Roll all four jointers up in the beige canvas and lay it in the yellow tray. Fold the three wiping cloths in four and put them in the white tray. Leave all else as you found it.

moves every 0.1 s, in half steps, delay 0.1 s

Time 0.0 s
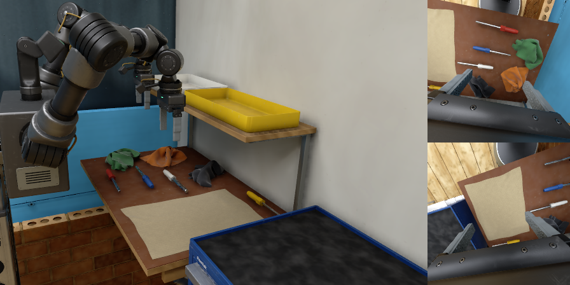C518 R470587524500600500456500590110e435517470 L432587619500600500456500590110e364507634

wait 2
L500496500
Re505496497 L500492500e500492500
L500488500e500488500
Re508492495 L500486500e501484502
R500502500e510490494 L498484501e501482502
Re512488493 L498478501e500478500
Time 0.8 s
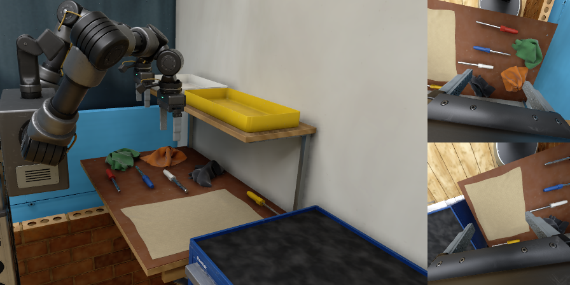C518 R470587524500600500456500590110e436516470 L432585619500600500456500590110e364505634

Re512486493 L500476500e500474500
Re515486493 L500472500e500472500
Re516484492 L500468500e500470500
Re517482494 L500466500e500466500
Re517480494 L500464500e500464500
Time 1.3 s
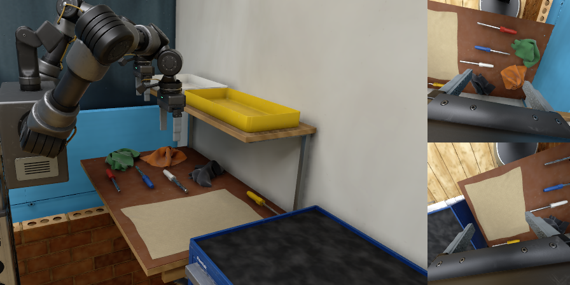C518 R470587524500600500456500590110e440512468 L432578619500600500456500590110e364498634

Re520478494 L500462500e500460500
Re520476494 L500460500e501458502
Re521476496 L500456500e501456502
Re521476496 L498456501e500456500
Re521476499 L500454500e499454498
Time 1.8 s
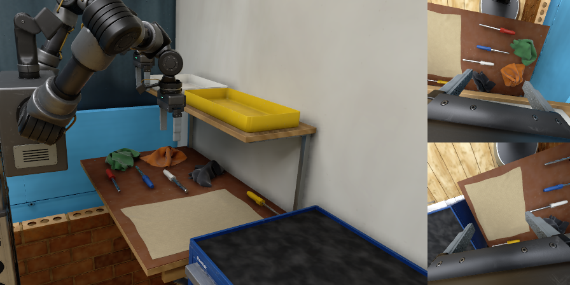C518 R470587524500600500456500590110e445507467 L432568619500600500456500590110e364488634

Re521476499 L500454500e499456498
Re521476499 L500452500e499456498
Re520476502 L498450501e497454499
Re520476502 L498450501e499454498
Re520476502 L500450500e499454498
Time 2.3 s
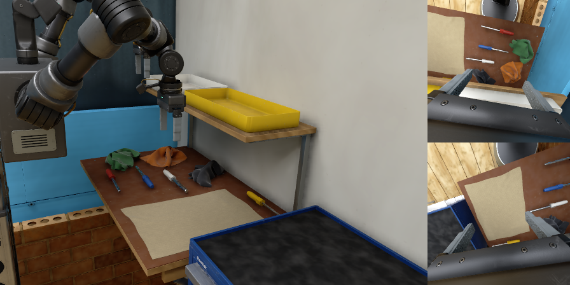C518 R470587524500600500456500590110e450500467 L432556619500600500456500590110e363476634

Re521476503 L500452500e499454498
R500500500e520476506 L500454500e500454500
Re520478506 L500454500e500456500
Re520478506 L500456500e500456500
Re520478506 L500456500e500456500
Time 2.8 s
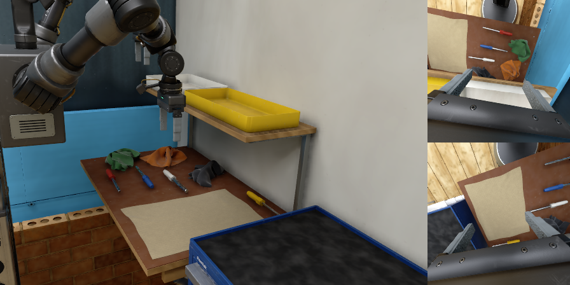C518 R470588524500600500456500590110e455494468 L432544619500600500456500590110e363464634

Re520478506 L499458498e500456500
Re520480506 L499458498e501458502
Re519480507 L498460501e501458502
Re519482507 L498462501e502458503
Re520482509 L500466500e502458503
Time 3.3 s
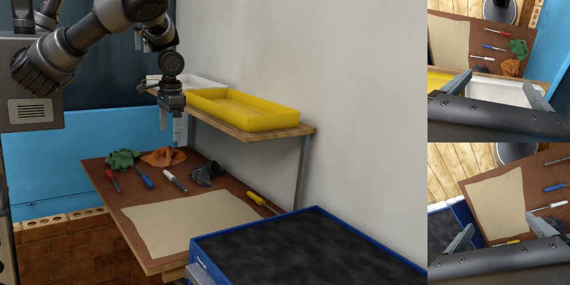C518 R470588524500600500456500590110e460489470 L432533619500600500456500590110e363453634

R498498501e517484508 L500468500e504462502
Re513486506 L500470500e501468502
Re510488505 L500474500e500474500
Re509490504 L500476500e500476500
R500498500 L498480501e500480500
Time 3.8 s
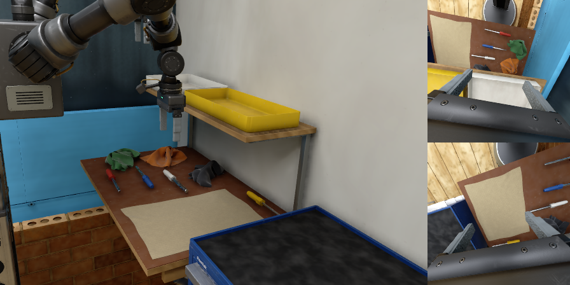C518 R470587524500600500456500590110e465485472 L432525619500600500456500590110e364444634

L498484501e500484500
L500486500e500488500
L500490500e499492498
L500494500e499496498
hold
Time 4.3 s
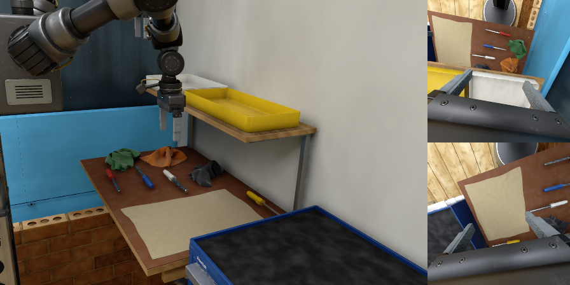C518 R470587524500600500456500590110e466484473 L432521619500600500456500590110e364441634

hold
hold
R500498500
R503496493
R509494480501498497500
R516490466e484490467
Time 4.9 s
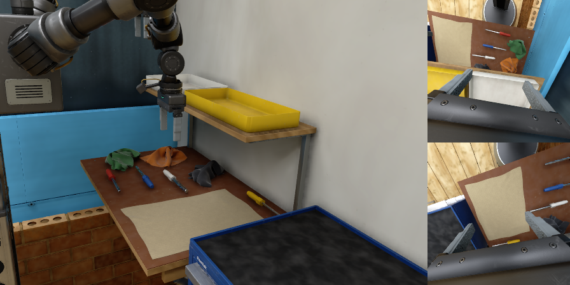C518 R471587523500600500456500590110e466484472 L432521619500600500456500590110e364440634

R519488452500496496500e478486457
R524484440501496494500e470488445
R522486430501494494500e463494431
R519486422503492493500e455498422
R515492415504490495500e449504416
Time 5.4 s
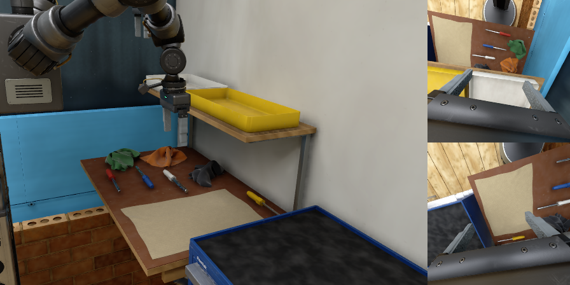C518 R476584509504600501453501588110e460482460 L432521619500600500456500590110e364440634

R507498413507488496500e443512410
R497506417508486497500e442526409
R487516423511482498500e440540408
R479528437513478499500e443556413
R471540454516474499500e446570418
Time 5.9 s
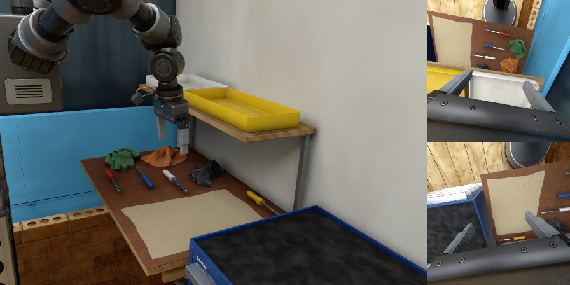C518 R476585488506599510441495581110e445487436 L432521619500600500456500590110e364440634

R465550475519470500500e453582430
R460556497522464501500e461592442
R456560521523458499500e473602453
R456562542527454497500e481610467
R456558561528450496500e494610483
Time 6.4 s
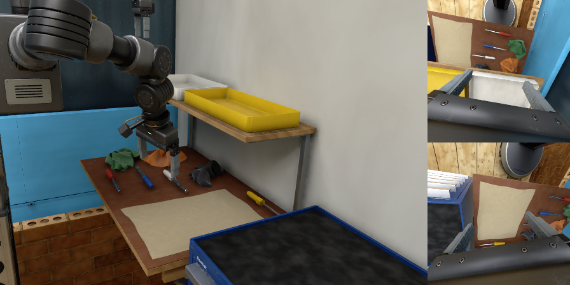C518 R466599486500595530419482556110e434509419 L432521619500600500456500590110e364440634

R455554575527448495500
R456544584528448492500e515602509
R458538588527448490500e522590519
R462528590526448488500e530578528
R461522588523450488500e533570534
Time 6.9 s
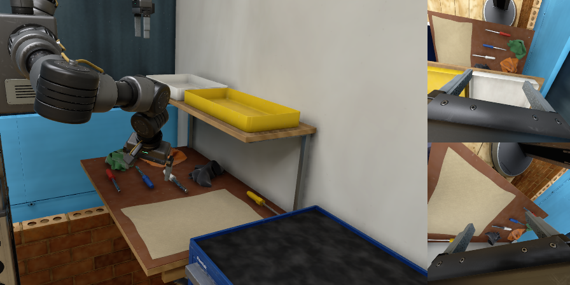C518 R455611506487586550403479509110e435536418 L432521619500600500456500590110e364440634

R464514582522452486500e532560536
R468508570519458488500e532546536
R471506559517464489500e529536534
R476504548514470491500e525526529
R481502538509476492500
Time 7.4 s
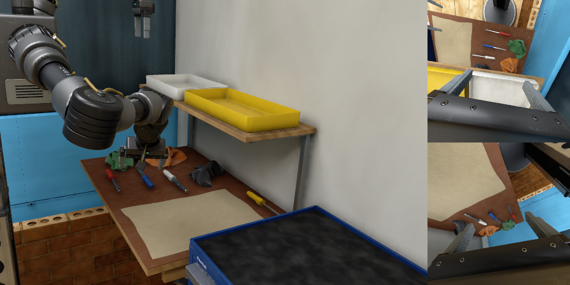C518 R447614525475578557405492469110e444550427 L432521619500600500456500590110e364440634

R489500524506484494500
R493500511
R498498504502498499500
hold
hold
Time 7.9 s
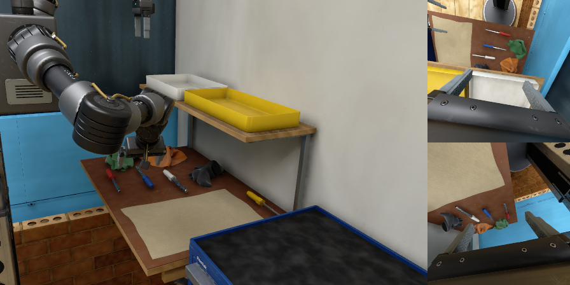C518 R445615529472577557409496460110e447554431 L432521619500600500456500590110e364440634

hold
R492508517497500499460
R481516538493500497460
R470524564490498495460
R463530580487498491460
R458534591485498491460e556566623
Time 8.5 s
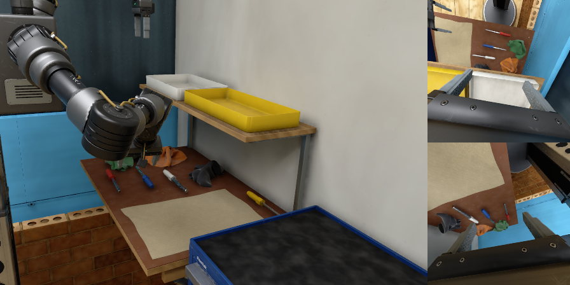C518 R441617536473580554409496459093e451561439 L432521619500600500456500590110e364440634

R456534592484498489472e564542635
R457532589484496489500e566516645
R456532587485496491500e562498655
R456534587483498492500e557484665
R457534586482498490500e544478674
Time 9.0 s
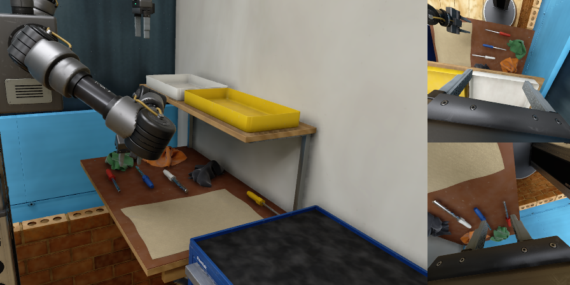C518 R430626559479588542410498457051e466570473 L432521619500600500456500590110e364440634

R455534585484498489500e525474678
R454536584484498489500e506476674
R453540582486498492500e490476660
R451540580489498493500e472492643
R449542577490498495500e456512625
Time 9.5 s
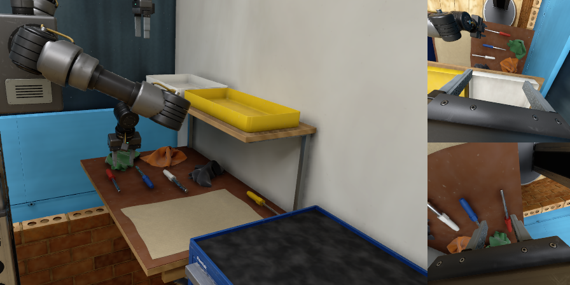C518 R419636581485595529410500456051e471564516 L432521619500600500456500590110e364440634

R447544576491500496500e444526609
R445548575492500495500e437528599
R446546572492500495500e435526588
R452540559e442520572
R466528543496500498500e456514549
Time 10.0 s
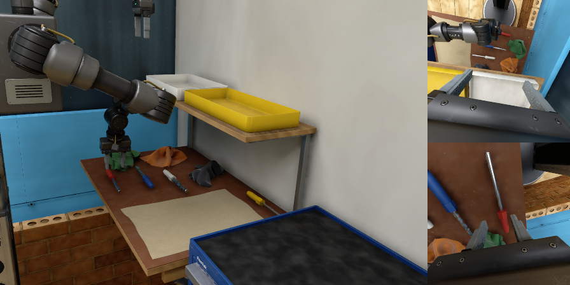C518 R406648600489597521411500455051e456569544 L432521619500600500456500590110e364440634

R482514521
R494504506
hold
hold
hold
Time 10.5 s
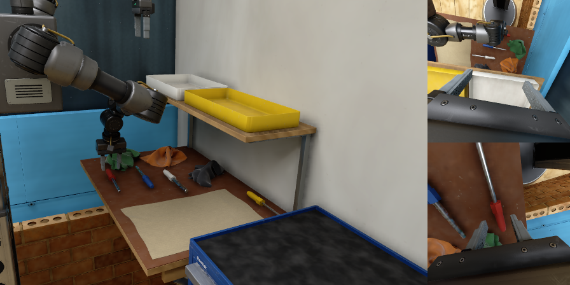C518 R401652606490598519411500455051e450571551 L432521619500600500456500590110e364440634

R499506503496500498500
R498514504492500495500
R497524507489500493500
R497530507485500491500
R497532507483500492500
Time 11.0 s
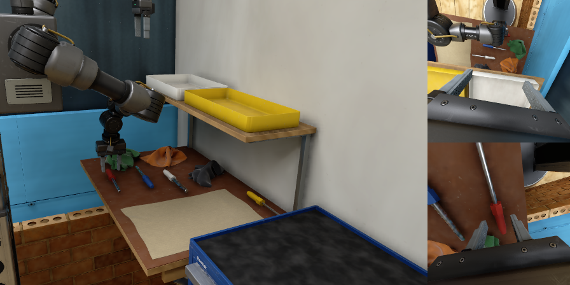C518 R401654606493599514411500455051e447572555 L432521619500600500456500590110e364440634

R497532507483500492500
R500526507486500492500
R499518506489500493500
R499510503
hold
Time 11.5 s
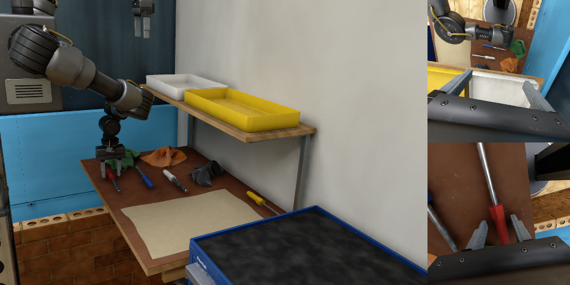C518 R400661608500600501411500455051e437572564 L432521619500600500456500590110e364440634

hold
hold
R500500500500500500460
R500500500500500500460
R500498500500500500460
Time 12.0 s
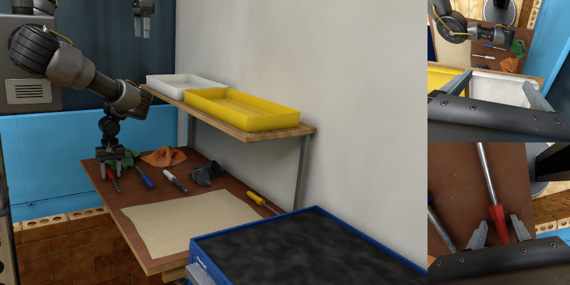C518 R400662608500600500410500455051e436572564 L432521619500600500456500590110e364440634

R500498500500500500464
R500500500
hold
hold
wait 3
R506462491500496500500e524458508
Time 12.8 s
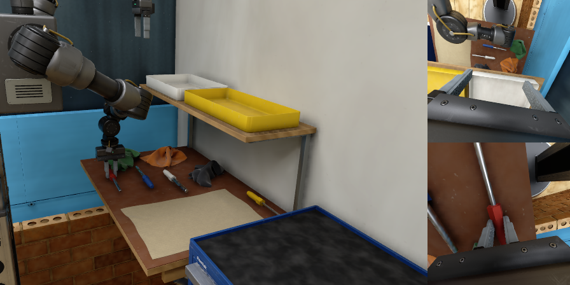C518 R400662608500600500411500455021e436572564 L432521619500600500456500590110e364440634

R514428481500492500500e545418514
R526424470498484501500e554410506
R530442462498478501500e550422497
R532462461498470501500e544444487
R530478462498464501500e536462482
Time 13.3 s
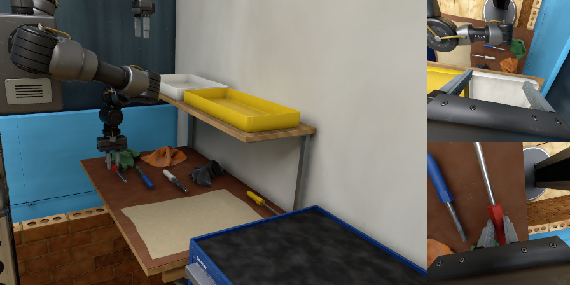C518 R404649603500600500415500447021e446557565 L432521619500600500456500590110e364440634

R530488462498460501500
R532492461500458500500
R534492460500458500500
R534494457500460500500
R535494454500460500500
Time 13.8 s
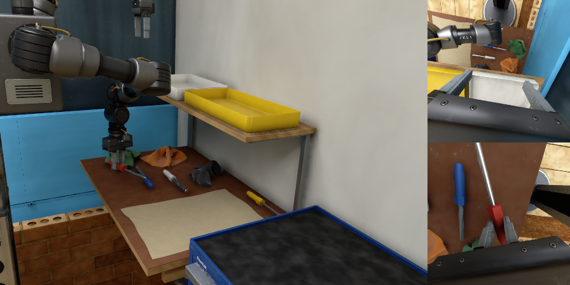C518 R412646593500600500439500421021e455550559 L432521619500600500456500590110e364440634

R533494455500460500500
R534494457499460498500
R534494457499460498500e532494456
R534494457500460500500e531492455
R534494457498460501500
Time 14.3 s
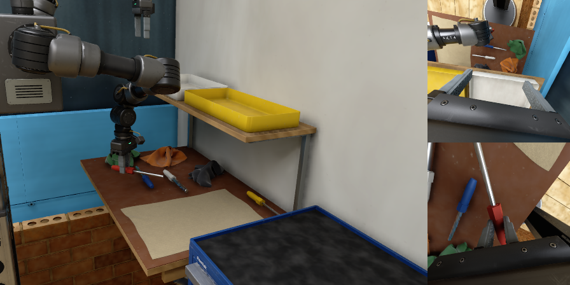C518 R422644582500600500471500404021e463547549 L432521619500600500456500590110e364440634

R536496456500458500500
R534496457500458500500
R534494457500460500500
R533494458500460500500
R534494457500460500500
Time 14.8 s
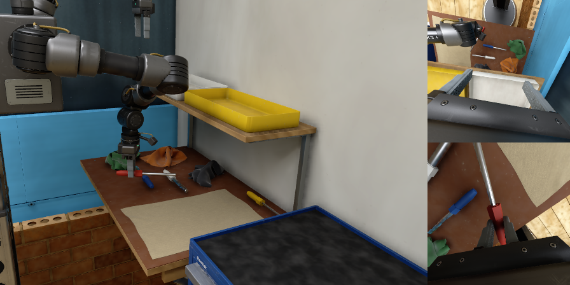C518 R430643571500600500507500400021e471543537 L432521619500600500456500590110e364440634

R534496457500460500500
R534496457500458500500
R534498457500458500500e517484452
R534500457500460500500e515482453
R534500457500460500500
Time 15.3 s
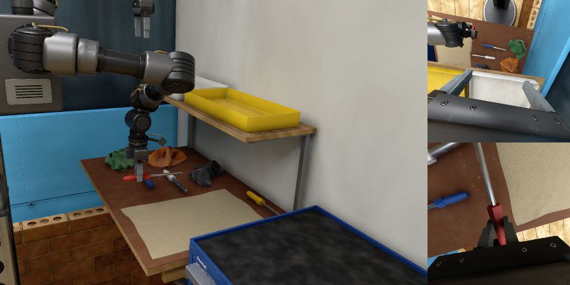C518 R439642560500600500543500410021e476539524 L432521619500600500456500590110e364440634

R534502457500460500500
R534502457500460500500e511500439
R534504457500460500500e509508433
R535504454500458500500e506506435
R536506456502458499500
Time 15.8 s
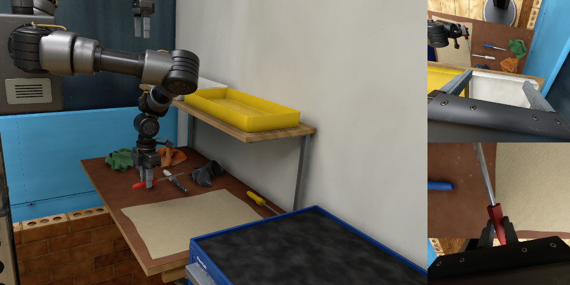C518 R448643549500600500572500430021e479538510 L432521619500600500456500590110e364440634

R534506457502460499500e501504438
R534506457500460500500e498514433
R534506457500460500500
R536506456500458500500
R534504457500458500500
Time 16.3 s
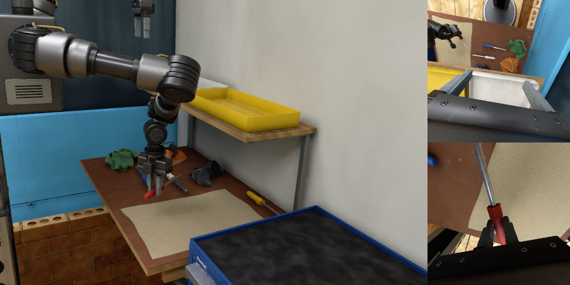C518 R457645538500600500592500460021e479540493 L432521619500600500456500590110e364440634

R534504457499458498500
R534506457500460500500e492498450
R534506457500460500500e489506445
R534506457502460499500e486510440
R536506456502458499500e486508447
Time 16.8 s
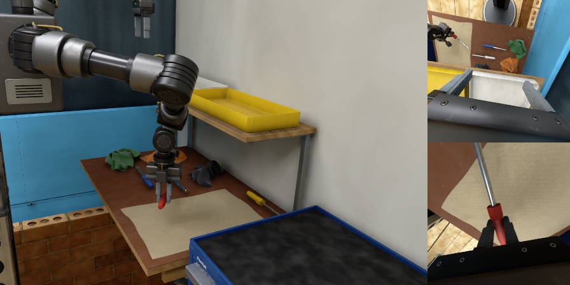C518 R466646527499600499600501496021e478539480 L432521619500600500456500590110e364440634

R533506455500458500500e489496457
R533506458500458500500
R531506464500460500500
R526508467500460500500e489508471
R522514472500462500500e488516474
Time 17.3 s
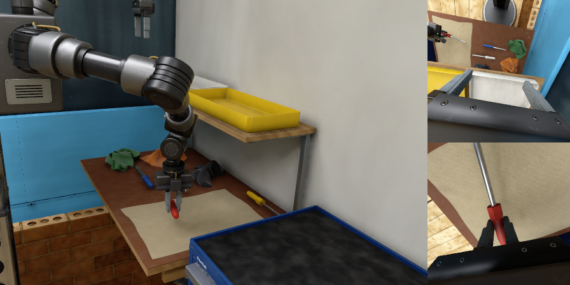C518 R475648516500600500595500532021e475538470 L432521619500600500456500590110e364440634

R521538470500474500500
R522556472
R513544480
R506518494501500497500
hold
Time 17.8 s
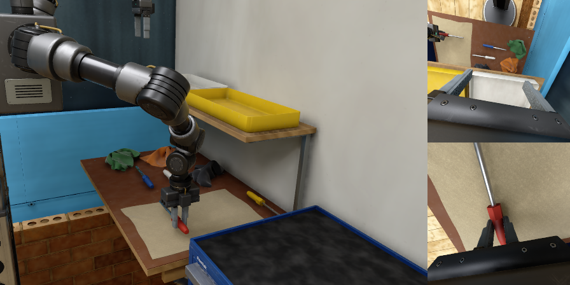C518 R480658509499600500587501549021e473545466 L432521619500600500456500590110e364440634

hold
hold
hold
hold
R500502500501500502500
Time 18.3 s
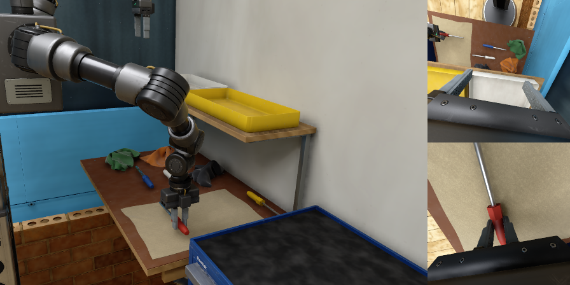C518 R480658509501600500587500549021e473545466 L432521619500600500456500590110e364440634

R498506501
R498510501
R499510503500498500500
R501510502
R501510502
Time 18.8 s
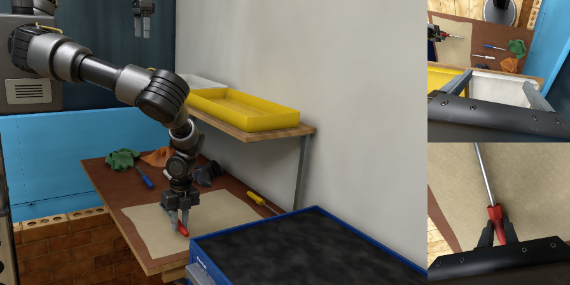C518 R480660509500600500587500550021e473546467 L432521619500600500456500590110e364440634

R500510500
R498510501
hold
R500498500
hold
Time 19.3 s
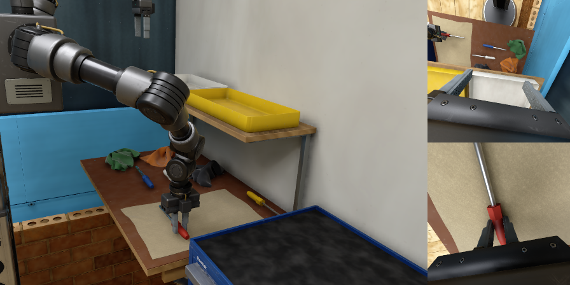C518 R480662510500600500587500550021e473547468 L432521619500600500456500590110e364440634

hold
R500500500
hold
hold
R500500500500500500515
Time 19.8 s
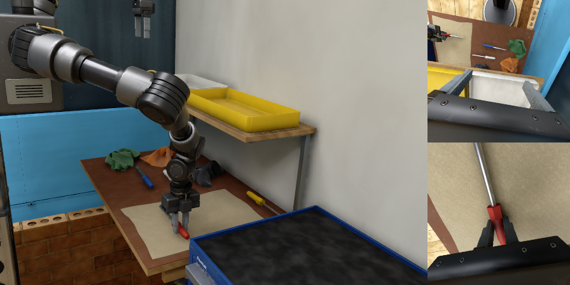C518 R481662509500600500587500550021e473547468 L432521619500600500456500590110e364440634

R500500500
hold
hold
hold
hold
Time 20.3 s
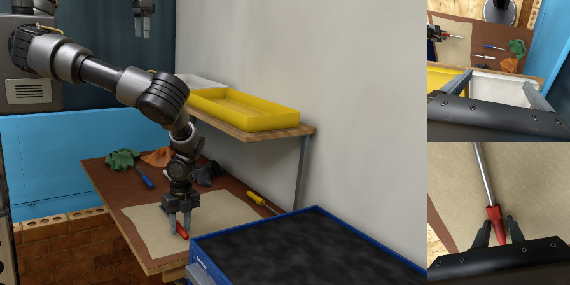C518 R481662509500600500587500550036e473547468 L432521619500600500456500590110e364440634

R498480501
R497460507500500500503
R494446525504500502500
R488446545511500502500
R483462567519498504500
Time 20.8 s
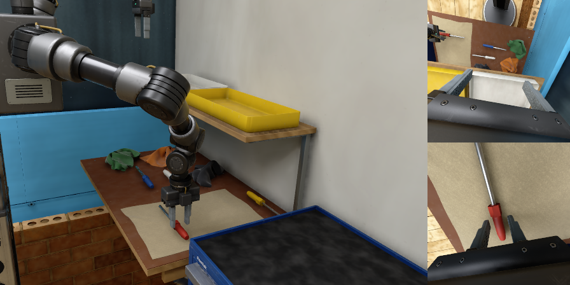C518 R480655511499600501587500550039e473544466 L432521619500600500456500590110e364440634

R480478581527496505500
R479490591532496506500
R478492597533496507500
R477494602535496506500
R477494602535496506500e501522516
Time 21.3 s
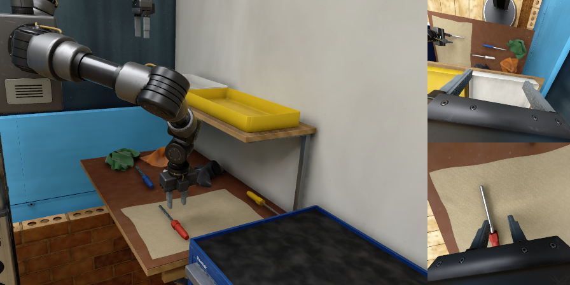C518 R475649532495597524585492551039e473544466 L432521619500600500456500590110e364440634

R477492602534496505500
R478490604535496506500
R477492602533496507500
R478492599533496507500
R478494599534496505500
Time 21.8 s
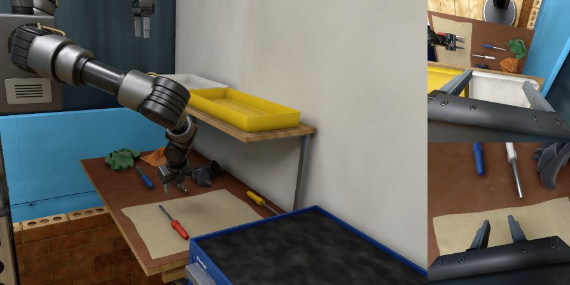C518 R469647558488586550584482551039e473552472 L432521619500600500456500590110e364440634

R479496598534496505500
R479502598524498504500
R483506601
R483514601504500500500
R484518598
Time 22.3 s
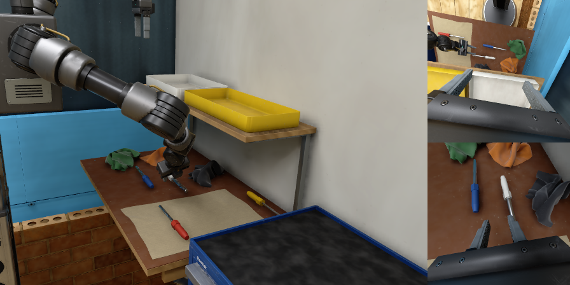C518 R464647583483572567584475548039e472562484 L432521619500600500456500590110e364440634

R484520598
R486518594
R489516576
R492510555
R496504531
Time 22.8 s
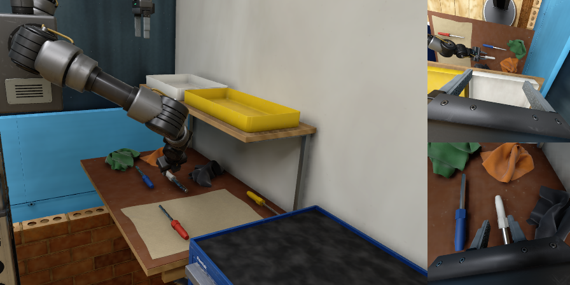C518 R460652607483572567584474548039e470569506 L432521619500600500456500590110e364440634

hold
hold
R501500497
hold
R502502499
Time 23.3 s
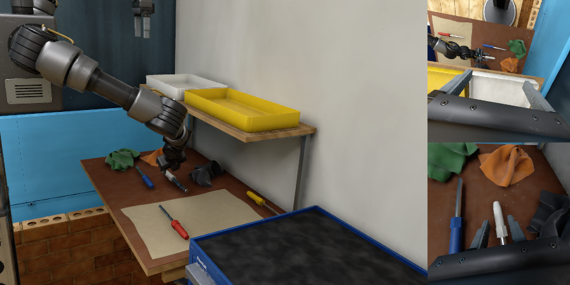C518 R460652611483572568584474548039e469570510 L432521619500600500456500590110e364440634

R502506499
R502510496
R504512495
R504510495
R505510497
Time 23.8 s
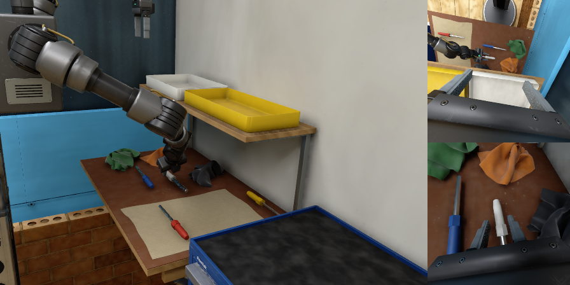C518 R461654610483572568584474548039e469570510 L432521619500600500456500590110e364440634

R503510498
R502512496
R502512496
R504512495
R503510498
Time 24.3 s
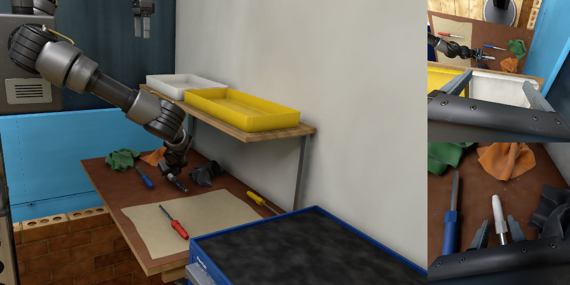C518 R462657609483572568584474548039e468572510 L432521619500600500456500590110e364440634

R503510498
R503510498
R503508498
hold
hold
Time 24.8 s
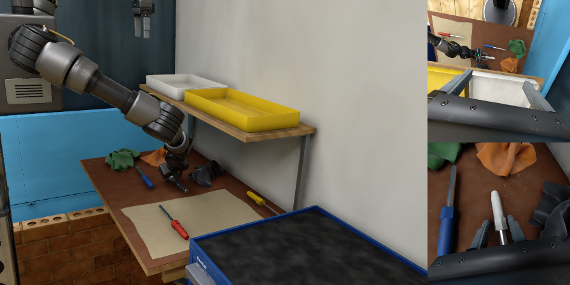C518 R462660608483572568584474548039e467573510 L432521619500600500456500590110e364440634

R500500500500500500461
hold
hold
hold
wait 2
R494484487
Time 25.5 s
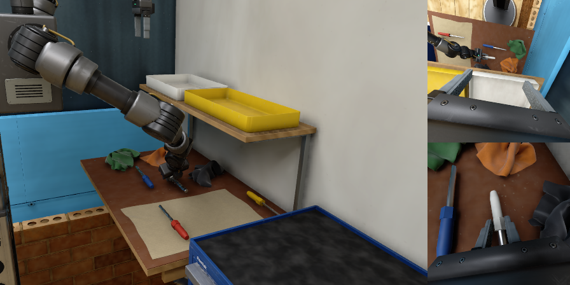C518 R463660609483572568584474548026e467573510 L432521619500600500456500590110e364440634

R490468473
R494456449499500503500e524462445
R499458423497500507500e524458430
R508470405495500510500e519462422
R517484399492498514500e511472424
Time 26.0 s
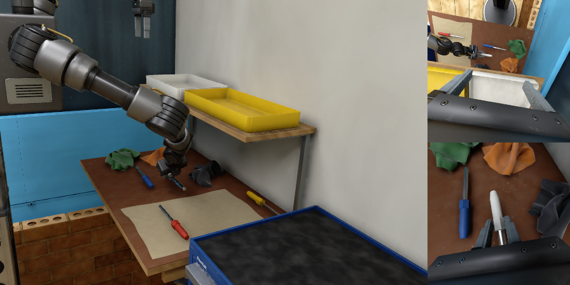C518 R462652596482573566585477548026e471567500 L432521619500600500456500590110e364440635

R521494399492498514500e506474430
R521496399492500514500
R521496399492500514500
R521494399492500514500
R521494399491500513500
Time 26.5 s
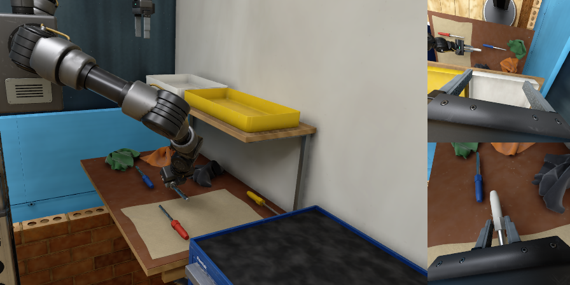C518 R467651570472574561586491550026e472560481 L432521619500600500456500590110e364440635

R520494397491500513500
R521496399492500514500
R521496399492500514500
R522502401492500514500
R518508406493500511500
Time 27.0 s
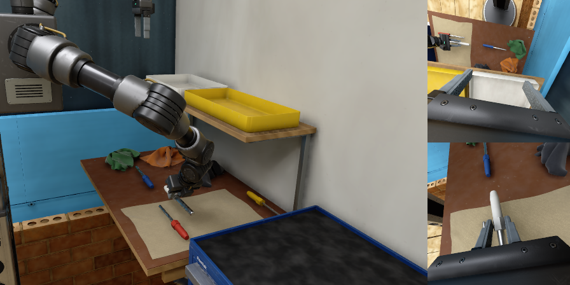C518 R473649545464574556587505549026e471554467 L432521619500600500456500590110e364440635

R509522428495500508500
R503530456
R499524479
hold
hold
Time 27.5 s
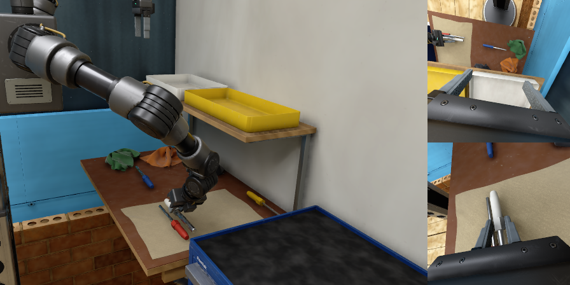C518 R475655531460574555586510549026e469555463 L432521619500600500456500590110e364440635

hold
hold
hold
hold
R500502500
R498506501
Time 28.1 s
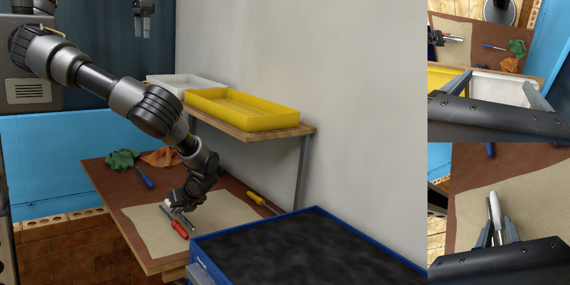C518 R475655531460574554586510549026e469555463 L432521619500600500456500590110e364440635

R498510501
R498510501
R497510499
R499508498500498500500
R500504500
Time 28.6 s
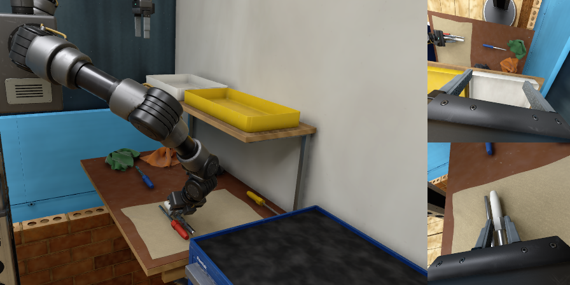C518 R474658531460574554586510549026e469556464 L432521619500600500456500590110e364440635

hold
hold
hold
R499500498500500500511
hold
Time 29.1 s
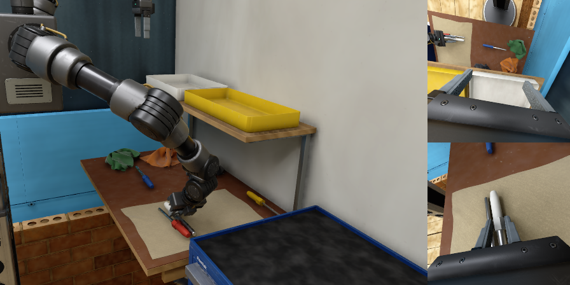C518 R474658531460574554586510550026e469557465 L432521619500600500456500590110e364440635

hold
hold
hold
hold
hold
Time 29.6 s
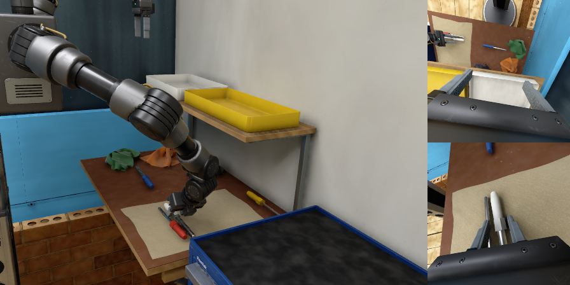C518 R474658531460574554586510550037e469557465 L432521619500600500456500590110e364440635

R500480500500500500505
R498462501
R490450521499502498500
R474454545498502494500
R463468568497502492500
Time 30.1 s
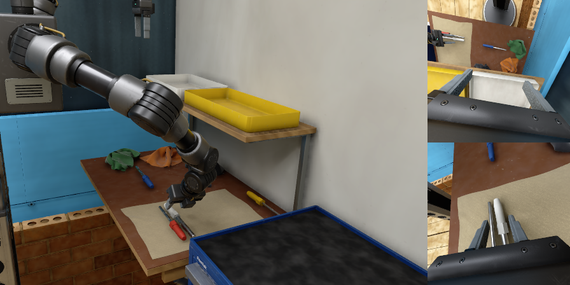C518 R473651534461574554587510549042e469553462 L432521619500600500456500590110e364440635

R458486579497502492500
R456496587499502491500
R455500585499502491500e513512544
R455500585499502491500
R455498585499502491500
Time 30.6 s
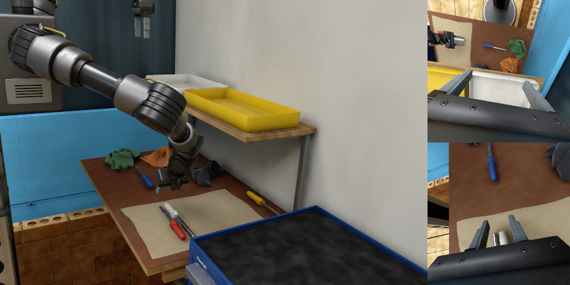C518 R462648554468578553588504548042e471554468 L432521619500600500456500590110e364440634

R454498584499502491500
R453498587499502491500
R453498587499502491500
R453500587499502491500
R456506587
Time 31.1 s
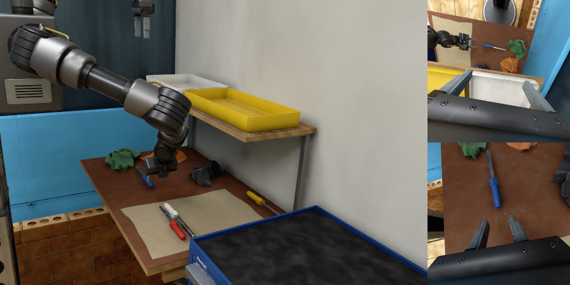C518 R450648576475581553589497546042e473559484 L432521619500600500456500590110e364440634

R457514586500500496500
R461522584
R461526581
R469524567
R476518548e487514551
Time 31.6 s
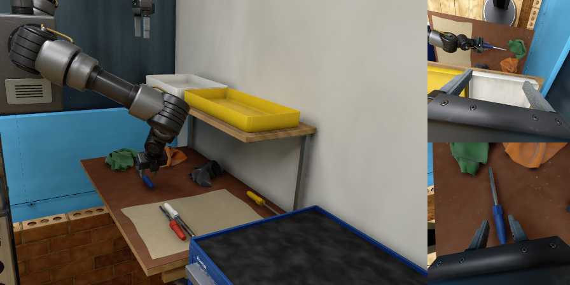C518 R440653597477582553589496546042e471566505 L432521619500600500456500590110e364440634

R490508525
hold
hold
R499500498
hold
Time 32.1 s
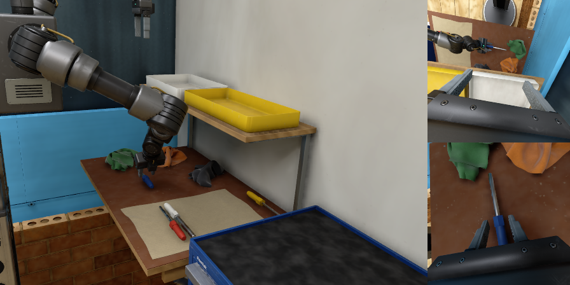C518 R438654602477582553589495546042e469568512 L432521619500600500456500590110e364440634

R498504501
R498508501
R495516503
R493522504
R493524504
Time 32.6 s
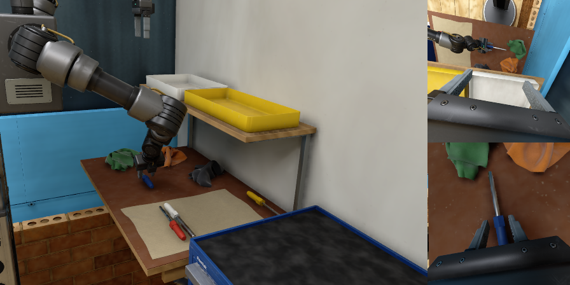C518 R437657603477582553589495546042e469569513 L432521619500600500456500590110e364440634

R495520503
R495512503501500497500
R498506501
hold
hold
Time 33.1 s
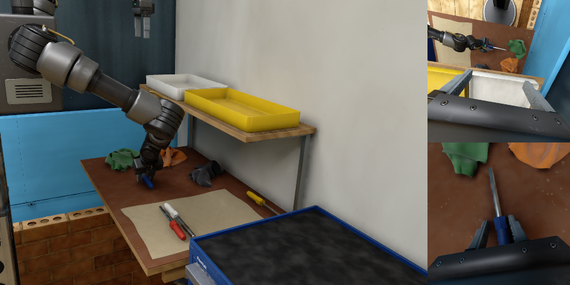C518 R436660603478582553589494546042e467572514 L432521619500600500456500590110e364440634

hold
R500500500500500500460
R498500501500500500460
R498500501500500500460
hold
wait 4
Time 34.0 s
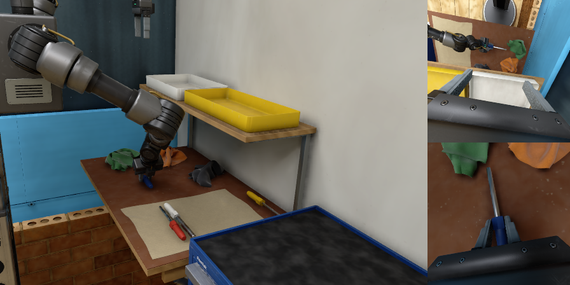C518 R436660603478582553589494546026e467572514 L432521619500600500456500590110e364440634

R505482492
R512464481499500503500
R528450461
R540452439499500503500
R548466422499500503500
R549484417499498506500
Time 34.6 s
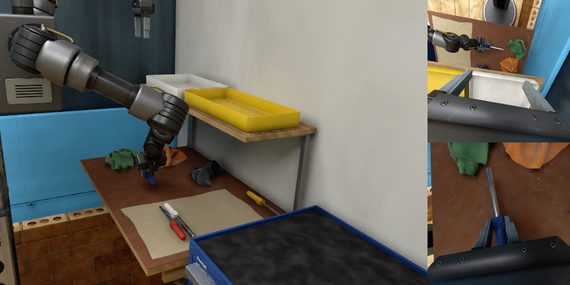C518 R441652596477582553589495546026e471566506 L432521619500600500456500590110e364440634

R553496415499498506500
R554498414498498504500
R553498415498498504500
R553496415496498505500
R553496415
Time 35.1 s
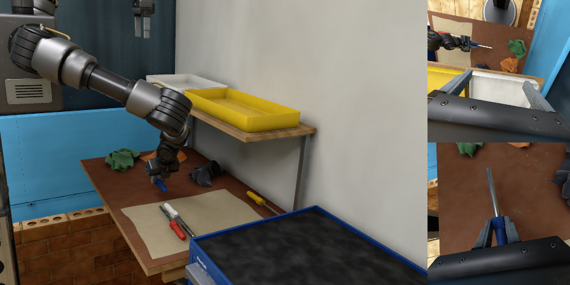C518 R454650574473582551588499547026e474559486 L432521619500600500456500590110e364440634

R553496415498500504500e499470446
R551498413498500504500
R553496415498498504500
R553496415498498504500
R554496416498498504500
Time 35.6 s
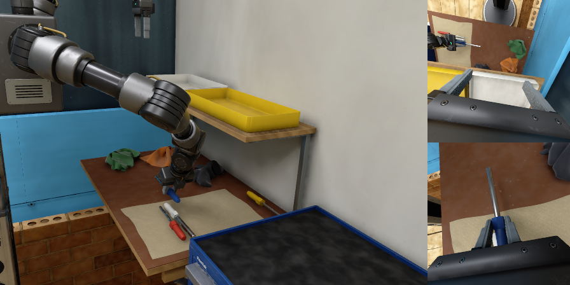C518 R468650552470582549588504548026e473552472 L432521619500600500456500590110e364440634

R553496415498498504500
R550498414496498505500
R551506416
R548516422498500504500
R533528439
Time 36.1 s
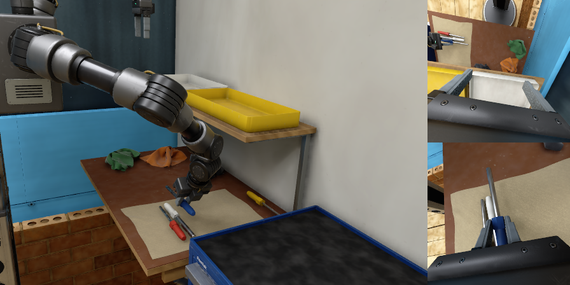C518 R481649530466582547587508549026e471548464 L432521619500600500456500590110e364440634

R520532461
R507524481
hold
hold
hold
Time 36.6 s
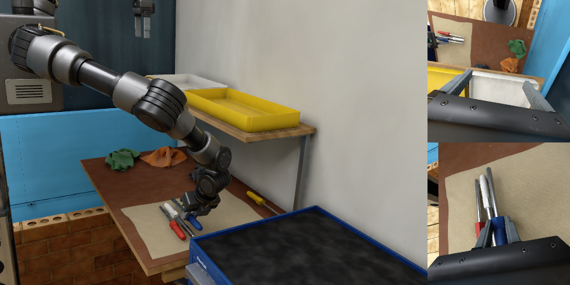C518 R486655521465581546587509549026e471551465 L432521619500600500456500590110e364440634

hold
R501500502
R501506502
R501510502
R501510502500498500500
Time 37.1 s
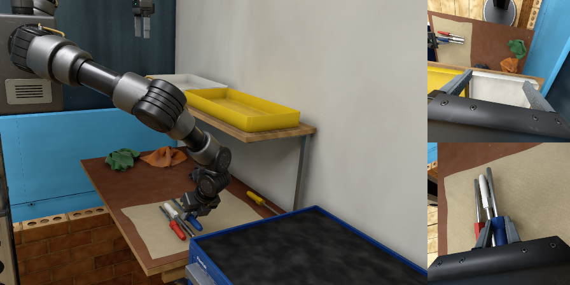C518 R487656521465582546587509549026e471551466 L432521619500600500456500590110e364440634

R499510503
hold
hold
R499498498
hold
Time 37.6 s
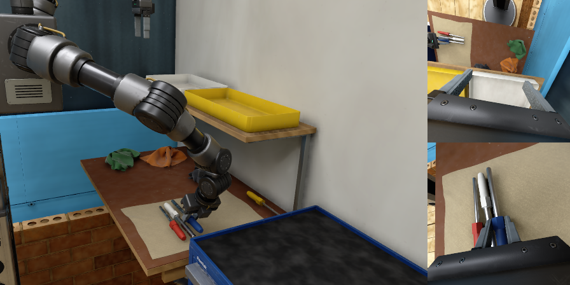C518 R487657522465582546586509550026e471553467 L432521619500600500456500590110e364440634

hold
hold
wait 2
R500498500500500500510
R501498502500500500509
hold
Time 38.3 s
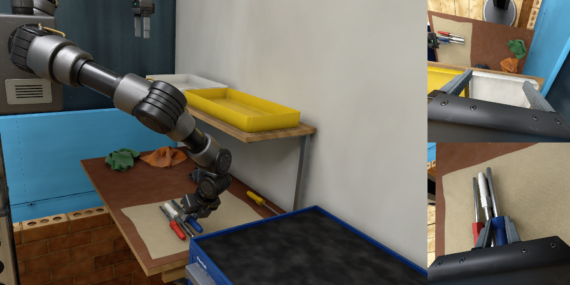C518 R487657521465582546586509550030e471553467 L432521619500600500456500590110e364440634

hold
hold
hold
hold
R501480497
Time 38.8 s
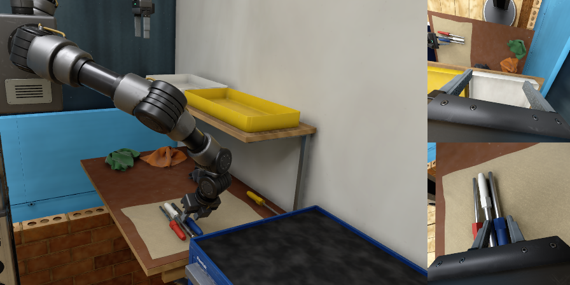C518 R487657522465582546586509550035e471553467 L432521619500600500456500590110e364440634

R502462496500502500500
R503450498500508500500
R501454502497518502500
R502468503494528506500
R503484505493536507500
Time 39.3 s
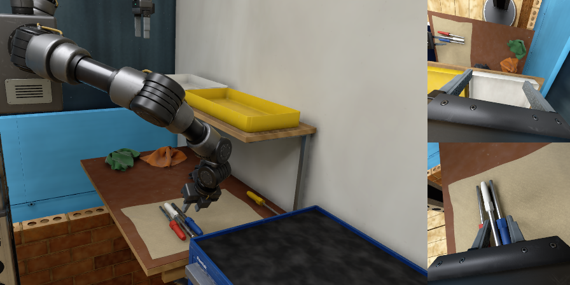C518 R487648521468582548590511542035e470547461 L432521619500600500456500590110e364440634

R503492505493538507500
R503492505494540506500
R503492505495540508500
R502494503495540508500
R503494505493538507500
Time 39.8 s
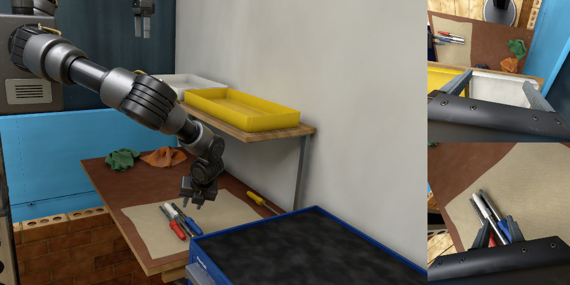C518 R488646523480583552598518508035e466547453 L432521619500600500456500590110e364440634

R502494503493538507500
R503494505493540507500
R503494505493540507500
R503494505494538506500
R502496503494538506500
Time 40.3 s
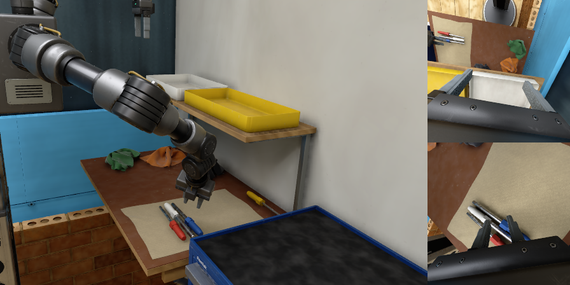C518 R489644524493586551593524473035e463547448 L432521619500600500456500590110e364440634

R502496503493540507500
R503496505493540507500
R503496505493538507500
R504496502493538507500
R505498504493540507500
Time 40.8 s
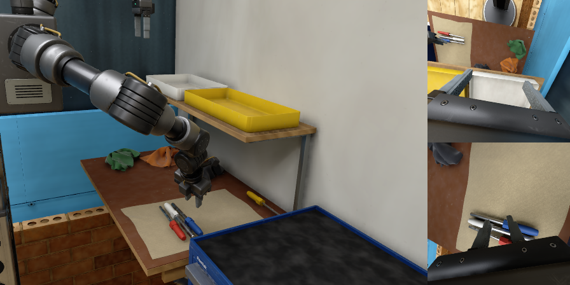C518 R490643525504589546577526442035e462548446 L432521619500600500456500590110e364440634

R503498505494540506500e505500508
R503498505497538507500
R503498505500538507500
R504500507504538507500
R505500508510538505500
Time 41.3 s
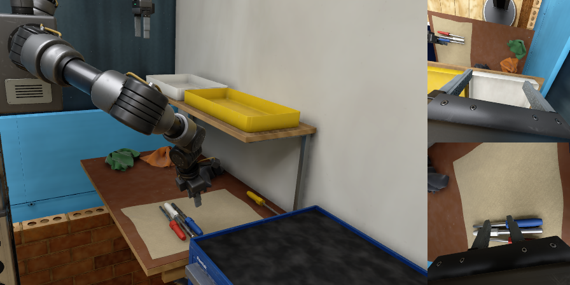C518 R491643526514590540550529419035e462548447 L432521619500600500456500590110e364440634

R506498510513538506500
R505500508513538506500
R508500509512538504500
R506502510512536504500
R506502510513536506500
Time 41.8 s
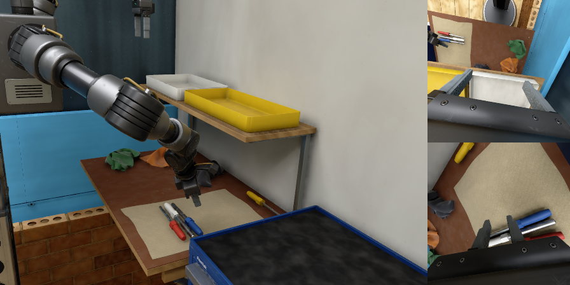C518 R493643528524587543519540410035e460551446 L432521619500600500456500590110e364440634

R506504510513538506500
R508502509513538506500
R508504509513538506500e499510503
R507504507513538506500
R508504509512538504500
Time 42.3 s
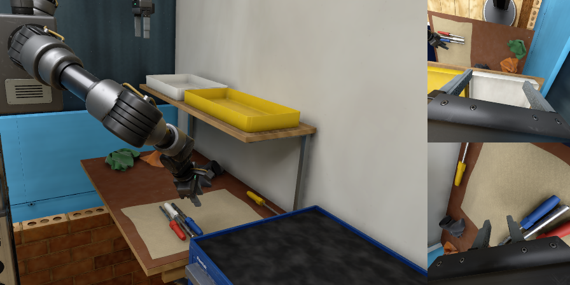C518 R495644530534583544487550414035e459555446 L432521619500600500456500590110e364440634

R508504509512538504500
R508504509512538504500
R507504507513538506500
R509504506513538506500
R507504507513538506500
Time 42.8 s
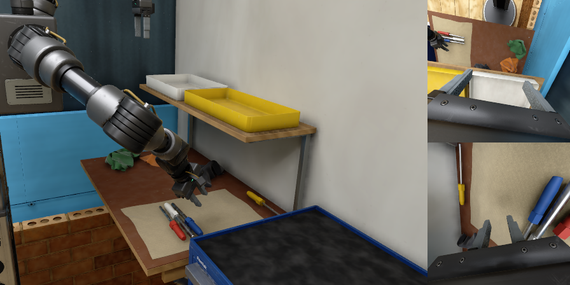C518 R497645532544581540458557430035e459559447 L432521619500600500456500590110e364440634

R508504509512538504500
R507504507512538504500
R508504505512536504500
R506504506512530504500
R503504505507522503500
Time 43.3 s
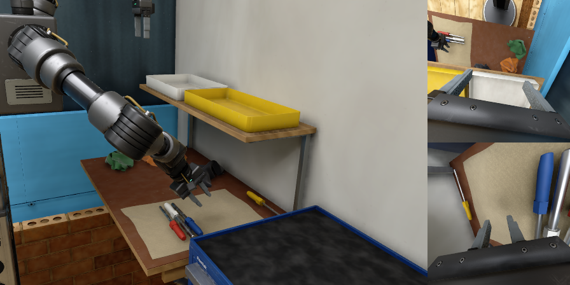C518 R499646534552579533436562455035e458564450 L432521619500600500456500590110e364440634

R501502502504512502500
hold
hold
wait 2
Re484520494
Re469538489
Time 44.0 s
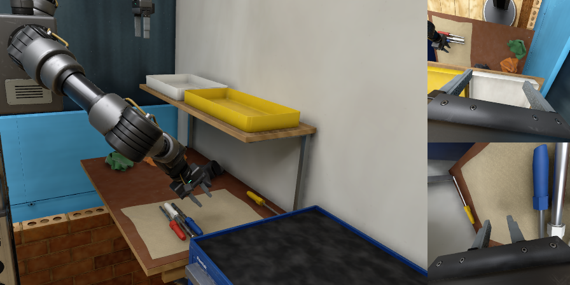C518 R499647534554579531432562461035e458565452 L432521619500600500456500590110e364440634

R498500501e462548489
Re460550492
Re458550493
Re457550496
Re456552502
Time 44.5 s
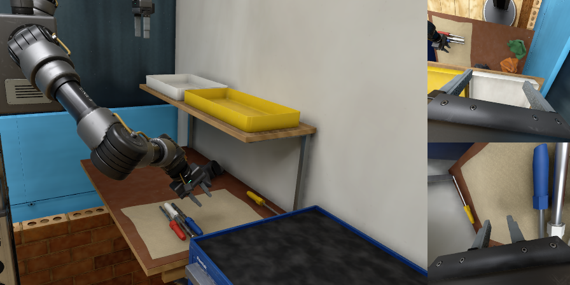C518 R499647535553579531431562461035e449576449 L432521619500600500456500590110e364440634

Re454552506
Re451554509
Re447556514
R500500500e446558520
Re446558527
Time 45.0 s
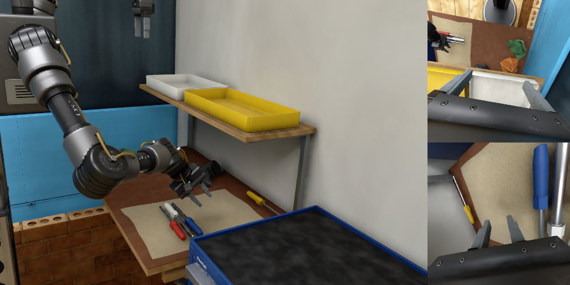C518 R499647535553579531432562461035e437590451 L432521619500600500456500590110e364440634

Re443558534
Re443558541
Re443556548
Re443554555
R500498500e444550561
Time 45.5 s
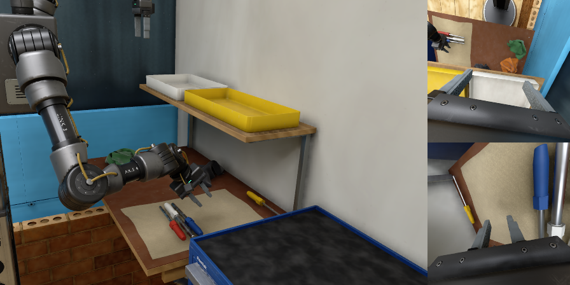C518 R499647535553579531432562461035e423605460 L432521619500600500456500590110e364440634

Re445546570
Re448542575
Re452536578
R500500500e468522554
Re486508523
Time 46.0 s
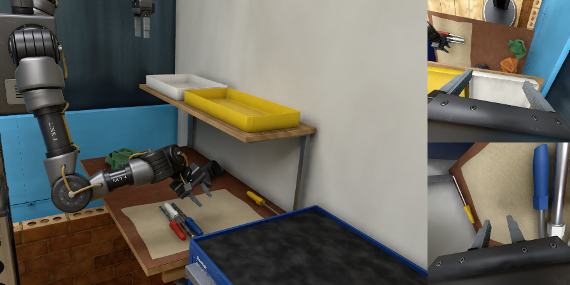C518 R499647535553579531432562461035e410616478 L432521619500600500456500590110e364440634

hold
hold
hold
hold
L498504501
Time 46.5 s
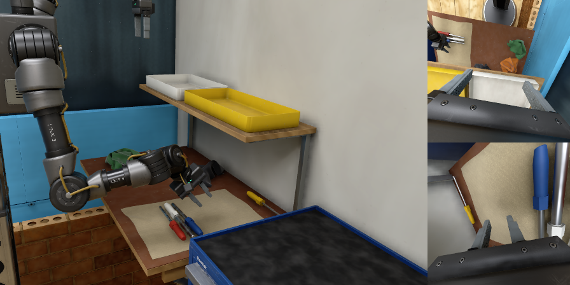C518 R499647534554579531432562461035e408617481 L432521619500600500456500590110e364440634

Re502508503 L498506501e500508500
L500510500e499512498
L500510500e499514498
Re505514508 L500514500e500514500
Re506516510 L500516500e500516500
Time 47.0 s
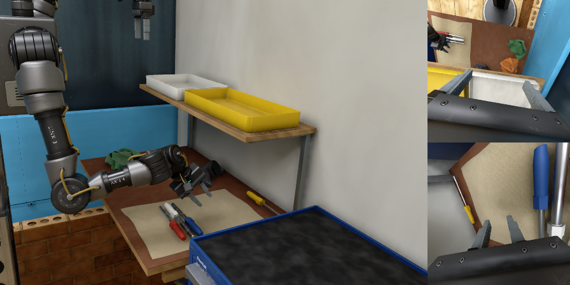C518 R499646535554579531432562461035e409619482 L432523619500600500456500590110e364442634

Re510518512 L500518500e500520500
Re514520515 L500520500e500522500
Re515520516 L500522500e500522500
Re519520519 L500524500e499524498
Re523522518 L500524500e499526498
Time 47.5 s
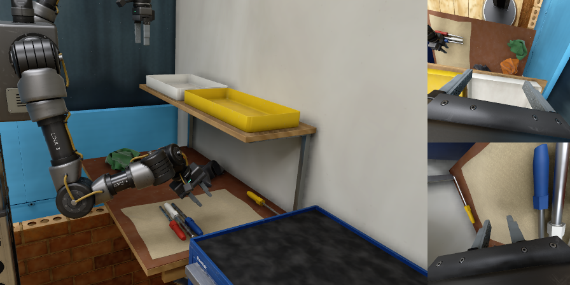C518 R499646535554578531432562461035e412623485 L432528619500600500456500590110e364447634

Re529520520 L500526500e500526500
Re534518512 L500526500e500526500
R501498502e545508478 L498526501e500528500
Re562492433 L498528501e500528500
Re568480412 L500526500e500528500
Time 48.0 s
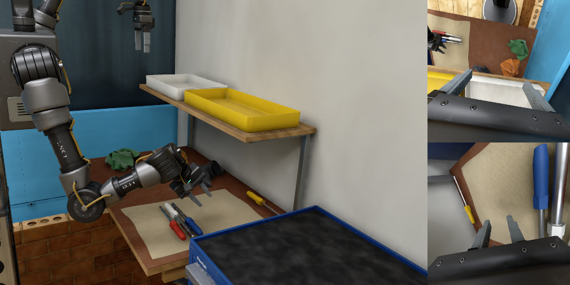C518 R499646535554578531432562461035e419628487 L432534619500600500456500590110e364454634

Re567474415 L501526497e500528500
R499502498e561472428 L499526498e500528500
Re556472443 L498526501e500526500
Re551472454 L499524503e500526500
Re545474462 L501522502e499524498
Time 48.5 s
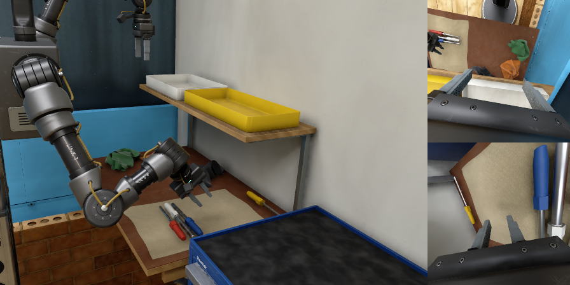C518 R499646534554578531432562461035e435622468 L432541619500600500456500590110e364461635

Re540476470 L500522500e499522498
R500500500e534480476 L499520498e500520500
Re529482482 L499518498e500518500
R500500500e525484484 L500516500e500516500
Re520486487 L499514503e500514500
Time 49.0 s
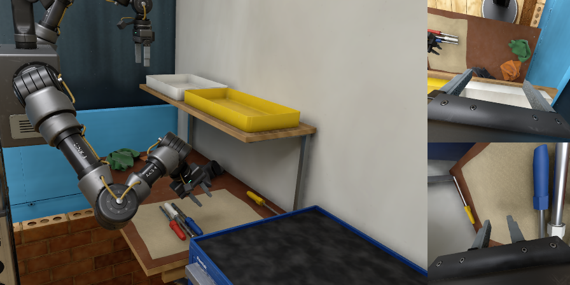C518 R499646535554578531432562461035e445616461 L432547619500600500456500590110e364466634

L498512501e500512500
Re512492493 L498510501e500510500
L500506500
hold
hold
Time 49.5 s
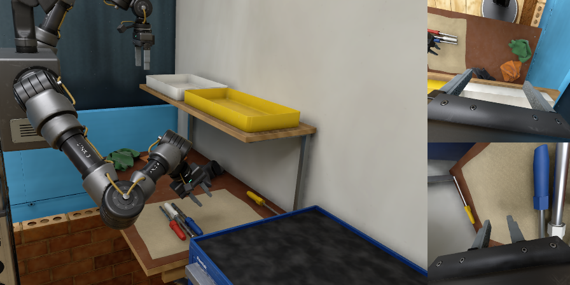C518 R499646535554579531432562461035e448614459 L432549619500600500456500590110e364469634

hold
R511504507e510492501
R526506514499500498500e519482504
R545506523497502499500e531474511
R560508531497502499500e534470521
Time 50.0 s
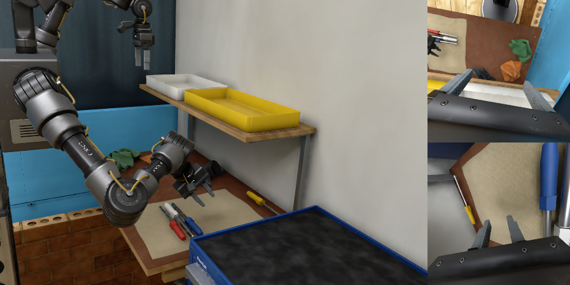C518 R503647537554579530432562461035e450612459 L432549619500600500456500590110e364469634

R565508535499502498500e533476526
R565510535498502497500e527488535
R562508534498504497500
R562508534
R565508535499502498500
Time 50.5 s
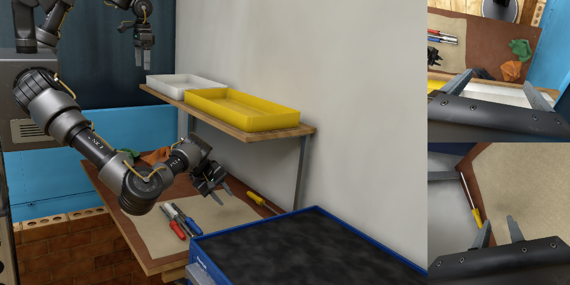C518 R519650545556579527432562461035e458608467 L432550619500600500456500590110e364469634

R565510535497502499500
R563510536497502499500
R560508535499504498500
R551506529498502497500
R537504521499502498500
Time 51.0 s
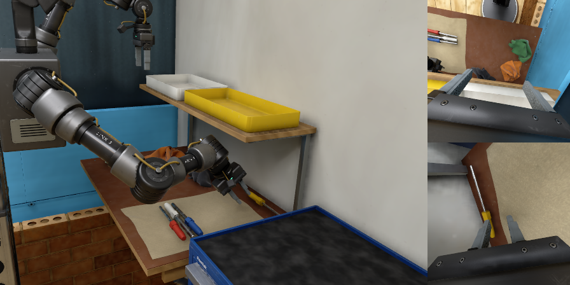C518 R535652554557579524431561462035e463606480 L432550619500600500456500590110e364469634

R519502512
hold
hold
hold
hold
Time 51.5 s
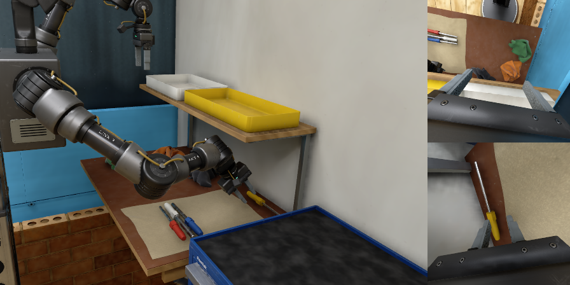C518 R539652556557579524431562462035e465605485 L432550619500600500456500590110e364469634

hold
Re486524509
Re472546520
R498502501e464556530
R500500500499500498500e462554533
Re461552536
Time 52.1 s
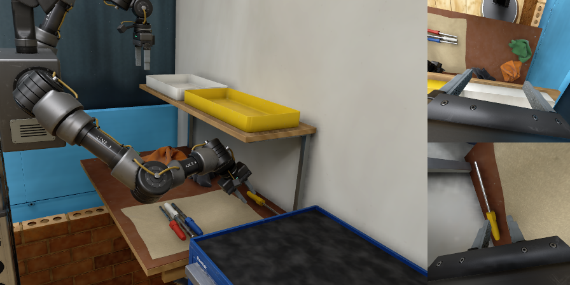C518 R539652556557579524431561462035e461612488 L432550619500600500456500590110e364469634

Re459550540
Re460544542
Re461540543
Re463534542
R500500500e463532542
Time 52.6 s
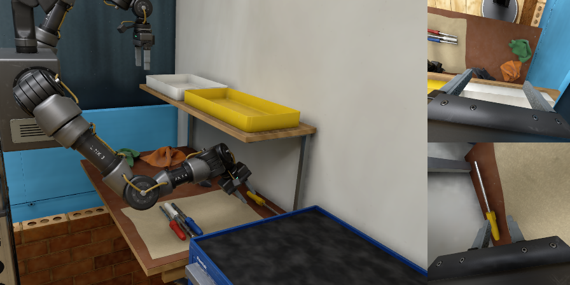C518 R539653556557579524431561461035e451624498 L432550619500600500456500590110e364469634

Re466526543
Re469522541
hold
hold
hold
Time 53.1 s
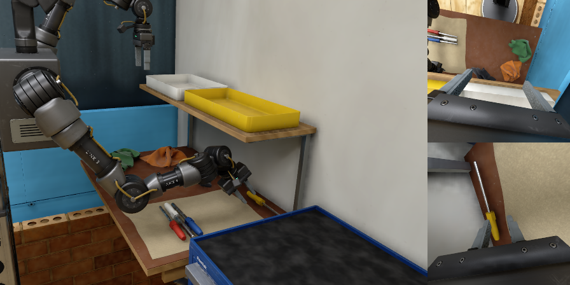C518 R539653556557579524431561461035e443630508 L432550619500600500456500590110e364469634

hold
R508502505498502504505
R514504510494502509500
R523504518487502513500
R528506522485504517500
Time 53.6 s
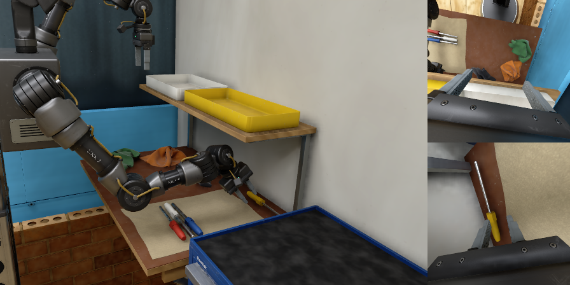C518 R540653557555580522429559461036e445628509 L432549619500600500456500590110e364469634

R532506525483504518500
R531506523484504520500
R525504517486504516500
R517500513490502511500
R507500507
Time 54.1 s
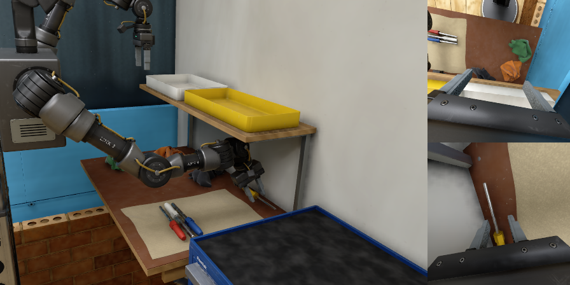C518 R548655562543590508420542457040e459612518 L432550619500600500456500590110e364469634

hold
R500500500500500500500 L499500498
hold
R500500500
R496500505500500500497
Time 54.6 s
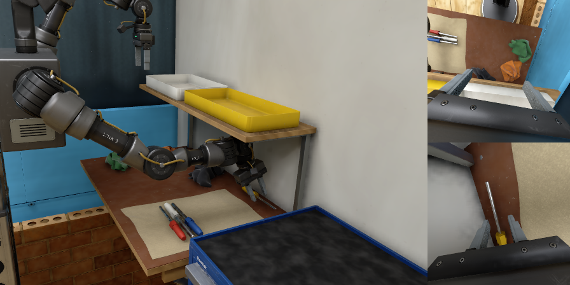C518 R549655563541591506419539456040e461608520 L432550619500600500456500590110e364469634

R494500513
R491500527
R489500538
R486502545
R485502547
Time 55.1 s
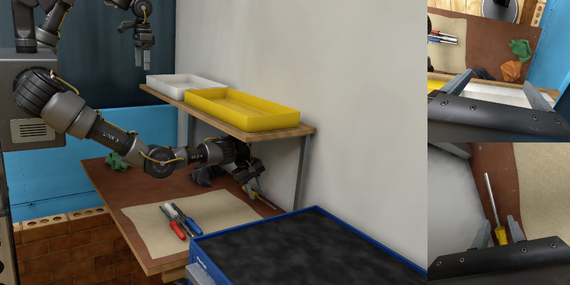C518 R548655568541591506419539456037e460608523 L432550619500600500456500590110e364469634

R491506541499500503500
R497512528
R501512516499500503500
hold
hold
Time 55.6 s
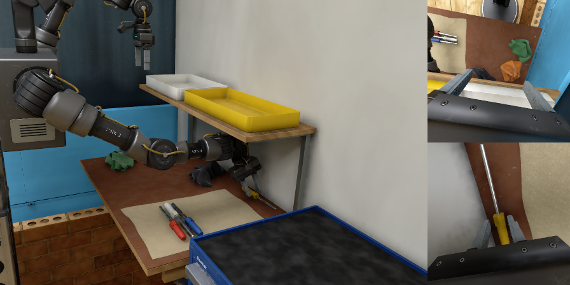C518 R546657577539592506419538456037e461604529 L432550619500600500456500590110e364469634

hold
R500500500
R503504501
R504508502
R506512501
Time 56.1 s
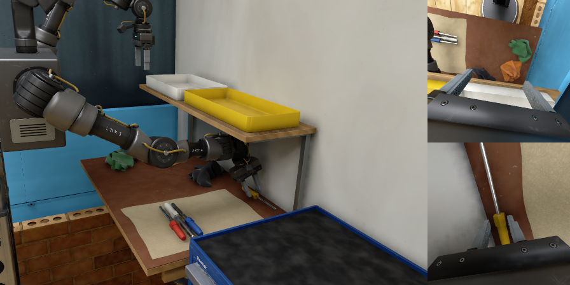C518 R546658577539592506419537456037e461603530 L432550619500600500456500590110e364469634

R504512502
R503508501499500498500
hold
hold
R500500500500500500463
hold
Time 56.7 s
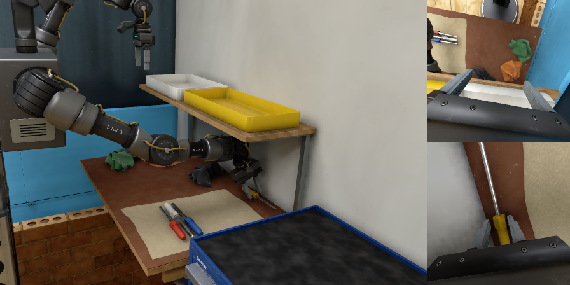C518 R547660577540592505419538455037e462602531 L432550619500600500456500590110e364469634

hold
hold
hold
hold
R490490495502500499500
R476480484504500495500
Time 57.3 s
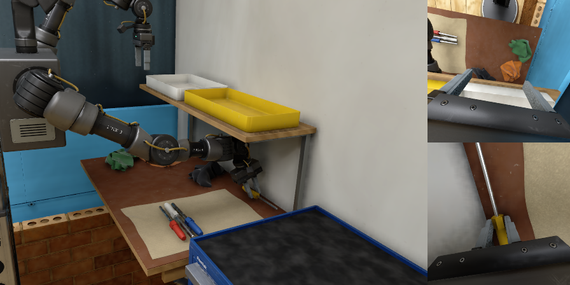C518 R547660577540592505419538455026e462602531 L432550619500600500456500590110e364469634

R456480468505500492500
R442484456506498491500
R431490451505498492500
R430494449505498492500
R431496451503498493500
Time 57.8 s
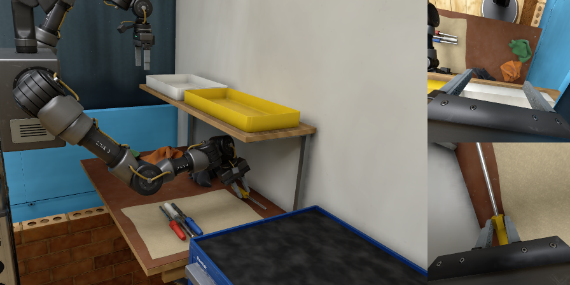C518 R534656568546588510422545456026e451621518 L432550619500600500456500590110e364469634

R433496450503500493500
R430496449502500496500
R427498449500500500500
R429498448498500504500
R429498448497500507500e433534502
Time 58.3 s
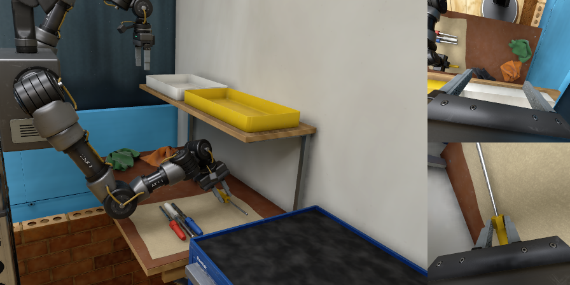C518 R516655555549587512424549457026e433637510 L432550619500600500456500590110e364469634

R429498448495500508500e433530507
R431498451495500508500
R443498458494500506500
R457498470496500505500
R478500483
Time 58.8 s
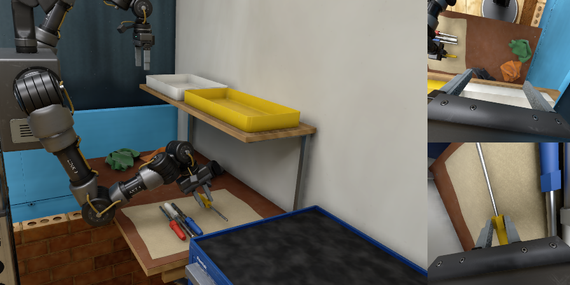C518 R500654543544589509422543455026e416644512 L432550619500600500456500590110e364469634

R491500494
hold
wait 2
R500500500
L500494500
Re496490490 L500486500e500488500
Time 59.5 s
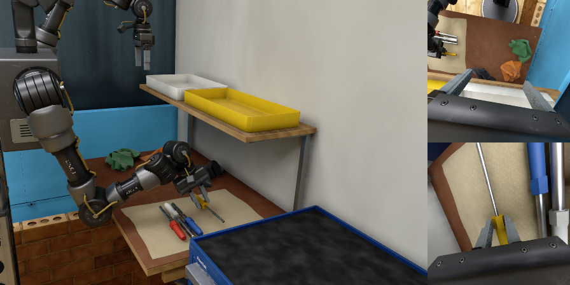C518 R498654542543590509421542455026e414645512 L432550619500600500456500590110e364469634

Re495482484 L500480500e501478502
R498500501e492474479 L497474499e501470502
R498502501e492474479 L497470499e501468502
Re494468475 L500464500e500464500
Re493464471 L500462500e500462500
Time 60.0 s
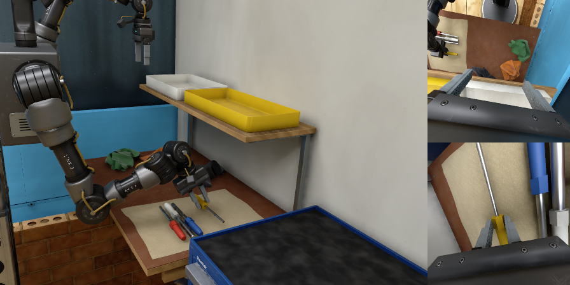C518 R498655542543590509421542455026e413640509 L432544619500600500456500590110e364464634

Re494462468 L500458500e500458500
Re496460467 L500456500e500456500
Re499458468 L500456500e500456500
Re499456468 L498456501e500456500
Re501456468 L498458501e501456502
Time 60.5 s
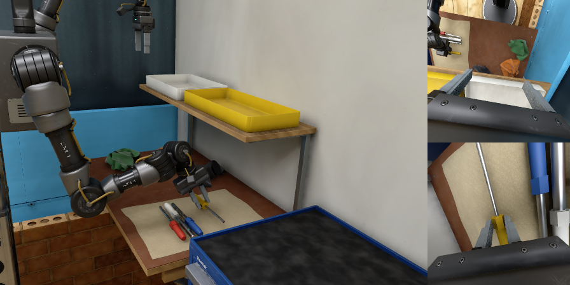C518 R498655542543590508421542455026e412630500 L432533619500600500456500590110e364453634

Re503456472 L500460500e501458502
R500498500e504460476 L500464500e501464502
Re503468482 L500468500e500468500
Re502474485 L500474500e500474500
Re501480490 L499480498e500480500
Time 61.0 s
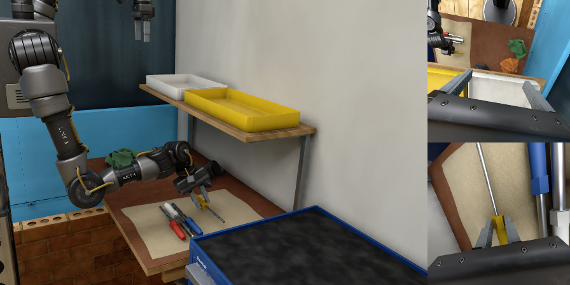C518 R498655542543590509421542455026e413620493 L432524619500600500456500590110e364443634

R498496501 L497486499e500486500
L498494501
R499498498
hold
R500498500
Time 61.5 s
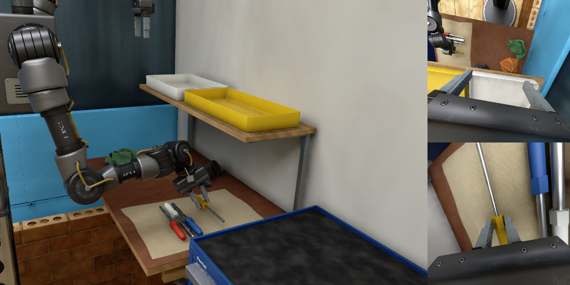C518 R498655542543590509421542455026e414616492 L432521619500600500456500590110e364440635

hold
hold
R492500495497500507500
R483500492493500511500
R473502487490500518500
R464502480486500523500
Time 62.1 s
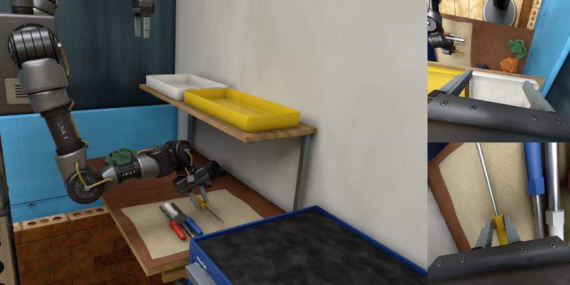C518 R497655541539592507420538454026e413617494 L432521619500600500456500590110e364440634

R458502479484500527500
R460502478484500527500
R468502483488500522500
R477500486492500517500
R487498494494500509500
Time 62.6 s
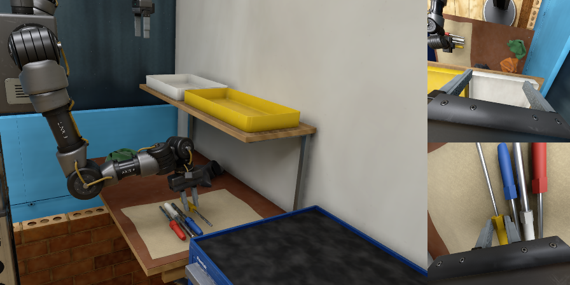C518 R487655536520598496414515451026e410617504 L432521619500600500456500590110e364440634

R495498496498500504500
hold
R500500500
hold
R500500500
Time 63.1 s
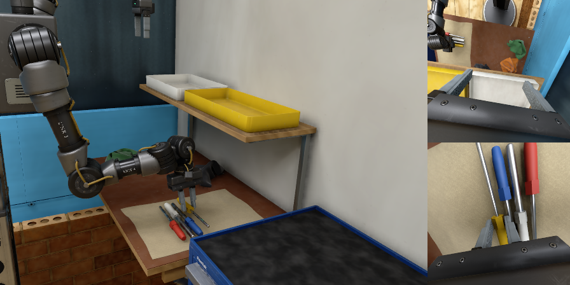C518 R486655535516599493414510450026e410617505 L432521619500600500456500590110e364440634

R500504500
R499508498
R499508498499500498500
R499508498
R500508500
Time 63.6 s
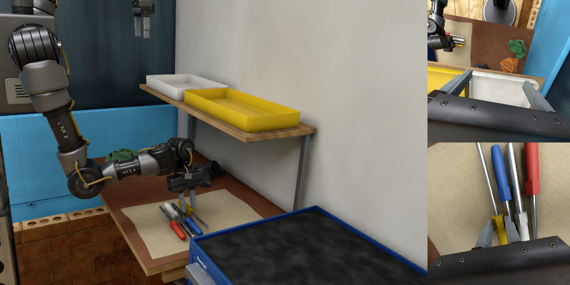C518 R486657535516598493414511450026e410617504 L432521619500600500456500590110e364440634

R498506501
hold
R500500500
hold
hold
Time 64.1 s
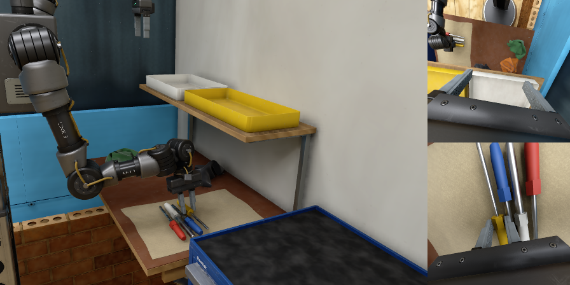C518 R486658535516598493414511450026e410617504 L432521619500600500456500590110e364440634

hold
hold
hold
R500498500500500500510
R500498500500500500509
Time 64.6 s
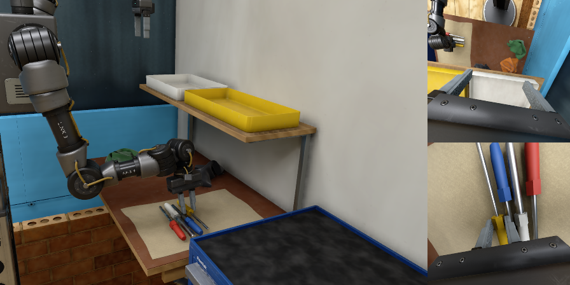C518 R486658535516598493414511450026e410617504 L432521619500600500456500590110e364440634

hold
hold
R498498501
hold
hold
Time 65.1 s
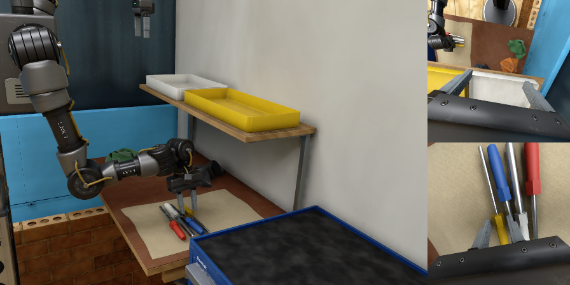C518 R486657535516598493414511450035e410617504 L432521619500600500456500590110e364440634

hold
hold
hold
hold
hold
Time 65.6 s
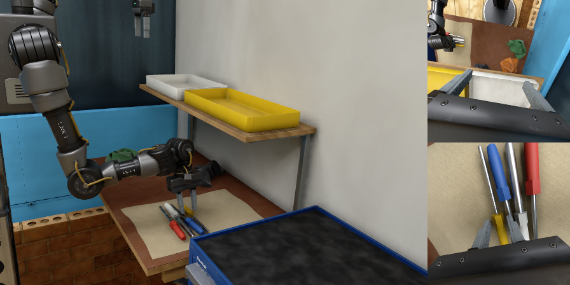C518 R486657535516598493414511450035e410617504 L432521619500600500456500590110e364440634

R500488500
R498474501
R492462505506494501500
R483460511511490502500
R474464514515484502500
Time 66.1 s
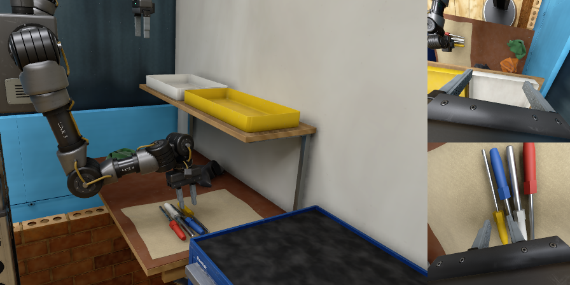C518 R485652535516599496415512448035e409618507 L432521619500600500456500590110e364440634

R471470514517482501500
R474478512515484502500
R482484509511488502500
R490492504
hold
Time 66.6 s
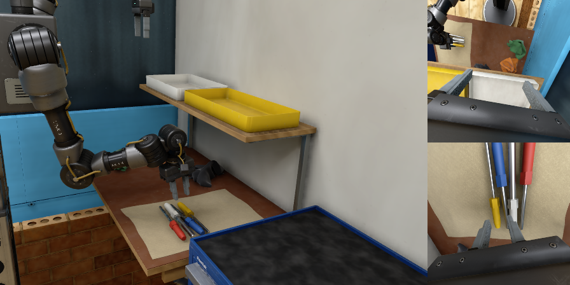C518 R479646539514598511422517440035e401617521 L432521619500600500456500590110e364440634

hold
R500500500
hold
hold
Re500504486
Re500506474
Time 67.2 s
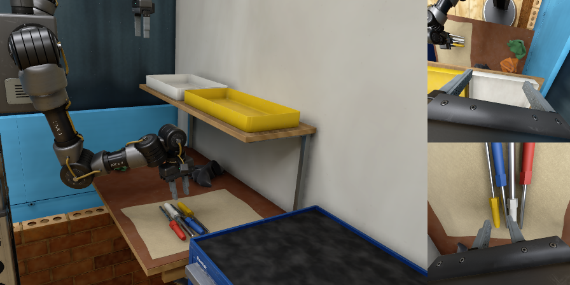C518 R479646538514599510422517440035e400617522 L432521619500600500456500590110e364440634

hold
hold
hold
hold
hold
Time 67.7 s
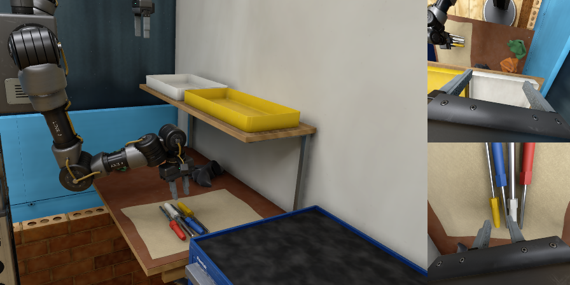C518 R479646538514599510422517440035e400618518 L432521619500600500456500590110e364440634

B500500493
B500500480
B500500463
L503500493 B500500449
R501502494 B500500438
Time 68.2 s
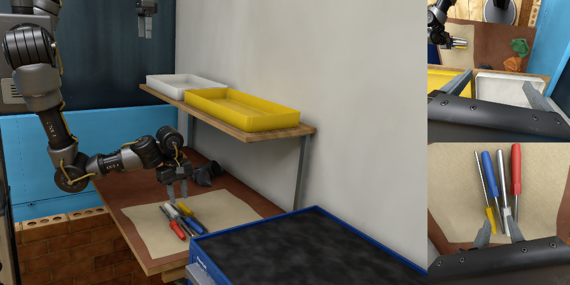C518 R477645528514599509418517446035e398618515 L437521612500600500463500593110e368440633

B500500433
R498500497 B500500432
B500500433
B500500441
B500500453
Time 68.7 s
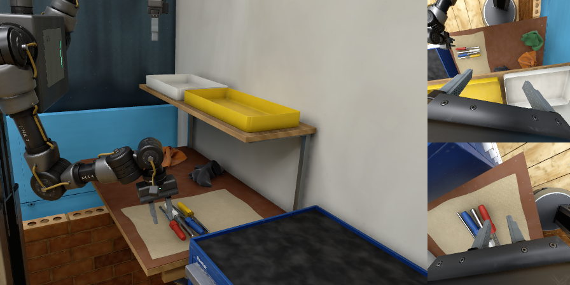C518 R468646495516599505407517468035e388618502 L450521586500600500487500599110e388440624

B500500467
R502498503 B500500484
R502498506 L499500506
hold
R499500503
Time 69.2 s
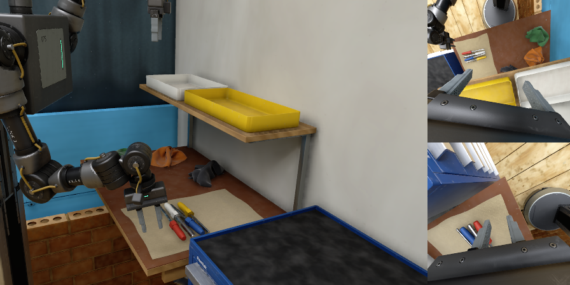C518 R463646485517599504405517476035e383618498 L452521577500600500495500600110e396440618

hold
hold
R499500498500500500521 L496516490500492500460
R500500500500498500500 L489534486500484500460
R499502503 L482556478500474500460
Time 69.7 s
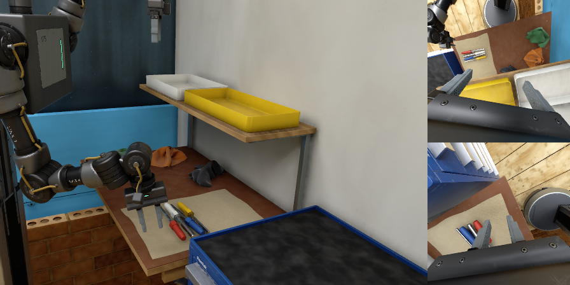C518 R463646485517599504405517475035e383618497 L452523576500600500492500600110e396440619

R500502504499496503500 L478572473500466500460
L477580467500462500466
R501502502499496503500 L476582466500462500500
R498504501 L476582466500462500500
R498502501500496500500 L476582466500460500500
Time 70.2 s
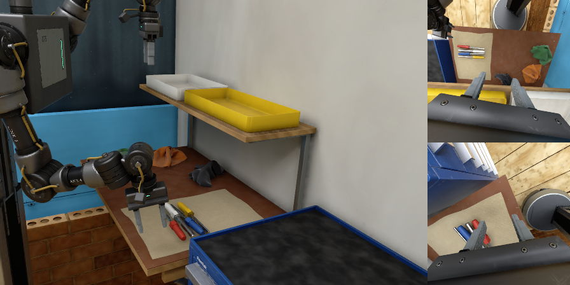C518 R463646486515599504405515472056e384618498 L446542569500600501462499593056e406446619

R499502503500496500500 L477580467499460498500
R499504503 L478580469497462499500e545536469
R499504503499496503500 L482582469498462501500
R499506503499496503500 L484584467498462501500
R501506502499496503500 L488586465498462501500
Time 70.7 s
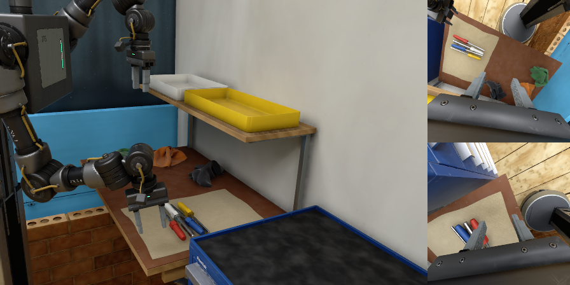C518 R463647487513599504406514469056e384617498 L441563561500600500433499574056e419455611

R499506503499494503500 L489590464497462499500
R499504503498492504500 L492590465496462500500
R499504503498492504500 L493588467496462500500e544566461
R499506503499494503500 L494592468496460500500
R499506503499494503500 L496590467496462500500e551590472
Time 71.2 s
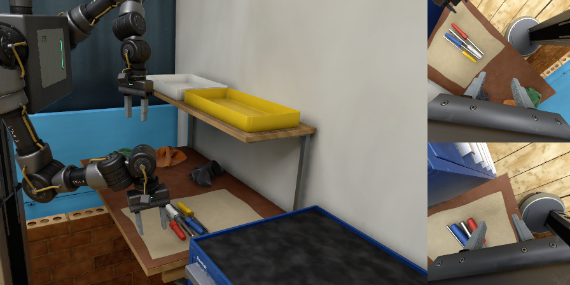C518 R463649487510599504407511464056e385617497 L439586552499600498412500547056e432471601

R498506501498494504500 L497590466496462500500e549596476
R501508502498492504500 L497590466496462500500e544604479
R499508503500492504500 L499590468496462500500e537608479
R499506503500494504500 L499588468496462500500e533608489
R499506503498494504500 L500586469496462500500e526610488
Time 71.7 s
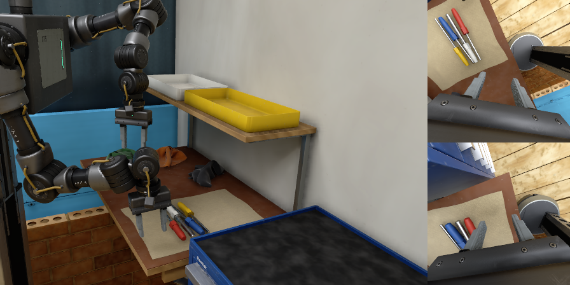C518 R463650488507600504409508458056e386617497 L438609543499600494401500515056e443496595

R498508501498494504500 L498584471496462500500e519610493
R498510501498494504500 L500588469500464500500e514626491
R499512503499494503500 L501592471503464501500e502630485
R499514503498494504500 L502596473506464501500e492626479
R498514501498496504500 L505598473507462500500e480624472
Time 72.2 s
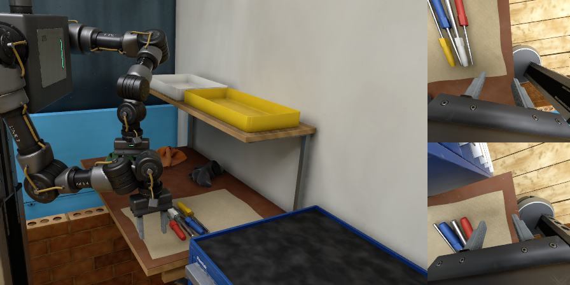C518 R463653488504600502412504453056e387617496 L438632536500600494402499481056e447527591

R498514501498496504500 L503596475507462500500e472616468
R499512503498496504500 L504590476507464500500e465604468
R498512501499496503500 L504574481506470501500e467582474
R498508501 L503554486504478500500
R499504503500498500500 L503530493
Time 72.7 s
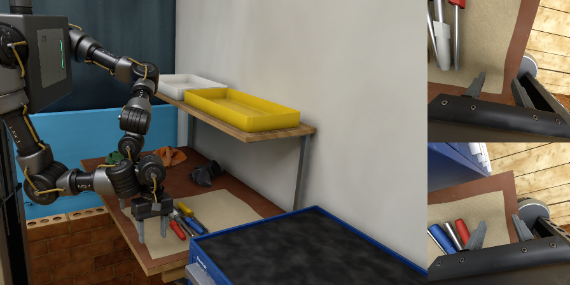C518 R462656488500600501413501450056e388617494 L439654530499600500412499453056e440555584

hold
R500500500
hold
hold
R500506500 L500504500
R501512502 L501510502498498501500
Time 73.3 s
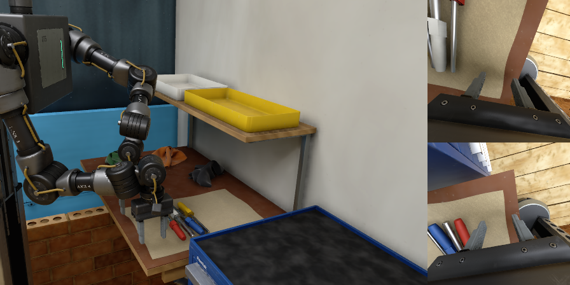C518 R462657489500600500414501450056e387617494 L439657529500600500413500450056e439558582

R502518503498500501500 L501518502
R502522503 L504522502
R502520503 L504522502
R500516500500502500500 L504516502e493518504
hold
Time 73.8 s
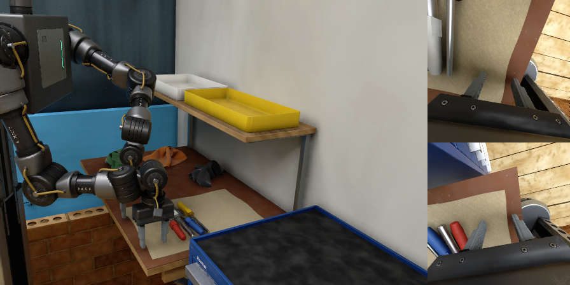C518 R463661489500600500414500450056e387617492 L440661530500600500414499450056e437561582

hold
hold
R501500502 L500500500
hold
hold
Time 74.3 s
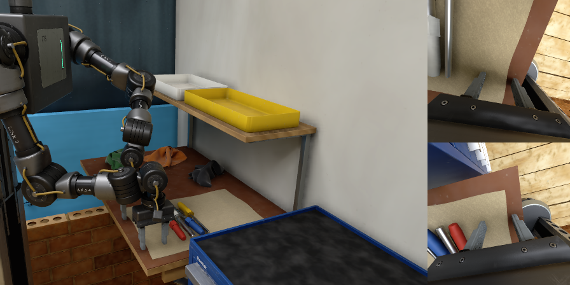C518 R463662489500600500413500450056e387617491 L440662530500600500414500450056e437562582

R500502500 L500502500
R500504500 L500504500
R498506501 L500506500
R498506501 L500506500
hold
R500506500
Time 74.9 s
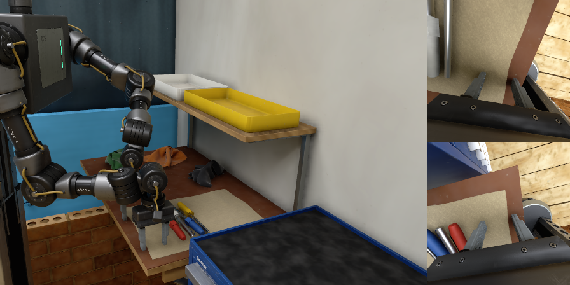C518 R463663489501600500413500450056e387617491 L440663530500600500414500450056e437563582

hold
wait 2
R500506500499500503494 L500506500498500501494
hold
hold
L497504499499500503494
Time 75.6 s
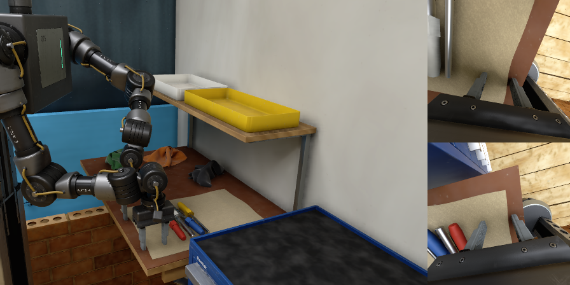C518 R463663489500600500413500450050e387617491 L440663530501600500414501450050e437563582

R497506499501500502494
L497504499499500503494
R496506498498500501494
L497506499499500503494
R496506498499500503494
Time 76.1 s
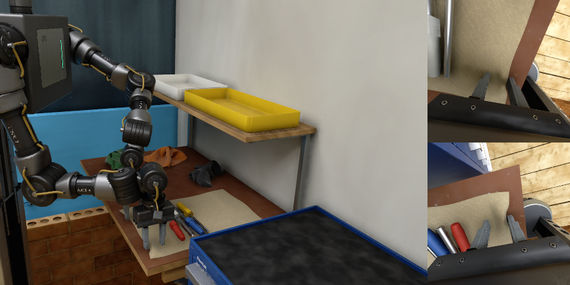C518 R463663490501600500413501450039e387617491 L440663530500600500414500450034e437563582

L497504499501500502494
R499508498499500503494
L497506499498500501494
R496506498499500503494 L497506499498500501500
L497506499499500503494
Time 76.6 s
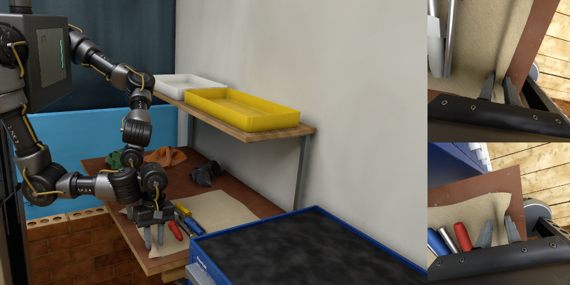C518 R463663490501600500413501450022e387617491 L440663530501600500414500449022e437563582

R498506497498500501494
L496504498499500503494
R498506497499500503494
L496506498500500500496
R498506497498500501497 L497506499
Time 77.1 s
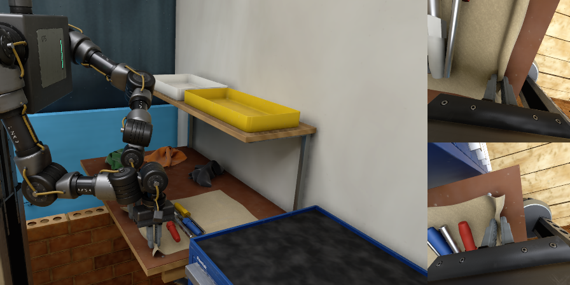C518 R463663490500600500413500450010e387617491 L440663530500600500414500449010e437563582

R498506497500500500500
R498506497500500500497
L497504499499500503497
hold
R499508498 L497506499
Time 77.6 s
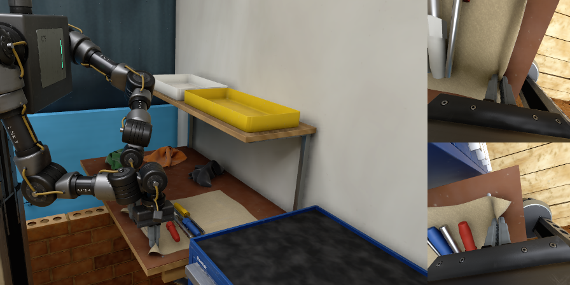C518 R463663489501600500413500450003e387617491 L440663530500600500414500449009e437563582

hold
R499506498499500503504 L497506499500500500497
L497506499501500502504
R499506498 L498506501501500502504
R499506498500500500500
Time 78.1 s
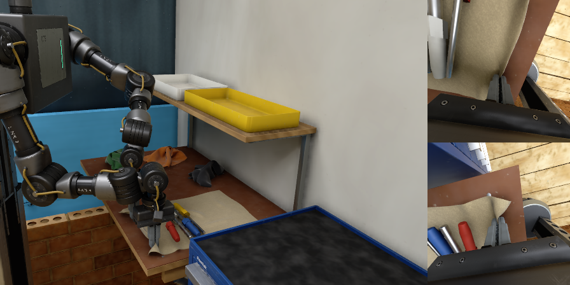C518 R463663489500600500413500450003e388617491 L440663529500600500414500449004e437563582

hold
L498504501
hold
L498506501
hold
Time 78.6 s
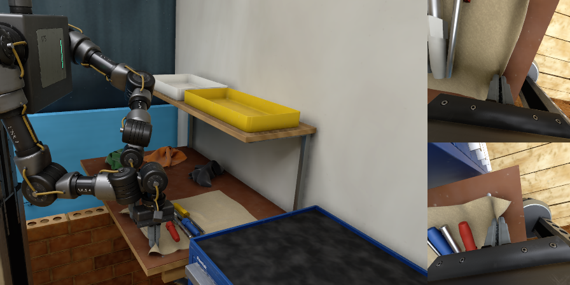C518 R463663489500600500413500450003e387617491 L440663530500600500414500449004e437563582

hold
hold
hold
hold
R495504496 L493502500
R491500494 L489498498499502503500
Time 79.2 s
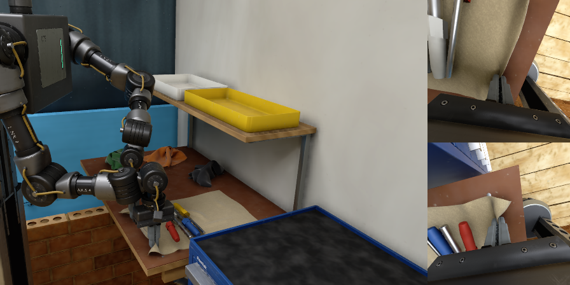C518 R463663489500600500413500450003e387617491 L440663530500600500414500449004e436563582

R484496489 L480496491
R476494484 L474494488
R472494482 L467494485
R472496482 L467496485
R472498482 L469498484
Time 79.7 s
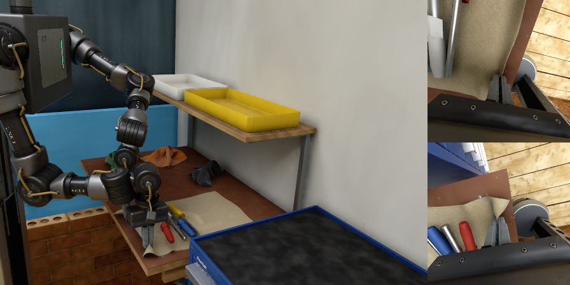C518 R458662487500600500413500450003e384618492 L435662527500600499414499450004e436563581

R472498482 L472496485
R477490486 L475490487502500499500
R484482489502500499500 L480484491
R495476496501500497500 L492476498503500498500
R503472501501500497500 L502472503502500496500
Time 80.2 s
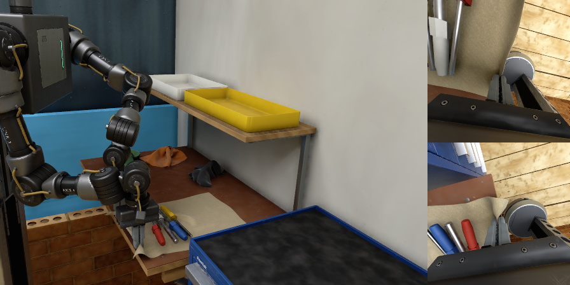C518 R453659483500600501413501450003e379619494 L429659524500600500413500450004e434563577

R510470505501500494500 L509470506502500496500
R514472508 L514472510502500496500
R518474510502500496500 L516474511503500498500
R521478510502500496500 L520480513503500498500
R525482513 L523484514502500496500
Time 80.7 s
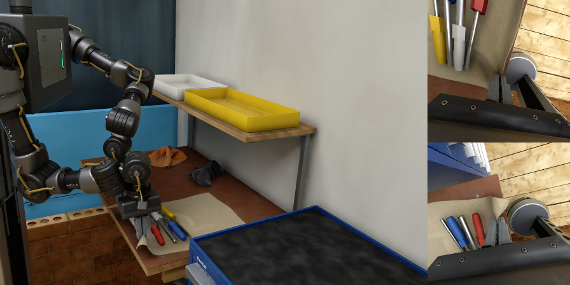C518 R456652485504600503413505450003e381618498 L432652525504600502414504450004e437558578

R526486514501500497500 L524488516502500496500
R528490515501500497500 L527490516
R528492515501500497500 L528490518502500499500
R528492515501500497500 L527492516502500499500
R527494516502500496500 L527494516502500496500
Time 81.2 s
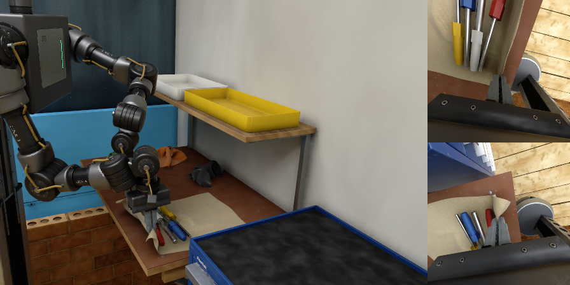C518 R462649489506600504414507450003e386617498 L439649529506600503414507450004e439555581

R528496515 L527496516
R528496515 L528498518
R528500515501500497500 L528500518502500499500
R527502516 L527502516
R522502512 L522502512
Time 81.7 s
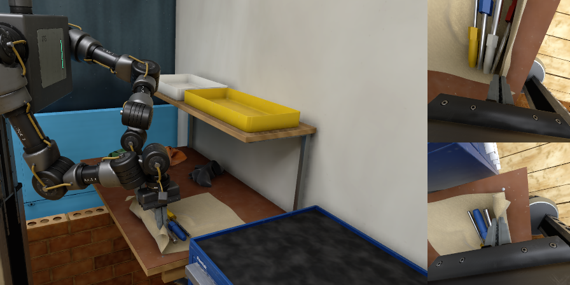C518 R469649493508600505414509450003e392615498 L446648533508600505414509450004e441553584

R517500508 L515502509
L509500506501500497500
L502500503
hold
hold
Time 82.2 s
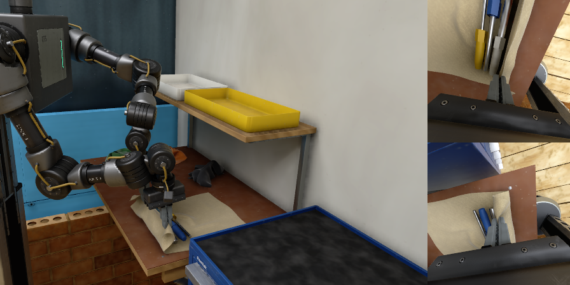C518 R472649494508600505414509450003e394614497 L449649535509599505414510450004e442552585

R500500500
R504500502 L502500503
R508500505 L506500506
R513502509501500497500 L513502509
R518502510 L518502510502500499500
R522502512 L522502512
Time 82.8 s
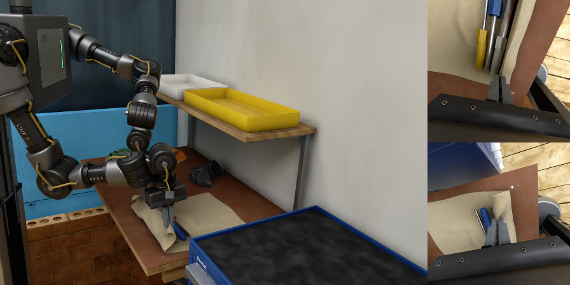C518 R474649495509599505414510450003e395614497 L450649536509599505414510450004e442552586

R523502514501500497500 L524502511502500499500
R523502514 L525504513
R523502514502500496500 L523504514502500499500
R523504514 L523504514501500497500
R521506515 L523506514
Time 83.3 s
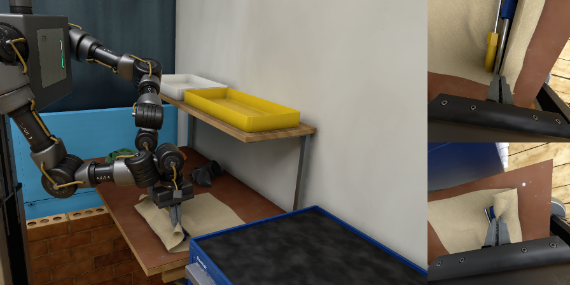C518 R479650499510599506414512450003e399613496 L456650539509599506414511450004e442552587

R523506514 L522506512
R522506512501500497500 L522508512502500499500
R522508512 L522508512
R522508512 L522508512501500497500
R519506512502500499500 L520508513
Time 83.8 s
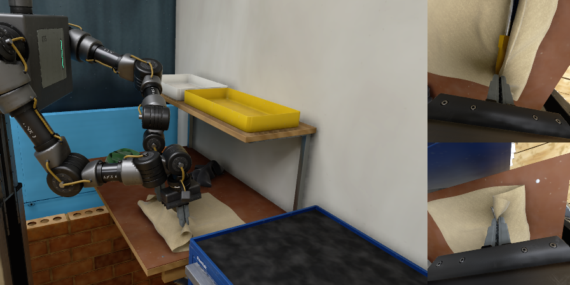C518 R485652502512599506414513450003e403611495 L462652542511599507414513451004e443552588

R516504511 L516506511
R510502508 L509504506
hold
L500500500502500499500
R499500498
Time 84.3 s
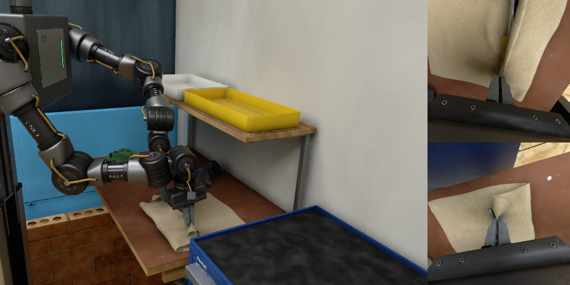C518 R489653505512599507414514451003e406609495 L465653544511599507414513451004e443553589

hold
hold
hold
hold
R500500500
hold
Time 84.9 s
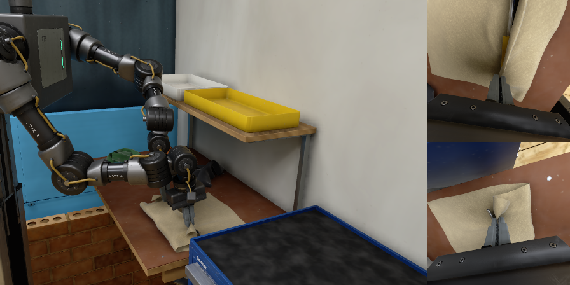C518 R488653504512599507414514451003e406609495 L465653544512599507414514451004e443553589

hold
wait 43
R505500504501500497500 L504500502
R510500505 L509500506
R517502508 L516500511501500497500
R522502512501500497500 L522500512
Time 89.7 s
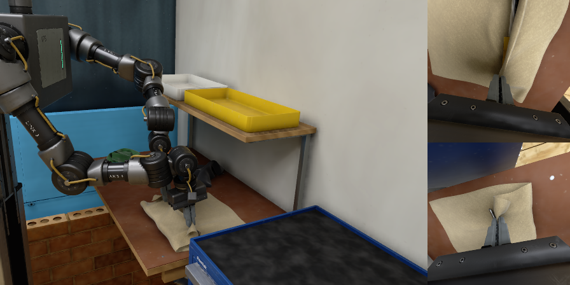C518 R490653505513599507414515451003e407609495 L466653545512599507414514451004e443553589

R525500513 L525502513501500497500
R525500513501500497500 L524502516501498497500
R523502514 L523502514502498496500
R523502514502498496500 L523502514
R522504512 L522502512501500497500
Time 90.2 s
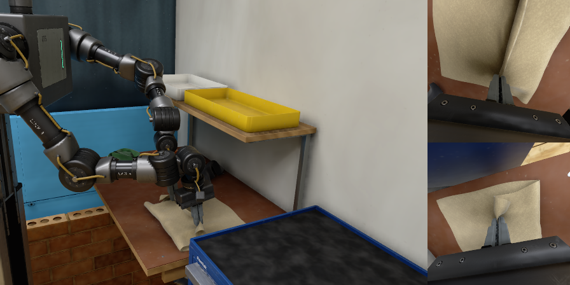C518 R496654509514599508415516451003e411606494 L473654548514599509415517450004e443553590

R522506512 L522504512501500497500
R522506512501500497500 L522508512
R521508510 L522510512501500497500
R518508510501500497500 L518508510e498514501
R513506509 L513506509502500499500e496516500
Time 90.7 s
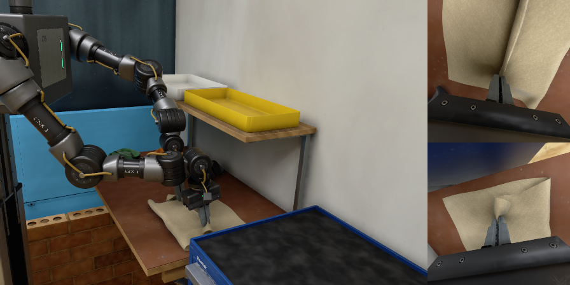C518 R501655511516598509415518450003e416603494 L478655551516598509415518450004e443554590

R506504506 L506504506502500499500
R503500501502500499500
R500500500
hold
hold
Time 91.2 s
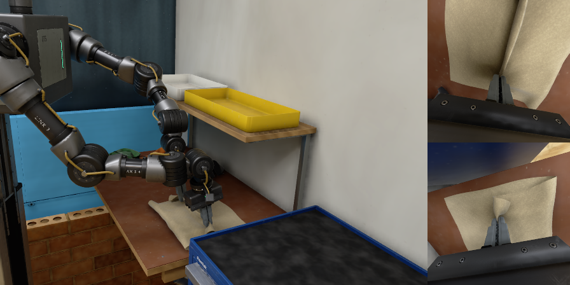C518 R503656512517598510415519450003e417602494 L479656552517598510415519451004e442555590

hold
R505498504500502500522 L506500506500500500521
R511494507501502497500 L513498509502500499500
R516492511 L516496511503500498500
R517494513502500496500 L517494508502502496500
R515490509 L514490508
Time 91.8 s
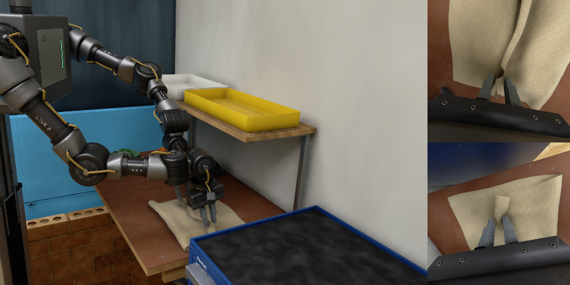C518 R504655513518598510415521451025e419601494 L481656553517598511415520451025e442555590

R510486505501500497500 L510484505501500497500
R504480502 L504480502
R497480499 L497480499
R493478497 L494480499
R495480496 L496480498
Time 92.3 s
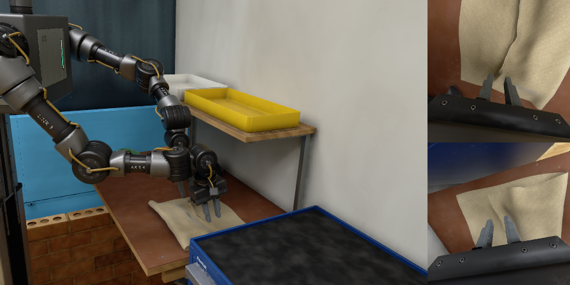C518 R506652515520597511416522451025e420600495 L483652554519598511416522451025e443553591

R496488498
L497496499
hold
hold
hold
R497498502502506503540 L490496499
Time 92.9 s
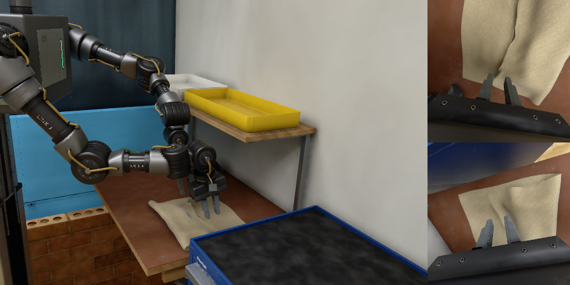C518 R506649514520597511416522451025e419601496 L483649554519597511416522451025e444551592

R493498504504514507540 L478492499501500502500
R487496506506524510540 L462488500500500504500
R484496508506530513540 L453486501499500506500
R482494509507534515540 L449484502499500506500
R484494508508534516500 L448484500499498506500
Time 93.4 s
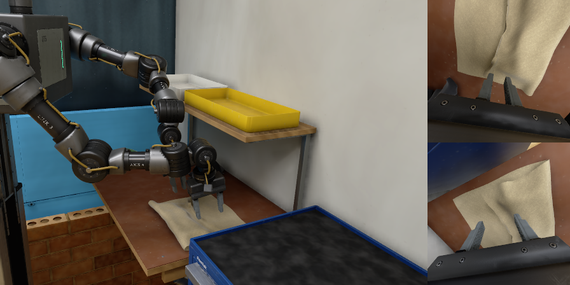C518 R503649516514598512407517468072e419601498 L475647554517598511415520451025e445549595

R484494508508534516500 L446486501502498506500
R483496511507534515500 L448486500502500506500e504488507
R481498512507534515500 L446486501500500507500e506478506
R479500511507532515500 L448486504500500507500e506480506
R480500513506534513500 L451486505500500507500e505482504
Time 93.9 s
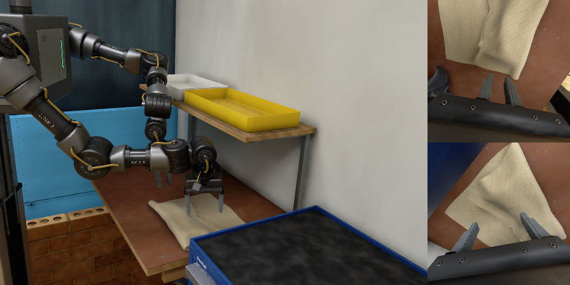C518 R499648518505599516400505499090e419600502 L461643554512599511414516451025e447546599

R482502513501536509500 L452490507e505478504
R486502511499536506500 L455490507499498506500e505480504
R485504510498536504500 L458490508500500507500e504488510
R486504509497536502500 L460490508500500507500
R485504510497538502500 L459490507499500506500e503490508
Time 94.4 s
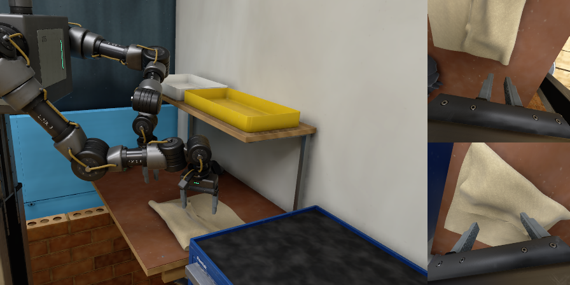C518 R495648521504599515405499530090e416602504 L450640556507599511414511451025e448542601

R483506511497538502500 L459492510497500507500e504478507
R482506513497538502500 L457492511497500507500
R484506512497536502500 L457492511500500507500
R484506512497536502500 L459490510500500507500
R483506511498538501500 L459490510499500506500
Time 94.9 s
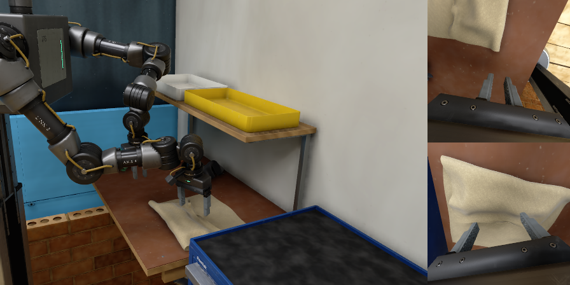C518 R491650524506599511420499560090e412605503 L439638558502600509413506450025e449539603

R481506512498538501500 L460492511499500506500
R481508512497538502500 L459492510499500506500
R483506511497536502500 L460492508500498507500
R486506509497530502500 L467492507e501494502
R489504509499520503500 L475494506500500504500e502488499
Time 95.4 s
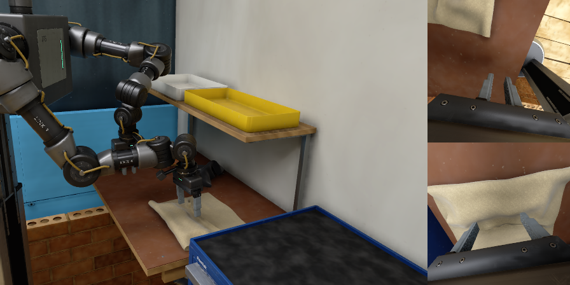C518 R486651527508600506444500583090e409607502 L429636561497600508414501450025e449539605

R493502504501510502500 L488498503e502490499
R497500502500504500500 Le501494497
hold
hold
hold
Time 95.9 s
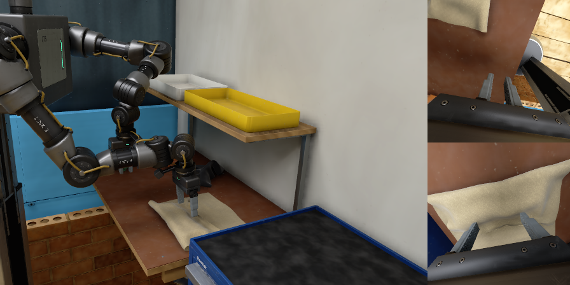C518 R485652528508600505450500587090e409607501 L427635561495600508413500450025e449537605

R500502500
R499506498
R496510498499500503500
R496512498
R497512499
R496512498498500501500
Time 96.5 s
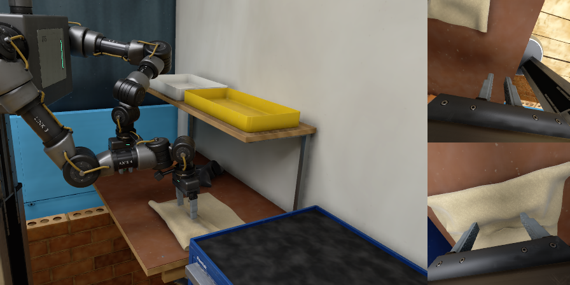C518 R485654527506600504450499587090e408607501 L427635561495600508413500450025e449537605

R496512498
R498512497498500501500
R496512498499500503500
R497510499
R500500500500500500500
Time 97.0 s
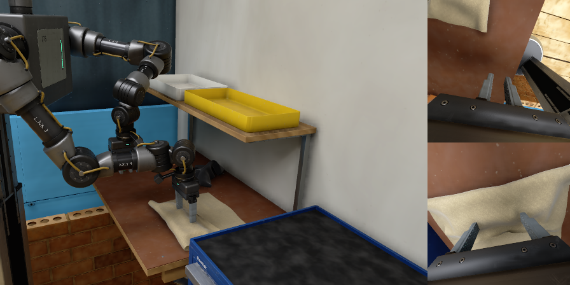C518 R484656527505600503450500587091e408607502 L427635561495600508413500450025e449537605

hold
hold
hold
hold
hold
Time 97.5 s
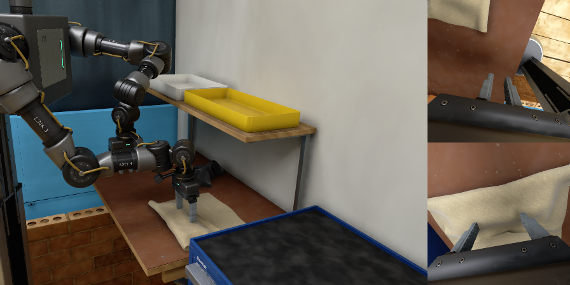C518 R484656527505600503450500587090e408607501 L427635561495600508413500450025e449537605

hold
R494502499
R490502495
R486502492
R485502491
R486502490
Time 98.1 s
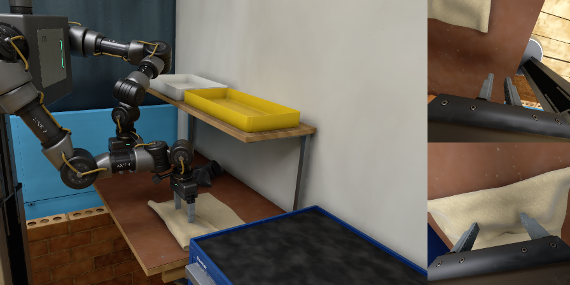C518 R482657526505600503450500587091e407608500 L427635561495600508413500450025e449537605

R487504491
R486504492
R486504492
R486502492
R486502492
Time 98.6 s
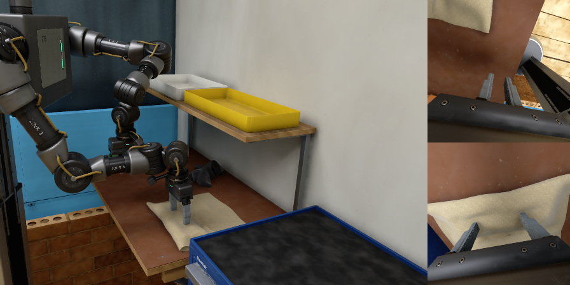C518 R479657524506600503450500587091e403610498 L427635561495600508413500450025e449537605

R486504492
R486504492
R486500492
R486502492
R486504492
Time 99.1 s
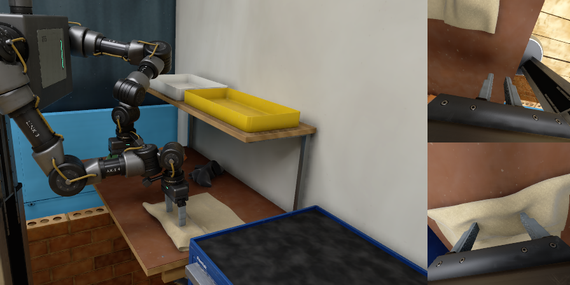C518 R476657522505600503450500587091e400612496 L427635561495600508413500450025e449537605

R485504491
R485502491
R485504491
R485504491
R485506491
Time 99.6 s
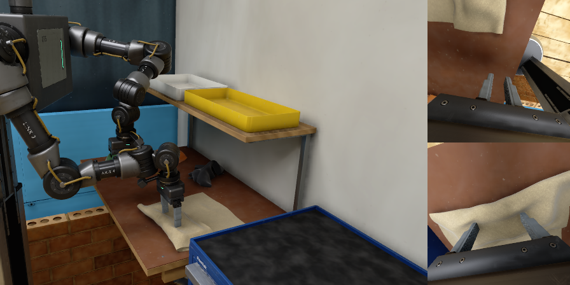C518 R472657520506600504450500587091e397614494 L427635561495600508413500450025e449537605

R489504493
hold
hold
hold
hold
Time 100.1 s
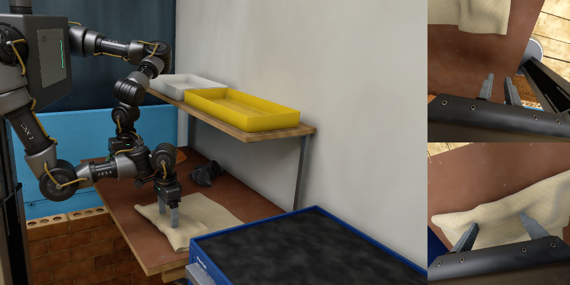C518 R470657519506600504450500587090e395615493 L427635561495600508413500450025e449537605

R500494500500500493494
R502488499500500486500
R511480507501500476500
R527476516502500470494
R543478527503498472494
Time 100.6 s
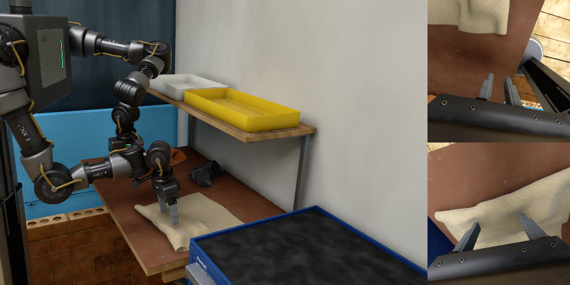C518 R472655520518598504451505587082e393616491 L427635561495600508413500450025e449537605

R556486533504498476494
R563490536503496479494
R563492536503496479494
R564490538503498479494
R561494537504498481494
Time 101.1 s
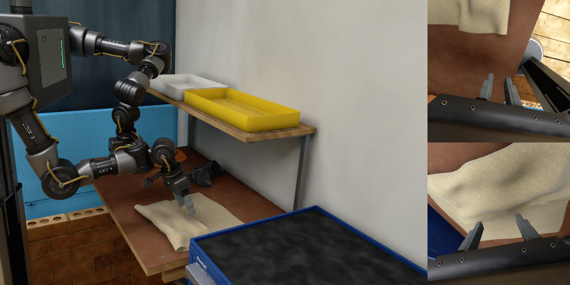C518 R487651528537593508450513586067e395614495 L427635561495600508413500450025e449537605

R560498538506496487494
R557506537507496493494
R556512540508496497496e540474534
R553518540508496502500e547470525
R552520541511494502500e554466522
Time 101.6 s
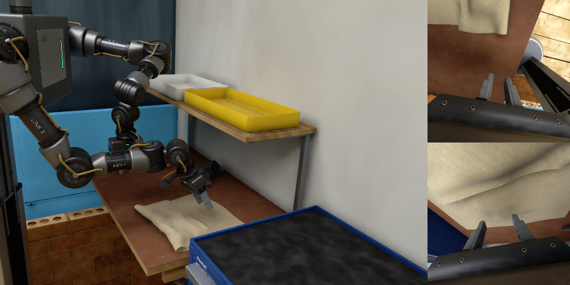C518 R501653538543589514449512585056e403609505 L427635561495600508413500450025e449537605

R551520539512494504500e558460520
R551520539512494504500e562454520
R549518540510494505500
R540516534509496504500
R528510525
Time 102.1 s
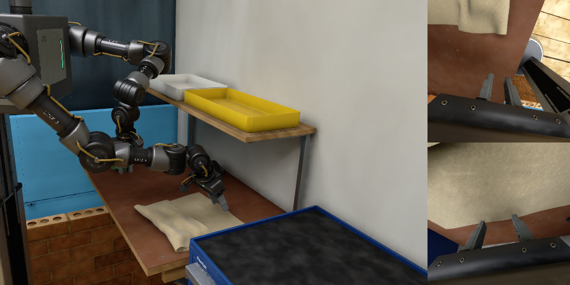C518 R514658548539589524444502583056e418598510 L427635561495600508413500450025e449537605

R515506512503498501500
hold
hold
hold
hold
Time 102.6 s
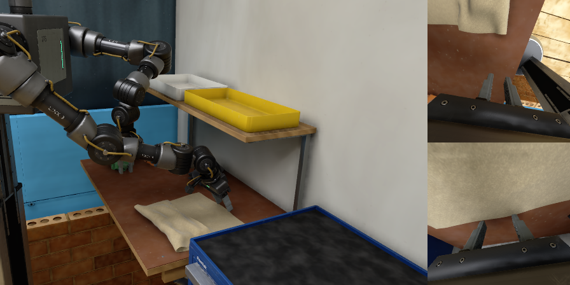C518 R517659550538589526443500582056e424593512 L427635561495600508413500450025e449537605

R502508499502502499500
R503514501
R500512500
R500504500
hold
hold
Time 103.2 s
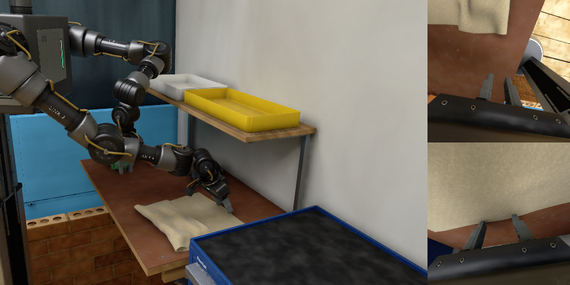C518 R517661550539588526444500583056e425592512 L427635561495600508413500450025e449537605

hold
R500502500
R500506500
R500506500
R498506501
hold
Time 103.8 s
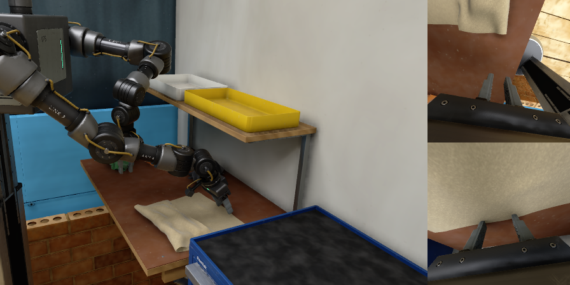C518 R517662550539588526444500583056e425592512 L427635561495600508413500450025e449537605

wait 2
R500508500501500502494
R500506500
hold
R497506499500500500494
R497506499500500500494
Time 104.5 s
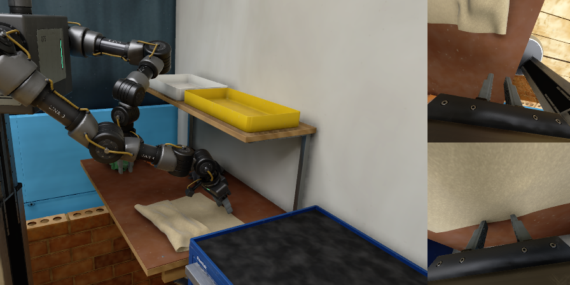C518 R518662550539588527444500583051e426591512 L427635561495600508413500450025e449537605

R497506499500500500494
R497506499499500503494
R500506500499500503494
R500506500500500500494
R500506500500500500494
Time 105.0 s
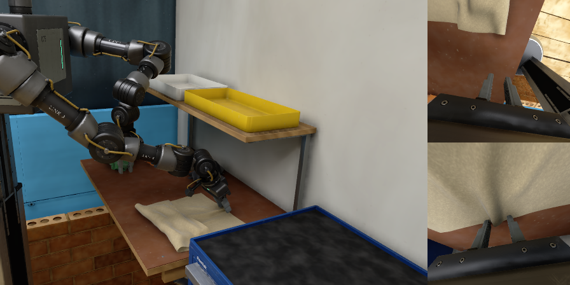C518 R517662550539588526444500583036e426591512 L427635561495600508413500450025e449537605

R497506499500500500494
R497506499501500502494
R497508499501500502494
R499506498498500501494
R499506498498500501494
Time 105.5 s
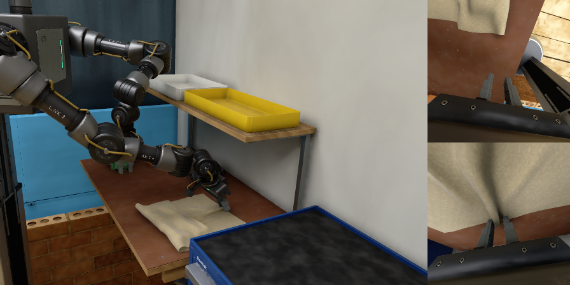C518 R517662550539588527444499583021e425592512 L427635561495600508413500450025e449537605

R500506500500500500494
R498506501501500502494
hold
R497508499498500501496
R497506499
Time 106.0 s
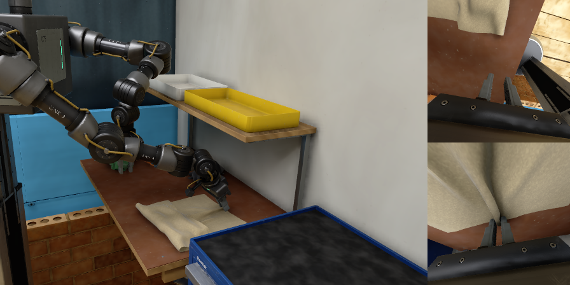C518 R518662550539588527444500583012e426591512 L427635561495600508413500450025e449537605

R497506499500500500497
R500506500501500502497
R499506498501500502497
hold
R497506499500502500497
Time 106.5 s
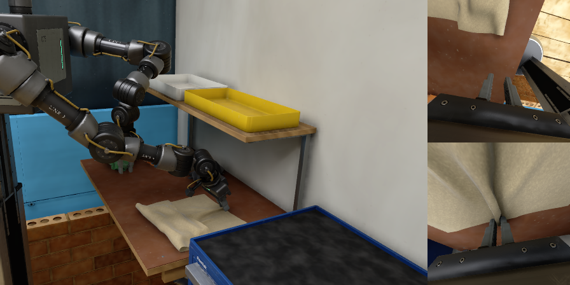C518 R518662550539588527444500583011e426591512 L427635561495600508413500450025e449537605

R498506501498502501497
R498506501498500501497
hold
hold
R500500500
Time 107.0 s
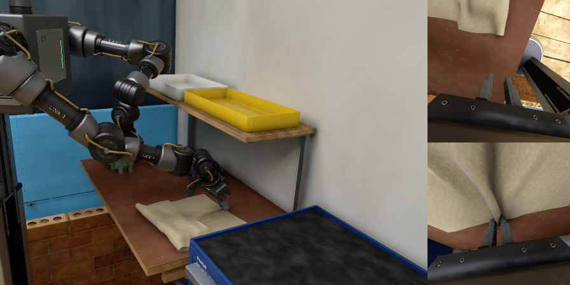C518 R518662550539588526444500583011e425591512 L427635561495600508413500450025e449537605

Re509498480
R501500502500500500497e516496469
R502500499500500500497e521492466
R500500500503500501497e521488470
R500500500503500501497e523484473
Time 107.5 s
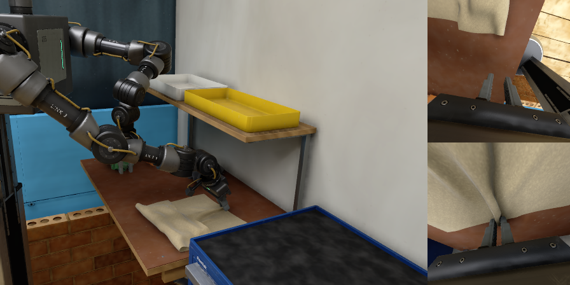C518 R518661550539588526444500583011e428591507 L427635561495600508413500450025e449537605

R500500500500500500497e523480476
R500502500500500500497e525478480
R500500500500498500497e525474484
R499500498e526472488
R499500498501500502497e523470492
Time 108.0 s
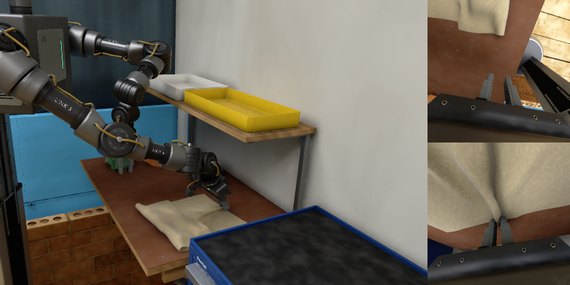C518 R518661550539588526444500583011e434586501 L427635561495600508413500450025e449537605

R500502500501500502497e522470498
R498502501500500500497e522472501
R497498499e514482491
R492494495501500497500
R489484493502500496497
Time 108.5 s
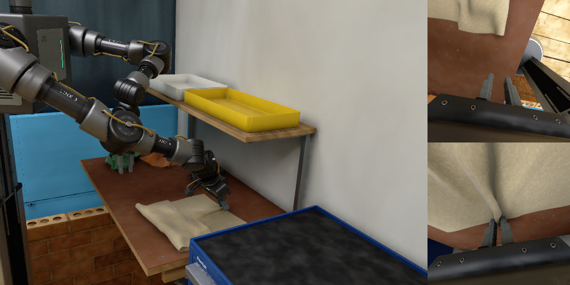C518 R517661550540588526444500583011e439579500 L427635561495600508413500450025e449537605

R484470489500502493497
R484458489501502490497
R481456488501502490497
R481456488501504490497
R481456488502504489497
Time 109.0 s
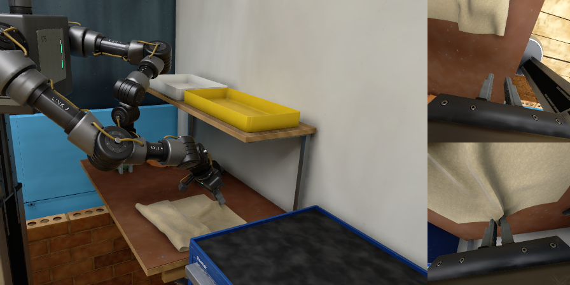C518 R513653547546585526446504584011e435587485 L427635561495600508413500450025e449537605

R480460487504502491497
R479460485502502492497
R476462484502502492497e488508458
R475462483502500492497
R474466481503500493497
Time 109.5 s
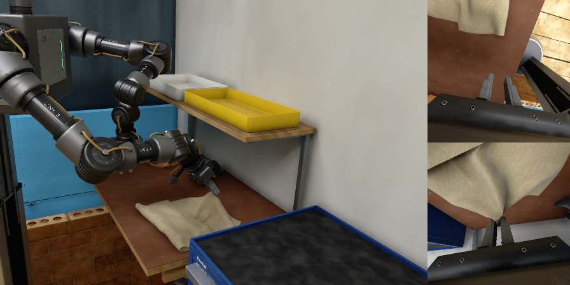C518 R508642544554580526449507585011e430591474 L427635561495600508413500450025e449537605

R472468482504500495497
R470468483502500496497
R469470482502500496500
R471470480502500496500
R471470480504500495500
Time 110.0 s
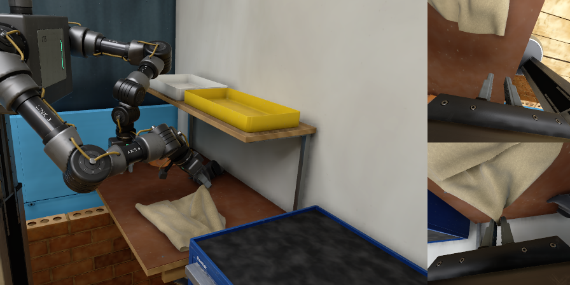C518 R500634539557577528449507586011e426593465 L427635561495600508413500450025e449537605

R468472480504500495500
R467472478504500495500
R467474478
R467476478502500496500
R464478477
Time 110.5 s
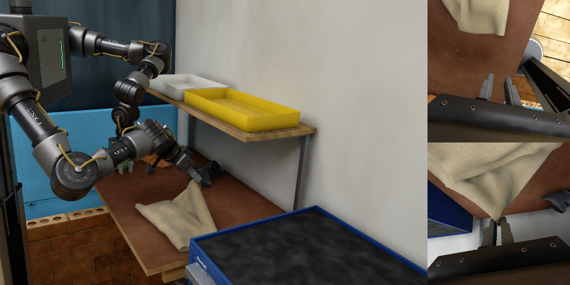C518 R492627533560574531449506586011e421595457 L427635561495600508413500450025e449537605

R463480479
R464480477502500499500e487496473
R463482476503500498500
R463480476
R463480476501500497500
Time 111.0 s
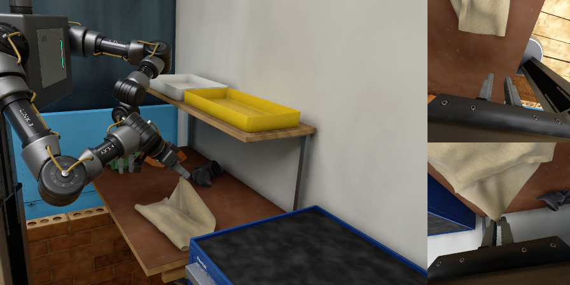C518 R483622527562572532449506586011e416595450 L427635561495600508413500450025e449537605

R468482480501500497500
R473486484
R482492490
R492496495
hold
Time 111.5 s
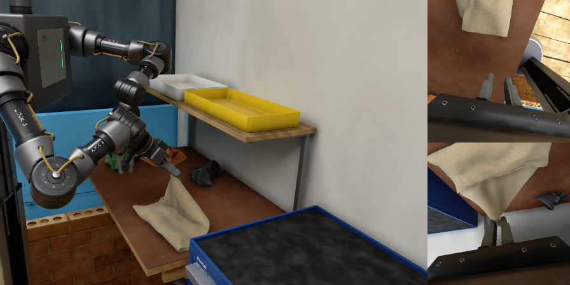C518 R476618523563571532449506586011e414594445 L427635561495600508413500450025e449537605

hold
hold
hold
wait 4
R493498497
R489494493
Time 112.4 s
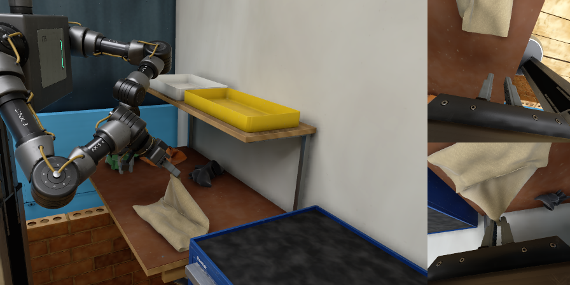C518 R476618523563571532449506586011e414594445 L427635561495600508413500450025e449537605

R482492490501498502500
R479490490500496504500e516474480
R476490489e522466474
R477490486499498503500e522464474
R475490487500498504500e518468477
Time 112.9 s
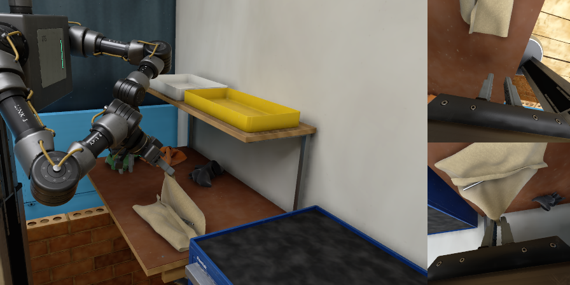C518 R471616520561572534448505585011e416590441 L427635561495600508413500450025e449537605

R476490484500498504500e517466478
R476490484500498504500e515466479
R477490486500498504500e514466477
R481492488499498503500e513470483
R486496492499498503500e509476487
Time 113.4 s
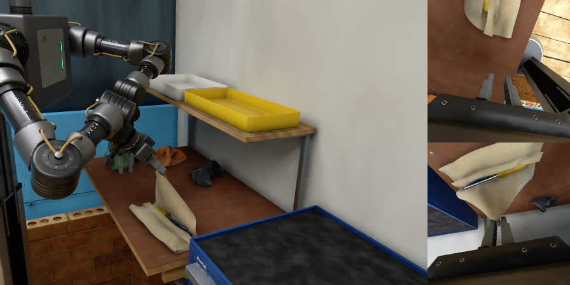C518 R465613517558573535446503584011e420582435 L427635561495600508413500450025e449537605

R492498495e506484491
Re502492496
hold
hold
hold
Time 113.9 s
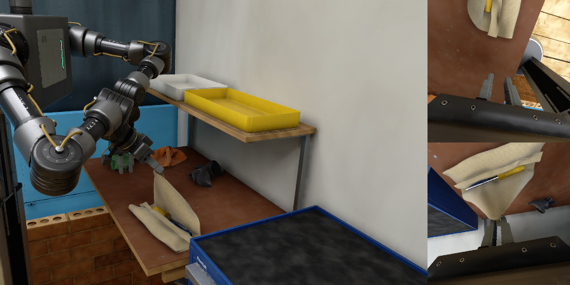C518 R464613516557574535446502584011e421578433 L427635561495600508413500450025e449537605

hold
hold
hold
hold
hold
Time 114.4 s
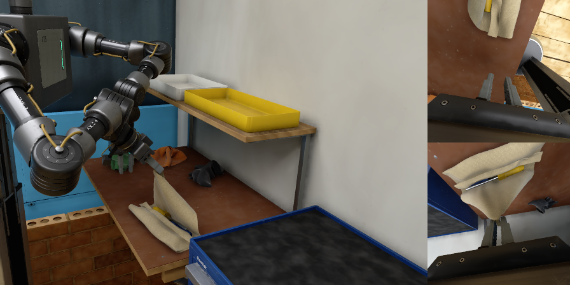C518 R464613516557574535446502584011e421578433 L427635561495600508413500450025e449537605

hold
hold
hold
hold
hold
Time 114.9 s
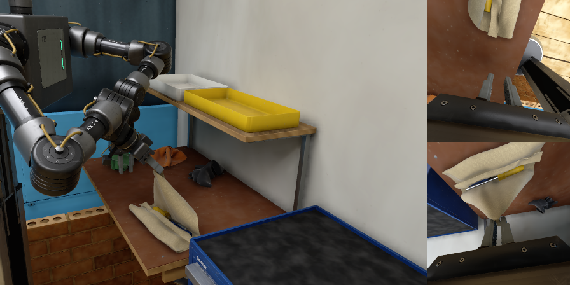C518 R464613516557574535446502584011e421578433 L427635561495600508413500450025e449537605

hold
hold
R506502506
R516508511e499504506
R528514518501500497500e495510510
R537518521e491522515
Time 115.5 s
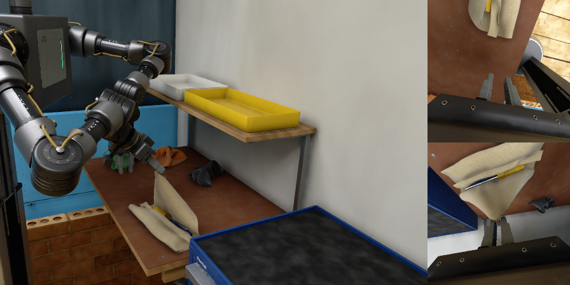C518 R465614517557574535446502584011e421579433 L427635561495600508413500450025e449537605

R541520524
R542520525
R540520527502500496500
R540522527
R539522525
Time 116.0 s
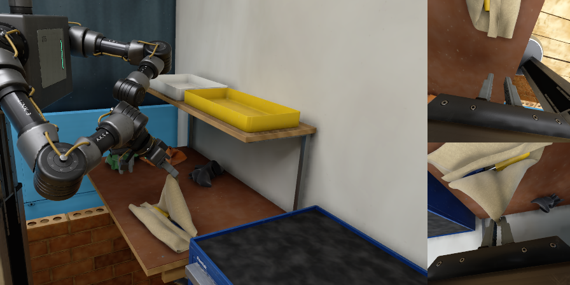C518 R476619523558573536446502584011e420585439 L427635561495600508413500450025e449537605

R539522525
R538522523
R538524523501500502500
R538526523
R537526524501498502500
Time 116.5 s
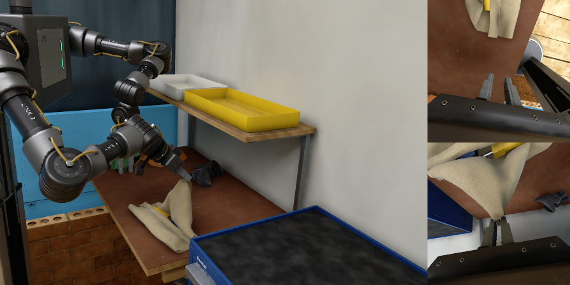C518 R486625529558573536446502584011e421589445 L427635561495600508413500450025e449537605

R537526524
R537526524501498502500
R537528524
R536528523499500503500
R534530524
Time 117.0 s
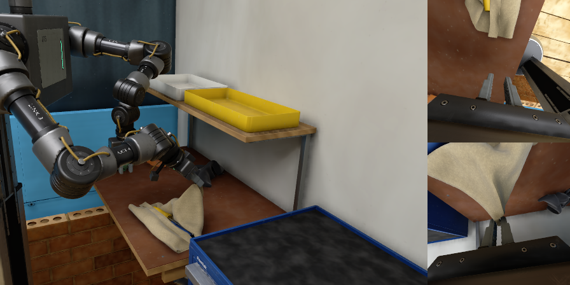C518 R496632535557573537444501583011e424591453 L427635561495600508413500450025e449537605

R533530522499498503500
R533532522499498503500
R533534519498500504500
R530536521498500504500
R529536520496500505500
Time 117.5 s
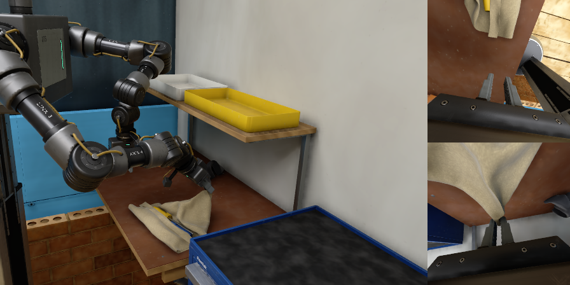C518 R504641541554575537444500583011e428590463 L427635561495600508413500450025e449537605

R528538518
R528538518496500505500
R528540518496500505500
R528540518496500505500
R525542517494500506500
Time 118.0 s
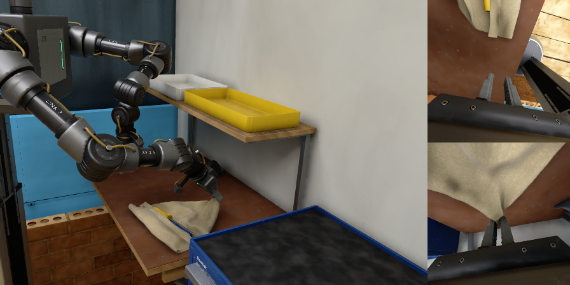C518 R512650546551579535444500583011e433589475 L427635561495600508413500450025e449537605

R524538516495502508500
R519534514495502508500
R513526509
R505512504
R502504499498500501500
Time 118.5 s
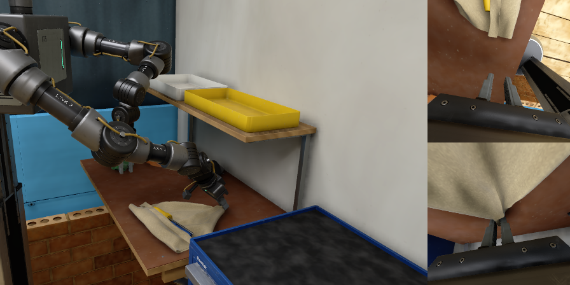C518 R517660550547583532444500583011e437584490 L427635561495600508413500450025e449537605

hold
R500500500
hold
R498494501502500499500
R497486499502500496500
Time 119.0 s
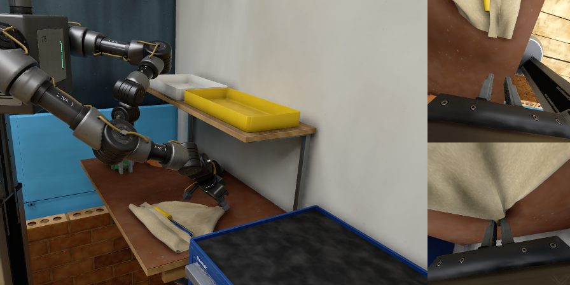C518 R518661550546583531444500583011e437584491 L427635561495600508413500450025e449537605

R495474496502500496500e496502464
R491462494504500495500
R490454492505500492500
R490454495506498491500
R490452495506498491500
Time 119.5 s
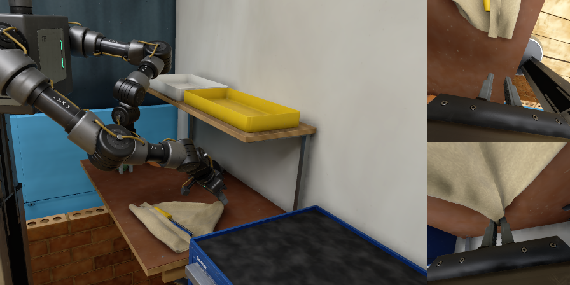C518 R516653549550580533444500583011e436586482 L427635561495600508413500450025e449537605

R490452495506500494500
R489454493506500494500
R487456491505500492500
R485456491505500492500
R484456489504500495500
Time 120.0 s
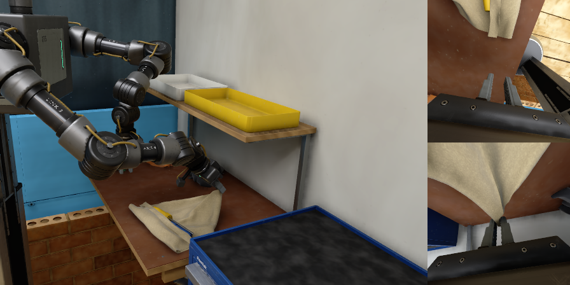C518 R513641547555575537444500583011e433587472 L427635561495600508413500450025e449537605

R483456487504500495500e495496465
R481460488504500495500e495496465
R480462487
R477460486502500496500
R480464487502498496500
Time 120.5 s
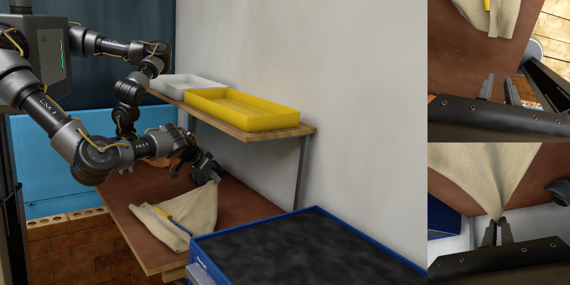C518 R508630544558571539444500583011e431587463 L427636561495600508413500450025e449537605

R483472492502498496500
R490482495
hold
hold
hold
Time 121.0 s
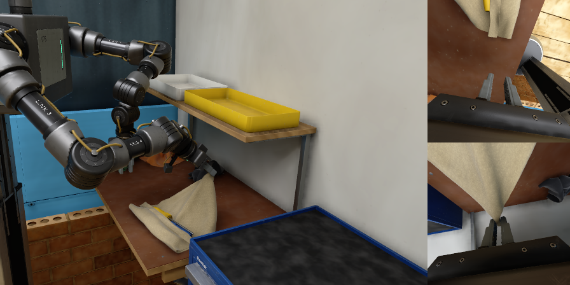C518 R505624542560569541443500582011e430587458 L427635561495600508413500450025e449537605

hold
hold
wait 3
R496508498
R492516495499502503500
R489528493497502507500
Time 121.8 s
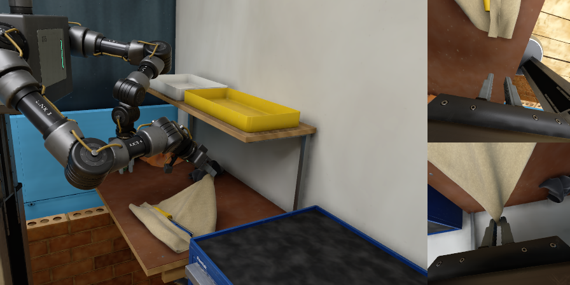C518 R505625541559570540444500583011e429587458 L427635561495600508413500450025e449537605

R485534491495500508500
R481538488495500508500
R477536486495500508500
R474534486494500509500
R473532484492500510500
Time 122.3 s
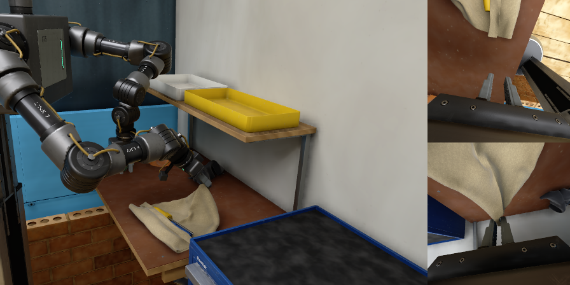C518 R500634539555575538444499583011e427589458 L427635561495600508413500450025e449537605

R473532484492500510500
R472532482495500510500
R472530482495500510500
R472528482494500509500
R469526482494500509500
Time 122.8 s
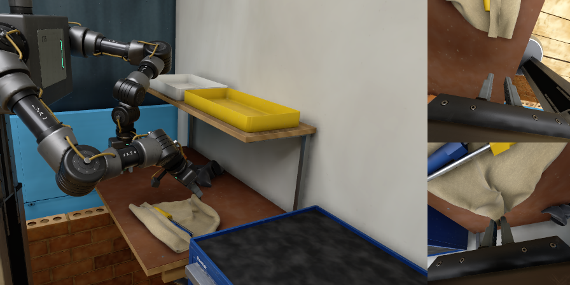C518 R493642534548581533444499583011e425591457 L427635561495600508413500450025e449537605

R468526483494500509500e494502490
R468524483494500509500
R469524482495500508500
R468524480495500508500
R470522479495500508500
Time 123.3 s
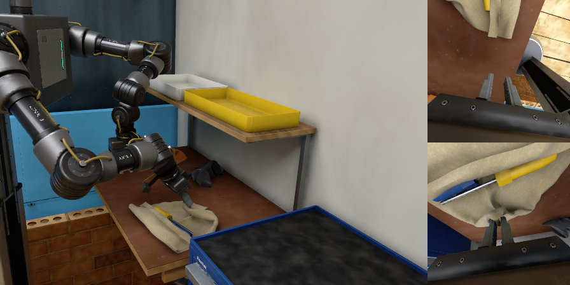C518 R485648529543586529444500583011e423592455 L427635561495600508413500450025e449537605

R475516483495500508500
R481512488
R490508495
hold
hold
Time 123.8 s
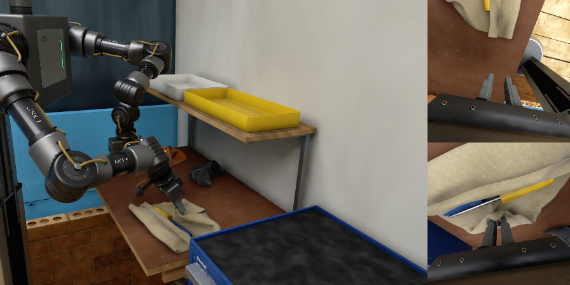C518 R480652526539588527444500583011e420593452 L427635561495600508413500450025e449537605

hold
hold
R503488501498500501540
R506474501498500501540
R510460505496500505540
R515454509494500509535
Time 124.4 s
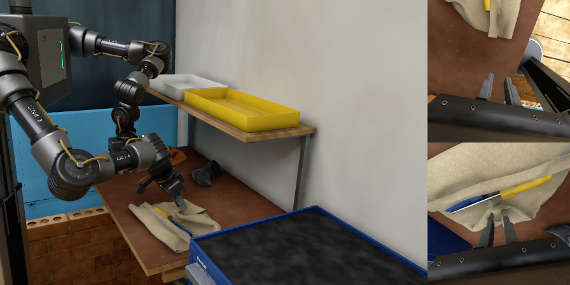C518 R481649526538589526444500583028e422592453 L427635561495600508413500450025e449537605

R522450512491500513500e565450539
R522450512491500513500e570436536
R522448512491500513500e569428534
R519448512491500513500e562426534
R519448512491500513500e561416533
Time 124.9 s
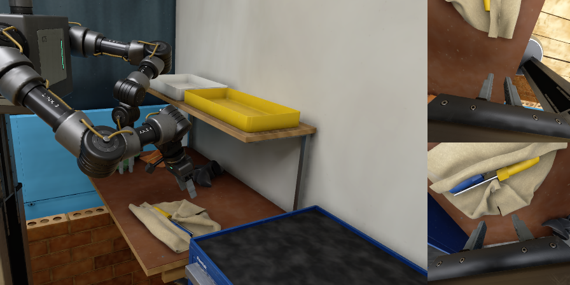C518 R486636529530593520444500583056e436580461 L427635561495600508413500450025e449537605

R519450512491500513500e558410527
R517458508493500511500e545422523
R512468504495500508500e530442517
R507482503
hold
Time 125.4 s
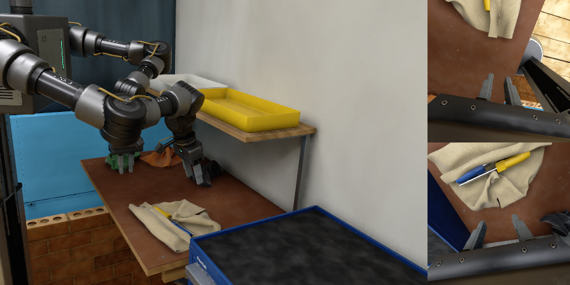C518 R490626531522596515444500583056e448561468 L427635561495600508413500450025e449537605

hold
hold
hold
R502508503498494497494
R507518507497488492500e500500496
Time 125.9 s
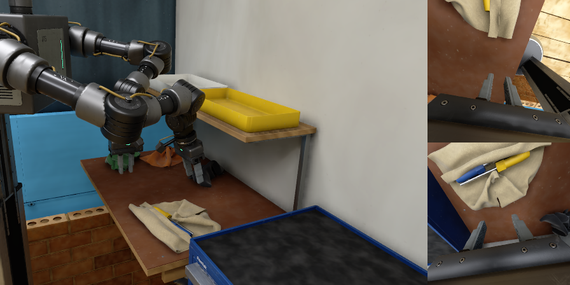C518 R491625531522596515444500583056e449560468 L427635561495600508413500450025e449537605

R510530512498482485500e498500489
R516536514499478479494e493510485
R515540516498476478500e485528488
R515542516498476478494e481538488
R515542516498474478500e480538487
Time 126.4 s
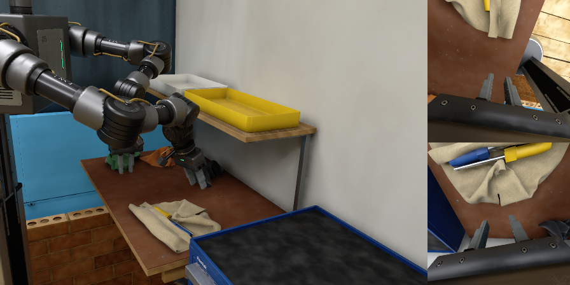C518 R494634535533593517431511572039e448562467 L427635561495600508413500450025e449537605

R515544516499474477494e481534488
R518540517499474477500
R515542516499474477494
R515542516499476479500
R512546516499478479494
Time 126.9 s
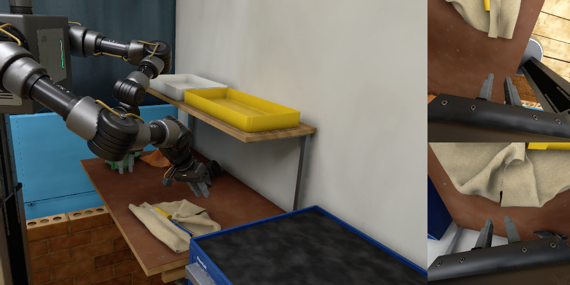C518 R498645539545586525420526554026e443570464 L427635561495600508413500450025e449537605

R511550514500486486500
R507558512501494494494
R506550510
R504538507500500500495
R502520503
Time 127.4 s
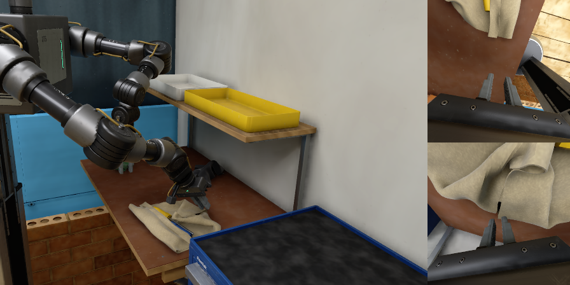C518 R500658542549582529418532547009e440577467 L427635561495600508413500450025e449537605

R500508500500500500497
hold
hold
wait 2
R498504501
R498508501499500498500
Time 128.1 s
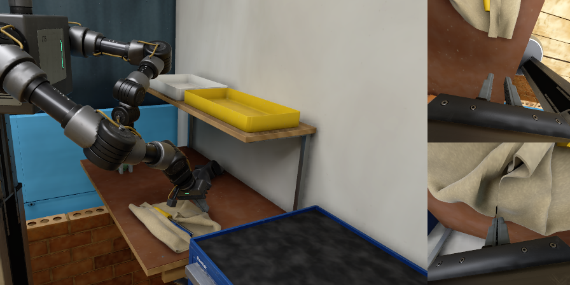C518 R501660542549582529418532547001e440578469 L427635561495600508413500450025e449537605

R500510500501500497500
R500510500
R500500500
R500500500498500501500
R502498499
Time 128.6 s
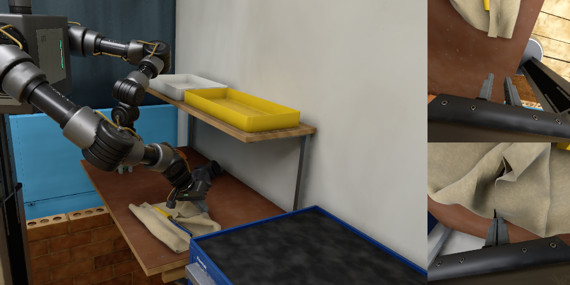C518 R500660542550582529418533547001e439579469 L426635561495600508413500450025e449537605

hold
hold
hold
hold
hold
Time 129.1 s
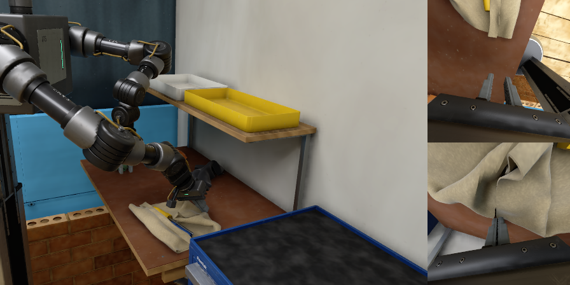C518 R500660542550582528418533547001e439579469 L427635561495600508413500450025e449537605

hold
R500502500
R500504500
hold
R500504500
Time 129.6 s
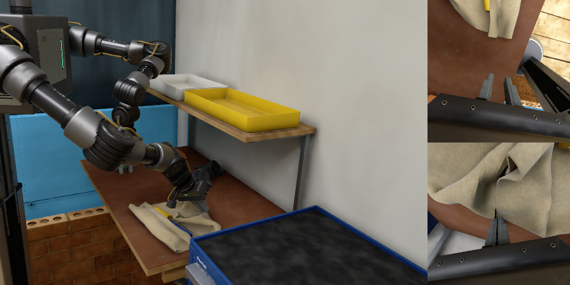C518 R500661542550582528418533547001e439579469 L427635561495600508413500450025e449537605

hold
R501504502
R500504507
R501504516
R503504527
R503502534
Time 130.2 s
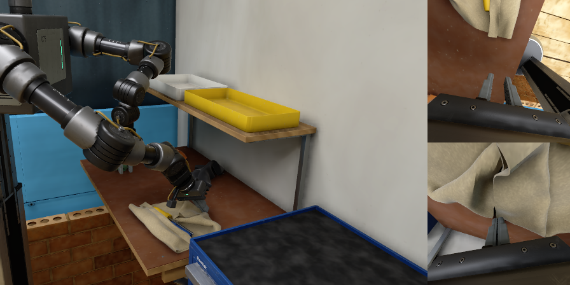C518 R501661543550582528418533547001e439579470 L427635561495600508413500450025e449537605

R503502534
R503504534
R501502535
R500502538
R501504535
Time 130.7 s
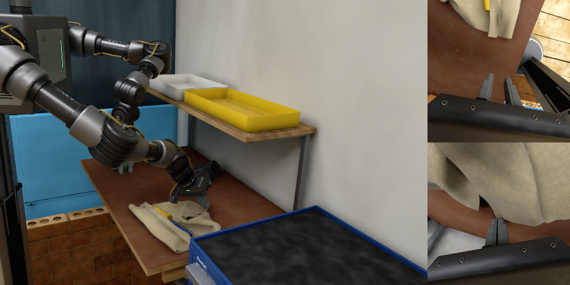C518 R501661552550582528418533547001e440580478 L427635561495600508413500450025e449537605

R499502536
R497502537
R497504537
R495502534
R495502534
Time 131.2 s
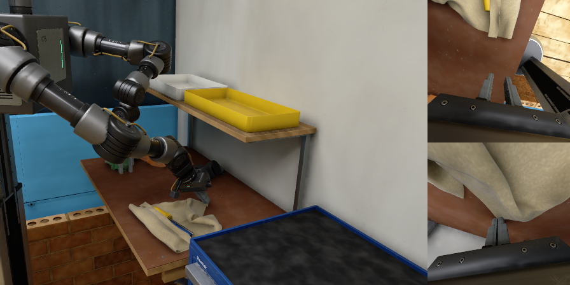C518 R501661561550582528418533547001e440580487 L427635561495600508413500450025e449537605

R494502535
R494504535
R491502534
R490502532
R488504534
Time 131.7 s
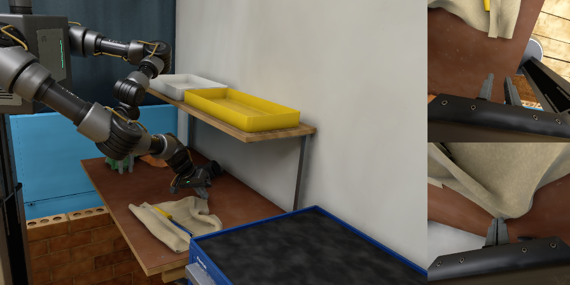C518 R500661569550582528418534547001e439581494 L427635561495600508413500450025e449537605

R488504534
R486502535
R486502530
R488504526
R494504516
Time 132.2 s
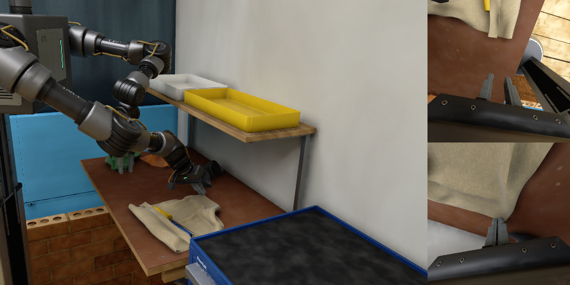C518 R496661577550582529418533547001e437581501 L427635561495600508413500450025e449537605

R496502509
hold
R499502503501500502500
R500502500
hold
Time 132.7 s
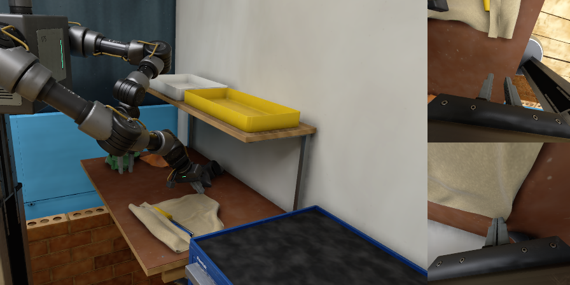C518 R496661579550582528418533547001e437582503 L427635561495600508413500450025e449537605

R500500500500500500540
R500488500500500500540
R501474497500500500540
R497462481496494500540
R491462456490486504540
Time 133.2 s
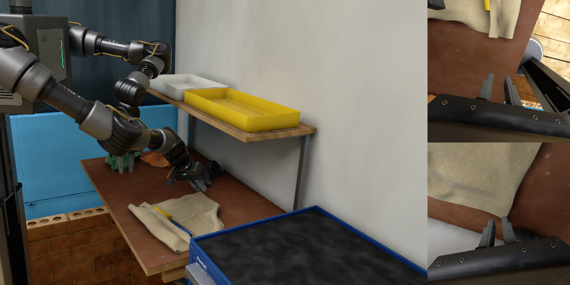C518 R496657579550582529418533547024e437581502 L427635561495600508413500450025e449537605

R488468432484480505540
R486474419483476506540
R486478414481472507540e522470430
R485478413481472507536e521466432
R484476411480472506500e519464436
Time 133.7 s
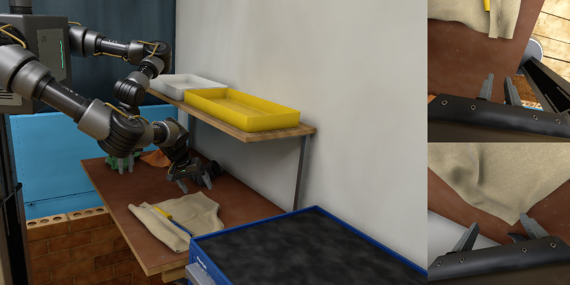C518 R492650561541588526410535525096e443576486 L427635561495600508413500450025e449537605

R483478414481474507500
R484478411479474508500
R484480411479474508500
R483488416481472507500
R483498428483472511500
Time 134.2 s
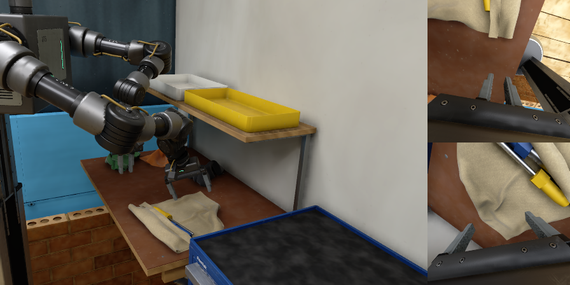C518 R488644539531593519405532498110e446568470 L427635561495600508413500450025e449537605

R483504435485472514500
R484508437485472514500
R483510440487472513500
R483512440487472513500
R482510438487472513500
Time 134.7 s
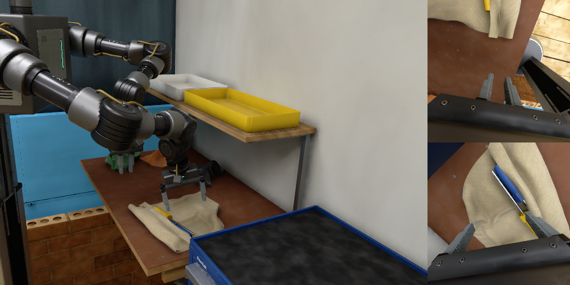C518 R484646522516598513406520471110e446563462 L427635561495600508413500450025e449537605

R483512440487472513500
R484510437487472513500
R483512440487472513500
R487508446489476512500e506480494
R490506459490482511500e507480500
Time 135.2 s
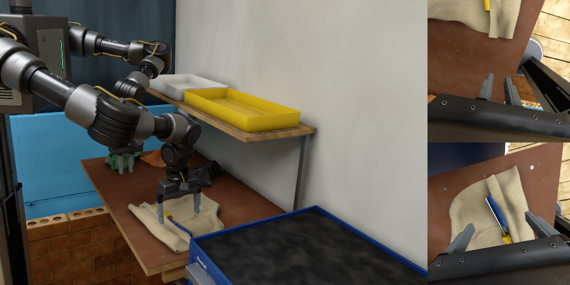C518 R480649507503600504415505447110e446560457 L427635561495600508413500450025e449537605

R494502475494488506500e506486501
Re503494501
R499500498
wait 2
R500502500
R497506499
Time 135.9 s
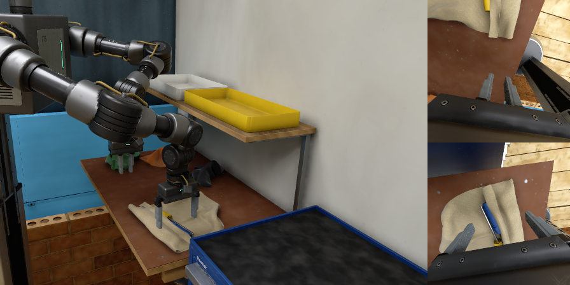C518 R479649502499600501419500441110e447557457 L427635561495600508413500450025e449537605

R497510499
R496512498
R497512499499500498500
R496510498
R494510499
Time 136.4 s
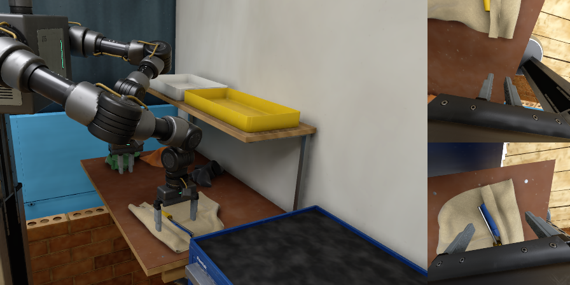C518 R478652502500600500419500441110e447558457 L427635561495600508413500450025e449537605

R494510499
R497512499500502500500
R497512499
R497512499
R497512499
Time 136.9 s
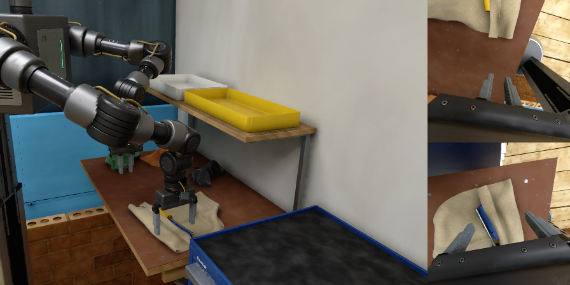C518 R477655501500600500419500442110e446560457 L427635561495600508413500450025e449537605

R499512498
R499512498
R500510500
R498510501
R498512501
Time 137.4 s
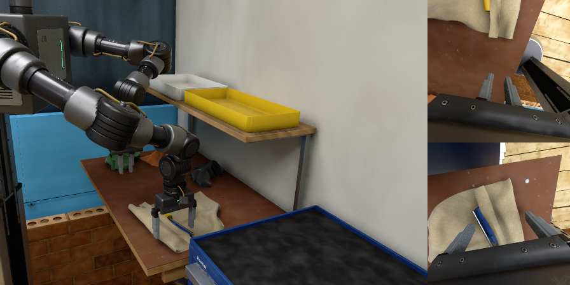C518 R477658501500600500419500442110e445562457 L427635561495600508413500450025e449537605

R500512500
R500512500
R499512498
R499510498
R500506500
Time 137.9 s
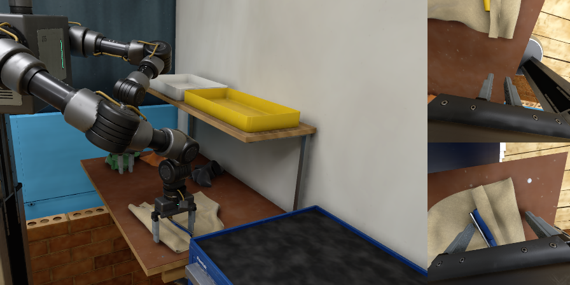C518 R477661501500600500419500442110e445563458 L427635561495600508413500450025e449537605

hold
hold
hold
R500500500500500500497
hold
hold
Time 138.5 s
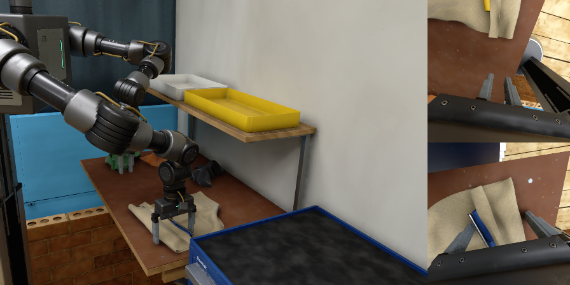C518 R477662501500600500419500442108e445564458 L427635561495600508413500450025e449537605

R498500501500500500497
hold
R500498500500500500497
hold
R500500500500500500497
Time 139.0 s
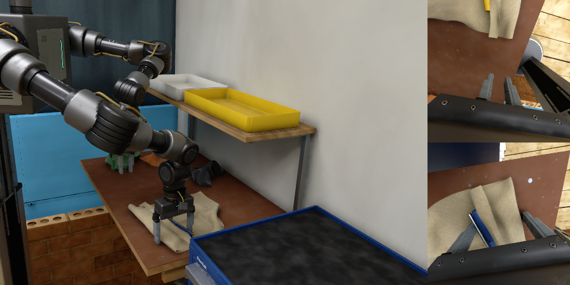C518 R477662501500600500419500442101e445564458 L427635561495600508413500450025e449537605

hold
R500500500500500500497
hold
R500498500500500500497
hold
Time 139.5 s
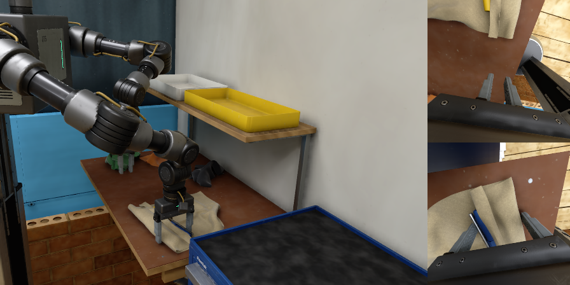C518 R477662501500600500419500442092e445564458 L427635561495600508413500450025e449537605

R500500500500500500497
hold
R498500501500500500497
hold
R500500500500500500497
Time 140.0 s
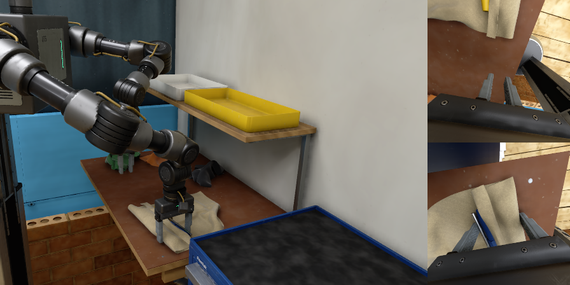C518 R477662501500600500419500442086e445564458 L427635561495600508413500450025e449537605

R500500500
R500500500500500500497
hold
R500500500500500500497
hold
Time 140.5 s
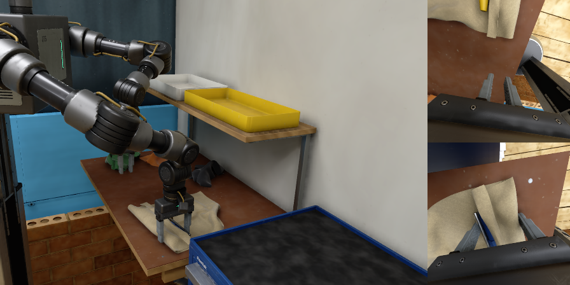C518 R477662501500600500419500442077e445564458 L427635561495600508413500450025e449537605

R498500501500500500497
hold
R500500500499500498497
hold
R500498500500500500497
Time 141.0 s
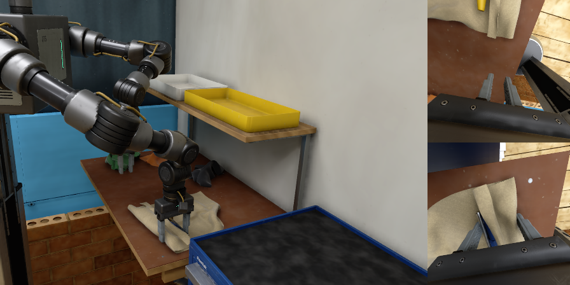C518 R477662501500600500419500442072e445564458 L427635561495600508413500450025e449537605

hold
R500500500500500500497
hold
hold
hold
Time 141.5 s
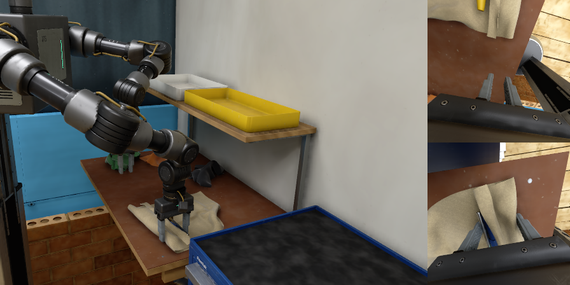C518 R477662501500600500419500442071e445564458 L427635561495600508413500450025e449537605

hold
hold
hold
hold
hold
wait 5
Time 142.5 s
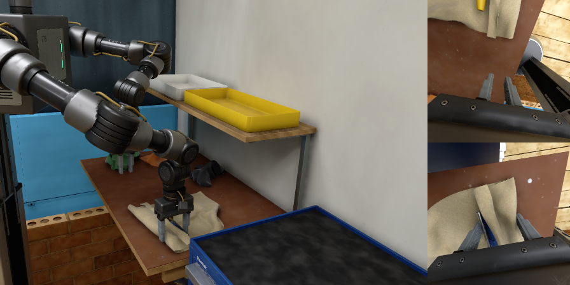C518 R477662501500600500419500442071e445564458 L427635561495600508413500450025e449537605

hold
hold
hold
hold
hold
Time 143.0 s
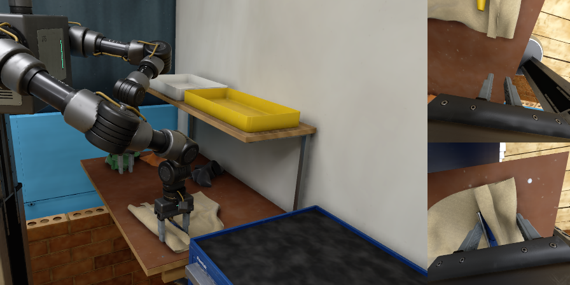C518 R477662501500600500419500442071e445564458 L427635561495600508413500450025e449537605

hold
hold
hold
hold
hold
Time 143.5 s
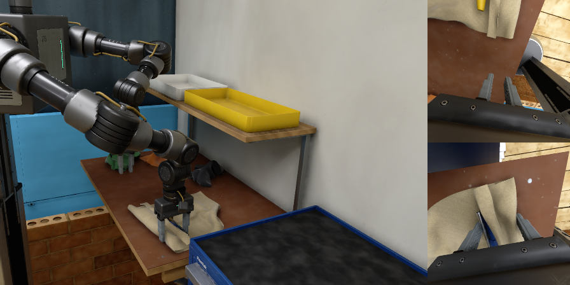C518 R477662501500600500419500442071e445564458 L427635561495600508413500450025e449537605

hold
hold
hold
hold
hold
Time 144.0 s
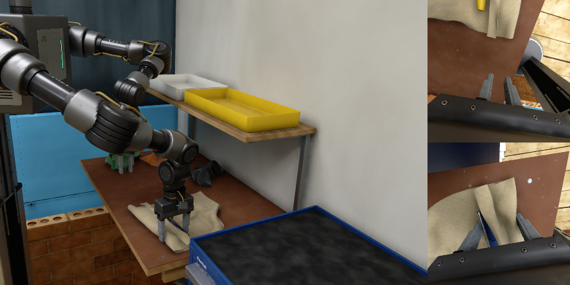C518 R477662501500600500419500442071e445564458 L427635561495600508413500450025e449537605

hold
hold
hold
hold
hold
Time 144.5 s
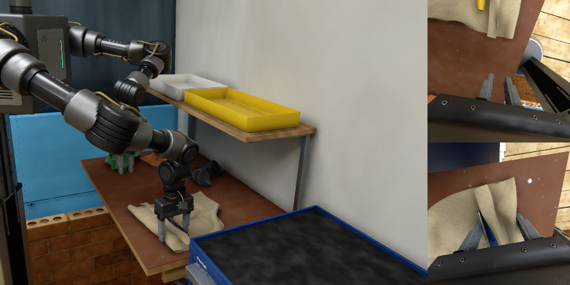C518 R477662501500600500419500442071e445564458 L427635561495600508413500450025e449537605

hold
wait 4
R500502500500500500497
hold
hold
hold
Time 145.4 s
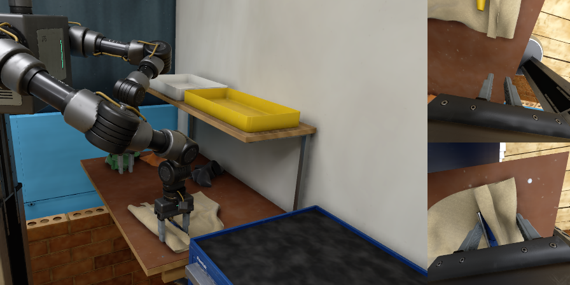C518 R477662501500600500419500442070e445564458 L427635561495600508413500450025e449537605

hold
hold
hold
hold
hold
hold
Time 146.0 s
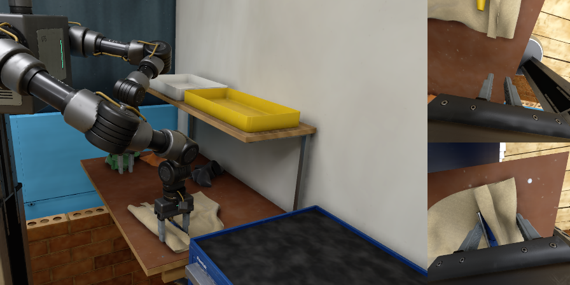C518 R477662501500600500419500442070e445564458 L427635561495600508413500450025e449537605

hold
hold
hold
hold
hold
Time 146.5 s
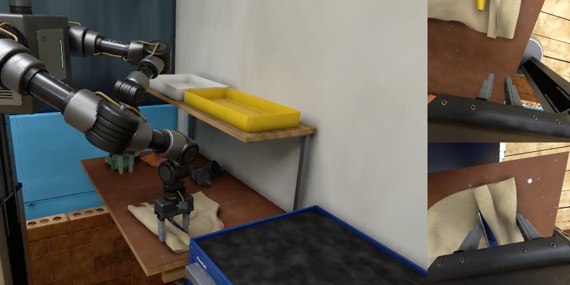C518 R477662501500600500419500442070e445564458 L427635561495600508413500450025e449537605

hold
hold
hold
R500502500500500500497
hold
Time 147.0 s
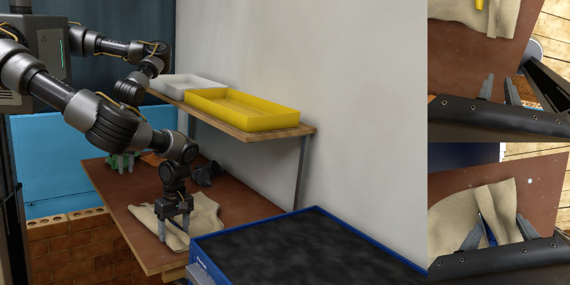C518 R477662501500600500419500442070e445564458 L427635561495600508413500450025e449537605

hold
hold
R501500502500500500497
hold
R501500502500500500497
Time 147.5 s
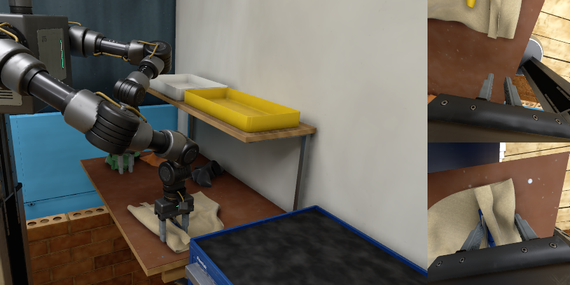C518 R477662501500600500419500442064e445564458 L427635561495600508413500450025e449537605

hold
R498500501500500500497
hold
R500500500500500500497
hold
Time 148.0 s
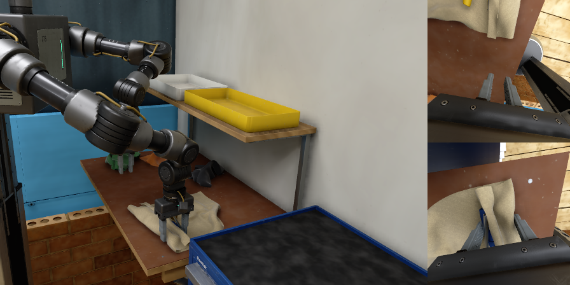C518 R477662501500600500419500441062e445564458 L427635561495600508413500450025e449537605

hold
hold
hold
hold
hold
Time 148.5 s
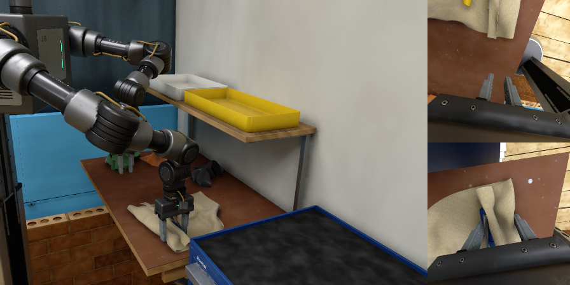C518 R477662501500600500419500441062e445564459 L427635561495600508413500450025e449537605

hold
hold
hold
hold
hold
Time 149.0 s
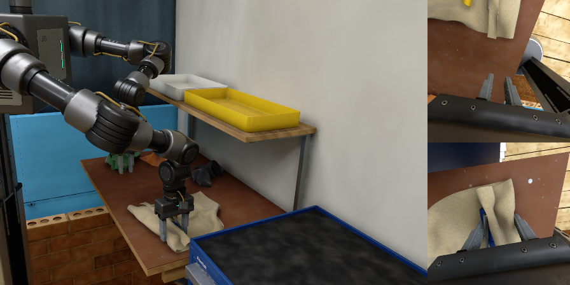C518 R477662501500600500419500441062e445564459 L427635561495600508413500450025e449537605

hold
hold
R500502500500500500522
hold
hold
hold
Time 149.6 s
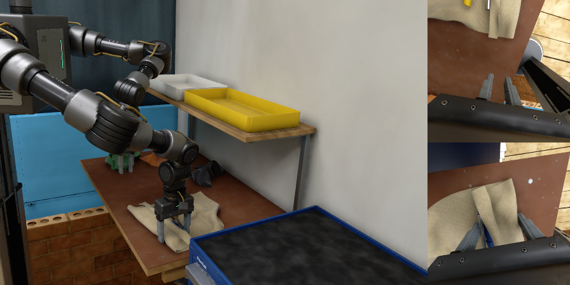C518 R477662501500600500419500441084e445564459 L427635561495600508413500450025e449537605

hold
hold
hold
hold
hold
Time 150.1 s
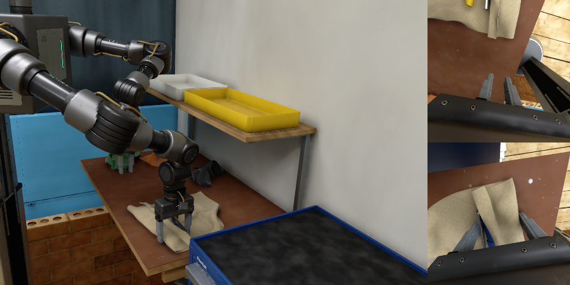C518 R477662501500600500419500441084e445564459 L427635561495600508413500450025e449537605

R500490500 L507506493499500498520
R500478500 L516512488
R500464500 L527520478496498498500
R501458497 L534526471494498499500
R506462491 L537530469496498498500
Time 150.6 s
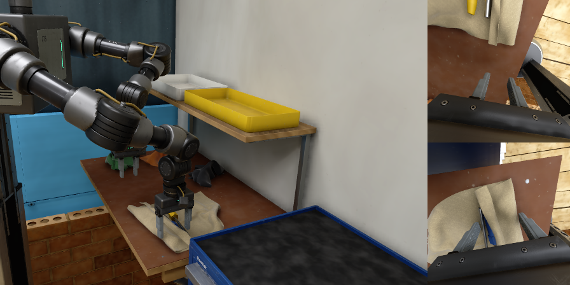C518 R477657501500600500419500441084e445562457 L431638558496600506414500449044e449539604

R514470484501502502500 L539532468495496496500
R522484479501504502500 L538532471495496496500
R528494473500506500500 L540530473495496496500
R533498470 L540532473495498496500
R532498468500504500500 L537532472495498496500
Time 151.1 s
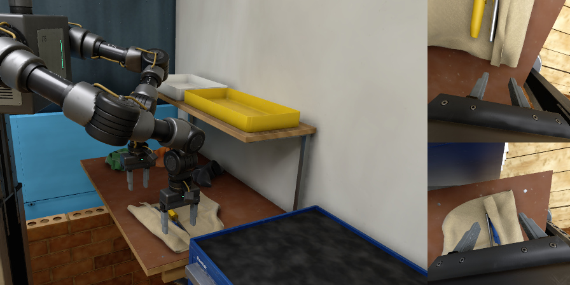C518 R482652496500600500417500444084e446558455 L441647550498600503415500447045e447544600

R526498474500504500500 L531526478496498498500
R519500481500504500500 L523518483496498498500
R511500491 L514508491
hold
L500500500
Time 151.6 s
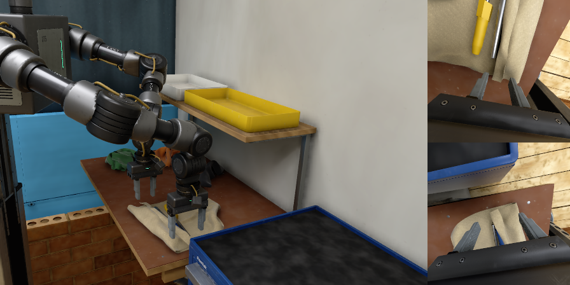C518 R487652491500600500416500446084e446557455 L447652546500600500416500446045e446548597

hold
hold
R500504500500498500494 L500504500
R504508502 L498508501
R507512503500496500494 L498514501
R509516504499494498500 L498518501
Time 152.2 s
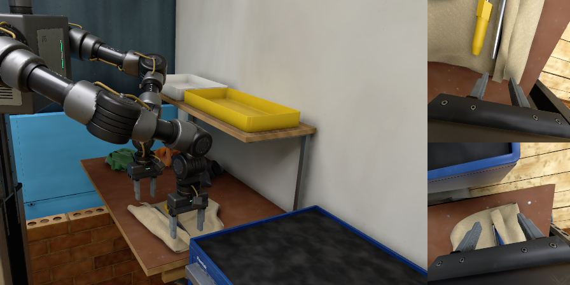C518 R487652491500600500417500445078e447557455 L447652546500600500416500446045e446549597

R508518505499494498494 L498522501500502500500
R507518503500494500500 L498520501
R506518501500496500494 L497520499
R503520501 L497518499e494522502
R501522502500500500494 L499518498e492528503
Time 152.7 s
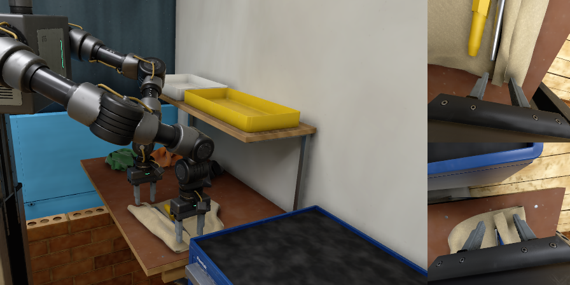C518 R489657492500600500419500441061e447559459 L446658546500600500415500447045e445553596

R500522500 L500516500e493524504
R498516501500500500494 L499514503
R500512500 L501510502
R500506500499500498495 L500506500
hold
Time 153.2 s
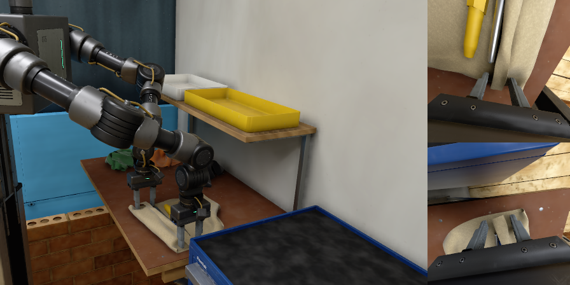C518 R489662492500600500419500441049e447562462 L446661546500600500416500447045e443557596

hold
hold
hold
R500500500500500500494 L500500500500500500494
hold
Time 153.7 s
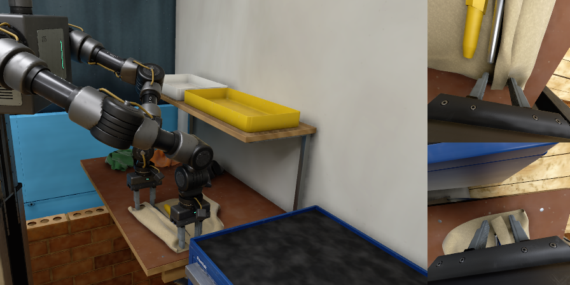C518 R489662492500600499419500441044e447562462 L446662546500600500415500447045e443558596

R500498500500500500494
hold
R501500502502500499494 L498500501500500500494
hold
R498500501500500500494 L500500500500500500494
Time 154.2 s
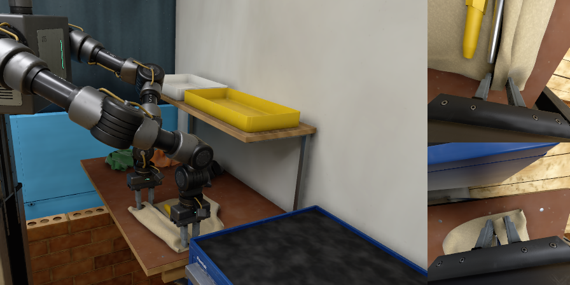C518 R490662492501600500419500441026e446562461 L446662546500600500415500447033e443558596

hold
R500500500500500500494 L500500500500500500494
hold
R500500500500500500495 L500500500500500500494
hold
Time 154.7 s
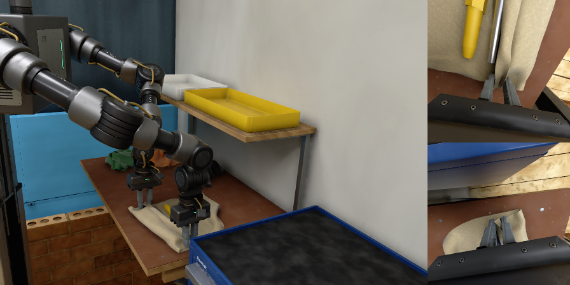C518 R490662492501600500419501441014e446562461 L446662546500600500415500447021e443558596

R500500500500500500497 L500500500500500500495
hold
R500500500500500500497 L500500500500500500497
hold
L500500500500500500497
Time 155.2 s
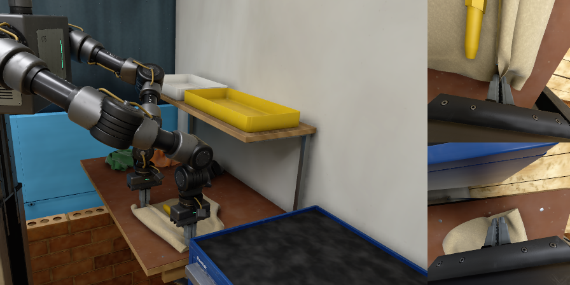C518 R489662492501600500419500441003e446562461 L446662546500600500415500447004e443558596

R500502500500500500504
hold
L500500500500500500504
hold
L500500500
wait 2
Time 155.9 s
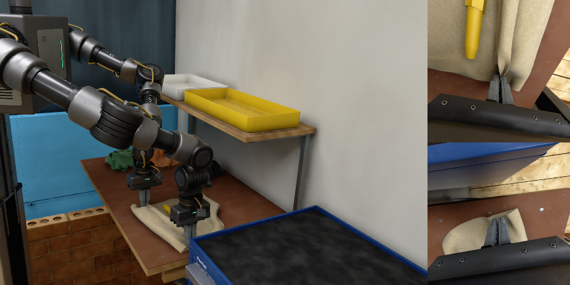C518 R489662492501600500419500441003e446562461 L446662546500600500415500447003e443558596

hold
R501496502 L501494502
R501490502 L504488502
R504480502 L505480504
R504476502 L506474506
R504474502501500502500 L511472507
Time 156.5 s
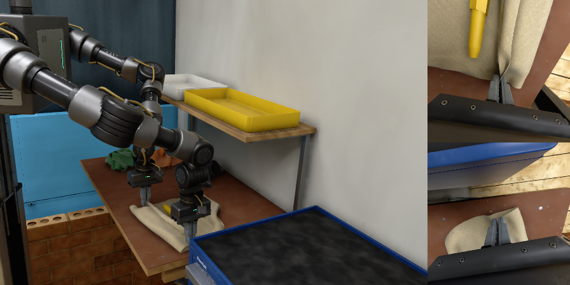C518 R490659492501600500419501441003e447561461 L447659546500600500415500447003e444556597

R505478504 L514476508
R510482505 L519482512
R513486506 L523488514
R511488507 L526492514
R511492507 L526494514
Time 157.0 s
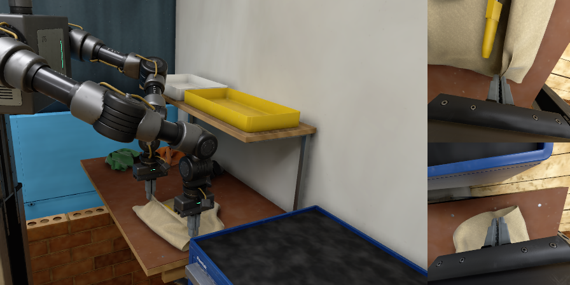C518 R492654493500600500419500441003e448558461 L451654549500600500415500447003e446552600

R509494506 L522494512
R507496503 L515496509
R503496501
hold
hold
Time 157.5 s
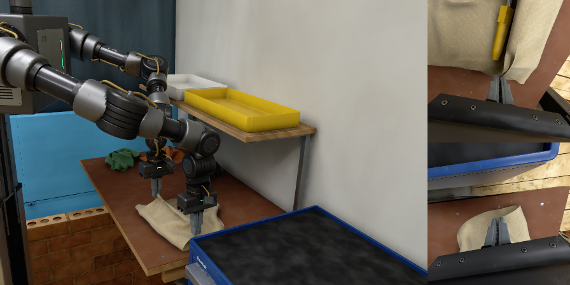C518 R494653494500600500419500441003e449557464 L456653551500600500415500447003e446550602

hold
R504500502501502497500 L505498504502500499500
R510500505504504495500 L511498507504502495500
R514500508505504492500 L521500510509502492500
R518500510507504489500 L526502514512502490500
R518502510509506487500 L528500518513500487500
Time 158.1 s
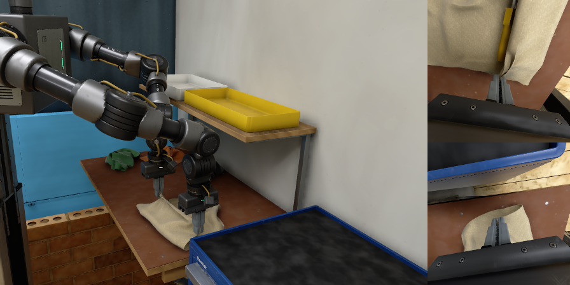C518 R496653496504600503418505443003e449557463 L459653553504600504415505448003e446550600

R520502509509506487500 L528500518513500487500
R521504510509506487500 L527504516511502488500
R519506512507506489500 L527508516511502488500e493512485
R515514509505504492500 L521516510e492522491
R513522509 L514522508504500495500e491526496
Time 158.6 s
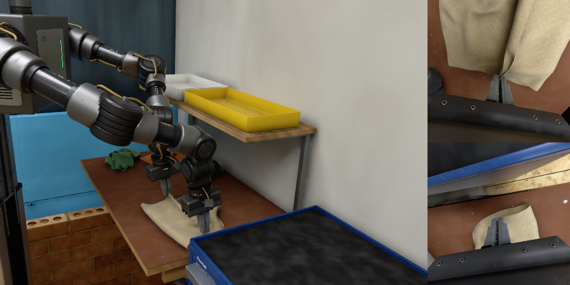C518 R501654498514599509416517448003e447559459 L465654557514598514416519450003e445550595

R509526506 L511524507
R507526503 L509526506
R507520503499500498500 L508522505
R504516502 L504516502
L501508502
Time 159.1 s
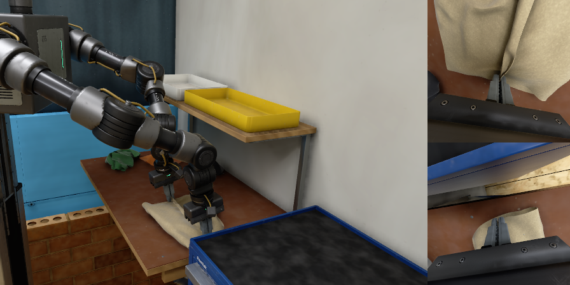C518 R503660499515598509416517448003e447563464 L468660558515598515416521450003e443555594

hold
R500500500
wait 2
R497502499499500503500 L496502498499500503500
R493502497499498503500 L492502495498498504500
R492500495498498504500 L485502491494498506500
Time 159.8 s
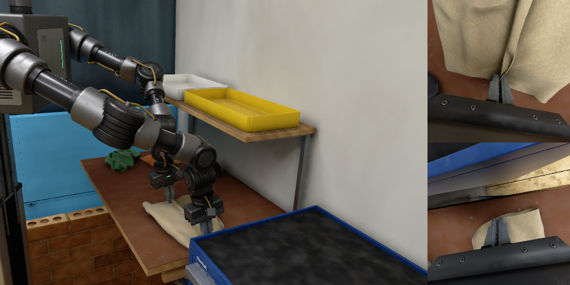C518 R503661499515599509416517448003e447563465 L468661558515598515416520450003e443556594

R490500492496498505500 L479502490493498507500
R487502494495498508500 L478502488494498509500
R486502492495496508500 L479500490494498509500
R486502492495496508500 L479500490494498509500
R486502492497498507500 L479502490493498507500
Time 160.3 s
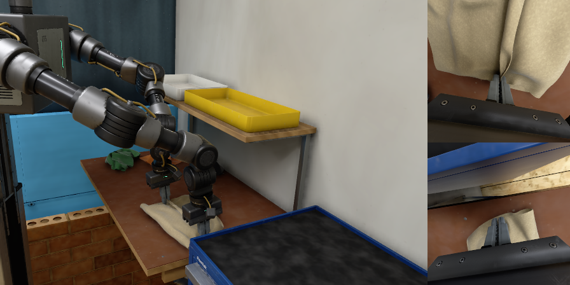C518 R500661498510599506417511446003e447563466 L463661556508599510416513447003e443557596

R490502495496498505500 L482502490494498506500
R492500495498498504500 L487500494496498505500
L492500495
hold
hold
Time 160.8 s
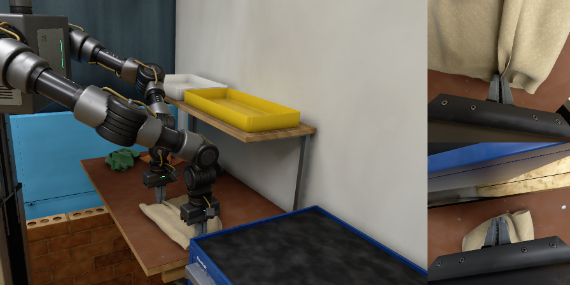C518 R498661496505600504417507444003e448562467 L459661554504600506416506446003e443558598

hold
hold
R500502500500500500513 L500500500500500500513
hold
hold
hold
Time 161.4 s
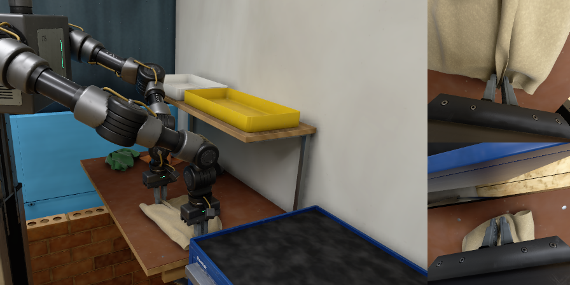C518 R498662496505600504417507444015e448562468 L459661554503600506416506446016e443558598

hold
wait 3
R498490501 L500490500
R497480499 L497480499
R495468496 L494468499502500499500
R491462494e504472469 L490464495
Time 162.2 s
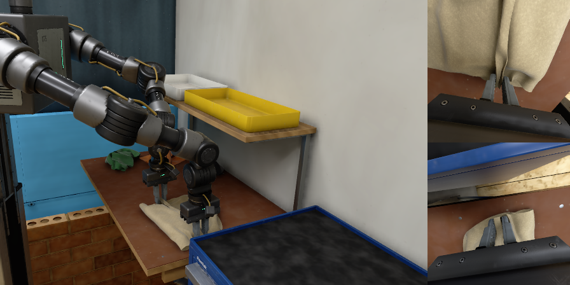C518 R498659496505600504417507444016e448561466 L459659554503600506416506446016e444556598

R485466491498500501500 L480468487498500501500
R478478488497498502500 L469480482497500502500
R474490488496498505500 L464490477495500503500
R474496486496496505500 L461496475495500503500
R473498484497496507500 L459498476495500503500
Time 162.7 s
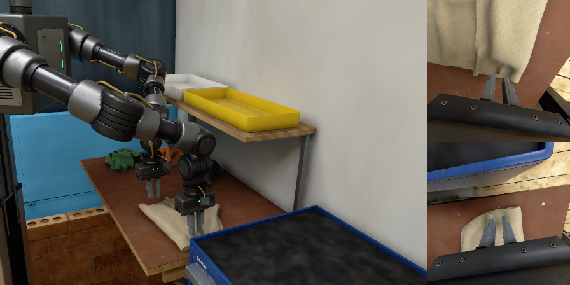C518 R493653494504600502418504443016e448557459 L453653549503600504416504446016e445553599

R473498484497498507500 L461498475495500503500
R478498488498498504500 L467500478495500503500
R483500492 L476500484
R491500496 L487500494498500501500
R496500498499500503500
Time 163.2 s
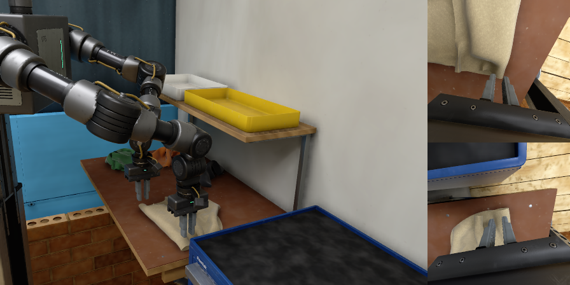C518 R487653490501600500419501441016e447556455 L445653544501600500416501445016e444555598

R500500500 L500500500
hold
hold
R496504498499500498522 L500504500500500500522
R493508497 L500508500
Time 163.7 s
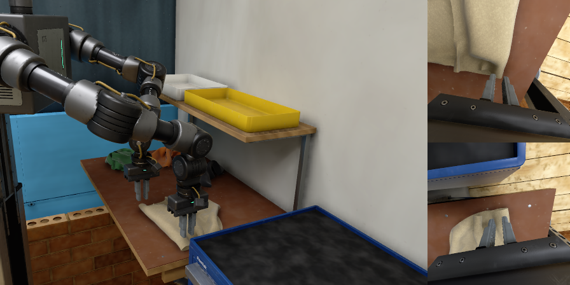C518 R487653490500600500419500441016e447556455 L444653544500600500416500445016e444555598

R488514496500502500500 L499512498500502500500
R487516494 L499516498
R489520493500502500500 L499520498498502501500
R491522494 L499524498
R495524496 L500524500500502500500
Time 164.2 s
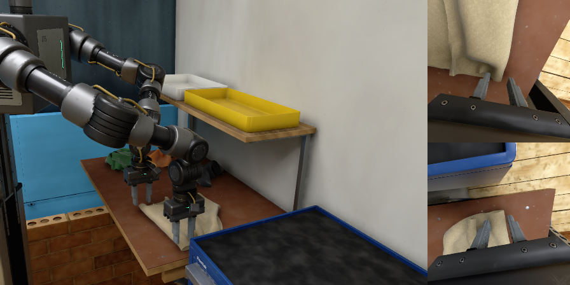C518 R485657489500600500418500442038e445559454 L444657544500600500415500447038e443558597

R497524499 L500524500
R500520500 L500520500500500500500
R500514500 L498516501
R500508500
hold
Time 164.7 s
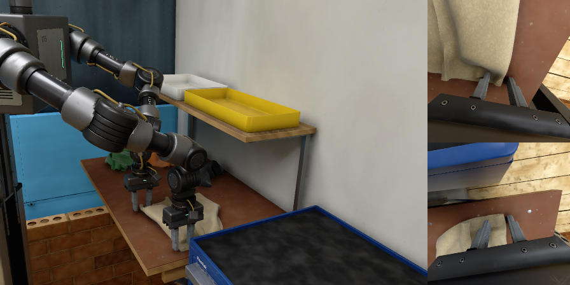C518 R484662488500600500418500442038e444562455 L444662544500600500415500447038e442561596

hold
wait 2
R500500500500502500500
R500502500 L500502500
L500504500
L500504500
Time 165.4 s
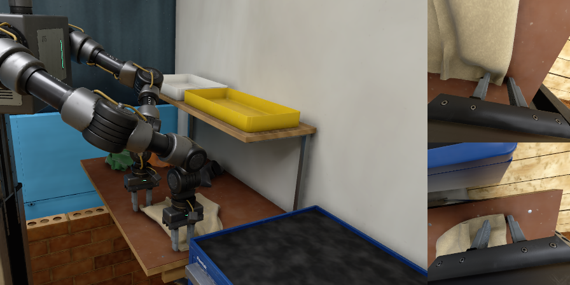C518 R484662488500600500418500443038e444562455 L444662544500600500415500447038e442561596

R500504500
hold
hold
L500504500
hold
hold
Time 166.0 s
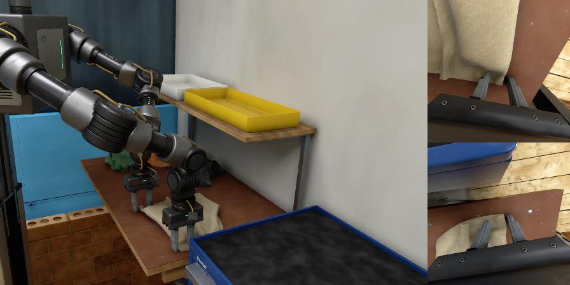C518 R484662489500600500418500443038e444562455 L444662544500600500415500447038e441561596

hold
R500502500500500500493 L500504500500500500493
hold
L500504500501500502493
R500502500500500500493 L498502501499500503493
L497502499498500501493
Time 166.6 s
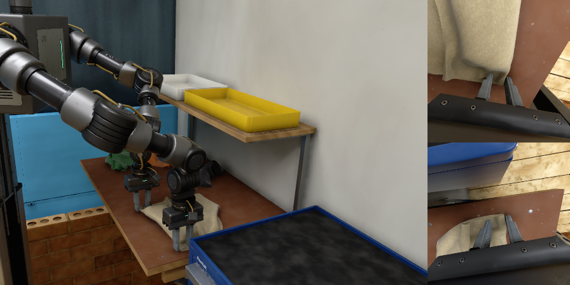C518 R484662489501600500418501443025e444562455 L445662544500600500415500447025e441561595

R497504499499500503493 L497504499500500500493
L497504499500500500493
R499504498500500500493 L497504499501500502493
R499504498 L500504500499500503495
R499504498500500500496 L500504500501500502496
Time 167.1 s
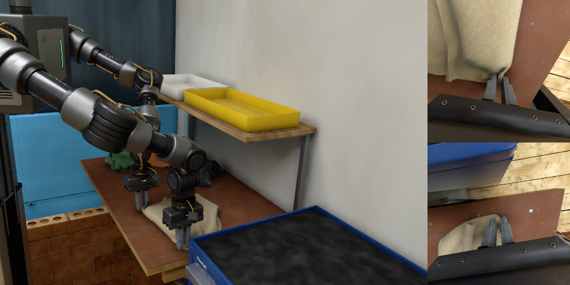C518 R484662489501600500418501443011e444562455 L444662544500600500415500447010e441561596

R499504498 L500502500500500500500
R499504498498500501497 L500504500500500500497
L500504500500500500497
L500504500500500500497
hold
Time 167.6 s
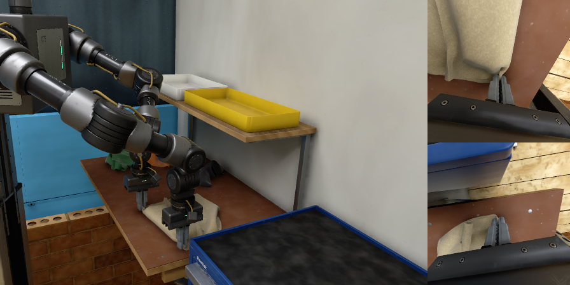C518 R484662489501600500418501443003e444562455 L444662544500600500415500447003e441561595

hold
L501502502
L501504502
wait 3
R495500496501502502500 L494498499501502502500
R490496492501506502500 L489494498501504502500
R481494488 L479492492
R470494486499502503500 L472494489500502500500
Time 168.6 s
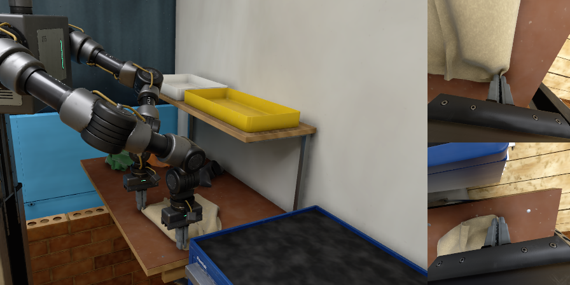C518 R483662488500600500417500444003e444562453 L443662544500600500415500448003e442561595

R464496485 L466496488
R463498486 L466498488
R464500485 L466500488
R465500486500500500500 L468502490
R464500485 L466500488
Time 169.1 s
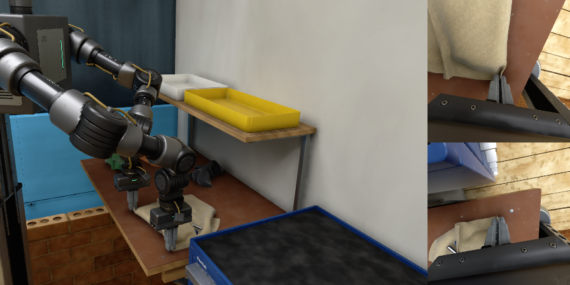C518 R475661485499600500417500445003e440562445 L436661541500600500414500448003e441562593

R464500485 L466500488
R462500484 L466500488
R464500485 L468500490
R471500488 L473500491
R479500490 L480500494
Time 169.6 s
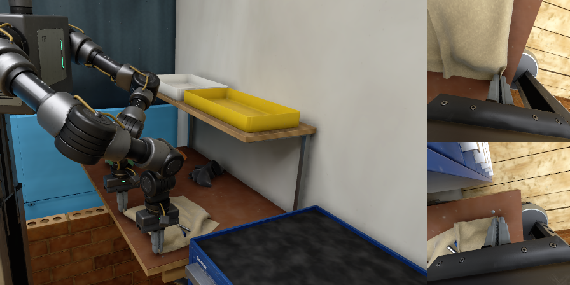C518 R466661481500600500416500445003e435563437 L428661538500600500414500448003e439564590

R488500496
hold
hold
hold
R500494500 L500494500
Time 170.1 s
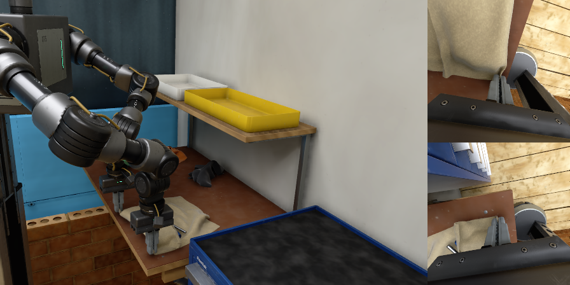C518 R463661480499600500416500445003e434563435 L425661537500600500414500448003e438565589

R500486500 L500486500
R503476501 L501478502
R504472502 L503472505500498500500
R506470506 L507470507
R509470506 L510470508500498500500
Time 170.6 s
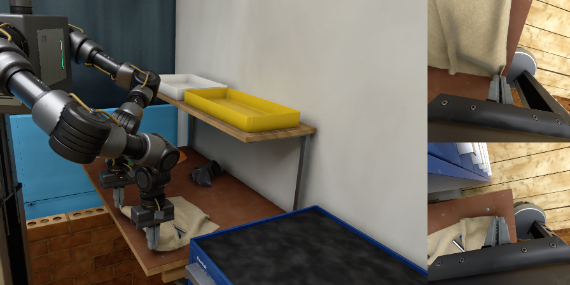C518 R464657480500600500416500445003e434561435 L426656537500600500415500448003e440562590

R514472510501502497500 L514474510500498500500
R517478513 L519478514502498499500
R521482515501500497500 L520484516503498498500
R522486517501500497500 L522486517502498496500
R522488517502500496500 L526490519504498495500
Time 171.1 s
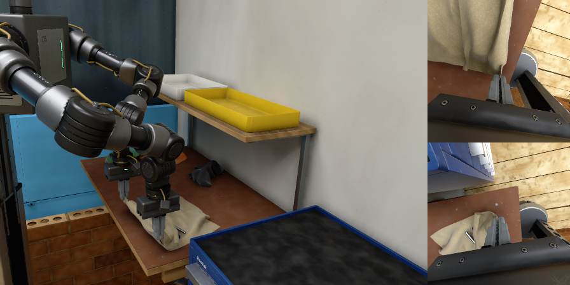C518 R468651483501600501416502446003e437558436 L430651540501600501416502446003e442558593

R523490518 L527492521
R526492519503500498500 L526494519505500497500
R526494519502500496500 L526494519
R526496519 L526496519504500495500
R526498519501500497500 L527496521504498495500
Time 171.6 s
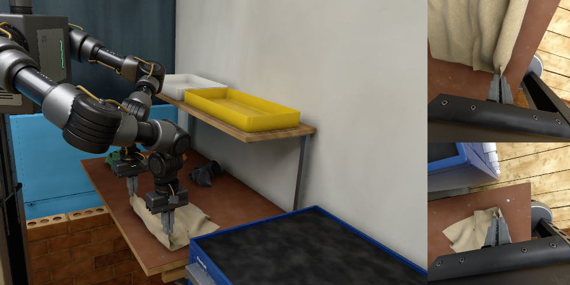C518 R475649487504600503416505446003e439557440 L437649545504600504416506446003e444555595

R526498519501500497500 L527498521505498497500
R526500519502500496500 L527500521505500497500
R526502519 L526502519504500495500
R525502517501500497500 L528502518504500495500
R524502520502500496500 L529502520505500497500
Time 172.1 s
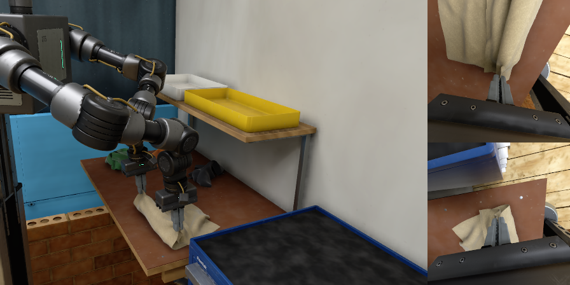C518 R481649492506600504416507446003e442557445 L444649550508599508417511446003e445553597

R525502517 L527502521507500496500
R525502517 L526502519506500494500
R526502519501500497500 L525502517504500495500
R521502515 L522502517
R515500512501500497500 L515502512503500498500
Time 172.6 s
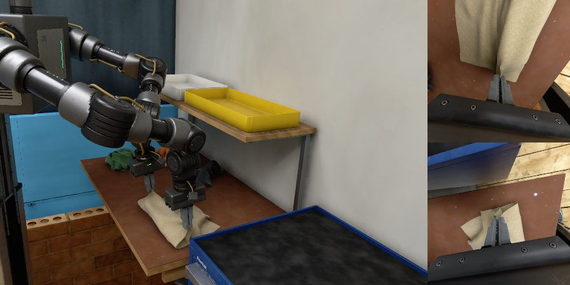C518 R488650497508600505417510446003e445558451 L451650555511599513417516446003e445552598

L509502506
R502500503502500499500
R500500500e503494501
hold
hold
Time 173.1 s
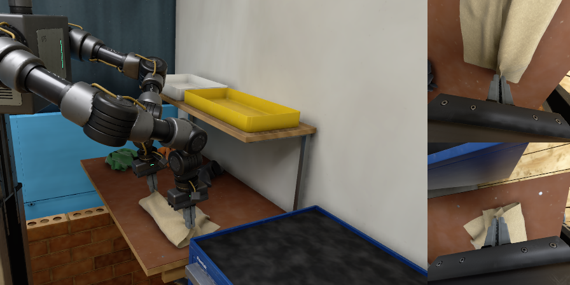C518 R489650498509599506417511446003e445557453 L453650556512598514417517446003e445552598

hold
hold
hold
R504502502 L505500504
R509504506502500499500 L510502508501500497500
R515506512501500497500 L516506514504500495500
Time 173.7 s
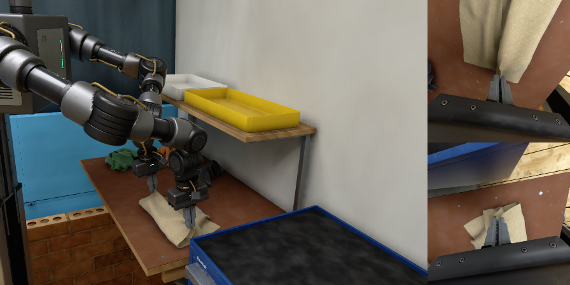C518 R490650498509599506417511446003e446557453 L453650556512598514417517446003e445552598

R520506513502500496500 L520508516506500494500
R521506515502500496500 L521508515506498494500
R521508515502500496500 L521506515504498495500
R521508515501500494500 L521508515504500495500
R520510513503500493500 L522510517506500494500
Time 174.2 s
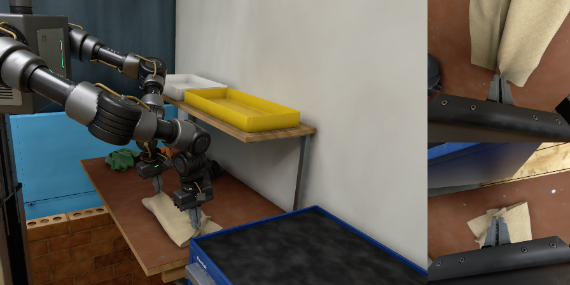C518 R494652501511599508417513446003e447558457 L458652559515597517419522446003e445552598

R519512514 L521512515506500494500
R519516514 L519514512504500495500
R516518511502500499500 L516518511
R513522509 L514520510
R510522508 L511522510
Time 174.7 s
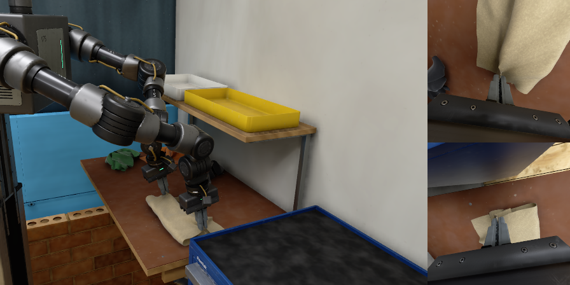C518 R499656504514599509417517446003e447560463 L463655563519596521419527448003e444554597

R509522506 L507524507
R508518505 L505520504
R506516501 L505514504
hold
L501504502
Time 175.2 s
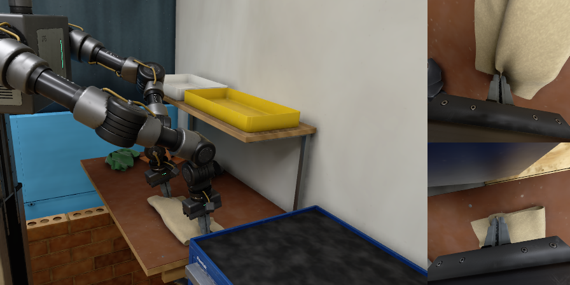C518 R501660506514599510418517446003e447563468 L465660564519596521419527448003e444557597

R500502500
hold
hold
hold
R498502497 L496502500
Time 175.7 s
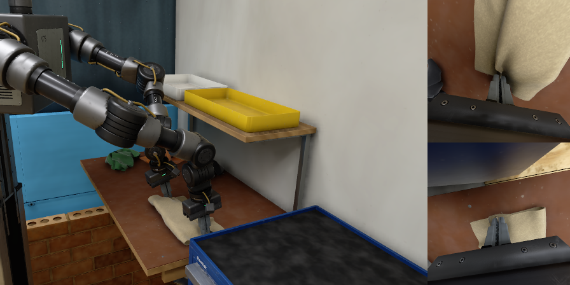C518 R501661506514599510418517446003e447563468 L465660564519596521419527447003e443557597

R494502494 L490502499499500503500
R491502489498500501500 L483502496498500504500
R487502487 L480502494498500504500
R483502485497500502500 L479502492496500505500
R480500484498500504500 L479502490497500507500
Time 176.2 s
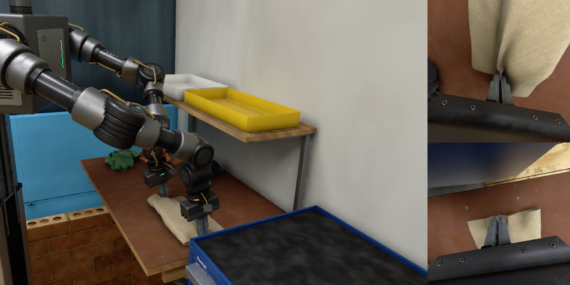C518 R499661504514599509417516446003e447563465 L462661563517597519419525447003e443557598

R481500486498500504500 L479502490497500507500
R481502486498500504500 L479502490496500505500
R481502486498500504500 L481500488496500505500
R481500486498500504500 L481500488496500505500
R481500486498500504500 L481502488497500507500
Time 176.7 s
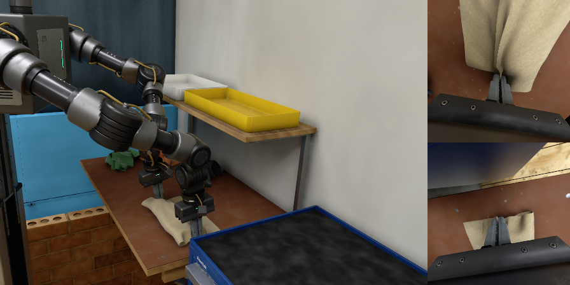C518 R494661501510599507417513446003e446563461 L457661561513598515418519446003e443558599

R481500486497500502500 L479502490497500507500
R481502486497500502500 L481500488496500505500
R483502487498500504500 L479500490496500505500
R483500487498500504500 L482500490496500505500
R483500487498500504500 L482502490497500507500
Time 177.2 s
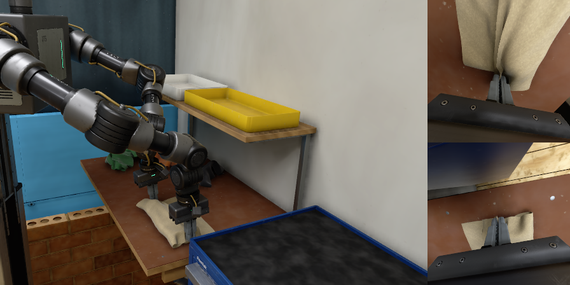C518 R490661497508600505417509446003e445563458 L452661558509599512417514446003e443559600

R485500488497500502500 L485502491
R489502490 L487500494499502503500
R494502494498500501500
L497500499498500501500
hold
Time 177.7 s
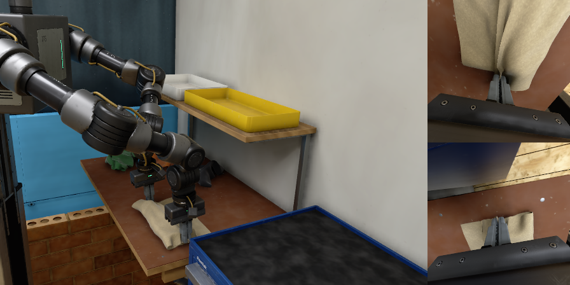C518 R487661495506600504416507446003e444563455 L449661556507599510417511446003e443559599

L499502503
hold
hold
hold
R495500496 L497500499501500502500
R491500494498500501500 L492500498499500503500
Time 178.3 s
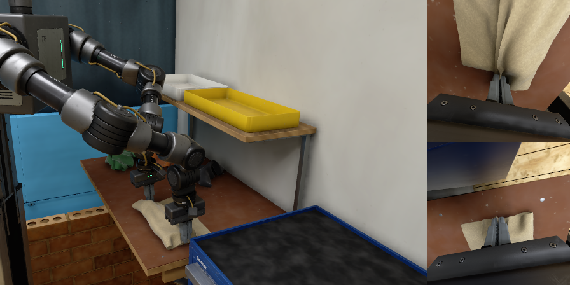C518 R487661495506600504416507446003e444563456 L449661556506599510417511445003e443559600

R486500490498502504500 L487500494498502504500
R483500487 L482502490498502504500
R481500486498500504500 L479502490497502507500
R480500484498500504500 L478500488497500507500
R480500484496502505500 L479500490497500507500
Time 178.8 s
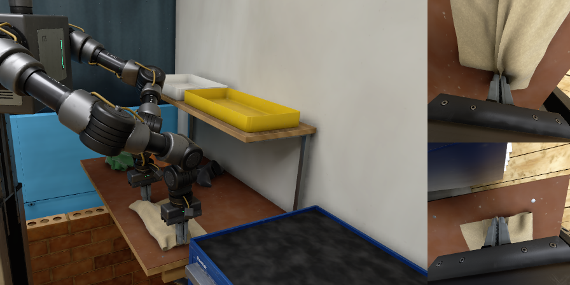C518 R483661493504600503416505446003e443563453 L446661554503600507416507446003e443560600

R479502485 L479500490497502507500
R480502487497500502500 L479502490497502507500
R481500486498500504500 L482502490496502505500
R484500486 L483500492
R488500489498502504500 L488500496498500504500
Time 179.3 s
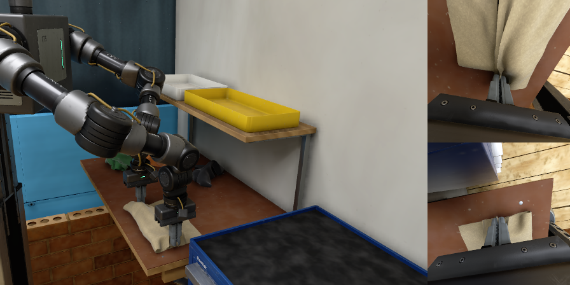C518 R479661490501600501415501447003e442563450 L442661551499600504415502447003e442561600

L492500498
R498502497
hold
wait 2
R500500500500500500500 L500500500500500500500
hold
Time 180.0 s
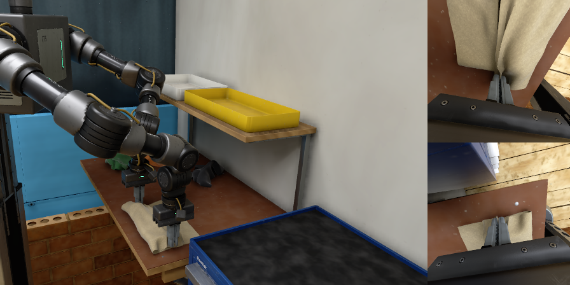C518 R477661489500600500415500447003e442563449 L440661550498600503416500446003e442561601

hold
hold
R499500498500500500511 L498500501500500500511
hold
hold
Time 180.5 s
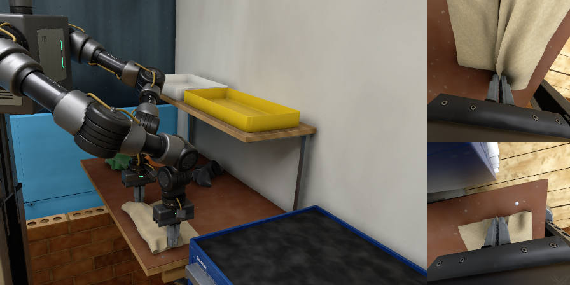C518 R477661489499600501415500447007e442563449 L440661550498600503416500446012e442561601

hold
hold
hold
R500490500499500498500 L500490500501500502500
R500478500 L499480498501502502500
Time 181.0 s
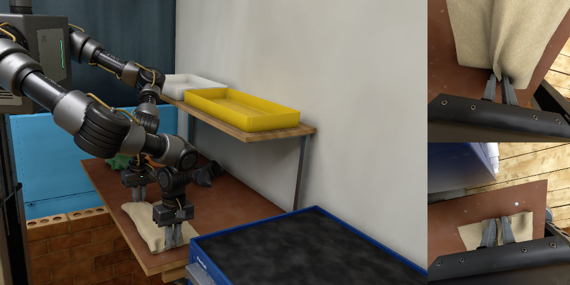C518 R477661489499600500415500447014e441563449 L440661550498600503416500446014e442562601

R496466498 L498466497
R491460496497498499500 L491460494
R479466490497500499500 L480466487500502500500
R464480485500502500500 L469480482499504498500
R456492478500504500500 L462490474497504499500
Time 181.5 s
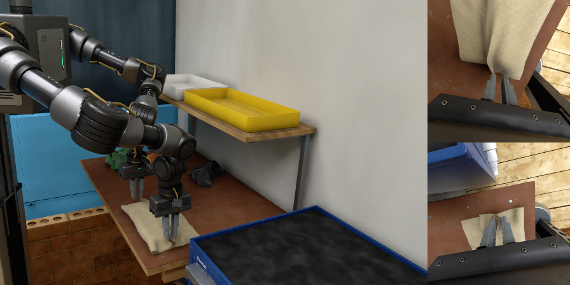C518 R474653488501600499415500447014e441559445 L438653549498600503415500448014e444557601

R455496477500504500500 L460496473497504499500
R462498481501504502500 L467498478497502499500
R475498487 L477500486497502499500
R487500494 L489500493
R496500500500500500500
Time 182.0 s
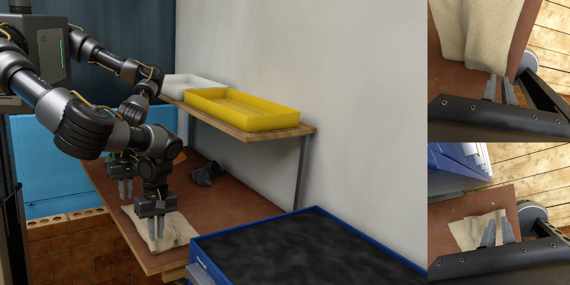C518 R465652483500600499414500450014e436559437 L430652543499600501413499450014e443558597

hold
R500500500
hold
R497502499500500500521 L500502500500500500518
R497506499 L497504499
R497510499 L497508499
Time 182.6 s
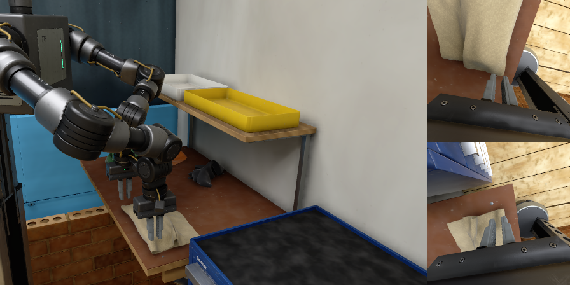C518 R465652483501600499414500450014e436559436 L430652543499600501413499450018e443559596

R497510499 L496510498501500497500
R497510499 L496512498
R496512498 L496510498
R496512498501500502500 L497510499
R497510499 L497510499
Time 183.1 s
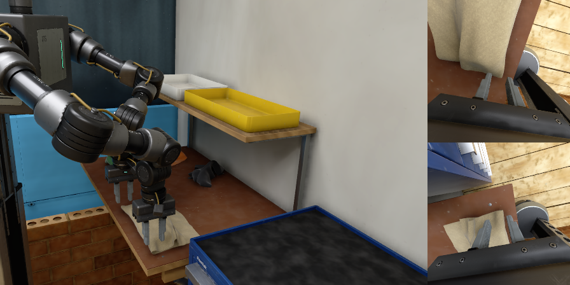C518 R464655483500600499414500450035e435561436 L429655542500600501413500450032e442560595

R498510501 L497512499499500498500
R498512501 L497512499
R497512499 L497512499
R499512498 L500512500
R500512500 L500512500
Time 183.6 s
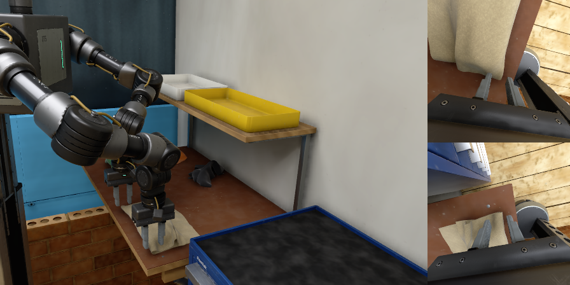C518 R464658482500600500414500450035e435563436 L428658542501600501413501450032e441562595

R501512502 L500512500
R501512502 L500512500
R500510500 L500512500
R498510501 L500510500
R498508501 L500508500
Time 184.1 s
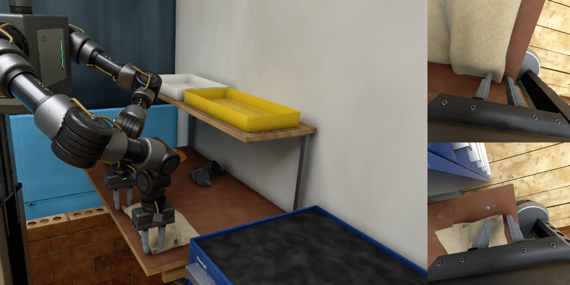C518 R464661482500600500414500450035e434564437 L428661542501600500413501450032e440564595

hold
hold
hold
hold
hold
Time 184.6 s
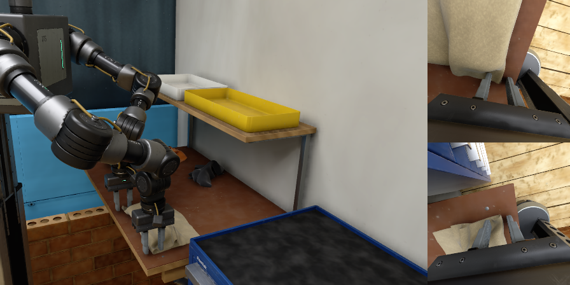C518 R464662482500600500414500450035e434565438 L428662542501600500413501450032e440565595

R500502500 L500502500
R500504500
R500504500 L498504501
hold
hold
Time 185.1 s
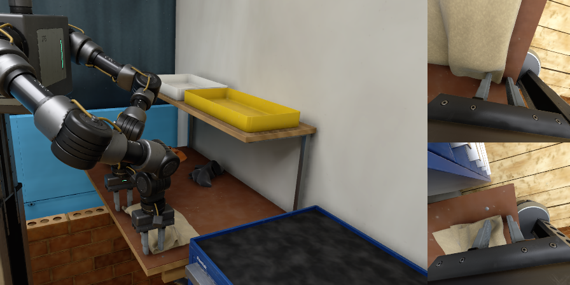C518 R464662482500600500414500450035e434565438 L428662542501600500413501450032e440565595

L500502500
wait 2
R499504498500502500493 L500502500498500501493
hold
R500502500
R500502500498500501493 L500502500501500502493
hold
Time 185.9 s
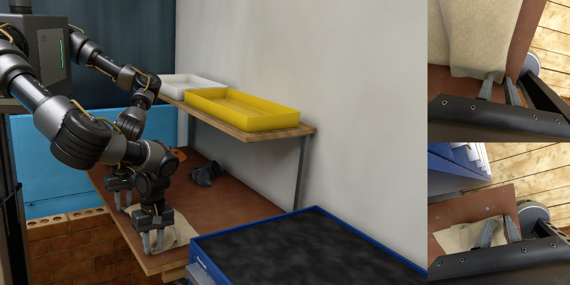C518 R464662482500600500413500450028e434565437 L428662542501600500413501450025e440565595

R499502498500500500493 L497502499500500500493
R499504498
R499504498500500500494 L500502500500500500496
hold
R500504500498498501497 L500502500501500502497
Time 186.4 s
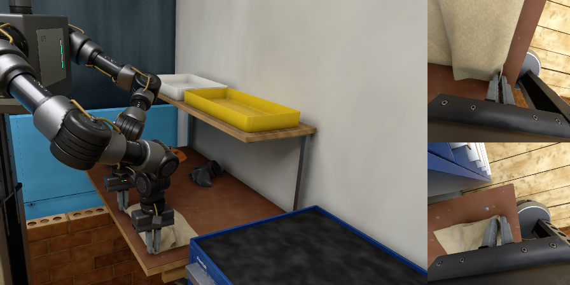C518 R464662482500600500413500450009e434565437 L428662542501600500413501450005e439565595

hold
R500504500501500502497 L502504499
hold
hold
L501502502
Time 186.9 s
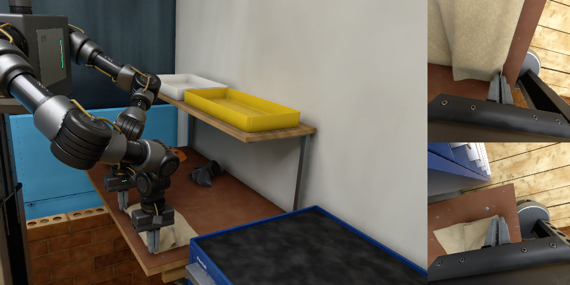C518 R464662482500600500413500450003e434565437 L428662542500600501413501450003e439565594

hold
hold
hold
R500498500 L503498501
R502490499 L503490501
R503480501 L504480502
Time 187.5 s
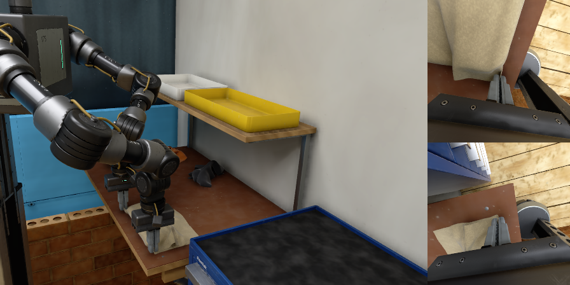C518 R464662482500600500413500450003e434565437 L428662542500600501413501450003e440565595

R504472502 L504472502
R505470504 L505470504
R508470505497500499500 L508470505
R510472505 L511474507
R515476509500500500500 L514476508500498500500
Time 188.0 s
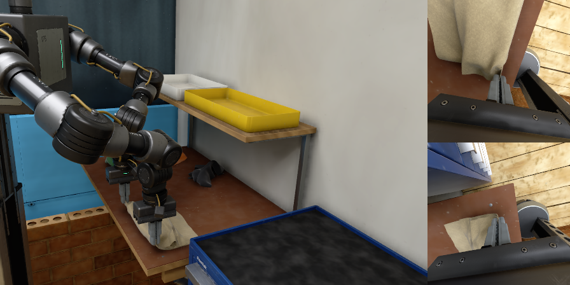C518 R465655483500600500413500450003e435562437 L430655543500600500413501450003e442561596

R519478512502500499500 L519478512502498499500
R522482512502500496500 L522480512503500498500
R523484514 L523484514505500497500
R526486514502500496500 L523488514505500497500
R526490514502500496500 L524492516505500497500
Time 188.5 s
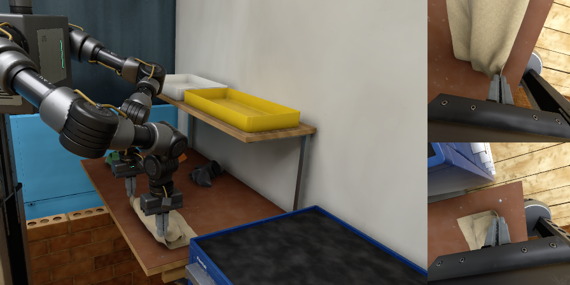C518 R470650486502600501413502450003e438559439 L435650546502600503414503450003e444556598

R526492514502500496500 L527492516505500497500e507476500
R527494516 L527492516505500497500e508472497
R527494516500500496500 L526494514504500495500e508472497
R527496516501500494500 L526496514504500495500e505480497
R527498516 L526498514504500495500
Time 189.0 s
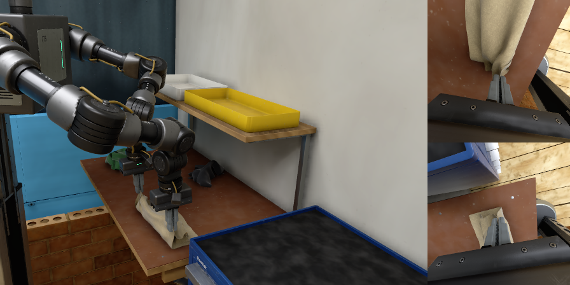C518 R477649490505600502414505450003e440558443 L442649550505600507414508450003e445551597

R527498516502500496500 L527498516504500495500
R527500516 L527500516504500495500
R527500516502500496500 L527500516504500495500
R527502516 L527502516504500495500
R527502516502500496500 L527502516504500495500
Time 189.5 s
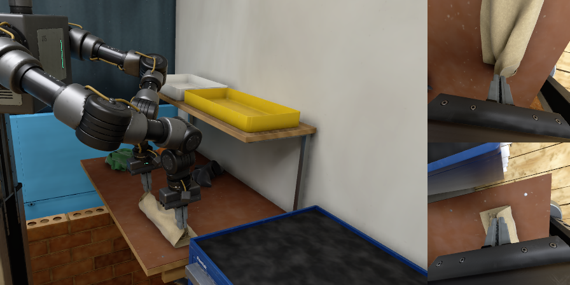C518 R484649494507600504414508450003e443558447 L448649554509599510414513450003e446549598

R526500514 L526502514504500495500
R522500512501500497500 L519502512504500495500
R516500511501500497500 L515500509
R508502505 L508500505501500497500
R503500501
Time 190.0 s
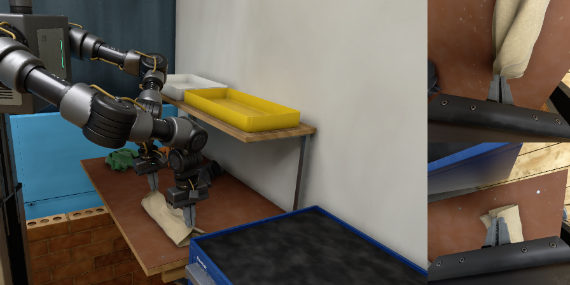C518 R489649497509599505414510450003e445558452 L454649557512598513415517451003e446548598

hold
hold
hold
hold
R493502497 L493500497498500501500
R486502492498500501500 L489502493498500504500
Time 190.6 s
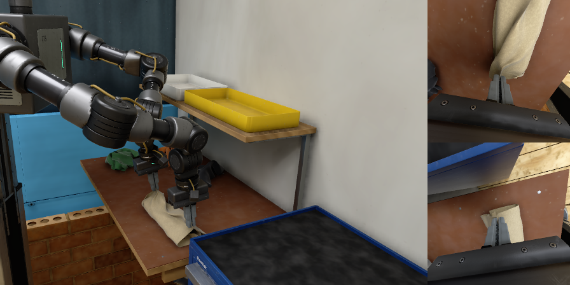C518 R490649497509599505414510450003e445558452 L454649557513598513415517451003e446548598

R478504488499500503500 L480504487498500504500
R473504484499500503500 L473506484496500505500
R470506483499500503500 L469506482496500505500
R469506482498500504500 L470506483494500506500
R470508483499500506500 L470506483494500506500
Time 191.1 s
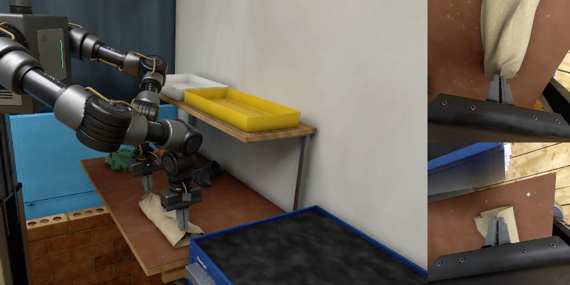C518 R484650494507600504414508450003e443559448 L448650553508599510414512450003e446550598

R469508484499498506500 L470508486494500506500
R470508483 L470508483494500506500
R469508482498500504500 L470508483496500505500
R470510483 L469510482496500505500
R470510483498500504500 L470510483495500503500
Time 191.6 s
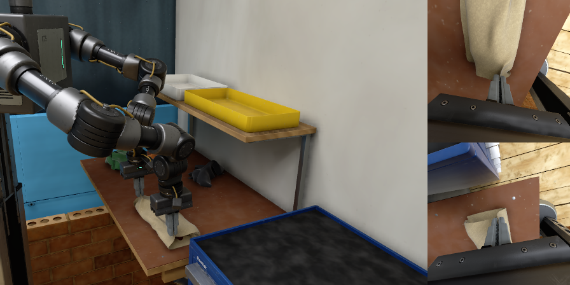C518 R476652490504600503414504450003e440560443 L440652549504600506414506450003e445553598

R470512483498500504500 L472512485493500504500
R470514483496500505500 L472512485493500504500
R473516484 L472514485495500503500
R474516486498500504500 L474516486495500503500
R475520487 L477522486
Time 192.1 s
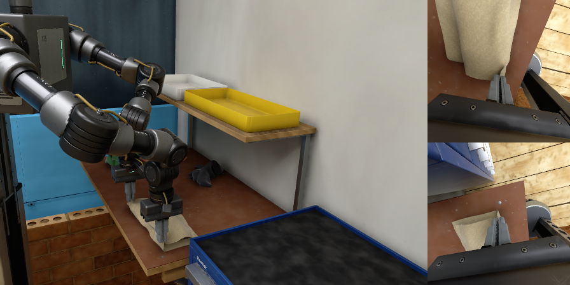C518 R469656485501600500413501450003e437562440 L433656545501600501414501450003e443557597

R478524488 L481524488
R485522491 L485520491
R491516494 L490516495
L494508499
hold
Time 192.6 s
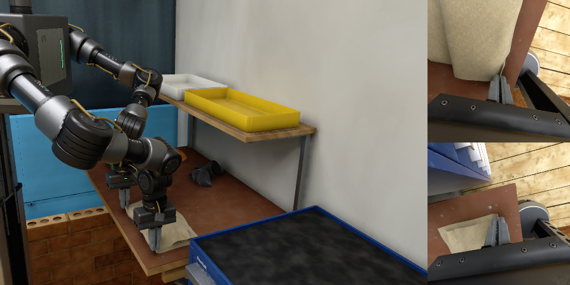C518 R465661483500600500414500450003e434565438 L429661542500600500414500450003e441562595

hold
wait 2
R498500501
R498500501500500500511 L500500500500500500511
hold
hold
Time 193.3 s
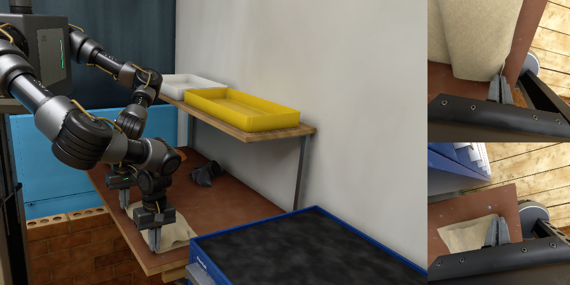C518 R465661483500600500414500450003e434565438 L429661543500600500414500450006e441562595

hold
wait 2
R500488500e505488497 L500488500
R503476501 L501474502
R507462503 L506458506
R513456506 L514452508502500499500
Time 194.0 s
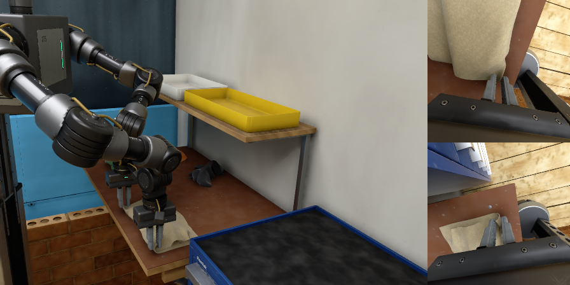C518 R465659483500600500413500450014e435563437 L429659543500600500414500450014e442561595

R526462514501500497500 L529462512503500498500
R540476522 L546478516503500498500
R549490528 L557490519503500498500
R551496529 L559494519503500498500
R551498529502500499500 L559498519505500497500
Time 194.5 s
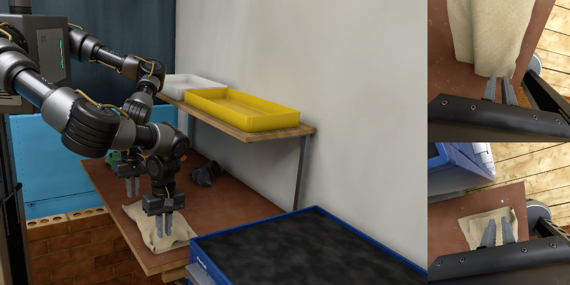C518 R472651487501600500413501450014e439559441 L438651546501600502414502450014e445553598

R552498526 L558500520504500495500
R552502526501500497500 L554506518504500495500
R552508526501500494500 L554510518504500495500
R553512528 L555514520505500497500
R551512525502500496500 L551514520504500495500
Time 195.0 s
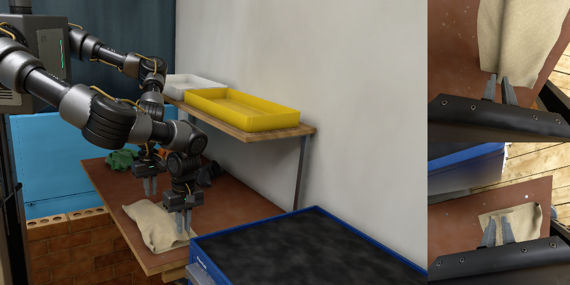C518 R486652494503600502413503450014e445559453 L452651551505600505414507450014e446551599

R544510522 L541512517504500495500
R531508516501500497500 L531510511
R515504509 L515504505
hold
hold
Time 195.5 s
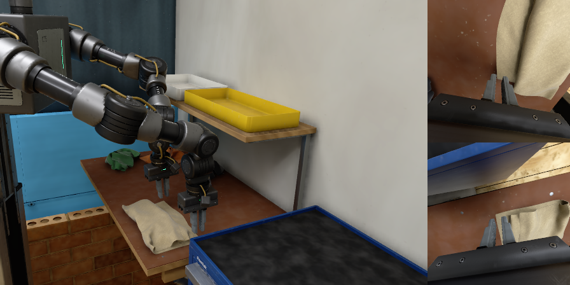C518 R495654499504600503414505450014e448560464 L462654554507599508414510450014e445552598

hold
hold
R501502502500500500514 L501504502498496501517
R503506505499500503500 L499508503495494503500
R507512507498500504500 L499512503493492507500
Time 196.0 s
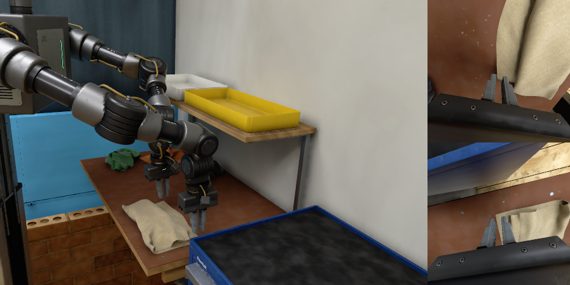C518 R495654499505600503414505450015e448560464 L462654554507599508414510449014e445552598

R509516511496500505500 L500514504491490508500
R509518511496500505500 L502516506490488506500
R506518510498500504500 L500518504492490505500
R503520505 L498522501495494503500
R501520502 L497522499
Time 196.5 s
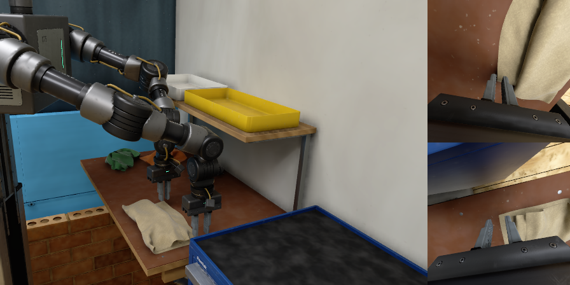C518 R497658501501600500413501450028e449561475 L462658555501600501419501442019e445555603

R502518499 L499518498
R502512499500500500500 L500512500500500500500
R500506500
L499502503
hold
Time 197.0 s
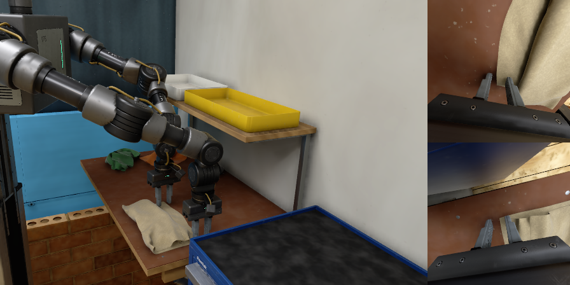C518 R498662501500600500413500450028e449563479 L462662555500600500419500441031e444558602

hold
hold
R500502500 L500502500
R500504500
R498504501 L500504500
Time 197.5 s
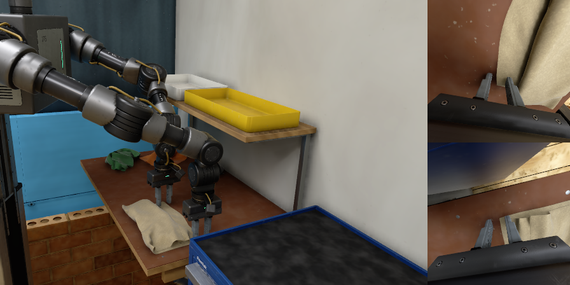C518 R498662501500600500413500450028e449564479 L462662555500600500419500441031e444558602

R500504500
R500506500 L500504500
hold
hold
hold
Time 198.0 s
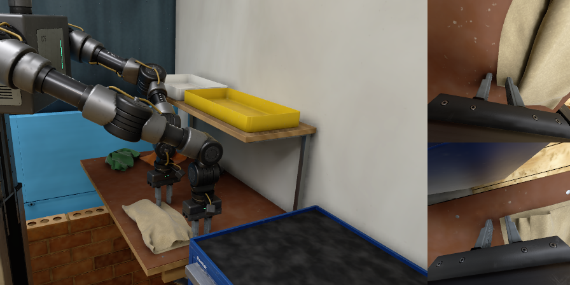C518 R498662501500600500413500450028e449564480 L462662555500600500419500441031e444558602

R500504500500500500493 L500504500500500500493
hold
R500504500500500500493 L500504500500500500493
R500504500500500500493 L500504500500500500493
hold
R503504501502500499494 L501504502502500499493
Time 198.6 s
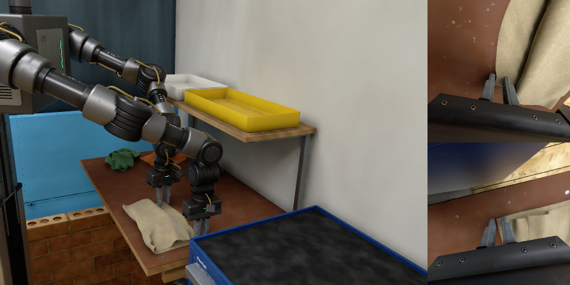C518 R497663501500600500414500450014e449564481 L461662555500600500419500441018e444559602

hold
R502506499500500500497 L504504502500500500496
L504506502500500500500
L501504502500500500497
L501504502
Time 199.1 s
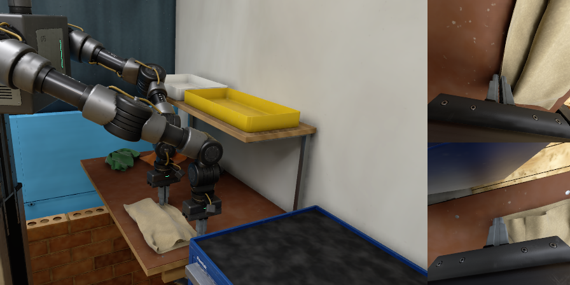C518 R497663501500600500414500450000e449564481 L462662555500600500419500441002e444559602

R500504500
hold
hold
R500506500 L501506502
hold
L501504502
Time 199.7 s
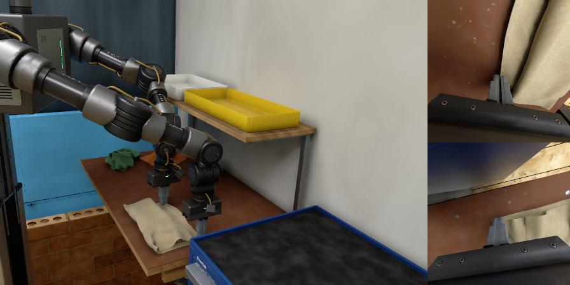C518 R497663501500600500414500450000e449564481 L462662555500600500419500441002e444559602

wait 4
R500504500 L501506502
hold
R502506499
L501504502
hold
hold
hold
L501506502
hold
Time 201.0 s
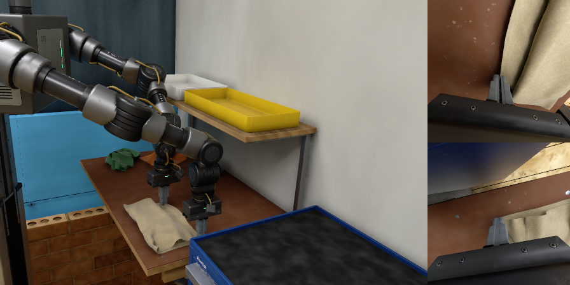C518 R497663501500600500414500450000e449564481 L462662555500600500419500441002e444559602

R500504500
hold
R500506500 L501504502
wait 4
L501506502
hold
hold
hold
L501504502
hold
hold
hold
L501506502
hold
hold
L501504502
hold
hold
L501506502
hold
hold
R502498499
R502496499
R501490497
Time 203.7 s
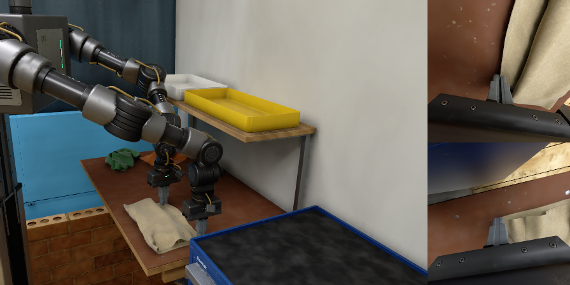C518 R497662501500600500414500449000e449564480 L462662555500600500419500441002e444559602

R501486494500502500500
R501486490
R499492484
R499496484
R500498488
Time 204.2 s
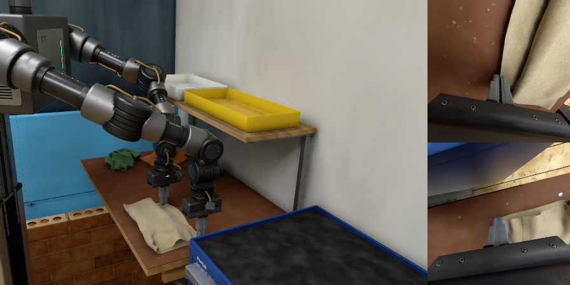C518 R497660499500600500413500450000e449562476 L462662555500600500419500441002e444559602

hold
hold
hold
R500500500500500500536
hold
hold
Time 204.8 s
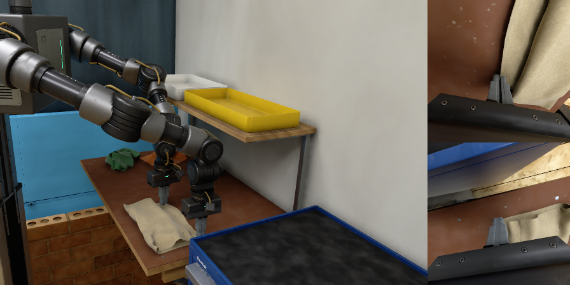C518 R497659497500600500413500450000e449562474 L462662555500600500419500441002e444559602

hold
hold
hold
hold
hold
R501496502500506500494
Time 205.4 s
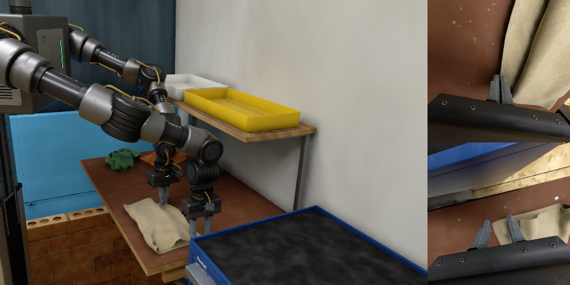C518 R497659497500600500413500450036e449562474 L462662555500600500419500441002e444559602

R502492503502516499500
R503488505502526499500
R502486506502532499500
R501484509500536500500
R499486510500536500500
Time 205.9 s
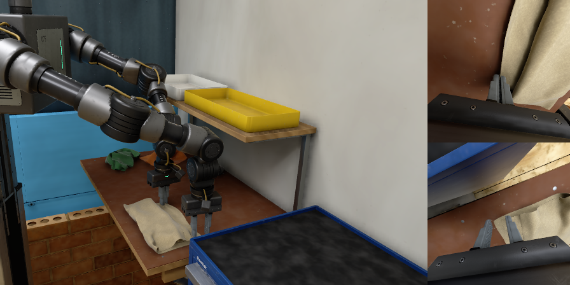C518 R497657498501600501406501465030e449561472 L462662555500600500419500441002e444559602

R499492510502536499500
R500496507502536499500
R500498507503536501500
R500498507503536501500
R500500507502536499500
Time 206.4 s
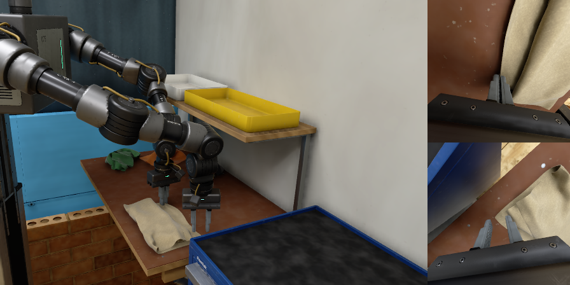C518 R497654500502600502400502497030e448562471 L462662555500600500419500441002e444559602

R502500506502536499500
R502500506500536500500
R500500507503538501500
R498502508503538501500
R499502506503536501500
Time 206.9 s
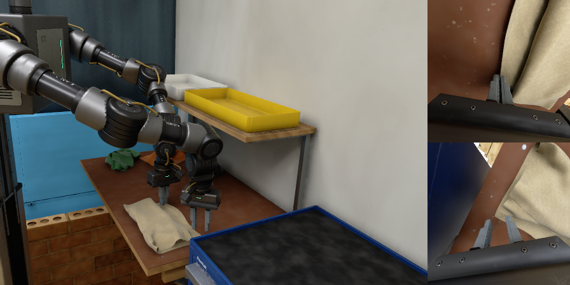C518 R497654502503600502404502529030e448564470 L462662555500600500419500441002e444559602

R500500507500536500500
R500500507500536500500
R500502507502536499500
R502504506502536499500
R500504507503536501500
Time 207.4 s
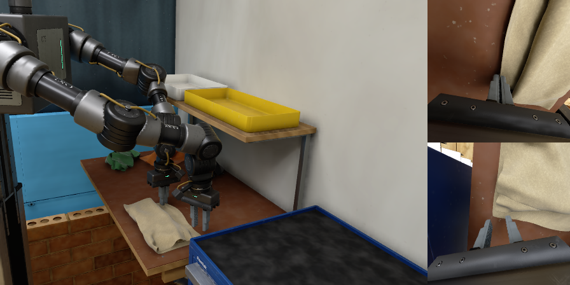C518 R497654504504600503419502558030e447566470 L462662555500600500419500441002e444559602

R499506510503536501500
R499512510503536501500
R498516511501536502500
R498514508501530502500
R499512506500522500500
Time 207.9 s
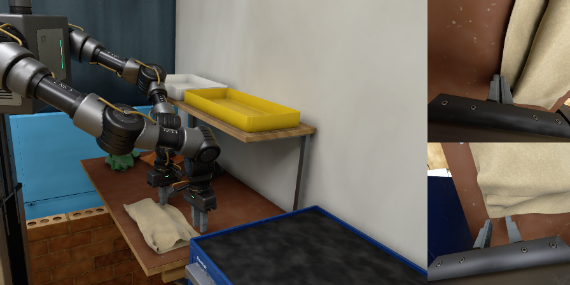C518 R496657506504600503441500581030e445569472 L462662555500600500419500441002e444559602

hold
hold
R501500502500500500500
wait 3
R502504499
R501506497499500503500
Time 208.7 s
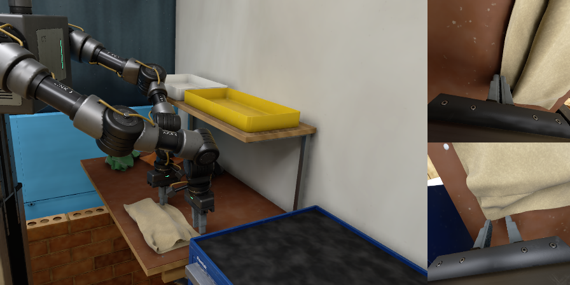C518 R496658507505600503450500586030e445570473 L462662555500600500419500441002e444559602

R499510498498500504500
R500512500498500504500
R500514500498500504500
R500512500498500504500
R500510500498500504500
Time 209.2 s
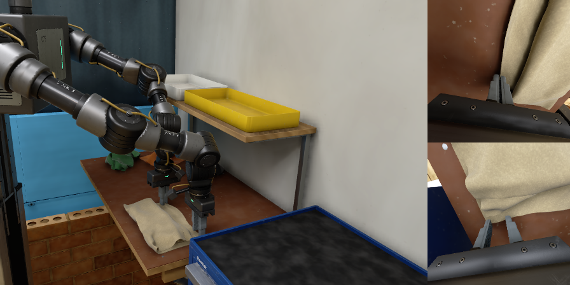C518 R496661506501600501450500586030e446570477 L462662555500600500419500441002e444559602

R500508500
R501506502498500501500
hold
hold
hold
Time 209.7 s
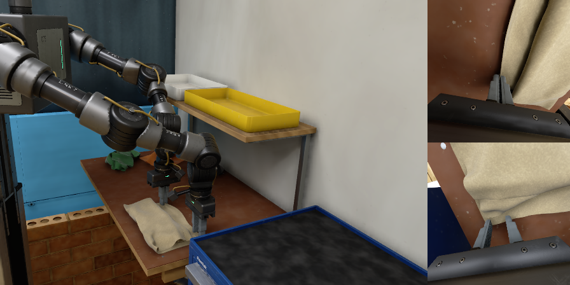C518 R496662507500600500450500586030e446570481 L462662555500600500419500441002e444559602

hold
R500504500
R500506500
R500508500
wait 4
R500508500500500500493
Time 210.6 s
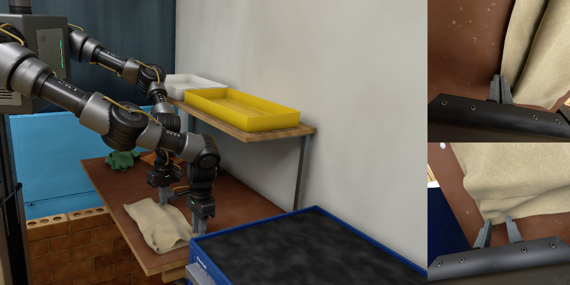C518 R496663506500600500450500586030e446570482 L462662555500600500419500441002e444559602

R500506500
R500506500500500500493
R500506500500500500493
R500506500500500500493
R502506499500500500493
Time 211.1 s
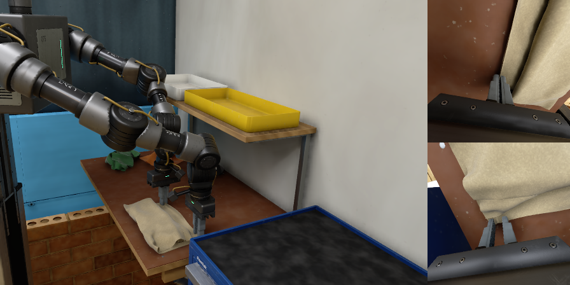C518 R496663507500600500450500586014e446570482 L462662555500600500419500441002e444559602

hold
R502508499500500500496
hold
R501506497500502500497
hold
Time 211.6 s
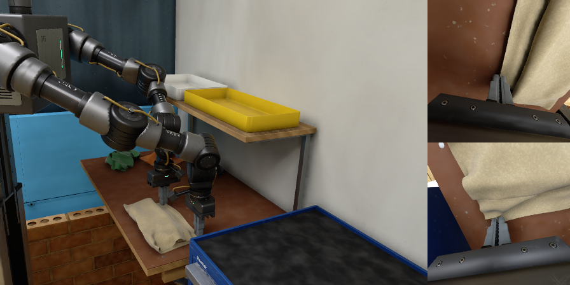C518 R495663507500600500449500586002e446570482 L462662555500600500419500441002e444559602

hold
hold
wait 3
R502502499501500497500 L504500502503502498500
R503496501501500494500 L509496506508506497500
R508490505504500491500 L515490509511510495500
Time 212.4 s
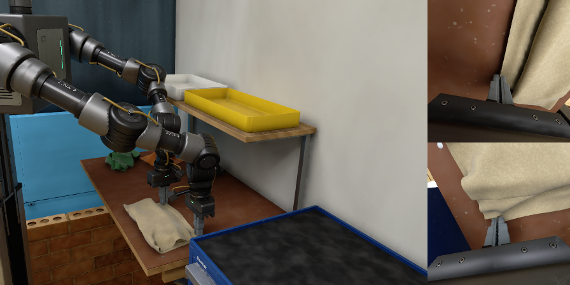C518 R495663507501600501450500587002e446570481 L462662555501600501419501442002e444558602

R513486506505500490500 L522486512514510491500
R519486512508500486500 L527486516513506487500
R525490517510500482500 L531490518513502483500
R531496518512500481500 L531496518513500483500
R532498517510500482500 L531498518511500484500
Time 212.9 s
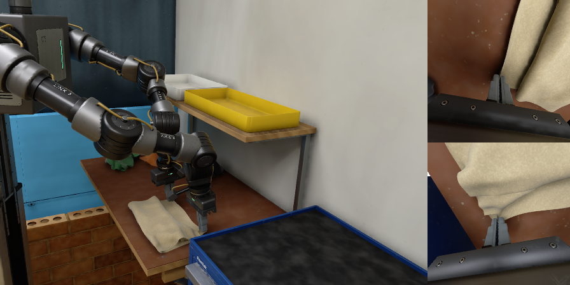C518 R500660510512599507450500587002e444572473 L468660559511599511416515447002e444555597

R532498517510500482500 L531498518511500484500
R531498516508500483500 L532498517511500484500e495508492
R530498517508500483500 L531498518511500484500e493514497
R531498518510500482500 L529498520509500485500
R531498518509500485500 L531496518509500485500
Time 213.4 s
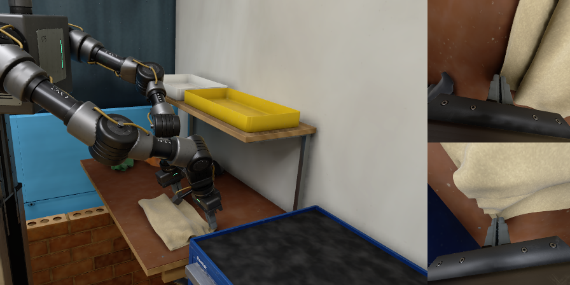C518 R508659515527595515450501587002e442575469 L476659563524595520420531449002e443556595

R532498517509500485500 L531498518509500485500e496510493
R531498516509500485500 L531498518509500485500e494516499
R530500517509500485500 L529500520509500485500e493516497
R531498518508500486500 L531498518509500485500e493510493
R531498518508500486500 L531498518509500487500e494512494
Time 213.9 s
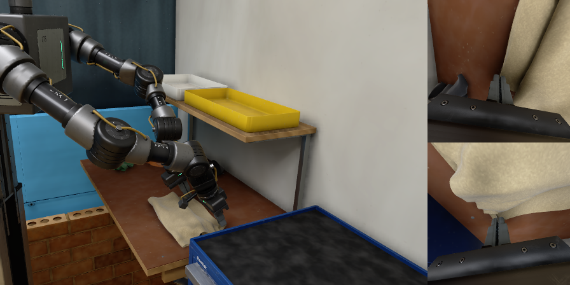C518 R515659519538590522450500586002e440577469 L484659568536589527424545453002e442559594

R531498518508500486500 L529500520509500487500e493516497
R530500517508500486500 L528500518509500487500e493516497
R530500517508500486500 L530498517509500485500
R528500515508500486500 L530498517508500486500
R525498513506500487500 L523498514507500489500e493514500
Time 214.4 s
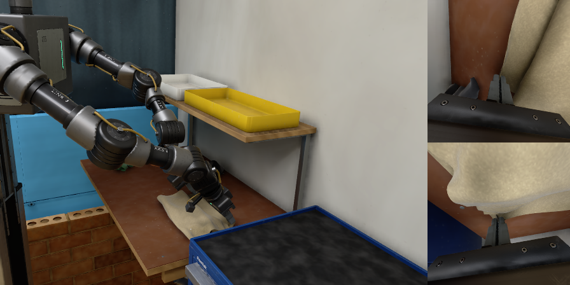C518 R523659524548583528450500586002e440579472 L492658572546582534430557456002e440562593

R518498510504500491500 L516500511506500491500
hold
hold
hold
R502500499502500499500
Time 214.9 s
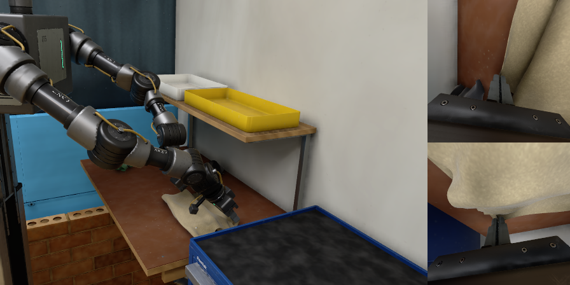C518 R526658525553579530449501586002e440579474 L494658574550579536433562458002e439564592

hold
R500500500
R499498498 L498496501
R496492498498502501500 L497492499498500501500
R492486498 L494486499
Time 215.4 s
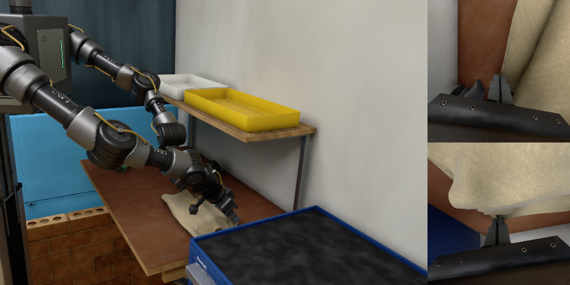C518 R526658525553579531449500586002e439580473 L494658574550579536433562458002e439564592

R489478498498500504500 L492480498498500504500
R485474495 L487474499498500504500
R484472494498500504500 L486474497496500505500
R481476493499500506500 L485474495496500505500
R480476491499500506500 L482478495
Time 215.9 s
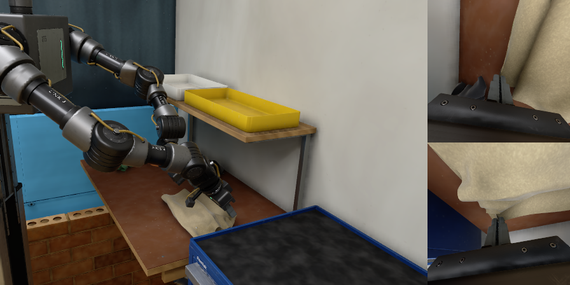C518 R522653524551581529450500587002e439578467 L492652573548581533431558457002e442560596

R477480491497500507500 L479480492497500507500
R473484487495500510500 L476482489495500510500
R471486488492500514500 L474486488492500514500
R470490486491500515500 L471490488491500515500
R468492487491500515500 L468492487491498515500e507484507
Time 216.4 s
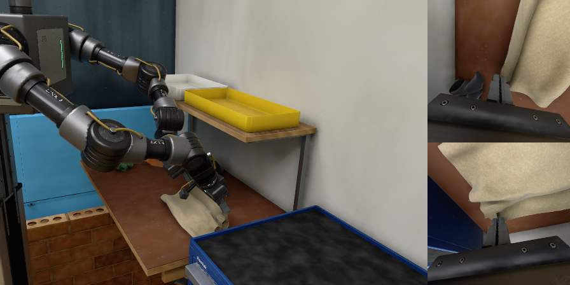C518 R516648521544586526450500587002e439576462 L486648570541587529426550454002e444556599

R468492487492500514500 L470492486491500513500e508476502
R469492484492500514500 L469492484491500513500e509472499
R468494483492500514500 L466492484492500514500e507476500
R467496485492500514500 L466494484492500514500e505482504
R468496487492500514500 L467496485492500514500e505482504
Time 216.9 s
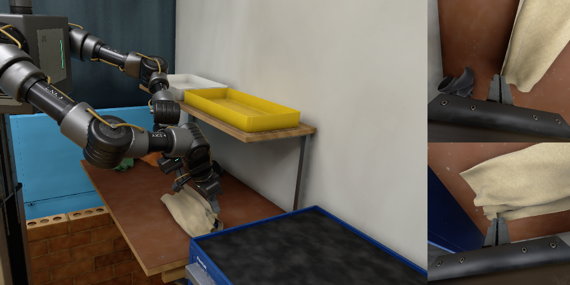C518 R508646517533592519450499587002e440574461 L478646566530593523421538451002e446551601

R468496487491500513500 L470496486491500513500e506482501
R467496485493500511500 L469496484493500511500
R469496484495500510500 L467496485495500510500
R469498484495500510500 L467498485495500510500
R469498484494500509500e504490495 L469498484494500509500
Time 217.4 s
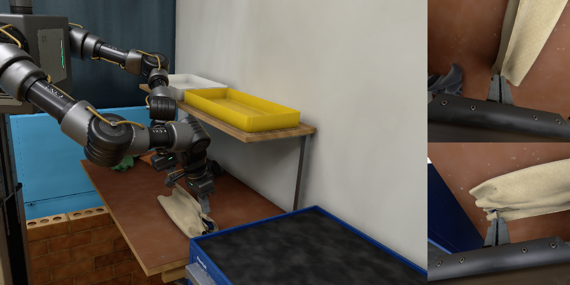C518 R500645513523596514450499587002e441572460 L470645562521596517418527449002e447548601

R469500484494500509500e505488492 L469500484494500509500e502488499
R469500484495500510500e506484491 L467500485495500510500e504484495
R467502485495500510500e508482490 L469500484495500510500e501490497
R469498484495500510500e508478490 L468500483495500510500
R469498484495500510500e508476490 L469498484495500510500
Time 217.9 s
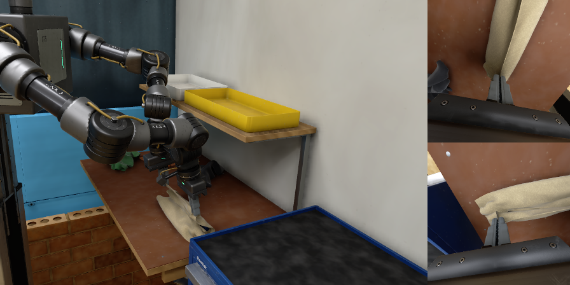C518 R492645509516598509451500587002e442569458 L462645558513598512416518448002e447546601

R470500486495500510500e508476490 L471500488494500509500
R476500489e507482493 L477500491494500506500
R484500494498500504500 L483500492496500505500
R492498495499500503500
R497500499
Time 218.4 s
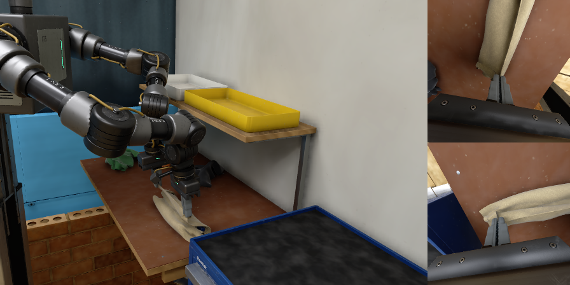C518 R486645506510599506451500587002e443565456 L456645555507599508416510447002e447547602

hold
hold
hold
hold
hold
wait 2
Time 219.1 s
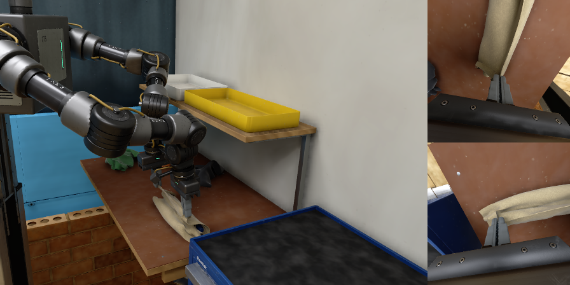C518 R486645506510599506451500587002e444565456 L456645555507599508416510447002e447547602

R504496502501498497500 L502496503502500499500
R508490505e504486495 L506492506502500496500
R511484507503500493500e506480491 L513486509505500492500
R515480509505500492500e502484489 L516482511506500491500
R516478511505500490500e500488488 L518480510508500490500
R518478510505500490500e499490487 L518480510507500489500e503472486
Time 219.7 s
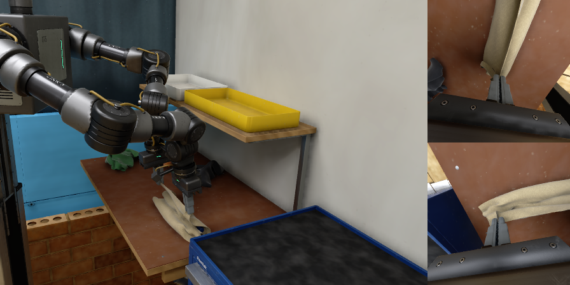C518 R489643508514599508450500587002e444562455 L459643557511599511416516448002e448545601

R518480510507498489500 L518480510507500489500e503468482
R518480510507498489500 L517478513507500489500e502470485
R516478511508500486500 L519478512509498487500e500474481
R516478511509500485500 L516478511509500485500
R513476509509500485500 L513476509511500484500
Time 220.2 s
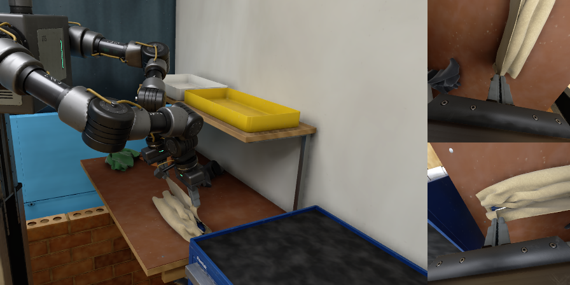C518 R493638510523596513450500586002e444560451 L464637560521596517419527449002e448538598

R506472506508500486500 L508472505509500485500e496476472
R497474499505500490500 L497474499e498466478
R488478496 L488476496e498466482
R484480494 L484478494
R484478494 L484478494
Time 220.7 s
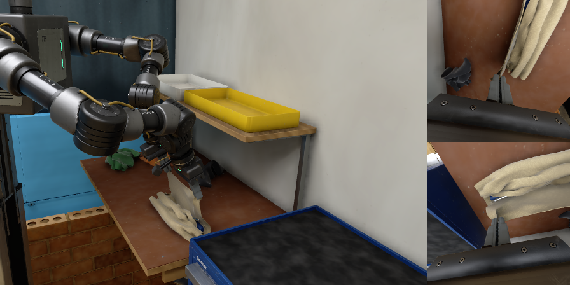C518 R494632511533593519450500586002e441560445 L464631560530593523422538451002e448531592

R484478494 L484480494
R483480492 L481480493e498476485
R483480492499500503500 L481480493e494468483
R482480490 L483478492501500502500e496472486
R483478492499500503500 L482480490499500503500e496478490
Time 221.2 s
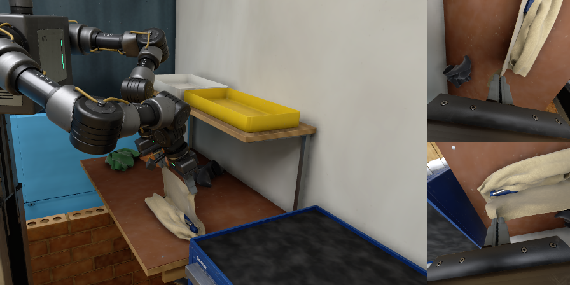C518 R490626509532593519450500586002e440558442 L460626558530593523422538451002e447525589

R483480492498500504500e504474491 L481482493499500503500
R480482491e505468490 L481482493499500503500
R483480492e504468491 L483480492499500503500
R484486494499500503500e503478493 L483484492
R487488494e504478495 L487488494498500501500e500482496
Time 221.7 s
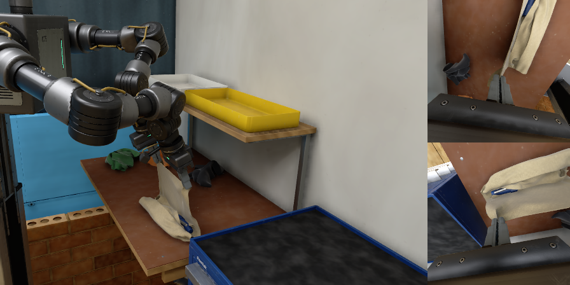C518 R486622507531593518450500586002e441552439 L456622556528593522421535451002e446521588

R493494497498500501500 L493494497e498486497
R497498499 Le499492498
hold
hold
hold
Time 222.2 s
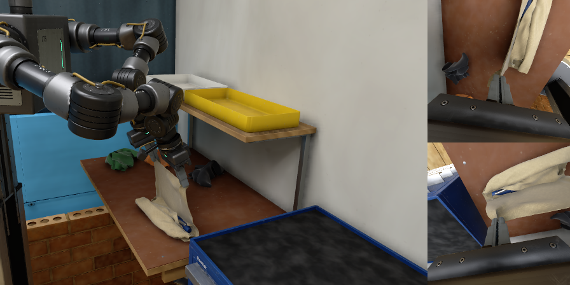C518 R484620506530594517450500586002e441549438 L454620555527594521420535450002e446518587

hold
hold
R500498500
hold
hold
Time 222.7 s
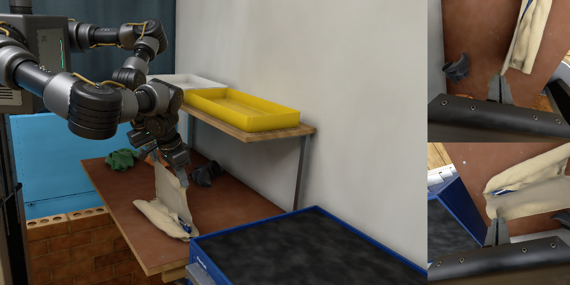C518 R484620506530594517450500586002e441549438 L454620555527594521420535450002e446518587

hold
hold
hold
R493500497499500503500 L492500495498500501500
R486504492e498490494 L486504492
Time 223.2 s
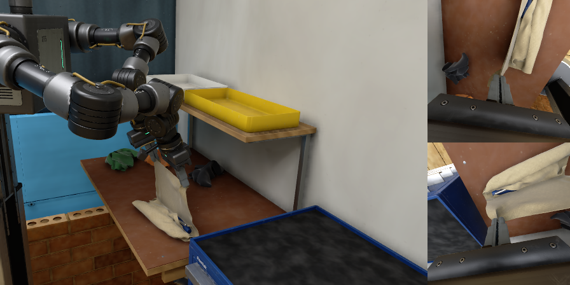C518 R484620506530594517450500586002e441549438 L454620555527594521420535450002e446519587

R478506488498500504500e500482493 L475506487498500504500
R473508484496500505500e501476490 L468508483496500505500
R469510484497500507500e500476488 L467510481494500506500
R469510484497500507500e497484488 L467512481494500506500
R468514483496500509500e495498492 L468514483494500506500
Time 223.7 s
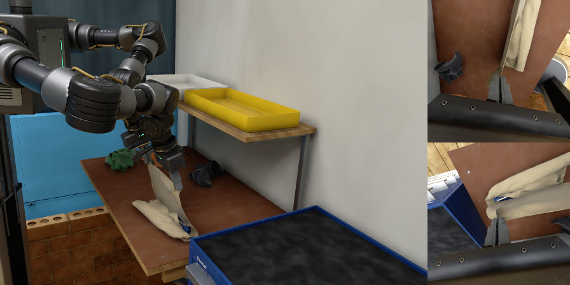C518 R479622503526595515450500587002e441545436 L448622552524595518419530449002e445520585

R469516482496500509500e494500490 L468516483494500506500
R469520482495500508500e495506496 L468520483494500509500
R470520483495500508500e496506498 L468522483494500509500
R472522485495500510500e500500500 L470522483494500509500
R472524485495500510500e503490501 L472524485494500509500
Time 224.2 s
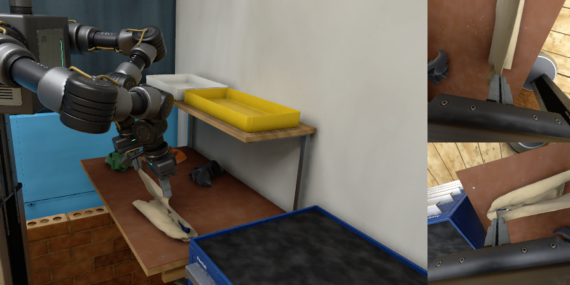C518 R471626498520597512450500587002e440545434 L440627547518597514418523448002e445525584

R474526486494498509500e503494501 L473526487495500510500
R475526487494498509500 L475528487495500508500
R475530487494500509500 L477530486495500508500
R477532486495500508500 L478530488494500509500
R478532488496500509500 L479532490494500509500
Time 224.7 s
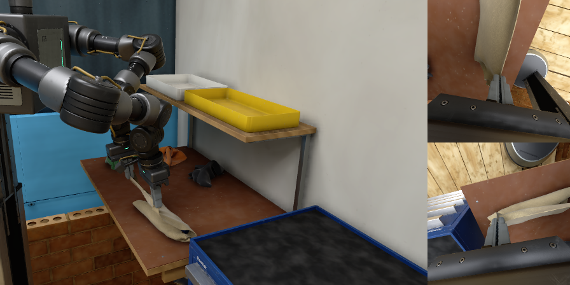C518 R465633495512599507449500586002e440545435 L434634543511599509416514447002e445532584

R481532488495500510500 L482532490494500509500e499540510
R483532492494500509500 L483534492495500508500e498552515
R486534492495500508500 L486534492495500508500e497550514
R487536494497500507500 L487536494495500508500
R490536495497500507500 L489536493494500506500
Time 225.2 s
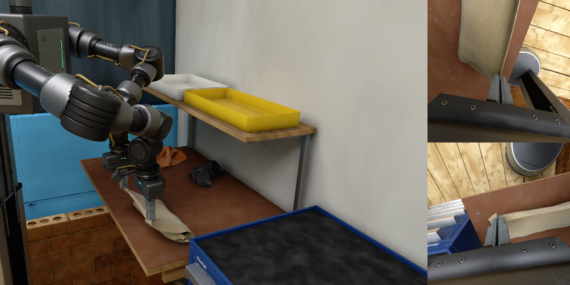C518 R460642492504600503450500586002e440550437 L429642541504600505416506447002e445542586

R491536494496500505500 L491536494496500505500
R492538495496500505500 L492538495496500505500e493542511
R493536497 L494536499e491550515
R494536499 L496536500e489544509
R497538499 L497538499
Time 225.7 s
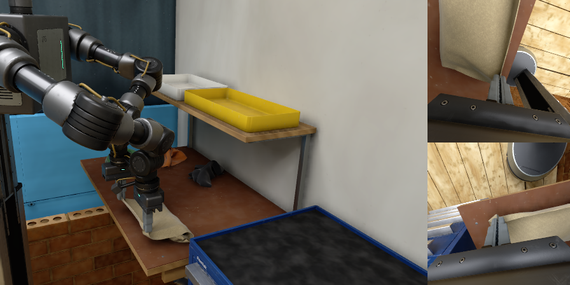C518 R458652491500600500450500586002e440556440 L427652539499600502415500447002e443552589

R497536499 L496536498
R496530498 L499530498
R499522498 L500522500e492526505
hold
L498504501
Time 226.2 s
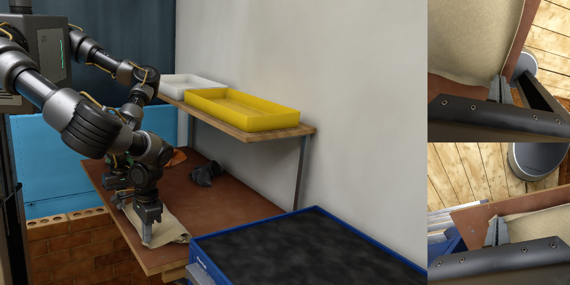C518 R458660490500600500450500586002e438561441 L427660539499600502415500447002e440560589

R498500501 L498500501
hold
hold
hold
hold
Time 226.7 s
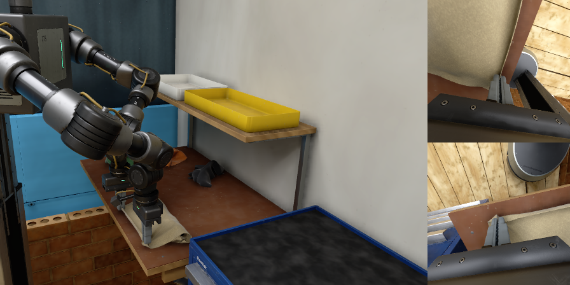C518 R458660490500600500450500586002e438561441 L427661539499600501415500447002e440561589

hold
R499500498500500500512 L500500500500500500512
hold
hold
hold
hold
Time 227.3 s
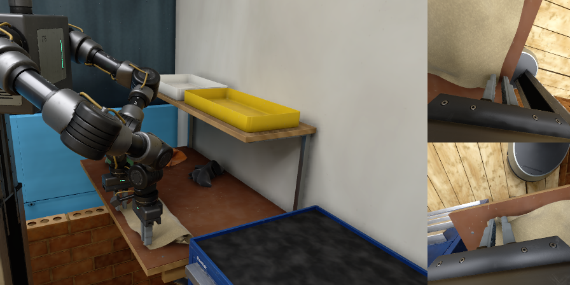C518 R458660490500600500450500586014e438561441 L427661539499600501415500447014e440561589

hold
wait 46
R500488500500498500500 L499488498
R501476502500494500500 L499474498
R502460503500488500500 L503460501501502502500
R503456505500482500500 L505454504
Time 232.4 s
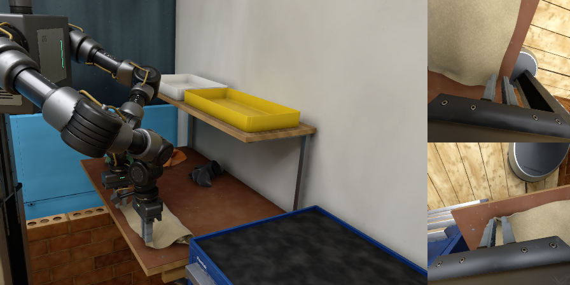C518 R458657490500600500447500585014e439560440 L427657539499600501415500447014e441559589

R508462509500472500500 L509462504
R511476510498464501500 L512476504
R514484510498462501500 L516484506
R514488510500462500500 L519488507
R514488510500460500500 L520488509500502500500
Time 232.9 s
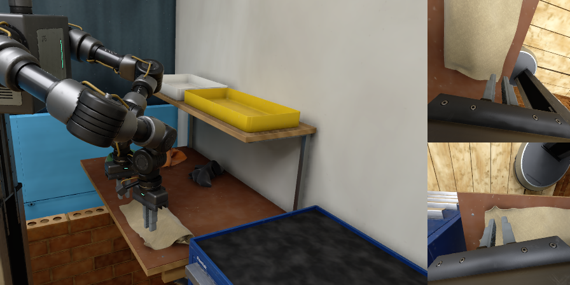C518 R460650492500600500426500567014e441554442 L430650540499600502415500447014e443553591

R515488512500460500500 L521488508
R516488514500462500500 L521488508
R516490514500462500500 L520490506
R516490514500460500500 L522492505
R516494514500460500500 L525494506500502500500
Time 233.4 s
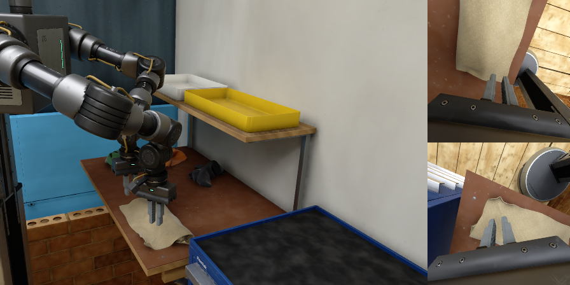C518 R464647496500600500407500538014e444551445 L435647542499600502414500448014e445550593

R519496514500462500500 L527494505
R520498516500462500500 L528496503
R519498519500462500500 L532500501497500499500
R518502517500460500500 L533504503
R519504519500460500500 L533504503
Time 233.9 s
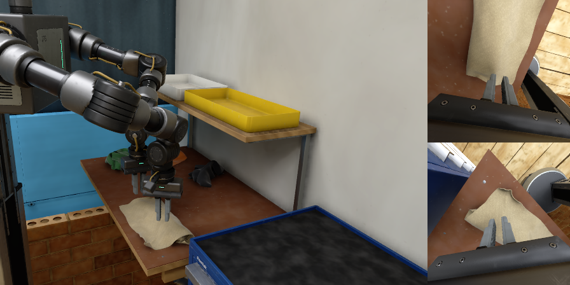C518 R469646500500600500400500504014e447549450 L443646543499600501414499449014e446548595

R519504519500462500500 L533504500500502500500
R519504519500462500500e513488527 L535504499
R518504517500462500500 L533504500499502498500
R519502519502460499500 L532504501
R519502519502462499500 L532504501
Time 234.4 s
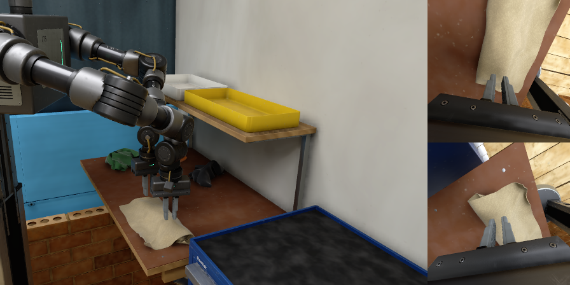C518 R474647504499600500405499469014e450547457 L452647543499600500413499450014e446548595

R514502515499470498500 L526504500
R511502510499478498500 L519502500
R506502506500488500500 L510500501
hold
L500500500
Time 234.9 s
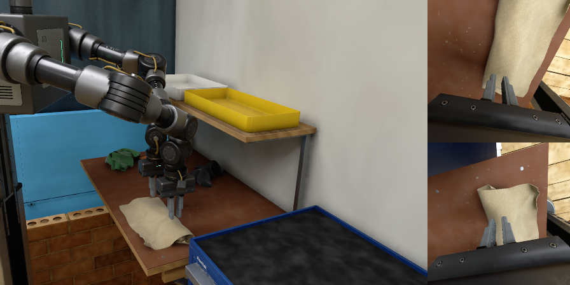C518 R477648507500600500413500450014e452547462 L457648543499600500413500450014e445548594

L500500500
hold
R500502500500500500540 L500502500500500500540
R500506500500500500540 L501506497499500498540
R500510500500498500540 L502510496499500498540
R500510500500498500540 L502512496500500500540
R500510500500500500540 L502512499500500500540
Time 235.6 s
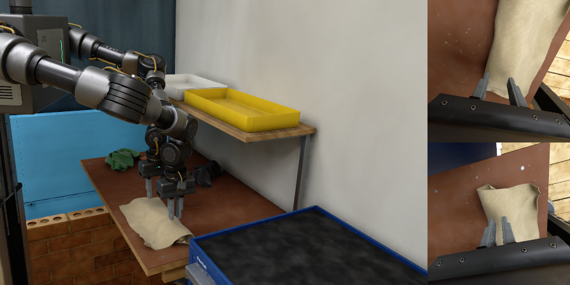C518 R477649507500600500413500450014e451547462 L457649543500600500413500450046e445549594

R499512498499500498540 L501512497500500500530
R499512498499500498540 L502512499
R498512501500500500540 L501512497
R500512500500500500537 L499510498
R500512500 L499510498
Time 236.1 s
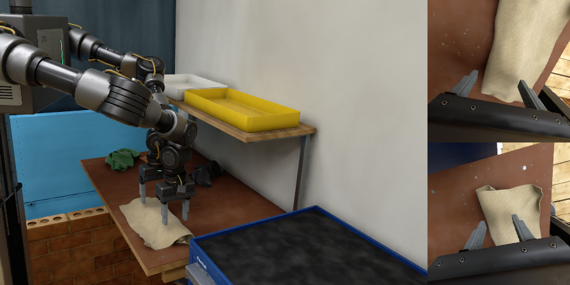C518 R477652507500600500414500450064e451549463 L457652542500600500413500450088e444551592

R500510500 L500512500
R500510500 L500512500
R500512500 L500512500
R498512501 L500512500
R498512501 L500512500
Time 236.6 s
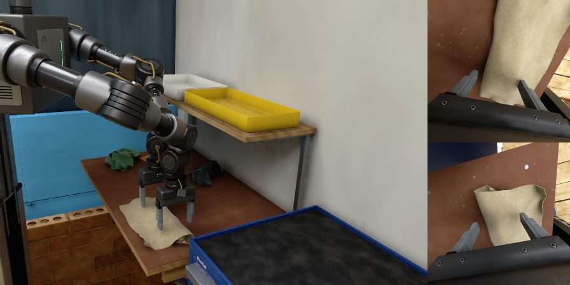C518 R477655507500600500414500450089e451551464 L457655542500600500413500450088e443553591

R500512500 L501512502
R500512500 L500512500
R501512502 L500512500
R501512502 L500512500
R500512500 L501514502
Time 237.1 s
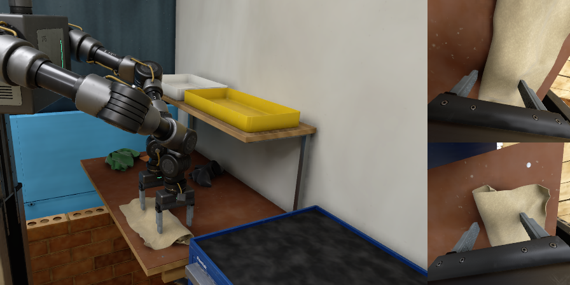C518 R477658507500600500414500450089e450554465 L457658542500600500413500450088e443555590

R500512500 L501514502
R500512500 L501514502
R501510502 L502510503
hold
hold
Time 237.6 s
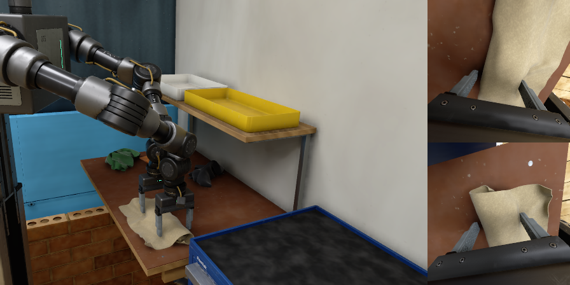C518 R476661507500600499414500449089e450555466 L457661542499600500413499450088e442557590

hold
hold
hold
hold
hold
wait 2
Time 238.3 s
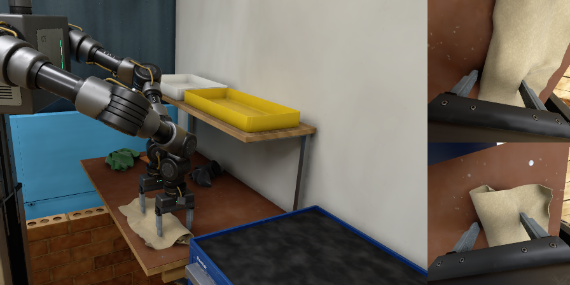C518 R477661507500600499414500450089e450555466 L457661542499600500413499450089e442557590

hold
hold
hold
hold
hold
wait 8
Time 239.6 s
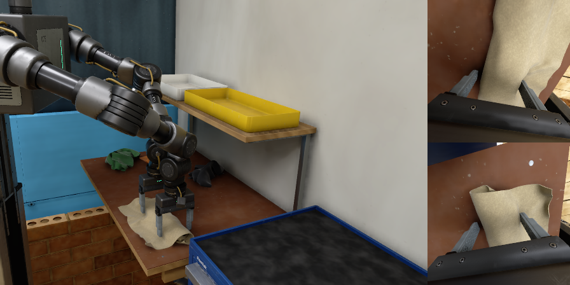C518 R477661507500600499414500450089e450555466 L457661542500600500413499450089e442557590

hold
hold
hold
hold
hold
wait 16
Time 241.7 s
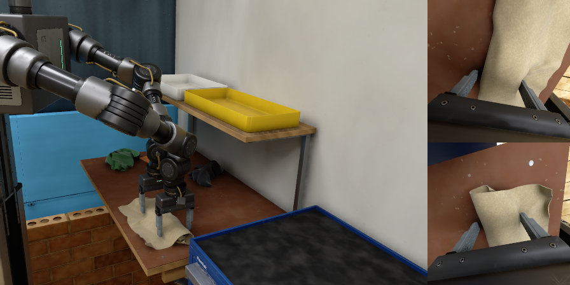C518 R477661507500600499414500450089e450555466 L457661542500600500413499450089e442557590

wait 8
R501502502502500499494 L501502502499500498494
hold
R503502501500500500494
L502502499502500499494
R500500500500500500494
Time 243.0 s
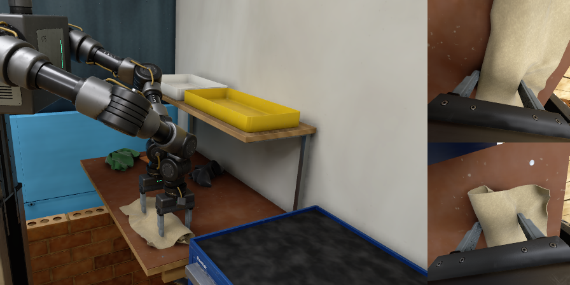C518 R477661507500600500414500449079e450556466 L457661542500600499413500450078e442557591

L500500500500500500494
R500500500502500499494
L500500500500500500494
R500502500500500500494
L500500500500500500494
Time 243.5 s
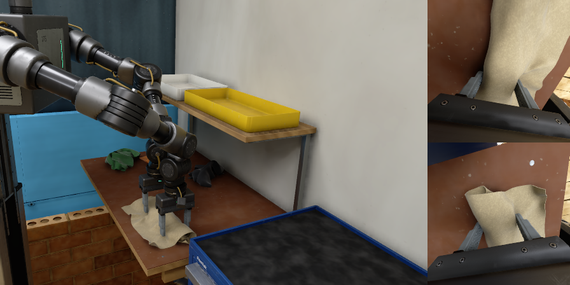C518 R477661507500600500414500449069e450555465 L457661542500600499413500450068e442557590

L501502502
R500502500501500497494 L503502501500498500494
hold
R500502500502500499494 L500500500500500500494
hold
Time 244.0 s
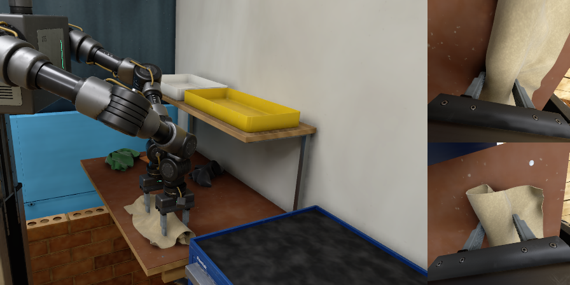C518 R477661507500600500414500450055e450556465 L457661542500600499414500450051e442557590

R500500500500500500494 L500500500500500500494
hold
R501500502500500500494 L500500500500500500494
hold
R500502500500500500494 L501502502500500500494
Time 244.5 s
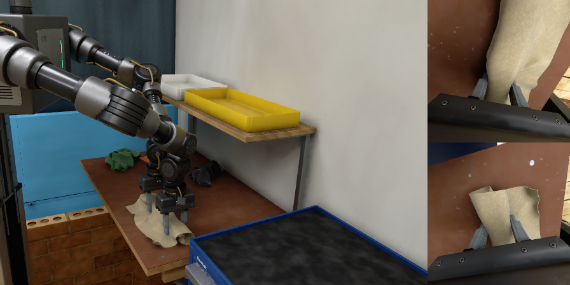C518 R477661507500600500414500450046e450555465 L457661542500600499413500450041e442557590

hold
hold
hold
R499502498500500500494 L501502502500498500494
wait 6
R499498498 L501498502
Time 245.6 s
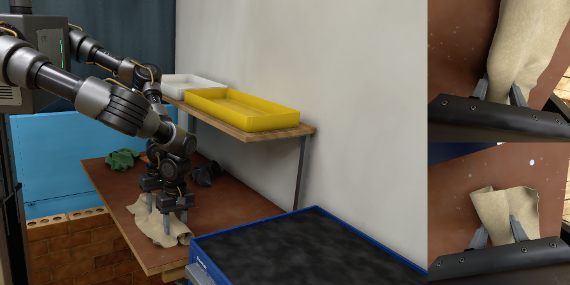C518 R477661507501600500413501450044e450555465 L457661542500600499413500450040e442557590

R499492498 L501492502
R499486498498498501500 L501484502
R499478498 L501476502502498499500
R497474499 L501472502502498499504
R496474500500498500494 L498474501503500501504
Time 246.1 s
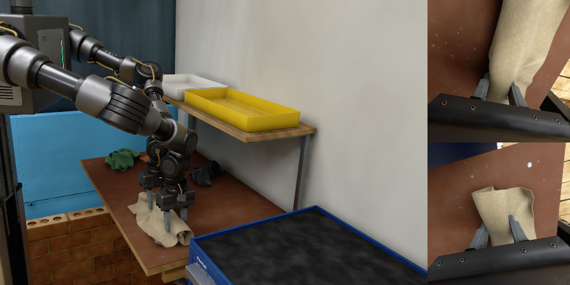C518 R477658507500600500413500450040e450554465 L458658542500600500414500450035e443555591

R498474501501500502494 L497478499501500502504
R503474501 L499476498500500500504
R501474502500500500494e506476498 L500474500500500500504
R498472501 L498472501502500499504
R498462504501500497494 L497464502502500499504
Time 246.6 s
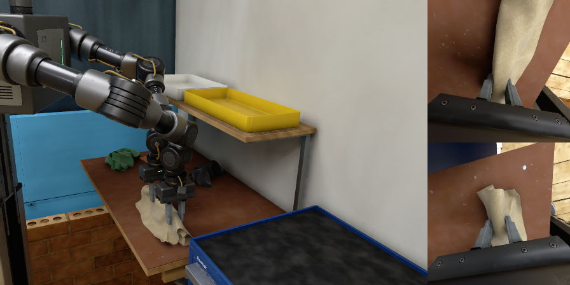C518 R477652507500600500414500450028e451550463 L458652542500600500414500449020e444551592

R495458503 L496456505502500496504
R498452504502500496494 L495452503502500496504
R496456505502498496500 L498456504502500496504
R497472502502500496494 L499472503502500499504
R498490501 L499490503502500499504
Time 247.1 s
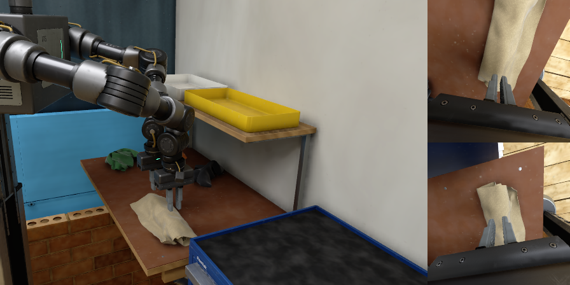C518 R476641508503600501414503449011e452543459 L457641543503600502414504450006e446544594

R500500500501500502497 L498500501500500500504
L500502500500500500504
R501502502500500500497 L500500500500500500490
hold
R498500501
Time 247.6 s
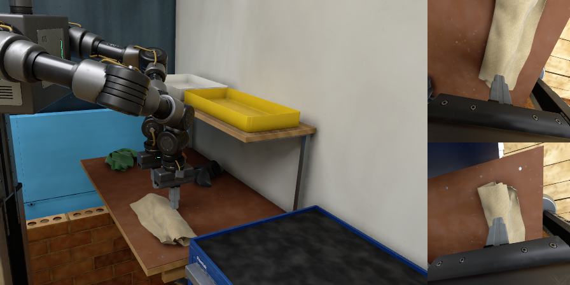C518 R476640508503600502414504450000e451542458 L457640543503600502414504450000e447543594

hold
R500500500500500500540 L500500500500500500540
R502502496500500500540 L498502504500500500540
R506506491500500500540 L496506509500500500540
R511512484498502501540 L495512515498502501540
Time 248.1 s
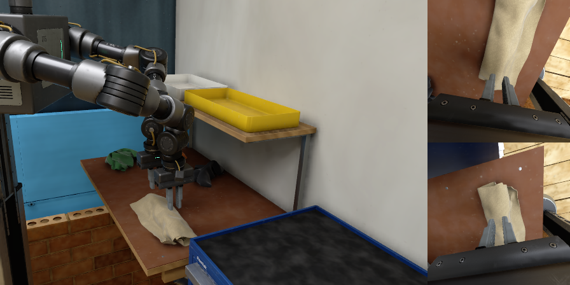C518 R476641507503600502414504450024e451542458 L457641543504600502414504449024e447543594

R513514480498502501540 L494516520499502503540
R515516479499502503540 L493516523499502503540
R518516477499502503540 L493516523498502501540
R517516475498502501530 L492516524498502501534
R516516476498502501500 L492518524499502503500
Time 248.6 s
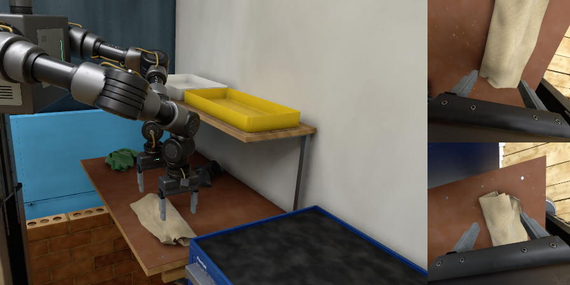C518 R480645502501600501413502451096e451544458 L455645548502600501413503451096e447545599

R517516478 L492518524499502503500
R517516478498502501500 L491518523497502502500
R513514480498502501500 L494514520498502501500
R509512485 L497510514498502501500
R506506491500502500500 L498506508
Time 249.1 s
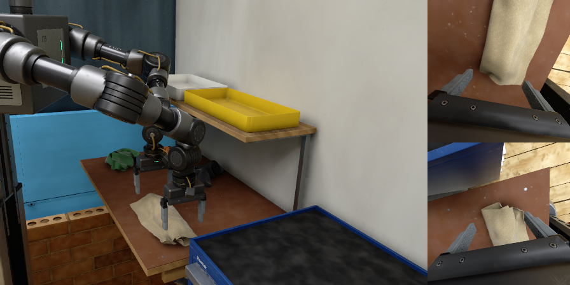C518 R484649497500600500412500452104e451546458 L453649554501600500412501453108e447548606

hold
hold
hold
R500502500
R500506500 L500504500
R498510501 L499510498
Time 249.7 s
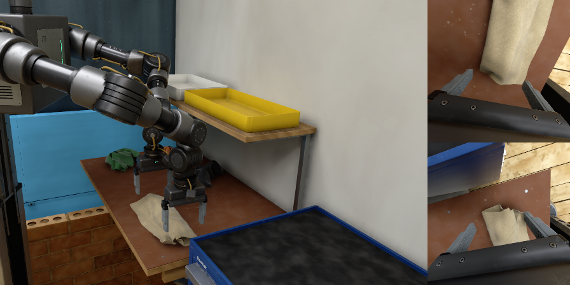C518 R485649496500600500412500453104e450547458 L453649555500600500412500453108e447548607

R498512501 L499512498
R500512500 L499512498
R500512500 L502512499
R499512503 L500512500
R499512503 L500512500
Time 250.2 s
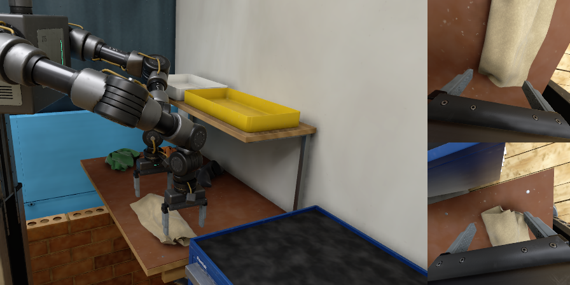C518 R485652496500600500412500453104e450549459 L453652554500600500412500453108e447550606

R500512500 L500512500
R500512500 L500512500
R500512500 L500512500
R500510500 L500512500
R500512500 L500512500
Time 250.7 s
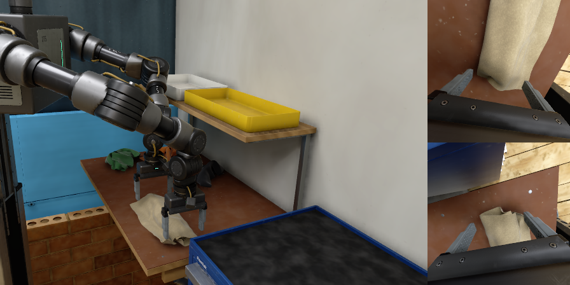C518 R485655496500600500412500453104e450551460 L453655554500600500412500453108e446553605

R498512501 L500510500
R498512501 L500510500
R500510500 L500512500
R500512500 L500512500
R500512500 L498512501
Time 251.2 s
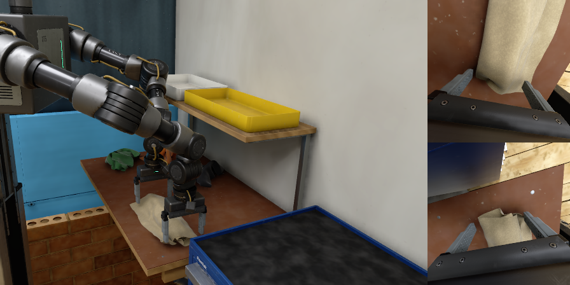C518 R485658496500600500412500453104e450553461 L453658554500600500412500453108e445555604

R500512500 L498512501
R500512500 L500512500
R498510501 L500510500
hold
hold
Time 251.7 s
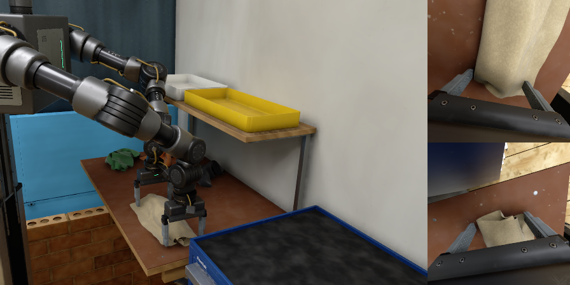C518 R485662496500600500412500453104e449555462 L453661554500600500412500453108e445557604

hold
L500500500501500502500
R500500500500500500460 L500500500501500502460
R500500500500500500460 L500500500500500500460
R500500500500500500460 L500500500500500500460
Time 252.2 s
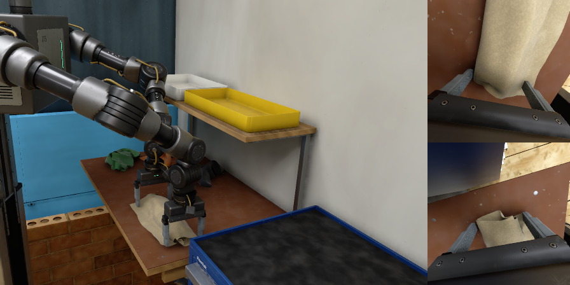C518 R485662496500600500412500453093e449555462 L453662554500600500412500453104e444557603

R500500500500500500490 L500500500500500500490
R500500500500500500490 L500500500500500500490
R500500500500500500490 L498502501500500500490
R500502500500500500490 L498502501500500500490
R500502500500500500490 L500502500500500500490
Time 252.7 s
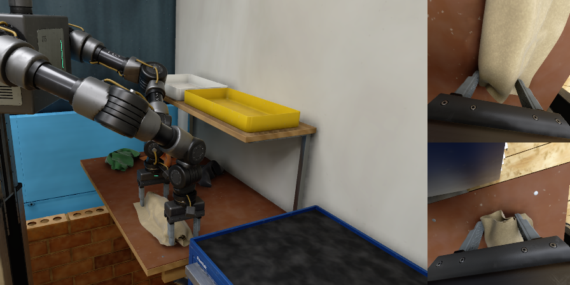C518 R485662496500600500412500453061e449555462 L453662554500600500412500453077e444557603

R500502500500500500490 L500502500500500500490
R500502500500500500490 L499502498500500500490
R498502501500500500490 L499502498500500500490
R498502501500500500490 L500502500500500500490
R500502500500500500490 L500502500500500500490
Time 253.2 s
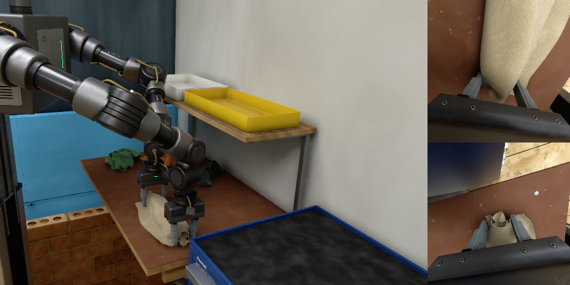C518 R485662496500600500412500453053e449556463 L453662554500600500412500453057e444557603

R500502500500500500490 L498502501500500500490
R500502500500500500490 L500502500500500500490
R500502500500500500490 L501502502500500500490
R500502500500500500490 L501502502500500500490
R500502500500500500490 L501502502500500500490
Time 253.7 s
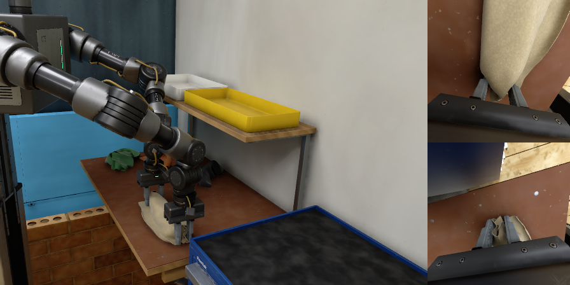C518 R484663496500600500412500453025e449556463 L453663554499600500412499453034e444558603

R501502502500500500490 L503502501502500499490
R501502502500500500492 L502502499502500499490
R501502502500500500493 L502502499499500498490
R502504499 L502502499499500498490
L502502499500500500491
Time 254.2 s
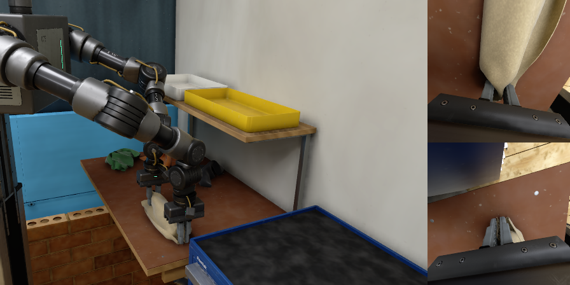C518 R485663496500600500412500453008e449556463 L453662554500600500412500453014e444558603

R500502500 L502502499500500500494
L502502499500500500495
hold
hold
hold
hold
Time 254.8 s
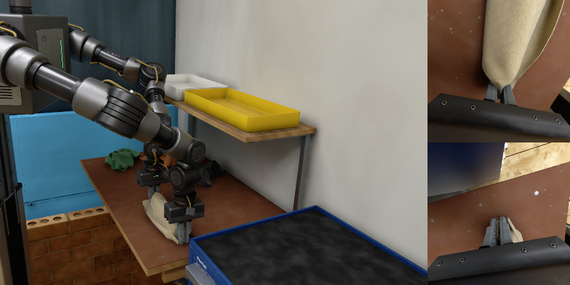C518 R485663496500600500412500453008e449556463 L453662555500600501412500453008e444557603

L501500497
hold
L501502497
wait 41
R502498499 L500498500
R502494499 L500494500
R500488500 L500490500
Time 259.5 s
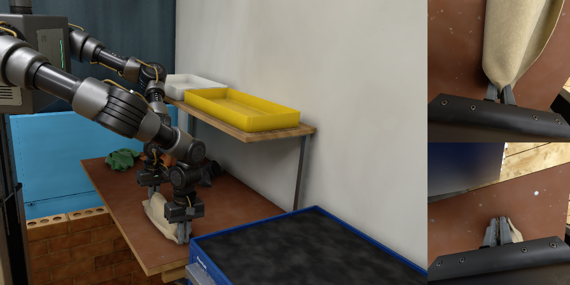C518 R485662496500600500412500453008e449556463 L453662554500600501412500453008e444557603

R500484500 L500484500
R500480500502500499500 L500480500
R500480500 L500480500
R498478501 L500480500
R499480503 L500478500
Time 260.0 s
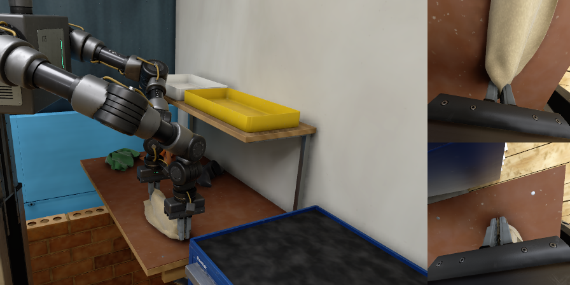C518 R485659496500600500412500453007e449553461 L453658555500600501412500453008e445555604

R501478502 L500478500498500501500
R500480500 L500480500
R500480500 L500480500
R497480499 L498480501
R497482499 L498482501
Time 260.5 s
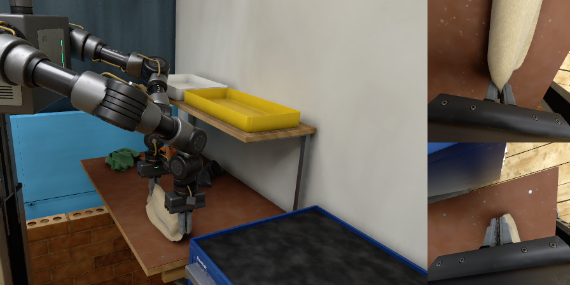C518 R485654496500600500412500453007e450551459 L453654554499600500412499453007e446552605

R498486501 L498486501499500498500
hold
hold
R500496500
hold
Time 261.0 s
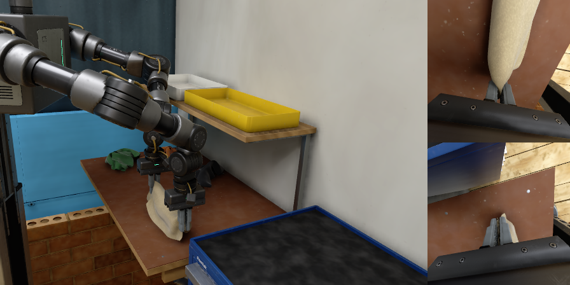C518 R485652496500600500412500453007e450549458 L453652555500600500412500453007e447550606

hold
hold
hold
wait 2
R497496502
L497496499
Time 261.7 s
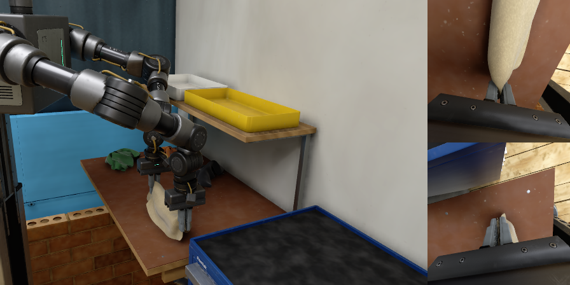C518 R485652496500600500412500453007e450549458 L453652555500600500412500453007e447550606

hold
L498496501
hold
hold
hold
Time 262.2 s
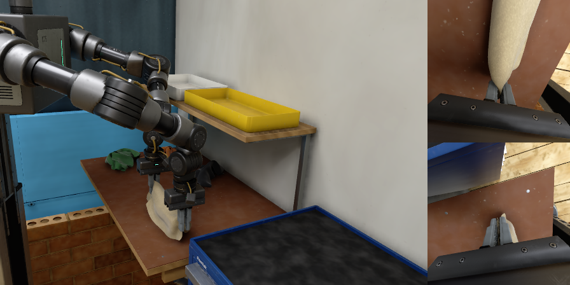C518 R485652496500600500412500453007e450549458 L453652555500600500412500453007e447550606

hold
hold
hold
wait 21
R500496500500500500497
hold
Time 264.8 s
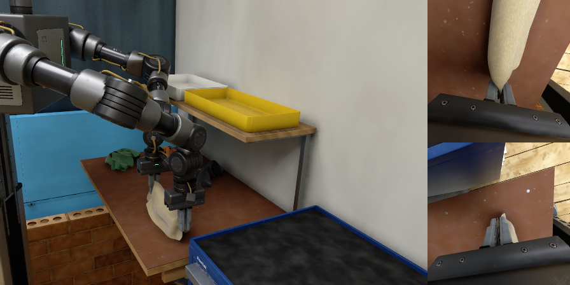C518 R485652496500600500412500453007e450549458 L453652555500600500412500453007e447550606

hold
hold
hold
hold
R497496499500500500507
hold
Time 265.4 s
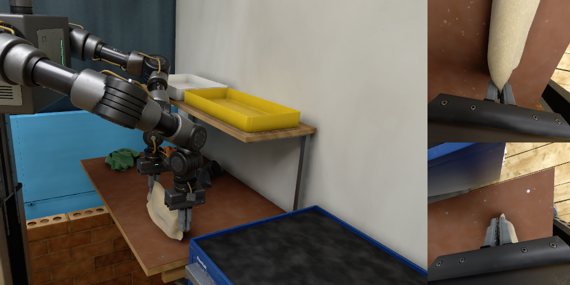C518 R485652496500600500412500453006e450549458 L453652555500600500412500453007e447550606

hold
hold
hold
hold
R498498501500500500490
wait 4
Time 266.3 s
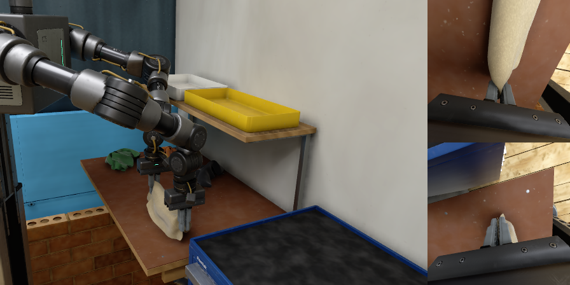C518 R485652496500600500412500453005e450549458 L453652555500600500412500453007e447550606

hold
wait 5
R497482499502500499500 L497484499
R497466499502500496500 L496468498501500497500
R496446498503500493500 L493448497503500493500
R491436496505500492500 L491434496504500491500
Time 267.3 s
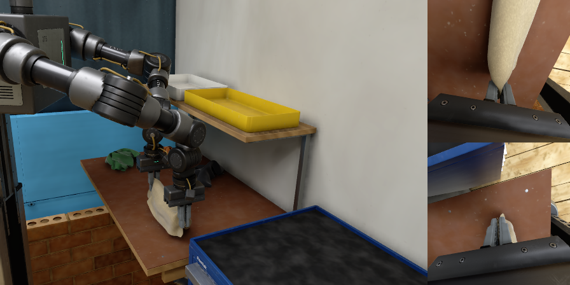C518 R485648496502600501412502453005e450547456 L453648554501600500412501453007e447548606

R491428496505500492500 L491426496504500491500
R492426498505500492500 L492426498505500492500
R493426500505500492500e493452467 L493428500505500492500e506428480
R494428502505500492500 L494428502505500492500e505420478
R495428503505500492500 L495428503505500492500e502420485
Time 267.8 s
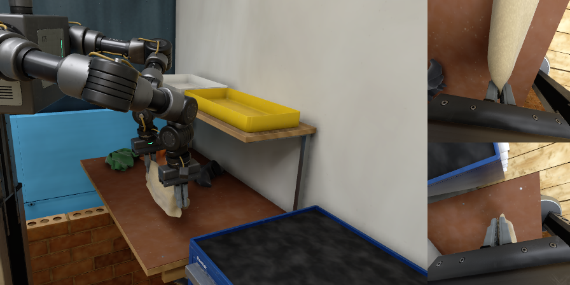C518 R483630495509599505412510453005e448537446 L451630554509600504412510453007e449535605

R493426504505500492500 L495428503503498493500e497422483
R496426505505500492500 L497426507505500492500e495422489
R495426508506500494500 L495426508505500492500e493426493
R497426507504500495500 L497428507503500493500e487420487
R498428508503500493500 L498428508503500493500e484416489
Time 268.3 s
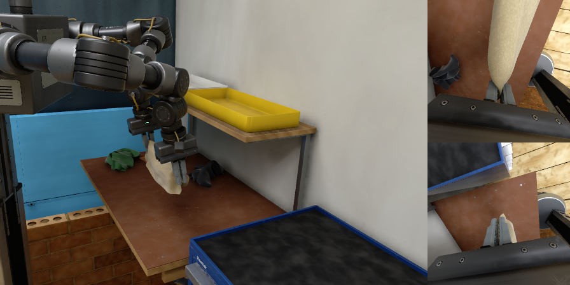C518 R482612496515598509413518454005e445526440 L450612555515599508413517454007e449515601

R499428510503500493500 L499426510505500492500e483424496
R499426510503500493500 L499426510503500493500e478422499
R500424512503500493500e491442496 L500426512503500493500e474418500
R501426513504500495500e490436499 L501426513503500493500e474424504
R501428513504500495500e491446501 L501428513e477438512
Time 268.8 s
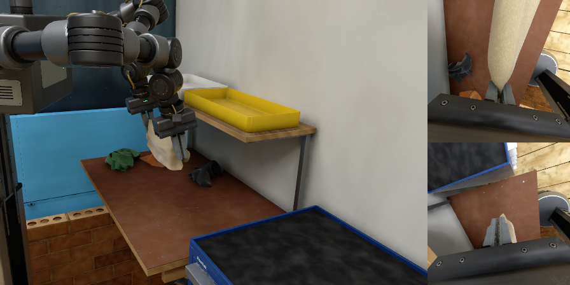C518 R482594499521597511414523454005e443515438 L451594557521597511414523454007e444495600

R504428514504500495500e489444502 L504428514502500496500e477442519
R505428516503500493500e487438506 L505428516504500495500e475444516
R505426516503500493500e486442509 L506428517503500493500e465434512
R506426517e488454507 L508428516503500493500e459426510
R509428518504500495500e489450512 L509428518503500493500e459434514
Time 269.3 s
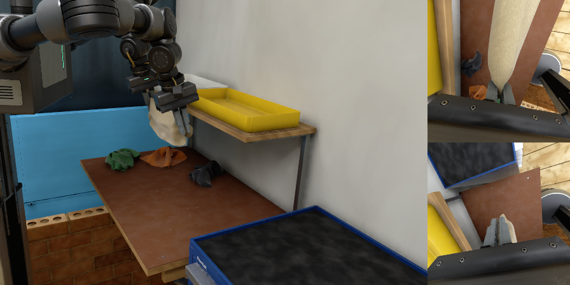C518 R484576502525596513415528455005e441500439 L452576561525596513415528455007e437479604

R513430520503500493500e486442516 L513430520e466448521
R516432521503500493500e487448517 L515432524502498496500
R520434525504500495500e492460521 L520434525501498494500
R524436527502500496500 L524436527503500493500
R527436528503500493500 L528438530
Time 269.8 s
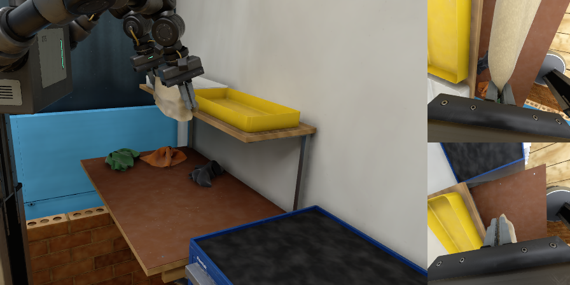C518 R488560508528595516416532456005e438488444 L456559567529595515417532455007e429466609

R528438530503500493500 L526440531502500496500e466462524
R528440530503500493500 L526442531501500494500e457456515
R526440531503500493500 L528440530503500493500e461462513
R522448524 L522450524e474476514
R515464516502500496500 L516464518502500496500e485486510
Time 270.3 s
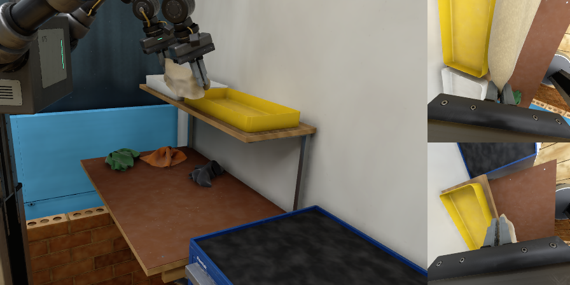C518 R495545515533593517418537456005e438480452 L464545574532593517418536456007e420456615

R508480509 L508480509e492492505
R504492502 L504490502e497496502
Le498498501
hold
hold
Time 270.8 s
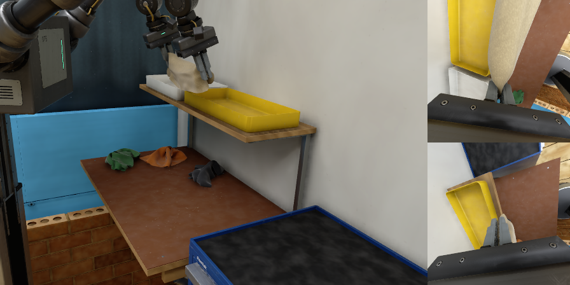C518 R497542517533593518418538456005e438478455 L466542576533593518418537456007e418455616

hold
hold
R498496501 L497496502
hold
hold
hold
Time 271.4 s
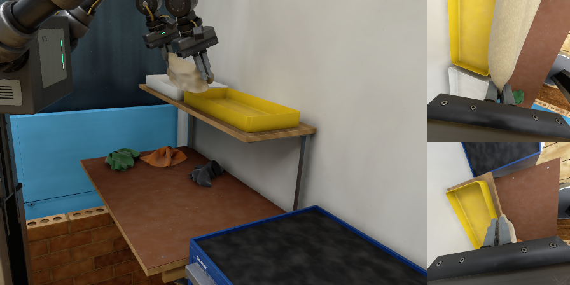C518 R497542517533593518418538456005e438478455 L466541576533593518418537457007e418455616

R496496498 L496498498 B500500501
R497496495 L498498497 B500500503
R497496492500502500500 L498498494499502498500 B500500506
R495496489 L500496493 B500500510
R494496487502504499500 L501496490 B500500513
R494496483501504497500 L500496486500504500500 B500500516
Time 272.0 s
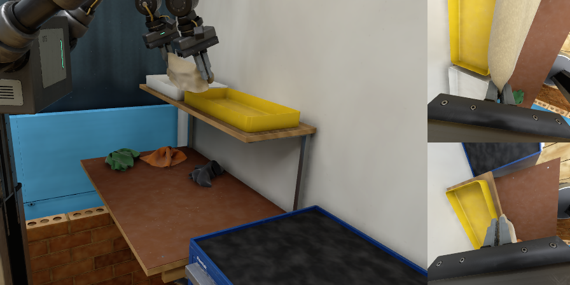C518 R497542518533593518419537456005e439478455 L465542577533593518419538456007e417455617

R492498477499504498500 L500498481500506500500 B500500518
R491498468500506500500 L503498475500506500500 B500500520
R490496461502508499500 L505496471499506498500 B500500521
R489496457502508499500 L505496466499508498500 B500500522
R490496454500508500500 L505496464499508498500 B500500523
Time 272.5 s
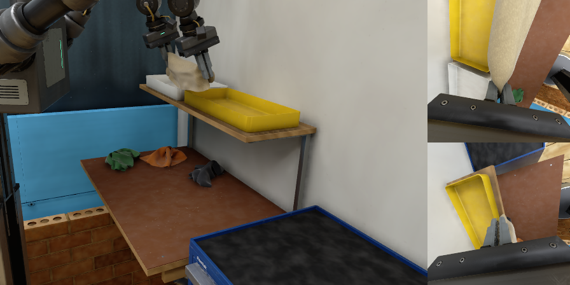C518 R498542522533592519420538454005e444479456 L465542580532593518420537454007e413456618

R489496453500508500500 L504498462502508499500 B500500523
R489496453500508500500 L507496462502508499500 B500500521
R488498451500508500500 L507496462500510500500 B500500520
R488498451499510498500e482498464 L507496462499508498500 B500500518
R488496455501508497500e481496467 L505498464499508498500 B500500517
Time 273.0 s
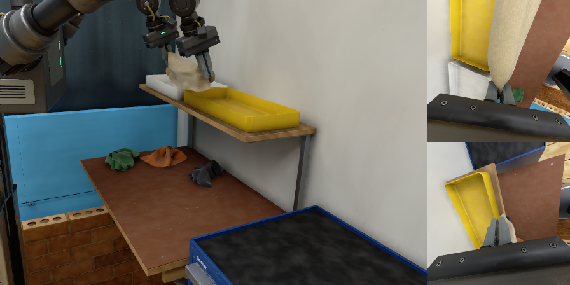C518 R498542523532593519420538453005e448480455 L465541581532593519420537454007e409457616

R489496460502508499500 L503498467499508498500 B500500514
R490496466500506500500 L503496472500508500500 B500500511
R492496469500506500500 L504496476500506500500 B500500508
R495496473 L503498479499504498500
R495498477502504499500 L501498483499504498500
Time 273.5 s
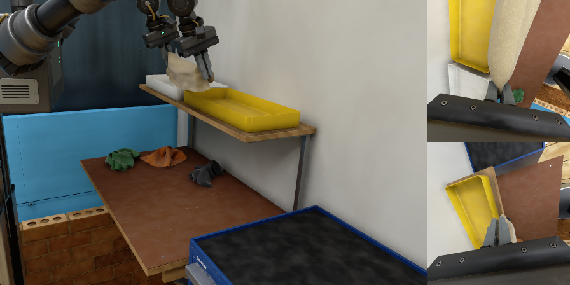C518 R498541521533593519419538455005e449480453 L465542579532593518419537455007e407458614

R494498483 L500496486
R495496489500502500500 L499496491
R496494493500502500500 L498496497
hold
hold
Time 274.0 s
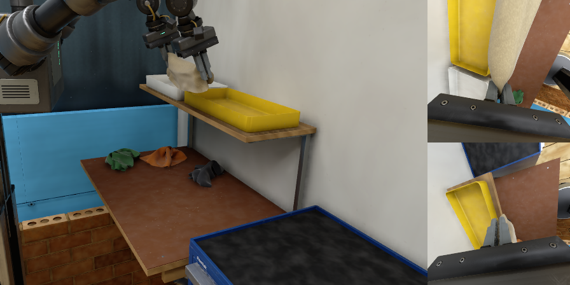C518 R497542516533593518418538457005e448481450 L466542576533593518418537456007e407458612

hold
hold
hold
R508498505 L508498505
R519500512501500497500e505494516 L519500512501500497500
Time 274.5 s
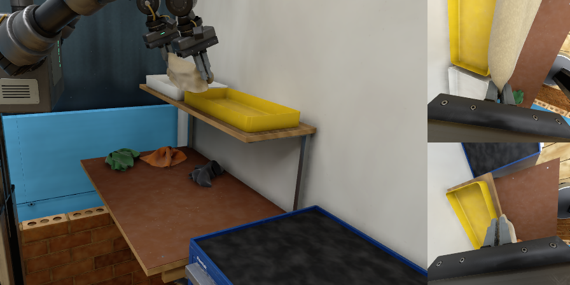C518 R497541517533593518418538457005e448481450 L466542576533593518418537456007e407458612

R532502520e509494525 L533502519
R542504525502500496500e514498529 L542504525501500497500
R548504527502500496500 L548502527502500496500
R548504527 L547502525
R547502525502500496500 L545502523502500496500
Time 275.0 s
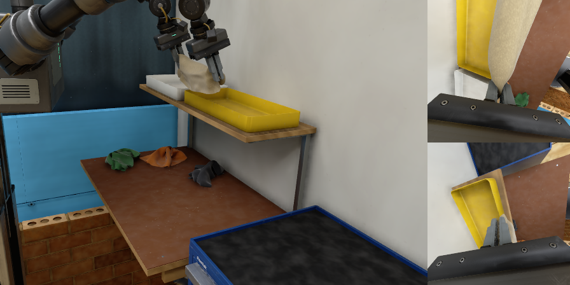C518 R507543522534592519419539457005e451481456 L476543581534592519419539457007e410461612

R545502526 L547502525
R545502526501500494500 L547502525501502494500
R546504528501500494500 L545504526
R546504528 L545504526
R545504526502502496500 L545504523501500497500
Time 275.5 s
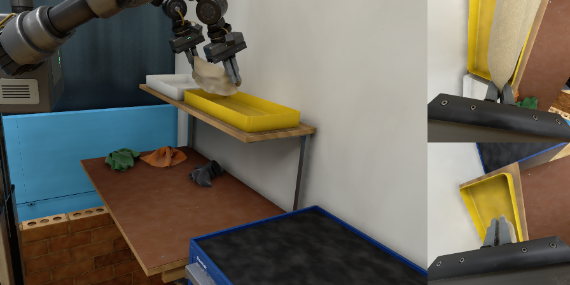C518 R520545529536591519420541457005e456483466 L488544588536591519419541458007e414466612

R545506526504502495500 L547504525501500494500
R547506525504500495500 L547506525501500494500e524532504
R545506526502500496500 L545508526501500494500e529540508
R546506528501500494500 L545510526502500496500e528542503
R544510529501500494500 L544508529502500496500e524536497
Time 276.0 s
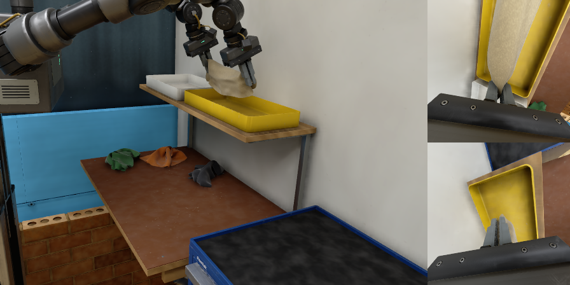C518 R532547535538590521420543458005e460486478 L501547594539590520420544458007e420474612

R544510529 L543508527501500494500
R545512526504500495500 L544512524501500494500
R543514523503500493500 L541516524501500494500e525544491
R537522521 L537522521
R533528519 L533530519
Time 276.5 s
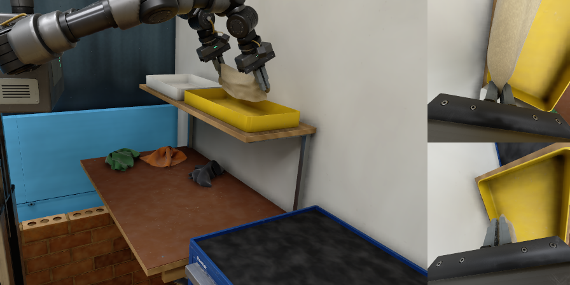C518 R543552542541589522422546458005e463491491 L512551601541589522422546459007e426484610

R527538516 L527538516501500497500e523550492
R520542513 L519544512e519548497
R513538509 L513538509e514534500
R505526504 L508524505e507518500
R500508500 L501510502
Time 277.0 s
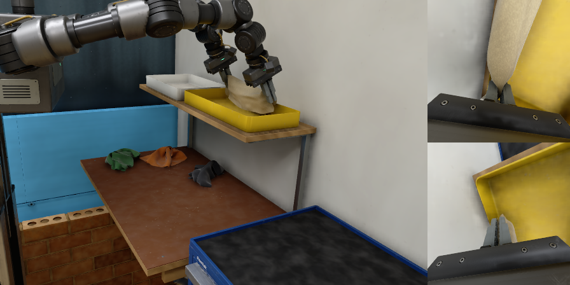C518 R550562546541588522422547458005e466499500 L519562604541589522422546459007e431496609

R497500499
hold
hold
hold
hold
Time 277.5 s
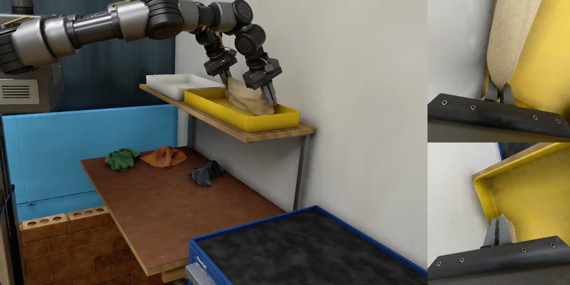C518 R550563546541588522422547459005e466501501 L519563604542588522422547459007e431497609

hold
L499494498
hold
hold
hold
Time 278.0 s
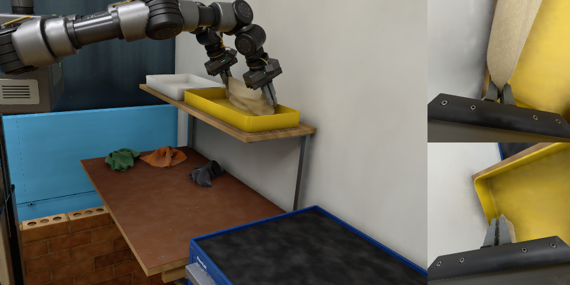C518 R550563546541588522422547459005e466501501 L519563604542588522422547459007e431497609

R497500499 L496500498
R494504499 L496504498500500500500
R493508497 L493510497
R493510497501500502500 L492512495498500501500
R491512496 L490514495
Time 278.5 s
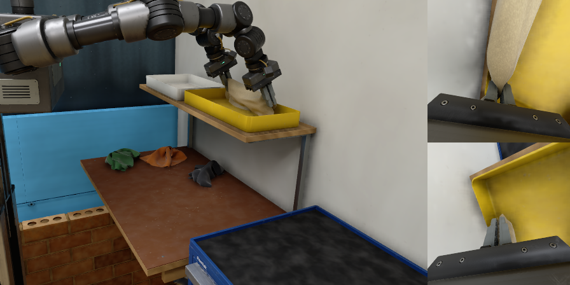C518 R550565545541588522422547459005e466501499 L518565604541589522422546459007e431497609

R489512498499500503500 L489512498499500503500
R485510495498500504500 L485510495498500504500
R484508494498500504500 L483508492496500505500
R482506490498500504500 L483508492496500505500
R480506491497500507500 L482506490496500505500
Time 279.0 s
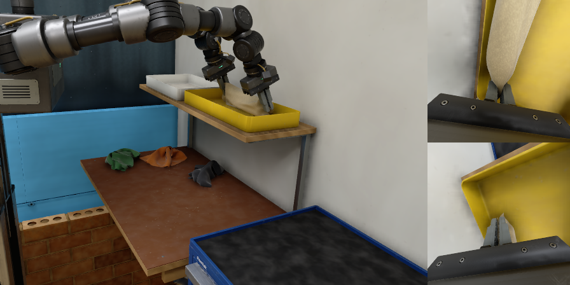C518 R547569544538590520420543458005e467502498 L516569603538590520420543458007e431498610

R481508488497500507500 L481506488497500507500
R481508488497500507500 L479506490497500507500
R479506490495500508500 L481506488497500507500
R480504491495500508500 L481502488495500508500
R480504491495500508500 L479502490495500508500
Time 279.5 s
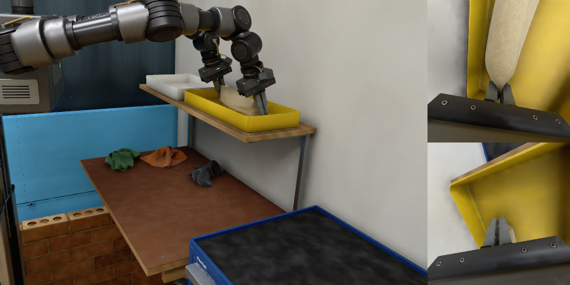C518 R542571542533593517418537457005e467502497 L511571600532593518418537457007e431498611

R479504490497500507500 L480502491495500508500
R482502490497500507500e498488501 L483502492
R487502491 L487500491498500504500
R492500498499498503500
L496500498
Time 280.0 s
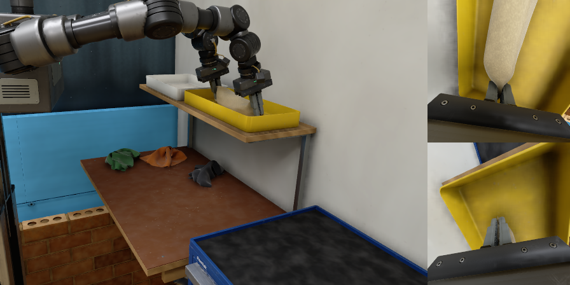C518 R539572539528595515416532456005e466500497 L507572598528595515416531456007e431497611

R498500501
hold
hold
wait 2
R497500499
R497504499498500501500 L497502499
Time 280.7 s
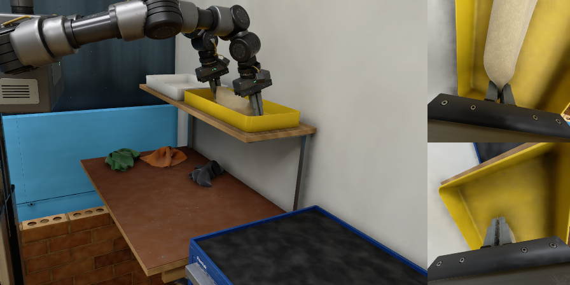C518 R539572539528595515416532456005e466500496 L507572598527595515416531456007e431498611

R496506498 L497504499498500501500
R496506498 L496506498
R496508498 L497506499
R497510499499500503500 L496506498
R497510499 L497506499
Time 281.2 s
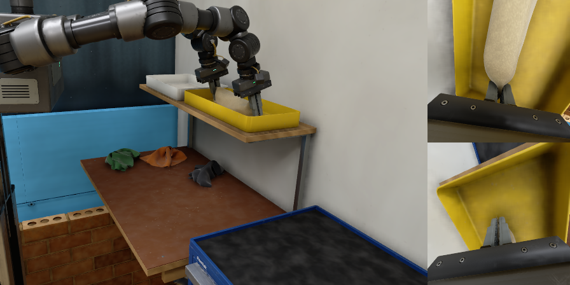C518 R538573539528595515416531456005e467500496 L507573598527595514416531455007e432498612

R496510500 L497508499
R496508500498500501500 L497508499498500501500
R496506500 L496506498
R498496501500500500500 L500498500
R501496502
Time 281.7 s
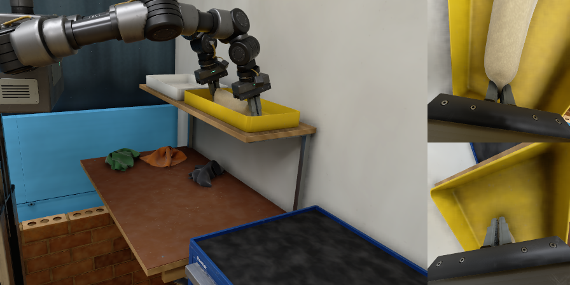C518 R538575539526595514416530456005e467501496 L506574597527595514416530455007e432498613

hold
hold
hold
hold
hold
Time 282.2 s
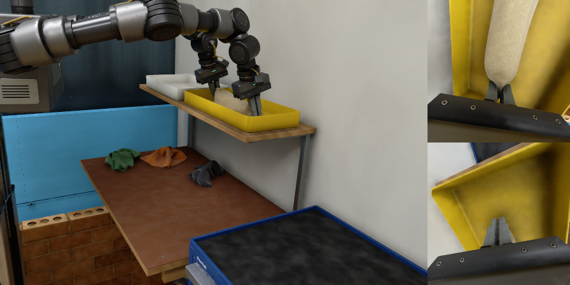C518 R538574539527595514416530456005e467501496 L506574597527595514416530455007e432498612

hold
hold
hold
hold
hold
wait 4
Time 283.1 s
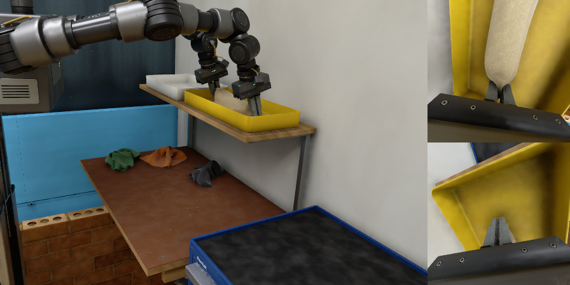C518 R538574539527595514416530456005e467501496 L506574597527595514416530455007e432498612

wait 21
L500498500
hold
hold
hold
hold
R500500500500500500531 L500502500500500500529
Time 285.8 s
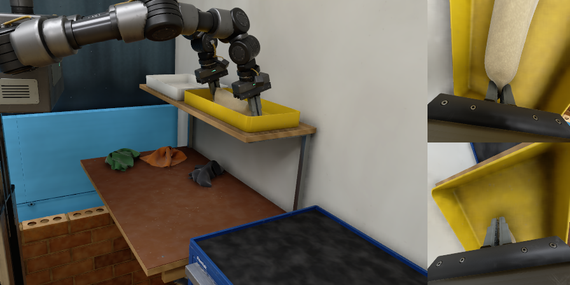C518 R538574539527595514416530456005e467501496 L507573597527595514416530455007e432498612

hold
hold
hold
hold
hold
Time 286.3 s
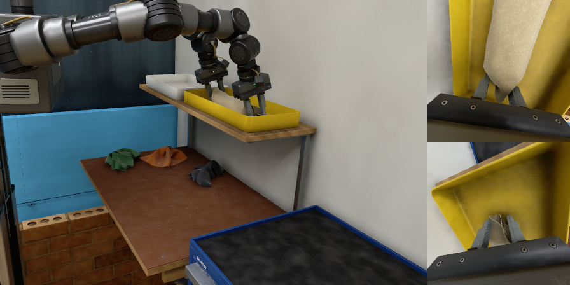C518 R538574539527595514416530456036e467501496 L507574597527595514416530455036e432498612

hold
hold
hold
hold
hold
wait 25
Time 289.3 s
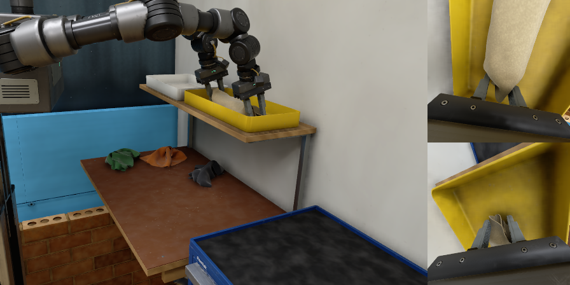C518 R538574539527595514416530456036e467501496 L507574597527595514416530455036e432498612

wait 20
R501496497498500501500 L498498504
R501494494 L496496505
R503488493 L494490509
R504486488 L491486513499502503500
R506482487 L490482511
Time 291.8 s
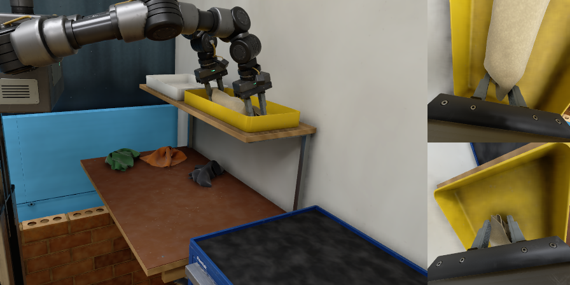C518 R538573538526596514415529455036e467501497 L506573598527595514416530455036e431497614

R503480486498500501500 L489480509
R501470487 L490472506
R500462488502500499500 L490464506502498499500
R496454490 L488456503501500497500
R494452490501500497500 L487454499501500497500
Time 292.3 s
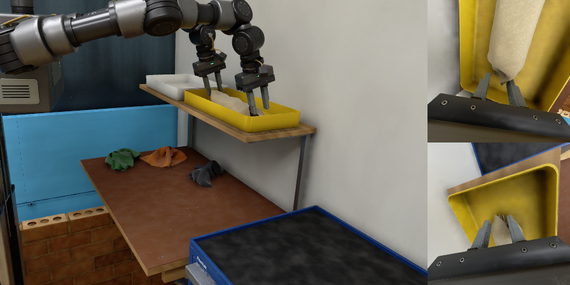C518 R539566535526596513415529455036e466497497 L504567601526596514415529456036e430492616

R492450491501500497500 L487452499501500497500
R493454493501500497500 L488454500
R496462493 L493462500502500499500
R497472495 L496472500502500499500
R500486496502500499500 L497486499
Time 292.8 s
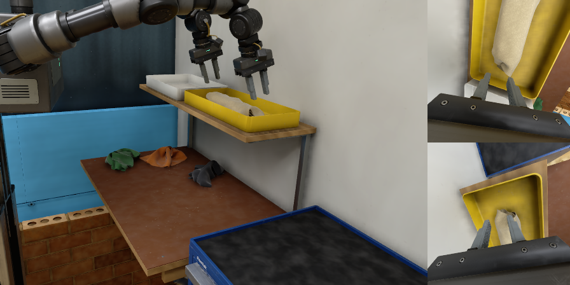C518 R538555532528595514416531456036e463491494 L501555601528595514416531456036e426485618

R500496500
R500500500500500500500 L500500500
hold
hold
hold
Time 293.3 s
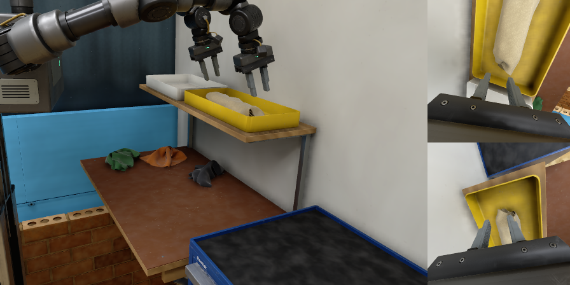C518 R538553532528595515416532456036e463490493 L501553600528595515416532456036e426483617

R483498492 L481496493
R463496483500498500500 L460494485e482468521
R440490469 L433490476498498501500e473454529
R422488462500498500500 L411486468498496504500e468448528
R412488458e472476404 L402484465498496504500e467452526
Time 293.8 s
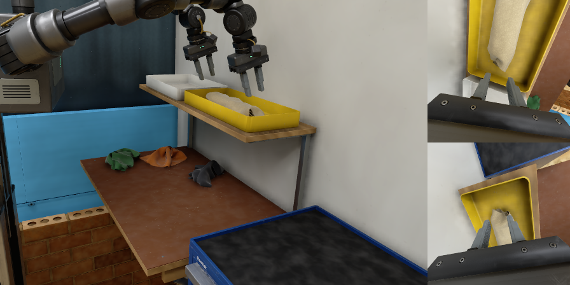C518 R532553529528595515417532455036e461487483 L494553598528595515416532456036e423478621

R413490460501496502500e464468414 L403488467498498504500e465450520
R412498461499496503500e462476418 L404498471497498507500e466456514
R411508464e468490423 L406508474497498507500e475470516
R414524469499498506500e474504433 L411528478495498508500e490492521
R417536474497498507500 L421548484495498508500
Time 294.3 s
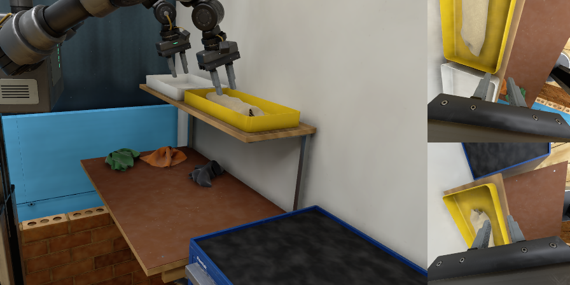C518 R509551519528595515418532453036e453482460 L469551590525596514416528453036e415467626

R424550482495498508500 L434568490495498510500
R436556488495500508500 L447582498495498510500
R444564493496500509500 L457590506496500509500
R448566497496500509500 L463594509495500508500
R451568500 L463592512495500508500
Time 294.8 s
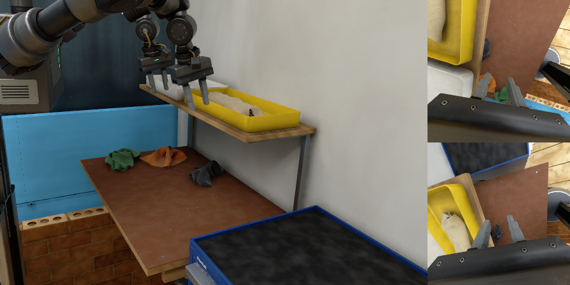C518 R491563514523596513416526452036e451487450 L453568588518598511415521451036e419474632

R454566503497500507500 L461588517495500508500
R457566503497500507500e515524509 L460586527497500507500
R464564506 L460584535496500505500
R468562509498500504500 L460580545
R471560511 L460574549498500504500
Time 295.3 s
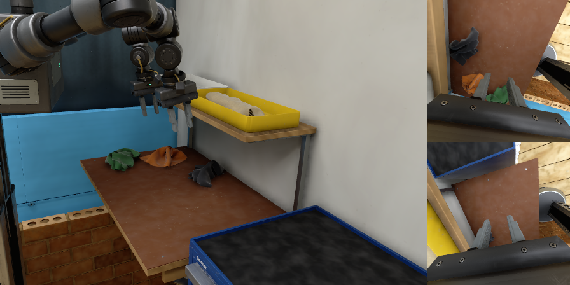C518 R480581514518598510415521451036e455494451 L444591593512599507414514451036e426490639

R474560512 L460572556
R477558512499500503500 L461570558498500504500
R480556513 L459568559
R480554513 L457566560499500503500
R481554515498500501500 L458562564499500503500
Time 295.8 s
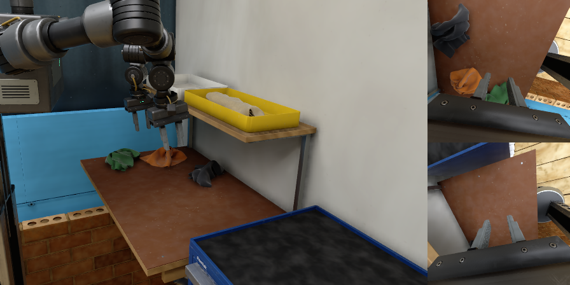C518 R474596518516598509415518451036e460503456 L433610607509599505414511450036e426505653

R479554516 L457558567
R478552518499500503500 L456552573498500501500e461558581
R476552518498500504500 L455546575e447566592
R477548519 L455540578e440560592
R478544518499500503500 L455538578e427558591
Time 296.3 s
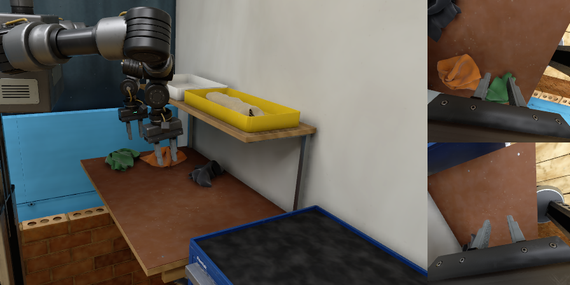C518 R469610521514599508414516451036e465513463 L423624624508600504414509450036e418520672

R484534515499500503500 L461528565e431546574
R486526509 L471520544e449528551
R492514503 L486510523
L495504508
hold
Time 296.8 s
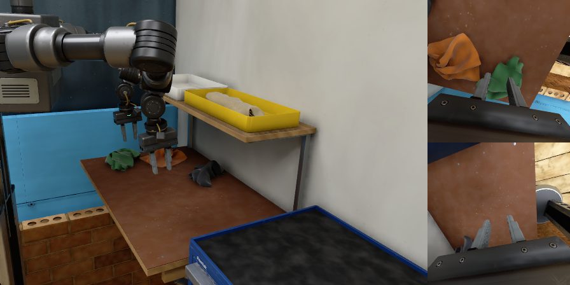C518 R464618525512599507414514451036e467519468 L414631639508600504414509450036e404530688

hold
hold
L499504503500506500500
L501508502501514502500
L500514500499524503500
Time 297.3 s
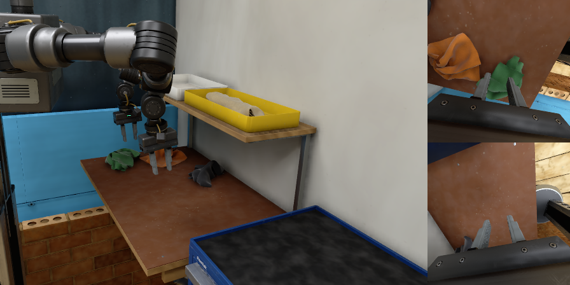C518 R465618525512599507414514451036e467519468 L414631639508600504413509452036e403530688

R500500500 L501520497499530503500
L500522500499534503500
L500522500500534504500
L501522502499534503500
L501522502499534503500
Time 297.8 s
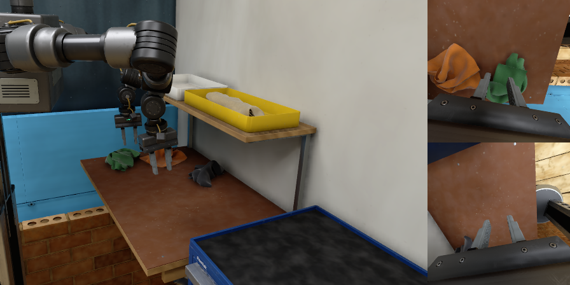C518 R465618525512599507414514451036e467519468 L414636639506600503403506475036e402534689

L501522502499532503500
L500522500499532503500
L500522500500534504500
L500522500500534504500
L500520500499532503500
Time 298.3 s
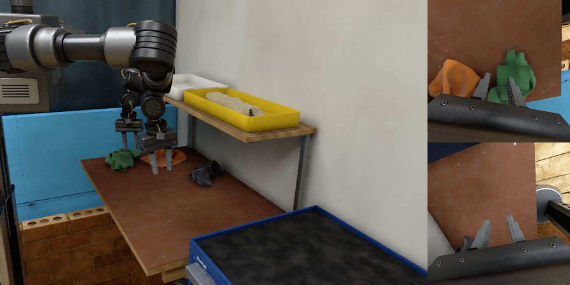C518 R465618525512599507414514451036e467519468 L414642639503600501400503505036e402538689

L500522500499532503500e492524503
L500522500499534503500e492526503
L500522500499532503500
L501516502499526503500
L501512502501520502500
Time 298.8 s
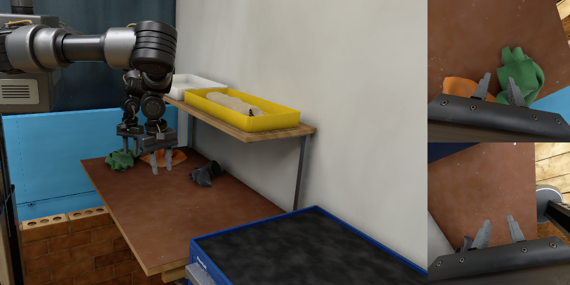C518 R465618525512599507414514451036e467519468 L415648639501600500406501534036e401543688

L500506500
L499502498500504500500
hold
hold
hold
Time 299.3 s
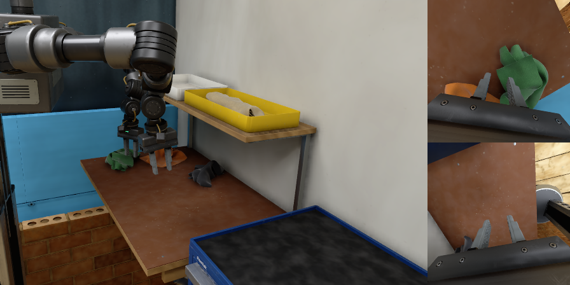C518 R465618525512599507414514451036e467519468 L415649639500600500410500543036e401544688

L504500500 B499500502
R500500504500498500500 L511500498 B497500505
R501500509 L515500498500502500500 B495500509
R501498513500498500500 L518498498 B494500513
R500498514500496500500 L525498498500504500500 B492500516
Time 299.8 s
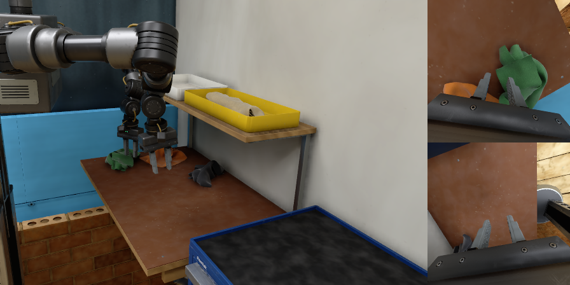C518 R464618528512599507416514448036e467519471 L414649640499600500409500542036e399544687

R500500514 L533500496500504500500 B490500518
R500500512500498500500 L538500493500506500500 B489500519
R501500509500498500500 L543500489500508500500 B489500521
R502500506 L546498487500508500500 B489500522
R500500504500498500500 L551500487500508500500 B488500523
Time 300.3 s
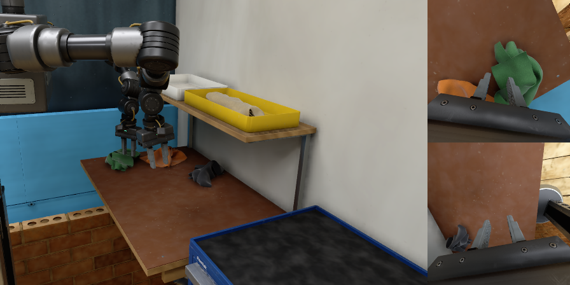C518 R460618538511599508421514440036e468519481 L411649642499600500408499540036e390543686

L551500487502508499500 B489500521
L548500486500508500500 B489500520
R499500498 L546498483499508498500 B490500519
R498500494500502500500 L543500482499508498500 B491500517
R499500491 L538500485500508500500 B493500513
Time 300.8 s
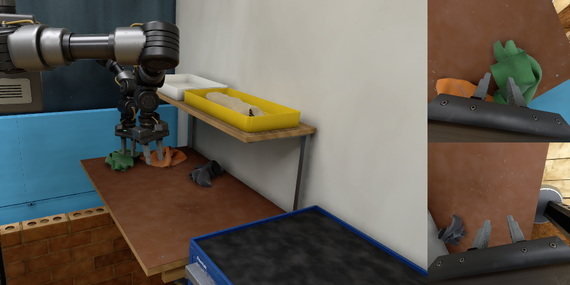C518 R455618546511599509426514434036e467519490 L411649642500600500408500539036e381543681

R502500489500502500500 L534500486500506500500 B495500510
R503500486500502500500 L526500486500506500500 B497500507
R502500485500504500500 L520500487
R500500486500504500500 L514500489500504500500
R501500487 L511500491
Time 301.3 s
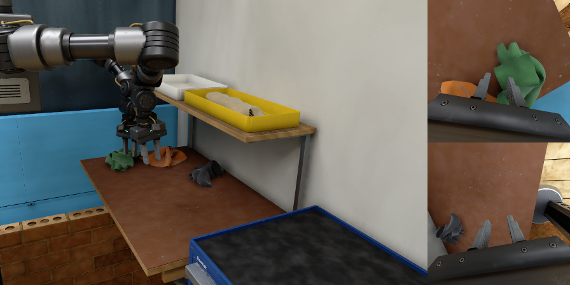C518 R453618545511599509426514434036e467519491 L414649641499600500409500541036e380543677

R499500491500502500500 L506500494
hold
R499500498
hold
hold
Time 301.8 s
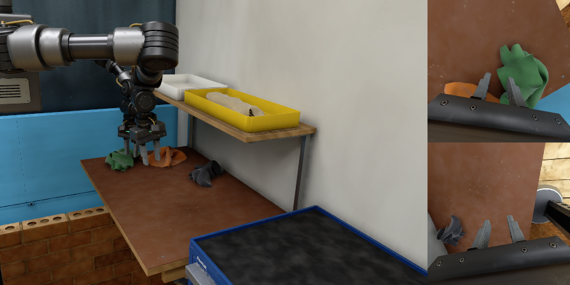C518 R453618544511599509425514435036e467519489 L415649640500600500409500542036e381543675

L500506500500496500500
L502514499501490502500
L502524499502484503500
L503530498502480503500
L502530499502480503500
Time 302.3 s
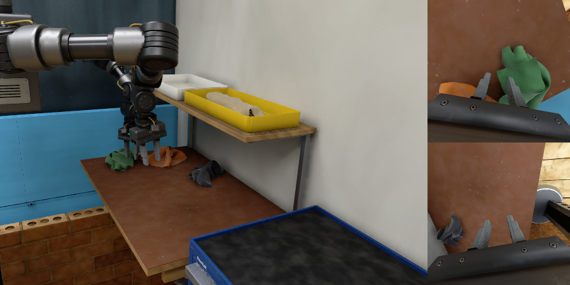C518 R453618544511599509425514435036e467519489 L415653639498600500406498535036e382545674

L501528497501482502500
L500524500
L498522501500496500500
L500520500
L500518500
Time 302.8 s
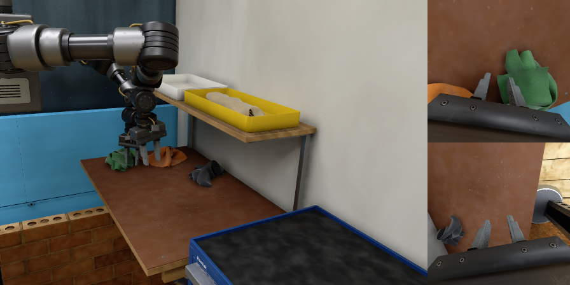C518 R453618544511599509425514435036e467519489 L415659639497600501403496525036e383551671

L500514500
L500510500
L500506500
hold
hold
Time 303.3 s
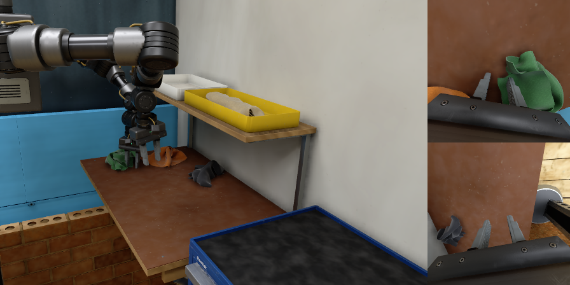C518 R453618544511599509425514435036e467519489 L415662639497600501403496525036e383553670

hold
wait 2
L500502500
L500504500
L500504500
L500504500
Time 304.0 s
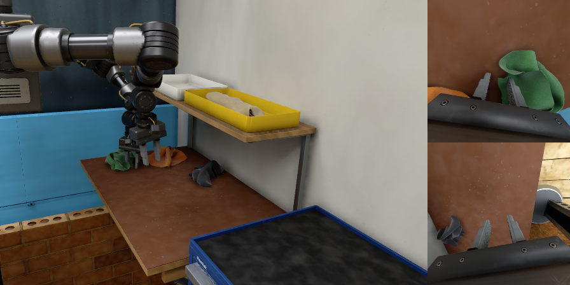C518 R453618544511599509425514435036e467519489 L415662639497600501403496525036e383554670

hold
hold
hold
L500504500500500500464
hold
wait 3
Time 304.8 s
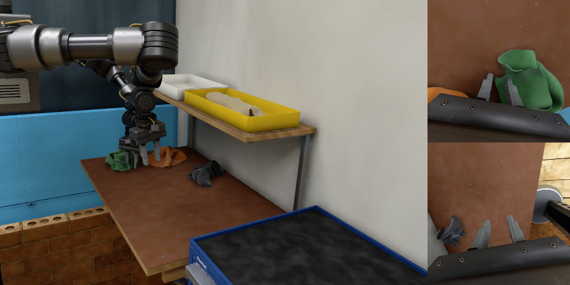C518 R453618544511599509425514435036e467519489 L415663639496600501403496525019e383554670

L500504500
hold
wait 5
L499486498499498498500
L496468498500494496500
L495444496500490496500
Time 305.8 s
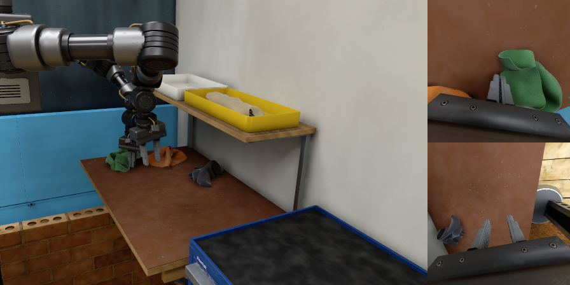C518 R453618544511599509425514435036e467519489 L416661639497600501403497524003e383553670

L491428494498488494500
L492416491498488494500
L492416491498488494500
L495418489498488494500
L499420487498488494500
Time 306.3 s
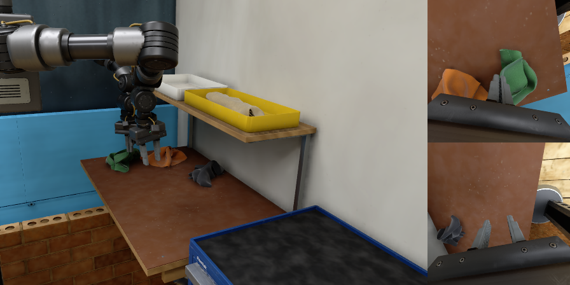C518 R453618544511599509425514435036e467519489 L414641637503600500401503514003e379542677

L500420486500486496500
L502418485501482497500
L504418481501480497500
L506420480501480497500e511440491
L505422478499482498500e514420484
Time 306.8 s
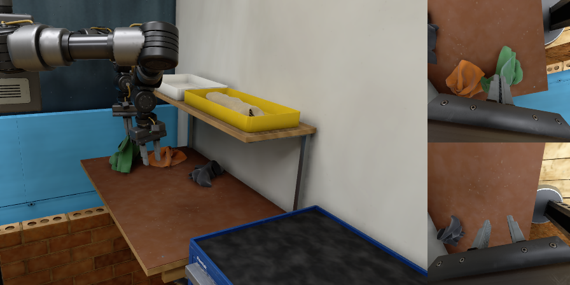C518 R453618544511599509425514435036e467519489 L414621633508600500400508499003e379529680

L507420477499482498500e513418480
L507420477501480497500e510428479
L507422477501480497500e508428476
L509420477501482497500e505416473
L509420477499482498500e501418471
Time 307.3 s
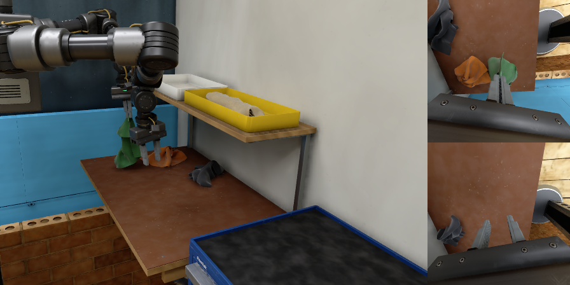C518 R453618544511599509425514435036e467519489 L416600627510599502402510482003e382510675

L509422477499482498500e497434476
L512420478501482497500e495428470
L513420480502482496500e492420465
L513420480502482496500e489426464
L512420478502484496500e490438469
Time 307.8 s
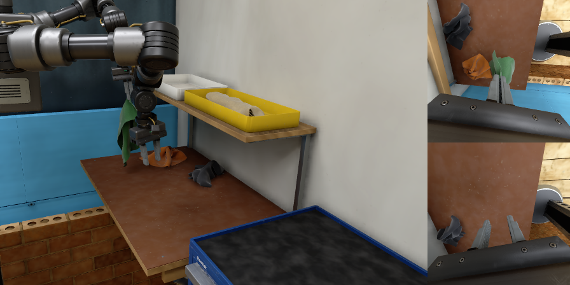C518 R453618544511599509425514435036e467519489 L419580622512599504406513467003e381490667

L515420479502484496500e489442467
L515422479502482496500e482430460
L514424481501482497500e478430457
L511436484501486497500
L509452487501490497500
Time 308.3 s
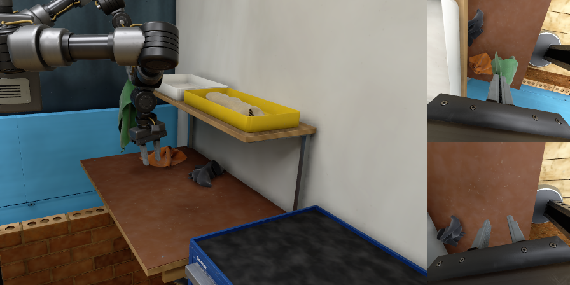C518 R453618544511599509425514435036e467519489 L423560617514599508413516454003e377473658

L505476492
hold
hold
hold
hold
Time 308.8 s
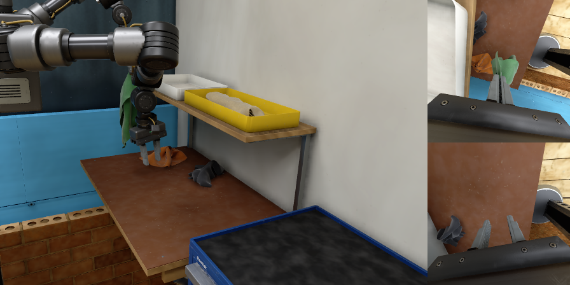C518 R453618544511599509425514435036e467519489 L424556615515599508414517451003e375469655

hold
hold
hold
hold
hold
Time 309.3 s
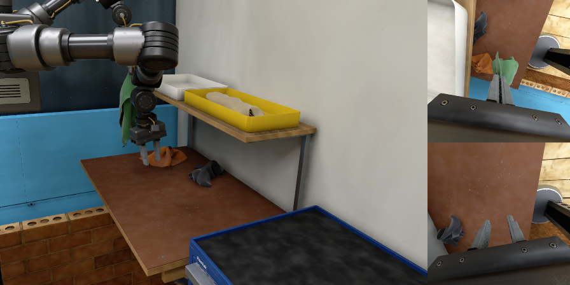C518 R453618544511599509425514435036e467519489 L424556615515598508414517451003e376469655

hold
hold
hold
hold
hold
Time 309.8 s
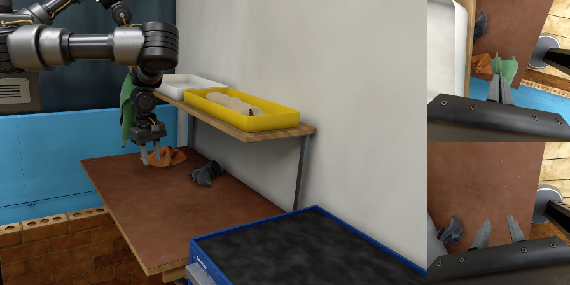C518 R453618544511599509425514435036e467519489 L424556615515599508414517451003e376469655

hold
hold
hold
hold
hold
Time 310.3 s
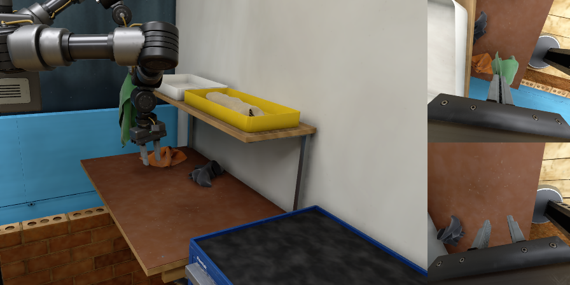C518 R453618544511599509425514435036e467519489 L424556615515599508414517451003e376469655

hold
hold
hold
hold
hold
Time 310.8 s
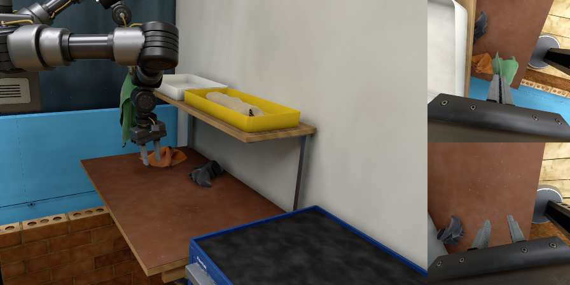C518 R453618544511599509425514435036e467519489 L424556615515599508414517451003e376469655

hold
hold
hold
hold
hold
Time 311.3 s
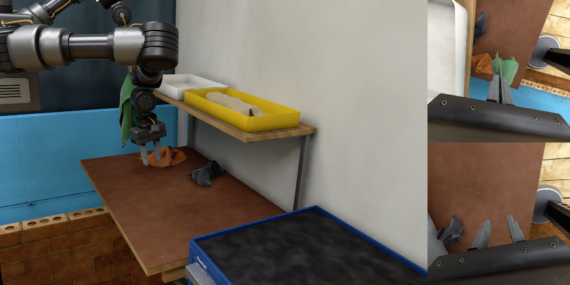C518 R453618544511599509425514435036e467519489 L424556615515599508414517451003e376469655

hold
hold
hold
hold
hold
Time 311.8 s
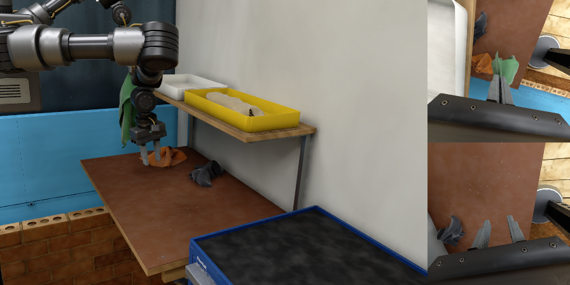C518 R453618544511599509425514435036e467519489 L424556615515599508414517451003e376469655

hold
R497496507505504504504
R495492515510508508500 L502498499500504500500
R493486523515514512500 L502498499500506500500
R490482530517516515500 L503500498500508500500
R490480532521518518500 L502500496499510503500
R488480534522518519500 L502500496499510503500
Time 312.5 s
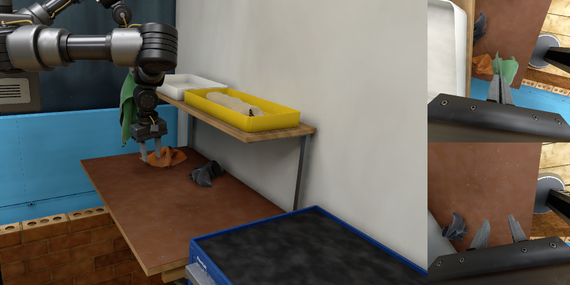C518 R452615548504598517419513443040e466520484 L424555615515599508413517454003e375469655

R490480532522520519500 L503500498498510501500
R491478534521520518500 L503500498500510500500
R489480535521520518500 L503500498498510501500
R487478536521518518500 L502500496499510503500
R486478537522518519500 L502500496499510503500
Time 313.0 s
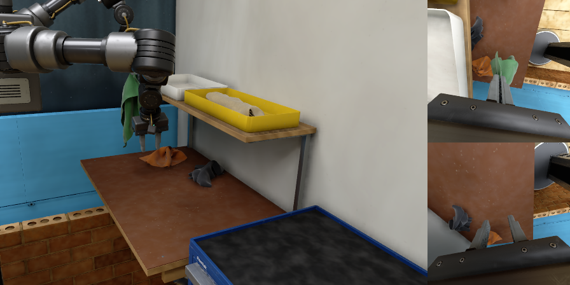C518 R450610556493593535409508460040e465523476 L425556614514599506409515463003e376469655

R485478536522518519500 L502498496501510502500
R484476538524518516500e495516477 L502498496500510500500
R482474542526514512500 L502500496498510501500
R479472549530512510500 L502500499498512501500
R477472553530510507500 L502500499499512503500
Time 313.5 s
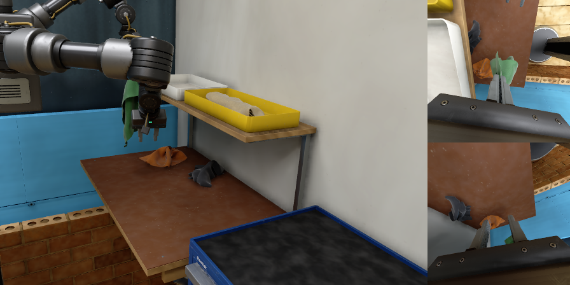C518 R446604566487583554403501475040e464527471 L426555613513599504405514471003e376470655

R473470555532510506500 L503500498499512503500
R475470554532510506500 L503500498501514502500
R472468553534510505500 L502500496501514502500
R472470553534510505500e495542503 L501498497501512502500
R469468555534510505500e495548508 L501498497499512503500
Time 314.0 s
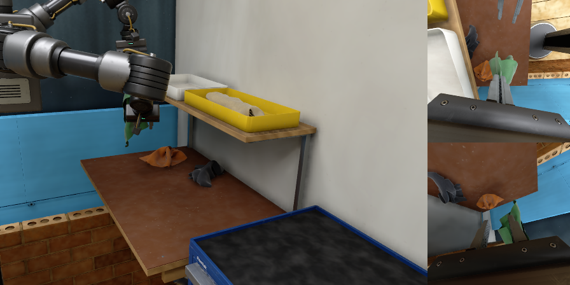C518 R439597580489565576401501484040e463537469 L427556613512599503402512482003e377470654

R469470553532508506500 L502500499498512501500
R476474544527506505500 L502500499498510501500
R484480531518506503500 L503500501500508500500
R492488517511504502500
L499500498500502500500
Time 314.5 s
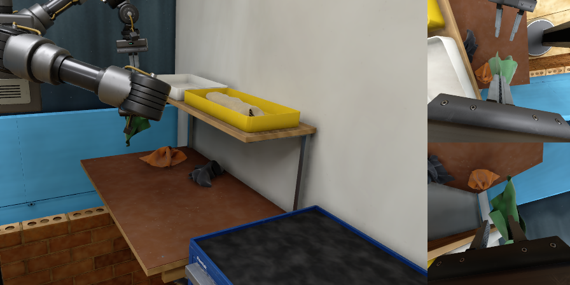C518 R433590592492544589400500491040e462548471 L427555612511599501401511491003e377470654

hold
hold
hold
hold
hold
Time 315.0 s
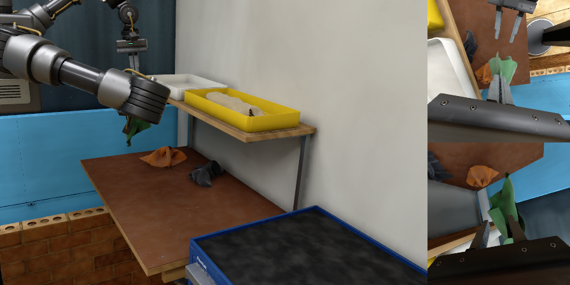C518 R433589593493542590400500492040e461550471 L427555612511599501401511492003e377470654

hold
hold
hold
hold
hold
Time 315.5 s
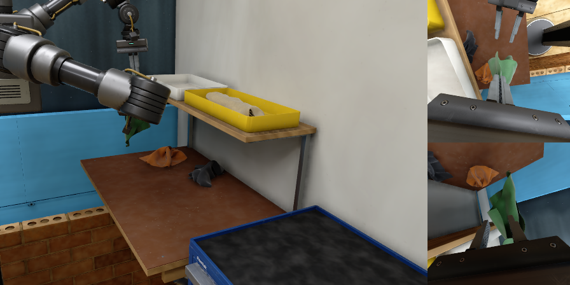C518 R433589593493542590400500492040e461550471 L427555612511599501401511491003e377470654

hold
hold
hold
hold
hold
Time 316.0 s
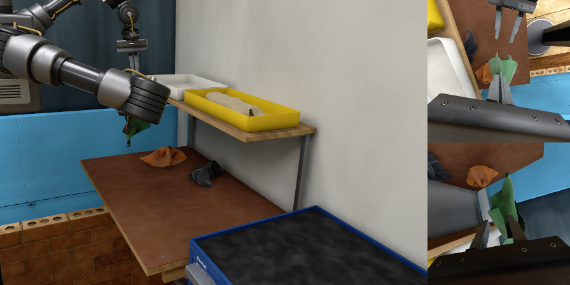C518 R433590593493542590400500492040e461550471 L427556612511599501401511491003e377470654

hold
hold
hold
hold
R498500501500500500496 L500500500500496500500
R499502506 L500500500500490500500
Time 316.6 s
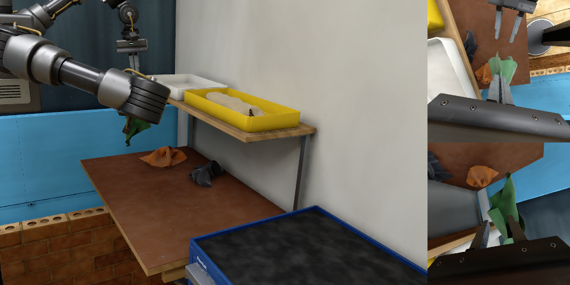C518 R433590593493542590400500492040e461550471 L427555612511599501401511491003e377470654

R498502508502502499500 L500500500500484500500
R499502510 L500498500500480500500
R499502510502504499500 L500498500500478500500
R501502509 L500500500501478502500
R501502509503504501500 L499500498501478502500
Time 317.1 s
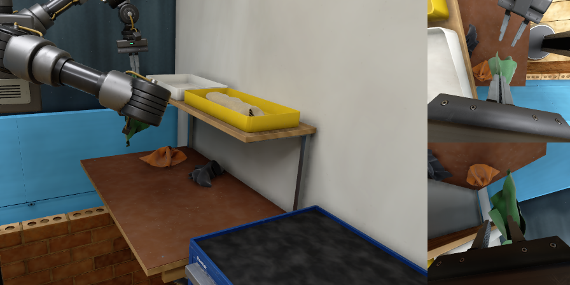C518 R432590595495541591400500494036e461551473 L427555612510599502404511476003e377470654

R502502511 L499500498500476500500
R499502510503502501500 L500500500500476500500
R499502510502502499500 L500500500500476500500e502494492
R499502510502504499500 L500500500500476500500
R500502512 L500498500500476500500
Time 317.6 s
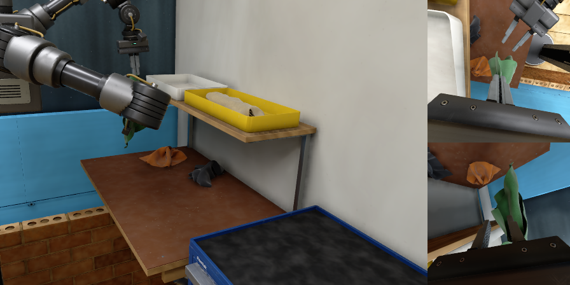C518 R433591597497540592400500496036e461554475 L427556612509599505411510456003e379471652

R499502510503504501500 L498500501500478500500
R499502510 L499500498500478500500
R499502510503504501500 L499500498500478500500e500492488
R501502509 L500498500500478500500e495482484
R500502507 L500498500500480500500
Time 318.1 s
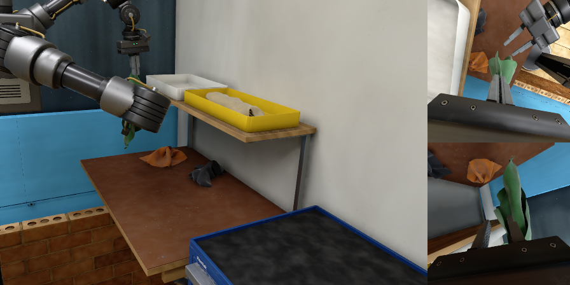C518 R433591600499538593400500499036e461556477 L427556612508599506421510439003e379470650

R500500504 L499500498500486500500
R499500503500502500500 L500500500500492500500
hold
hold
hold
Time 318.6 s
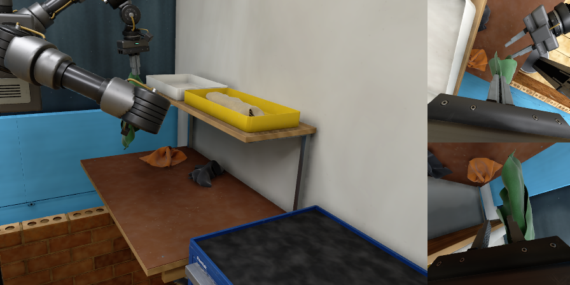C518 R433591601500538593400500500036e460558479 L427555612507599507427510432003e379468649

hold
R500500500
hold
hold
hold
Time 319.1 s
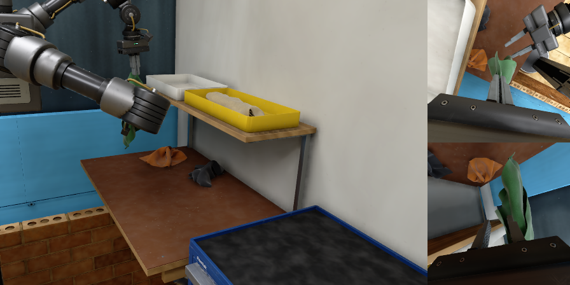C518 R433591601500538593400500500036e460558479 L427555612507599507427510433003e379468649

hold
hold
hold
hold
hold
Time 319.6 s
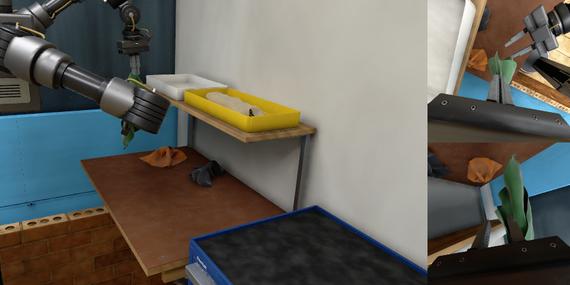C518 R433591601500538593400500500036e460558479 L427555612507599507427510433003e379468649

hold
R500500500
hold
hold
hold
R500502504
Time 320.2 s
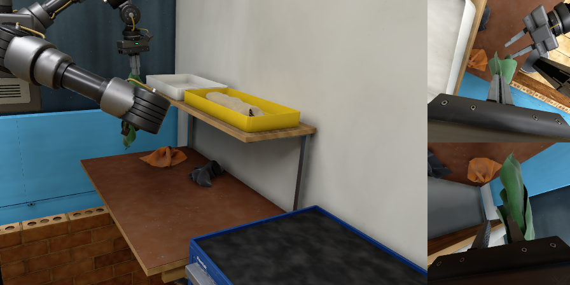C518 R433592601500538593400500500036e460558479 L427555612507599507427510433003e379468649

R500504512
R500506519
R501506523
R502506525 L498500501
R500508526
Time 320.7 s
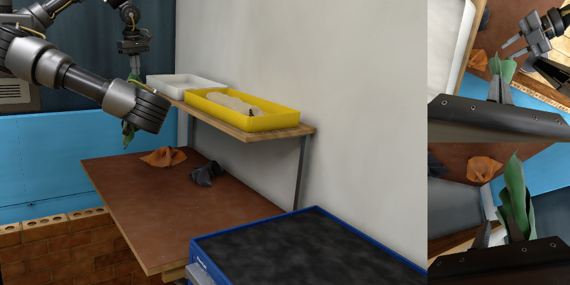C518 R433593605500538593400500500036e460559482 L427555612507599507427510433003e379468649

R499508524
R501508523
R502506525e502502525
R502508525e503500527
R500506526
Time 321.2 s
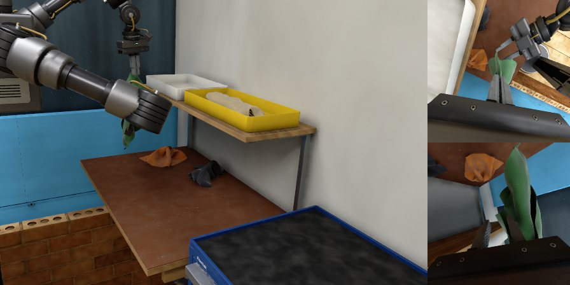C518 R433595611500538593400500500036e460560488 L427555612507599507427510433003e379468649

R502508525
R500506526
R501508523
R500506519
R501504513
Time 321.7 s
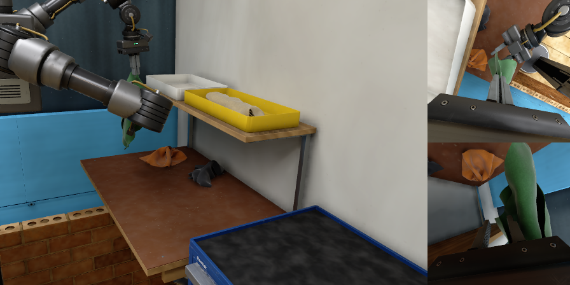C518 R433597618500538593400500500036e460561495 L427555612507599507427510433003e379469649

R500502507
hold
hold
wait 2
R500500500500500500464
hold
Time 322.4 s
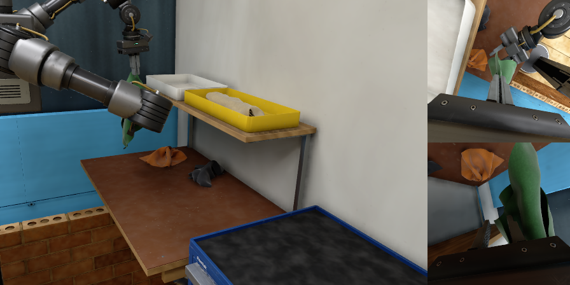C518 R434597619500538593400500500036e460562497 L427555612507599507427510433003e379469649

hold
hold
hold
hold
hold
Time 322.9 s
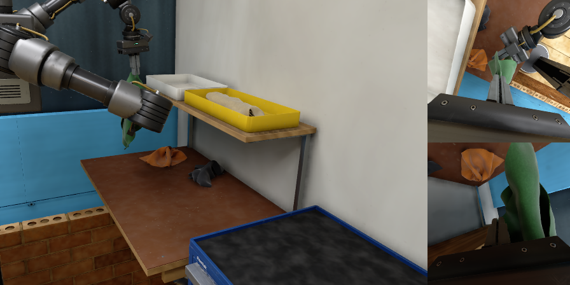C518 R434597619500538593400500500002e460562497 L427555612507599507427510433003e379469649

hold
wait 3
R504494488497498499500 L499500498502500499500
R507488474494498499500 L497502499503502501500
R514482458490496499500 L496506500504504502500
R518476446487494499500e519438462 L496508500506504501500
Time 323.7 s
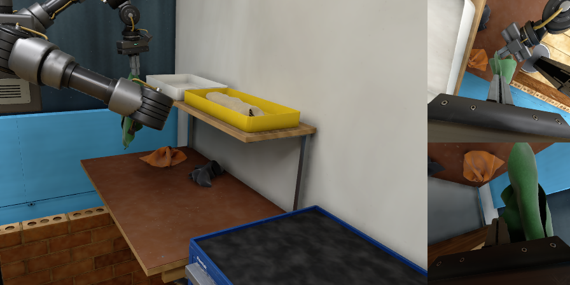C518 R435596616500540592400500499002e461560495 L427556612507599508426511433003e379468648

R519474441486492500500 L496508500506504501500
R518474439484494501500 L494506502506504501500
R518474442483494499500 L494508502506504501500
R518472442483492499500 L495508503506504501500
R517468444483492499500 L494510502507506503500
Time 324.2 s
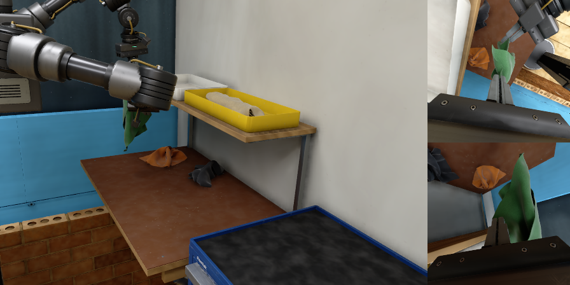C518 R440589601495551586400501494002e465544484 L426558612506599513424513437003e380468646

R516462447483492499500 L494510502507506503500
R512456452480492498500e503412482 L494510502508506502500
R511452453475492497500e501404494 L492510503510508501500
R508450460472492497500 L493512504512510500500
R505446464472492497500 L492512505512510500500
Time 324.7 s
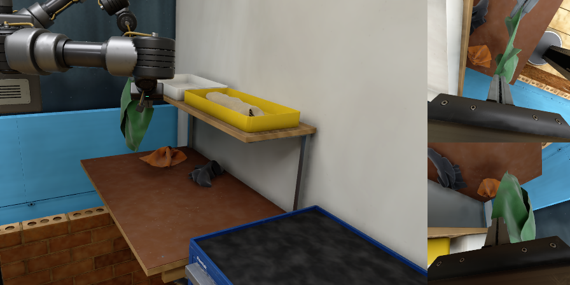C518 R443579588491566575401501487002e465525477 L424561613506598519419516443003e382469643

R505444466472490497500 L492514505513508501500
R505444466473492495500 L492512505513508501500
R505454471479494497500 L494510506510506501500
R505466478485496498500 L494508506508504502500
R503480486490496499500 L494506509
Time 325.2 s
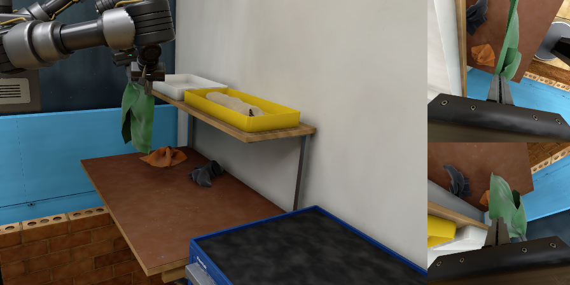C518 R444566581489580559402500481002e464505479 L423564612508596526415521451003e384469638

R505492492 L493504511506500501500
hold
L495502510
hold
hold
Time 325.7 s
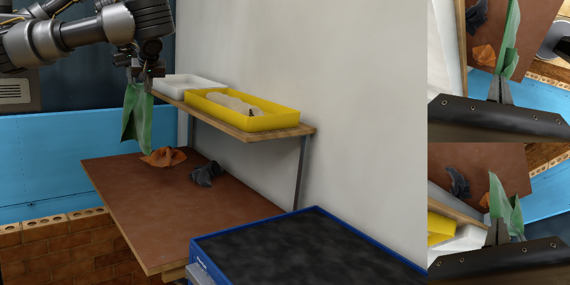C518 R444564580488582556402500479002e463502480 L423564612509596527415521452003e385469638

hold
hold
hold
hold
hold
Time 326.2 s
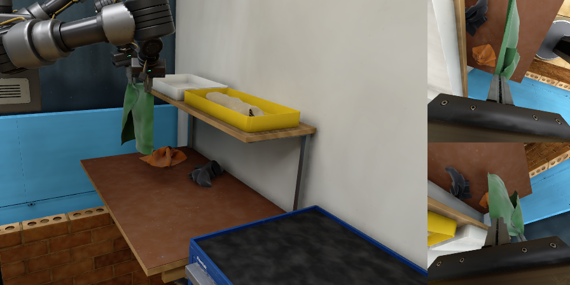C518 R444564580488582556402500479002e463502480 L423564612509596527415521452003e385469638

hold
hold
hold
hold
hold
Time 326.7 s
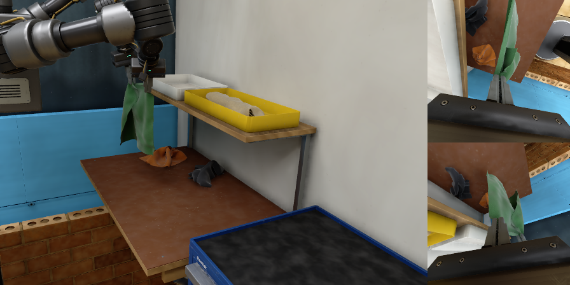C518 R444564580488582556402500479002e463502480 L423564612509596527415521452003e385469638

hold
hold
hold
hold
hold
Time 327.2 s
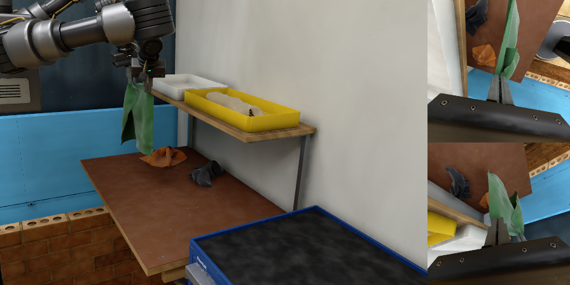C518 R444564580488582556402500479002e463502480 L423564612509596527415521452003e385469638

hold
hold
hold
hold
hold
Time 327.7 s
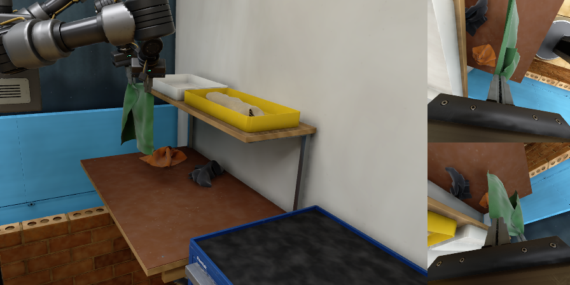C518 R444564580488582556402500479002e463502480 L423564612509596527415521452003e385469638

hold
L500502500
L505504492
L503504493
hold
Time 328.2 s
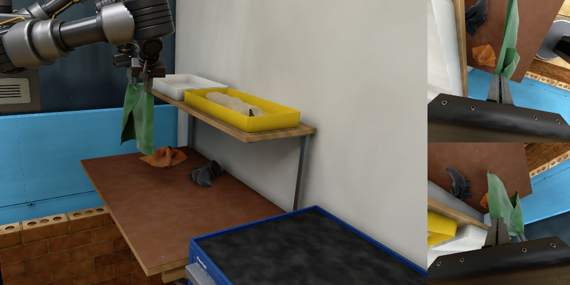C518 R444564580488582556402500479002e463502480 L424564611508596528415521452003e386469636

hold
L496500505
hold
hold
L500500500500500500500
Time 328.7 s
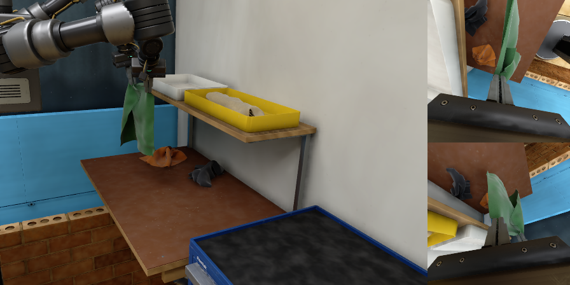C518 R444564580488582556402500479002e463502480 L424564611508596528415521452003e386469635

hold
hold
hold
hold
L498500504501500502534
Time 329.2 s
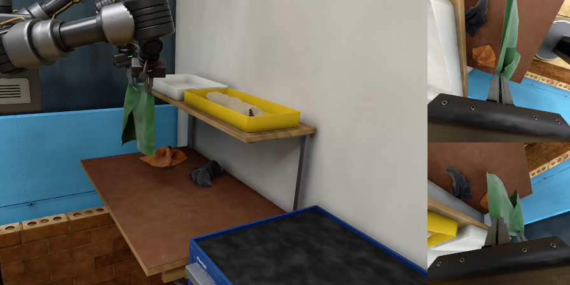C518 R444564579488582556402500480002e463502480 L424564610509596527415521452003e386469635

hold
hold
hold
hold
hold
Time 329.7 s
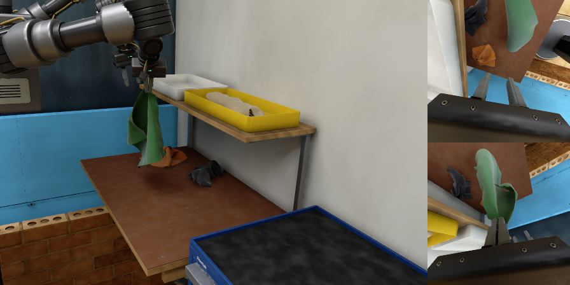C518 R444564579488582556402500480002e463502479 L424564611508596528415521452037e386469635

hold
hold
hold
hold
hold
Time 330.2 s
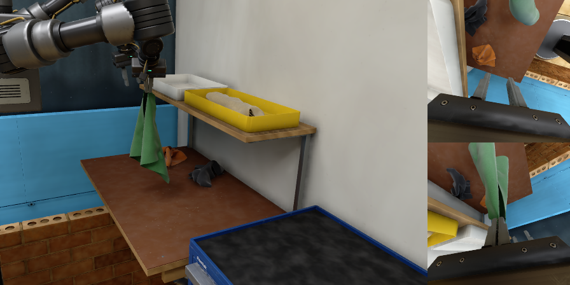C518 R444564579488582556402500480002e463502479 L424564611508596528415521452037e386469635

hold
hold
R498498504 L488496515504498502500e489486498
R496494509 L477494531505496504500e478474499
R494490516 L467498542504494502500e474478519
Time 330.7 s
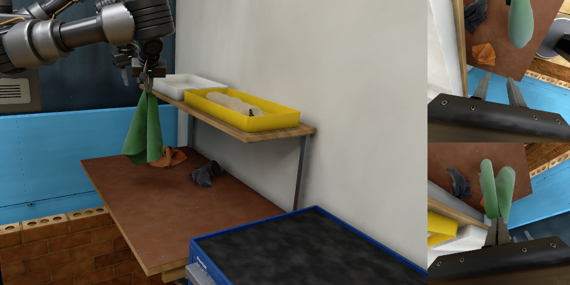C518 R444564580488582556402500479002e463502480 L423564613507595529415521452037e385468635

R491488520 L466508543497494499500e477494543
R492490517 L474518530485494495500
R496492512 L488522515473494491500e479528591
R499494510 L496524505468492487500e476538600
R500492507 L500526500467492485500
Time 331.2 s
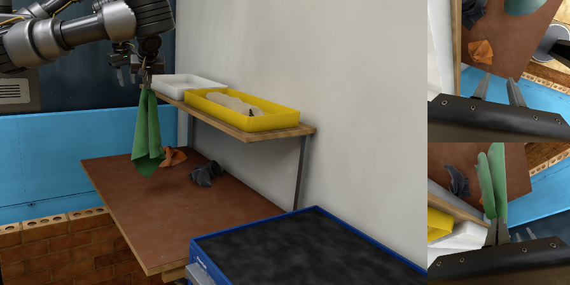C518 R443562583488582556402500480002e463500483 L417567620509598518418518445037e379468648

R497492507 L499526498467492485500
R496492505 L498528497467492485500
R495492508 L498530497467492485500
R497492507 L499530498467494485500
R497492507 L502530499467494485500
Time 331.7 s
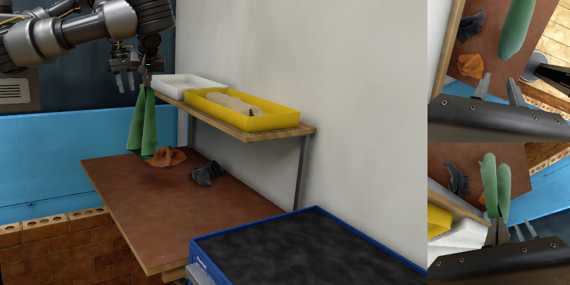C518 R442560585488582556402500480002e463499485 L417574619522597491425511435037e372480670

R497492507 L501530497467494485500
R497492507 L500530493467492485500
R497492507 L499532491467492485500
R495490508 L502544489469494482500e457588556
R495490510 L503560486473494477500e462602548
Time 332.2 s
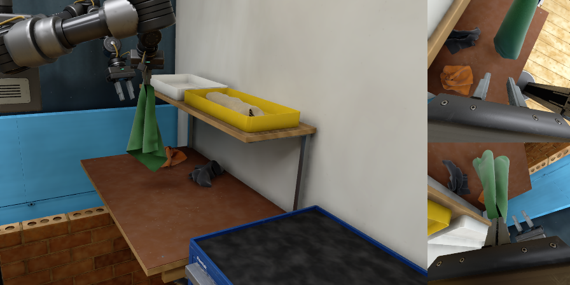C518 R442558587488582556402500479002e462498487 L417582618535587466430501429037e361499688

R496488512 L504570481474494474500e465616539
R496488509 L507572477474494474500
R496488509 L507572474476492473500
R495490508 L505568473477492474500
R498500501 L498500501500500500500
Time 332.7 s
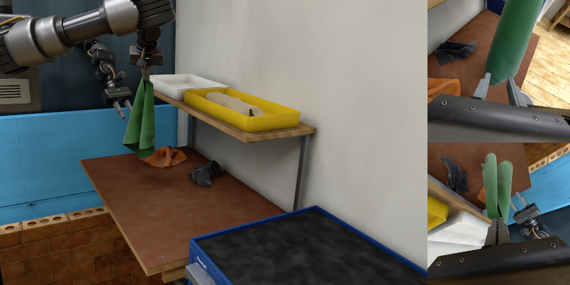C518 R441555589488582556402500480002e462496489 L419598613552571453433500426037e352528697

hold
L500502500
hold
hold
hold
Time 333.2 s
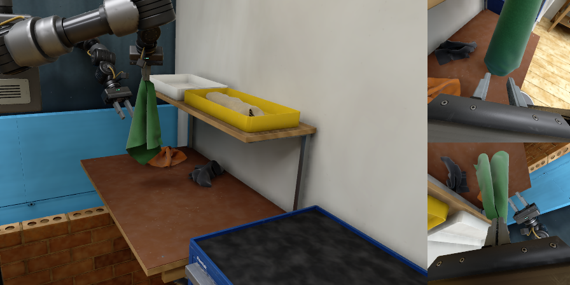C518 R441555589488582556402500479002e462496490 L419598613553571453433500425037e352528697

hold
hold
hold
hold
hold
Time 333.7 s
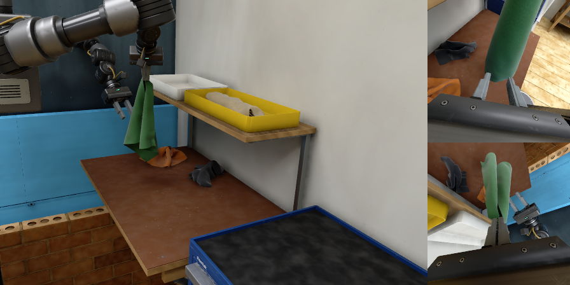C518 R441555589488582556402500480002e462496490 L419598613553571453433500426037e352528697

hold
hold
hold
hold
hold
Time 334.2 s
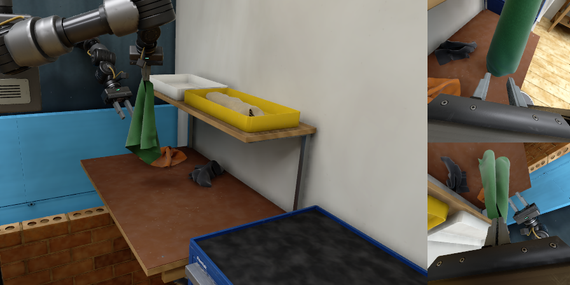C518 R441555589488582556402500480002e462496490 L419598613553571453433500426037e352528697

hold
hold
hold
hold
hold
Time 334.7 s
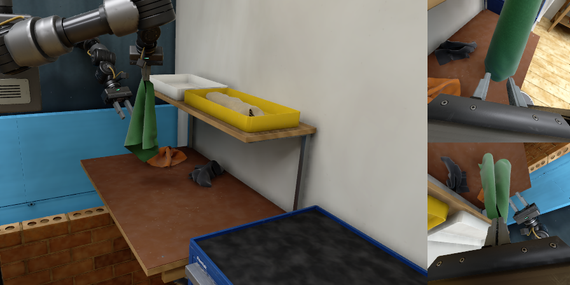C518 R441555589488582556402500480002e462496490 L419598613553571453433500426037e352528697

hold
hold
hold
hold
hold
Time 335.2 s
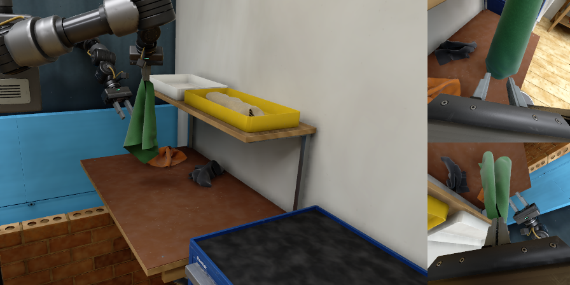C518 R441555589488582556402500480002e462496490 L419598613553571453433500426037e352528697

hold
hold
hold
hold
hold
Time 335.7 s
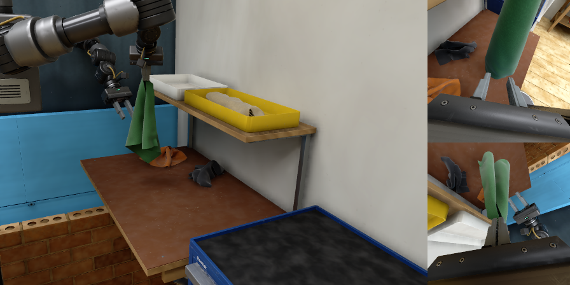C518 R441555589488582556402500480002e462496490 L419598613553571453433500426037e352528697

hold
hold
hold
hold
hold
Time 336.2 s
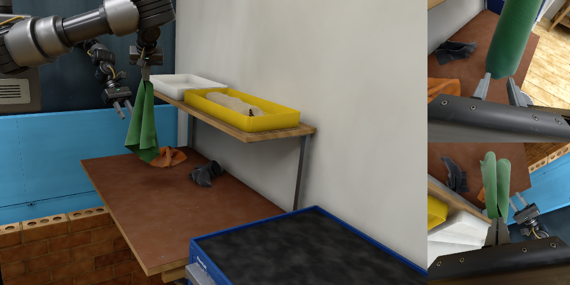C518 R441555589488582556402500480002e462496490 L419598613553571453433500426037e352528697

hold
hold
hold
hold
hold
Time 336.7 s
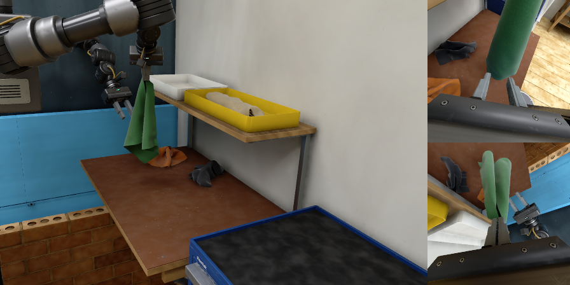C518 R441555589488582556402500480002e462496490 L419598613553571453433500426037e352528697

hold
hold
hold
hold
hold
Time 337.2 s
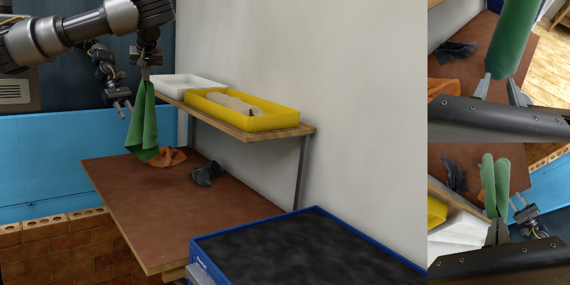C518 R441555589488582556402500480002e462496490 L419598613553571453433500426037e352528697

hold
hold
hold
hold
hold
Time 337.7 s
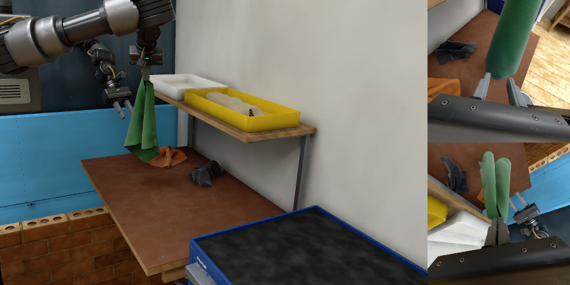C518 R441555589488582556402500480002e462496490 L419598613553571453433500426037e352528697

hold
hold
hold
hold
hold
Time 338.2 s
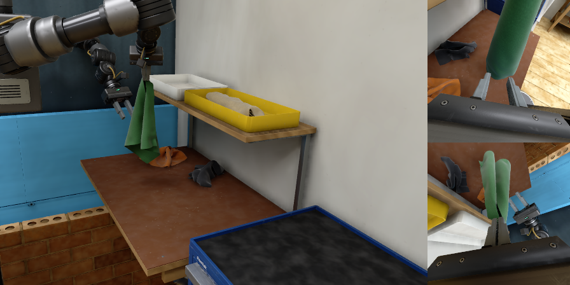C518 R441555589488582556402500480002e462496490 L419598613553571453433500426037e352528697

hold
hold
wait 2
R501500497498494497500 L501500497
R501500494496486493500 L502502496
R504500491494476490500 L504504495500498500500
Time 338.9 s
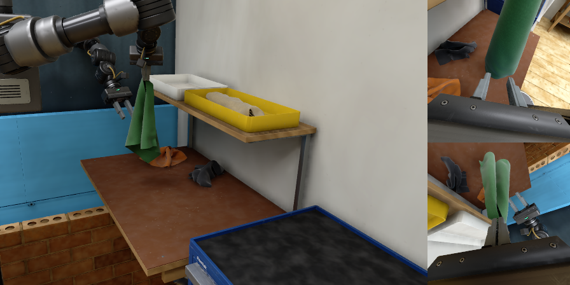C518 R441555589488582556402501478002e462495490 L419598613553571453433500426037e352528697

R505500490491470486500 L505506492
R505500490489466483500 L506506491500496500500
R505500490489466483500 L506506491
R505502490489468483500 L505504492499498498500
R507502489492468484500 L505504492499498498500
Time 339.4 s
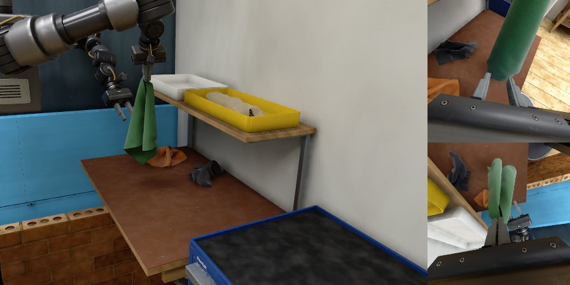C518 R442556587485588546412509454002e460492493 L420600611554571454435500424037e355529696

R507502489491466482500 L505506490500496500500
R506502487489466483500e487472520 L506506491
R509500487489466483500e485470521 L506506491500498500500
R507500489490466485500e485472521 L506506491499498498500
R507500489490468485500 L506506491
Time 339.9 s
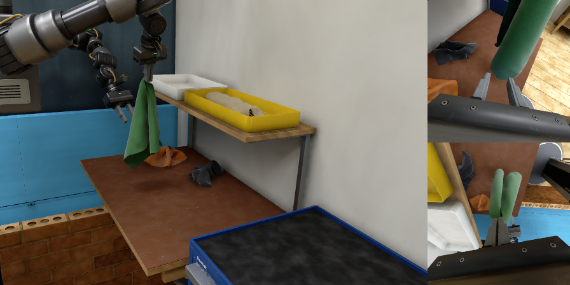C518 R444556584487593534431516429002e458486498 L422601609555570455436500423037e358531694

R507502489489468483500 L505506492500496500500
R508500490489466483500 L505504492
R508500490489466483500 L506504491500498500500
R507500489489468483500 L507506493500498500500
R507500489491468482500 L505506492500496500500
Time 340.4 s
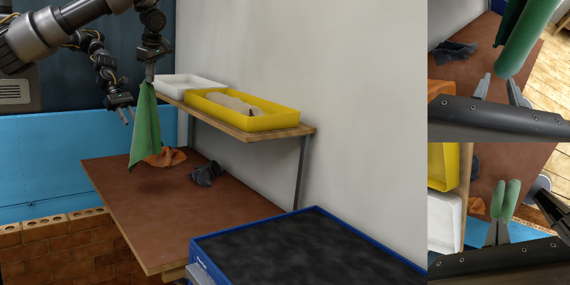C518 R446556581492597522458517411002e454480503 L423603607556570456438500421037e361533693

R508500490490466485500 L505506492
R508500490490466485500 L504506491500498500500
R508500490489466483500 L505506492499498498500
R509500492489466483500 L505506492499496498500
R507500493489466483500 L504506495
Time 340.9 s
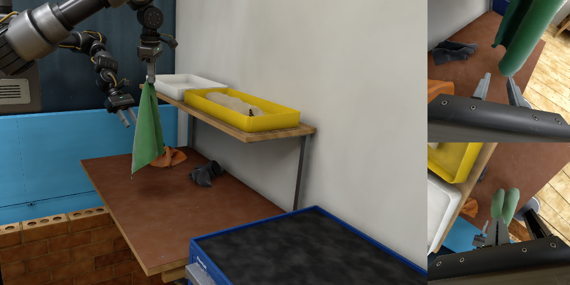C518 R448557578501599513488513402002e450475508 L425604605557570457440500420037e363535691

R506500494492468484500 L504506495500498500500
R506500494493466485500e484480512 L505506492500498500500
R507498493493466488500 L505506492
R507500493493464493500 L505506492499498498500
R504500495495466496500 L504506495499496498500
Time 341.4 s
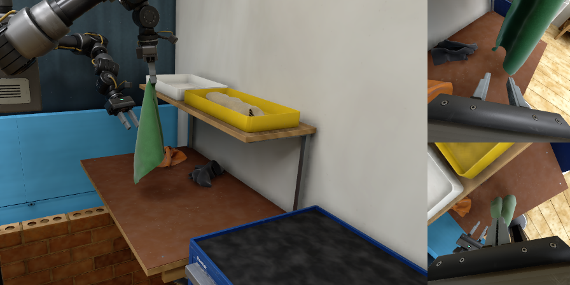C518 R450557577511599507519505402002e446470512 L426606603559569458442500419037e365536690

R502500496496476498500
L502500499
R500500500500498500500
hold
hold
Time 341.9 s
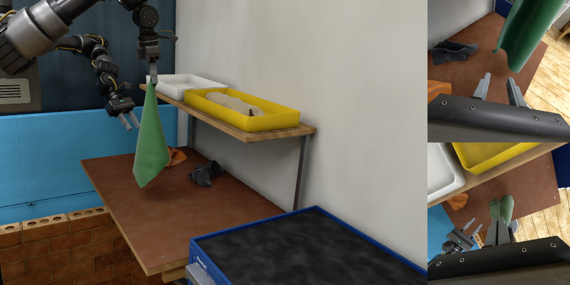C518 R451557576512599506535502406002e446470512 L427607602560569459443500418037e365538689

hold
R501500497499486498500 L501502497499500498500
R502500496496470498500 L504506495
R502498496496462498500 L503508493499498498500
R502498496494462499500 L505506492498496497500
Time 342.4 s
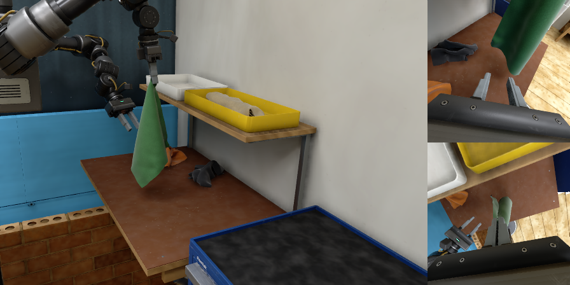C518 R451557576512599507544501410002e446469512 L427607602560568458443500418037e365539689

R502500496496462498500 L503504493
R503500498495462496500 L504506495499498498500
R503500498495462496500e493490500 L504506495499498498500
R501500497494462499500 L503506493498498497500
R501500497496462498500 L504506495498498497500
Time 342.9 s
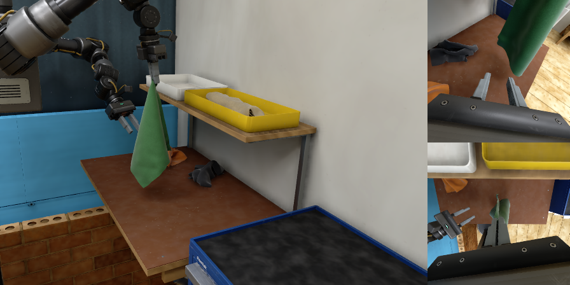C518 R452557575512599507571496430002e445468511 L428609601562567459445500416037e366543688

R502498499496462498500 L502508496
R502498499495462496500 L504506495499498498500
R502500499495462496500 L504506495500498496500
R502500499496462498500 L502506496498496497500
R502500499494462499500 L501506497
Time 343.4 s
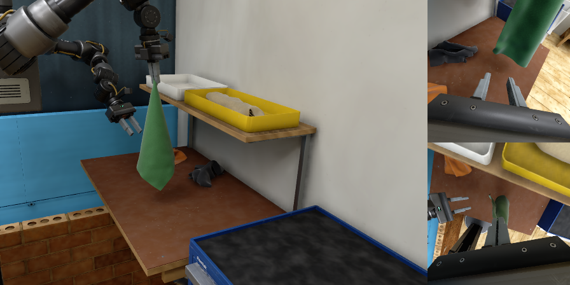C518 R452557575513599507590491458002e444467511 L429611599565565459447500415037e365547688

R501500497494462499500 L502506496499498498500
R501500497496462498500e491492501 L503506493498498497500
R502500496496462498500 L503506493
R502500499495464496500 L502506496499498498500
R502498499496470498500 L502504496499498498500
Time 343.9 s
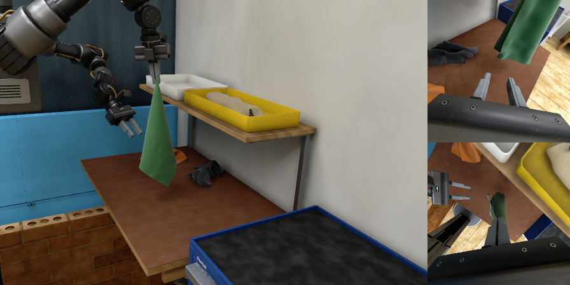C518 R453557574512599507599489491002e443466511 L430612598567563460449500414037e364551687

R502500499497478499500 L501504497499498498500e501506497
R502500499499488498500 Le502500499
R500500500
R499498498500498500500
hold
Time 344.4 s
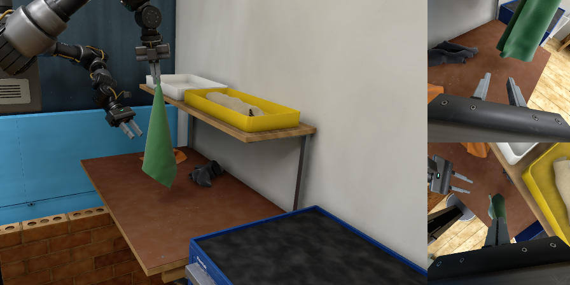C518 R453557574513599507599487507002e443465511 L430613598568562460450500414037e365552686

L500500500
hold
hold
hold
R498500501
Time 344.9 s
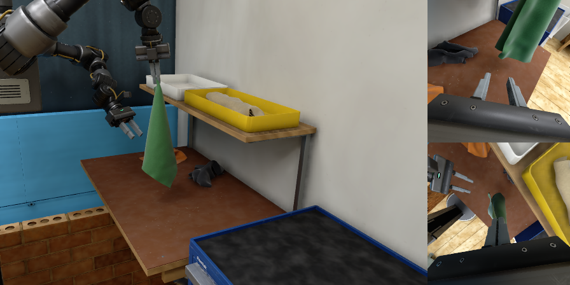C518 R453557574512599507599487508002e443465510 L430613598568562460450500414037e365552686

hold
hold
hold
hold
hold
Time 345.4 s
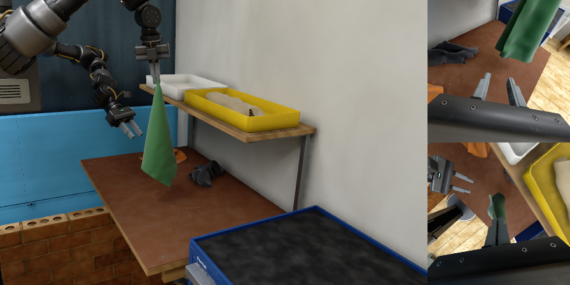C518 R453557574512599507599487508002e443465511 L430613598568562460450500414037e365552686

hold
hold
hold
hold
hold
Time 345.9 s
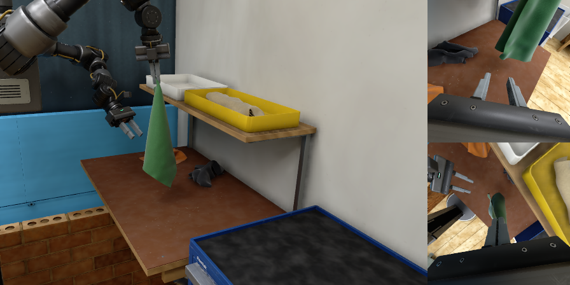C518 R453557574512599507599487508002e443465511 L430613598568562460450500414037e365552686

hold
hold
hold
hold
hold
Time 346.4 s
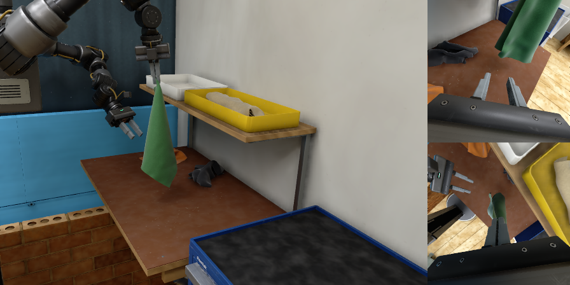C518 R453557574512599507599487508002e443465511 L430613598568562460450500414037e365552686

hold
R500500500499494498500 L500500496499500498497
R500500500497486499500 L500500493498500497500
R500500500497476499500 L500500488497500495500
R500500500496472498500 L500500486498500494500
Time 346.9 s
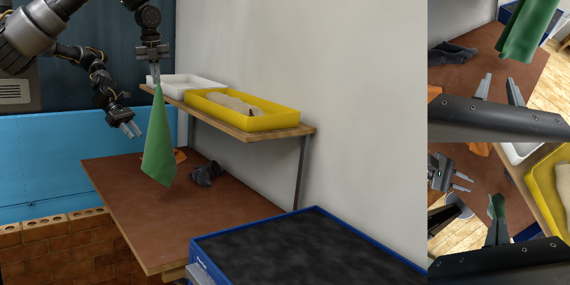C518 R453557574512599507598487514002e442465511 L430613597569560460450500414034e364553686

R500500500496468498500 L501502483497500492500
R499500498496468498500 L501500483496500493500
R499498498496468498500 L501502483496500493500
R500498500496468498500 L501500483496500493500
R500500500496468498500 L500502481496500493500
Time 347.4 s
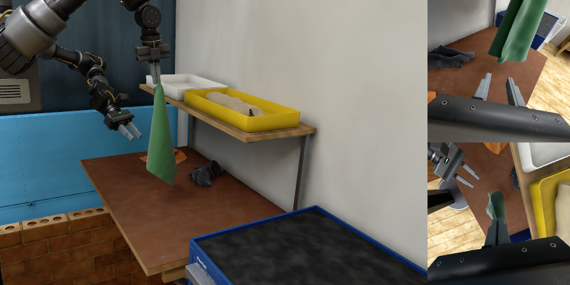C518 R453557574512599507590486541002e442464511 L431614592572555458450500414034e363560685

R500500500496468498500 L501500483496500493500
R500500500496466498500 L501500483496500493500
R500498500496466498500e492490503 L501500483496500493500
R500498500496468498500 L500502481496500493500
R497500499496468498500 L501502483497500492500
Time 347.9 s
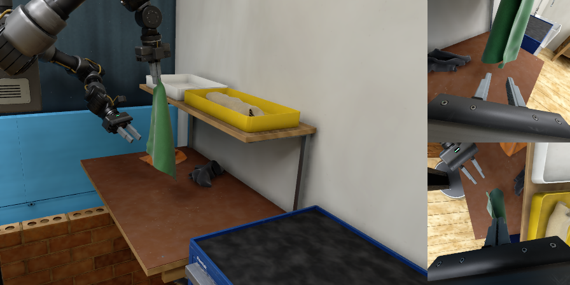C518 R453557574512599507574486566002e441463511 L431614588575549456449500414034e361567682

R499502498496468498500 L499502484497500492500
R500500500496468498500 L502500485496500493500
R500498500496468498500 L501500483496500493500
R500498500496468498500 L501500483496500493500
R500500500496474498500 L499500487496500493500
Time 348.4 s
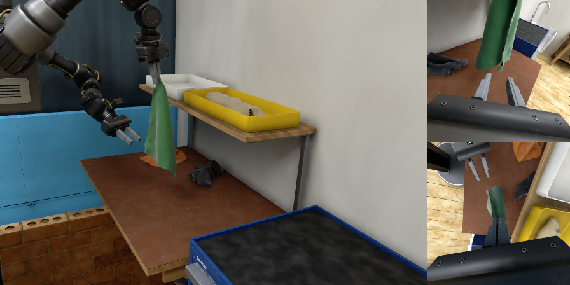C518 R453557574512599507552488584002e440462511 L431614584578543455449500414034e359574679

R500500500497482499500 L501500490
R500500500498490501500 L500500496
R500500500500496500500
hold
hold
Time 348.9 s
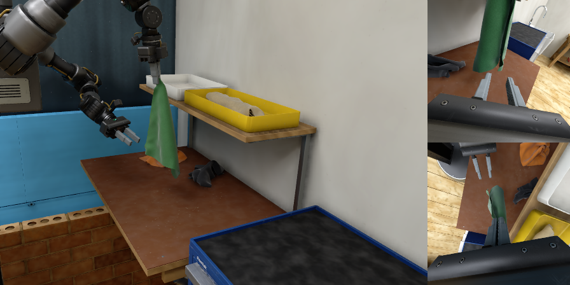C518 R453557574512599507542489590002e439462512 L431614582579541454449500414034e358577677

hold
hold
hold
hold
hold
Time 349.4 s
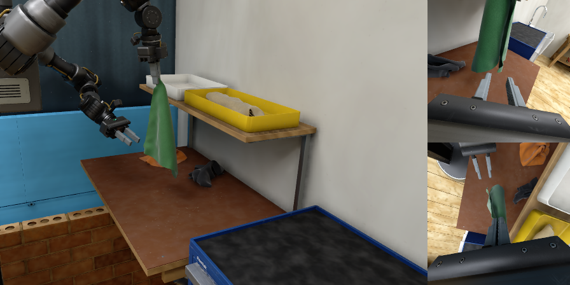C518 R453557574512599507542489590002e439462512 L431614582579541454449500414034e358577677

hold
hold
hold
hold
hold
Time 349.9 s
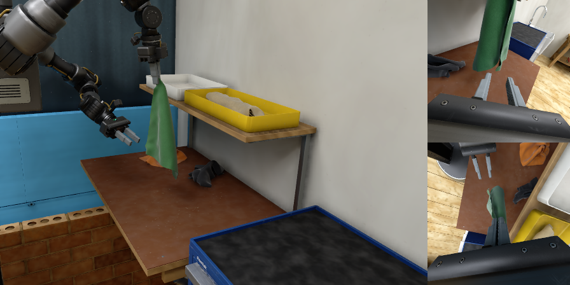C518 R453557574512599507542489590002e439462512 L431614582579541454449500414034e358577677

hold
hold
hold
hold
hold
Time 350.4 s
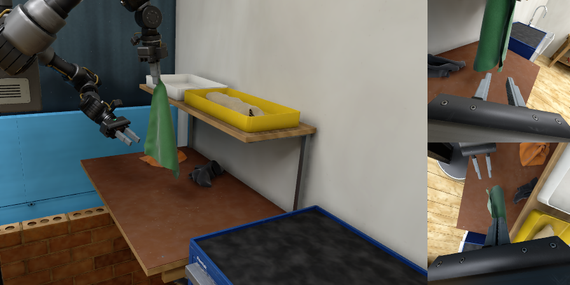C518 R453557574512599507542489590002e439462512 L431614582579541454449500414034e358577677

hold
hold
hold
hold
hold
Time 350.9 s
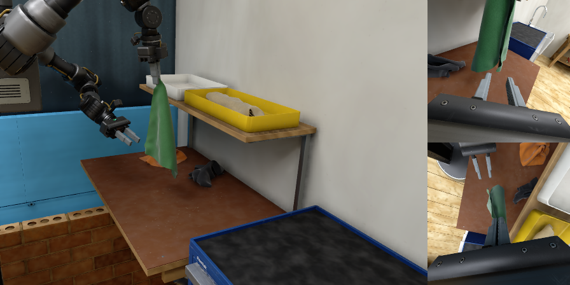C518 R453557574512599507542489590002e439462512 L431614582579541454449500414034e358577677

hold
hold
hold
hold
hold
hold
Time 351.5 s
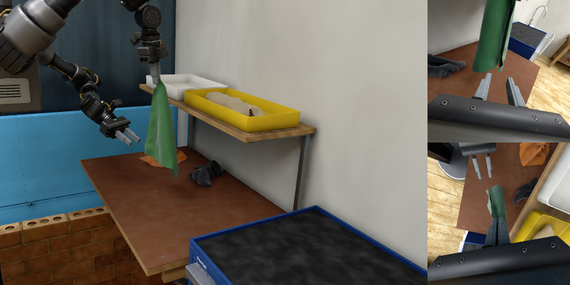C518 R453557574512599507542489590002e439462512 L431614582579541454449500414034e358577677

hold
hold
hold
hold
hold
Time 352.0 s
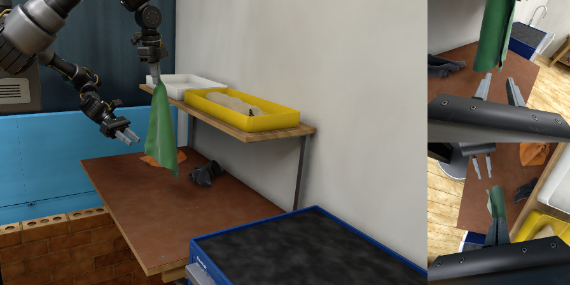C518 R453557574512599507542489590002e439462512 L431614582579541454449500414034e358577677

hold
L507504493
L515508486
L523512476e527508476
L531516471e533510470
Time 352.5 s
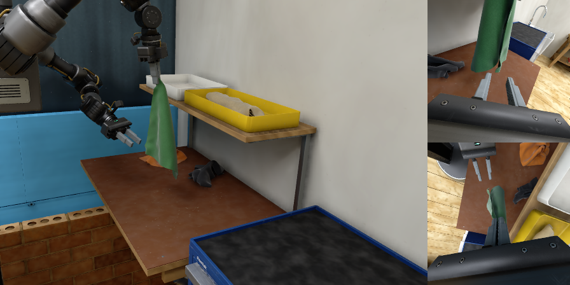C518 R453557574512599507542489590002e439462512 L433615580579541454449500414034e359578676

L535518469e534510467
L536516470e531508466
L535518473e528508466
L537518476e526506470
L530516481e522506474
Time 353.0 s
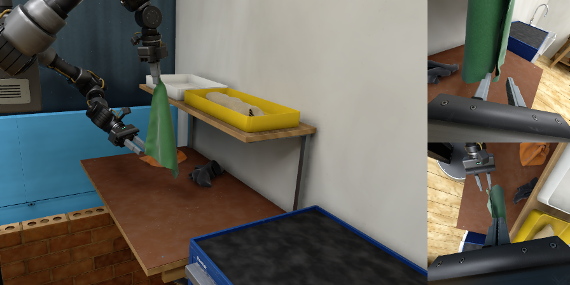C518 R453557574512599507542489590002e439462512 L442620573579541454449500414034e367580668

L522510486e516504480
L510506494e508502490
Le502500496
hold
hold
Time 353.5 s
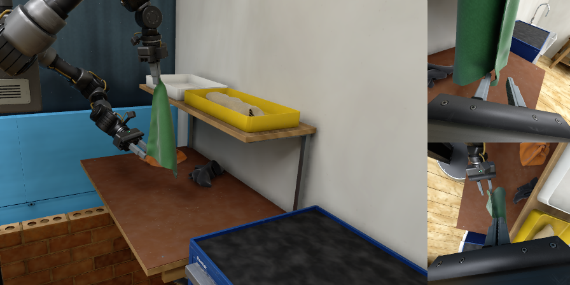C518 R453557574512599507542489590002e439462512 L446622571579541454450500414034e370581664

hold
hold
hold
hold
hold
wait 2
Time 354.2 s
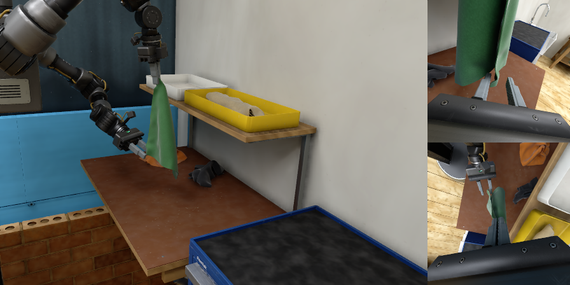C518 R453557574512599507542489590002e439462512 L446622571579541454449500414034e370581664

hold
hold
hold
hold
hold
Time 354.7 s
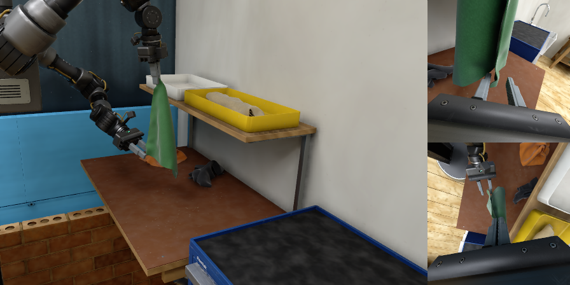C518 R453557574512599507542489590002e439462512 L446622571579541454449500414034e370581664

L500500500499500498467
hold
L500500500500500500500
hold
hold
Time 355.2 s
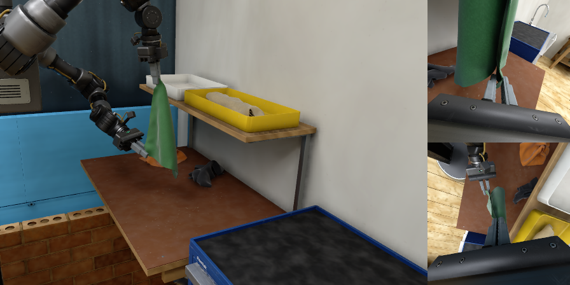C518 R453557574512599507542489590002e439462512 L446622571579540454450500414005e370581664

hold
hold
hold
hold
hold
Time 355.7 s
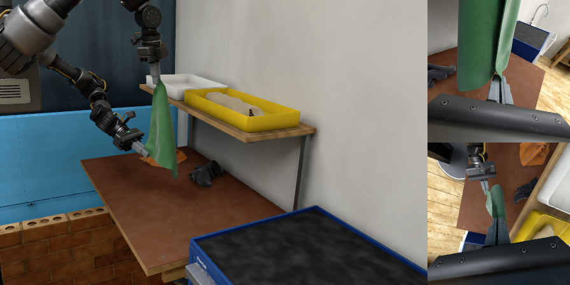C518 R453557574512599507542489590002e439462512 L446622571579540454450500414002e370581664

hold
hold
hold
hold
hold
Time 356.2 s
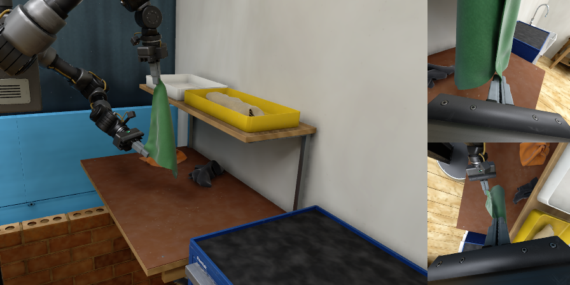C518 R453557574512599507542489590002e439462512 L446622571579540454449500414002e370581664

hold
R497502495501502502500 L492494510503502505500
R496508490502506503500 L482486521506506510500
R495514484504512507500 L472476534511510514500
R494518483505516508500 L464470544515512519500
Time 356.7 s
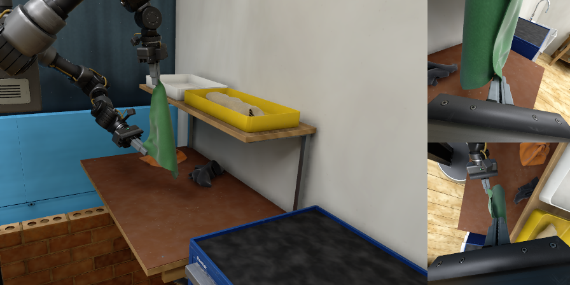C518 R452558573511599508545488588002e440462510 L444620573576545453447500415002e371578667

R493518481508516509500 L461466551516512521500
R493518481508516509500 L459466552517514523500e518390548
R492520479508518509500 L458468553517514523500e518384540
R492522479506518510500e517516470 L458466553518514524500e516384533
R490524480506518510500 L459464552518514524500e511390524
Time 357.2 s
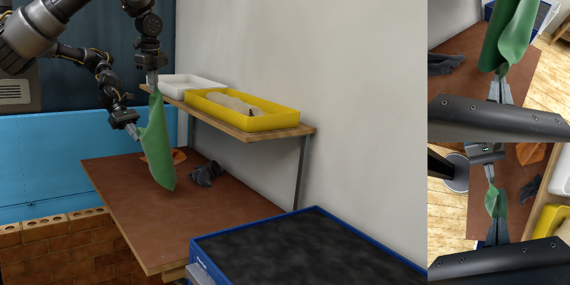C518 R451563568504599513559487580002e445467502 L434612586561563453438501421002e373554679

R489526483506518510500 L458460550518514524500e509388518
R489530483506518510500 L462460548519516523500
R489532483506518513500 L464458544522518519500
R488534481504518514500 L467456542523520518500
R488536484504518514500 L468454539522520519500
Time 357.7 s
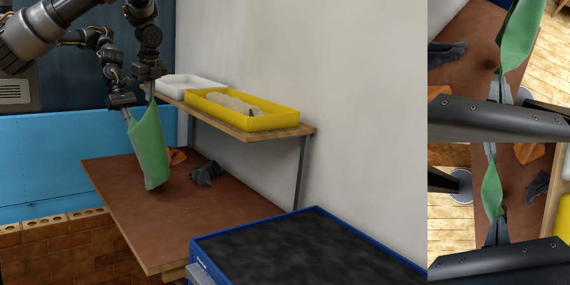C518 R448570564497598518572490569002e450473495 L424601598542580458428502431002e374528684

R486538485504520514500 L468452539522520519500
R484538486504520514500 L466452540522520519500
R484538486506518513500 L466452540522520517500
R487538487505518511500 L470452538521520518500
R490532488505516511500 L475458532519516514500
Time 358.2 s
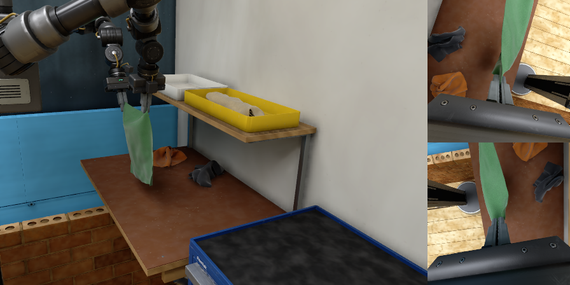C518 R444580560488597523583497556002e456482489 L416590609523592469417502444002e373508682

R493522493503512508500e509518487 L482470523514512510500
R495512496500506504500e502506496 L490484514507508507500
hold
L498498504501500502500
hold
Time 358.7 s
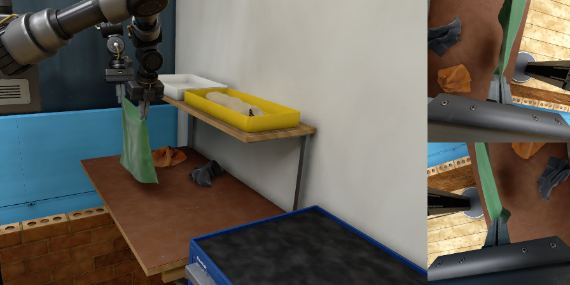C518 R443584559485596525587500550002e458487487 L413584613514596474413500450002e372499680

hold
L499500498
hold
hold
hold
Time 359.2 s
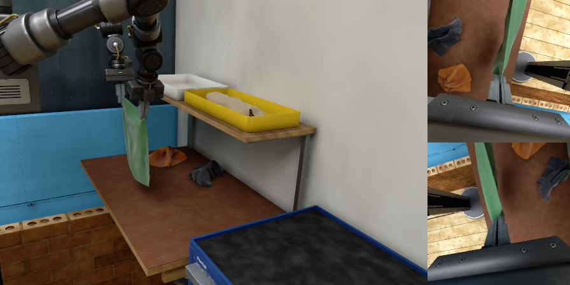C518 R443584559485596525587500550002e458487487 L412584613514596475413500450002e372498680

hold
hold
hold
hold
hold
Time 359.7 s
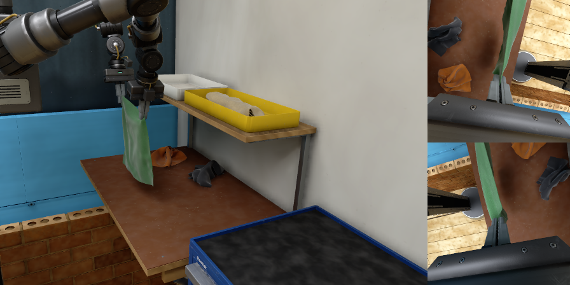C518 R443584559485596525587500550002e458487487 L412584613514596475413500450002e372498680

hold
hold
hold
hold
hold
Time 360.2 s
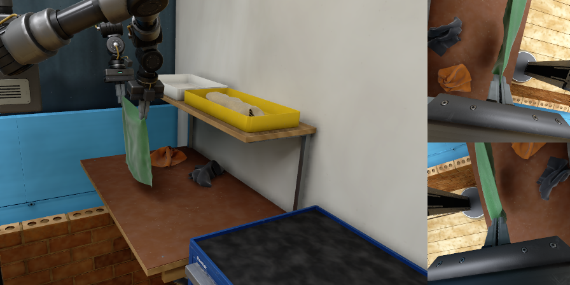C518 R443584559485596525587500550002e458487487 L412584613514596475413500450002e372498680

hold
hold
hold
hold
hold
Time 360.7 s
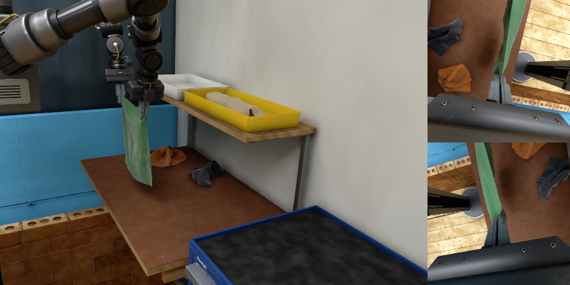C518 R443584559485596525587500550002e458487487 L412584613514596475413500450002e372498680

hold
R496506493 L492506495e499498503
R486514490 L486514492e503504501
R479524485e511524495 L477524486e506512501
R472532482e516538492 L470530483e508520502
R472538482e516540495 L470536483499502498500e510526501
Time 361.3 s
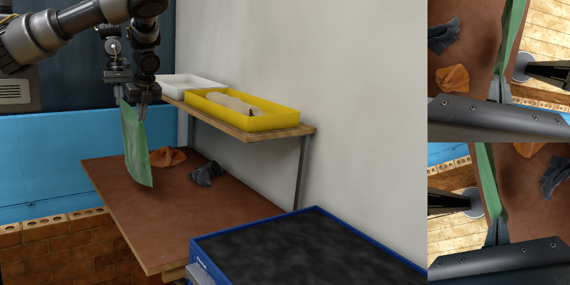C518 R441587558485596525587500550002e459489486 L410587611515596475413500450002e373499680

R476540484 L474540486e512530500
R486544490 L483546492e513536501
R496546498 L494548499e510540505
R510546505 L509548506e508540505
R520546509 L519546512
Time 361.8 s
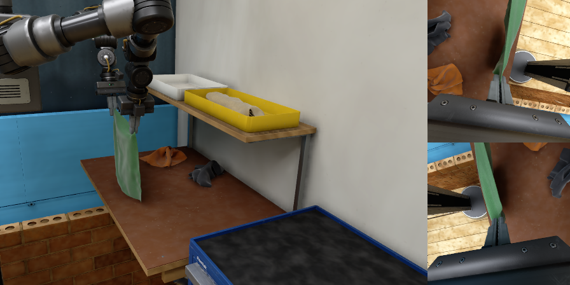C518 R436597555485596525587500550002e462498487 L405597608515596474413500451002e376507680

R527542513502500496500 L526540514501500497500
R532536517505500492500e510540505 L530536517503500493500
R535534518504500491500e511546502 L532534520504500491500
R535532518504500491500 L534532521505500490500
R537532517504500491500 L534532521505500492500
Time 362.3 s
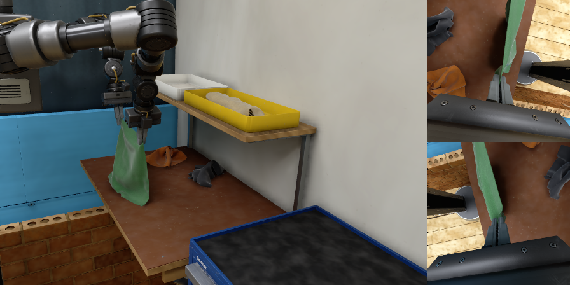C518 R442607559488595527587496550002e465508489 L412607612518595476413504451002e377516680

R539530520504500491500 L534532521505500492500
R539532520504500491500 L536532523505500492500
R536532520504500491500 L537532521504500491500
R535532518505500490500 L534534521505500490500
R536532520507500489500 L534534521507500489500
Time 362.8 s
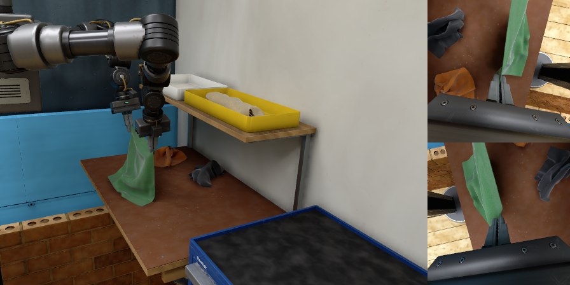C518 R451616564495595531586489550002e466516491 L421615617524595479413511451002e378522680

R538534519506502487500 L533534519506500487500
R538534519508502486500 L533534519508500486500
R535534518508500486500 L534536521509498485500
R535534518509500485500 L534534521509498485500
R535534518508500483500 L533534519508500486500
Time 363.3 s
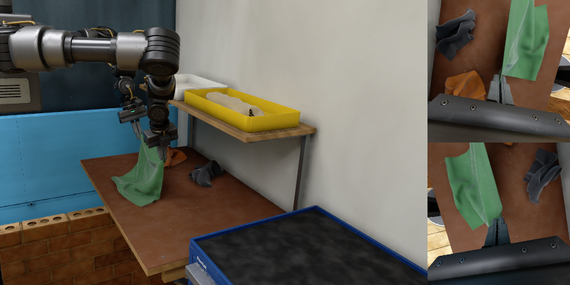C518 R460624569505593536585477548002e467524493 L430624622534593485415523452002e379530680

R532534517506500484500 L531534518508500486500e501526497
R527528513506500487500 L527528516506500487500
R521520510505500490500 L517520513505500490500
R512510504 L510512508
R506504501
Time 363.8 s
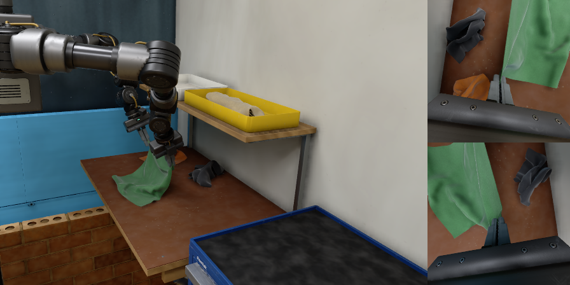C518 R467632573515590542581465547002e467532494 L437632626543590491418535454002e379536679

hold
R500500500
hold
hold
hold
R501500502504498502500
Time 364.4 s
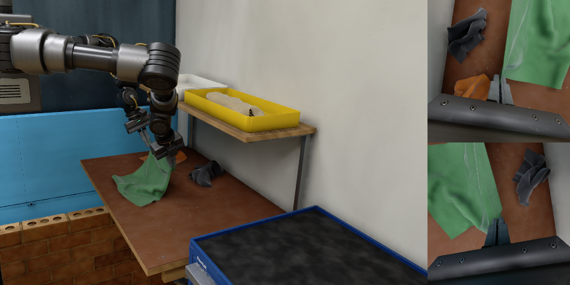C518 R468632573515589542581464546002e467532494 L437632626544589491419536454002e379537679

R504500502510496505500 L501498502499500498500
R504500502517494508500 L504498502498500497500
R504500502521490508500 L505498504500502496500
R505498504523490509500 L505500504500502496500
R506498506524490511500 L505500504
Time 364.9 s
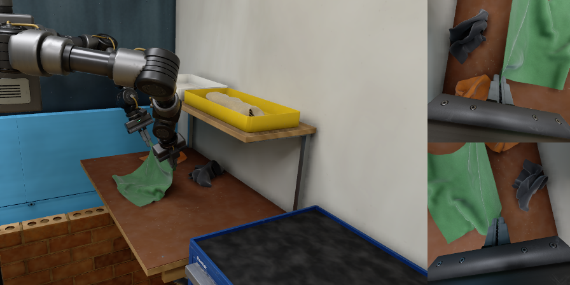C518 R469632574508584553580463547002e466535488 L438632627546588490419537454002e378537680

R507498507525490510500e494520468 L508500505498502497500
R510500508525490510500e494524475 L510500505497502495500
R515500509525490506500e492528477 L515500509499502491500
R520500513524490501500 L520500513501502490500
R527500516521492496500 L528502518503502486500
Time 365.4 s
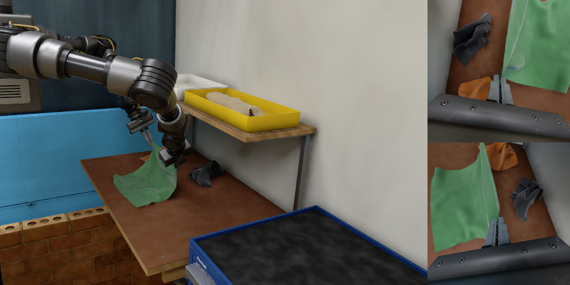C518 R471633576496572569579460546002e465541480 L441632629550586489420540455002e376539681

R533502519518494491500 L533502519503502482500
R537504521516496488500 L534504521503502479500
R536504523516498488500 L536504523504504481500
R530502517512498490500 L529502520504504483500
R521502510509498492500 L520500513502502489500
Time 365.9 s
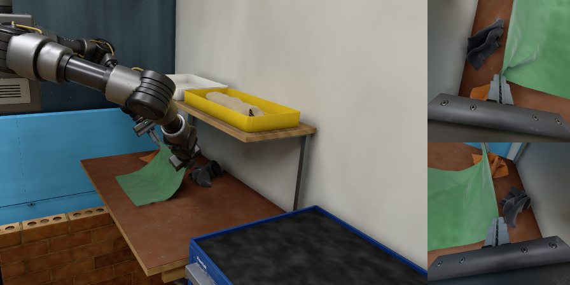C518 R480633581498561579574447542002e463548481 L450633634562578490426553458002e373543683

R512502504 L510500505
L506498501501500497500
hold
hold
hold
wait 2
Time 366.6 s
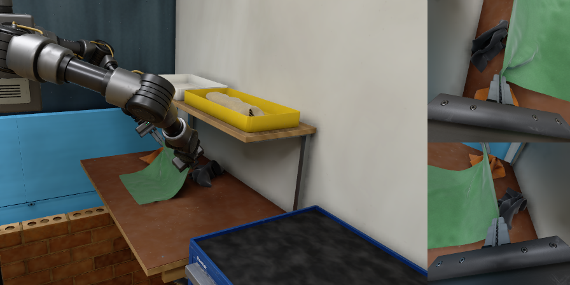C518 R482633582499559581572444541002e463551482 L452633635565576490428556459002e372545683

R490498492497502499500 L489500493501498502500
R479498485496502500500 L477498486500498504500
R464498477491504501500 L464498477502496506500
R456500471489506502500 L456498471501496509500
R449502468488506500500 L449502468502496511500
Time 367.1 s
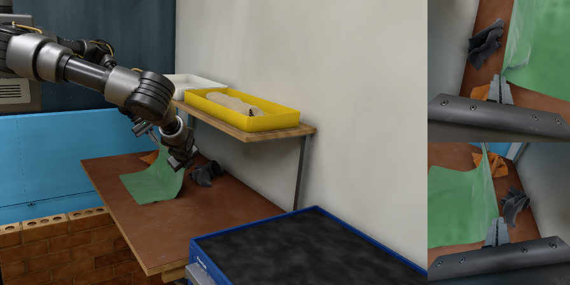C518 R477633579500562578573447542002e463549479 L446633632562578492427554458002e372544683

R450506470488506500500 L450506470502496511500
R451512472487506501500 L451514472503496508500
R453518471487506499500 L452518473502498506500e510508489
R454522472486506497500 L452522473502498506500
R455524474486506497500 L455522474
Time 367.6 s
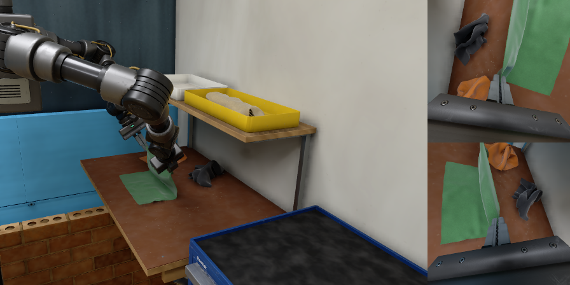C518 R465636571505570571576451543002e462547473 L434636624556582494424549456002e374545681

R463518479489506498500e500502500 L462520477500500504500
R472514482492504498500e499504503 L472516485
R485506491e500500500 L486508492
hold
hold
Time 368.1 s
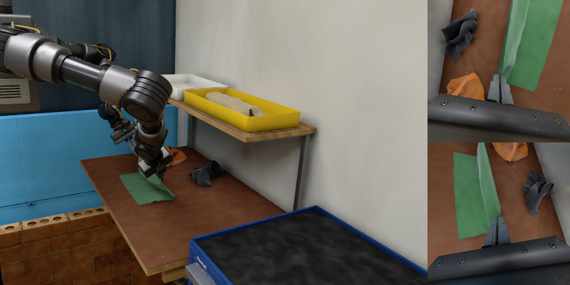C518 R457640567508575565576453544002e462548473 L427640620554584495423547456002e375549680

hold
hold
R494506499499502498500 L493504497
R490512495 L490510495502498499500
R479518490500502496500 L483518492
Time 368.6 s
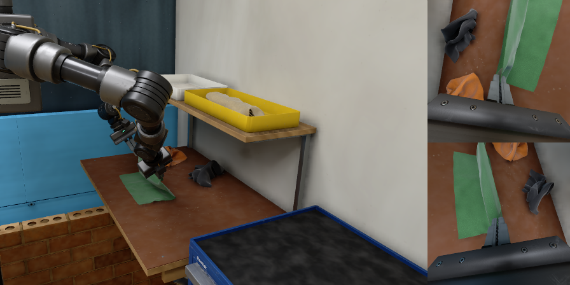C518 R457641566509575565576453544002e462548473 L426641620554584495423547456002e375549680

R476522484498504494500 L480522487502500499500
R473526484497504495500 L477524486502500496500
R473526484497504495500 L477524486
R473528487497504495500 L479526490502500496500
R474530486497504495500 L481528488
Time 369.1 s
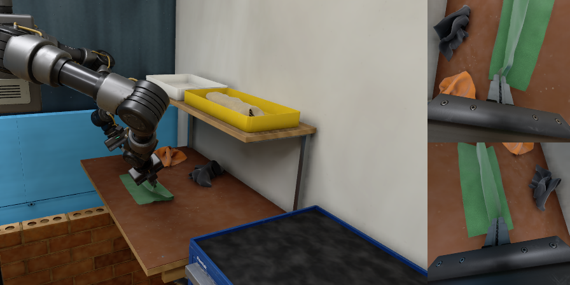C518 R451646563514576563576450543002e460554471 L421646617556583497425549457002e374555678

R477530486498502494500 L481530488
R478530488498502494500e489528502 L484530489501500497500e483538496
R478532488498502494500e490528506 L484532489502500496500e473546498
R479532490498504494500e489530505 L483532492502500496500e476542496
R482528490e488528500 L487526494e487528494
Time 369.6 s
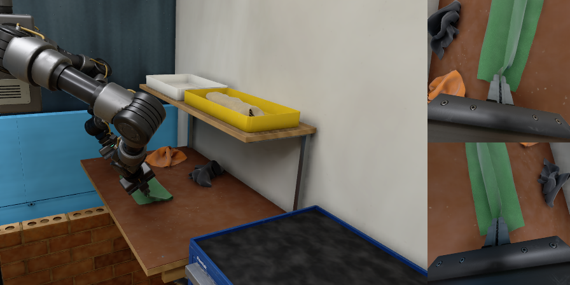C518 R445654560519577561574448542002e458561472 L417654614558582498426551457002e370564677

R489520493499502498500e490520499 L490518495501500497500
Re494510499 L495510496
R499502498
hold
hold
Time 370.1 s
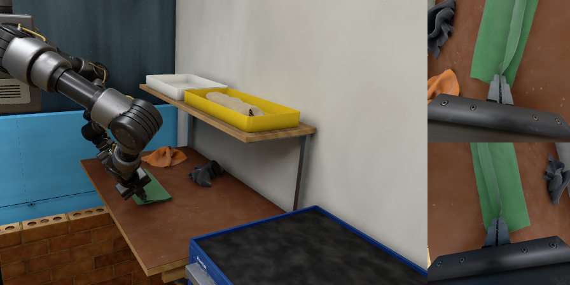C518 R443658558521577561574447541002e456565472 L415658613559581499426553458002e368569676

hold
R500500500499500498516 L500498500500500500516
R500500500
hold
hold
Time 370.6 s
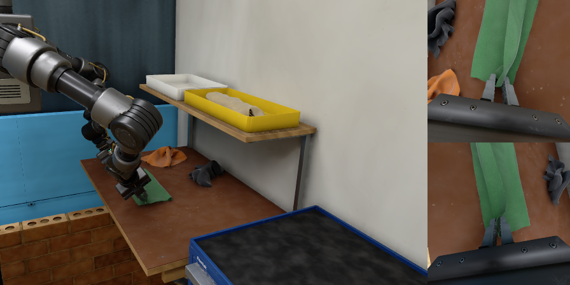C518 R443658558521577560574447542017e456565472 L415658613559581499426552458018e368569676

hold
hold
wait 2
R496494493 L492494498
R490488485501500502500 L485488498
R488480477 L475478497
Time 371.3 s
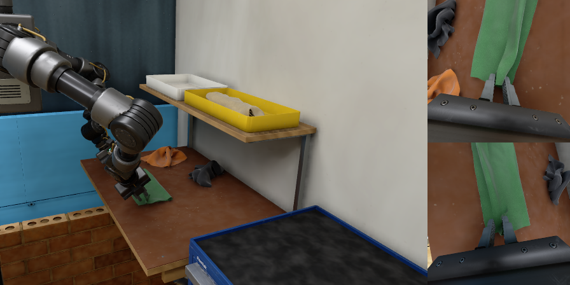C518 R442657558521577560574447542018e456565471 L414657613559581498426552458018e368568676

R485472476 L470472498
R489470483499506503500 L473468503501500502500
R492470495496510509500 L482466509500500504500
R499474506492518514500e513478509 L491466513501498509500
R502476511490524518500e513482520 L494468516501496513500
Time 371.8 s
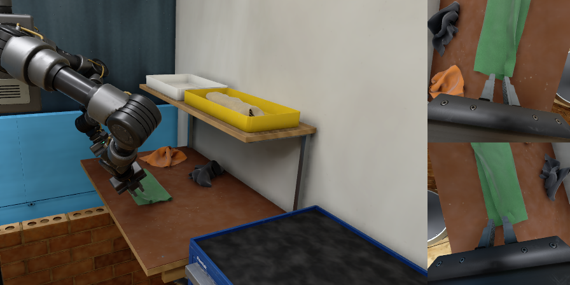C518 R440650554521578559578451539018e456561466 L408649613557582499425551458018e366565680

R503478512490528521500e519476533 L497468518502496515500
R504476514490530521500e526466552 L501466521505494516500e552460477
R505474516490530521500e530458566 L501464521505494516500e552452477
R505474518490530521500e528454574 L501462523505494516500
R504474521488528519500 L502462525503494517500
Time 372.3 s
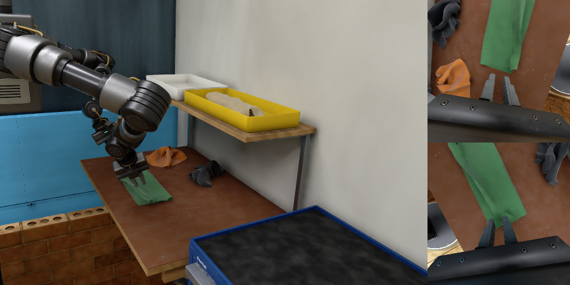C518 R441644557519586547593469520018e461554475 L408640618547588502421543456018e375556677

R502474522488528519500 L501464523503496517500
R501476523490530521500 L502460522505496516500
R501478523488530522500 L499460522504496514500
R499480524488530519500 L500454519502496515500
R499480529489532516500 L501450521501496513500e511426498
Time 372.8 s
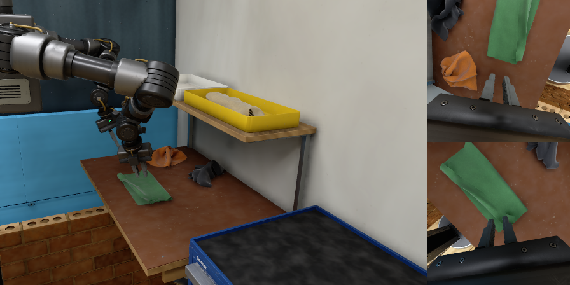C518 R441638563513593534599487497018e465544493 L408630624535594507418534454018e382542675

R494484532490532514500 L501442521502496511500e512412497
R495486534490534511500 L501434523502498511500e502414503
R492488536491534508500 L499430522500500512500e489420509
R491490539491534508500 L499430522499500510500e481430512
R490492540492534510500 L499430522499498510500e479424511
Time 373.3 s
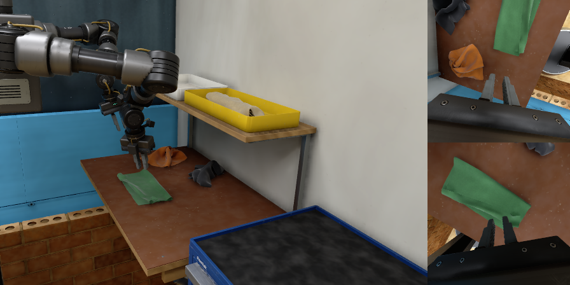C518 R440634571512597523595496469018e465538510 L408614629525596508416526453018e382522677

R490494540492536510500 L499430522499498510500e479414501
R490494540491534508500 L501430521501500509500e477414501
R490494540491534508500 L501428521502500511500e473430503
R490492540492534510500 L498428520500498512500e470442505
R490492540492536510500e479488553 L499430522499498510500e468446506
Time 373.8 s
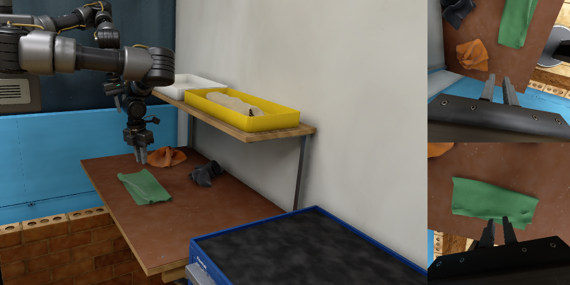C518 R437633582509599512581500442018e461537526 L408596635517598508414519452018e376502678

R488492541494534509500e478484554 L499430522501500509500
R488494541491534508500e477494550 L499430522501500509500e468436494
R487494539492534510500e477504545 L499430522501498509500e468430487
R489492538492534510500 L501430521501498509500e469438489
R493494530494528506500 L500442514501500509500e477458491
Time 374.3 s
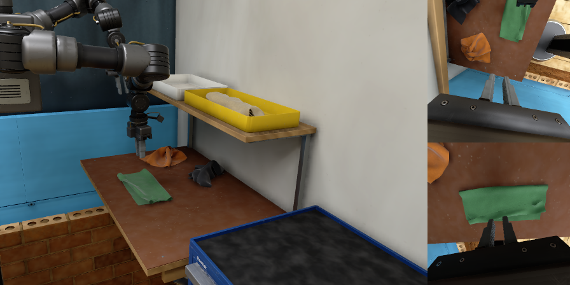C518 R434631592503600503560501420018e455535539 L408578640509599509414512451018e367486678

R493496523496520505500 L500458512500500507500
R496498512 L502480506
R499500506498504501500 L502492503
hold
hold
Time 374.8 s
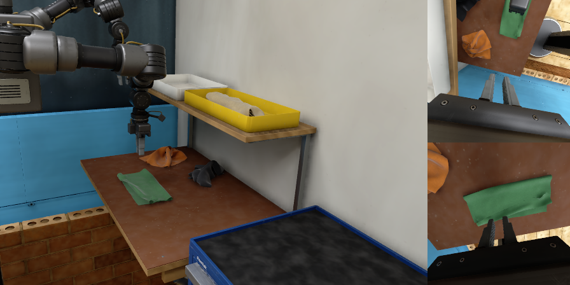C518 R433630596500600500549500413018e452536544 L408571642505599509413509451018e364480677

hold
R504502491500506500540 L500516493500500500534
R507504481500514500540 L502534485
R512508471500524500540 L503556475498500501500
R515510464502532499540 L505568466
R516510462500536500540 L505576464497500499500
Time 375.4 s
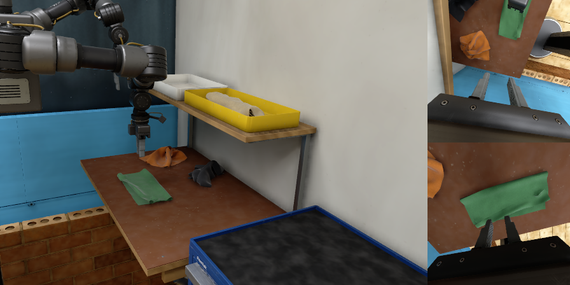C518 R434631593500600500541500409034e453537541 L408577640505600508413509451047e368484676

R516510462500538500540 L505576464497500499500e546550487
R515510460500538500534 L504576465496500500500e544552484
R513510461500536500500 L504576465e544556484
R513512461500536500500 L504578465497500499500e541560483
R516512462500536500500 L504576465497500499500e539560483
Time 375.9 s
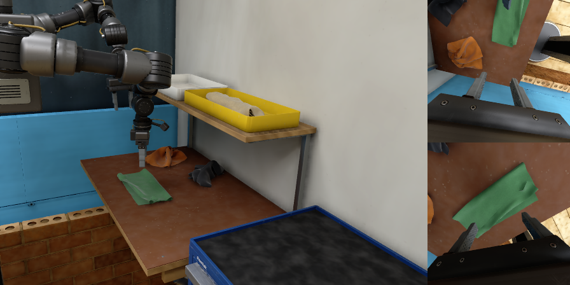C518 R438634583500600500509500400097e458541531 L410596631505600506413507451052e380497672

R514514463500536500500 L504578465497500499500e536562482
R514514465500536500500 L504574465497500499500
R509516466500536500500e510502470 L500572469497500499500
R510516468500536500500e508494479 L500566474497500499500
R509518473500536500500e506500480 L499560477498500501500
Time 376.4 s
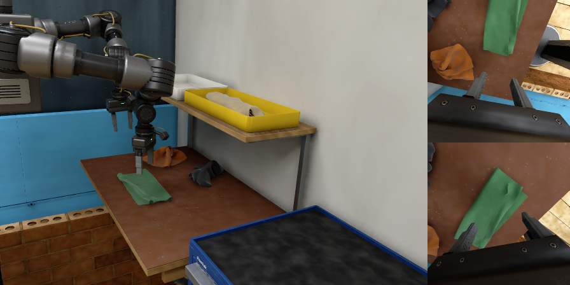C518 R442638574500600501477501403097e461544522 L411616622504600504413505450052e389514667

R507520474500536500500 L499556479498500501500
R507520474500536500500 L498554482498500501500
R507520474500536500500 L498554482498500501500
R507522477500536500500 L498552482498500501500
R505524478500536500500 L498554482499500503500
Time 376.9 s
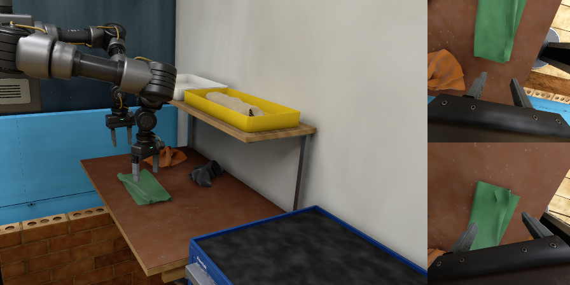C518 R444642567501600501447501415097e462546516 L411631617503600502413504450052e393526663

R505524478500536500500 L498554482499500503500
R505524478500536500500 L498554482
R507524477500536500500 L498552482498500501500
R505524478501536502500 L498552482498500501500
R503520482500528500500 L499542487498500501500
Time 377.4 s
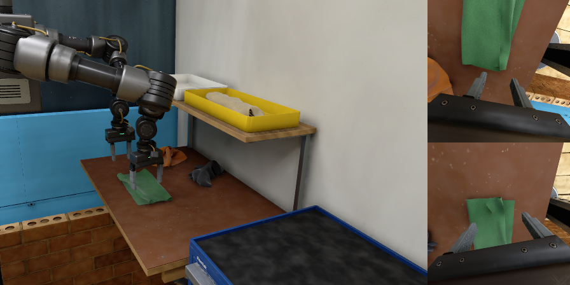C518 R446649561501600500423501437097e462552510 L410645612501600501413501450052e395539658

R503514486500522500500 L498532489
R502506492 L498516494
R501502497500504500500 L499506498
hold
hold
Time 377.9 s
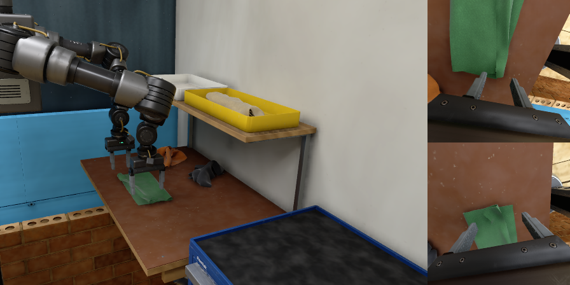C518 R446652558500600501413500450097e462555506 L410652610500600500413500450052e396545656

R500506500 L500506500
R500514500 L500514500
R499524498 L499524498498500501500
R497530499 L499530498
R497534499 L500532500e499520491
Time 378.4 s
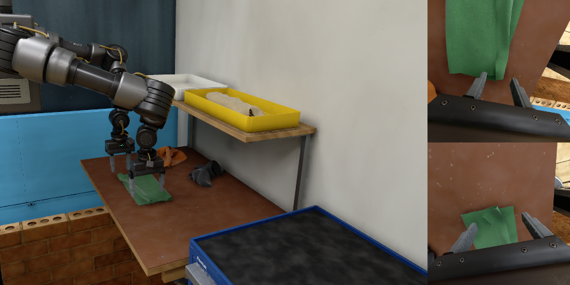C518 R446655558500600500413500450097e461557506 L410655610500600500413500450052e395547655

R499532498498502501500 L500532500
R492522495 L496522498
R486512492 L490512495e492522503
R482504490e501500494 L487504491e490520506
R481502488 L486502492e490520506
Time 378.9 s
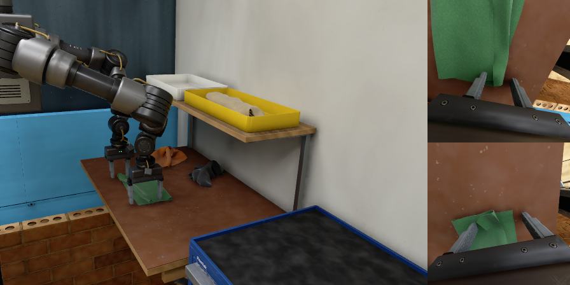C518 R444661557500600500413499451097e459561507 L409661609500600500413500450052e394552654

R486498492 L490500495
R489500493 L492500498
hold
L499500498
hold
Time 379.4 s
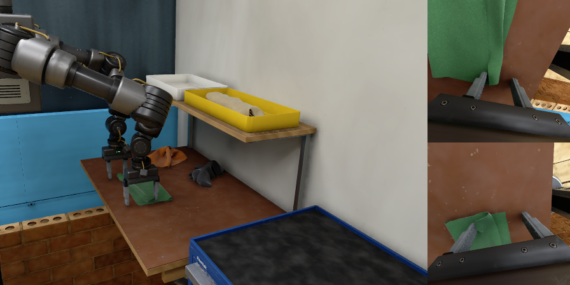C518 R442661556500600500413500451097e459561506 L407661608500600500413500450052e393555655

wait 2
R500500500500500500460 L500500500500500500460
R500500500500500500460 L500500500500500500460
R500500500500500500460 L500500500500500500460
R500500500500500500460 L500500500500500500460
R498500501500500500460 L500500500500500500467
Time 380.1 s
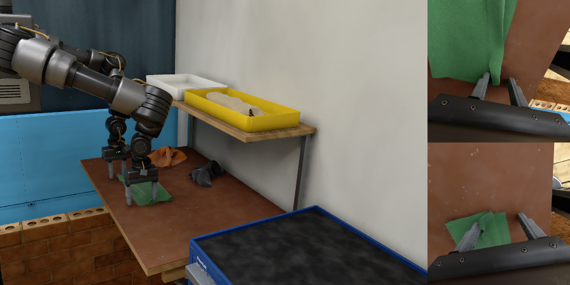C518 R442661556500600500413500451075e459561506 L407661608500600500413500450034e393555655

R497500499500500500460
R499500498500500500460
R500500500500500500468
R500500500
hold
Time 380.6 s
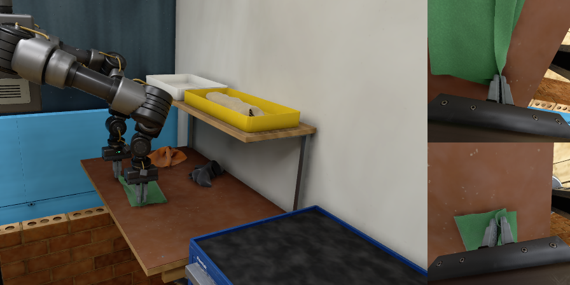C518 R442662556500600500413500451003e459562506 L407661608500600500413500450003e393555655

hold
hold
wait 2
R500488500503500498500 L501488502501500497500
R499476498505500497500 L502476503501502494500
R499460498507500493500 L503460505502502492500
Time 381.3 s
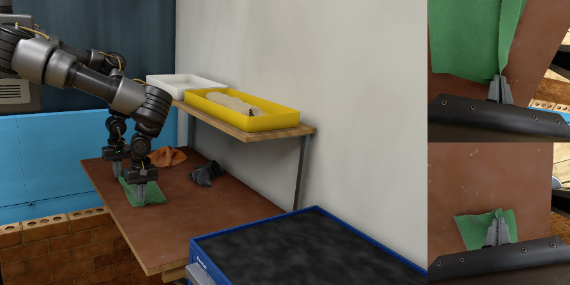C518 R442661556500600500413500451002e460561505 L407661608500600500413500450003e393554655

R499450498509498492500 L503452508501500490500
R504446502509498492500 L509446511501500487500
R509448506509500492500 L513448513501500487500
R515450509509500492500 L521448515501500487500
R519452512510500494500 L525452517501502487500
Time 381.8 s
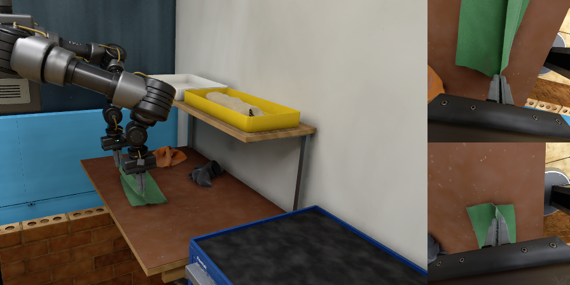C518 R442649556507599508414510450002e462555500 L409649610510599501413509451003e393546660

R525454513512500493500e509466485 L529454520501502487500
R526456514511500491500 L532456520503500486500
R530458517510498489500 L536458523503500486500
R533462519510498489500 L536462523506500487500
R537466521509500487500 L539466525508500486500
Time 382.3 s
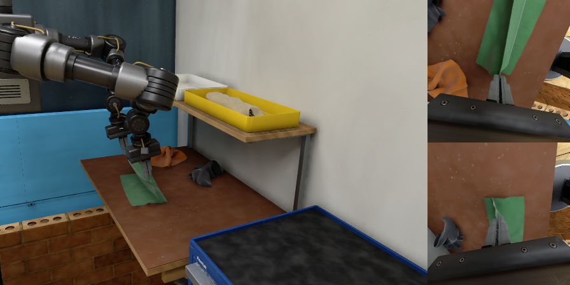C518 R448637559514598517415521451002e465547497 L416637615521598503415520452003e391536665

R540468522509500485500 L545470526508500483500
R544472524510500482500 L549472528510500482500
R544478524510500482500 L547478529511500484500e503480498
R545482526509500485500 L549482528509500485500e503484501
R544486524508500486500 L550486527508500486500e499492503
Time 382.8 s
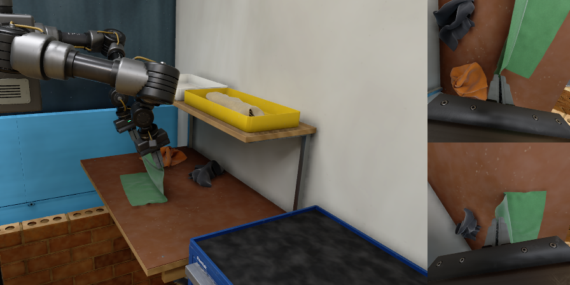C518 R459630565526593525419535453002e465543496 L428630622534593510418535454003e391530665

R545492526508500486500 L550492530508500486500e497498502
R545494526509500487500 L550494530508500486500
R536498520507500489500 L541498524505500490500
R525498513505500492500 L530498517505500492500
R513498506 L515498509
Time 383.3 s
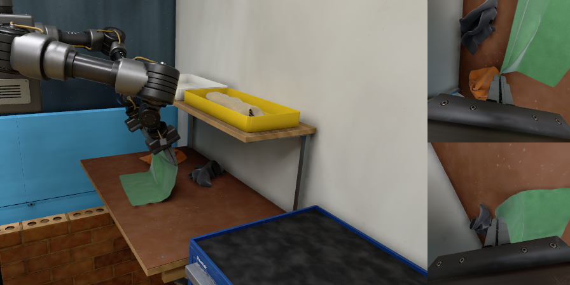C518 R470628572536588531423547456002e465544495 L440628629545588515423547456003e391530666

hold
hold
hold
R500500500
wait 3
R500502500502500496500 L504506502502500496500
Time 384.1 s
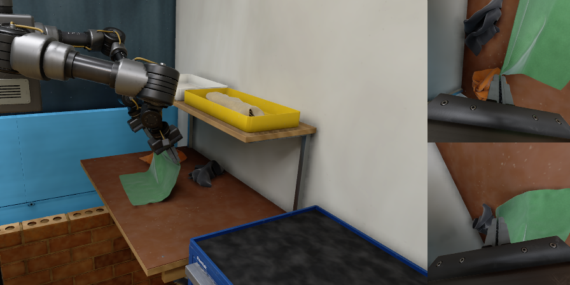C518 R472627572537587532424548456002e465544495 L442627630546587516424548457003e391530666

R498504501505502492500 L510514505503500493500
R497506499506502487500 L517522508504500488500
R494504499508500486500 L516526506508500486500
R480504491502500496500e499502498 L495518496503500493500
R468502483495500508500 L473502484496500505500
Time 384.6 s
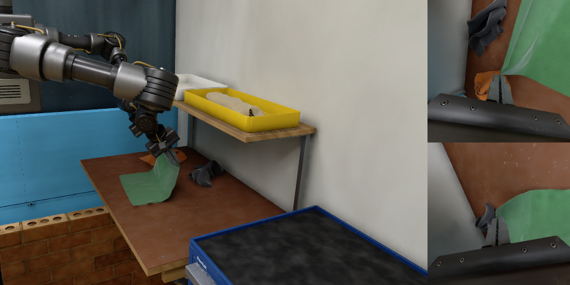C518 R471629572544583535428556459002e465547494 L445632632552583520428555459003e391534665

R461500480493500511500 L460494478493500511500
R460502478495500510500 L457496477493500511500
R460504478495500508500 L459500476496500509500
R459510476496500505500 L463504479497500507500
R460514478498500504500 L463510479
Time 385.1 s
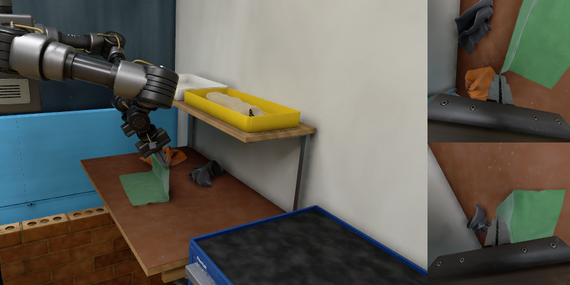C518 R461629567537587531424548457002e465546494 L435632626546587516424548457003e391534665

R460516478498500504500 L463514479498500504500
R463518479498500501500 L464516480
R464520480 L468518483502500499500
R467524481501500497500 L470522483
R468526483502500496500 L472524482502500496500
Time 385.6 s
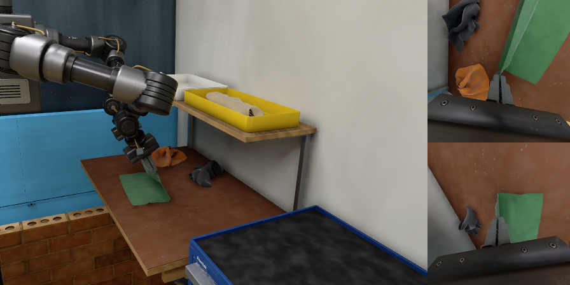C518 R451634561536588530423547456002e464550495 L426636621545588515423547456003e392538663

R470528483502500496500e492528498 L473526484502500496500
R472532485502500496500e491530496 L474528486502500496500
R474534486502500496500 L475530487502500496500
R474536486502500496500 L478532488504500495500e501544483
R478536488504500495500 L478534488504500495500e490558492
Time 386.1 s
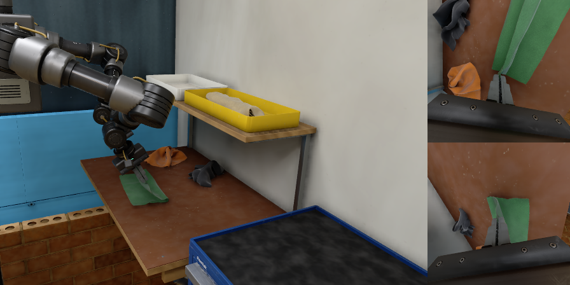C518 R444642557539586532425550457002e462558494 L420643617548586517425550457003e394546658

R481538488504500495500 L481534488503500493500
R482540490503500493500 L482536490503498493500
R481538493503500493500 L485536491503500493500
R483540492504500495500 L486538492504500495500
R489538493504500495500e503496512 L487538494504500495500e482544495
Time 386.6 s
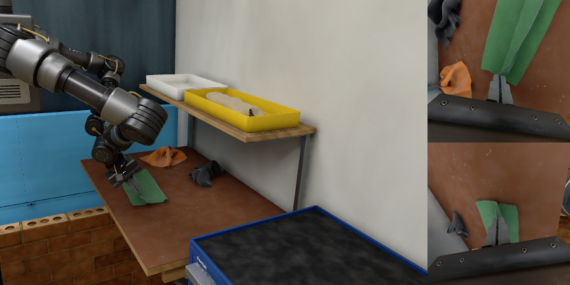C518 R439652555543584534427554458002e457567487 L415652615552583519427555459003e392558655

R493530497504500495500e504496521 L490532495501500494500e479542504
R496522498504498495500e502498525 L492524498e479530508
R498512501e501500516 L496512498501500497500e489516505
Re501498509
R500500500
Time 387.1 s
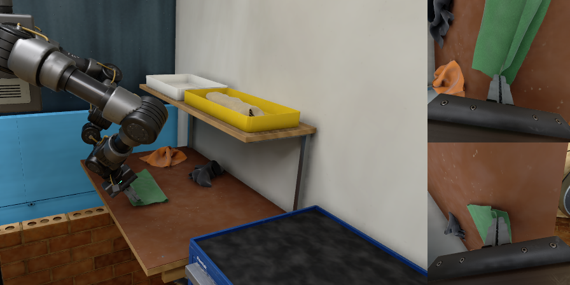C518 R438658554546581536429558459002e458567490 L414658614554581520429558459003e388567654

L500500500
hold
hold
hold
hold
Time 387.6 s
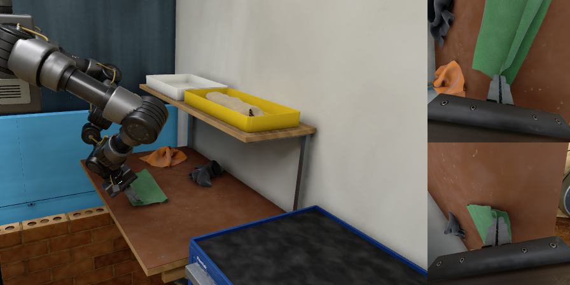C518 R438659554546581536429558459002e458567491 L414658613554581521429558459003e388567654

hold
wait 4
R497500499 L494500499
R493500497498502501500e493512481 L491502496499500503500
R490502492498500504500e488520470 L484504494498500504500
R488504489498500504500e489518467 L480506491498500504500
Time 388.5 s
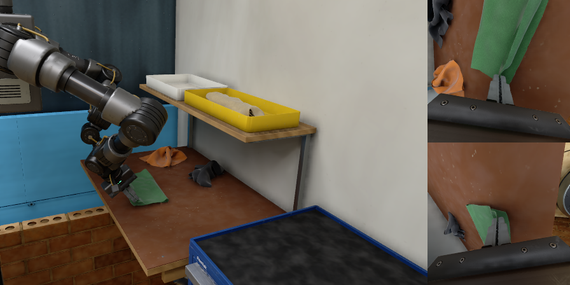C518 R437659553545582535428557459002e457568490 L412658613553582520429557459003e388567654

R489502490499500503500e492512479 L482504490499500503500
R492500495499500503500e495506489 L489502493499500503500
L493502497
R500500500
hold
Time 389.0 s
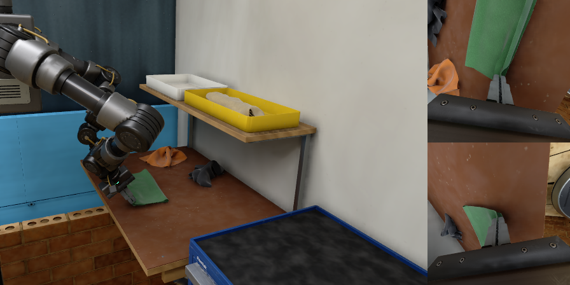C518 R435659552543583535427555459002e455571485 L409659611551584519427554458003e387570654

hold
R499500498500500500516 L500500500500500500516
hold
hold
hold
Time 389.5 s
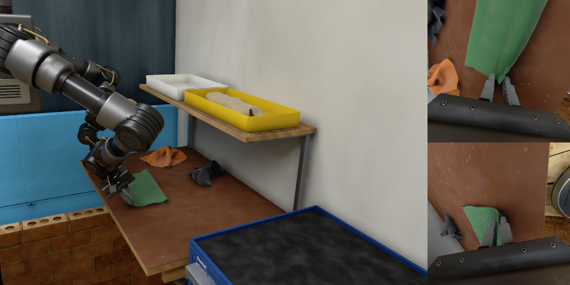C518 R435659551543583535427555459017e455571484 L409659611551584519427554458019e387570654

hold
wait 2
R490492504498500504500 L496490498498500504500
R488484500494500509500 L492482495497500507500
R491478496493500511500 L491476496495500508500
R496474493493500511500e484524494 L491474496495500510500
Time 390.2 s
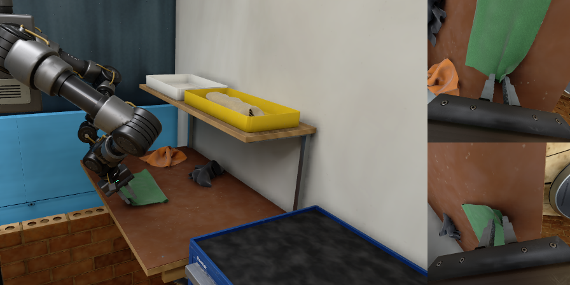C518 R433658552540585533426552458018e453574480 L408658611549585518426552458019e387569654

R497474495493500511500e501506528 L493474500495500510500e513466506
R499474503489496512500e514490548 L495470503495500510500e523452502
R503474508486490511500e528468563 L496464509493500511500e517444513
R506470513481484512500e539446573 L500458514492500514500
R509472514479476511500e539432570 L501456521492500514500
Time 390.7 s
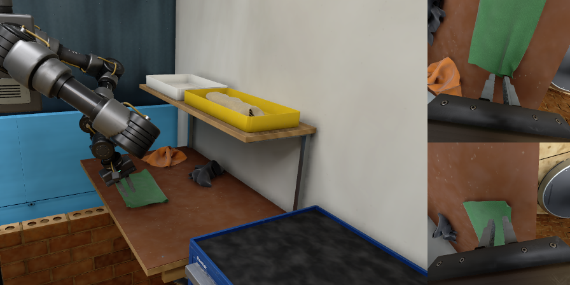C518 R433651552530591528422540452018e453574485 L407650611542590514422543455019e390559657

R510470520479472511500e536424565 L503450524492500514500
R512470523479472511500e532420562 L504448526492500514500
R513468525479472511500e525422562 L505448527492500514500
R513468525479472511500e520424561 L507448529492500514500
R509470525479472511500e513426562 L507448529492500514500
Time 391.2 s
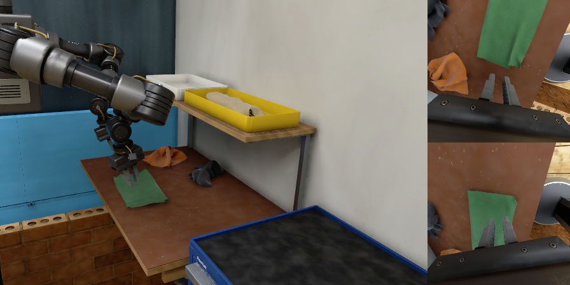C518 R435643557516597516433523430018e462556501 L408637617530595507417530453019e387545668

R508472528479472511500e505440561 L504446526492500514500
R506474532483470511500e500456552 L503444527493500511500
R503478531488468507500 L503442527495500510500
R501484532493466504500 L503440524498500508500
R500486533497466502500 L502436522e490438511
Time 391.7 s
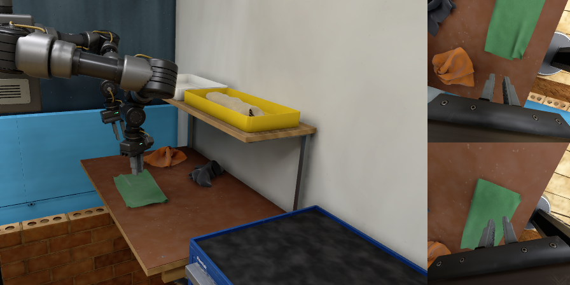C518 R437636564505600503453505412018e463543515 L409623624520598501414518452019e381531677

R497490537498464501500 L501434521500500504500e490418506
R494490539498464501500 L499434522500498504500e488418503
R492494540498464501500 L498434523502498506500
R492494540500464500500 L498434523
R492494540500464500500 L501434523502500503500
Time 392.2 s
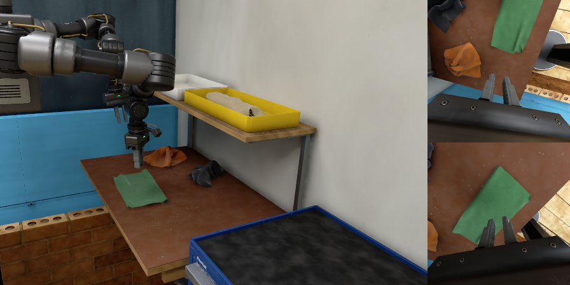C518 R436634573503600502483502402018e461540524 L409607630515599502414514451019e378513680

R492494540498466501500 L499436522500500504500e474444507
R492492540498464501500 L499434522502500506500e475426497
R492492540498464501500 L499434522e472428497
R492494540500464500500 L499434522502500503500
R492494540500464500500 L499434522500500504500
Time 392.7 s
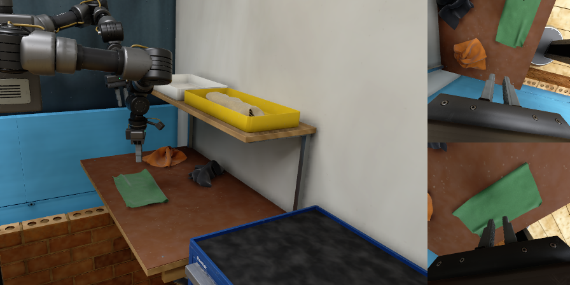C518 R434632584501600501515501401018e457537534 L409590636512599503414512451019e371497681

R492494540498464501500 L499436522502500506500e471444495
R492494540498466501500 L499436522e468434487
R494494535498470501500 L500444519502500503500e472446489
R494496525500476500500 L499456513e480468494
R497498514500486500500 L500474507501498502500
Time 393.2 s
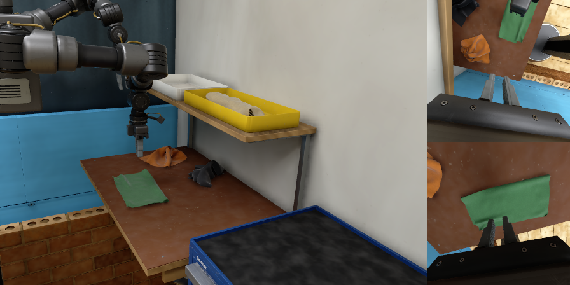C518 R433631594500600500544500410018e452535543 L409574641509600504413510451019e363483680

hold
R501500502 L501498502
hold
hold
L499500498
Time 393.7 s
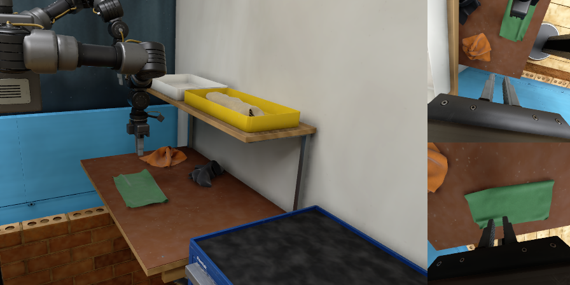C518 R432631596500600500549500413018e451534545 L409570643508600505414509451019e361481679

hold
hold
hold
L502500499
L502500499
hold
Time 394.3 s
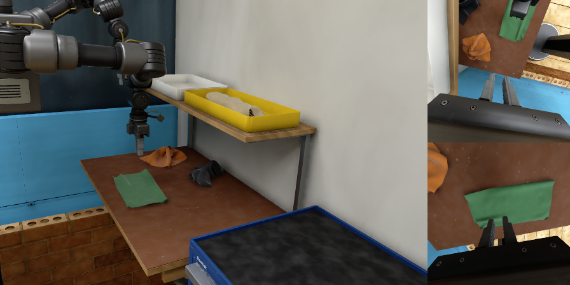C518 R432631596500600500549500413018e451534545 L409570642508600505414509451019e361481679

hold
R491496513499500498515 L501482502
R483494530496502498500 L504460502502500496500
R470492550494504499500 L508434505503500493500e473456487
R461490565493504497500 L506416506504500491500e461434475
R455490571492504495500 L507406507505500490500e456430471
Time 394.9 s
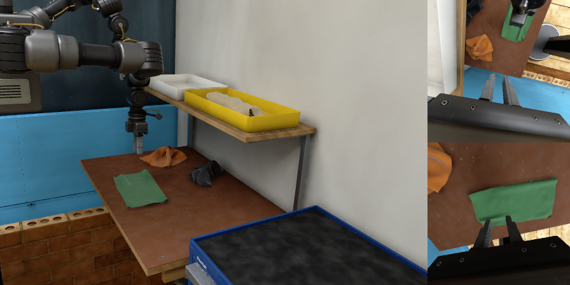C518 R430630601501600498548498412033e447534552 L410563643510599506414511451019e359477678

R458488569494504494500 L506408506505500490500e460442473
R467492556495504496500 L508424505505500492500
R477494543496504498500 L508444502504500495500
R488498522 L506472501
hold
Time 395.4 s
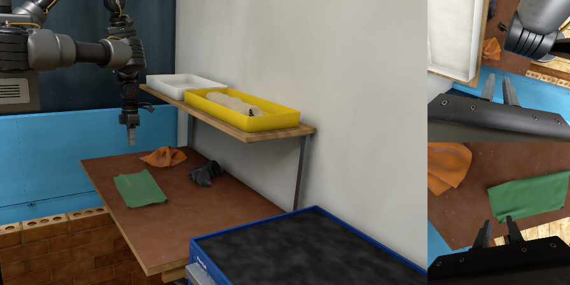C518 R420628617504600492545491411033e430534568 L411543644517598510415520451019e350464672

hold
hold
hold
hold
hold
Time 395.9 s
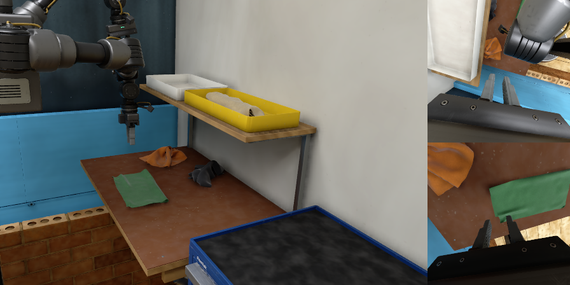C518 R420628618504600492544491411033e429534569 L412542644517598510415520451019e349463672

hold
hold
R500502500 L499502498
R500512500e498510501 L499512498e497512499
R500528500e500526500 L500528500e497530499
R500544500e500542500 L498544501e498544501
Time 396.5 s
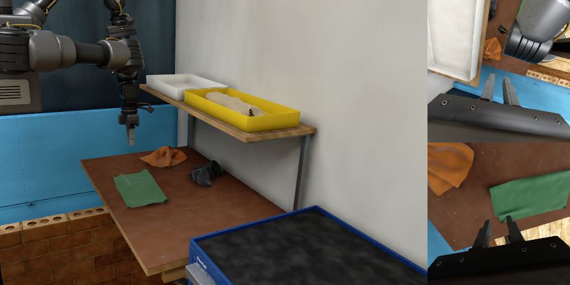C518 R420629618504600492544491411033e429534569 L412544644518598510415520451019e349464672

R500554500e498550501 L501552502e500548504
R500554500e498552501 L500554500e502548503
R502550499e500548500 L500550500e502548503
R500544500e500544500 L499544498e498544501
R499542498e500544500 L499542498e497544499
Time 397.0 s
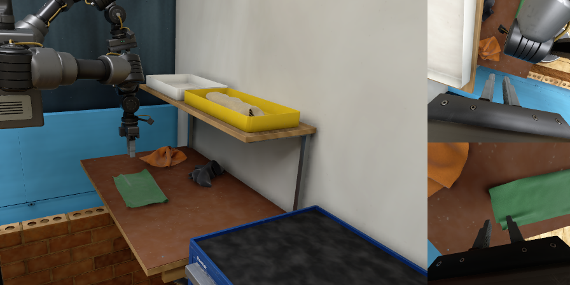C518 R420642618504600492544491411033e428546570 L412557645517598510415520451019e350476672

R499544498e500546500 L499544498e500546500
R500544500e500544500 L500544500e500546500
R500546500e500546500 L500546500e500546500
R500542500e500544500 L500542500e497544499
R500534500e503538498 L500534500e496540498
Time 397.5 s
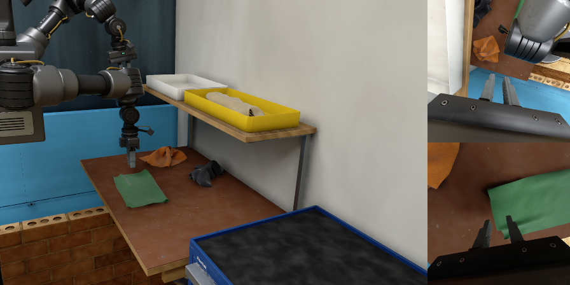C518 R420654618504600492544491411033e428558570 L412568645517598510415520451019e350488672

R500520500e502524499 L500520500e495526496
hold
L501500497
hold
hold
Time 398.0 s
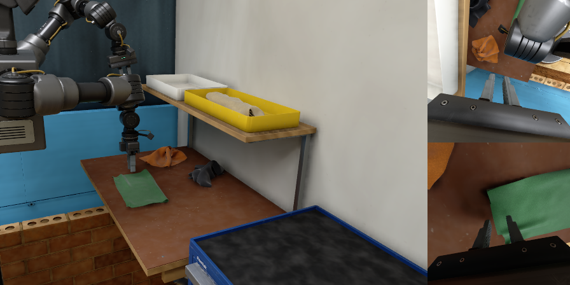C518 R420657618504600492544491411033e429563569 L412572644517598510415520451019e349493672

hold
R500504500
R500510500
R500516500
R498520501
R498518501
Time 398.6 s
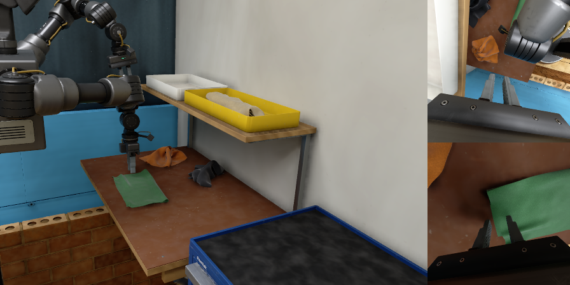C518 R420659618504600492544491411033e428564570 L412572644517598510415520451019e349493672

R498512501
R500506500
hold
hold
R500500500
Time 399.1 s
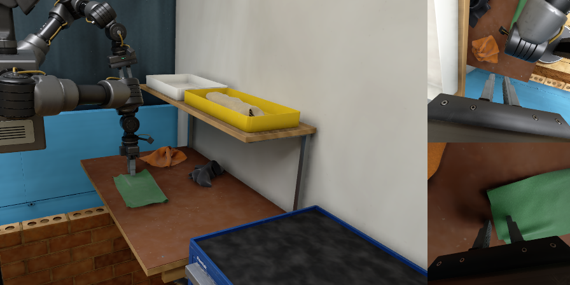C518 R419662618504600492544491411033e427566570 L412572644517598510415520451019e349493672

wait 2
R500504500
R500506500
R500506500
R500506500
hold
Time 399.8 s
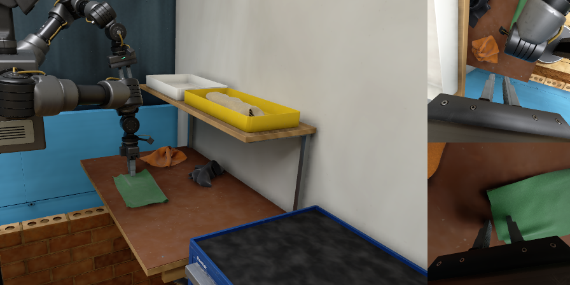C518 R419662618504600492544491411033e427567570 L412572644518598510415520451019e349493672

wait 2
R499506498500500500467
hold
R501504497
R502504496
hold
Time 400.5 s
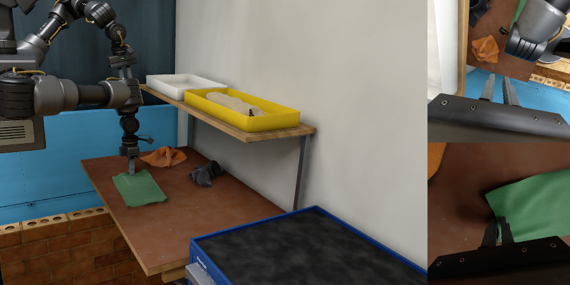C518 R419662619504600493544492411007e428567570 L411572645518598510415520451019e349493672

R499508498
hold
R499506498
hold
L500500500
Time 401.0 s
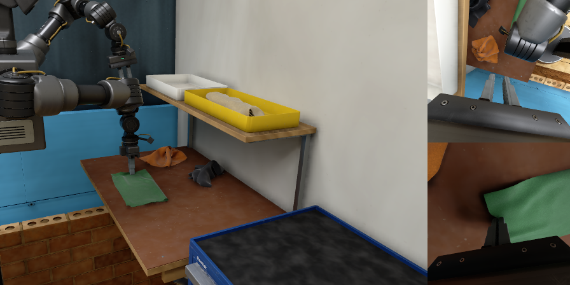C518 R420662618504600493544492411003e428566570 L411572644517598510415520451019e349493672

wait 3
R501494497
R500486493
R504472488501502502500
R506462484
R510458482504500502500e533462477
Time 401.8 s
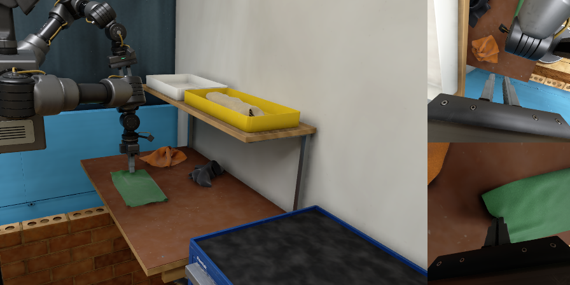C518 R420658617503600493544492410003e430564568 L412572645517598510415520451019e349493672

R509460480504500502500e533454477
R509460477505500504500e535456469 Le498500501
R510462475505500504500
R512462474507500503500
R512468471505500504500
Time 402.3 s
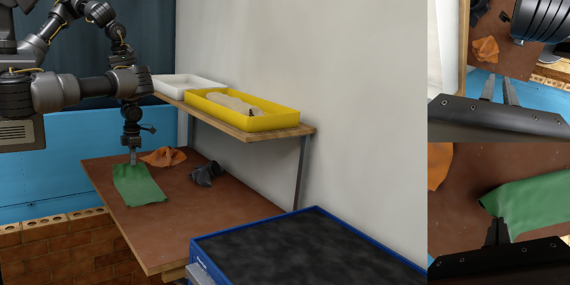C518 R423648611501600497544497410003e438554561 L411572645518598510415520451019e349493672

R514466470507500503500
R514468470507500503500
R514470470508500505500
R515472467508500505500
R516474466508500505500
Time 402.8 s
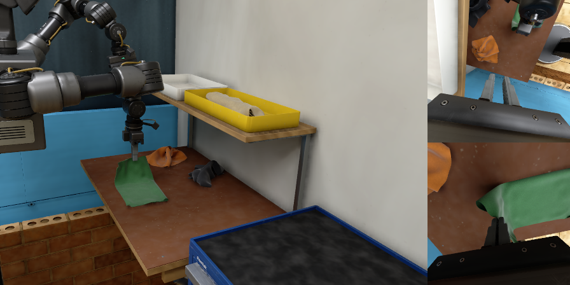C518 R426640604498600504544504410003e448549550 L411572644517598510415520451019e349493672

R516474469508500505500
R513478475505500504500
R509484480504500502500
hold
R502498496
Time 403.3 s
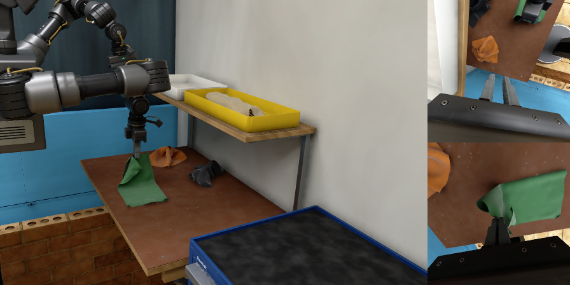C518 R429634597496599509544510411003e455546539 L412572644517598510415520451019e349493672

hold
hold
hold
hold
hold
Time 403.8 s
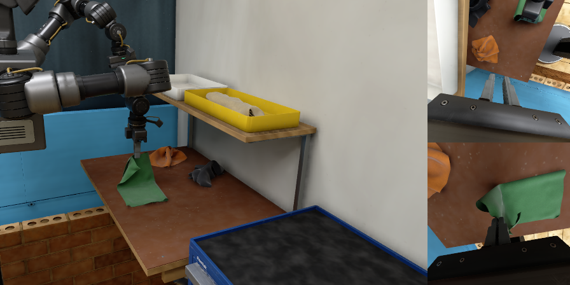C518 R430634597496600509544510411003e455546538 L412572644517598510415520451019e349493672

hold
hold
hold
hold
hold
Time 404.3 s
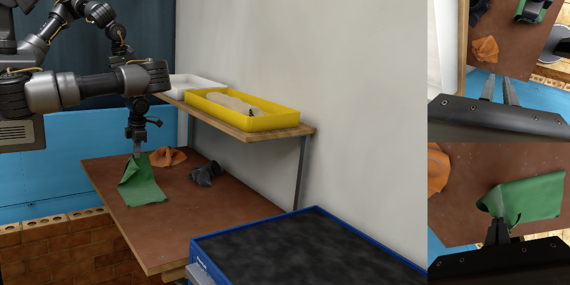C518 R430634597496600509544510411003e455546538 L412572644517598510415520451019e349493672

hold
hold
hold
hold
hold
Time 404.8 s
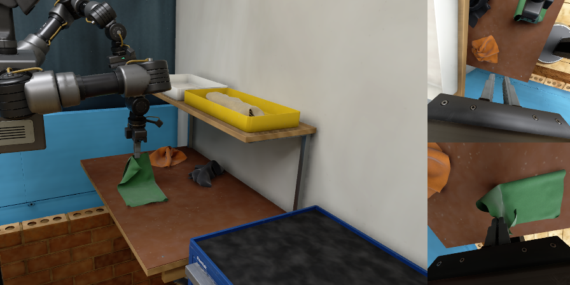C518 R430634597496600509544510411003e455546538 L412572644517598510415520451019e349493672

hold
hold
hold
R498500501
R496504505
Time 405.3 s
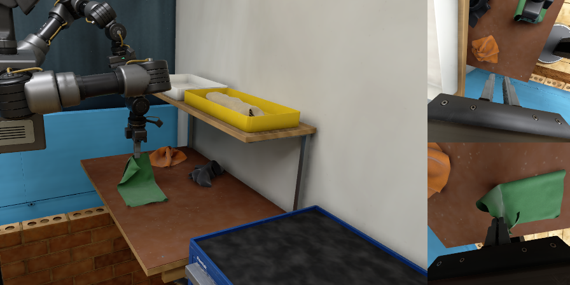C518 R430634597496600509544510411003e455546538 L412572644517598510415520451019e349493672

R493508511497500499500
R490514521496500498500
R487518527493500497500
R484520531493500497500
R484520531495500496500
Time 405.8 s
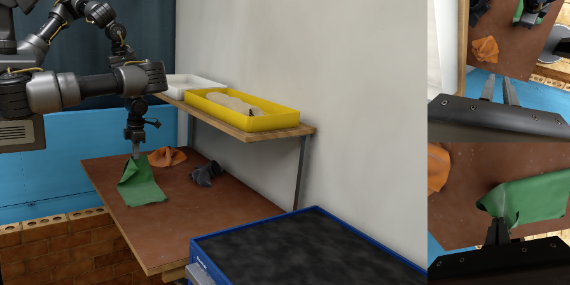C518 R427638601497600505544506410003e452548544 L412572644517598510415520451019e349493672

R485520528495500496500
R487522527495500496500
R487524527493500497500
R487524527
R488526526496500498500
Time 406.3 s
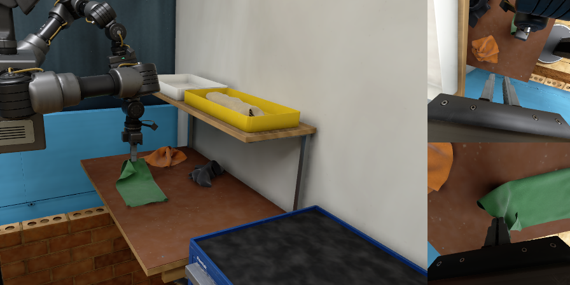C518 R424643609500600500544500410003e444551555 L412572644517598510415520451019e349493672

R489528524496500498500
R490530521496500498500
R490530521496500498500
R490532521
R490532521498500497500
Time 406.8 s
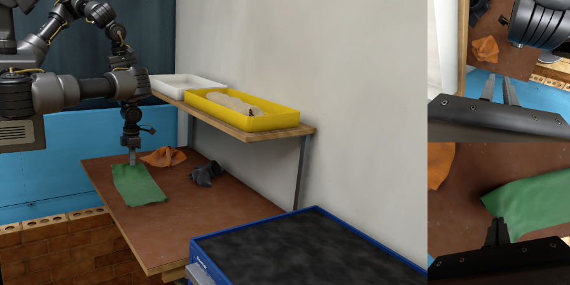C518 R421651615501600496544496410003e436556563 L412572644517598510415520451019e349493672

R492534517498500497500
R492534514
R495528510497500499500
R496520509
R497512507
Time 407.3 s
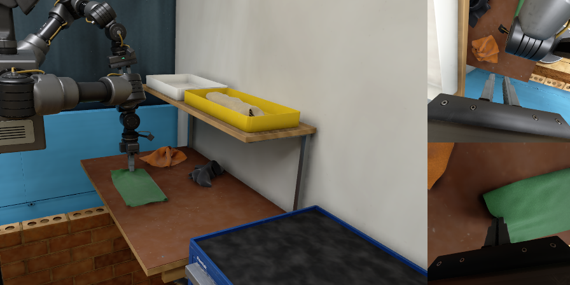C518 R419659619502600494544493410003e429563569 L412572644517598510415520451019e349493672

hold
hold
hold
R501498497500500500528
hold
R500500500
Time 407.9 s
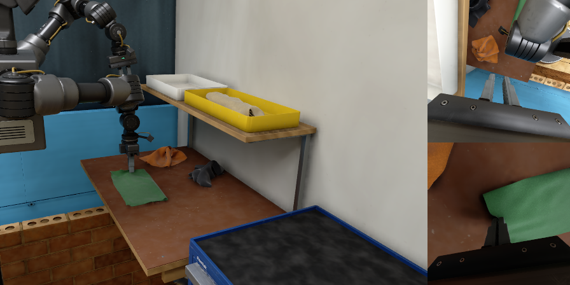C518 R419660619503600494544493410003e428564570 L412572644517598510415520451019e349493672

hold
hold
hold
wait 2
R501488497500498500514 L498514497497494499526
R501476494 L497532492496486500500
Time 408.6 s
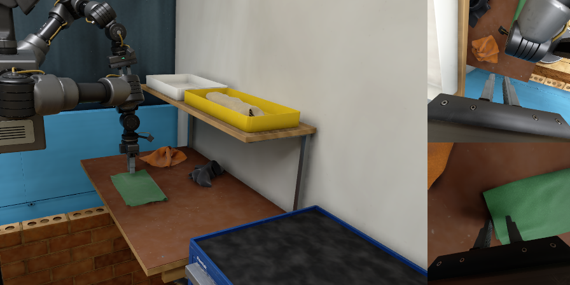C518 R419660619503600494544493410031e428564570 L412572644517598510415520451019e349493672

R503464486503500501500 L496556486496478500500
R506458475504500500500 L497570481494472502500
R510462463506500494500e544462468 L500568481494468502500
R512470455508498490500 L503556482494466502500
R512474445511498488500 L504552483493466500500
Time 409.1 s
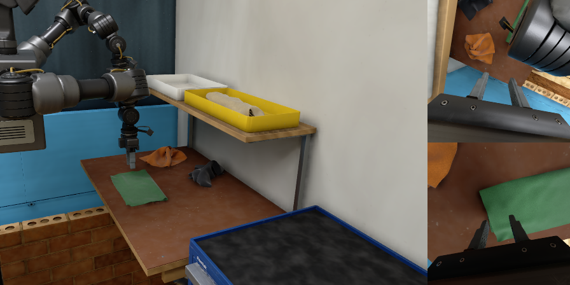C518 R420651615504600497544495411045e435557565 L411585641515599509426517435045e356500674

R514474437511498488500 L504554481491466501500
R515476434510500486500 L507556481494466502500e540528496
R518478434510500486500e533462458 L509556480494466502500e541526490
R516480435512500485500e524450463 L509556477494466502500
R511484439510498486500e518462469 L511554476494466502500
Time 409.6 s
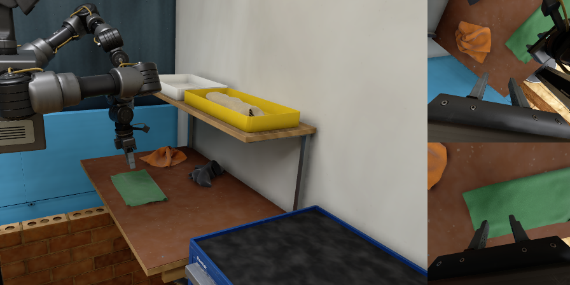C518 R424645599516598507545499411045e446549553 L413599637511599507450512414045e366507673

R505488452507498489500e512480481 L514554474494466502500
R504494465506500491500e505488490 L520554471494466502500
R502498473506500491500e501494497 L524552466496466500500
R501500476506500491500 L527552464497466502500
R501500478504500491500 L528548461497466502500
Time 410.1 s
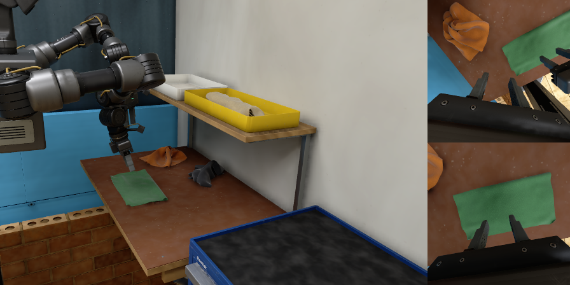C518 R425643588526595515546502411045e449543548 L417613630508600505478506403045e377517669

R499500479504500491500e485486517 L529548460497464502500
R497502483504500491500e481478522 L529548460496466500500
R498502485505500490500e477484527 L529550463496466500500
R497502488505500490500e480494524 L529548463497466502500
R495502489505500492500e482500521 L529548460495466503500
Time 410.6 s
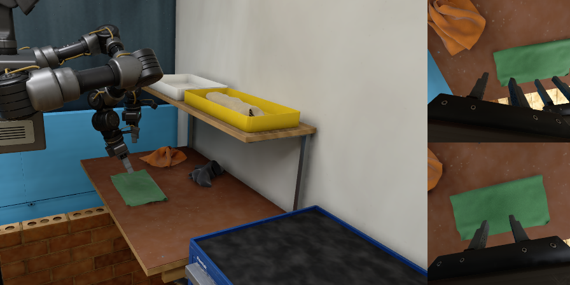C518 R425643583534592519546502411045e445541552 L424626620504600503508503400045e389528661

R496504490505500492500 L532546456495468503500
R496504493505500492500 L535542454497470502500
R493506497501502494500 L539540449497476502500
R489506502500502496500 L541538446497484502500
R489506509498502497500 L545534441498488504500
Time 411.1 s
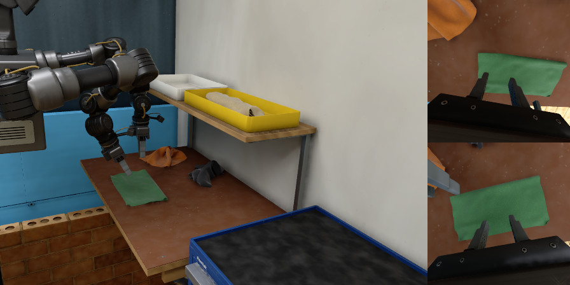C518 R424644581539589523546502411045e441541557 L433638609501600500535500406045e399540650

R489508512498502497500 L545530441498488504500
R491506513 L538524448499490503500
R493504511 L528520461498494501500
L514510481
L504504495500498500500
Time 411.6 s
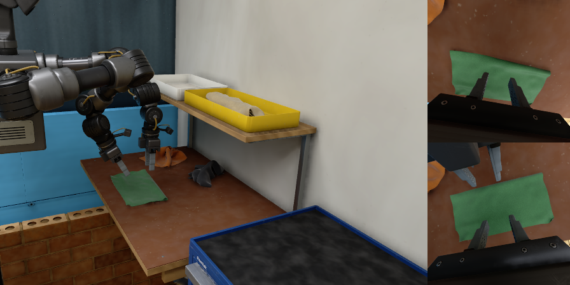C518 R422645583542588521544500410045e436543562 L443645595497600499543500410045e406548635

R498500501499500498500 L500498500
hold
hold
L500500500
hold
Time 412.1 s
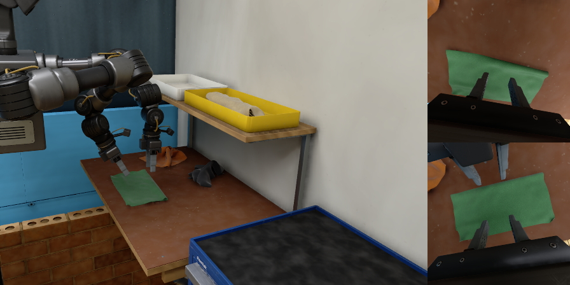C518 R422645584542588521545500410045e435543563 L444645594497600499544500410045e406549634

R503504501 L500506500
R504514500 L501516502
R507526500 L503528501
R510538501501498502500 L504542500
R511546502 L504550500500498500500
R511550502 L506552501
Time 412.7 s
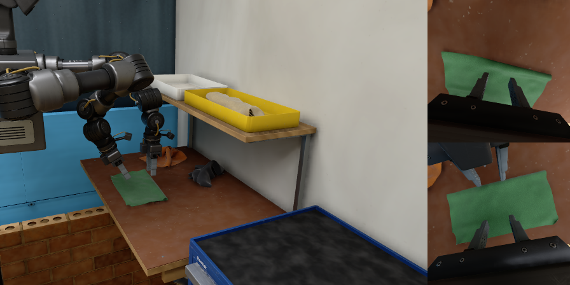C518 R423650584542588521545500411045e437548562 L444651595497600499544500410045e406553633

R511544502 L506546501
R508532502 L503536501
R506520501 L501524502
hold
R500502500500498500500
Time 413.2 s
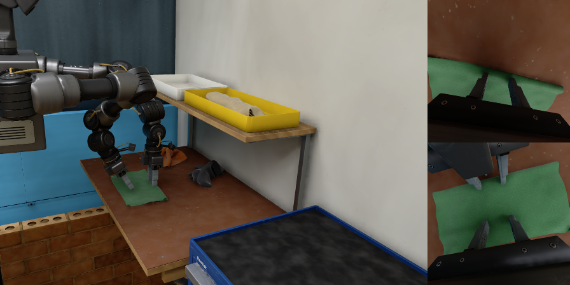C518 R425660585542588521545500411045e440557560 L445661595497600499545500411045e407561630

hold
hold
hold
R500500500 L500502500
R502502499 L500504500
R503504501 L499506498
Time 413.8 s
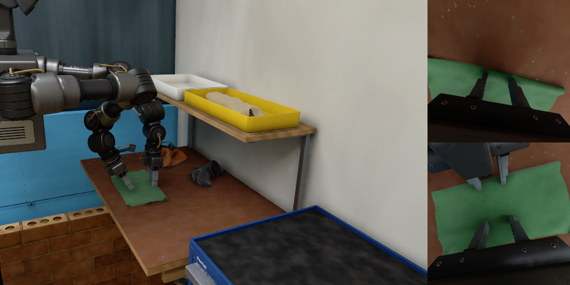C518 R425661585541588522546500411045e440557560 L445662595497600499545500411045e407561630

R503506501 L499508498
R501506502 L500508500
R501504502 L500508500
hold
R503504501
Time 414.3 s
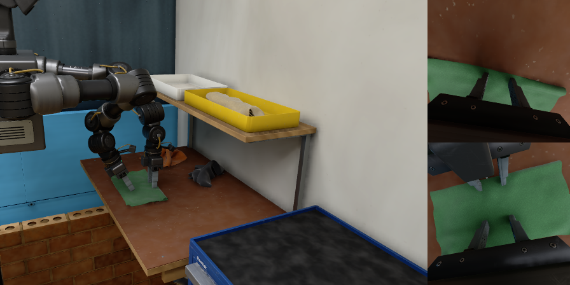C518 R426661585542588522546500411045e441558559 L445663595497600499545500411045e407562630

hold
L500508500498498501500
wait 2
R503504501500500500490 L500508500500500500490
R503504501500500500490 L500508500500500500490
R503506501500500500490 L500508500500500500490
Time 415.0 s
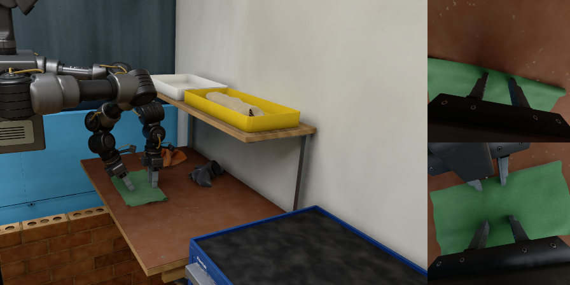C518 R426661585542588522546500411041e441558559 L445663595498600499546500411044e407562630

R501506502500500500490 L500506500498500501490
R501506502500500500490 L500506500498500501490
R501506502501500502490 L500508500500500500490
L500508500500500500490
L500508500500500500491
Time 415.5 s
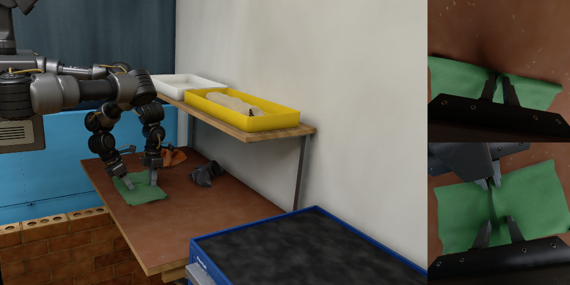C518 R426661585542588522546500411029e440558559 L445663595498600499546500411016e407562631

R501506502498500501490 L500506500498500501492
R501506502498500501490 L501506502498500501495
R501506502500500500492 L501508502
R500506500501500502492
hold
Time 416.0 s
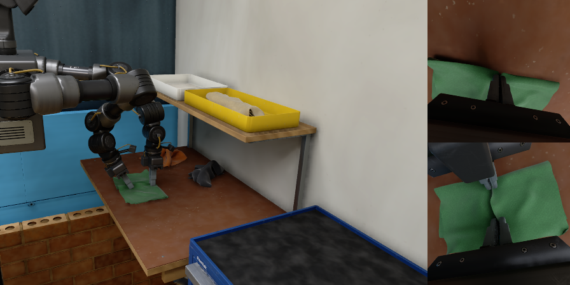C518 R426661585542588522546500411006e440558559 L445663595498600498546499411003e407562631

R500506500498500501495 L501506502
hold
R501506502
L500508500
R501506502501500502500
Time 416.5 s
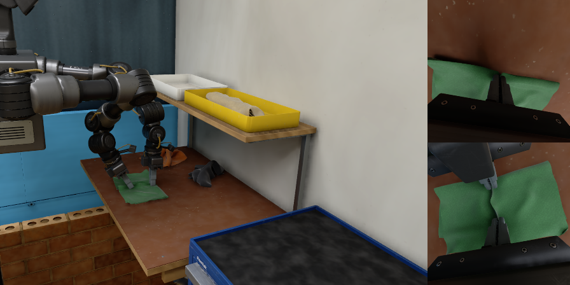C518 R426661585542588521546500411002e440558559 L445663595497600498546499411003e407562631

hold
hold
L501506502
hold
L501508502
hold
hold
R501508502
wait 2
R500506500
hold
R501508502
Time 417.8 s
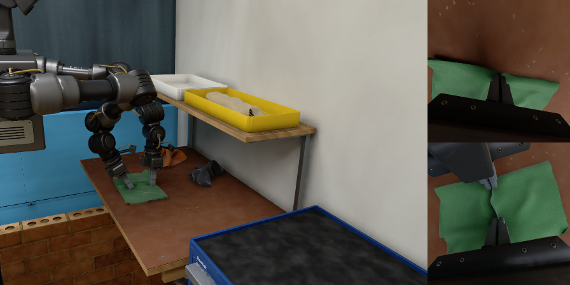C518 R426661585542588522546500411002e441558559 L445663595498600498546499411003e407562631

hold
L501506502
R500506500
L501508502
hold
R501508502
hold
R501506502
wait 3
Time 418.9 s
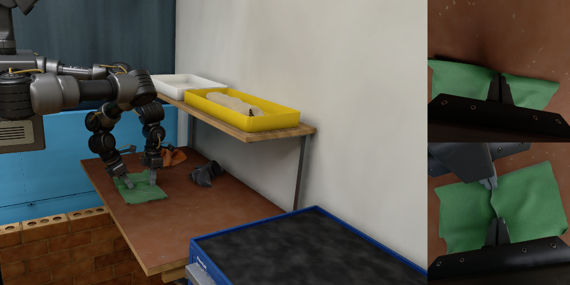C518 R426661585542588522546500411002e441558559 L445663595498600498546499411003e407562631

hold
hold
R501508502
hold
hold
R501506502
hold
hold
hold
hold
R501508502
hold
hold
L501502502
hold
L503502501
hold
L501502502
hold
hold
hold
L501502502500500500504
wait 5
L502502499500500500495
hold
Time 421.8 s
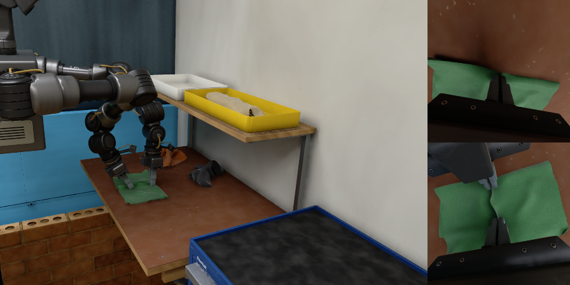C518 R426661585542588522546500411002e441558559 L445662595497600498546499411004e407562631

hold
L501502502
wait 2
R501506502 L501500502
R500500500 L501496502
R500490500 L500490500
R500476500 L500478500501500502500
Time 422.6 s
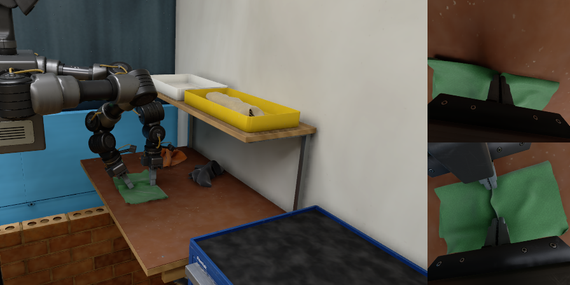C518 R426661585542588522546500411002e441558559 L445662595497600498546499411003e407562631

R497464499 L499466498
R496460498 L499460498
R496460498 L497460499
R497460499 L498460501
R499462498498502501500 L497462499
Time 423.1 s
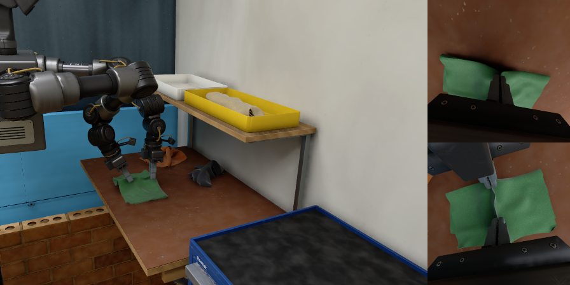C518 R426653585541588522546501411002e441551559 L445654595497600498546500411003e407556632

R499468498 L500468500
R497476499 L499478498
R497488499 L500488500
hold
R501500502
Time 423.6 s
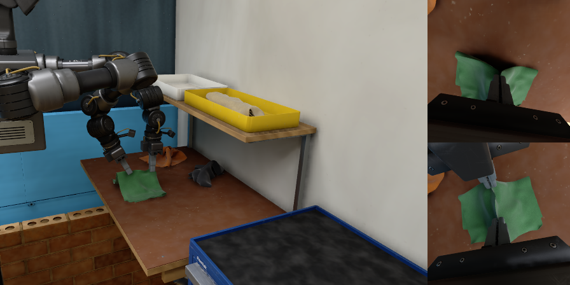C518 R425646584541589521545500411002e440544558 L445647595497600498546500411003e406551633

hold
hold
hold
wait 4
R496490498 L496488498
R495478496 L495476496
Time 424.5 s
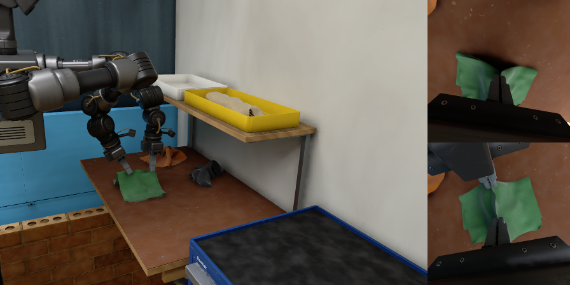C518 R425646585541589521545500411002e440544558 L445647595497600498546500411003e406551633

R492464495501498497500e489462505 L492460495502500499500
R490456492e477442508 L489450493
R487450491499494498500e471426507 L485444495501496502500
R486448490500492500500e480432494 L482446495501492502500
R490446488500484500500e496442479 L482444497500484500500
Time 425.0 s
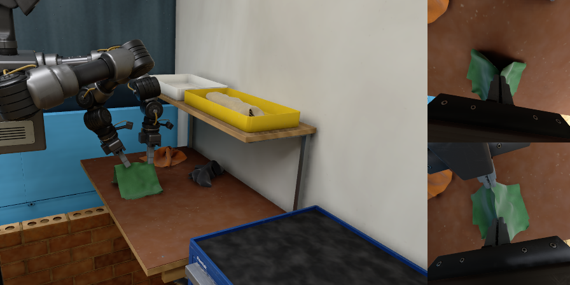C518 R423637583542588522547500412002e436533559 L443637594497600499547501412003e405544635

R491450486500478500500 L481448500500478500500e486454516
R500454488500474500500 L482454505498474501500e485450514
R504462491500472500500 L481462507499472503500
R503474493500470500500 L484472508498470504500
R505480497500468500500 L488480507495468503500
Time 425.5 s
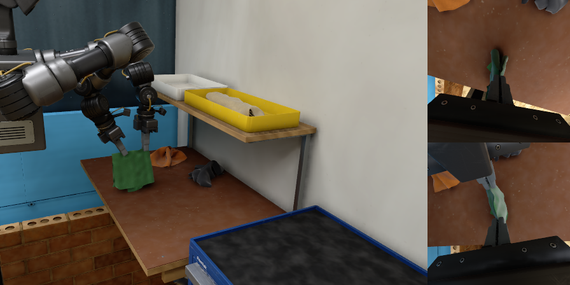C518 R422625580537588530563500422002e439521551 L438625594497600498562500422003e402534638

R506486498500466500500 L491486508493466504500
R508486497500466500500 L489486509493466504500
R508486497500466500500 L489484509493466504500e487490527
R508484497500468500500 L488486510495468503500e484480524
R506484498500466500500 L488484510495468503500e484484524
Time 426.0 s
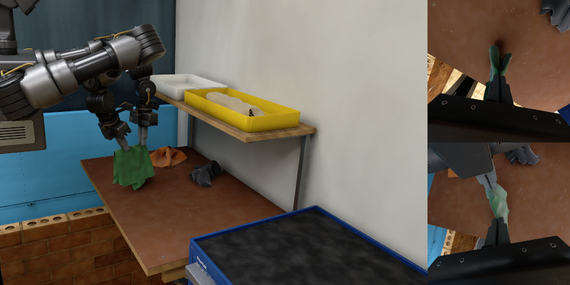C518 R424620580527588539583499444002e450522535 L435620596495600492582499443003e399533646

R507484500500466500500 L486484509495468503500e485494528
R507484500500466500500 L489482509493466504500
R508480502500466500500 L490480511493466504500
R509478504500468500500 L490478511494468502500
R511474507501468497500 L490474511496468498500
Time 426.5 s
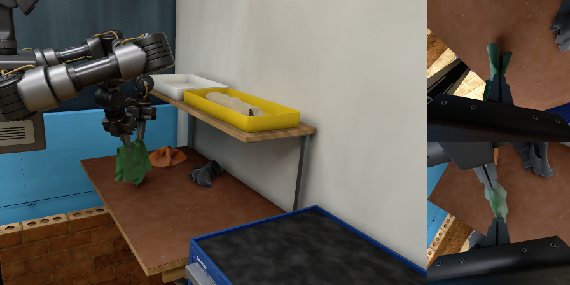C518 R426616579515588545596499470002e459527516 L432616599496599486595500470003e395531653

R513470509501466494500 L491470513497468495500
R515466512500466493500 L491466515497468492500
R516464514502468492500 L491464515497468492500
R516460518502468492500 L491462515497468492500
R516460518502468492500 L492460514499468491500
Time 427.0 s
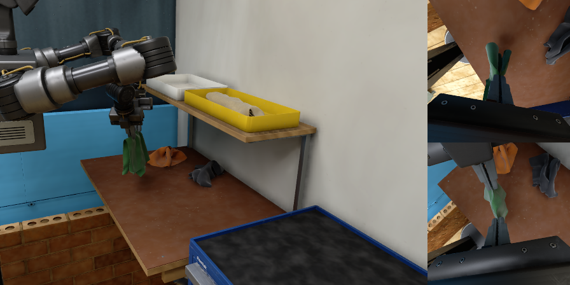C518 R429608582505587548600495499002e462528503 L430608602505598483600494498003e389529662

R518458517502466492500 L492460514499468491500
R515458516502466492500 L492460514497468492500e473470517
R516458518502468492500 L492460514497468492500e469460515
R516460518502468492500 L492458514499468491500e468452509
R515462516502470492500 L491460515499470491500e469458508
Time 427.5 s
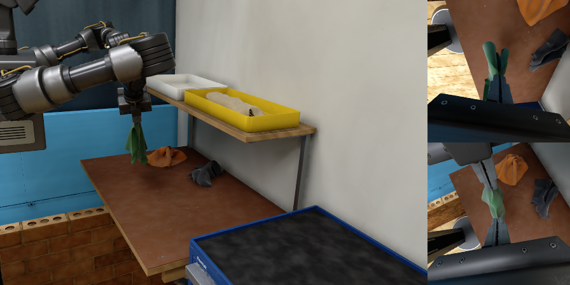C518 R434598587497587550595487528002e461525498 L428598606518597484595487527003e382522667

R511468514500474493500 L494466513498474494500
R509476511500480496500 L495476508497480495500
R506488506 L499488506
R501496502502496499500 L499496503
R500500500
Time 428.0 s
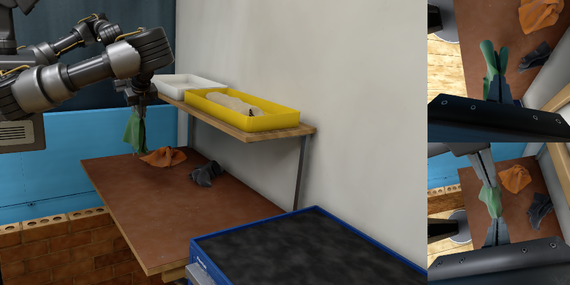C518 R436591590492587549587483546002e460522497 L427591609526596487587482545003e376515669

hold
hold
hold
hold
hold
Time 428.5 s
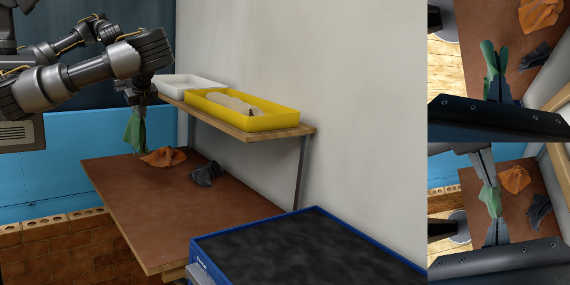C518 R436590590492586550587482546002e461522497 L427590609526596487588483545003e376515669

hold
hold
hold
hold
hold
hold
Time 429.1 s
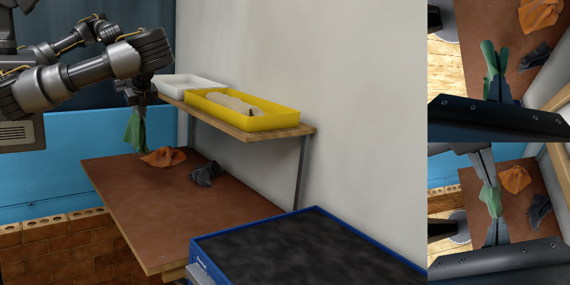C518 R436591590492586550587482546002e461522497 L427590609526596487588483545003e376515669

hold
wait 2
R498500501505500504500 L500494500503500501500
R497502502511500507500 L500488500505500504500
R497506502519500512500 L502482496509502506500e503470472
R497506502524500516500 L504478495510502508500e503460463
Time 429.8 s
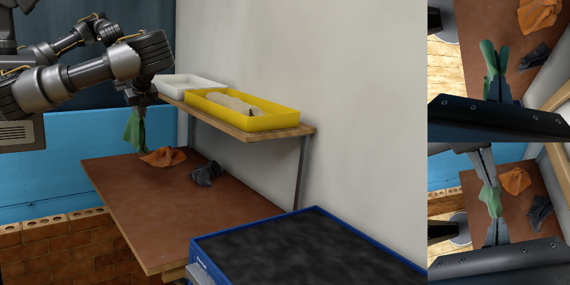C518 R436591590490584553588483545002e461525495 L427589609525596489588483545003e377514667

R497508502528500518500 L504474495513502509500e502456458
R495506503528500518500 L502474496513502509500e502458458
R494506509528502518500 L502474496510504508500e501460457
R495504510528502518500 L503476498510504508500e499462458
R493504511530502517500 L502478499510502508500e498464456
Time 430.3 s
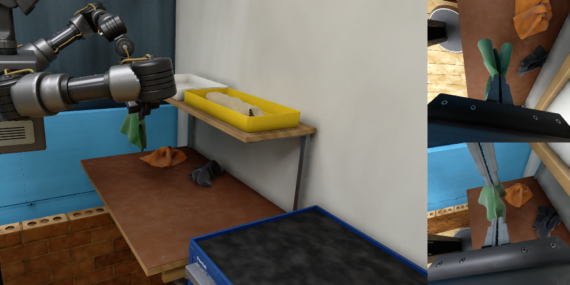C518 R435592591479568570590486541002e465540483 L428583608517598497590485541003e377504657

R492502510528500515500 L501478494510502508500e498466456
R492500510528502515500 L503478493508504509500e498468456
R493498511528502515500 L505478492508504509500e499470453
R494500513528502515500 L503480493509504506500e499472453
R494500513528502515500 L503480493509504506500e497474454
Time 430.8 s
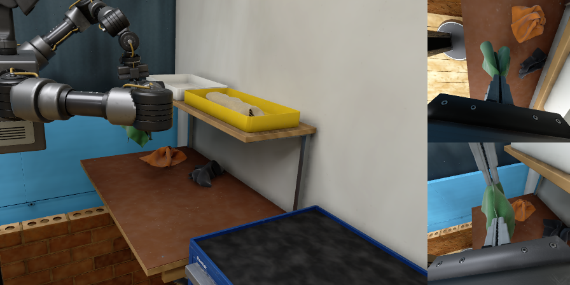C518 R433593594472546584592489536002e465557474 L428578607510599504592489537003e377495646

R495500510525502513500 L501482494506504506500e498480463
R497500507518500510500 L502488496505502504500
R498500504510500505500 L502492499
hold
hold
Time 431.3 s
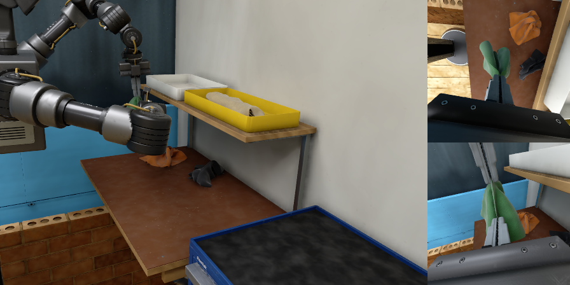C518 R432592596470526592594492534002e463569470 L429574605506599510594491534003e377491638

L498498501
hold
hold
hold
hold
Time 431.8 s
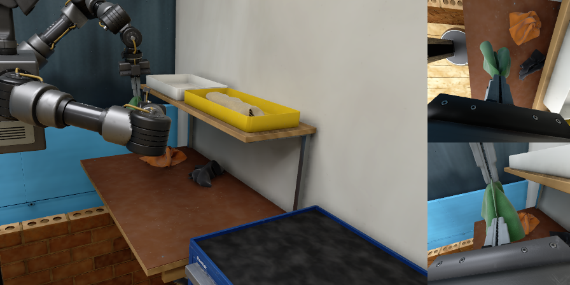C518 R432592596470526592594491533002e463570470 L429574605506599510594491534003e377491638

hold
hold
hold
hold
hold
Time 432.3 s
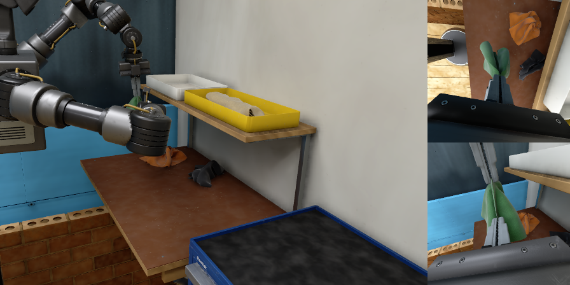C518 R432592596470526592594491533002e463570470 L429574605506599510594491534003e377491638

hold
hold
hold
hold
hold
R500502500497500499532
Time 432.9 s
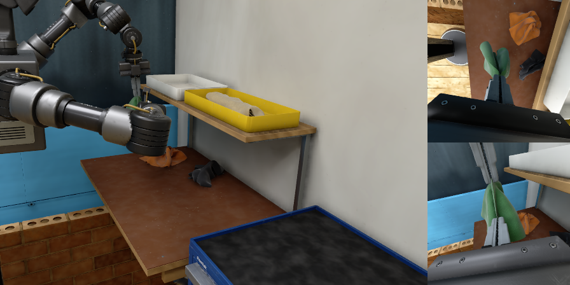C518 R432592596470526592594491533002e463570470 L429574605506599510594491534003e377491638

hold
hold
R497502499500500500500
hold
hold
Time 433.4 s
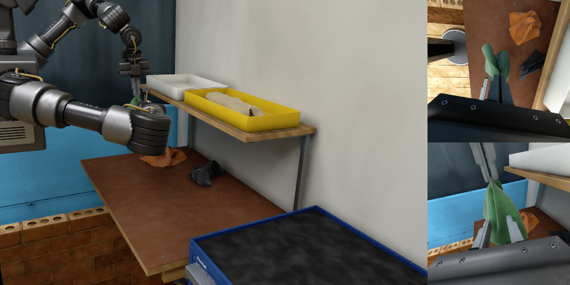C518 R432593596470526592594492533034e463569471 L429574605506599510594491534003e377491638

hold
hold
hold
hold
hold
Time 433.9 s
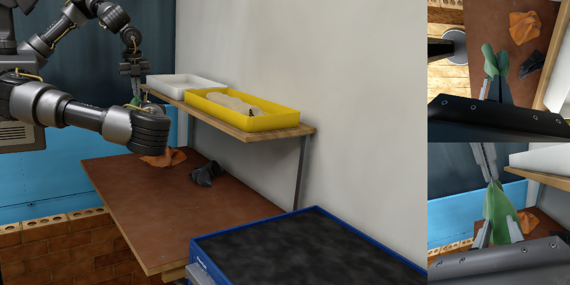C518 R432593596470526592594492533034e463570470 L429574605506599510594491534003e377491638

R504496491
R508494479
R513496464
R516506454
R516524454497502502500
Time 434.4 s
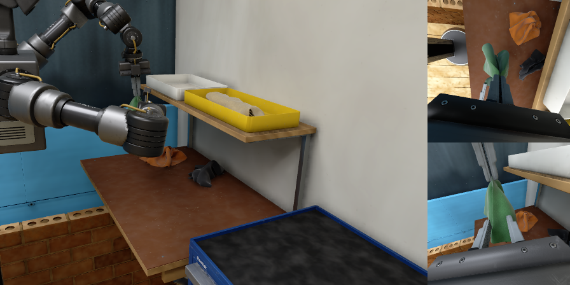C518 R434592591470526592594491533034e462569466 L429574605506599510594491534003e377491638

R516540462490502504500
R513550468486502504500
R512552474488502503500
R510554475490502504500
R510552475490504504500
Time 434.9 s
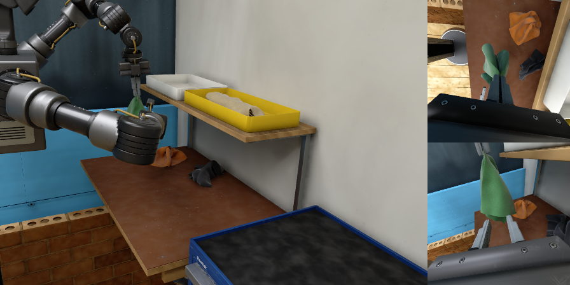C518 R438603582471533590595497532034e459570457 L429574605506599510594491534003e377491638

R509542477492504503500
R506532484494502502500
R503518493496500500500
hold
hold
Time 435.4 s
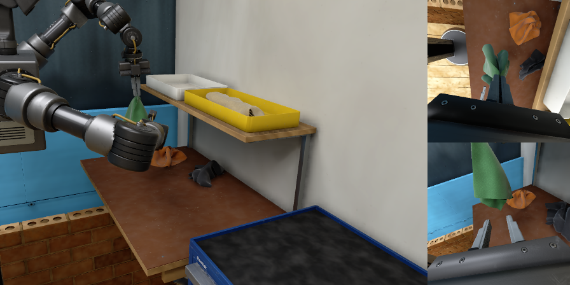C518 R439612578472537588595500531034e457573454 L429574605506599510594491534003e377491638

hold
hold
hold
hold
hold
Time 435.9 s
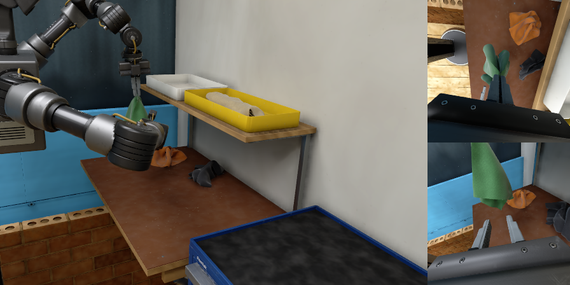C518 R439612578472538588595500531034e457573455 L429574605506599510594491534003e377491638

hold
hold
hold
hold
hold
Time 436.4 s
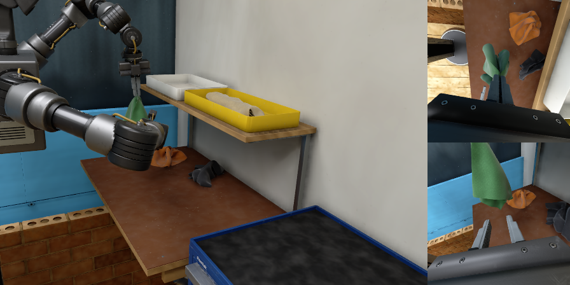C518 R439612578472538588595500531034e457573455 L429574605506599510594491534003e377491638

hold
hold
hold
hold
hold
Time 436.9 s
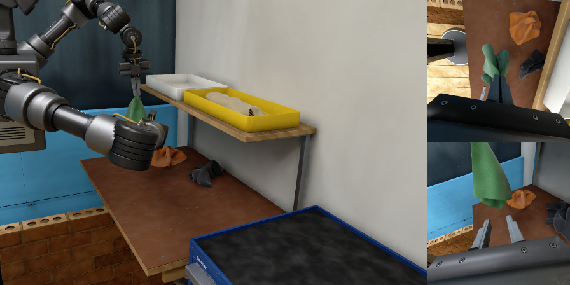C518 R439612578472538588595500531034e457573455 L429574605506599510594491534003e377491638

hold
R499498503506502501500 L499496498500494500500
R500496504511502502500e496510498 L498490497500486500500
R500494507519504504500 L498482494501478502500e494488480
R499492510525504506500 L498478489501472502500e489480471
R498492508528506506500 L497476488500468500500e490480473
R500490507529506505500 L498476489500466500500e494486480
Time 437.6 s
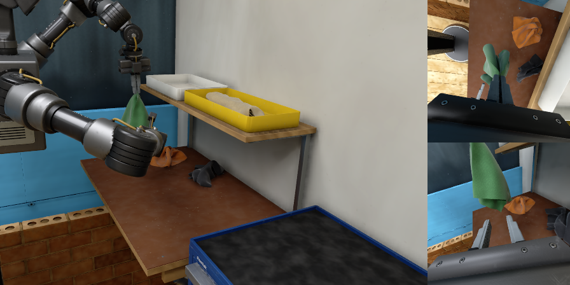C518 R439611580473526593596499528034e456577454 L429571604504599511588491547003e376489634

R501492509529506505500 L497476492500466500500e492486477
R502492511528506506500 L497478492500468500500e487484473
R499492510528506506500 L497478492500468500500e488486474
R499492510528506506500 L496476490500468500500
R498492508529506505500 L498476489500468500500
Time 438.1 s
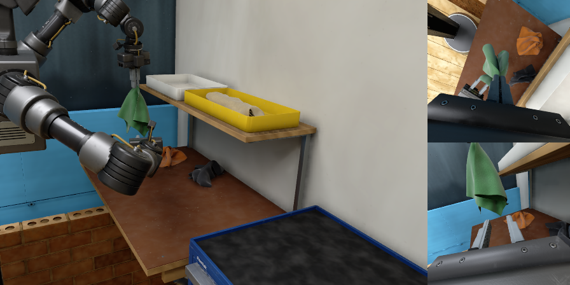C518 R440608582477501597597498523034e452588453 L428565602501599511571491570003e374485628

R501490509529506505500 L498476489500468500500e495490477
R501490509528506506500 L496478490500468500500e489484471
R500492507528506506500 L496476490500468500500e490486473
R499492506527506505500 L496476490500468500500e495492477
R499492506527506505500 L497476492500468500500e495492477
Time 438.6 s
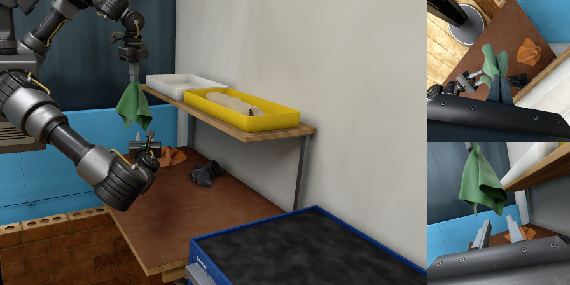C518 R440606584482477596598498518034e448600457 L428559599498599511548491587003e372482622

R500492507528506506500 L499478491500466500500e490490473
R502494506528506506500 L499478491500468500500
R502492506529506505500 L496478490500468500500
R500492504528506506500 L496476490500468500500e493494478
R500494504522504505500 L497480492500474500500e491492478
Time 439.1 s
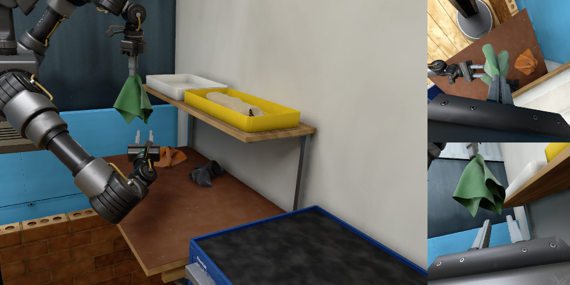C518 R440604585488453588599499512034e443613464 L427554597495599510521491597003e371480616

R499494503517504504500 L498486494500482500500e491492482
L498494497500490500500
hold
hold
L500500500
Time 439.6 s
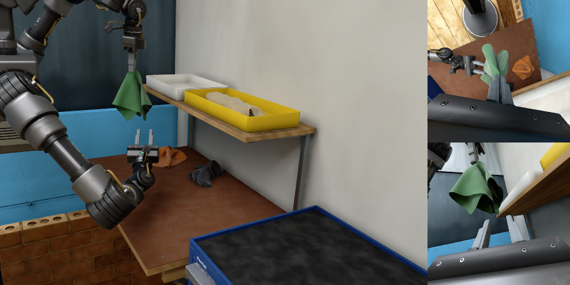C518 R440603586492443582600500510034e439619468 L427550595493599510507491599003e369479613

hold
hold
hold
hold
hold
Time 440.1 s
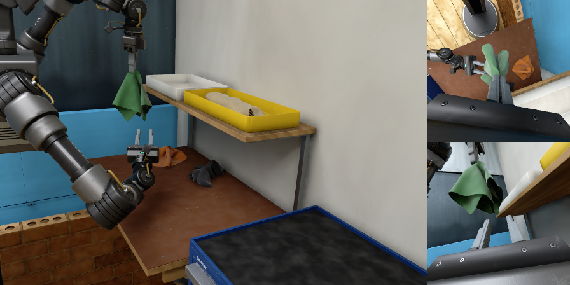C518 R440603586492443582600500510034e439619468 L427551595493599509507491599003e369479613

hold
hold
R497494507
R494488513
R489482524
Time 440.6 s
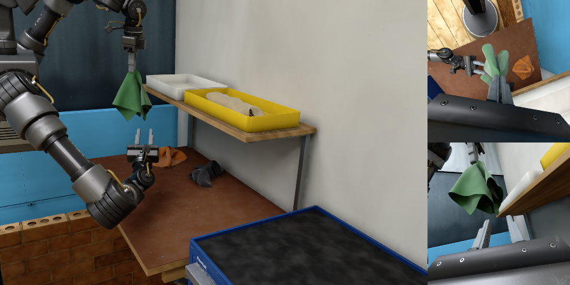C518 R440602587492443582600500510034e439619469 L427551595493599510507491599003e369479613

R488478529
R489476531
R491474531502500499500
R493474533
R495478534
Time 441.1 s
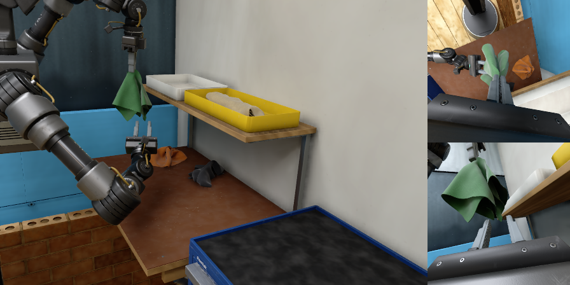C518 R437597594492442581600500510034e441619474 L427551595493599510507491599003e369479613

R497482528
R498486520
R499492510
hold
hold
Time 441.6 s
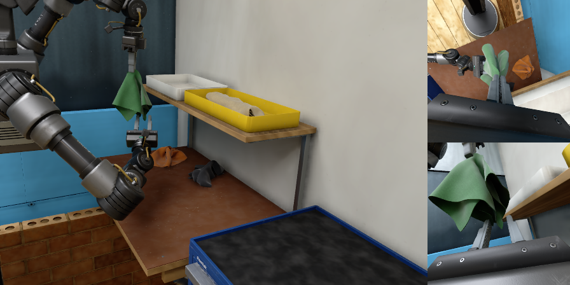C518 R437593599492442581600500510034e442619480 L427551595493599510507491599003e369479613

hold
R500502496498500501466
R498504494
R500504496500500500500
hold
hold
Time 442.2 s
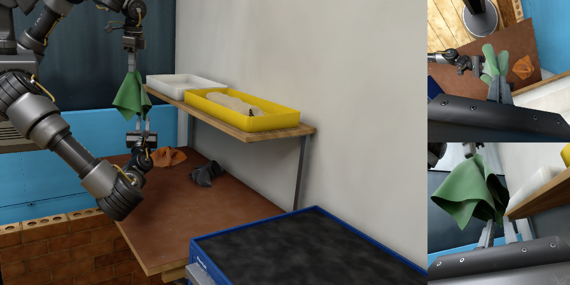C518 R437594599492443582600500510013e442619479 L427551595493599510507491599003e369479613

hold
hold
hold
hold
hold
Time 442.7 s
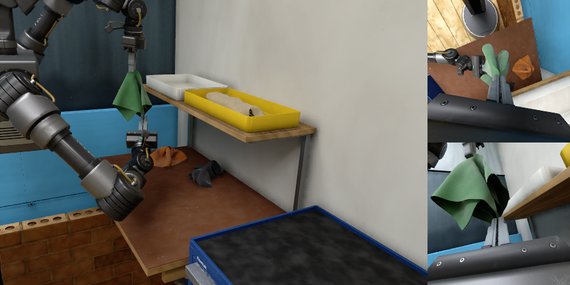C518 R437594599492443582600500510002e442619479 L427551595493599510507491599003e369479613

hold
hold
hold
hold
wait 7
R500494500 L500496500
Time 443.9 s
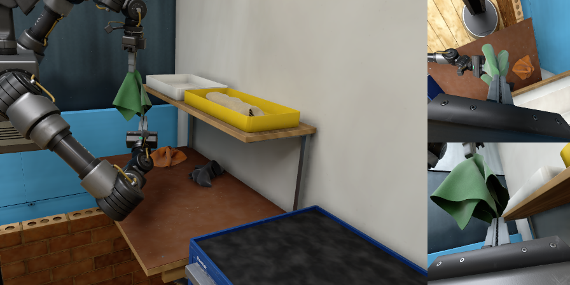C518 R437594599492443582600500510002e442619479 L427551595493599510507491599003e369479613

R500484500e504480502 L500484500e499486498
R500470500e504464502 L500468500e500468500
R500456500e503454501 L498454501e499456498
R498444501e504452500 L498446501e497454492
R498446501e502454499 L498448501e497454492
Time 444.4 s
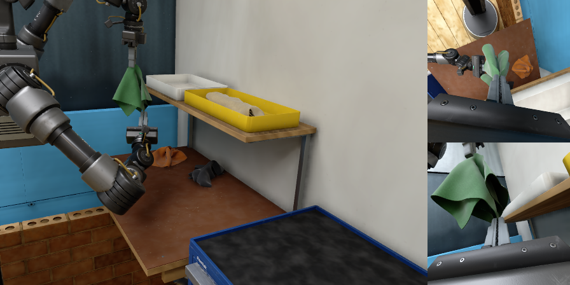C518 R437588599492443581600500510002e443613479 L427545595493599510507491599003e369474612

R499450498e502454499 L500452500e500454496
R499456498e500456500 L500456500e500456500
R500458500e500456500 L500458500e500456500
R500458500e500458500 L500458500e500456500
R500456500e500456500 L498456501e500456500
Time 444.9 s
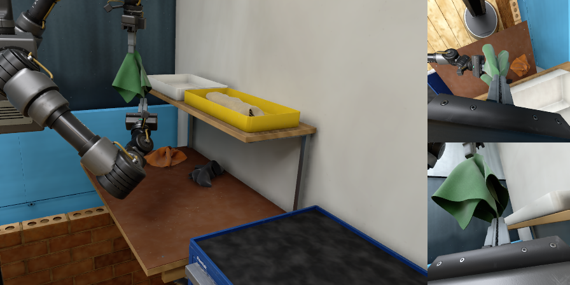C518 R437576599492443582600500510002e443601479 L427532595493599510507491599003e368462611

R498458501e498458501 L498456501e501458502
R498460501e498458501 L499458498e501458502
R500464500e498460501 L500464500e503458505
R500474500e496466500 L500476500e505466508
L500490500e505484508
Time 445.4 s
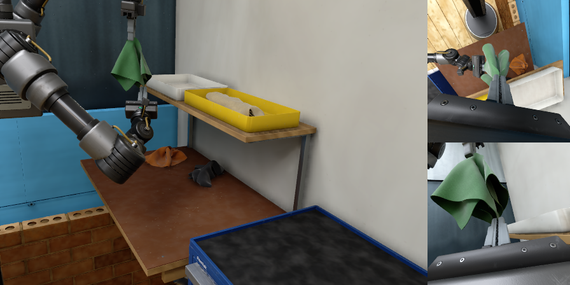C518 R437565599492443581600500510002e443590479 L427522595493599510507491599003e368451612

hold
hold
L500498500
hold
hold
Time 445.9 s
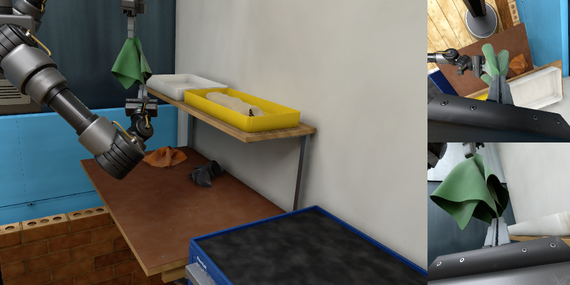C518 R437564599492443582600500510002e443589479 L427521595493599509507491599003e369449613

hold
R500498500
hold
hold
R502498496493498500500 L498504501499502498500
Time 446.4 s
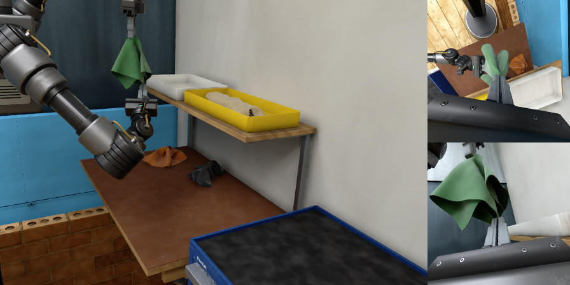C518 R437564599492443582600500510002e443588479 L427521595493599509507491599003e369449613

R505498490485498498500 L498508504500508496500
R508498483473496495500 L497516507500514496500
R510498479466494495500 L495520508498518494500
R513496475462494493500 L495522508498520494500
R512496474462494493500 L495522510497520492500
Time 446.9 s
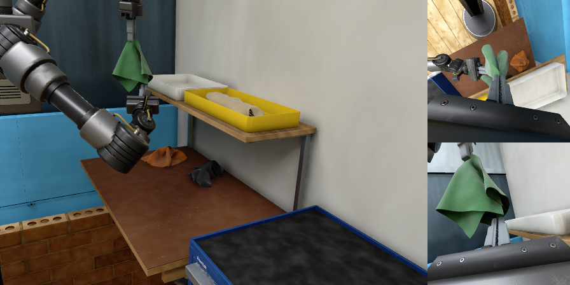C518 R438563596489457589599500512002e448579471 L426524596497600509516491598003e368449619

R512496474461494494500 L495522510497520492500
R513496475461492494500 L494522509497520492500
R513496475461492494500 L495524508498520494500
R513496475461494494500 L495526508498520494500
R512496478462494493500 L497524507498520494500
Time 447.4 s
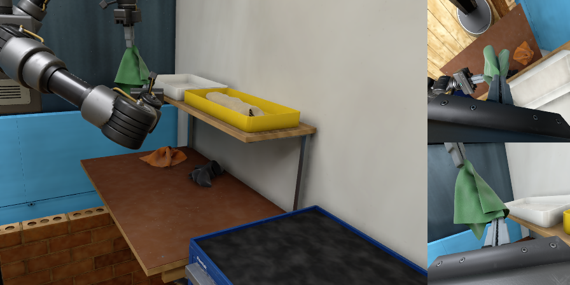C518 R442562589482490598598499518002e454559458 L425530599505600508533491594003e367450629

R512496478464494492500e515416483 L498524508500518496500
R510494479463492490500e515418493 L496524509502516499500
R512494481463492490500e513422499 L496524509504514502500
R512494481462492489500 L497524507506512501500
R512494481462492489500 L497526507506512501500e506502494
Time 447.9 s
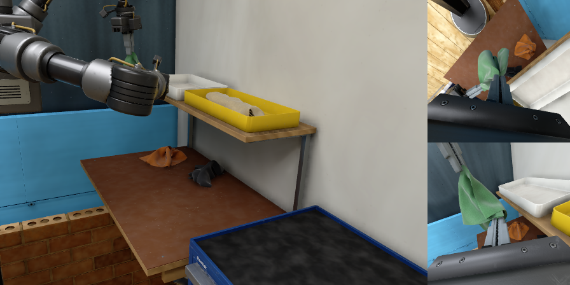C518 R445561584477522595597499524002e458539454 L425536601509599507546490588003e368452634

R513494483462492489500 L497526507506512501500
R511494484463492490500 L497524507506512501500
R509492485463490490500 L498526508506512501500
R511492484462492489500 L498526508506512501500
R513492483462492489500 L498528508505512504500
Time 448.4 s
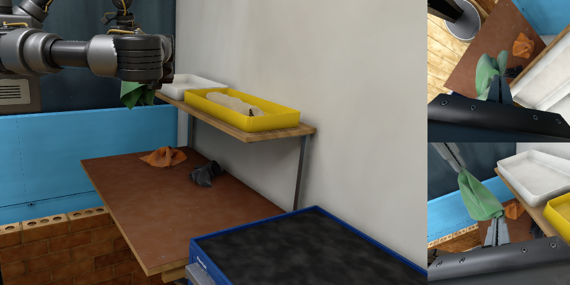C518 R448560579475553581595499531002e461522460 L424543602508599511555486582003e370453633

R513490483465492489500 L500526507505512504500
R509492485470492490500 L500520504506510501500
R507494489479494492500 L499514503504506500500
R503496493488498496500 L498508501502504499500
L498502501500502500500
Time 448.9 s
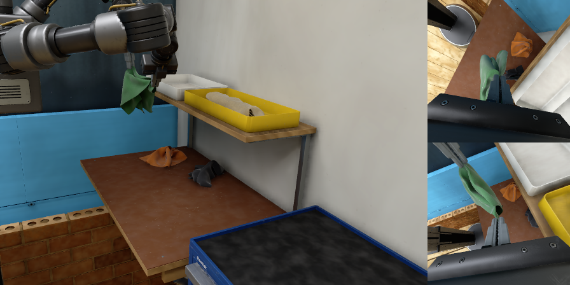C518 R451558575476575561593500537002e462507469 L424549604508599515563484576003e373455632

hold
hold
hold
hold
L499500498500500500532
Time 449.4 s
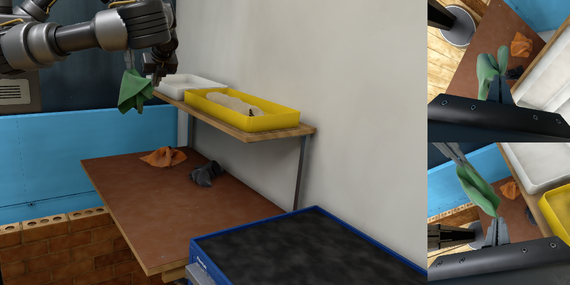C518 R451558574476577560593500537002e462506470 L424549604508599515563484576003e373455632

hold
hold
hold
hold
hold
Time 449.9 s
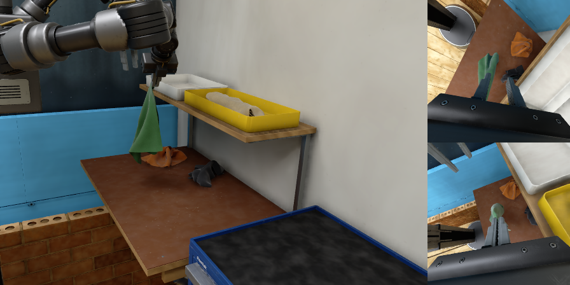C518 R451558574476577560593500537002e462506470 L424549604508599515563484576035e373455632

hold
hold
hold
hold
hold
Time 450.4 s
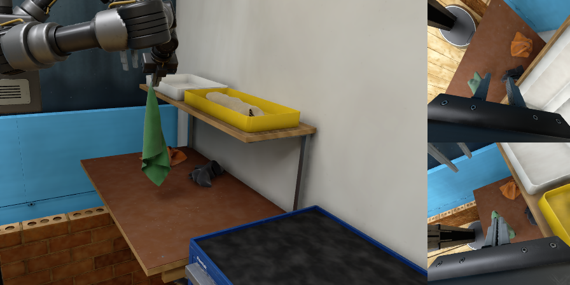C518 R451558574476577560593500537002e462506470 L424549604508599515563484576035e373455632

L500502500
R501500497493500497500 L502514499496500498500
R503500493487500491500 L503530498490500495500
R506500491479498485500 L503548498485500491500e512526542
R509500492471498480500 L506560498481498488500
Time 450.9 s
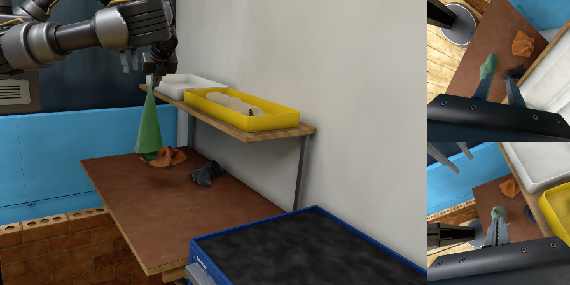C518 R451558573478579557593499537002e462504472 L424552603509599512563485576035e374457635

R510498489467500478500 L507566496478498488500
R510498489467500478500 L507568496478498488500
R510498486467500478500 L506568494480498487500
R511498484467500478500e478438563 L507568493480498487500
R511498484467500478500e471432566 L507568493478498488500
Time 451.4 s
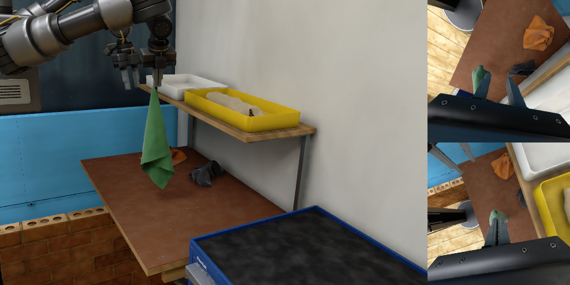C518 R454558571493594534592493539002e459491485 L426569602519598495561492579035e380469648

R510496486470500479500e463430566 L507566493478500488500
R509494487471500480500e461434562 L506564491479500485500
R509496487475500483500e463442557 L507562489478498481500
R508498490483502487500e473464540 L508556486480496475500
R506498491489504493500e484482527 L511552484479494471500
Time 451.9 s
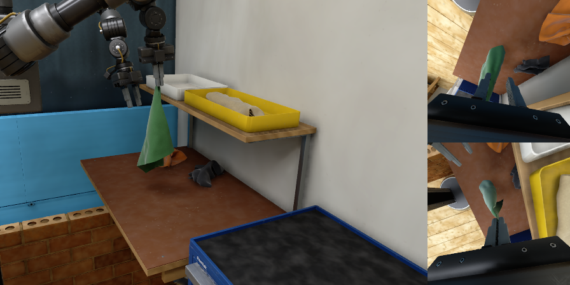C518 R456557567511599508590487541002e451474501 L428586600532592477559499581035e383487662

R505498492492506495500e487488517 L512552481481494470500
R505498492495506496500e486484516 L510550482480494468500
R503500493495506496500e484482515 L510550482480494468500
R502500496492504495500 L508550483480494468500
R501498497492504495500 L508548483480494468500e457660551
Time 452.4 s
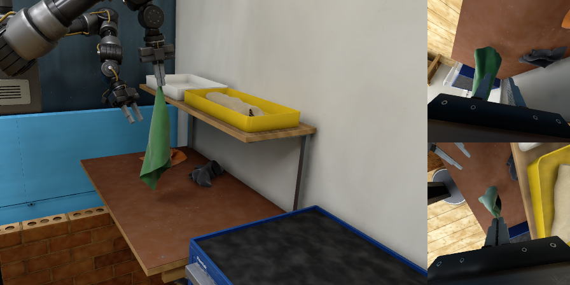C518 R458557565516599501591485538002e447470506 L431599595555575465555499584035e383513674

R504498495492506495500 L508546483479494466500e438676544
R504500495494506494500 L508548483479492466500
R503500493495504496500 L508546486480492468500
R503498493495504496500 L508536490483494473500
L506526494488496477500
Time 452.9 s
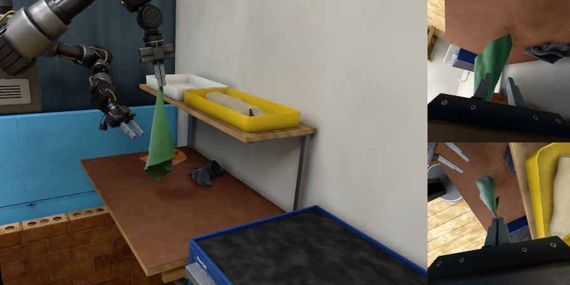C518 R459557564520598494592484535002e445468510 L433611591575551458549500587035e369555683

L505512497
hold
R502500499
hold
hold
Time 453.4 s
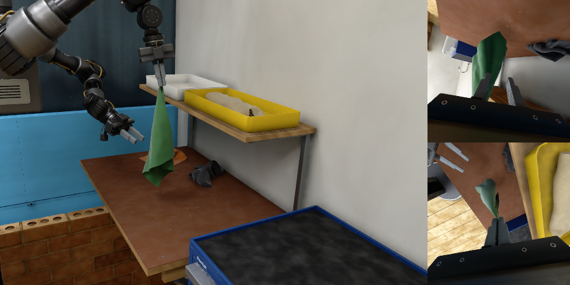C518 R459557564520598492593483534002e445468511 L434615590580541457547500588035e362568681

L499500498
hold
hold
hold
hold
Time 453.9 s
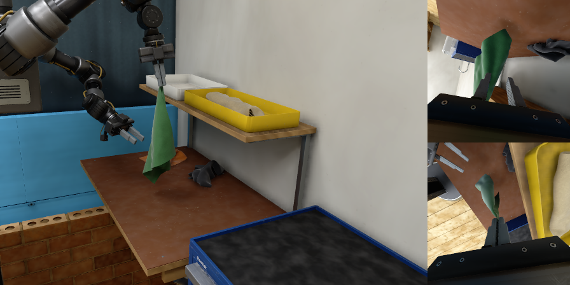C518 R459557564520598492593483534002e445468511 L434615590580541457548500588035e362568681

hold
hold
hold
hold
hold
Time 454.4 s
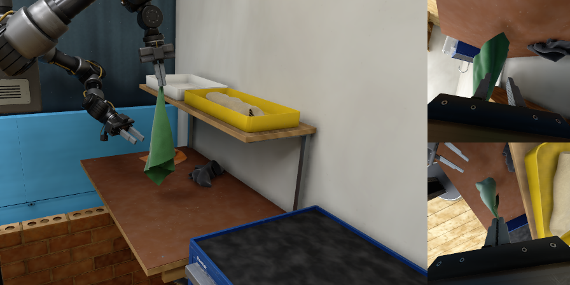C518 R459557564520598492593483534002e445468511 L434615590580541457548500588035e362568681

hold
hold
hold
hold
hold
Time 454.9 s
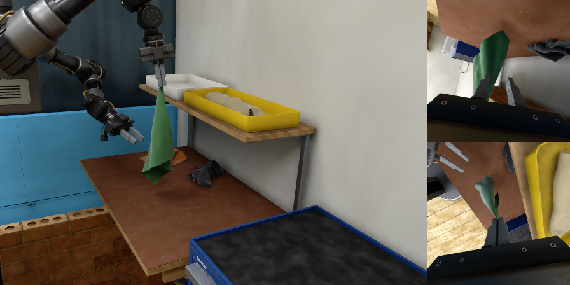C518 R459557564520598492593483534002e445468511 L434615590580541457548500588035e362568681

hold
hold
hold
hold
hold
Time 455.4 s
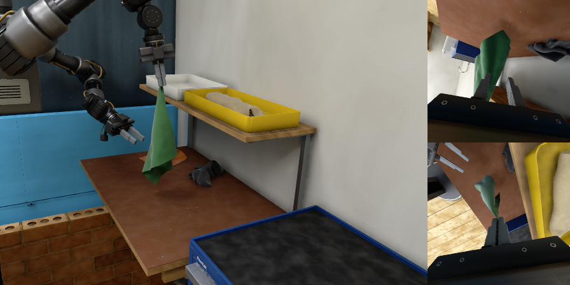C518 R459557564520598492593483534002e445468511 L434615590580541457548500588035e362568681

hold
hold
hold
hold
hold
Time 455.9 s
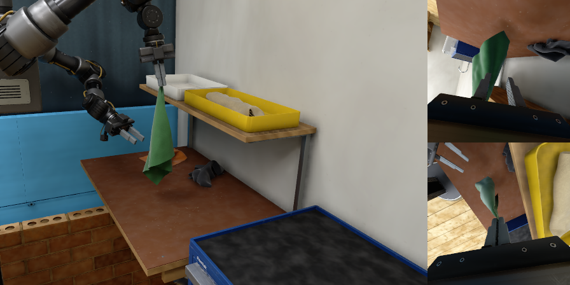C518 R459557564520598492593483534002e445468511 L434615590580541457548500588035e362568681

hold
hold
hold
hold
hold
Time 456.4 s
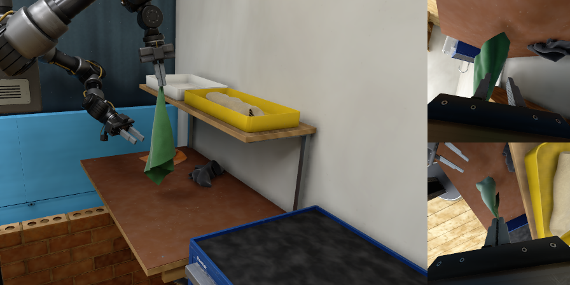C518 R459557564520598492593483534002e445468511 L434615590580541457548500588035e362568681

hold
hold
hold
hold
hold
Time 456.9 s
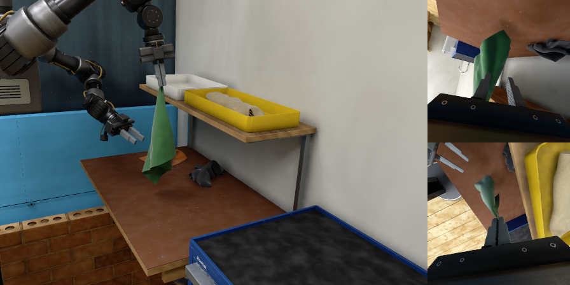C518 R459557564520598492593483534002e445468511 L434615590580541457548500588035e362568681

hold
hold
hold
hold
hold
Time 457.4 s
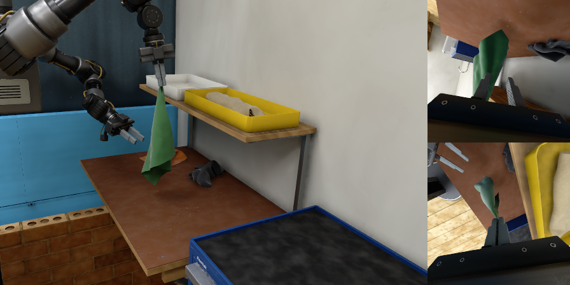C518 R459557564520598492593483534002e445468511 L434615590580541457548500588035e362568681

hold
hold
hold
hold
hold
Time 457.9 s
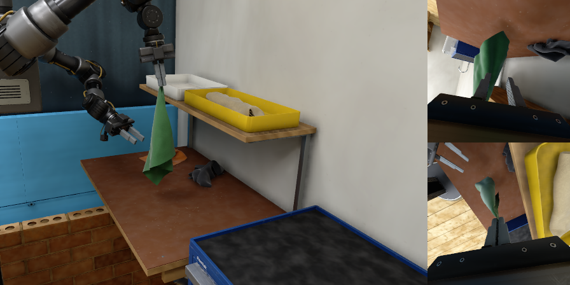C518 R459557564520598492593483534002e445468511 L434615590580541457548500588035e362568681

hold
hold
hold
hold
hold
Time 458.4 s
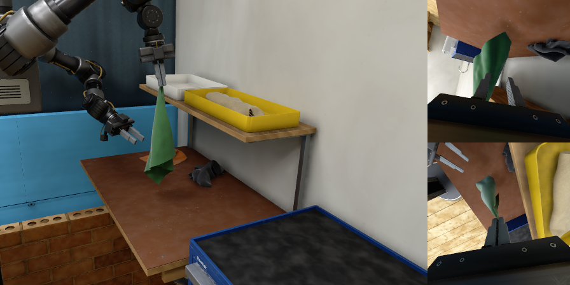C518 R459557564520598492593483534002e445468511 L434615590580541457548500588035e362568681

hold
hold
hold
hold
hold
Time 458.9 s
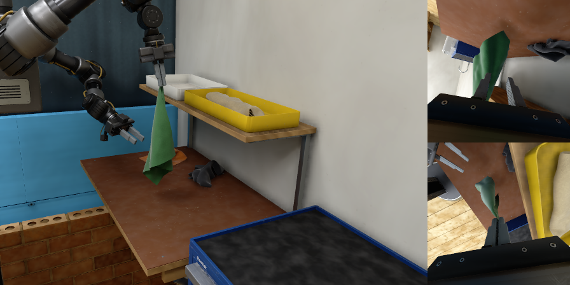C518 R459557564520598492593483534002e445468511 L434615590580541457548500588035e362568681

hold
hold
hold
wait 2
R500500500500496500500
R500500500500488500500
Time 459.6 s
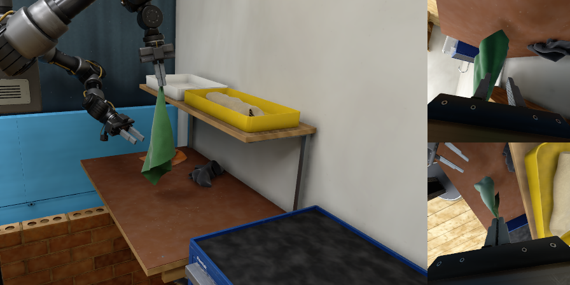C518 R459557564520598492593483534002e445468511 L434615590580541457548500588035e362568681

R502500499500480500500
R501500497500476500500
R501500497500472500500e495492489
R502500499500472500500
R500498500500472500500
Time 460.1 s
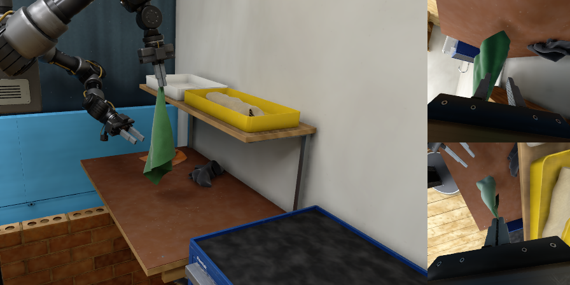C518 R460557563521598496584484552002e444467509 L434615590580541457548500588035e362568681

R500498500500472500500
R500500500500472500500
R502500499500472500500
R501500497500472500500
R501498497500472500500
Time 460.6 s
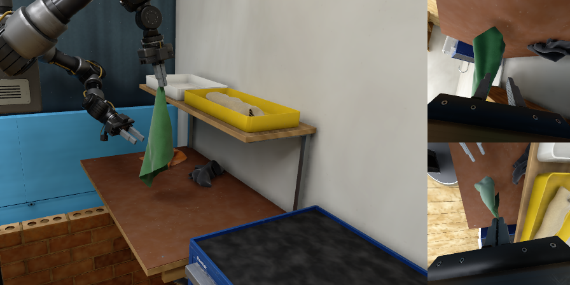C518 R460557563522598501569484571002e445467505 L434615590580541457548500588035e362568681

R500500500500472500500
R500500500500472500500
R500500500500472500500
R500500500500472500500
R500500500500472500500
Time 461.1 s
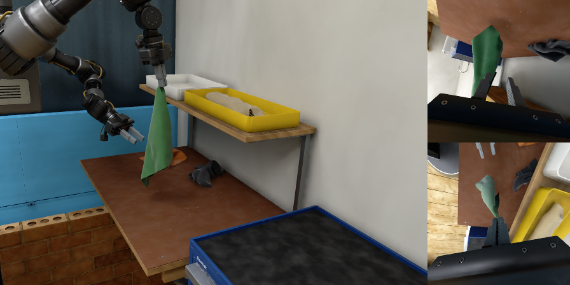C518 R460557563521598507549484585002e446467501 L434615590580541457548500588035e362568681

R501500497500472500500
R501498497500472500500
R499498498500472500500
R500500500500472500500
R500500500500472500500
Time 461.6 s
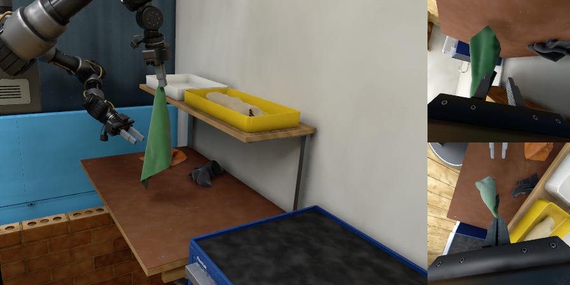C518 R460557563519598511527484595002e447468497 L434615590580541457548500588035e362568681

R499500498500472500500
R499500498500472500500e499500484
R499500498501472502500
R499500498501472502500
R499500498500472500500
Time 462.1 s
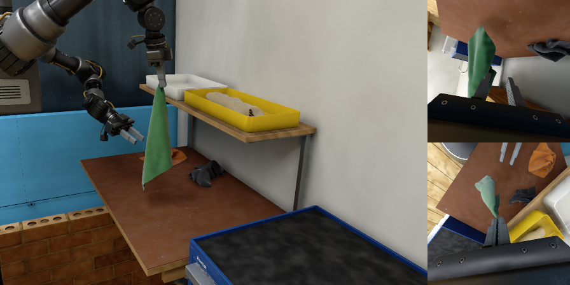C518 R460557563515598516502483599002e447469493 L434615590580541457548500588035e362568681

R502500499500474500500
R502500499500478500500
R499500498500484500500
R497500499500490500500
hold
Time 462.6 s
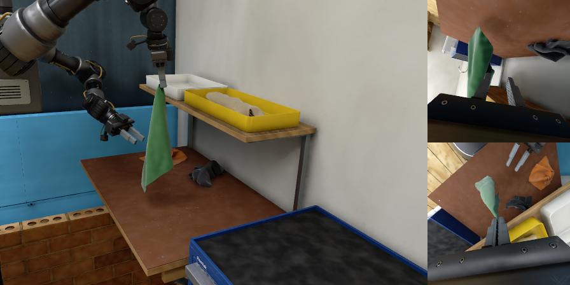C518 R460557562511598519484483597002e448470490 L434615590580541457548500588035e362568681

hold
R500498500
hold
hold
R500500500
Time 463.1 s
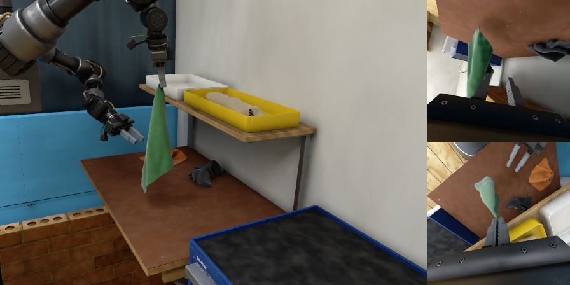C518 R460557562511598519483483597002e448470490 L434615590580541457548500588035e362568681

hold
hold
hold
hold
hold
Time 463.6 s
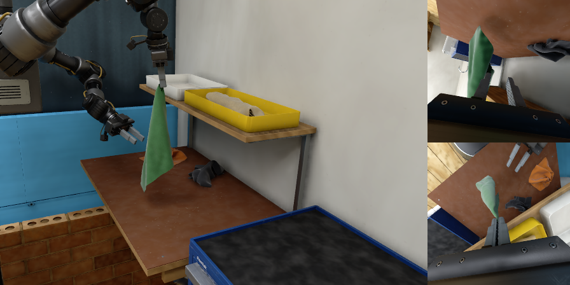C518 R460557562511598519483483597002e448470490 L434615590580541457548500588035e362568681

hold
hold
hold
hold
hold
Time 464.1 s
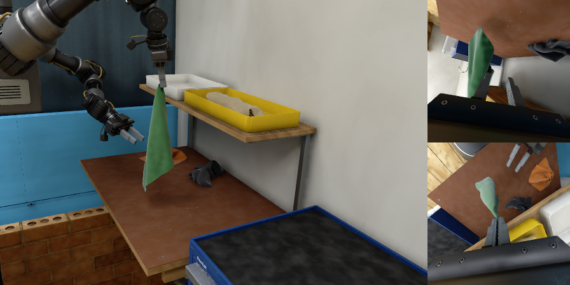C518 R460557562511598519483483597002e448470490 L434615590580541457548500588035e362568681

hold
hold
hold
hold
hold
hold
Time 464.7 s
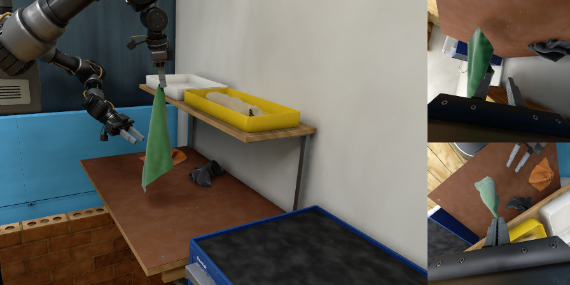C518 R460557562511598519483483597002e448470490 L434615590580541457548500588035e362568681

hold
hold
hold
hold
R500500500498508501500
R500500500499516503500
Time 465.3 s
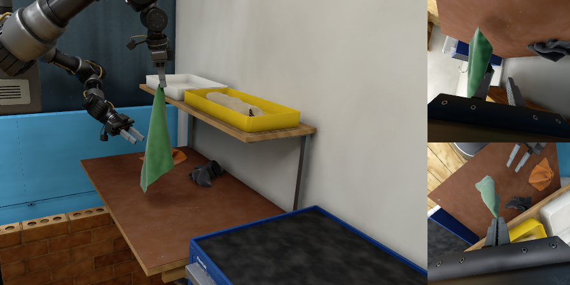C518 R460557562511598519483483597002e448470490 L434615590580541457548500588035e362568681

R500500500499526503500
R500500500500532504500
R500498500500536504500e496494509
R500498500500538504500
R500498500500540504500
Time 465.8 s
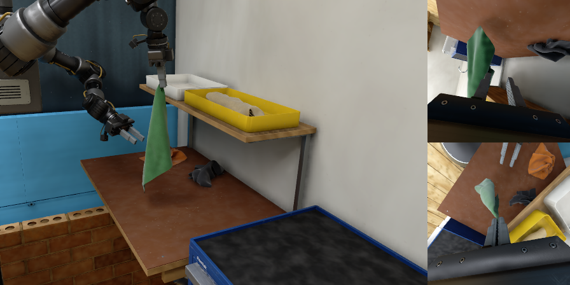C518 R460557562512598515510483598002e448470492 L434615590580541457548500588035e362568681

R500500500500538504500
R500500500500538504500
R500500500500538504500
R500500500500538504500
R499500498502538506500
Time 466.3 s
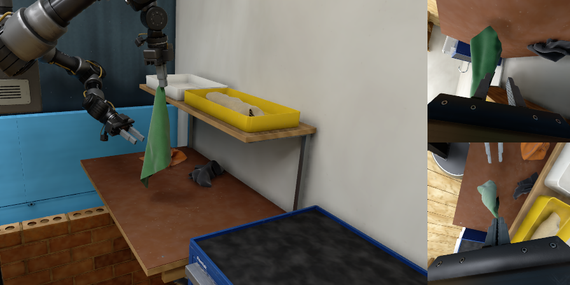C518 R460557562513598511543484589002e448470495 L434615590580541457548500588035e362568681

R497500499502538506500
R499500498500538504500
R500500500500538504500e498496511
R500500500502538503500
R498500501500538504500
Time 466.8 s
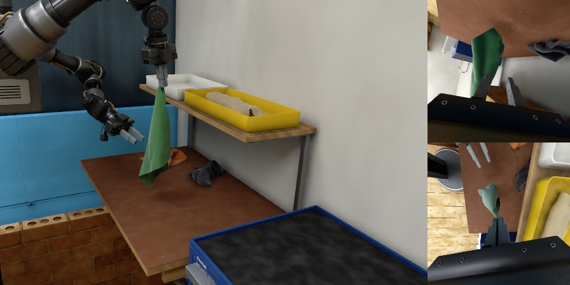C518 R460557562512599508570486570002e448470497 L434615590580541457548500588035e362568681

R497500499500538504500
R500500500500538504500
R502500499500538504500
R500498500502538506500
R499498498503536505500
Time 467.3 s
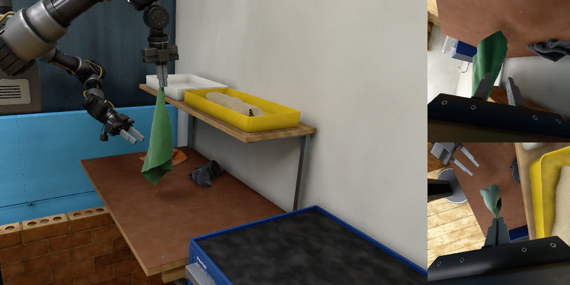C518 R460557562510599505590489542002e449471499 L434615590580541457548500588035e362568681

R499500498504536507500
R499500498504536507500
R498500501504538510500
R498500501505538508500
R498500501505538508500e504504491
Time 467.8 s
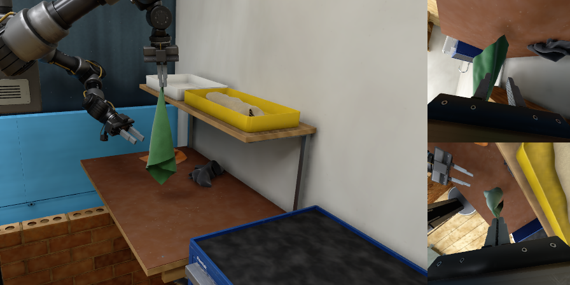C518 R460557562505600506599494510002e450473498 L434615590580541457548500588035e362568681

R499500498504536507500
R499498498504536507500
R498500501505536508500
R500500500505538508500
R500500500505538508500
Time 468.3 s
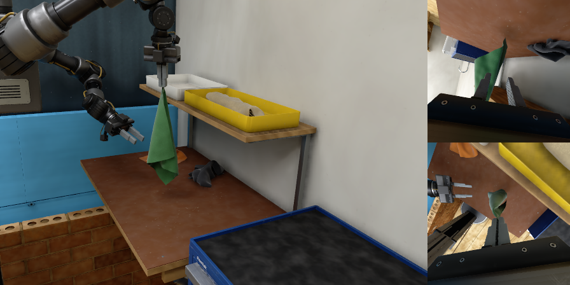C518 R460557562501600509597501477002e452475495 L434615590580541457548500588035e362568681

R500498500505538508500
R500500500504536507500
R500500500504536507500
R500500500504534507500
R500500500503524505500
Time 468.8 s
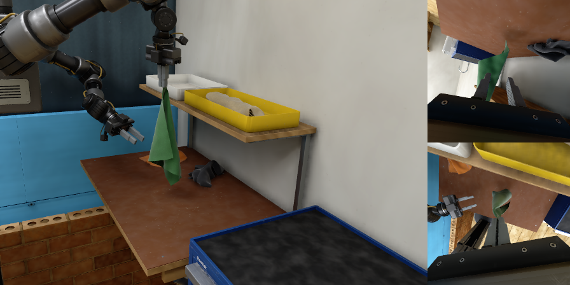C518 R460557562498599514584509447002e454478492 L434615590580541457548500588035e362568681

hold
hold
hold
hold
R500500500502514503500
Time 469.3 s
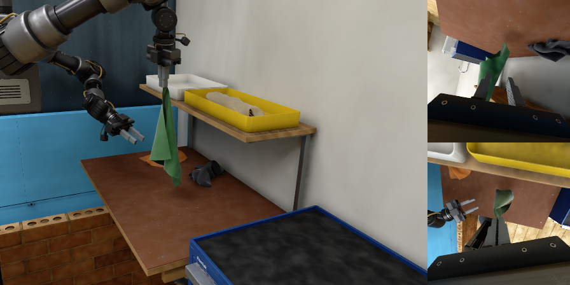C518 R460557562497599515580511441002e454479491 L434615590580541457548500588035e362568681

R500500500504530507500
R502500499505538508500
R501500497505538508500
R501500497504538510500
R500500500504536510500e501504487
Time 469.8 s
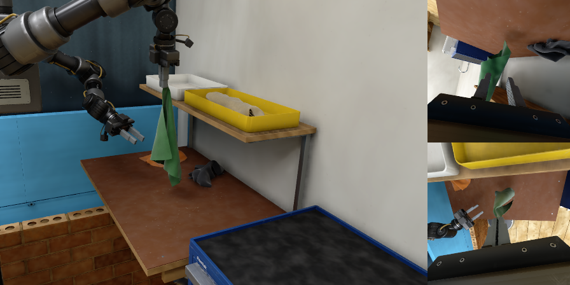C518 R460557562496598519561518423002e456482488 L434615590580541457548500588035e362568681

R500500500501534513500
R499500498500532519500
R499500498499532522500
R499500498499532522500
R499500498499530522500
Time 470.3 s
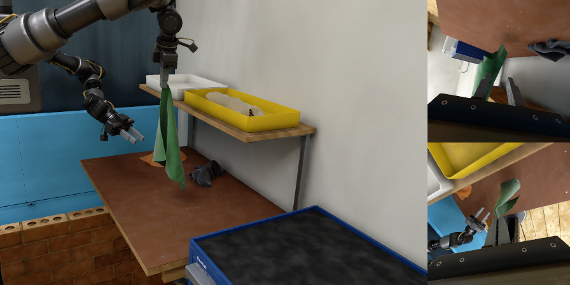C518 R460557562488597522533525409002e457484485 L434615590580541457548500588035e362568681

R497500499499530522500
R497500499501532523500
R497498499501532523500
R499500498498530523500
R501500497498530523500
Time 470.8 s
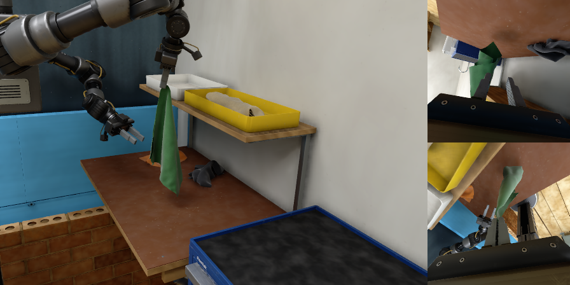C518 R459557562475593527501528404002e459489483 L434615590580541457548500588035e362568681

R500500500499530522500
R500500500501532523500
R499498498501532523500
R499498498499530522500
R500500500499530522500
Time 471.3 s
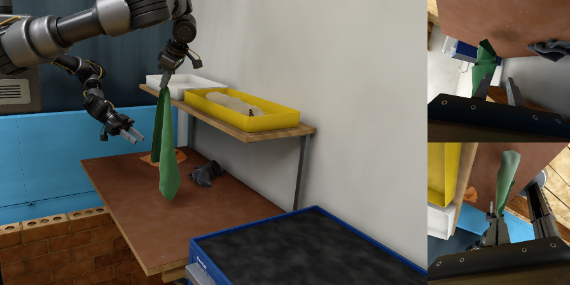C518 R460557561465587534470524408002e461496479 L434615590580541457548500588035e362568681

R500500500499532524500
R502500499499532524500
R502498499499530522500
R502498499499530522500
R500498500499532522500e499526472
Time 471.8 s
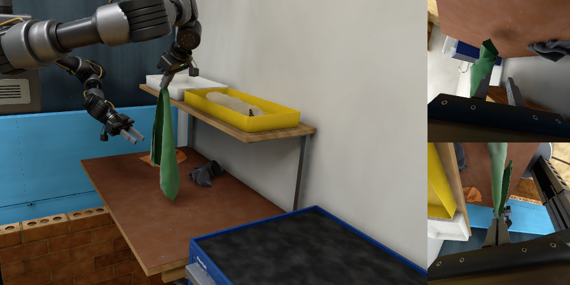C518 R460557561459580544442514420002e462502473 L434615590580541457548500588035e362568681

R500500500501532523500
R503500501499530522500
R503500501500524519500
R503498501500518514500
R500500500500510507500
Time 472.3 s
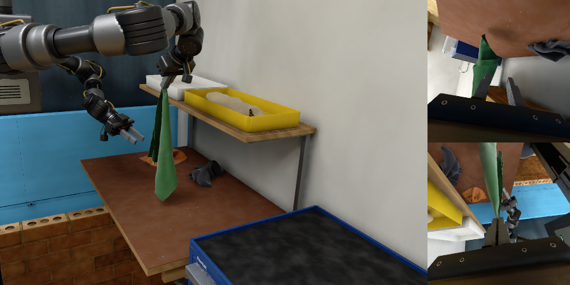C518 R460557561457573554423502436002e461509467 L434615590580541457548500588035e362568681

hold
hold
hold
hold
hold
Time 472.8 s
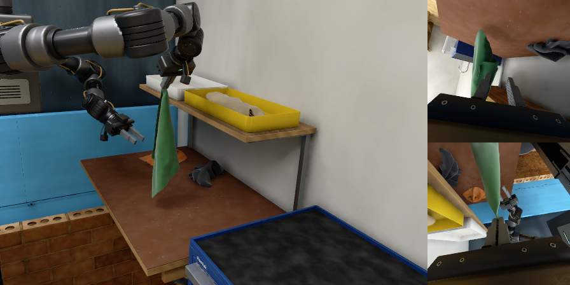C518 R460557561458572555421500439002e461511465 L434615590580541457548500588035e362568681

hold
hold
hold
hold
hold
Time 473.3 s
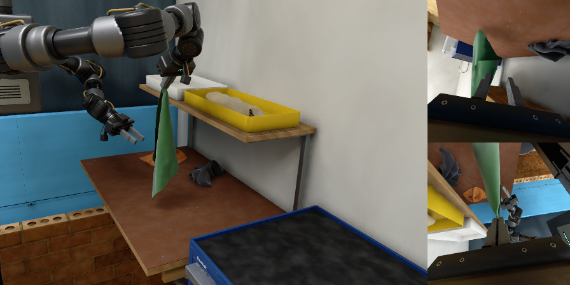C518 R460557561458572555421500439002e461511465 L434615590580541457548500588035e362568681

hold
hold
hold
hold
hold
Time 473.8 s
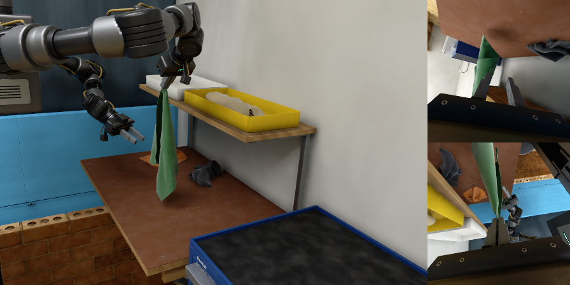C518 R460557561458572555421500439002e461511465 L434615590580541457548500588035e362568681

hold
hold
hold
hold
hold
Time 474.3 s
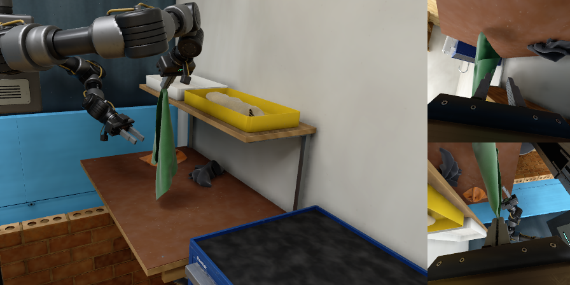C518 R460557561458572555421500439002e461511465 L434615590580541457548500588035e362568681

hold
hold
hold
hold
hold
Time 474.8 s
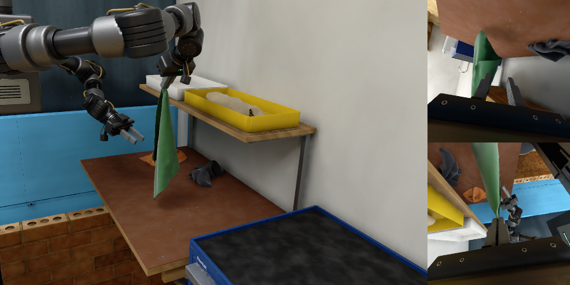C518 R460557561458572555421500439002e461511465 L434615590580541457548500588035e362568681

hold
hold
hold
hold
hold
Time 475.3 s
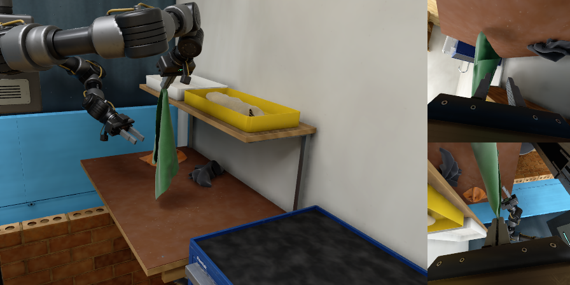C518 R460557561458572555421500439002e461511465 L434615590580541457548500588035e362568681

hold
hold
hold
hold
hold
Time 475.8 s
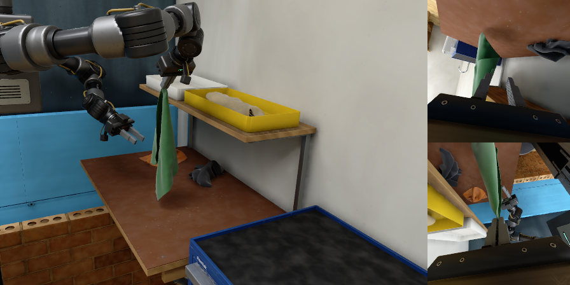C518 R460557561458572555421500439002e461511465 L434615590580541457548500588035e362568681

hold
R500498500498508501500 L500500500499500498500
R500498500497514499500 L502502499
R498500501494522499500 L503502498498500497500
R498500501492528498500 L503502498498502497500
R498500501491532496500 L504502500497502495500
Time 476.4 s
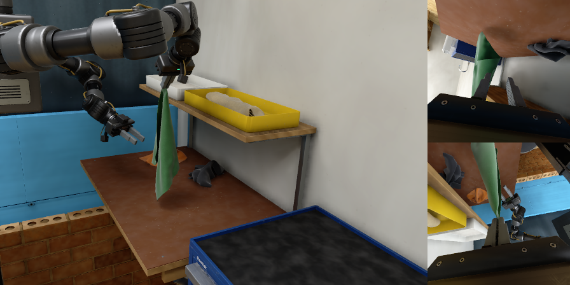C518 R461557561463574557416499446002e461511463 L434615590581540456548500588035e362569681

R500500500491532496500e493490485 L504502500
R501498502492532498500 L504504500498500497500
R501498502492532498500 L504504500497502495500
R500500500492532498500 L504504500
R500500500492532498500 L506502498500502496500
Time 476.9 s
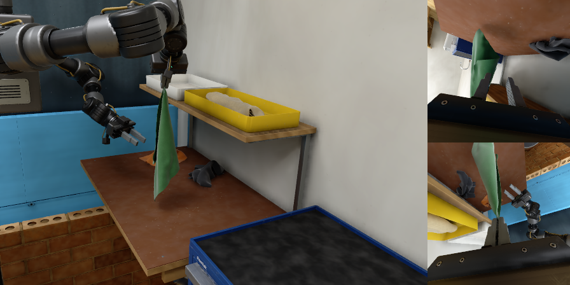C518 R461557562481579559404498471002e459510461 L435616590581536454549501587035e361571680

R500498500492532498500 L505502497500502496500
R500498500491532496500 L503504498497500495500
R500500500491530496500 L504502500497500495500
R501500502492530498500 L504502500497502495500
R500500500491532501500 L504502500
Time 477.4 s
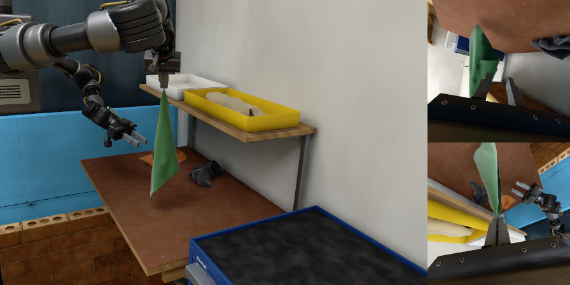C518 R461557562499583555400499499002e459506462 L437617589582532453550500587035e360573679

R500500500488532503500 L504504500498502497500
R500500500487530506500e501468532 L506502498498502497500
R500500500488530507500 L504502500497502495500
R499500498488530507500e496462531 L503502498497502495500
R499500498487530506500e494454535 L503502498498502497500
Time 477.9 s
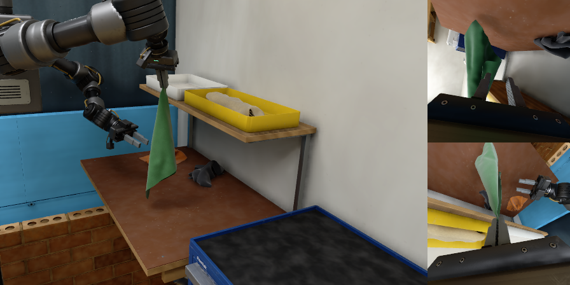C518 R461557562510588546404497527002e460500470 L438618589582528451551500586035e360575678

R500498500487530506500e491450534 L503502498498502497500
R500498500488530507500e488452534 L503502498498502497500
R500500500488530507500 L503502498497502495500
R500500500490530506500e489460535 L503500498497502495500
R499500498490530506500e486458537 L503502498498502497500
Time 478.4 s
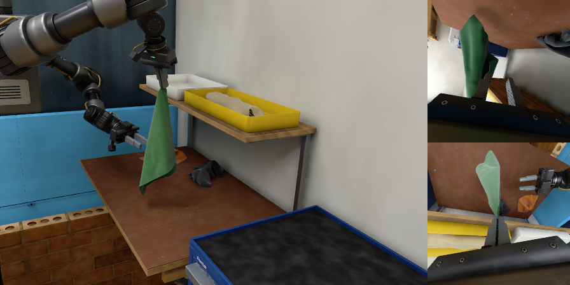C518 R461557562515593533414495551002e458489478 L439618589582524449553500585035e360576677

R499498498488530507500 L506502498498502497500
R497500499488530507500e485466540 L503502498498504497500
R498500501488530507500e482462540 L503502498498502497500
R498498501487530506500 L503502498497502495500
R497498499490530506500e486472537 L503502498497502495500
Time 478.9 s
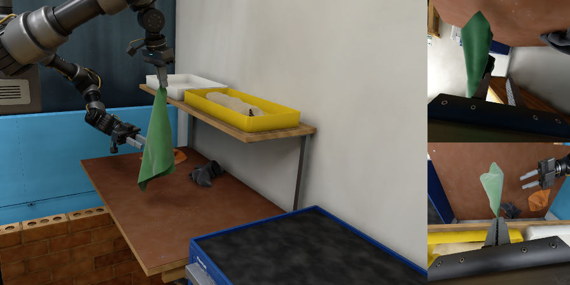C518 R461557561516597519431497573002e454479488 L440619588582520446555500584035e360577677

R497498499492524505500 L503500498498502497500
R499500498493518504500e486480523
L502500499
hold
R500498500
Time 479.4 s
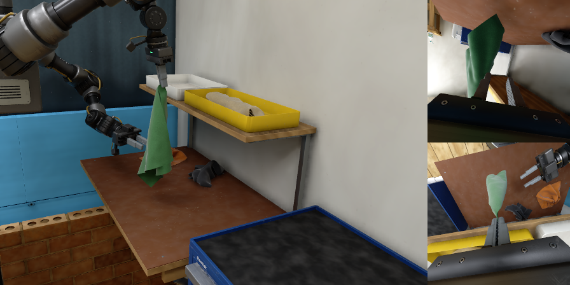C518 R461557561515599509446500584002e451474495 L441619588582517445556500583035e360578676

hold
hold
hold
hold
hold
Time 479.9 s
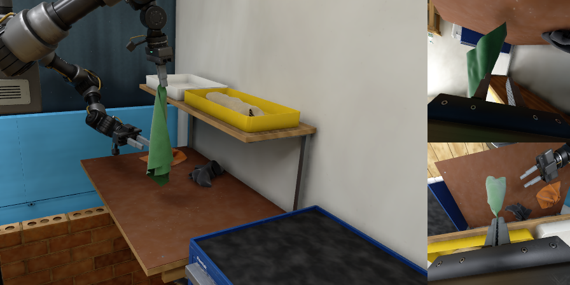C518 R461557561515598509446500584002e451474495 L441619588582517445556500583035e360578676

hold
hold
hold
hold
R500500500500502500500
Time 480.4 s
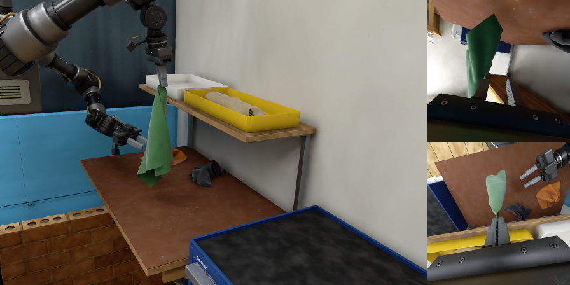C518 R461557561515598509446500584002e451474495 L441619588582517445556500583035e360578676

hold
hold
hold
hold
hold
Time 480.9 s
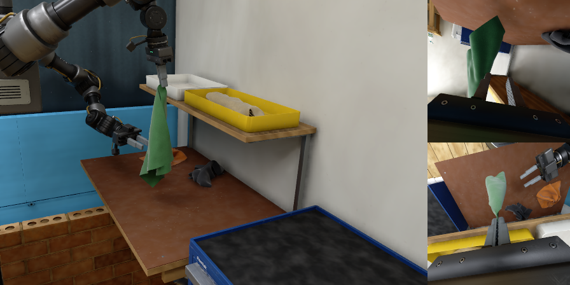C518 R461557561515598509446500584002e451474495 L441619588582517445556500583035e360578676

hold
hold
hold
hold
hold
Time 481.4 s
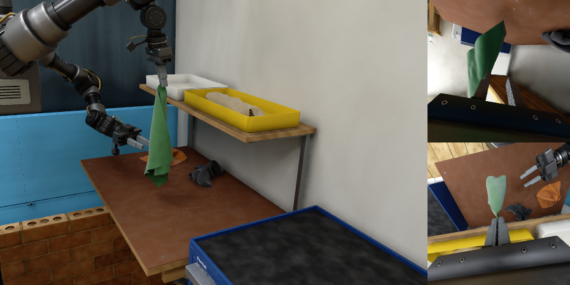C518 R461557561515598509446500584002e451474495 L441619588582517445556500583035e360578676

hold
hold
hold
hold
hold
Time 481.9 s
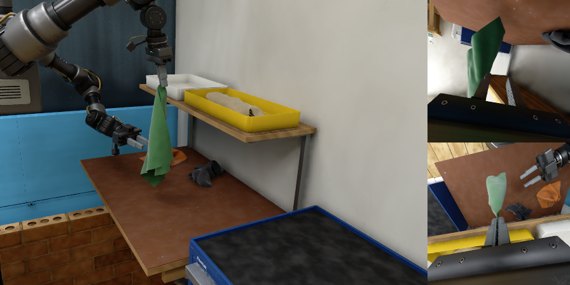C518 R461557561515598509446500584002e451474495 L441619588582517445556500583035e360578676

hold
hold
hold
hold
hold
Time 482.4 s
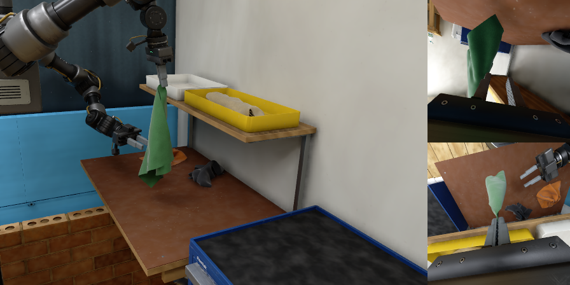C518 R461557561515598509446500584002e451474495 L441619588582517445556500583035e360578676

hold
hold
hold
hold
hold
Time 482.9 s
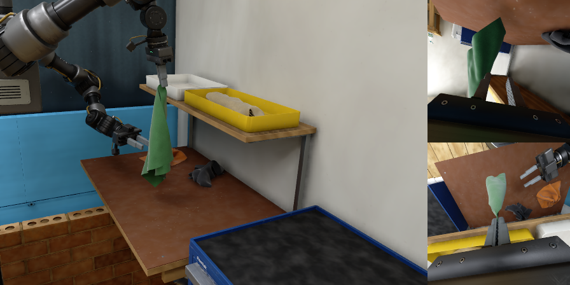C518 R461557561515598509446500584002e451474495 L441619588582517445556500583035e360578676

hold
hold
hold
R499500498500498500500
R499500498500494500500
R500500500500488500500
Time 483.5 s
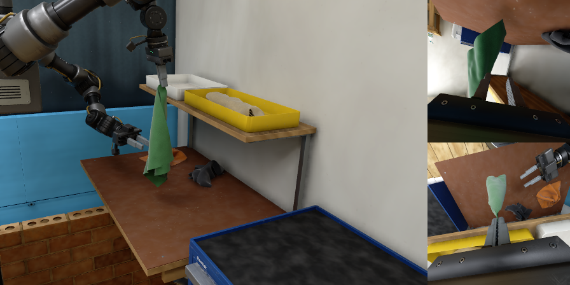C518 R461557561515598509446500584002e451474495 L441619588582517445556500583035e360578676

R498500501498482501500
R500500500498476501500
R500500500500474500500
R500500500500472500500
R500500500500472500500
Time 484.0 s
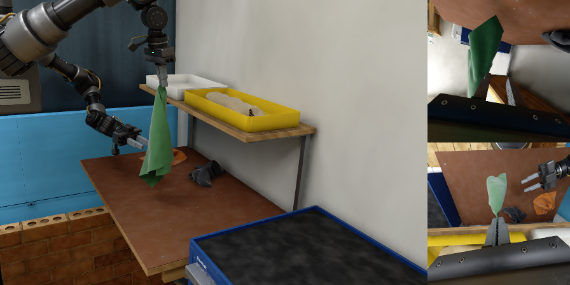C518 R461557561512599511433500574002e451475494 L441619588582517445556500583035e360578676

R500500500498472501500
R500500500498472501500e498496494
R500500500498472501500
R498498501500472500500
R498498501500472500500
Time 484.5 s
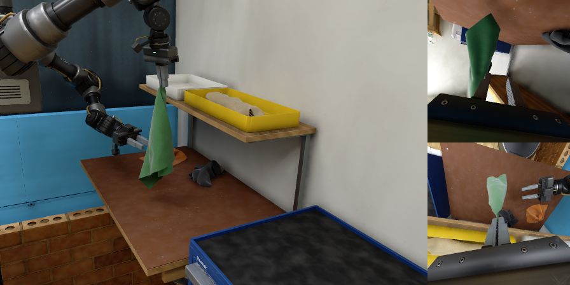C518 R461557561509599513416500555002e451475492 L441619588582517445556500583035e360578676

R500500500500472500500
R499500498498472501500
R499500498498472501500
R500500500500472500500
R500500500500472500500
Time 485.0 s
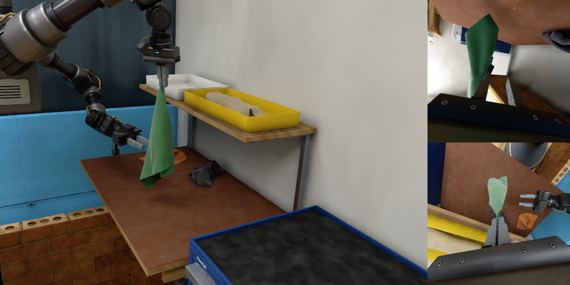C518 R460557561505599514405500533002e452475491 L441619588582517445556500583035e360578676

R500500500498472501500
R499500498498472501500e497494502
R499500498498472501500
R500498500500472500500
R498498501500472500500
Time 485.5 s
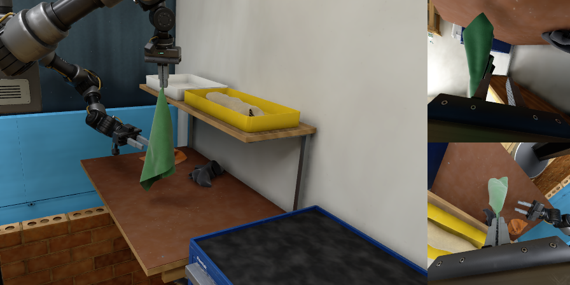C518 R461557561501599514400500508002e452475491 L441619588582517445556500583035e360578676

R500500500499472498500
R500500500499472498500
R500500500500472500500
R500500500498472501500
R499500498497472499500
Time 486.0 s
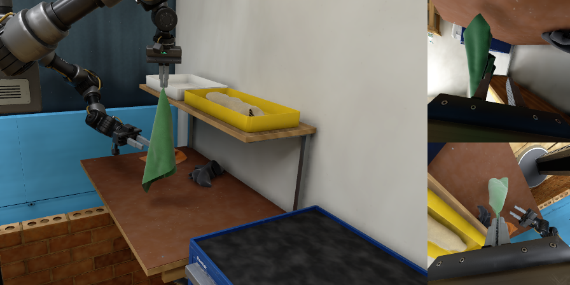C518 R460557561498599513401500483002e452475491 L441619588582517445556500583035e360578676

R500500500499472498500
R498498501499472498500e494490506
R498498501500472500500
R499498498500472500500
R499500498500472500500
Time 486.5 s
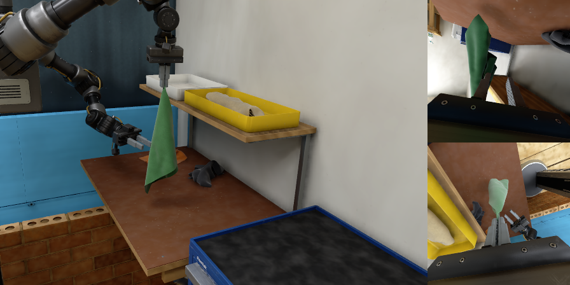C518 R460557561495599511409500459002e451473493 L441619588582517445556500583035e360578676

R500500500497472499500
R500500500497472499500
R500500500499472498500
R500500500500472500500
R500500500500472500500
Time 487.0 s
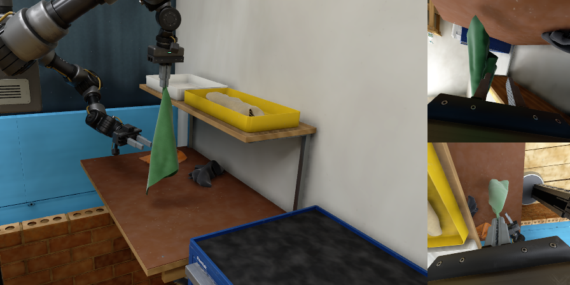C518 R460557561493599509422500438002e450473495 L441619588582517445556500583035e360578676

R500500500500472500500e491490513
R500500500499478498500
R500498500499484498500
R500498500500490500500
hold
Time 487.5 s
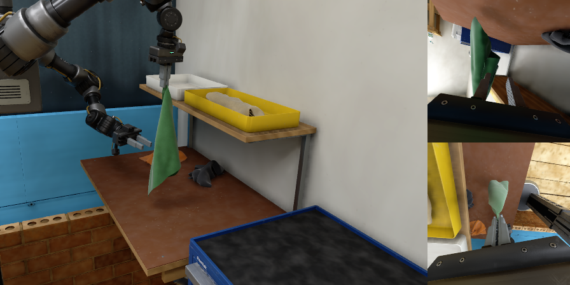C518 R461557561492599507436500423002e449471497 L441619588582517445556500583035e360578676

hold
hold
hold
hold
hold
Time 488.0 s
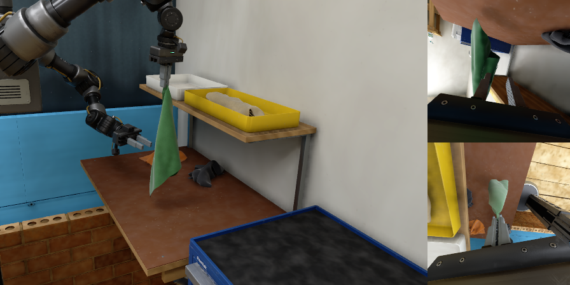C518 R461557561491599507438500422002e449471497 L441619588582517445556500583035e360578676

hold
hold
hold
hold
hold
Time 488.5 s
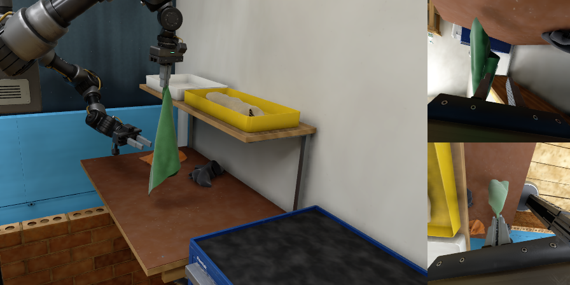C518 R461557561492599507438500422002e449471497 L441619588582517445556500583035e360578676

hold
hold
hold
hold
hold
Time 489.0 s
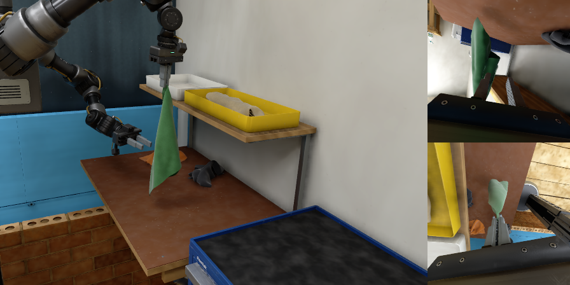C518 R461557561492599507438500422002e449471497 L441619588582517445556500583035e360578676

hold
hold
hold
hold
hold
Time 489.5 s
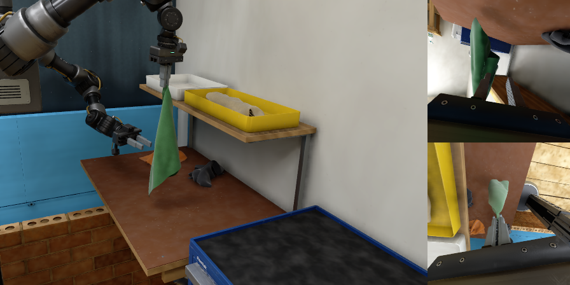C518 R461557561492599507438500422002e449471497 L441619588582517445556500583035e360578676

hold
hold
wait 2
L500484496500500500492e508490502
L500464488e513480506
L501440483e517472508
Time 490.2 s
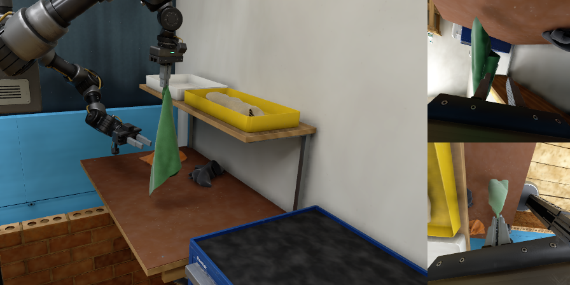C518 R461557561492599507438500422002e449471497 L441617587582517445556500583030e360578676

L502426477500502500500e521466510
L502418477e523462509
L503418475e526460507
L506418475e530458502
L509418473499502498500e534456497
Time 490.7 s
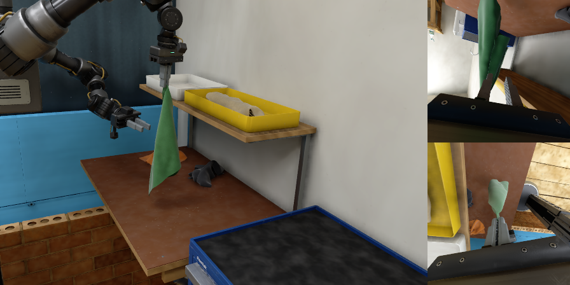C518 R461557561492599507438500422002e449471497 L442598582581517444556500583027e365569678

L515418472498502497500e536456494
L520418468497502495500e540456489
L522422467497502495500
L524422466497504495500
L526420467496504493500
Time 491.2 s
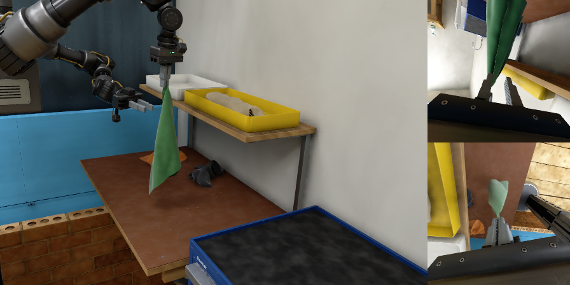C518 R461557561492599507438500422002e449471497 L446578574581513443558500582027e375558676

L526424470496502493500e539448483
L522438474497502495500e533452484
L516454480
L508476490
hold
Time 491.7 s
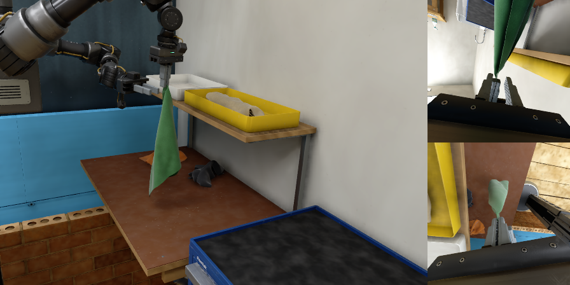C518 R461557561492599507438500422002e449471497 L452562567580509441559500581027e383546672

hold
hold
hold
L507500493
L516502488
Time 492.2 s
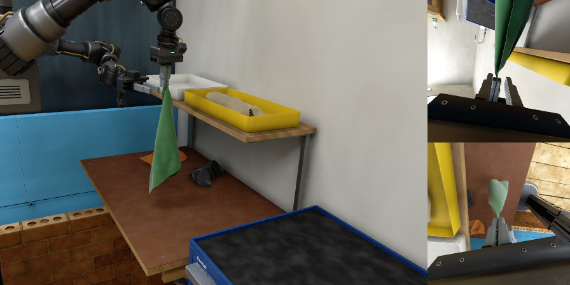C518 R461557561492599507438500422002e449471497 L452562567580509441559500581027e384545672

L528502480
L536504475
L538504471
L538504474
L529502479e519498474
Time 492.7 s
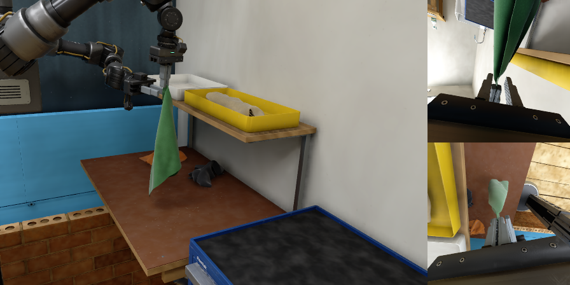C518 R461557561492599507438500422002e449471497 L460563562580509441559500580027e389546666

L521502484e514494481
L511500491e510496486
L503500498e504498495
hold
hold
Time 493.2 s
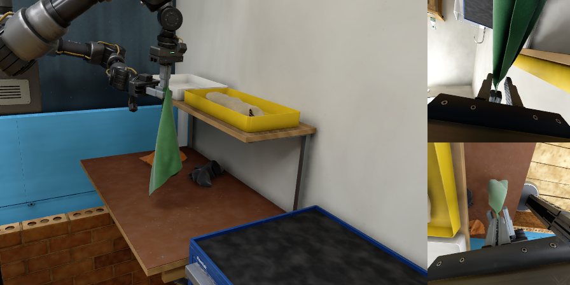C518 R461557561492599507438500422002e449471497 L464563559580509441559500581027e392545662

hold
hold
L500500500500500500483
hold
hold
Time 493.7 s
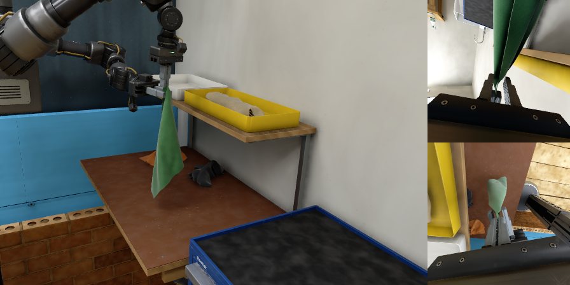C518 R461557561492599507438500422002e449471497 L464563559580509441559500581015e392545662

hold
hold
hold
hold
hold
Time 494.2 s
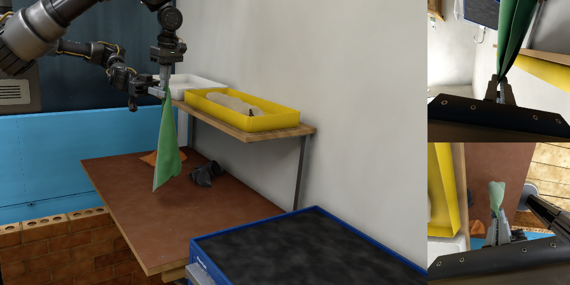C518 R461557561492599507438500422002e449471497 L464563559580509441559500580009e392545662

hold
hold
hold
hold
hold
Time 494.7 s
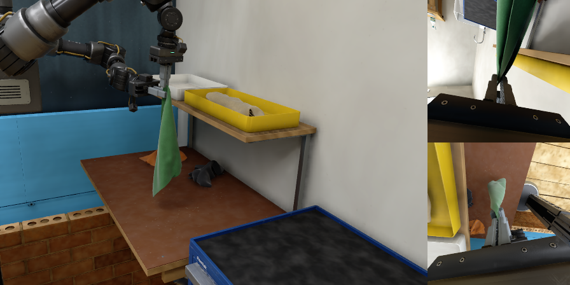C518 R461557561492599507438500422002e449471497 L464563559580509441559500581009e392545662

hold
hold
hold
hold
hold
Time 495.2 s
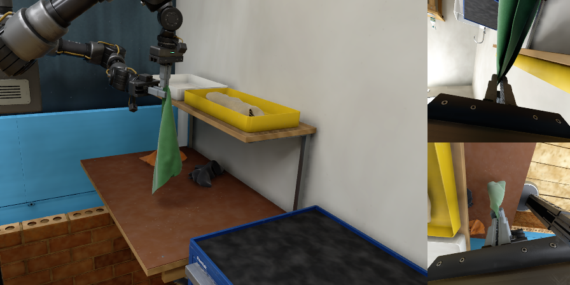C518 R461557561492599507438500422002e449471497 L464563559580509441559500581009e392545662

hold
hold
hold
hold
hold
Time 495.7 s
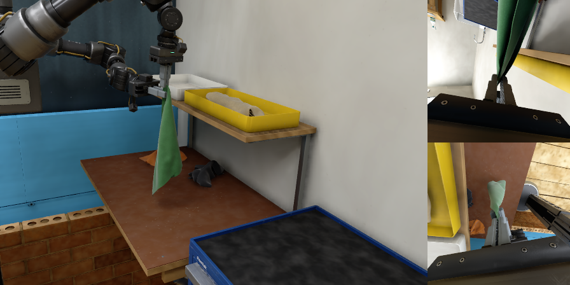C518 R461557561492599507438500422002e449471497 L464563559580509441559500581009e392545662

hold
hold
hold
hold
hold
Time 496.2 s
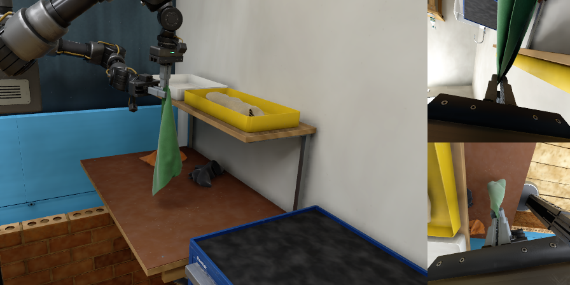C518 R461557561492599507438500422002e449471497 L464563559580509441559500581009e392545662

hold
hold
hold
hold
hold
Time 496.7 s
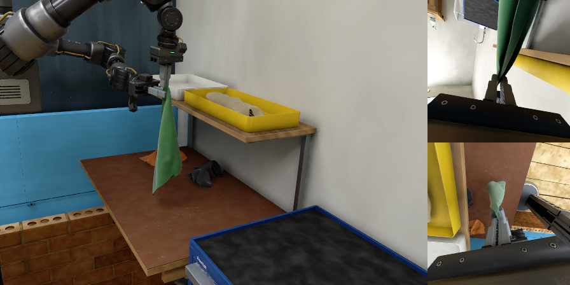C518 R461557561492599507438500422002e449471497 L464563559580509441559500581009e392545662

hold
hold
hold
hold
hold
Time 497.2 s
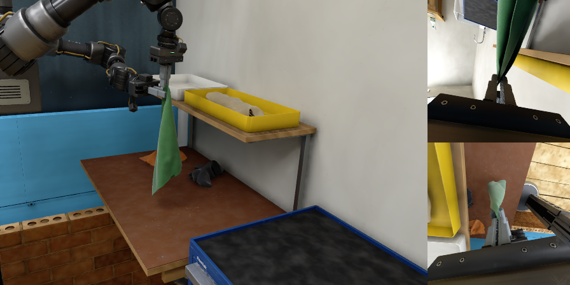C518 R461557561492599507438500422002e449471497 L464563559580509441559500581009e392545662

hold
hold
hold
L500508500
L498520501
L497536499
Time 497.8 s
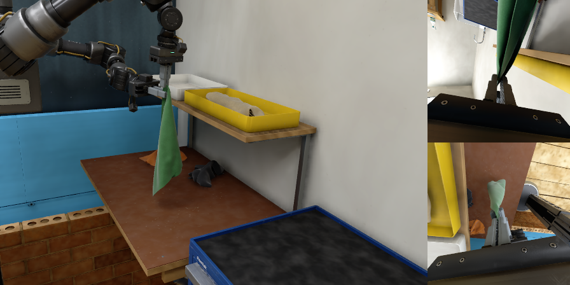C518 R461557561492599507438500422002e449471497 L464563559580509441559500581009e392545662

L497544502
L497548502e491540494
L497550502e491536494
L497550499e493534493
L498550501e492536491
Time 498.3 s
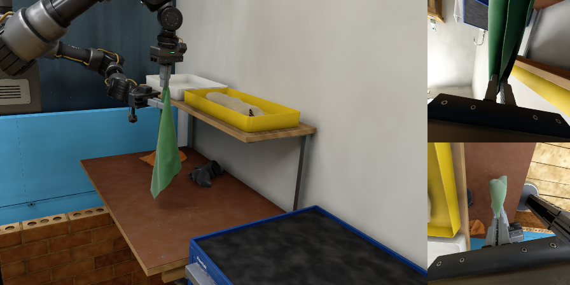C518 R461557561492599507438500422002e449471497 L463574559580509441559500580009e390554661

L497550502e490536492
L497550502e489536490
L497548502e489534490
L497550502e489534490
L497548499e491532489
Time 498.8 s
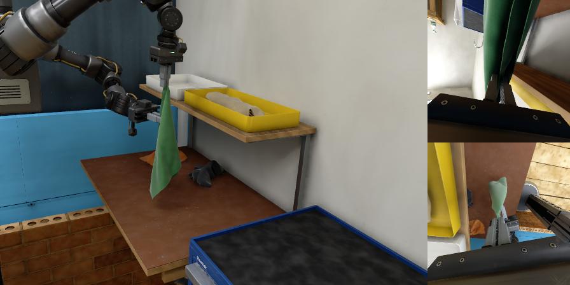C518 R461557561492599507438500422002e449471497 L463587560580509441559500581009e387563659

L497548499e490534488
L497550499e490532488
L497550502e490530488
L497548502497500499500e490530488
L497550502
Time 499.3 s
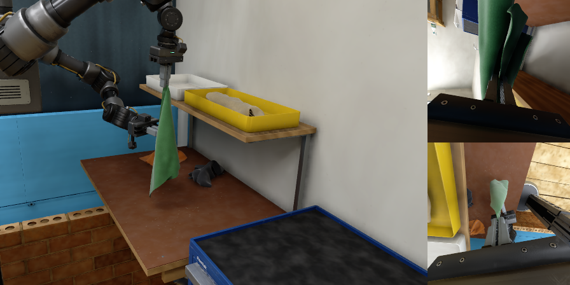C518 R461557561492599507438500422002e449471497 L462600560580509441559500580009e385571656

L497550502
L497548502
L498540501
L498528501
L500514500
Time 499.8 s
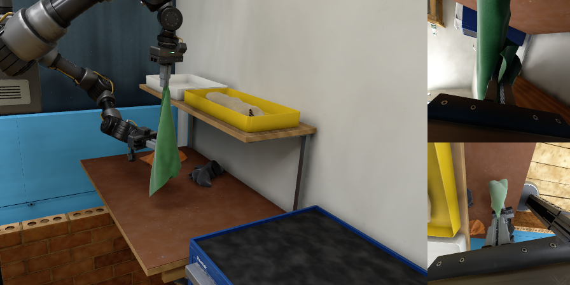C518 R461557561492599507438500422002e449471497 L462612560580508441559500580009e381579652

hold
hold
hold
hold
hold
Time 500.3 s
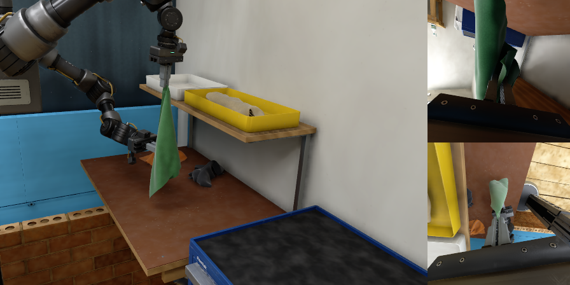C518 R461557561492599507438500422002e449471497 L462614560580508441559500580009e381581652

hold
hold
hold
hold
hold
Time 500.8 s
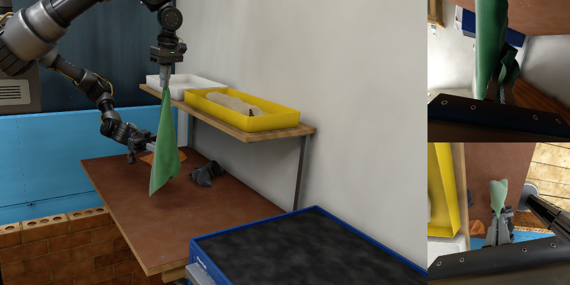C518 R461557561492599507438500422002e449471497 L462614560580508441559500580009e381580652

hold
L497506502
L495512503
L493522504503500501500
L492524505e495506496
L492524505e495506496
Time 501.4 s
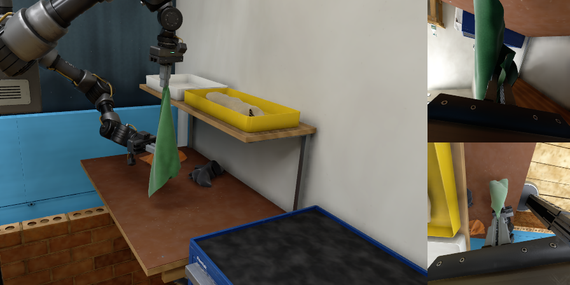C518 R461557561492599507438500422002e449471497 L461616561580508441559500580009e380582652

L495518503
hold
hold
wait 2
L498500501
hold
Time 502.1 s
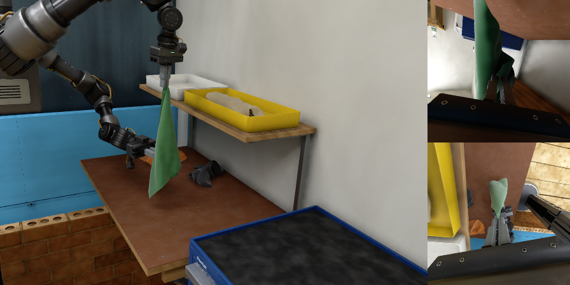C518 R461557561491599507438500422002e449471497 L460620562580509441559500580009e379583651

hold
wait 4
L495500503
L490502506
hold
hold
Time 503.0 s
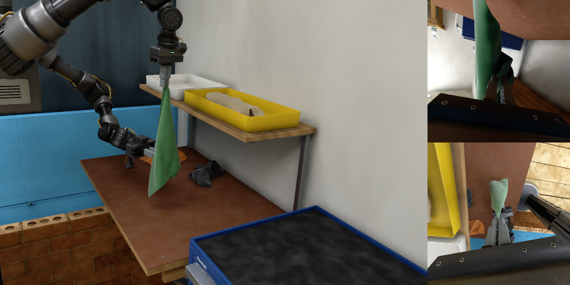C518 R461557561491599507438500422002e449471497 L459620562580509441559500580009e378583652

L498500501
hold
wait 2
L500500500498500501495
hold
hold
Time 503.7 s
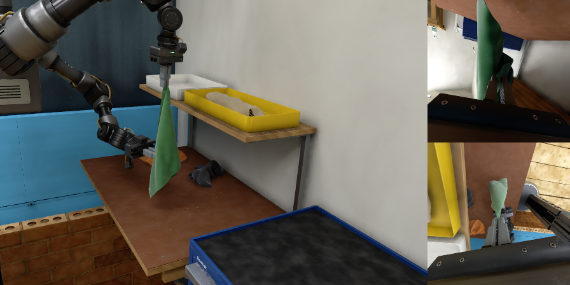C518 R461557561492599507438500422002e449471497 L458620563580509441559500580009e378583652

hold
hold
hold
hold
hold
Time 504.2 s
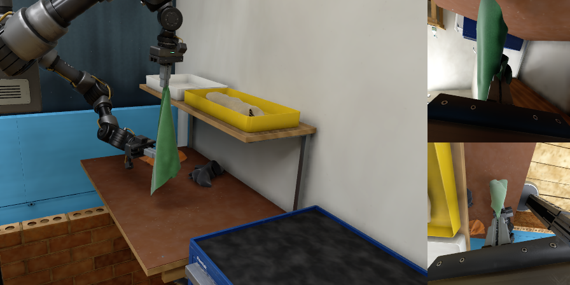C518 R461557561492599507438500422002e449471497 L459620563580509441559501580002e378583652

hold
hold
hold
hold
hold
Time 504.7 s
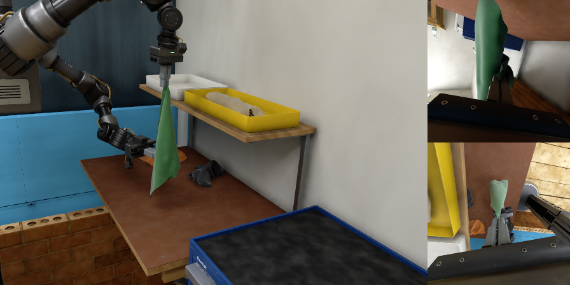C518 R461557561492599507438500422002e449471497 L459620563580509441559501580002e378583652

hold
hold
hold
hold
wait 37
R497500499501504502500 L492492510505502504500
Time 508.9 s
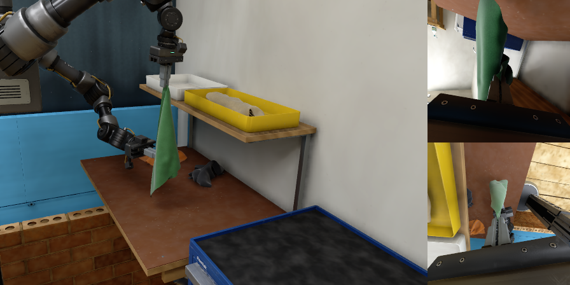C518 R461557561492599507438500422002e449471497 L459620563580509441559501580002e378583652

R496502500505508504500 L485486521511504510500
R493504500510512505500 L476478537518508517500
R493504500513516506500 L468474544521510522500e513408570
R492504498514518508500 L464468549522512524500e514392571
R492504498514518510500 L463468547523512526500
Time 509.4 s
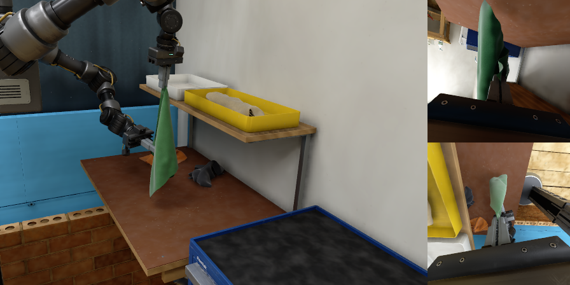C518 R459558561489598515430503428002e451474492 L453616570575526439564498577002e379571663

R492504498514518510500 L464468549523512526500
R493502500515518509500 L463468550525512524500
R490506499514518508500 L461470551526512526500
R490508499514518508500 L462468552526512526500e505376523
R490510499514518508500 L463466550524512527500e504376514
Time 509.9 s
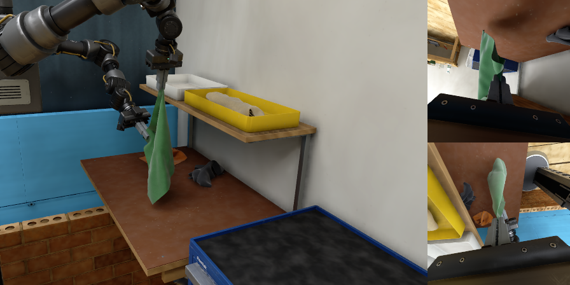C518 R457559561485595529420505441002e454480481 L444608583560554441571498570002e380544676

R490512499515516509500 L462466548524512527500e502380503
R489516498516512511500 L461468543527510523500e503386493
R489516498518506510500 L464468540528510522500e505396482
R487520499521502510500 L464468537530508521500e506398472
R486522500523500509500 L468468535532506520500
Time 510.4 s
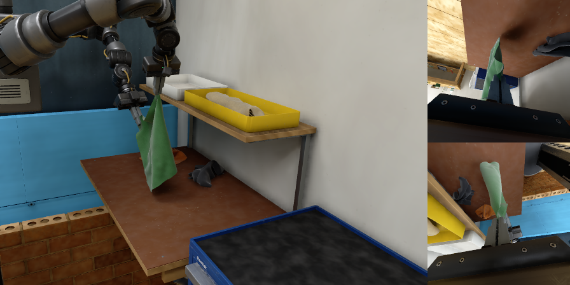C518 R455563561481588543413505450002e456489470 L434599595542576451578498563002e381515677

R483526499523498509500 L466466533533506519500
R482528497521498510500 L464466532533506519500
R483530499521498510500 L464466532532506517500
R481530500521498510500 L465466534532506517500
R481532500523500509500 L465464534533506519500
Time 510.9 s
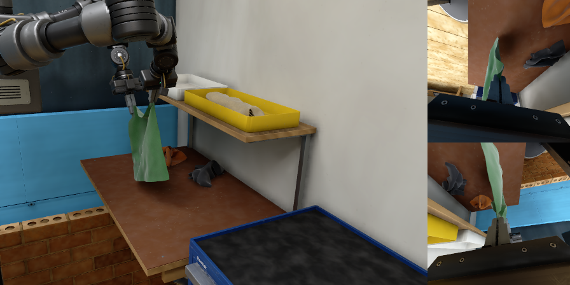C518 R450570561472576558414507450002e457502460 L425591603527592473581493558002e381492668

R483532499524500511500 L464464532533506519500e499424439
R483530496522498512500 L464462532533506519500e497428438
R483528496521498510500 L465462531531506518500e494438442
R486524497517500508500 L472468527526504514500
R490518499513500506500 L478478521519504512500
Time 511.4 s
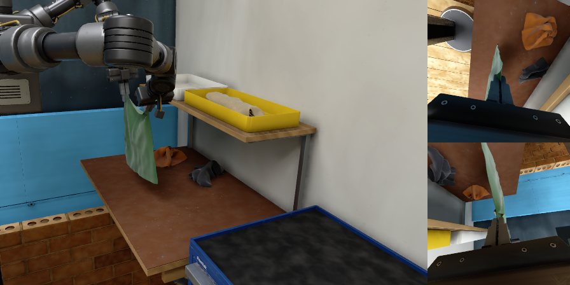C518 R446578560465561571414508450002e456515451 L417581611512599498585491551002e380474654

R494508502 L487490513511502507500
hold
hold
hold
hold
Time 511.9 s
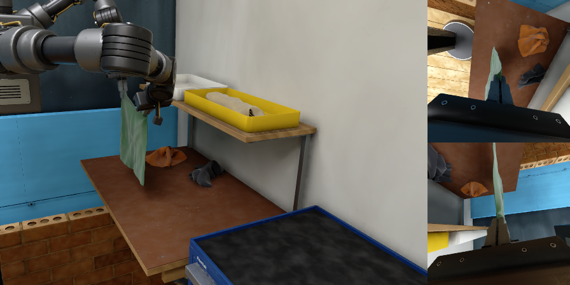C518 R445579561464557574413509451002e456519449 L414579614508600505586491550002e380470649

L499498498
hold
hold
hold
hold
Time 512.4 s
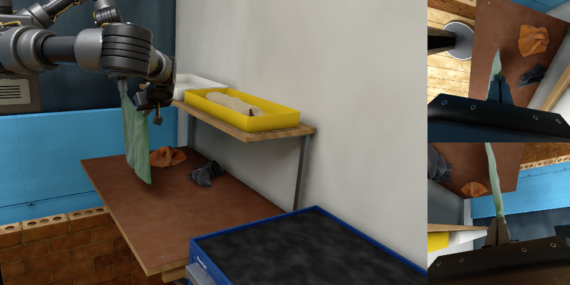C518 R445579560464557574413509451002e456519449 L414579613508600505586491550002e380470649

hold
hold
hold
hold
hold
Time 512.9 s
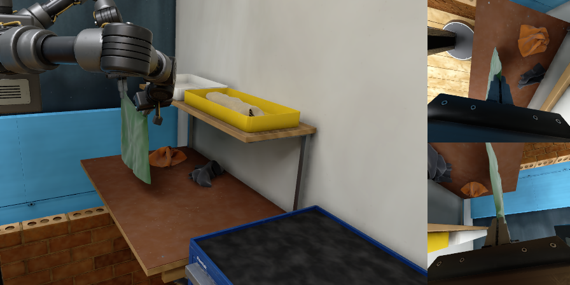C518 R445579560464557574413509451002e456519449 L414579613508600505586491550002e380470649

hold
hold
hold
hold
hold
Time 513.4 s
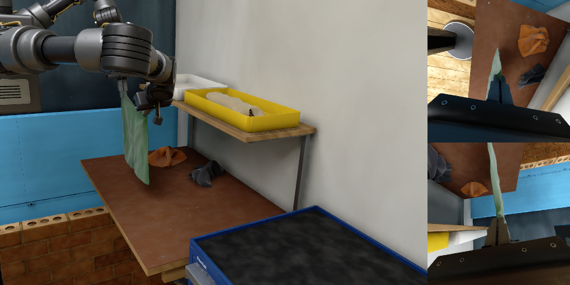C518 R445579560464557574413509451002e456519449 L414579614508600505586491550002e380470649

hold
hold
hold
hold
hold
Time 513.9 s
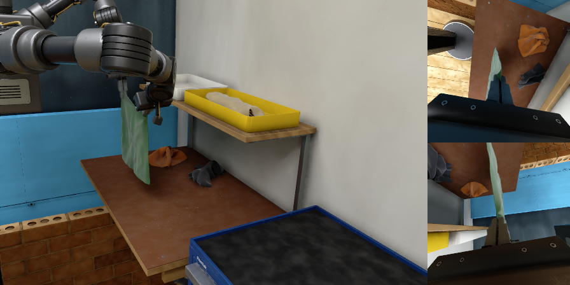C518 R445579560464557574413509451002e456519449 L414579614508600505586491550002e380470649

hold
hold
hold
hold
hold
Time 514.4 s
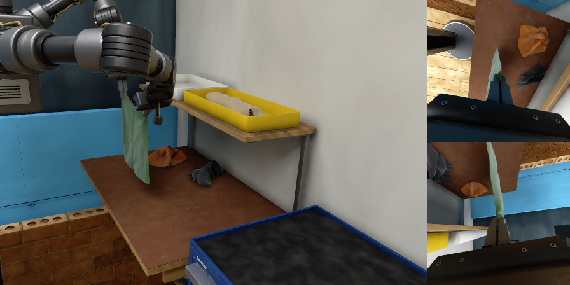C518 R445579560464557574413509451002e456519449 L414579614508600505586491550002e380470649

hold
hold
hold
hold
R495506496 L494504499
R489510493 L489510493
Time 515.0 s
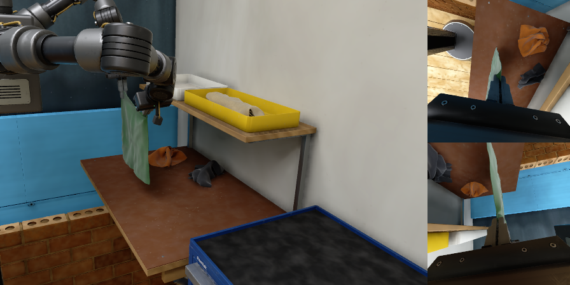C518 R445579560464557574413509451002e456519449 L414579614508600505586491550002e380470649

R481516488 L481516488
R477518486 L477520486
R474522486 L473522487500502500500
R474522486e495504492 L473522487
R474522486e494508490 L475522487
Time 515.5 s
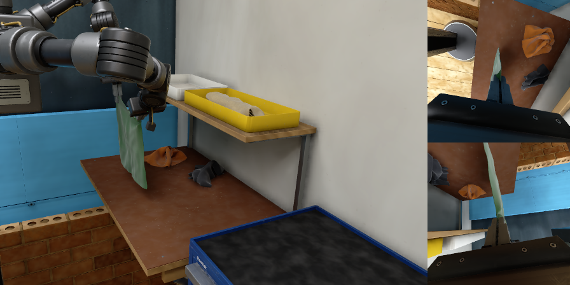C518 R440584557464557574413509451002e455522447 L409584610508600505586491549002e382472648

R476522484500500500500e493510488 L475522487
R476524484 L474522486
R477524486 L475524487
R484528489501500497500 L483528492
R492534495503500493500 L493534497502502496500
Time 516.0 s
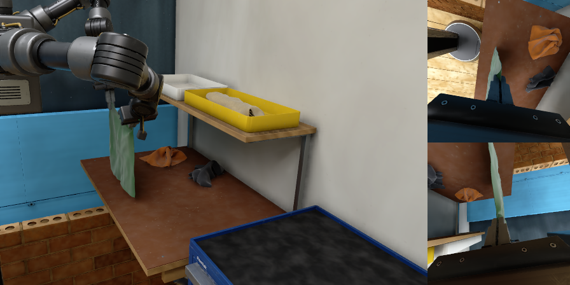C518 R434590554464557574414509451002e453525444 L403590607508600505586491549002e386476646

R509536504505500490500 L508536505505502490500e527522478
R521536510507500489500 L519536512508500486500
R528534515508500486500 L527534516508500486500
R531532516508500486500 L531532518509500487500
R531530518508502486500 L531530518509500487500e522540498
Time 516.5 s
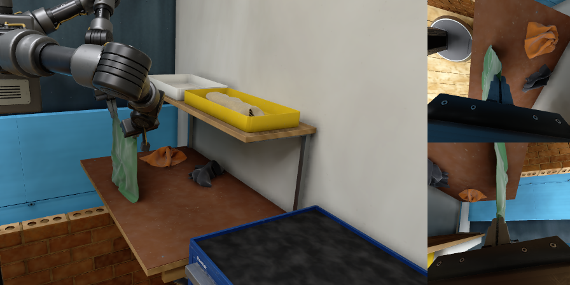C518 R437599556469556577415520451002e454530446 L407599609517598509585480548002e392482642

R531532518506502487500 L531530518508500486500e521548510
R531532518508502486500 L531530518506500487500e518548510
R532530517508500486500 L531532518508500486500e519548507
R531530516507500489500 L531532518509500487500e517556513
R532532517507500489500 L532532517509500487500
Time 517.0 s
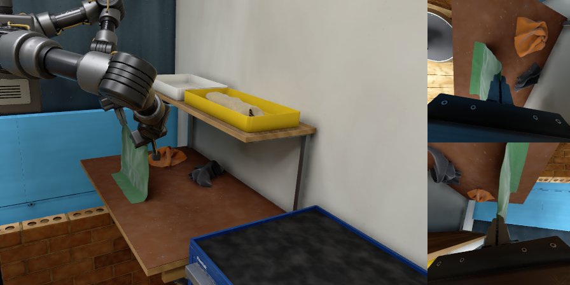C518 R445607561475554580418533453002e456535450 L415607614528595516582468546002e397494643

R535532518509500487500 L533532519506500487500e512554511
R535532518506500487500 L533532519506500487500e510558515
R536532520506502487500 L534532521508500486500e509556514
R534532521506502487500 L533532522509500487500e506556513
R533532519509502487500 L534532521509500487500e504560514
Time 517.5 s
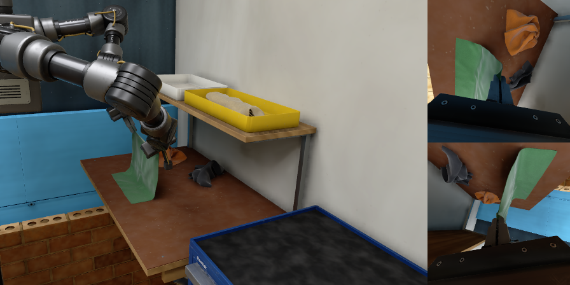C518 R454615565481552583422544455002e458541456 L424615619538590521578456544002e400508647

R535530518509500487500 L533532519507500489500
R536530520506500487500 L534530521506500487500
R536530520506500487500 L534530521506500487500
R534528521505502490500 L536528520505500490500e499544513
R536528520505502492500 L536528520505500492500e492552524
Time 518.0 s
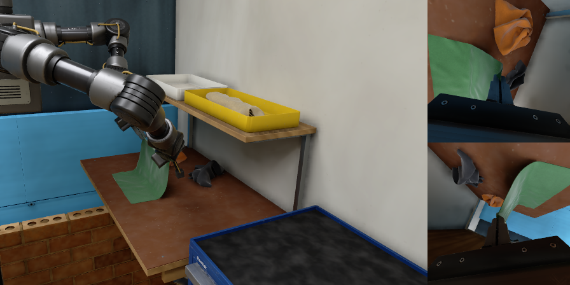C518 R463623571486548587428555458002e459548462 L433623624547584527573446541002e401520649

R537526521503500493500 L537528521503500493500e484554531
R537526521503500493500 L538526523503500493500e483550530
R537528521503500493500 L538526523503500493500e487540520
R536526520504502495500 L534524521503500493500e490532514
R531522516502502496500 L530520517503500493500e494522506
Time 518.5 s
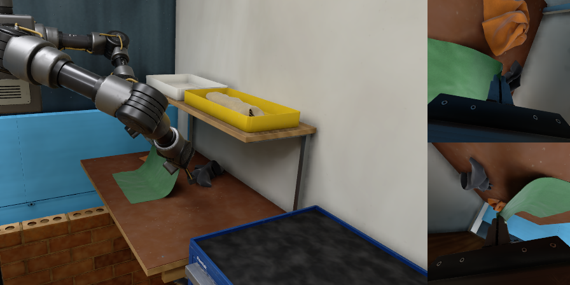C518 R473630576489546588431560460002e460555470 L442630629551581529570441540002e398533656

R523514509 L521514510
R510506505501500497500 L512506504501500497500
L504502502
hold
hold
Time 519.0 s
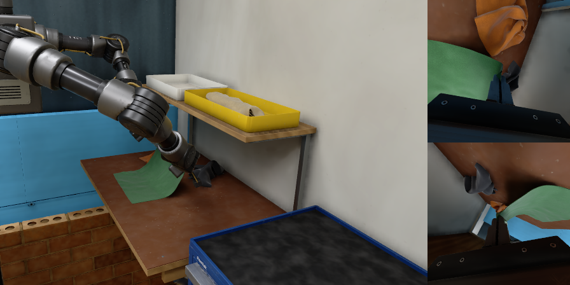C518 R477633578490545589431561461002e460558474 L446633631553579530569439539002e397536656

hold
R493498497 L493500497
R483496492498502501500 L487500494499500503500
R473492487495502503500 L479498490498500504500
R465490482495502503500e502480480 L474498488498500504500
R459490481495502503500 L471498488498500504500
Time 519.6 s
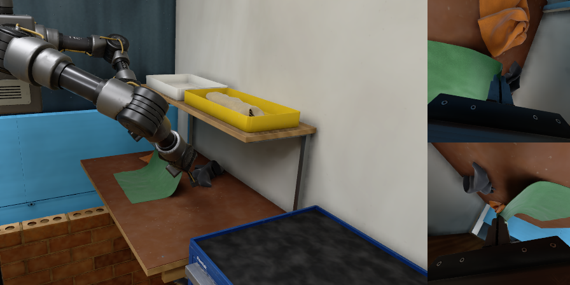C518 R474632577490546588430560461002e459557472 L444633630552580529570440539002e397536656

R459492481495502503500 L468502487497500507500
R459496481495502503500 L468504487
R459500481494502502500 L467504485499498506500
R458502482494502502500 L466506484
R459504481494502502500 L466506484499500503500e509502487
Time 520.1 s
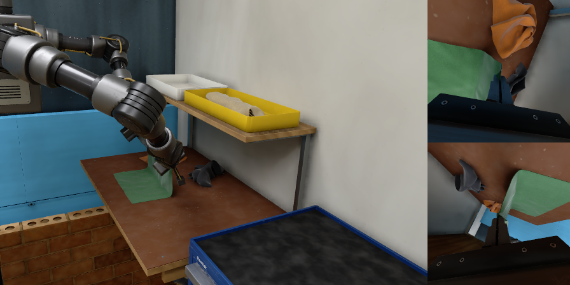C518 R464631572491550586428556459002e459553466 L436633627549583528572444541002e397537656

R459508481496502500500 L464510485499500503500
R459512481496502500500 L465510486499500503500
R459516481496504500500 L463514483498500504500
R462516481494504499500 L466514484
R465520482493502500500e496506493 L467520485
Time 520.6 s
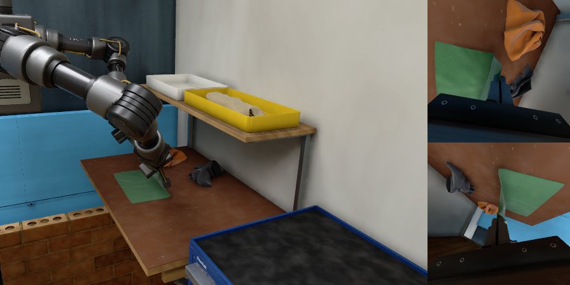C518 R453633567492554584427554459002e457554461 L427636623547584527573446541002e398539653

R465524482494502502500e496508498 L467522485499500503500
R467526485496502500500 L470524486
R469528484494504499500 L473526487499500503500
R472530485494504499500 L473528487499500503500
R472534485494504502500 L474530488498500504500
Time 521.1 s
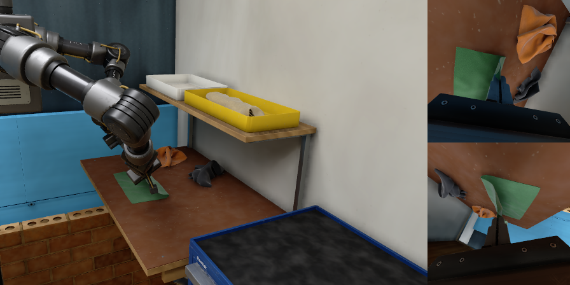C518 R445640563494558581426552458002e455557459 L419642619545585526574448542002e399545649

R473536487494502502500 L475532490
R476538489494502499500 L479534492e497528492
R482540490494502499500 L481536493498500501500e496526490
R484542489494504499500 L483538492
R485542491494504499500 L487538494499498503500
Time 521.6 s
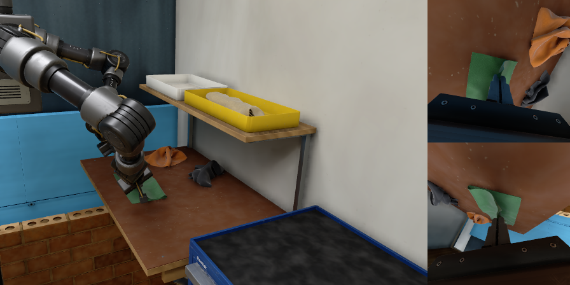C518 R438649560496562579425550457002e453563460 L414650616544587525575450543002e398553647

R489542493494504499500 L490536495
R492536495494502499500e497518514 L492530498
R493526497e499510513 L494522499e486526511
R498514497 L497512499
hold
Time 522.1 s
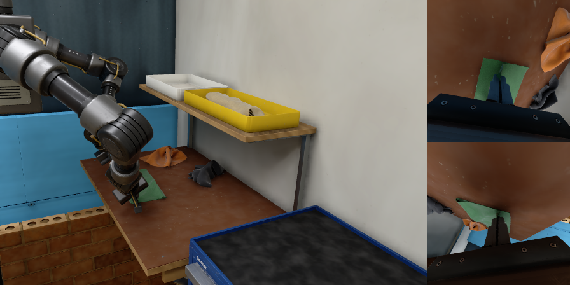C518 R436658558498565576424549457002e451569462 L411658615542587525576451543002e396560646

R499500498
hold
hold
L499500503
R500500500498500501518 L499500503498502501520
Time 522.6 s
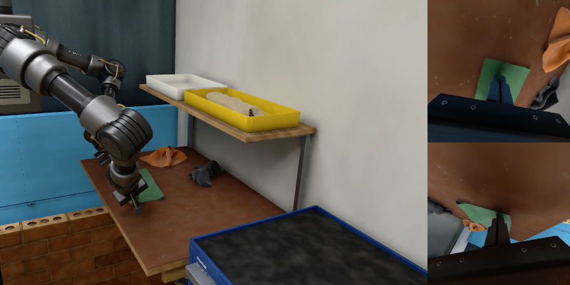C518 R435659558498565576424549457002e451569462 L411659614543587525576451543002e395561647

R500498500
R500496500 L498498501
L499496498
R499496498 L499496498
R499496498 L499496498
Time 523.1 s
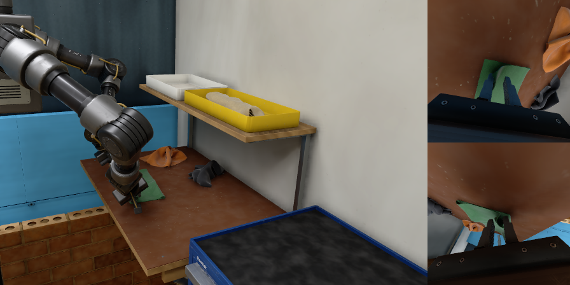C518 R435659558498565576424548456020e451569462 L411658615542587524576452543022e395560648

R498496501
hold
hold
hold
R498496497498502501500 L496496498499500503500
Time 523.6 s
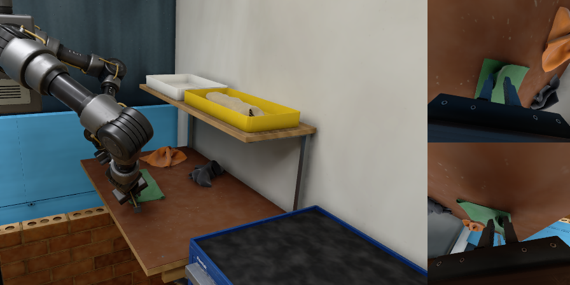C518 R435658558498565576424548456020e451568462 L411658615542587524576452543022e395560648

R496492493495504503500 L492492495497498507500
R492486491490504504500 L489484493495498508500
R489478490486504504500 L489478493493500511500
R488470489478506507500 L489470493490500518500
R489464490472508508500 L489464493488500522500
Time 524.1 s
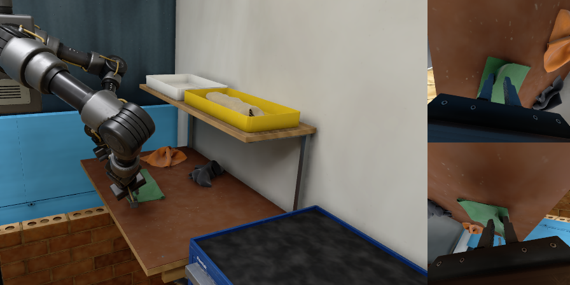C518 R434654556499571570421543455020e452565461 L409654613536591520579459545022e395558649

R488464496473504505500e522466519 L493464493488506522500
R488468500477496501500 L500466493490512521500
R488474503485486495500 L509472492494522513500
R493478507492478491500 L514476491498530508500
R492484510496474490500 L515482490499534506500
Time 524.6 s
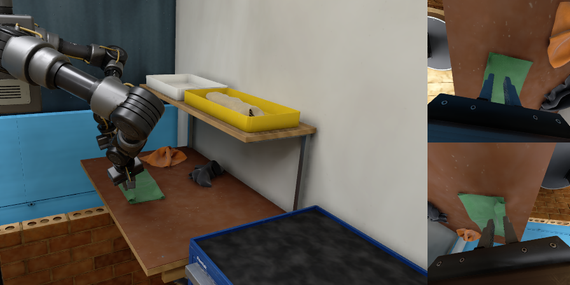C518 R431646555497583556423533446020e458557466 L409646611522597510589475538022e394548657

R491484513496474490500 L518482491500532504500e503474508
R490484514495472489500 L520482494500534504500e502474506
R489484516495472489500 L520482494500534504500e503472508
R489486516498472489500 L520482494498534504500
R491484515498474489500 L519482493498534504500
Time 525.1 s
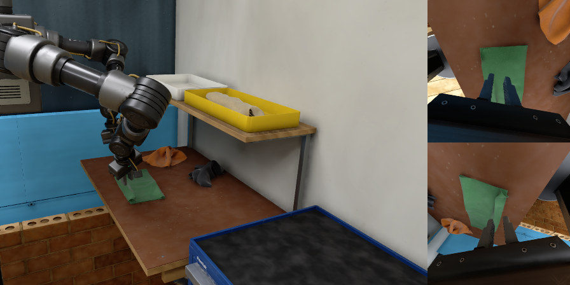C518 R429642559492585552441538429020e461552473 L413641609520598504597480510022e395542659

R490484514496474490500 L520482490500534504500
R492484514495474489500 L520482490500534504500
R492486514497474488500 L521482492499534506500
R492486514498474489500 L520480494498534504500
R490486514496474490500e510474539 L518482495499534503500
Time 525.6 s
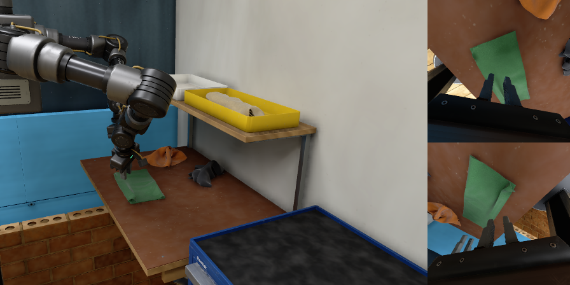C518 R426639562489587548463541416020e464547481 L419637607516599497597484480022e395537660

R491484515496474490500 L517482494500532504500
R493488511496478490500 L515486493500526504500
R495492508498484494500 L511488495499520503500
R497496502500490496500 L505494497
hold
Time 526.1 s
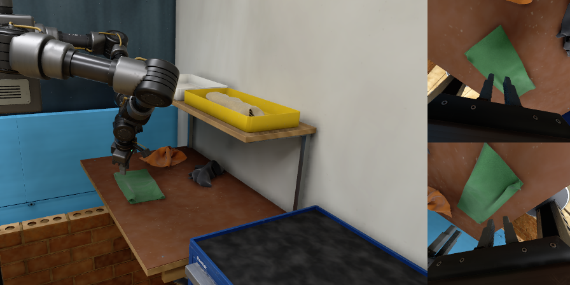C518 R425636565487589543482541410020e466542490 L422633606512599494590486458022e396532659

R498498501500500500500
hold
hold
R498504504497496495530 L503504498502506499528
R496508509495494489500 L508510495503512501500
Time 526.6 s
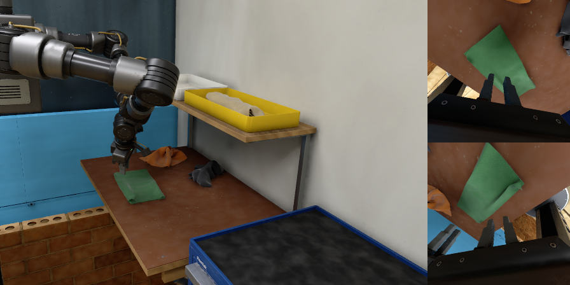C518 R425635565487589543483541410020e466542490 L422633606512599494590486458022e396532659

R492512517492490479500 L514516491504518502500
R488514522488486474500 L518518491504524502500e515504472
R487516525487484473500 L520520487506528501500e518504465
R489516524487484473500 L521520489506526501500e519504462
R489516524487484473500 L519522488506526501500
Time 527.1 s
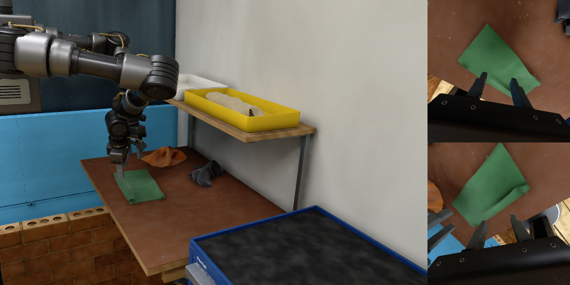C518 R422639570500594534501534406050e465541508 L427638603510599496580489441050e399533653

R489514524486484471500 L520520487506526501500
R489514524486484471500 L520520487506526501500
R487514525486484471500e451508609 L520520487506526501500
R488514526487484473500e447522592 L520520487504526502500
R490514525487484473500e442520591 L521520489506526501500
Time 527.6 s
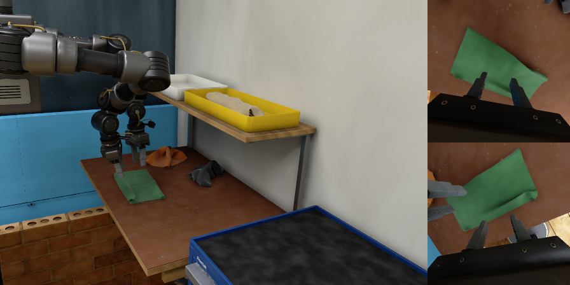C518 R419643576519595525522521405050e456541536 L432643600507600498564494424050e403535644

R491514523489484471500e433518592 L520520487506528501500e509520469
R491514523489484471500 L519520488506528501500e506530472
R491516523487486473500 L516524492506526501500e502536477
R495522522488488474500 L516530492506522501500e500540474
R497534521492492484500 L516544492503514501500e497550473
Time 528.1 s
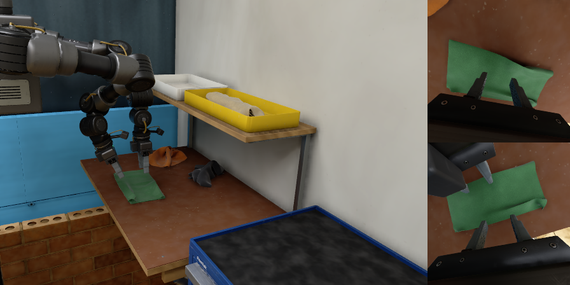C518 R417647582539590520538504408050e440546558 L437649598505600501545499410050e404541636

R501546521e479548501 L518556491e492562477
R504546514e501554478 L513552494e493554481
R505536508e505544478 L509538499e495536484
R503518505 L504520500e498518489
hold
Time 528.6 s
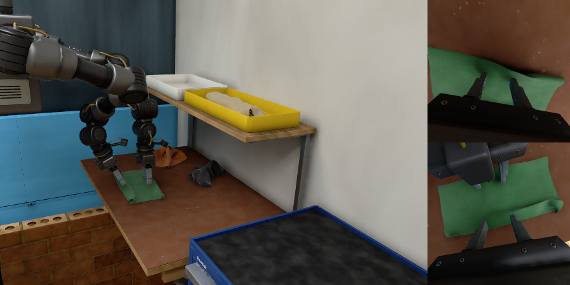C518 R418656586543589518540500408050e434557559 L440660596505600502541500409050e403553631

R497500499
hold
hold
hold
hold
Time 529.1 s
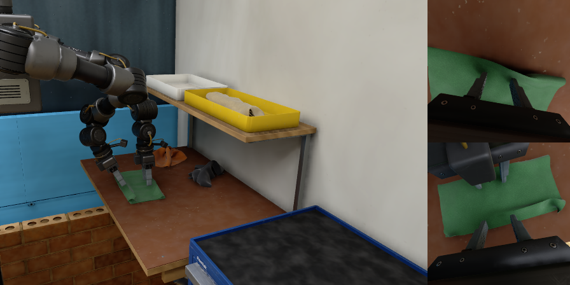C518 R418657586543589519540500409050e434557558 L440661596505600502541500409050e403554630

L502500499
hold
hold
R502500499
hold
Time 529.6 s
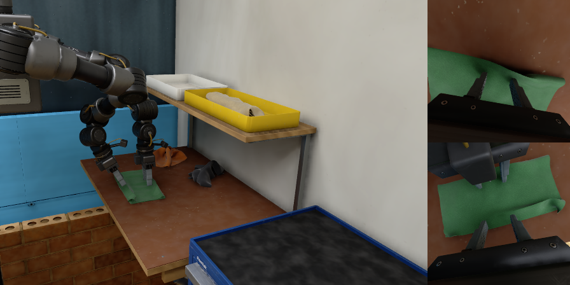C518 R418657586543589519540500409050e434557558 L440661596505600502541500409050e403554630

hold
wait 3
L500502500
hold
L500502500
L500502500
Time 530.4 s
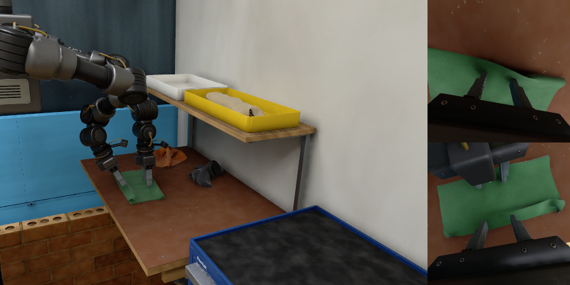C518 R418657586543589519540500409050e434557558 L440661596505600502541500409050e403554630

hold
L500502500
hold
L503502501
L504502502
L507502503
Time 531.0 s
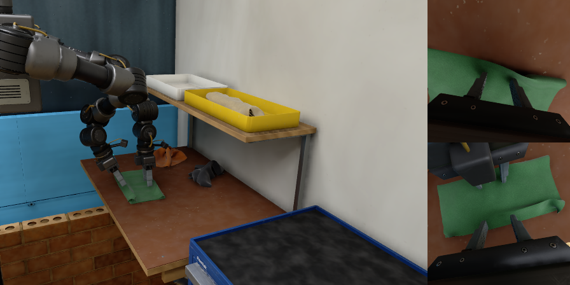C518 R418657586543589519540500409050e434557558 L441661596505600502541500409050e403555630

L509502504
L509502504
L508502505
L508502505
L508502505
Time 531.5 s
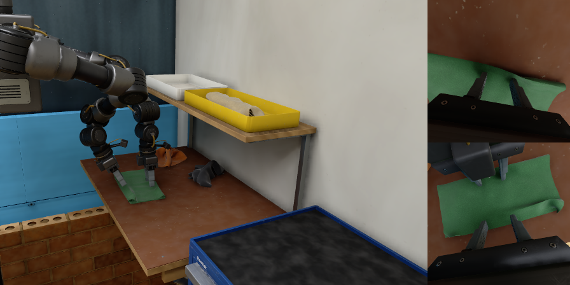C518 R418657586543589519540500409050e434557558 L443662597505600502541500409050e403555629

L507502503
hold
hold
hold
L502502499
hold
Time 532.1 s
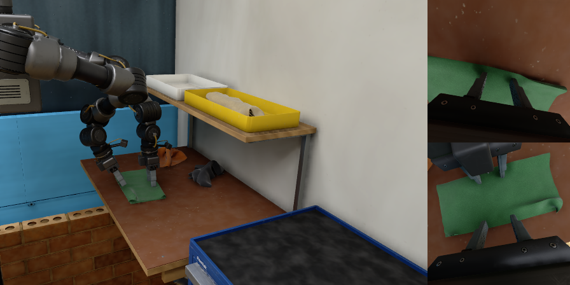C518 R418657586543589519540500409050e434557558 L444662598505600502541500409050e403556628

L500502500
hold
L500504500
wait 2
L503504501
L504502502
L507504503
L508504505
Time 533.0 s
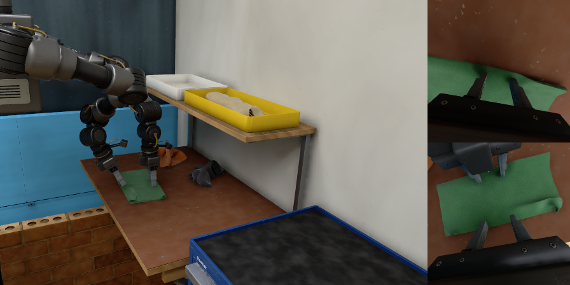C518 R418657586543589519540500409050e434557558 L444662598505600502541500409050e403556627

L508502505
L508504505
L510504505
hold
L507504503
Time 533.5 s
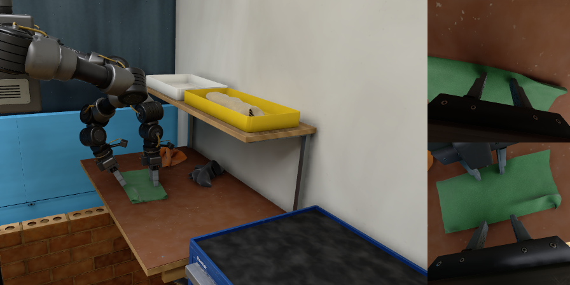C518 R418657586543589519540500409050e434557558 L446662599505600502541500409050e403556626

hold
L504504502
hold
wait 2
R504504502
R510508505502498499500e509514485
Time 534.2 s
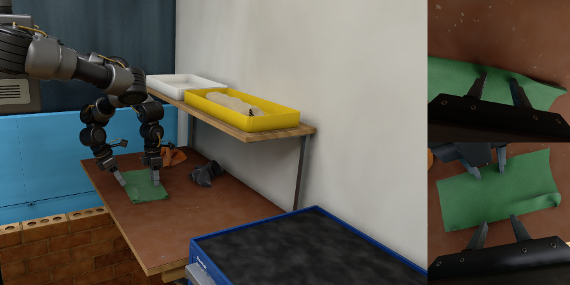C518 R418657586543589519540500409050e434557558 L447662599505600502541500409050e403556626

R519512507e515526472
R521516508e518530465
R519516507e512526471
R514510508e508518479
R508506505e504510488
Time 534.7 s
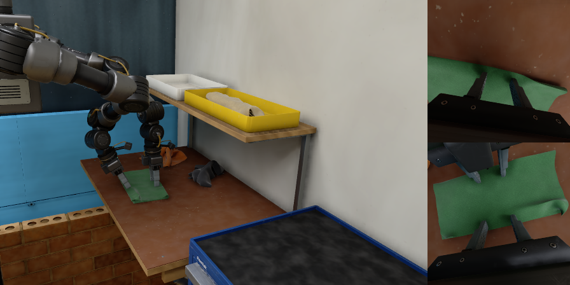C518 R422660588543588519541500409050e437563552 L447662599505600502541500409050e403556626

hold
hold
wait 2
R503502501
R503504501
R503506501 L501506502
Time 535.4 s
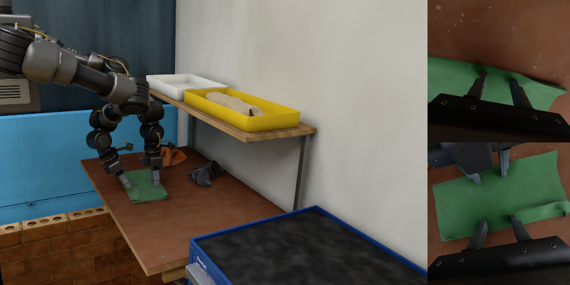C518 R423661588543588520541500409050e438564551 L447662599505600502541500409050e403556626

R503506501
R503506501
hold
hold
R503506501500500500490 L501506502500500500490
R503506501500500500490 L501506502500500500490
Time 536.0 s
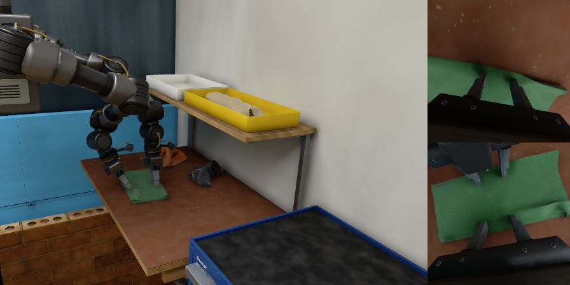C518 R423661588543588520541500409050e438564551 L447662599505600502541500409050e403556625

R503504501500500500490 L501506502500500500490
R503504501500500500490 L501506502500500500490
R501506502500500500490 L501506502500500500490
R501506502500500500490 L501506502500500500490
R500506500498500501490 L501506502500500500490
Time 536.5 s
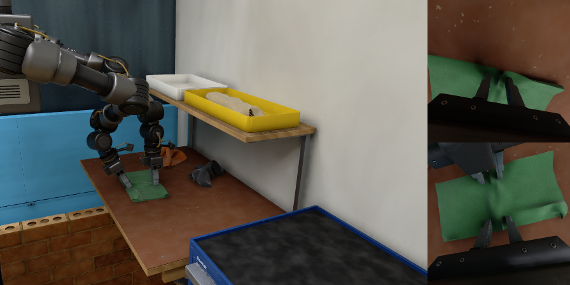C518 R423661589544588520541500409030e438564551 L447662599505600502541500409025e403556625

R502506499498500501490 L501506502500500500490
R502506499499500503490 L501506502500500500490
R502506499501500502490 L501506502500500500493
R502506499500500500494 L501508502500500500494
R500506500498500501495 L501506502
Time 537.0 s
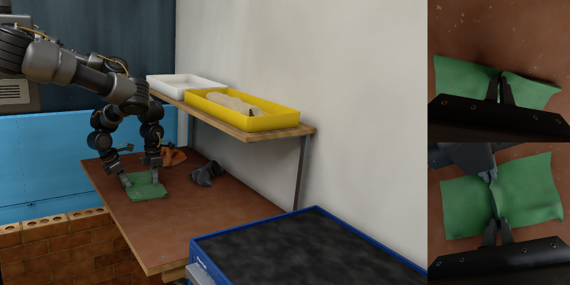C518 R423661589543588520541501409005e438564550 L447662599505600502541500409004e403556625

R500506500498500501500
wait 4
R502508499
L501508502
R501506497
hold
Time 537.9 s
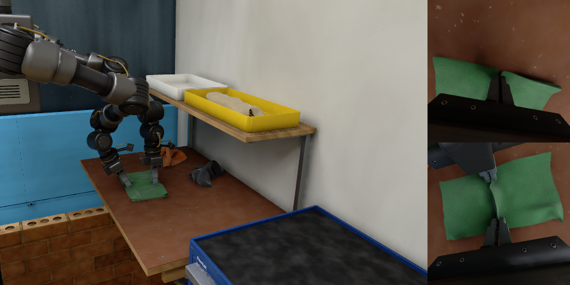C518 R423661589543588520541500409005e438564551 L447662599505600502541500409004e403556625

L501506502
R502508499
hold
R502506499
hold
hold
hold
hold
L501508502
hold
hold
L501506502
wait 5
L501508502
hold
R502508499
L501506502
hold
R502506499
hold
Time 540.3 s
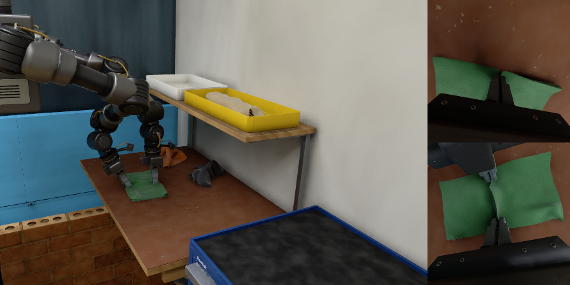C518 R423661589543588520541500409005e438564550 L447662599505600502541500409004e403556625

L501508502
hold
L499506503
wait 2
R502508499
L501508502
R502506499
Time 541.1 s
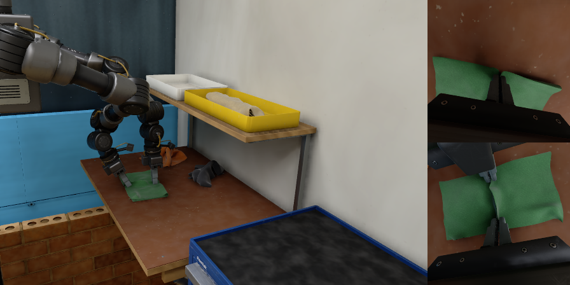C518 R423661589543588520541500409005e438564550 L447662599505600502541500409004e403556626

hold
hold
R503502501500500500500 L503502501
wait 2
R500502500
hold
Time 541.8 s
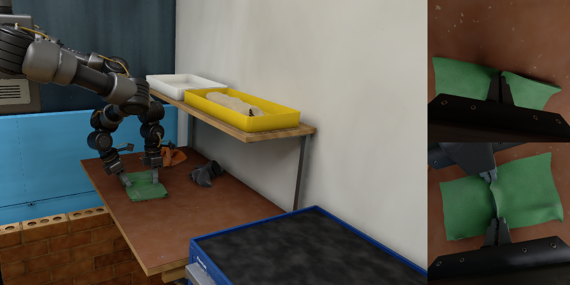C518 R423661589543588520541500409005e438564550 L447662599505600502541500409004e403556625

R500500500 L500500500
hold
hold
hold
L500500500500500500503
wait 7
R500502500 L499502503
R498502501
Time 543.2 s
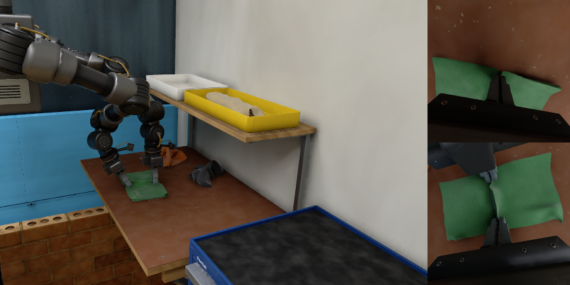C518 R423661589543588520541500409005e438564550 L447662599505600502541500409004e403556625

hold
hold
hold
L500502500500500500495
hold
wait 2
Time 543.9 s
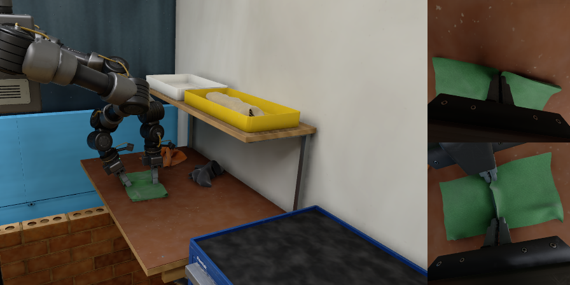C518 R423661589543588520541500409005e438564551 L447662599505600502541500409003e403556626

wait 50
R499496498498500501500 L498496501
R496488498 L496488500
R495474496500502500500 L496474500e498492523
R493462497500502500500 L493460497500502500500
R493454497 L493454497
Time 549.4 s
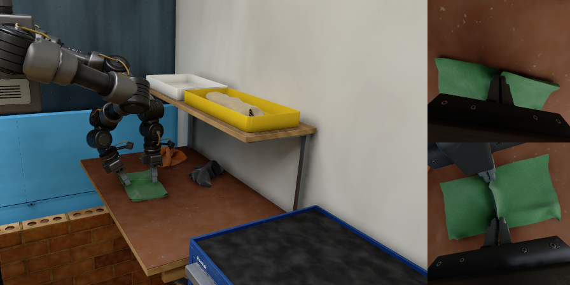C518 R423659588543588519541500409005e438563551 L447660599505600502541500409003e403555628

R493454497498502501500e501460521 L492452495
R494456494e498446530 L491454494500502500500
R494456494e494438535 L492454495
R491456494500498500500e494436532 L489456498501496502500
R490456492500494500500e492436529 L487456499501492502500
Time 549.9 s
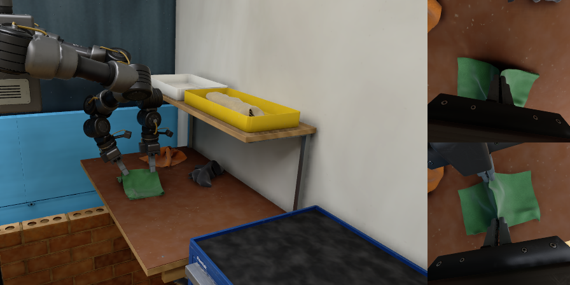C518 R421647587543588519540500408005e438552557 L445648598505600502539500408003e404547633

R491456489500490500500e492436524 L486456497500490500500
R490456488498488501500e498442515 L486456497500488500500
R490456488498488501500e500454507 L485458498498488501500
R491454486500486500500 L485456498498486501500e503466512
R494454487500480500500e505452497 L482454502498480504500
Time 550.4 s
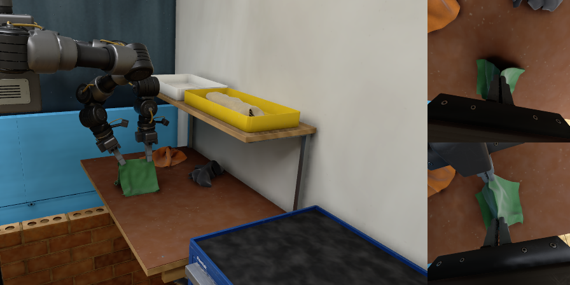C518 R419636585541589522547500412005e437537562 L441637598505600503547500412003e404540638

R495452484500474500500e512448490 L481452503499472506500
R501454483500470500500 L480452506497468507500e496470519
R506456484500468500500 L481456507496468505500e497458518
R509466487500468500500 L485466510494468506500e492460521
R510474494500468500500 L488476507494468506500e495476518
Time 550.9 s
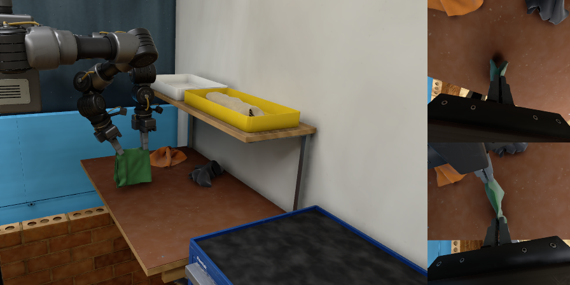C518 R418624581535589531566500425005e442525557 L436625599501600501566500425003e403531643

R510482494500468500500 L490482506493468504500
R511484495500468500500 L490484506493468504500
R511484495500468500500 L490484506493468504500
R511484495501468502500 L491482508493468504500e493488526
R513484494501468502500 L491482508493468504500e491476523
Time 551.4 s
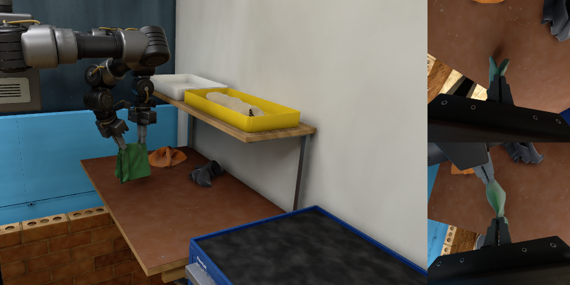C518 R421619579525589539584500446005e455523540 L434620600498600495585499447003e401528648

R514482496500468500500 L490482506493468504500e490480525
R513480499500466500500 L491480508492468503500
R513482501500466500500 L489482509492470503500
R515478505502468499500 L489478512494470502500
R517472508502468496500 L489474512496468498500
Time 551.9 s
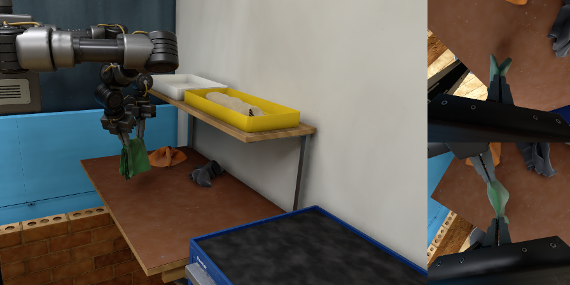C518 R424614579513589544596500472004e464525518 L431615603497599488596499472003e398525655

R518468510501468494500 L491470513497468495500
R519466512502468492500 L491468513497468492500
R519466514502468492500 L490466514497470492500
R518466517502468492500 L491466515499470491500
R517464520503468493500 L491464515499468491500
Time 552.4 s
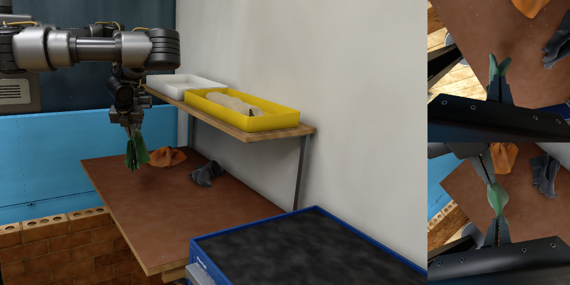C518 R429607581505588548600495500004e466522506 L429608606506599486600494500003e392522664

R519464519503468493500e499474484 L490464514497468492500
R518464517500468493500 L490464514497468492500
R518464517502468492500 L491464515497468492500
R516464518502468492500 L491464515499468491500e484462512
R518466517502470492500 L490466514497470492500e484448508
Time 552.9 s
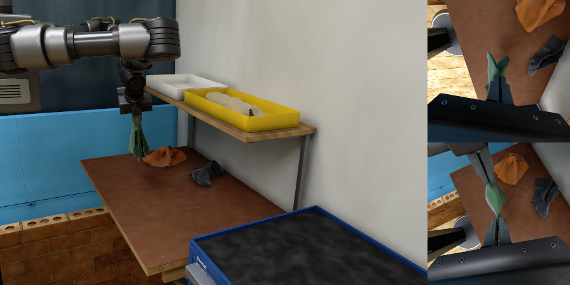C518 R434597586496587549595488528004e466516502 L427598610517598487595487528003e387518670

R516472514501476494500 L493472511498476494500e485456507
R510478508501482497500 L494480509500482496500
R505488504501490497500 L496490505499490498500
hold
hold
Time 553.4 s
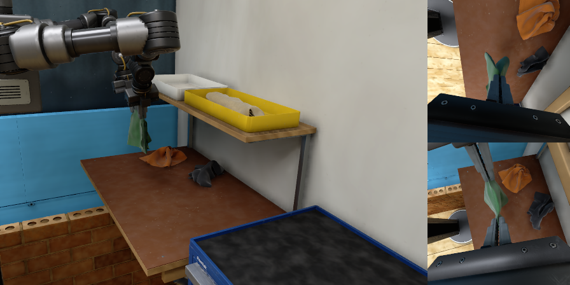C518 R437591589491587549587483546004e465512501 L425592612524596490587482545003e384509672

L500500500
hold
hold
hold
hold
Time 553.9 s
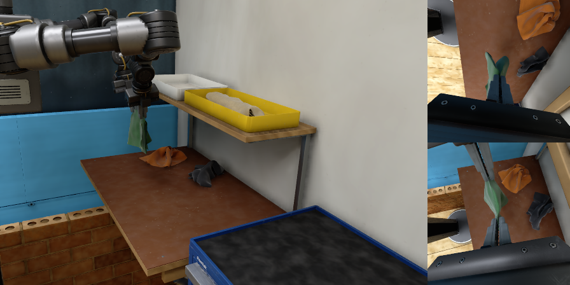C518 R437591589491587549587483546004e466512501 L425592612524596490587483546003e384509672

hold
hold
hold
R498482508 L498482508502500499500
R496462517502500499500 L496460517503498498500
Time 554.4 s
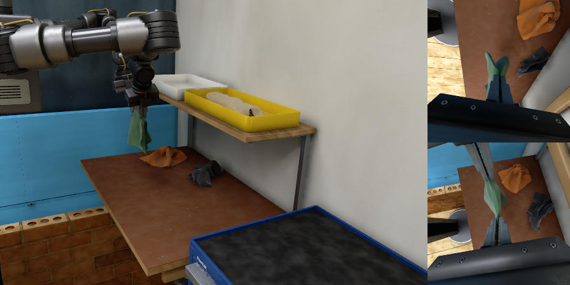C518 R437591589491587549587483546004e466512501 L425592612524597490587483546003e384509672

R495436529502498496500 L494436528505498497500e472436508
R492422536504498495500 L491420534505498497500e460414508
R492410540503498493500 L491410539505498497500e453416511
R491408539504498495500 L491410539505498497500e451430512
R491410539504498495500 L493412538505498497500e446428508
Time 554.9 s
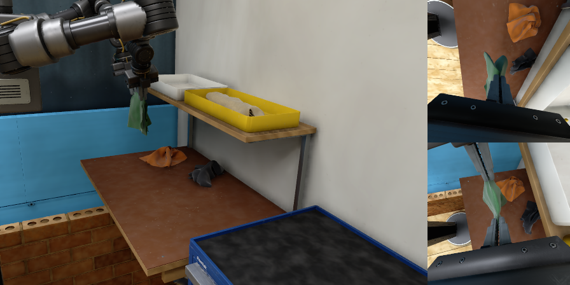C518 R436573597494586551586479546004e463500505 L423574620527596494586478546003e376494675

R494412539504498495500 L493412538507498496500e442422501
R494412539504498495500 L495410536507496496500e441428500
R494410539504498495500 L493408538507496496500e444442502
R492410540504498495500 L492410536505498497500e441442497
R493412542504498495500 L494412539504498495500e438438492
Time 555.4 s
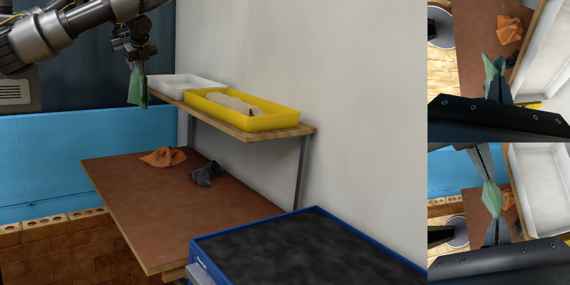C518 R434550607496584554584474547004e456486510 L422551630531595500584473547003e362477676

R499418548506498494500 L498416546506496494500e443448491
R508424554505498492500 L507424552507496493500e449456490
R520442561506500491500 L520442561510498494500e459464488
R531458568507500489500 L532456570511498491500e474478493
R540470574509500487500 L540468574511498491500e487494501
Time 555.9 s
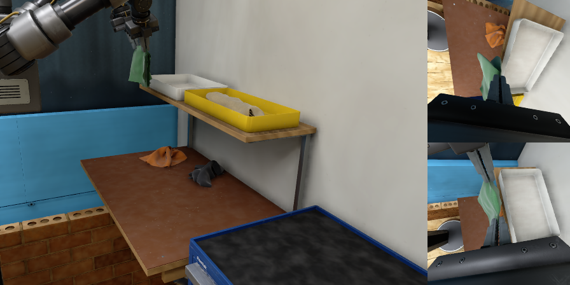C518 R436532621501582558582467547004e448475518 L423532643536593506582466546003e348464673

R543476575509500487500 L543476575511498491500e494502506
R543480575507500489500 L543478575511498488500e499504506
R542480573507500489500 L542478573511498488500e500506504
R542482570508500486500 L542480570511496488500e505508504
R547484567508502486500 L546484568510498489500e513508501
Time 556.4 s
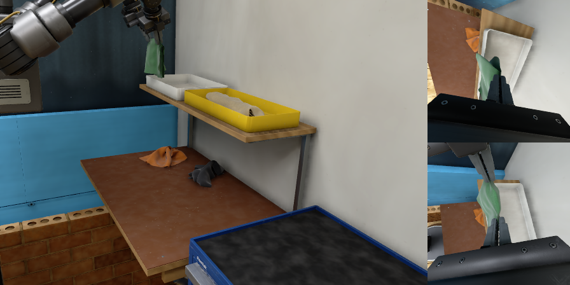C518 R447526640508578562578456545004e441474532 L434526662543589515578455544003e346464674

R555494560507502489500 L552492560510498489500
R559502552508500490500 L559502552508498490500
R563510543506500491500 L563508543506500491500
R566514537506500491500 L564512538506500491500
R565516535506500491500 L564514533506500491500
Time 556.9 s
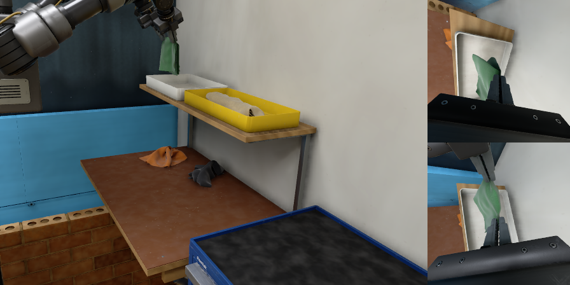C518 R460525654515573566573447542004e436479545 L448525676550584521574446542003e352468674

R562516534506502491500 L564516533505500490500
R562518534504502491500 L562518534504500491500
R559524534504500491500 L559522534504500491500
R549526528505500492500 L549526528505500492500
R536530520 L536530520
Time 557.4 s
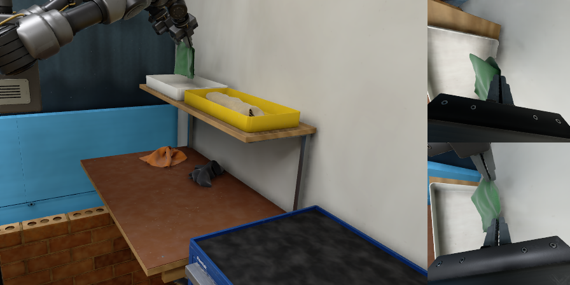C518 R476530663520570569569440540004e432489557 L463530685555580524570440539003e362474673

R523532509 L521532508502500496500
R511532502 L510532501
R504532500 L502532499
R500532500 L500532500
R501530502 L500530500
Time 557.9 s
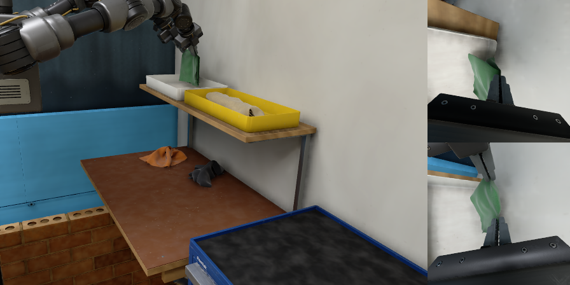C518 R480539665521569570569439539004e432497561 L467538687557578525568438539003e366480675

R501522502 L503522501
hold
R499502498
hold
hold
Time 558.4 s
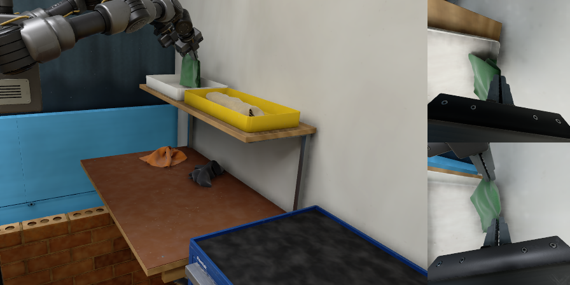C518 R480542665521569570569439539004e433499561 L468542688557578525568438539003e367483676

hold
hold
L500502500
hold
hold
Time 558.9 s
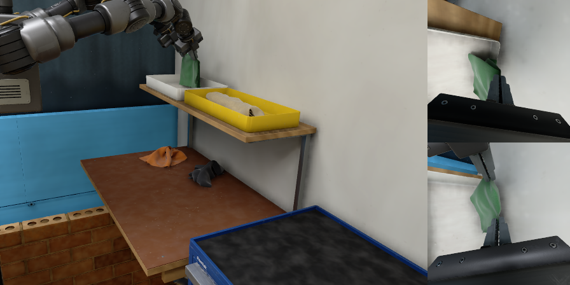C518 R480542665521569570569439539004e433499561 L468542688557578525568438539003e367483676

hold
hold
hold
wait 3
R495490496 L496488498498500501500
R489476493 L490478495
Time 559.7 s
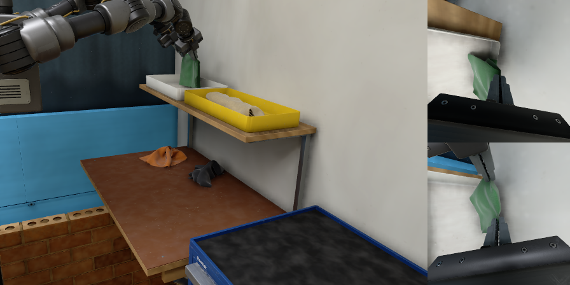C518 R480542665521569570569439539004e433499561 L467542687557578525568438539003e367483676

R484460489498500501500 L484464489499500503500
R476452484 L477456486498500504500
R467452478498500504500 L470454479496500505500
R459456469497500507500 L461462472495500508500e476464489
R450470458495500508500 L451472460495500510500
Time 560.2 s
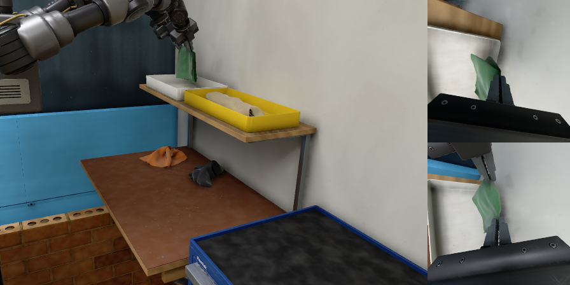C518 R474532662520570569570441540004e434491556 L462533684555581523570441540003e364478675

R440482450493500511500 L440482450495500510500
R436490444493500511500 L434490445493498511500
R434494445493500511500 L433494443493500511500
R434496445493498511500 L433496443494500513500
R434498445492498514500 L434498445494500513500
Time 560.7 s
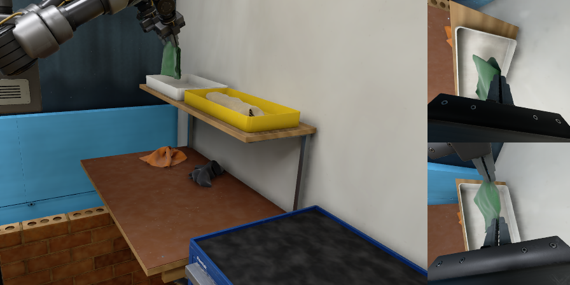C518 R459528649514575565575449542004e439480543 L447529671547586519575450543003e356471674

R439500444492500514500 L439500444491500513500e478480495
R441506445493500511500 L441504445491500513500e475472490
R444512445493500511500 L444510445493500511500e477470486
R446514449493500511500 L445514447493500511500e482478490
R449516449493500511500 L448516448493500511500
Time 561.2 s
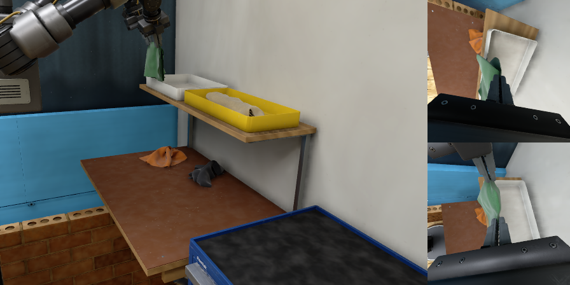C518 R444530635506579561580459545004e443476531 L432530657538591514579460546003e349464673

R451522453493498511500 L450520451493500511500
R459532462493498511500 L459530462493500511500
R471542473493500511500 L470540472495500510500
R484548486 L484546486495500508500
R496548498498500504500 L496548498
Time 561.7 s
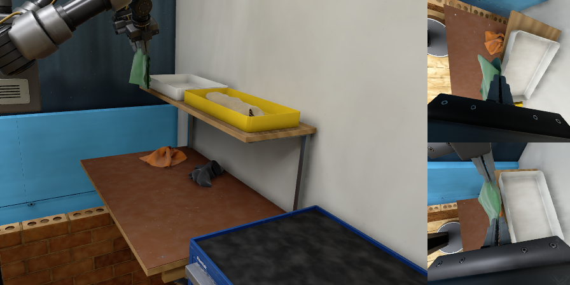C518 R434537625499582557583469547004e447477525 L421538647530595509582469547003e348464673

R500548504498500504500 L500548504498500504500
R502546506498500504500 L502546506
R502538503 L500536504499500503500
R501526502 L501526502e507510503
R500514500 L500514500e503504501
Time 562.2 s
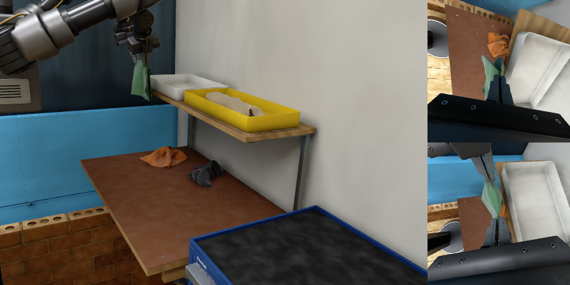C518 R434548626497583555583472547004e450484527 L421549648527596508583472548003e352470676

hold
hold
hold
R500500500498500501500
hold
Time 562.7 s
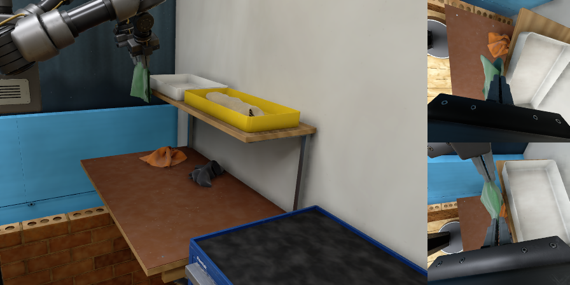C518 R434549626497583556583472547004e451485527 L421550648527596508583472548003e352470676

hold
hold
R497498499 L499500498
hold
hold
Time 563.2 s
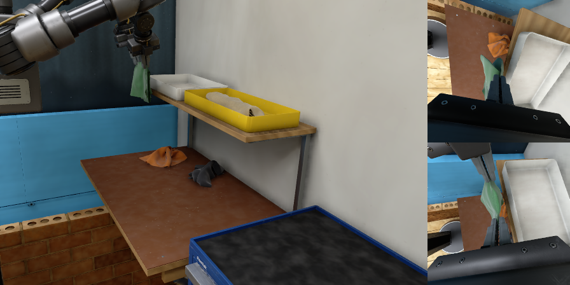C518 R434549626496583555584472547004e451485527 L421550648527596508583472548003e352470676

R500500500
hold
hold
hold
hold
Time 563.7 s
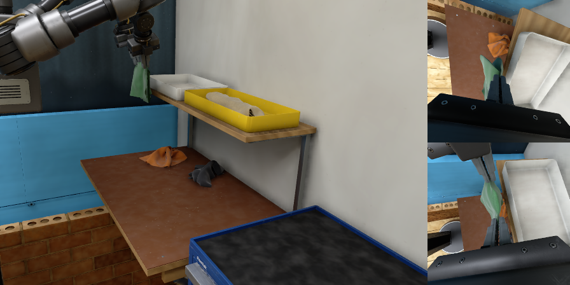C518 R434549626496583555584472547004e451485527 L421550648527596508583472548003e352470676

hold
R507500507 L507500507
R515502516502500499500 L515502516
R524504527 L523504528502500499500
R531504535502500496500 L531506537503500498500
R535504540 L535506540503500498500
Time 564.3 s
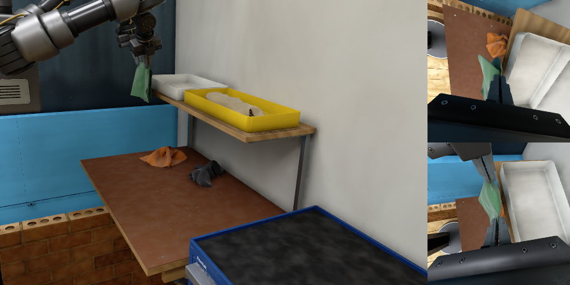C518 R436549629497583556583471547004e450486529 L424550651527596508583472548003e353472677

R533504541502500496500 L533506538503500498500
R533504538 L533506538505500497500
R532504536502500496500 L533506538e514506496
R534506535502500496500 L534506535503498498500
R533508534504500495500 L533508534505498497500
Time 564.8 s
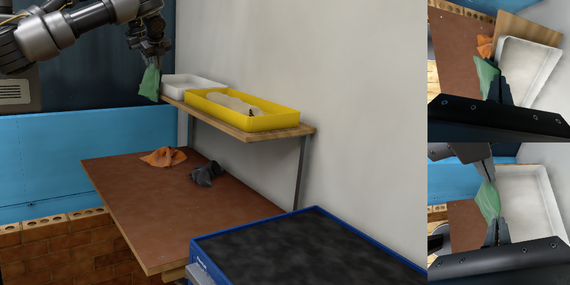C518 R445551639499582557582469547004e448489537 L433552661529595511583469547003e357474677

R534510531 L534510531
R533510529502500496500 L533512529504500495500
R533512526504500495500 L532512525504498495500
R529512524504500495500 L529512524504498495500
R529512524504500495500 L531512523505500497500
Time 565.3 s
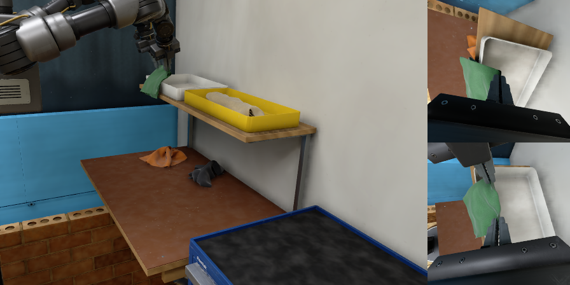C518 R454553647501581559581465547004e445493543 L441555669532594515581465546003e361478676

R531512523502500496500 L532514525505500497500
R532514525501500494500 L534514524505498497500
R532514525503502493500 L532516525504498495500
R531516523504502495500 L530516521504500495500
R529516520504500495500 L529516520504500495500e517512494
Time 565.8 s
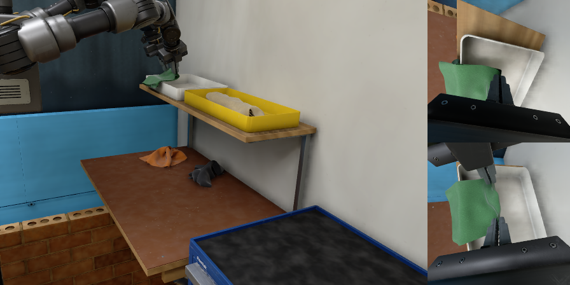C518 R461557653505580560580461546004e443497550 L449558675534592518580461546003e367482675

R527516516 L527514516504500495500e516510492
R526516514502500496500 L526514514e514512496
R524516516502500496500 L523514514502500496500
R524514516503500493500 L525516513502500496500
R523516514 L523518514504500495500
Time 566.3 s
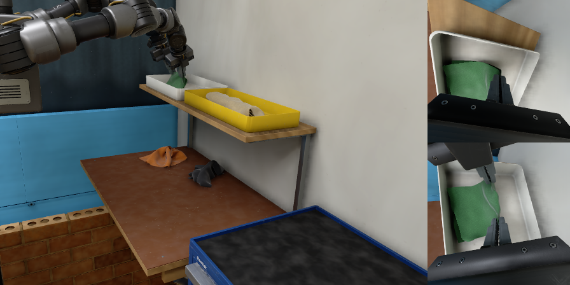C518 R469561658507578562578457545004e440503555 L456562680537591521579458545003e371485674

R525518513504502495500 L523516514503500493500
R525516513504502495500 L525518513
R522516512 L525516513502500496500
R522516512502500496500 L522516512502500496500
R522516512502500496500 L519516512
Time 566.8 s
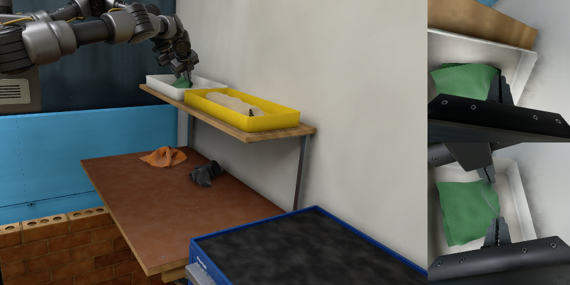C518 R474565661510576564577453544004e438509560 L462567683540589522577454544003e375490673

R519518512502500496500 L519516512502498496500
R518516510502500496500 L518516510502500496500
R514514508 L514512508502500496500
R513508506501500497500 L510508505
L507506503
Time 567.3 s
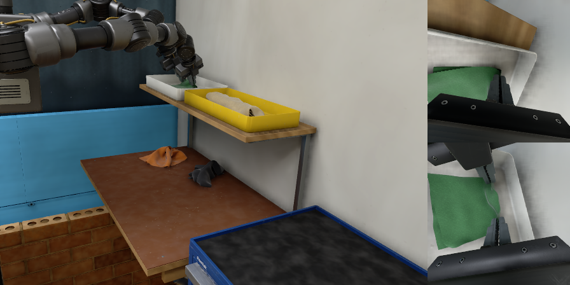C518 R479570664512575565575450543004e434516565 L467571686543587524576451543003e378494673

hold
hold
L499498498
R500500500 L499498498
hold
hold
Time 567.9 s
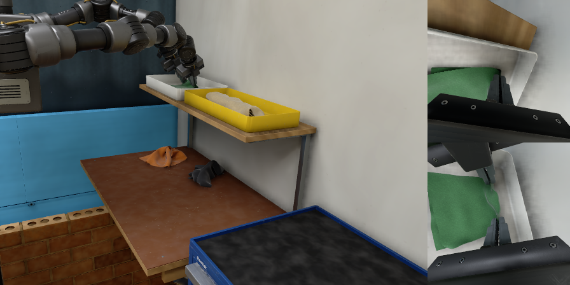C518 R480570664513575565575450543004e432517566 L468572687543587524576451543003e378495673

hold
R502498499502500499522 L501498502502500499523
R504498500 L504496502502500496500
R508496502501500497500 L507492503502500496500
R508496505502500496500 L509492506502500496500
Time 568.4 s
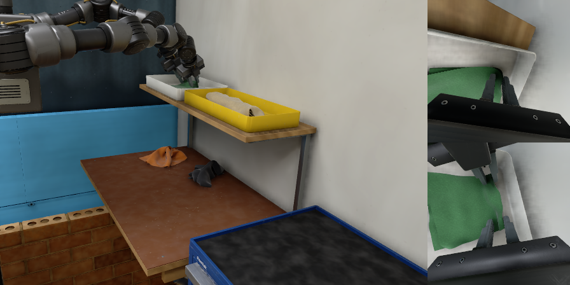C518 R481570664513574565575449543026e433517566 L468571687544586525575449542024e378495673

R506494506 L507492507502500496500
R507496503 L505496504502500496500e499508506
L503496501e499508506
Le499504503
hold
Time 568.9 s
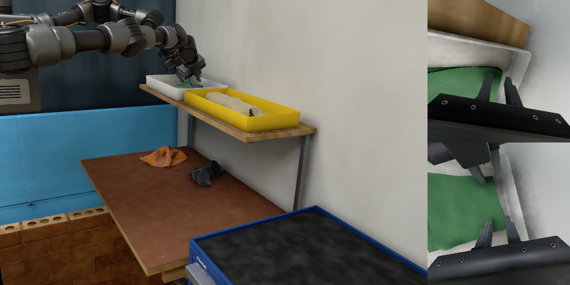C518 R482569666514574566574448542026e431519568 L470570688546585526574447542026e378496673

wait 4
L499498498
hold
hold
hold
R503494501502502496500 L503496501502498499500
R506488501503502493500 L507490503502498496500
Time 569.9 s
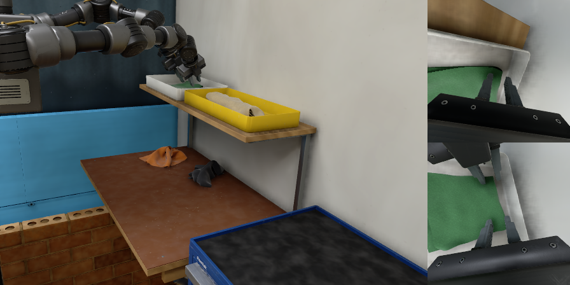C518 R482569666515573566574447542026e431519568 L470570688547585526573447542026e378495673

R509480504505500492500 L509482504503500493500
R511476502504500491500 L510476505504500491500
R508474502505500490500 L508474505505500490500
R506472498505500490500 L504472502506500491500
R500464488 L496466493
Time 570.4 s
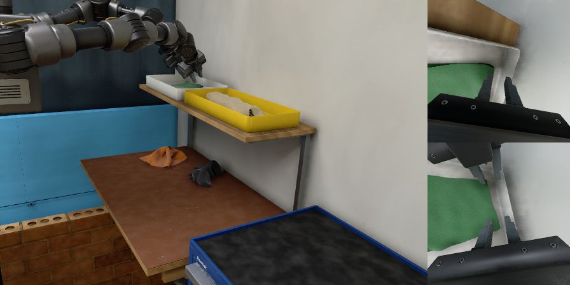C518 R484564666521569569570440539026e433515565 L472565689552580530569440540026e377494674

R491460478498500501500 L486460485498500501500
R484456467499500506500 L478456481498500504500
R479458466499500506500 L473458479497500507500
R479456466498500504500 L473458479
R478460469496500505500 L476462480496500505500
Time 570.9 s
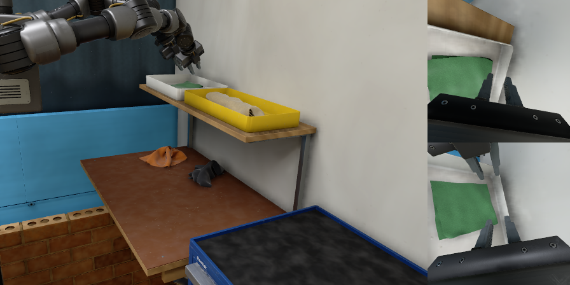C518 R481554660520570569570441539026e440504555 L468555686551581529570442540026e373488674

R484468475496500505500 L480468484
R487478482 L485476488498500504500
R495488492499500503500 L491488494
hold
R502500499
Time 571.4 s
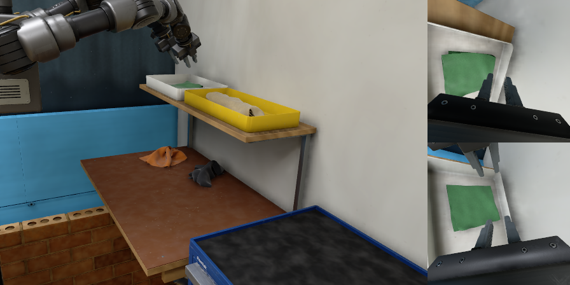C518 R478547655519571568572443540026e443496549 L463548682549583528572444541026e370483673

hold
hold
R493496485502506503514 L491496489501502502505
R486492471504514507500 L481492477499504503500
R478484450506524510500 L469484463498506504500
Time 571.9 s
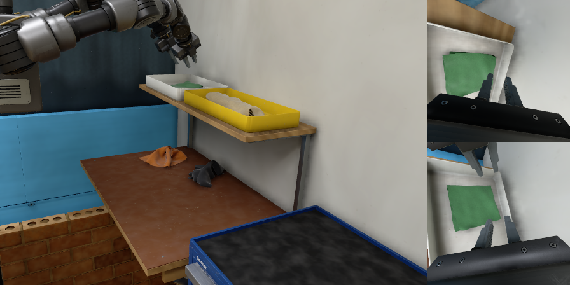C518 R478547654519571568574444538026e444496548 L463548682548583527573445541026e370482673

R470480438509530514500 L462480451497506507500e477472498
R468480430508532516500 L455480448497508507500
R467482429508534516500 L455480448498508508500
R469482432507534515500 L456482452498508508500
R468484435508534516500 L457482451495508508500
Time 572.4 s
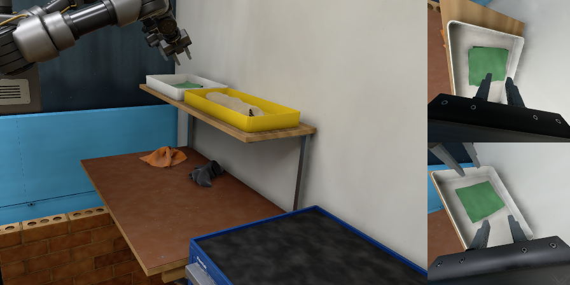C518 R470543637529569566587452512040e451490532 L453543669545586523578449537031e364477673

R470484434508534516500 L457482451495508508500
R468484430508534516500 L456482450495510508500
R468486428508534516500 L456488450497510507500e481476493
R470488429508534516500 L458494448497510507500
R477496437502534518500 L461502454498512508500
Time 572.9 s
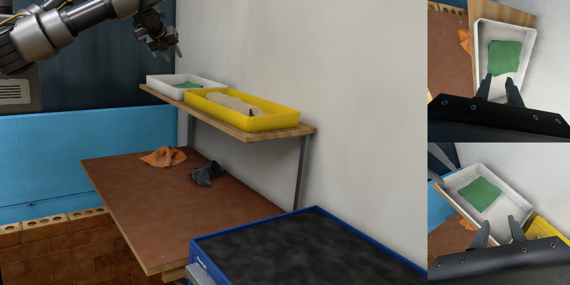C518 R463539620539569562592465482040e453484520 L442540657542589517583455532031e359471673

R481502448497534518500 L465508460496514509500
R486506459492532521500 L471514469499518510500
R489508467491530523500e480474510 L475518471499522510500
R489510467489530524500e476468511 L474522469499522510500
R488510463489530524500e472462508 L474524469498522508500
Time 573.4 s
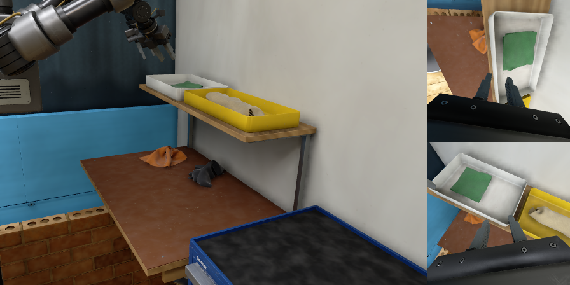C518 R458539608541577548588480457040e450478518 L434543647537592510591462519031e357470673

R487508461489530524500e473462505 L472526468498522508500
R488508463489530524500e474466504 L474530469499522510500
R489510464489530524500e474470504 L474532469499522510500
R490512466489528524500e479474504 L475532471498522508500
R490512466491528523500e486484504 L475530471498524508500
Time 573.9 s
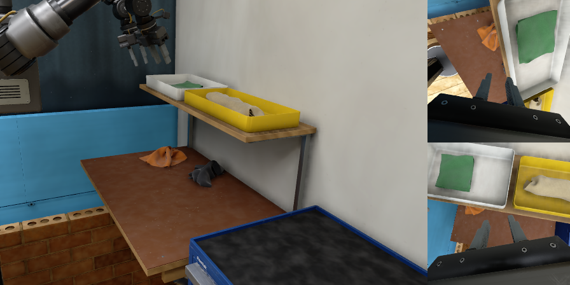C518 R455542599535589530576492436040e444470519 L427550639531595503595469501031e358472674

R489510467490528521500e488488503 L476530473501524509500
R489512467488530522500e487488506 L476532473501522509500
R490510469489530524500e492492505 L477532474499522510500
R490512469491530523500e494494502 L478534481498522508500
R492512472491528523500e493494500 L481534486500522507500
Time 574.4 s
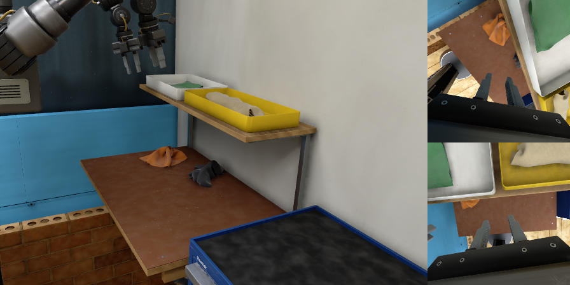C518 R453545590522597514559499419040e440466520 L421558633523597497596477482031e360474675

R497506483494518513500e494494502 L487522491500514504500
L495508496
hold
R497500499
hold
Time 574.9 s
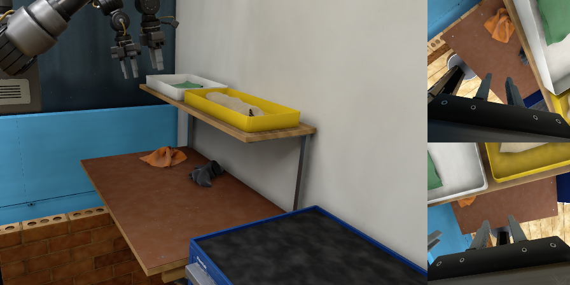C518 R452546587515598509549500413040e440465520 L419562631520598495594479474031e362477676

R497502495500506504500 L497510499503504501500
R497506488501518513500 L491526496507510500500
R495510482504528521500 L488542496513514501500
R494512480505530523500 L489546498514516500500
R496512479505530523500 L490548499514516500500
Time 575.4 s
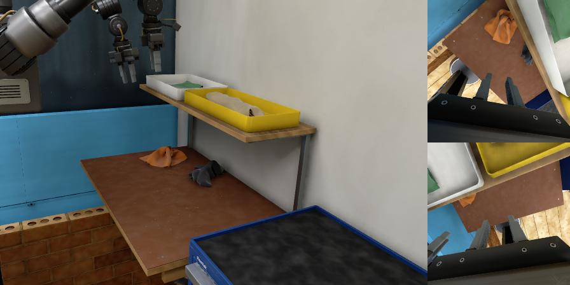C518 R451547585507599509537506407040e442467517 L417568631520598500592481466031e364478675

R495510482503532524500 L490550504514516500500
R493510485502532522500 L491550508514518500500e529516486
R494510487504530521500 L490550511514518500500
R494510487505530523500 L489552509514516500500
R496510486505530523500 L490552506514516500500
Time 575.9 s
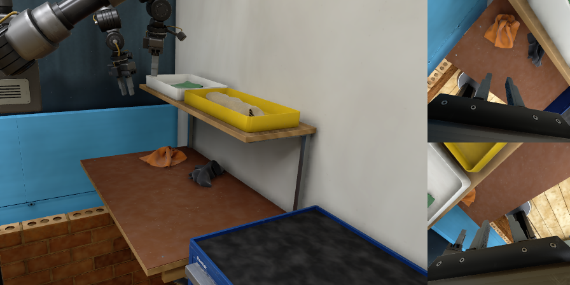C518 R449550581490599513508514401040e449474510 L414581632520598509586487450031e372483672

R496510486503532524500 L492552505514518500500
R497510488504530521500 L494550506513518499500
R496510490504530521500 L494550509516516499500
R495510492505530523500 L493550511516516499500
R496510490503532524500 L494550513514516500500
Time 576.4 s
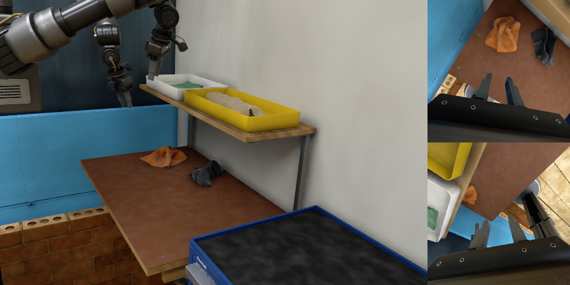C518 R449552578476595521478516404040e456483501 L413594634522596519577495437031e381491668

R496508490505532523500e517534459 L497548514514516500500e526534486
R496508490507530522500 L501548516512512497500e525534487
R495510489511528521500 L502548518508506495500
R495512489514528522500 L504550521508502495500
R496512490517526523500 L506550525506500494500
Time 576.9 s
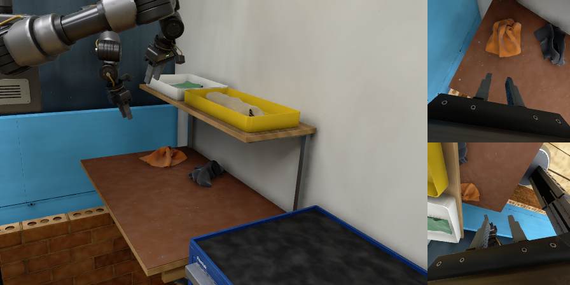C518 R448555575465587536450515414040e461493489 L412607638526593526571500429031e387501665

R496512490518526522500 L509550525506500494500
R497512492518528522500 L509548530507500493500
R496510493517528523500 L509548530507500493500
R495510492517526523500 L509548530506500494500e494562520
R496510493516526521500 L511548529506500494500e490568525
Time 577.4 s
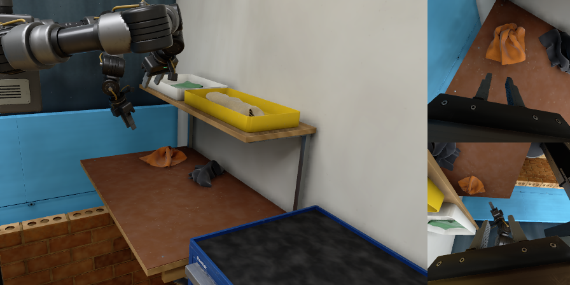C518 R447558573461572557428515432040e463508472 L415620645530590531571501429031e389513667

R496510493516526521500 L509546530506500491500e490560521
R497508495515524519500 L508542528505500492500e492544517
R498508494512520516500 L507534522504500495500e486542516
R500502496509512511500 L506520513
hold
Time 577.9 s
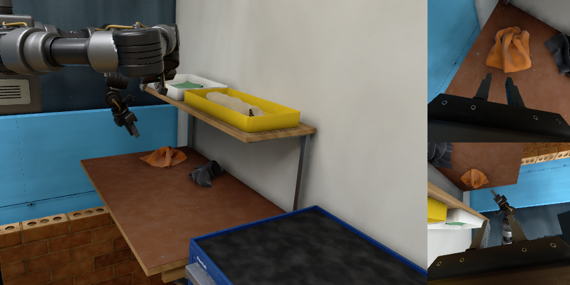C518 R446560572463559572414509449040e460520459 L417630652535587535571501429031e386527672

L498502501502500499500
hold
hold
L502508506e486520516
L504520514499502498500e470536528
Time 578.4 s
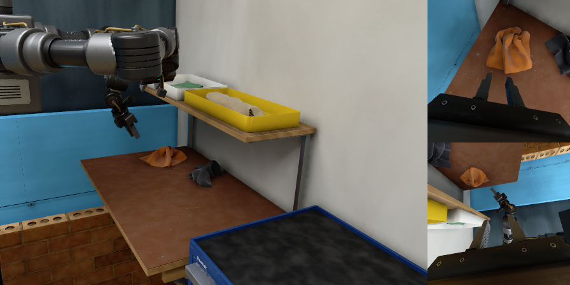C518 R446560572463557573414508450040e460522458 L417631652535586536571501429031e386529673

L505536527e460548535
L505546535e454556536
L507550538501502497500e453554534
R500500500 L508550535
L509550532
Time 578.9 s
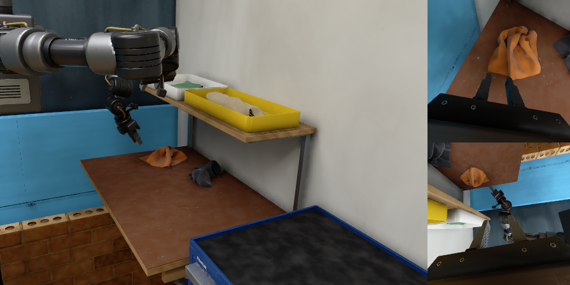C518 R446560572463557573414509450040e460522458 L419641660536586535570500428031e376541680

L509550532501502497500
L511552529e470542512
L513552527e472544508
L513544520
L510532515
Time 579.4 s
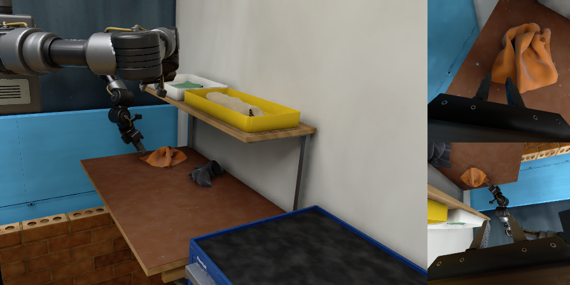C518 R446560572463557573414509450040e460522458 L422654667537586536569500428031e370551683

L505516504
hold
hold
hold
hold
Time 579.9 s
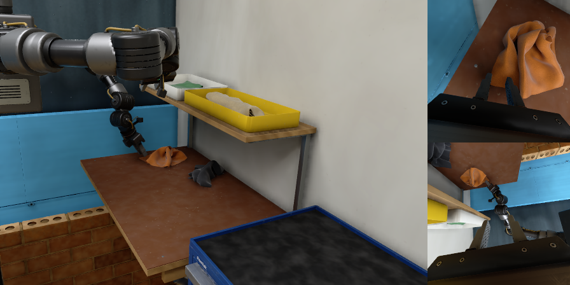C518 R446560571463557573414509450040e460522458 L423657668538586535569500428031e369553683

hold
L500512500
L499522498499500503500
L499518498
L500506500
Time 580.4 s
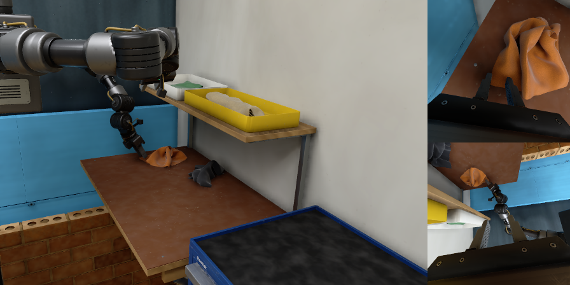C518 R446560572463557573414509450040e460522458 L423660668537586535569500428031e369555682

L500500500
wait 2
L500500500
L501502502
L501504502
L501504502
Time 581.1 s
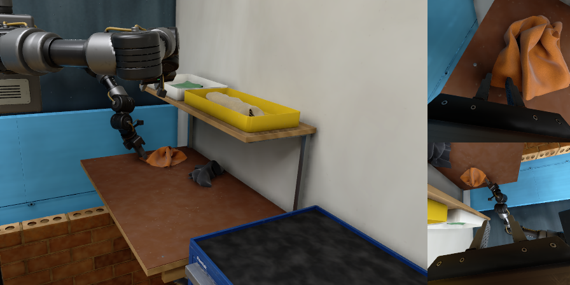C518 R446560572463557573414509450040e460522458 L423661669537586535569500428031e369555682

L501504502
hold
L500502500
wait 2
L500502500500500500490
L500504500500500500490
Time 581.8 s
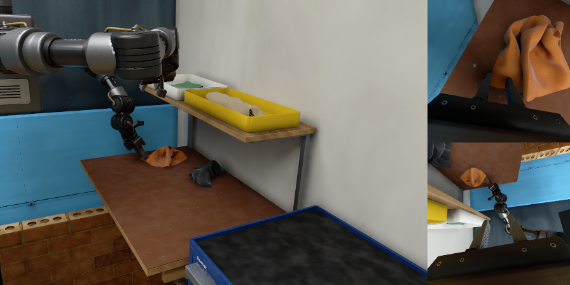C518 R446560572463557573414509450040e460522458 L423661669537586535569500428031e369556682

L500504500500500500490
L500504500500500500490
L501504502500500500491
L499504503500500500495
hold
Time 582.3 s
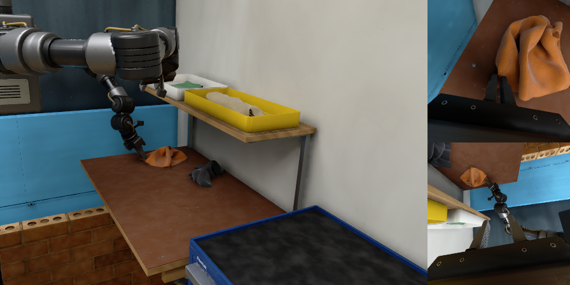C518 R446560571463557573414509450040e460522458 L423661669537586535569500428009e369556682

hold
L498506501
hold
hold
hold
hold
hold
L499506503
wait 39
L498492497
L493482493499502503500
L490468485498504504500
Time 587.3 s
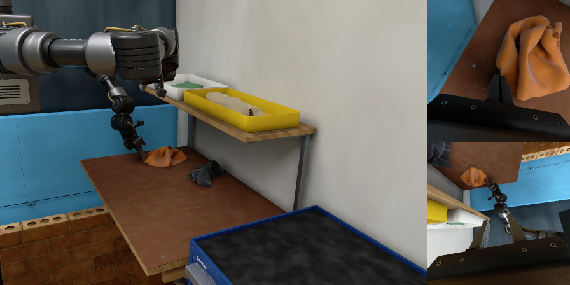C518 R446560571463557573414509450040e460522458 L423661669537586535569500428003e369556682

L487456480498506504500
L485448476498506504500
L485448476498506504500
L488448474498506504500
L489446471497510507500
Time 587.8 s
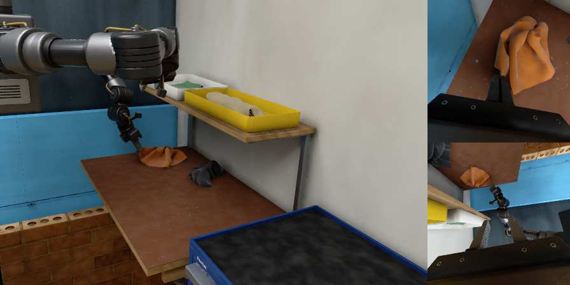C518 R446560572463557573414509450040e460522458 L420650663536588532565500424003e368549685

L489442464496516509500e514452503
L490434459493522511500e513442501
L488432455494524513500
L490432454494524513500
L491432451494524513500
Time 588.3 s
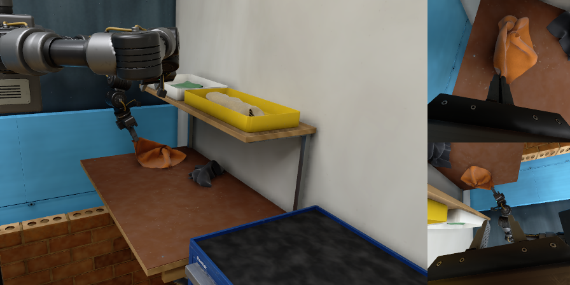C518 R446560572463557573414508450040e460522458 L417635654534591523553502416003e371537686

L490434454494524513500
L490434454494526513500
L490434454494526513500
L492430453494526513500
L493430455494524513500e513436483
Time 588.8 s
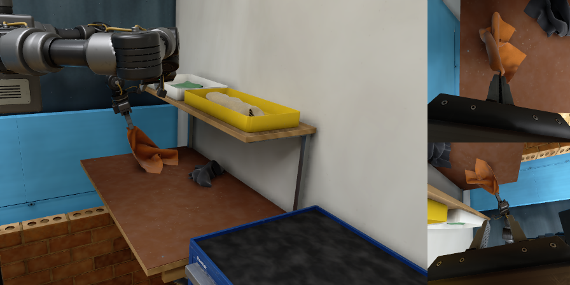C518 R446560572463557573414508450040e460522458 L415617643527596511533502406003e374523684

L495432458496526512500
L498436463498528511500
L501440468499530510500
L504444476503532508500
L506446480503534505500
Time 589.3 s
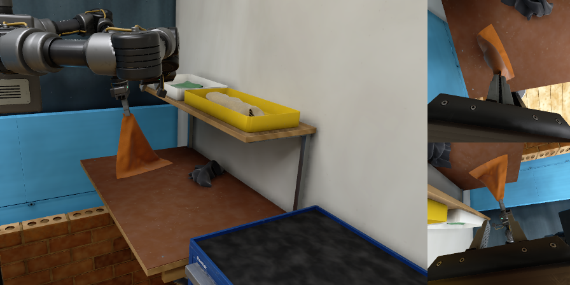C518 R446560572463557573414509450040e460522458 L414600633519598504510502401003e376509680

L509446480505536504500
L509446480505536504500
L510446482506534506500e502440473
L510444482506534506500e499430468
L510444482505534504500e497436469
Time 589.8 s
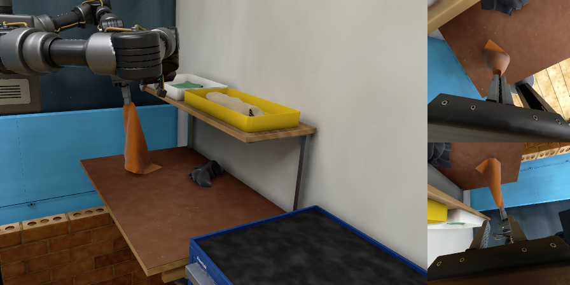C518 R446560572463557573414508450040e460522458 L416587628516599502479505402003e377497675

L510446482503534505500
L510446482503534505500
L511446484505534504500
L509446485506534506500
L510446482506534506500
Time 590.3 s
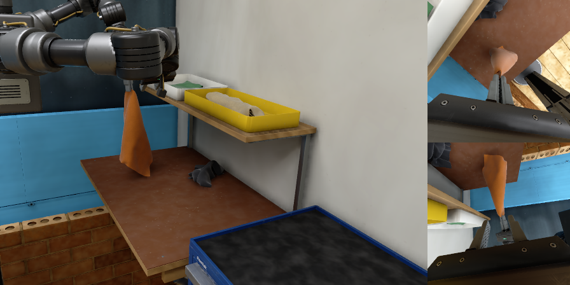C518 R446560572463557573414509450040e460522458 L418572623513599502450508414003e376484669

L510446482503534505500
L510444482505534504500e492458469
L509446485505534504500e489448460
L509446485505534504500e486442455
L508448483503534505500e488450458
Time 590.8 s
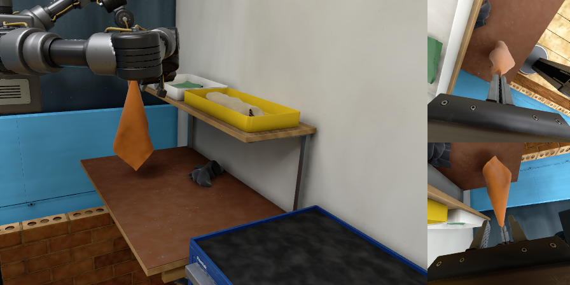C518 R446560572463557573414508450040e460522458 L421558619509600503426509433003e374473661

L508454486505528504500
L505468490504520502500
L504484495501510502500
hold
hold
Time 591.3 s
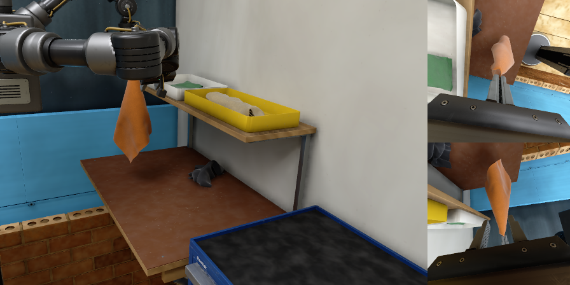C518 R446560571463557573414509450040e460522458 L423549616507600504413508451003e372465653

hold
hold
L499498498
hold
hold
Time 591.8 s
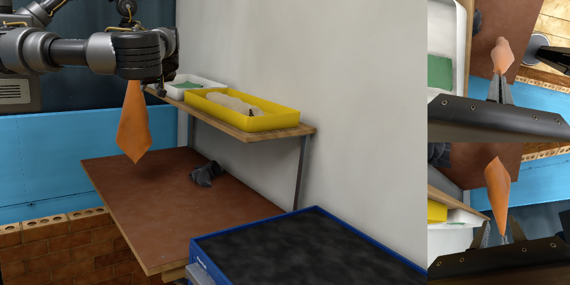C518 R446560572463557573414509450040e460522458 L423549616507600504414508450003e372465653

hold
hold
hold
hold
hold
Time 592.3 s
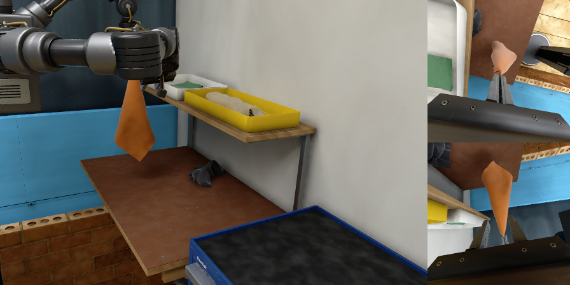C518 R446560572463557573414508450040e460522458 L423549616507600504414508450003e372465653

hold
hold
hold
hold
hold
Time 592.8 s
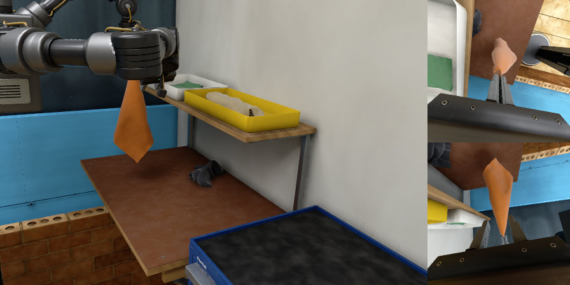C518 R446560572463557573414509450040e460522458 L423549616507600504414508450003e372465653

hold
hold
hold
hold
hold
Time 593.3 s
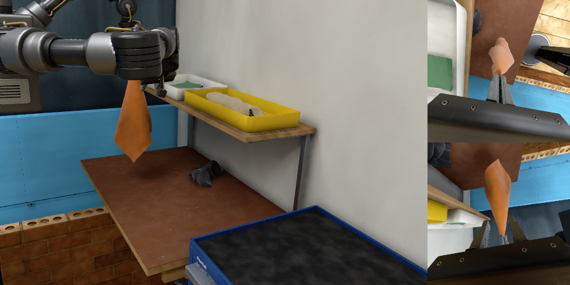C518 R446560572463557573414509450040e460522458 L423549616507600504414508450003e372465653

hold
hold
hold
hold
hold
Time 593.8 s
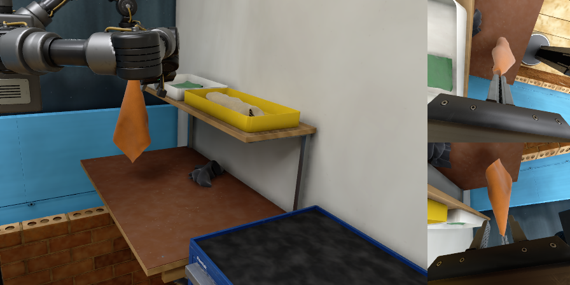C518 R446560572463557573414509450040e460522458 L423549616507600504414508450003e372465653

hold
hold
hold
hold
hold
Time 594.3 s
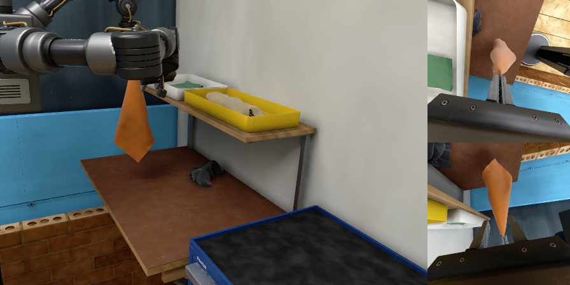C518 R446560572463557573414509450040e460522458 L423549616507600504414508450003e372465653

hold
hold
hold
hold
hold
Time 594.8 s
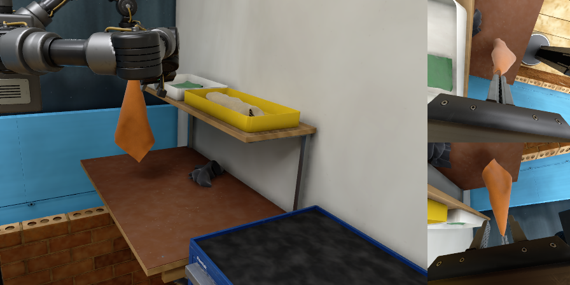C518 R446560572463557573414509450040e460522458 L423549616507600504414508450003e372465653

hold
hold
hold
hold
hold
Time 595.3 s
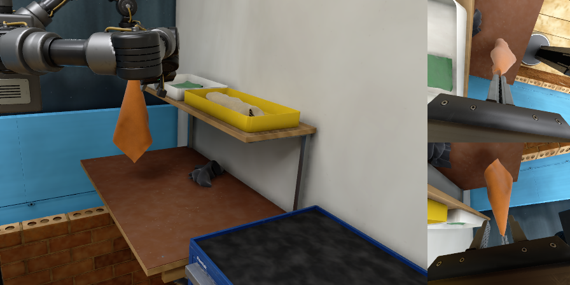C518 R446560572463557573414509450040e460522458 L423549616507600504414508450003e372465653

hold
hold
hold
hold
hold
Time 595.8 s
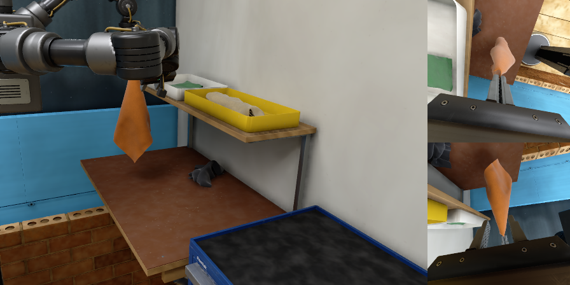C518 R446560572463557573414509450040e460522458 L423549616507600504414508450003e372465653

hold
hold
hold
hold
hold
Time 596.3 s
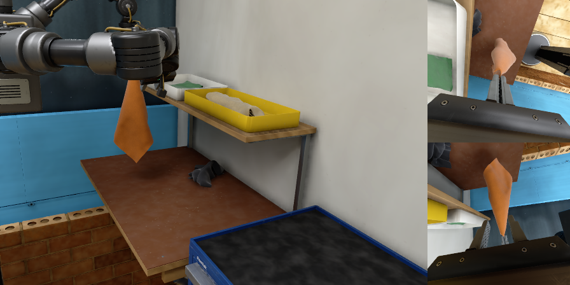C518 R446560572463557573414509450040e460522458 L423549616507600504414508450003e372465653

hold
hold
hold
hold
hold
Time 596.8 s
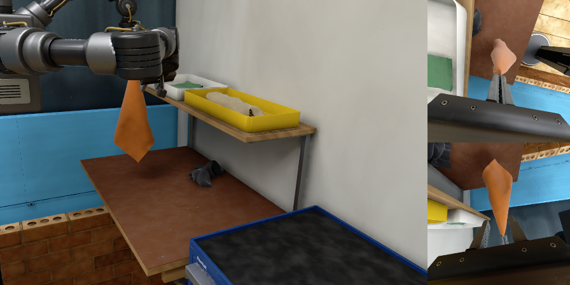C518 R446560572463557573414509450040e460522458 L423549616507600504414508450003e372465653

hold
hold
hold
hold
hold
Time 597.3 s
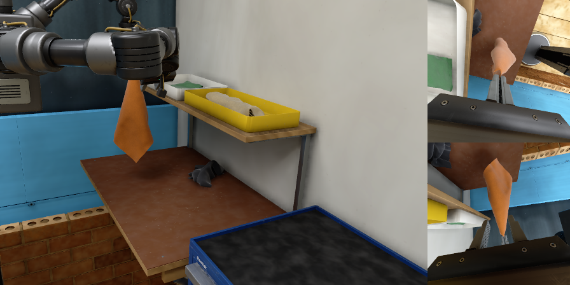C518 R446560572463557573414509450040e460522458 L423549616507600504414508450003e372465653

hold
hold
hold
hold
R498508497504504502500 L502490499502506499500
R497518495510506505500 L504480500502514499500
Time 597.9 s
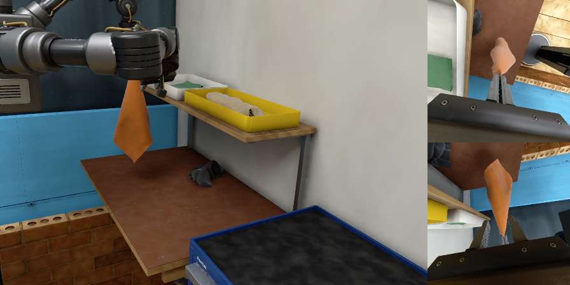C518 R446560572463557573414509450040e460522458 L423549616507600504414508450003e372465653

R494530490516508511500 L505466497502520499500
R494538487522508512500 L506458494504524500500
R493542485523508514500 L508454495504528500500
R493544485524510516500 L508452495504530500500
R493542488524510516500 L510454496504530500500
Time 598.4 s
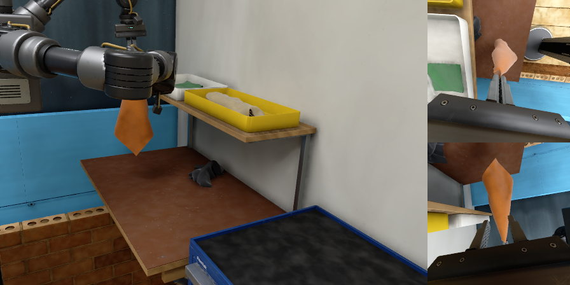C518 R445568569464543583410507457040e456533449 L424540615508599506406510467003e369460650

R494542490524510516500 L510454496504528500500
R492542491523510514500 L508454495503528498500
R491542494523510514500 L508456495503528498500
R491540496524510516500 L508456495506528498500
R488538500526510514500 L510456496506528498500
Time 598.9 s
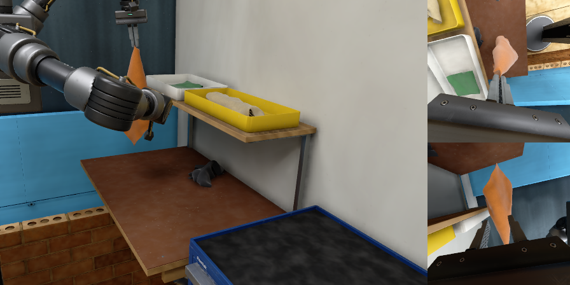C518 R443579567467520592406503466040e449547442 L427529614511599506401512492003e365454644

R484538505526506512500 L511458495504528500500
R483540511527504509500 L510460494504528500500
R480538517527502509500e491562527 L510462496506528498500
R478536521529502508500 L510462496506528498500
R474536523529504508500 L508462495507530500500
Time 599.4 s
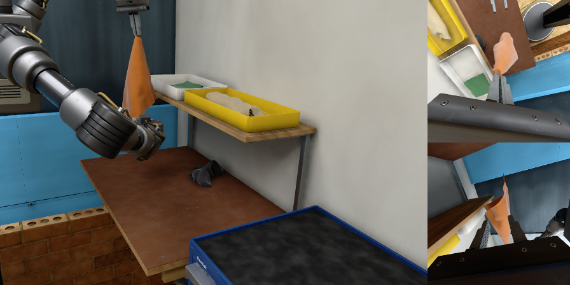C518 R440589568471495596404500471040e445562445 L430518612514599508402512518003e362449636

R474536526529504508500 L510460494507530500500
R474534526529504508500 L510462494507528500500
R476534525529502508500 L512462493506528498500
R476536525527502509500 L510464494506528498500
R476534525526502507500 L511464495506528498500
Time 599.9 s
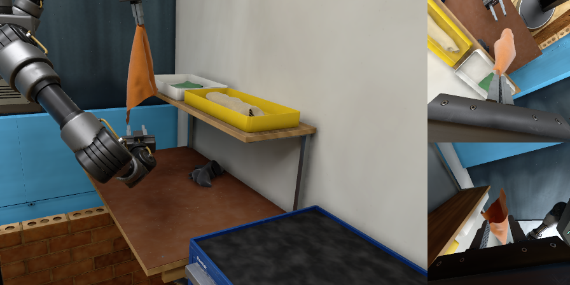C518 R433598575474470592404501473040e439582456 L432508611516598510410511543003e360445626

R479528523521504508500 L507470496504522500500
R484520515518502505500 L505478497503516501500
R491512508 L503488498503510501500
L502496499
hold
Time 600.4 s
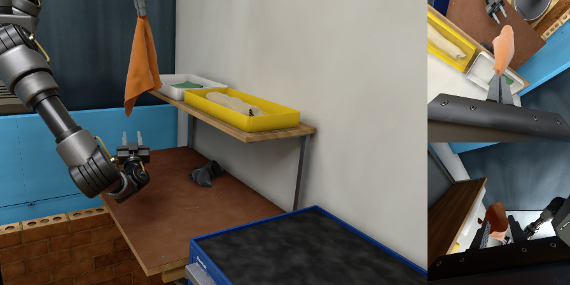C518 R429604579477453585403500475040e431596466 L434502610518598510419509558003e358443620

hold
hold
hold
hold
R500498500 L498500501
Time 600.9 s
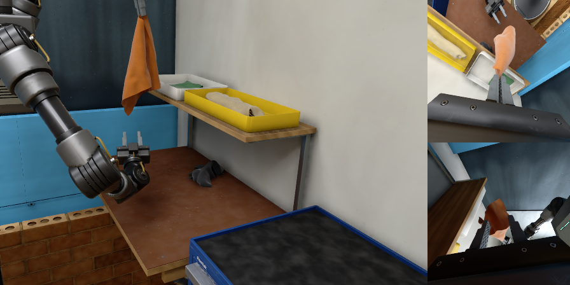C518 R429604579478453585403500475040e431596466 L434502610518598511419509559003e358443620

hold
hold
hold
hold
hold
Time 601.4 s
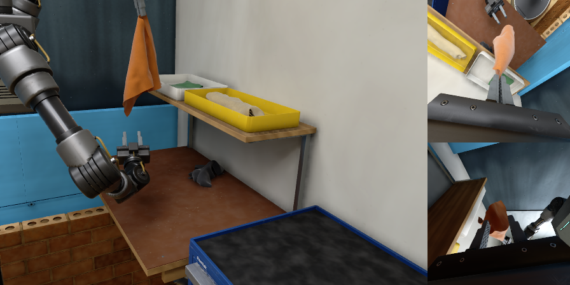C518 R429604579478453585403500475040e431596466 L434502610518598511419509559003e358443620

hold
hold
hold
hold
hold
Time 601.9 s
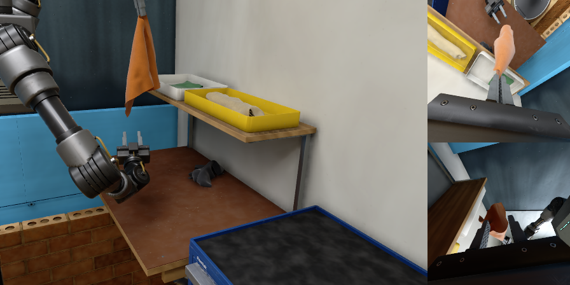C518 R429604579478453585403500475040e431596466 L434502610518598511419509559003e358443620

hold
hold
hold
hold
hold
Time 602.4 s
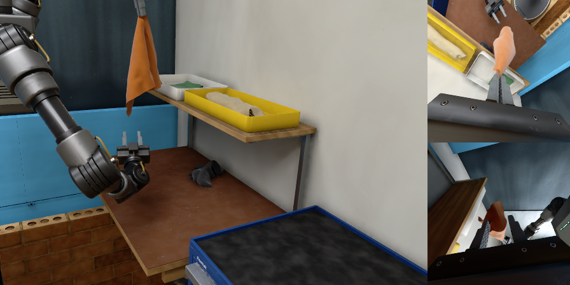C518 R429604579478453585403500475040e431596466 L434502610518598511419509559003e358443620

hold
hold
hold
hold
hold
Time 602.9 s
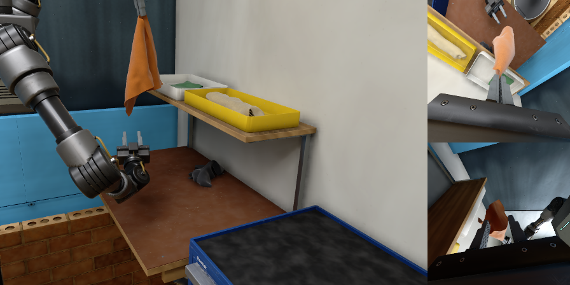C518 R429604579478453585403500475040e431596466 L434502610518598511419509559003e358443620

hold
hold
hold
hold
hold
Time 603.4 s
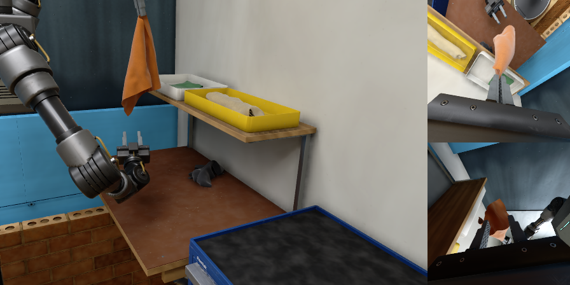C518 R429604579478453585403500475040e431596466 L434502610518598511419509559003e358443620

hold
hold
hold
hold
hold
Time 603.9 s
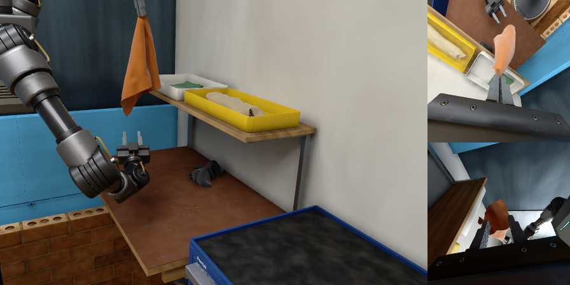C518 R429604579478453585403500475040e431596466 L434502610518598511419509559003e358443620

hold
hold
hold
hold
hold
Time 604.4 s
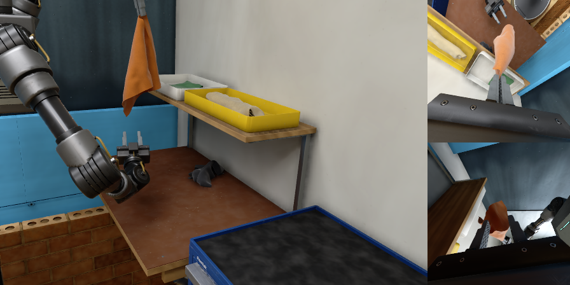C518 R429604579478453585403500475040e431596466 L434502610518598511419509559003e358443620

hold
hold
hold
hold
hold
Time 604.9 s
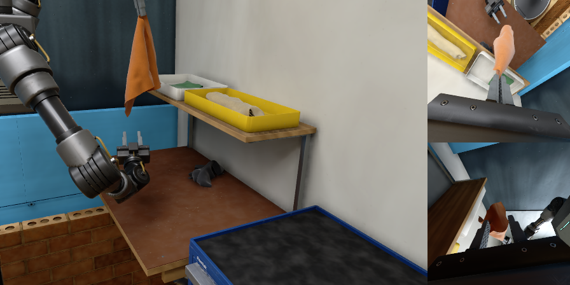C518 R429604579478453585403500475040e431596466 L434502610518598511419509559003e358443620

hold
hold
hold
hold
R493494507503506501492
R486488516506514501500
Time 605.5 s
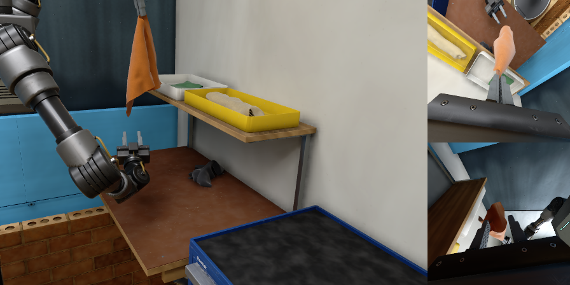C518 R429604579478453585403500475040e431596466 L434502610518598511419509559003e358443620

R477480527508522502500
R474474533510528501500
R471470537512530500500e466534529
R473472536510530501500e465534534
R477476536508526502500e467532537
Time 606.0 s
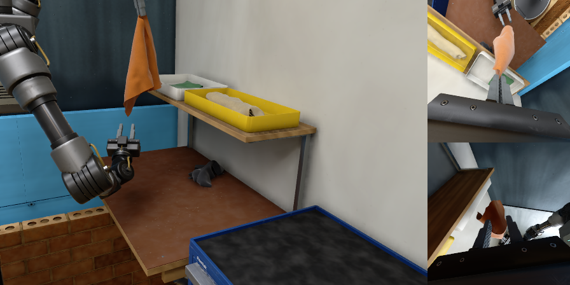C518 R423598587496446584400501496032e424602470 L434502610518598511419509559003e358443620

R485480536508520502500
R494484535507512500500
R500486533504506500500
R501488532504504500500
R503488531
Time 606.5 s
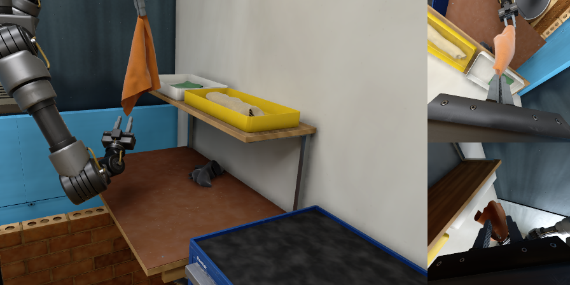C518 R420594596507441580400500509032e418608479 L434502610518598511419509559003e358443620

R503488531503502501500
R503490531503502501500
R503492527503502501500
R501494521
hold
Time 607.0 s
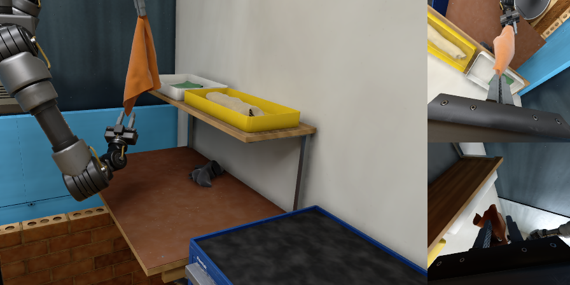C518 R421591603509439578401500511032e417610487 L434502610518598511419509559003e358443620

R499498503 L500500500
hold
hold
hold
hold
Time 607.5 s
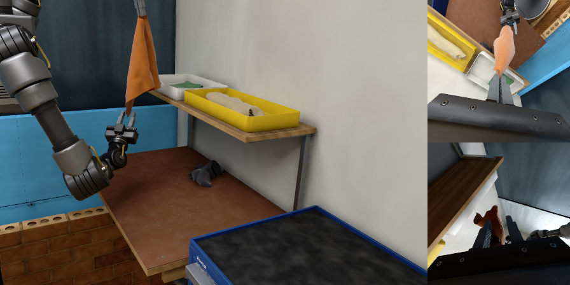C518 R421591604509439579401500511032e417610488 L434502610518598511419509559003e358443620

hold
hold
R500500500502500499468
hold
R500500500
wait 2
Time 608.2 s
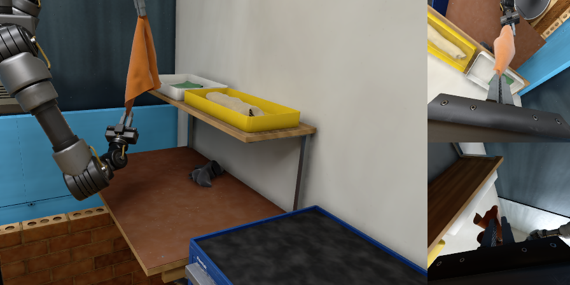C518 R421591604509438578401500511005e417610489 L434502610518598511419509559003e358443620

hold
hold
hold
hold
hold
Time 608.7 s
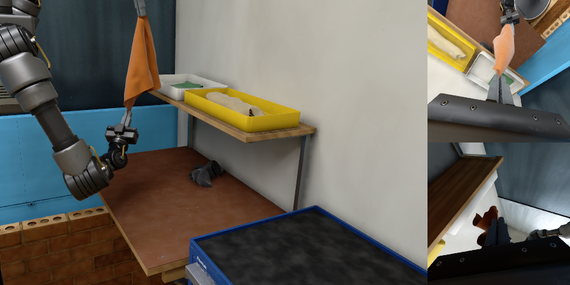C518 R421591604509438578401500511002e417610489 L434502610518598511419509559003e358443620

hold
hold
R502496496493498500500 L496506505497496499500
R507490493484496501500 L495514510497490499500
R513486487474492500500 L490526518497482499500
R516482485467488497500 L488532522497478499500
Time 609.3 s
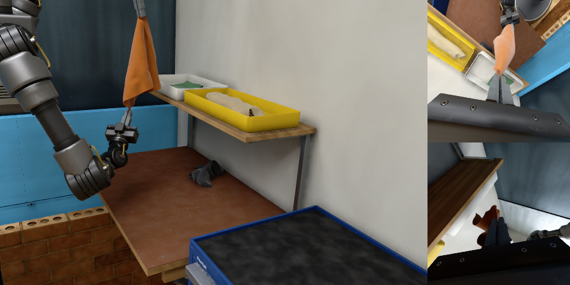C518 R422590603508442581400500510002e420608486 L433503611518598510418510556003e358443623

R518480479463488497500e579430441 L487534525494478499500
R518480479463488497500 L487536525494478499500
R516482480464488499500 L486536526494476499500
R516480480464486499500 L484536527494476499500
R515480479463486497500 L483534525494476499500
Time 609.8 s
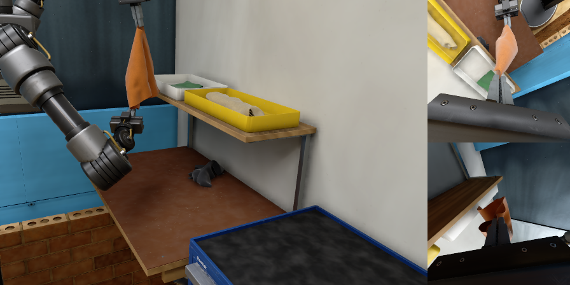C518 R426585599499470595400503500002e437592472 L430512617517598510408512538003e358446634

R517480478463488497500 L484534524496476500500
R517482478463488497500 L486536523496476500500
R516480476463488497500 L488536522494478499500
R516478476463486497500 L488536522494478499500
R515480479464486499500 L488538519494476499500
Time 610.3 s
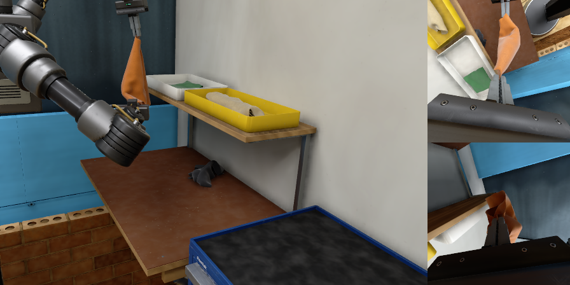C518 R431580593488502599401503488002e450570462 L427521623516598509403514517003e358450645

R516480480463488497500 L488540515496476500500
R515480479464490495500 L490540514496476500500
R517480478464490492500e530402507 L492540510496474498500
R517480478462490489500 L493542507496474498500
R516480480464492487500 L492544505496474498500
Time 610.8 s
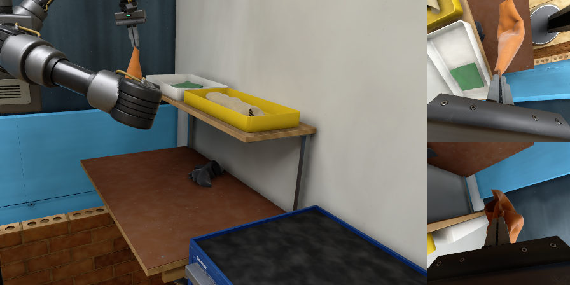C518 R435575587480533592402501478002e459547461 L424531627515599508401515495003e360455653

R514480481464492487500 L493544504494472499500e512518516
R514480481464492487500 L494546502494472499500
R516478480464490485500 L497546499496474500500
R518478479464490485500 L496546498497474499500
R519478481464492487500 L496546498496474498500
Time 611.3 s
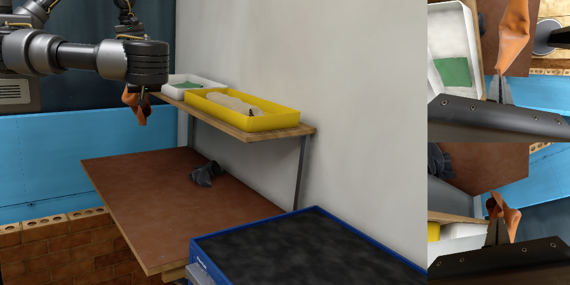C518 R439570582479562576404504471002e463525468 L423543628514599508405516471003e363461658

R516478480464492487500 L496546498496474498500
R516478480464492487500 L496546500494474499500
R516476480463492486500 L497546499494472499500
R516476480463490486500 L496546498496472498500
R516476480465490486500e484422557 L495546496496474498500
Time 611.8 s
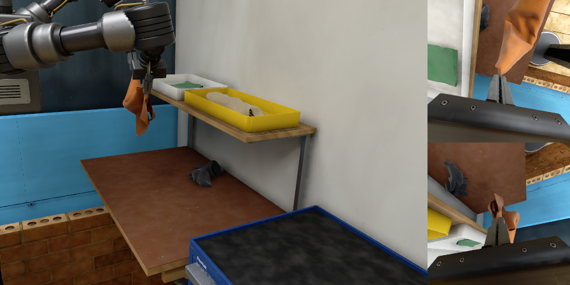C518 R444564576484584551407505463002e463505479 L422555627513599507415515449003e368468661

R517476478465492486500 L496546498496474498500
R518474477464492487500 L496548498496472500500
R517474478464492487500e470426564 L496548498496472500500
R518474479464490487500e460418563 L496546498496474498500
R518474479465490486500e452418563 L496544500496476498500
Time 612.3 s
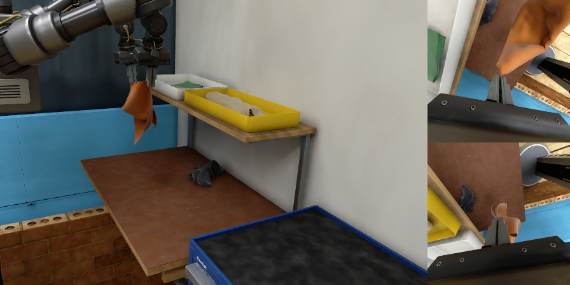C518 R448558570492597522411502455002e458486494 L421567626512599507430513430003e374475664

R514476481471494488500e456436554 L496536500496478498500
R509482487480496491500e466456540 L497526499497484499500
R506490491488498496500 L498514497
L501504497500498500500
hold
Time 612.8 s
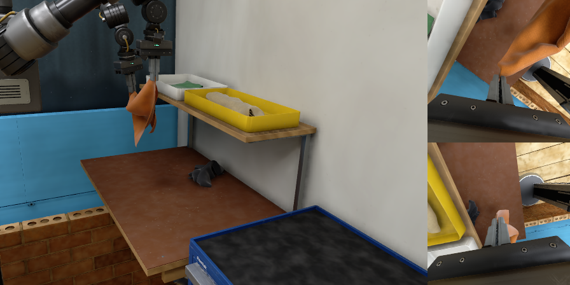C518 R452553567500600500413500451002e449472505 L420576626512599506443512419003e377481665

hold
hold
hold
hold
hold
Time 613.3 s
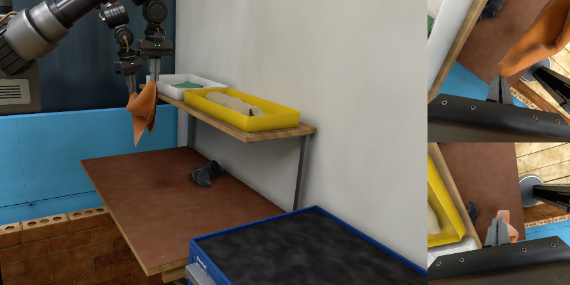C518 R452553567500600500413499451002e449472506 L421576626512599507443512419003e377481665

hold
hold
hold
hold
hold
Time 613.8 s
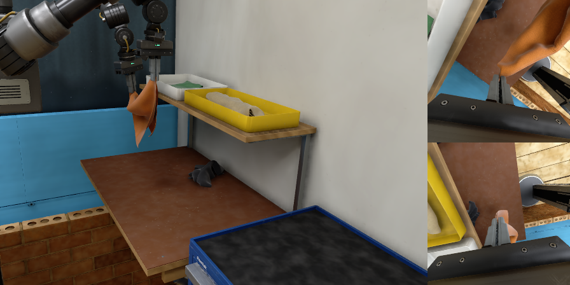C518 R452553566500600500413499451002e449472506 L421576626512599507443512419003e377481665

hold
hold
hold
L500504496498492501527
R501500497e492488498 L499506491497482502500
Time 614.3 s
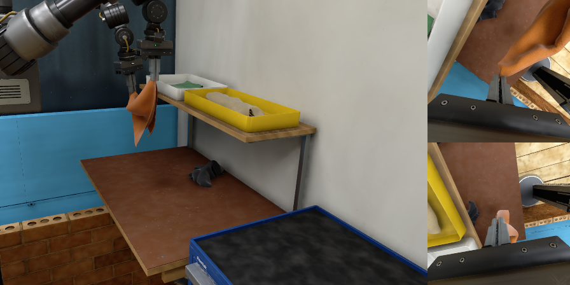C518 R452553567500600500413500451002e449472506 L421576626512599507443512419003e377481665

Re489484498 L499510487496472505500
R502498496 L498514482494466506500
R501498494500498500500 L497516481493462507500
R503498493 L500516481493462507500e515512490
R504500495 L498516482493462507500
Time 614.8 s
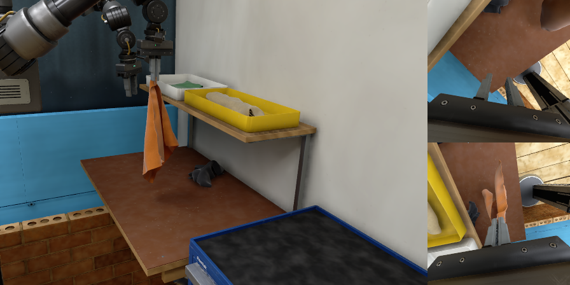C518 R452553566500600500413500450002e447470505 L420578623507600504464507407030e380484663

R502500496 L497514481493462507500
R501500494 L497514481493462507500
R501498494 L497514481493462507500
R502498496 L499516479493460507500
R502498496 L501514478493460507500
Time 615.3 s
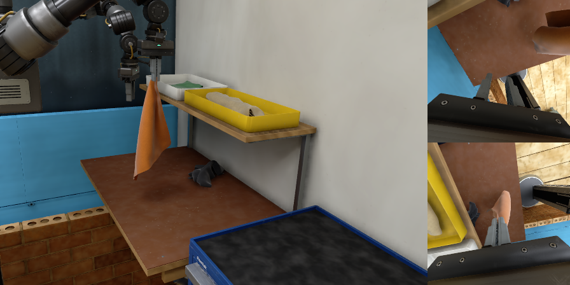C518 R453553565500600500413500450002e448470504 L420582618500600499497499400030e384488662

R504500495 L500516481493462507500
R503500493 L500514481493462507500
R503500493 L500514481493462507500
R504498495 L503514482494462506500
R504498495 L503516482494462506500
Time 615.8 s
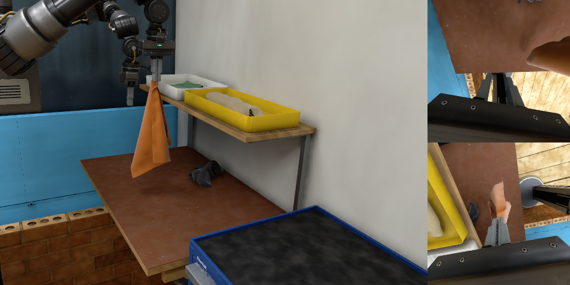C518 R454553563500600500413500450002e448470502 L420586613495600492531494405030e386494663

R504500495502500499500 L504514481492462505500
R503500493 L505514478490462506500e502524511
R503500493 L505516478487462506500e500526512
R505498492 L507518477484464505500
R506498494e495494496 L508516476482466505500
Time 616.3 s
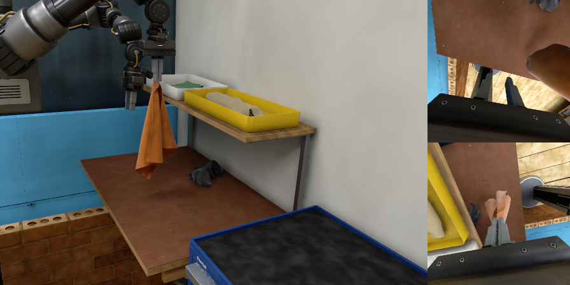C518 R455553562500600500413500450002e448470501 L421590608494598482562490422030e388501665

R506498494 L509516477482466505500
R504500495 L510514479483468506500
R502500496 L506510487489478505500
hold
hold
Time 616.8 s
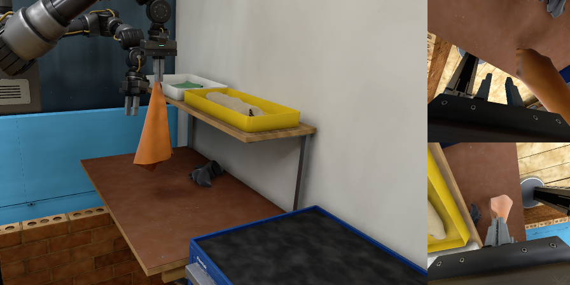C518 R456553561500600500413500450002e448470499 L424594603496594467581484444030e386510670

hold
hold
L500500500
R502500499 L504504495496492500500
R504500495 L508510486489478502500
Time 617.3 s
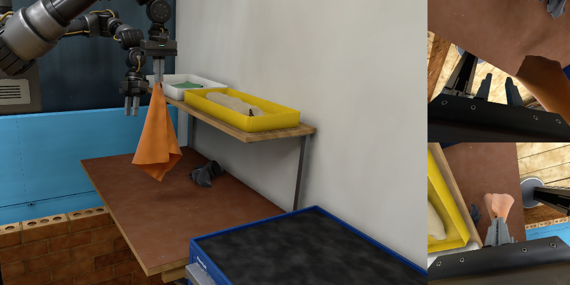C518 R456553560500600500413500450002e448470499 L423594602496594467581483444030e386511670

R505500492 L510514479484468505500
R505498492 L514516477483466506500
R506498491 L517516478482464505500
R506500491 L515516479482464505500
R506500491 L512514478482464505500
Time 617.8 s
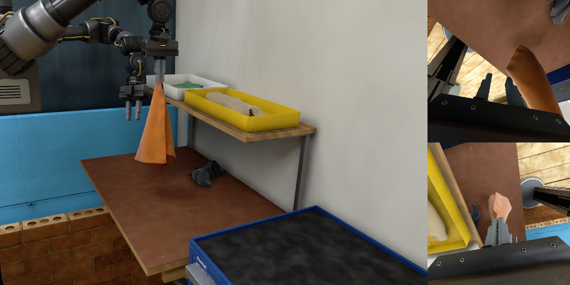C518 R458552559500600500413500450002e448470498 L427597598503589455593481469030e384520674

R505500492 L512514478482466505500
R505500492 L515516479482466505500e491538513
R505500492 L516516480483464506500e488540510
R505500492 L515516479482464505500e482546513
R506500494 L513516480479466501500
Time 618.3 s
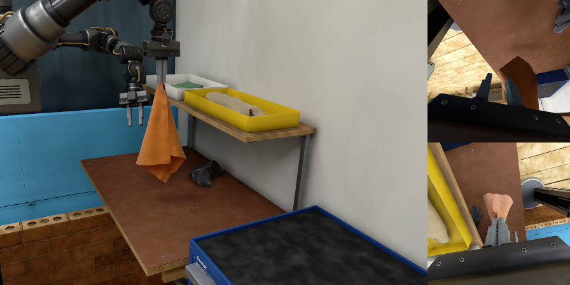C518 R459553557500600500413500450002e448470496 L430601592515582444599484502030e381531677

R506500494 L513516480477468498500
R506498494 L515514479477470493500
R505498492 L515514479475472490500
R505498492 L515512479474472488500
R505500492 L513514480472472489500
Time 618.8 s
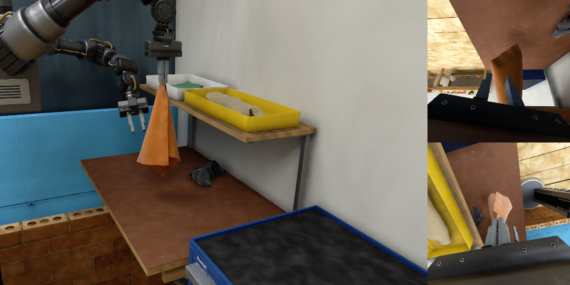C518 R461553555500600500413500450002e449470495 L434605587533569436593485532030e375546681

R503500493 L513514480472472489500
R503500493 L513514480472472489500
R503500493 L513512480475472490500
R503500493 L514512481475472490500
R503500493 L513514483474472488500e460578478
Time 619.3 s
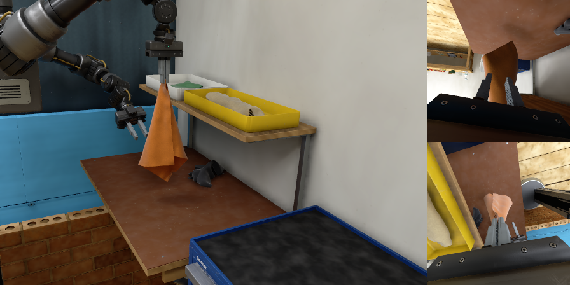C518 R462553553500600500413500450002e449471493 L438609582555550433581488557030e365566680

R504500495 L513514483472470489500
R504500495 L511514484472470489500
R504500495 L510512486476474492500
R501500494 L508510490481480493500
R502498496 L506506491489486493500
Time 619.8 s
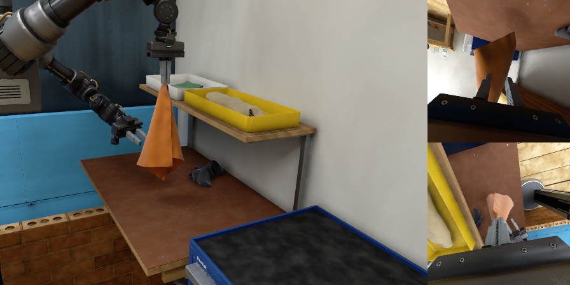C518 R463553552500600500413500450002e449471492 L441612578574530440564498577030e355585673

hold
hold
hold
hold
hold
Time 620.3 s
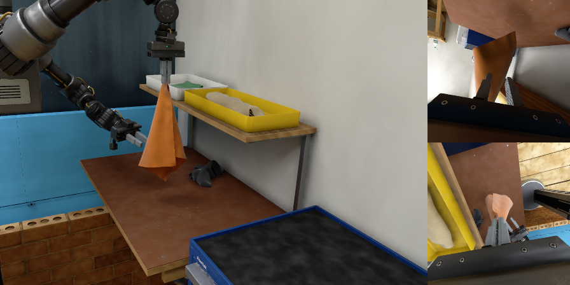C518 R463552552500600500413500450002e449471492 L442613577579524443559500581030e352590669

hold
L501498497
hold
hold
hold
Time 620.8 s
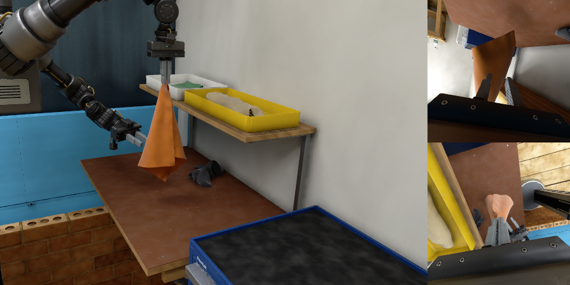C518 R463552552500600500413500450002e449471492 L442613576579524443559500581030e353590669

hold
hold
hold
hold
hold
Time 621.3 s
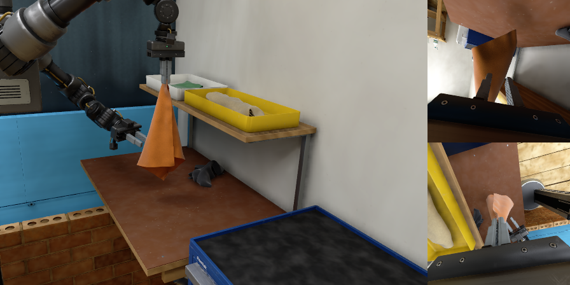C518 R463552552500600500413500450002e449471492 L442613576579524443559500581030e353590669

hold
hold
hold
hold
hold
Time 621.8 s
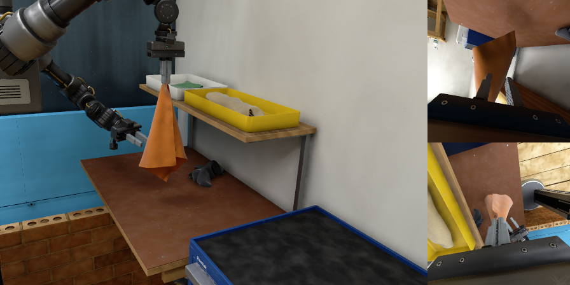C518 R463552552500600500413500450002e449471492 L442613576579524443559500581030e353590669

hold
hold
hold
hold
hold
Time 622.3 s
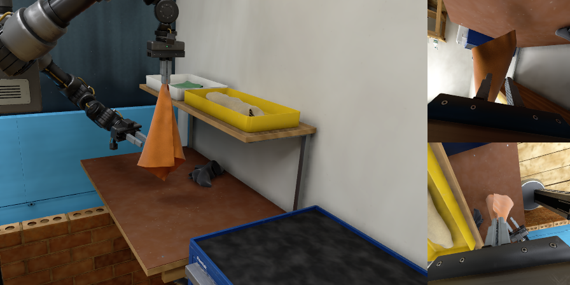C518 R463552552500600500413500450002e449471492 L442613576579524443559500581030e353590669

R500500500500498500500 L500500500500500500494
R500500500500492500500
R498500501500484500500
R498500501500476500500 L498502501497502499500
R498500501500468500500
R500500500500464500500 L498502501498502497500
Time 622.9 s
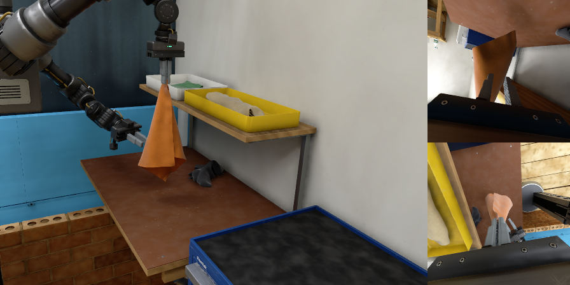C518 R463553552500600500419500442002e449471492 L442613576578524443559500581024e352590669

R501498502500462500500e493490504 L499502498
R501498502500462500500 L498504501499500498500
R500500500500464500500 L498502501499500498500
R498500501500464500500 L498502501499502498500
R498500501500462500500 L500502500498502497500
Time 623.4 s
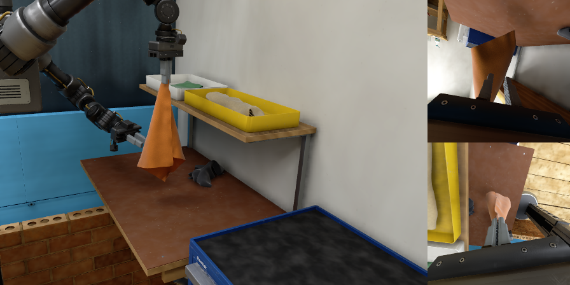C518 R463553552500600500441500419002e448469492 L442614577578522442560500580024e351591669

R501500502500462500500 L500504500
R501500502500464500500
R501498502500464500500 L497502499499502498500
R498498501500464500500
R498500501500464500500e493490504 L498502501496500498500
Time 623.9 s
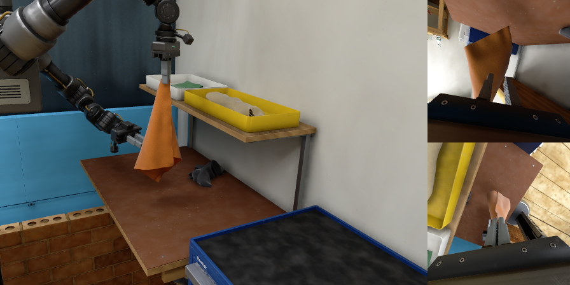C518 R463553552500600500471500404002e447468493 L442614576578519440561500579024e351592669

R499500503500462500500 L498502501496500498500
R501500502500464500500 L498504501
R501498502500464500500 L500502500499502498500
R500500500500464500500 L500502500499502498500
R500500500500462500500 L500502500499502498500
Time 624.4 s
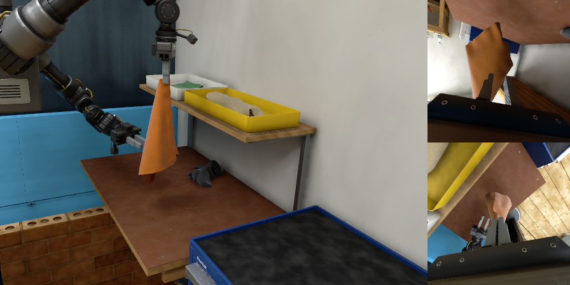C518 R463553553500600500503500400002e446467494 L441615577578517439561501579024e350592668

R498500501500464500500 L498502501499502498500
R499498503500464500500 L498502501
R499500503500464500500 L498504501499500498500
R499500503500462500500 L500504500499500498500
R499500503500462500500
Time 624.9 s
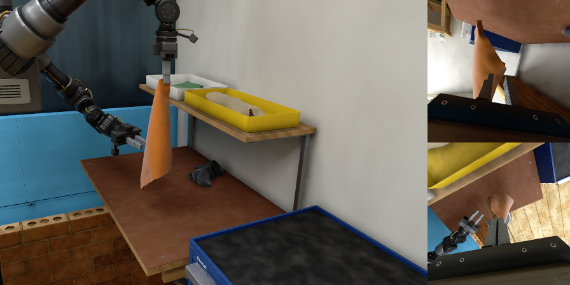C518 R463553553500600500535500406002e445466495 L441616577577515438562500578024e349593668

R501500502500464500500e490490504 L500502500499502498500
R500500500500464500500 L500502500498502497500
R498498501500464500500e500502500 L498502501
R499498503500462500500e510510496 L499502498
R501500502500464500500 L500504500499500498500
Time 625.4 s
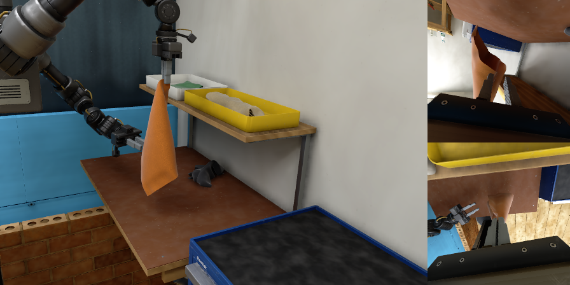C518 R463553554500600499563500423002e444465496 L441616577577513437563500578024e349593668

R501500502500464500500
R499500503500464500500 L500504500499502498500
R498500501500462500500
R498500501500462500500 L498502501497502499500
R499500503500464500500
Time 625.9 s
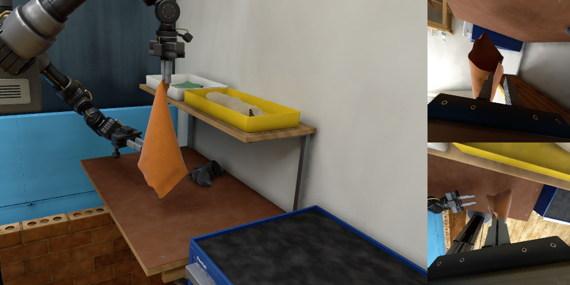C518 R464553554500600500585500447002e445465496 L441617577576512437564500577024e348594668

R499498503500464500500 L500504500499500498500
R499498503500462500500
R499500503500462500500 L499504498499502498500
R499500503500464500500e508510497 L500502500499502498500
R501500502500466500500 L500502500499500498500
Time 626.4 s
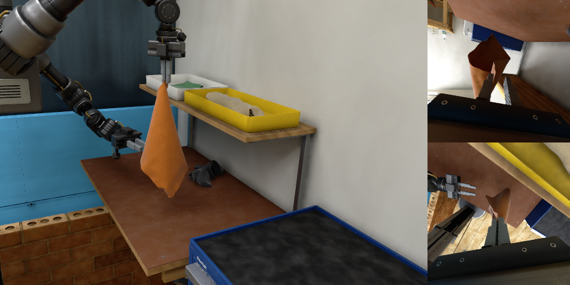C518 R463553555500600499597500477002e444464497 L441618577576510436564500576024e348594667

R500500500500470500500 L500502500499500498500
R500500500500478500500
R498500501500488500500
hold
hold
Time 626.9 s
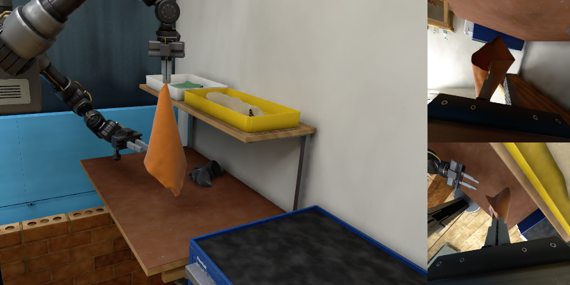C518 R464553555500600500600500499002e445465497 L441618577576509435565500576024e348595667

hold
hold
hold
R499498498
hold
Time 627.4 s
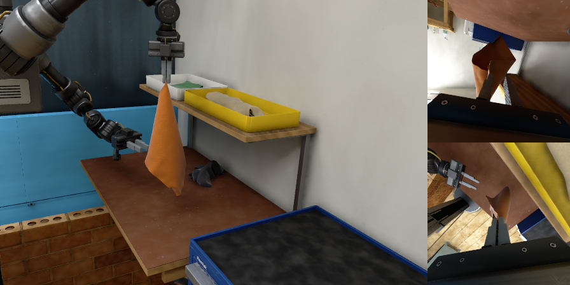C518 R464553555500600500600500500002e445465497 L441619577576509436565500576024e348595667

hold
hold
hold
hold
hold
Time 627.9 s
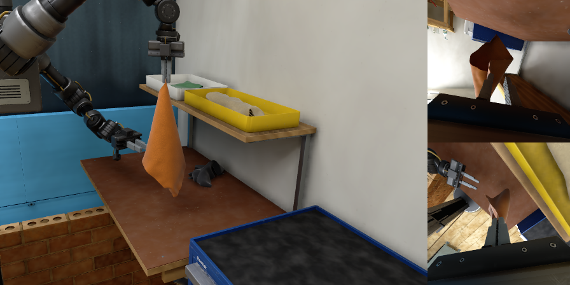C518 R463553555500600500600500500002e444465497 L441619577576509436565500576024e348595667

hold
hold
hold
hold
hold
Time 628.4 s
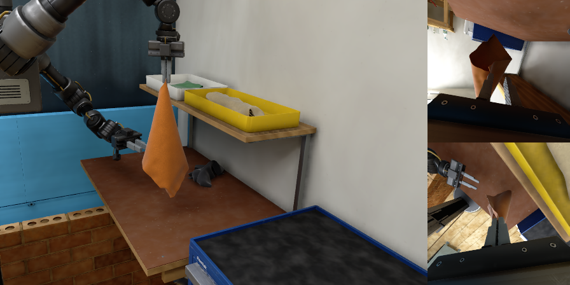C518 R463552555500600500600500500002e444465497 L441618577576509436565500576024e348595667

hold
hold
hold
hold
hold
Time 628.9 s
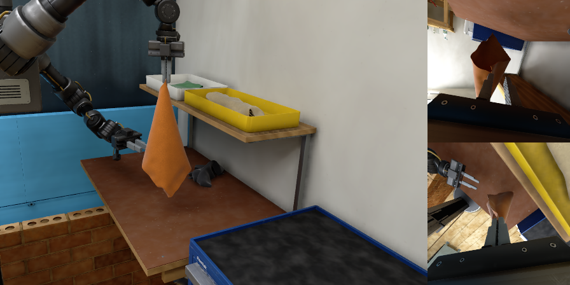C518 R463552555500600500600500500002e444465497 L441618577576509436565500576024e348595667

hold
hold
hold
hold
hold
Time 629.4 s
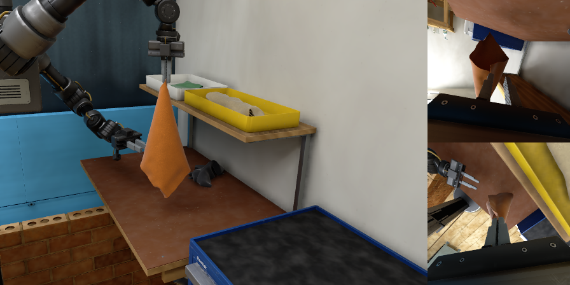C518 R463553555500600500600500500002e444465497 L441618577576509436565500576024e348595667

hold
hold
hold
hold
hold
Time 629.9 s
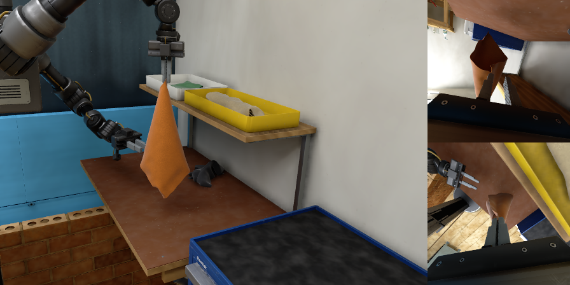C518 R463553555500600500600500500002e444465497 L441619577576509436565500576024e348595667

hold
hold
hold
hold
hold
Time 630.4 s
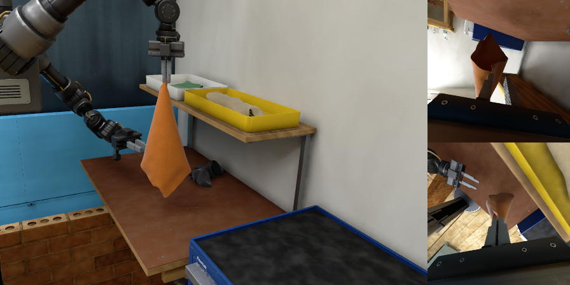C518 R463553555500600500600500500002e444465497 L441619577576509436565500576024e348595667

L502500489499494498500
L506498480499486498500
L507498467498476497500
L510496460498468497500e492552427
L512500455498464497500e493556410
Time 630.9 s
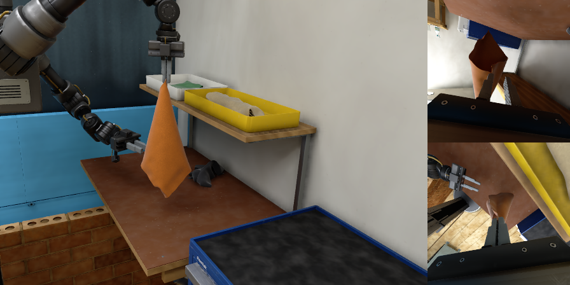C518 R463553555500600500600500500002e444465497 L442618573581507442558500582024e347600661

L514498458499464498500
L518500465499472498500
L522500474499484498500
L527502483500492500500
L530502488
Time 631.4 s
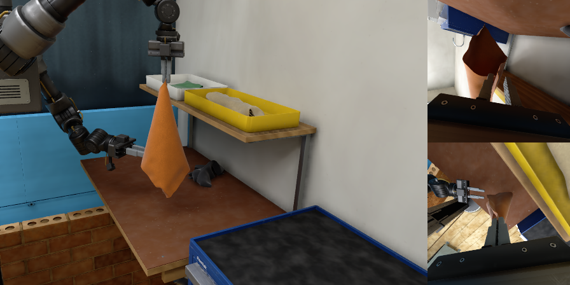C518 R463552555500600500600500500002e444465497 L447618564593505464536500593024e347610641

L531502490
L530502488
L522502491
L516500492
L510500496
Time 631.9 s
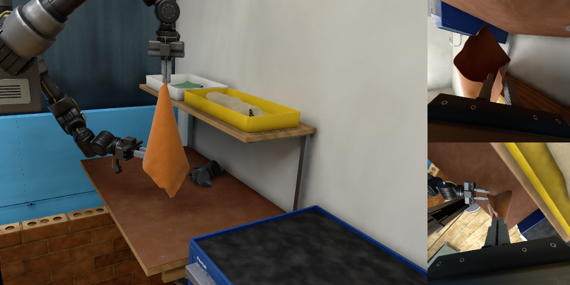C518 R463553555500600500600500500002e444465497 L454619561594505465535500594024e352610635

hold
hold
hold
hold
hold
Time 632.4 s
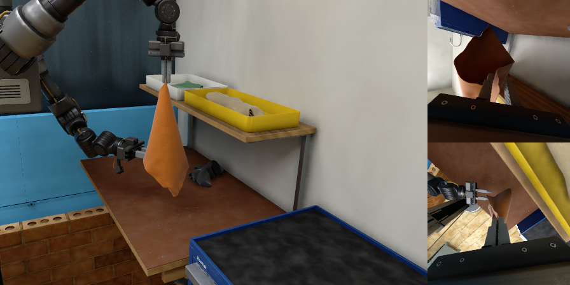C518 R463552555500600500600500500002e444465497 L455619560594505465535500594024e353610635

hold
L499500503
hold
hold
hold
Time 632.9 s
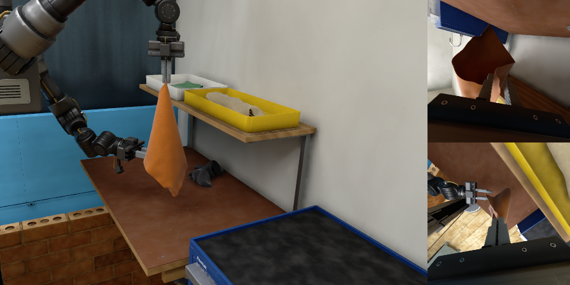C518 R463553555500600500600500500002e444465497 L455619561594505465535500594024e353610635

hold
hold
hold
hold
hold
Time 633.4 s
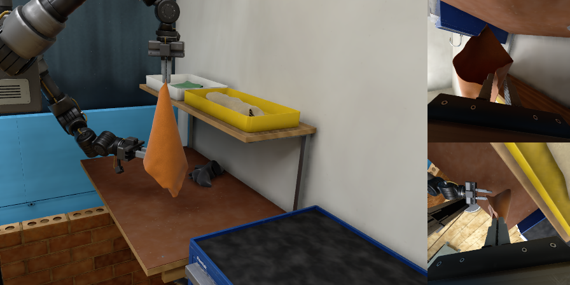C518 R463553555500600500600500500002e444465497 L455619561594505465535500594024e353610635

hold
hold
hold
hold
hold
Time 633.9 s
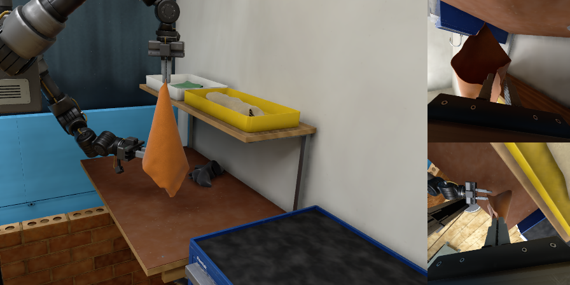C518 R463553555500600500600500500002e444465497 L455619561594505465535500594024e353610635

hold
hold
hold
hold
hold
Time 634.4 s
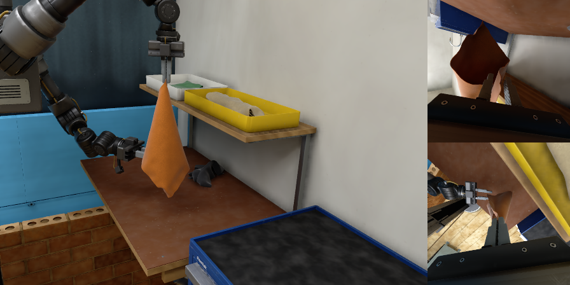C518 R463553555500600500600500500002e444465497 L455619561594505465535500594024e353610635

hold
hold
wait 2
L490498504
L483498506
L484498505
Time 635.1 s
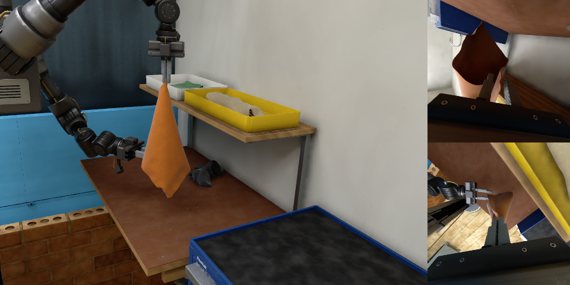C518 R463553555500600500600500500002e444465497 L455618561594505465535500594024e352610635

hold
hold
hold
hold
hold
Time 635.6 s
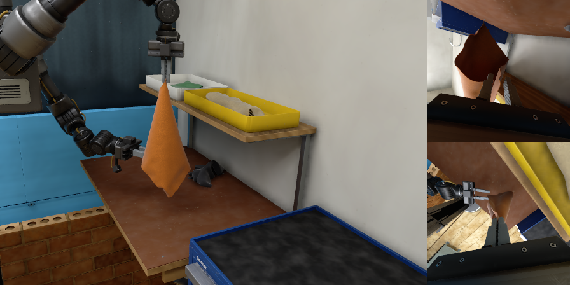C518 R463552555500600500600500500002e444465497 L453618562594505465535500594024e351610636

hold
L500500500500500500476
hold
R500500500
hold
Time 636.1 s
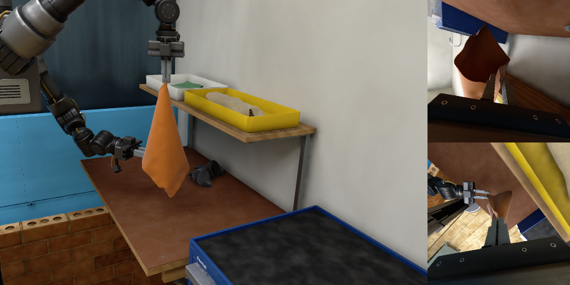C518 R463552555500600500600500500002e444465497 L453618562594505465535500594008e351610636

hold
hold
hold
hold
hold
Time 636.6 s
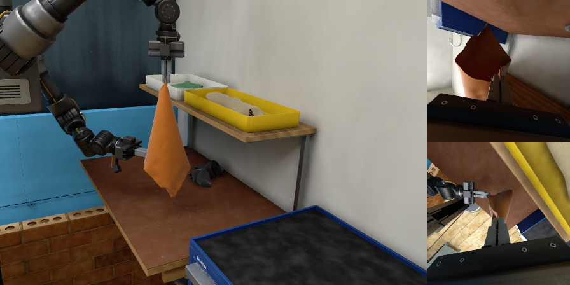C518 R463553555500600500600500500002e444465497 L453618562594505465535500594002e351610636

hold
hold
hold
hold
hold
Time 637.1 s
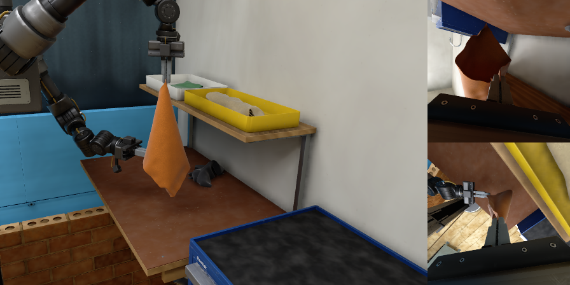C518 R463553555500600500600500500002e444465497 L453618562594505465535500594002e351610636

hold
hold
hold
hold
hold
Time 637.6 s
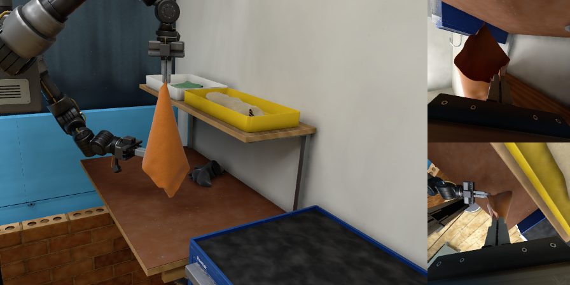C518 R463553555500600500600500500002e444465497 L453618562594505465535500594002e351610636

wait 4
R496502500504496500500 L494496506503504505500
R493504500510494501500 L488490515506506510500
R488506500514490500500 L481482526512512519500
R486510500517488501500 L475480532515516524500e518454585
R484510501520486502500 L472478539517516527500e525440595
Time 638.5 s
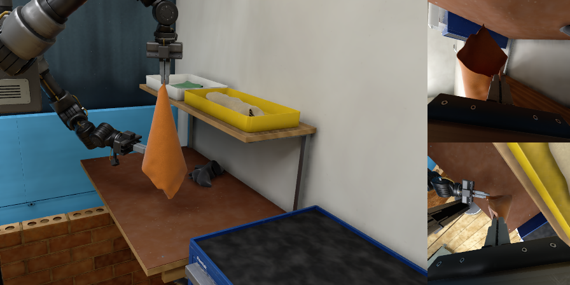C518 R462554555500600507600500505002e446466492 L450616565591516461540498592002e351607643

R484510501520486502500 L471478540518516529500
R484510501520486502500 L470476538518518529500
R483510499520486502500 L470476538517518527500
R483510499520486502500 L468476539517518527500
R483510499519486500500 L468478539518518529500
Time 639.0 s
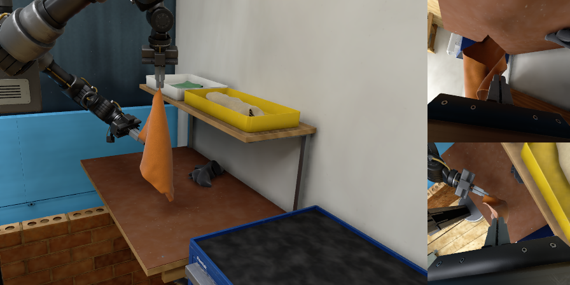C518 R458556555497597524599499517002e448472480 L442610575578542453553496585002e358590665

R482512502519486500500 L469478541518516529500
R484514501520486502500 L467476542519516530500
R483514499520486502500 L466476540519516530500
R483516499520486502500 L466476540519516530500
R480518498522486505500 L465476539522514527500
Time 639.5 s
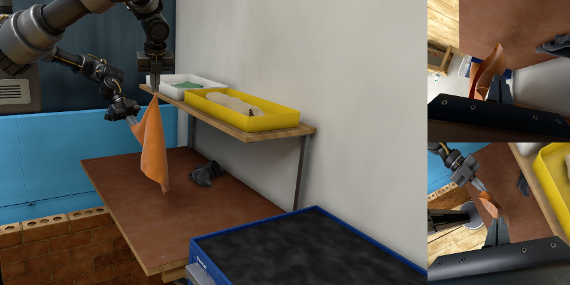C518 R453560555493592539596496528002e451480468 L434604585558566452565498576002e370564677

R480522498523488507500 L462474538527514523500e543390501
R478524499524490508500 L460472537530512521500
R478526499525490510500 L460470537532512520500
R477528498525488510500 L459470536532512520500
R479530497525488510500 L460470535530512521500
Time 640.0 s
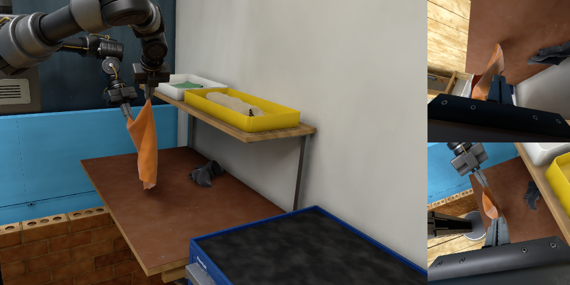C518 R448566555482581556593495537002e453493456 L424597594540584464573494568002e380538678

R478530499525490510500e498554463 L460468535530512521500e528384473
R478530499525490510500 L460468537530512521500e518374469
R478528499524490508500 L460468537530512521500e512380466
R479530497525490510500 L457468537530510521500e509392461
R479530497525490510500 L460466537531510518500e504396457
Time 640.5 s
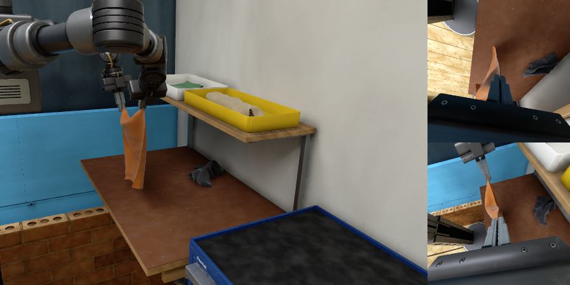C518 R443574555470565570590494544002e453507447 L414589603522596485581491558002e385511672

R479528497524490508500 L461466536529510520500e500402455
R485524498520492506500 L467472530525510517500e498422459
R487516499515494505500 L473478522517508513500e497446469
R493510500509496504500 L485488514510504508500e498470482
hold
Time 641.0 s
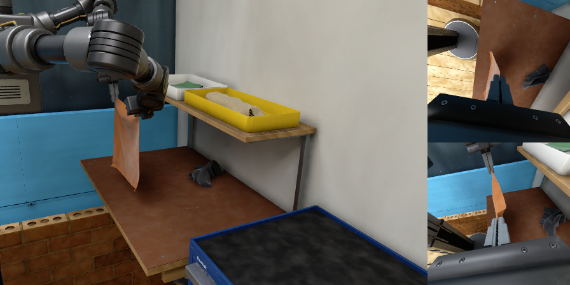C518 R439580554461550577587491549002e452518443 L406582611509600504586491550002e385490662

hold
hold
hold
L499500498
hold
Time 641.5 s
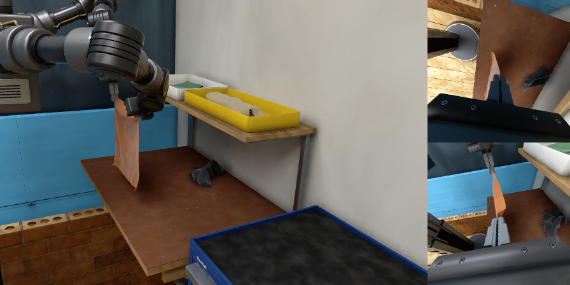C518 R439580554461549578587491549002e452519443 L406582611508600504586491550002e385488661

hold
hold
hold
hold
hold
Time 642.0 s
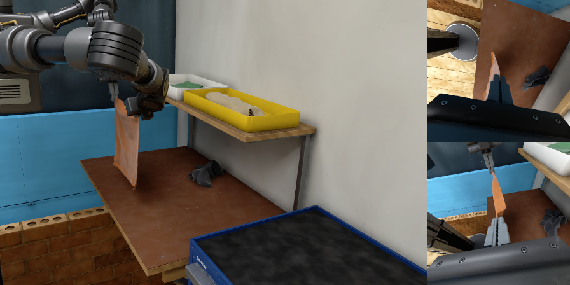C518 R439580555461549578587491549002e452519443 L406582611508600504586491550002e385489661

hold
hold
hold
hold
hold
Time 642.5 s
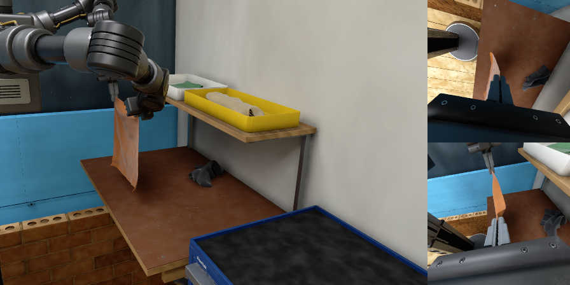C518 R439580554461549578587491549002e452519443 L406582611508600504586491550002e385489661

hold
hold
hold
hold
hold
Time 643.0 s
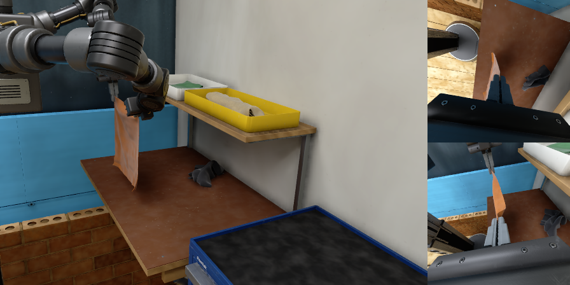C518 R439580554461549578587491549002e452519443 L406582611508600504586491550002e385489661

hold
hold
hold
hold
hold
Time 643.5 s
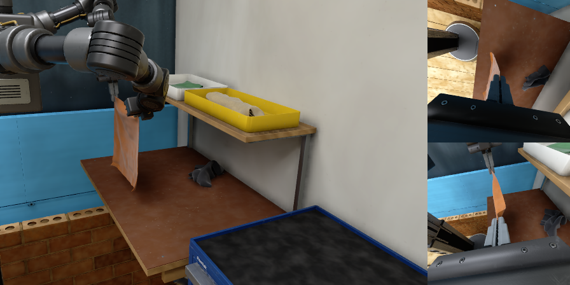C518 R439580554461549578587491549002e452519443 L406582611508600504586491550002e385489661

hold
hold
hold
hold
hold
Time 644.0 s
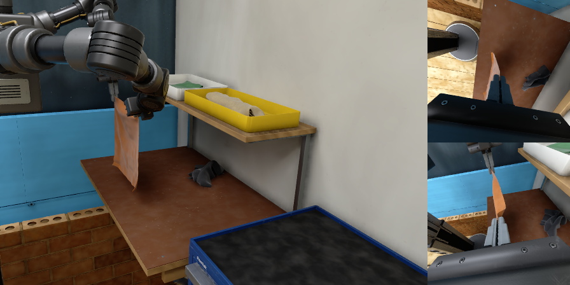C518 R439580554461549578587491549002e452519443 L406582611508600504586491550002e385489661

hold
R496504498 L494506499
R492510495501498502500 L491512496
R487520491504498502500e495526489 L487520494
R484526489505500504500e492536484 L485524491
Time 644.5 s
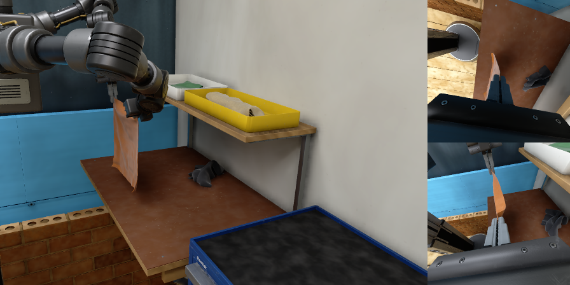C518 R438581554460548578586491550002e452520442 L405584611508600504586491550002e385489661

R484526489507500503500 L482526490500502500500
R485526488507500503500 L482526490
R486528490507498503500 L484528494
R491530494507498503500 L489532498
R500536500508498497500 L499536503504500495500
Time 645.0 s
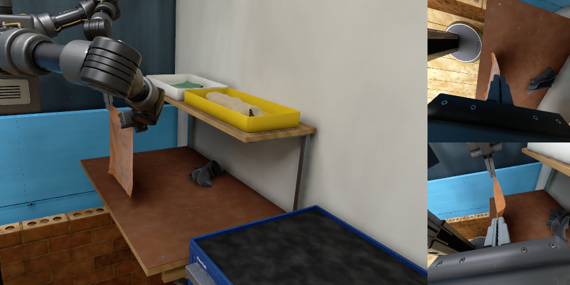C518 R434588551458543580586491550002e450527439 L401591608508600504587491549002e388494660

R510538505509500492500 L510538508506500491500e519512478
R520538509509500487500 L519536512509500487500e519502474
R526536512508500486500 L526532514508500486500e516504476
R528532515508500486500 L528532515508500486500
R528532518508500486500 L529532520508500486500
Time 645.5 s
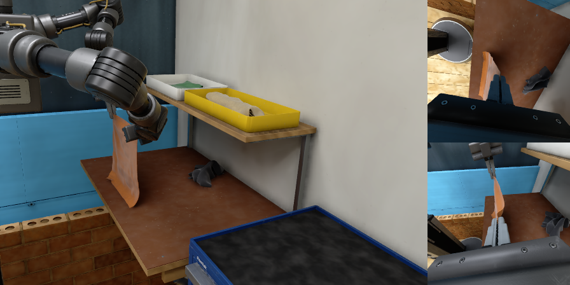C518 R438598553461540583585481549002e452533442 L405600611517598510585481548002e393498655

R531532518508500486500 L529532520509500485500
R531530518508500486500 L531530518509500485500
R532532517508500486500 L532532517508500486500
R532532517508502486500 L532532517508500486500
R533532519506502487500 L532532520508500486500
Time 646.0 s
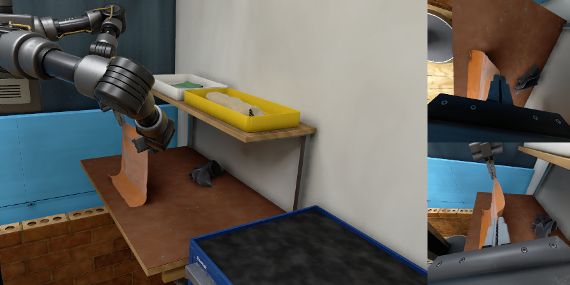C518 R446606558466539586582467548002e455538448 L413608615528595516582467547002e397506653

R533532519506500487500 L534530521508502486500
R536532520508500486500 L534532521508500486500
R536532520508500486500 L534532521508500486500
R536530520509502487500 L534532521509500487500
R533532519507502489500 L533530519509500487500
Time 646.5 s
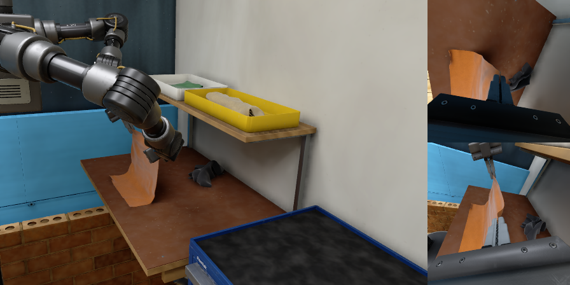C518 R455614563470537588577455545002e457544455 L422616621539589522578455544002e399515652

R533532519506500487500 L534530521508500486500
R536530520508500486500 L536530520506500487500
R537530521505500490500 L536530523505500490500
R537528521505502492500 L536528523505500492500
R537528521503502493500 L537526521503500493500
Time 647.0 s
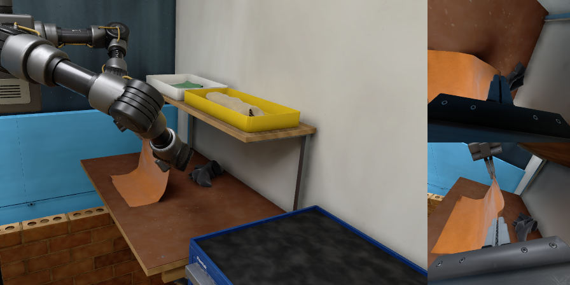C518 R464622568473534590572445542002e458552463 L431624626548584527573445541002e399524653

R537528521503500493500e508520542 L537526521503500493500e487538525
R537526521e507520545 L537526521503500493500e484540524
R537524521502500496500e502524541 L537526521
R531520518502502496500e499524532 L531520518502500496500
R522518512502502496500 L522516512e492522514
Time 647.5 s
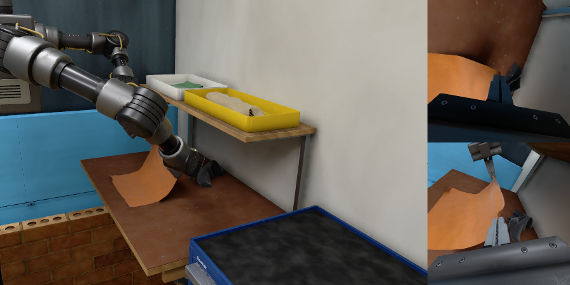C518 R474629574475533591570442541002e459558473 L441631631551581529570441540002e397533657

R512508504 L510506505501500497500
hold
hold
R500500500499500498500
R500500500
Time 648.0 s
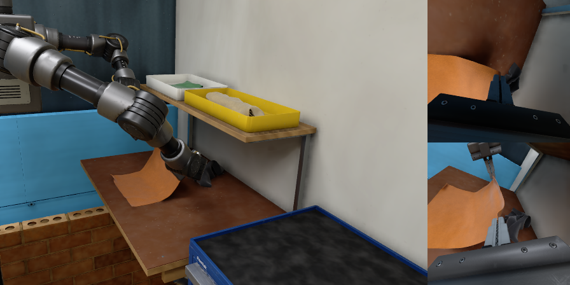C518 R476630575476533591570440540002e459561476 L443632632552580530569440539002e395536659

hold
hold
hold
hold
R492500495498502501500 L492500495
R482500490496502500500 L482502490499500503500
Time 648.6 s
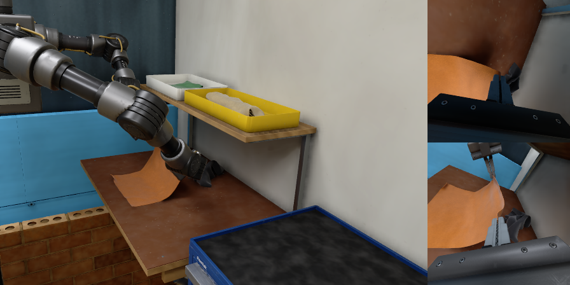C518 R476630575476533591569440540002e459560476 L443632632552580530569440540002e395536659

R470498483494504502500 L470502483498500504500
R463496479492504503500 L463502479496500505500
R459498476489506502500 L459502476497500507500
R459500476488506503500 L456504476499500506500
R460502478489506502500 L459506476499500506500
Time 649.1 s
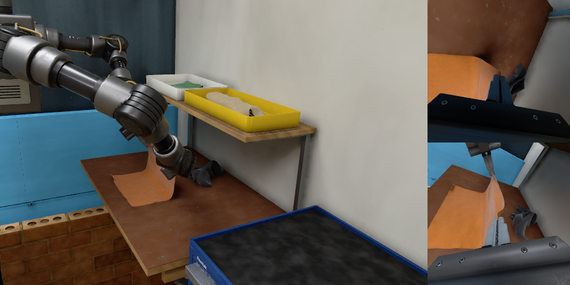C518 R467630570479540589572444541002e459556470 L435633628549583528572444541002e396537658

R459506476489504502500 L462506477498500504500
R460508478491504501500 L464508480498500504500e509504480
R462508477491504501500 L464510480
R460512478491504501500 L464510480499500503500
R460514478491504501500 L463512479499498503500
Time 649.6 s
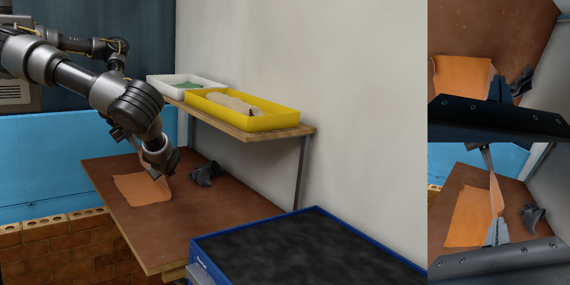C518 R457632564482547587575449543002e458552463 L425635622547585526574447542002e398539653

R460518478489504502500 L464516480499498503500e515510467
R463520479489504502500 L467520481499500503500e518500458
R466524479491504501500 L468522483e517504463
R466528479491504501500 L468524483499500503500
R467530481491504501500 L469528484
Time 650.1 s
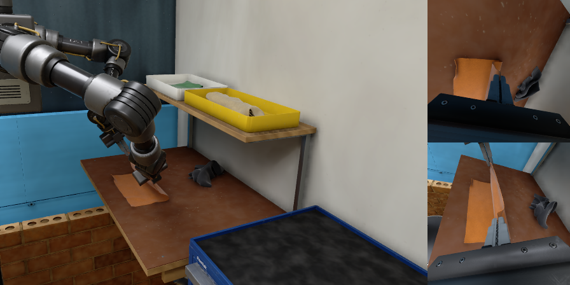C518 R448637559485554583577453544002e456552459 L416640617545586525575449542002e401541645

R468532483491504501500 L472530485
R472536485490504499500 L475534487501500502500
R474538486490504499500e489524493 L476536489499500503500
R478540488490504499500 L479538490
R484544489489504502500 L482540490
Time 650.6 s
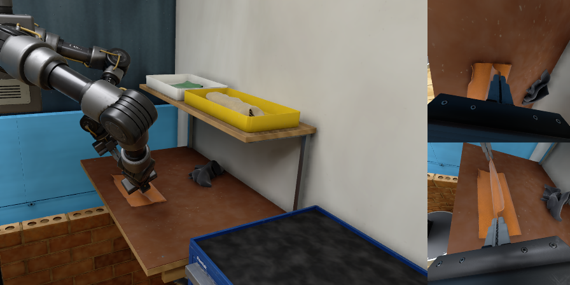C518 R440646555488560579578457545002e454557458 L410648613543587525575450543002e402550640

R486546492488504500500 L489542493499500503500
R491546494488504500500 L492544498
R492538495491504501500 L493538500e484534515
R496528498493502500500 L494526499
R498516497496502500500 L497514499
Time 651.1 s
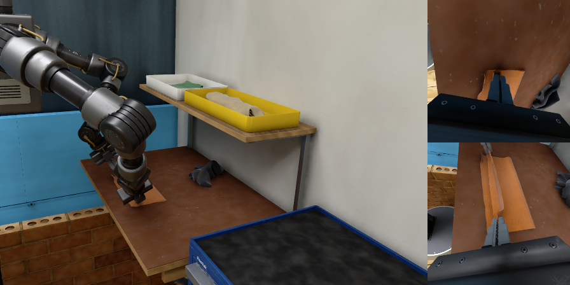C518 R438657553490566574580461546002e453563460 L407658612542587524576451543002e398559640

hold
hold
L501498502
hold
hold
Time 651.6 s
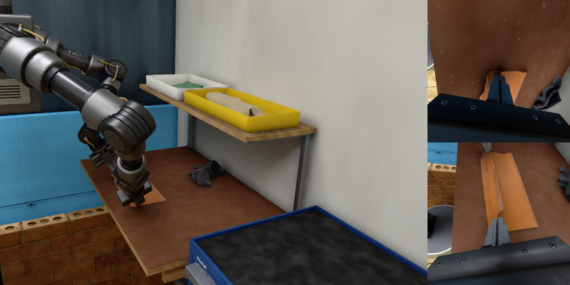C518 R437659553490567573580462546002e453564461 L407659612542587524576451543002e397561641

hold
R506490501502498499500 L504492502
R510480505504498500500 L508482505
R518466510508496502500 L514470510
R521458510511496502500 L519462512
R525454513513494501500 L523458514
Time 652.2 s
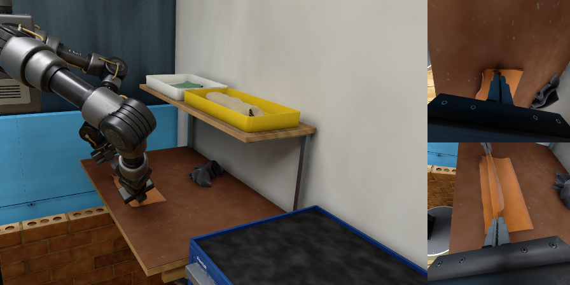C518 R439655554489565575580461546002e453562460 L409656613542587524576451543002e398558642

R525454513514494500500 L523458514
R527458513513494501500 L524462516501500497500e506460513
R530460517513494501500 L527464516
R533462519513494501500 L530466517
R536466520512496500500 L531468518502500499500
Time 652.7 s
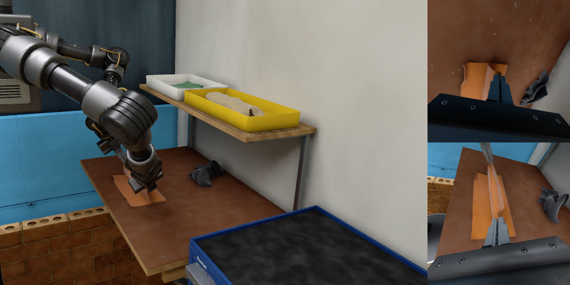C518 R446644558484556581578456545002e455557459 L415646616543587524575450543002e400548646

R537468521512496500500 L533470522502500496500
R537472521512494500500 L534472521
R540474522513494499500 L536476520502500496500
R540478522512494500500 L537480521
R541482524511496498500 L538484523502500496500e496478517
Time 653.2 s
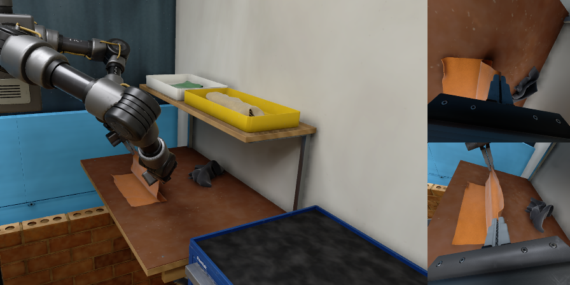C518 R456636563480546586576451544002e456556461 L423638621545585526574448542002e399540651

R542486525510496496500e509506530 L541486524502500496500
R544492524510496496500e509508532 L542490525504500495500
R544494524510496496500 L542492525503500493500e486504523
R534496521508498497500 L533496519e484514527
R526496514505500497500 L524498516502500496500e488514519
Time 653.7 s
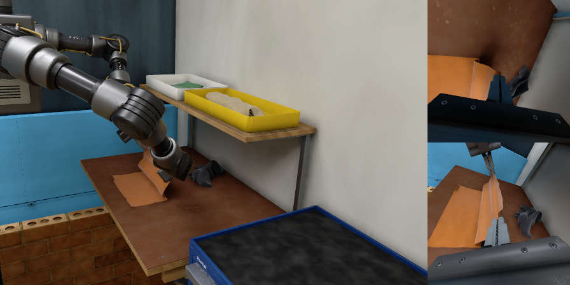C518 R467633569477539589573446543002e458558468 L434635627548583528572444541002e397537656

R511498507503500498500 L513498509e495508508
hold
R499500498 L499500498
hold
hold
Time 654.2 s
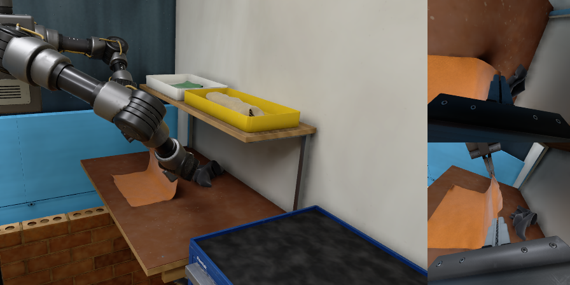C518 R470632571477537590572444541002e458559471 L437635629549582528572443540002e395539658

hold
hold
R500500500
hold
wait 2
R492500495 L493500497
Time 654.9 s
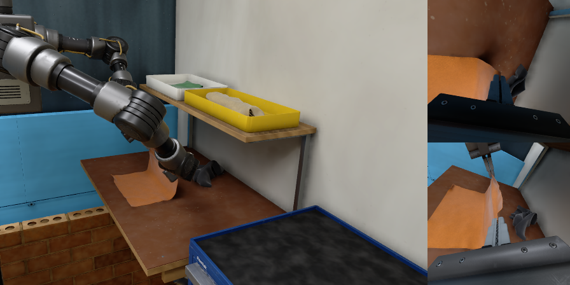C518 R470632571477537590572444541002e458559471 L437635629549582528572443540002e395539658

R485500491498502501500 L485500491498500501500
R474502486497502502500 L474500486497500502500
R469502482494502502500 L467502481
R467506481494502502500 L467506481498498504500
R467512481492504503500 L467510481
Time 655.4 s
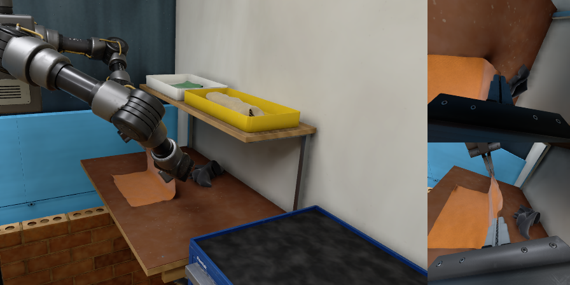C518 R466633569478539589573446542002e458558467 L433635627549583527572444541002e396540658

R467518481491504501500 L470512483498500504500
R469520482491504501500 L472516485
R470520483491504501500 L472518485498500504500
R470522483491504501500 L472520485e505516485
R470524483490504499500 L474522486499500503500e505516482
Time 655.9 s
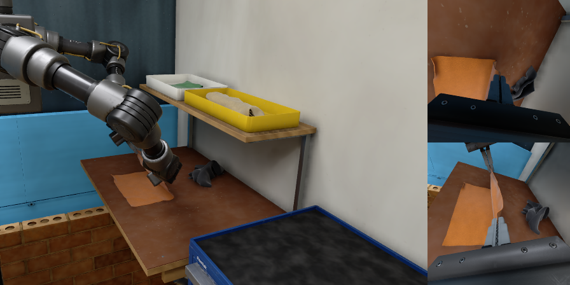C518 R458637564480545587575450543002e456557463 L425639622546585525574448543002e396544655

R472526482490504499500 L474524486
R473526484490504499500 L474526486499500503500
R474528486492506498500 L475526487
R474528486491506496500 L475526487
R474528486489504498500 L475528487
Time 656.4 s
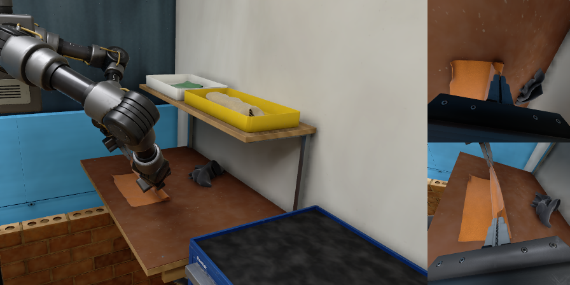C518 R450644560484552584577453544002e455559461 L419645618544586525575449543002e397549651

R474528486490504499500 L474528486499500503500
R474530486490506499500 L477528486
R473530484490506499500 L475530487
R474528486487504499500 L475530487
R474528486487504499500 L475528487498500501500
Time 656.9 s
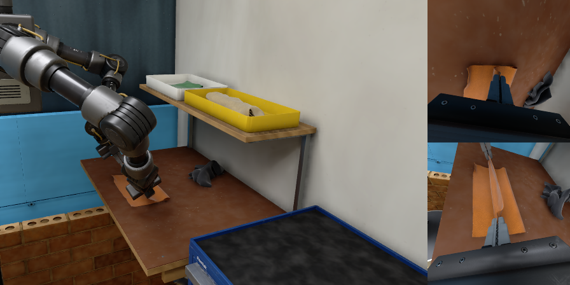C518 R444651556488559580578456544002e453562460 L412652615543587524575450543002e396557647

R474528486487506499500e500508507 L476528489e496522486
R480524487490504499500 L480524491
R487516491493502500500 L486516492
R491510494 L492508495
hold
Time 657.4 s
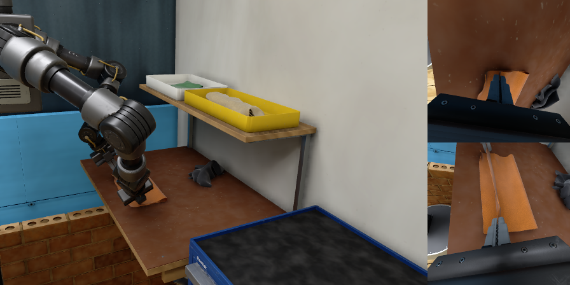C518 R438658553491566574579459546002e453564461 L407658612543587524575451544002e395563644

hold
hold
hold
hold
hold
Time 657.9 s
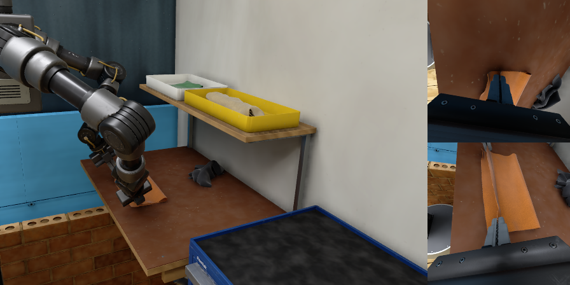C518 R438658553491567574579459546002e453564461 L407659611543587524576451544002e395563644

hold
R502498499500502500518 L498500501501500502520
hold
R500498500
R498496501 L500498500
R498494501 L499496498
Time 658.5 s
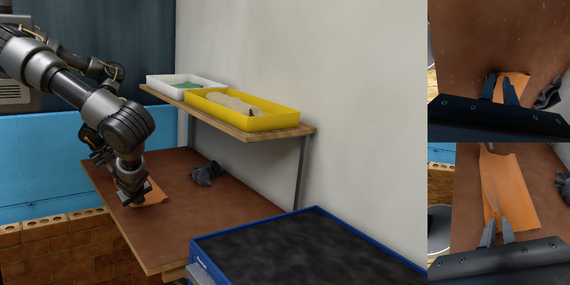C518 R438658553492567574579459545020e453564461 L407659612542587524576451543022e395563644

R500494500
R500496500 L499498498
L500498500501500502500
hold
hold
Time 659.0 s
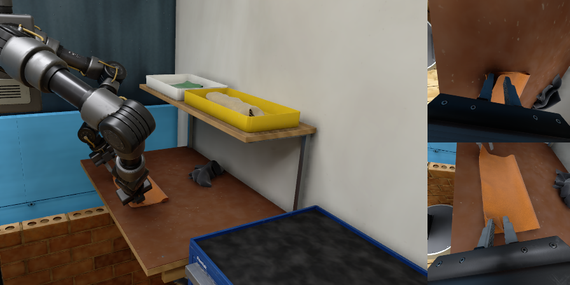C518 R438657553492567574579459545020e453564460 L407658611542588524576452543022e395563643

hold
R493496497497502499500 L496498498498500501500
R491494494494502499500 L491494494
R486488490492502498500 L489488493497500502500e507488493
R485484488490504499500 L486482492496500505500e513478494
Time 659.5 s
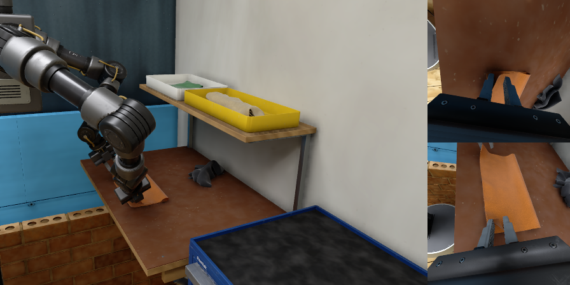C518 R437656552493569572580460545020e453563460 L406657611541588523577453544022e396563643

R484474489483506499500 L483474492491500515500e506464517
R484468489476508499500 L485468491487500525500
R485466495474512500500e517470515 L490464492487504527500
R485468502477518501500e511486514 L497466492487510525500
R486476509485526502500 L506474491491520515500
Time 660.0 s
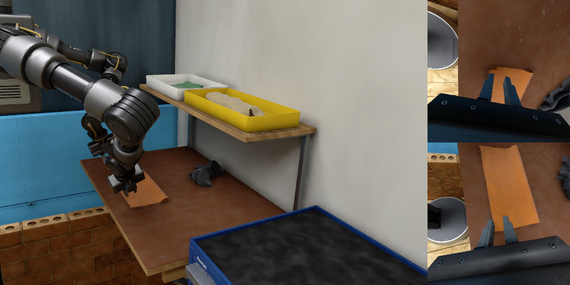C518 R433649550499580560583468545020e456557460 L403650608526595515584470545022e397554648

R489482512493532504500 L514480491496528509500
R491488515498534504500 L518484491500532504500
R490490518498534504500 L523484492500532504500
R490492521498534504500 L522486493500534504500
R491490523498536504500 L521488496499534503500
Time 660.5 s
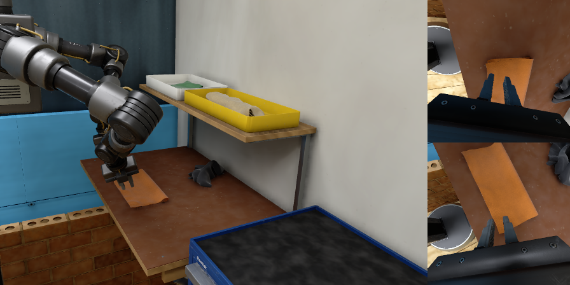C518 R430645553512584554594473522020e457559465 L407645606522597507595477523022e396547654

R490492521498536504500 L523488495499532503500
R487492520498534504500 L523488495499532503500e501476509
R488492519498534504500 L522486493500534504500
R488492519498534504500 L522486493500534504500
R489492516497532502500 L520488494498530504500
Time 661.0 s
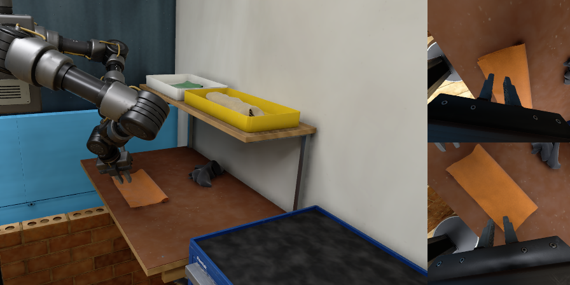C518 R427643558524585546597476492020e459561480 L412642605520598501598480494022e396542657

R489494516495530503500e508474656 L517490497498526504500
R491494515495528503500e492470666 L515490498499526503500
R492494514497530502500e476470676 L516488495501526502500
R496496512497530502500e461458674 L517488494499528503500
R495494515497532502500e446452669 L519488493500530504500
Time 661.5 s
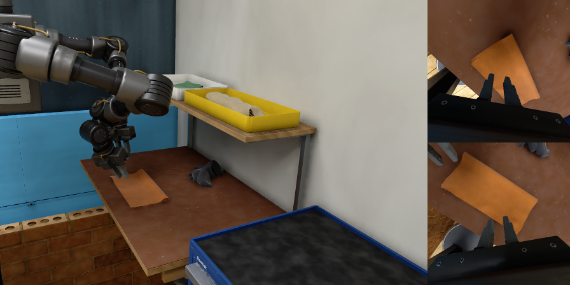C518 R424641563532587538593479468020e459555517 L417639604516599496594483471022e396538657

R495492515494534502500e440450652 L520488494500530504500
R494494513494530502500e446460612 L516490495499526503500
R495496508496524500500e461474572 L512492497499520503500
R499498503e477484538
hold
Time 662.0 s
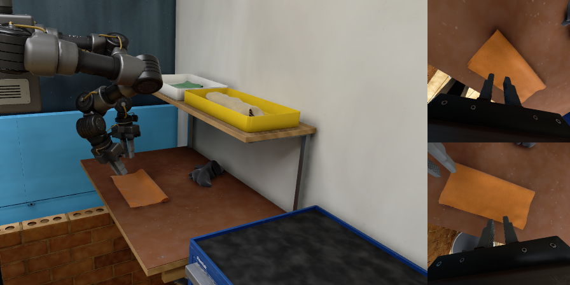C518 R423639566539588528583480448020e448546548 L421637603512599493586486451022e397534656

R501500497
hold
hold
hold
R499504506501508502530 L508504495503508501528
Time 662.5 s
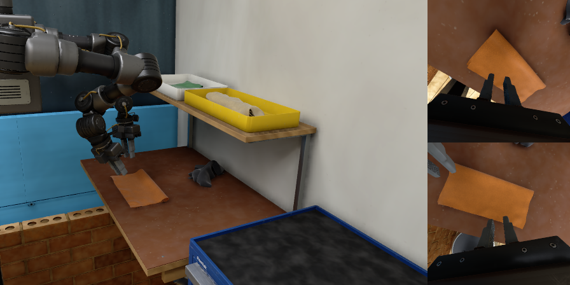C518 R423639566539588527583480448020e446545550 L421637602512599493586486450022e397534656

R496510509505514504500e490496514 L521512489504516502500
R496516517508522505500e483494525 L533520484507524503500
R497520521510528505500e482502523 L542524480508530502500
R494522525511532507500 L545526478508534502500
R492522524513532509500 L545528478509534504500
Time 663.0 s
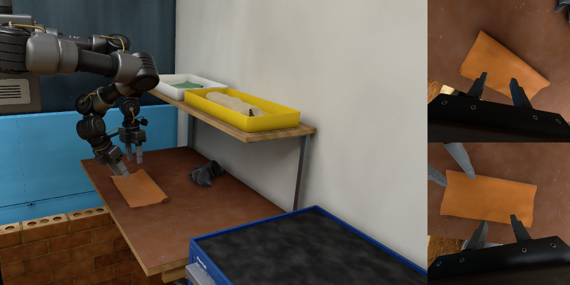C518 R422643570540588525573486433050e443544554 L428641599509599496575490435050e401535649

R493522523513532509500 L545528478509534504500
R495524522511530507500 L545528478509534504500
R497524521510528505500 L542528480508532502500e511532443
R496528519509526506500 L537532484508528502500e504546450
R500532519505516504500e500534486 L526536488506516501500e498552463
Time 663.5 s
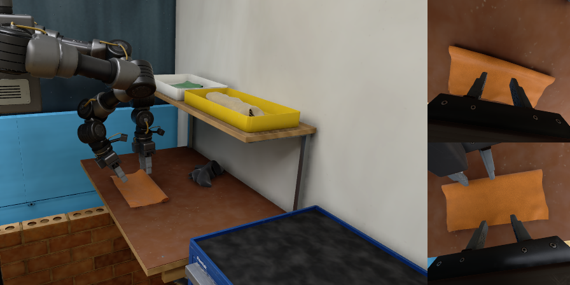C518 R421649575541588523553498415050e441550554 L440649594505600501553498415050e406540632

R502536518e502536480 L519538493e494550475
R504538514 L513542494e489550483
R505536508e504534476 L510540496e489548486
R505530504e506536472 L505534497e490540488
R503522505e506528475 L503524498e492528491
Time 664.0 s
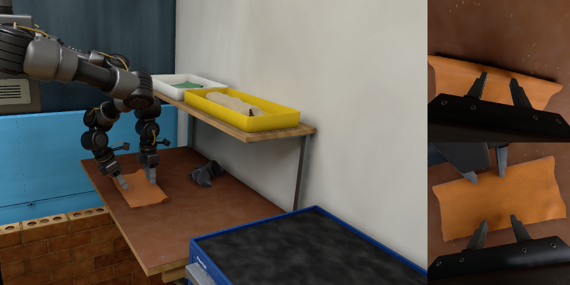C518 R421658579541588522549499413050e441559550 L444658592504600503549500413050e404553625

R502512503 L502512499e495516496
L502504499
hold
hold
R499500498
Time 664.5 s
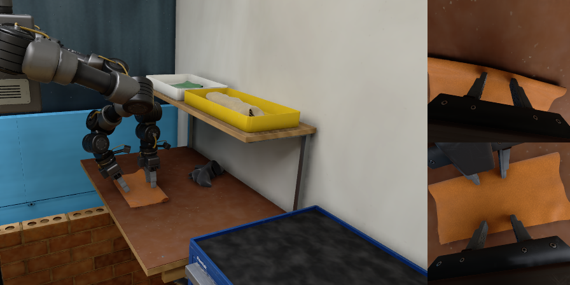C518 R422660580541588522549499413050e442563547 L444661592505600503549500413050e403557624

hold
hold
R499500498
hold
hold
L500500500500502500500
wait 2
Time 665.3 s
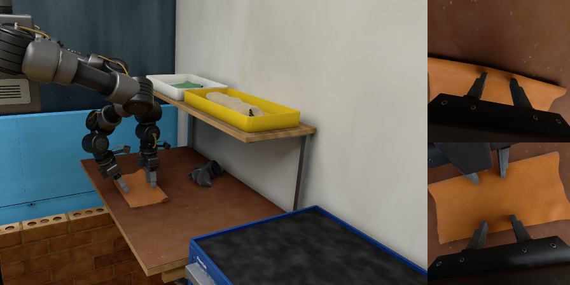C518 R422660579541588522549499413050e442563547 L444661592505600503549500413050e403557624

R500502500
R501504502 L500502500
R503504501 L500504500
R503504501 L500506500
R503504501 L500506500
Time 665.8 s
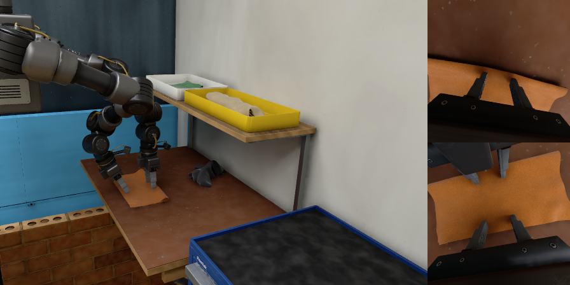C518 R422661579541588522549499413050e442563547 L444661592505600503548500412050e403558624

R501504502 L500506500
R503504501 L500506500
hold
hold
R503504501500502500490 L501502502500500500490
R503506501500502500490 L501504502500500500490
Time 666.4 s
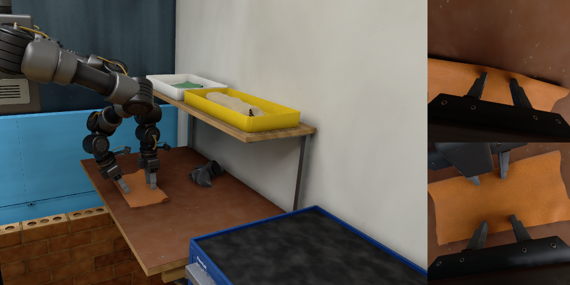C518 R422661579541588523549499413050e442563546 L444662592505600503548500412050e403558623

R503504501500500500490 L500504500500500500490
R500504500500500500490 L500504500500500500490
R502506499500500500490 L500506500500500500490
R502506499498500501490 L500506500500500500490
R502506499498500501490 L500506500500500500490
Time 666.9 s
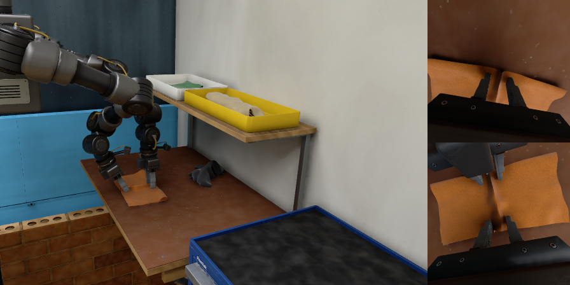C518 R422661580542588523548500412031e442563546 L444662592505600503548500412031e403558623

R502506499498500501490 L501504502500500500490
R502504499500500500490 L501506502500500500490
R502506499500500500492 L501506502500500500490
R502506499498500501494 L501506502500500500490
R502506499498500501500 L501504502500500500490
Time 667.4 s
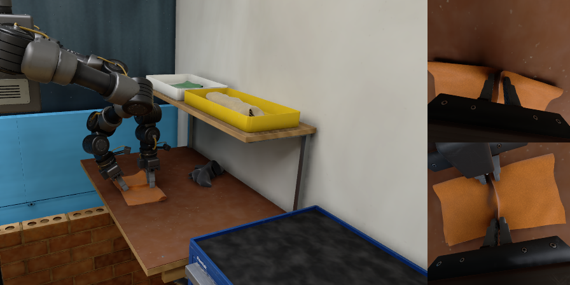C518 R422661580542588523548500413006e442563546 L444662592505600503548500412021e403559623

L501506502500500500493
L500506500500500500494
L500506500500500500494
R502504499498500501490 L501506502500500500494
hold
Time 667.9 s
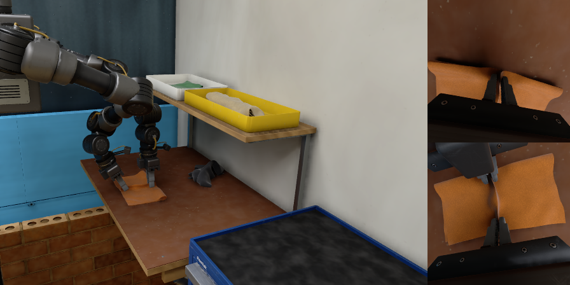C518 R422661580541588523548500413004e442563546 L444662592505600503548500412006e403559623

R502506499
R502506499500500500500
L499504503
L499506503500500500490
hold
hold
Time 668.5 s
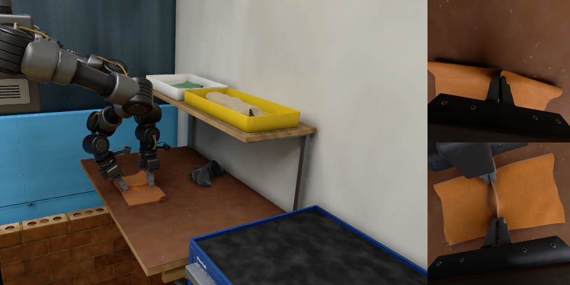C518 R422661580541588523549500413004e442563546 L444662592505600502548500412004e403559623

L501506502
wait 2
R502496499 L501496502
R501486497 L499484503
R502470499 L498468501
R499458498 L496458498
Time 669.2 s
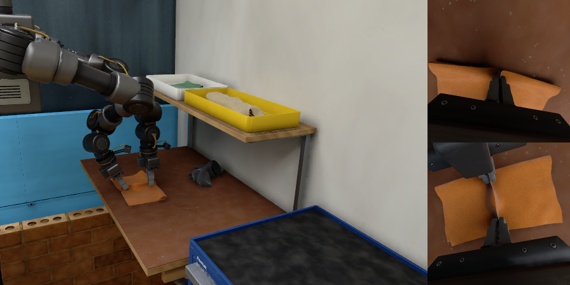C518 R422659580541588523549500413004e442563547 L444660592505600503548500412004e403558624

R496452498 L496452498
R494452499500502500500e501454528 L496452498501500502500
R497452499e495442536 L497452499
R499452498498500501500e496440531 L497452499499498503500
R498454497498498501500e497442525 L496452500
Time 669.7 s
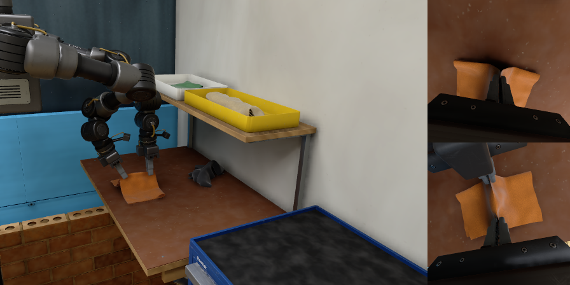C518 R422647579541588523548500412004e442553552 L443648592505600503548500412004e405550628

R496454498500496500500e494440528 L496452498500496500500
R497454495500496500500e495442522 L494454499500494500500
R497452495500494500500 L493454500500492500500
R498450494500490500500e501442509 L492452503498490501500
R498452494500484500500e498434508 L490450504499484503500
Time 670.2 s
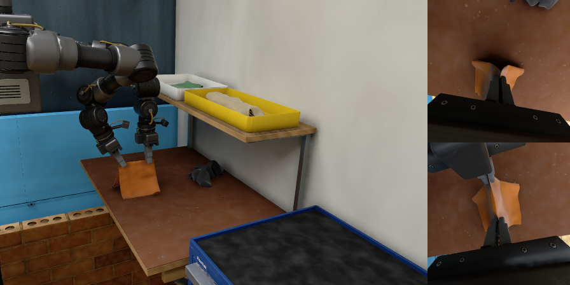C518 R421635578540589524552500414004e442538557 L442636592504600503552500415004e405542632

R499452491500476500500e510438494 L488450507498476504500e501462516
R499452491500470500500 L485452510496470505500e500454519
R505456492500468500500 L482456513494468506500e497452525
R508462495500466500500 L482462513494468506500e497456525
R510470496500466500500e556496417 L485470514494466506500e494462525
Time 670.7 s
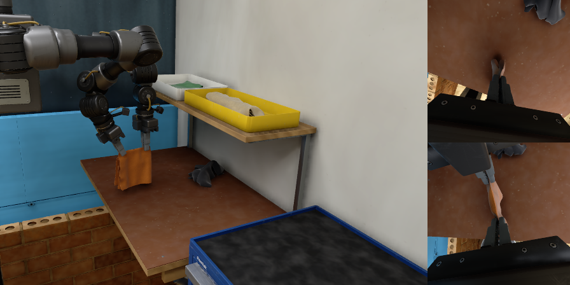C518 R421623576533588533570500429004e446524553 L438624594501600500571500429004e405532637

R509476499501466502500 L485476514495466503500e492466524
R510480501501466502500 L487480513495466503500
R508480502500466500500 L487480513495468503500
R509478504500466500500 L486478516493466504500
R508480505500466500500 L485478517493466504500
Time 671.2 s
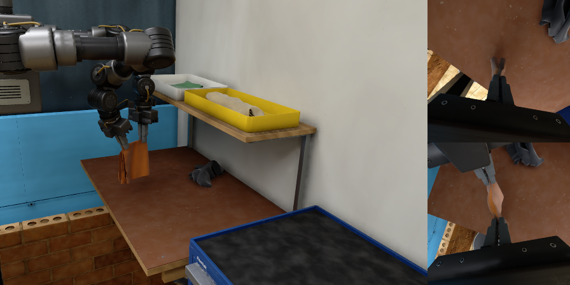C518 R424617576522589541588500452004e459524532 L435618597498600496588499453004e403525644

R510478505501466502500 L486478516495468503500
R510476505501466502500 L488478515495468503500e487480527
R513472509502466499500 L488472515496466500500e484466531
R514466510501466494500 L486466516496466498500e482468531
R514460515500466493500 L486462519497466495500
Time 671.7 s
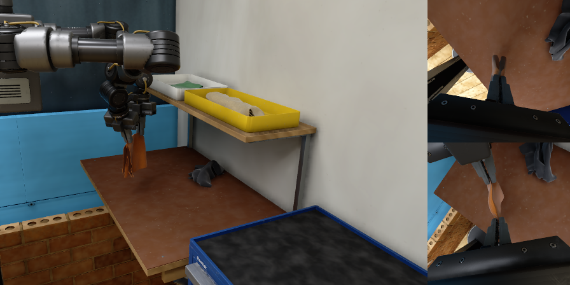C518 R427611578510588546598500480004e465524512 L432611601499600490598499481004e399521653

R515456519498466494500 L487458520498468494500
R517454523498466494500 L487454520500468493500
R518456522500466493500 L489454516500468493500
R516456518500466493500 L489456516500468493500e479460523
R516454518500468493500 L490454514498466494500e479448516
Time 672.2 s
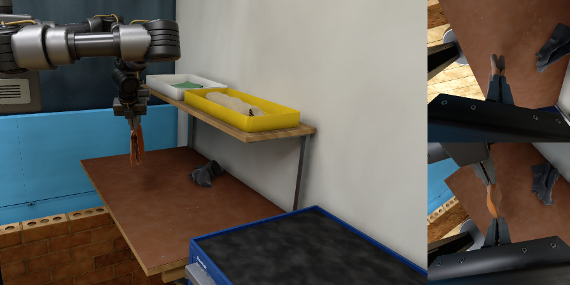C518 R431600583501588547599494510004e466517505 L429601606508599490599493510004e393515661

R517454520500468493500 L489454516498466494500e477450517
R516454521500466493500 L487454517498468494500
R516454521500466493500 L491454520500468493500
R516450521498468494500 L496450519500468493500
R517440523498480494500e488450507 L501440521502478496500e477438501
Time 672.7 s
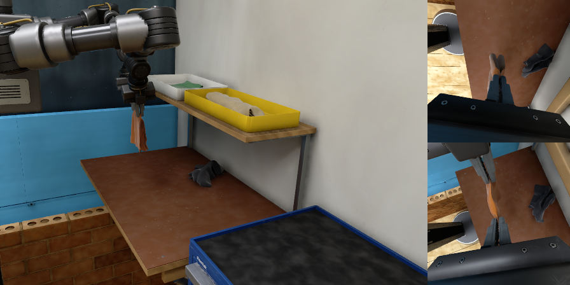C518 R435588588493588546592487538004e465509502 L426589611517598494592487538004e388504666

R520430525498490494500e484440512 L505428523503488498500e470422498
R519424526498496494500 L509424522503494498500e470430498
R518422524498496494500 L512422523502496496500
R516422525498496494500 L515422524502496496500
R520422528498496494500 L516422525503496498500e469438491
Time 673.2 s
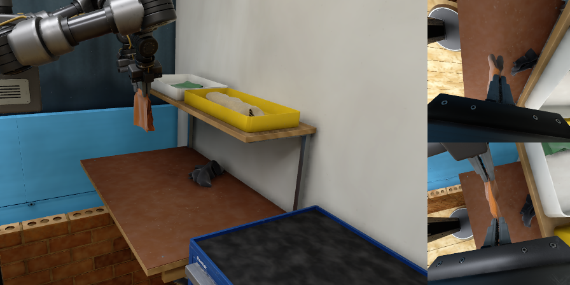C518 R440570594494589544588484545004e461496505 L428570616520598497587483546004e381489666

R520424528498496494500 L515424524503494498500e467430481
R518426524498496494500 L516424521505494497500e468438483
R513438518 L511436517e476460489
R510452515501498497500 L509452514503498498500e483474492
R505476508 L505476508
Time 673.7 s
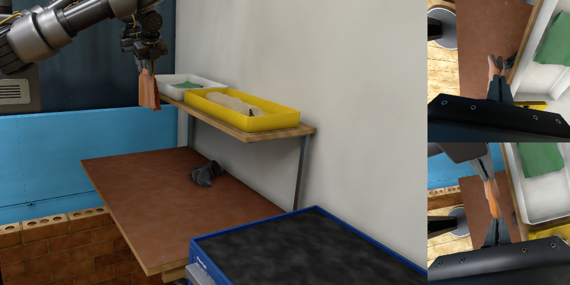C518 R444552600496590543586480548004e455484508 L432552622522598501585480548004e373474663

R505492504
hold
hold
hold
hold
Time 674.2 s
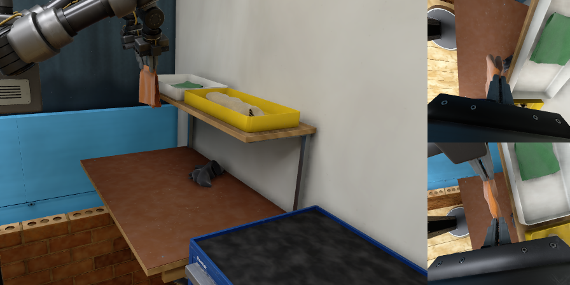C518 R445550601497590543585480548004e454482509 L433550623522597502585480549004e372473663

hold
hold
hold
hold
hold
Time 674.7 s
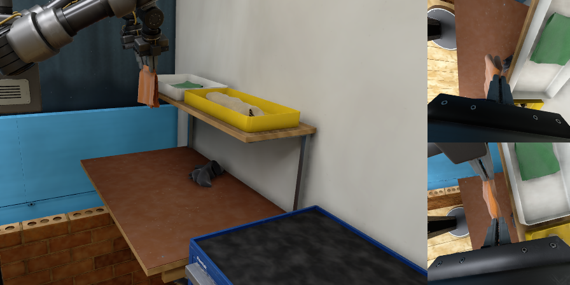C518 R445550601497590543585480548004e454482509 L432550623523597502585479549004e372473663

hold
hold
R508500505499500498500 L508500505
R519500512 L519502512
R532502520501498497500 L532504520501500497500
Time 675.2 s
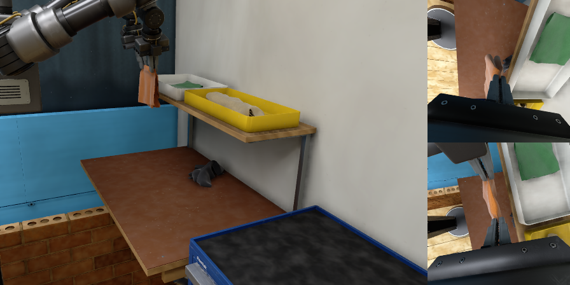C518 R446550601497590543585480548004e454482509 L433550623523597502585479549004e372473663

R539504525501498497500 L542504525
R543504527501500497500 L546504528501500497500
R545504526500500496500 L546504528501498497500
R543504527 L545504526
R542502525500500496500 L542504525502500496500
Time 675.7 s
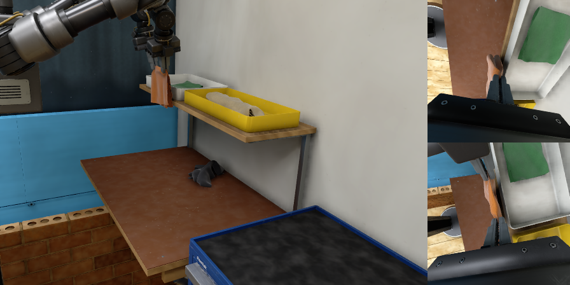C518 R457551608499590543584478549004e454484515 L444552630524597502584478549004e376476662

R542504525 L543504527
R542506525502500496500 L545506526501500494500
R541510524502500496500 L543508523e516508488
R539510520 L537510521
R536512520501500497500 L536510520
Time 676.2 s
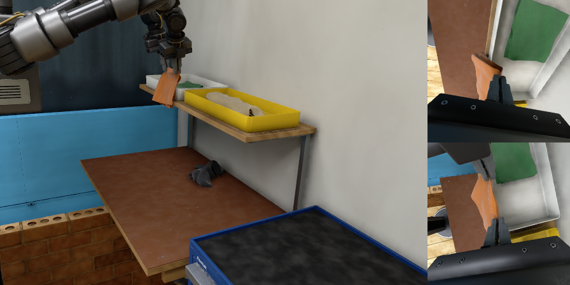C518 R467552614501590543584476549004e453486522 L455553636526596503584476548004e380479659

R533512519500500496500 L535512518502500496500
R534512521 L536514520
R534512521501502497500 L534514521
R536516520501500497500 L534514521501498497500
R538516519501500497500 L536514520
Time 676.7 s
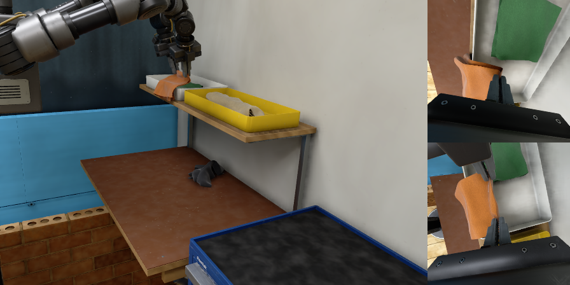C518 R476556619503590543584474548004e452489529 L464557641528596503584474548004e385483656

R535516518501500497500 L535516518501500497500
R532516517 L534516516502500496500
R528516515502500496500 L530516517
R526514514 L526516514
R525516513502500496500 L525514513501500497500
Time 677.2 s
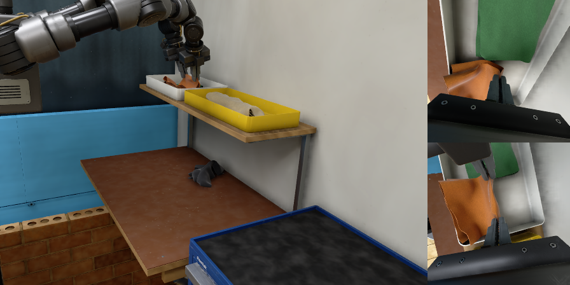C518 R485560624505590544583472548004e450494537 L473561646530595504583472548004e390488652

R525516513 L525516513502500496500
R527516513501500497500 L526516512
R526516514501500497500 L526516512
R525518513 L525518513501500497500
R522518512502500496500 L525518513502500496500
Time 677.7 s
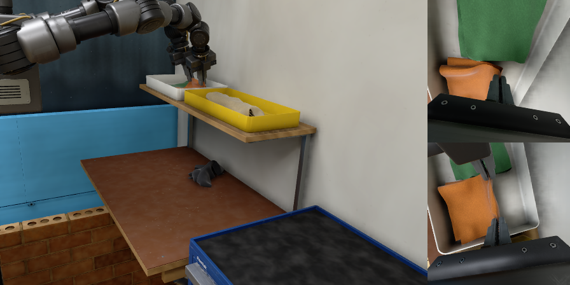C518 R491564627506589545583470548004e448499543 L479565649531595505583470548004e394493648

R522518512 L522516512
R521518510 L520516509
R520518509501500497500 L520516509
R518518510 L518518510502500496500
R515514509501500497500 L515516509
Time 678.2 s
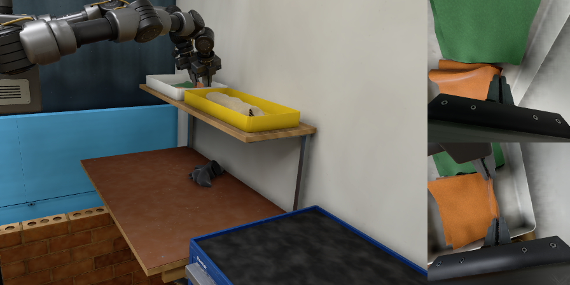C518 R497569630508589546582468548004e446506550 L485570652532594506582469547004e398499644

R511510507 L511510507
hold
L502502499
hold
hold
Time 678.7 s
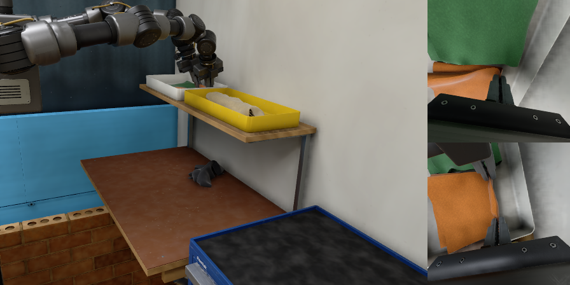C518 R498571631509589546582468547004e444509553 L487572653534594507582467547004e400502643

hold
hold
R501500502
hold
R501500502
hold
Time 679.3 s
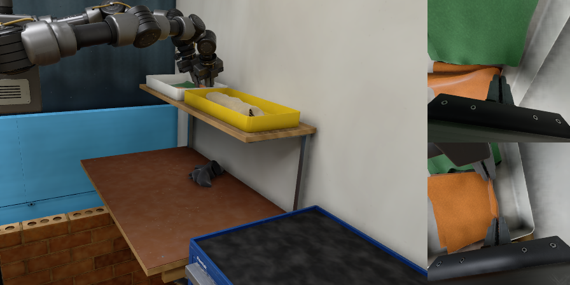C518 R499571631509589546582468547004e444510554 L487572653534594507582467547004e400502643

hold
hold
R503498501502500499522 L501498502500498500522
R504496502503500498500 L504496502502498499500
R507494503504500495500 L508494505502500496500
R508492502504500495500 L509494504504500495500
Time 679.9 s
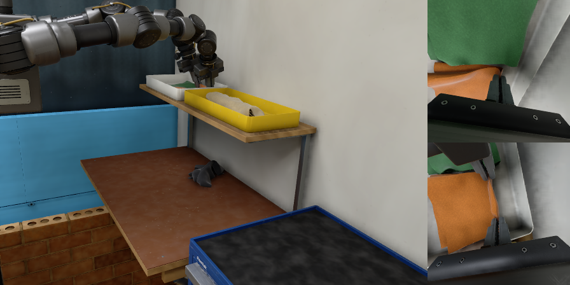C518 R499571632509588546582467547004e444510554 L487571653534594507582467547011e400502642

R507494503504500495500 L508494505504500495500
R505494504502500496500 L505496504502500496500
L502496503
hold
hold
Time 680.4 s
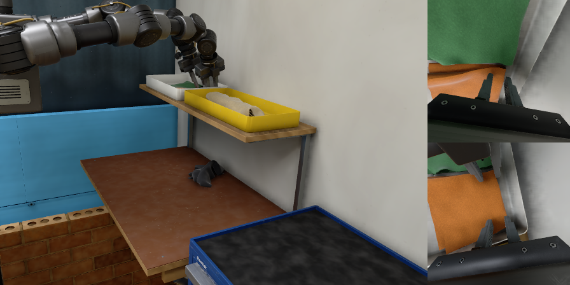C518 R501569632512587548581463546026e445509552 L489570655537592510580463547026e400502643

hold
hold
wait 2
R501494502502500496500 L501494502501500497500
R505488504503500493500 L505488504503500493500
R509482504506500491500 L509480504506500491500
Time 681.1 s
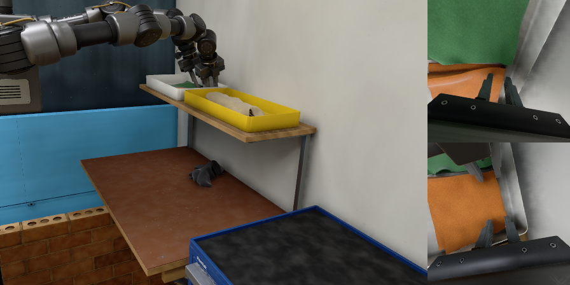C518 R501569633513586549580462546026e445509552 L489570655538592510580462546026e400501643

R510476505505500490500 L510476505507500489500
R508470502507500489500 L508470505507500489500
R503466501507500489500 L502468503505502490500
R491462489 L489462498503502493500e477462519
R478458481 L475456490
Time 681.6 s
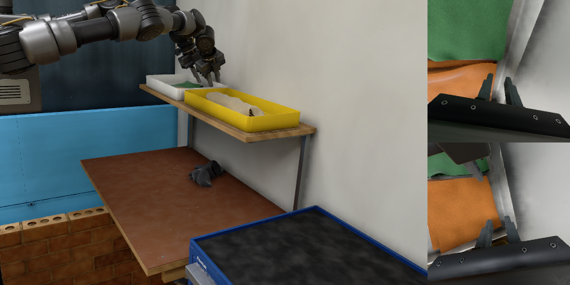C518 R503563633521582553576452544026e448504546 L491564656546588514577453544026e397497647

R472454475 L465454486
R470454474498500501500 L464456485
R470456474 L463456486499500503500
R471460476499500503500 L465460486
R477468479 L472466489
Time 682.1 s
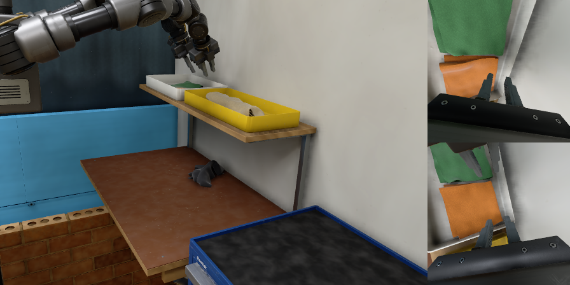C518 R497552628522582553576452543026e450493536 L483553653547587515576452543026e390486652

R483476485 L480474491
R492486491 L490488495
L496496500
hold
hold
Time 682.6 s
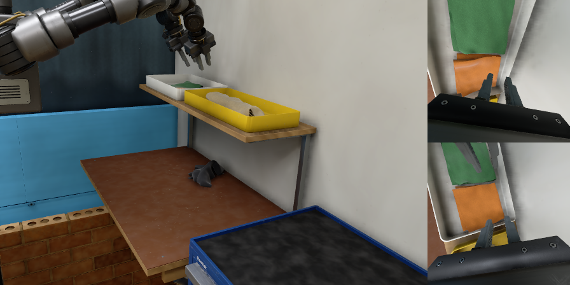C518 R493546624521582553577452543026e451488530 L479547651546588514577453543026e386482653

hold
R489496490502506503514 L487496491501500502508
R478492476503514505500 L474492481499502503500
R464484459507524507500 L457486470500506504500
R455480448509532511500 L445482461502506506500
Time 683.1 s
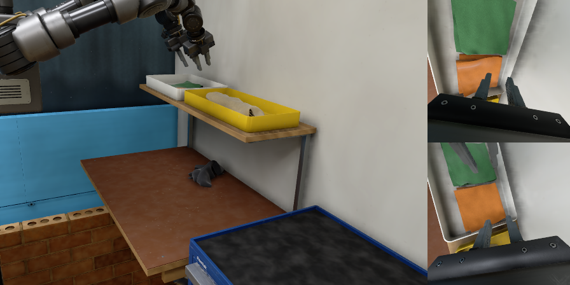C518 R491546623521582553579454539039e451487527 L477547650545588514577454543034e385480654

R449478445510534512500 L438480459503506508500e472464504
R449482445509534514500 L441480459503506508500e472464501
R451482446510534515500 L442482461503508508500e474468500
R451484446510534515500 L442484461501508509500e475472502
R452486447509534514500 L442488464501506509500e477476501
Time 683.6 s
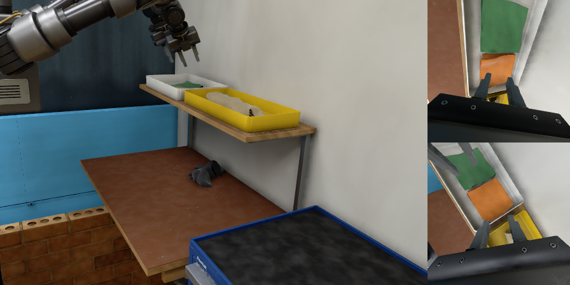C518 R479541609529580553591460510040e454483511 L462542640541590513582457537034e378472655

R453488444509534514500 L442490461501508509500e478476499
R459492446509534514500 L445498461503510508500
R465496449504534514500 L450504465501512509500
R473502458499534517500 L459512469501518509500
R480508465495534518500 L467514474500522507500
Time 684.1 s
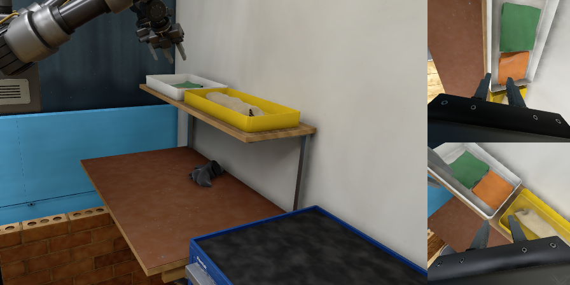C518 R468538595535580549594472479040e454479501 L448541630536593512588462530034e373467656

R484510470493532519500e481472512 L469520477500526507500
R484510470491532520500e478466509 L469524477500526507500
R484510467491532520500e479470508 L468526475500526507500
R483510466493532519500e481474507 L468526473500526507500
R485510465493534519500e482476505 L468526473500526507500
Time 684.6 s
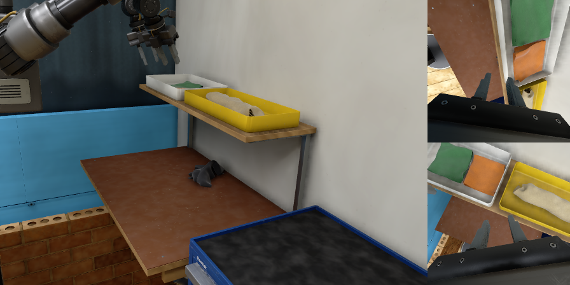C518 R464541587534588535587485454040e450472503 L440546624532595505594468510034e371468659

R486512464493534519500e484482505 L470528474500526507500
R488512465493532519500e485482502 L471530476500526507500
R487514468493532519500e485482502 L471530476497526507500
R488514470493532519500e490488504 L471530476500526507500
R487514468493532519500e498498501 L472532478500526507500
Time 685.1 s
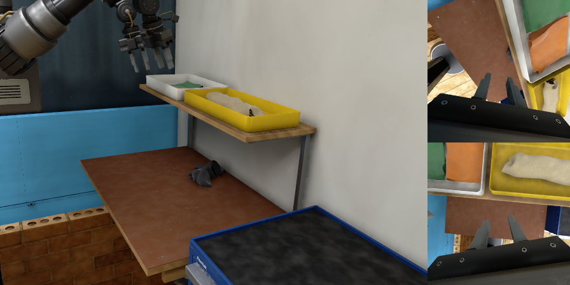C518 R460544578527594521572495431040e445467503 L432553617526596498596473488034e372471661

R490512469493532519500e497496499 L476532477500526507500
R491514468494532520500e494492499 L478534481500526507500
R492514472495532522500e500498493 L482538483505526504500
R492514472498532523500 L484544486510524501500
R492514477501530523500 L490548488513524499500
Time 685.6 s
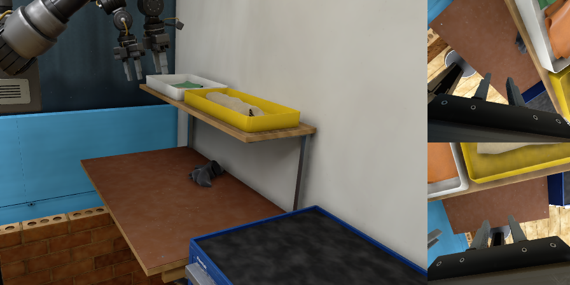C518 R458547570514599509549501413040e445466502 L426562612520598494592479466034e375475662

R495512477504526521500 L493546488515522498500
R498508485502518515500 L496530490510514496500
L500510496503506498500
hold
hold
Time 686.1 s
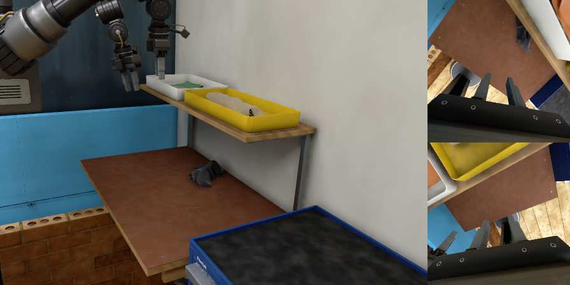C518 R457550565501600509531508405040e448470498 L425571609521598500585481451034e380477658

R497500502
hold
hold
L502500496
hold
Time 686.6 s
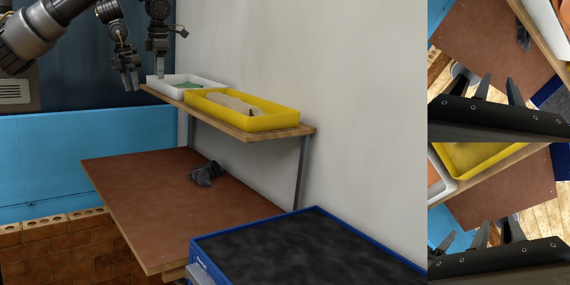C518 R456550566501600509532508405040e448470498 L424570610521598499585481451034e380477658

L500500500
hold
hold
hold
R499506491501512509500 L500522496506510498500
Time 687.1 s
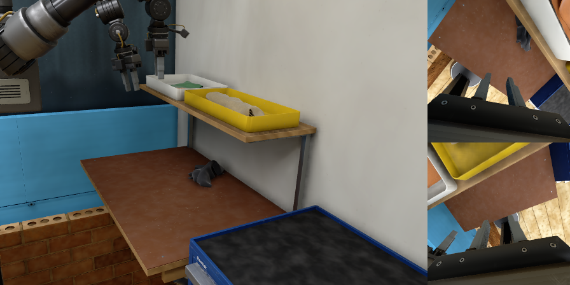C518 R456550566501600509532508405040e448470498 L424571609521598499585481451034e380477658

R497510483502524518500 L501544494513518499500
R498514478503530524500 L502556492517524497500e536520463
R499516477503530524500 L504554491517524497500
R501516478503530524500 L502554492517524497500
R498514482503530524500 L500554493517524497500
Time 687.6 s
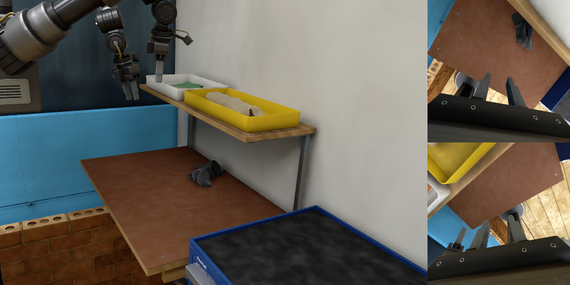C518 R456552562489599511512513402040e452475492 L425581608523597506576485437034e387481652

R498512485503530524500 L500554496516524495500
R496514486503530524500 L500554496516524495500
R498514485503530524500 L504552495517524497500
R499516484503530524500 L508552495517524497500
R499516484505530523500 L512552497516522495500e529534463
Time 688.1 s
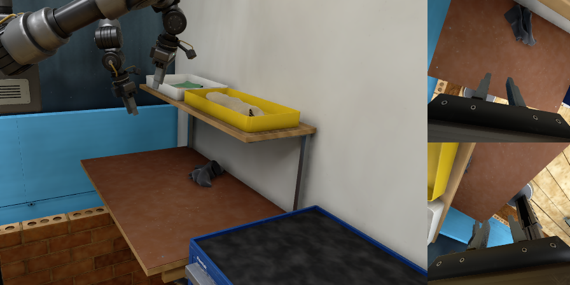C518 R455556558473594519483515403040e457485483 L425594607529595514561493421034e396490643

R498516485508528523500 L513550499513518494500
R496516486511528524500 L517546501512510493500
R496520486512528523500 L521548503510504489500
R497520488514528522500 L527546505508502486500e519556485
R498520489514526522500e495552439 L528544506506500487500e518566498
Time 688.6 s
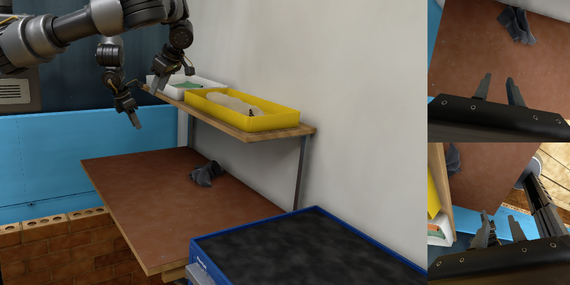C518 R455560554461585534455515412040e459497470 L429607606536591521550500413034e402501635

R498522489515526524500e492550439 L529544508507500489500e514562496
R497520492515526524500e489554438 L531544509506500487500e514556489
R497522492515528524500 L532542510508500486500e508556495
R497520492514528522500 L534540509508500486500e506564501
R497520492514528522500 L534538509507500489500e506558498
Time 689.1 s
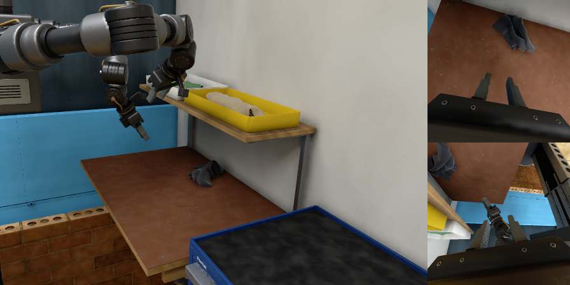C518 R455566552455571554433514427040e457511455 L437619609546585526550500413034e406516633

R496518493517526523500 L535536511507500489500e504550495
R496524493518526522500 L539536513506500487500e500558507
R496528493521524522500 L544536517506500487500e494562513
R496530493523522521500 L551534520506500487500e490564518
R494532494523522521500 L554532522507500489500e487566525
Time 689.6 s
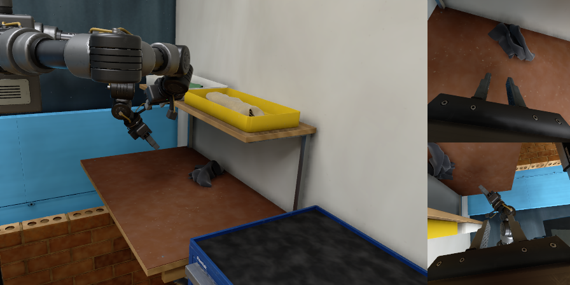C518 R454572550458553574416508446040e451524441 L447628611554578531550500413034e406531634

R492530495523522521500 L554530522507500489500e487560525
R492528495524522520500 L553526523505500490500
R495524496520518516500 L543520520504500491500
R497518495515512512500 L532512513503502493500e495518503
R498510497509506506500 L519506507501502494500
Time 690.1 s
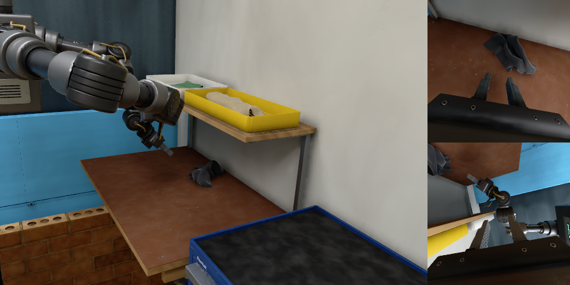C518 R452579548466530589407501463040e444535433 L460636617561571535550500413034e404543637

hold
hold
hold
R498500501
hold
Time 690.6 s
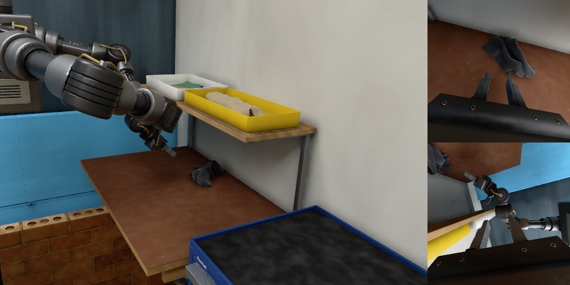C518 R452580548467526591406500466040e443537432 L463637618563570535549500413034e403545638

hold
L498500501
hold
hold
hold
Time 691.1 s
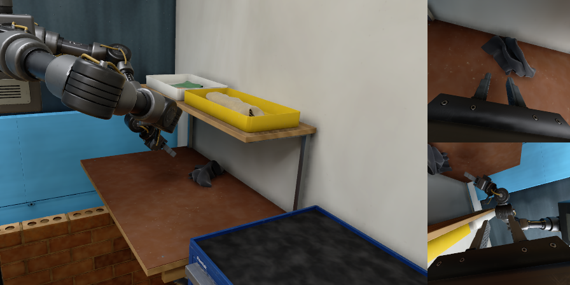C518 R452580548467526591406500466040e443537432 L463637618563570535549499413034e403545638

L508510497
L518522495500502500500e496522498
L530534495500506500500e493532497
L540542496500508500500e491542496
L543546494500510500500e491544486
L544548491500510500500e491548482
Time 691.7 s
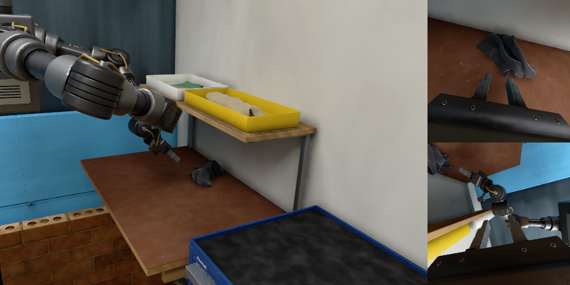C518 R452581548467526591406500466040e443537432 L468643617563570534547500412034e402551637

L542546492e487552480
L539548494500504500500e484558475
L532538499e487546473
L523528499e491536478
L513514499
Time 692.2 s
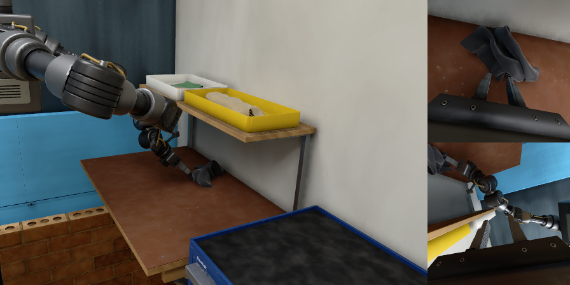C518 R452580548467526591406500466040e443537432 L479655616564570531543501410034e399564631

hold
L500500500
hold
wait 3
L501500502
hold
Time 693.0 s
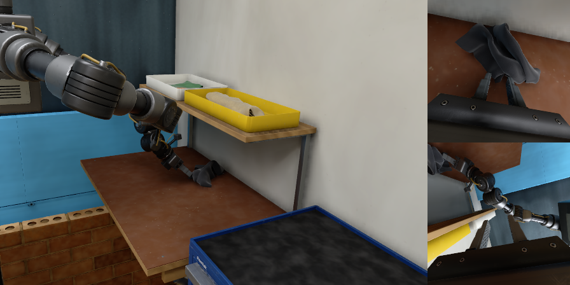C518 R452580548467526591406500466040e443537432 L480657616565570531542500409034e398566629

L498502501
hold
hold
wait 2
L504506502
L508510502501502497500
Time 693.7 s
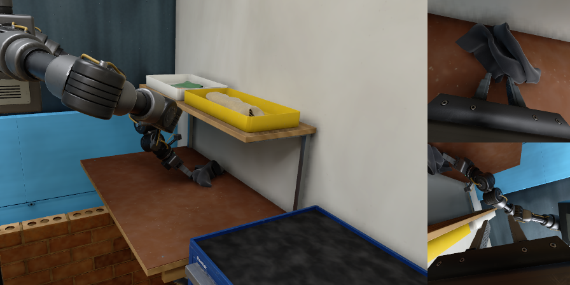C518 R452580548467526591406500466040e443537432 L480657616565570531542500409034e398566629

L511514502
L511514502
hold
hold
L500500500
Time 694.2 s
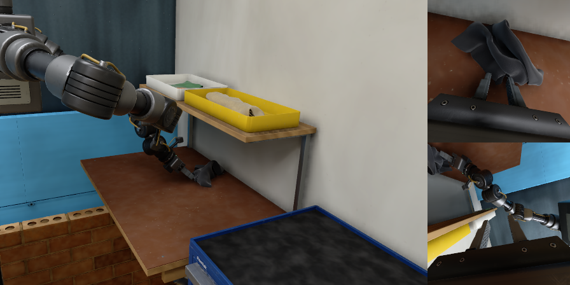C518 R452581548467526591406500466040e443537432 L483660617566569530542500409034e398569626

hold
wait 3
L501502502
L502502503
L504504502
hold
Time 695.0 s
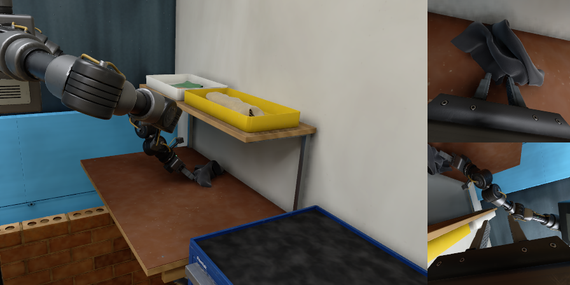C518 R452580548467526591406500466040e443537432 L483661617566569530542500409034e398570625

L503504501
hold
hold
hold
hold
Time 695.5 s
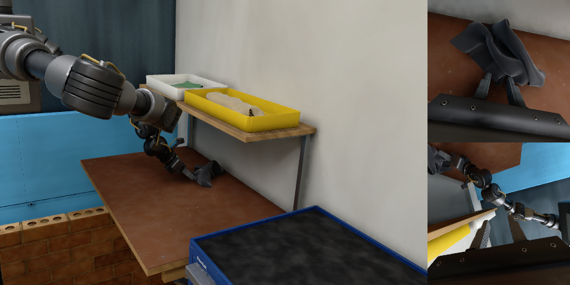C518 R452580548467526591406500466040e443537432 L484661617566569530542500409034e397570624

hold
L500500500500500500490
L503502501500500500490
L503502501500500500490
L502504503500500500490
L502504503500500500490
L503504505500500500493
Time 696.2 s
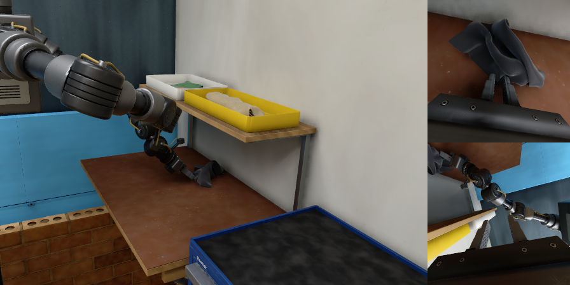C518 R452580548467526591406500466040e443537432 L484661617566569530541500409014e397571623

L503504505500500500493
L502504503500500500495
L502504503
hold
hold
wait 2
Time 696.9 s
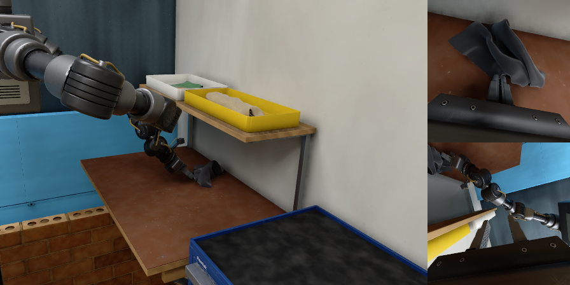C518 R452580548467526591406500466040e443537432 L484661617566569530541500409003e397571624

hold
R503502501501502502500 L493498500499500503500
L482490497
R502502499 L470476493499500503500e498482553
R499502498503500501500 L460464490e495480560
L455458488498500504500
R497504499503500501500 L455460488
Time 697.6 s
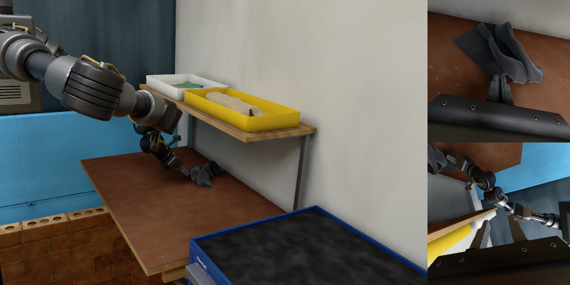C518 R453581548468525591406499467040e443537431 L478657616565570530542500409003e397568633

R499506498503500501500 L455462488498498504500
R502508499503500501500 L455464488498500504500
R502506499504500502500 L448460488496502509500
R500506500506502501500 L440458488496504512500
R496504500506502501500 L435456487495504515500
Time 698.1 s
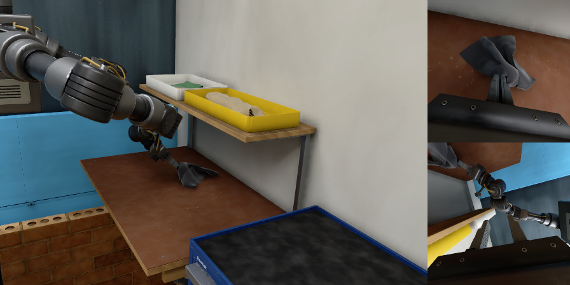C518 R453582547467522592406499467040e443539432 L466647613562573528541500409003e395563644

R496506500506502501500 L435458487495506515500
R497508499504500502500 L435458487495506515500e498482520
R497508499504500502500 L438458487495504515500e509468514
R498510501506502501500 L438454487495504515500e518450505
R497512502506502501500 L440452488495506515500e521432503
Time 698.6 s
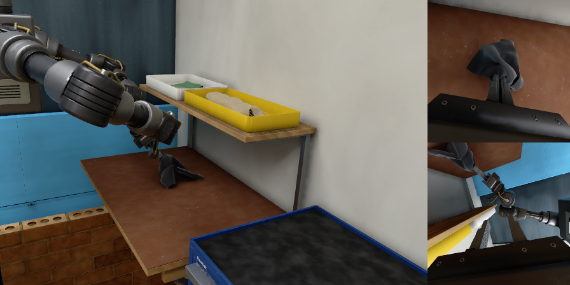C518 R452584548468518593405499467040e443541432 L450636610554581521537500407003e394559651

R495512503508502502500 L443446491496508517500e524414504
R495512503509502504500 L446440494496512519500e520400509
R493514504512500504500 L451434498497516521500e514388510
R493512504512500504500 L458428498496520524500e507376515
R494514506512502504500 L462424500496522524500e497374514
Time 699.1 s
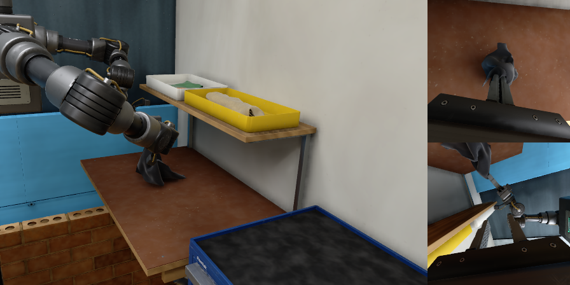C518 R451587548469510594405500469040e443545433 L436622608544589513528500404003e398537654

R494514506515502505500 L465422501496524524500e485392521
R491516508515502505500 L468420501497524521500e479412523
R491518508515502505500 L469422500497522521500
R490518511514502503500 L473420503497524521500
R490516511512500504500 L479424501498524520500
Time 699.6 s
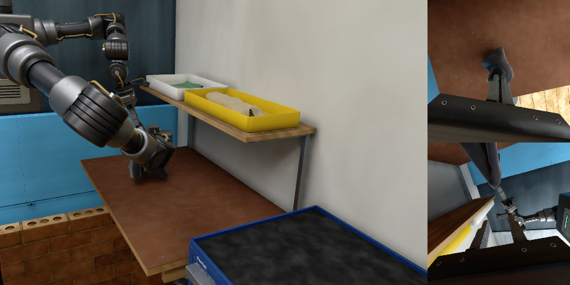C518 R449591550470497595405500470040e443552436 L428602608529596504509501400003e395512659

R493510507 L489450502499516513500
hold
hold
hold
hold
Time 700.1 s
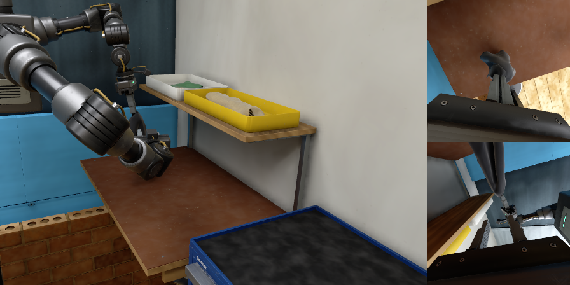C518 R448594551470491595405499470040e443557438 L425592608520598500498500400003e391504661

hold
R496502505506502501500 L497474499503514501500e490454492
R493506507508502502500 L497448502507528503500e483428487
R491510508508502502500 L499432503509536504500e480428487
R493510507508502502500 L498434501508536505500e480446491
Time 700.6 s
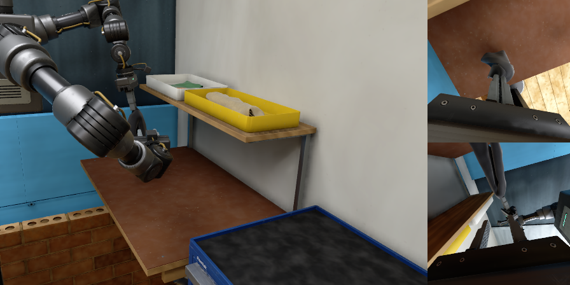C518 R447594552471488595405499470040e443559439 L425587608520598500489502401003e389496660

R492510510509502504500 L502434503508534505500
R491510513509500504500 L505434504508534505500
R491510513508500502500 L505436504508536505500
R490510511508502502500 L505434504508536505500
R490510511508502502500 L504434502508534505500e477446482
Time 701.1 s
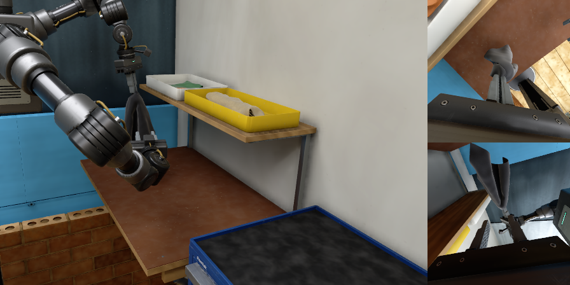C518 R445597555472480594404500471040e442565442 L426571609516599501458508410003e384483658

R490508511508502502500 L504434502509534504500e470432472
R490508511509502504500 L504436502509536504500e469436470
R490510511509502504500 L504434502508536505500e471448473
R490510514508500502500 L506434501508534505500
R491508515508502502500 L507434503507534503500
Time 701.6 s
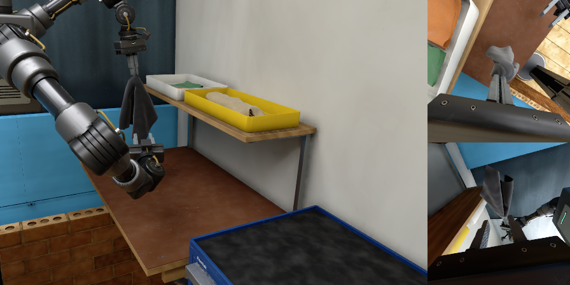C518 R443599557474472592404500473040e440572446 L427554609513599504432512428003e377469652

R490508514509502504500 L505436504507536503500
R490506514509502504500 L502436503509534504500
R486508516508500502500 L503436501507522500500e472454463
R484512520508500502500 L504438500e465452463
R482512523508502502500 L504438500502502496500e465458468
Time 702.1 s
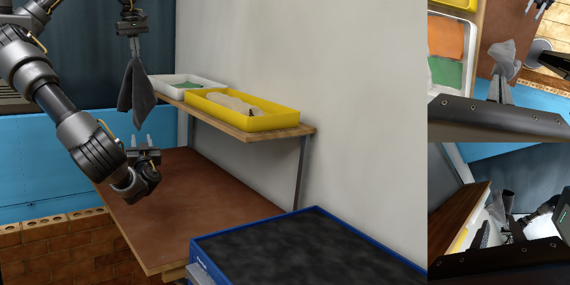C518 R440601561475465590404500473040e438579451 L428537610512599507415514450003e371459645

R483510525507502503500 L503440501502500496500
R483508525508502502500 L504440502502500496500
R483510525508502502500 L506440501502500496500
R483510525508502502500 L504440500502500496500
R482508523509500504500 L503442498502500496500
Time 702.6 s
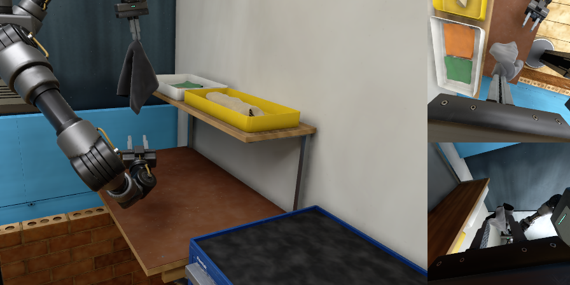C518 R436604567477458588403500475040e435587457 L429521610515598508415518451003e364450637

R486506519507500503500 L502452499502500496500
R490504514504500502500e496512519 L502466499e480480472
R494502509 L500482500502500499500e487486480
R498500504
hold
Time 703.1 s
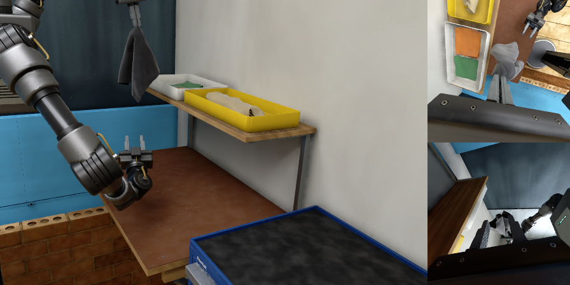C518 R433605571478453586403499475040e433592463 L430511610518598510415520451003e359445631

hold
hold
hold
hold
hold
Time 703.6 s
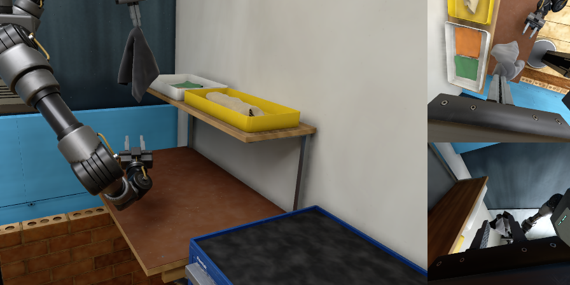C518 R433605571478453586403499475040e433592463 L430511610518598510415520451003e359445631

hold
hold
hold
hold
hold
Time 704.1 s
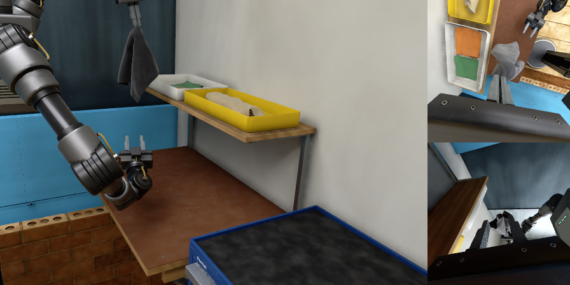C518 R433605571478453586403499475040e433592463 L430511610518598510415520451003e359445631

hold
hold
hold
hold
hold
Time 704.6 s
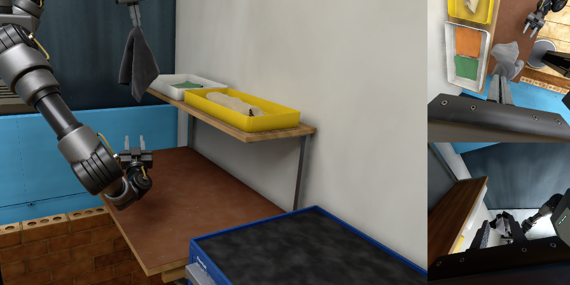C518 R433605571478453586403499475040e433592463 L430511610518598510415520451003e359445631

hold
hold
hold
hold
hold
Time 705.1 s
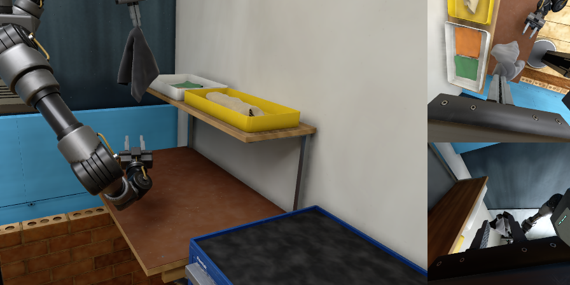C518 R433605571478453586403499475040e433592463 L430511610518598510415520451003e359445631

hold
hold
hold
hold
hold
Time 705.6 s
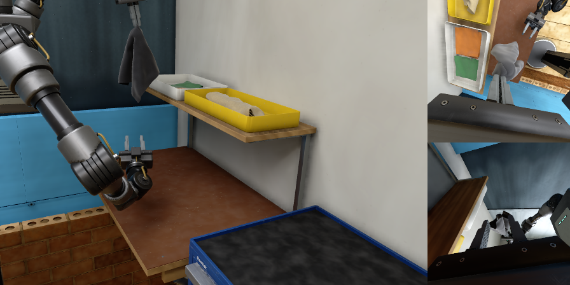C518 R433605571478453586403499475040e433592463 L430511610518598510415520451003e359445631

hold
R504490507502494499496
R510478515502488499500
R516462525503478501500
R519452530503472501500 L501500502
R522446536503468501500
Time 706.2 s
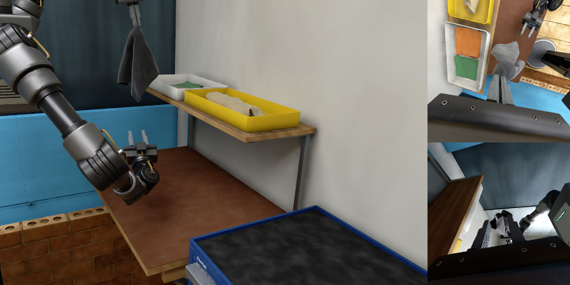C518 R435600575469452582407500464036e436591466 L430511610518598510415521451003e359445631

R521448534501468502500
R519448533503468501500
R516448533502468499500
R508454531502474499500
R498462527500482500500
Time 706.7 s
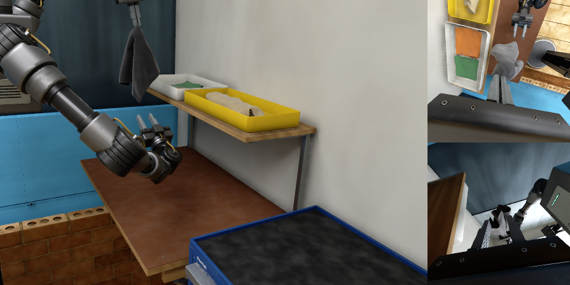C518 R440587583448450569420500440036e444586478 L430511610518598510415521451003e359445631

R489472524500488500500
R483474522500492500500
R481478522500494500500
R482480521500496500500
R485484517500496500500
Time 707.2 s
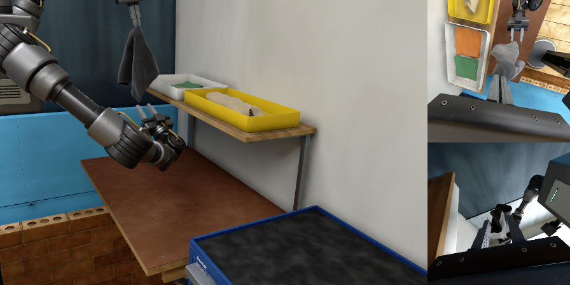C518 R437580589442450564426500433036e448583485 L430511610518598510415520451003e359445631

R489488512
R494494506500498500500
hold
hold
hold
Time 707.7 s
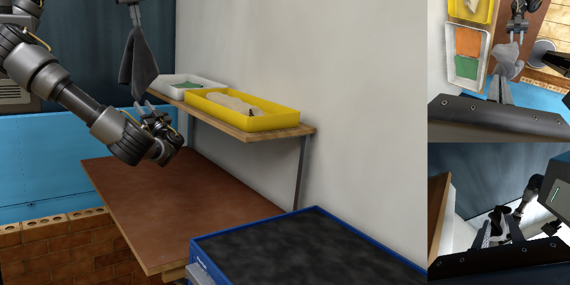C518 R435578592440450563428500431036e449582487 L430511610518598510415520451003e359445631

hold
hold
hold
hold
hold
hold
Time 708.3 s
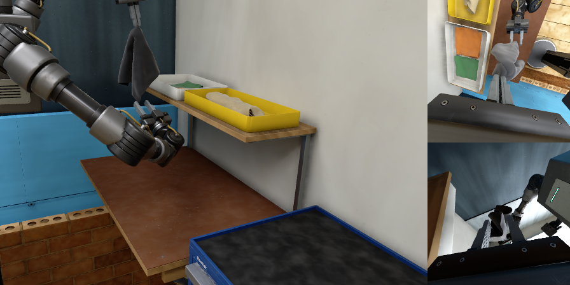C518 R435578592440450563427500431036e449582487 L430511610518598510415520451003e359445631

hold
hold
R493492504
R488486507
R485482510
R486482509
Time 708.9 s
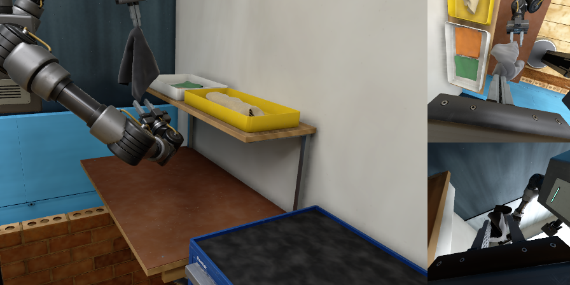C518 R434577592440450563427500431036e449582487 L430511610518598510415520451003e359445631

R492488505
hold
hold
R499500498
hold
R498500501500500500464
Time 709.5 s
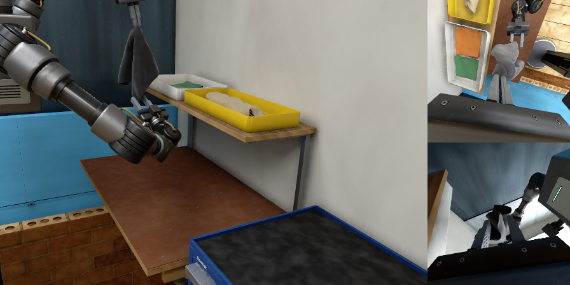C518 R432574593440450563427500431036e450580487 L430511610518598510415520451003e359445631

hold
hold
hold
hold
hold
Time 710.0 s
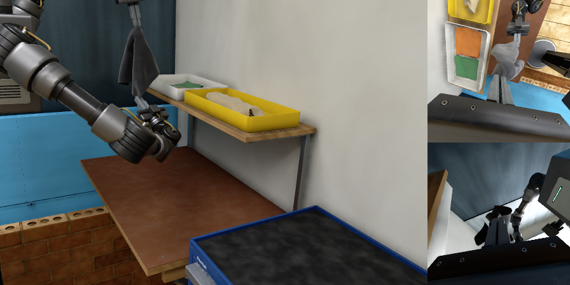C518 R432574594440450563427500431002e450581487 L430511610518598510415520451003e359445631

hold
hold
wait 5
R501498494495500496500e516476492 L498506501500498500500
R504494491487502491500e527456478 L498512504497494499500
R506492484480504484500 L494522506497488499500
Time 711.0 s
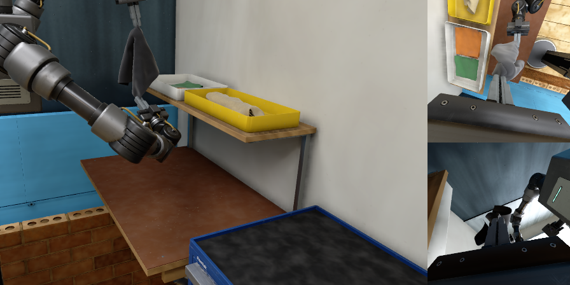C518 R432574593440451563427500431002e451579487 L430511610518598510415520451003e359445631

R507490481474506478500 L494528509497484499500
R509490477471506476500 L492532510497482499500
R510490475471506476500 L494530509497482499500
R510490475471506476500 L491532508496482500500
R508490476471506476500 L492532510496482500500
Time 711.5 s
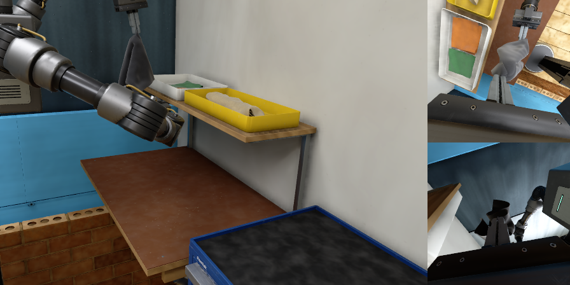C518 R434572588437476574424498435002e459559475 L428518612517598510423519439003e361448637

R508490476471506476500 L494532509496482498500
R511490476471506476500e509410466 L494532509496482498500
R513488475472506478500 L493532507497482499500
R514488477472506478500 L493532504496482500500
R514488477472506478500 L494532502496484500500
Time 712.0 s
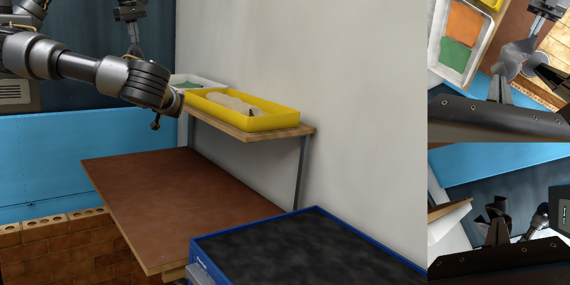C518 R437569582440509580420498440002e462537466 L427527614516598509434518427003e363452643

R516488476471506476500 L496534500496482500500
R515488479469506477500 L496536500497482499500
R514488481470504479500 L496540500497480499500
R514488481468502480500 L494544499497480499500
R515488483468502480500e495424515 L495548496496480500500
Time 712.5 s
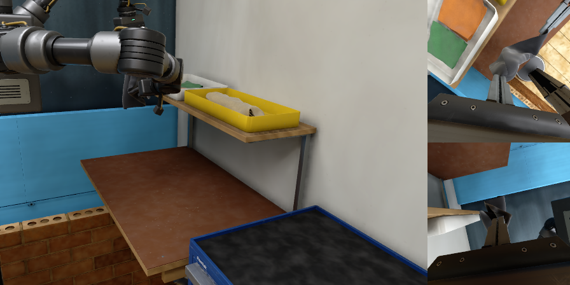C518 R441566576449540576417500445002e461520461 L425536614515599509446515417003e367457647

R515488483468502480500 L498548494496480500500
R517488482467502481500 L497548492496478500500
R517488482467502481500 L498546489497478499500e523520502
R517486482468502480500 L497548488497478499500e523522502
R517486482468502480500 L497548488496480500500e525526503
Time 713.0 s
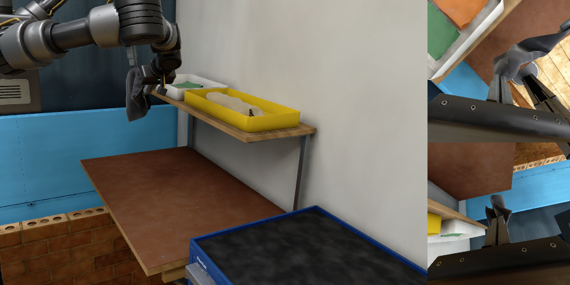C518 R445564572459567562416499446002e460502466 L425548613513599508463512408003e373463650

R517486482468502480500 L498548489496480500500e524528504
R518484484467502481500 L499548491496478500500
R520484483467502481500 L498548489497478499500
R520482483468502480500 L498548489497480499500
R519482481468502480500 L497548488496480500500
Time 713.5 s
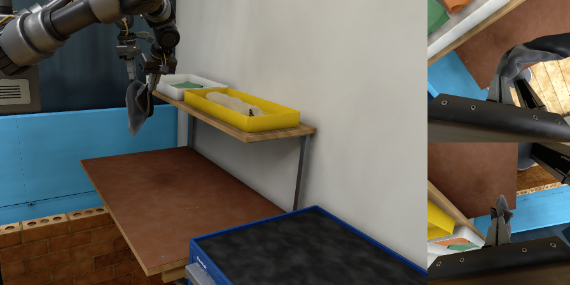C518 R450560567474588540415499448002e456485477 L424560610511599507481509402003e380471650

R519482481468502480500 L497548488496478500500
R519482481467502481500 L500548488497478499500
R519482481467502481500e465440567 L500548488497480499500
R520482483468502480500 L498546489496480500500
R515484486475500483500 L497538492497484499500
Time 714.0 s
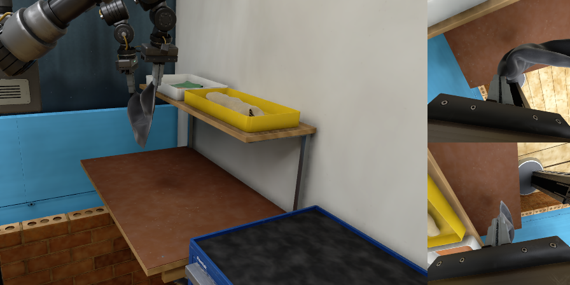C518 R455555562491599514414499450002e449470491 L424573607510599506499506400003e387479650

R510488489481500488500 L498528494497488499500
R506492491489502493500 L500514496
hold
L499500498500498500500
hold
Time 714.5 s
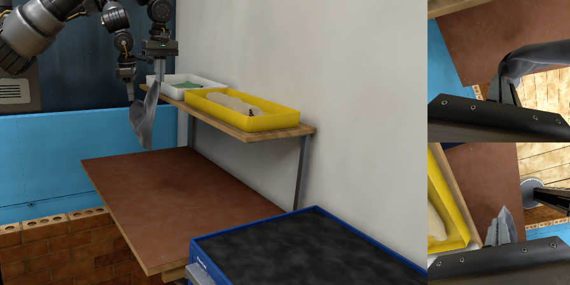C518 R457552560500600500413500450002e443464500 L424579605509599505508504400003e390484650

hold
hold
hold
hold
R500500500
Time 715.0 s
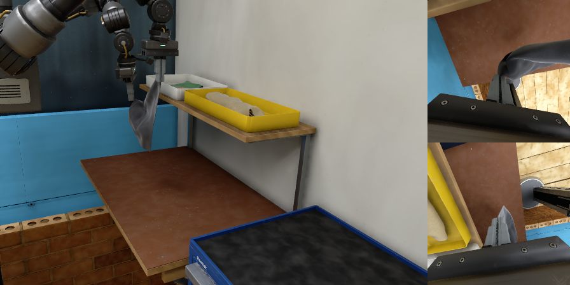C518 R457552560500600500413500450002e444464500 L424579605509599505509504400003e390484650

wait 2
L500500500500500500524
L502504499497494502500
L502508496493486504500
R501500497 L502512492490476506500
R502500496 L502514489487470506500
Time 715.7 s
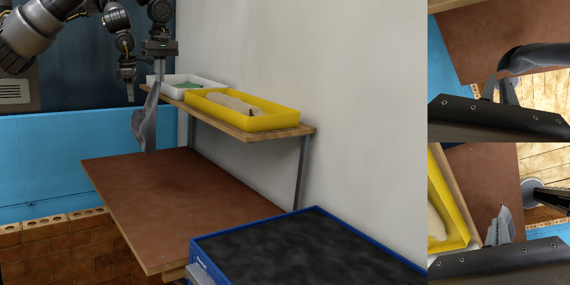C518 R457552559500600500413500450002e444464500 L424580605507600503513502401025e390485650

R504500495 L504516488484466508500
L504518488484466508500
R502498496 L504518488485466510500e502528518
R502498496 L504518488485468510500e501526516
R502500496 L504516488484466508500
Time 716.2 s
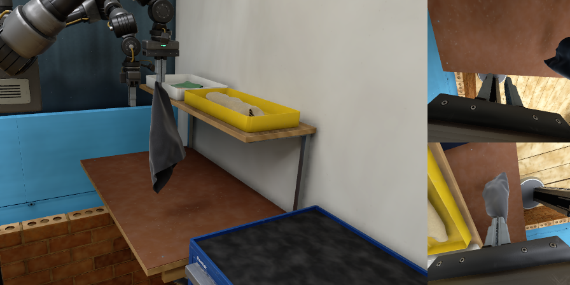C518 R458553559500600500413500450002e444464499 L425584602501600492541492409027e391493655

R502500496 L504516488484466508500
R502500496 L504516488485466510500
L504518488485468510500
R502500496 L506516487484468508500
R502500496 L507516489484466508500
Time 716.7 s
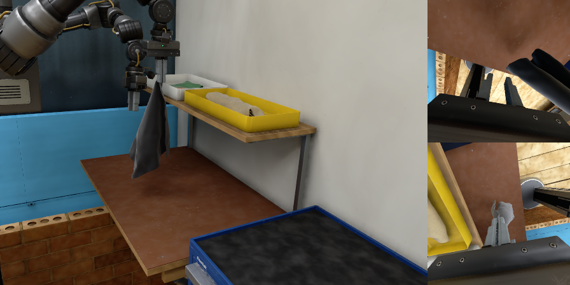C518 R459553558500600500413500450002e444465498 L426589599498597478566485427027e391501660

R502498496 L505516490484466508500
R502498496 L506516487484466508500
R502500496 L506516487484466508500
R502500496 L506516487486466509500
R502500496501500502500 L506514487485466510500
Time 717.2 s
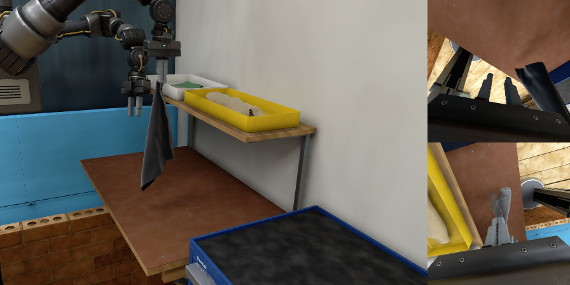C518 R460552557500600500413500450002e444465498 L428593596500593464586482453027e389512666

L508514486484466508500
R502500496 L508514486484466508500
L508514486484468508500e488534519
R502500496 L508516486482468505500
R502500496 L509516485479470501500
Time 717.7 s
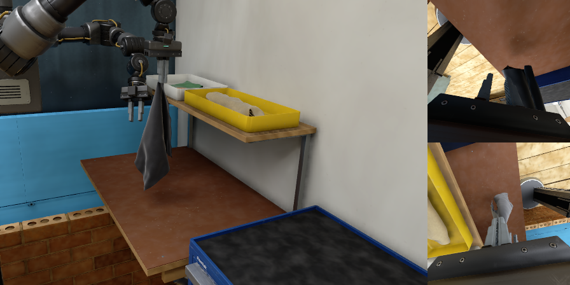C518 R460553556499600500413500450002e444465497 L430597592505588452597485483027e387521671

R501500494 L509516485476470496500
R502498496 L513514483475472494500
R502498496 L510514482474472493500
R502498496 L513514483474472493500
R501500494 L511516484474472493500
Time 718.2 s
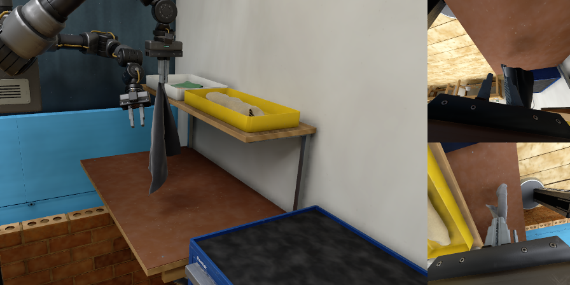C518 R461552555499600500413500450002e444465496 L433600588521576439598482512027e380536678

R501500494 L513512483474472493500
R504500495 L510512482474472493500
R504500495 L512512481474472493500
R502500496 L512514485476472492500e466564503
R502500496 L511514484474472493500
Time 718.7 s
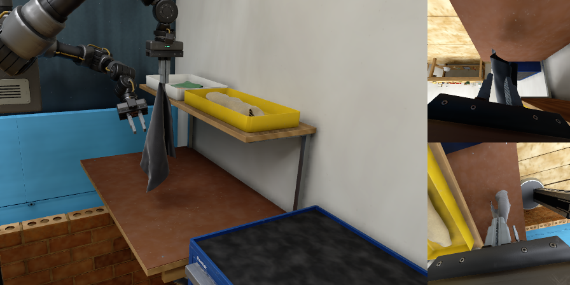C518 R462553554499600500413500450002e445465495 L436604583542559431590482539027e371553682

R502498496 L511512484474472493500
R503498493 L512512485474472493500
R503500493 L513512487474472493500
R503500493 L510514486474470493500
R502500496 L510512486476470492500
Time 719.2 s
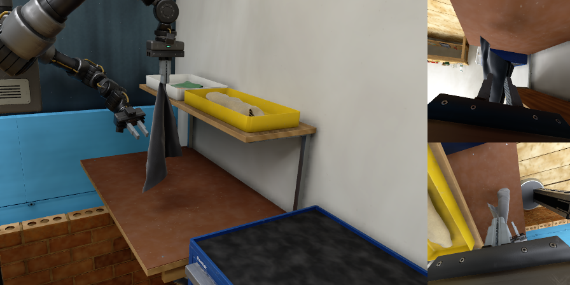C518 R463552552499600500413500450002e445465494 L439607580562541433576489564027e362571679

R502500496 L509512487477472493500
R502500496 L508510490480478494500
L507508493485484495500
L505504497491490496500
hold
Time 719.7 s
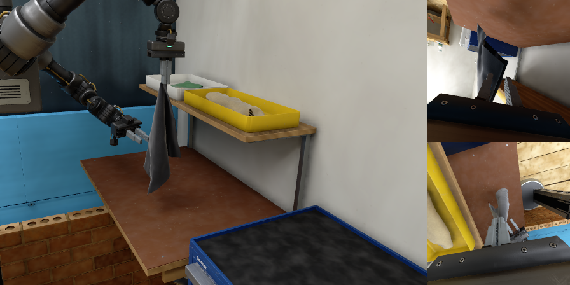C518 R463553552499600500413500450002e445465493 L442610577577526441561499579027e353588671

hold
hold
hold
hold
L499498498
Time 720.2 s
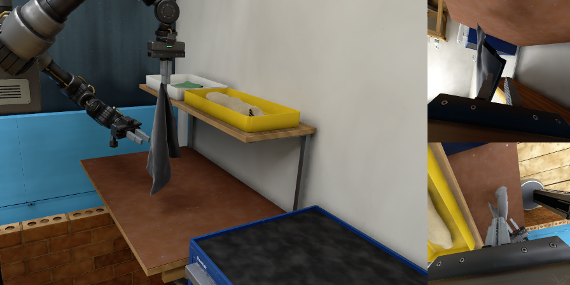C518 R463553552499600500413500450002e445465493 L442611577578524443559500581027e353589670

R499498498
L499498498
hold
hold
hold
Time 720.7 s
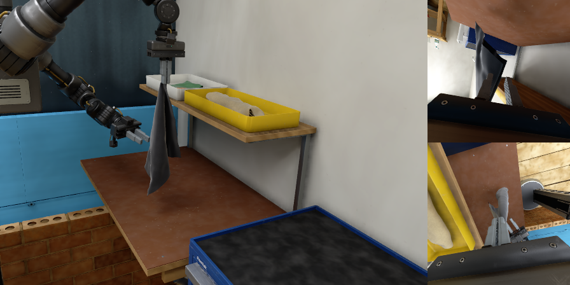C518 R463552551499600500413500450002e445465493 L442610577578524443559500581027e353589670

hold
hold
hold
hold
hold
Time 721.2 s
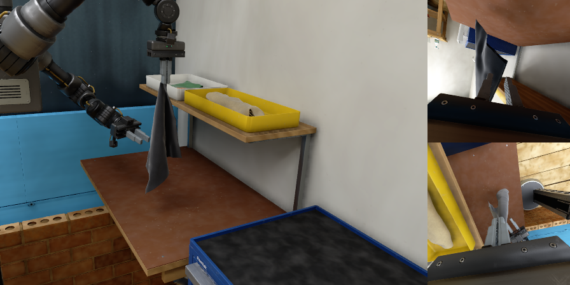C518 R463552551499600500413500450002e445465493 L442610577578524442559500581027e353589670

hold
hold
hold
hold
hold
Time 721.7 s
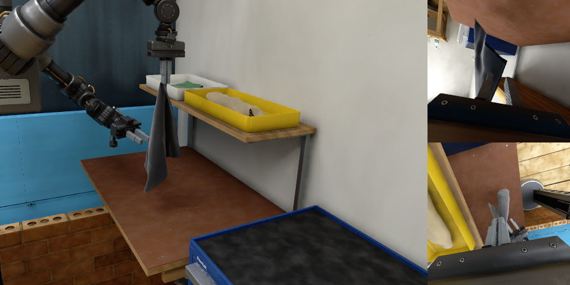C518 R463552551499600500413500450002e445465493 L442610577578524442559500581027e353589670

hold
hold
hold
hold
hold
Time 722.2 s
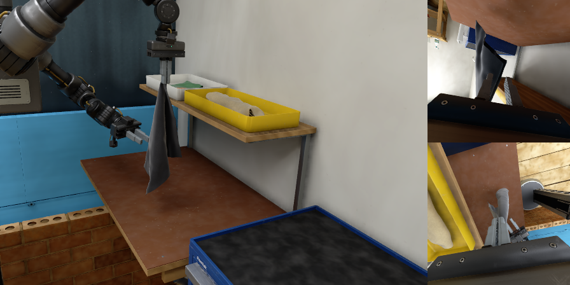C518 R463552551499600500413500450002e445465493 L442610577578524442559500581027e353589670

hold
hold
hold
hold
hold
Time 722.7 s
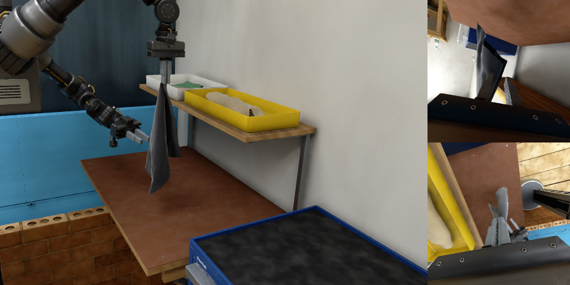C518 R463552551499600500413500450002e445465493 L442610577578524442559500581027e353589670

hold
hold
hold
R500500500500494500500 L499500498500502500497
R501500502500488500500 L499502498500502500497
R503500501500482500500 L499502498499502498500
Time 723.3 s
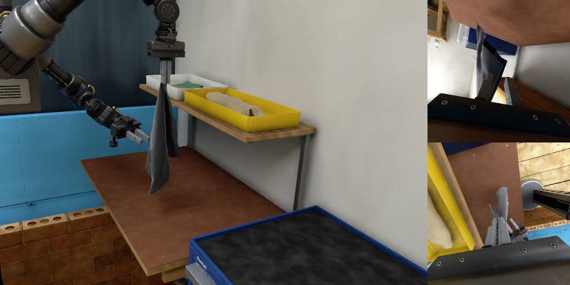C518 R463552551499600500414500449002e445465493 L442610576578524442560500580027e353589670

R504500502500476500500e507508500 L499502498499504498500
R504500502502472499500 L499502498499506498500
R504500502502472499500 L499502498499506498500
R504500502500472500500 L499504498499504498500
R504498502499470498500 L498502497499504498500
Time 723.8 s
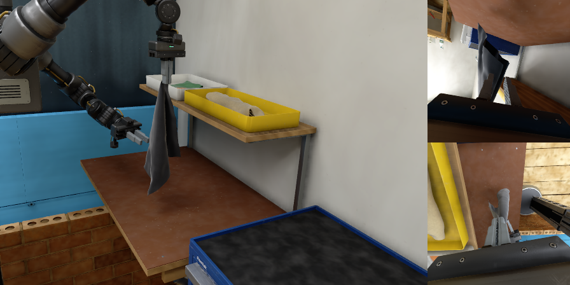C518 R464553552500600501426500432002e445466493 L442611576576523439563500578024e353589671

R504498502499470498500 L496502498497504499500
R505500504500472500500 L496502498496506498500
R505500504500472500500
R504500502500472500500 L499502498499504498500
R504500502500470500500e503504501 L500502496499506498500
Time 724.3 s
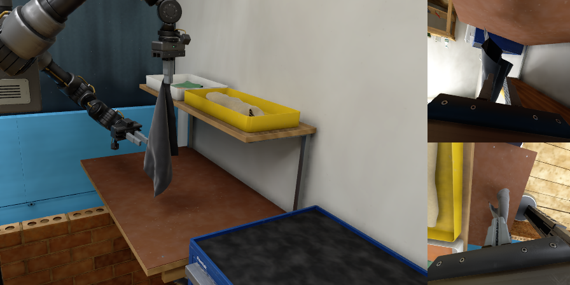C518 R465552553500600500446500416002e445466495 L441612575574520436566500575024e352589671

R504500502500470500500e509512499 L498502497499506498500
R506500501500472500500 L498502497499504498500
R506500501500472500500 L499502498499504498500
R504498502500472500500 L499504498499506498500
R502498503499472498500 L499502498499506498500
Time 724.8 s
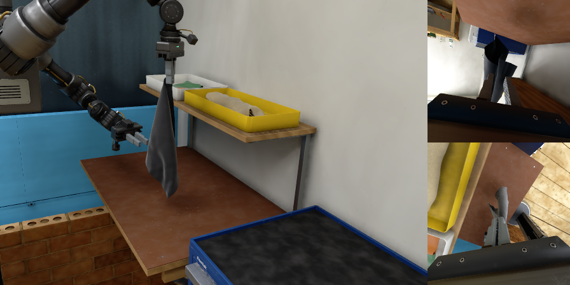C518 R467553553500600500469500405002e446467495 L441612575571519432569500573024e353589671

R502500503499472498500 L496502498498504497500
R504500502500470500500 L496502498496504498500
R506500501500470500500 L498504497497504499500
R506498501502472499500 L501502497499506498500
R504500502502472499500 L498502497499506498500
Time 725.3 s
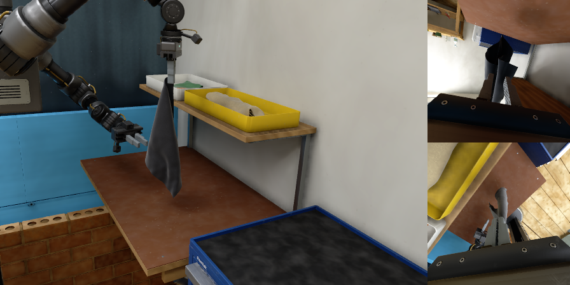C518 R468552554500600500494500400002e445466496 L440613574569516429572500570024e353589671

R504500502500474500500e509510499 L496502498499504498500
R504500502500478500500 L496502498499504498500
R502500503500482500500 L499502498
hold
hold
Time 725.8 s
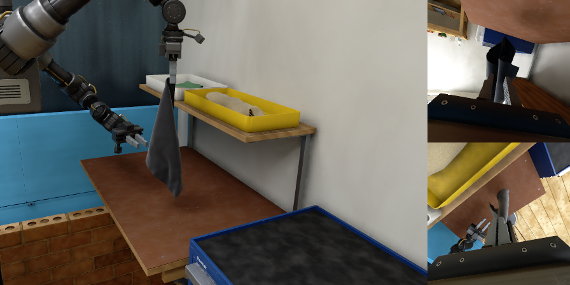C518 R469553555501600500515500401002e446467497 L440614574566514426575500567024e353588671

R499498498
hold
hold
hold
hold
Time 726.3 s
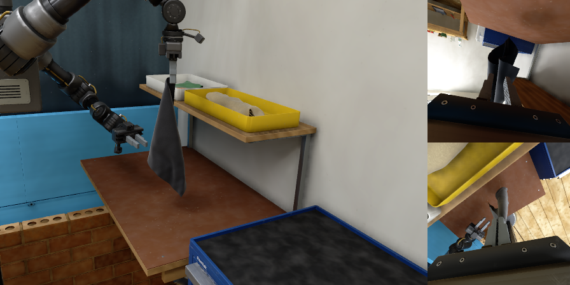C518 R469552554501600500516500401002e446467497 L440614573566514426575500567024e353588671

hold
hold
hold
hold
R500500500
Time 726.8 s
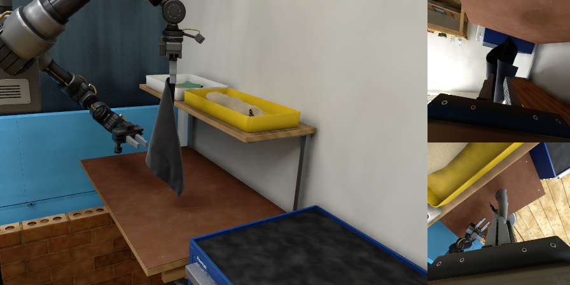C518 R469552554501600500516500401002e446467497 L440614573566514426575500567024e353588671

hold
hold
hold
hold
hold
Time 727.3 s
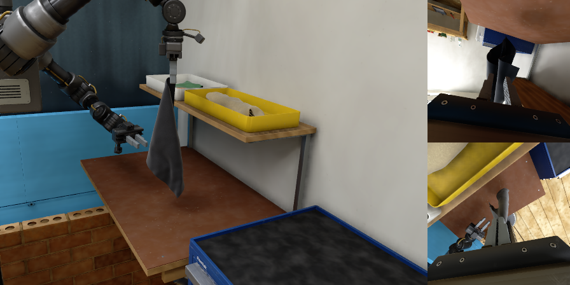C518 R469552554501600500516500401002e446467497 L440614573566514426575500567024e353588671

hold
hold
R500500500500494500500
R500500500500486500500
R499500503500478500500 L500502500
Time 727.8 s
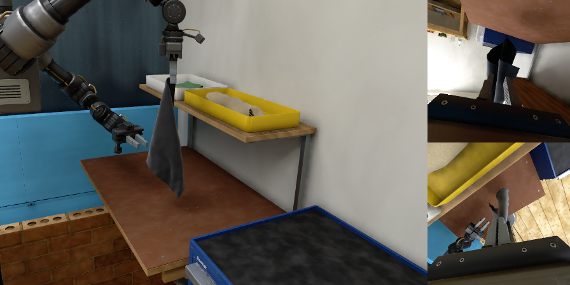C518 R469553554501600500519500402002e446467497 L440614573566514426575500567024e353588671

R499498503500474500500 L499504498499498498500
R500498504500472500500 L497504499
R500500504500472500500 L497502499497498499500e500502500
R500500504500472500500 L500502500
R501500502500470500500 L500502500500498500500
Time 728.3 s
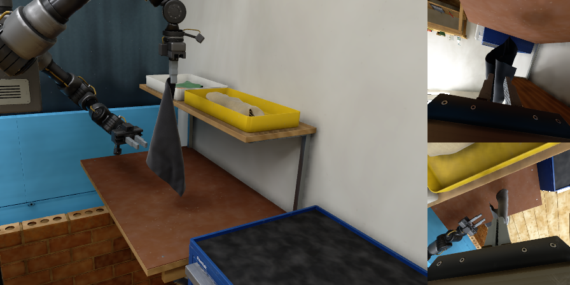C518 R469553555500600500541500409002e446467498 L439615573567513427574500568024e353589670

R501498502500470500500e504502502 L500502500499496498500
R501500502500472500500
R499500503500472500500e507508500 L499504498
R499500503500472500500 L499504498500498500500
R500500504500470500500
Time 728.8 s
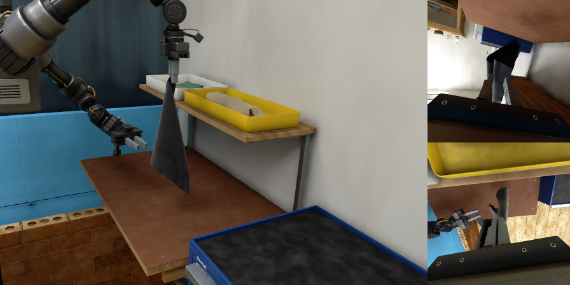C518 R469552556500600500563500422002e446467498 L439615573568512428572500569024e352590670

R502500503500470500500 L500502500499498498500
R499500503500472500500 L498502501499498498500
R499498503500472500500
R499498503500470500500 L499502498500496500500
R501500502500472500500
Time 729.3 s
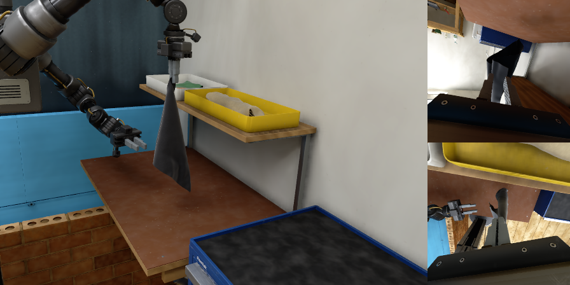C518 R469552557500600500581500441002e446467499 L439616573570511429571500570024e351591669

R501500502500472500500 L499504498499498498500
R501500502500472500500e507508503 L500504500499498498500
R500500504500470500500
R500500504500470500500 L500502500497498499500
R501500502500472500500 L500502500
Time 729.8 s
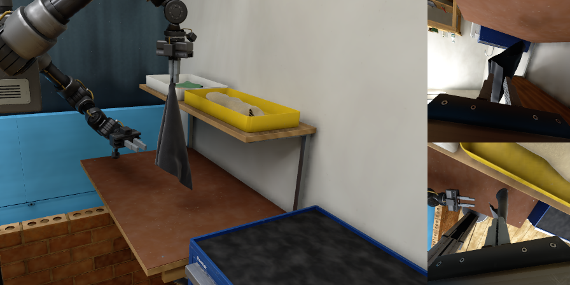C518 R470552558500600500593500463002e446468500 L439617573571511431570500572024e350593668

R499498503500472500500 L497504499499498498500
R499498503500472500500
R499500503500472500500 L497504499500498500500
R499500503500470500500 L500504500500496500500
R502500503500472500500e503504505
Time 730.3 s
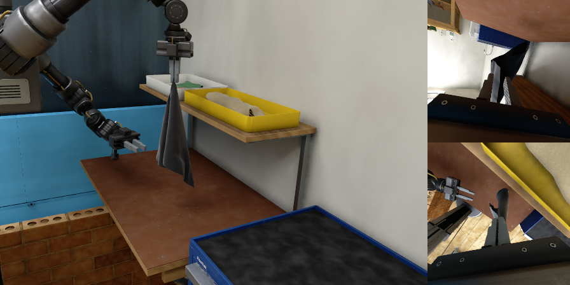C518 R470552558500600500599500488002e445467501 L439618573573509432568500573024e349594667

R501500502500478500500 L500502500
R500500500500484500500e507510500
R498500501500490500500
hold
hold
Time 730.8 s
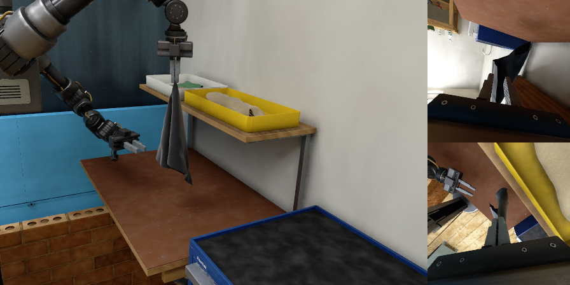C518 R470553559500600500600500503002e446468501 L439618573573509433568500574024e349595666

hold
hold
hold
hold
hold
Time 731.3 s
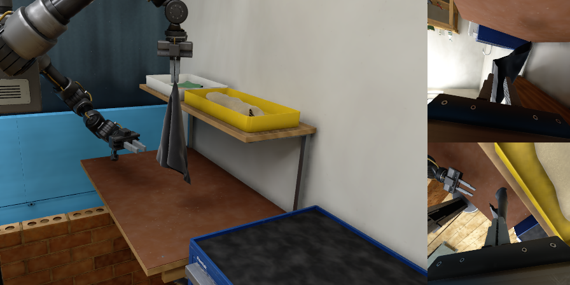C518 R470552559500600500600500503002e446468501 L439618573573509433568500574024e349595666

hold
hold
hold
hold
hold
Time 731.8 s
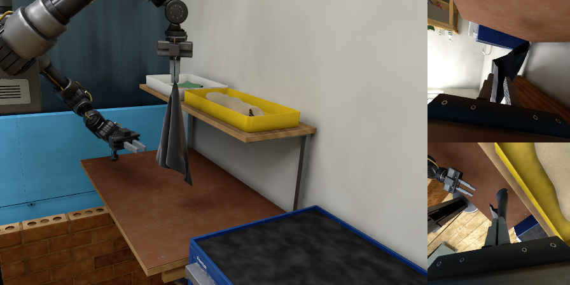C518 R470552559500600500600500503002e446468501 L439618573573509433568500574024e349595666

hold
hold
hold
hold
L509498492499504498500
L518496484496510498500
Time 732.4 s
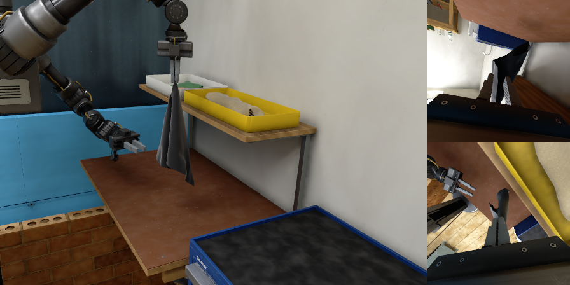C518 R470552559500600500600500503002e446468501 L439618573573509433568500574024e349595666

L532492475495516496500
R502500499 L541492467495520496500
L546490464495522496500
L541492464496522498500
L532494468
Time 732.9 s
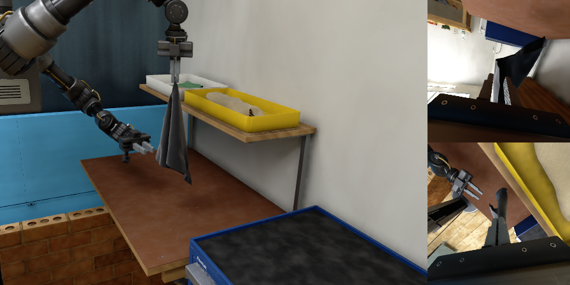C518 R470552559500600500600500503002e446468501 L448616566562504422579500562024e359593661

L525498472
L519500474
L519500474
L518500472
L519502474e523496473
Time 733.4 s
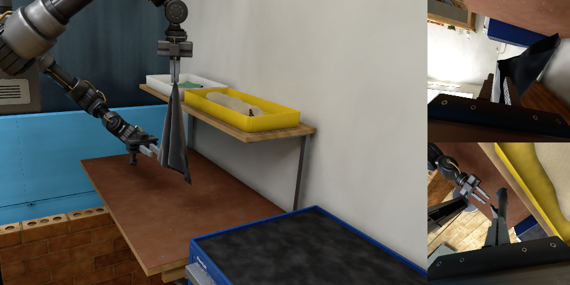C518 R470552559500600500600500503002e446468501 L454616558559503419581500559024e367592654

L517502478e520496480
L511500484
L505500492
hold
hold
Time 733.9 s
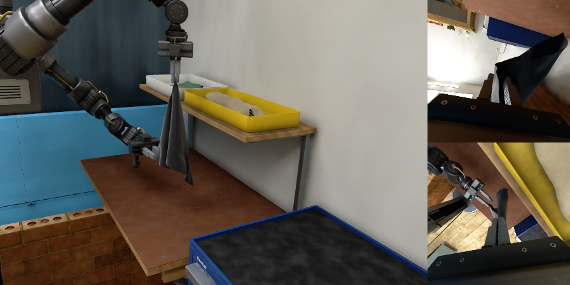C518 R470552559500600500600500503002e446468501 L458616554559503419581500559024e371592650

hold
hold
hold
hold
hold
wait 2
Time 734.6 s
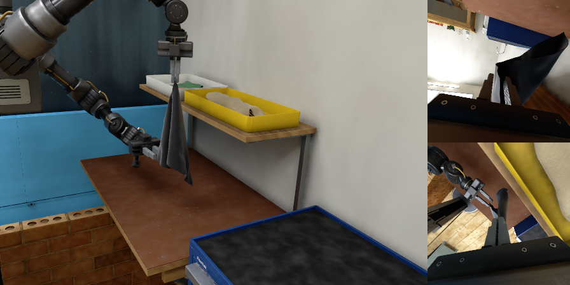C518 R470552559500600500600500503002e446468501 L458616554559503419581500559024e371592650

hold
hold
hold
hold
L500500500499502498477
hold
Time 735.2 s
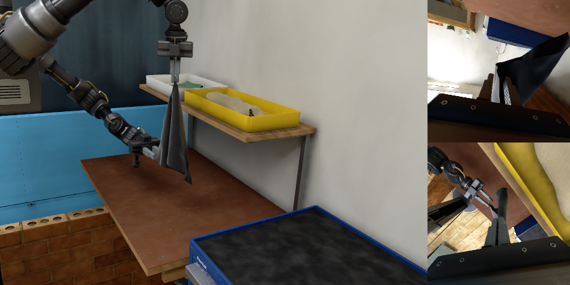C518 R470552559500600500600500503002e446468501 L458616554559503419581500559024e371592650

L500498500500500500500
L499498498
hold
hold
L500500500
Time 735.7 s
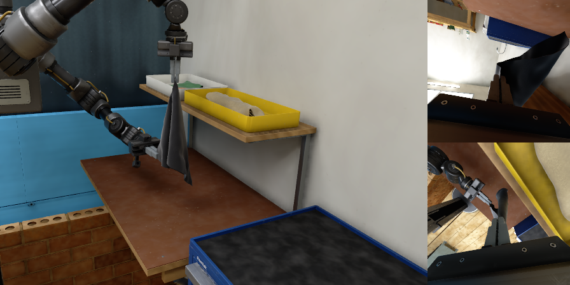C518 R470552559500600500600500503002e446468501 L458616554559503419581500559002e371592650

hold
hold
hold
R496502500503496501500 L492496510507500503500
R490504499510494501500 L483490522513500509500
R482508497517490501500 L473482536521502515500
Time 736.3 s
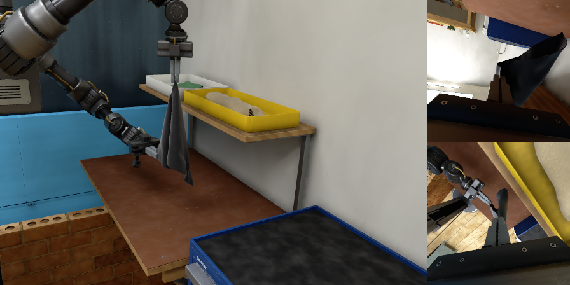C518 R470553559500600501600500504002e446468501 L457616555559504419581500559002e371591651

R477510498522488501500 L466480543526502519500
R476510496523486502500 L462476548529502520500
R476510496523486502500 L461476551530504521500
R477510498524486501500 L461476551532504520500e513416558
R477512498525486503500 L462476552532504520500e516410551
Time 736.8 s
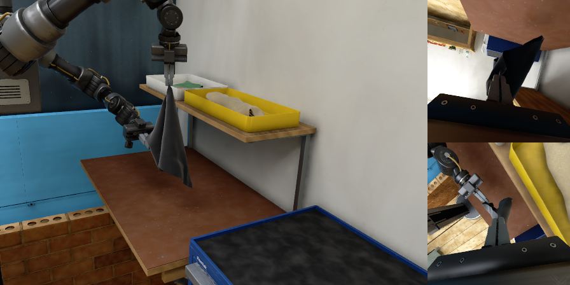C518 R465555558498598518599500514002e450473486 L449611566555531423581500558002e371577667

R476512496525486503500 L461478551530502521500e516410544
R476512496523486502500 L461478551530502521500
R476512496523486502500 L460474549530502521500
R475516497524486501500 L458472550530504521500
R475518497525486503500 L457474548532504520500
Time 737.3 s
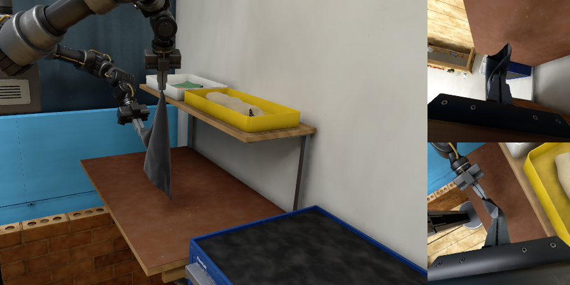C518 R459558558493592537597497526002e452481470 L439605579546559434582499557002e374555678

R473520495526488507500 L456474547532502520500
R471524495527488509500 L457472544533502519500
R471528495527488509500 L456472542535502518500e527400487
R469530496528488511500 L455470541535502518500
R469532496528488511500 L454470539535502518500
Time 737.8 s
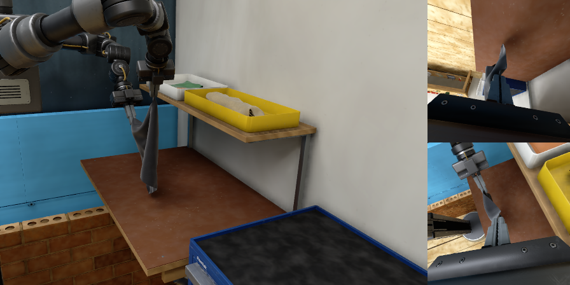C518 R452564557483581556593495535002e453495456 L428598591534581452584497555002e379532679

R470534493528488511500 L454472539535502518500
R471532495528488511500 L455468541534502516500
R470532493526490512500 L455468541534500516500
R470530493528488511500 L452466540532500517500e513412456
R471530495527488509500 L452466540533502519500e508398450
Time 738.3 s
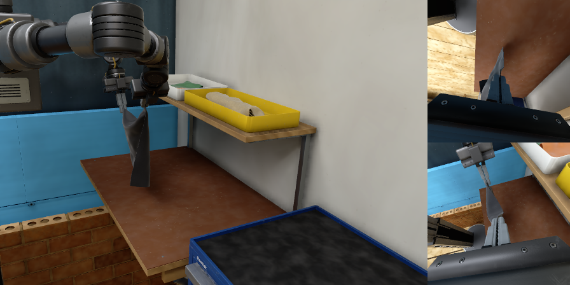C518 R444573555470563571590494543002e452511445 L416590601522595478585493552002e384510673

R472530494527488509500 L454466539532502517500e504400446
R475524494521492508500 L461472532528502515500e501414450
R482520495516494506500 L470480524521502510500e498434456
R492510498509496504500 L485488514511500507500e497460473
hold
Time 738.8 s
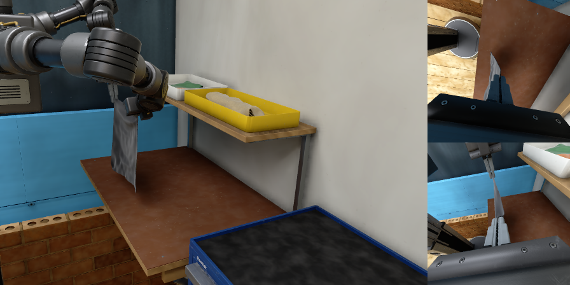C518 R438579554460545580587491549002e451523440 L406582609509600503587491549002e385488661

R499500503
hold
hold
hold
hold
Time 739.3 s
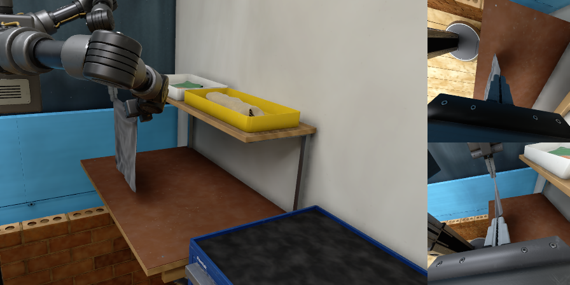C518 R437580554459543580586491550002e451524440 L405582610508600504586491550002e384487660

hold
L498500501
hold
hold
hold
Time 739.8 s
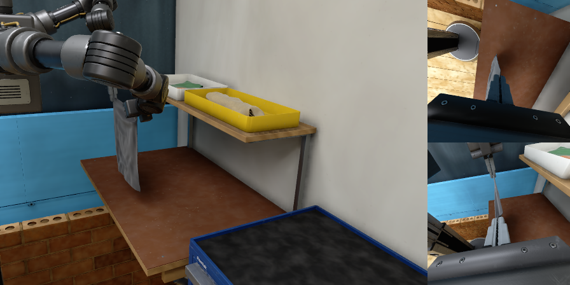C518 R437580554459544580586491550002e451524440 L405582610508600504586491550002e384487660

hold
hold
hold
hold
hold
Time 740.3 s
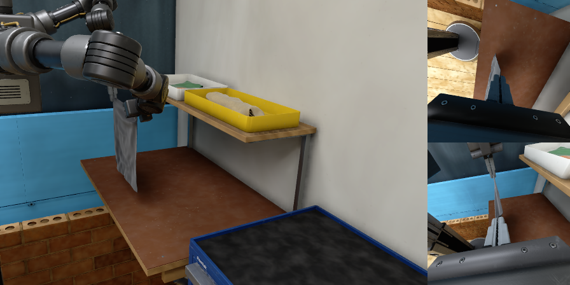C518 R437580554459544580586491550002e451524440 L405582610508600504586491550002e384487660

hold
hold
hold
hold
hold
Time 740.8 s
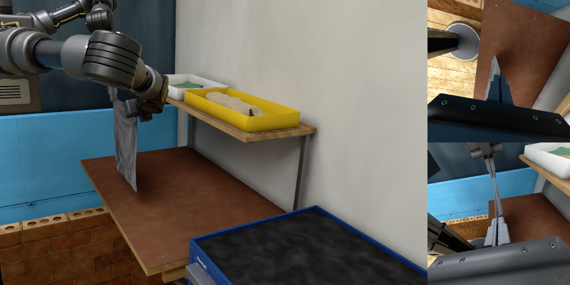C518 R437580554459544580586491550002e451524440 L405582610508600504586491550002e384487660

R495506496 L494506499
R490510495 L490510495
R485518491501500502500 L485518491
R481522488e497506495 L481522488
R478526488 L478526488
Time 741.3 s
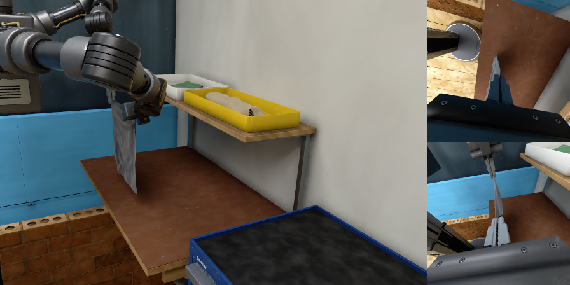C518 R435582553458543580587491549002e450525440 L403584609508600504586491550002e386488659

R479526490501500502500 L479526490
R485530491503500501500 L483530492
R492532495503500498500 L492532495502502499500
R507536503505498492500 L507534503505502492500
R519536512507498489500 L519536512509500487500
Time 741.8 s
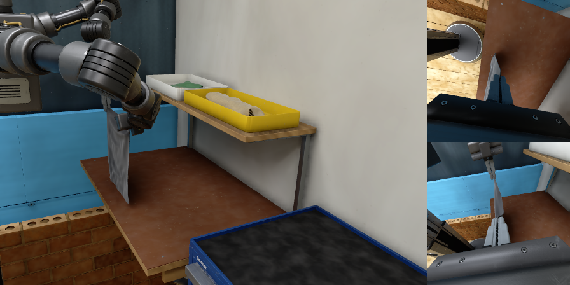C518 R431590551459541581586490549002e450528439 L400592607509599505587490549002e390493657

R527534516509500487500 L527534516508500486500
R531532518508500486500 L531532518508500486500
R532530517508500486500 L532530520508500486500
R532530517508500486500 L532530520509500487500e513522487
R532532517508502486500 L533530519509500487500e513512483
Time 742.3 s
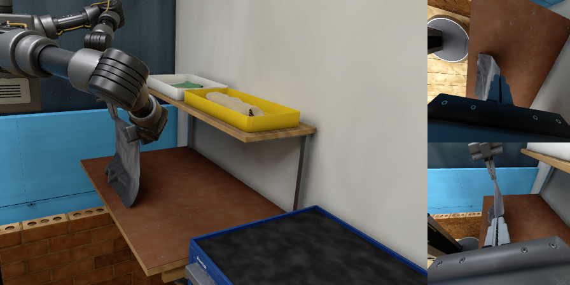C518 R439598555462540584584477549002e453533444 L407601611520597512585477548002e395501654

R533530519508502486500 L532530517508500486500e513502475
R534532516506500487500 L533530519508500486500e512510481
R535532518507500489500e514516529 L534530521508500486500
R534532521507500489500 L534532521507500489500
R536532523508500486500 L534532521508500486500
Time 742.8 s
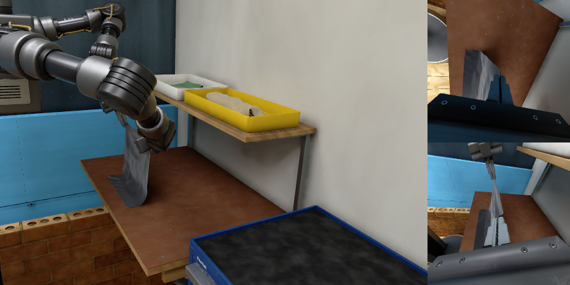C518 R447607560467538586581465547002e456539450 L416609616531593518581464546002e397505650

R534532521508500486500 L534532521508500486500
R535532518506502487500 L534532521508500486500
R535532518507502489500 L534532521509500487500e505544504
R536534520508500486500 L534532521508500486500e503544505
R534532521508500486500 L536530523508500486500e504542502
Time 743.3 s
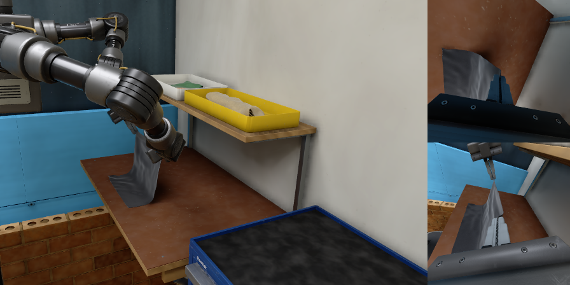C518 R457615565471536589576453544002e458545458 L425617621541588524577452543002e400515650

R537530521506500487500 L536530523507500489500
R537530521505502490500 L537530521505500490500
R536530520 L537528521505500492500
R538530519504502495500 L537528521503500493500e490538521
R538528523504500495500 L537528521501500494500e483548532
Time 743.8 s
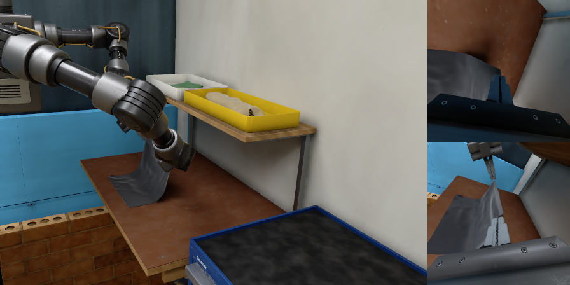C518 R466623570474534590572445542002e459552466 L434625627548583528572444540002e400524652

R538528523503500493500 L538528523501500494500e480552536
R538526523501500494500 L537526524503500493500e486540523
R531522518501502494500 L531522518e492526510
R522516512 L521516510
R511508502 L512506504
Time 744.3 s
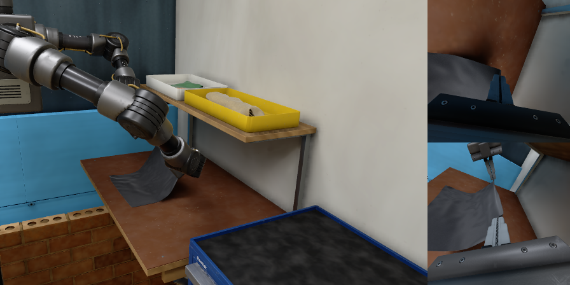C518 R475630576476533591570441540002e459560475 L443632632552580530570440540002e396534658

R504502500
L500498500
L498500501502500499500
hold
hold
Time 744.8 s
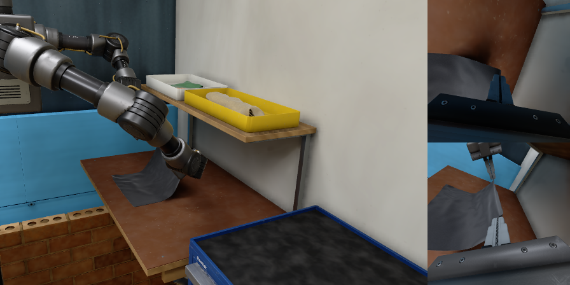C518 R476630576476533591570440540002e459561476 L444632632552580530570440539002e396535658

hold
hold
R492502495 L492502495
R485504491498500501500 L485506491498500501500
R474508486495502503500 L473510484497500502500
R468508483493504504500 L467510481498500504500
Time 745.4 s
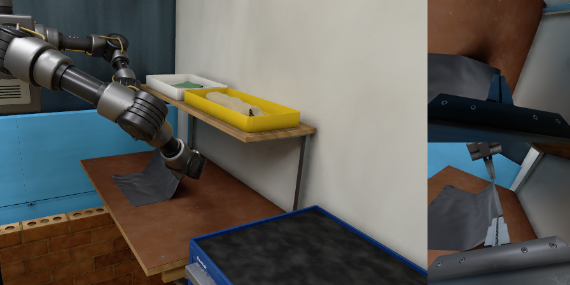C518 R475631575476534591570441540002e459561475 L443633631552580530570440539002e396536658

R464506480492504503500 L462510481498500504500
R464504480494502502500 L461508480499500506500
R463506479494502502500 L463508479499500506500
R464510480492502503500 L466510479498500504500e508506486
R466514479492504503500 L468512483498500504500
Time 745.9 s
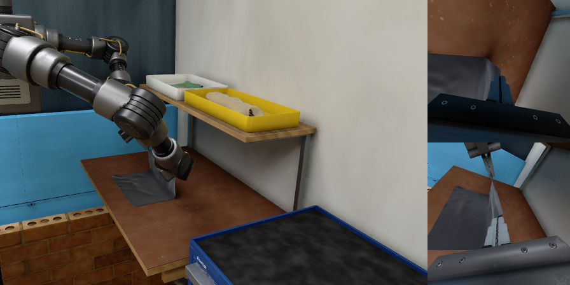C518 R466633571478539590573445542002e458558469 L434635626549583528572444541002e397539656

R467518481491504501500 L469516484498500504500
R467522481491504501500 L469518484498500504500
R468522483491504501500 L469520484498498504500
R469524482488506500500 L470522483
R469526482490506499500 L472524485499500503500
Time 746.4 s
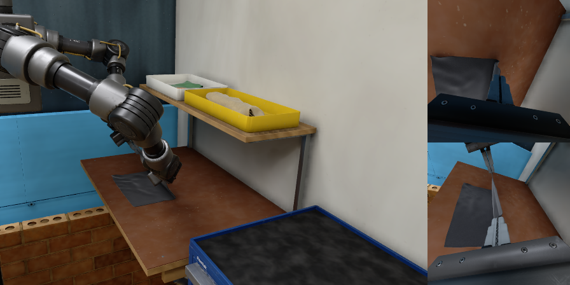C518 R457637566480545587575449543002e457557465 L426639622546585526574447542002e397542653

R472528482490506499500e498504497 L473524487
R472530482490504499500 L473526487499500503500
R473530484489504498500 L473528487
R472532485489506498500 L475530487
R473532484489506498500 L474530486e502528480
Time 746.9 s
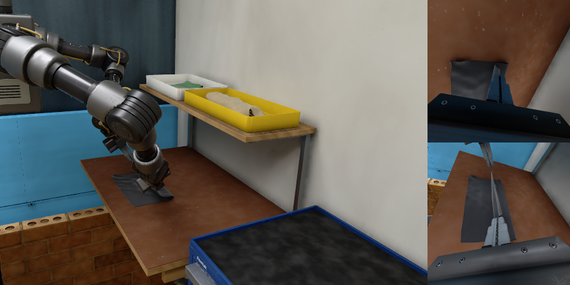C518 R450644562484552584576453544002e456558463 L419646618544586525575449543002e398549650

R475530483489506498500 L474530486499500503500e501524483
R475530483487506499500 L473530487
R473532484487506499500 L474532488
R474530486487506499500 L474532488
R473530484487506499500 L475530487499500503500
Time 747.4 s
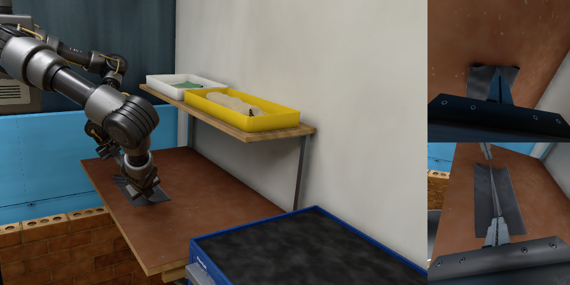C518 R443653558489560579578456545002e455562463 L413653614543587524575450543002e397557645

R479524485490504499500 L479526490
R485518488492504498500 L484518494
R494510494494502499500 L491510496
hold
hold
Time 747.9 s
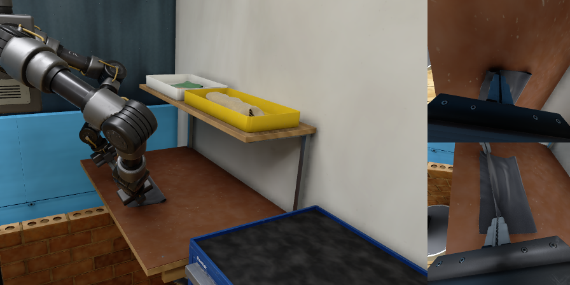C518 R438658555493566575579458545002e454564463 L408659611543587524576451543002e396562643

hold
R497504495 L498500504
R493504493497500502500
R486504490 L496500505501498502500
R484504489 L496500505
R486504490497500502500 L496498505
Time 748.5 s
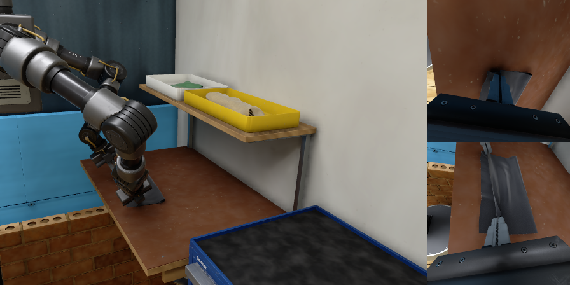C518 R437658555492566574579459545002e453564463 L408659611542587524576451543002e396563643

R490504492
hold
R498504494
hold
hold
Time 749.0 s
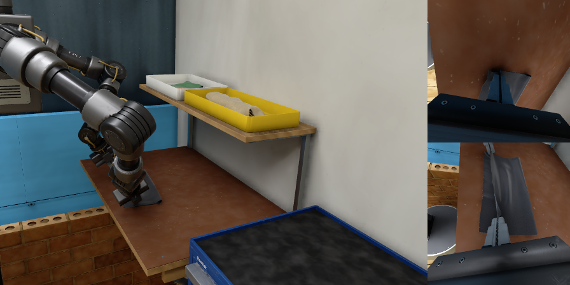C518 R435658554491566574579459546002e453565462 L407659611542587524576452543002e396563643

R500504496
L500500500
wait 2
L499500503500500500500
R500504496496502500518 L499500503500500500520
hold
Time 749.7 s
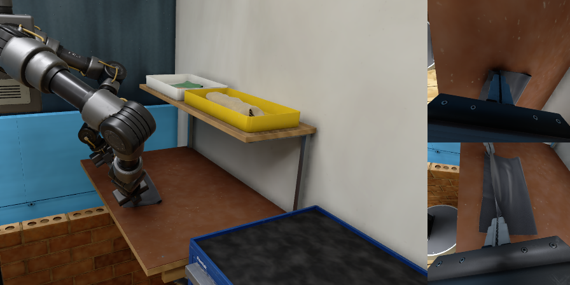C518 R435658554491566574579459546002e453565462 L407659611542587524576452543002e396563643

R501502497 L499498506
R501496502
R498492501 L498496501
hold
R500496500 L499496498
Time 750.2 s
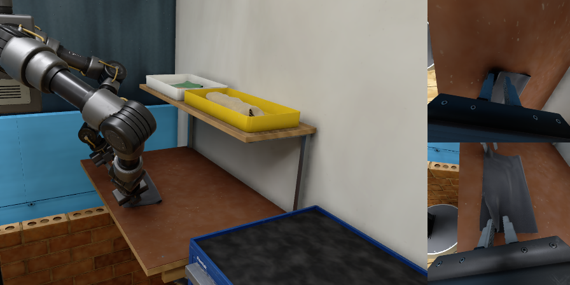C518 R435658553492568573580460546020e453564461 L407659612542587524576452543022e396563643

R500498500
R500498500
hold
hold
R496496498497502499500 L496498498499500503500
R492492495 L492494495
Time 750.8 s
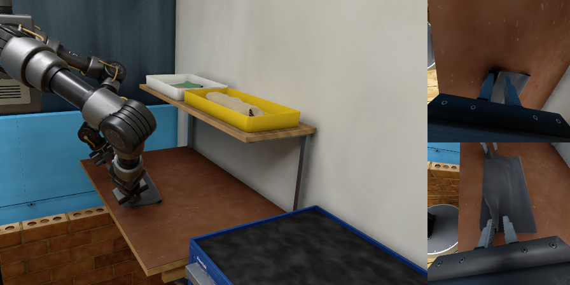C518 R435657553492568573580460546020e453564461 L407658612542587524576452543022e396562643

R487486494494502499500 L489486493499500506500
R486480492491504496500 L486480492495498508500
R485470491482506497500e507478496 L485472491490498518500
R485466491474510500500e510476501 L486466492486500526500
R484466501475514502500 L497464488486506526500
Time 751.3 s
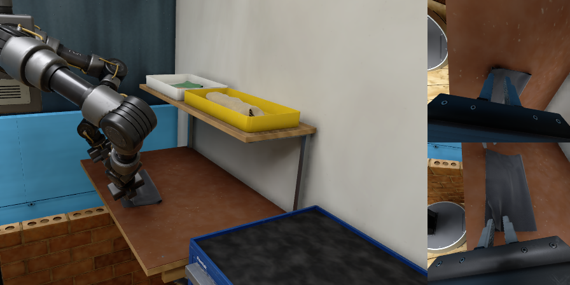C518 R432653551495573568581463546020e454560460 L404654610535591521579459546022e396559645

R482470509479518501500 L507468489490512521500
R487478513487524501500 L515474490494520513500
R492486510493530504500 L515482490498528508500
R492490510498534504500 L515486493499532506500
R493490511498536504500 L516488492499534506500
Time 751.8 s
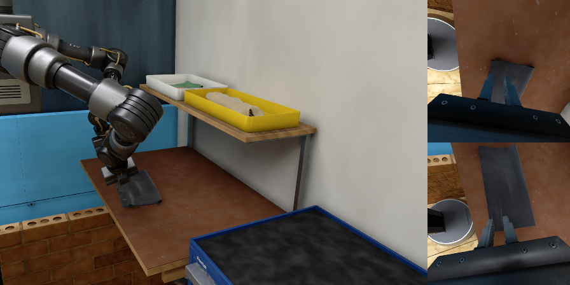C518 R428646553505583556589471536020e457558465 L405647607522597511590475537022e396550653

R491490515498534504500 L519488493499534503500
R494490516498534504500 L518488495499532503500e499480510
R492492517498534504500 L520488494499532503500e503474508
R490492518498536504500 L522486493500532504500e503476508
R489492516498534504500 L522486491500532504500
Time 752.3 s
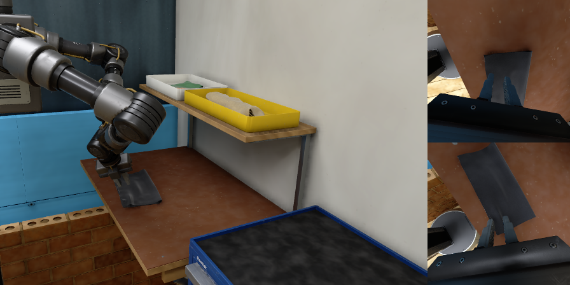C518 R426644556519584550596475507020e458561474 L410644605521598504597479509022e395545656

R488492515497534502500 L521488492500532504500
R490494514497530502500 L519488493499530503500
R490494514497526502500 L517490497499526503500
R495496510497526502500 L515492498499522503500
R496496509497526502500 L516490495499522503500
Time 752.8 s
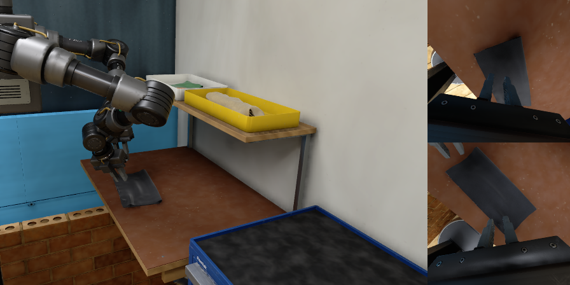C518 R423642560529586543596478481020e461557503 L415641604518598499597482483022e396541657

R498496511497526502500 L515490493499524503500
R496494512495530503500e440462659 L516488492499526503500
R496494512494534502500e429454656 L519488493500530504500
R496492512496532500500e429456628 L520488494500530504500
R496494509496526500500e443464586 L516490495499524503500
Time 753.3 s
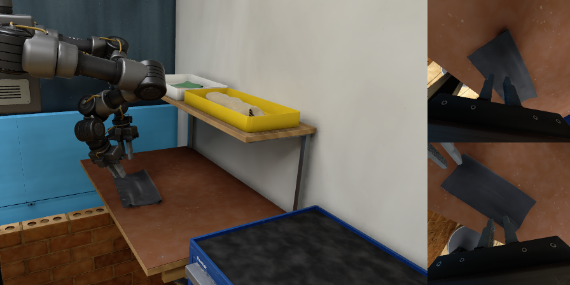C518 R421640563535587534589480459020e450547543 L420638602514599495591485461022e397538656

R498496504497518499500e464480551 L511494495498514501500
hold
L502500499500502500500
L500500500
R500500500
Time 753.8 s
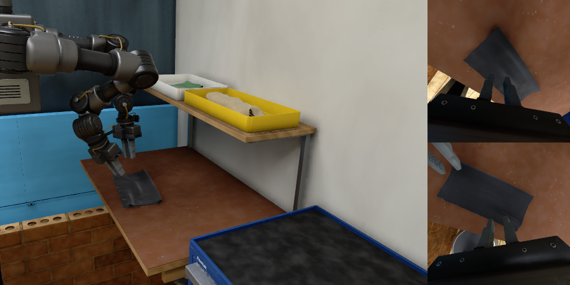C518 R421639565539588528583480447020e442543555 L422637601512599493586486450022e397536656

hold
hold
R498504504501508502530 L505504497503506501528
R496508509502514503500 L512508493504514502500
R495510515506522506500 L520512487506524501500
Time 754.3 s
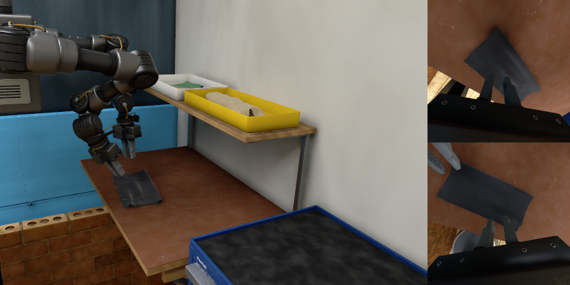C518 R421639565540588527582480446020e442543556 L422637601512599493585486449026e397536655

R494512520508528505500 L528516485507530503500
R492514521510530505500 L530518484507532503500
R492516524510532505500 L530518484507532503500e521498451
R493516523509532506500 L530516484507534503500
R492514521508532505500 L530516484508534502500
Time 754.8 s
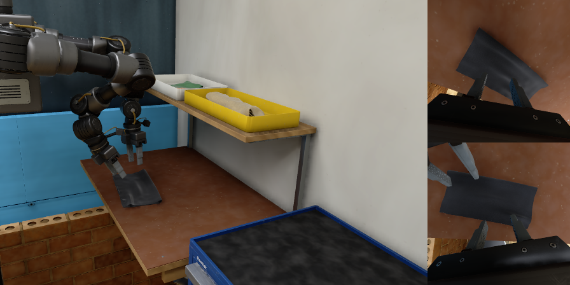C518 R419643570542588524567488427050e439546558 L429641598508600496570492429050e402537645

R494514520508532505500 L530518484508534502500
R493516519510530505500 L526520486507532503500e509516461
R495518518510530505500 L525520487507534503500e505526466
R496518517509530506500 L521522489506532501500e502532473
R499522517505520504500 L520526487504520500500e501538471
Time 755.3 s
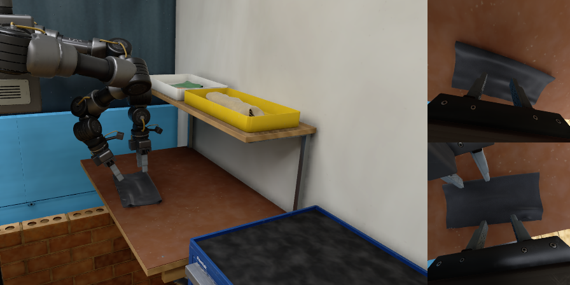C518 R417647575543588519545497411050e436550560 L436646594505600501546498411050e405540634

R499528517 L520530490503508501500e497544476
R498532515502502499500 L517534489e495548477
R501532513 L515536493e494540480
R502534511 L511538495e494534480
R504534510 L508538495e493536481
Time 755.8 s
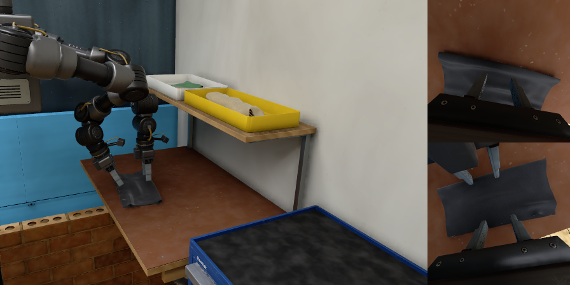C518 R417654579544588517536500407050e434555559 L441654591504600502537501407050e405550628

R504528507e506528480 L507530496e491534486
R503520505e508528476 L505522497e494528490
R501510502 L503512498
hold
L500500500
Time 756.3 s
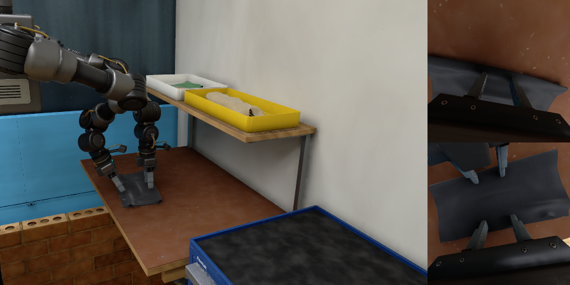C518 R418660581544588517536500407050e435562556 L443661591504600502537500407050e403557624

hold
hold
R502502499 L500502500
R502504499 L500504500
R503504501 L500506500
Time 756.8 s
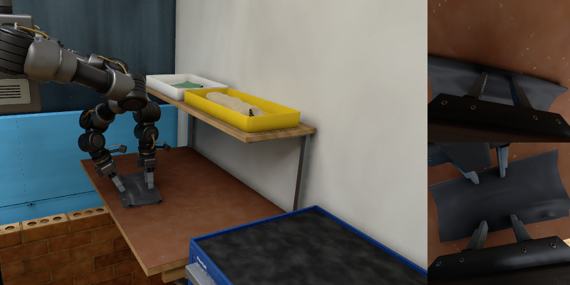C518 R418661581544588517536500407050e435562555 L443661591504600502537500407050e403557624

R501504502 L500506500
R501504502 L500506500
R501506502 L500504500
L500504500
hold
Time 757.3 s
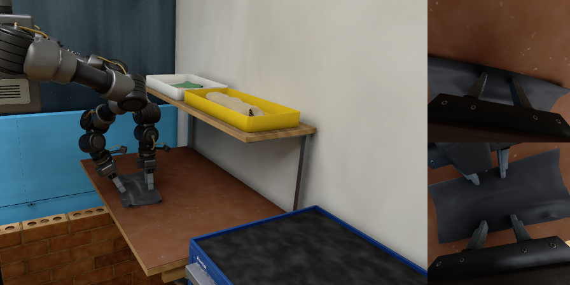C518 R419661581544588517536500407050e435562555 L443662591504600502537500407050e403558623

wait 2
R502504499498500501490 L500504500500500500490
R503506501498500501490 L500504500500500500490
R503506501500500500490 L500504500500500500490
R502504499500500500490 L500506500500500500490
R502504499500500500490 L500506500500500500490
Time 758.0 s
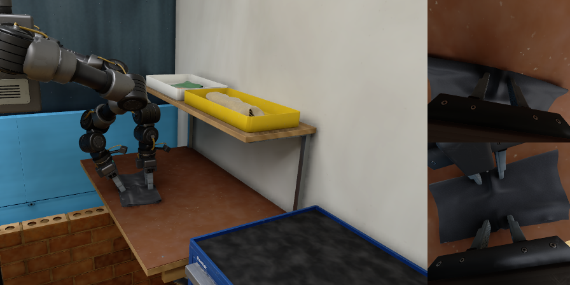C518 R419661581544588517536500407038e435562555 L443662591505600502537500407041e403558623

R502506499498500501490 L501506502500500500490
R502506499498500501490 L499506503500500500490
R502506499500500500490 L499506503500500500490
R502506499500500500491 L500506500500500500490
R500506500501500502494 L502506499500500500494
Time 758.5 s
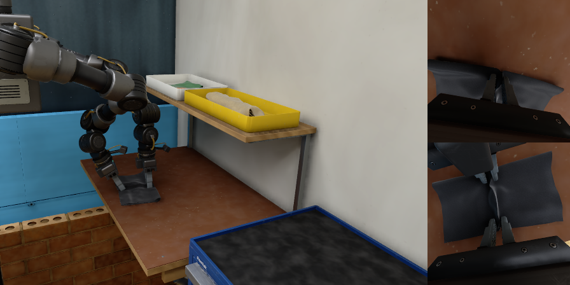C518 R419661581544588517536500407012e435562555 L443662591505600502537500407013e403558624

R501506502499500503495 L502506499500500500494
L501506502
hold
hold
hold
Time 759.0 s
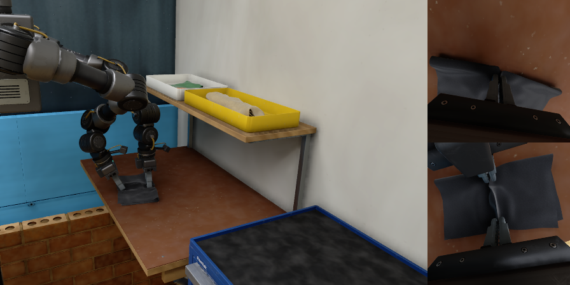C518 R419661581543589517536500407004e435562555 L443662590505600502537500407005e403558624

hold
R502504499
hold
R500506500500500500500
hold
L501506502
hold
hold
R503506501
hold
hold
R500506500
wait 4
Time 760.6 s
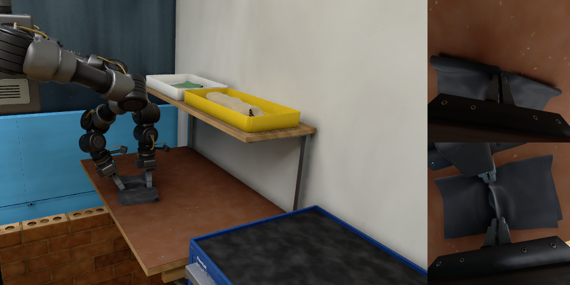C518 R419661581544588517536500407004e435562555 L443662590505600502537500407005e403558624

hold
hold
hold
hold
hold
hold
hold
hold
L501508502
L501506502
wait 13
R500500500 L501500502
R500494500 L501494502
R501482502 L501482502
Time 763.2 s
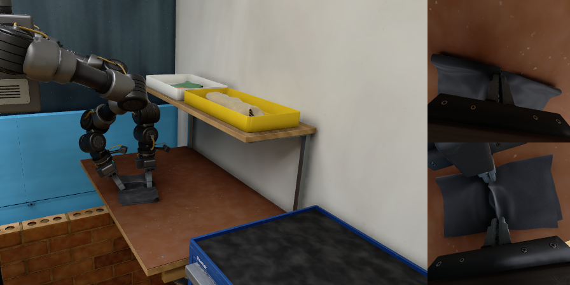C518 R419661581544588517536500407004e435562555 L443662590505600502537500407004e403558624

R500472500 L500472500
R497466499 L497466499
R499468498 L497466499
R499468498 L500468500
R500468500 L500470500
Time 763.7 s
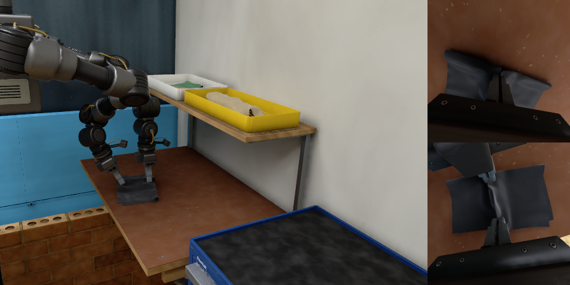C518 R419655581543589517537500407004e436558556 L442656590505600502537500407004e404554627

R500468500e497464518 L500468500
R499468498e494454525 L498466501
R499464498500498500500e495452522 L497464502501498502500
R497460499500494500500e501456513 L497460502501494502500
R499458498500492500500e501450513 L498458501499492503500
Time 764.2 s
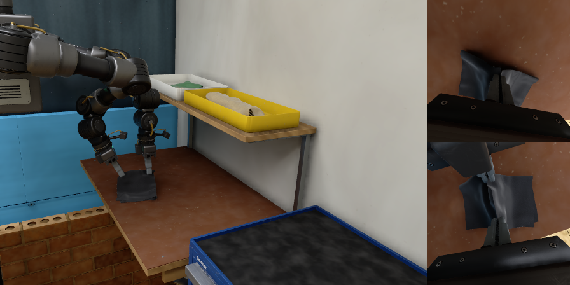C518 R419646581543589517537500407004e436548560 L442647591505600502537500407004e405548629

R500456496500490500500e495440518 L498456504499492503500
R501456494500490500500e500442512 L495454503498490501500
R501454494500488500500 L494454506498488501500
R501454494498482501500 L493454507499482503500
R504454491500476500500 L492454510499476503500e501464516
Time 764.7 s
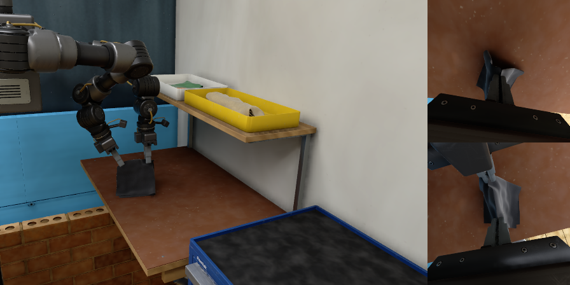C518 R419635580542588521545500411004e437535563 L441636591503600502545500411004e405541633

R505456490500470500500 L491454508498470504500e502458515
R504458488500468500500 L490458511498468504500e499452517
R504464491500472500500 L489466509498472504500e500460512
R503474493500480500500 L491476508499480503500e498470508
R501488497500488500500 L494488506499488503500e500490504
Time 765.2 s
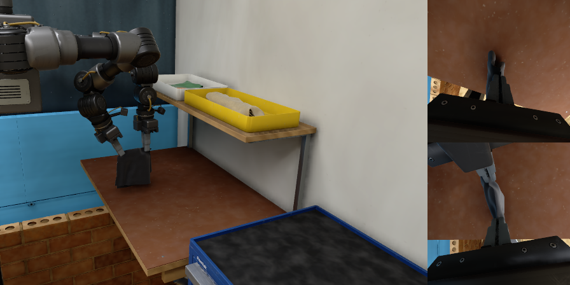C518 R420624577535588531565500424004e444525556 L439625594500600501565500424004e405531638

Le499500503
R500498500 L500498500500500500500
hold
hold
hold
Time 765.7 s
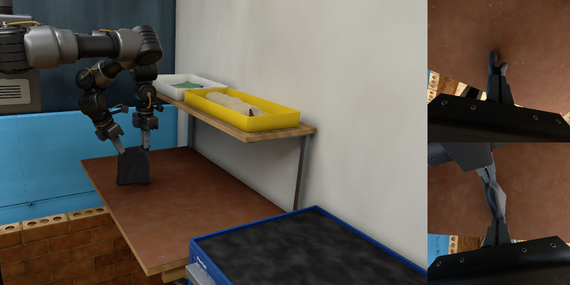C518 R420622577533589532569500428004e446524553 L438623595500600500569500428004e405529638

hold
hold
hold
hold
hold
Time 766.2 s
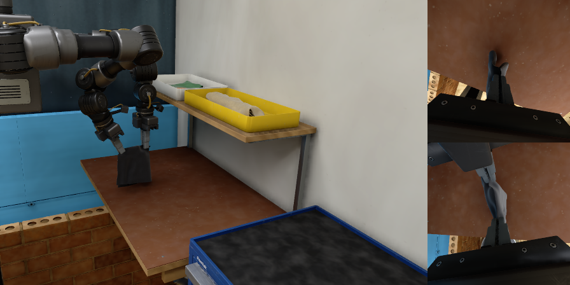C518 R420622577534588532569500428004e446524553 L438623594500600500569501428004e405529638

hold
hold
hold
hold
hold
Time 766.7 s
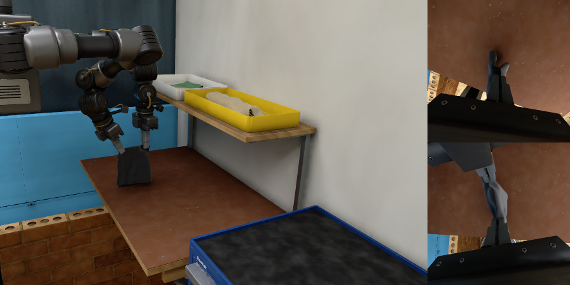C518 R420622577534588532569500428004e446524553 L438623594500600500569501428004e405530638

hold
hold
hold
hold
hold
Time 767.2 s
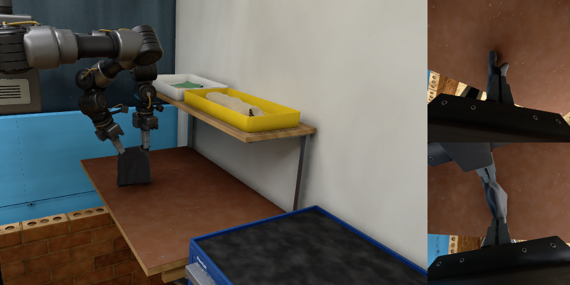C518 R420622577533588532569500428004e446524553 L438623594500600500569501428004e405530638

hold
hold
hold
hold
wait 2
R503496501500494500500 L498496504498492501500
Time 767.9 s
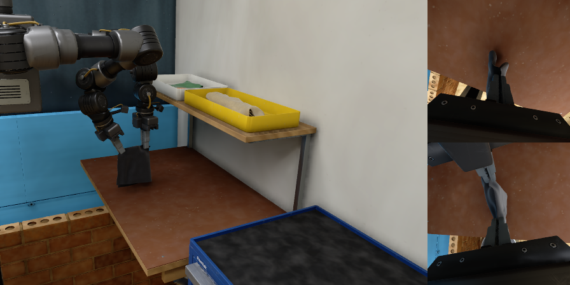C518 R420622577534588532569500428004e446524553 L438623594500600500569501428004e405530638

R506492501500484500500 L493490507498484501500e498484511
R508484502500474500500 L489484512497474502500e495474522
R510480501500468500500 L486478516495468503500e491478531
R512476500500464500500 L485476517495466503500
R513476501500464500500 L483476518494464502500
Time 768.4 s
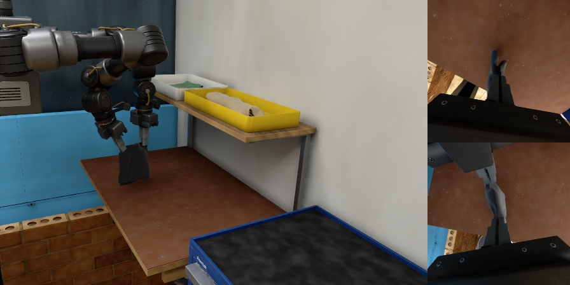C518 R421619577528589537580500439004e452523544 L436620597498600498580500440004e404526642

R511478502500464500500 L483480518494464502500
R510476505500464500500 L485474517493464504500e485480536
R509474506500464500500 L485474517493464504500e485470528
R510472508500464500500 L485472517495464503500
R510466512502462499500 L482466521496464500500
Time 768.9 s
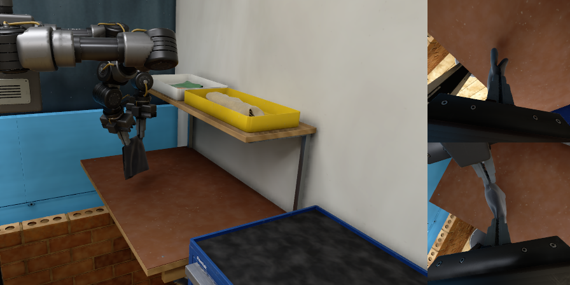C518 R424613578516589543594499467004e463524521 L432614601498600492595499468004e400522652

R512460519502462496500 L483460525497466495500
R513456525500464493500 L482456528497466492500
R513452527499464491500e501462483 L482454528500464493500
R512450530500464493500e499458487 L482452528500464493500e473456532
R514450529500464493500 L483450525500466493500e470444531
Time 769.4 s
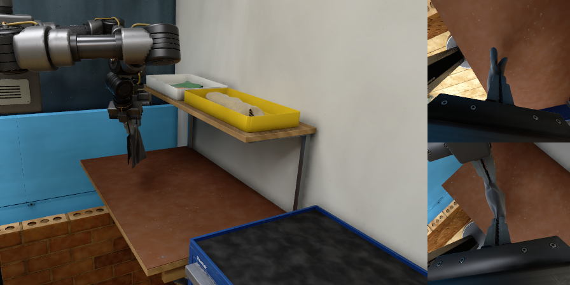C518 R428603583505588547600495499004e465519510 L428604607505599490600495500004e393517663

R514452529500464493500 L482452523498466494500e469450526
R514450529500464493500 L484450527498464494500
R512450530500466493500 L483452530500464493500
R509452532500466493500 L484452531500466493500
R505452535500474493500 L487450532501474494500e469450515
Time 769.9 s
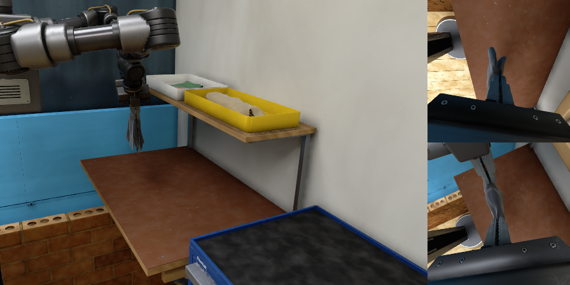C518 R431590591495588547595489530004e464509508 L424591614515599492594488531004e385505670

R505450535501482494500 L487450532502482496500e466438510
R503450534502490496500 L490450532503490498500e467442507
R501450535502496496500 L491450534506494498500
R499452536502498496500 L494452535506498498500
R499452539502498496500 L495452536506498498500
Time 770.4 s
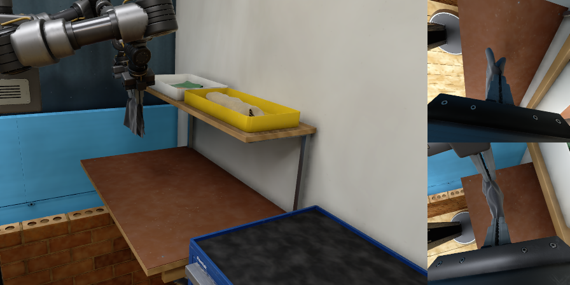C518 R432578600492588547588484544004e461501513 L421579623519598497588484544004e376493673

R496452538502496496500 L495452536506496498500e465456508
R496450538504496495500 L495450536506496498500e461446501
R495450536 L494452535506496498500e461450501
R496452535503498498500 L494452535506496498500e463462505
R497452537503498498500 L495450536506496498500e464468506
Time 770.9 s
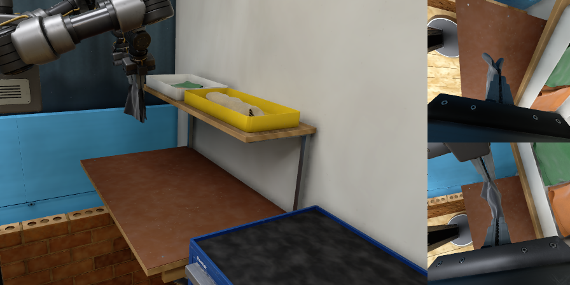C518 R431565609494587549587480546004e457493519 L419566632521598503587480546004e367482675

R499454539504496495500 L497452537506496498500e463464502
R501456542504496495500 L500456540506496498500e462458496
R504460544504496495500 L503460546506496498500e466466498
R509466549505498497500 L509466549507498496500e472480504
R515472554507498496500 L514474553507498496500
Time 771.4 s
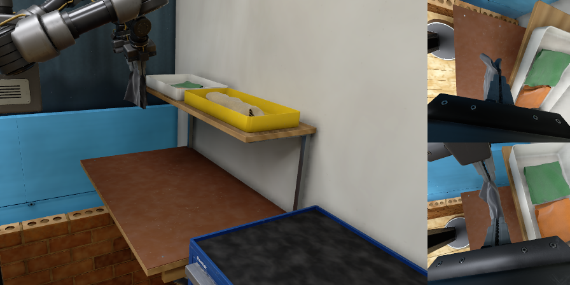C518 R431554620495586551585476548004e452486525 L419555642523597509585476548004e358473675

R521482555508500495500 L519482557507498496500
R523488554508500495500 L523488554507498496500
R520492547507500496500 L520492547507500496500
R516494533 L516494533505500497500
R507496515 L508496516
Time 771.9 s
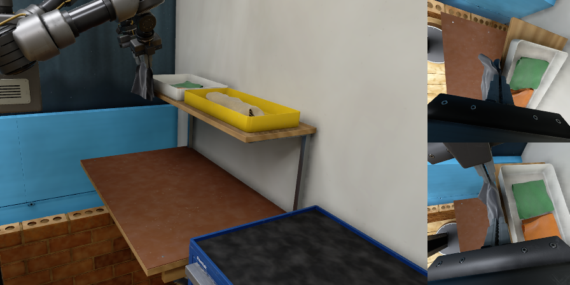C518 R436549633498583556583470547004e448486533 L423550656526596514583471547004e354472677

R502496503502500499500
R499498498 L499498498502500499500
hold
hold
hold
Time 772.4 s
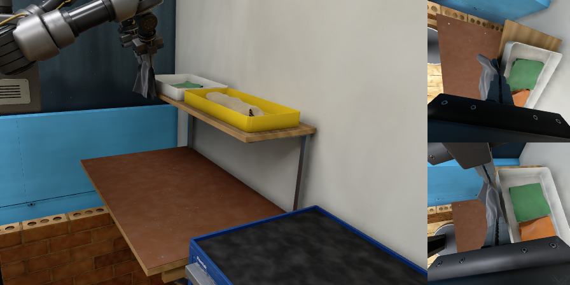C518 R437549635499582557583469547004e448486535 L424549658527595515583469547004e354473677

hold
hold
hold
hold
hold
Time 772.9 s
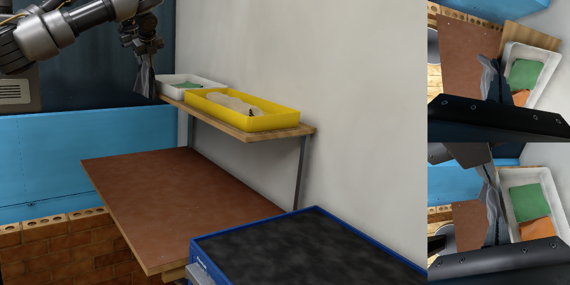C518 R437549635499582557583469547004e448486535 L424550658527595515583469547004e354473677

hold
hold
hold
R508500505 L507500503
R515502509501500497500 L515502509501500497500
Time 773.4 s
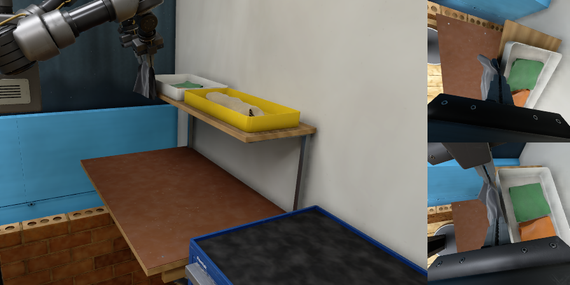C518 R437549635499582557583469547004e448486535 L425549658527595515583469547004e354473677

R525504517502498496500 L525504517502500496500
R531504523502498496500 L532506525502500496500
R534506528502500496500 L536504527501500494500
R536506527503500493500 L538504526503500493500e512506497
R535504525503500493500 L535504525e513504494
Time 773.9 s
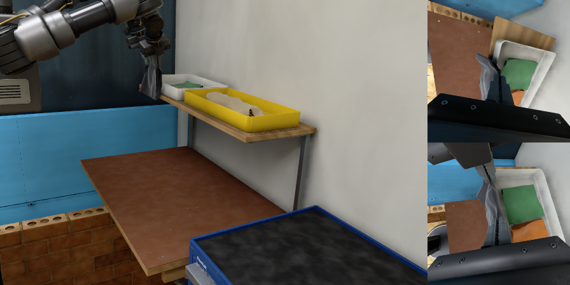C518 R444550641501582558582466547003e447488538 L432551663530594516582466546004e357475678

R534504524503500493500 L534504524504498495500
R533506522504500495500 L534506521503500493500
R534506521504500495500 L534506521503500493500
R533508519 L534508521
R533508519502500496500 L533508519502500496500
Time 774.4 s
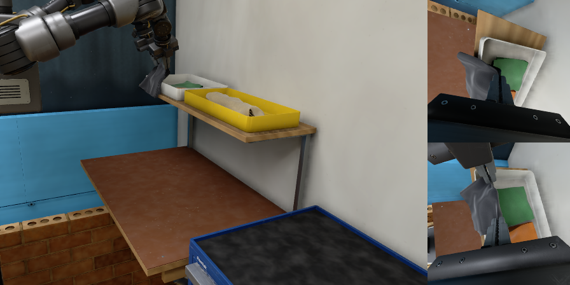C518 R453552647504580560580461546003e446491542 L441552669534592519580461546004e360477677

R533508519504500495500 L533510519502500496500
R533508519 L532510517504500495500
R532510517502500496500 L532508517504500495500
R532508517502500496500 L532508517502500496500
R530508517502500496500 L531508518502500496500
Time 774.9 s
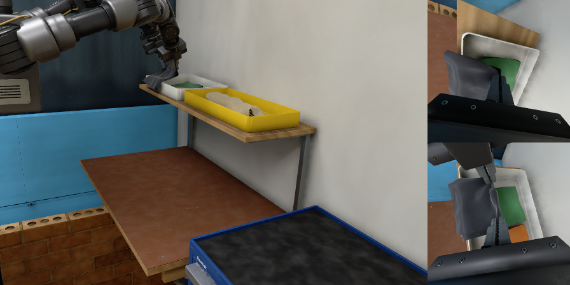C518 R461554652506579562578458546003e444495547 L449555674537591521579458545004e365480676

R530508517502502496500 L530508517502500496500
R527508516502502496500 L526508514502500496500
R525508513502500496500 L525508513502500496500
R524510511502500496500 L525508513502500496500e513508494
R525508513502500496500 L523510514e512506493
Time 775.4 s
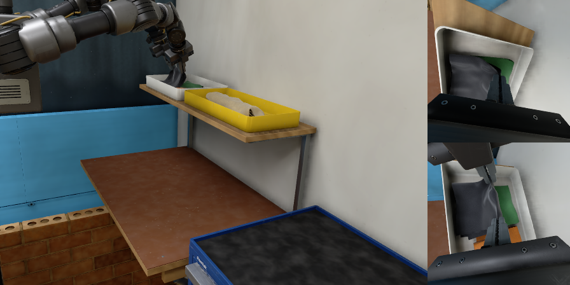C518 R469556656509577563577455545003e442499551 L456557678539589523578455544004e370484674

R523510514 L523510514501500497500
R520512513501500497500 L522510512502500496500
R519512512 L519510512
R515510509502500496500 L515510509501500497500
R516510506 L514512508
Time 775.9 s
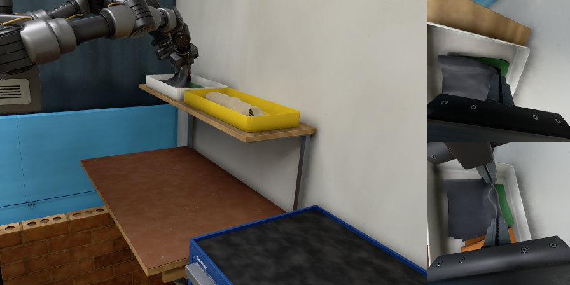C518 R474559659510577563576453544003e439503556 L462560681541588524577453544004e373486673

R516512506 L516512506501500497500
R514514508 L516512506
R513514509501500497500 L514514508
R511514507 L511516507502500499500
R511514507 L510514505
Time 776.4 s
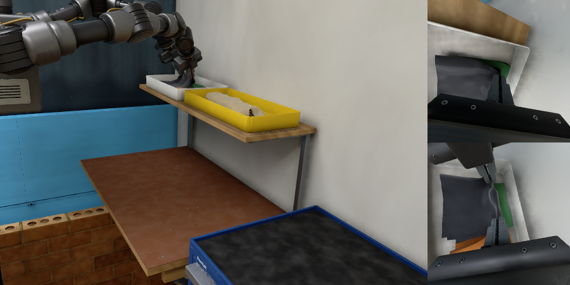C518 R478562661512576564575451544003e437508560 L466563683542588524576452543004e376490672

R510514505502502499500 L510512505502500496500
R510514505 L509514504
R508512505502500499500 L507512503
R505508504 L507508503
R503504501501500497500
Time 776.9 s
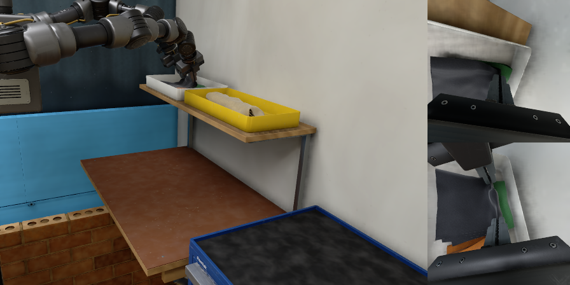C518 R480566662512575565575450543003e435512563 L468567685544587525575450543004e378493672

R502502499
hold
hold
hold
R501498502500500500523 L501500502500500500523
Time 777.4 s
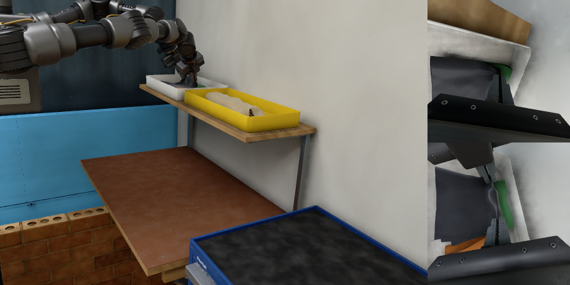C518 R480566662513575565575449543003e435513563 L468567685544587525575450543004e378493672

R504498502 L502498503
R504496502 L504498502
R504496502 L504496502501500497500
R505494504502500499500 L506496501
R505494504 L505494504
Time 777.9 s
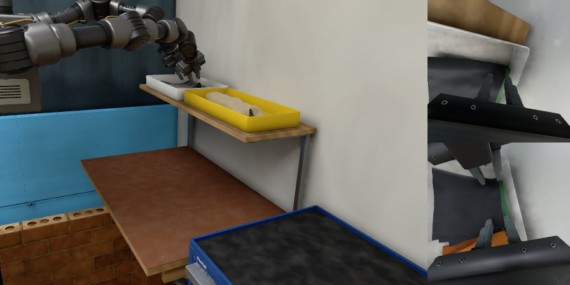C518 R481566663513575565575450543026e434514565 L469566685544586525575449543027e378493672

R506496501 L505496504
R504498500 L504498502502498499500
R503498501
hold
hold
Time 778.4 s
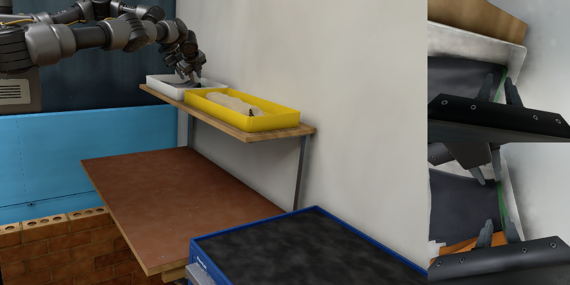C518 R483565664514574565575449543026e432515566 L470566686545586526574448543027e379493671

hold
R500496500502500499500 L500494500502502499500
R501490502502500496500 L503488501502502496500
R503484501503500493500 L504482502503500493500
R503482501505500492500 L504480502503500493500
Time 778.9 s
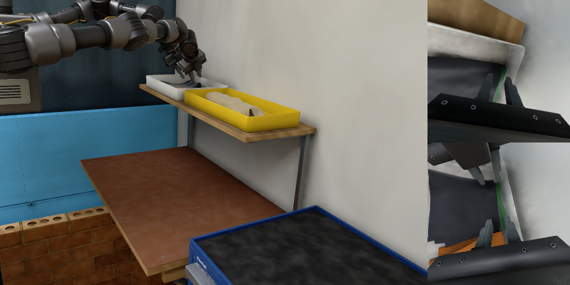C518 R483564664515574566574447542026e433514566 L471564686546585526573447542027e378493672

R504478500506500491500 L503476501505500492500
R503476501505500492500 L503476501505500492500
R499472498 L499474498502500496500
R491472496499500503500 L493472497499500503500
R487470494497500507500 L489470493497500507500
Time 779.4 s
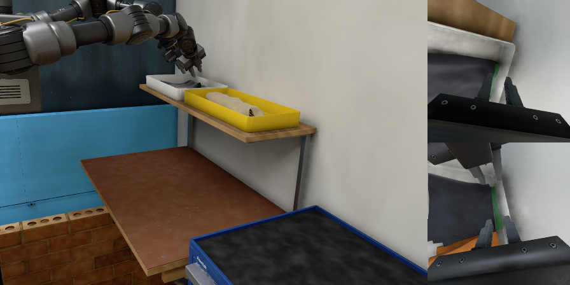C518 R483558664519571568571442540026e436509562 L471558686550582529571442540027e376490673

R485470491497500507500 L485468491495500508500e494472487
R477468486495500508500 L477468486495500508500
R469466482495500510500 L469466482495500510500
R463466479493500511500 L463468479493500511500
R463468479493500511500 L461470480493500511500
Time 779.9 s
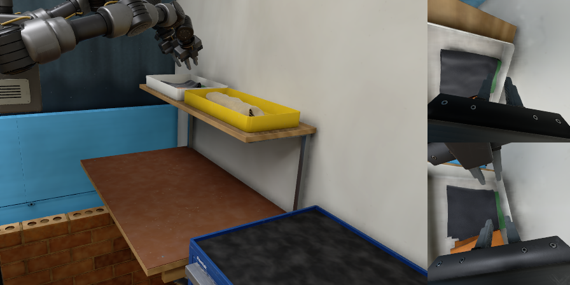C518 R478550661514574566575449542026e436502560 L466550683544586525575449542027e374484670

R467474481493500511500 L465476482495500510500
R477484486495500508500 L475482487496500509500
R489492493 L489492493
hold
R500500500498498501500 L502500499498500501500
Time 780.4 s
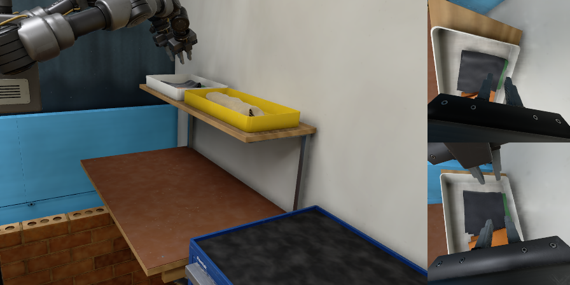C518 R471545657509577563578455544026e436495556 L459546680538590522578456544027e371479669

hold
hold
hold
hold
R495500482498502501540 L491500489501500502540
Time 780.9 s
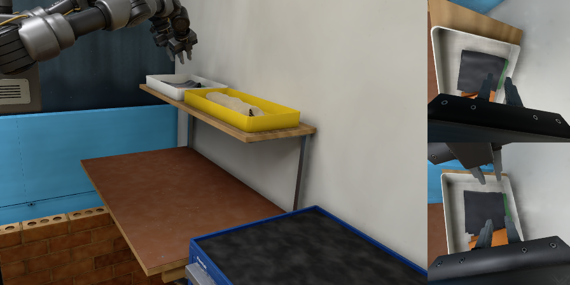C518 R471545658508578562578456545026e436495557 L459546680538590521578456544027e372479669

R488500463495502503540 L478500481499500503540
R482498438492504503540 L464498469496500505540
R475496423490504504540 L453498459495500508540
R470496415488504503540 L448498455495500508540e476480503
R470496415486502504540 L448496455495500508540
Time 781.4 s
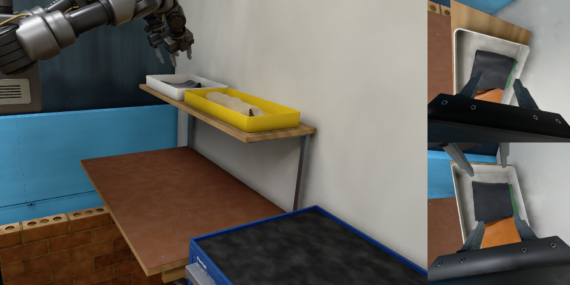C518 R467545645508581558580460545069e442490546 L451546673534592520580460545074e368477671

R470498415485502507533 L446500456495500510529
R473500416485504507500 L447502458495500510500
R475504416486504504500 L451506460495500508500
R477506415485504502500 L454504461495500508500e481482500
R479510414485502502500 L457506461495500508500e483474492
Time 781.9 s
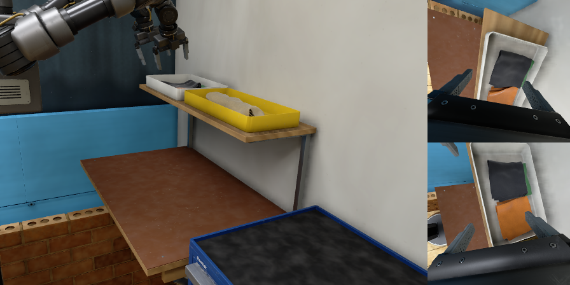C518 R461545623507588548583468546110e448483529 L438546662528595516582468547110e362474672

R480512413487502501500 L460506464497500507500e486478492
R482516412487502501500 L461508465496500505500e488490500
R483518414486504500500 L463510467496500505500
R484518415486504500500 L464510469497500507500
R483516416486502500500 L464510469497500507500
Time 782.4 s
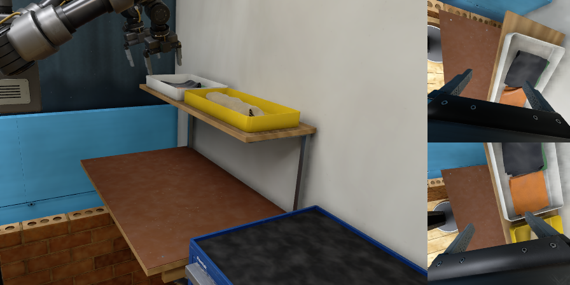C518 R456548601509592537584473547110e451479515 L428548653523596513584473548110e359469672

R484516415486502500500 L463510467496500505500
R483516414486502500500 L461510465496500505500
R482516412486504500500 L461510465497500507500
R483516414486504500500 L461512465497500507500
R484516415487502501500 L463510467
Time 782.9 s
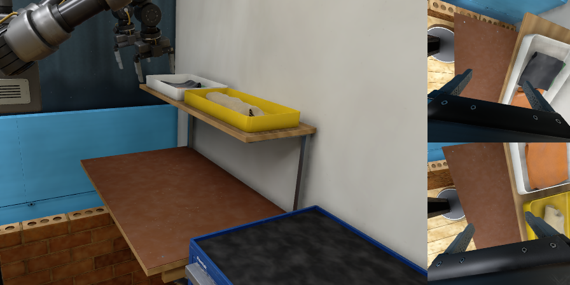C518 R452552579510596526585478548110e453477502 L419551645519598511585478549110e357469672

R484516415487502501500 L464510469496500505500e493492497
R485512431488502500500 L470508474
R490508450490502499500 L477506479498500504500
R495504473 L486504490
hold
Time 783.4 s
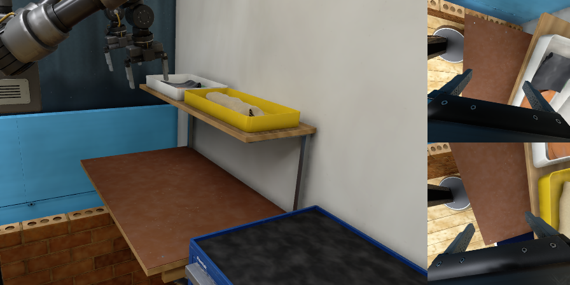C518 R448555562511598517586482548110e453476491 L411553638516598509585482549110e356468672

hold
hold
hold
hold
hold
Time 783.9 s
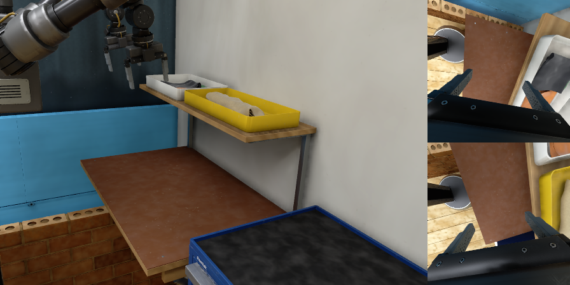C518 R448556562511598517586482549110e453476491 L411553638515598509585482549110e356468672

hold
hold
hold
hold
hold
hold
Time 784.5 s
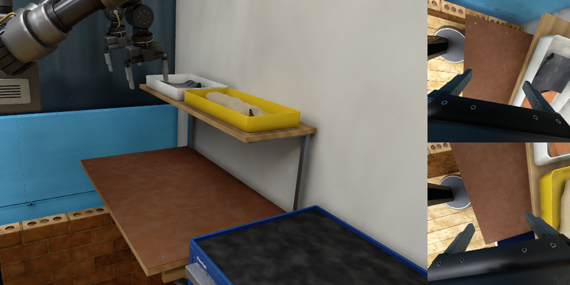C518 R448556562511598517586482549110e453476491 L411553638515598509585482549110e356468672

hold
hold
hold
hold
hold
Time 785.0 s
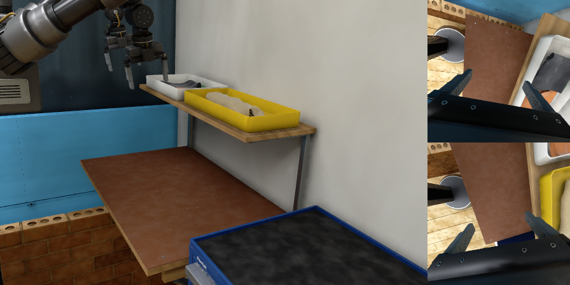C518 R448556562511598517586482549110e453476491 L411553638516598509585482549110e356468672

done
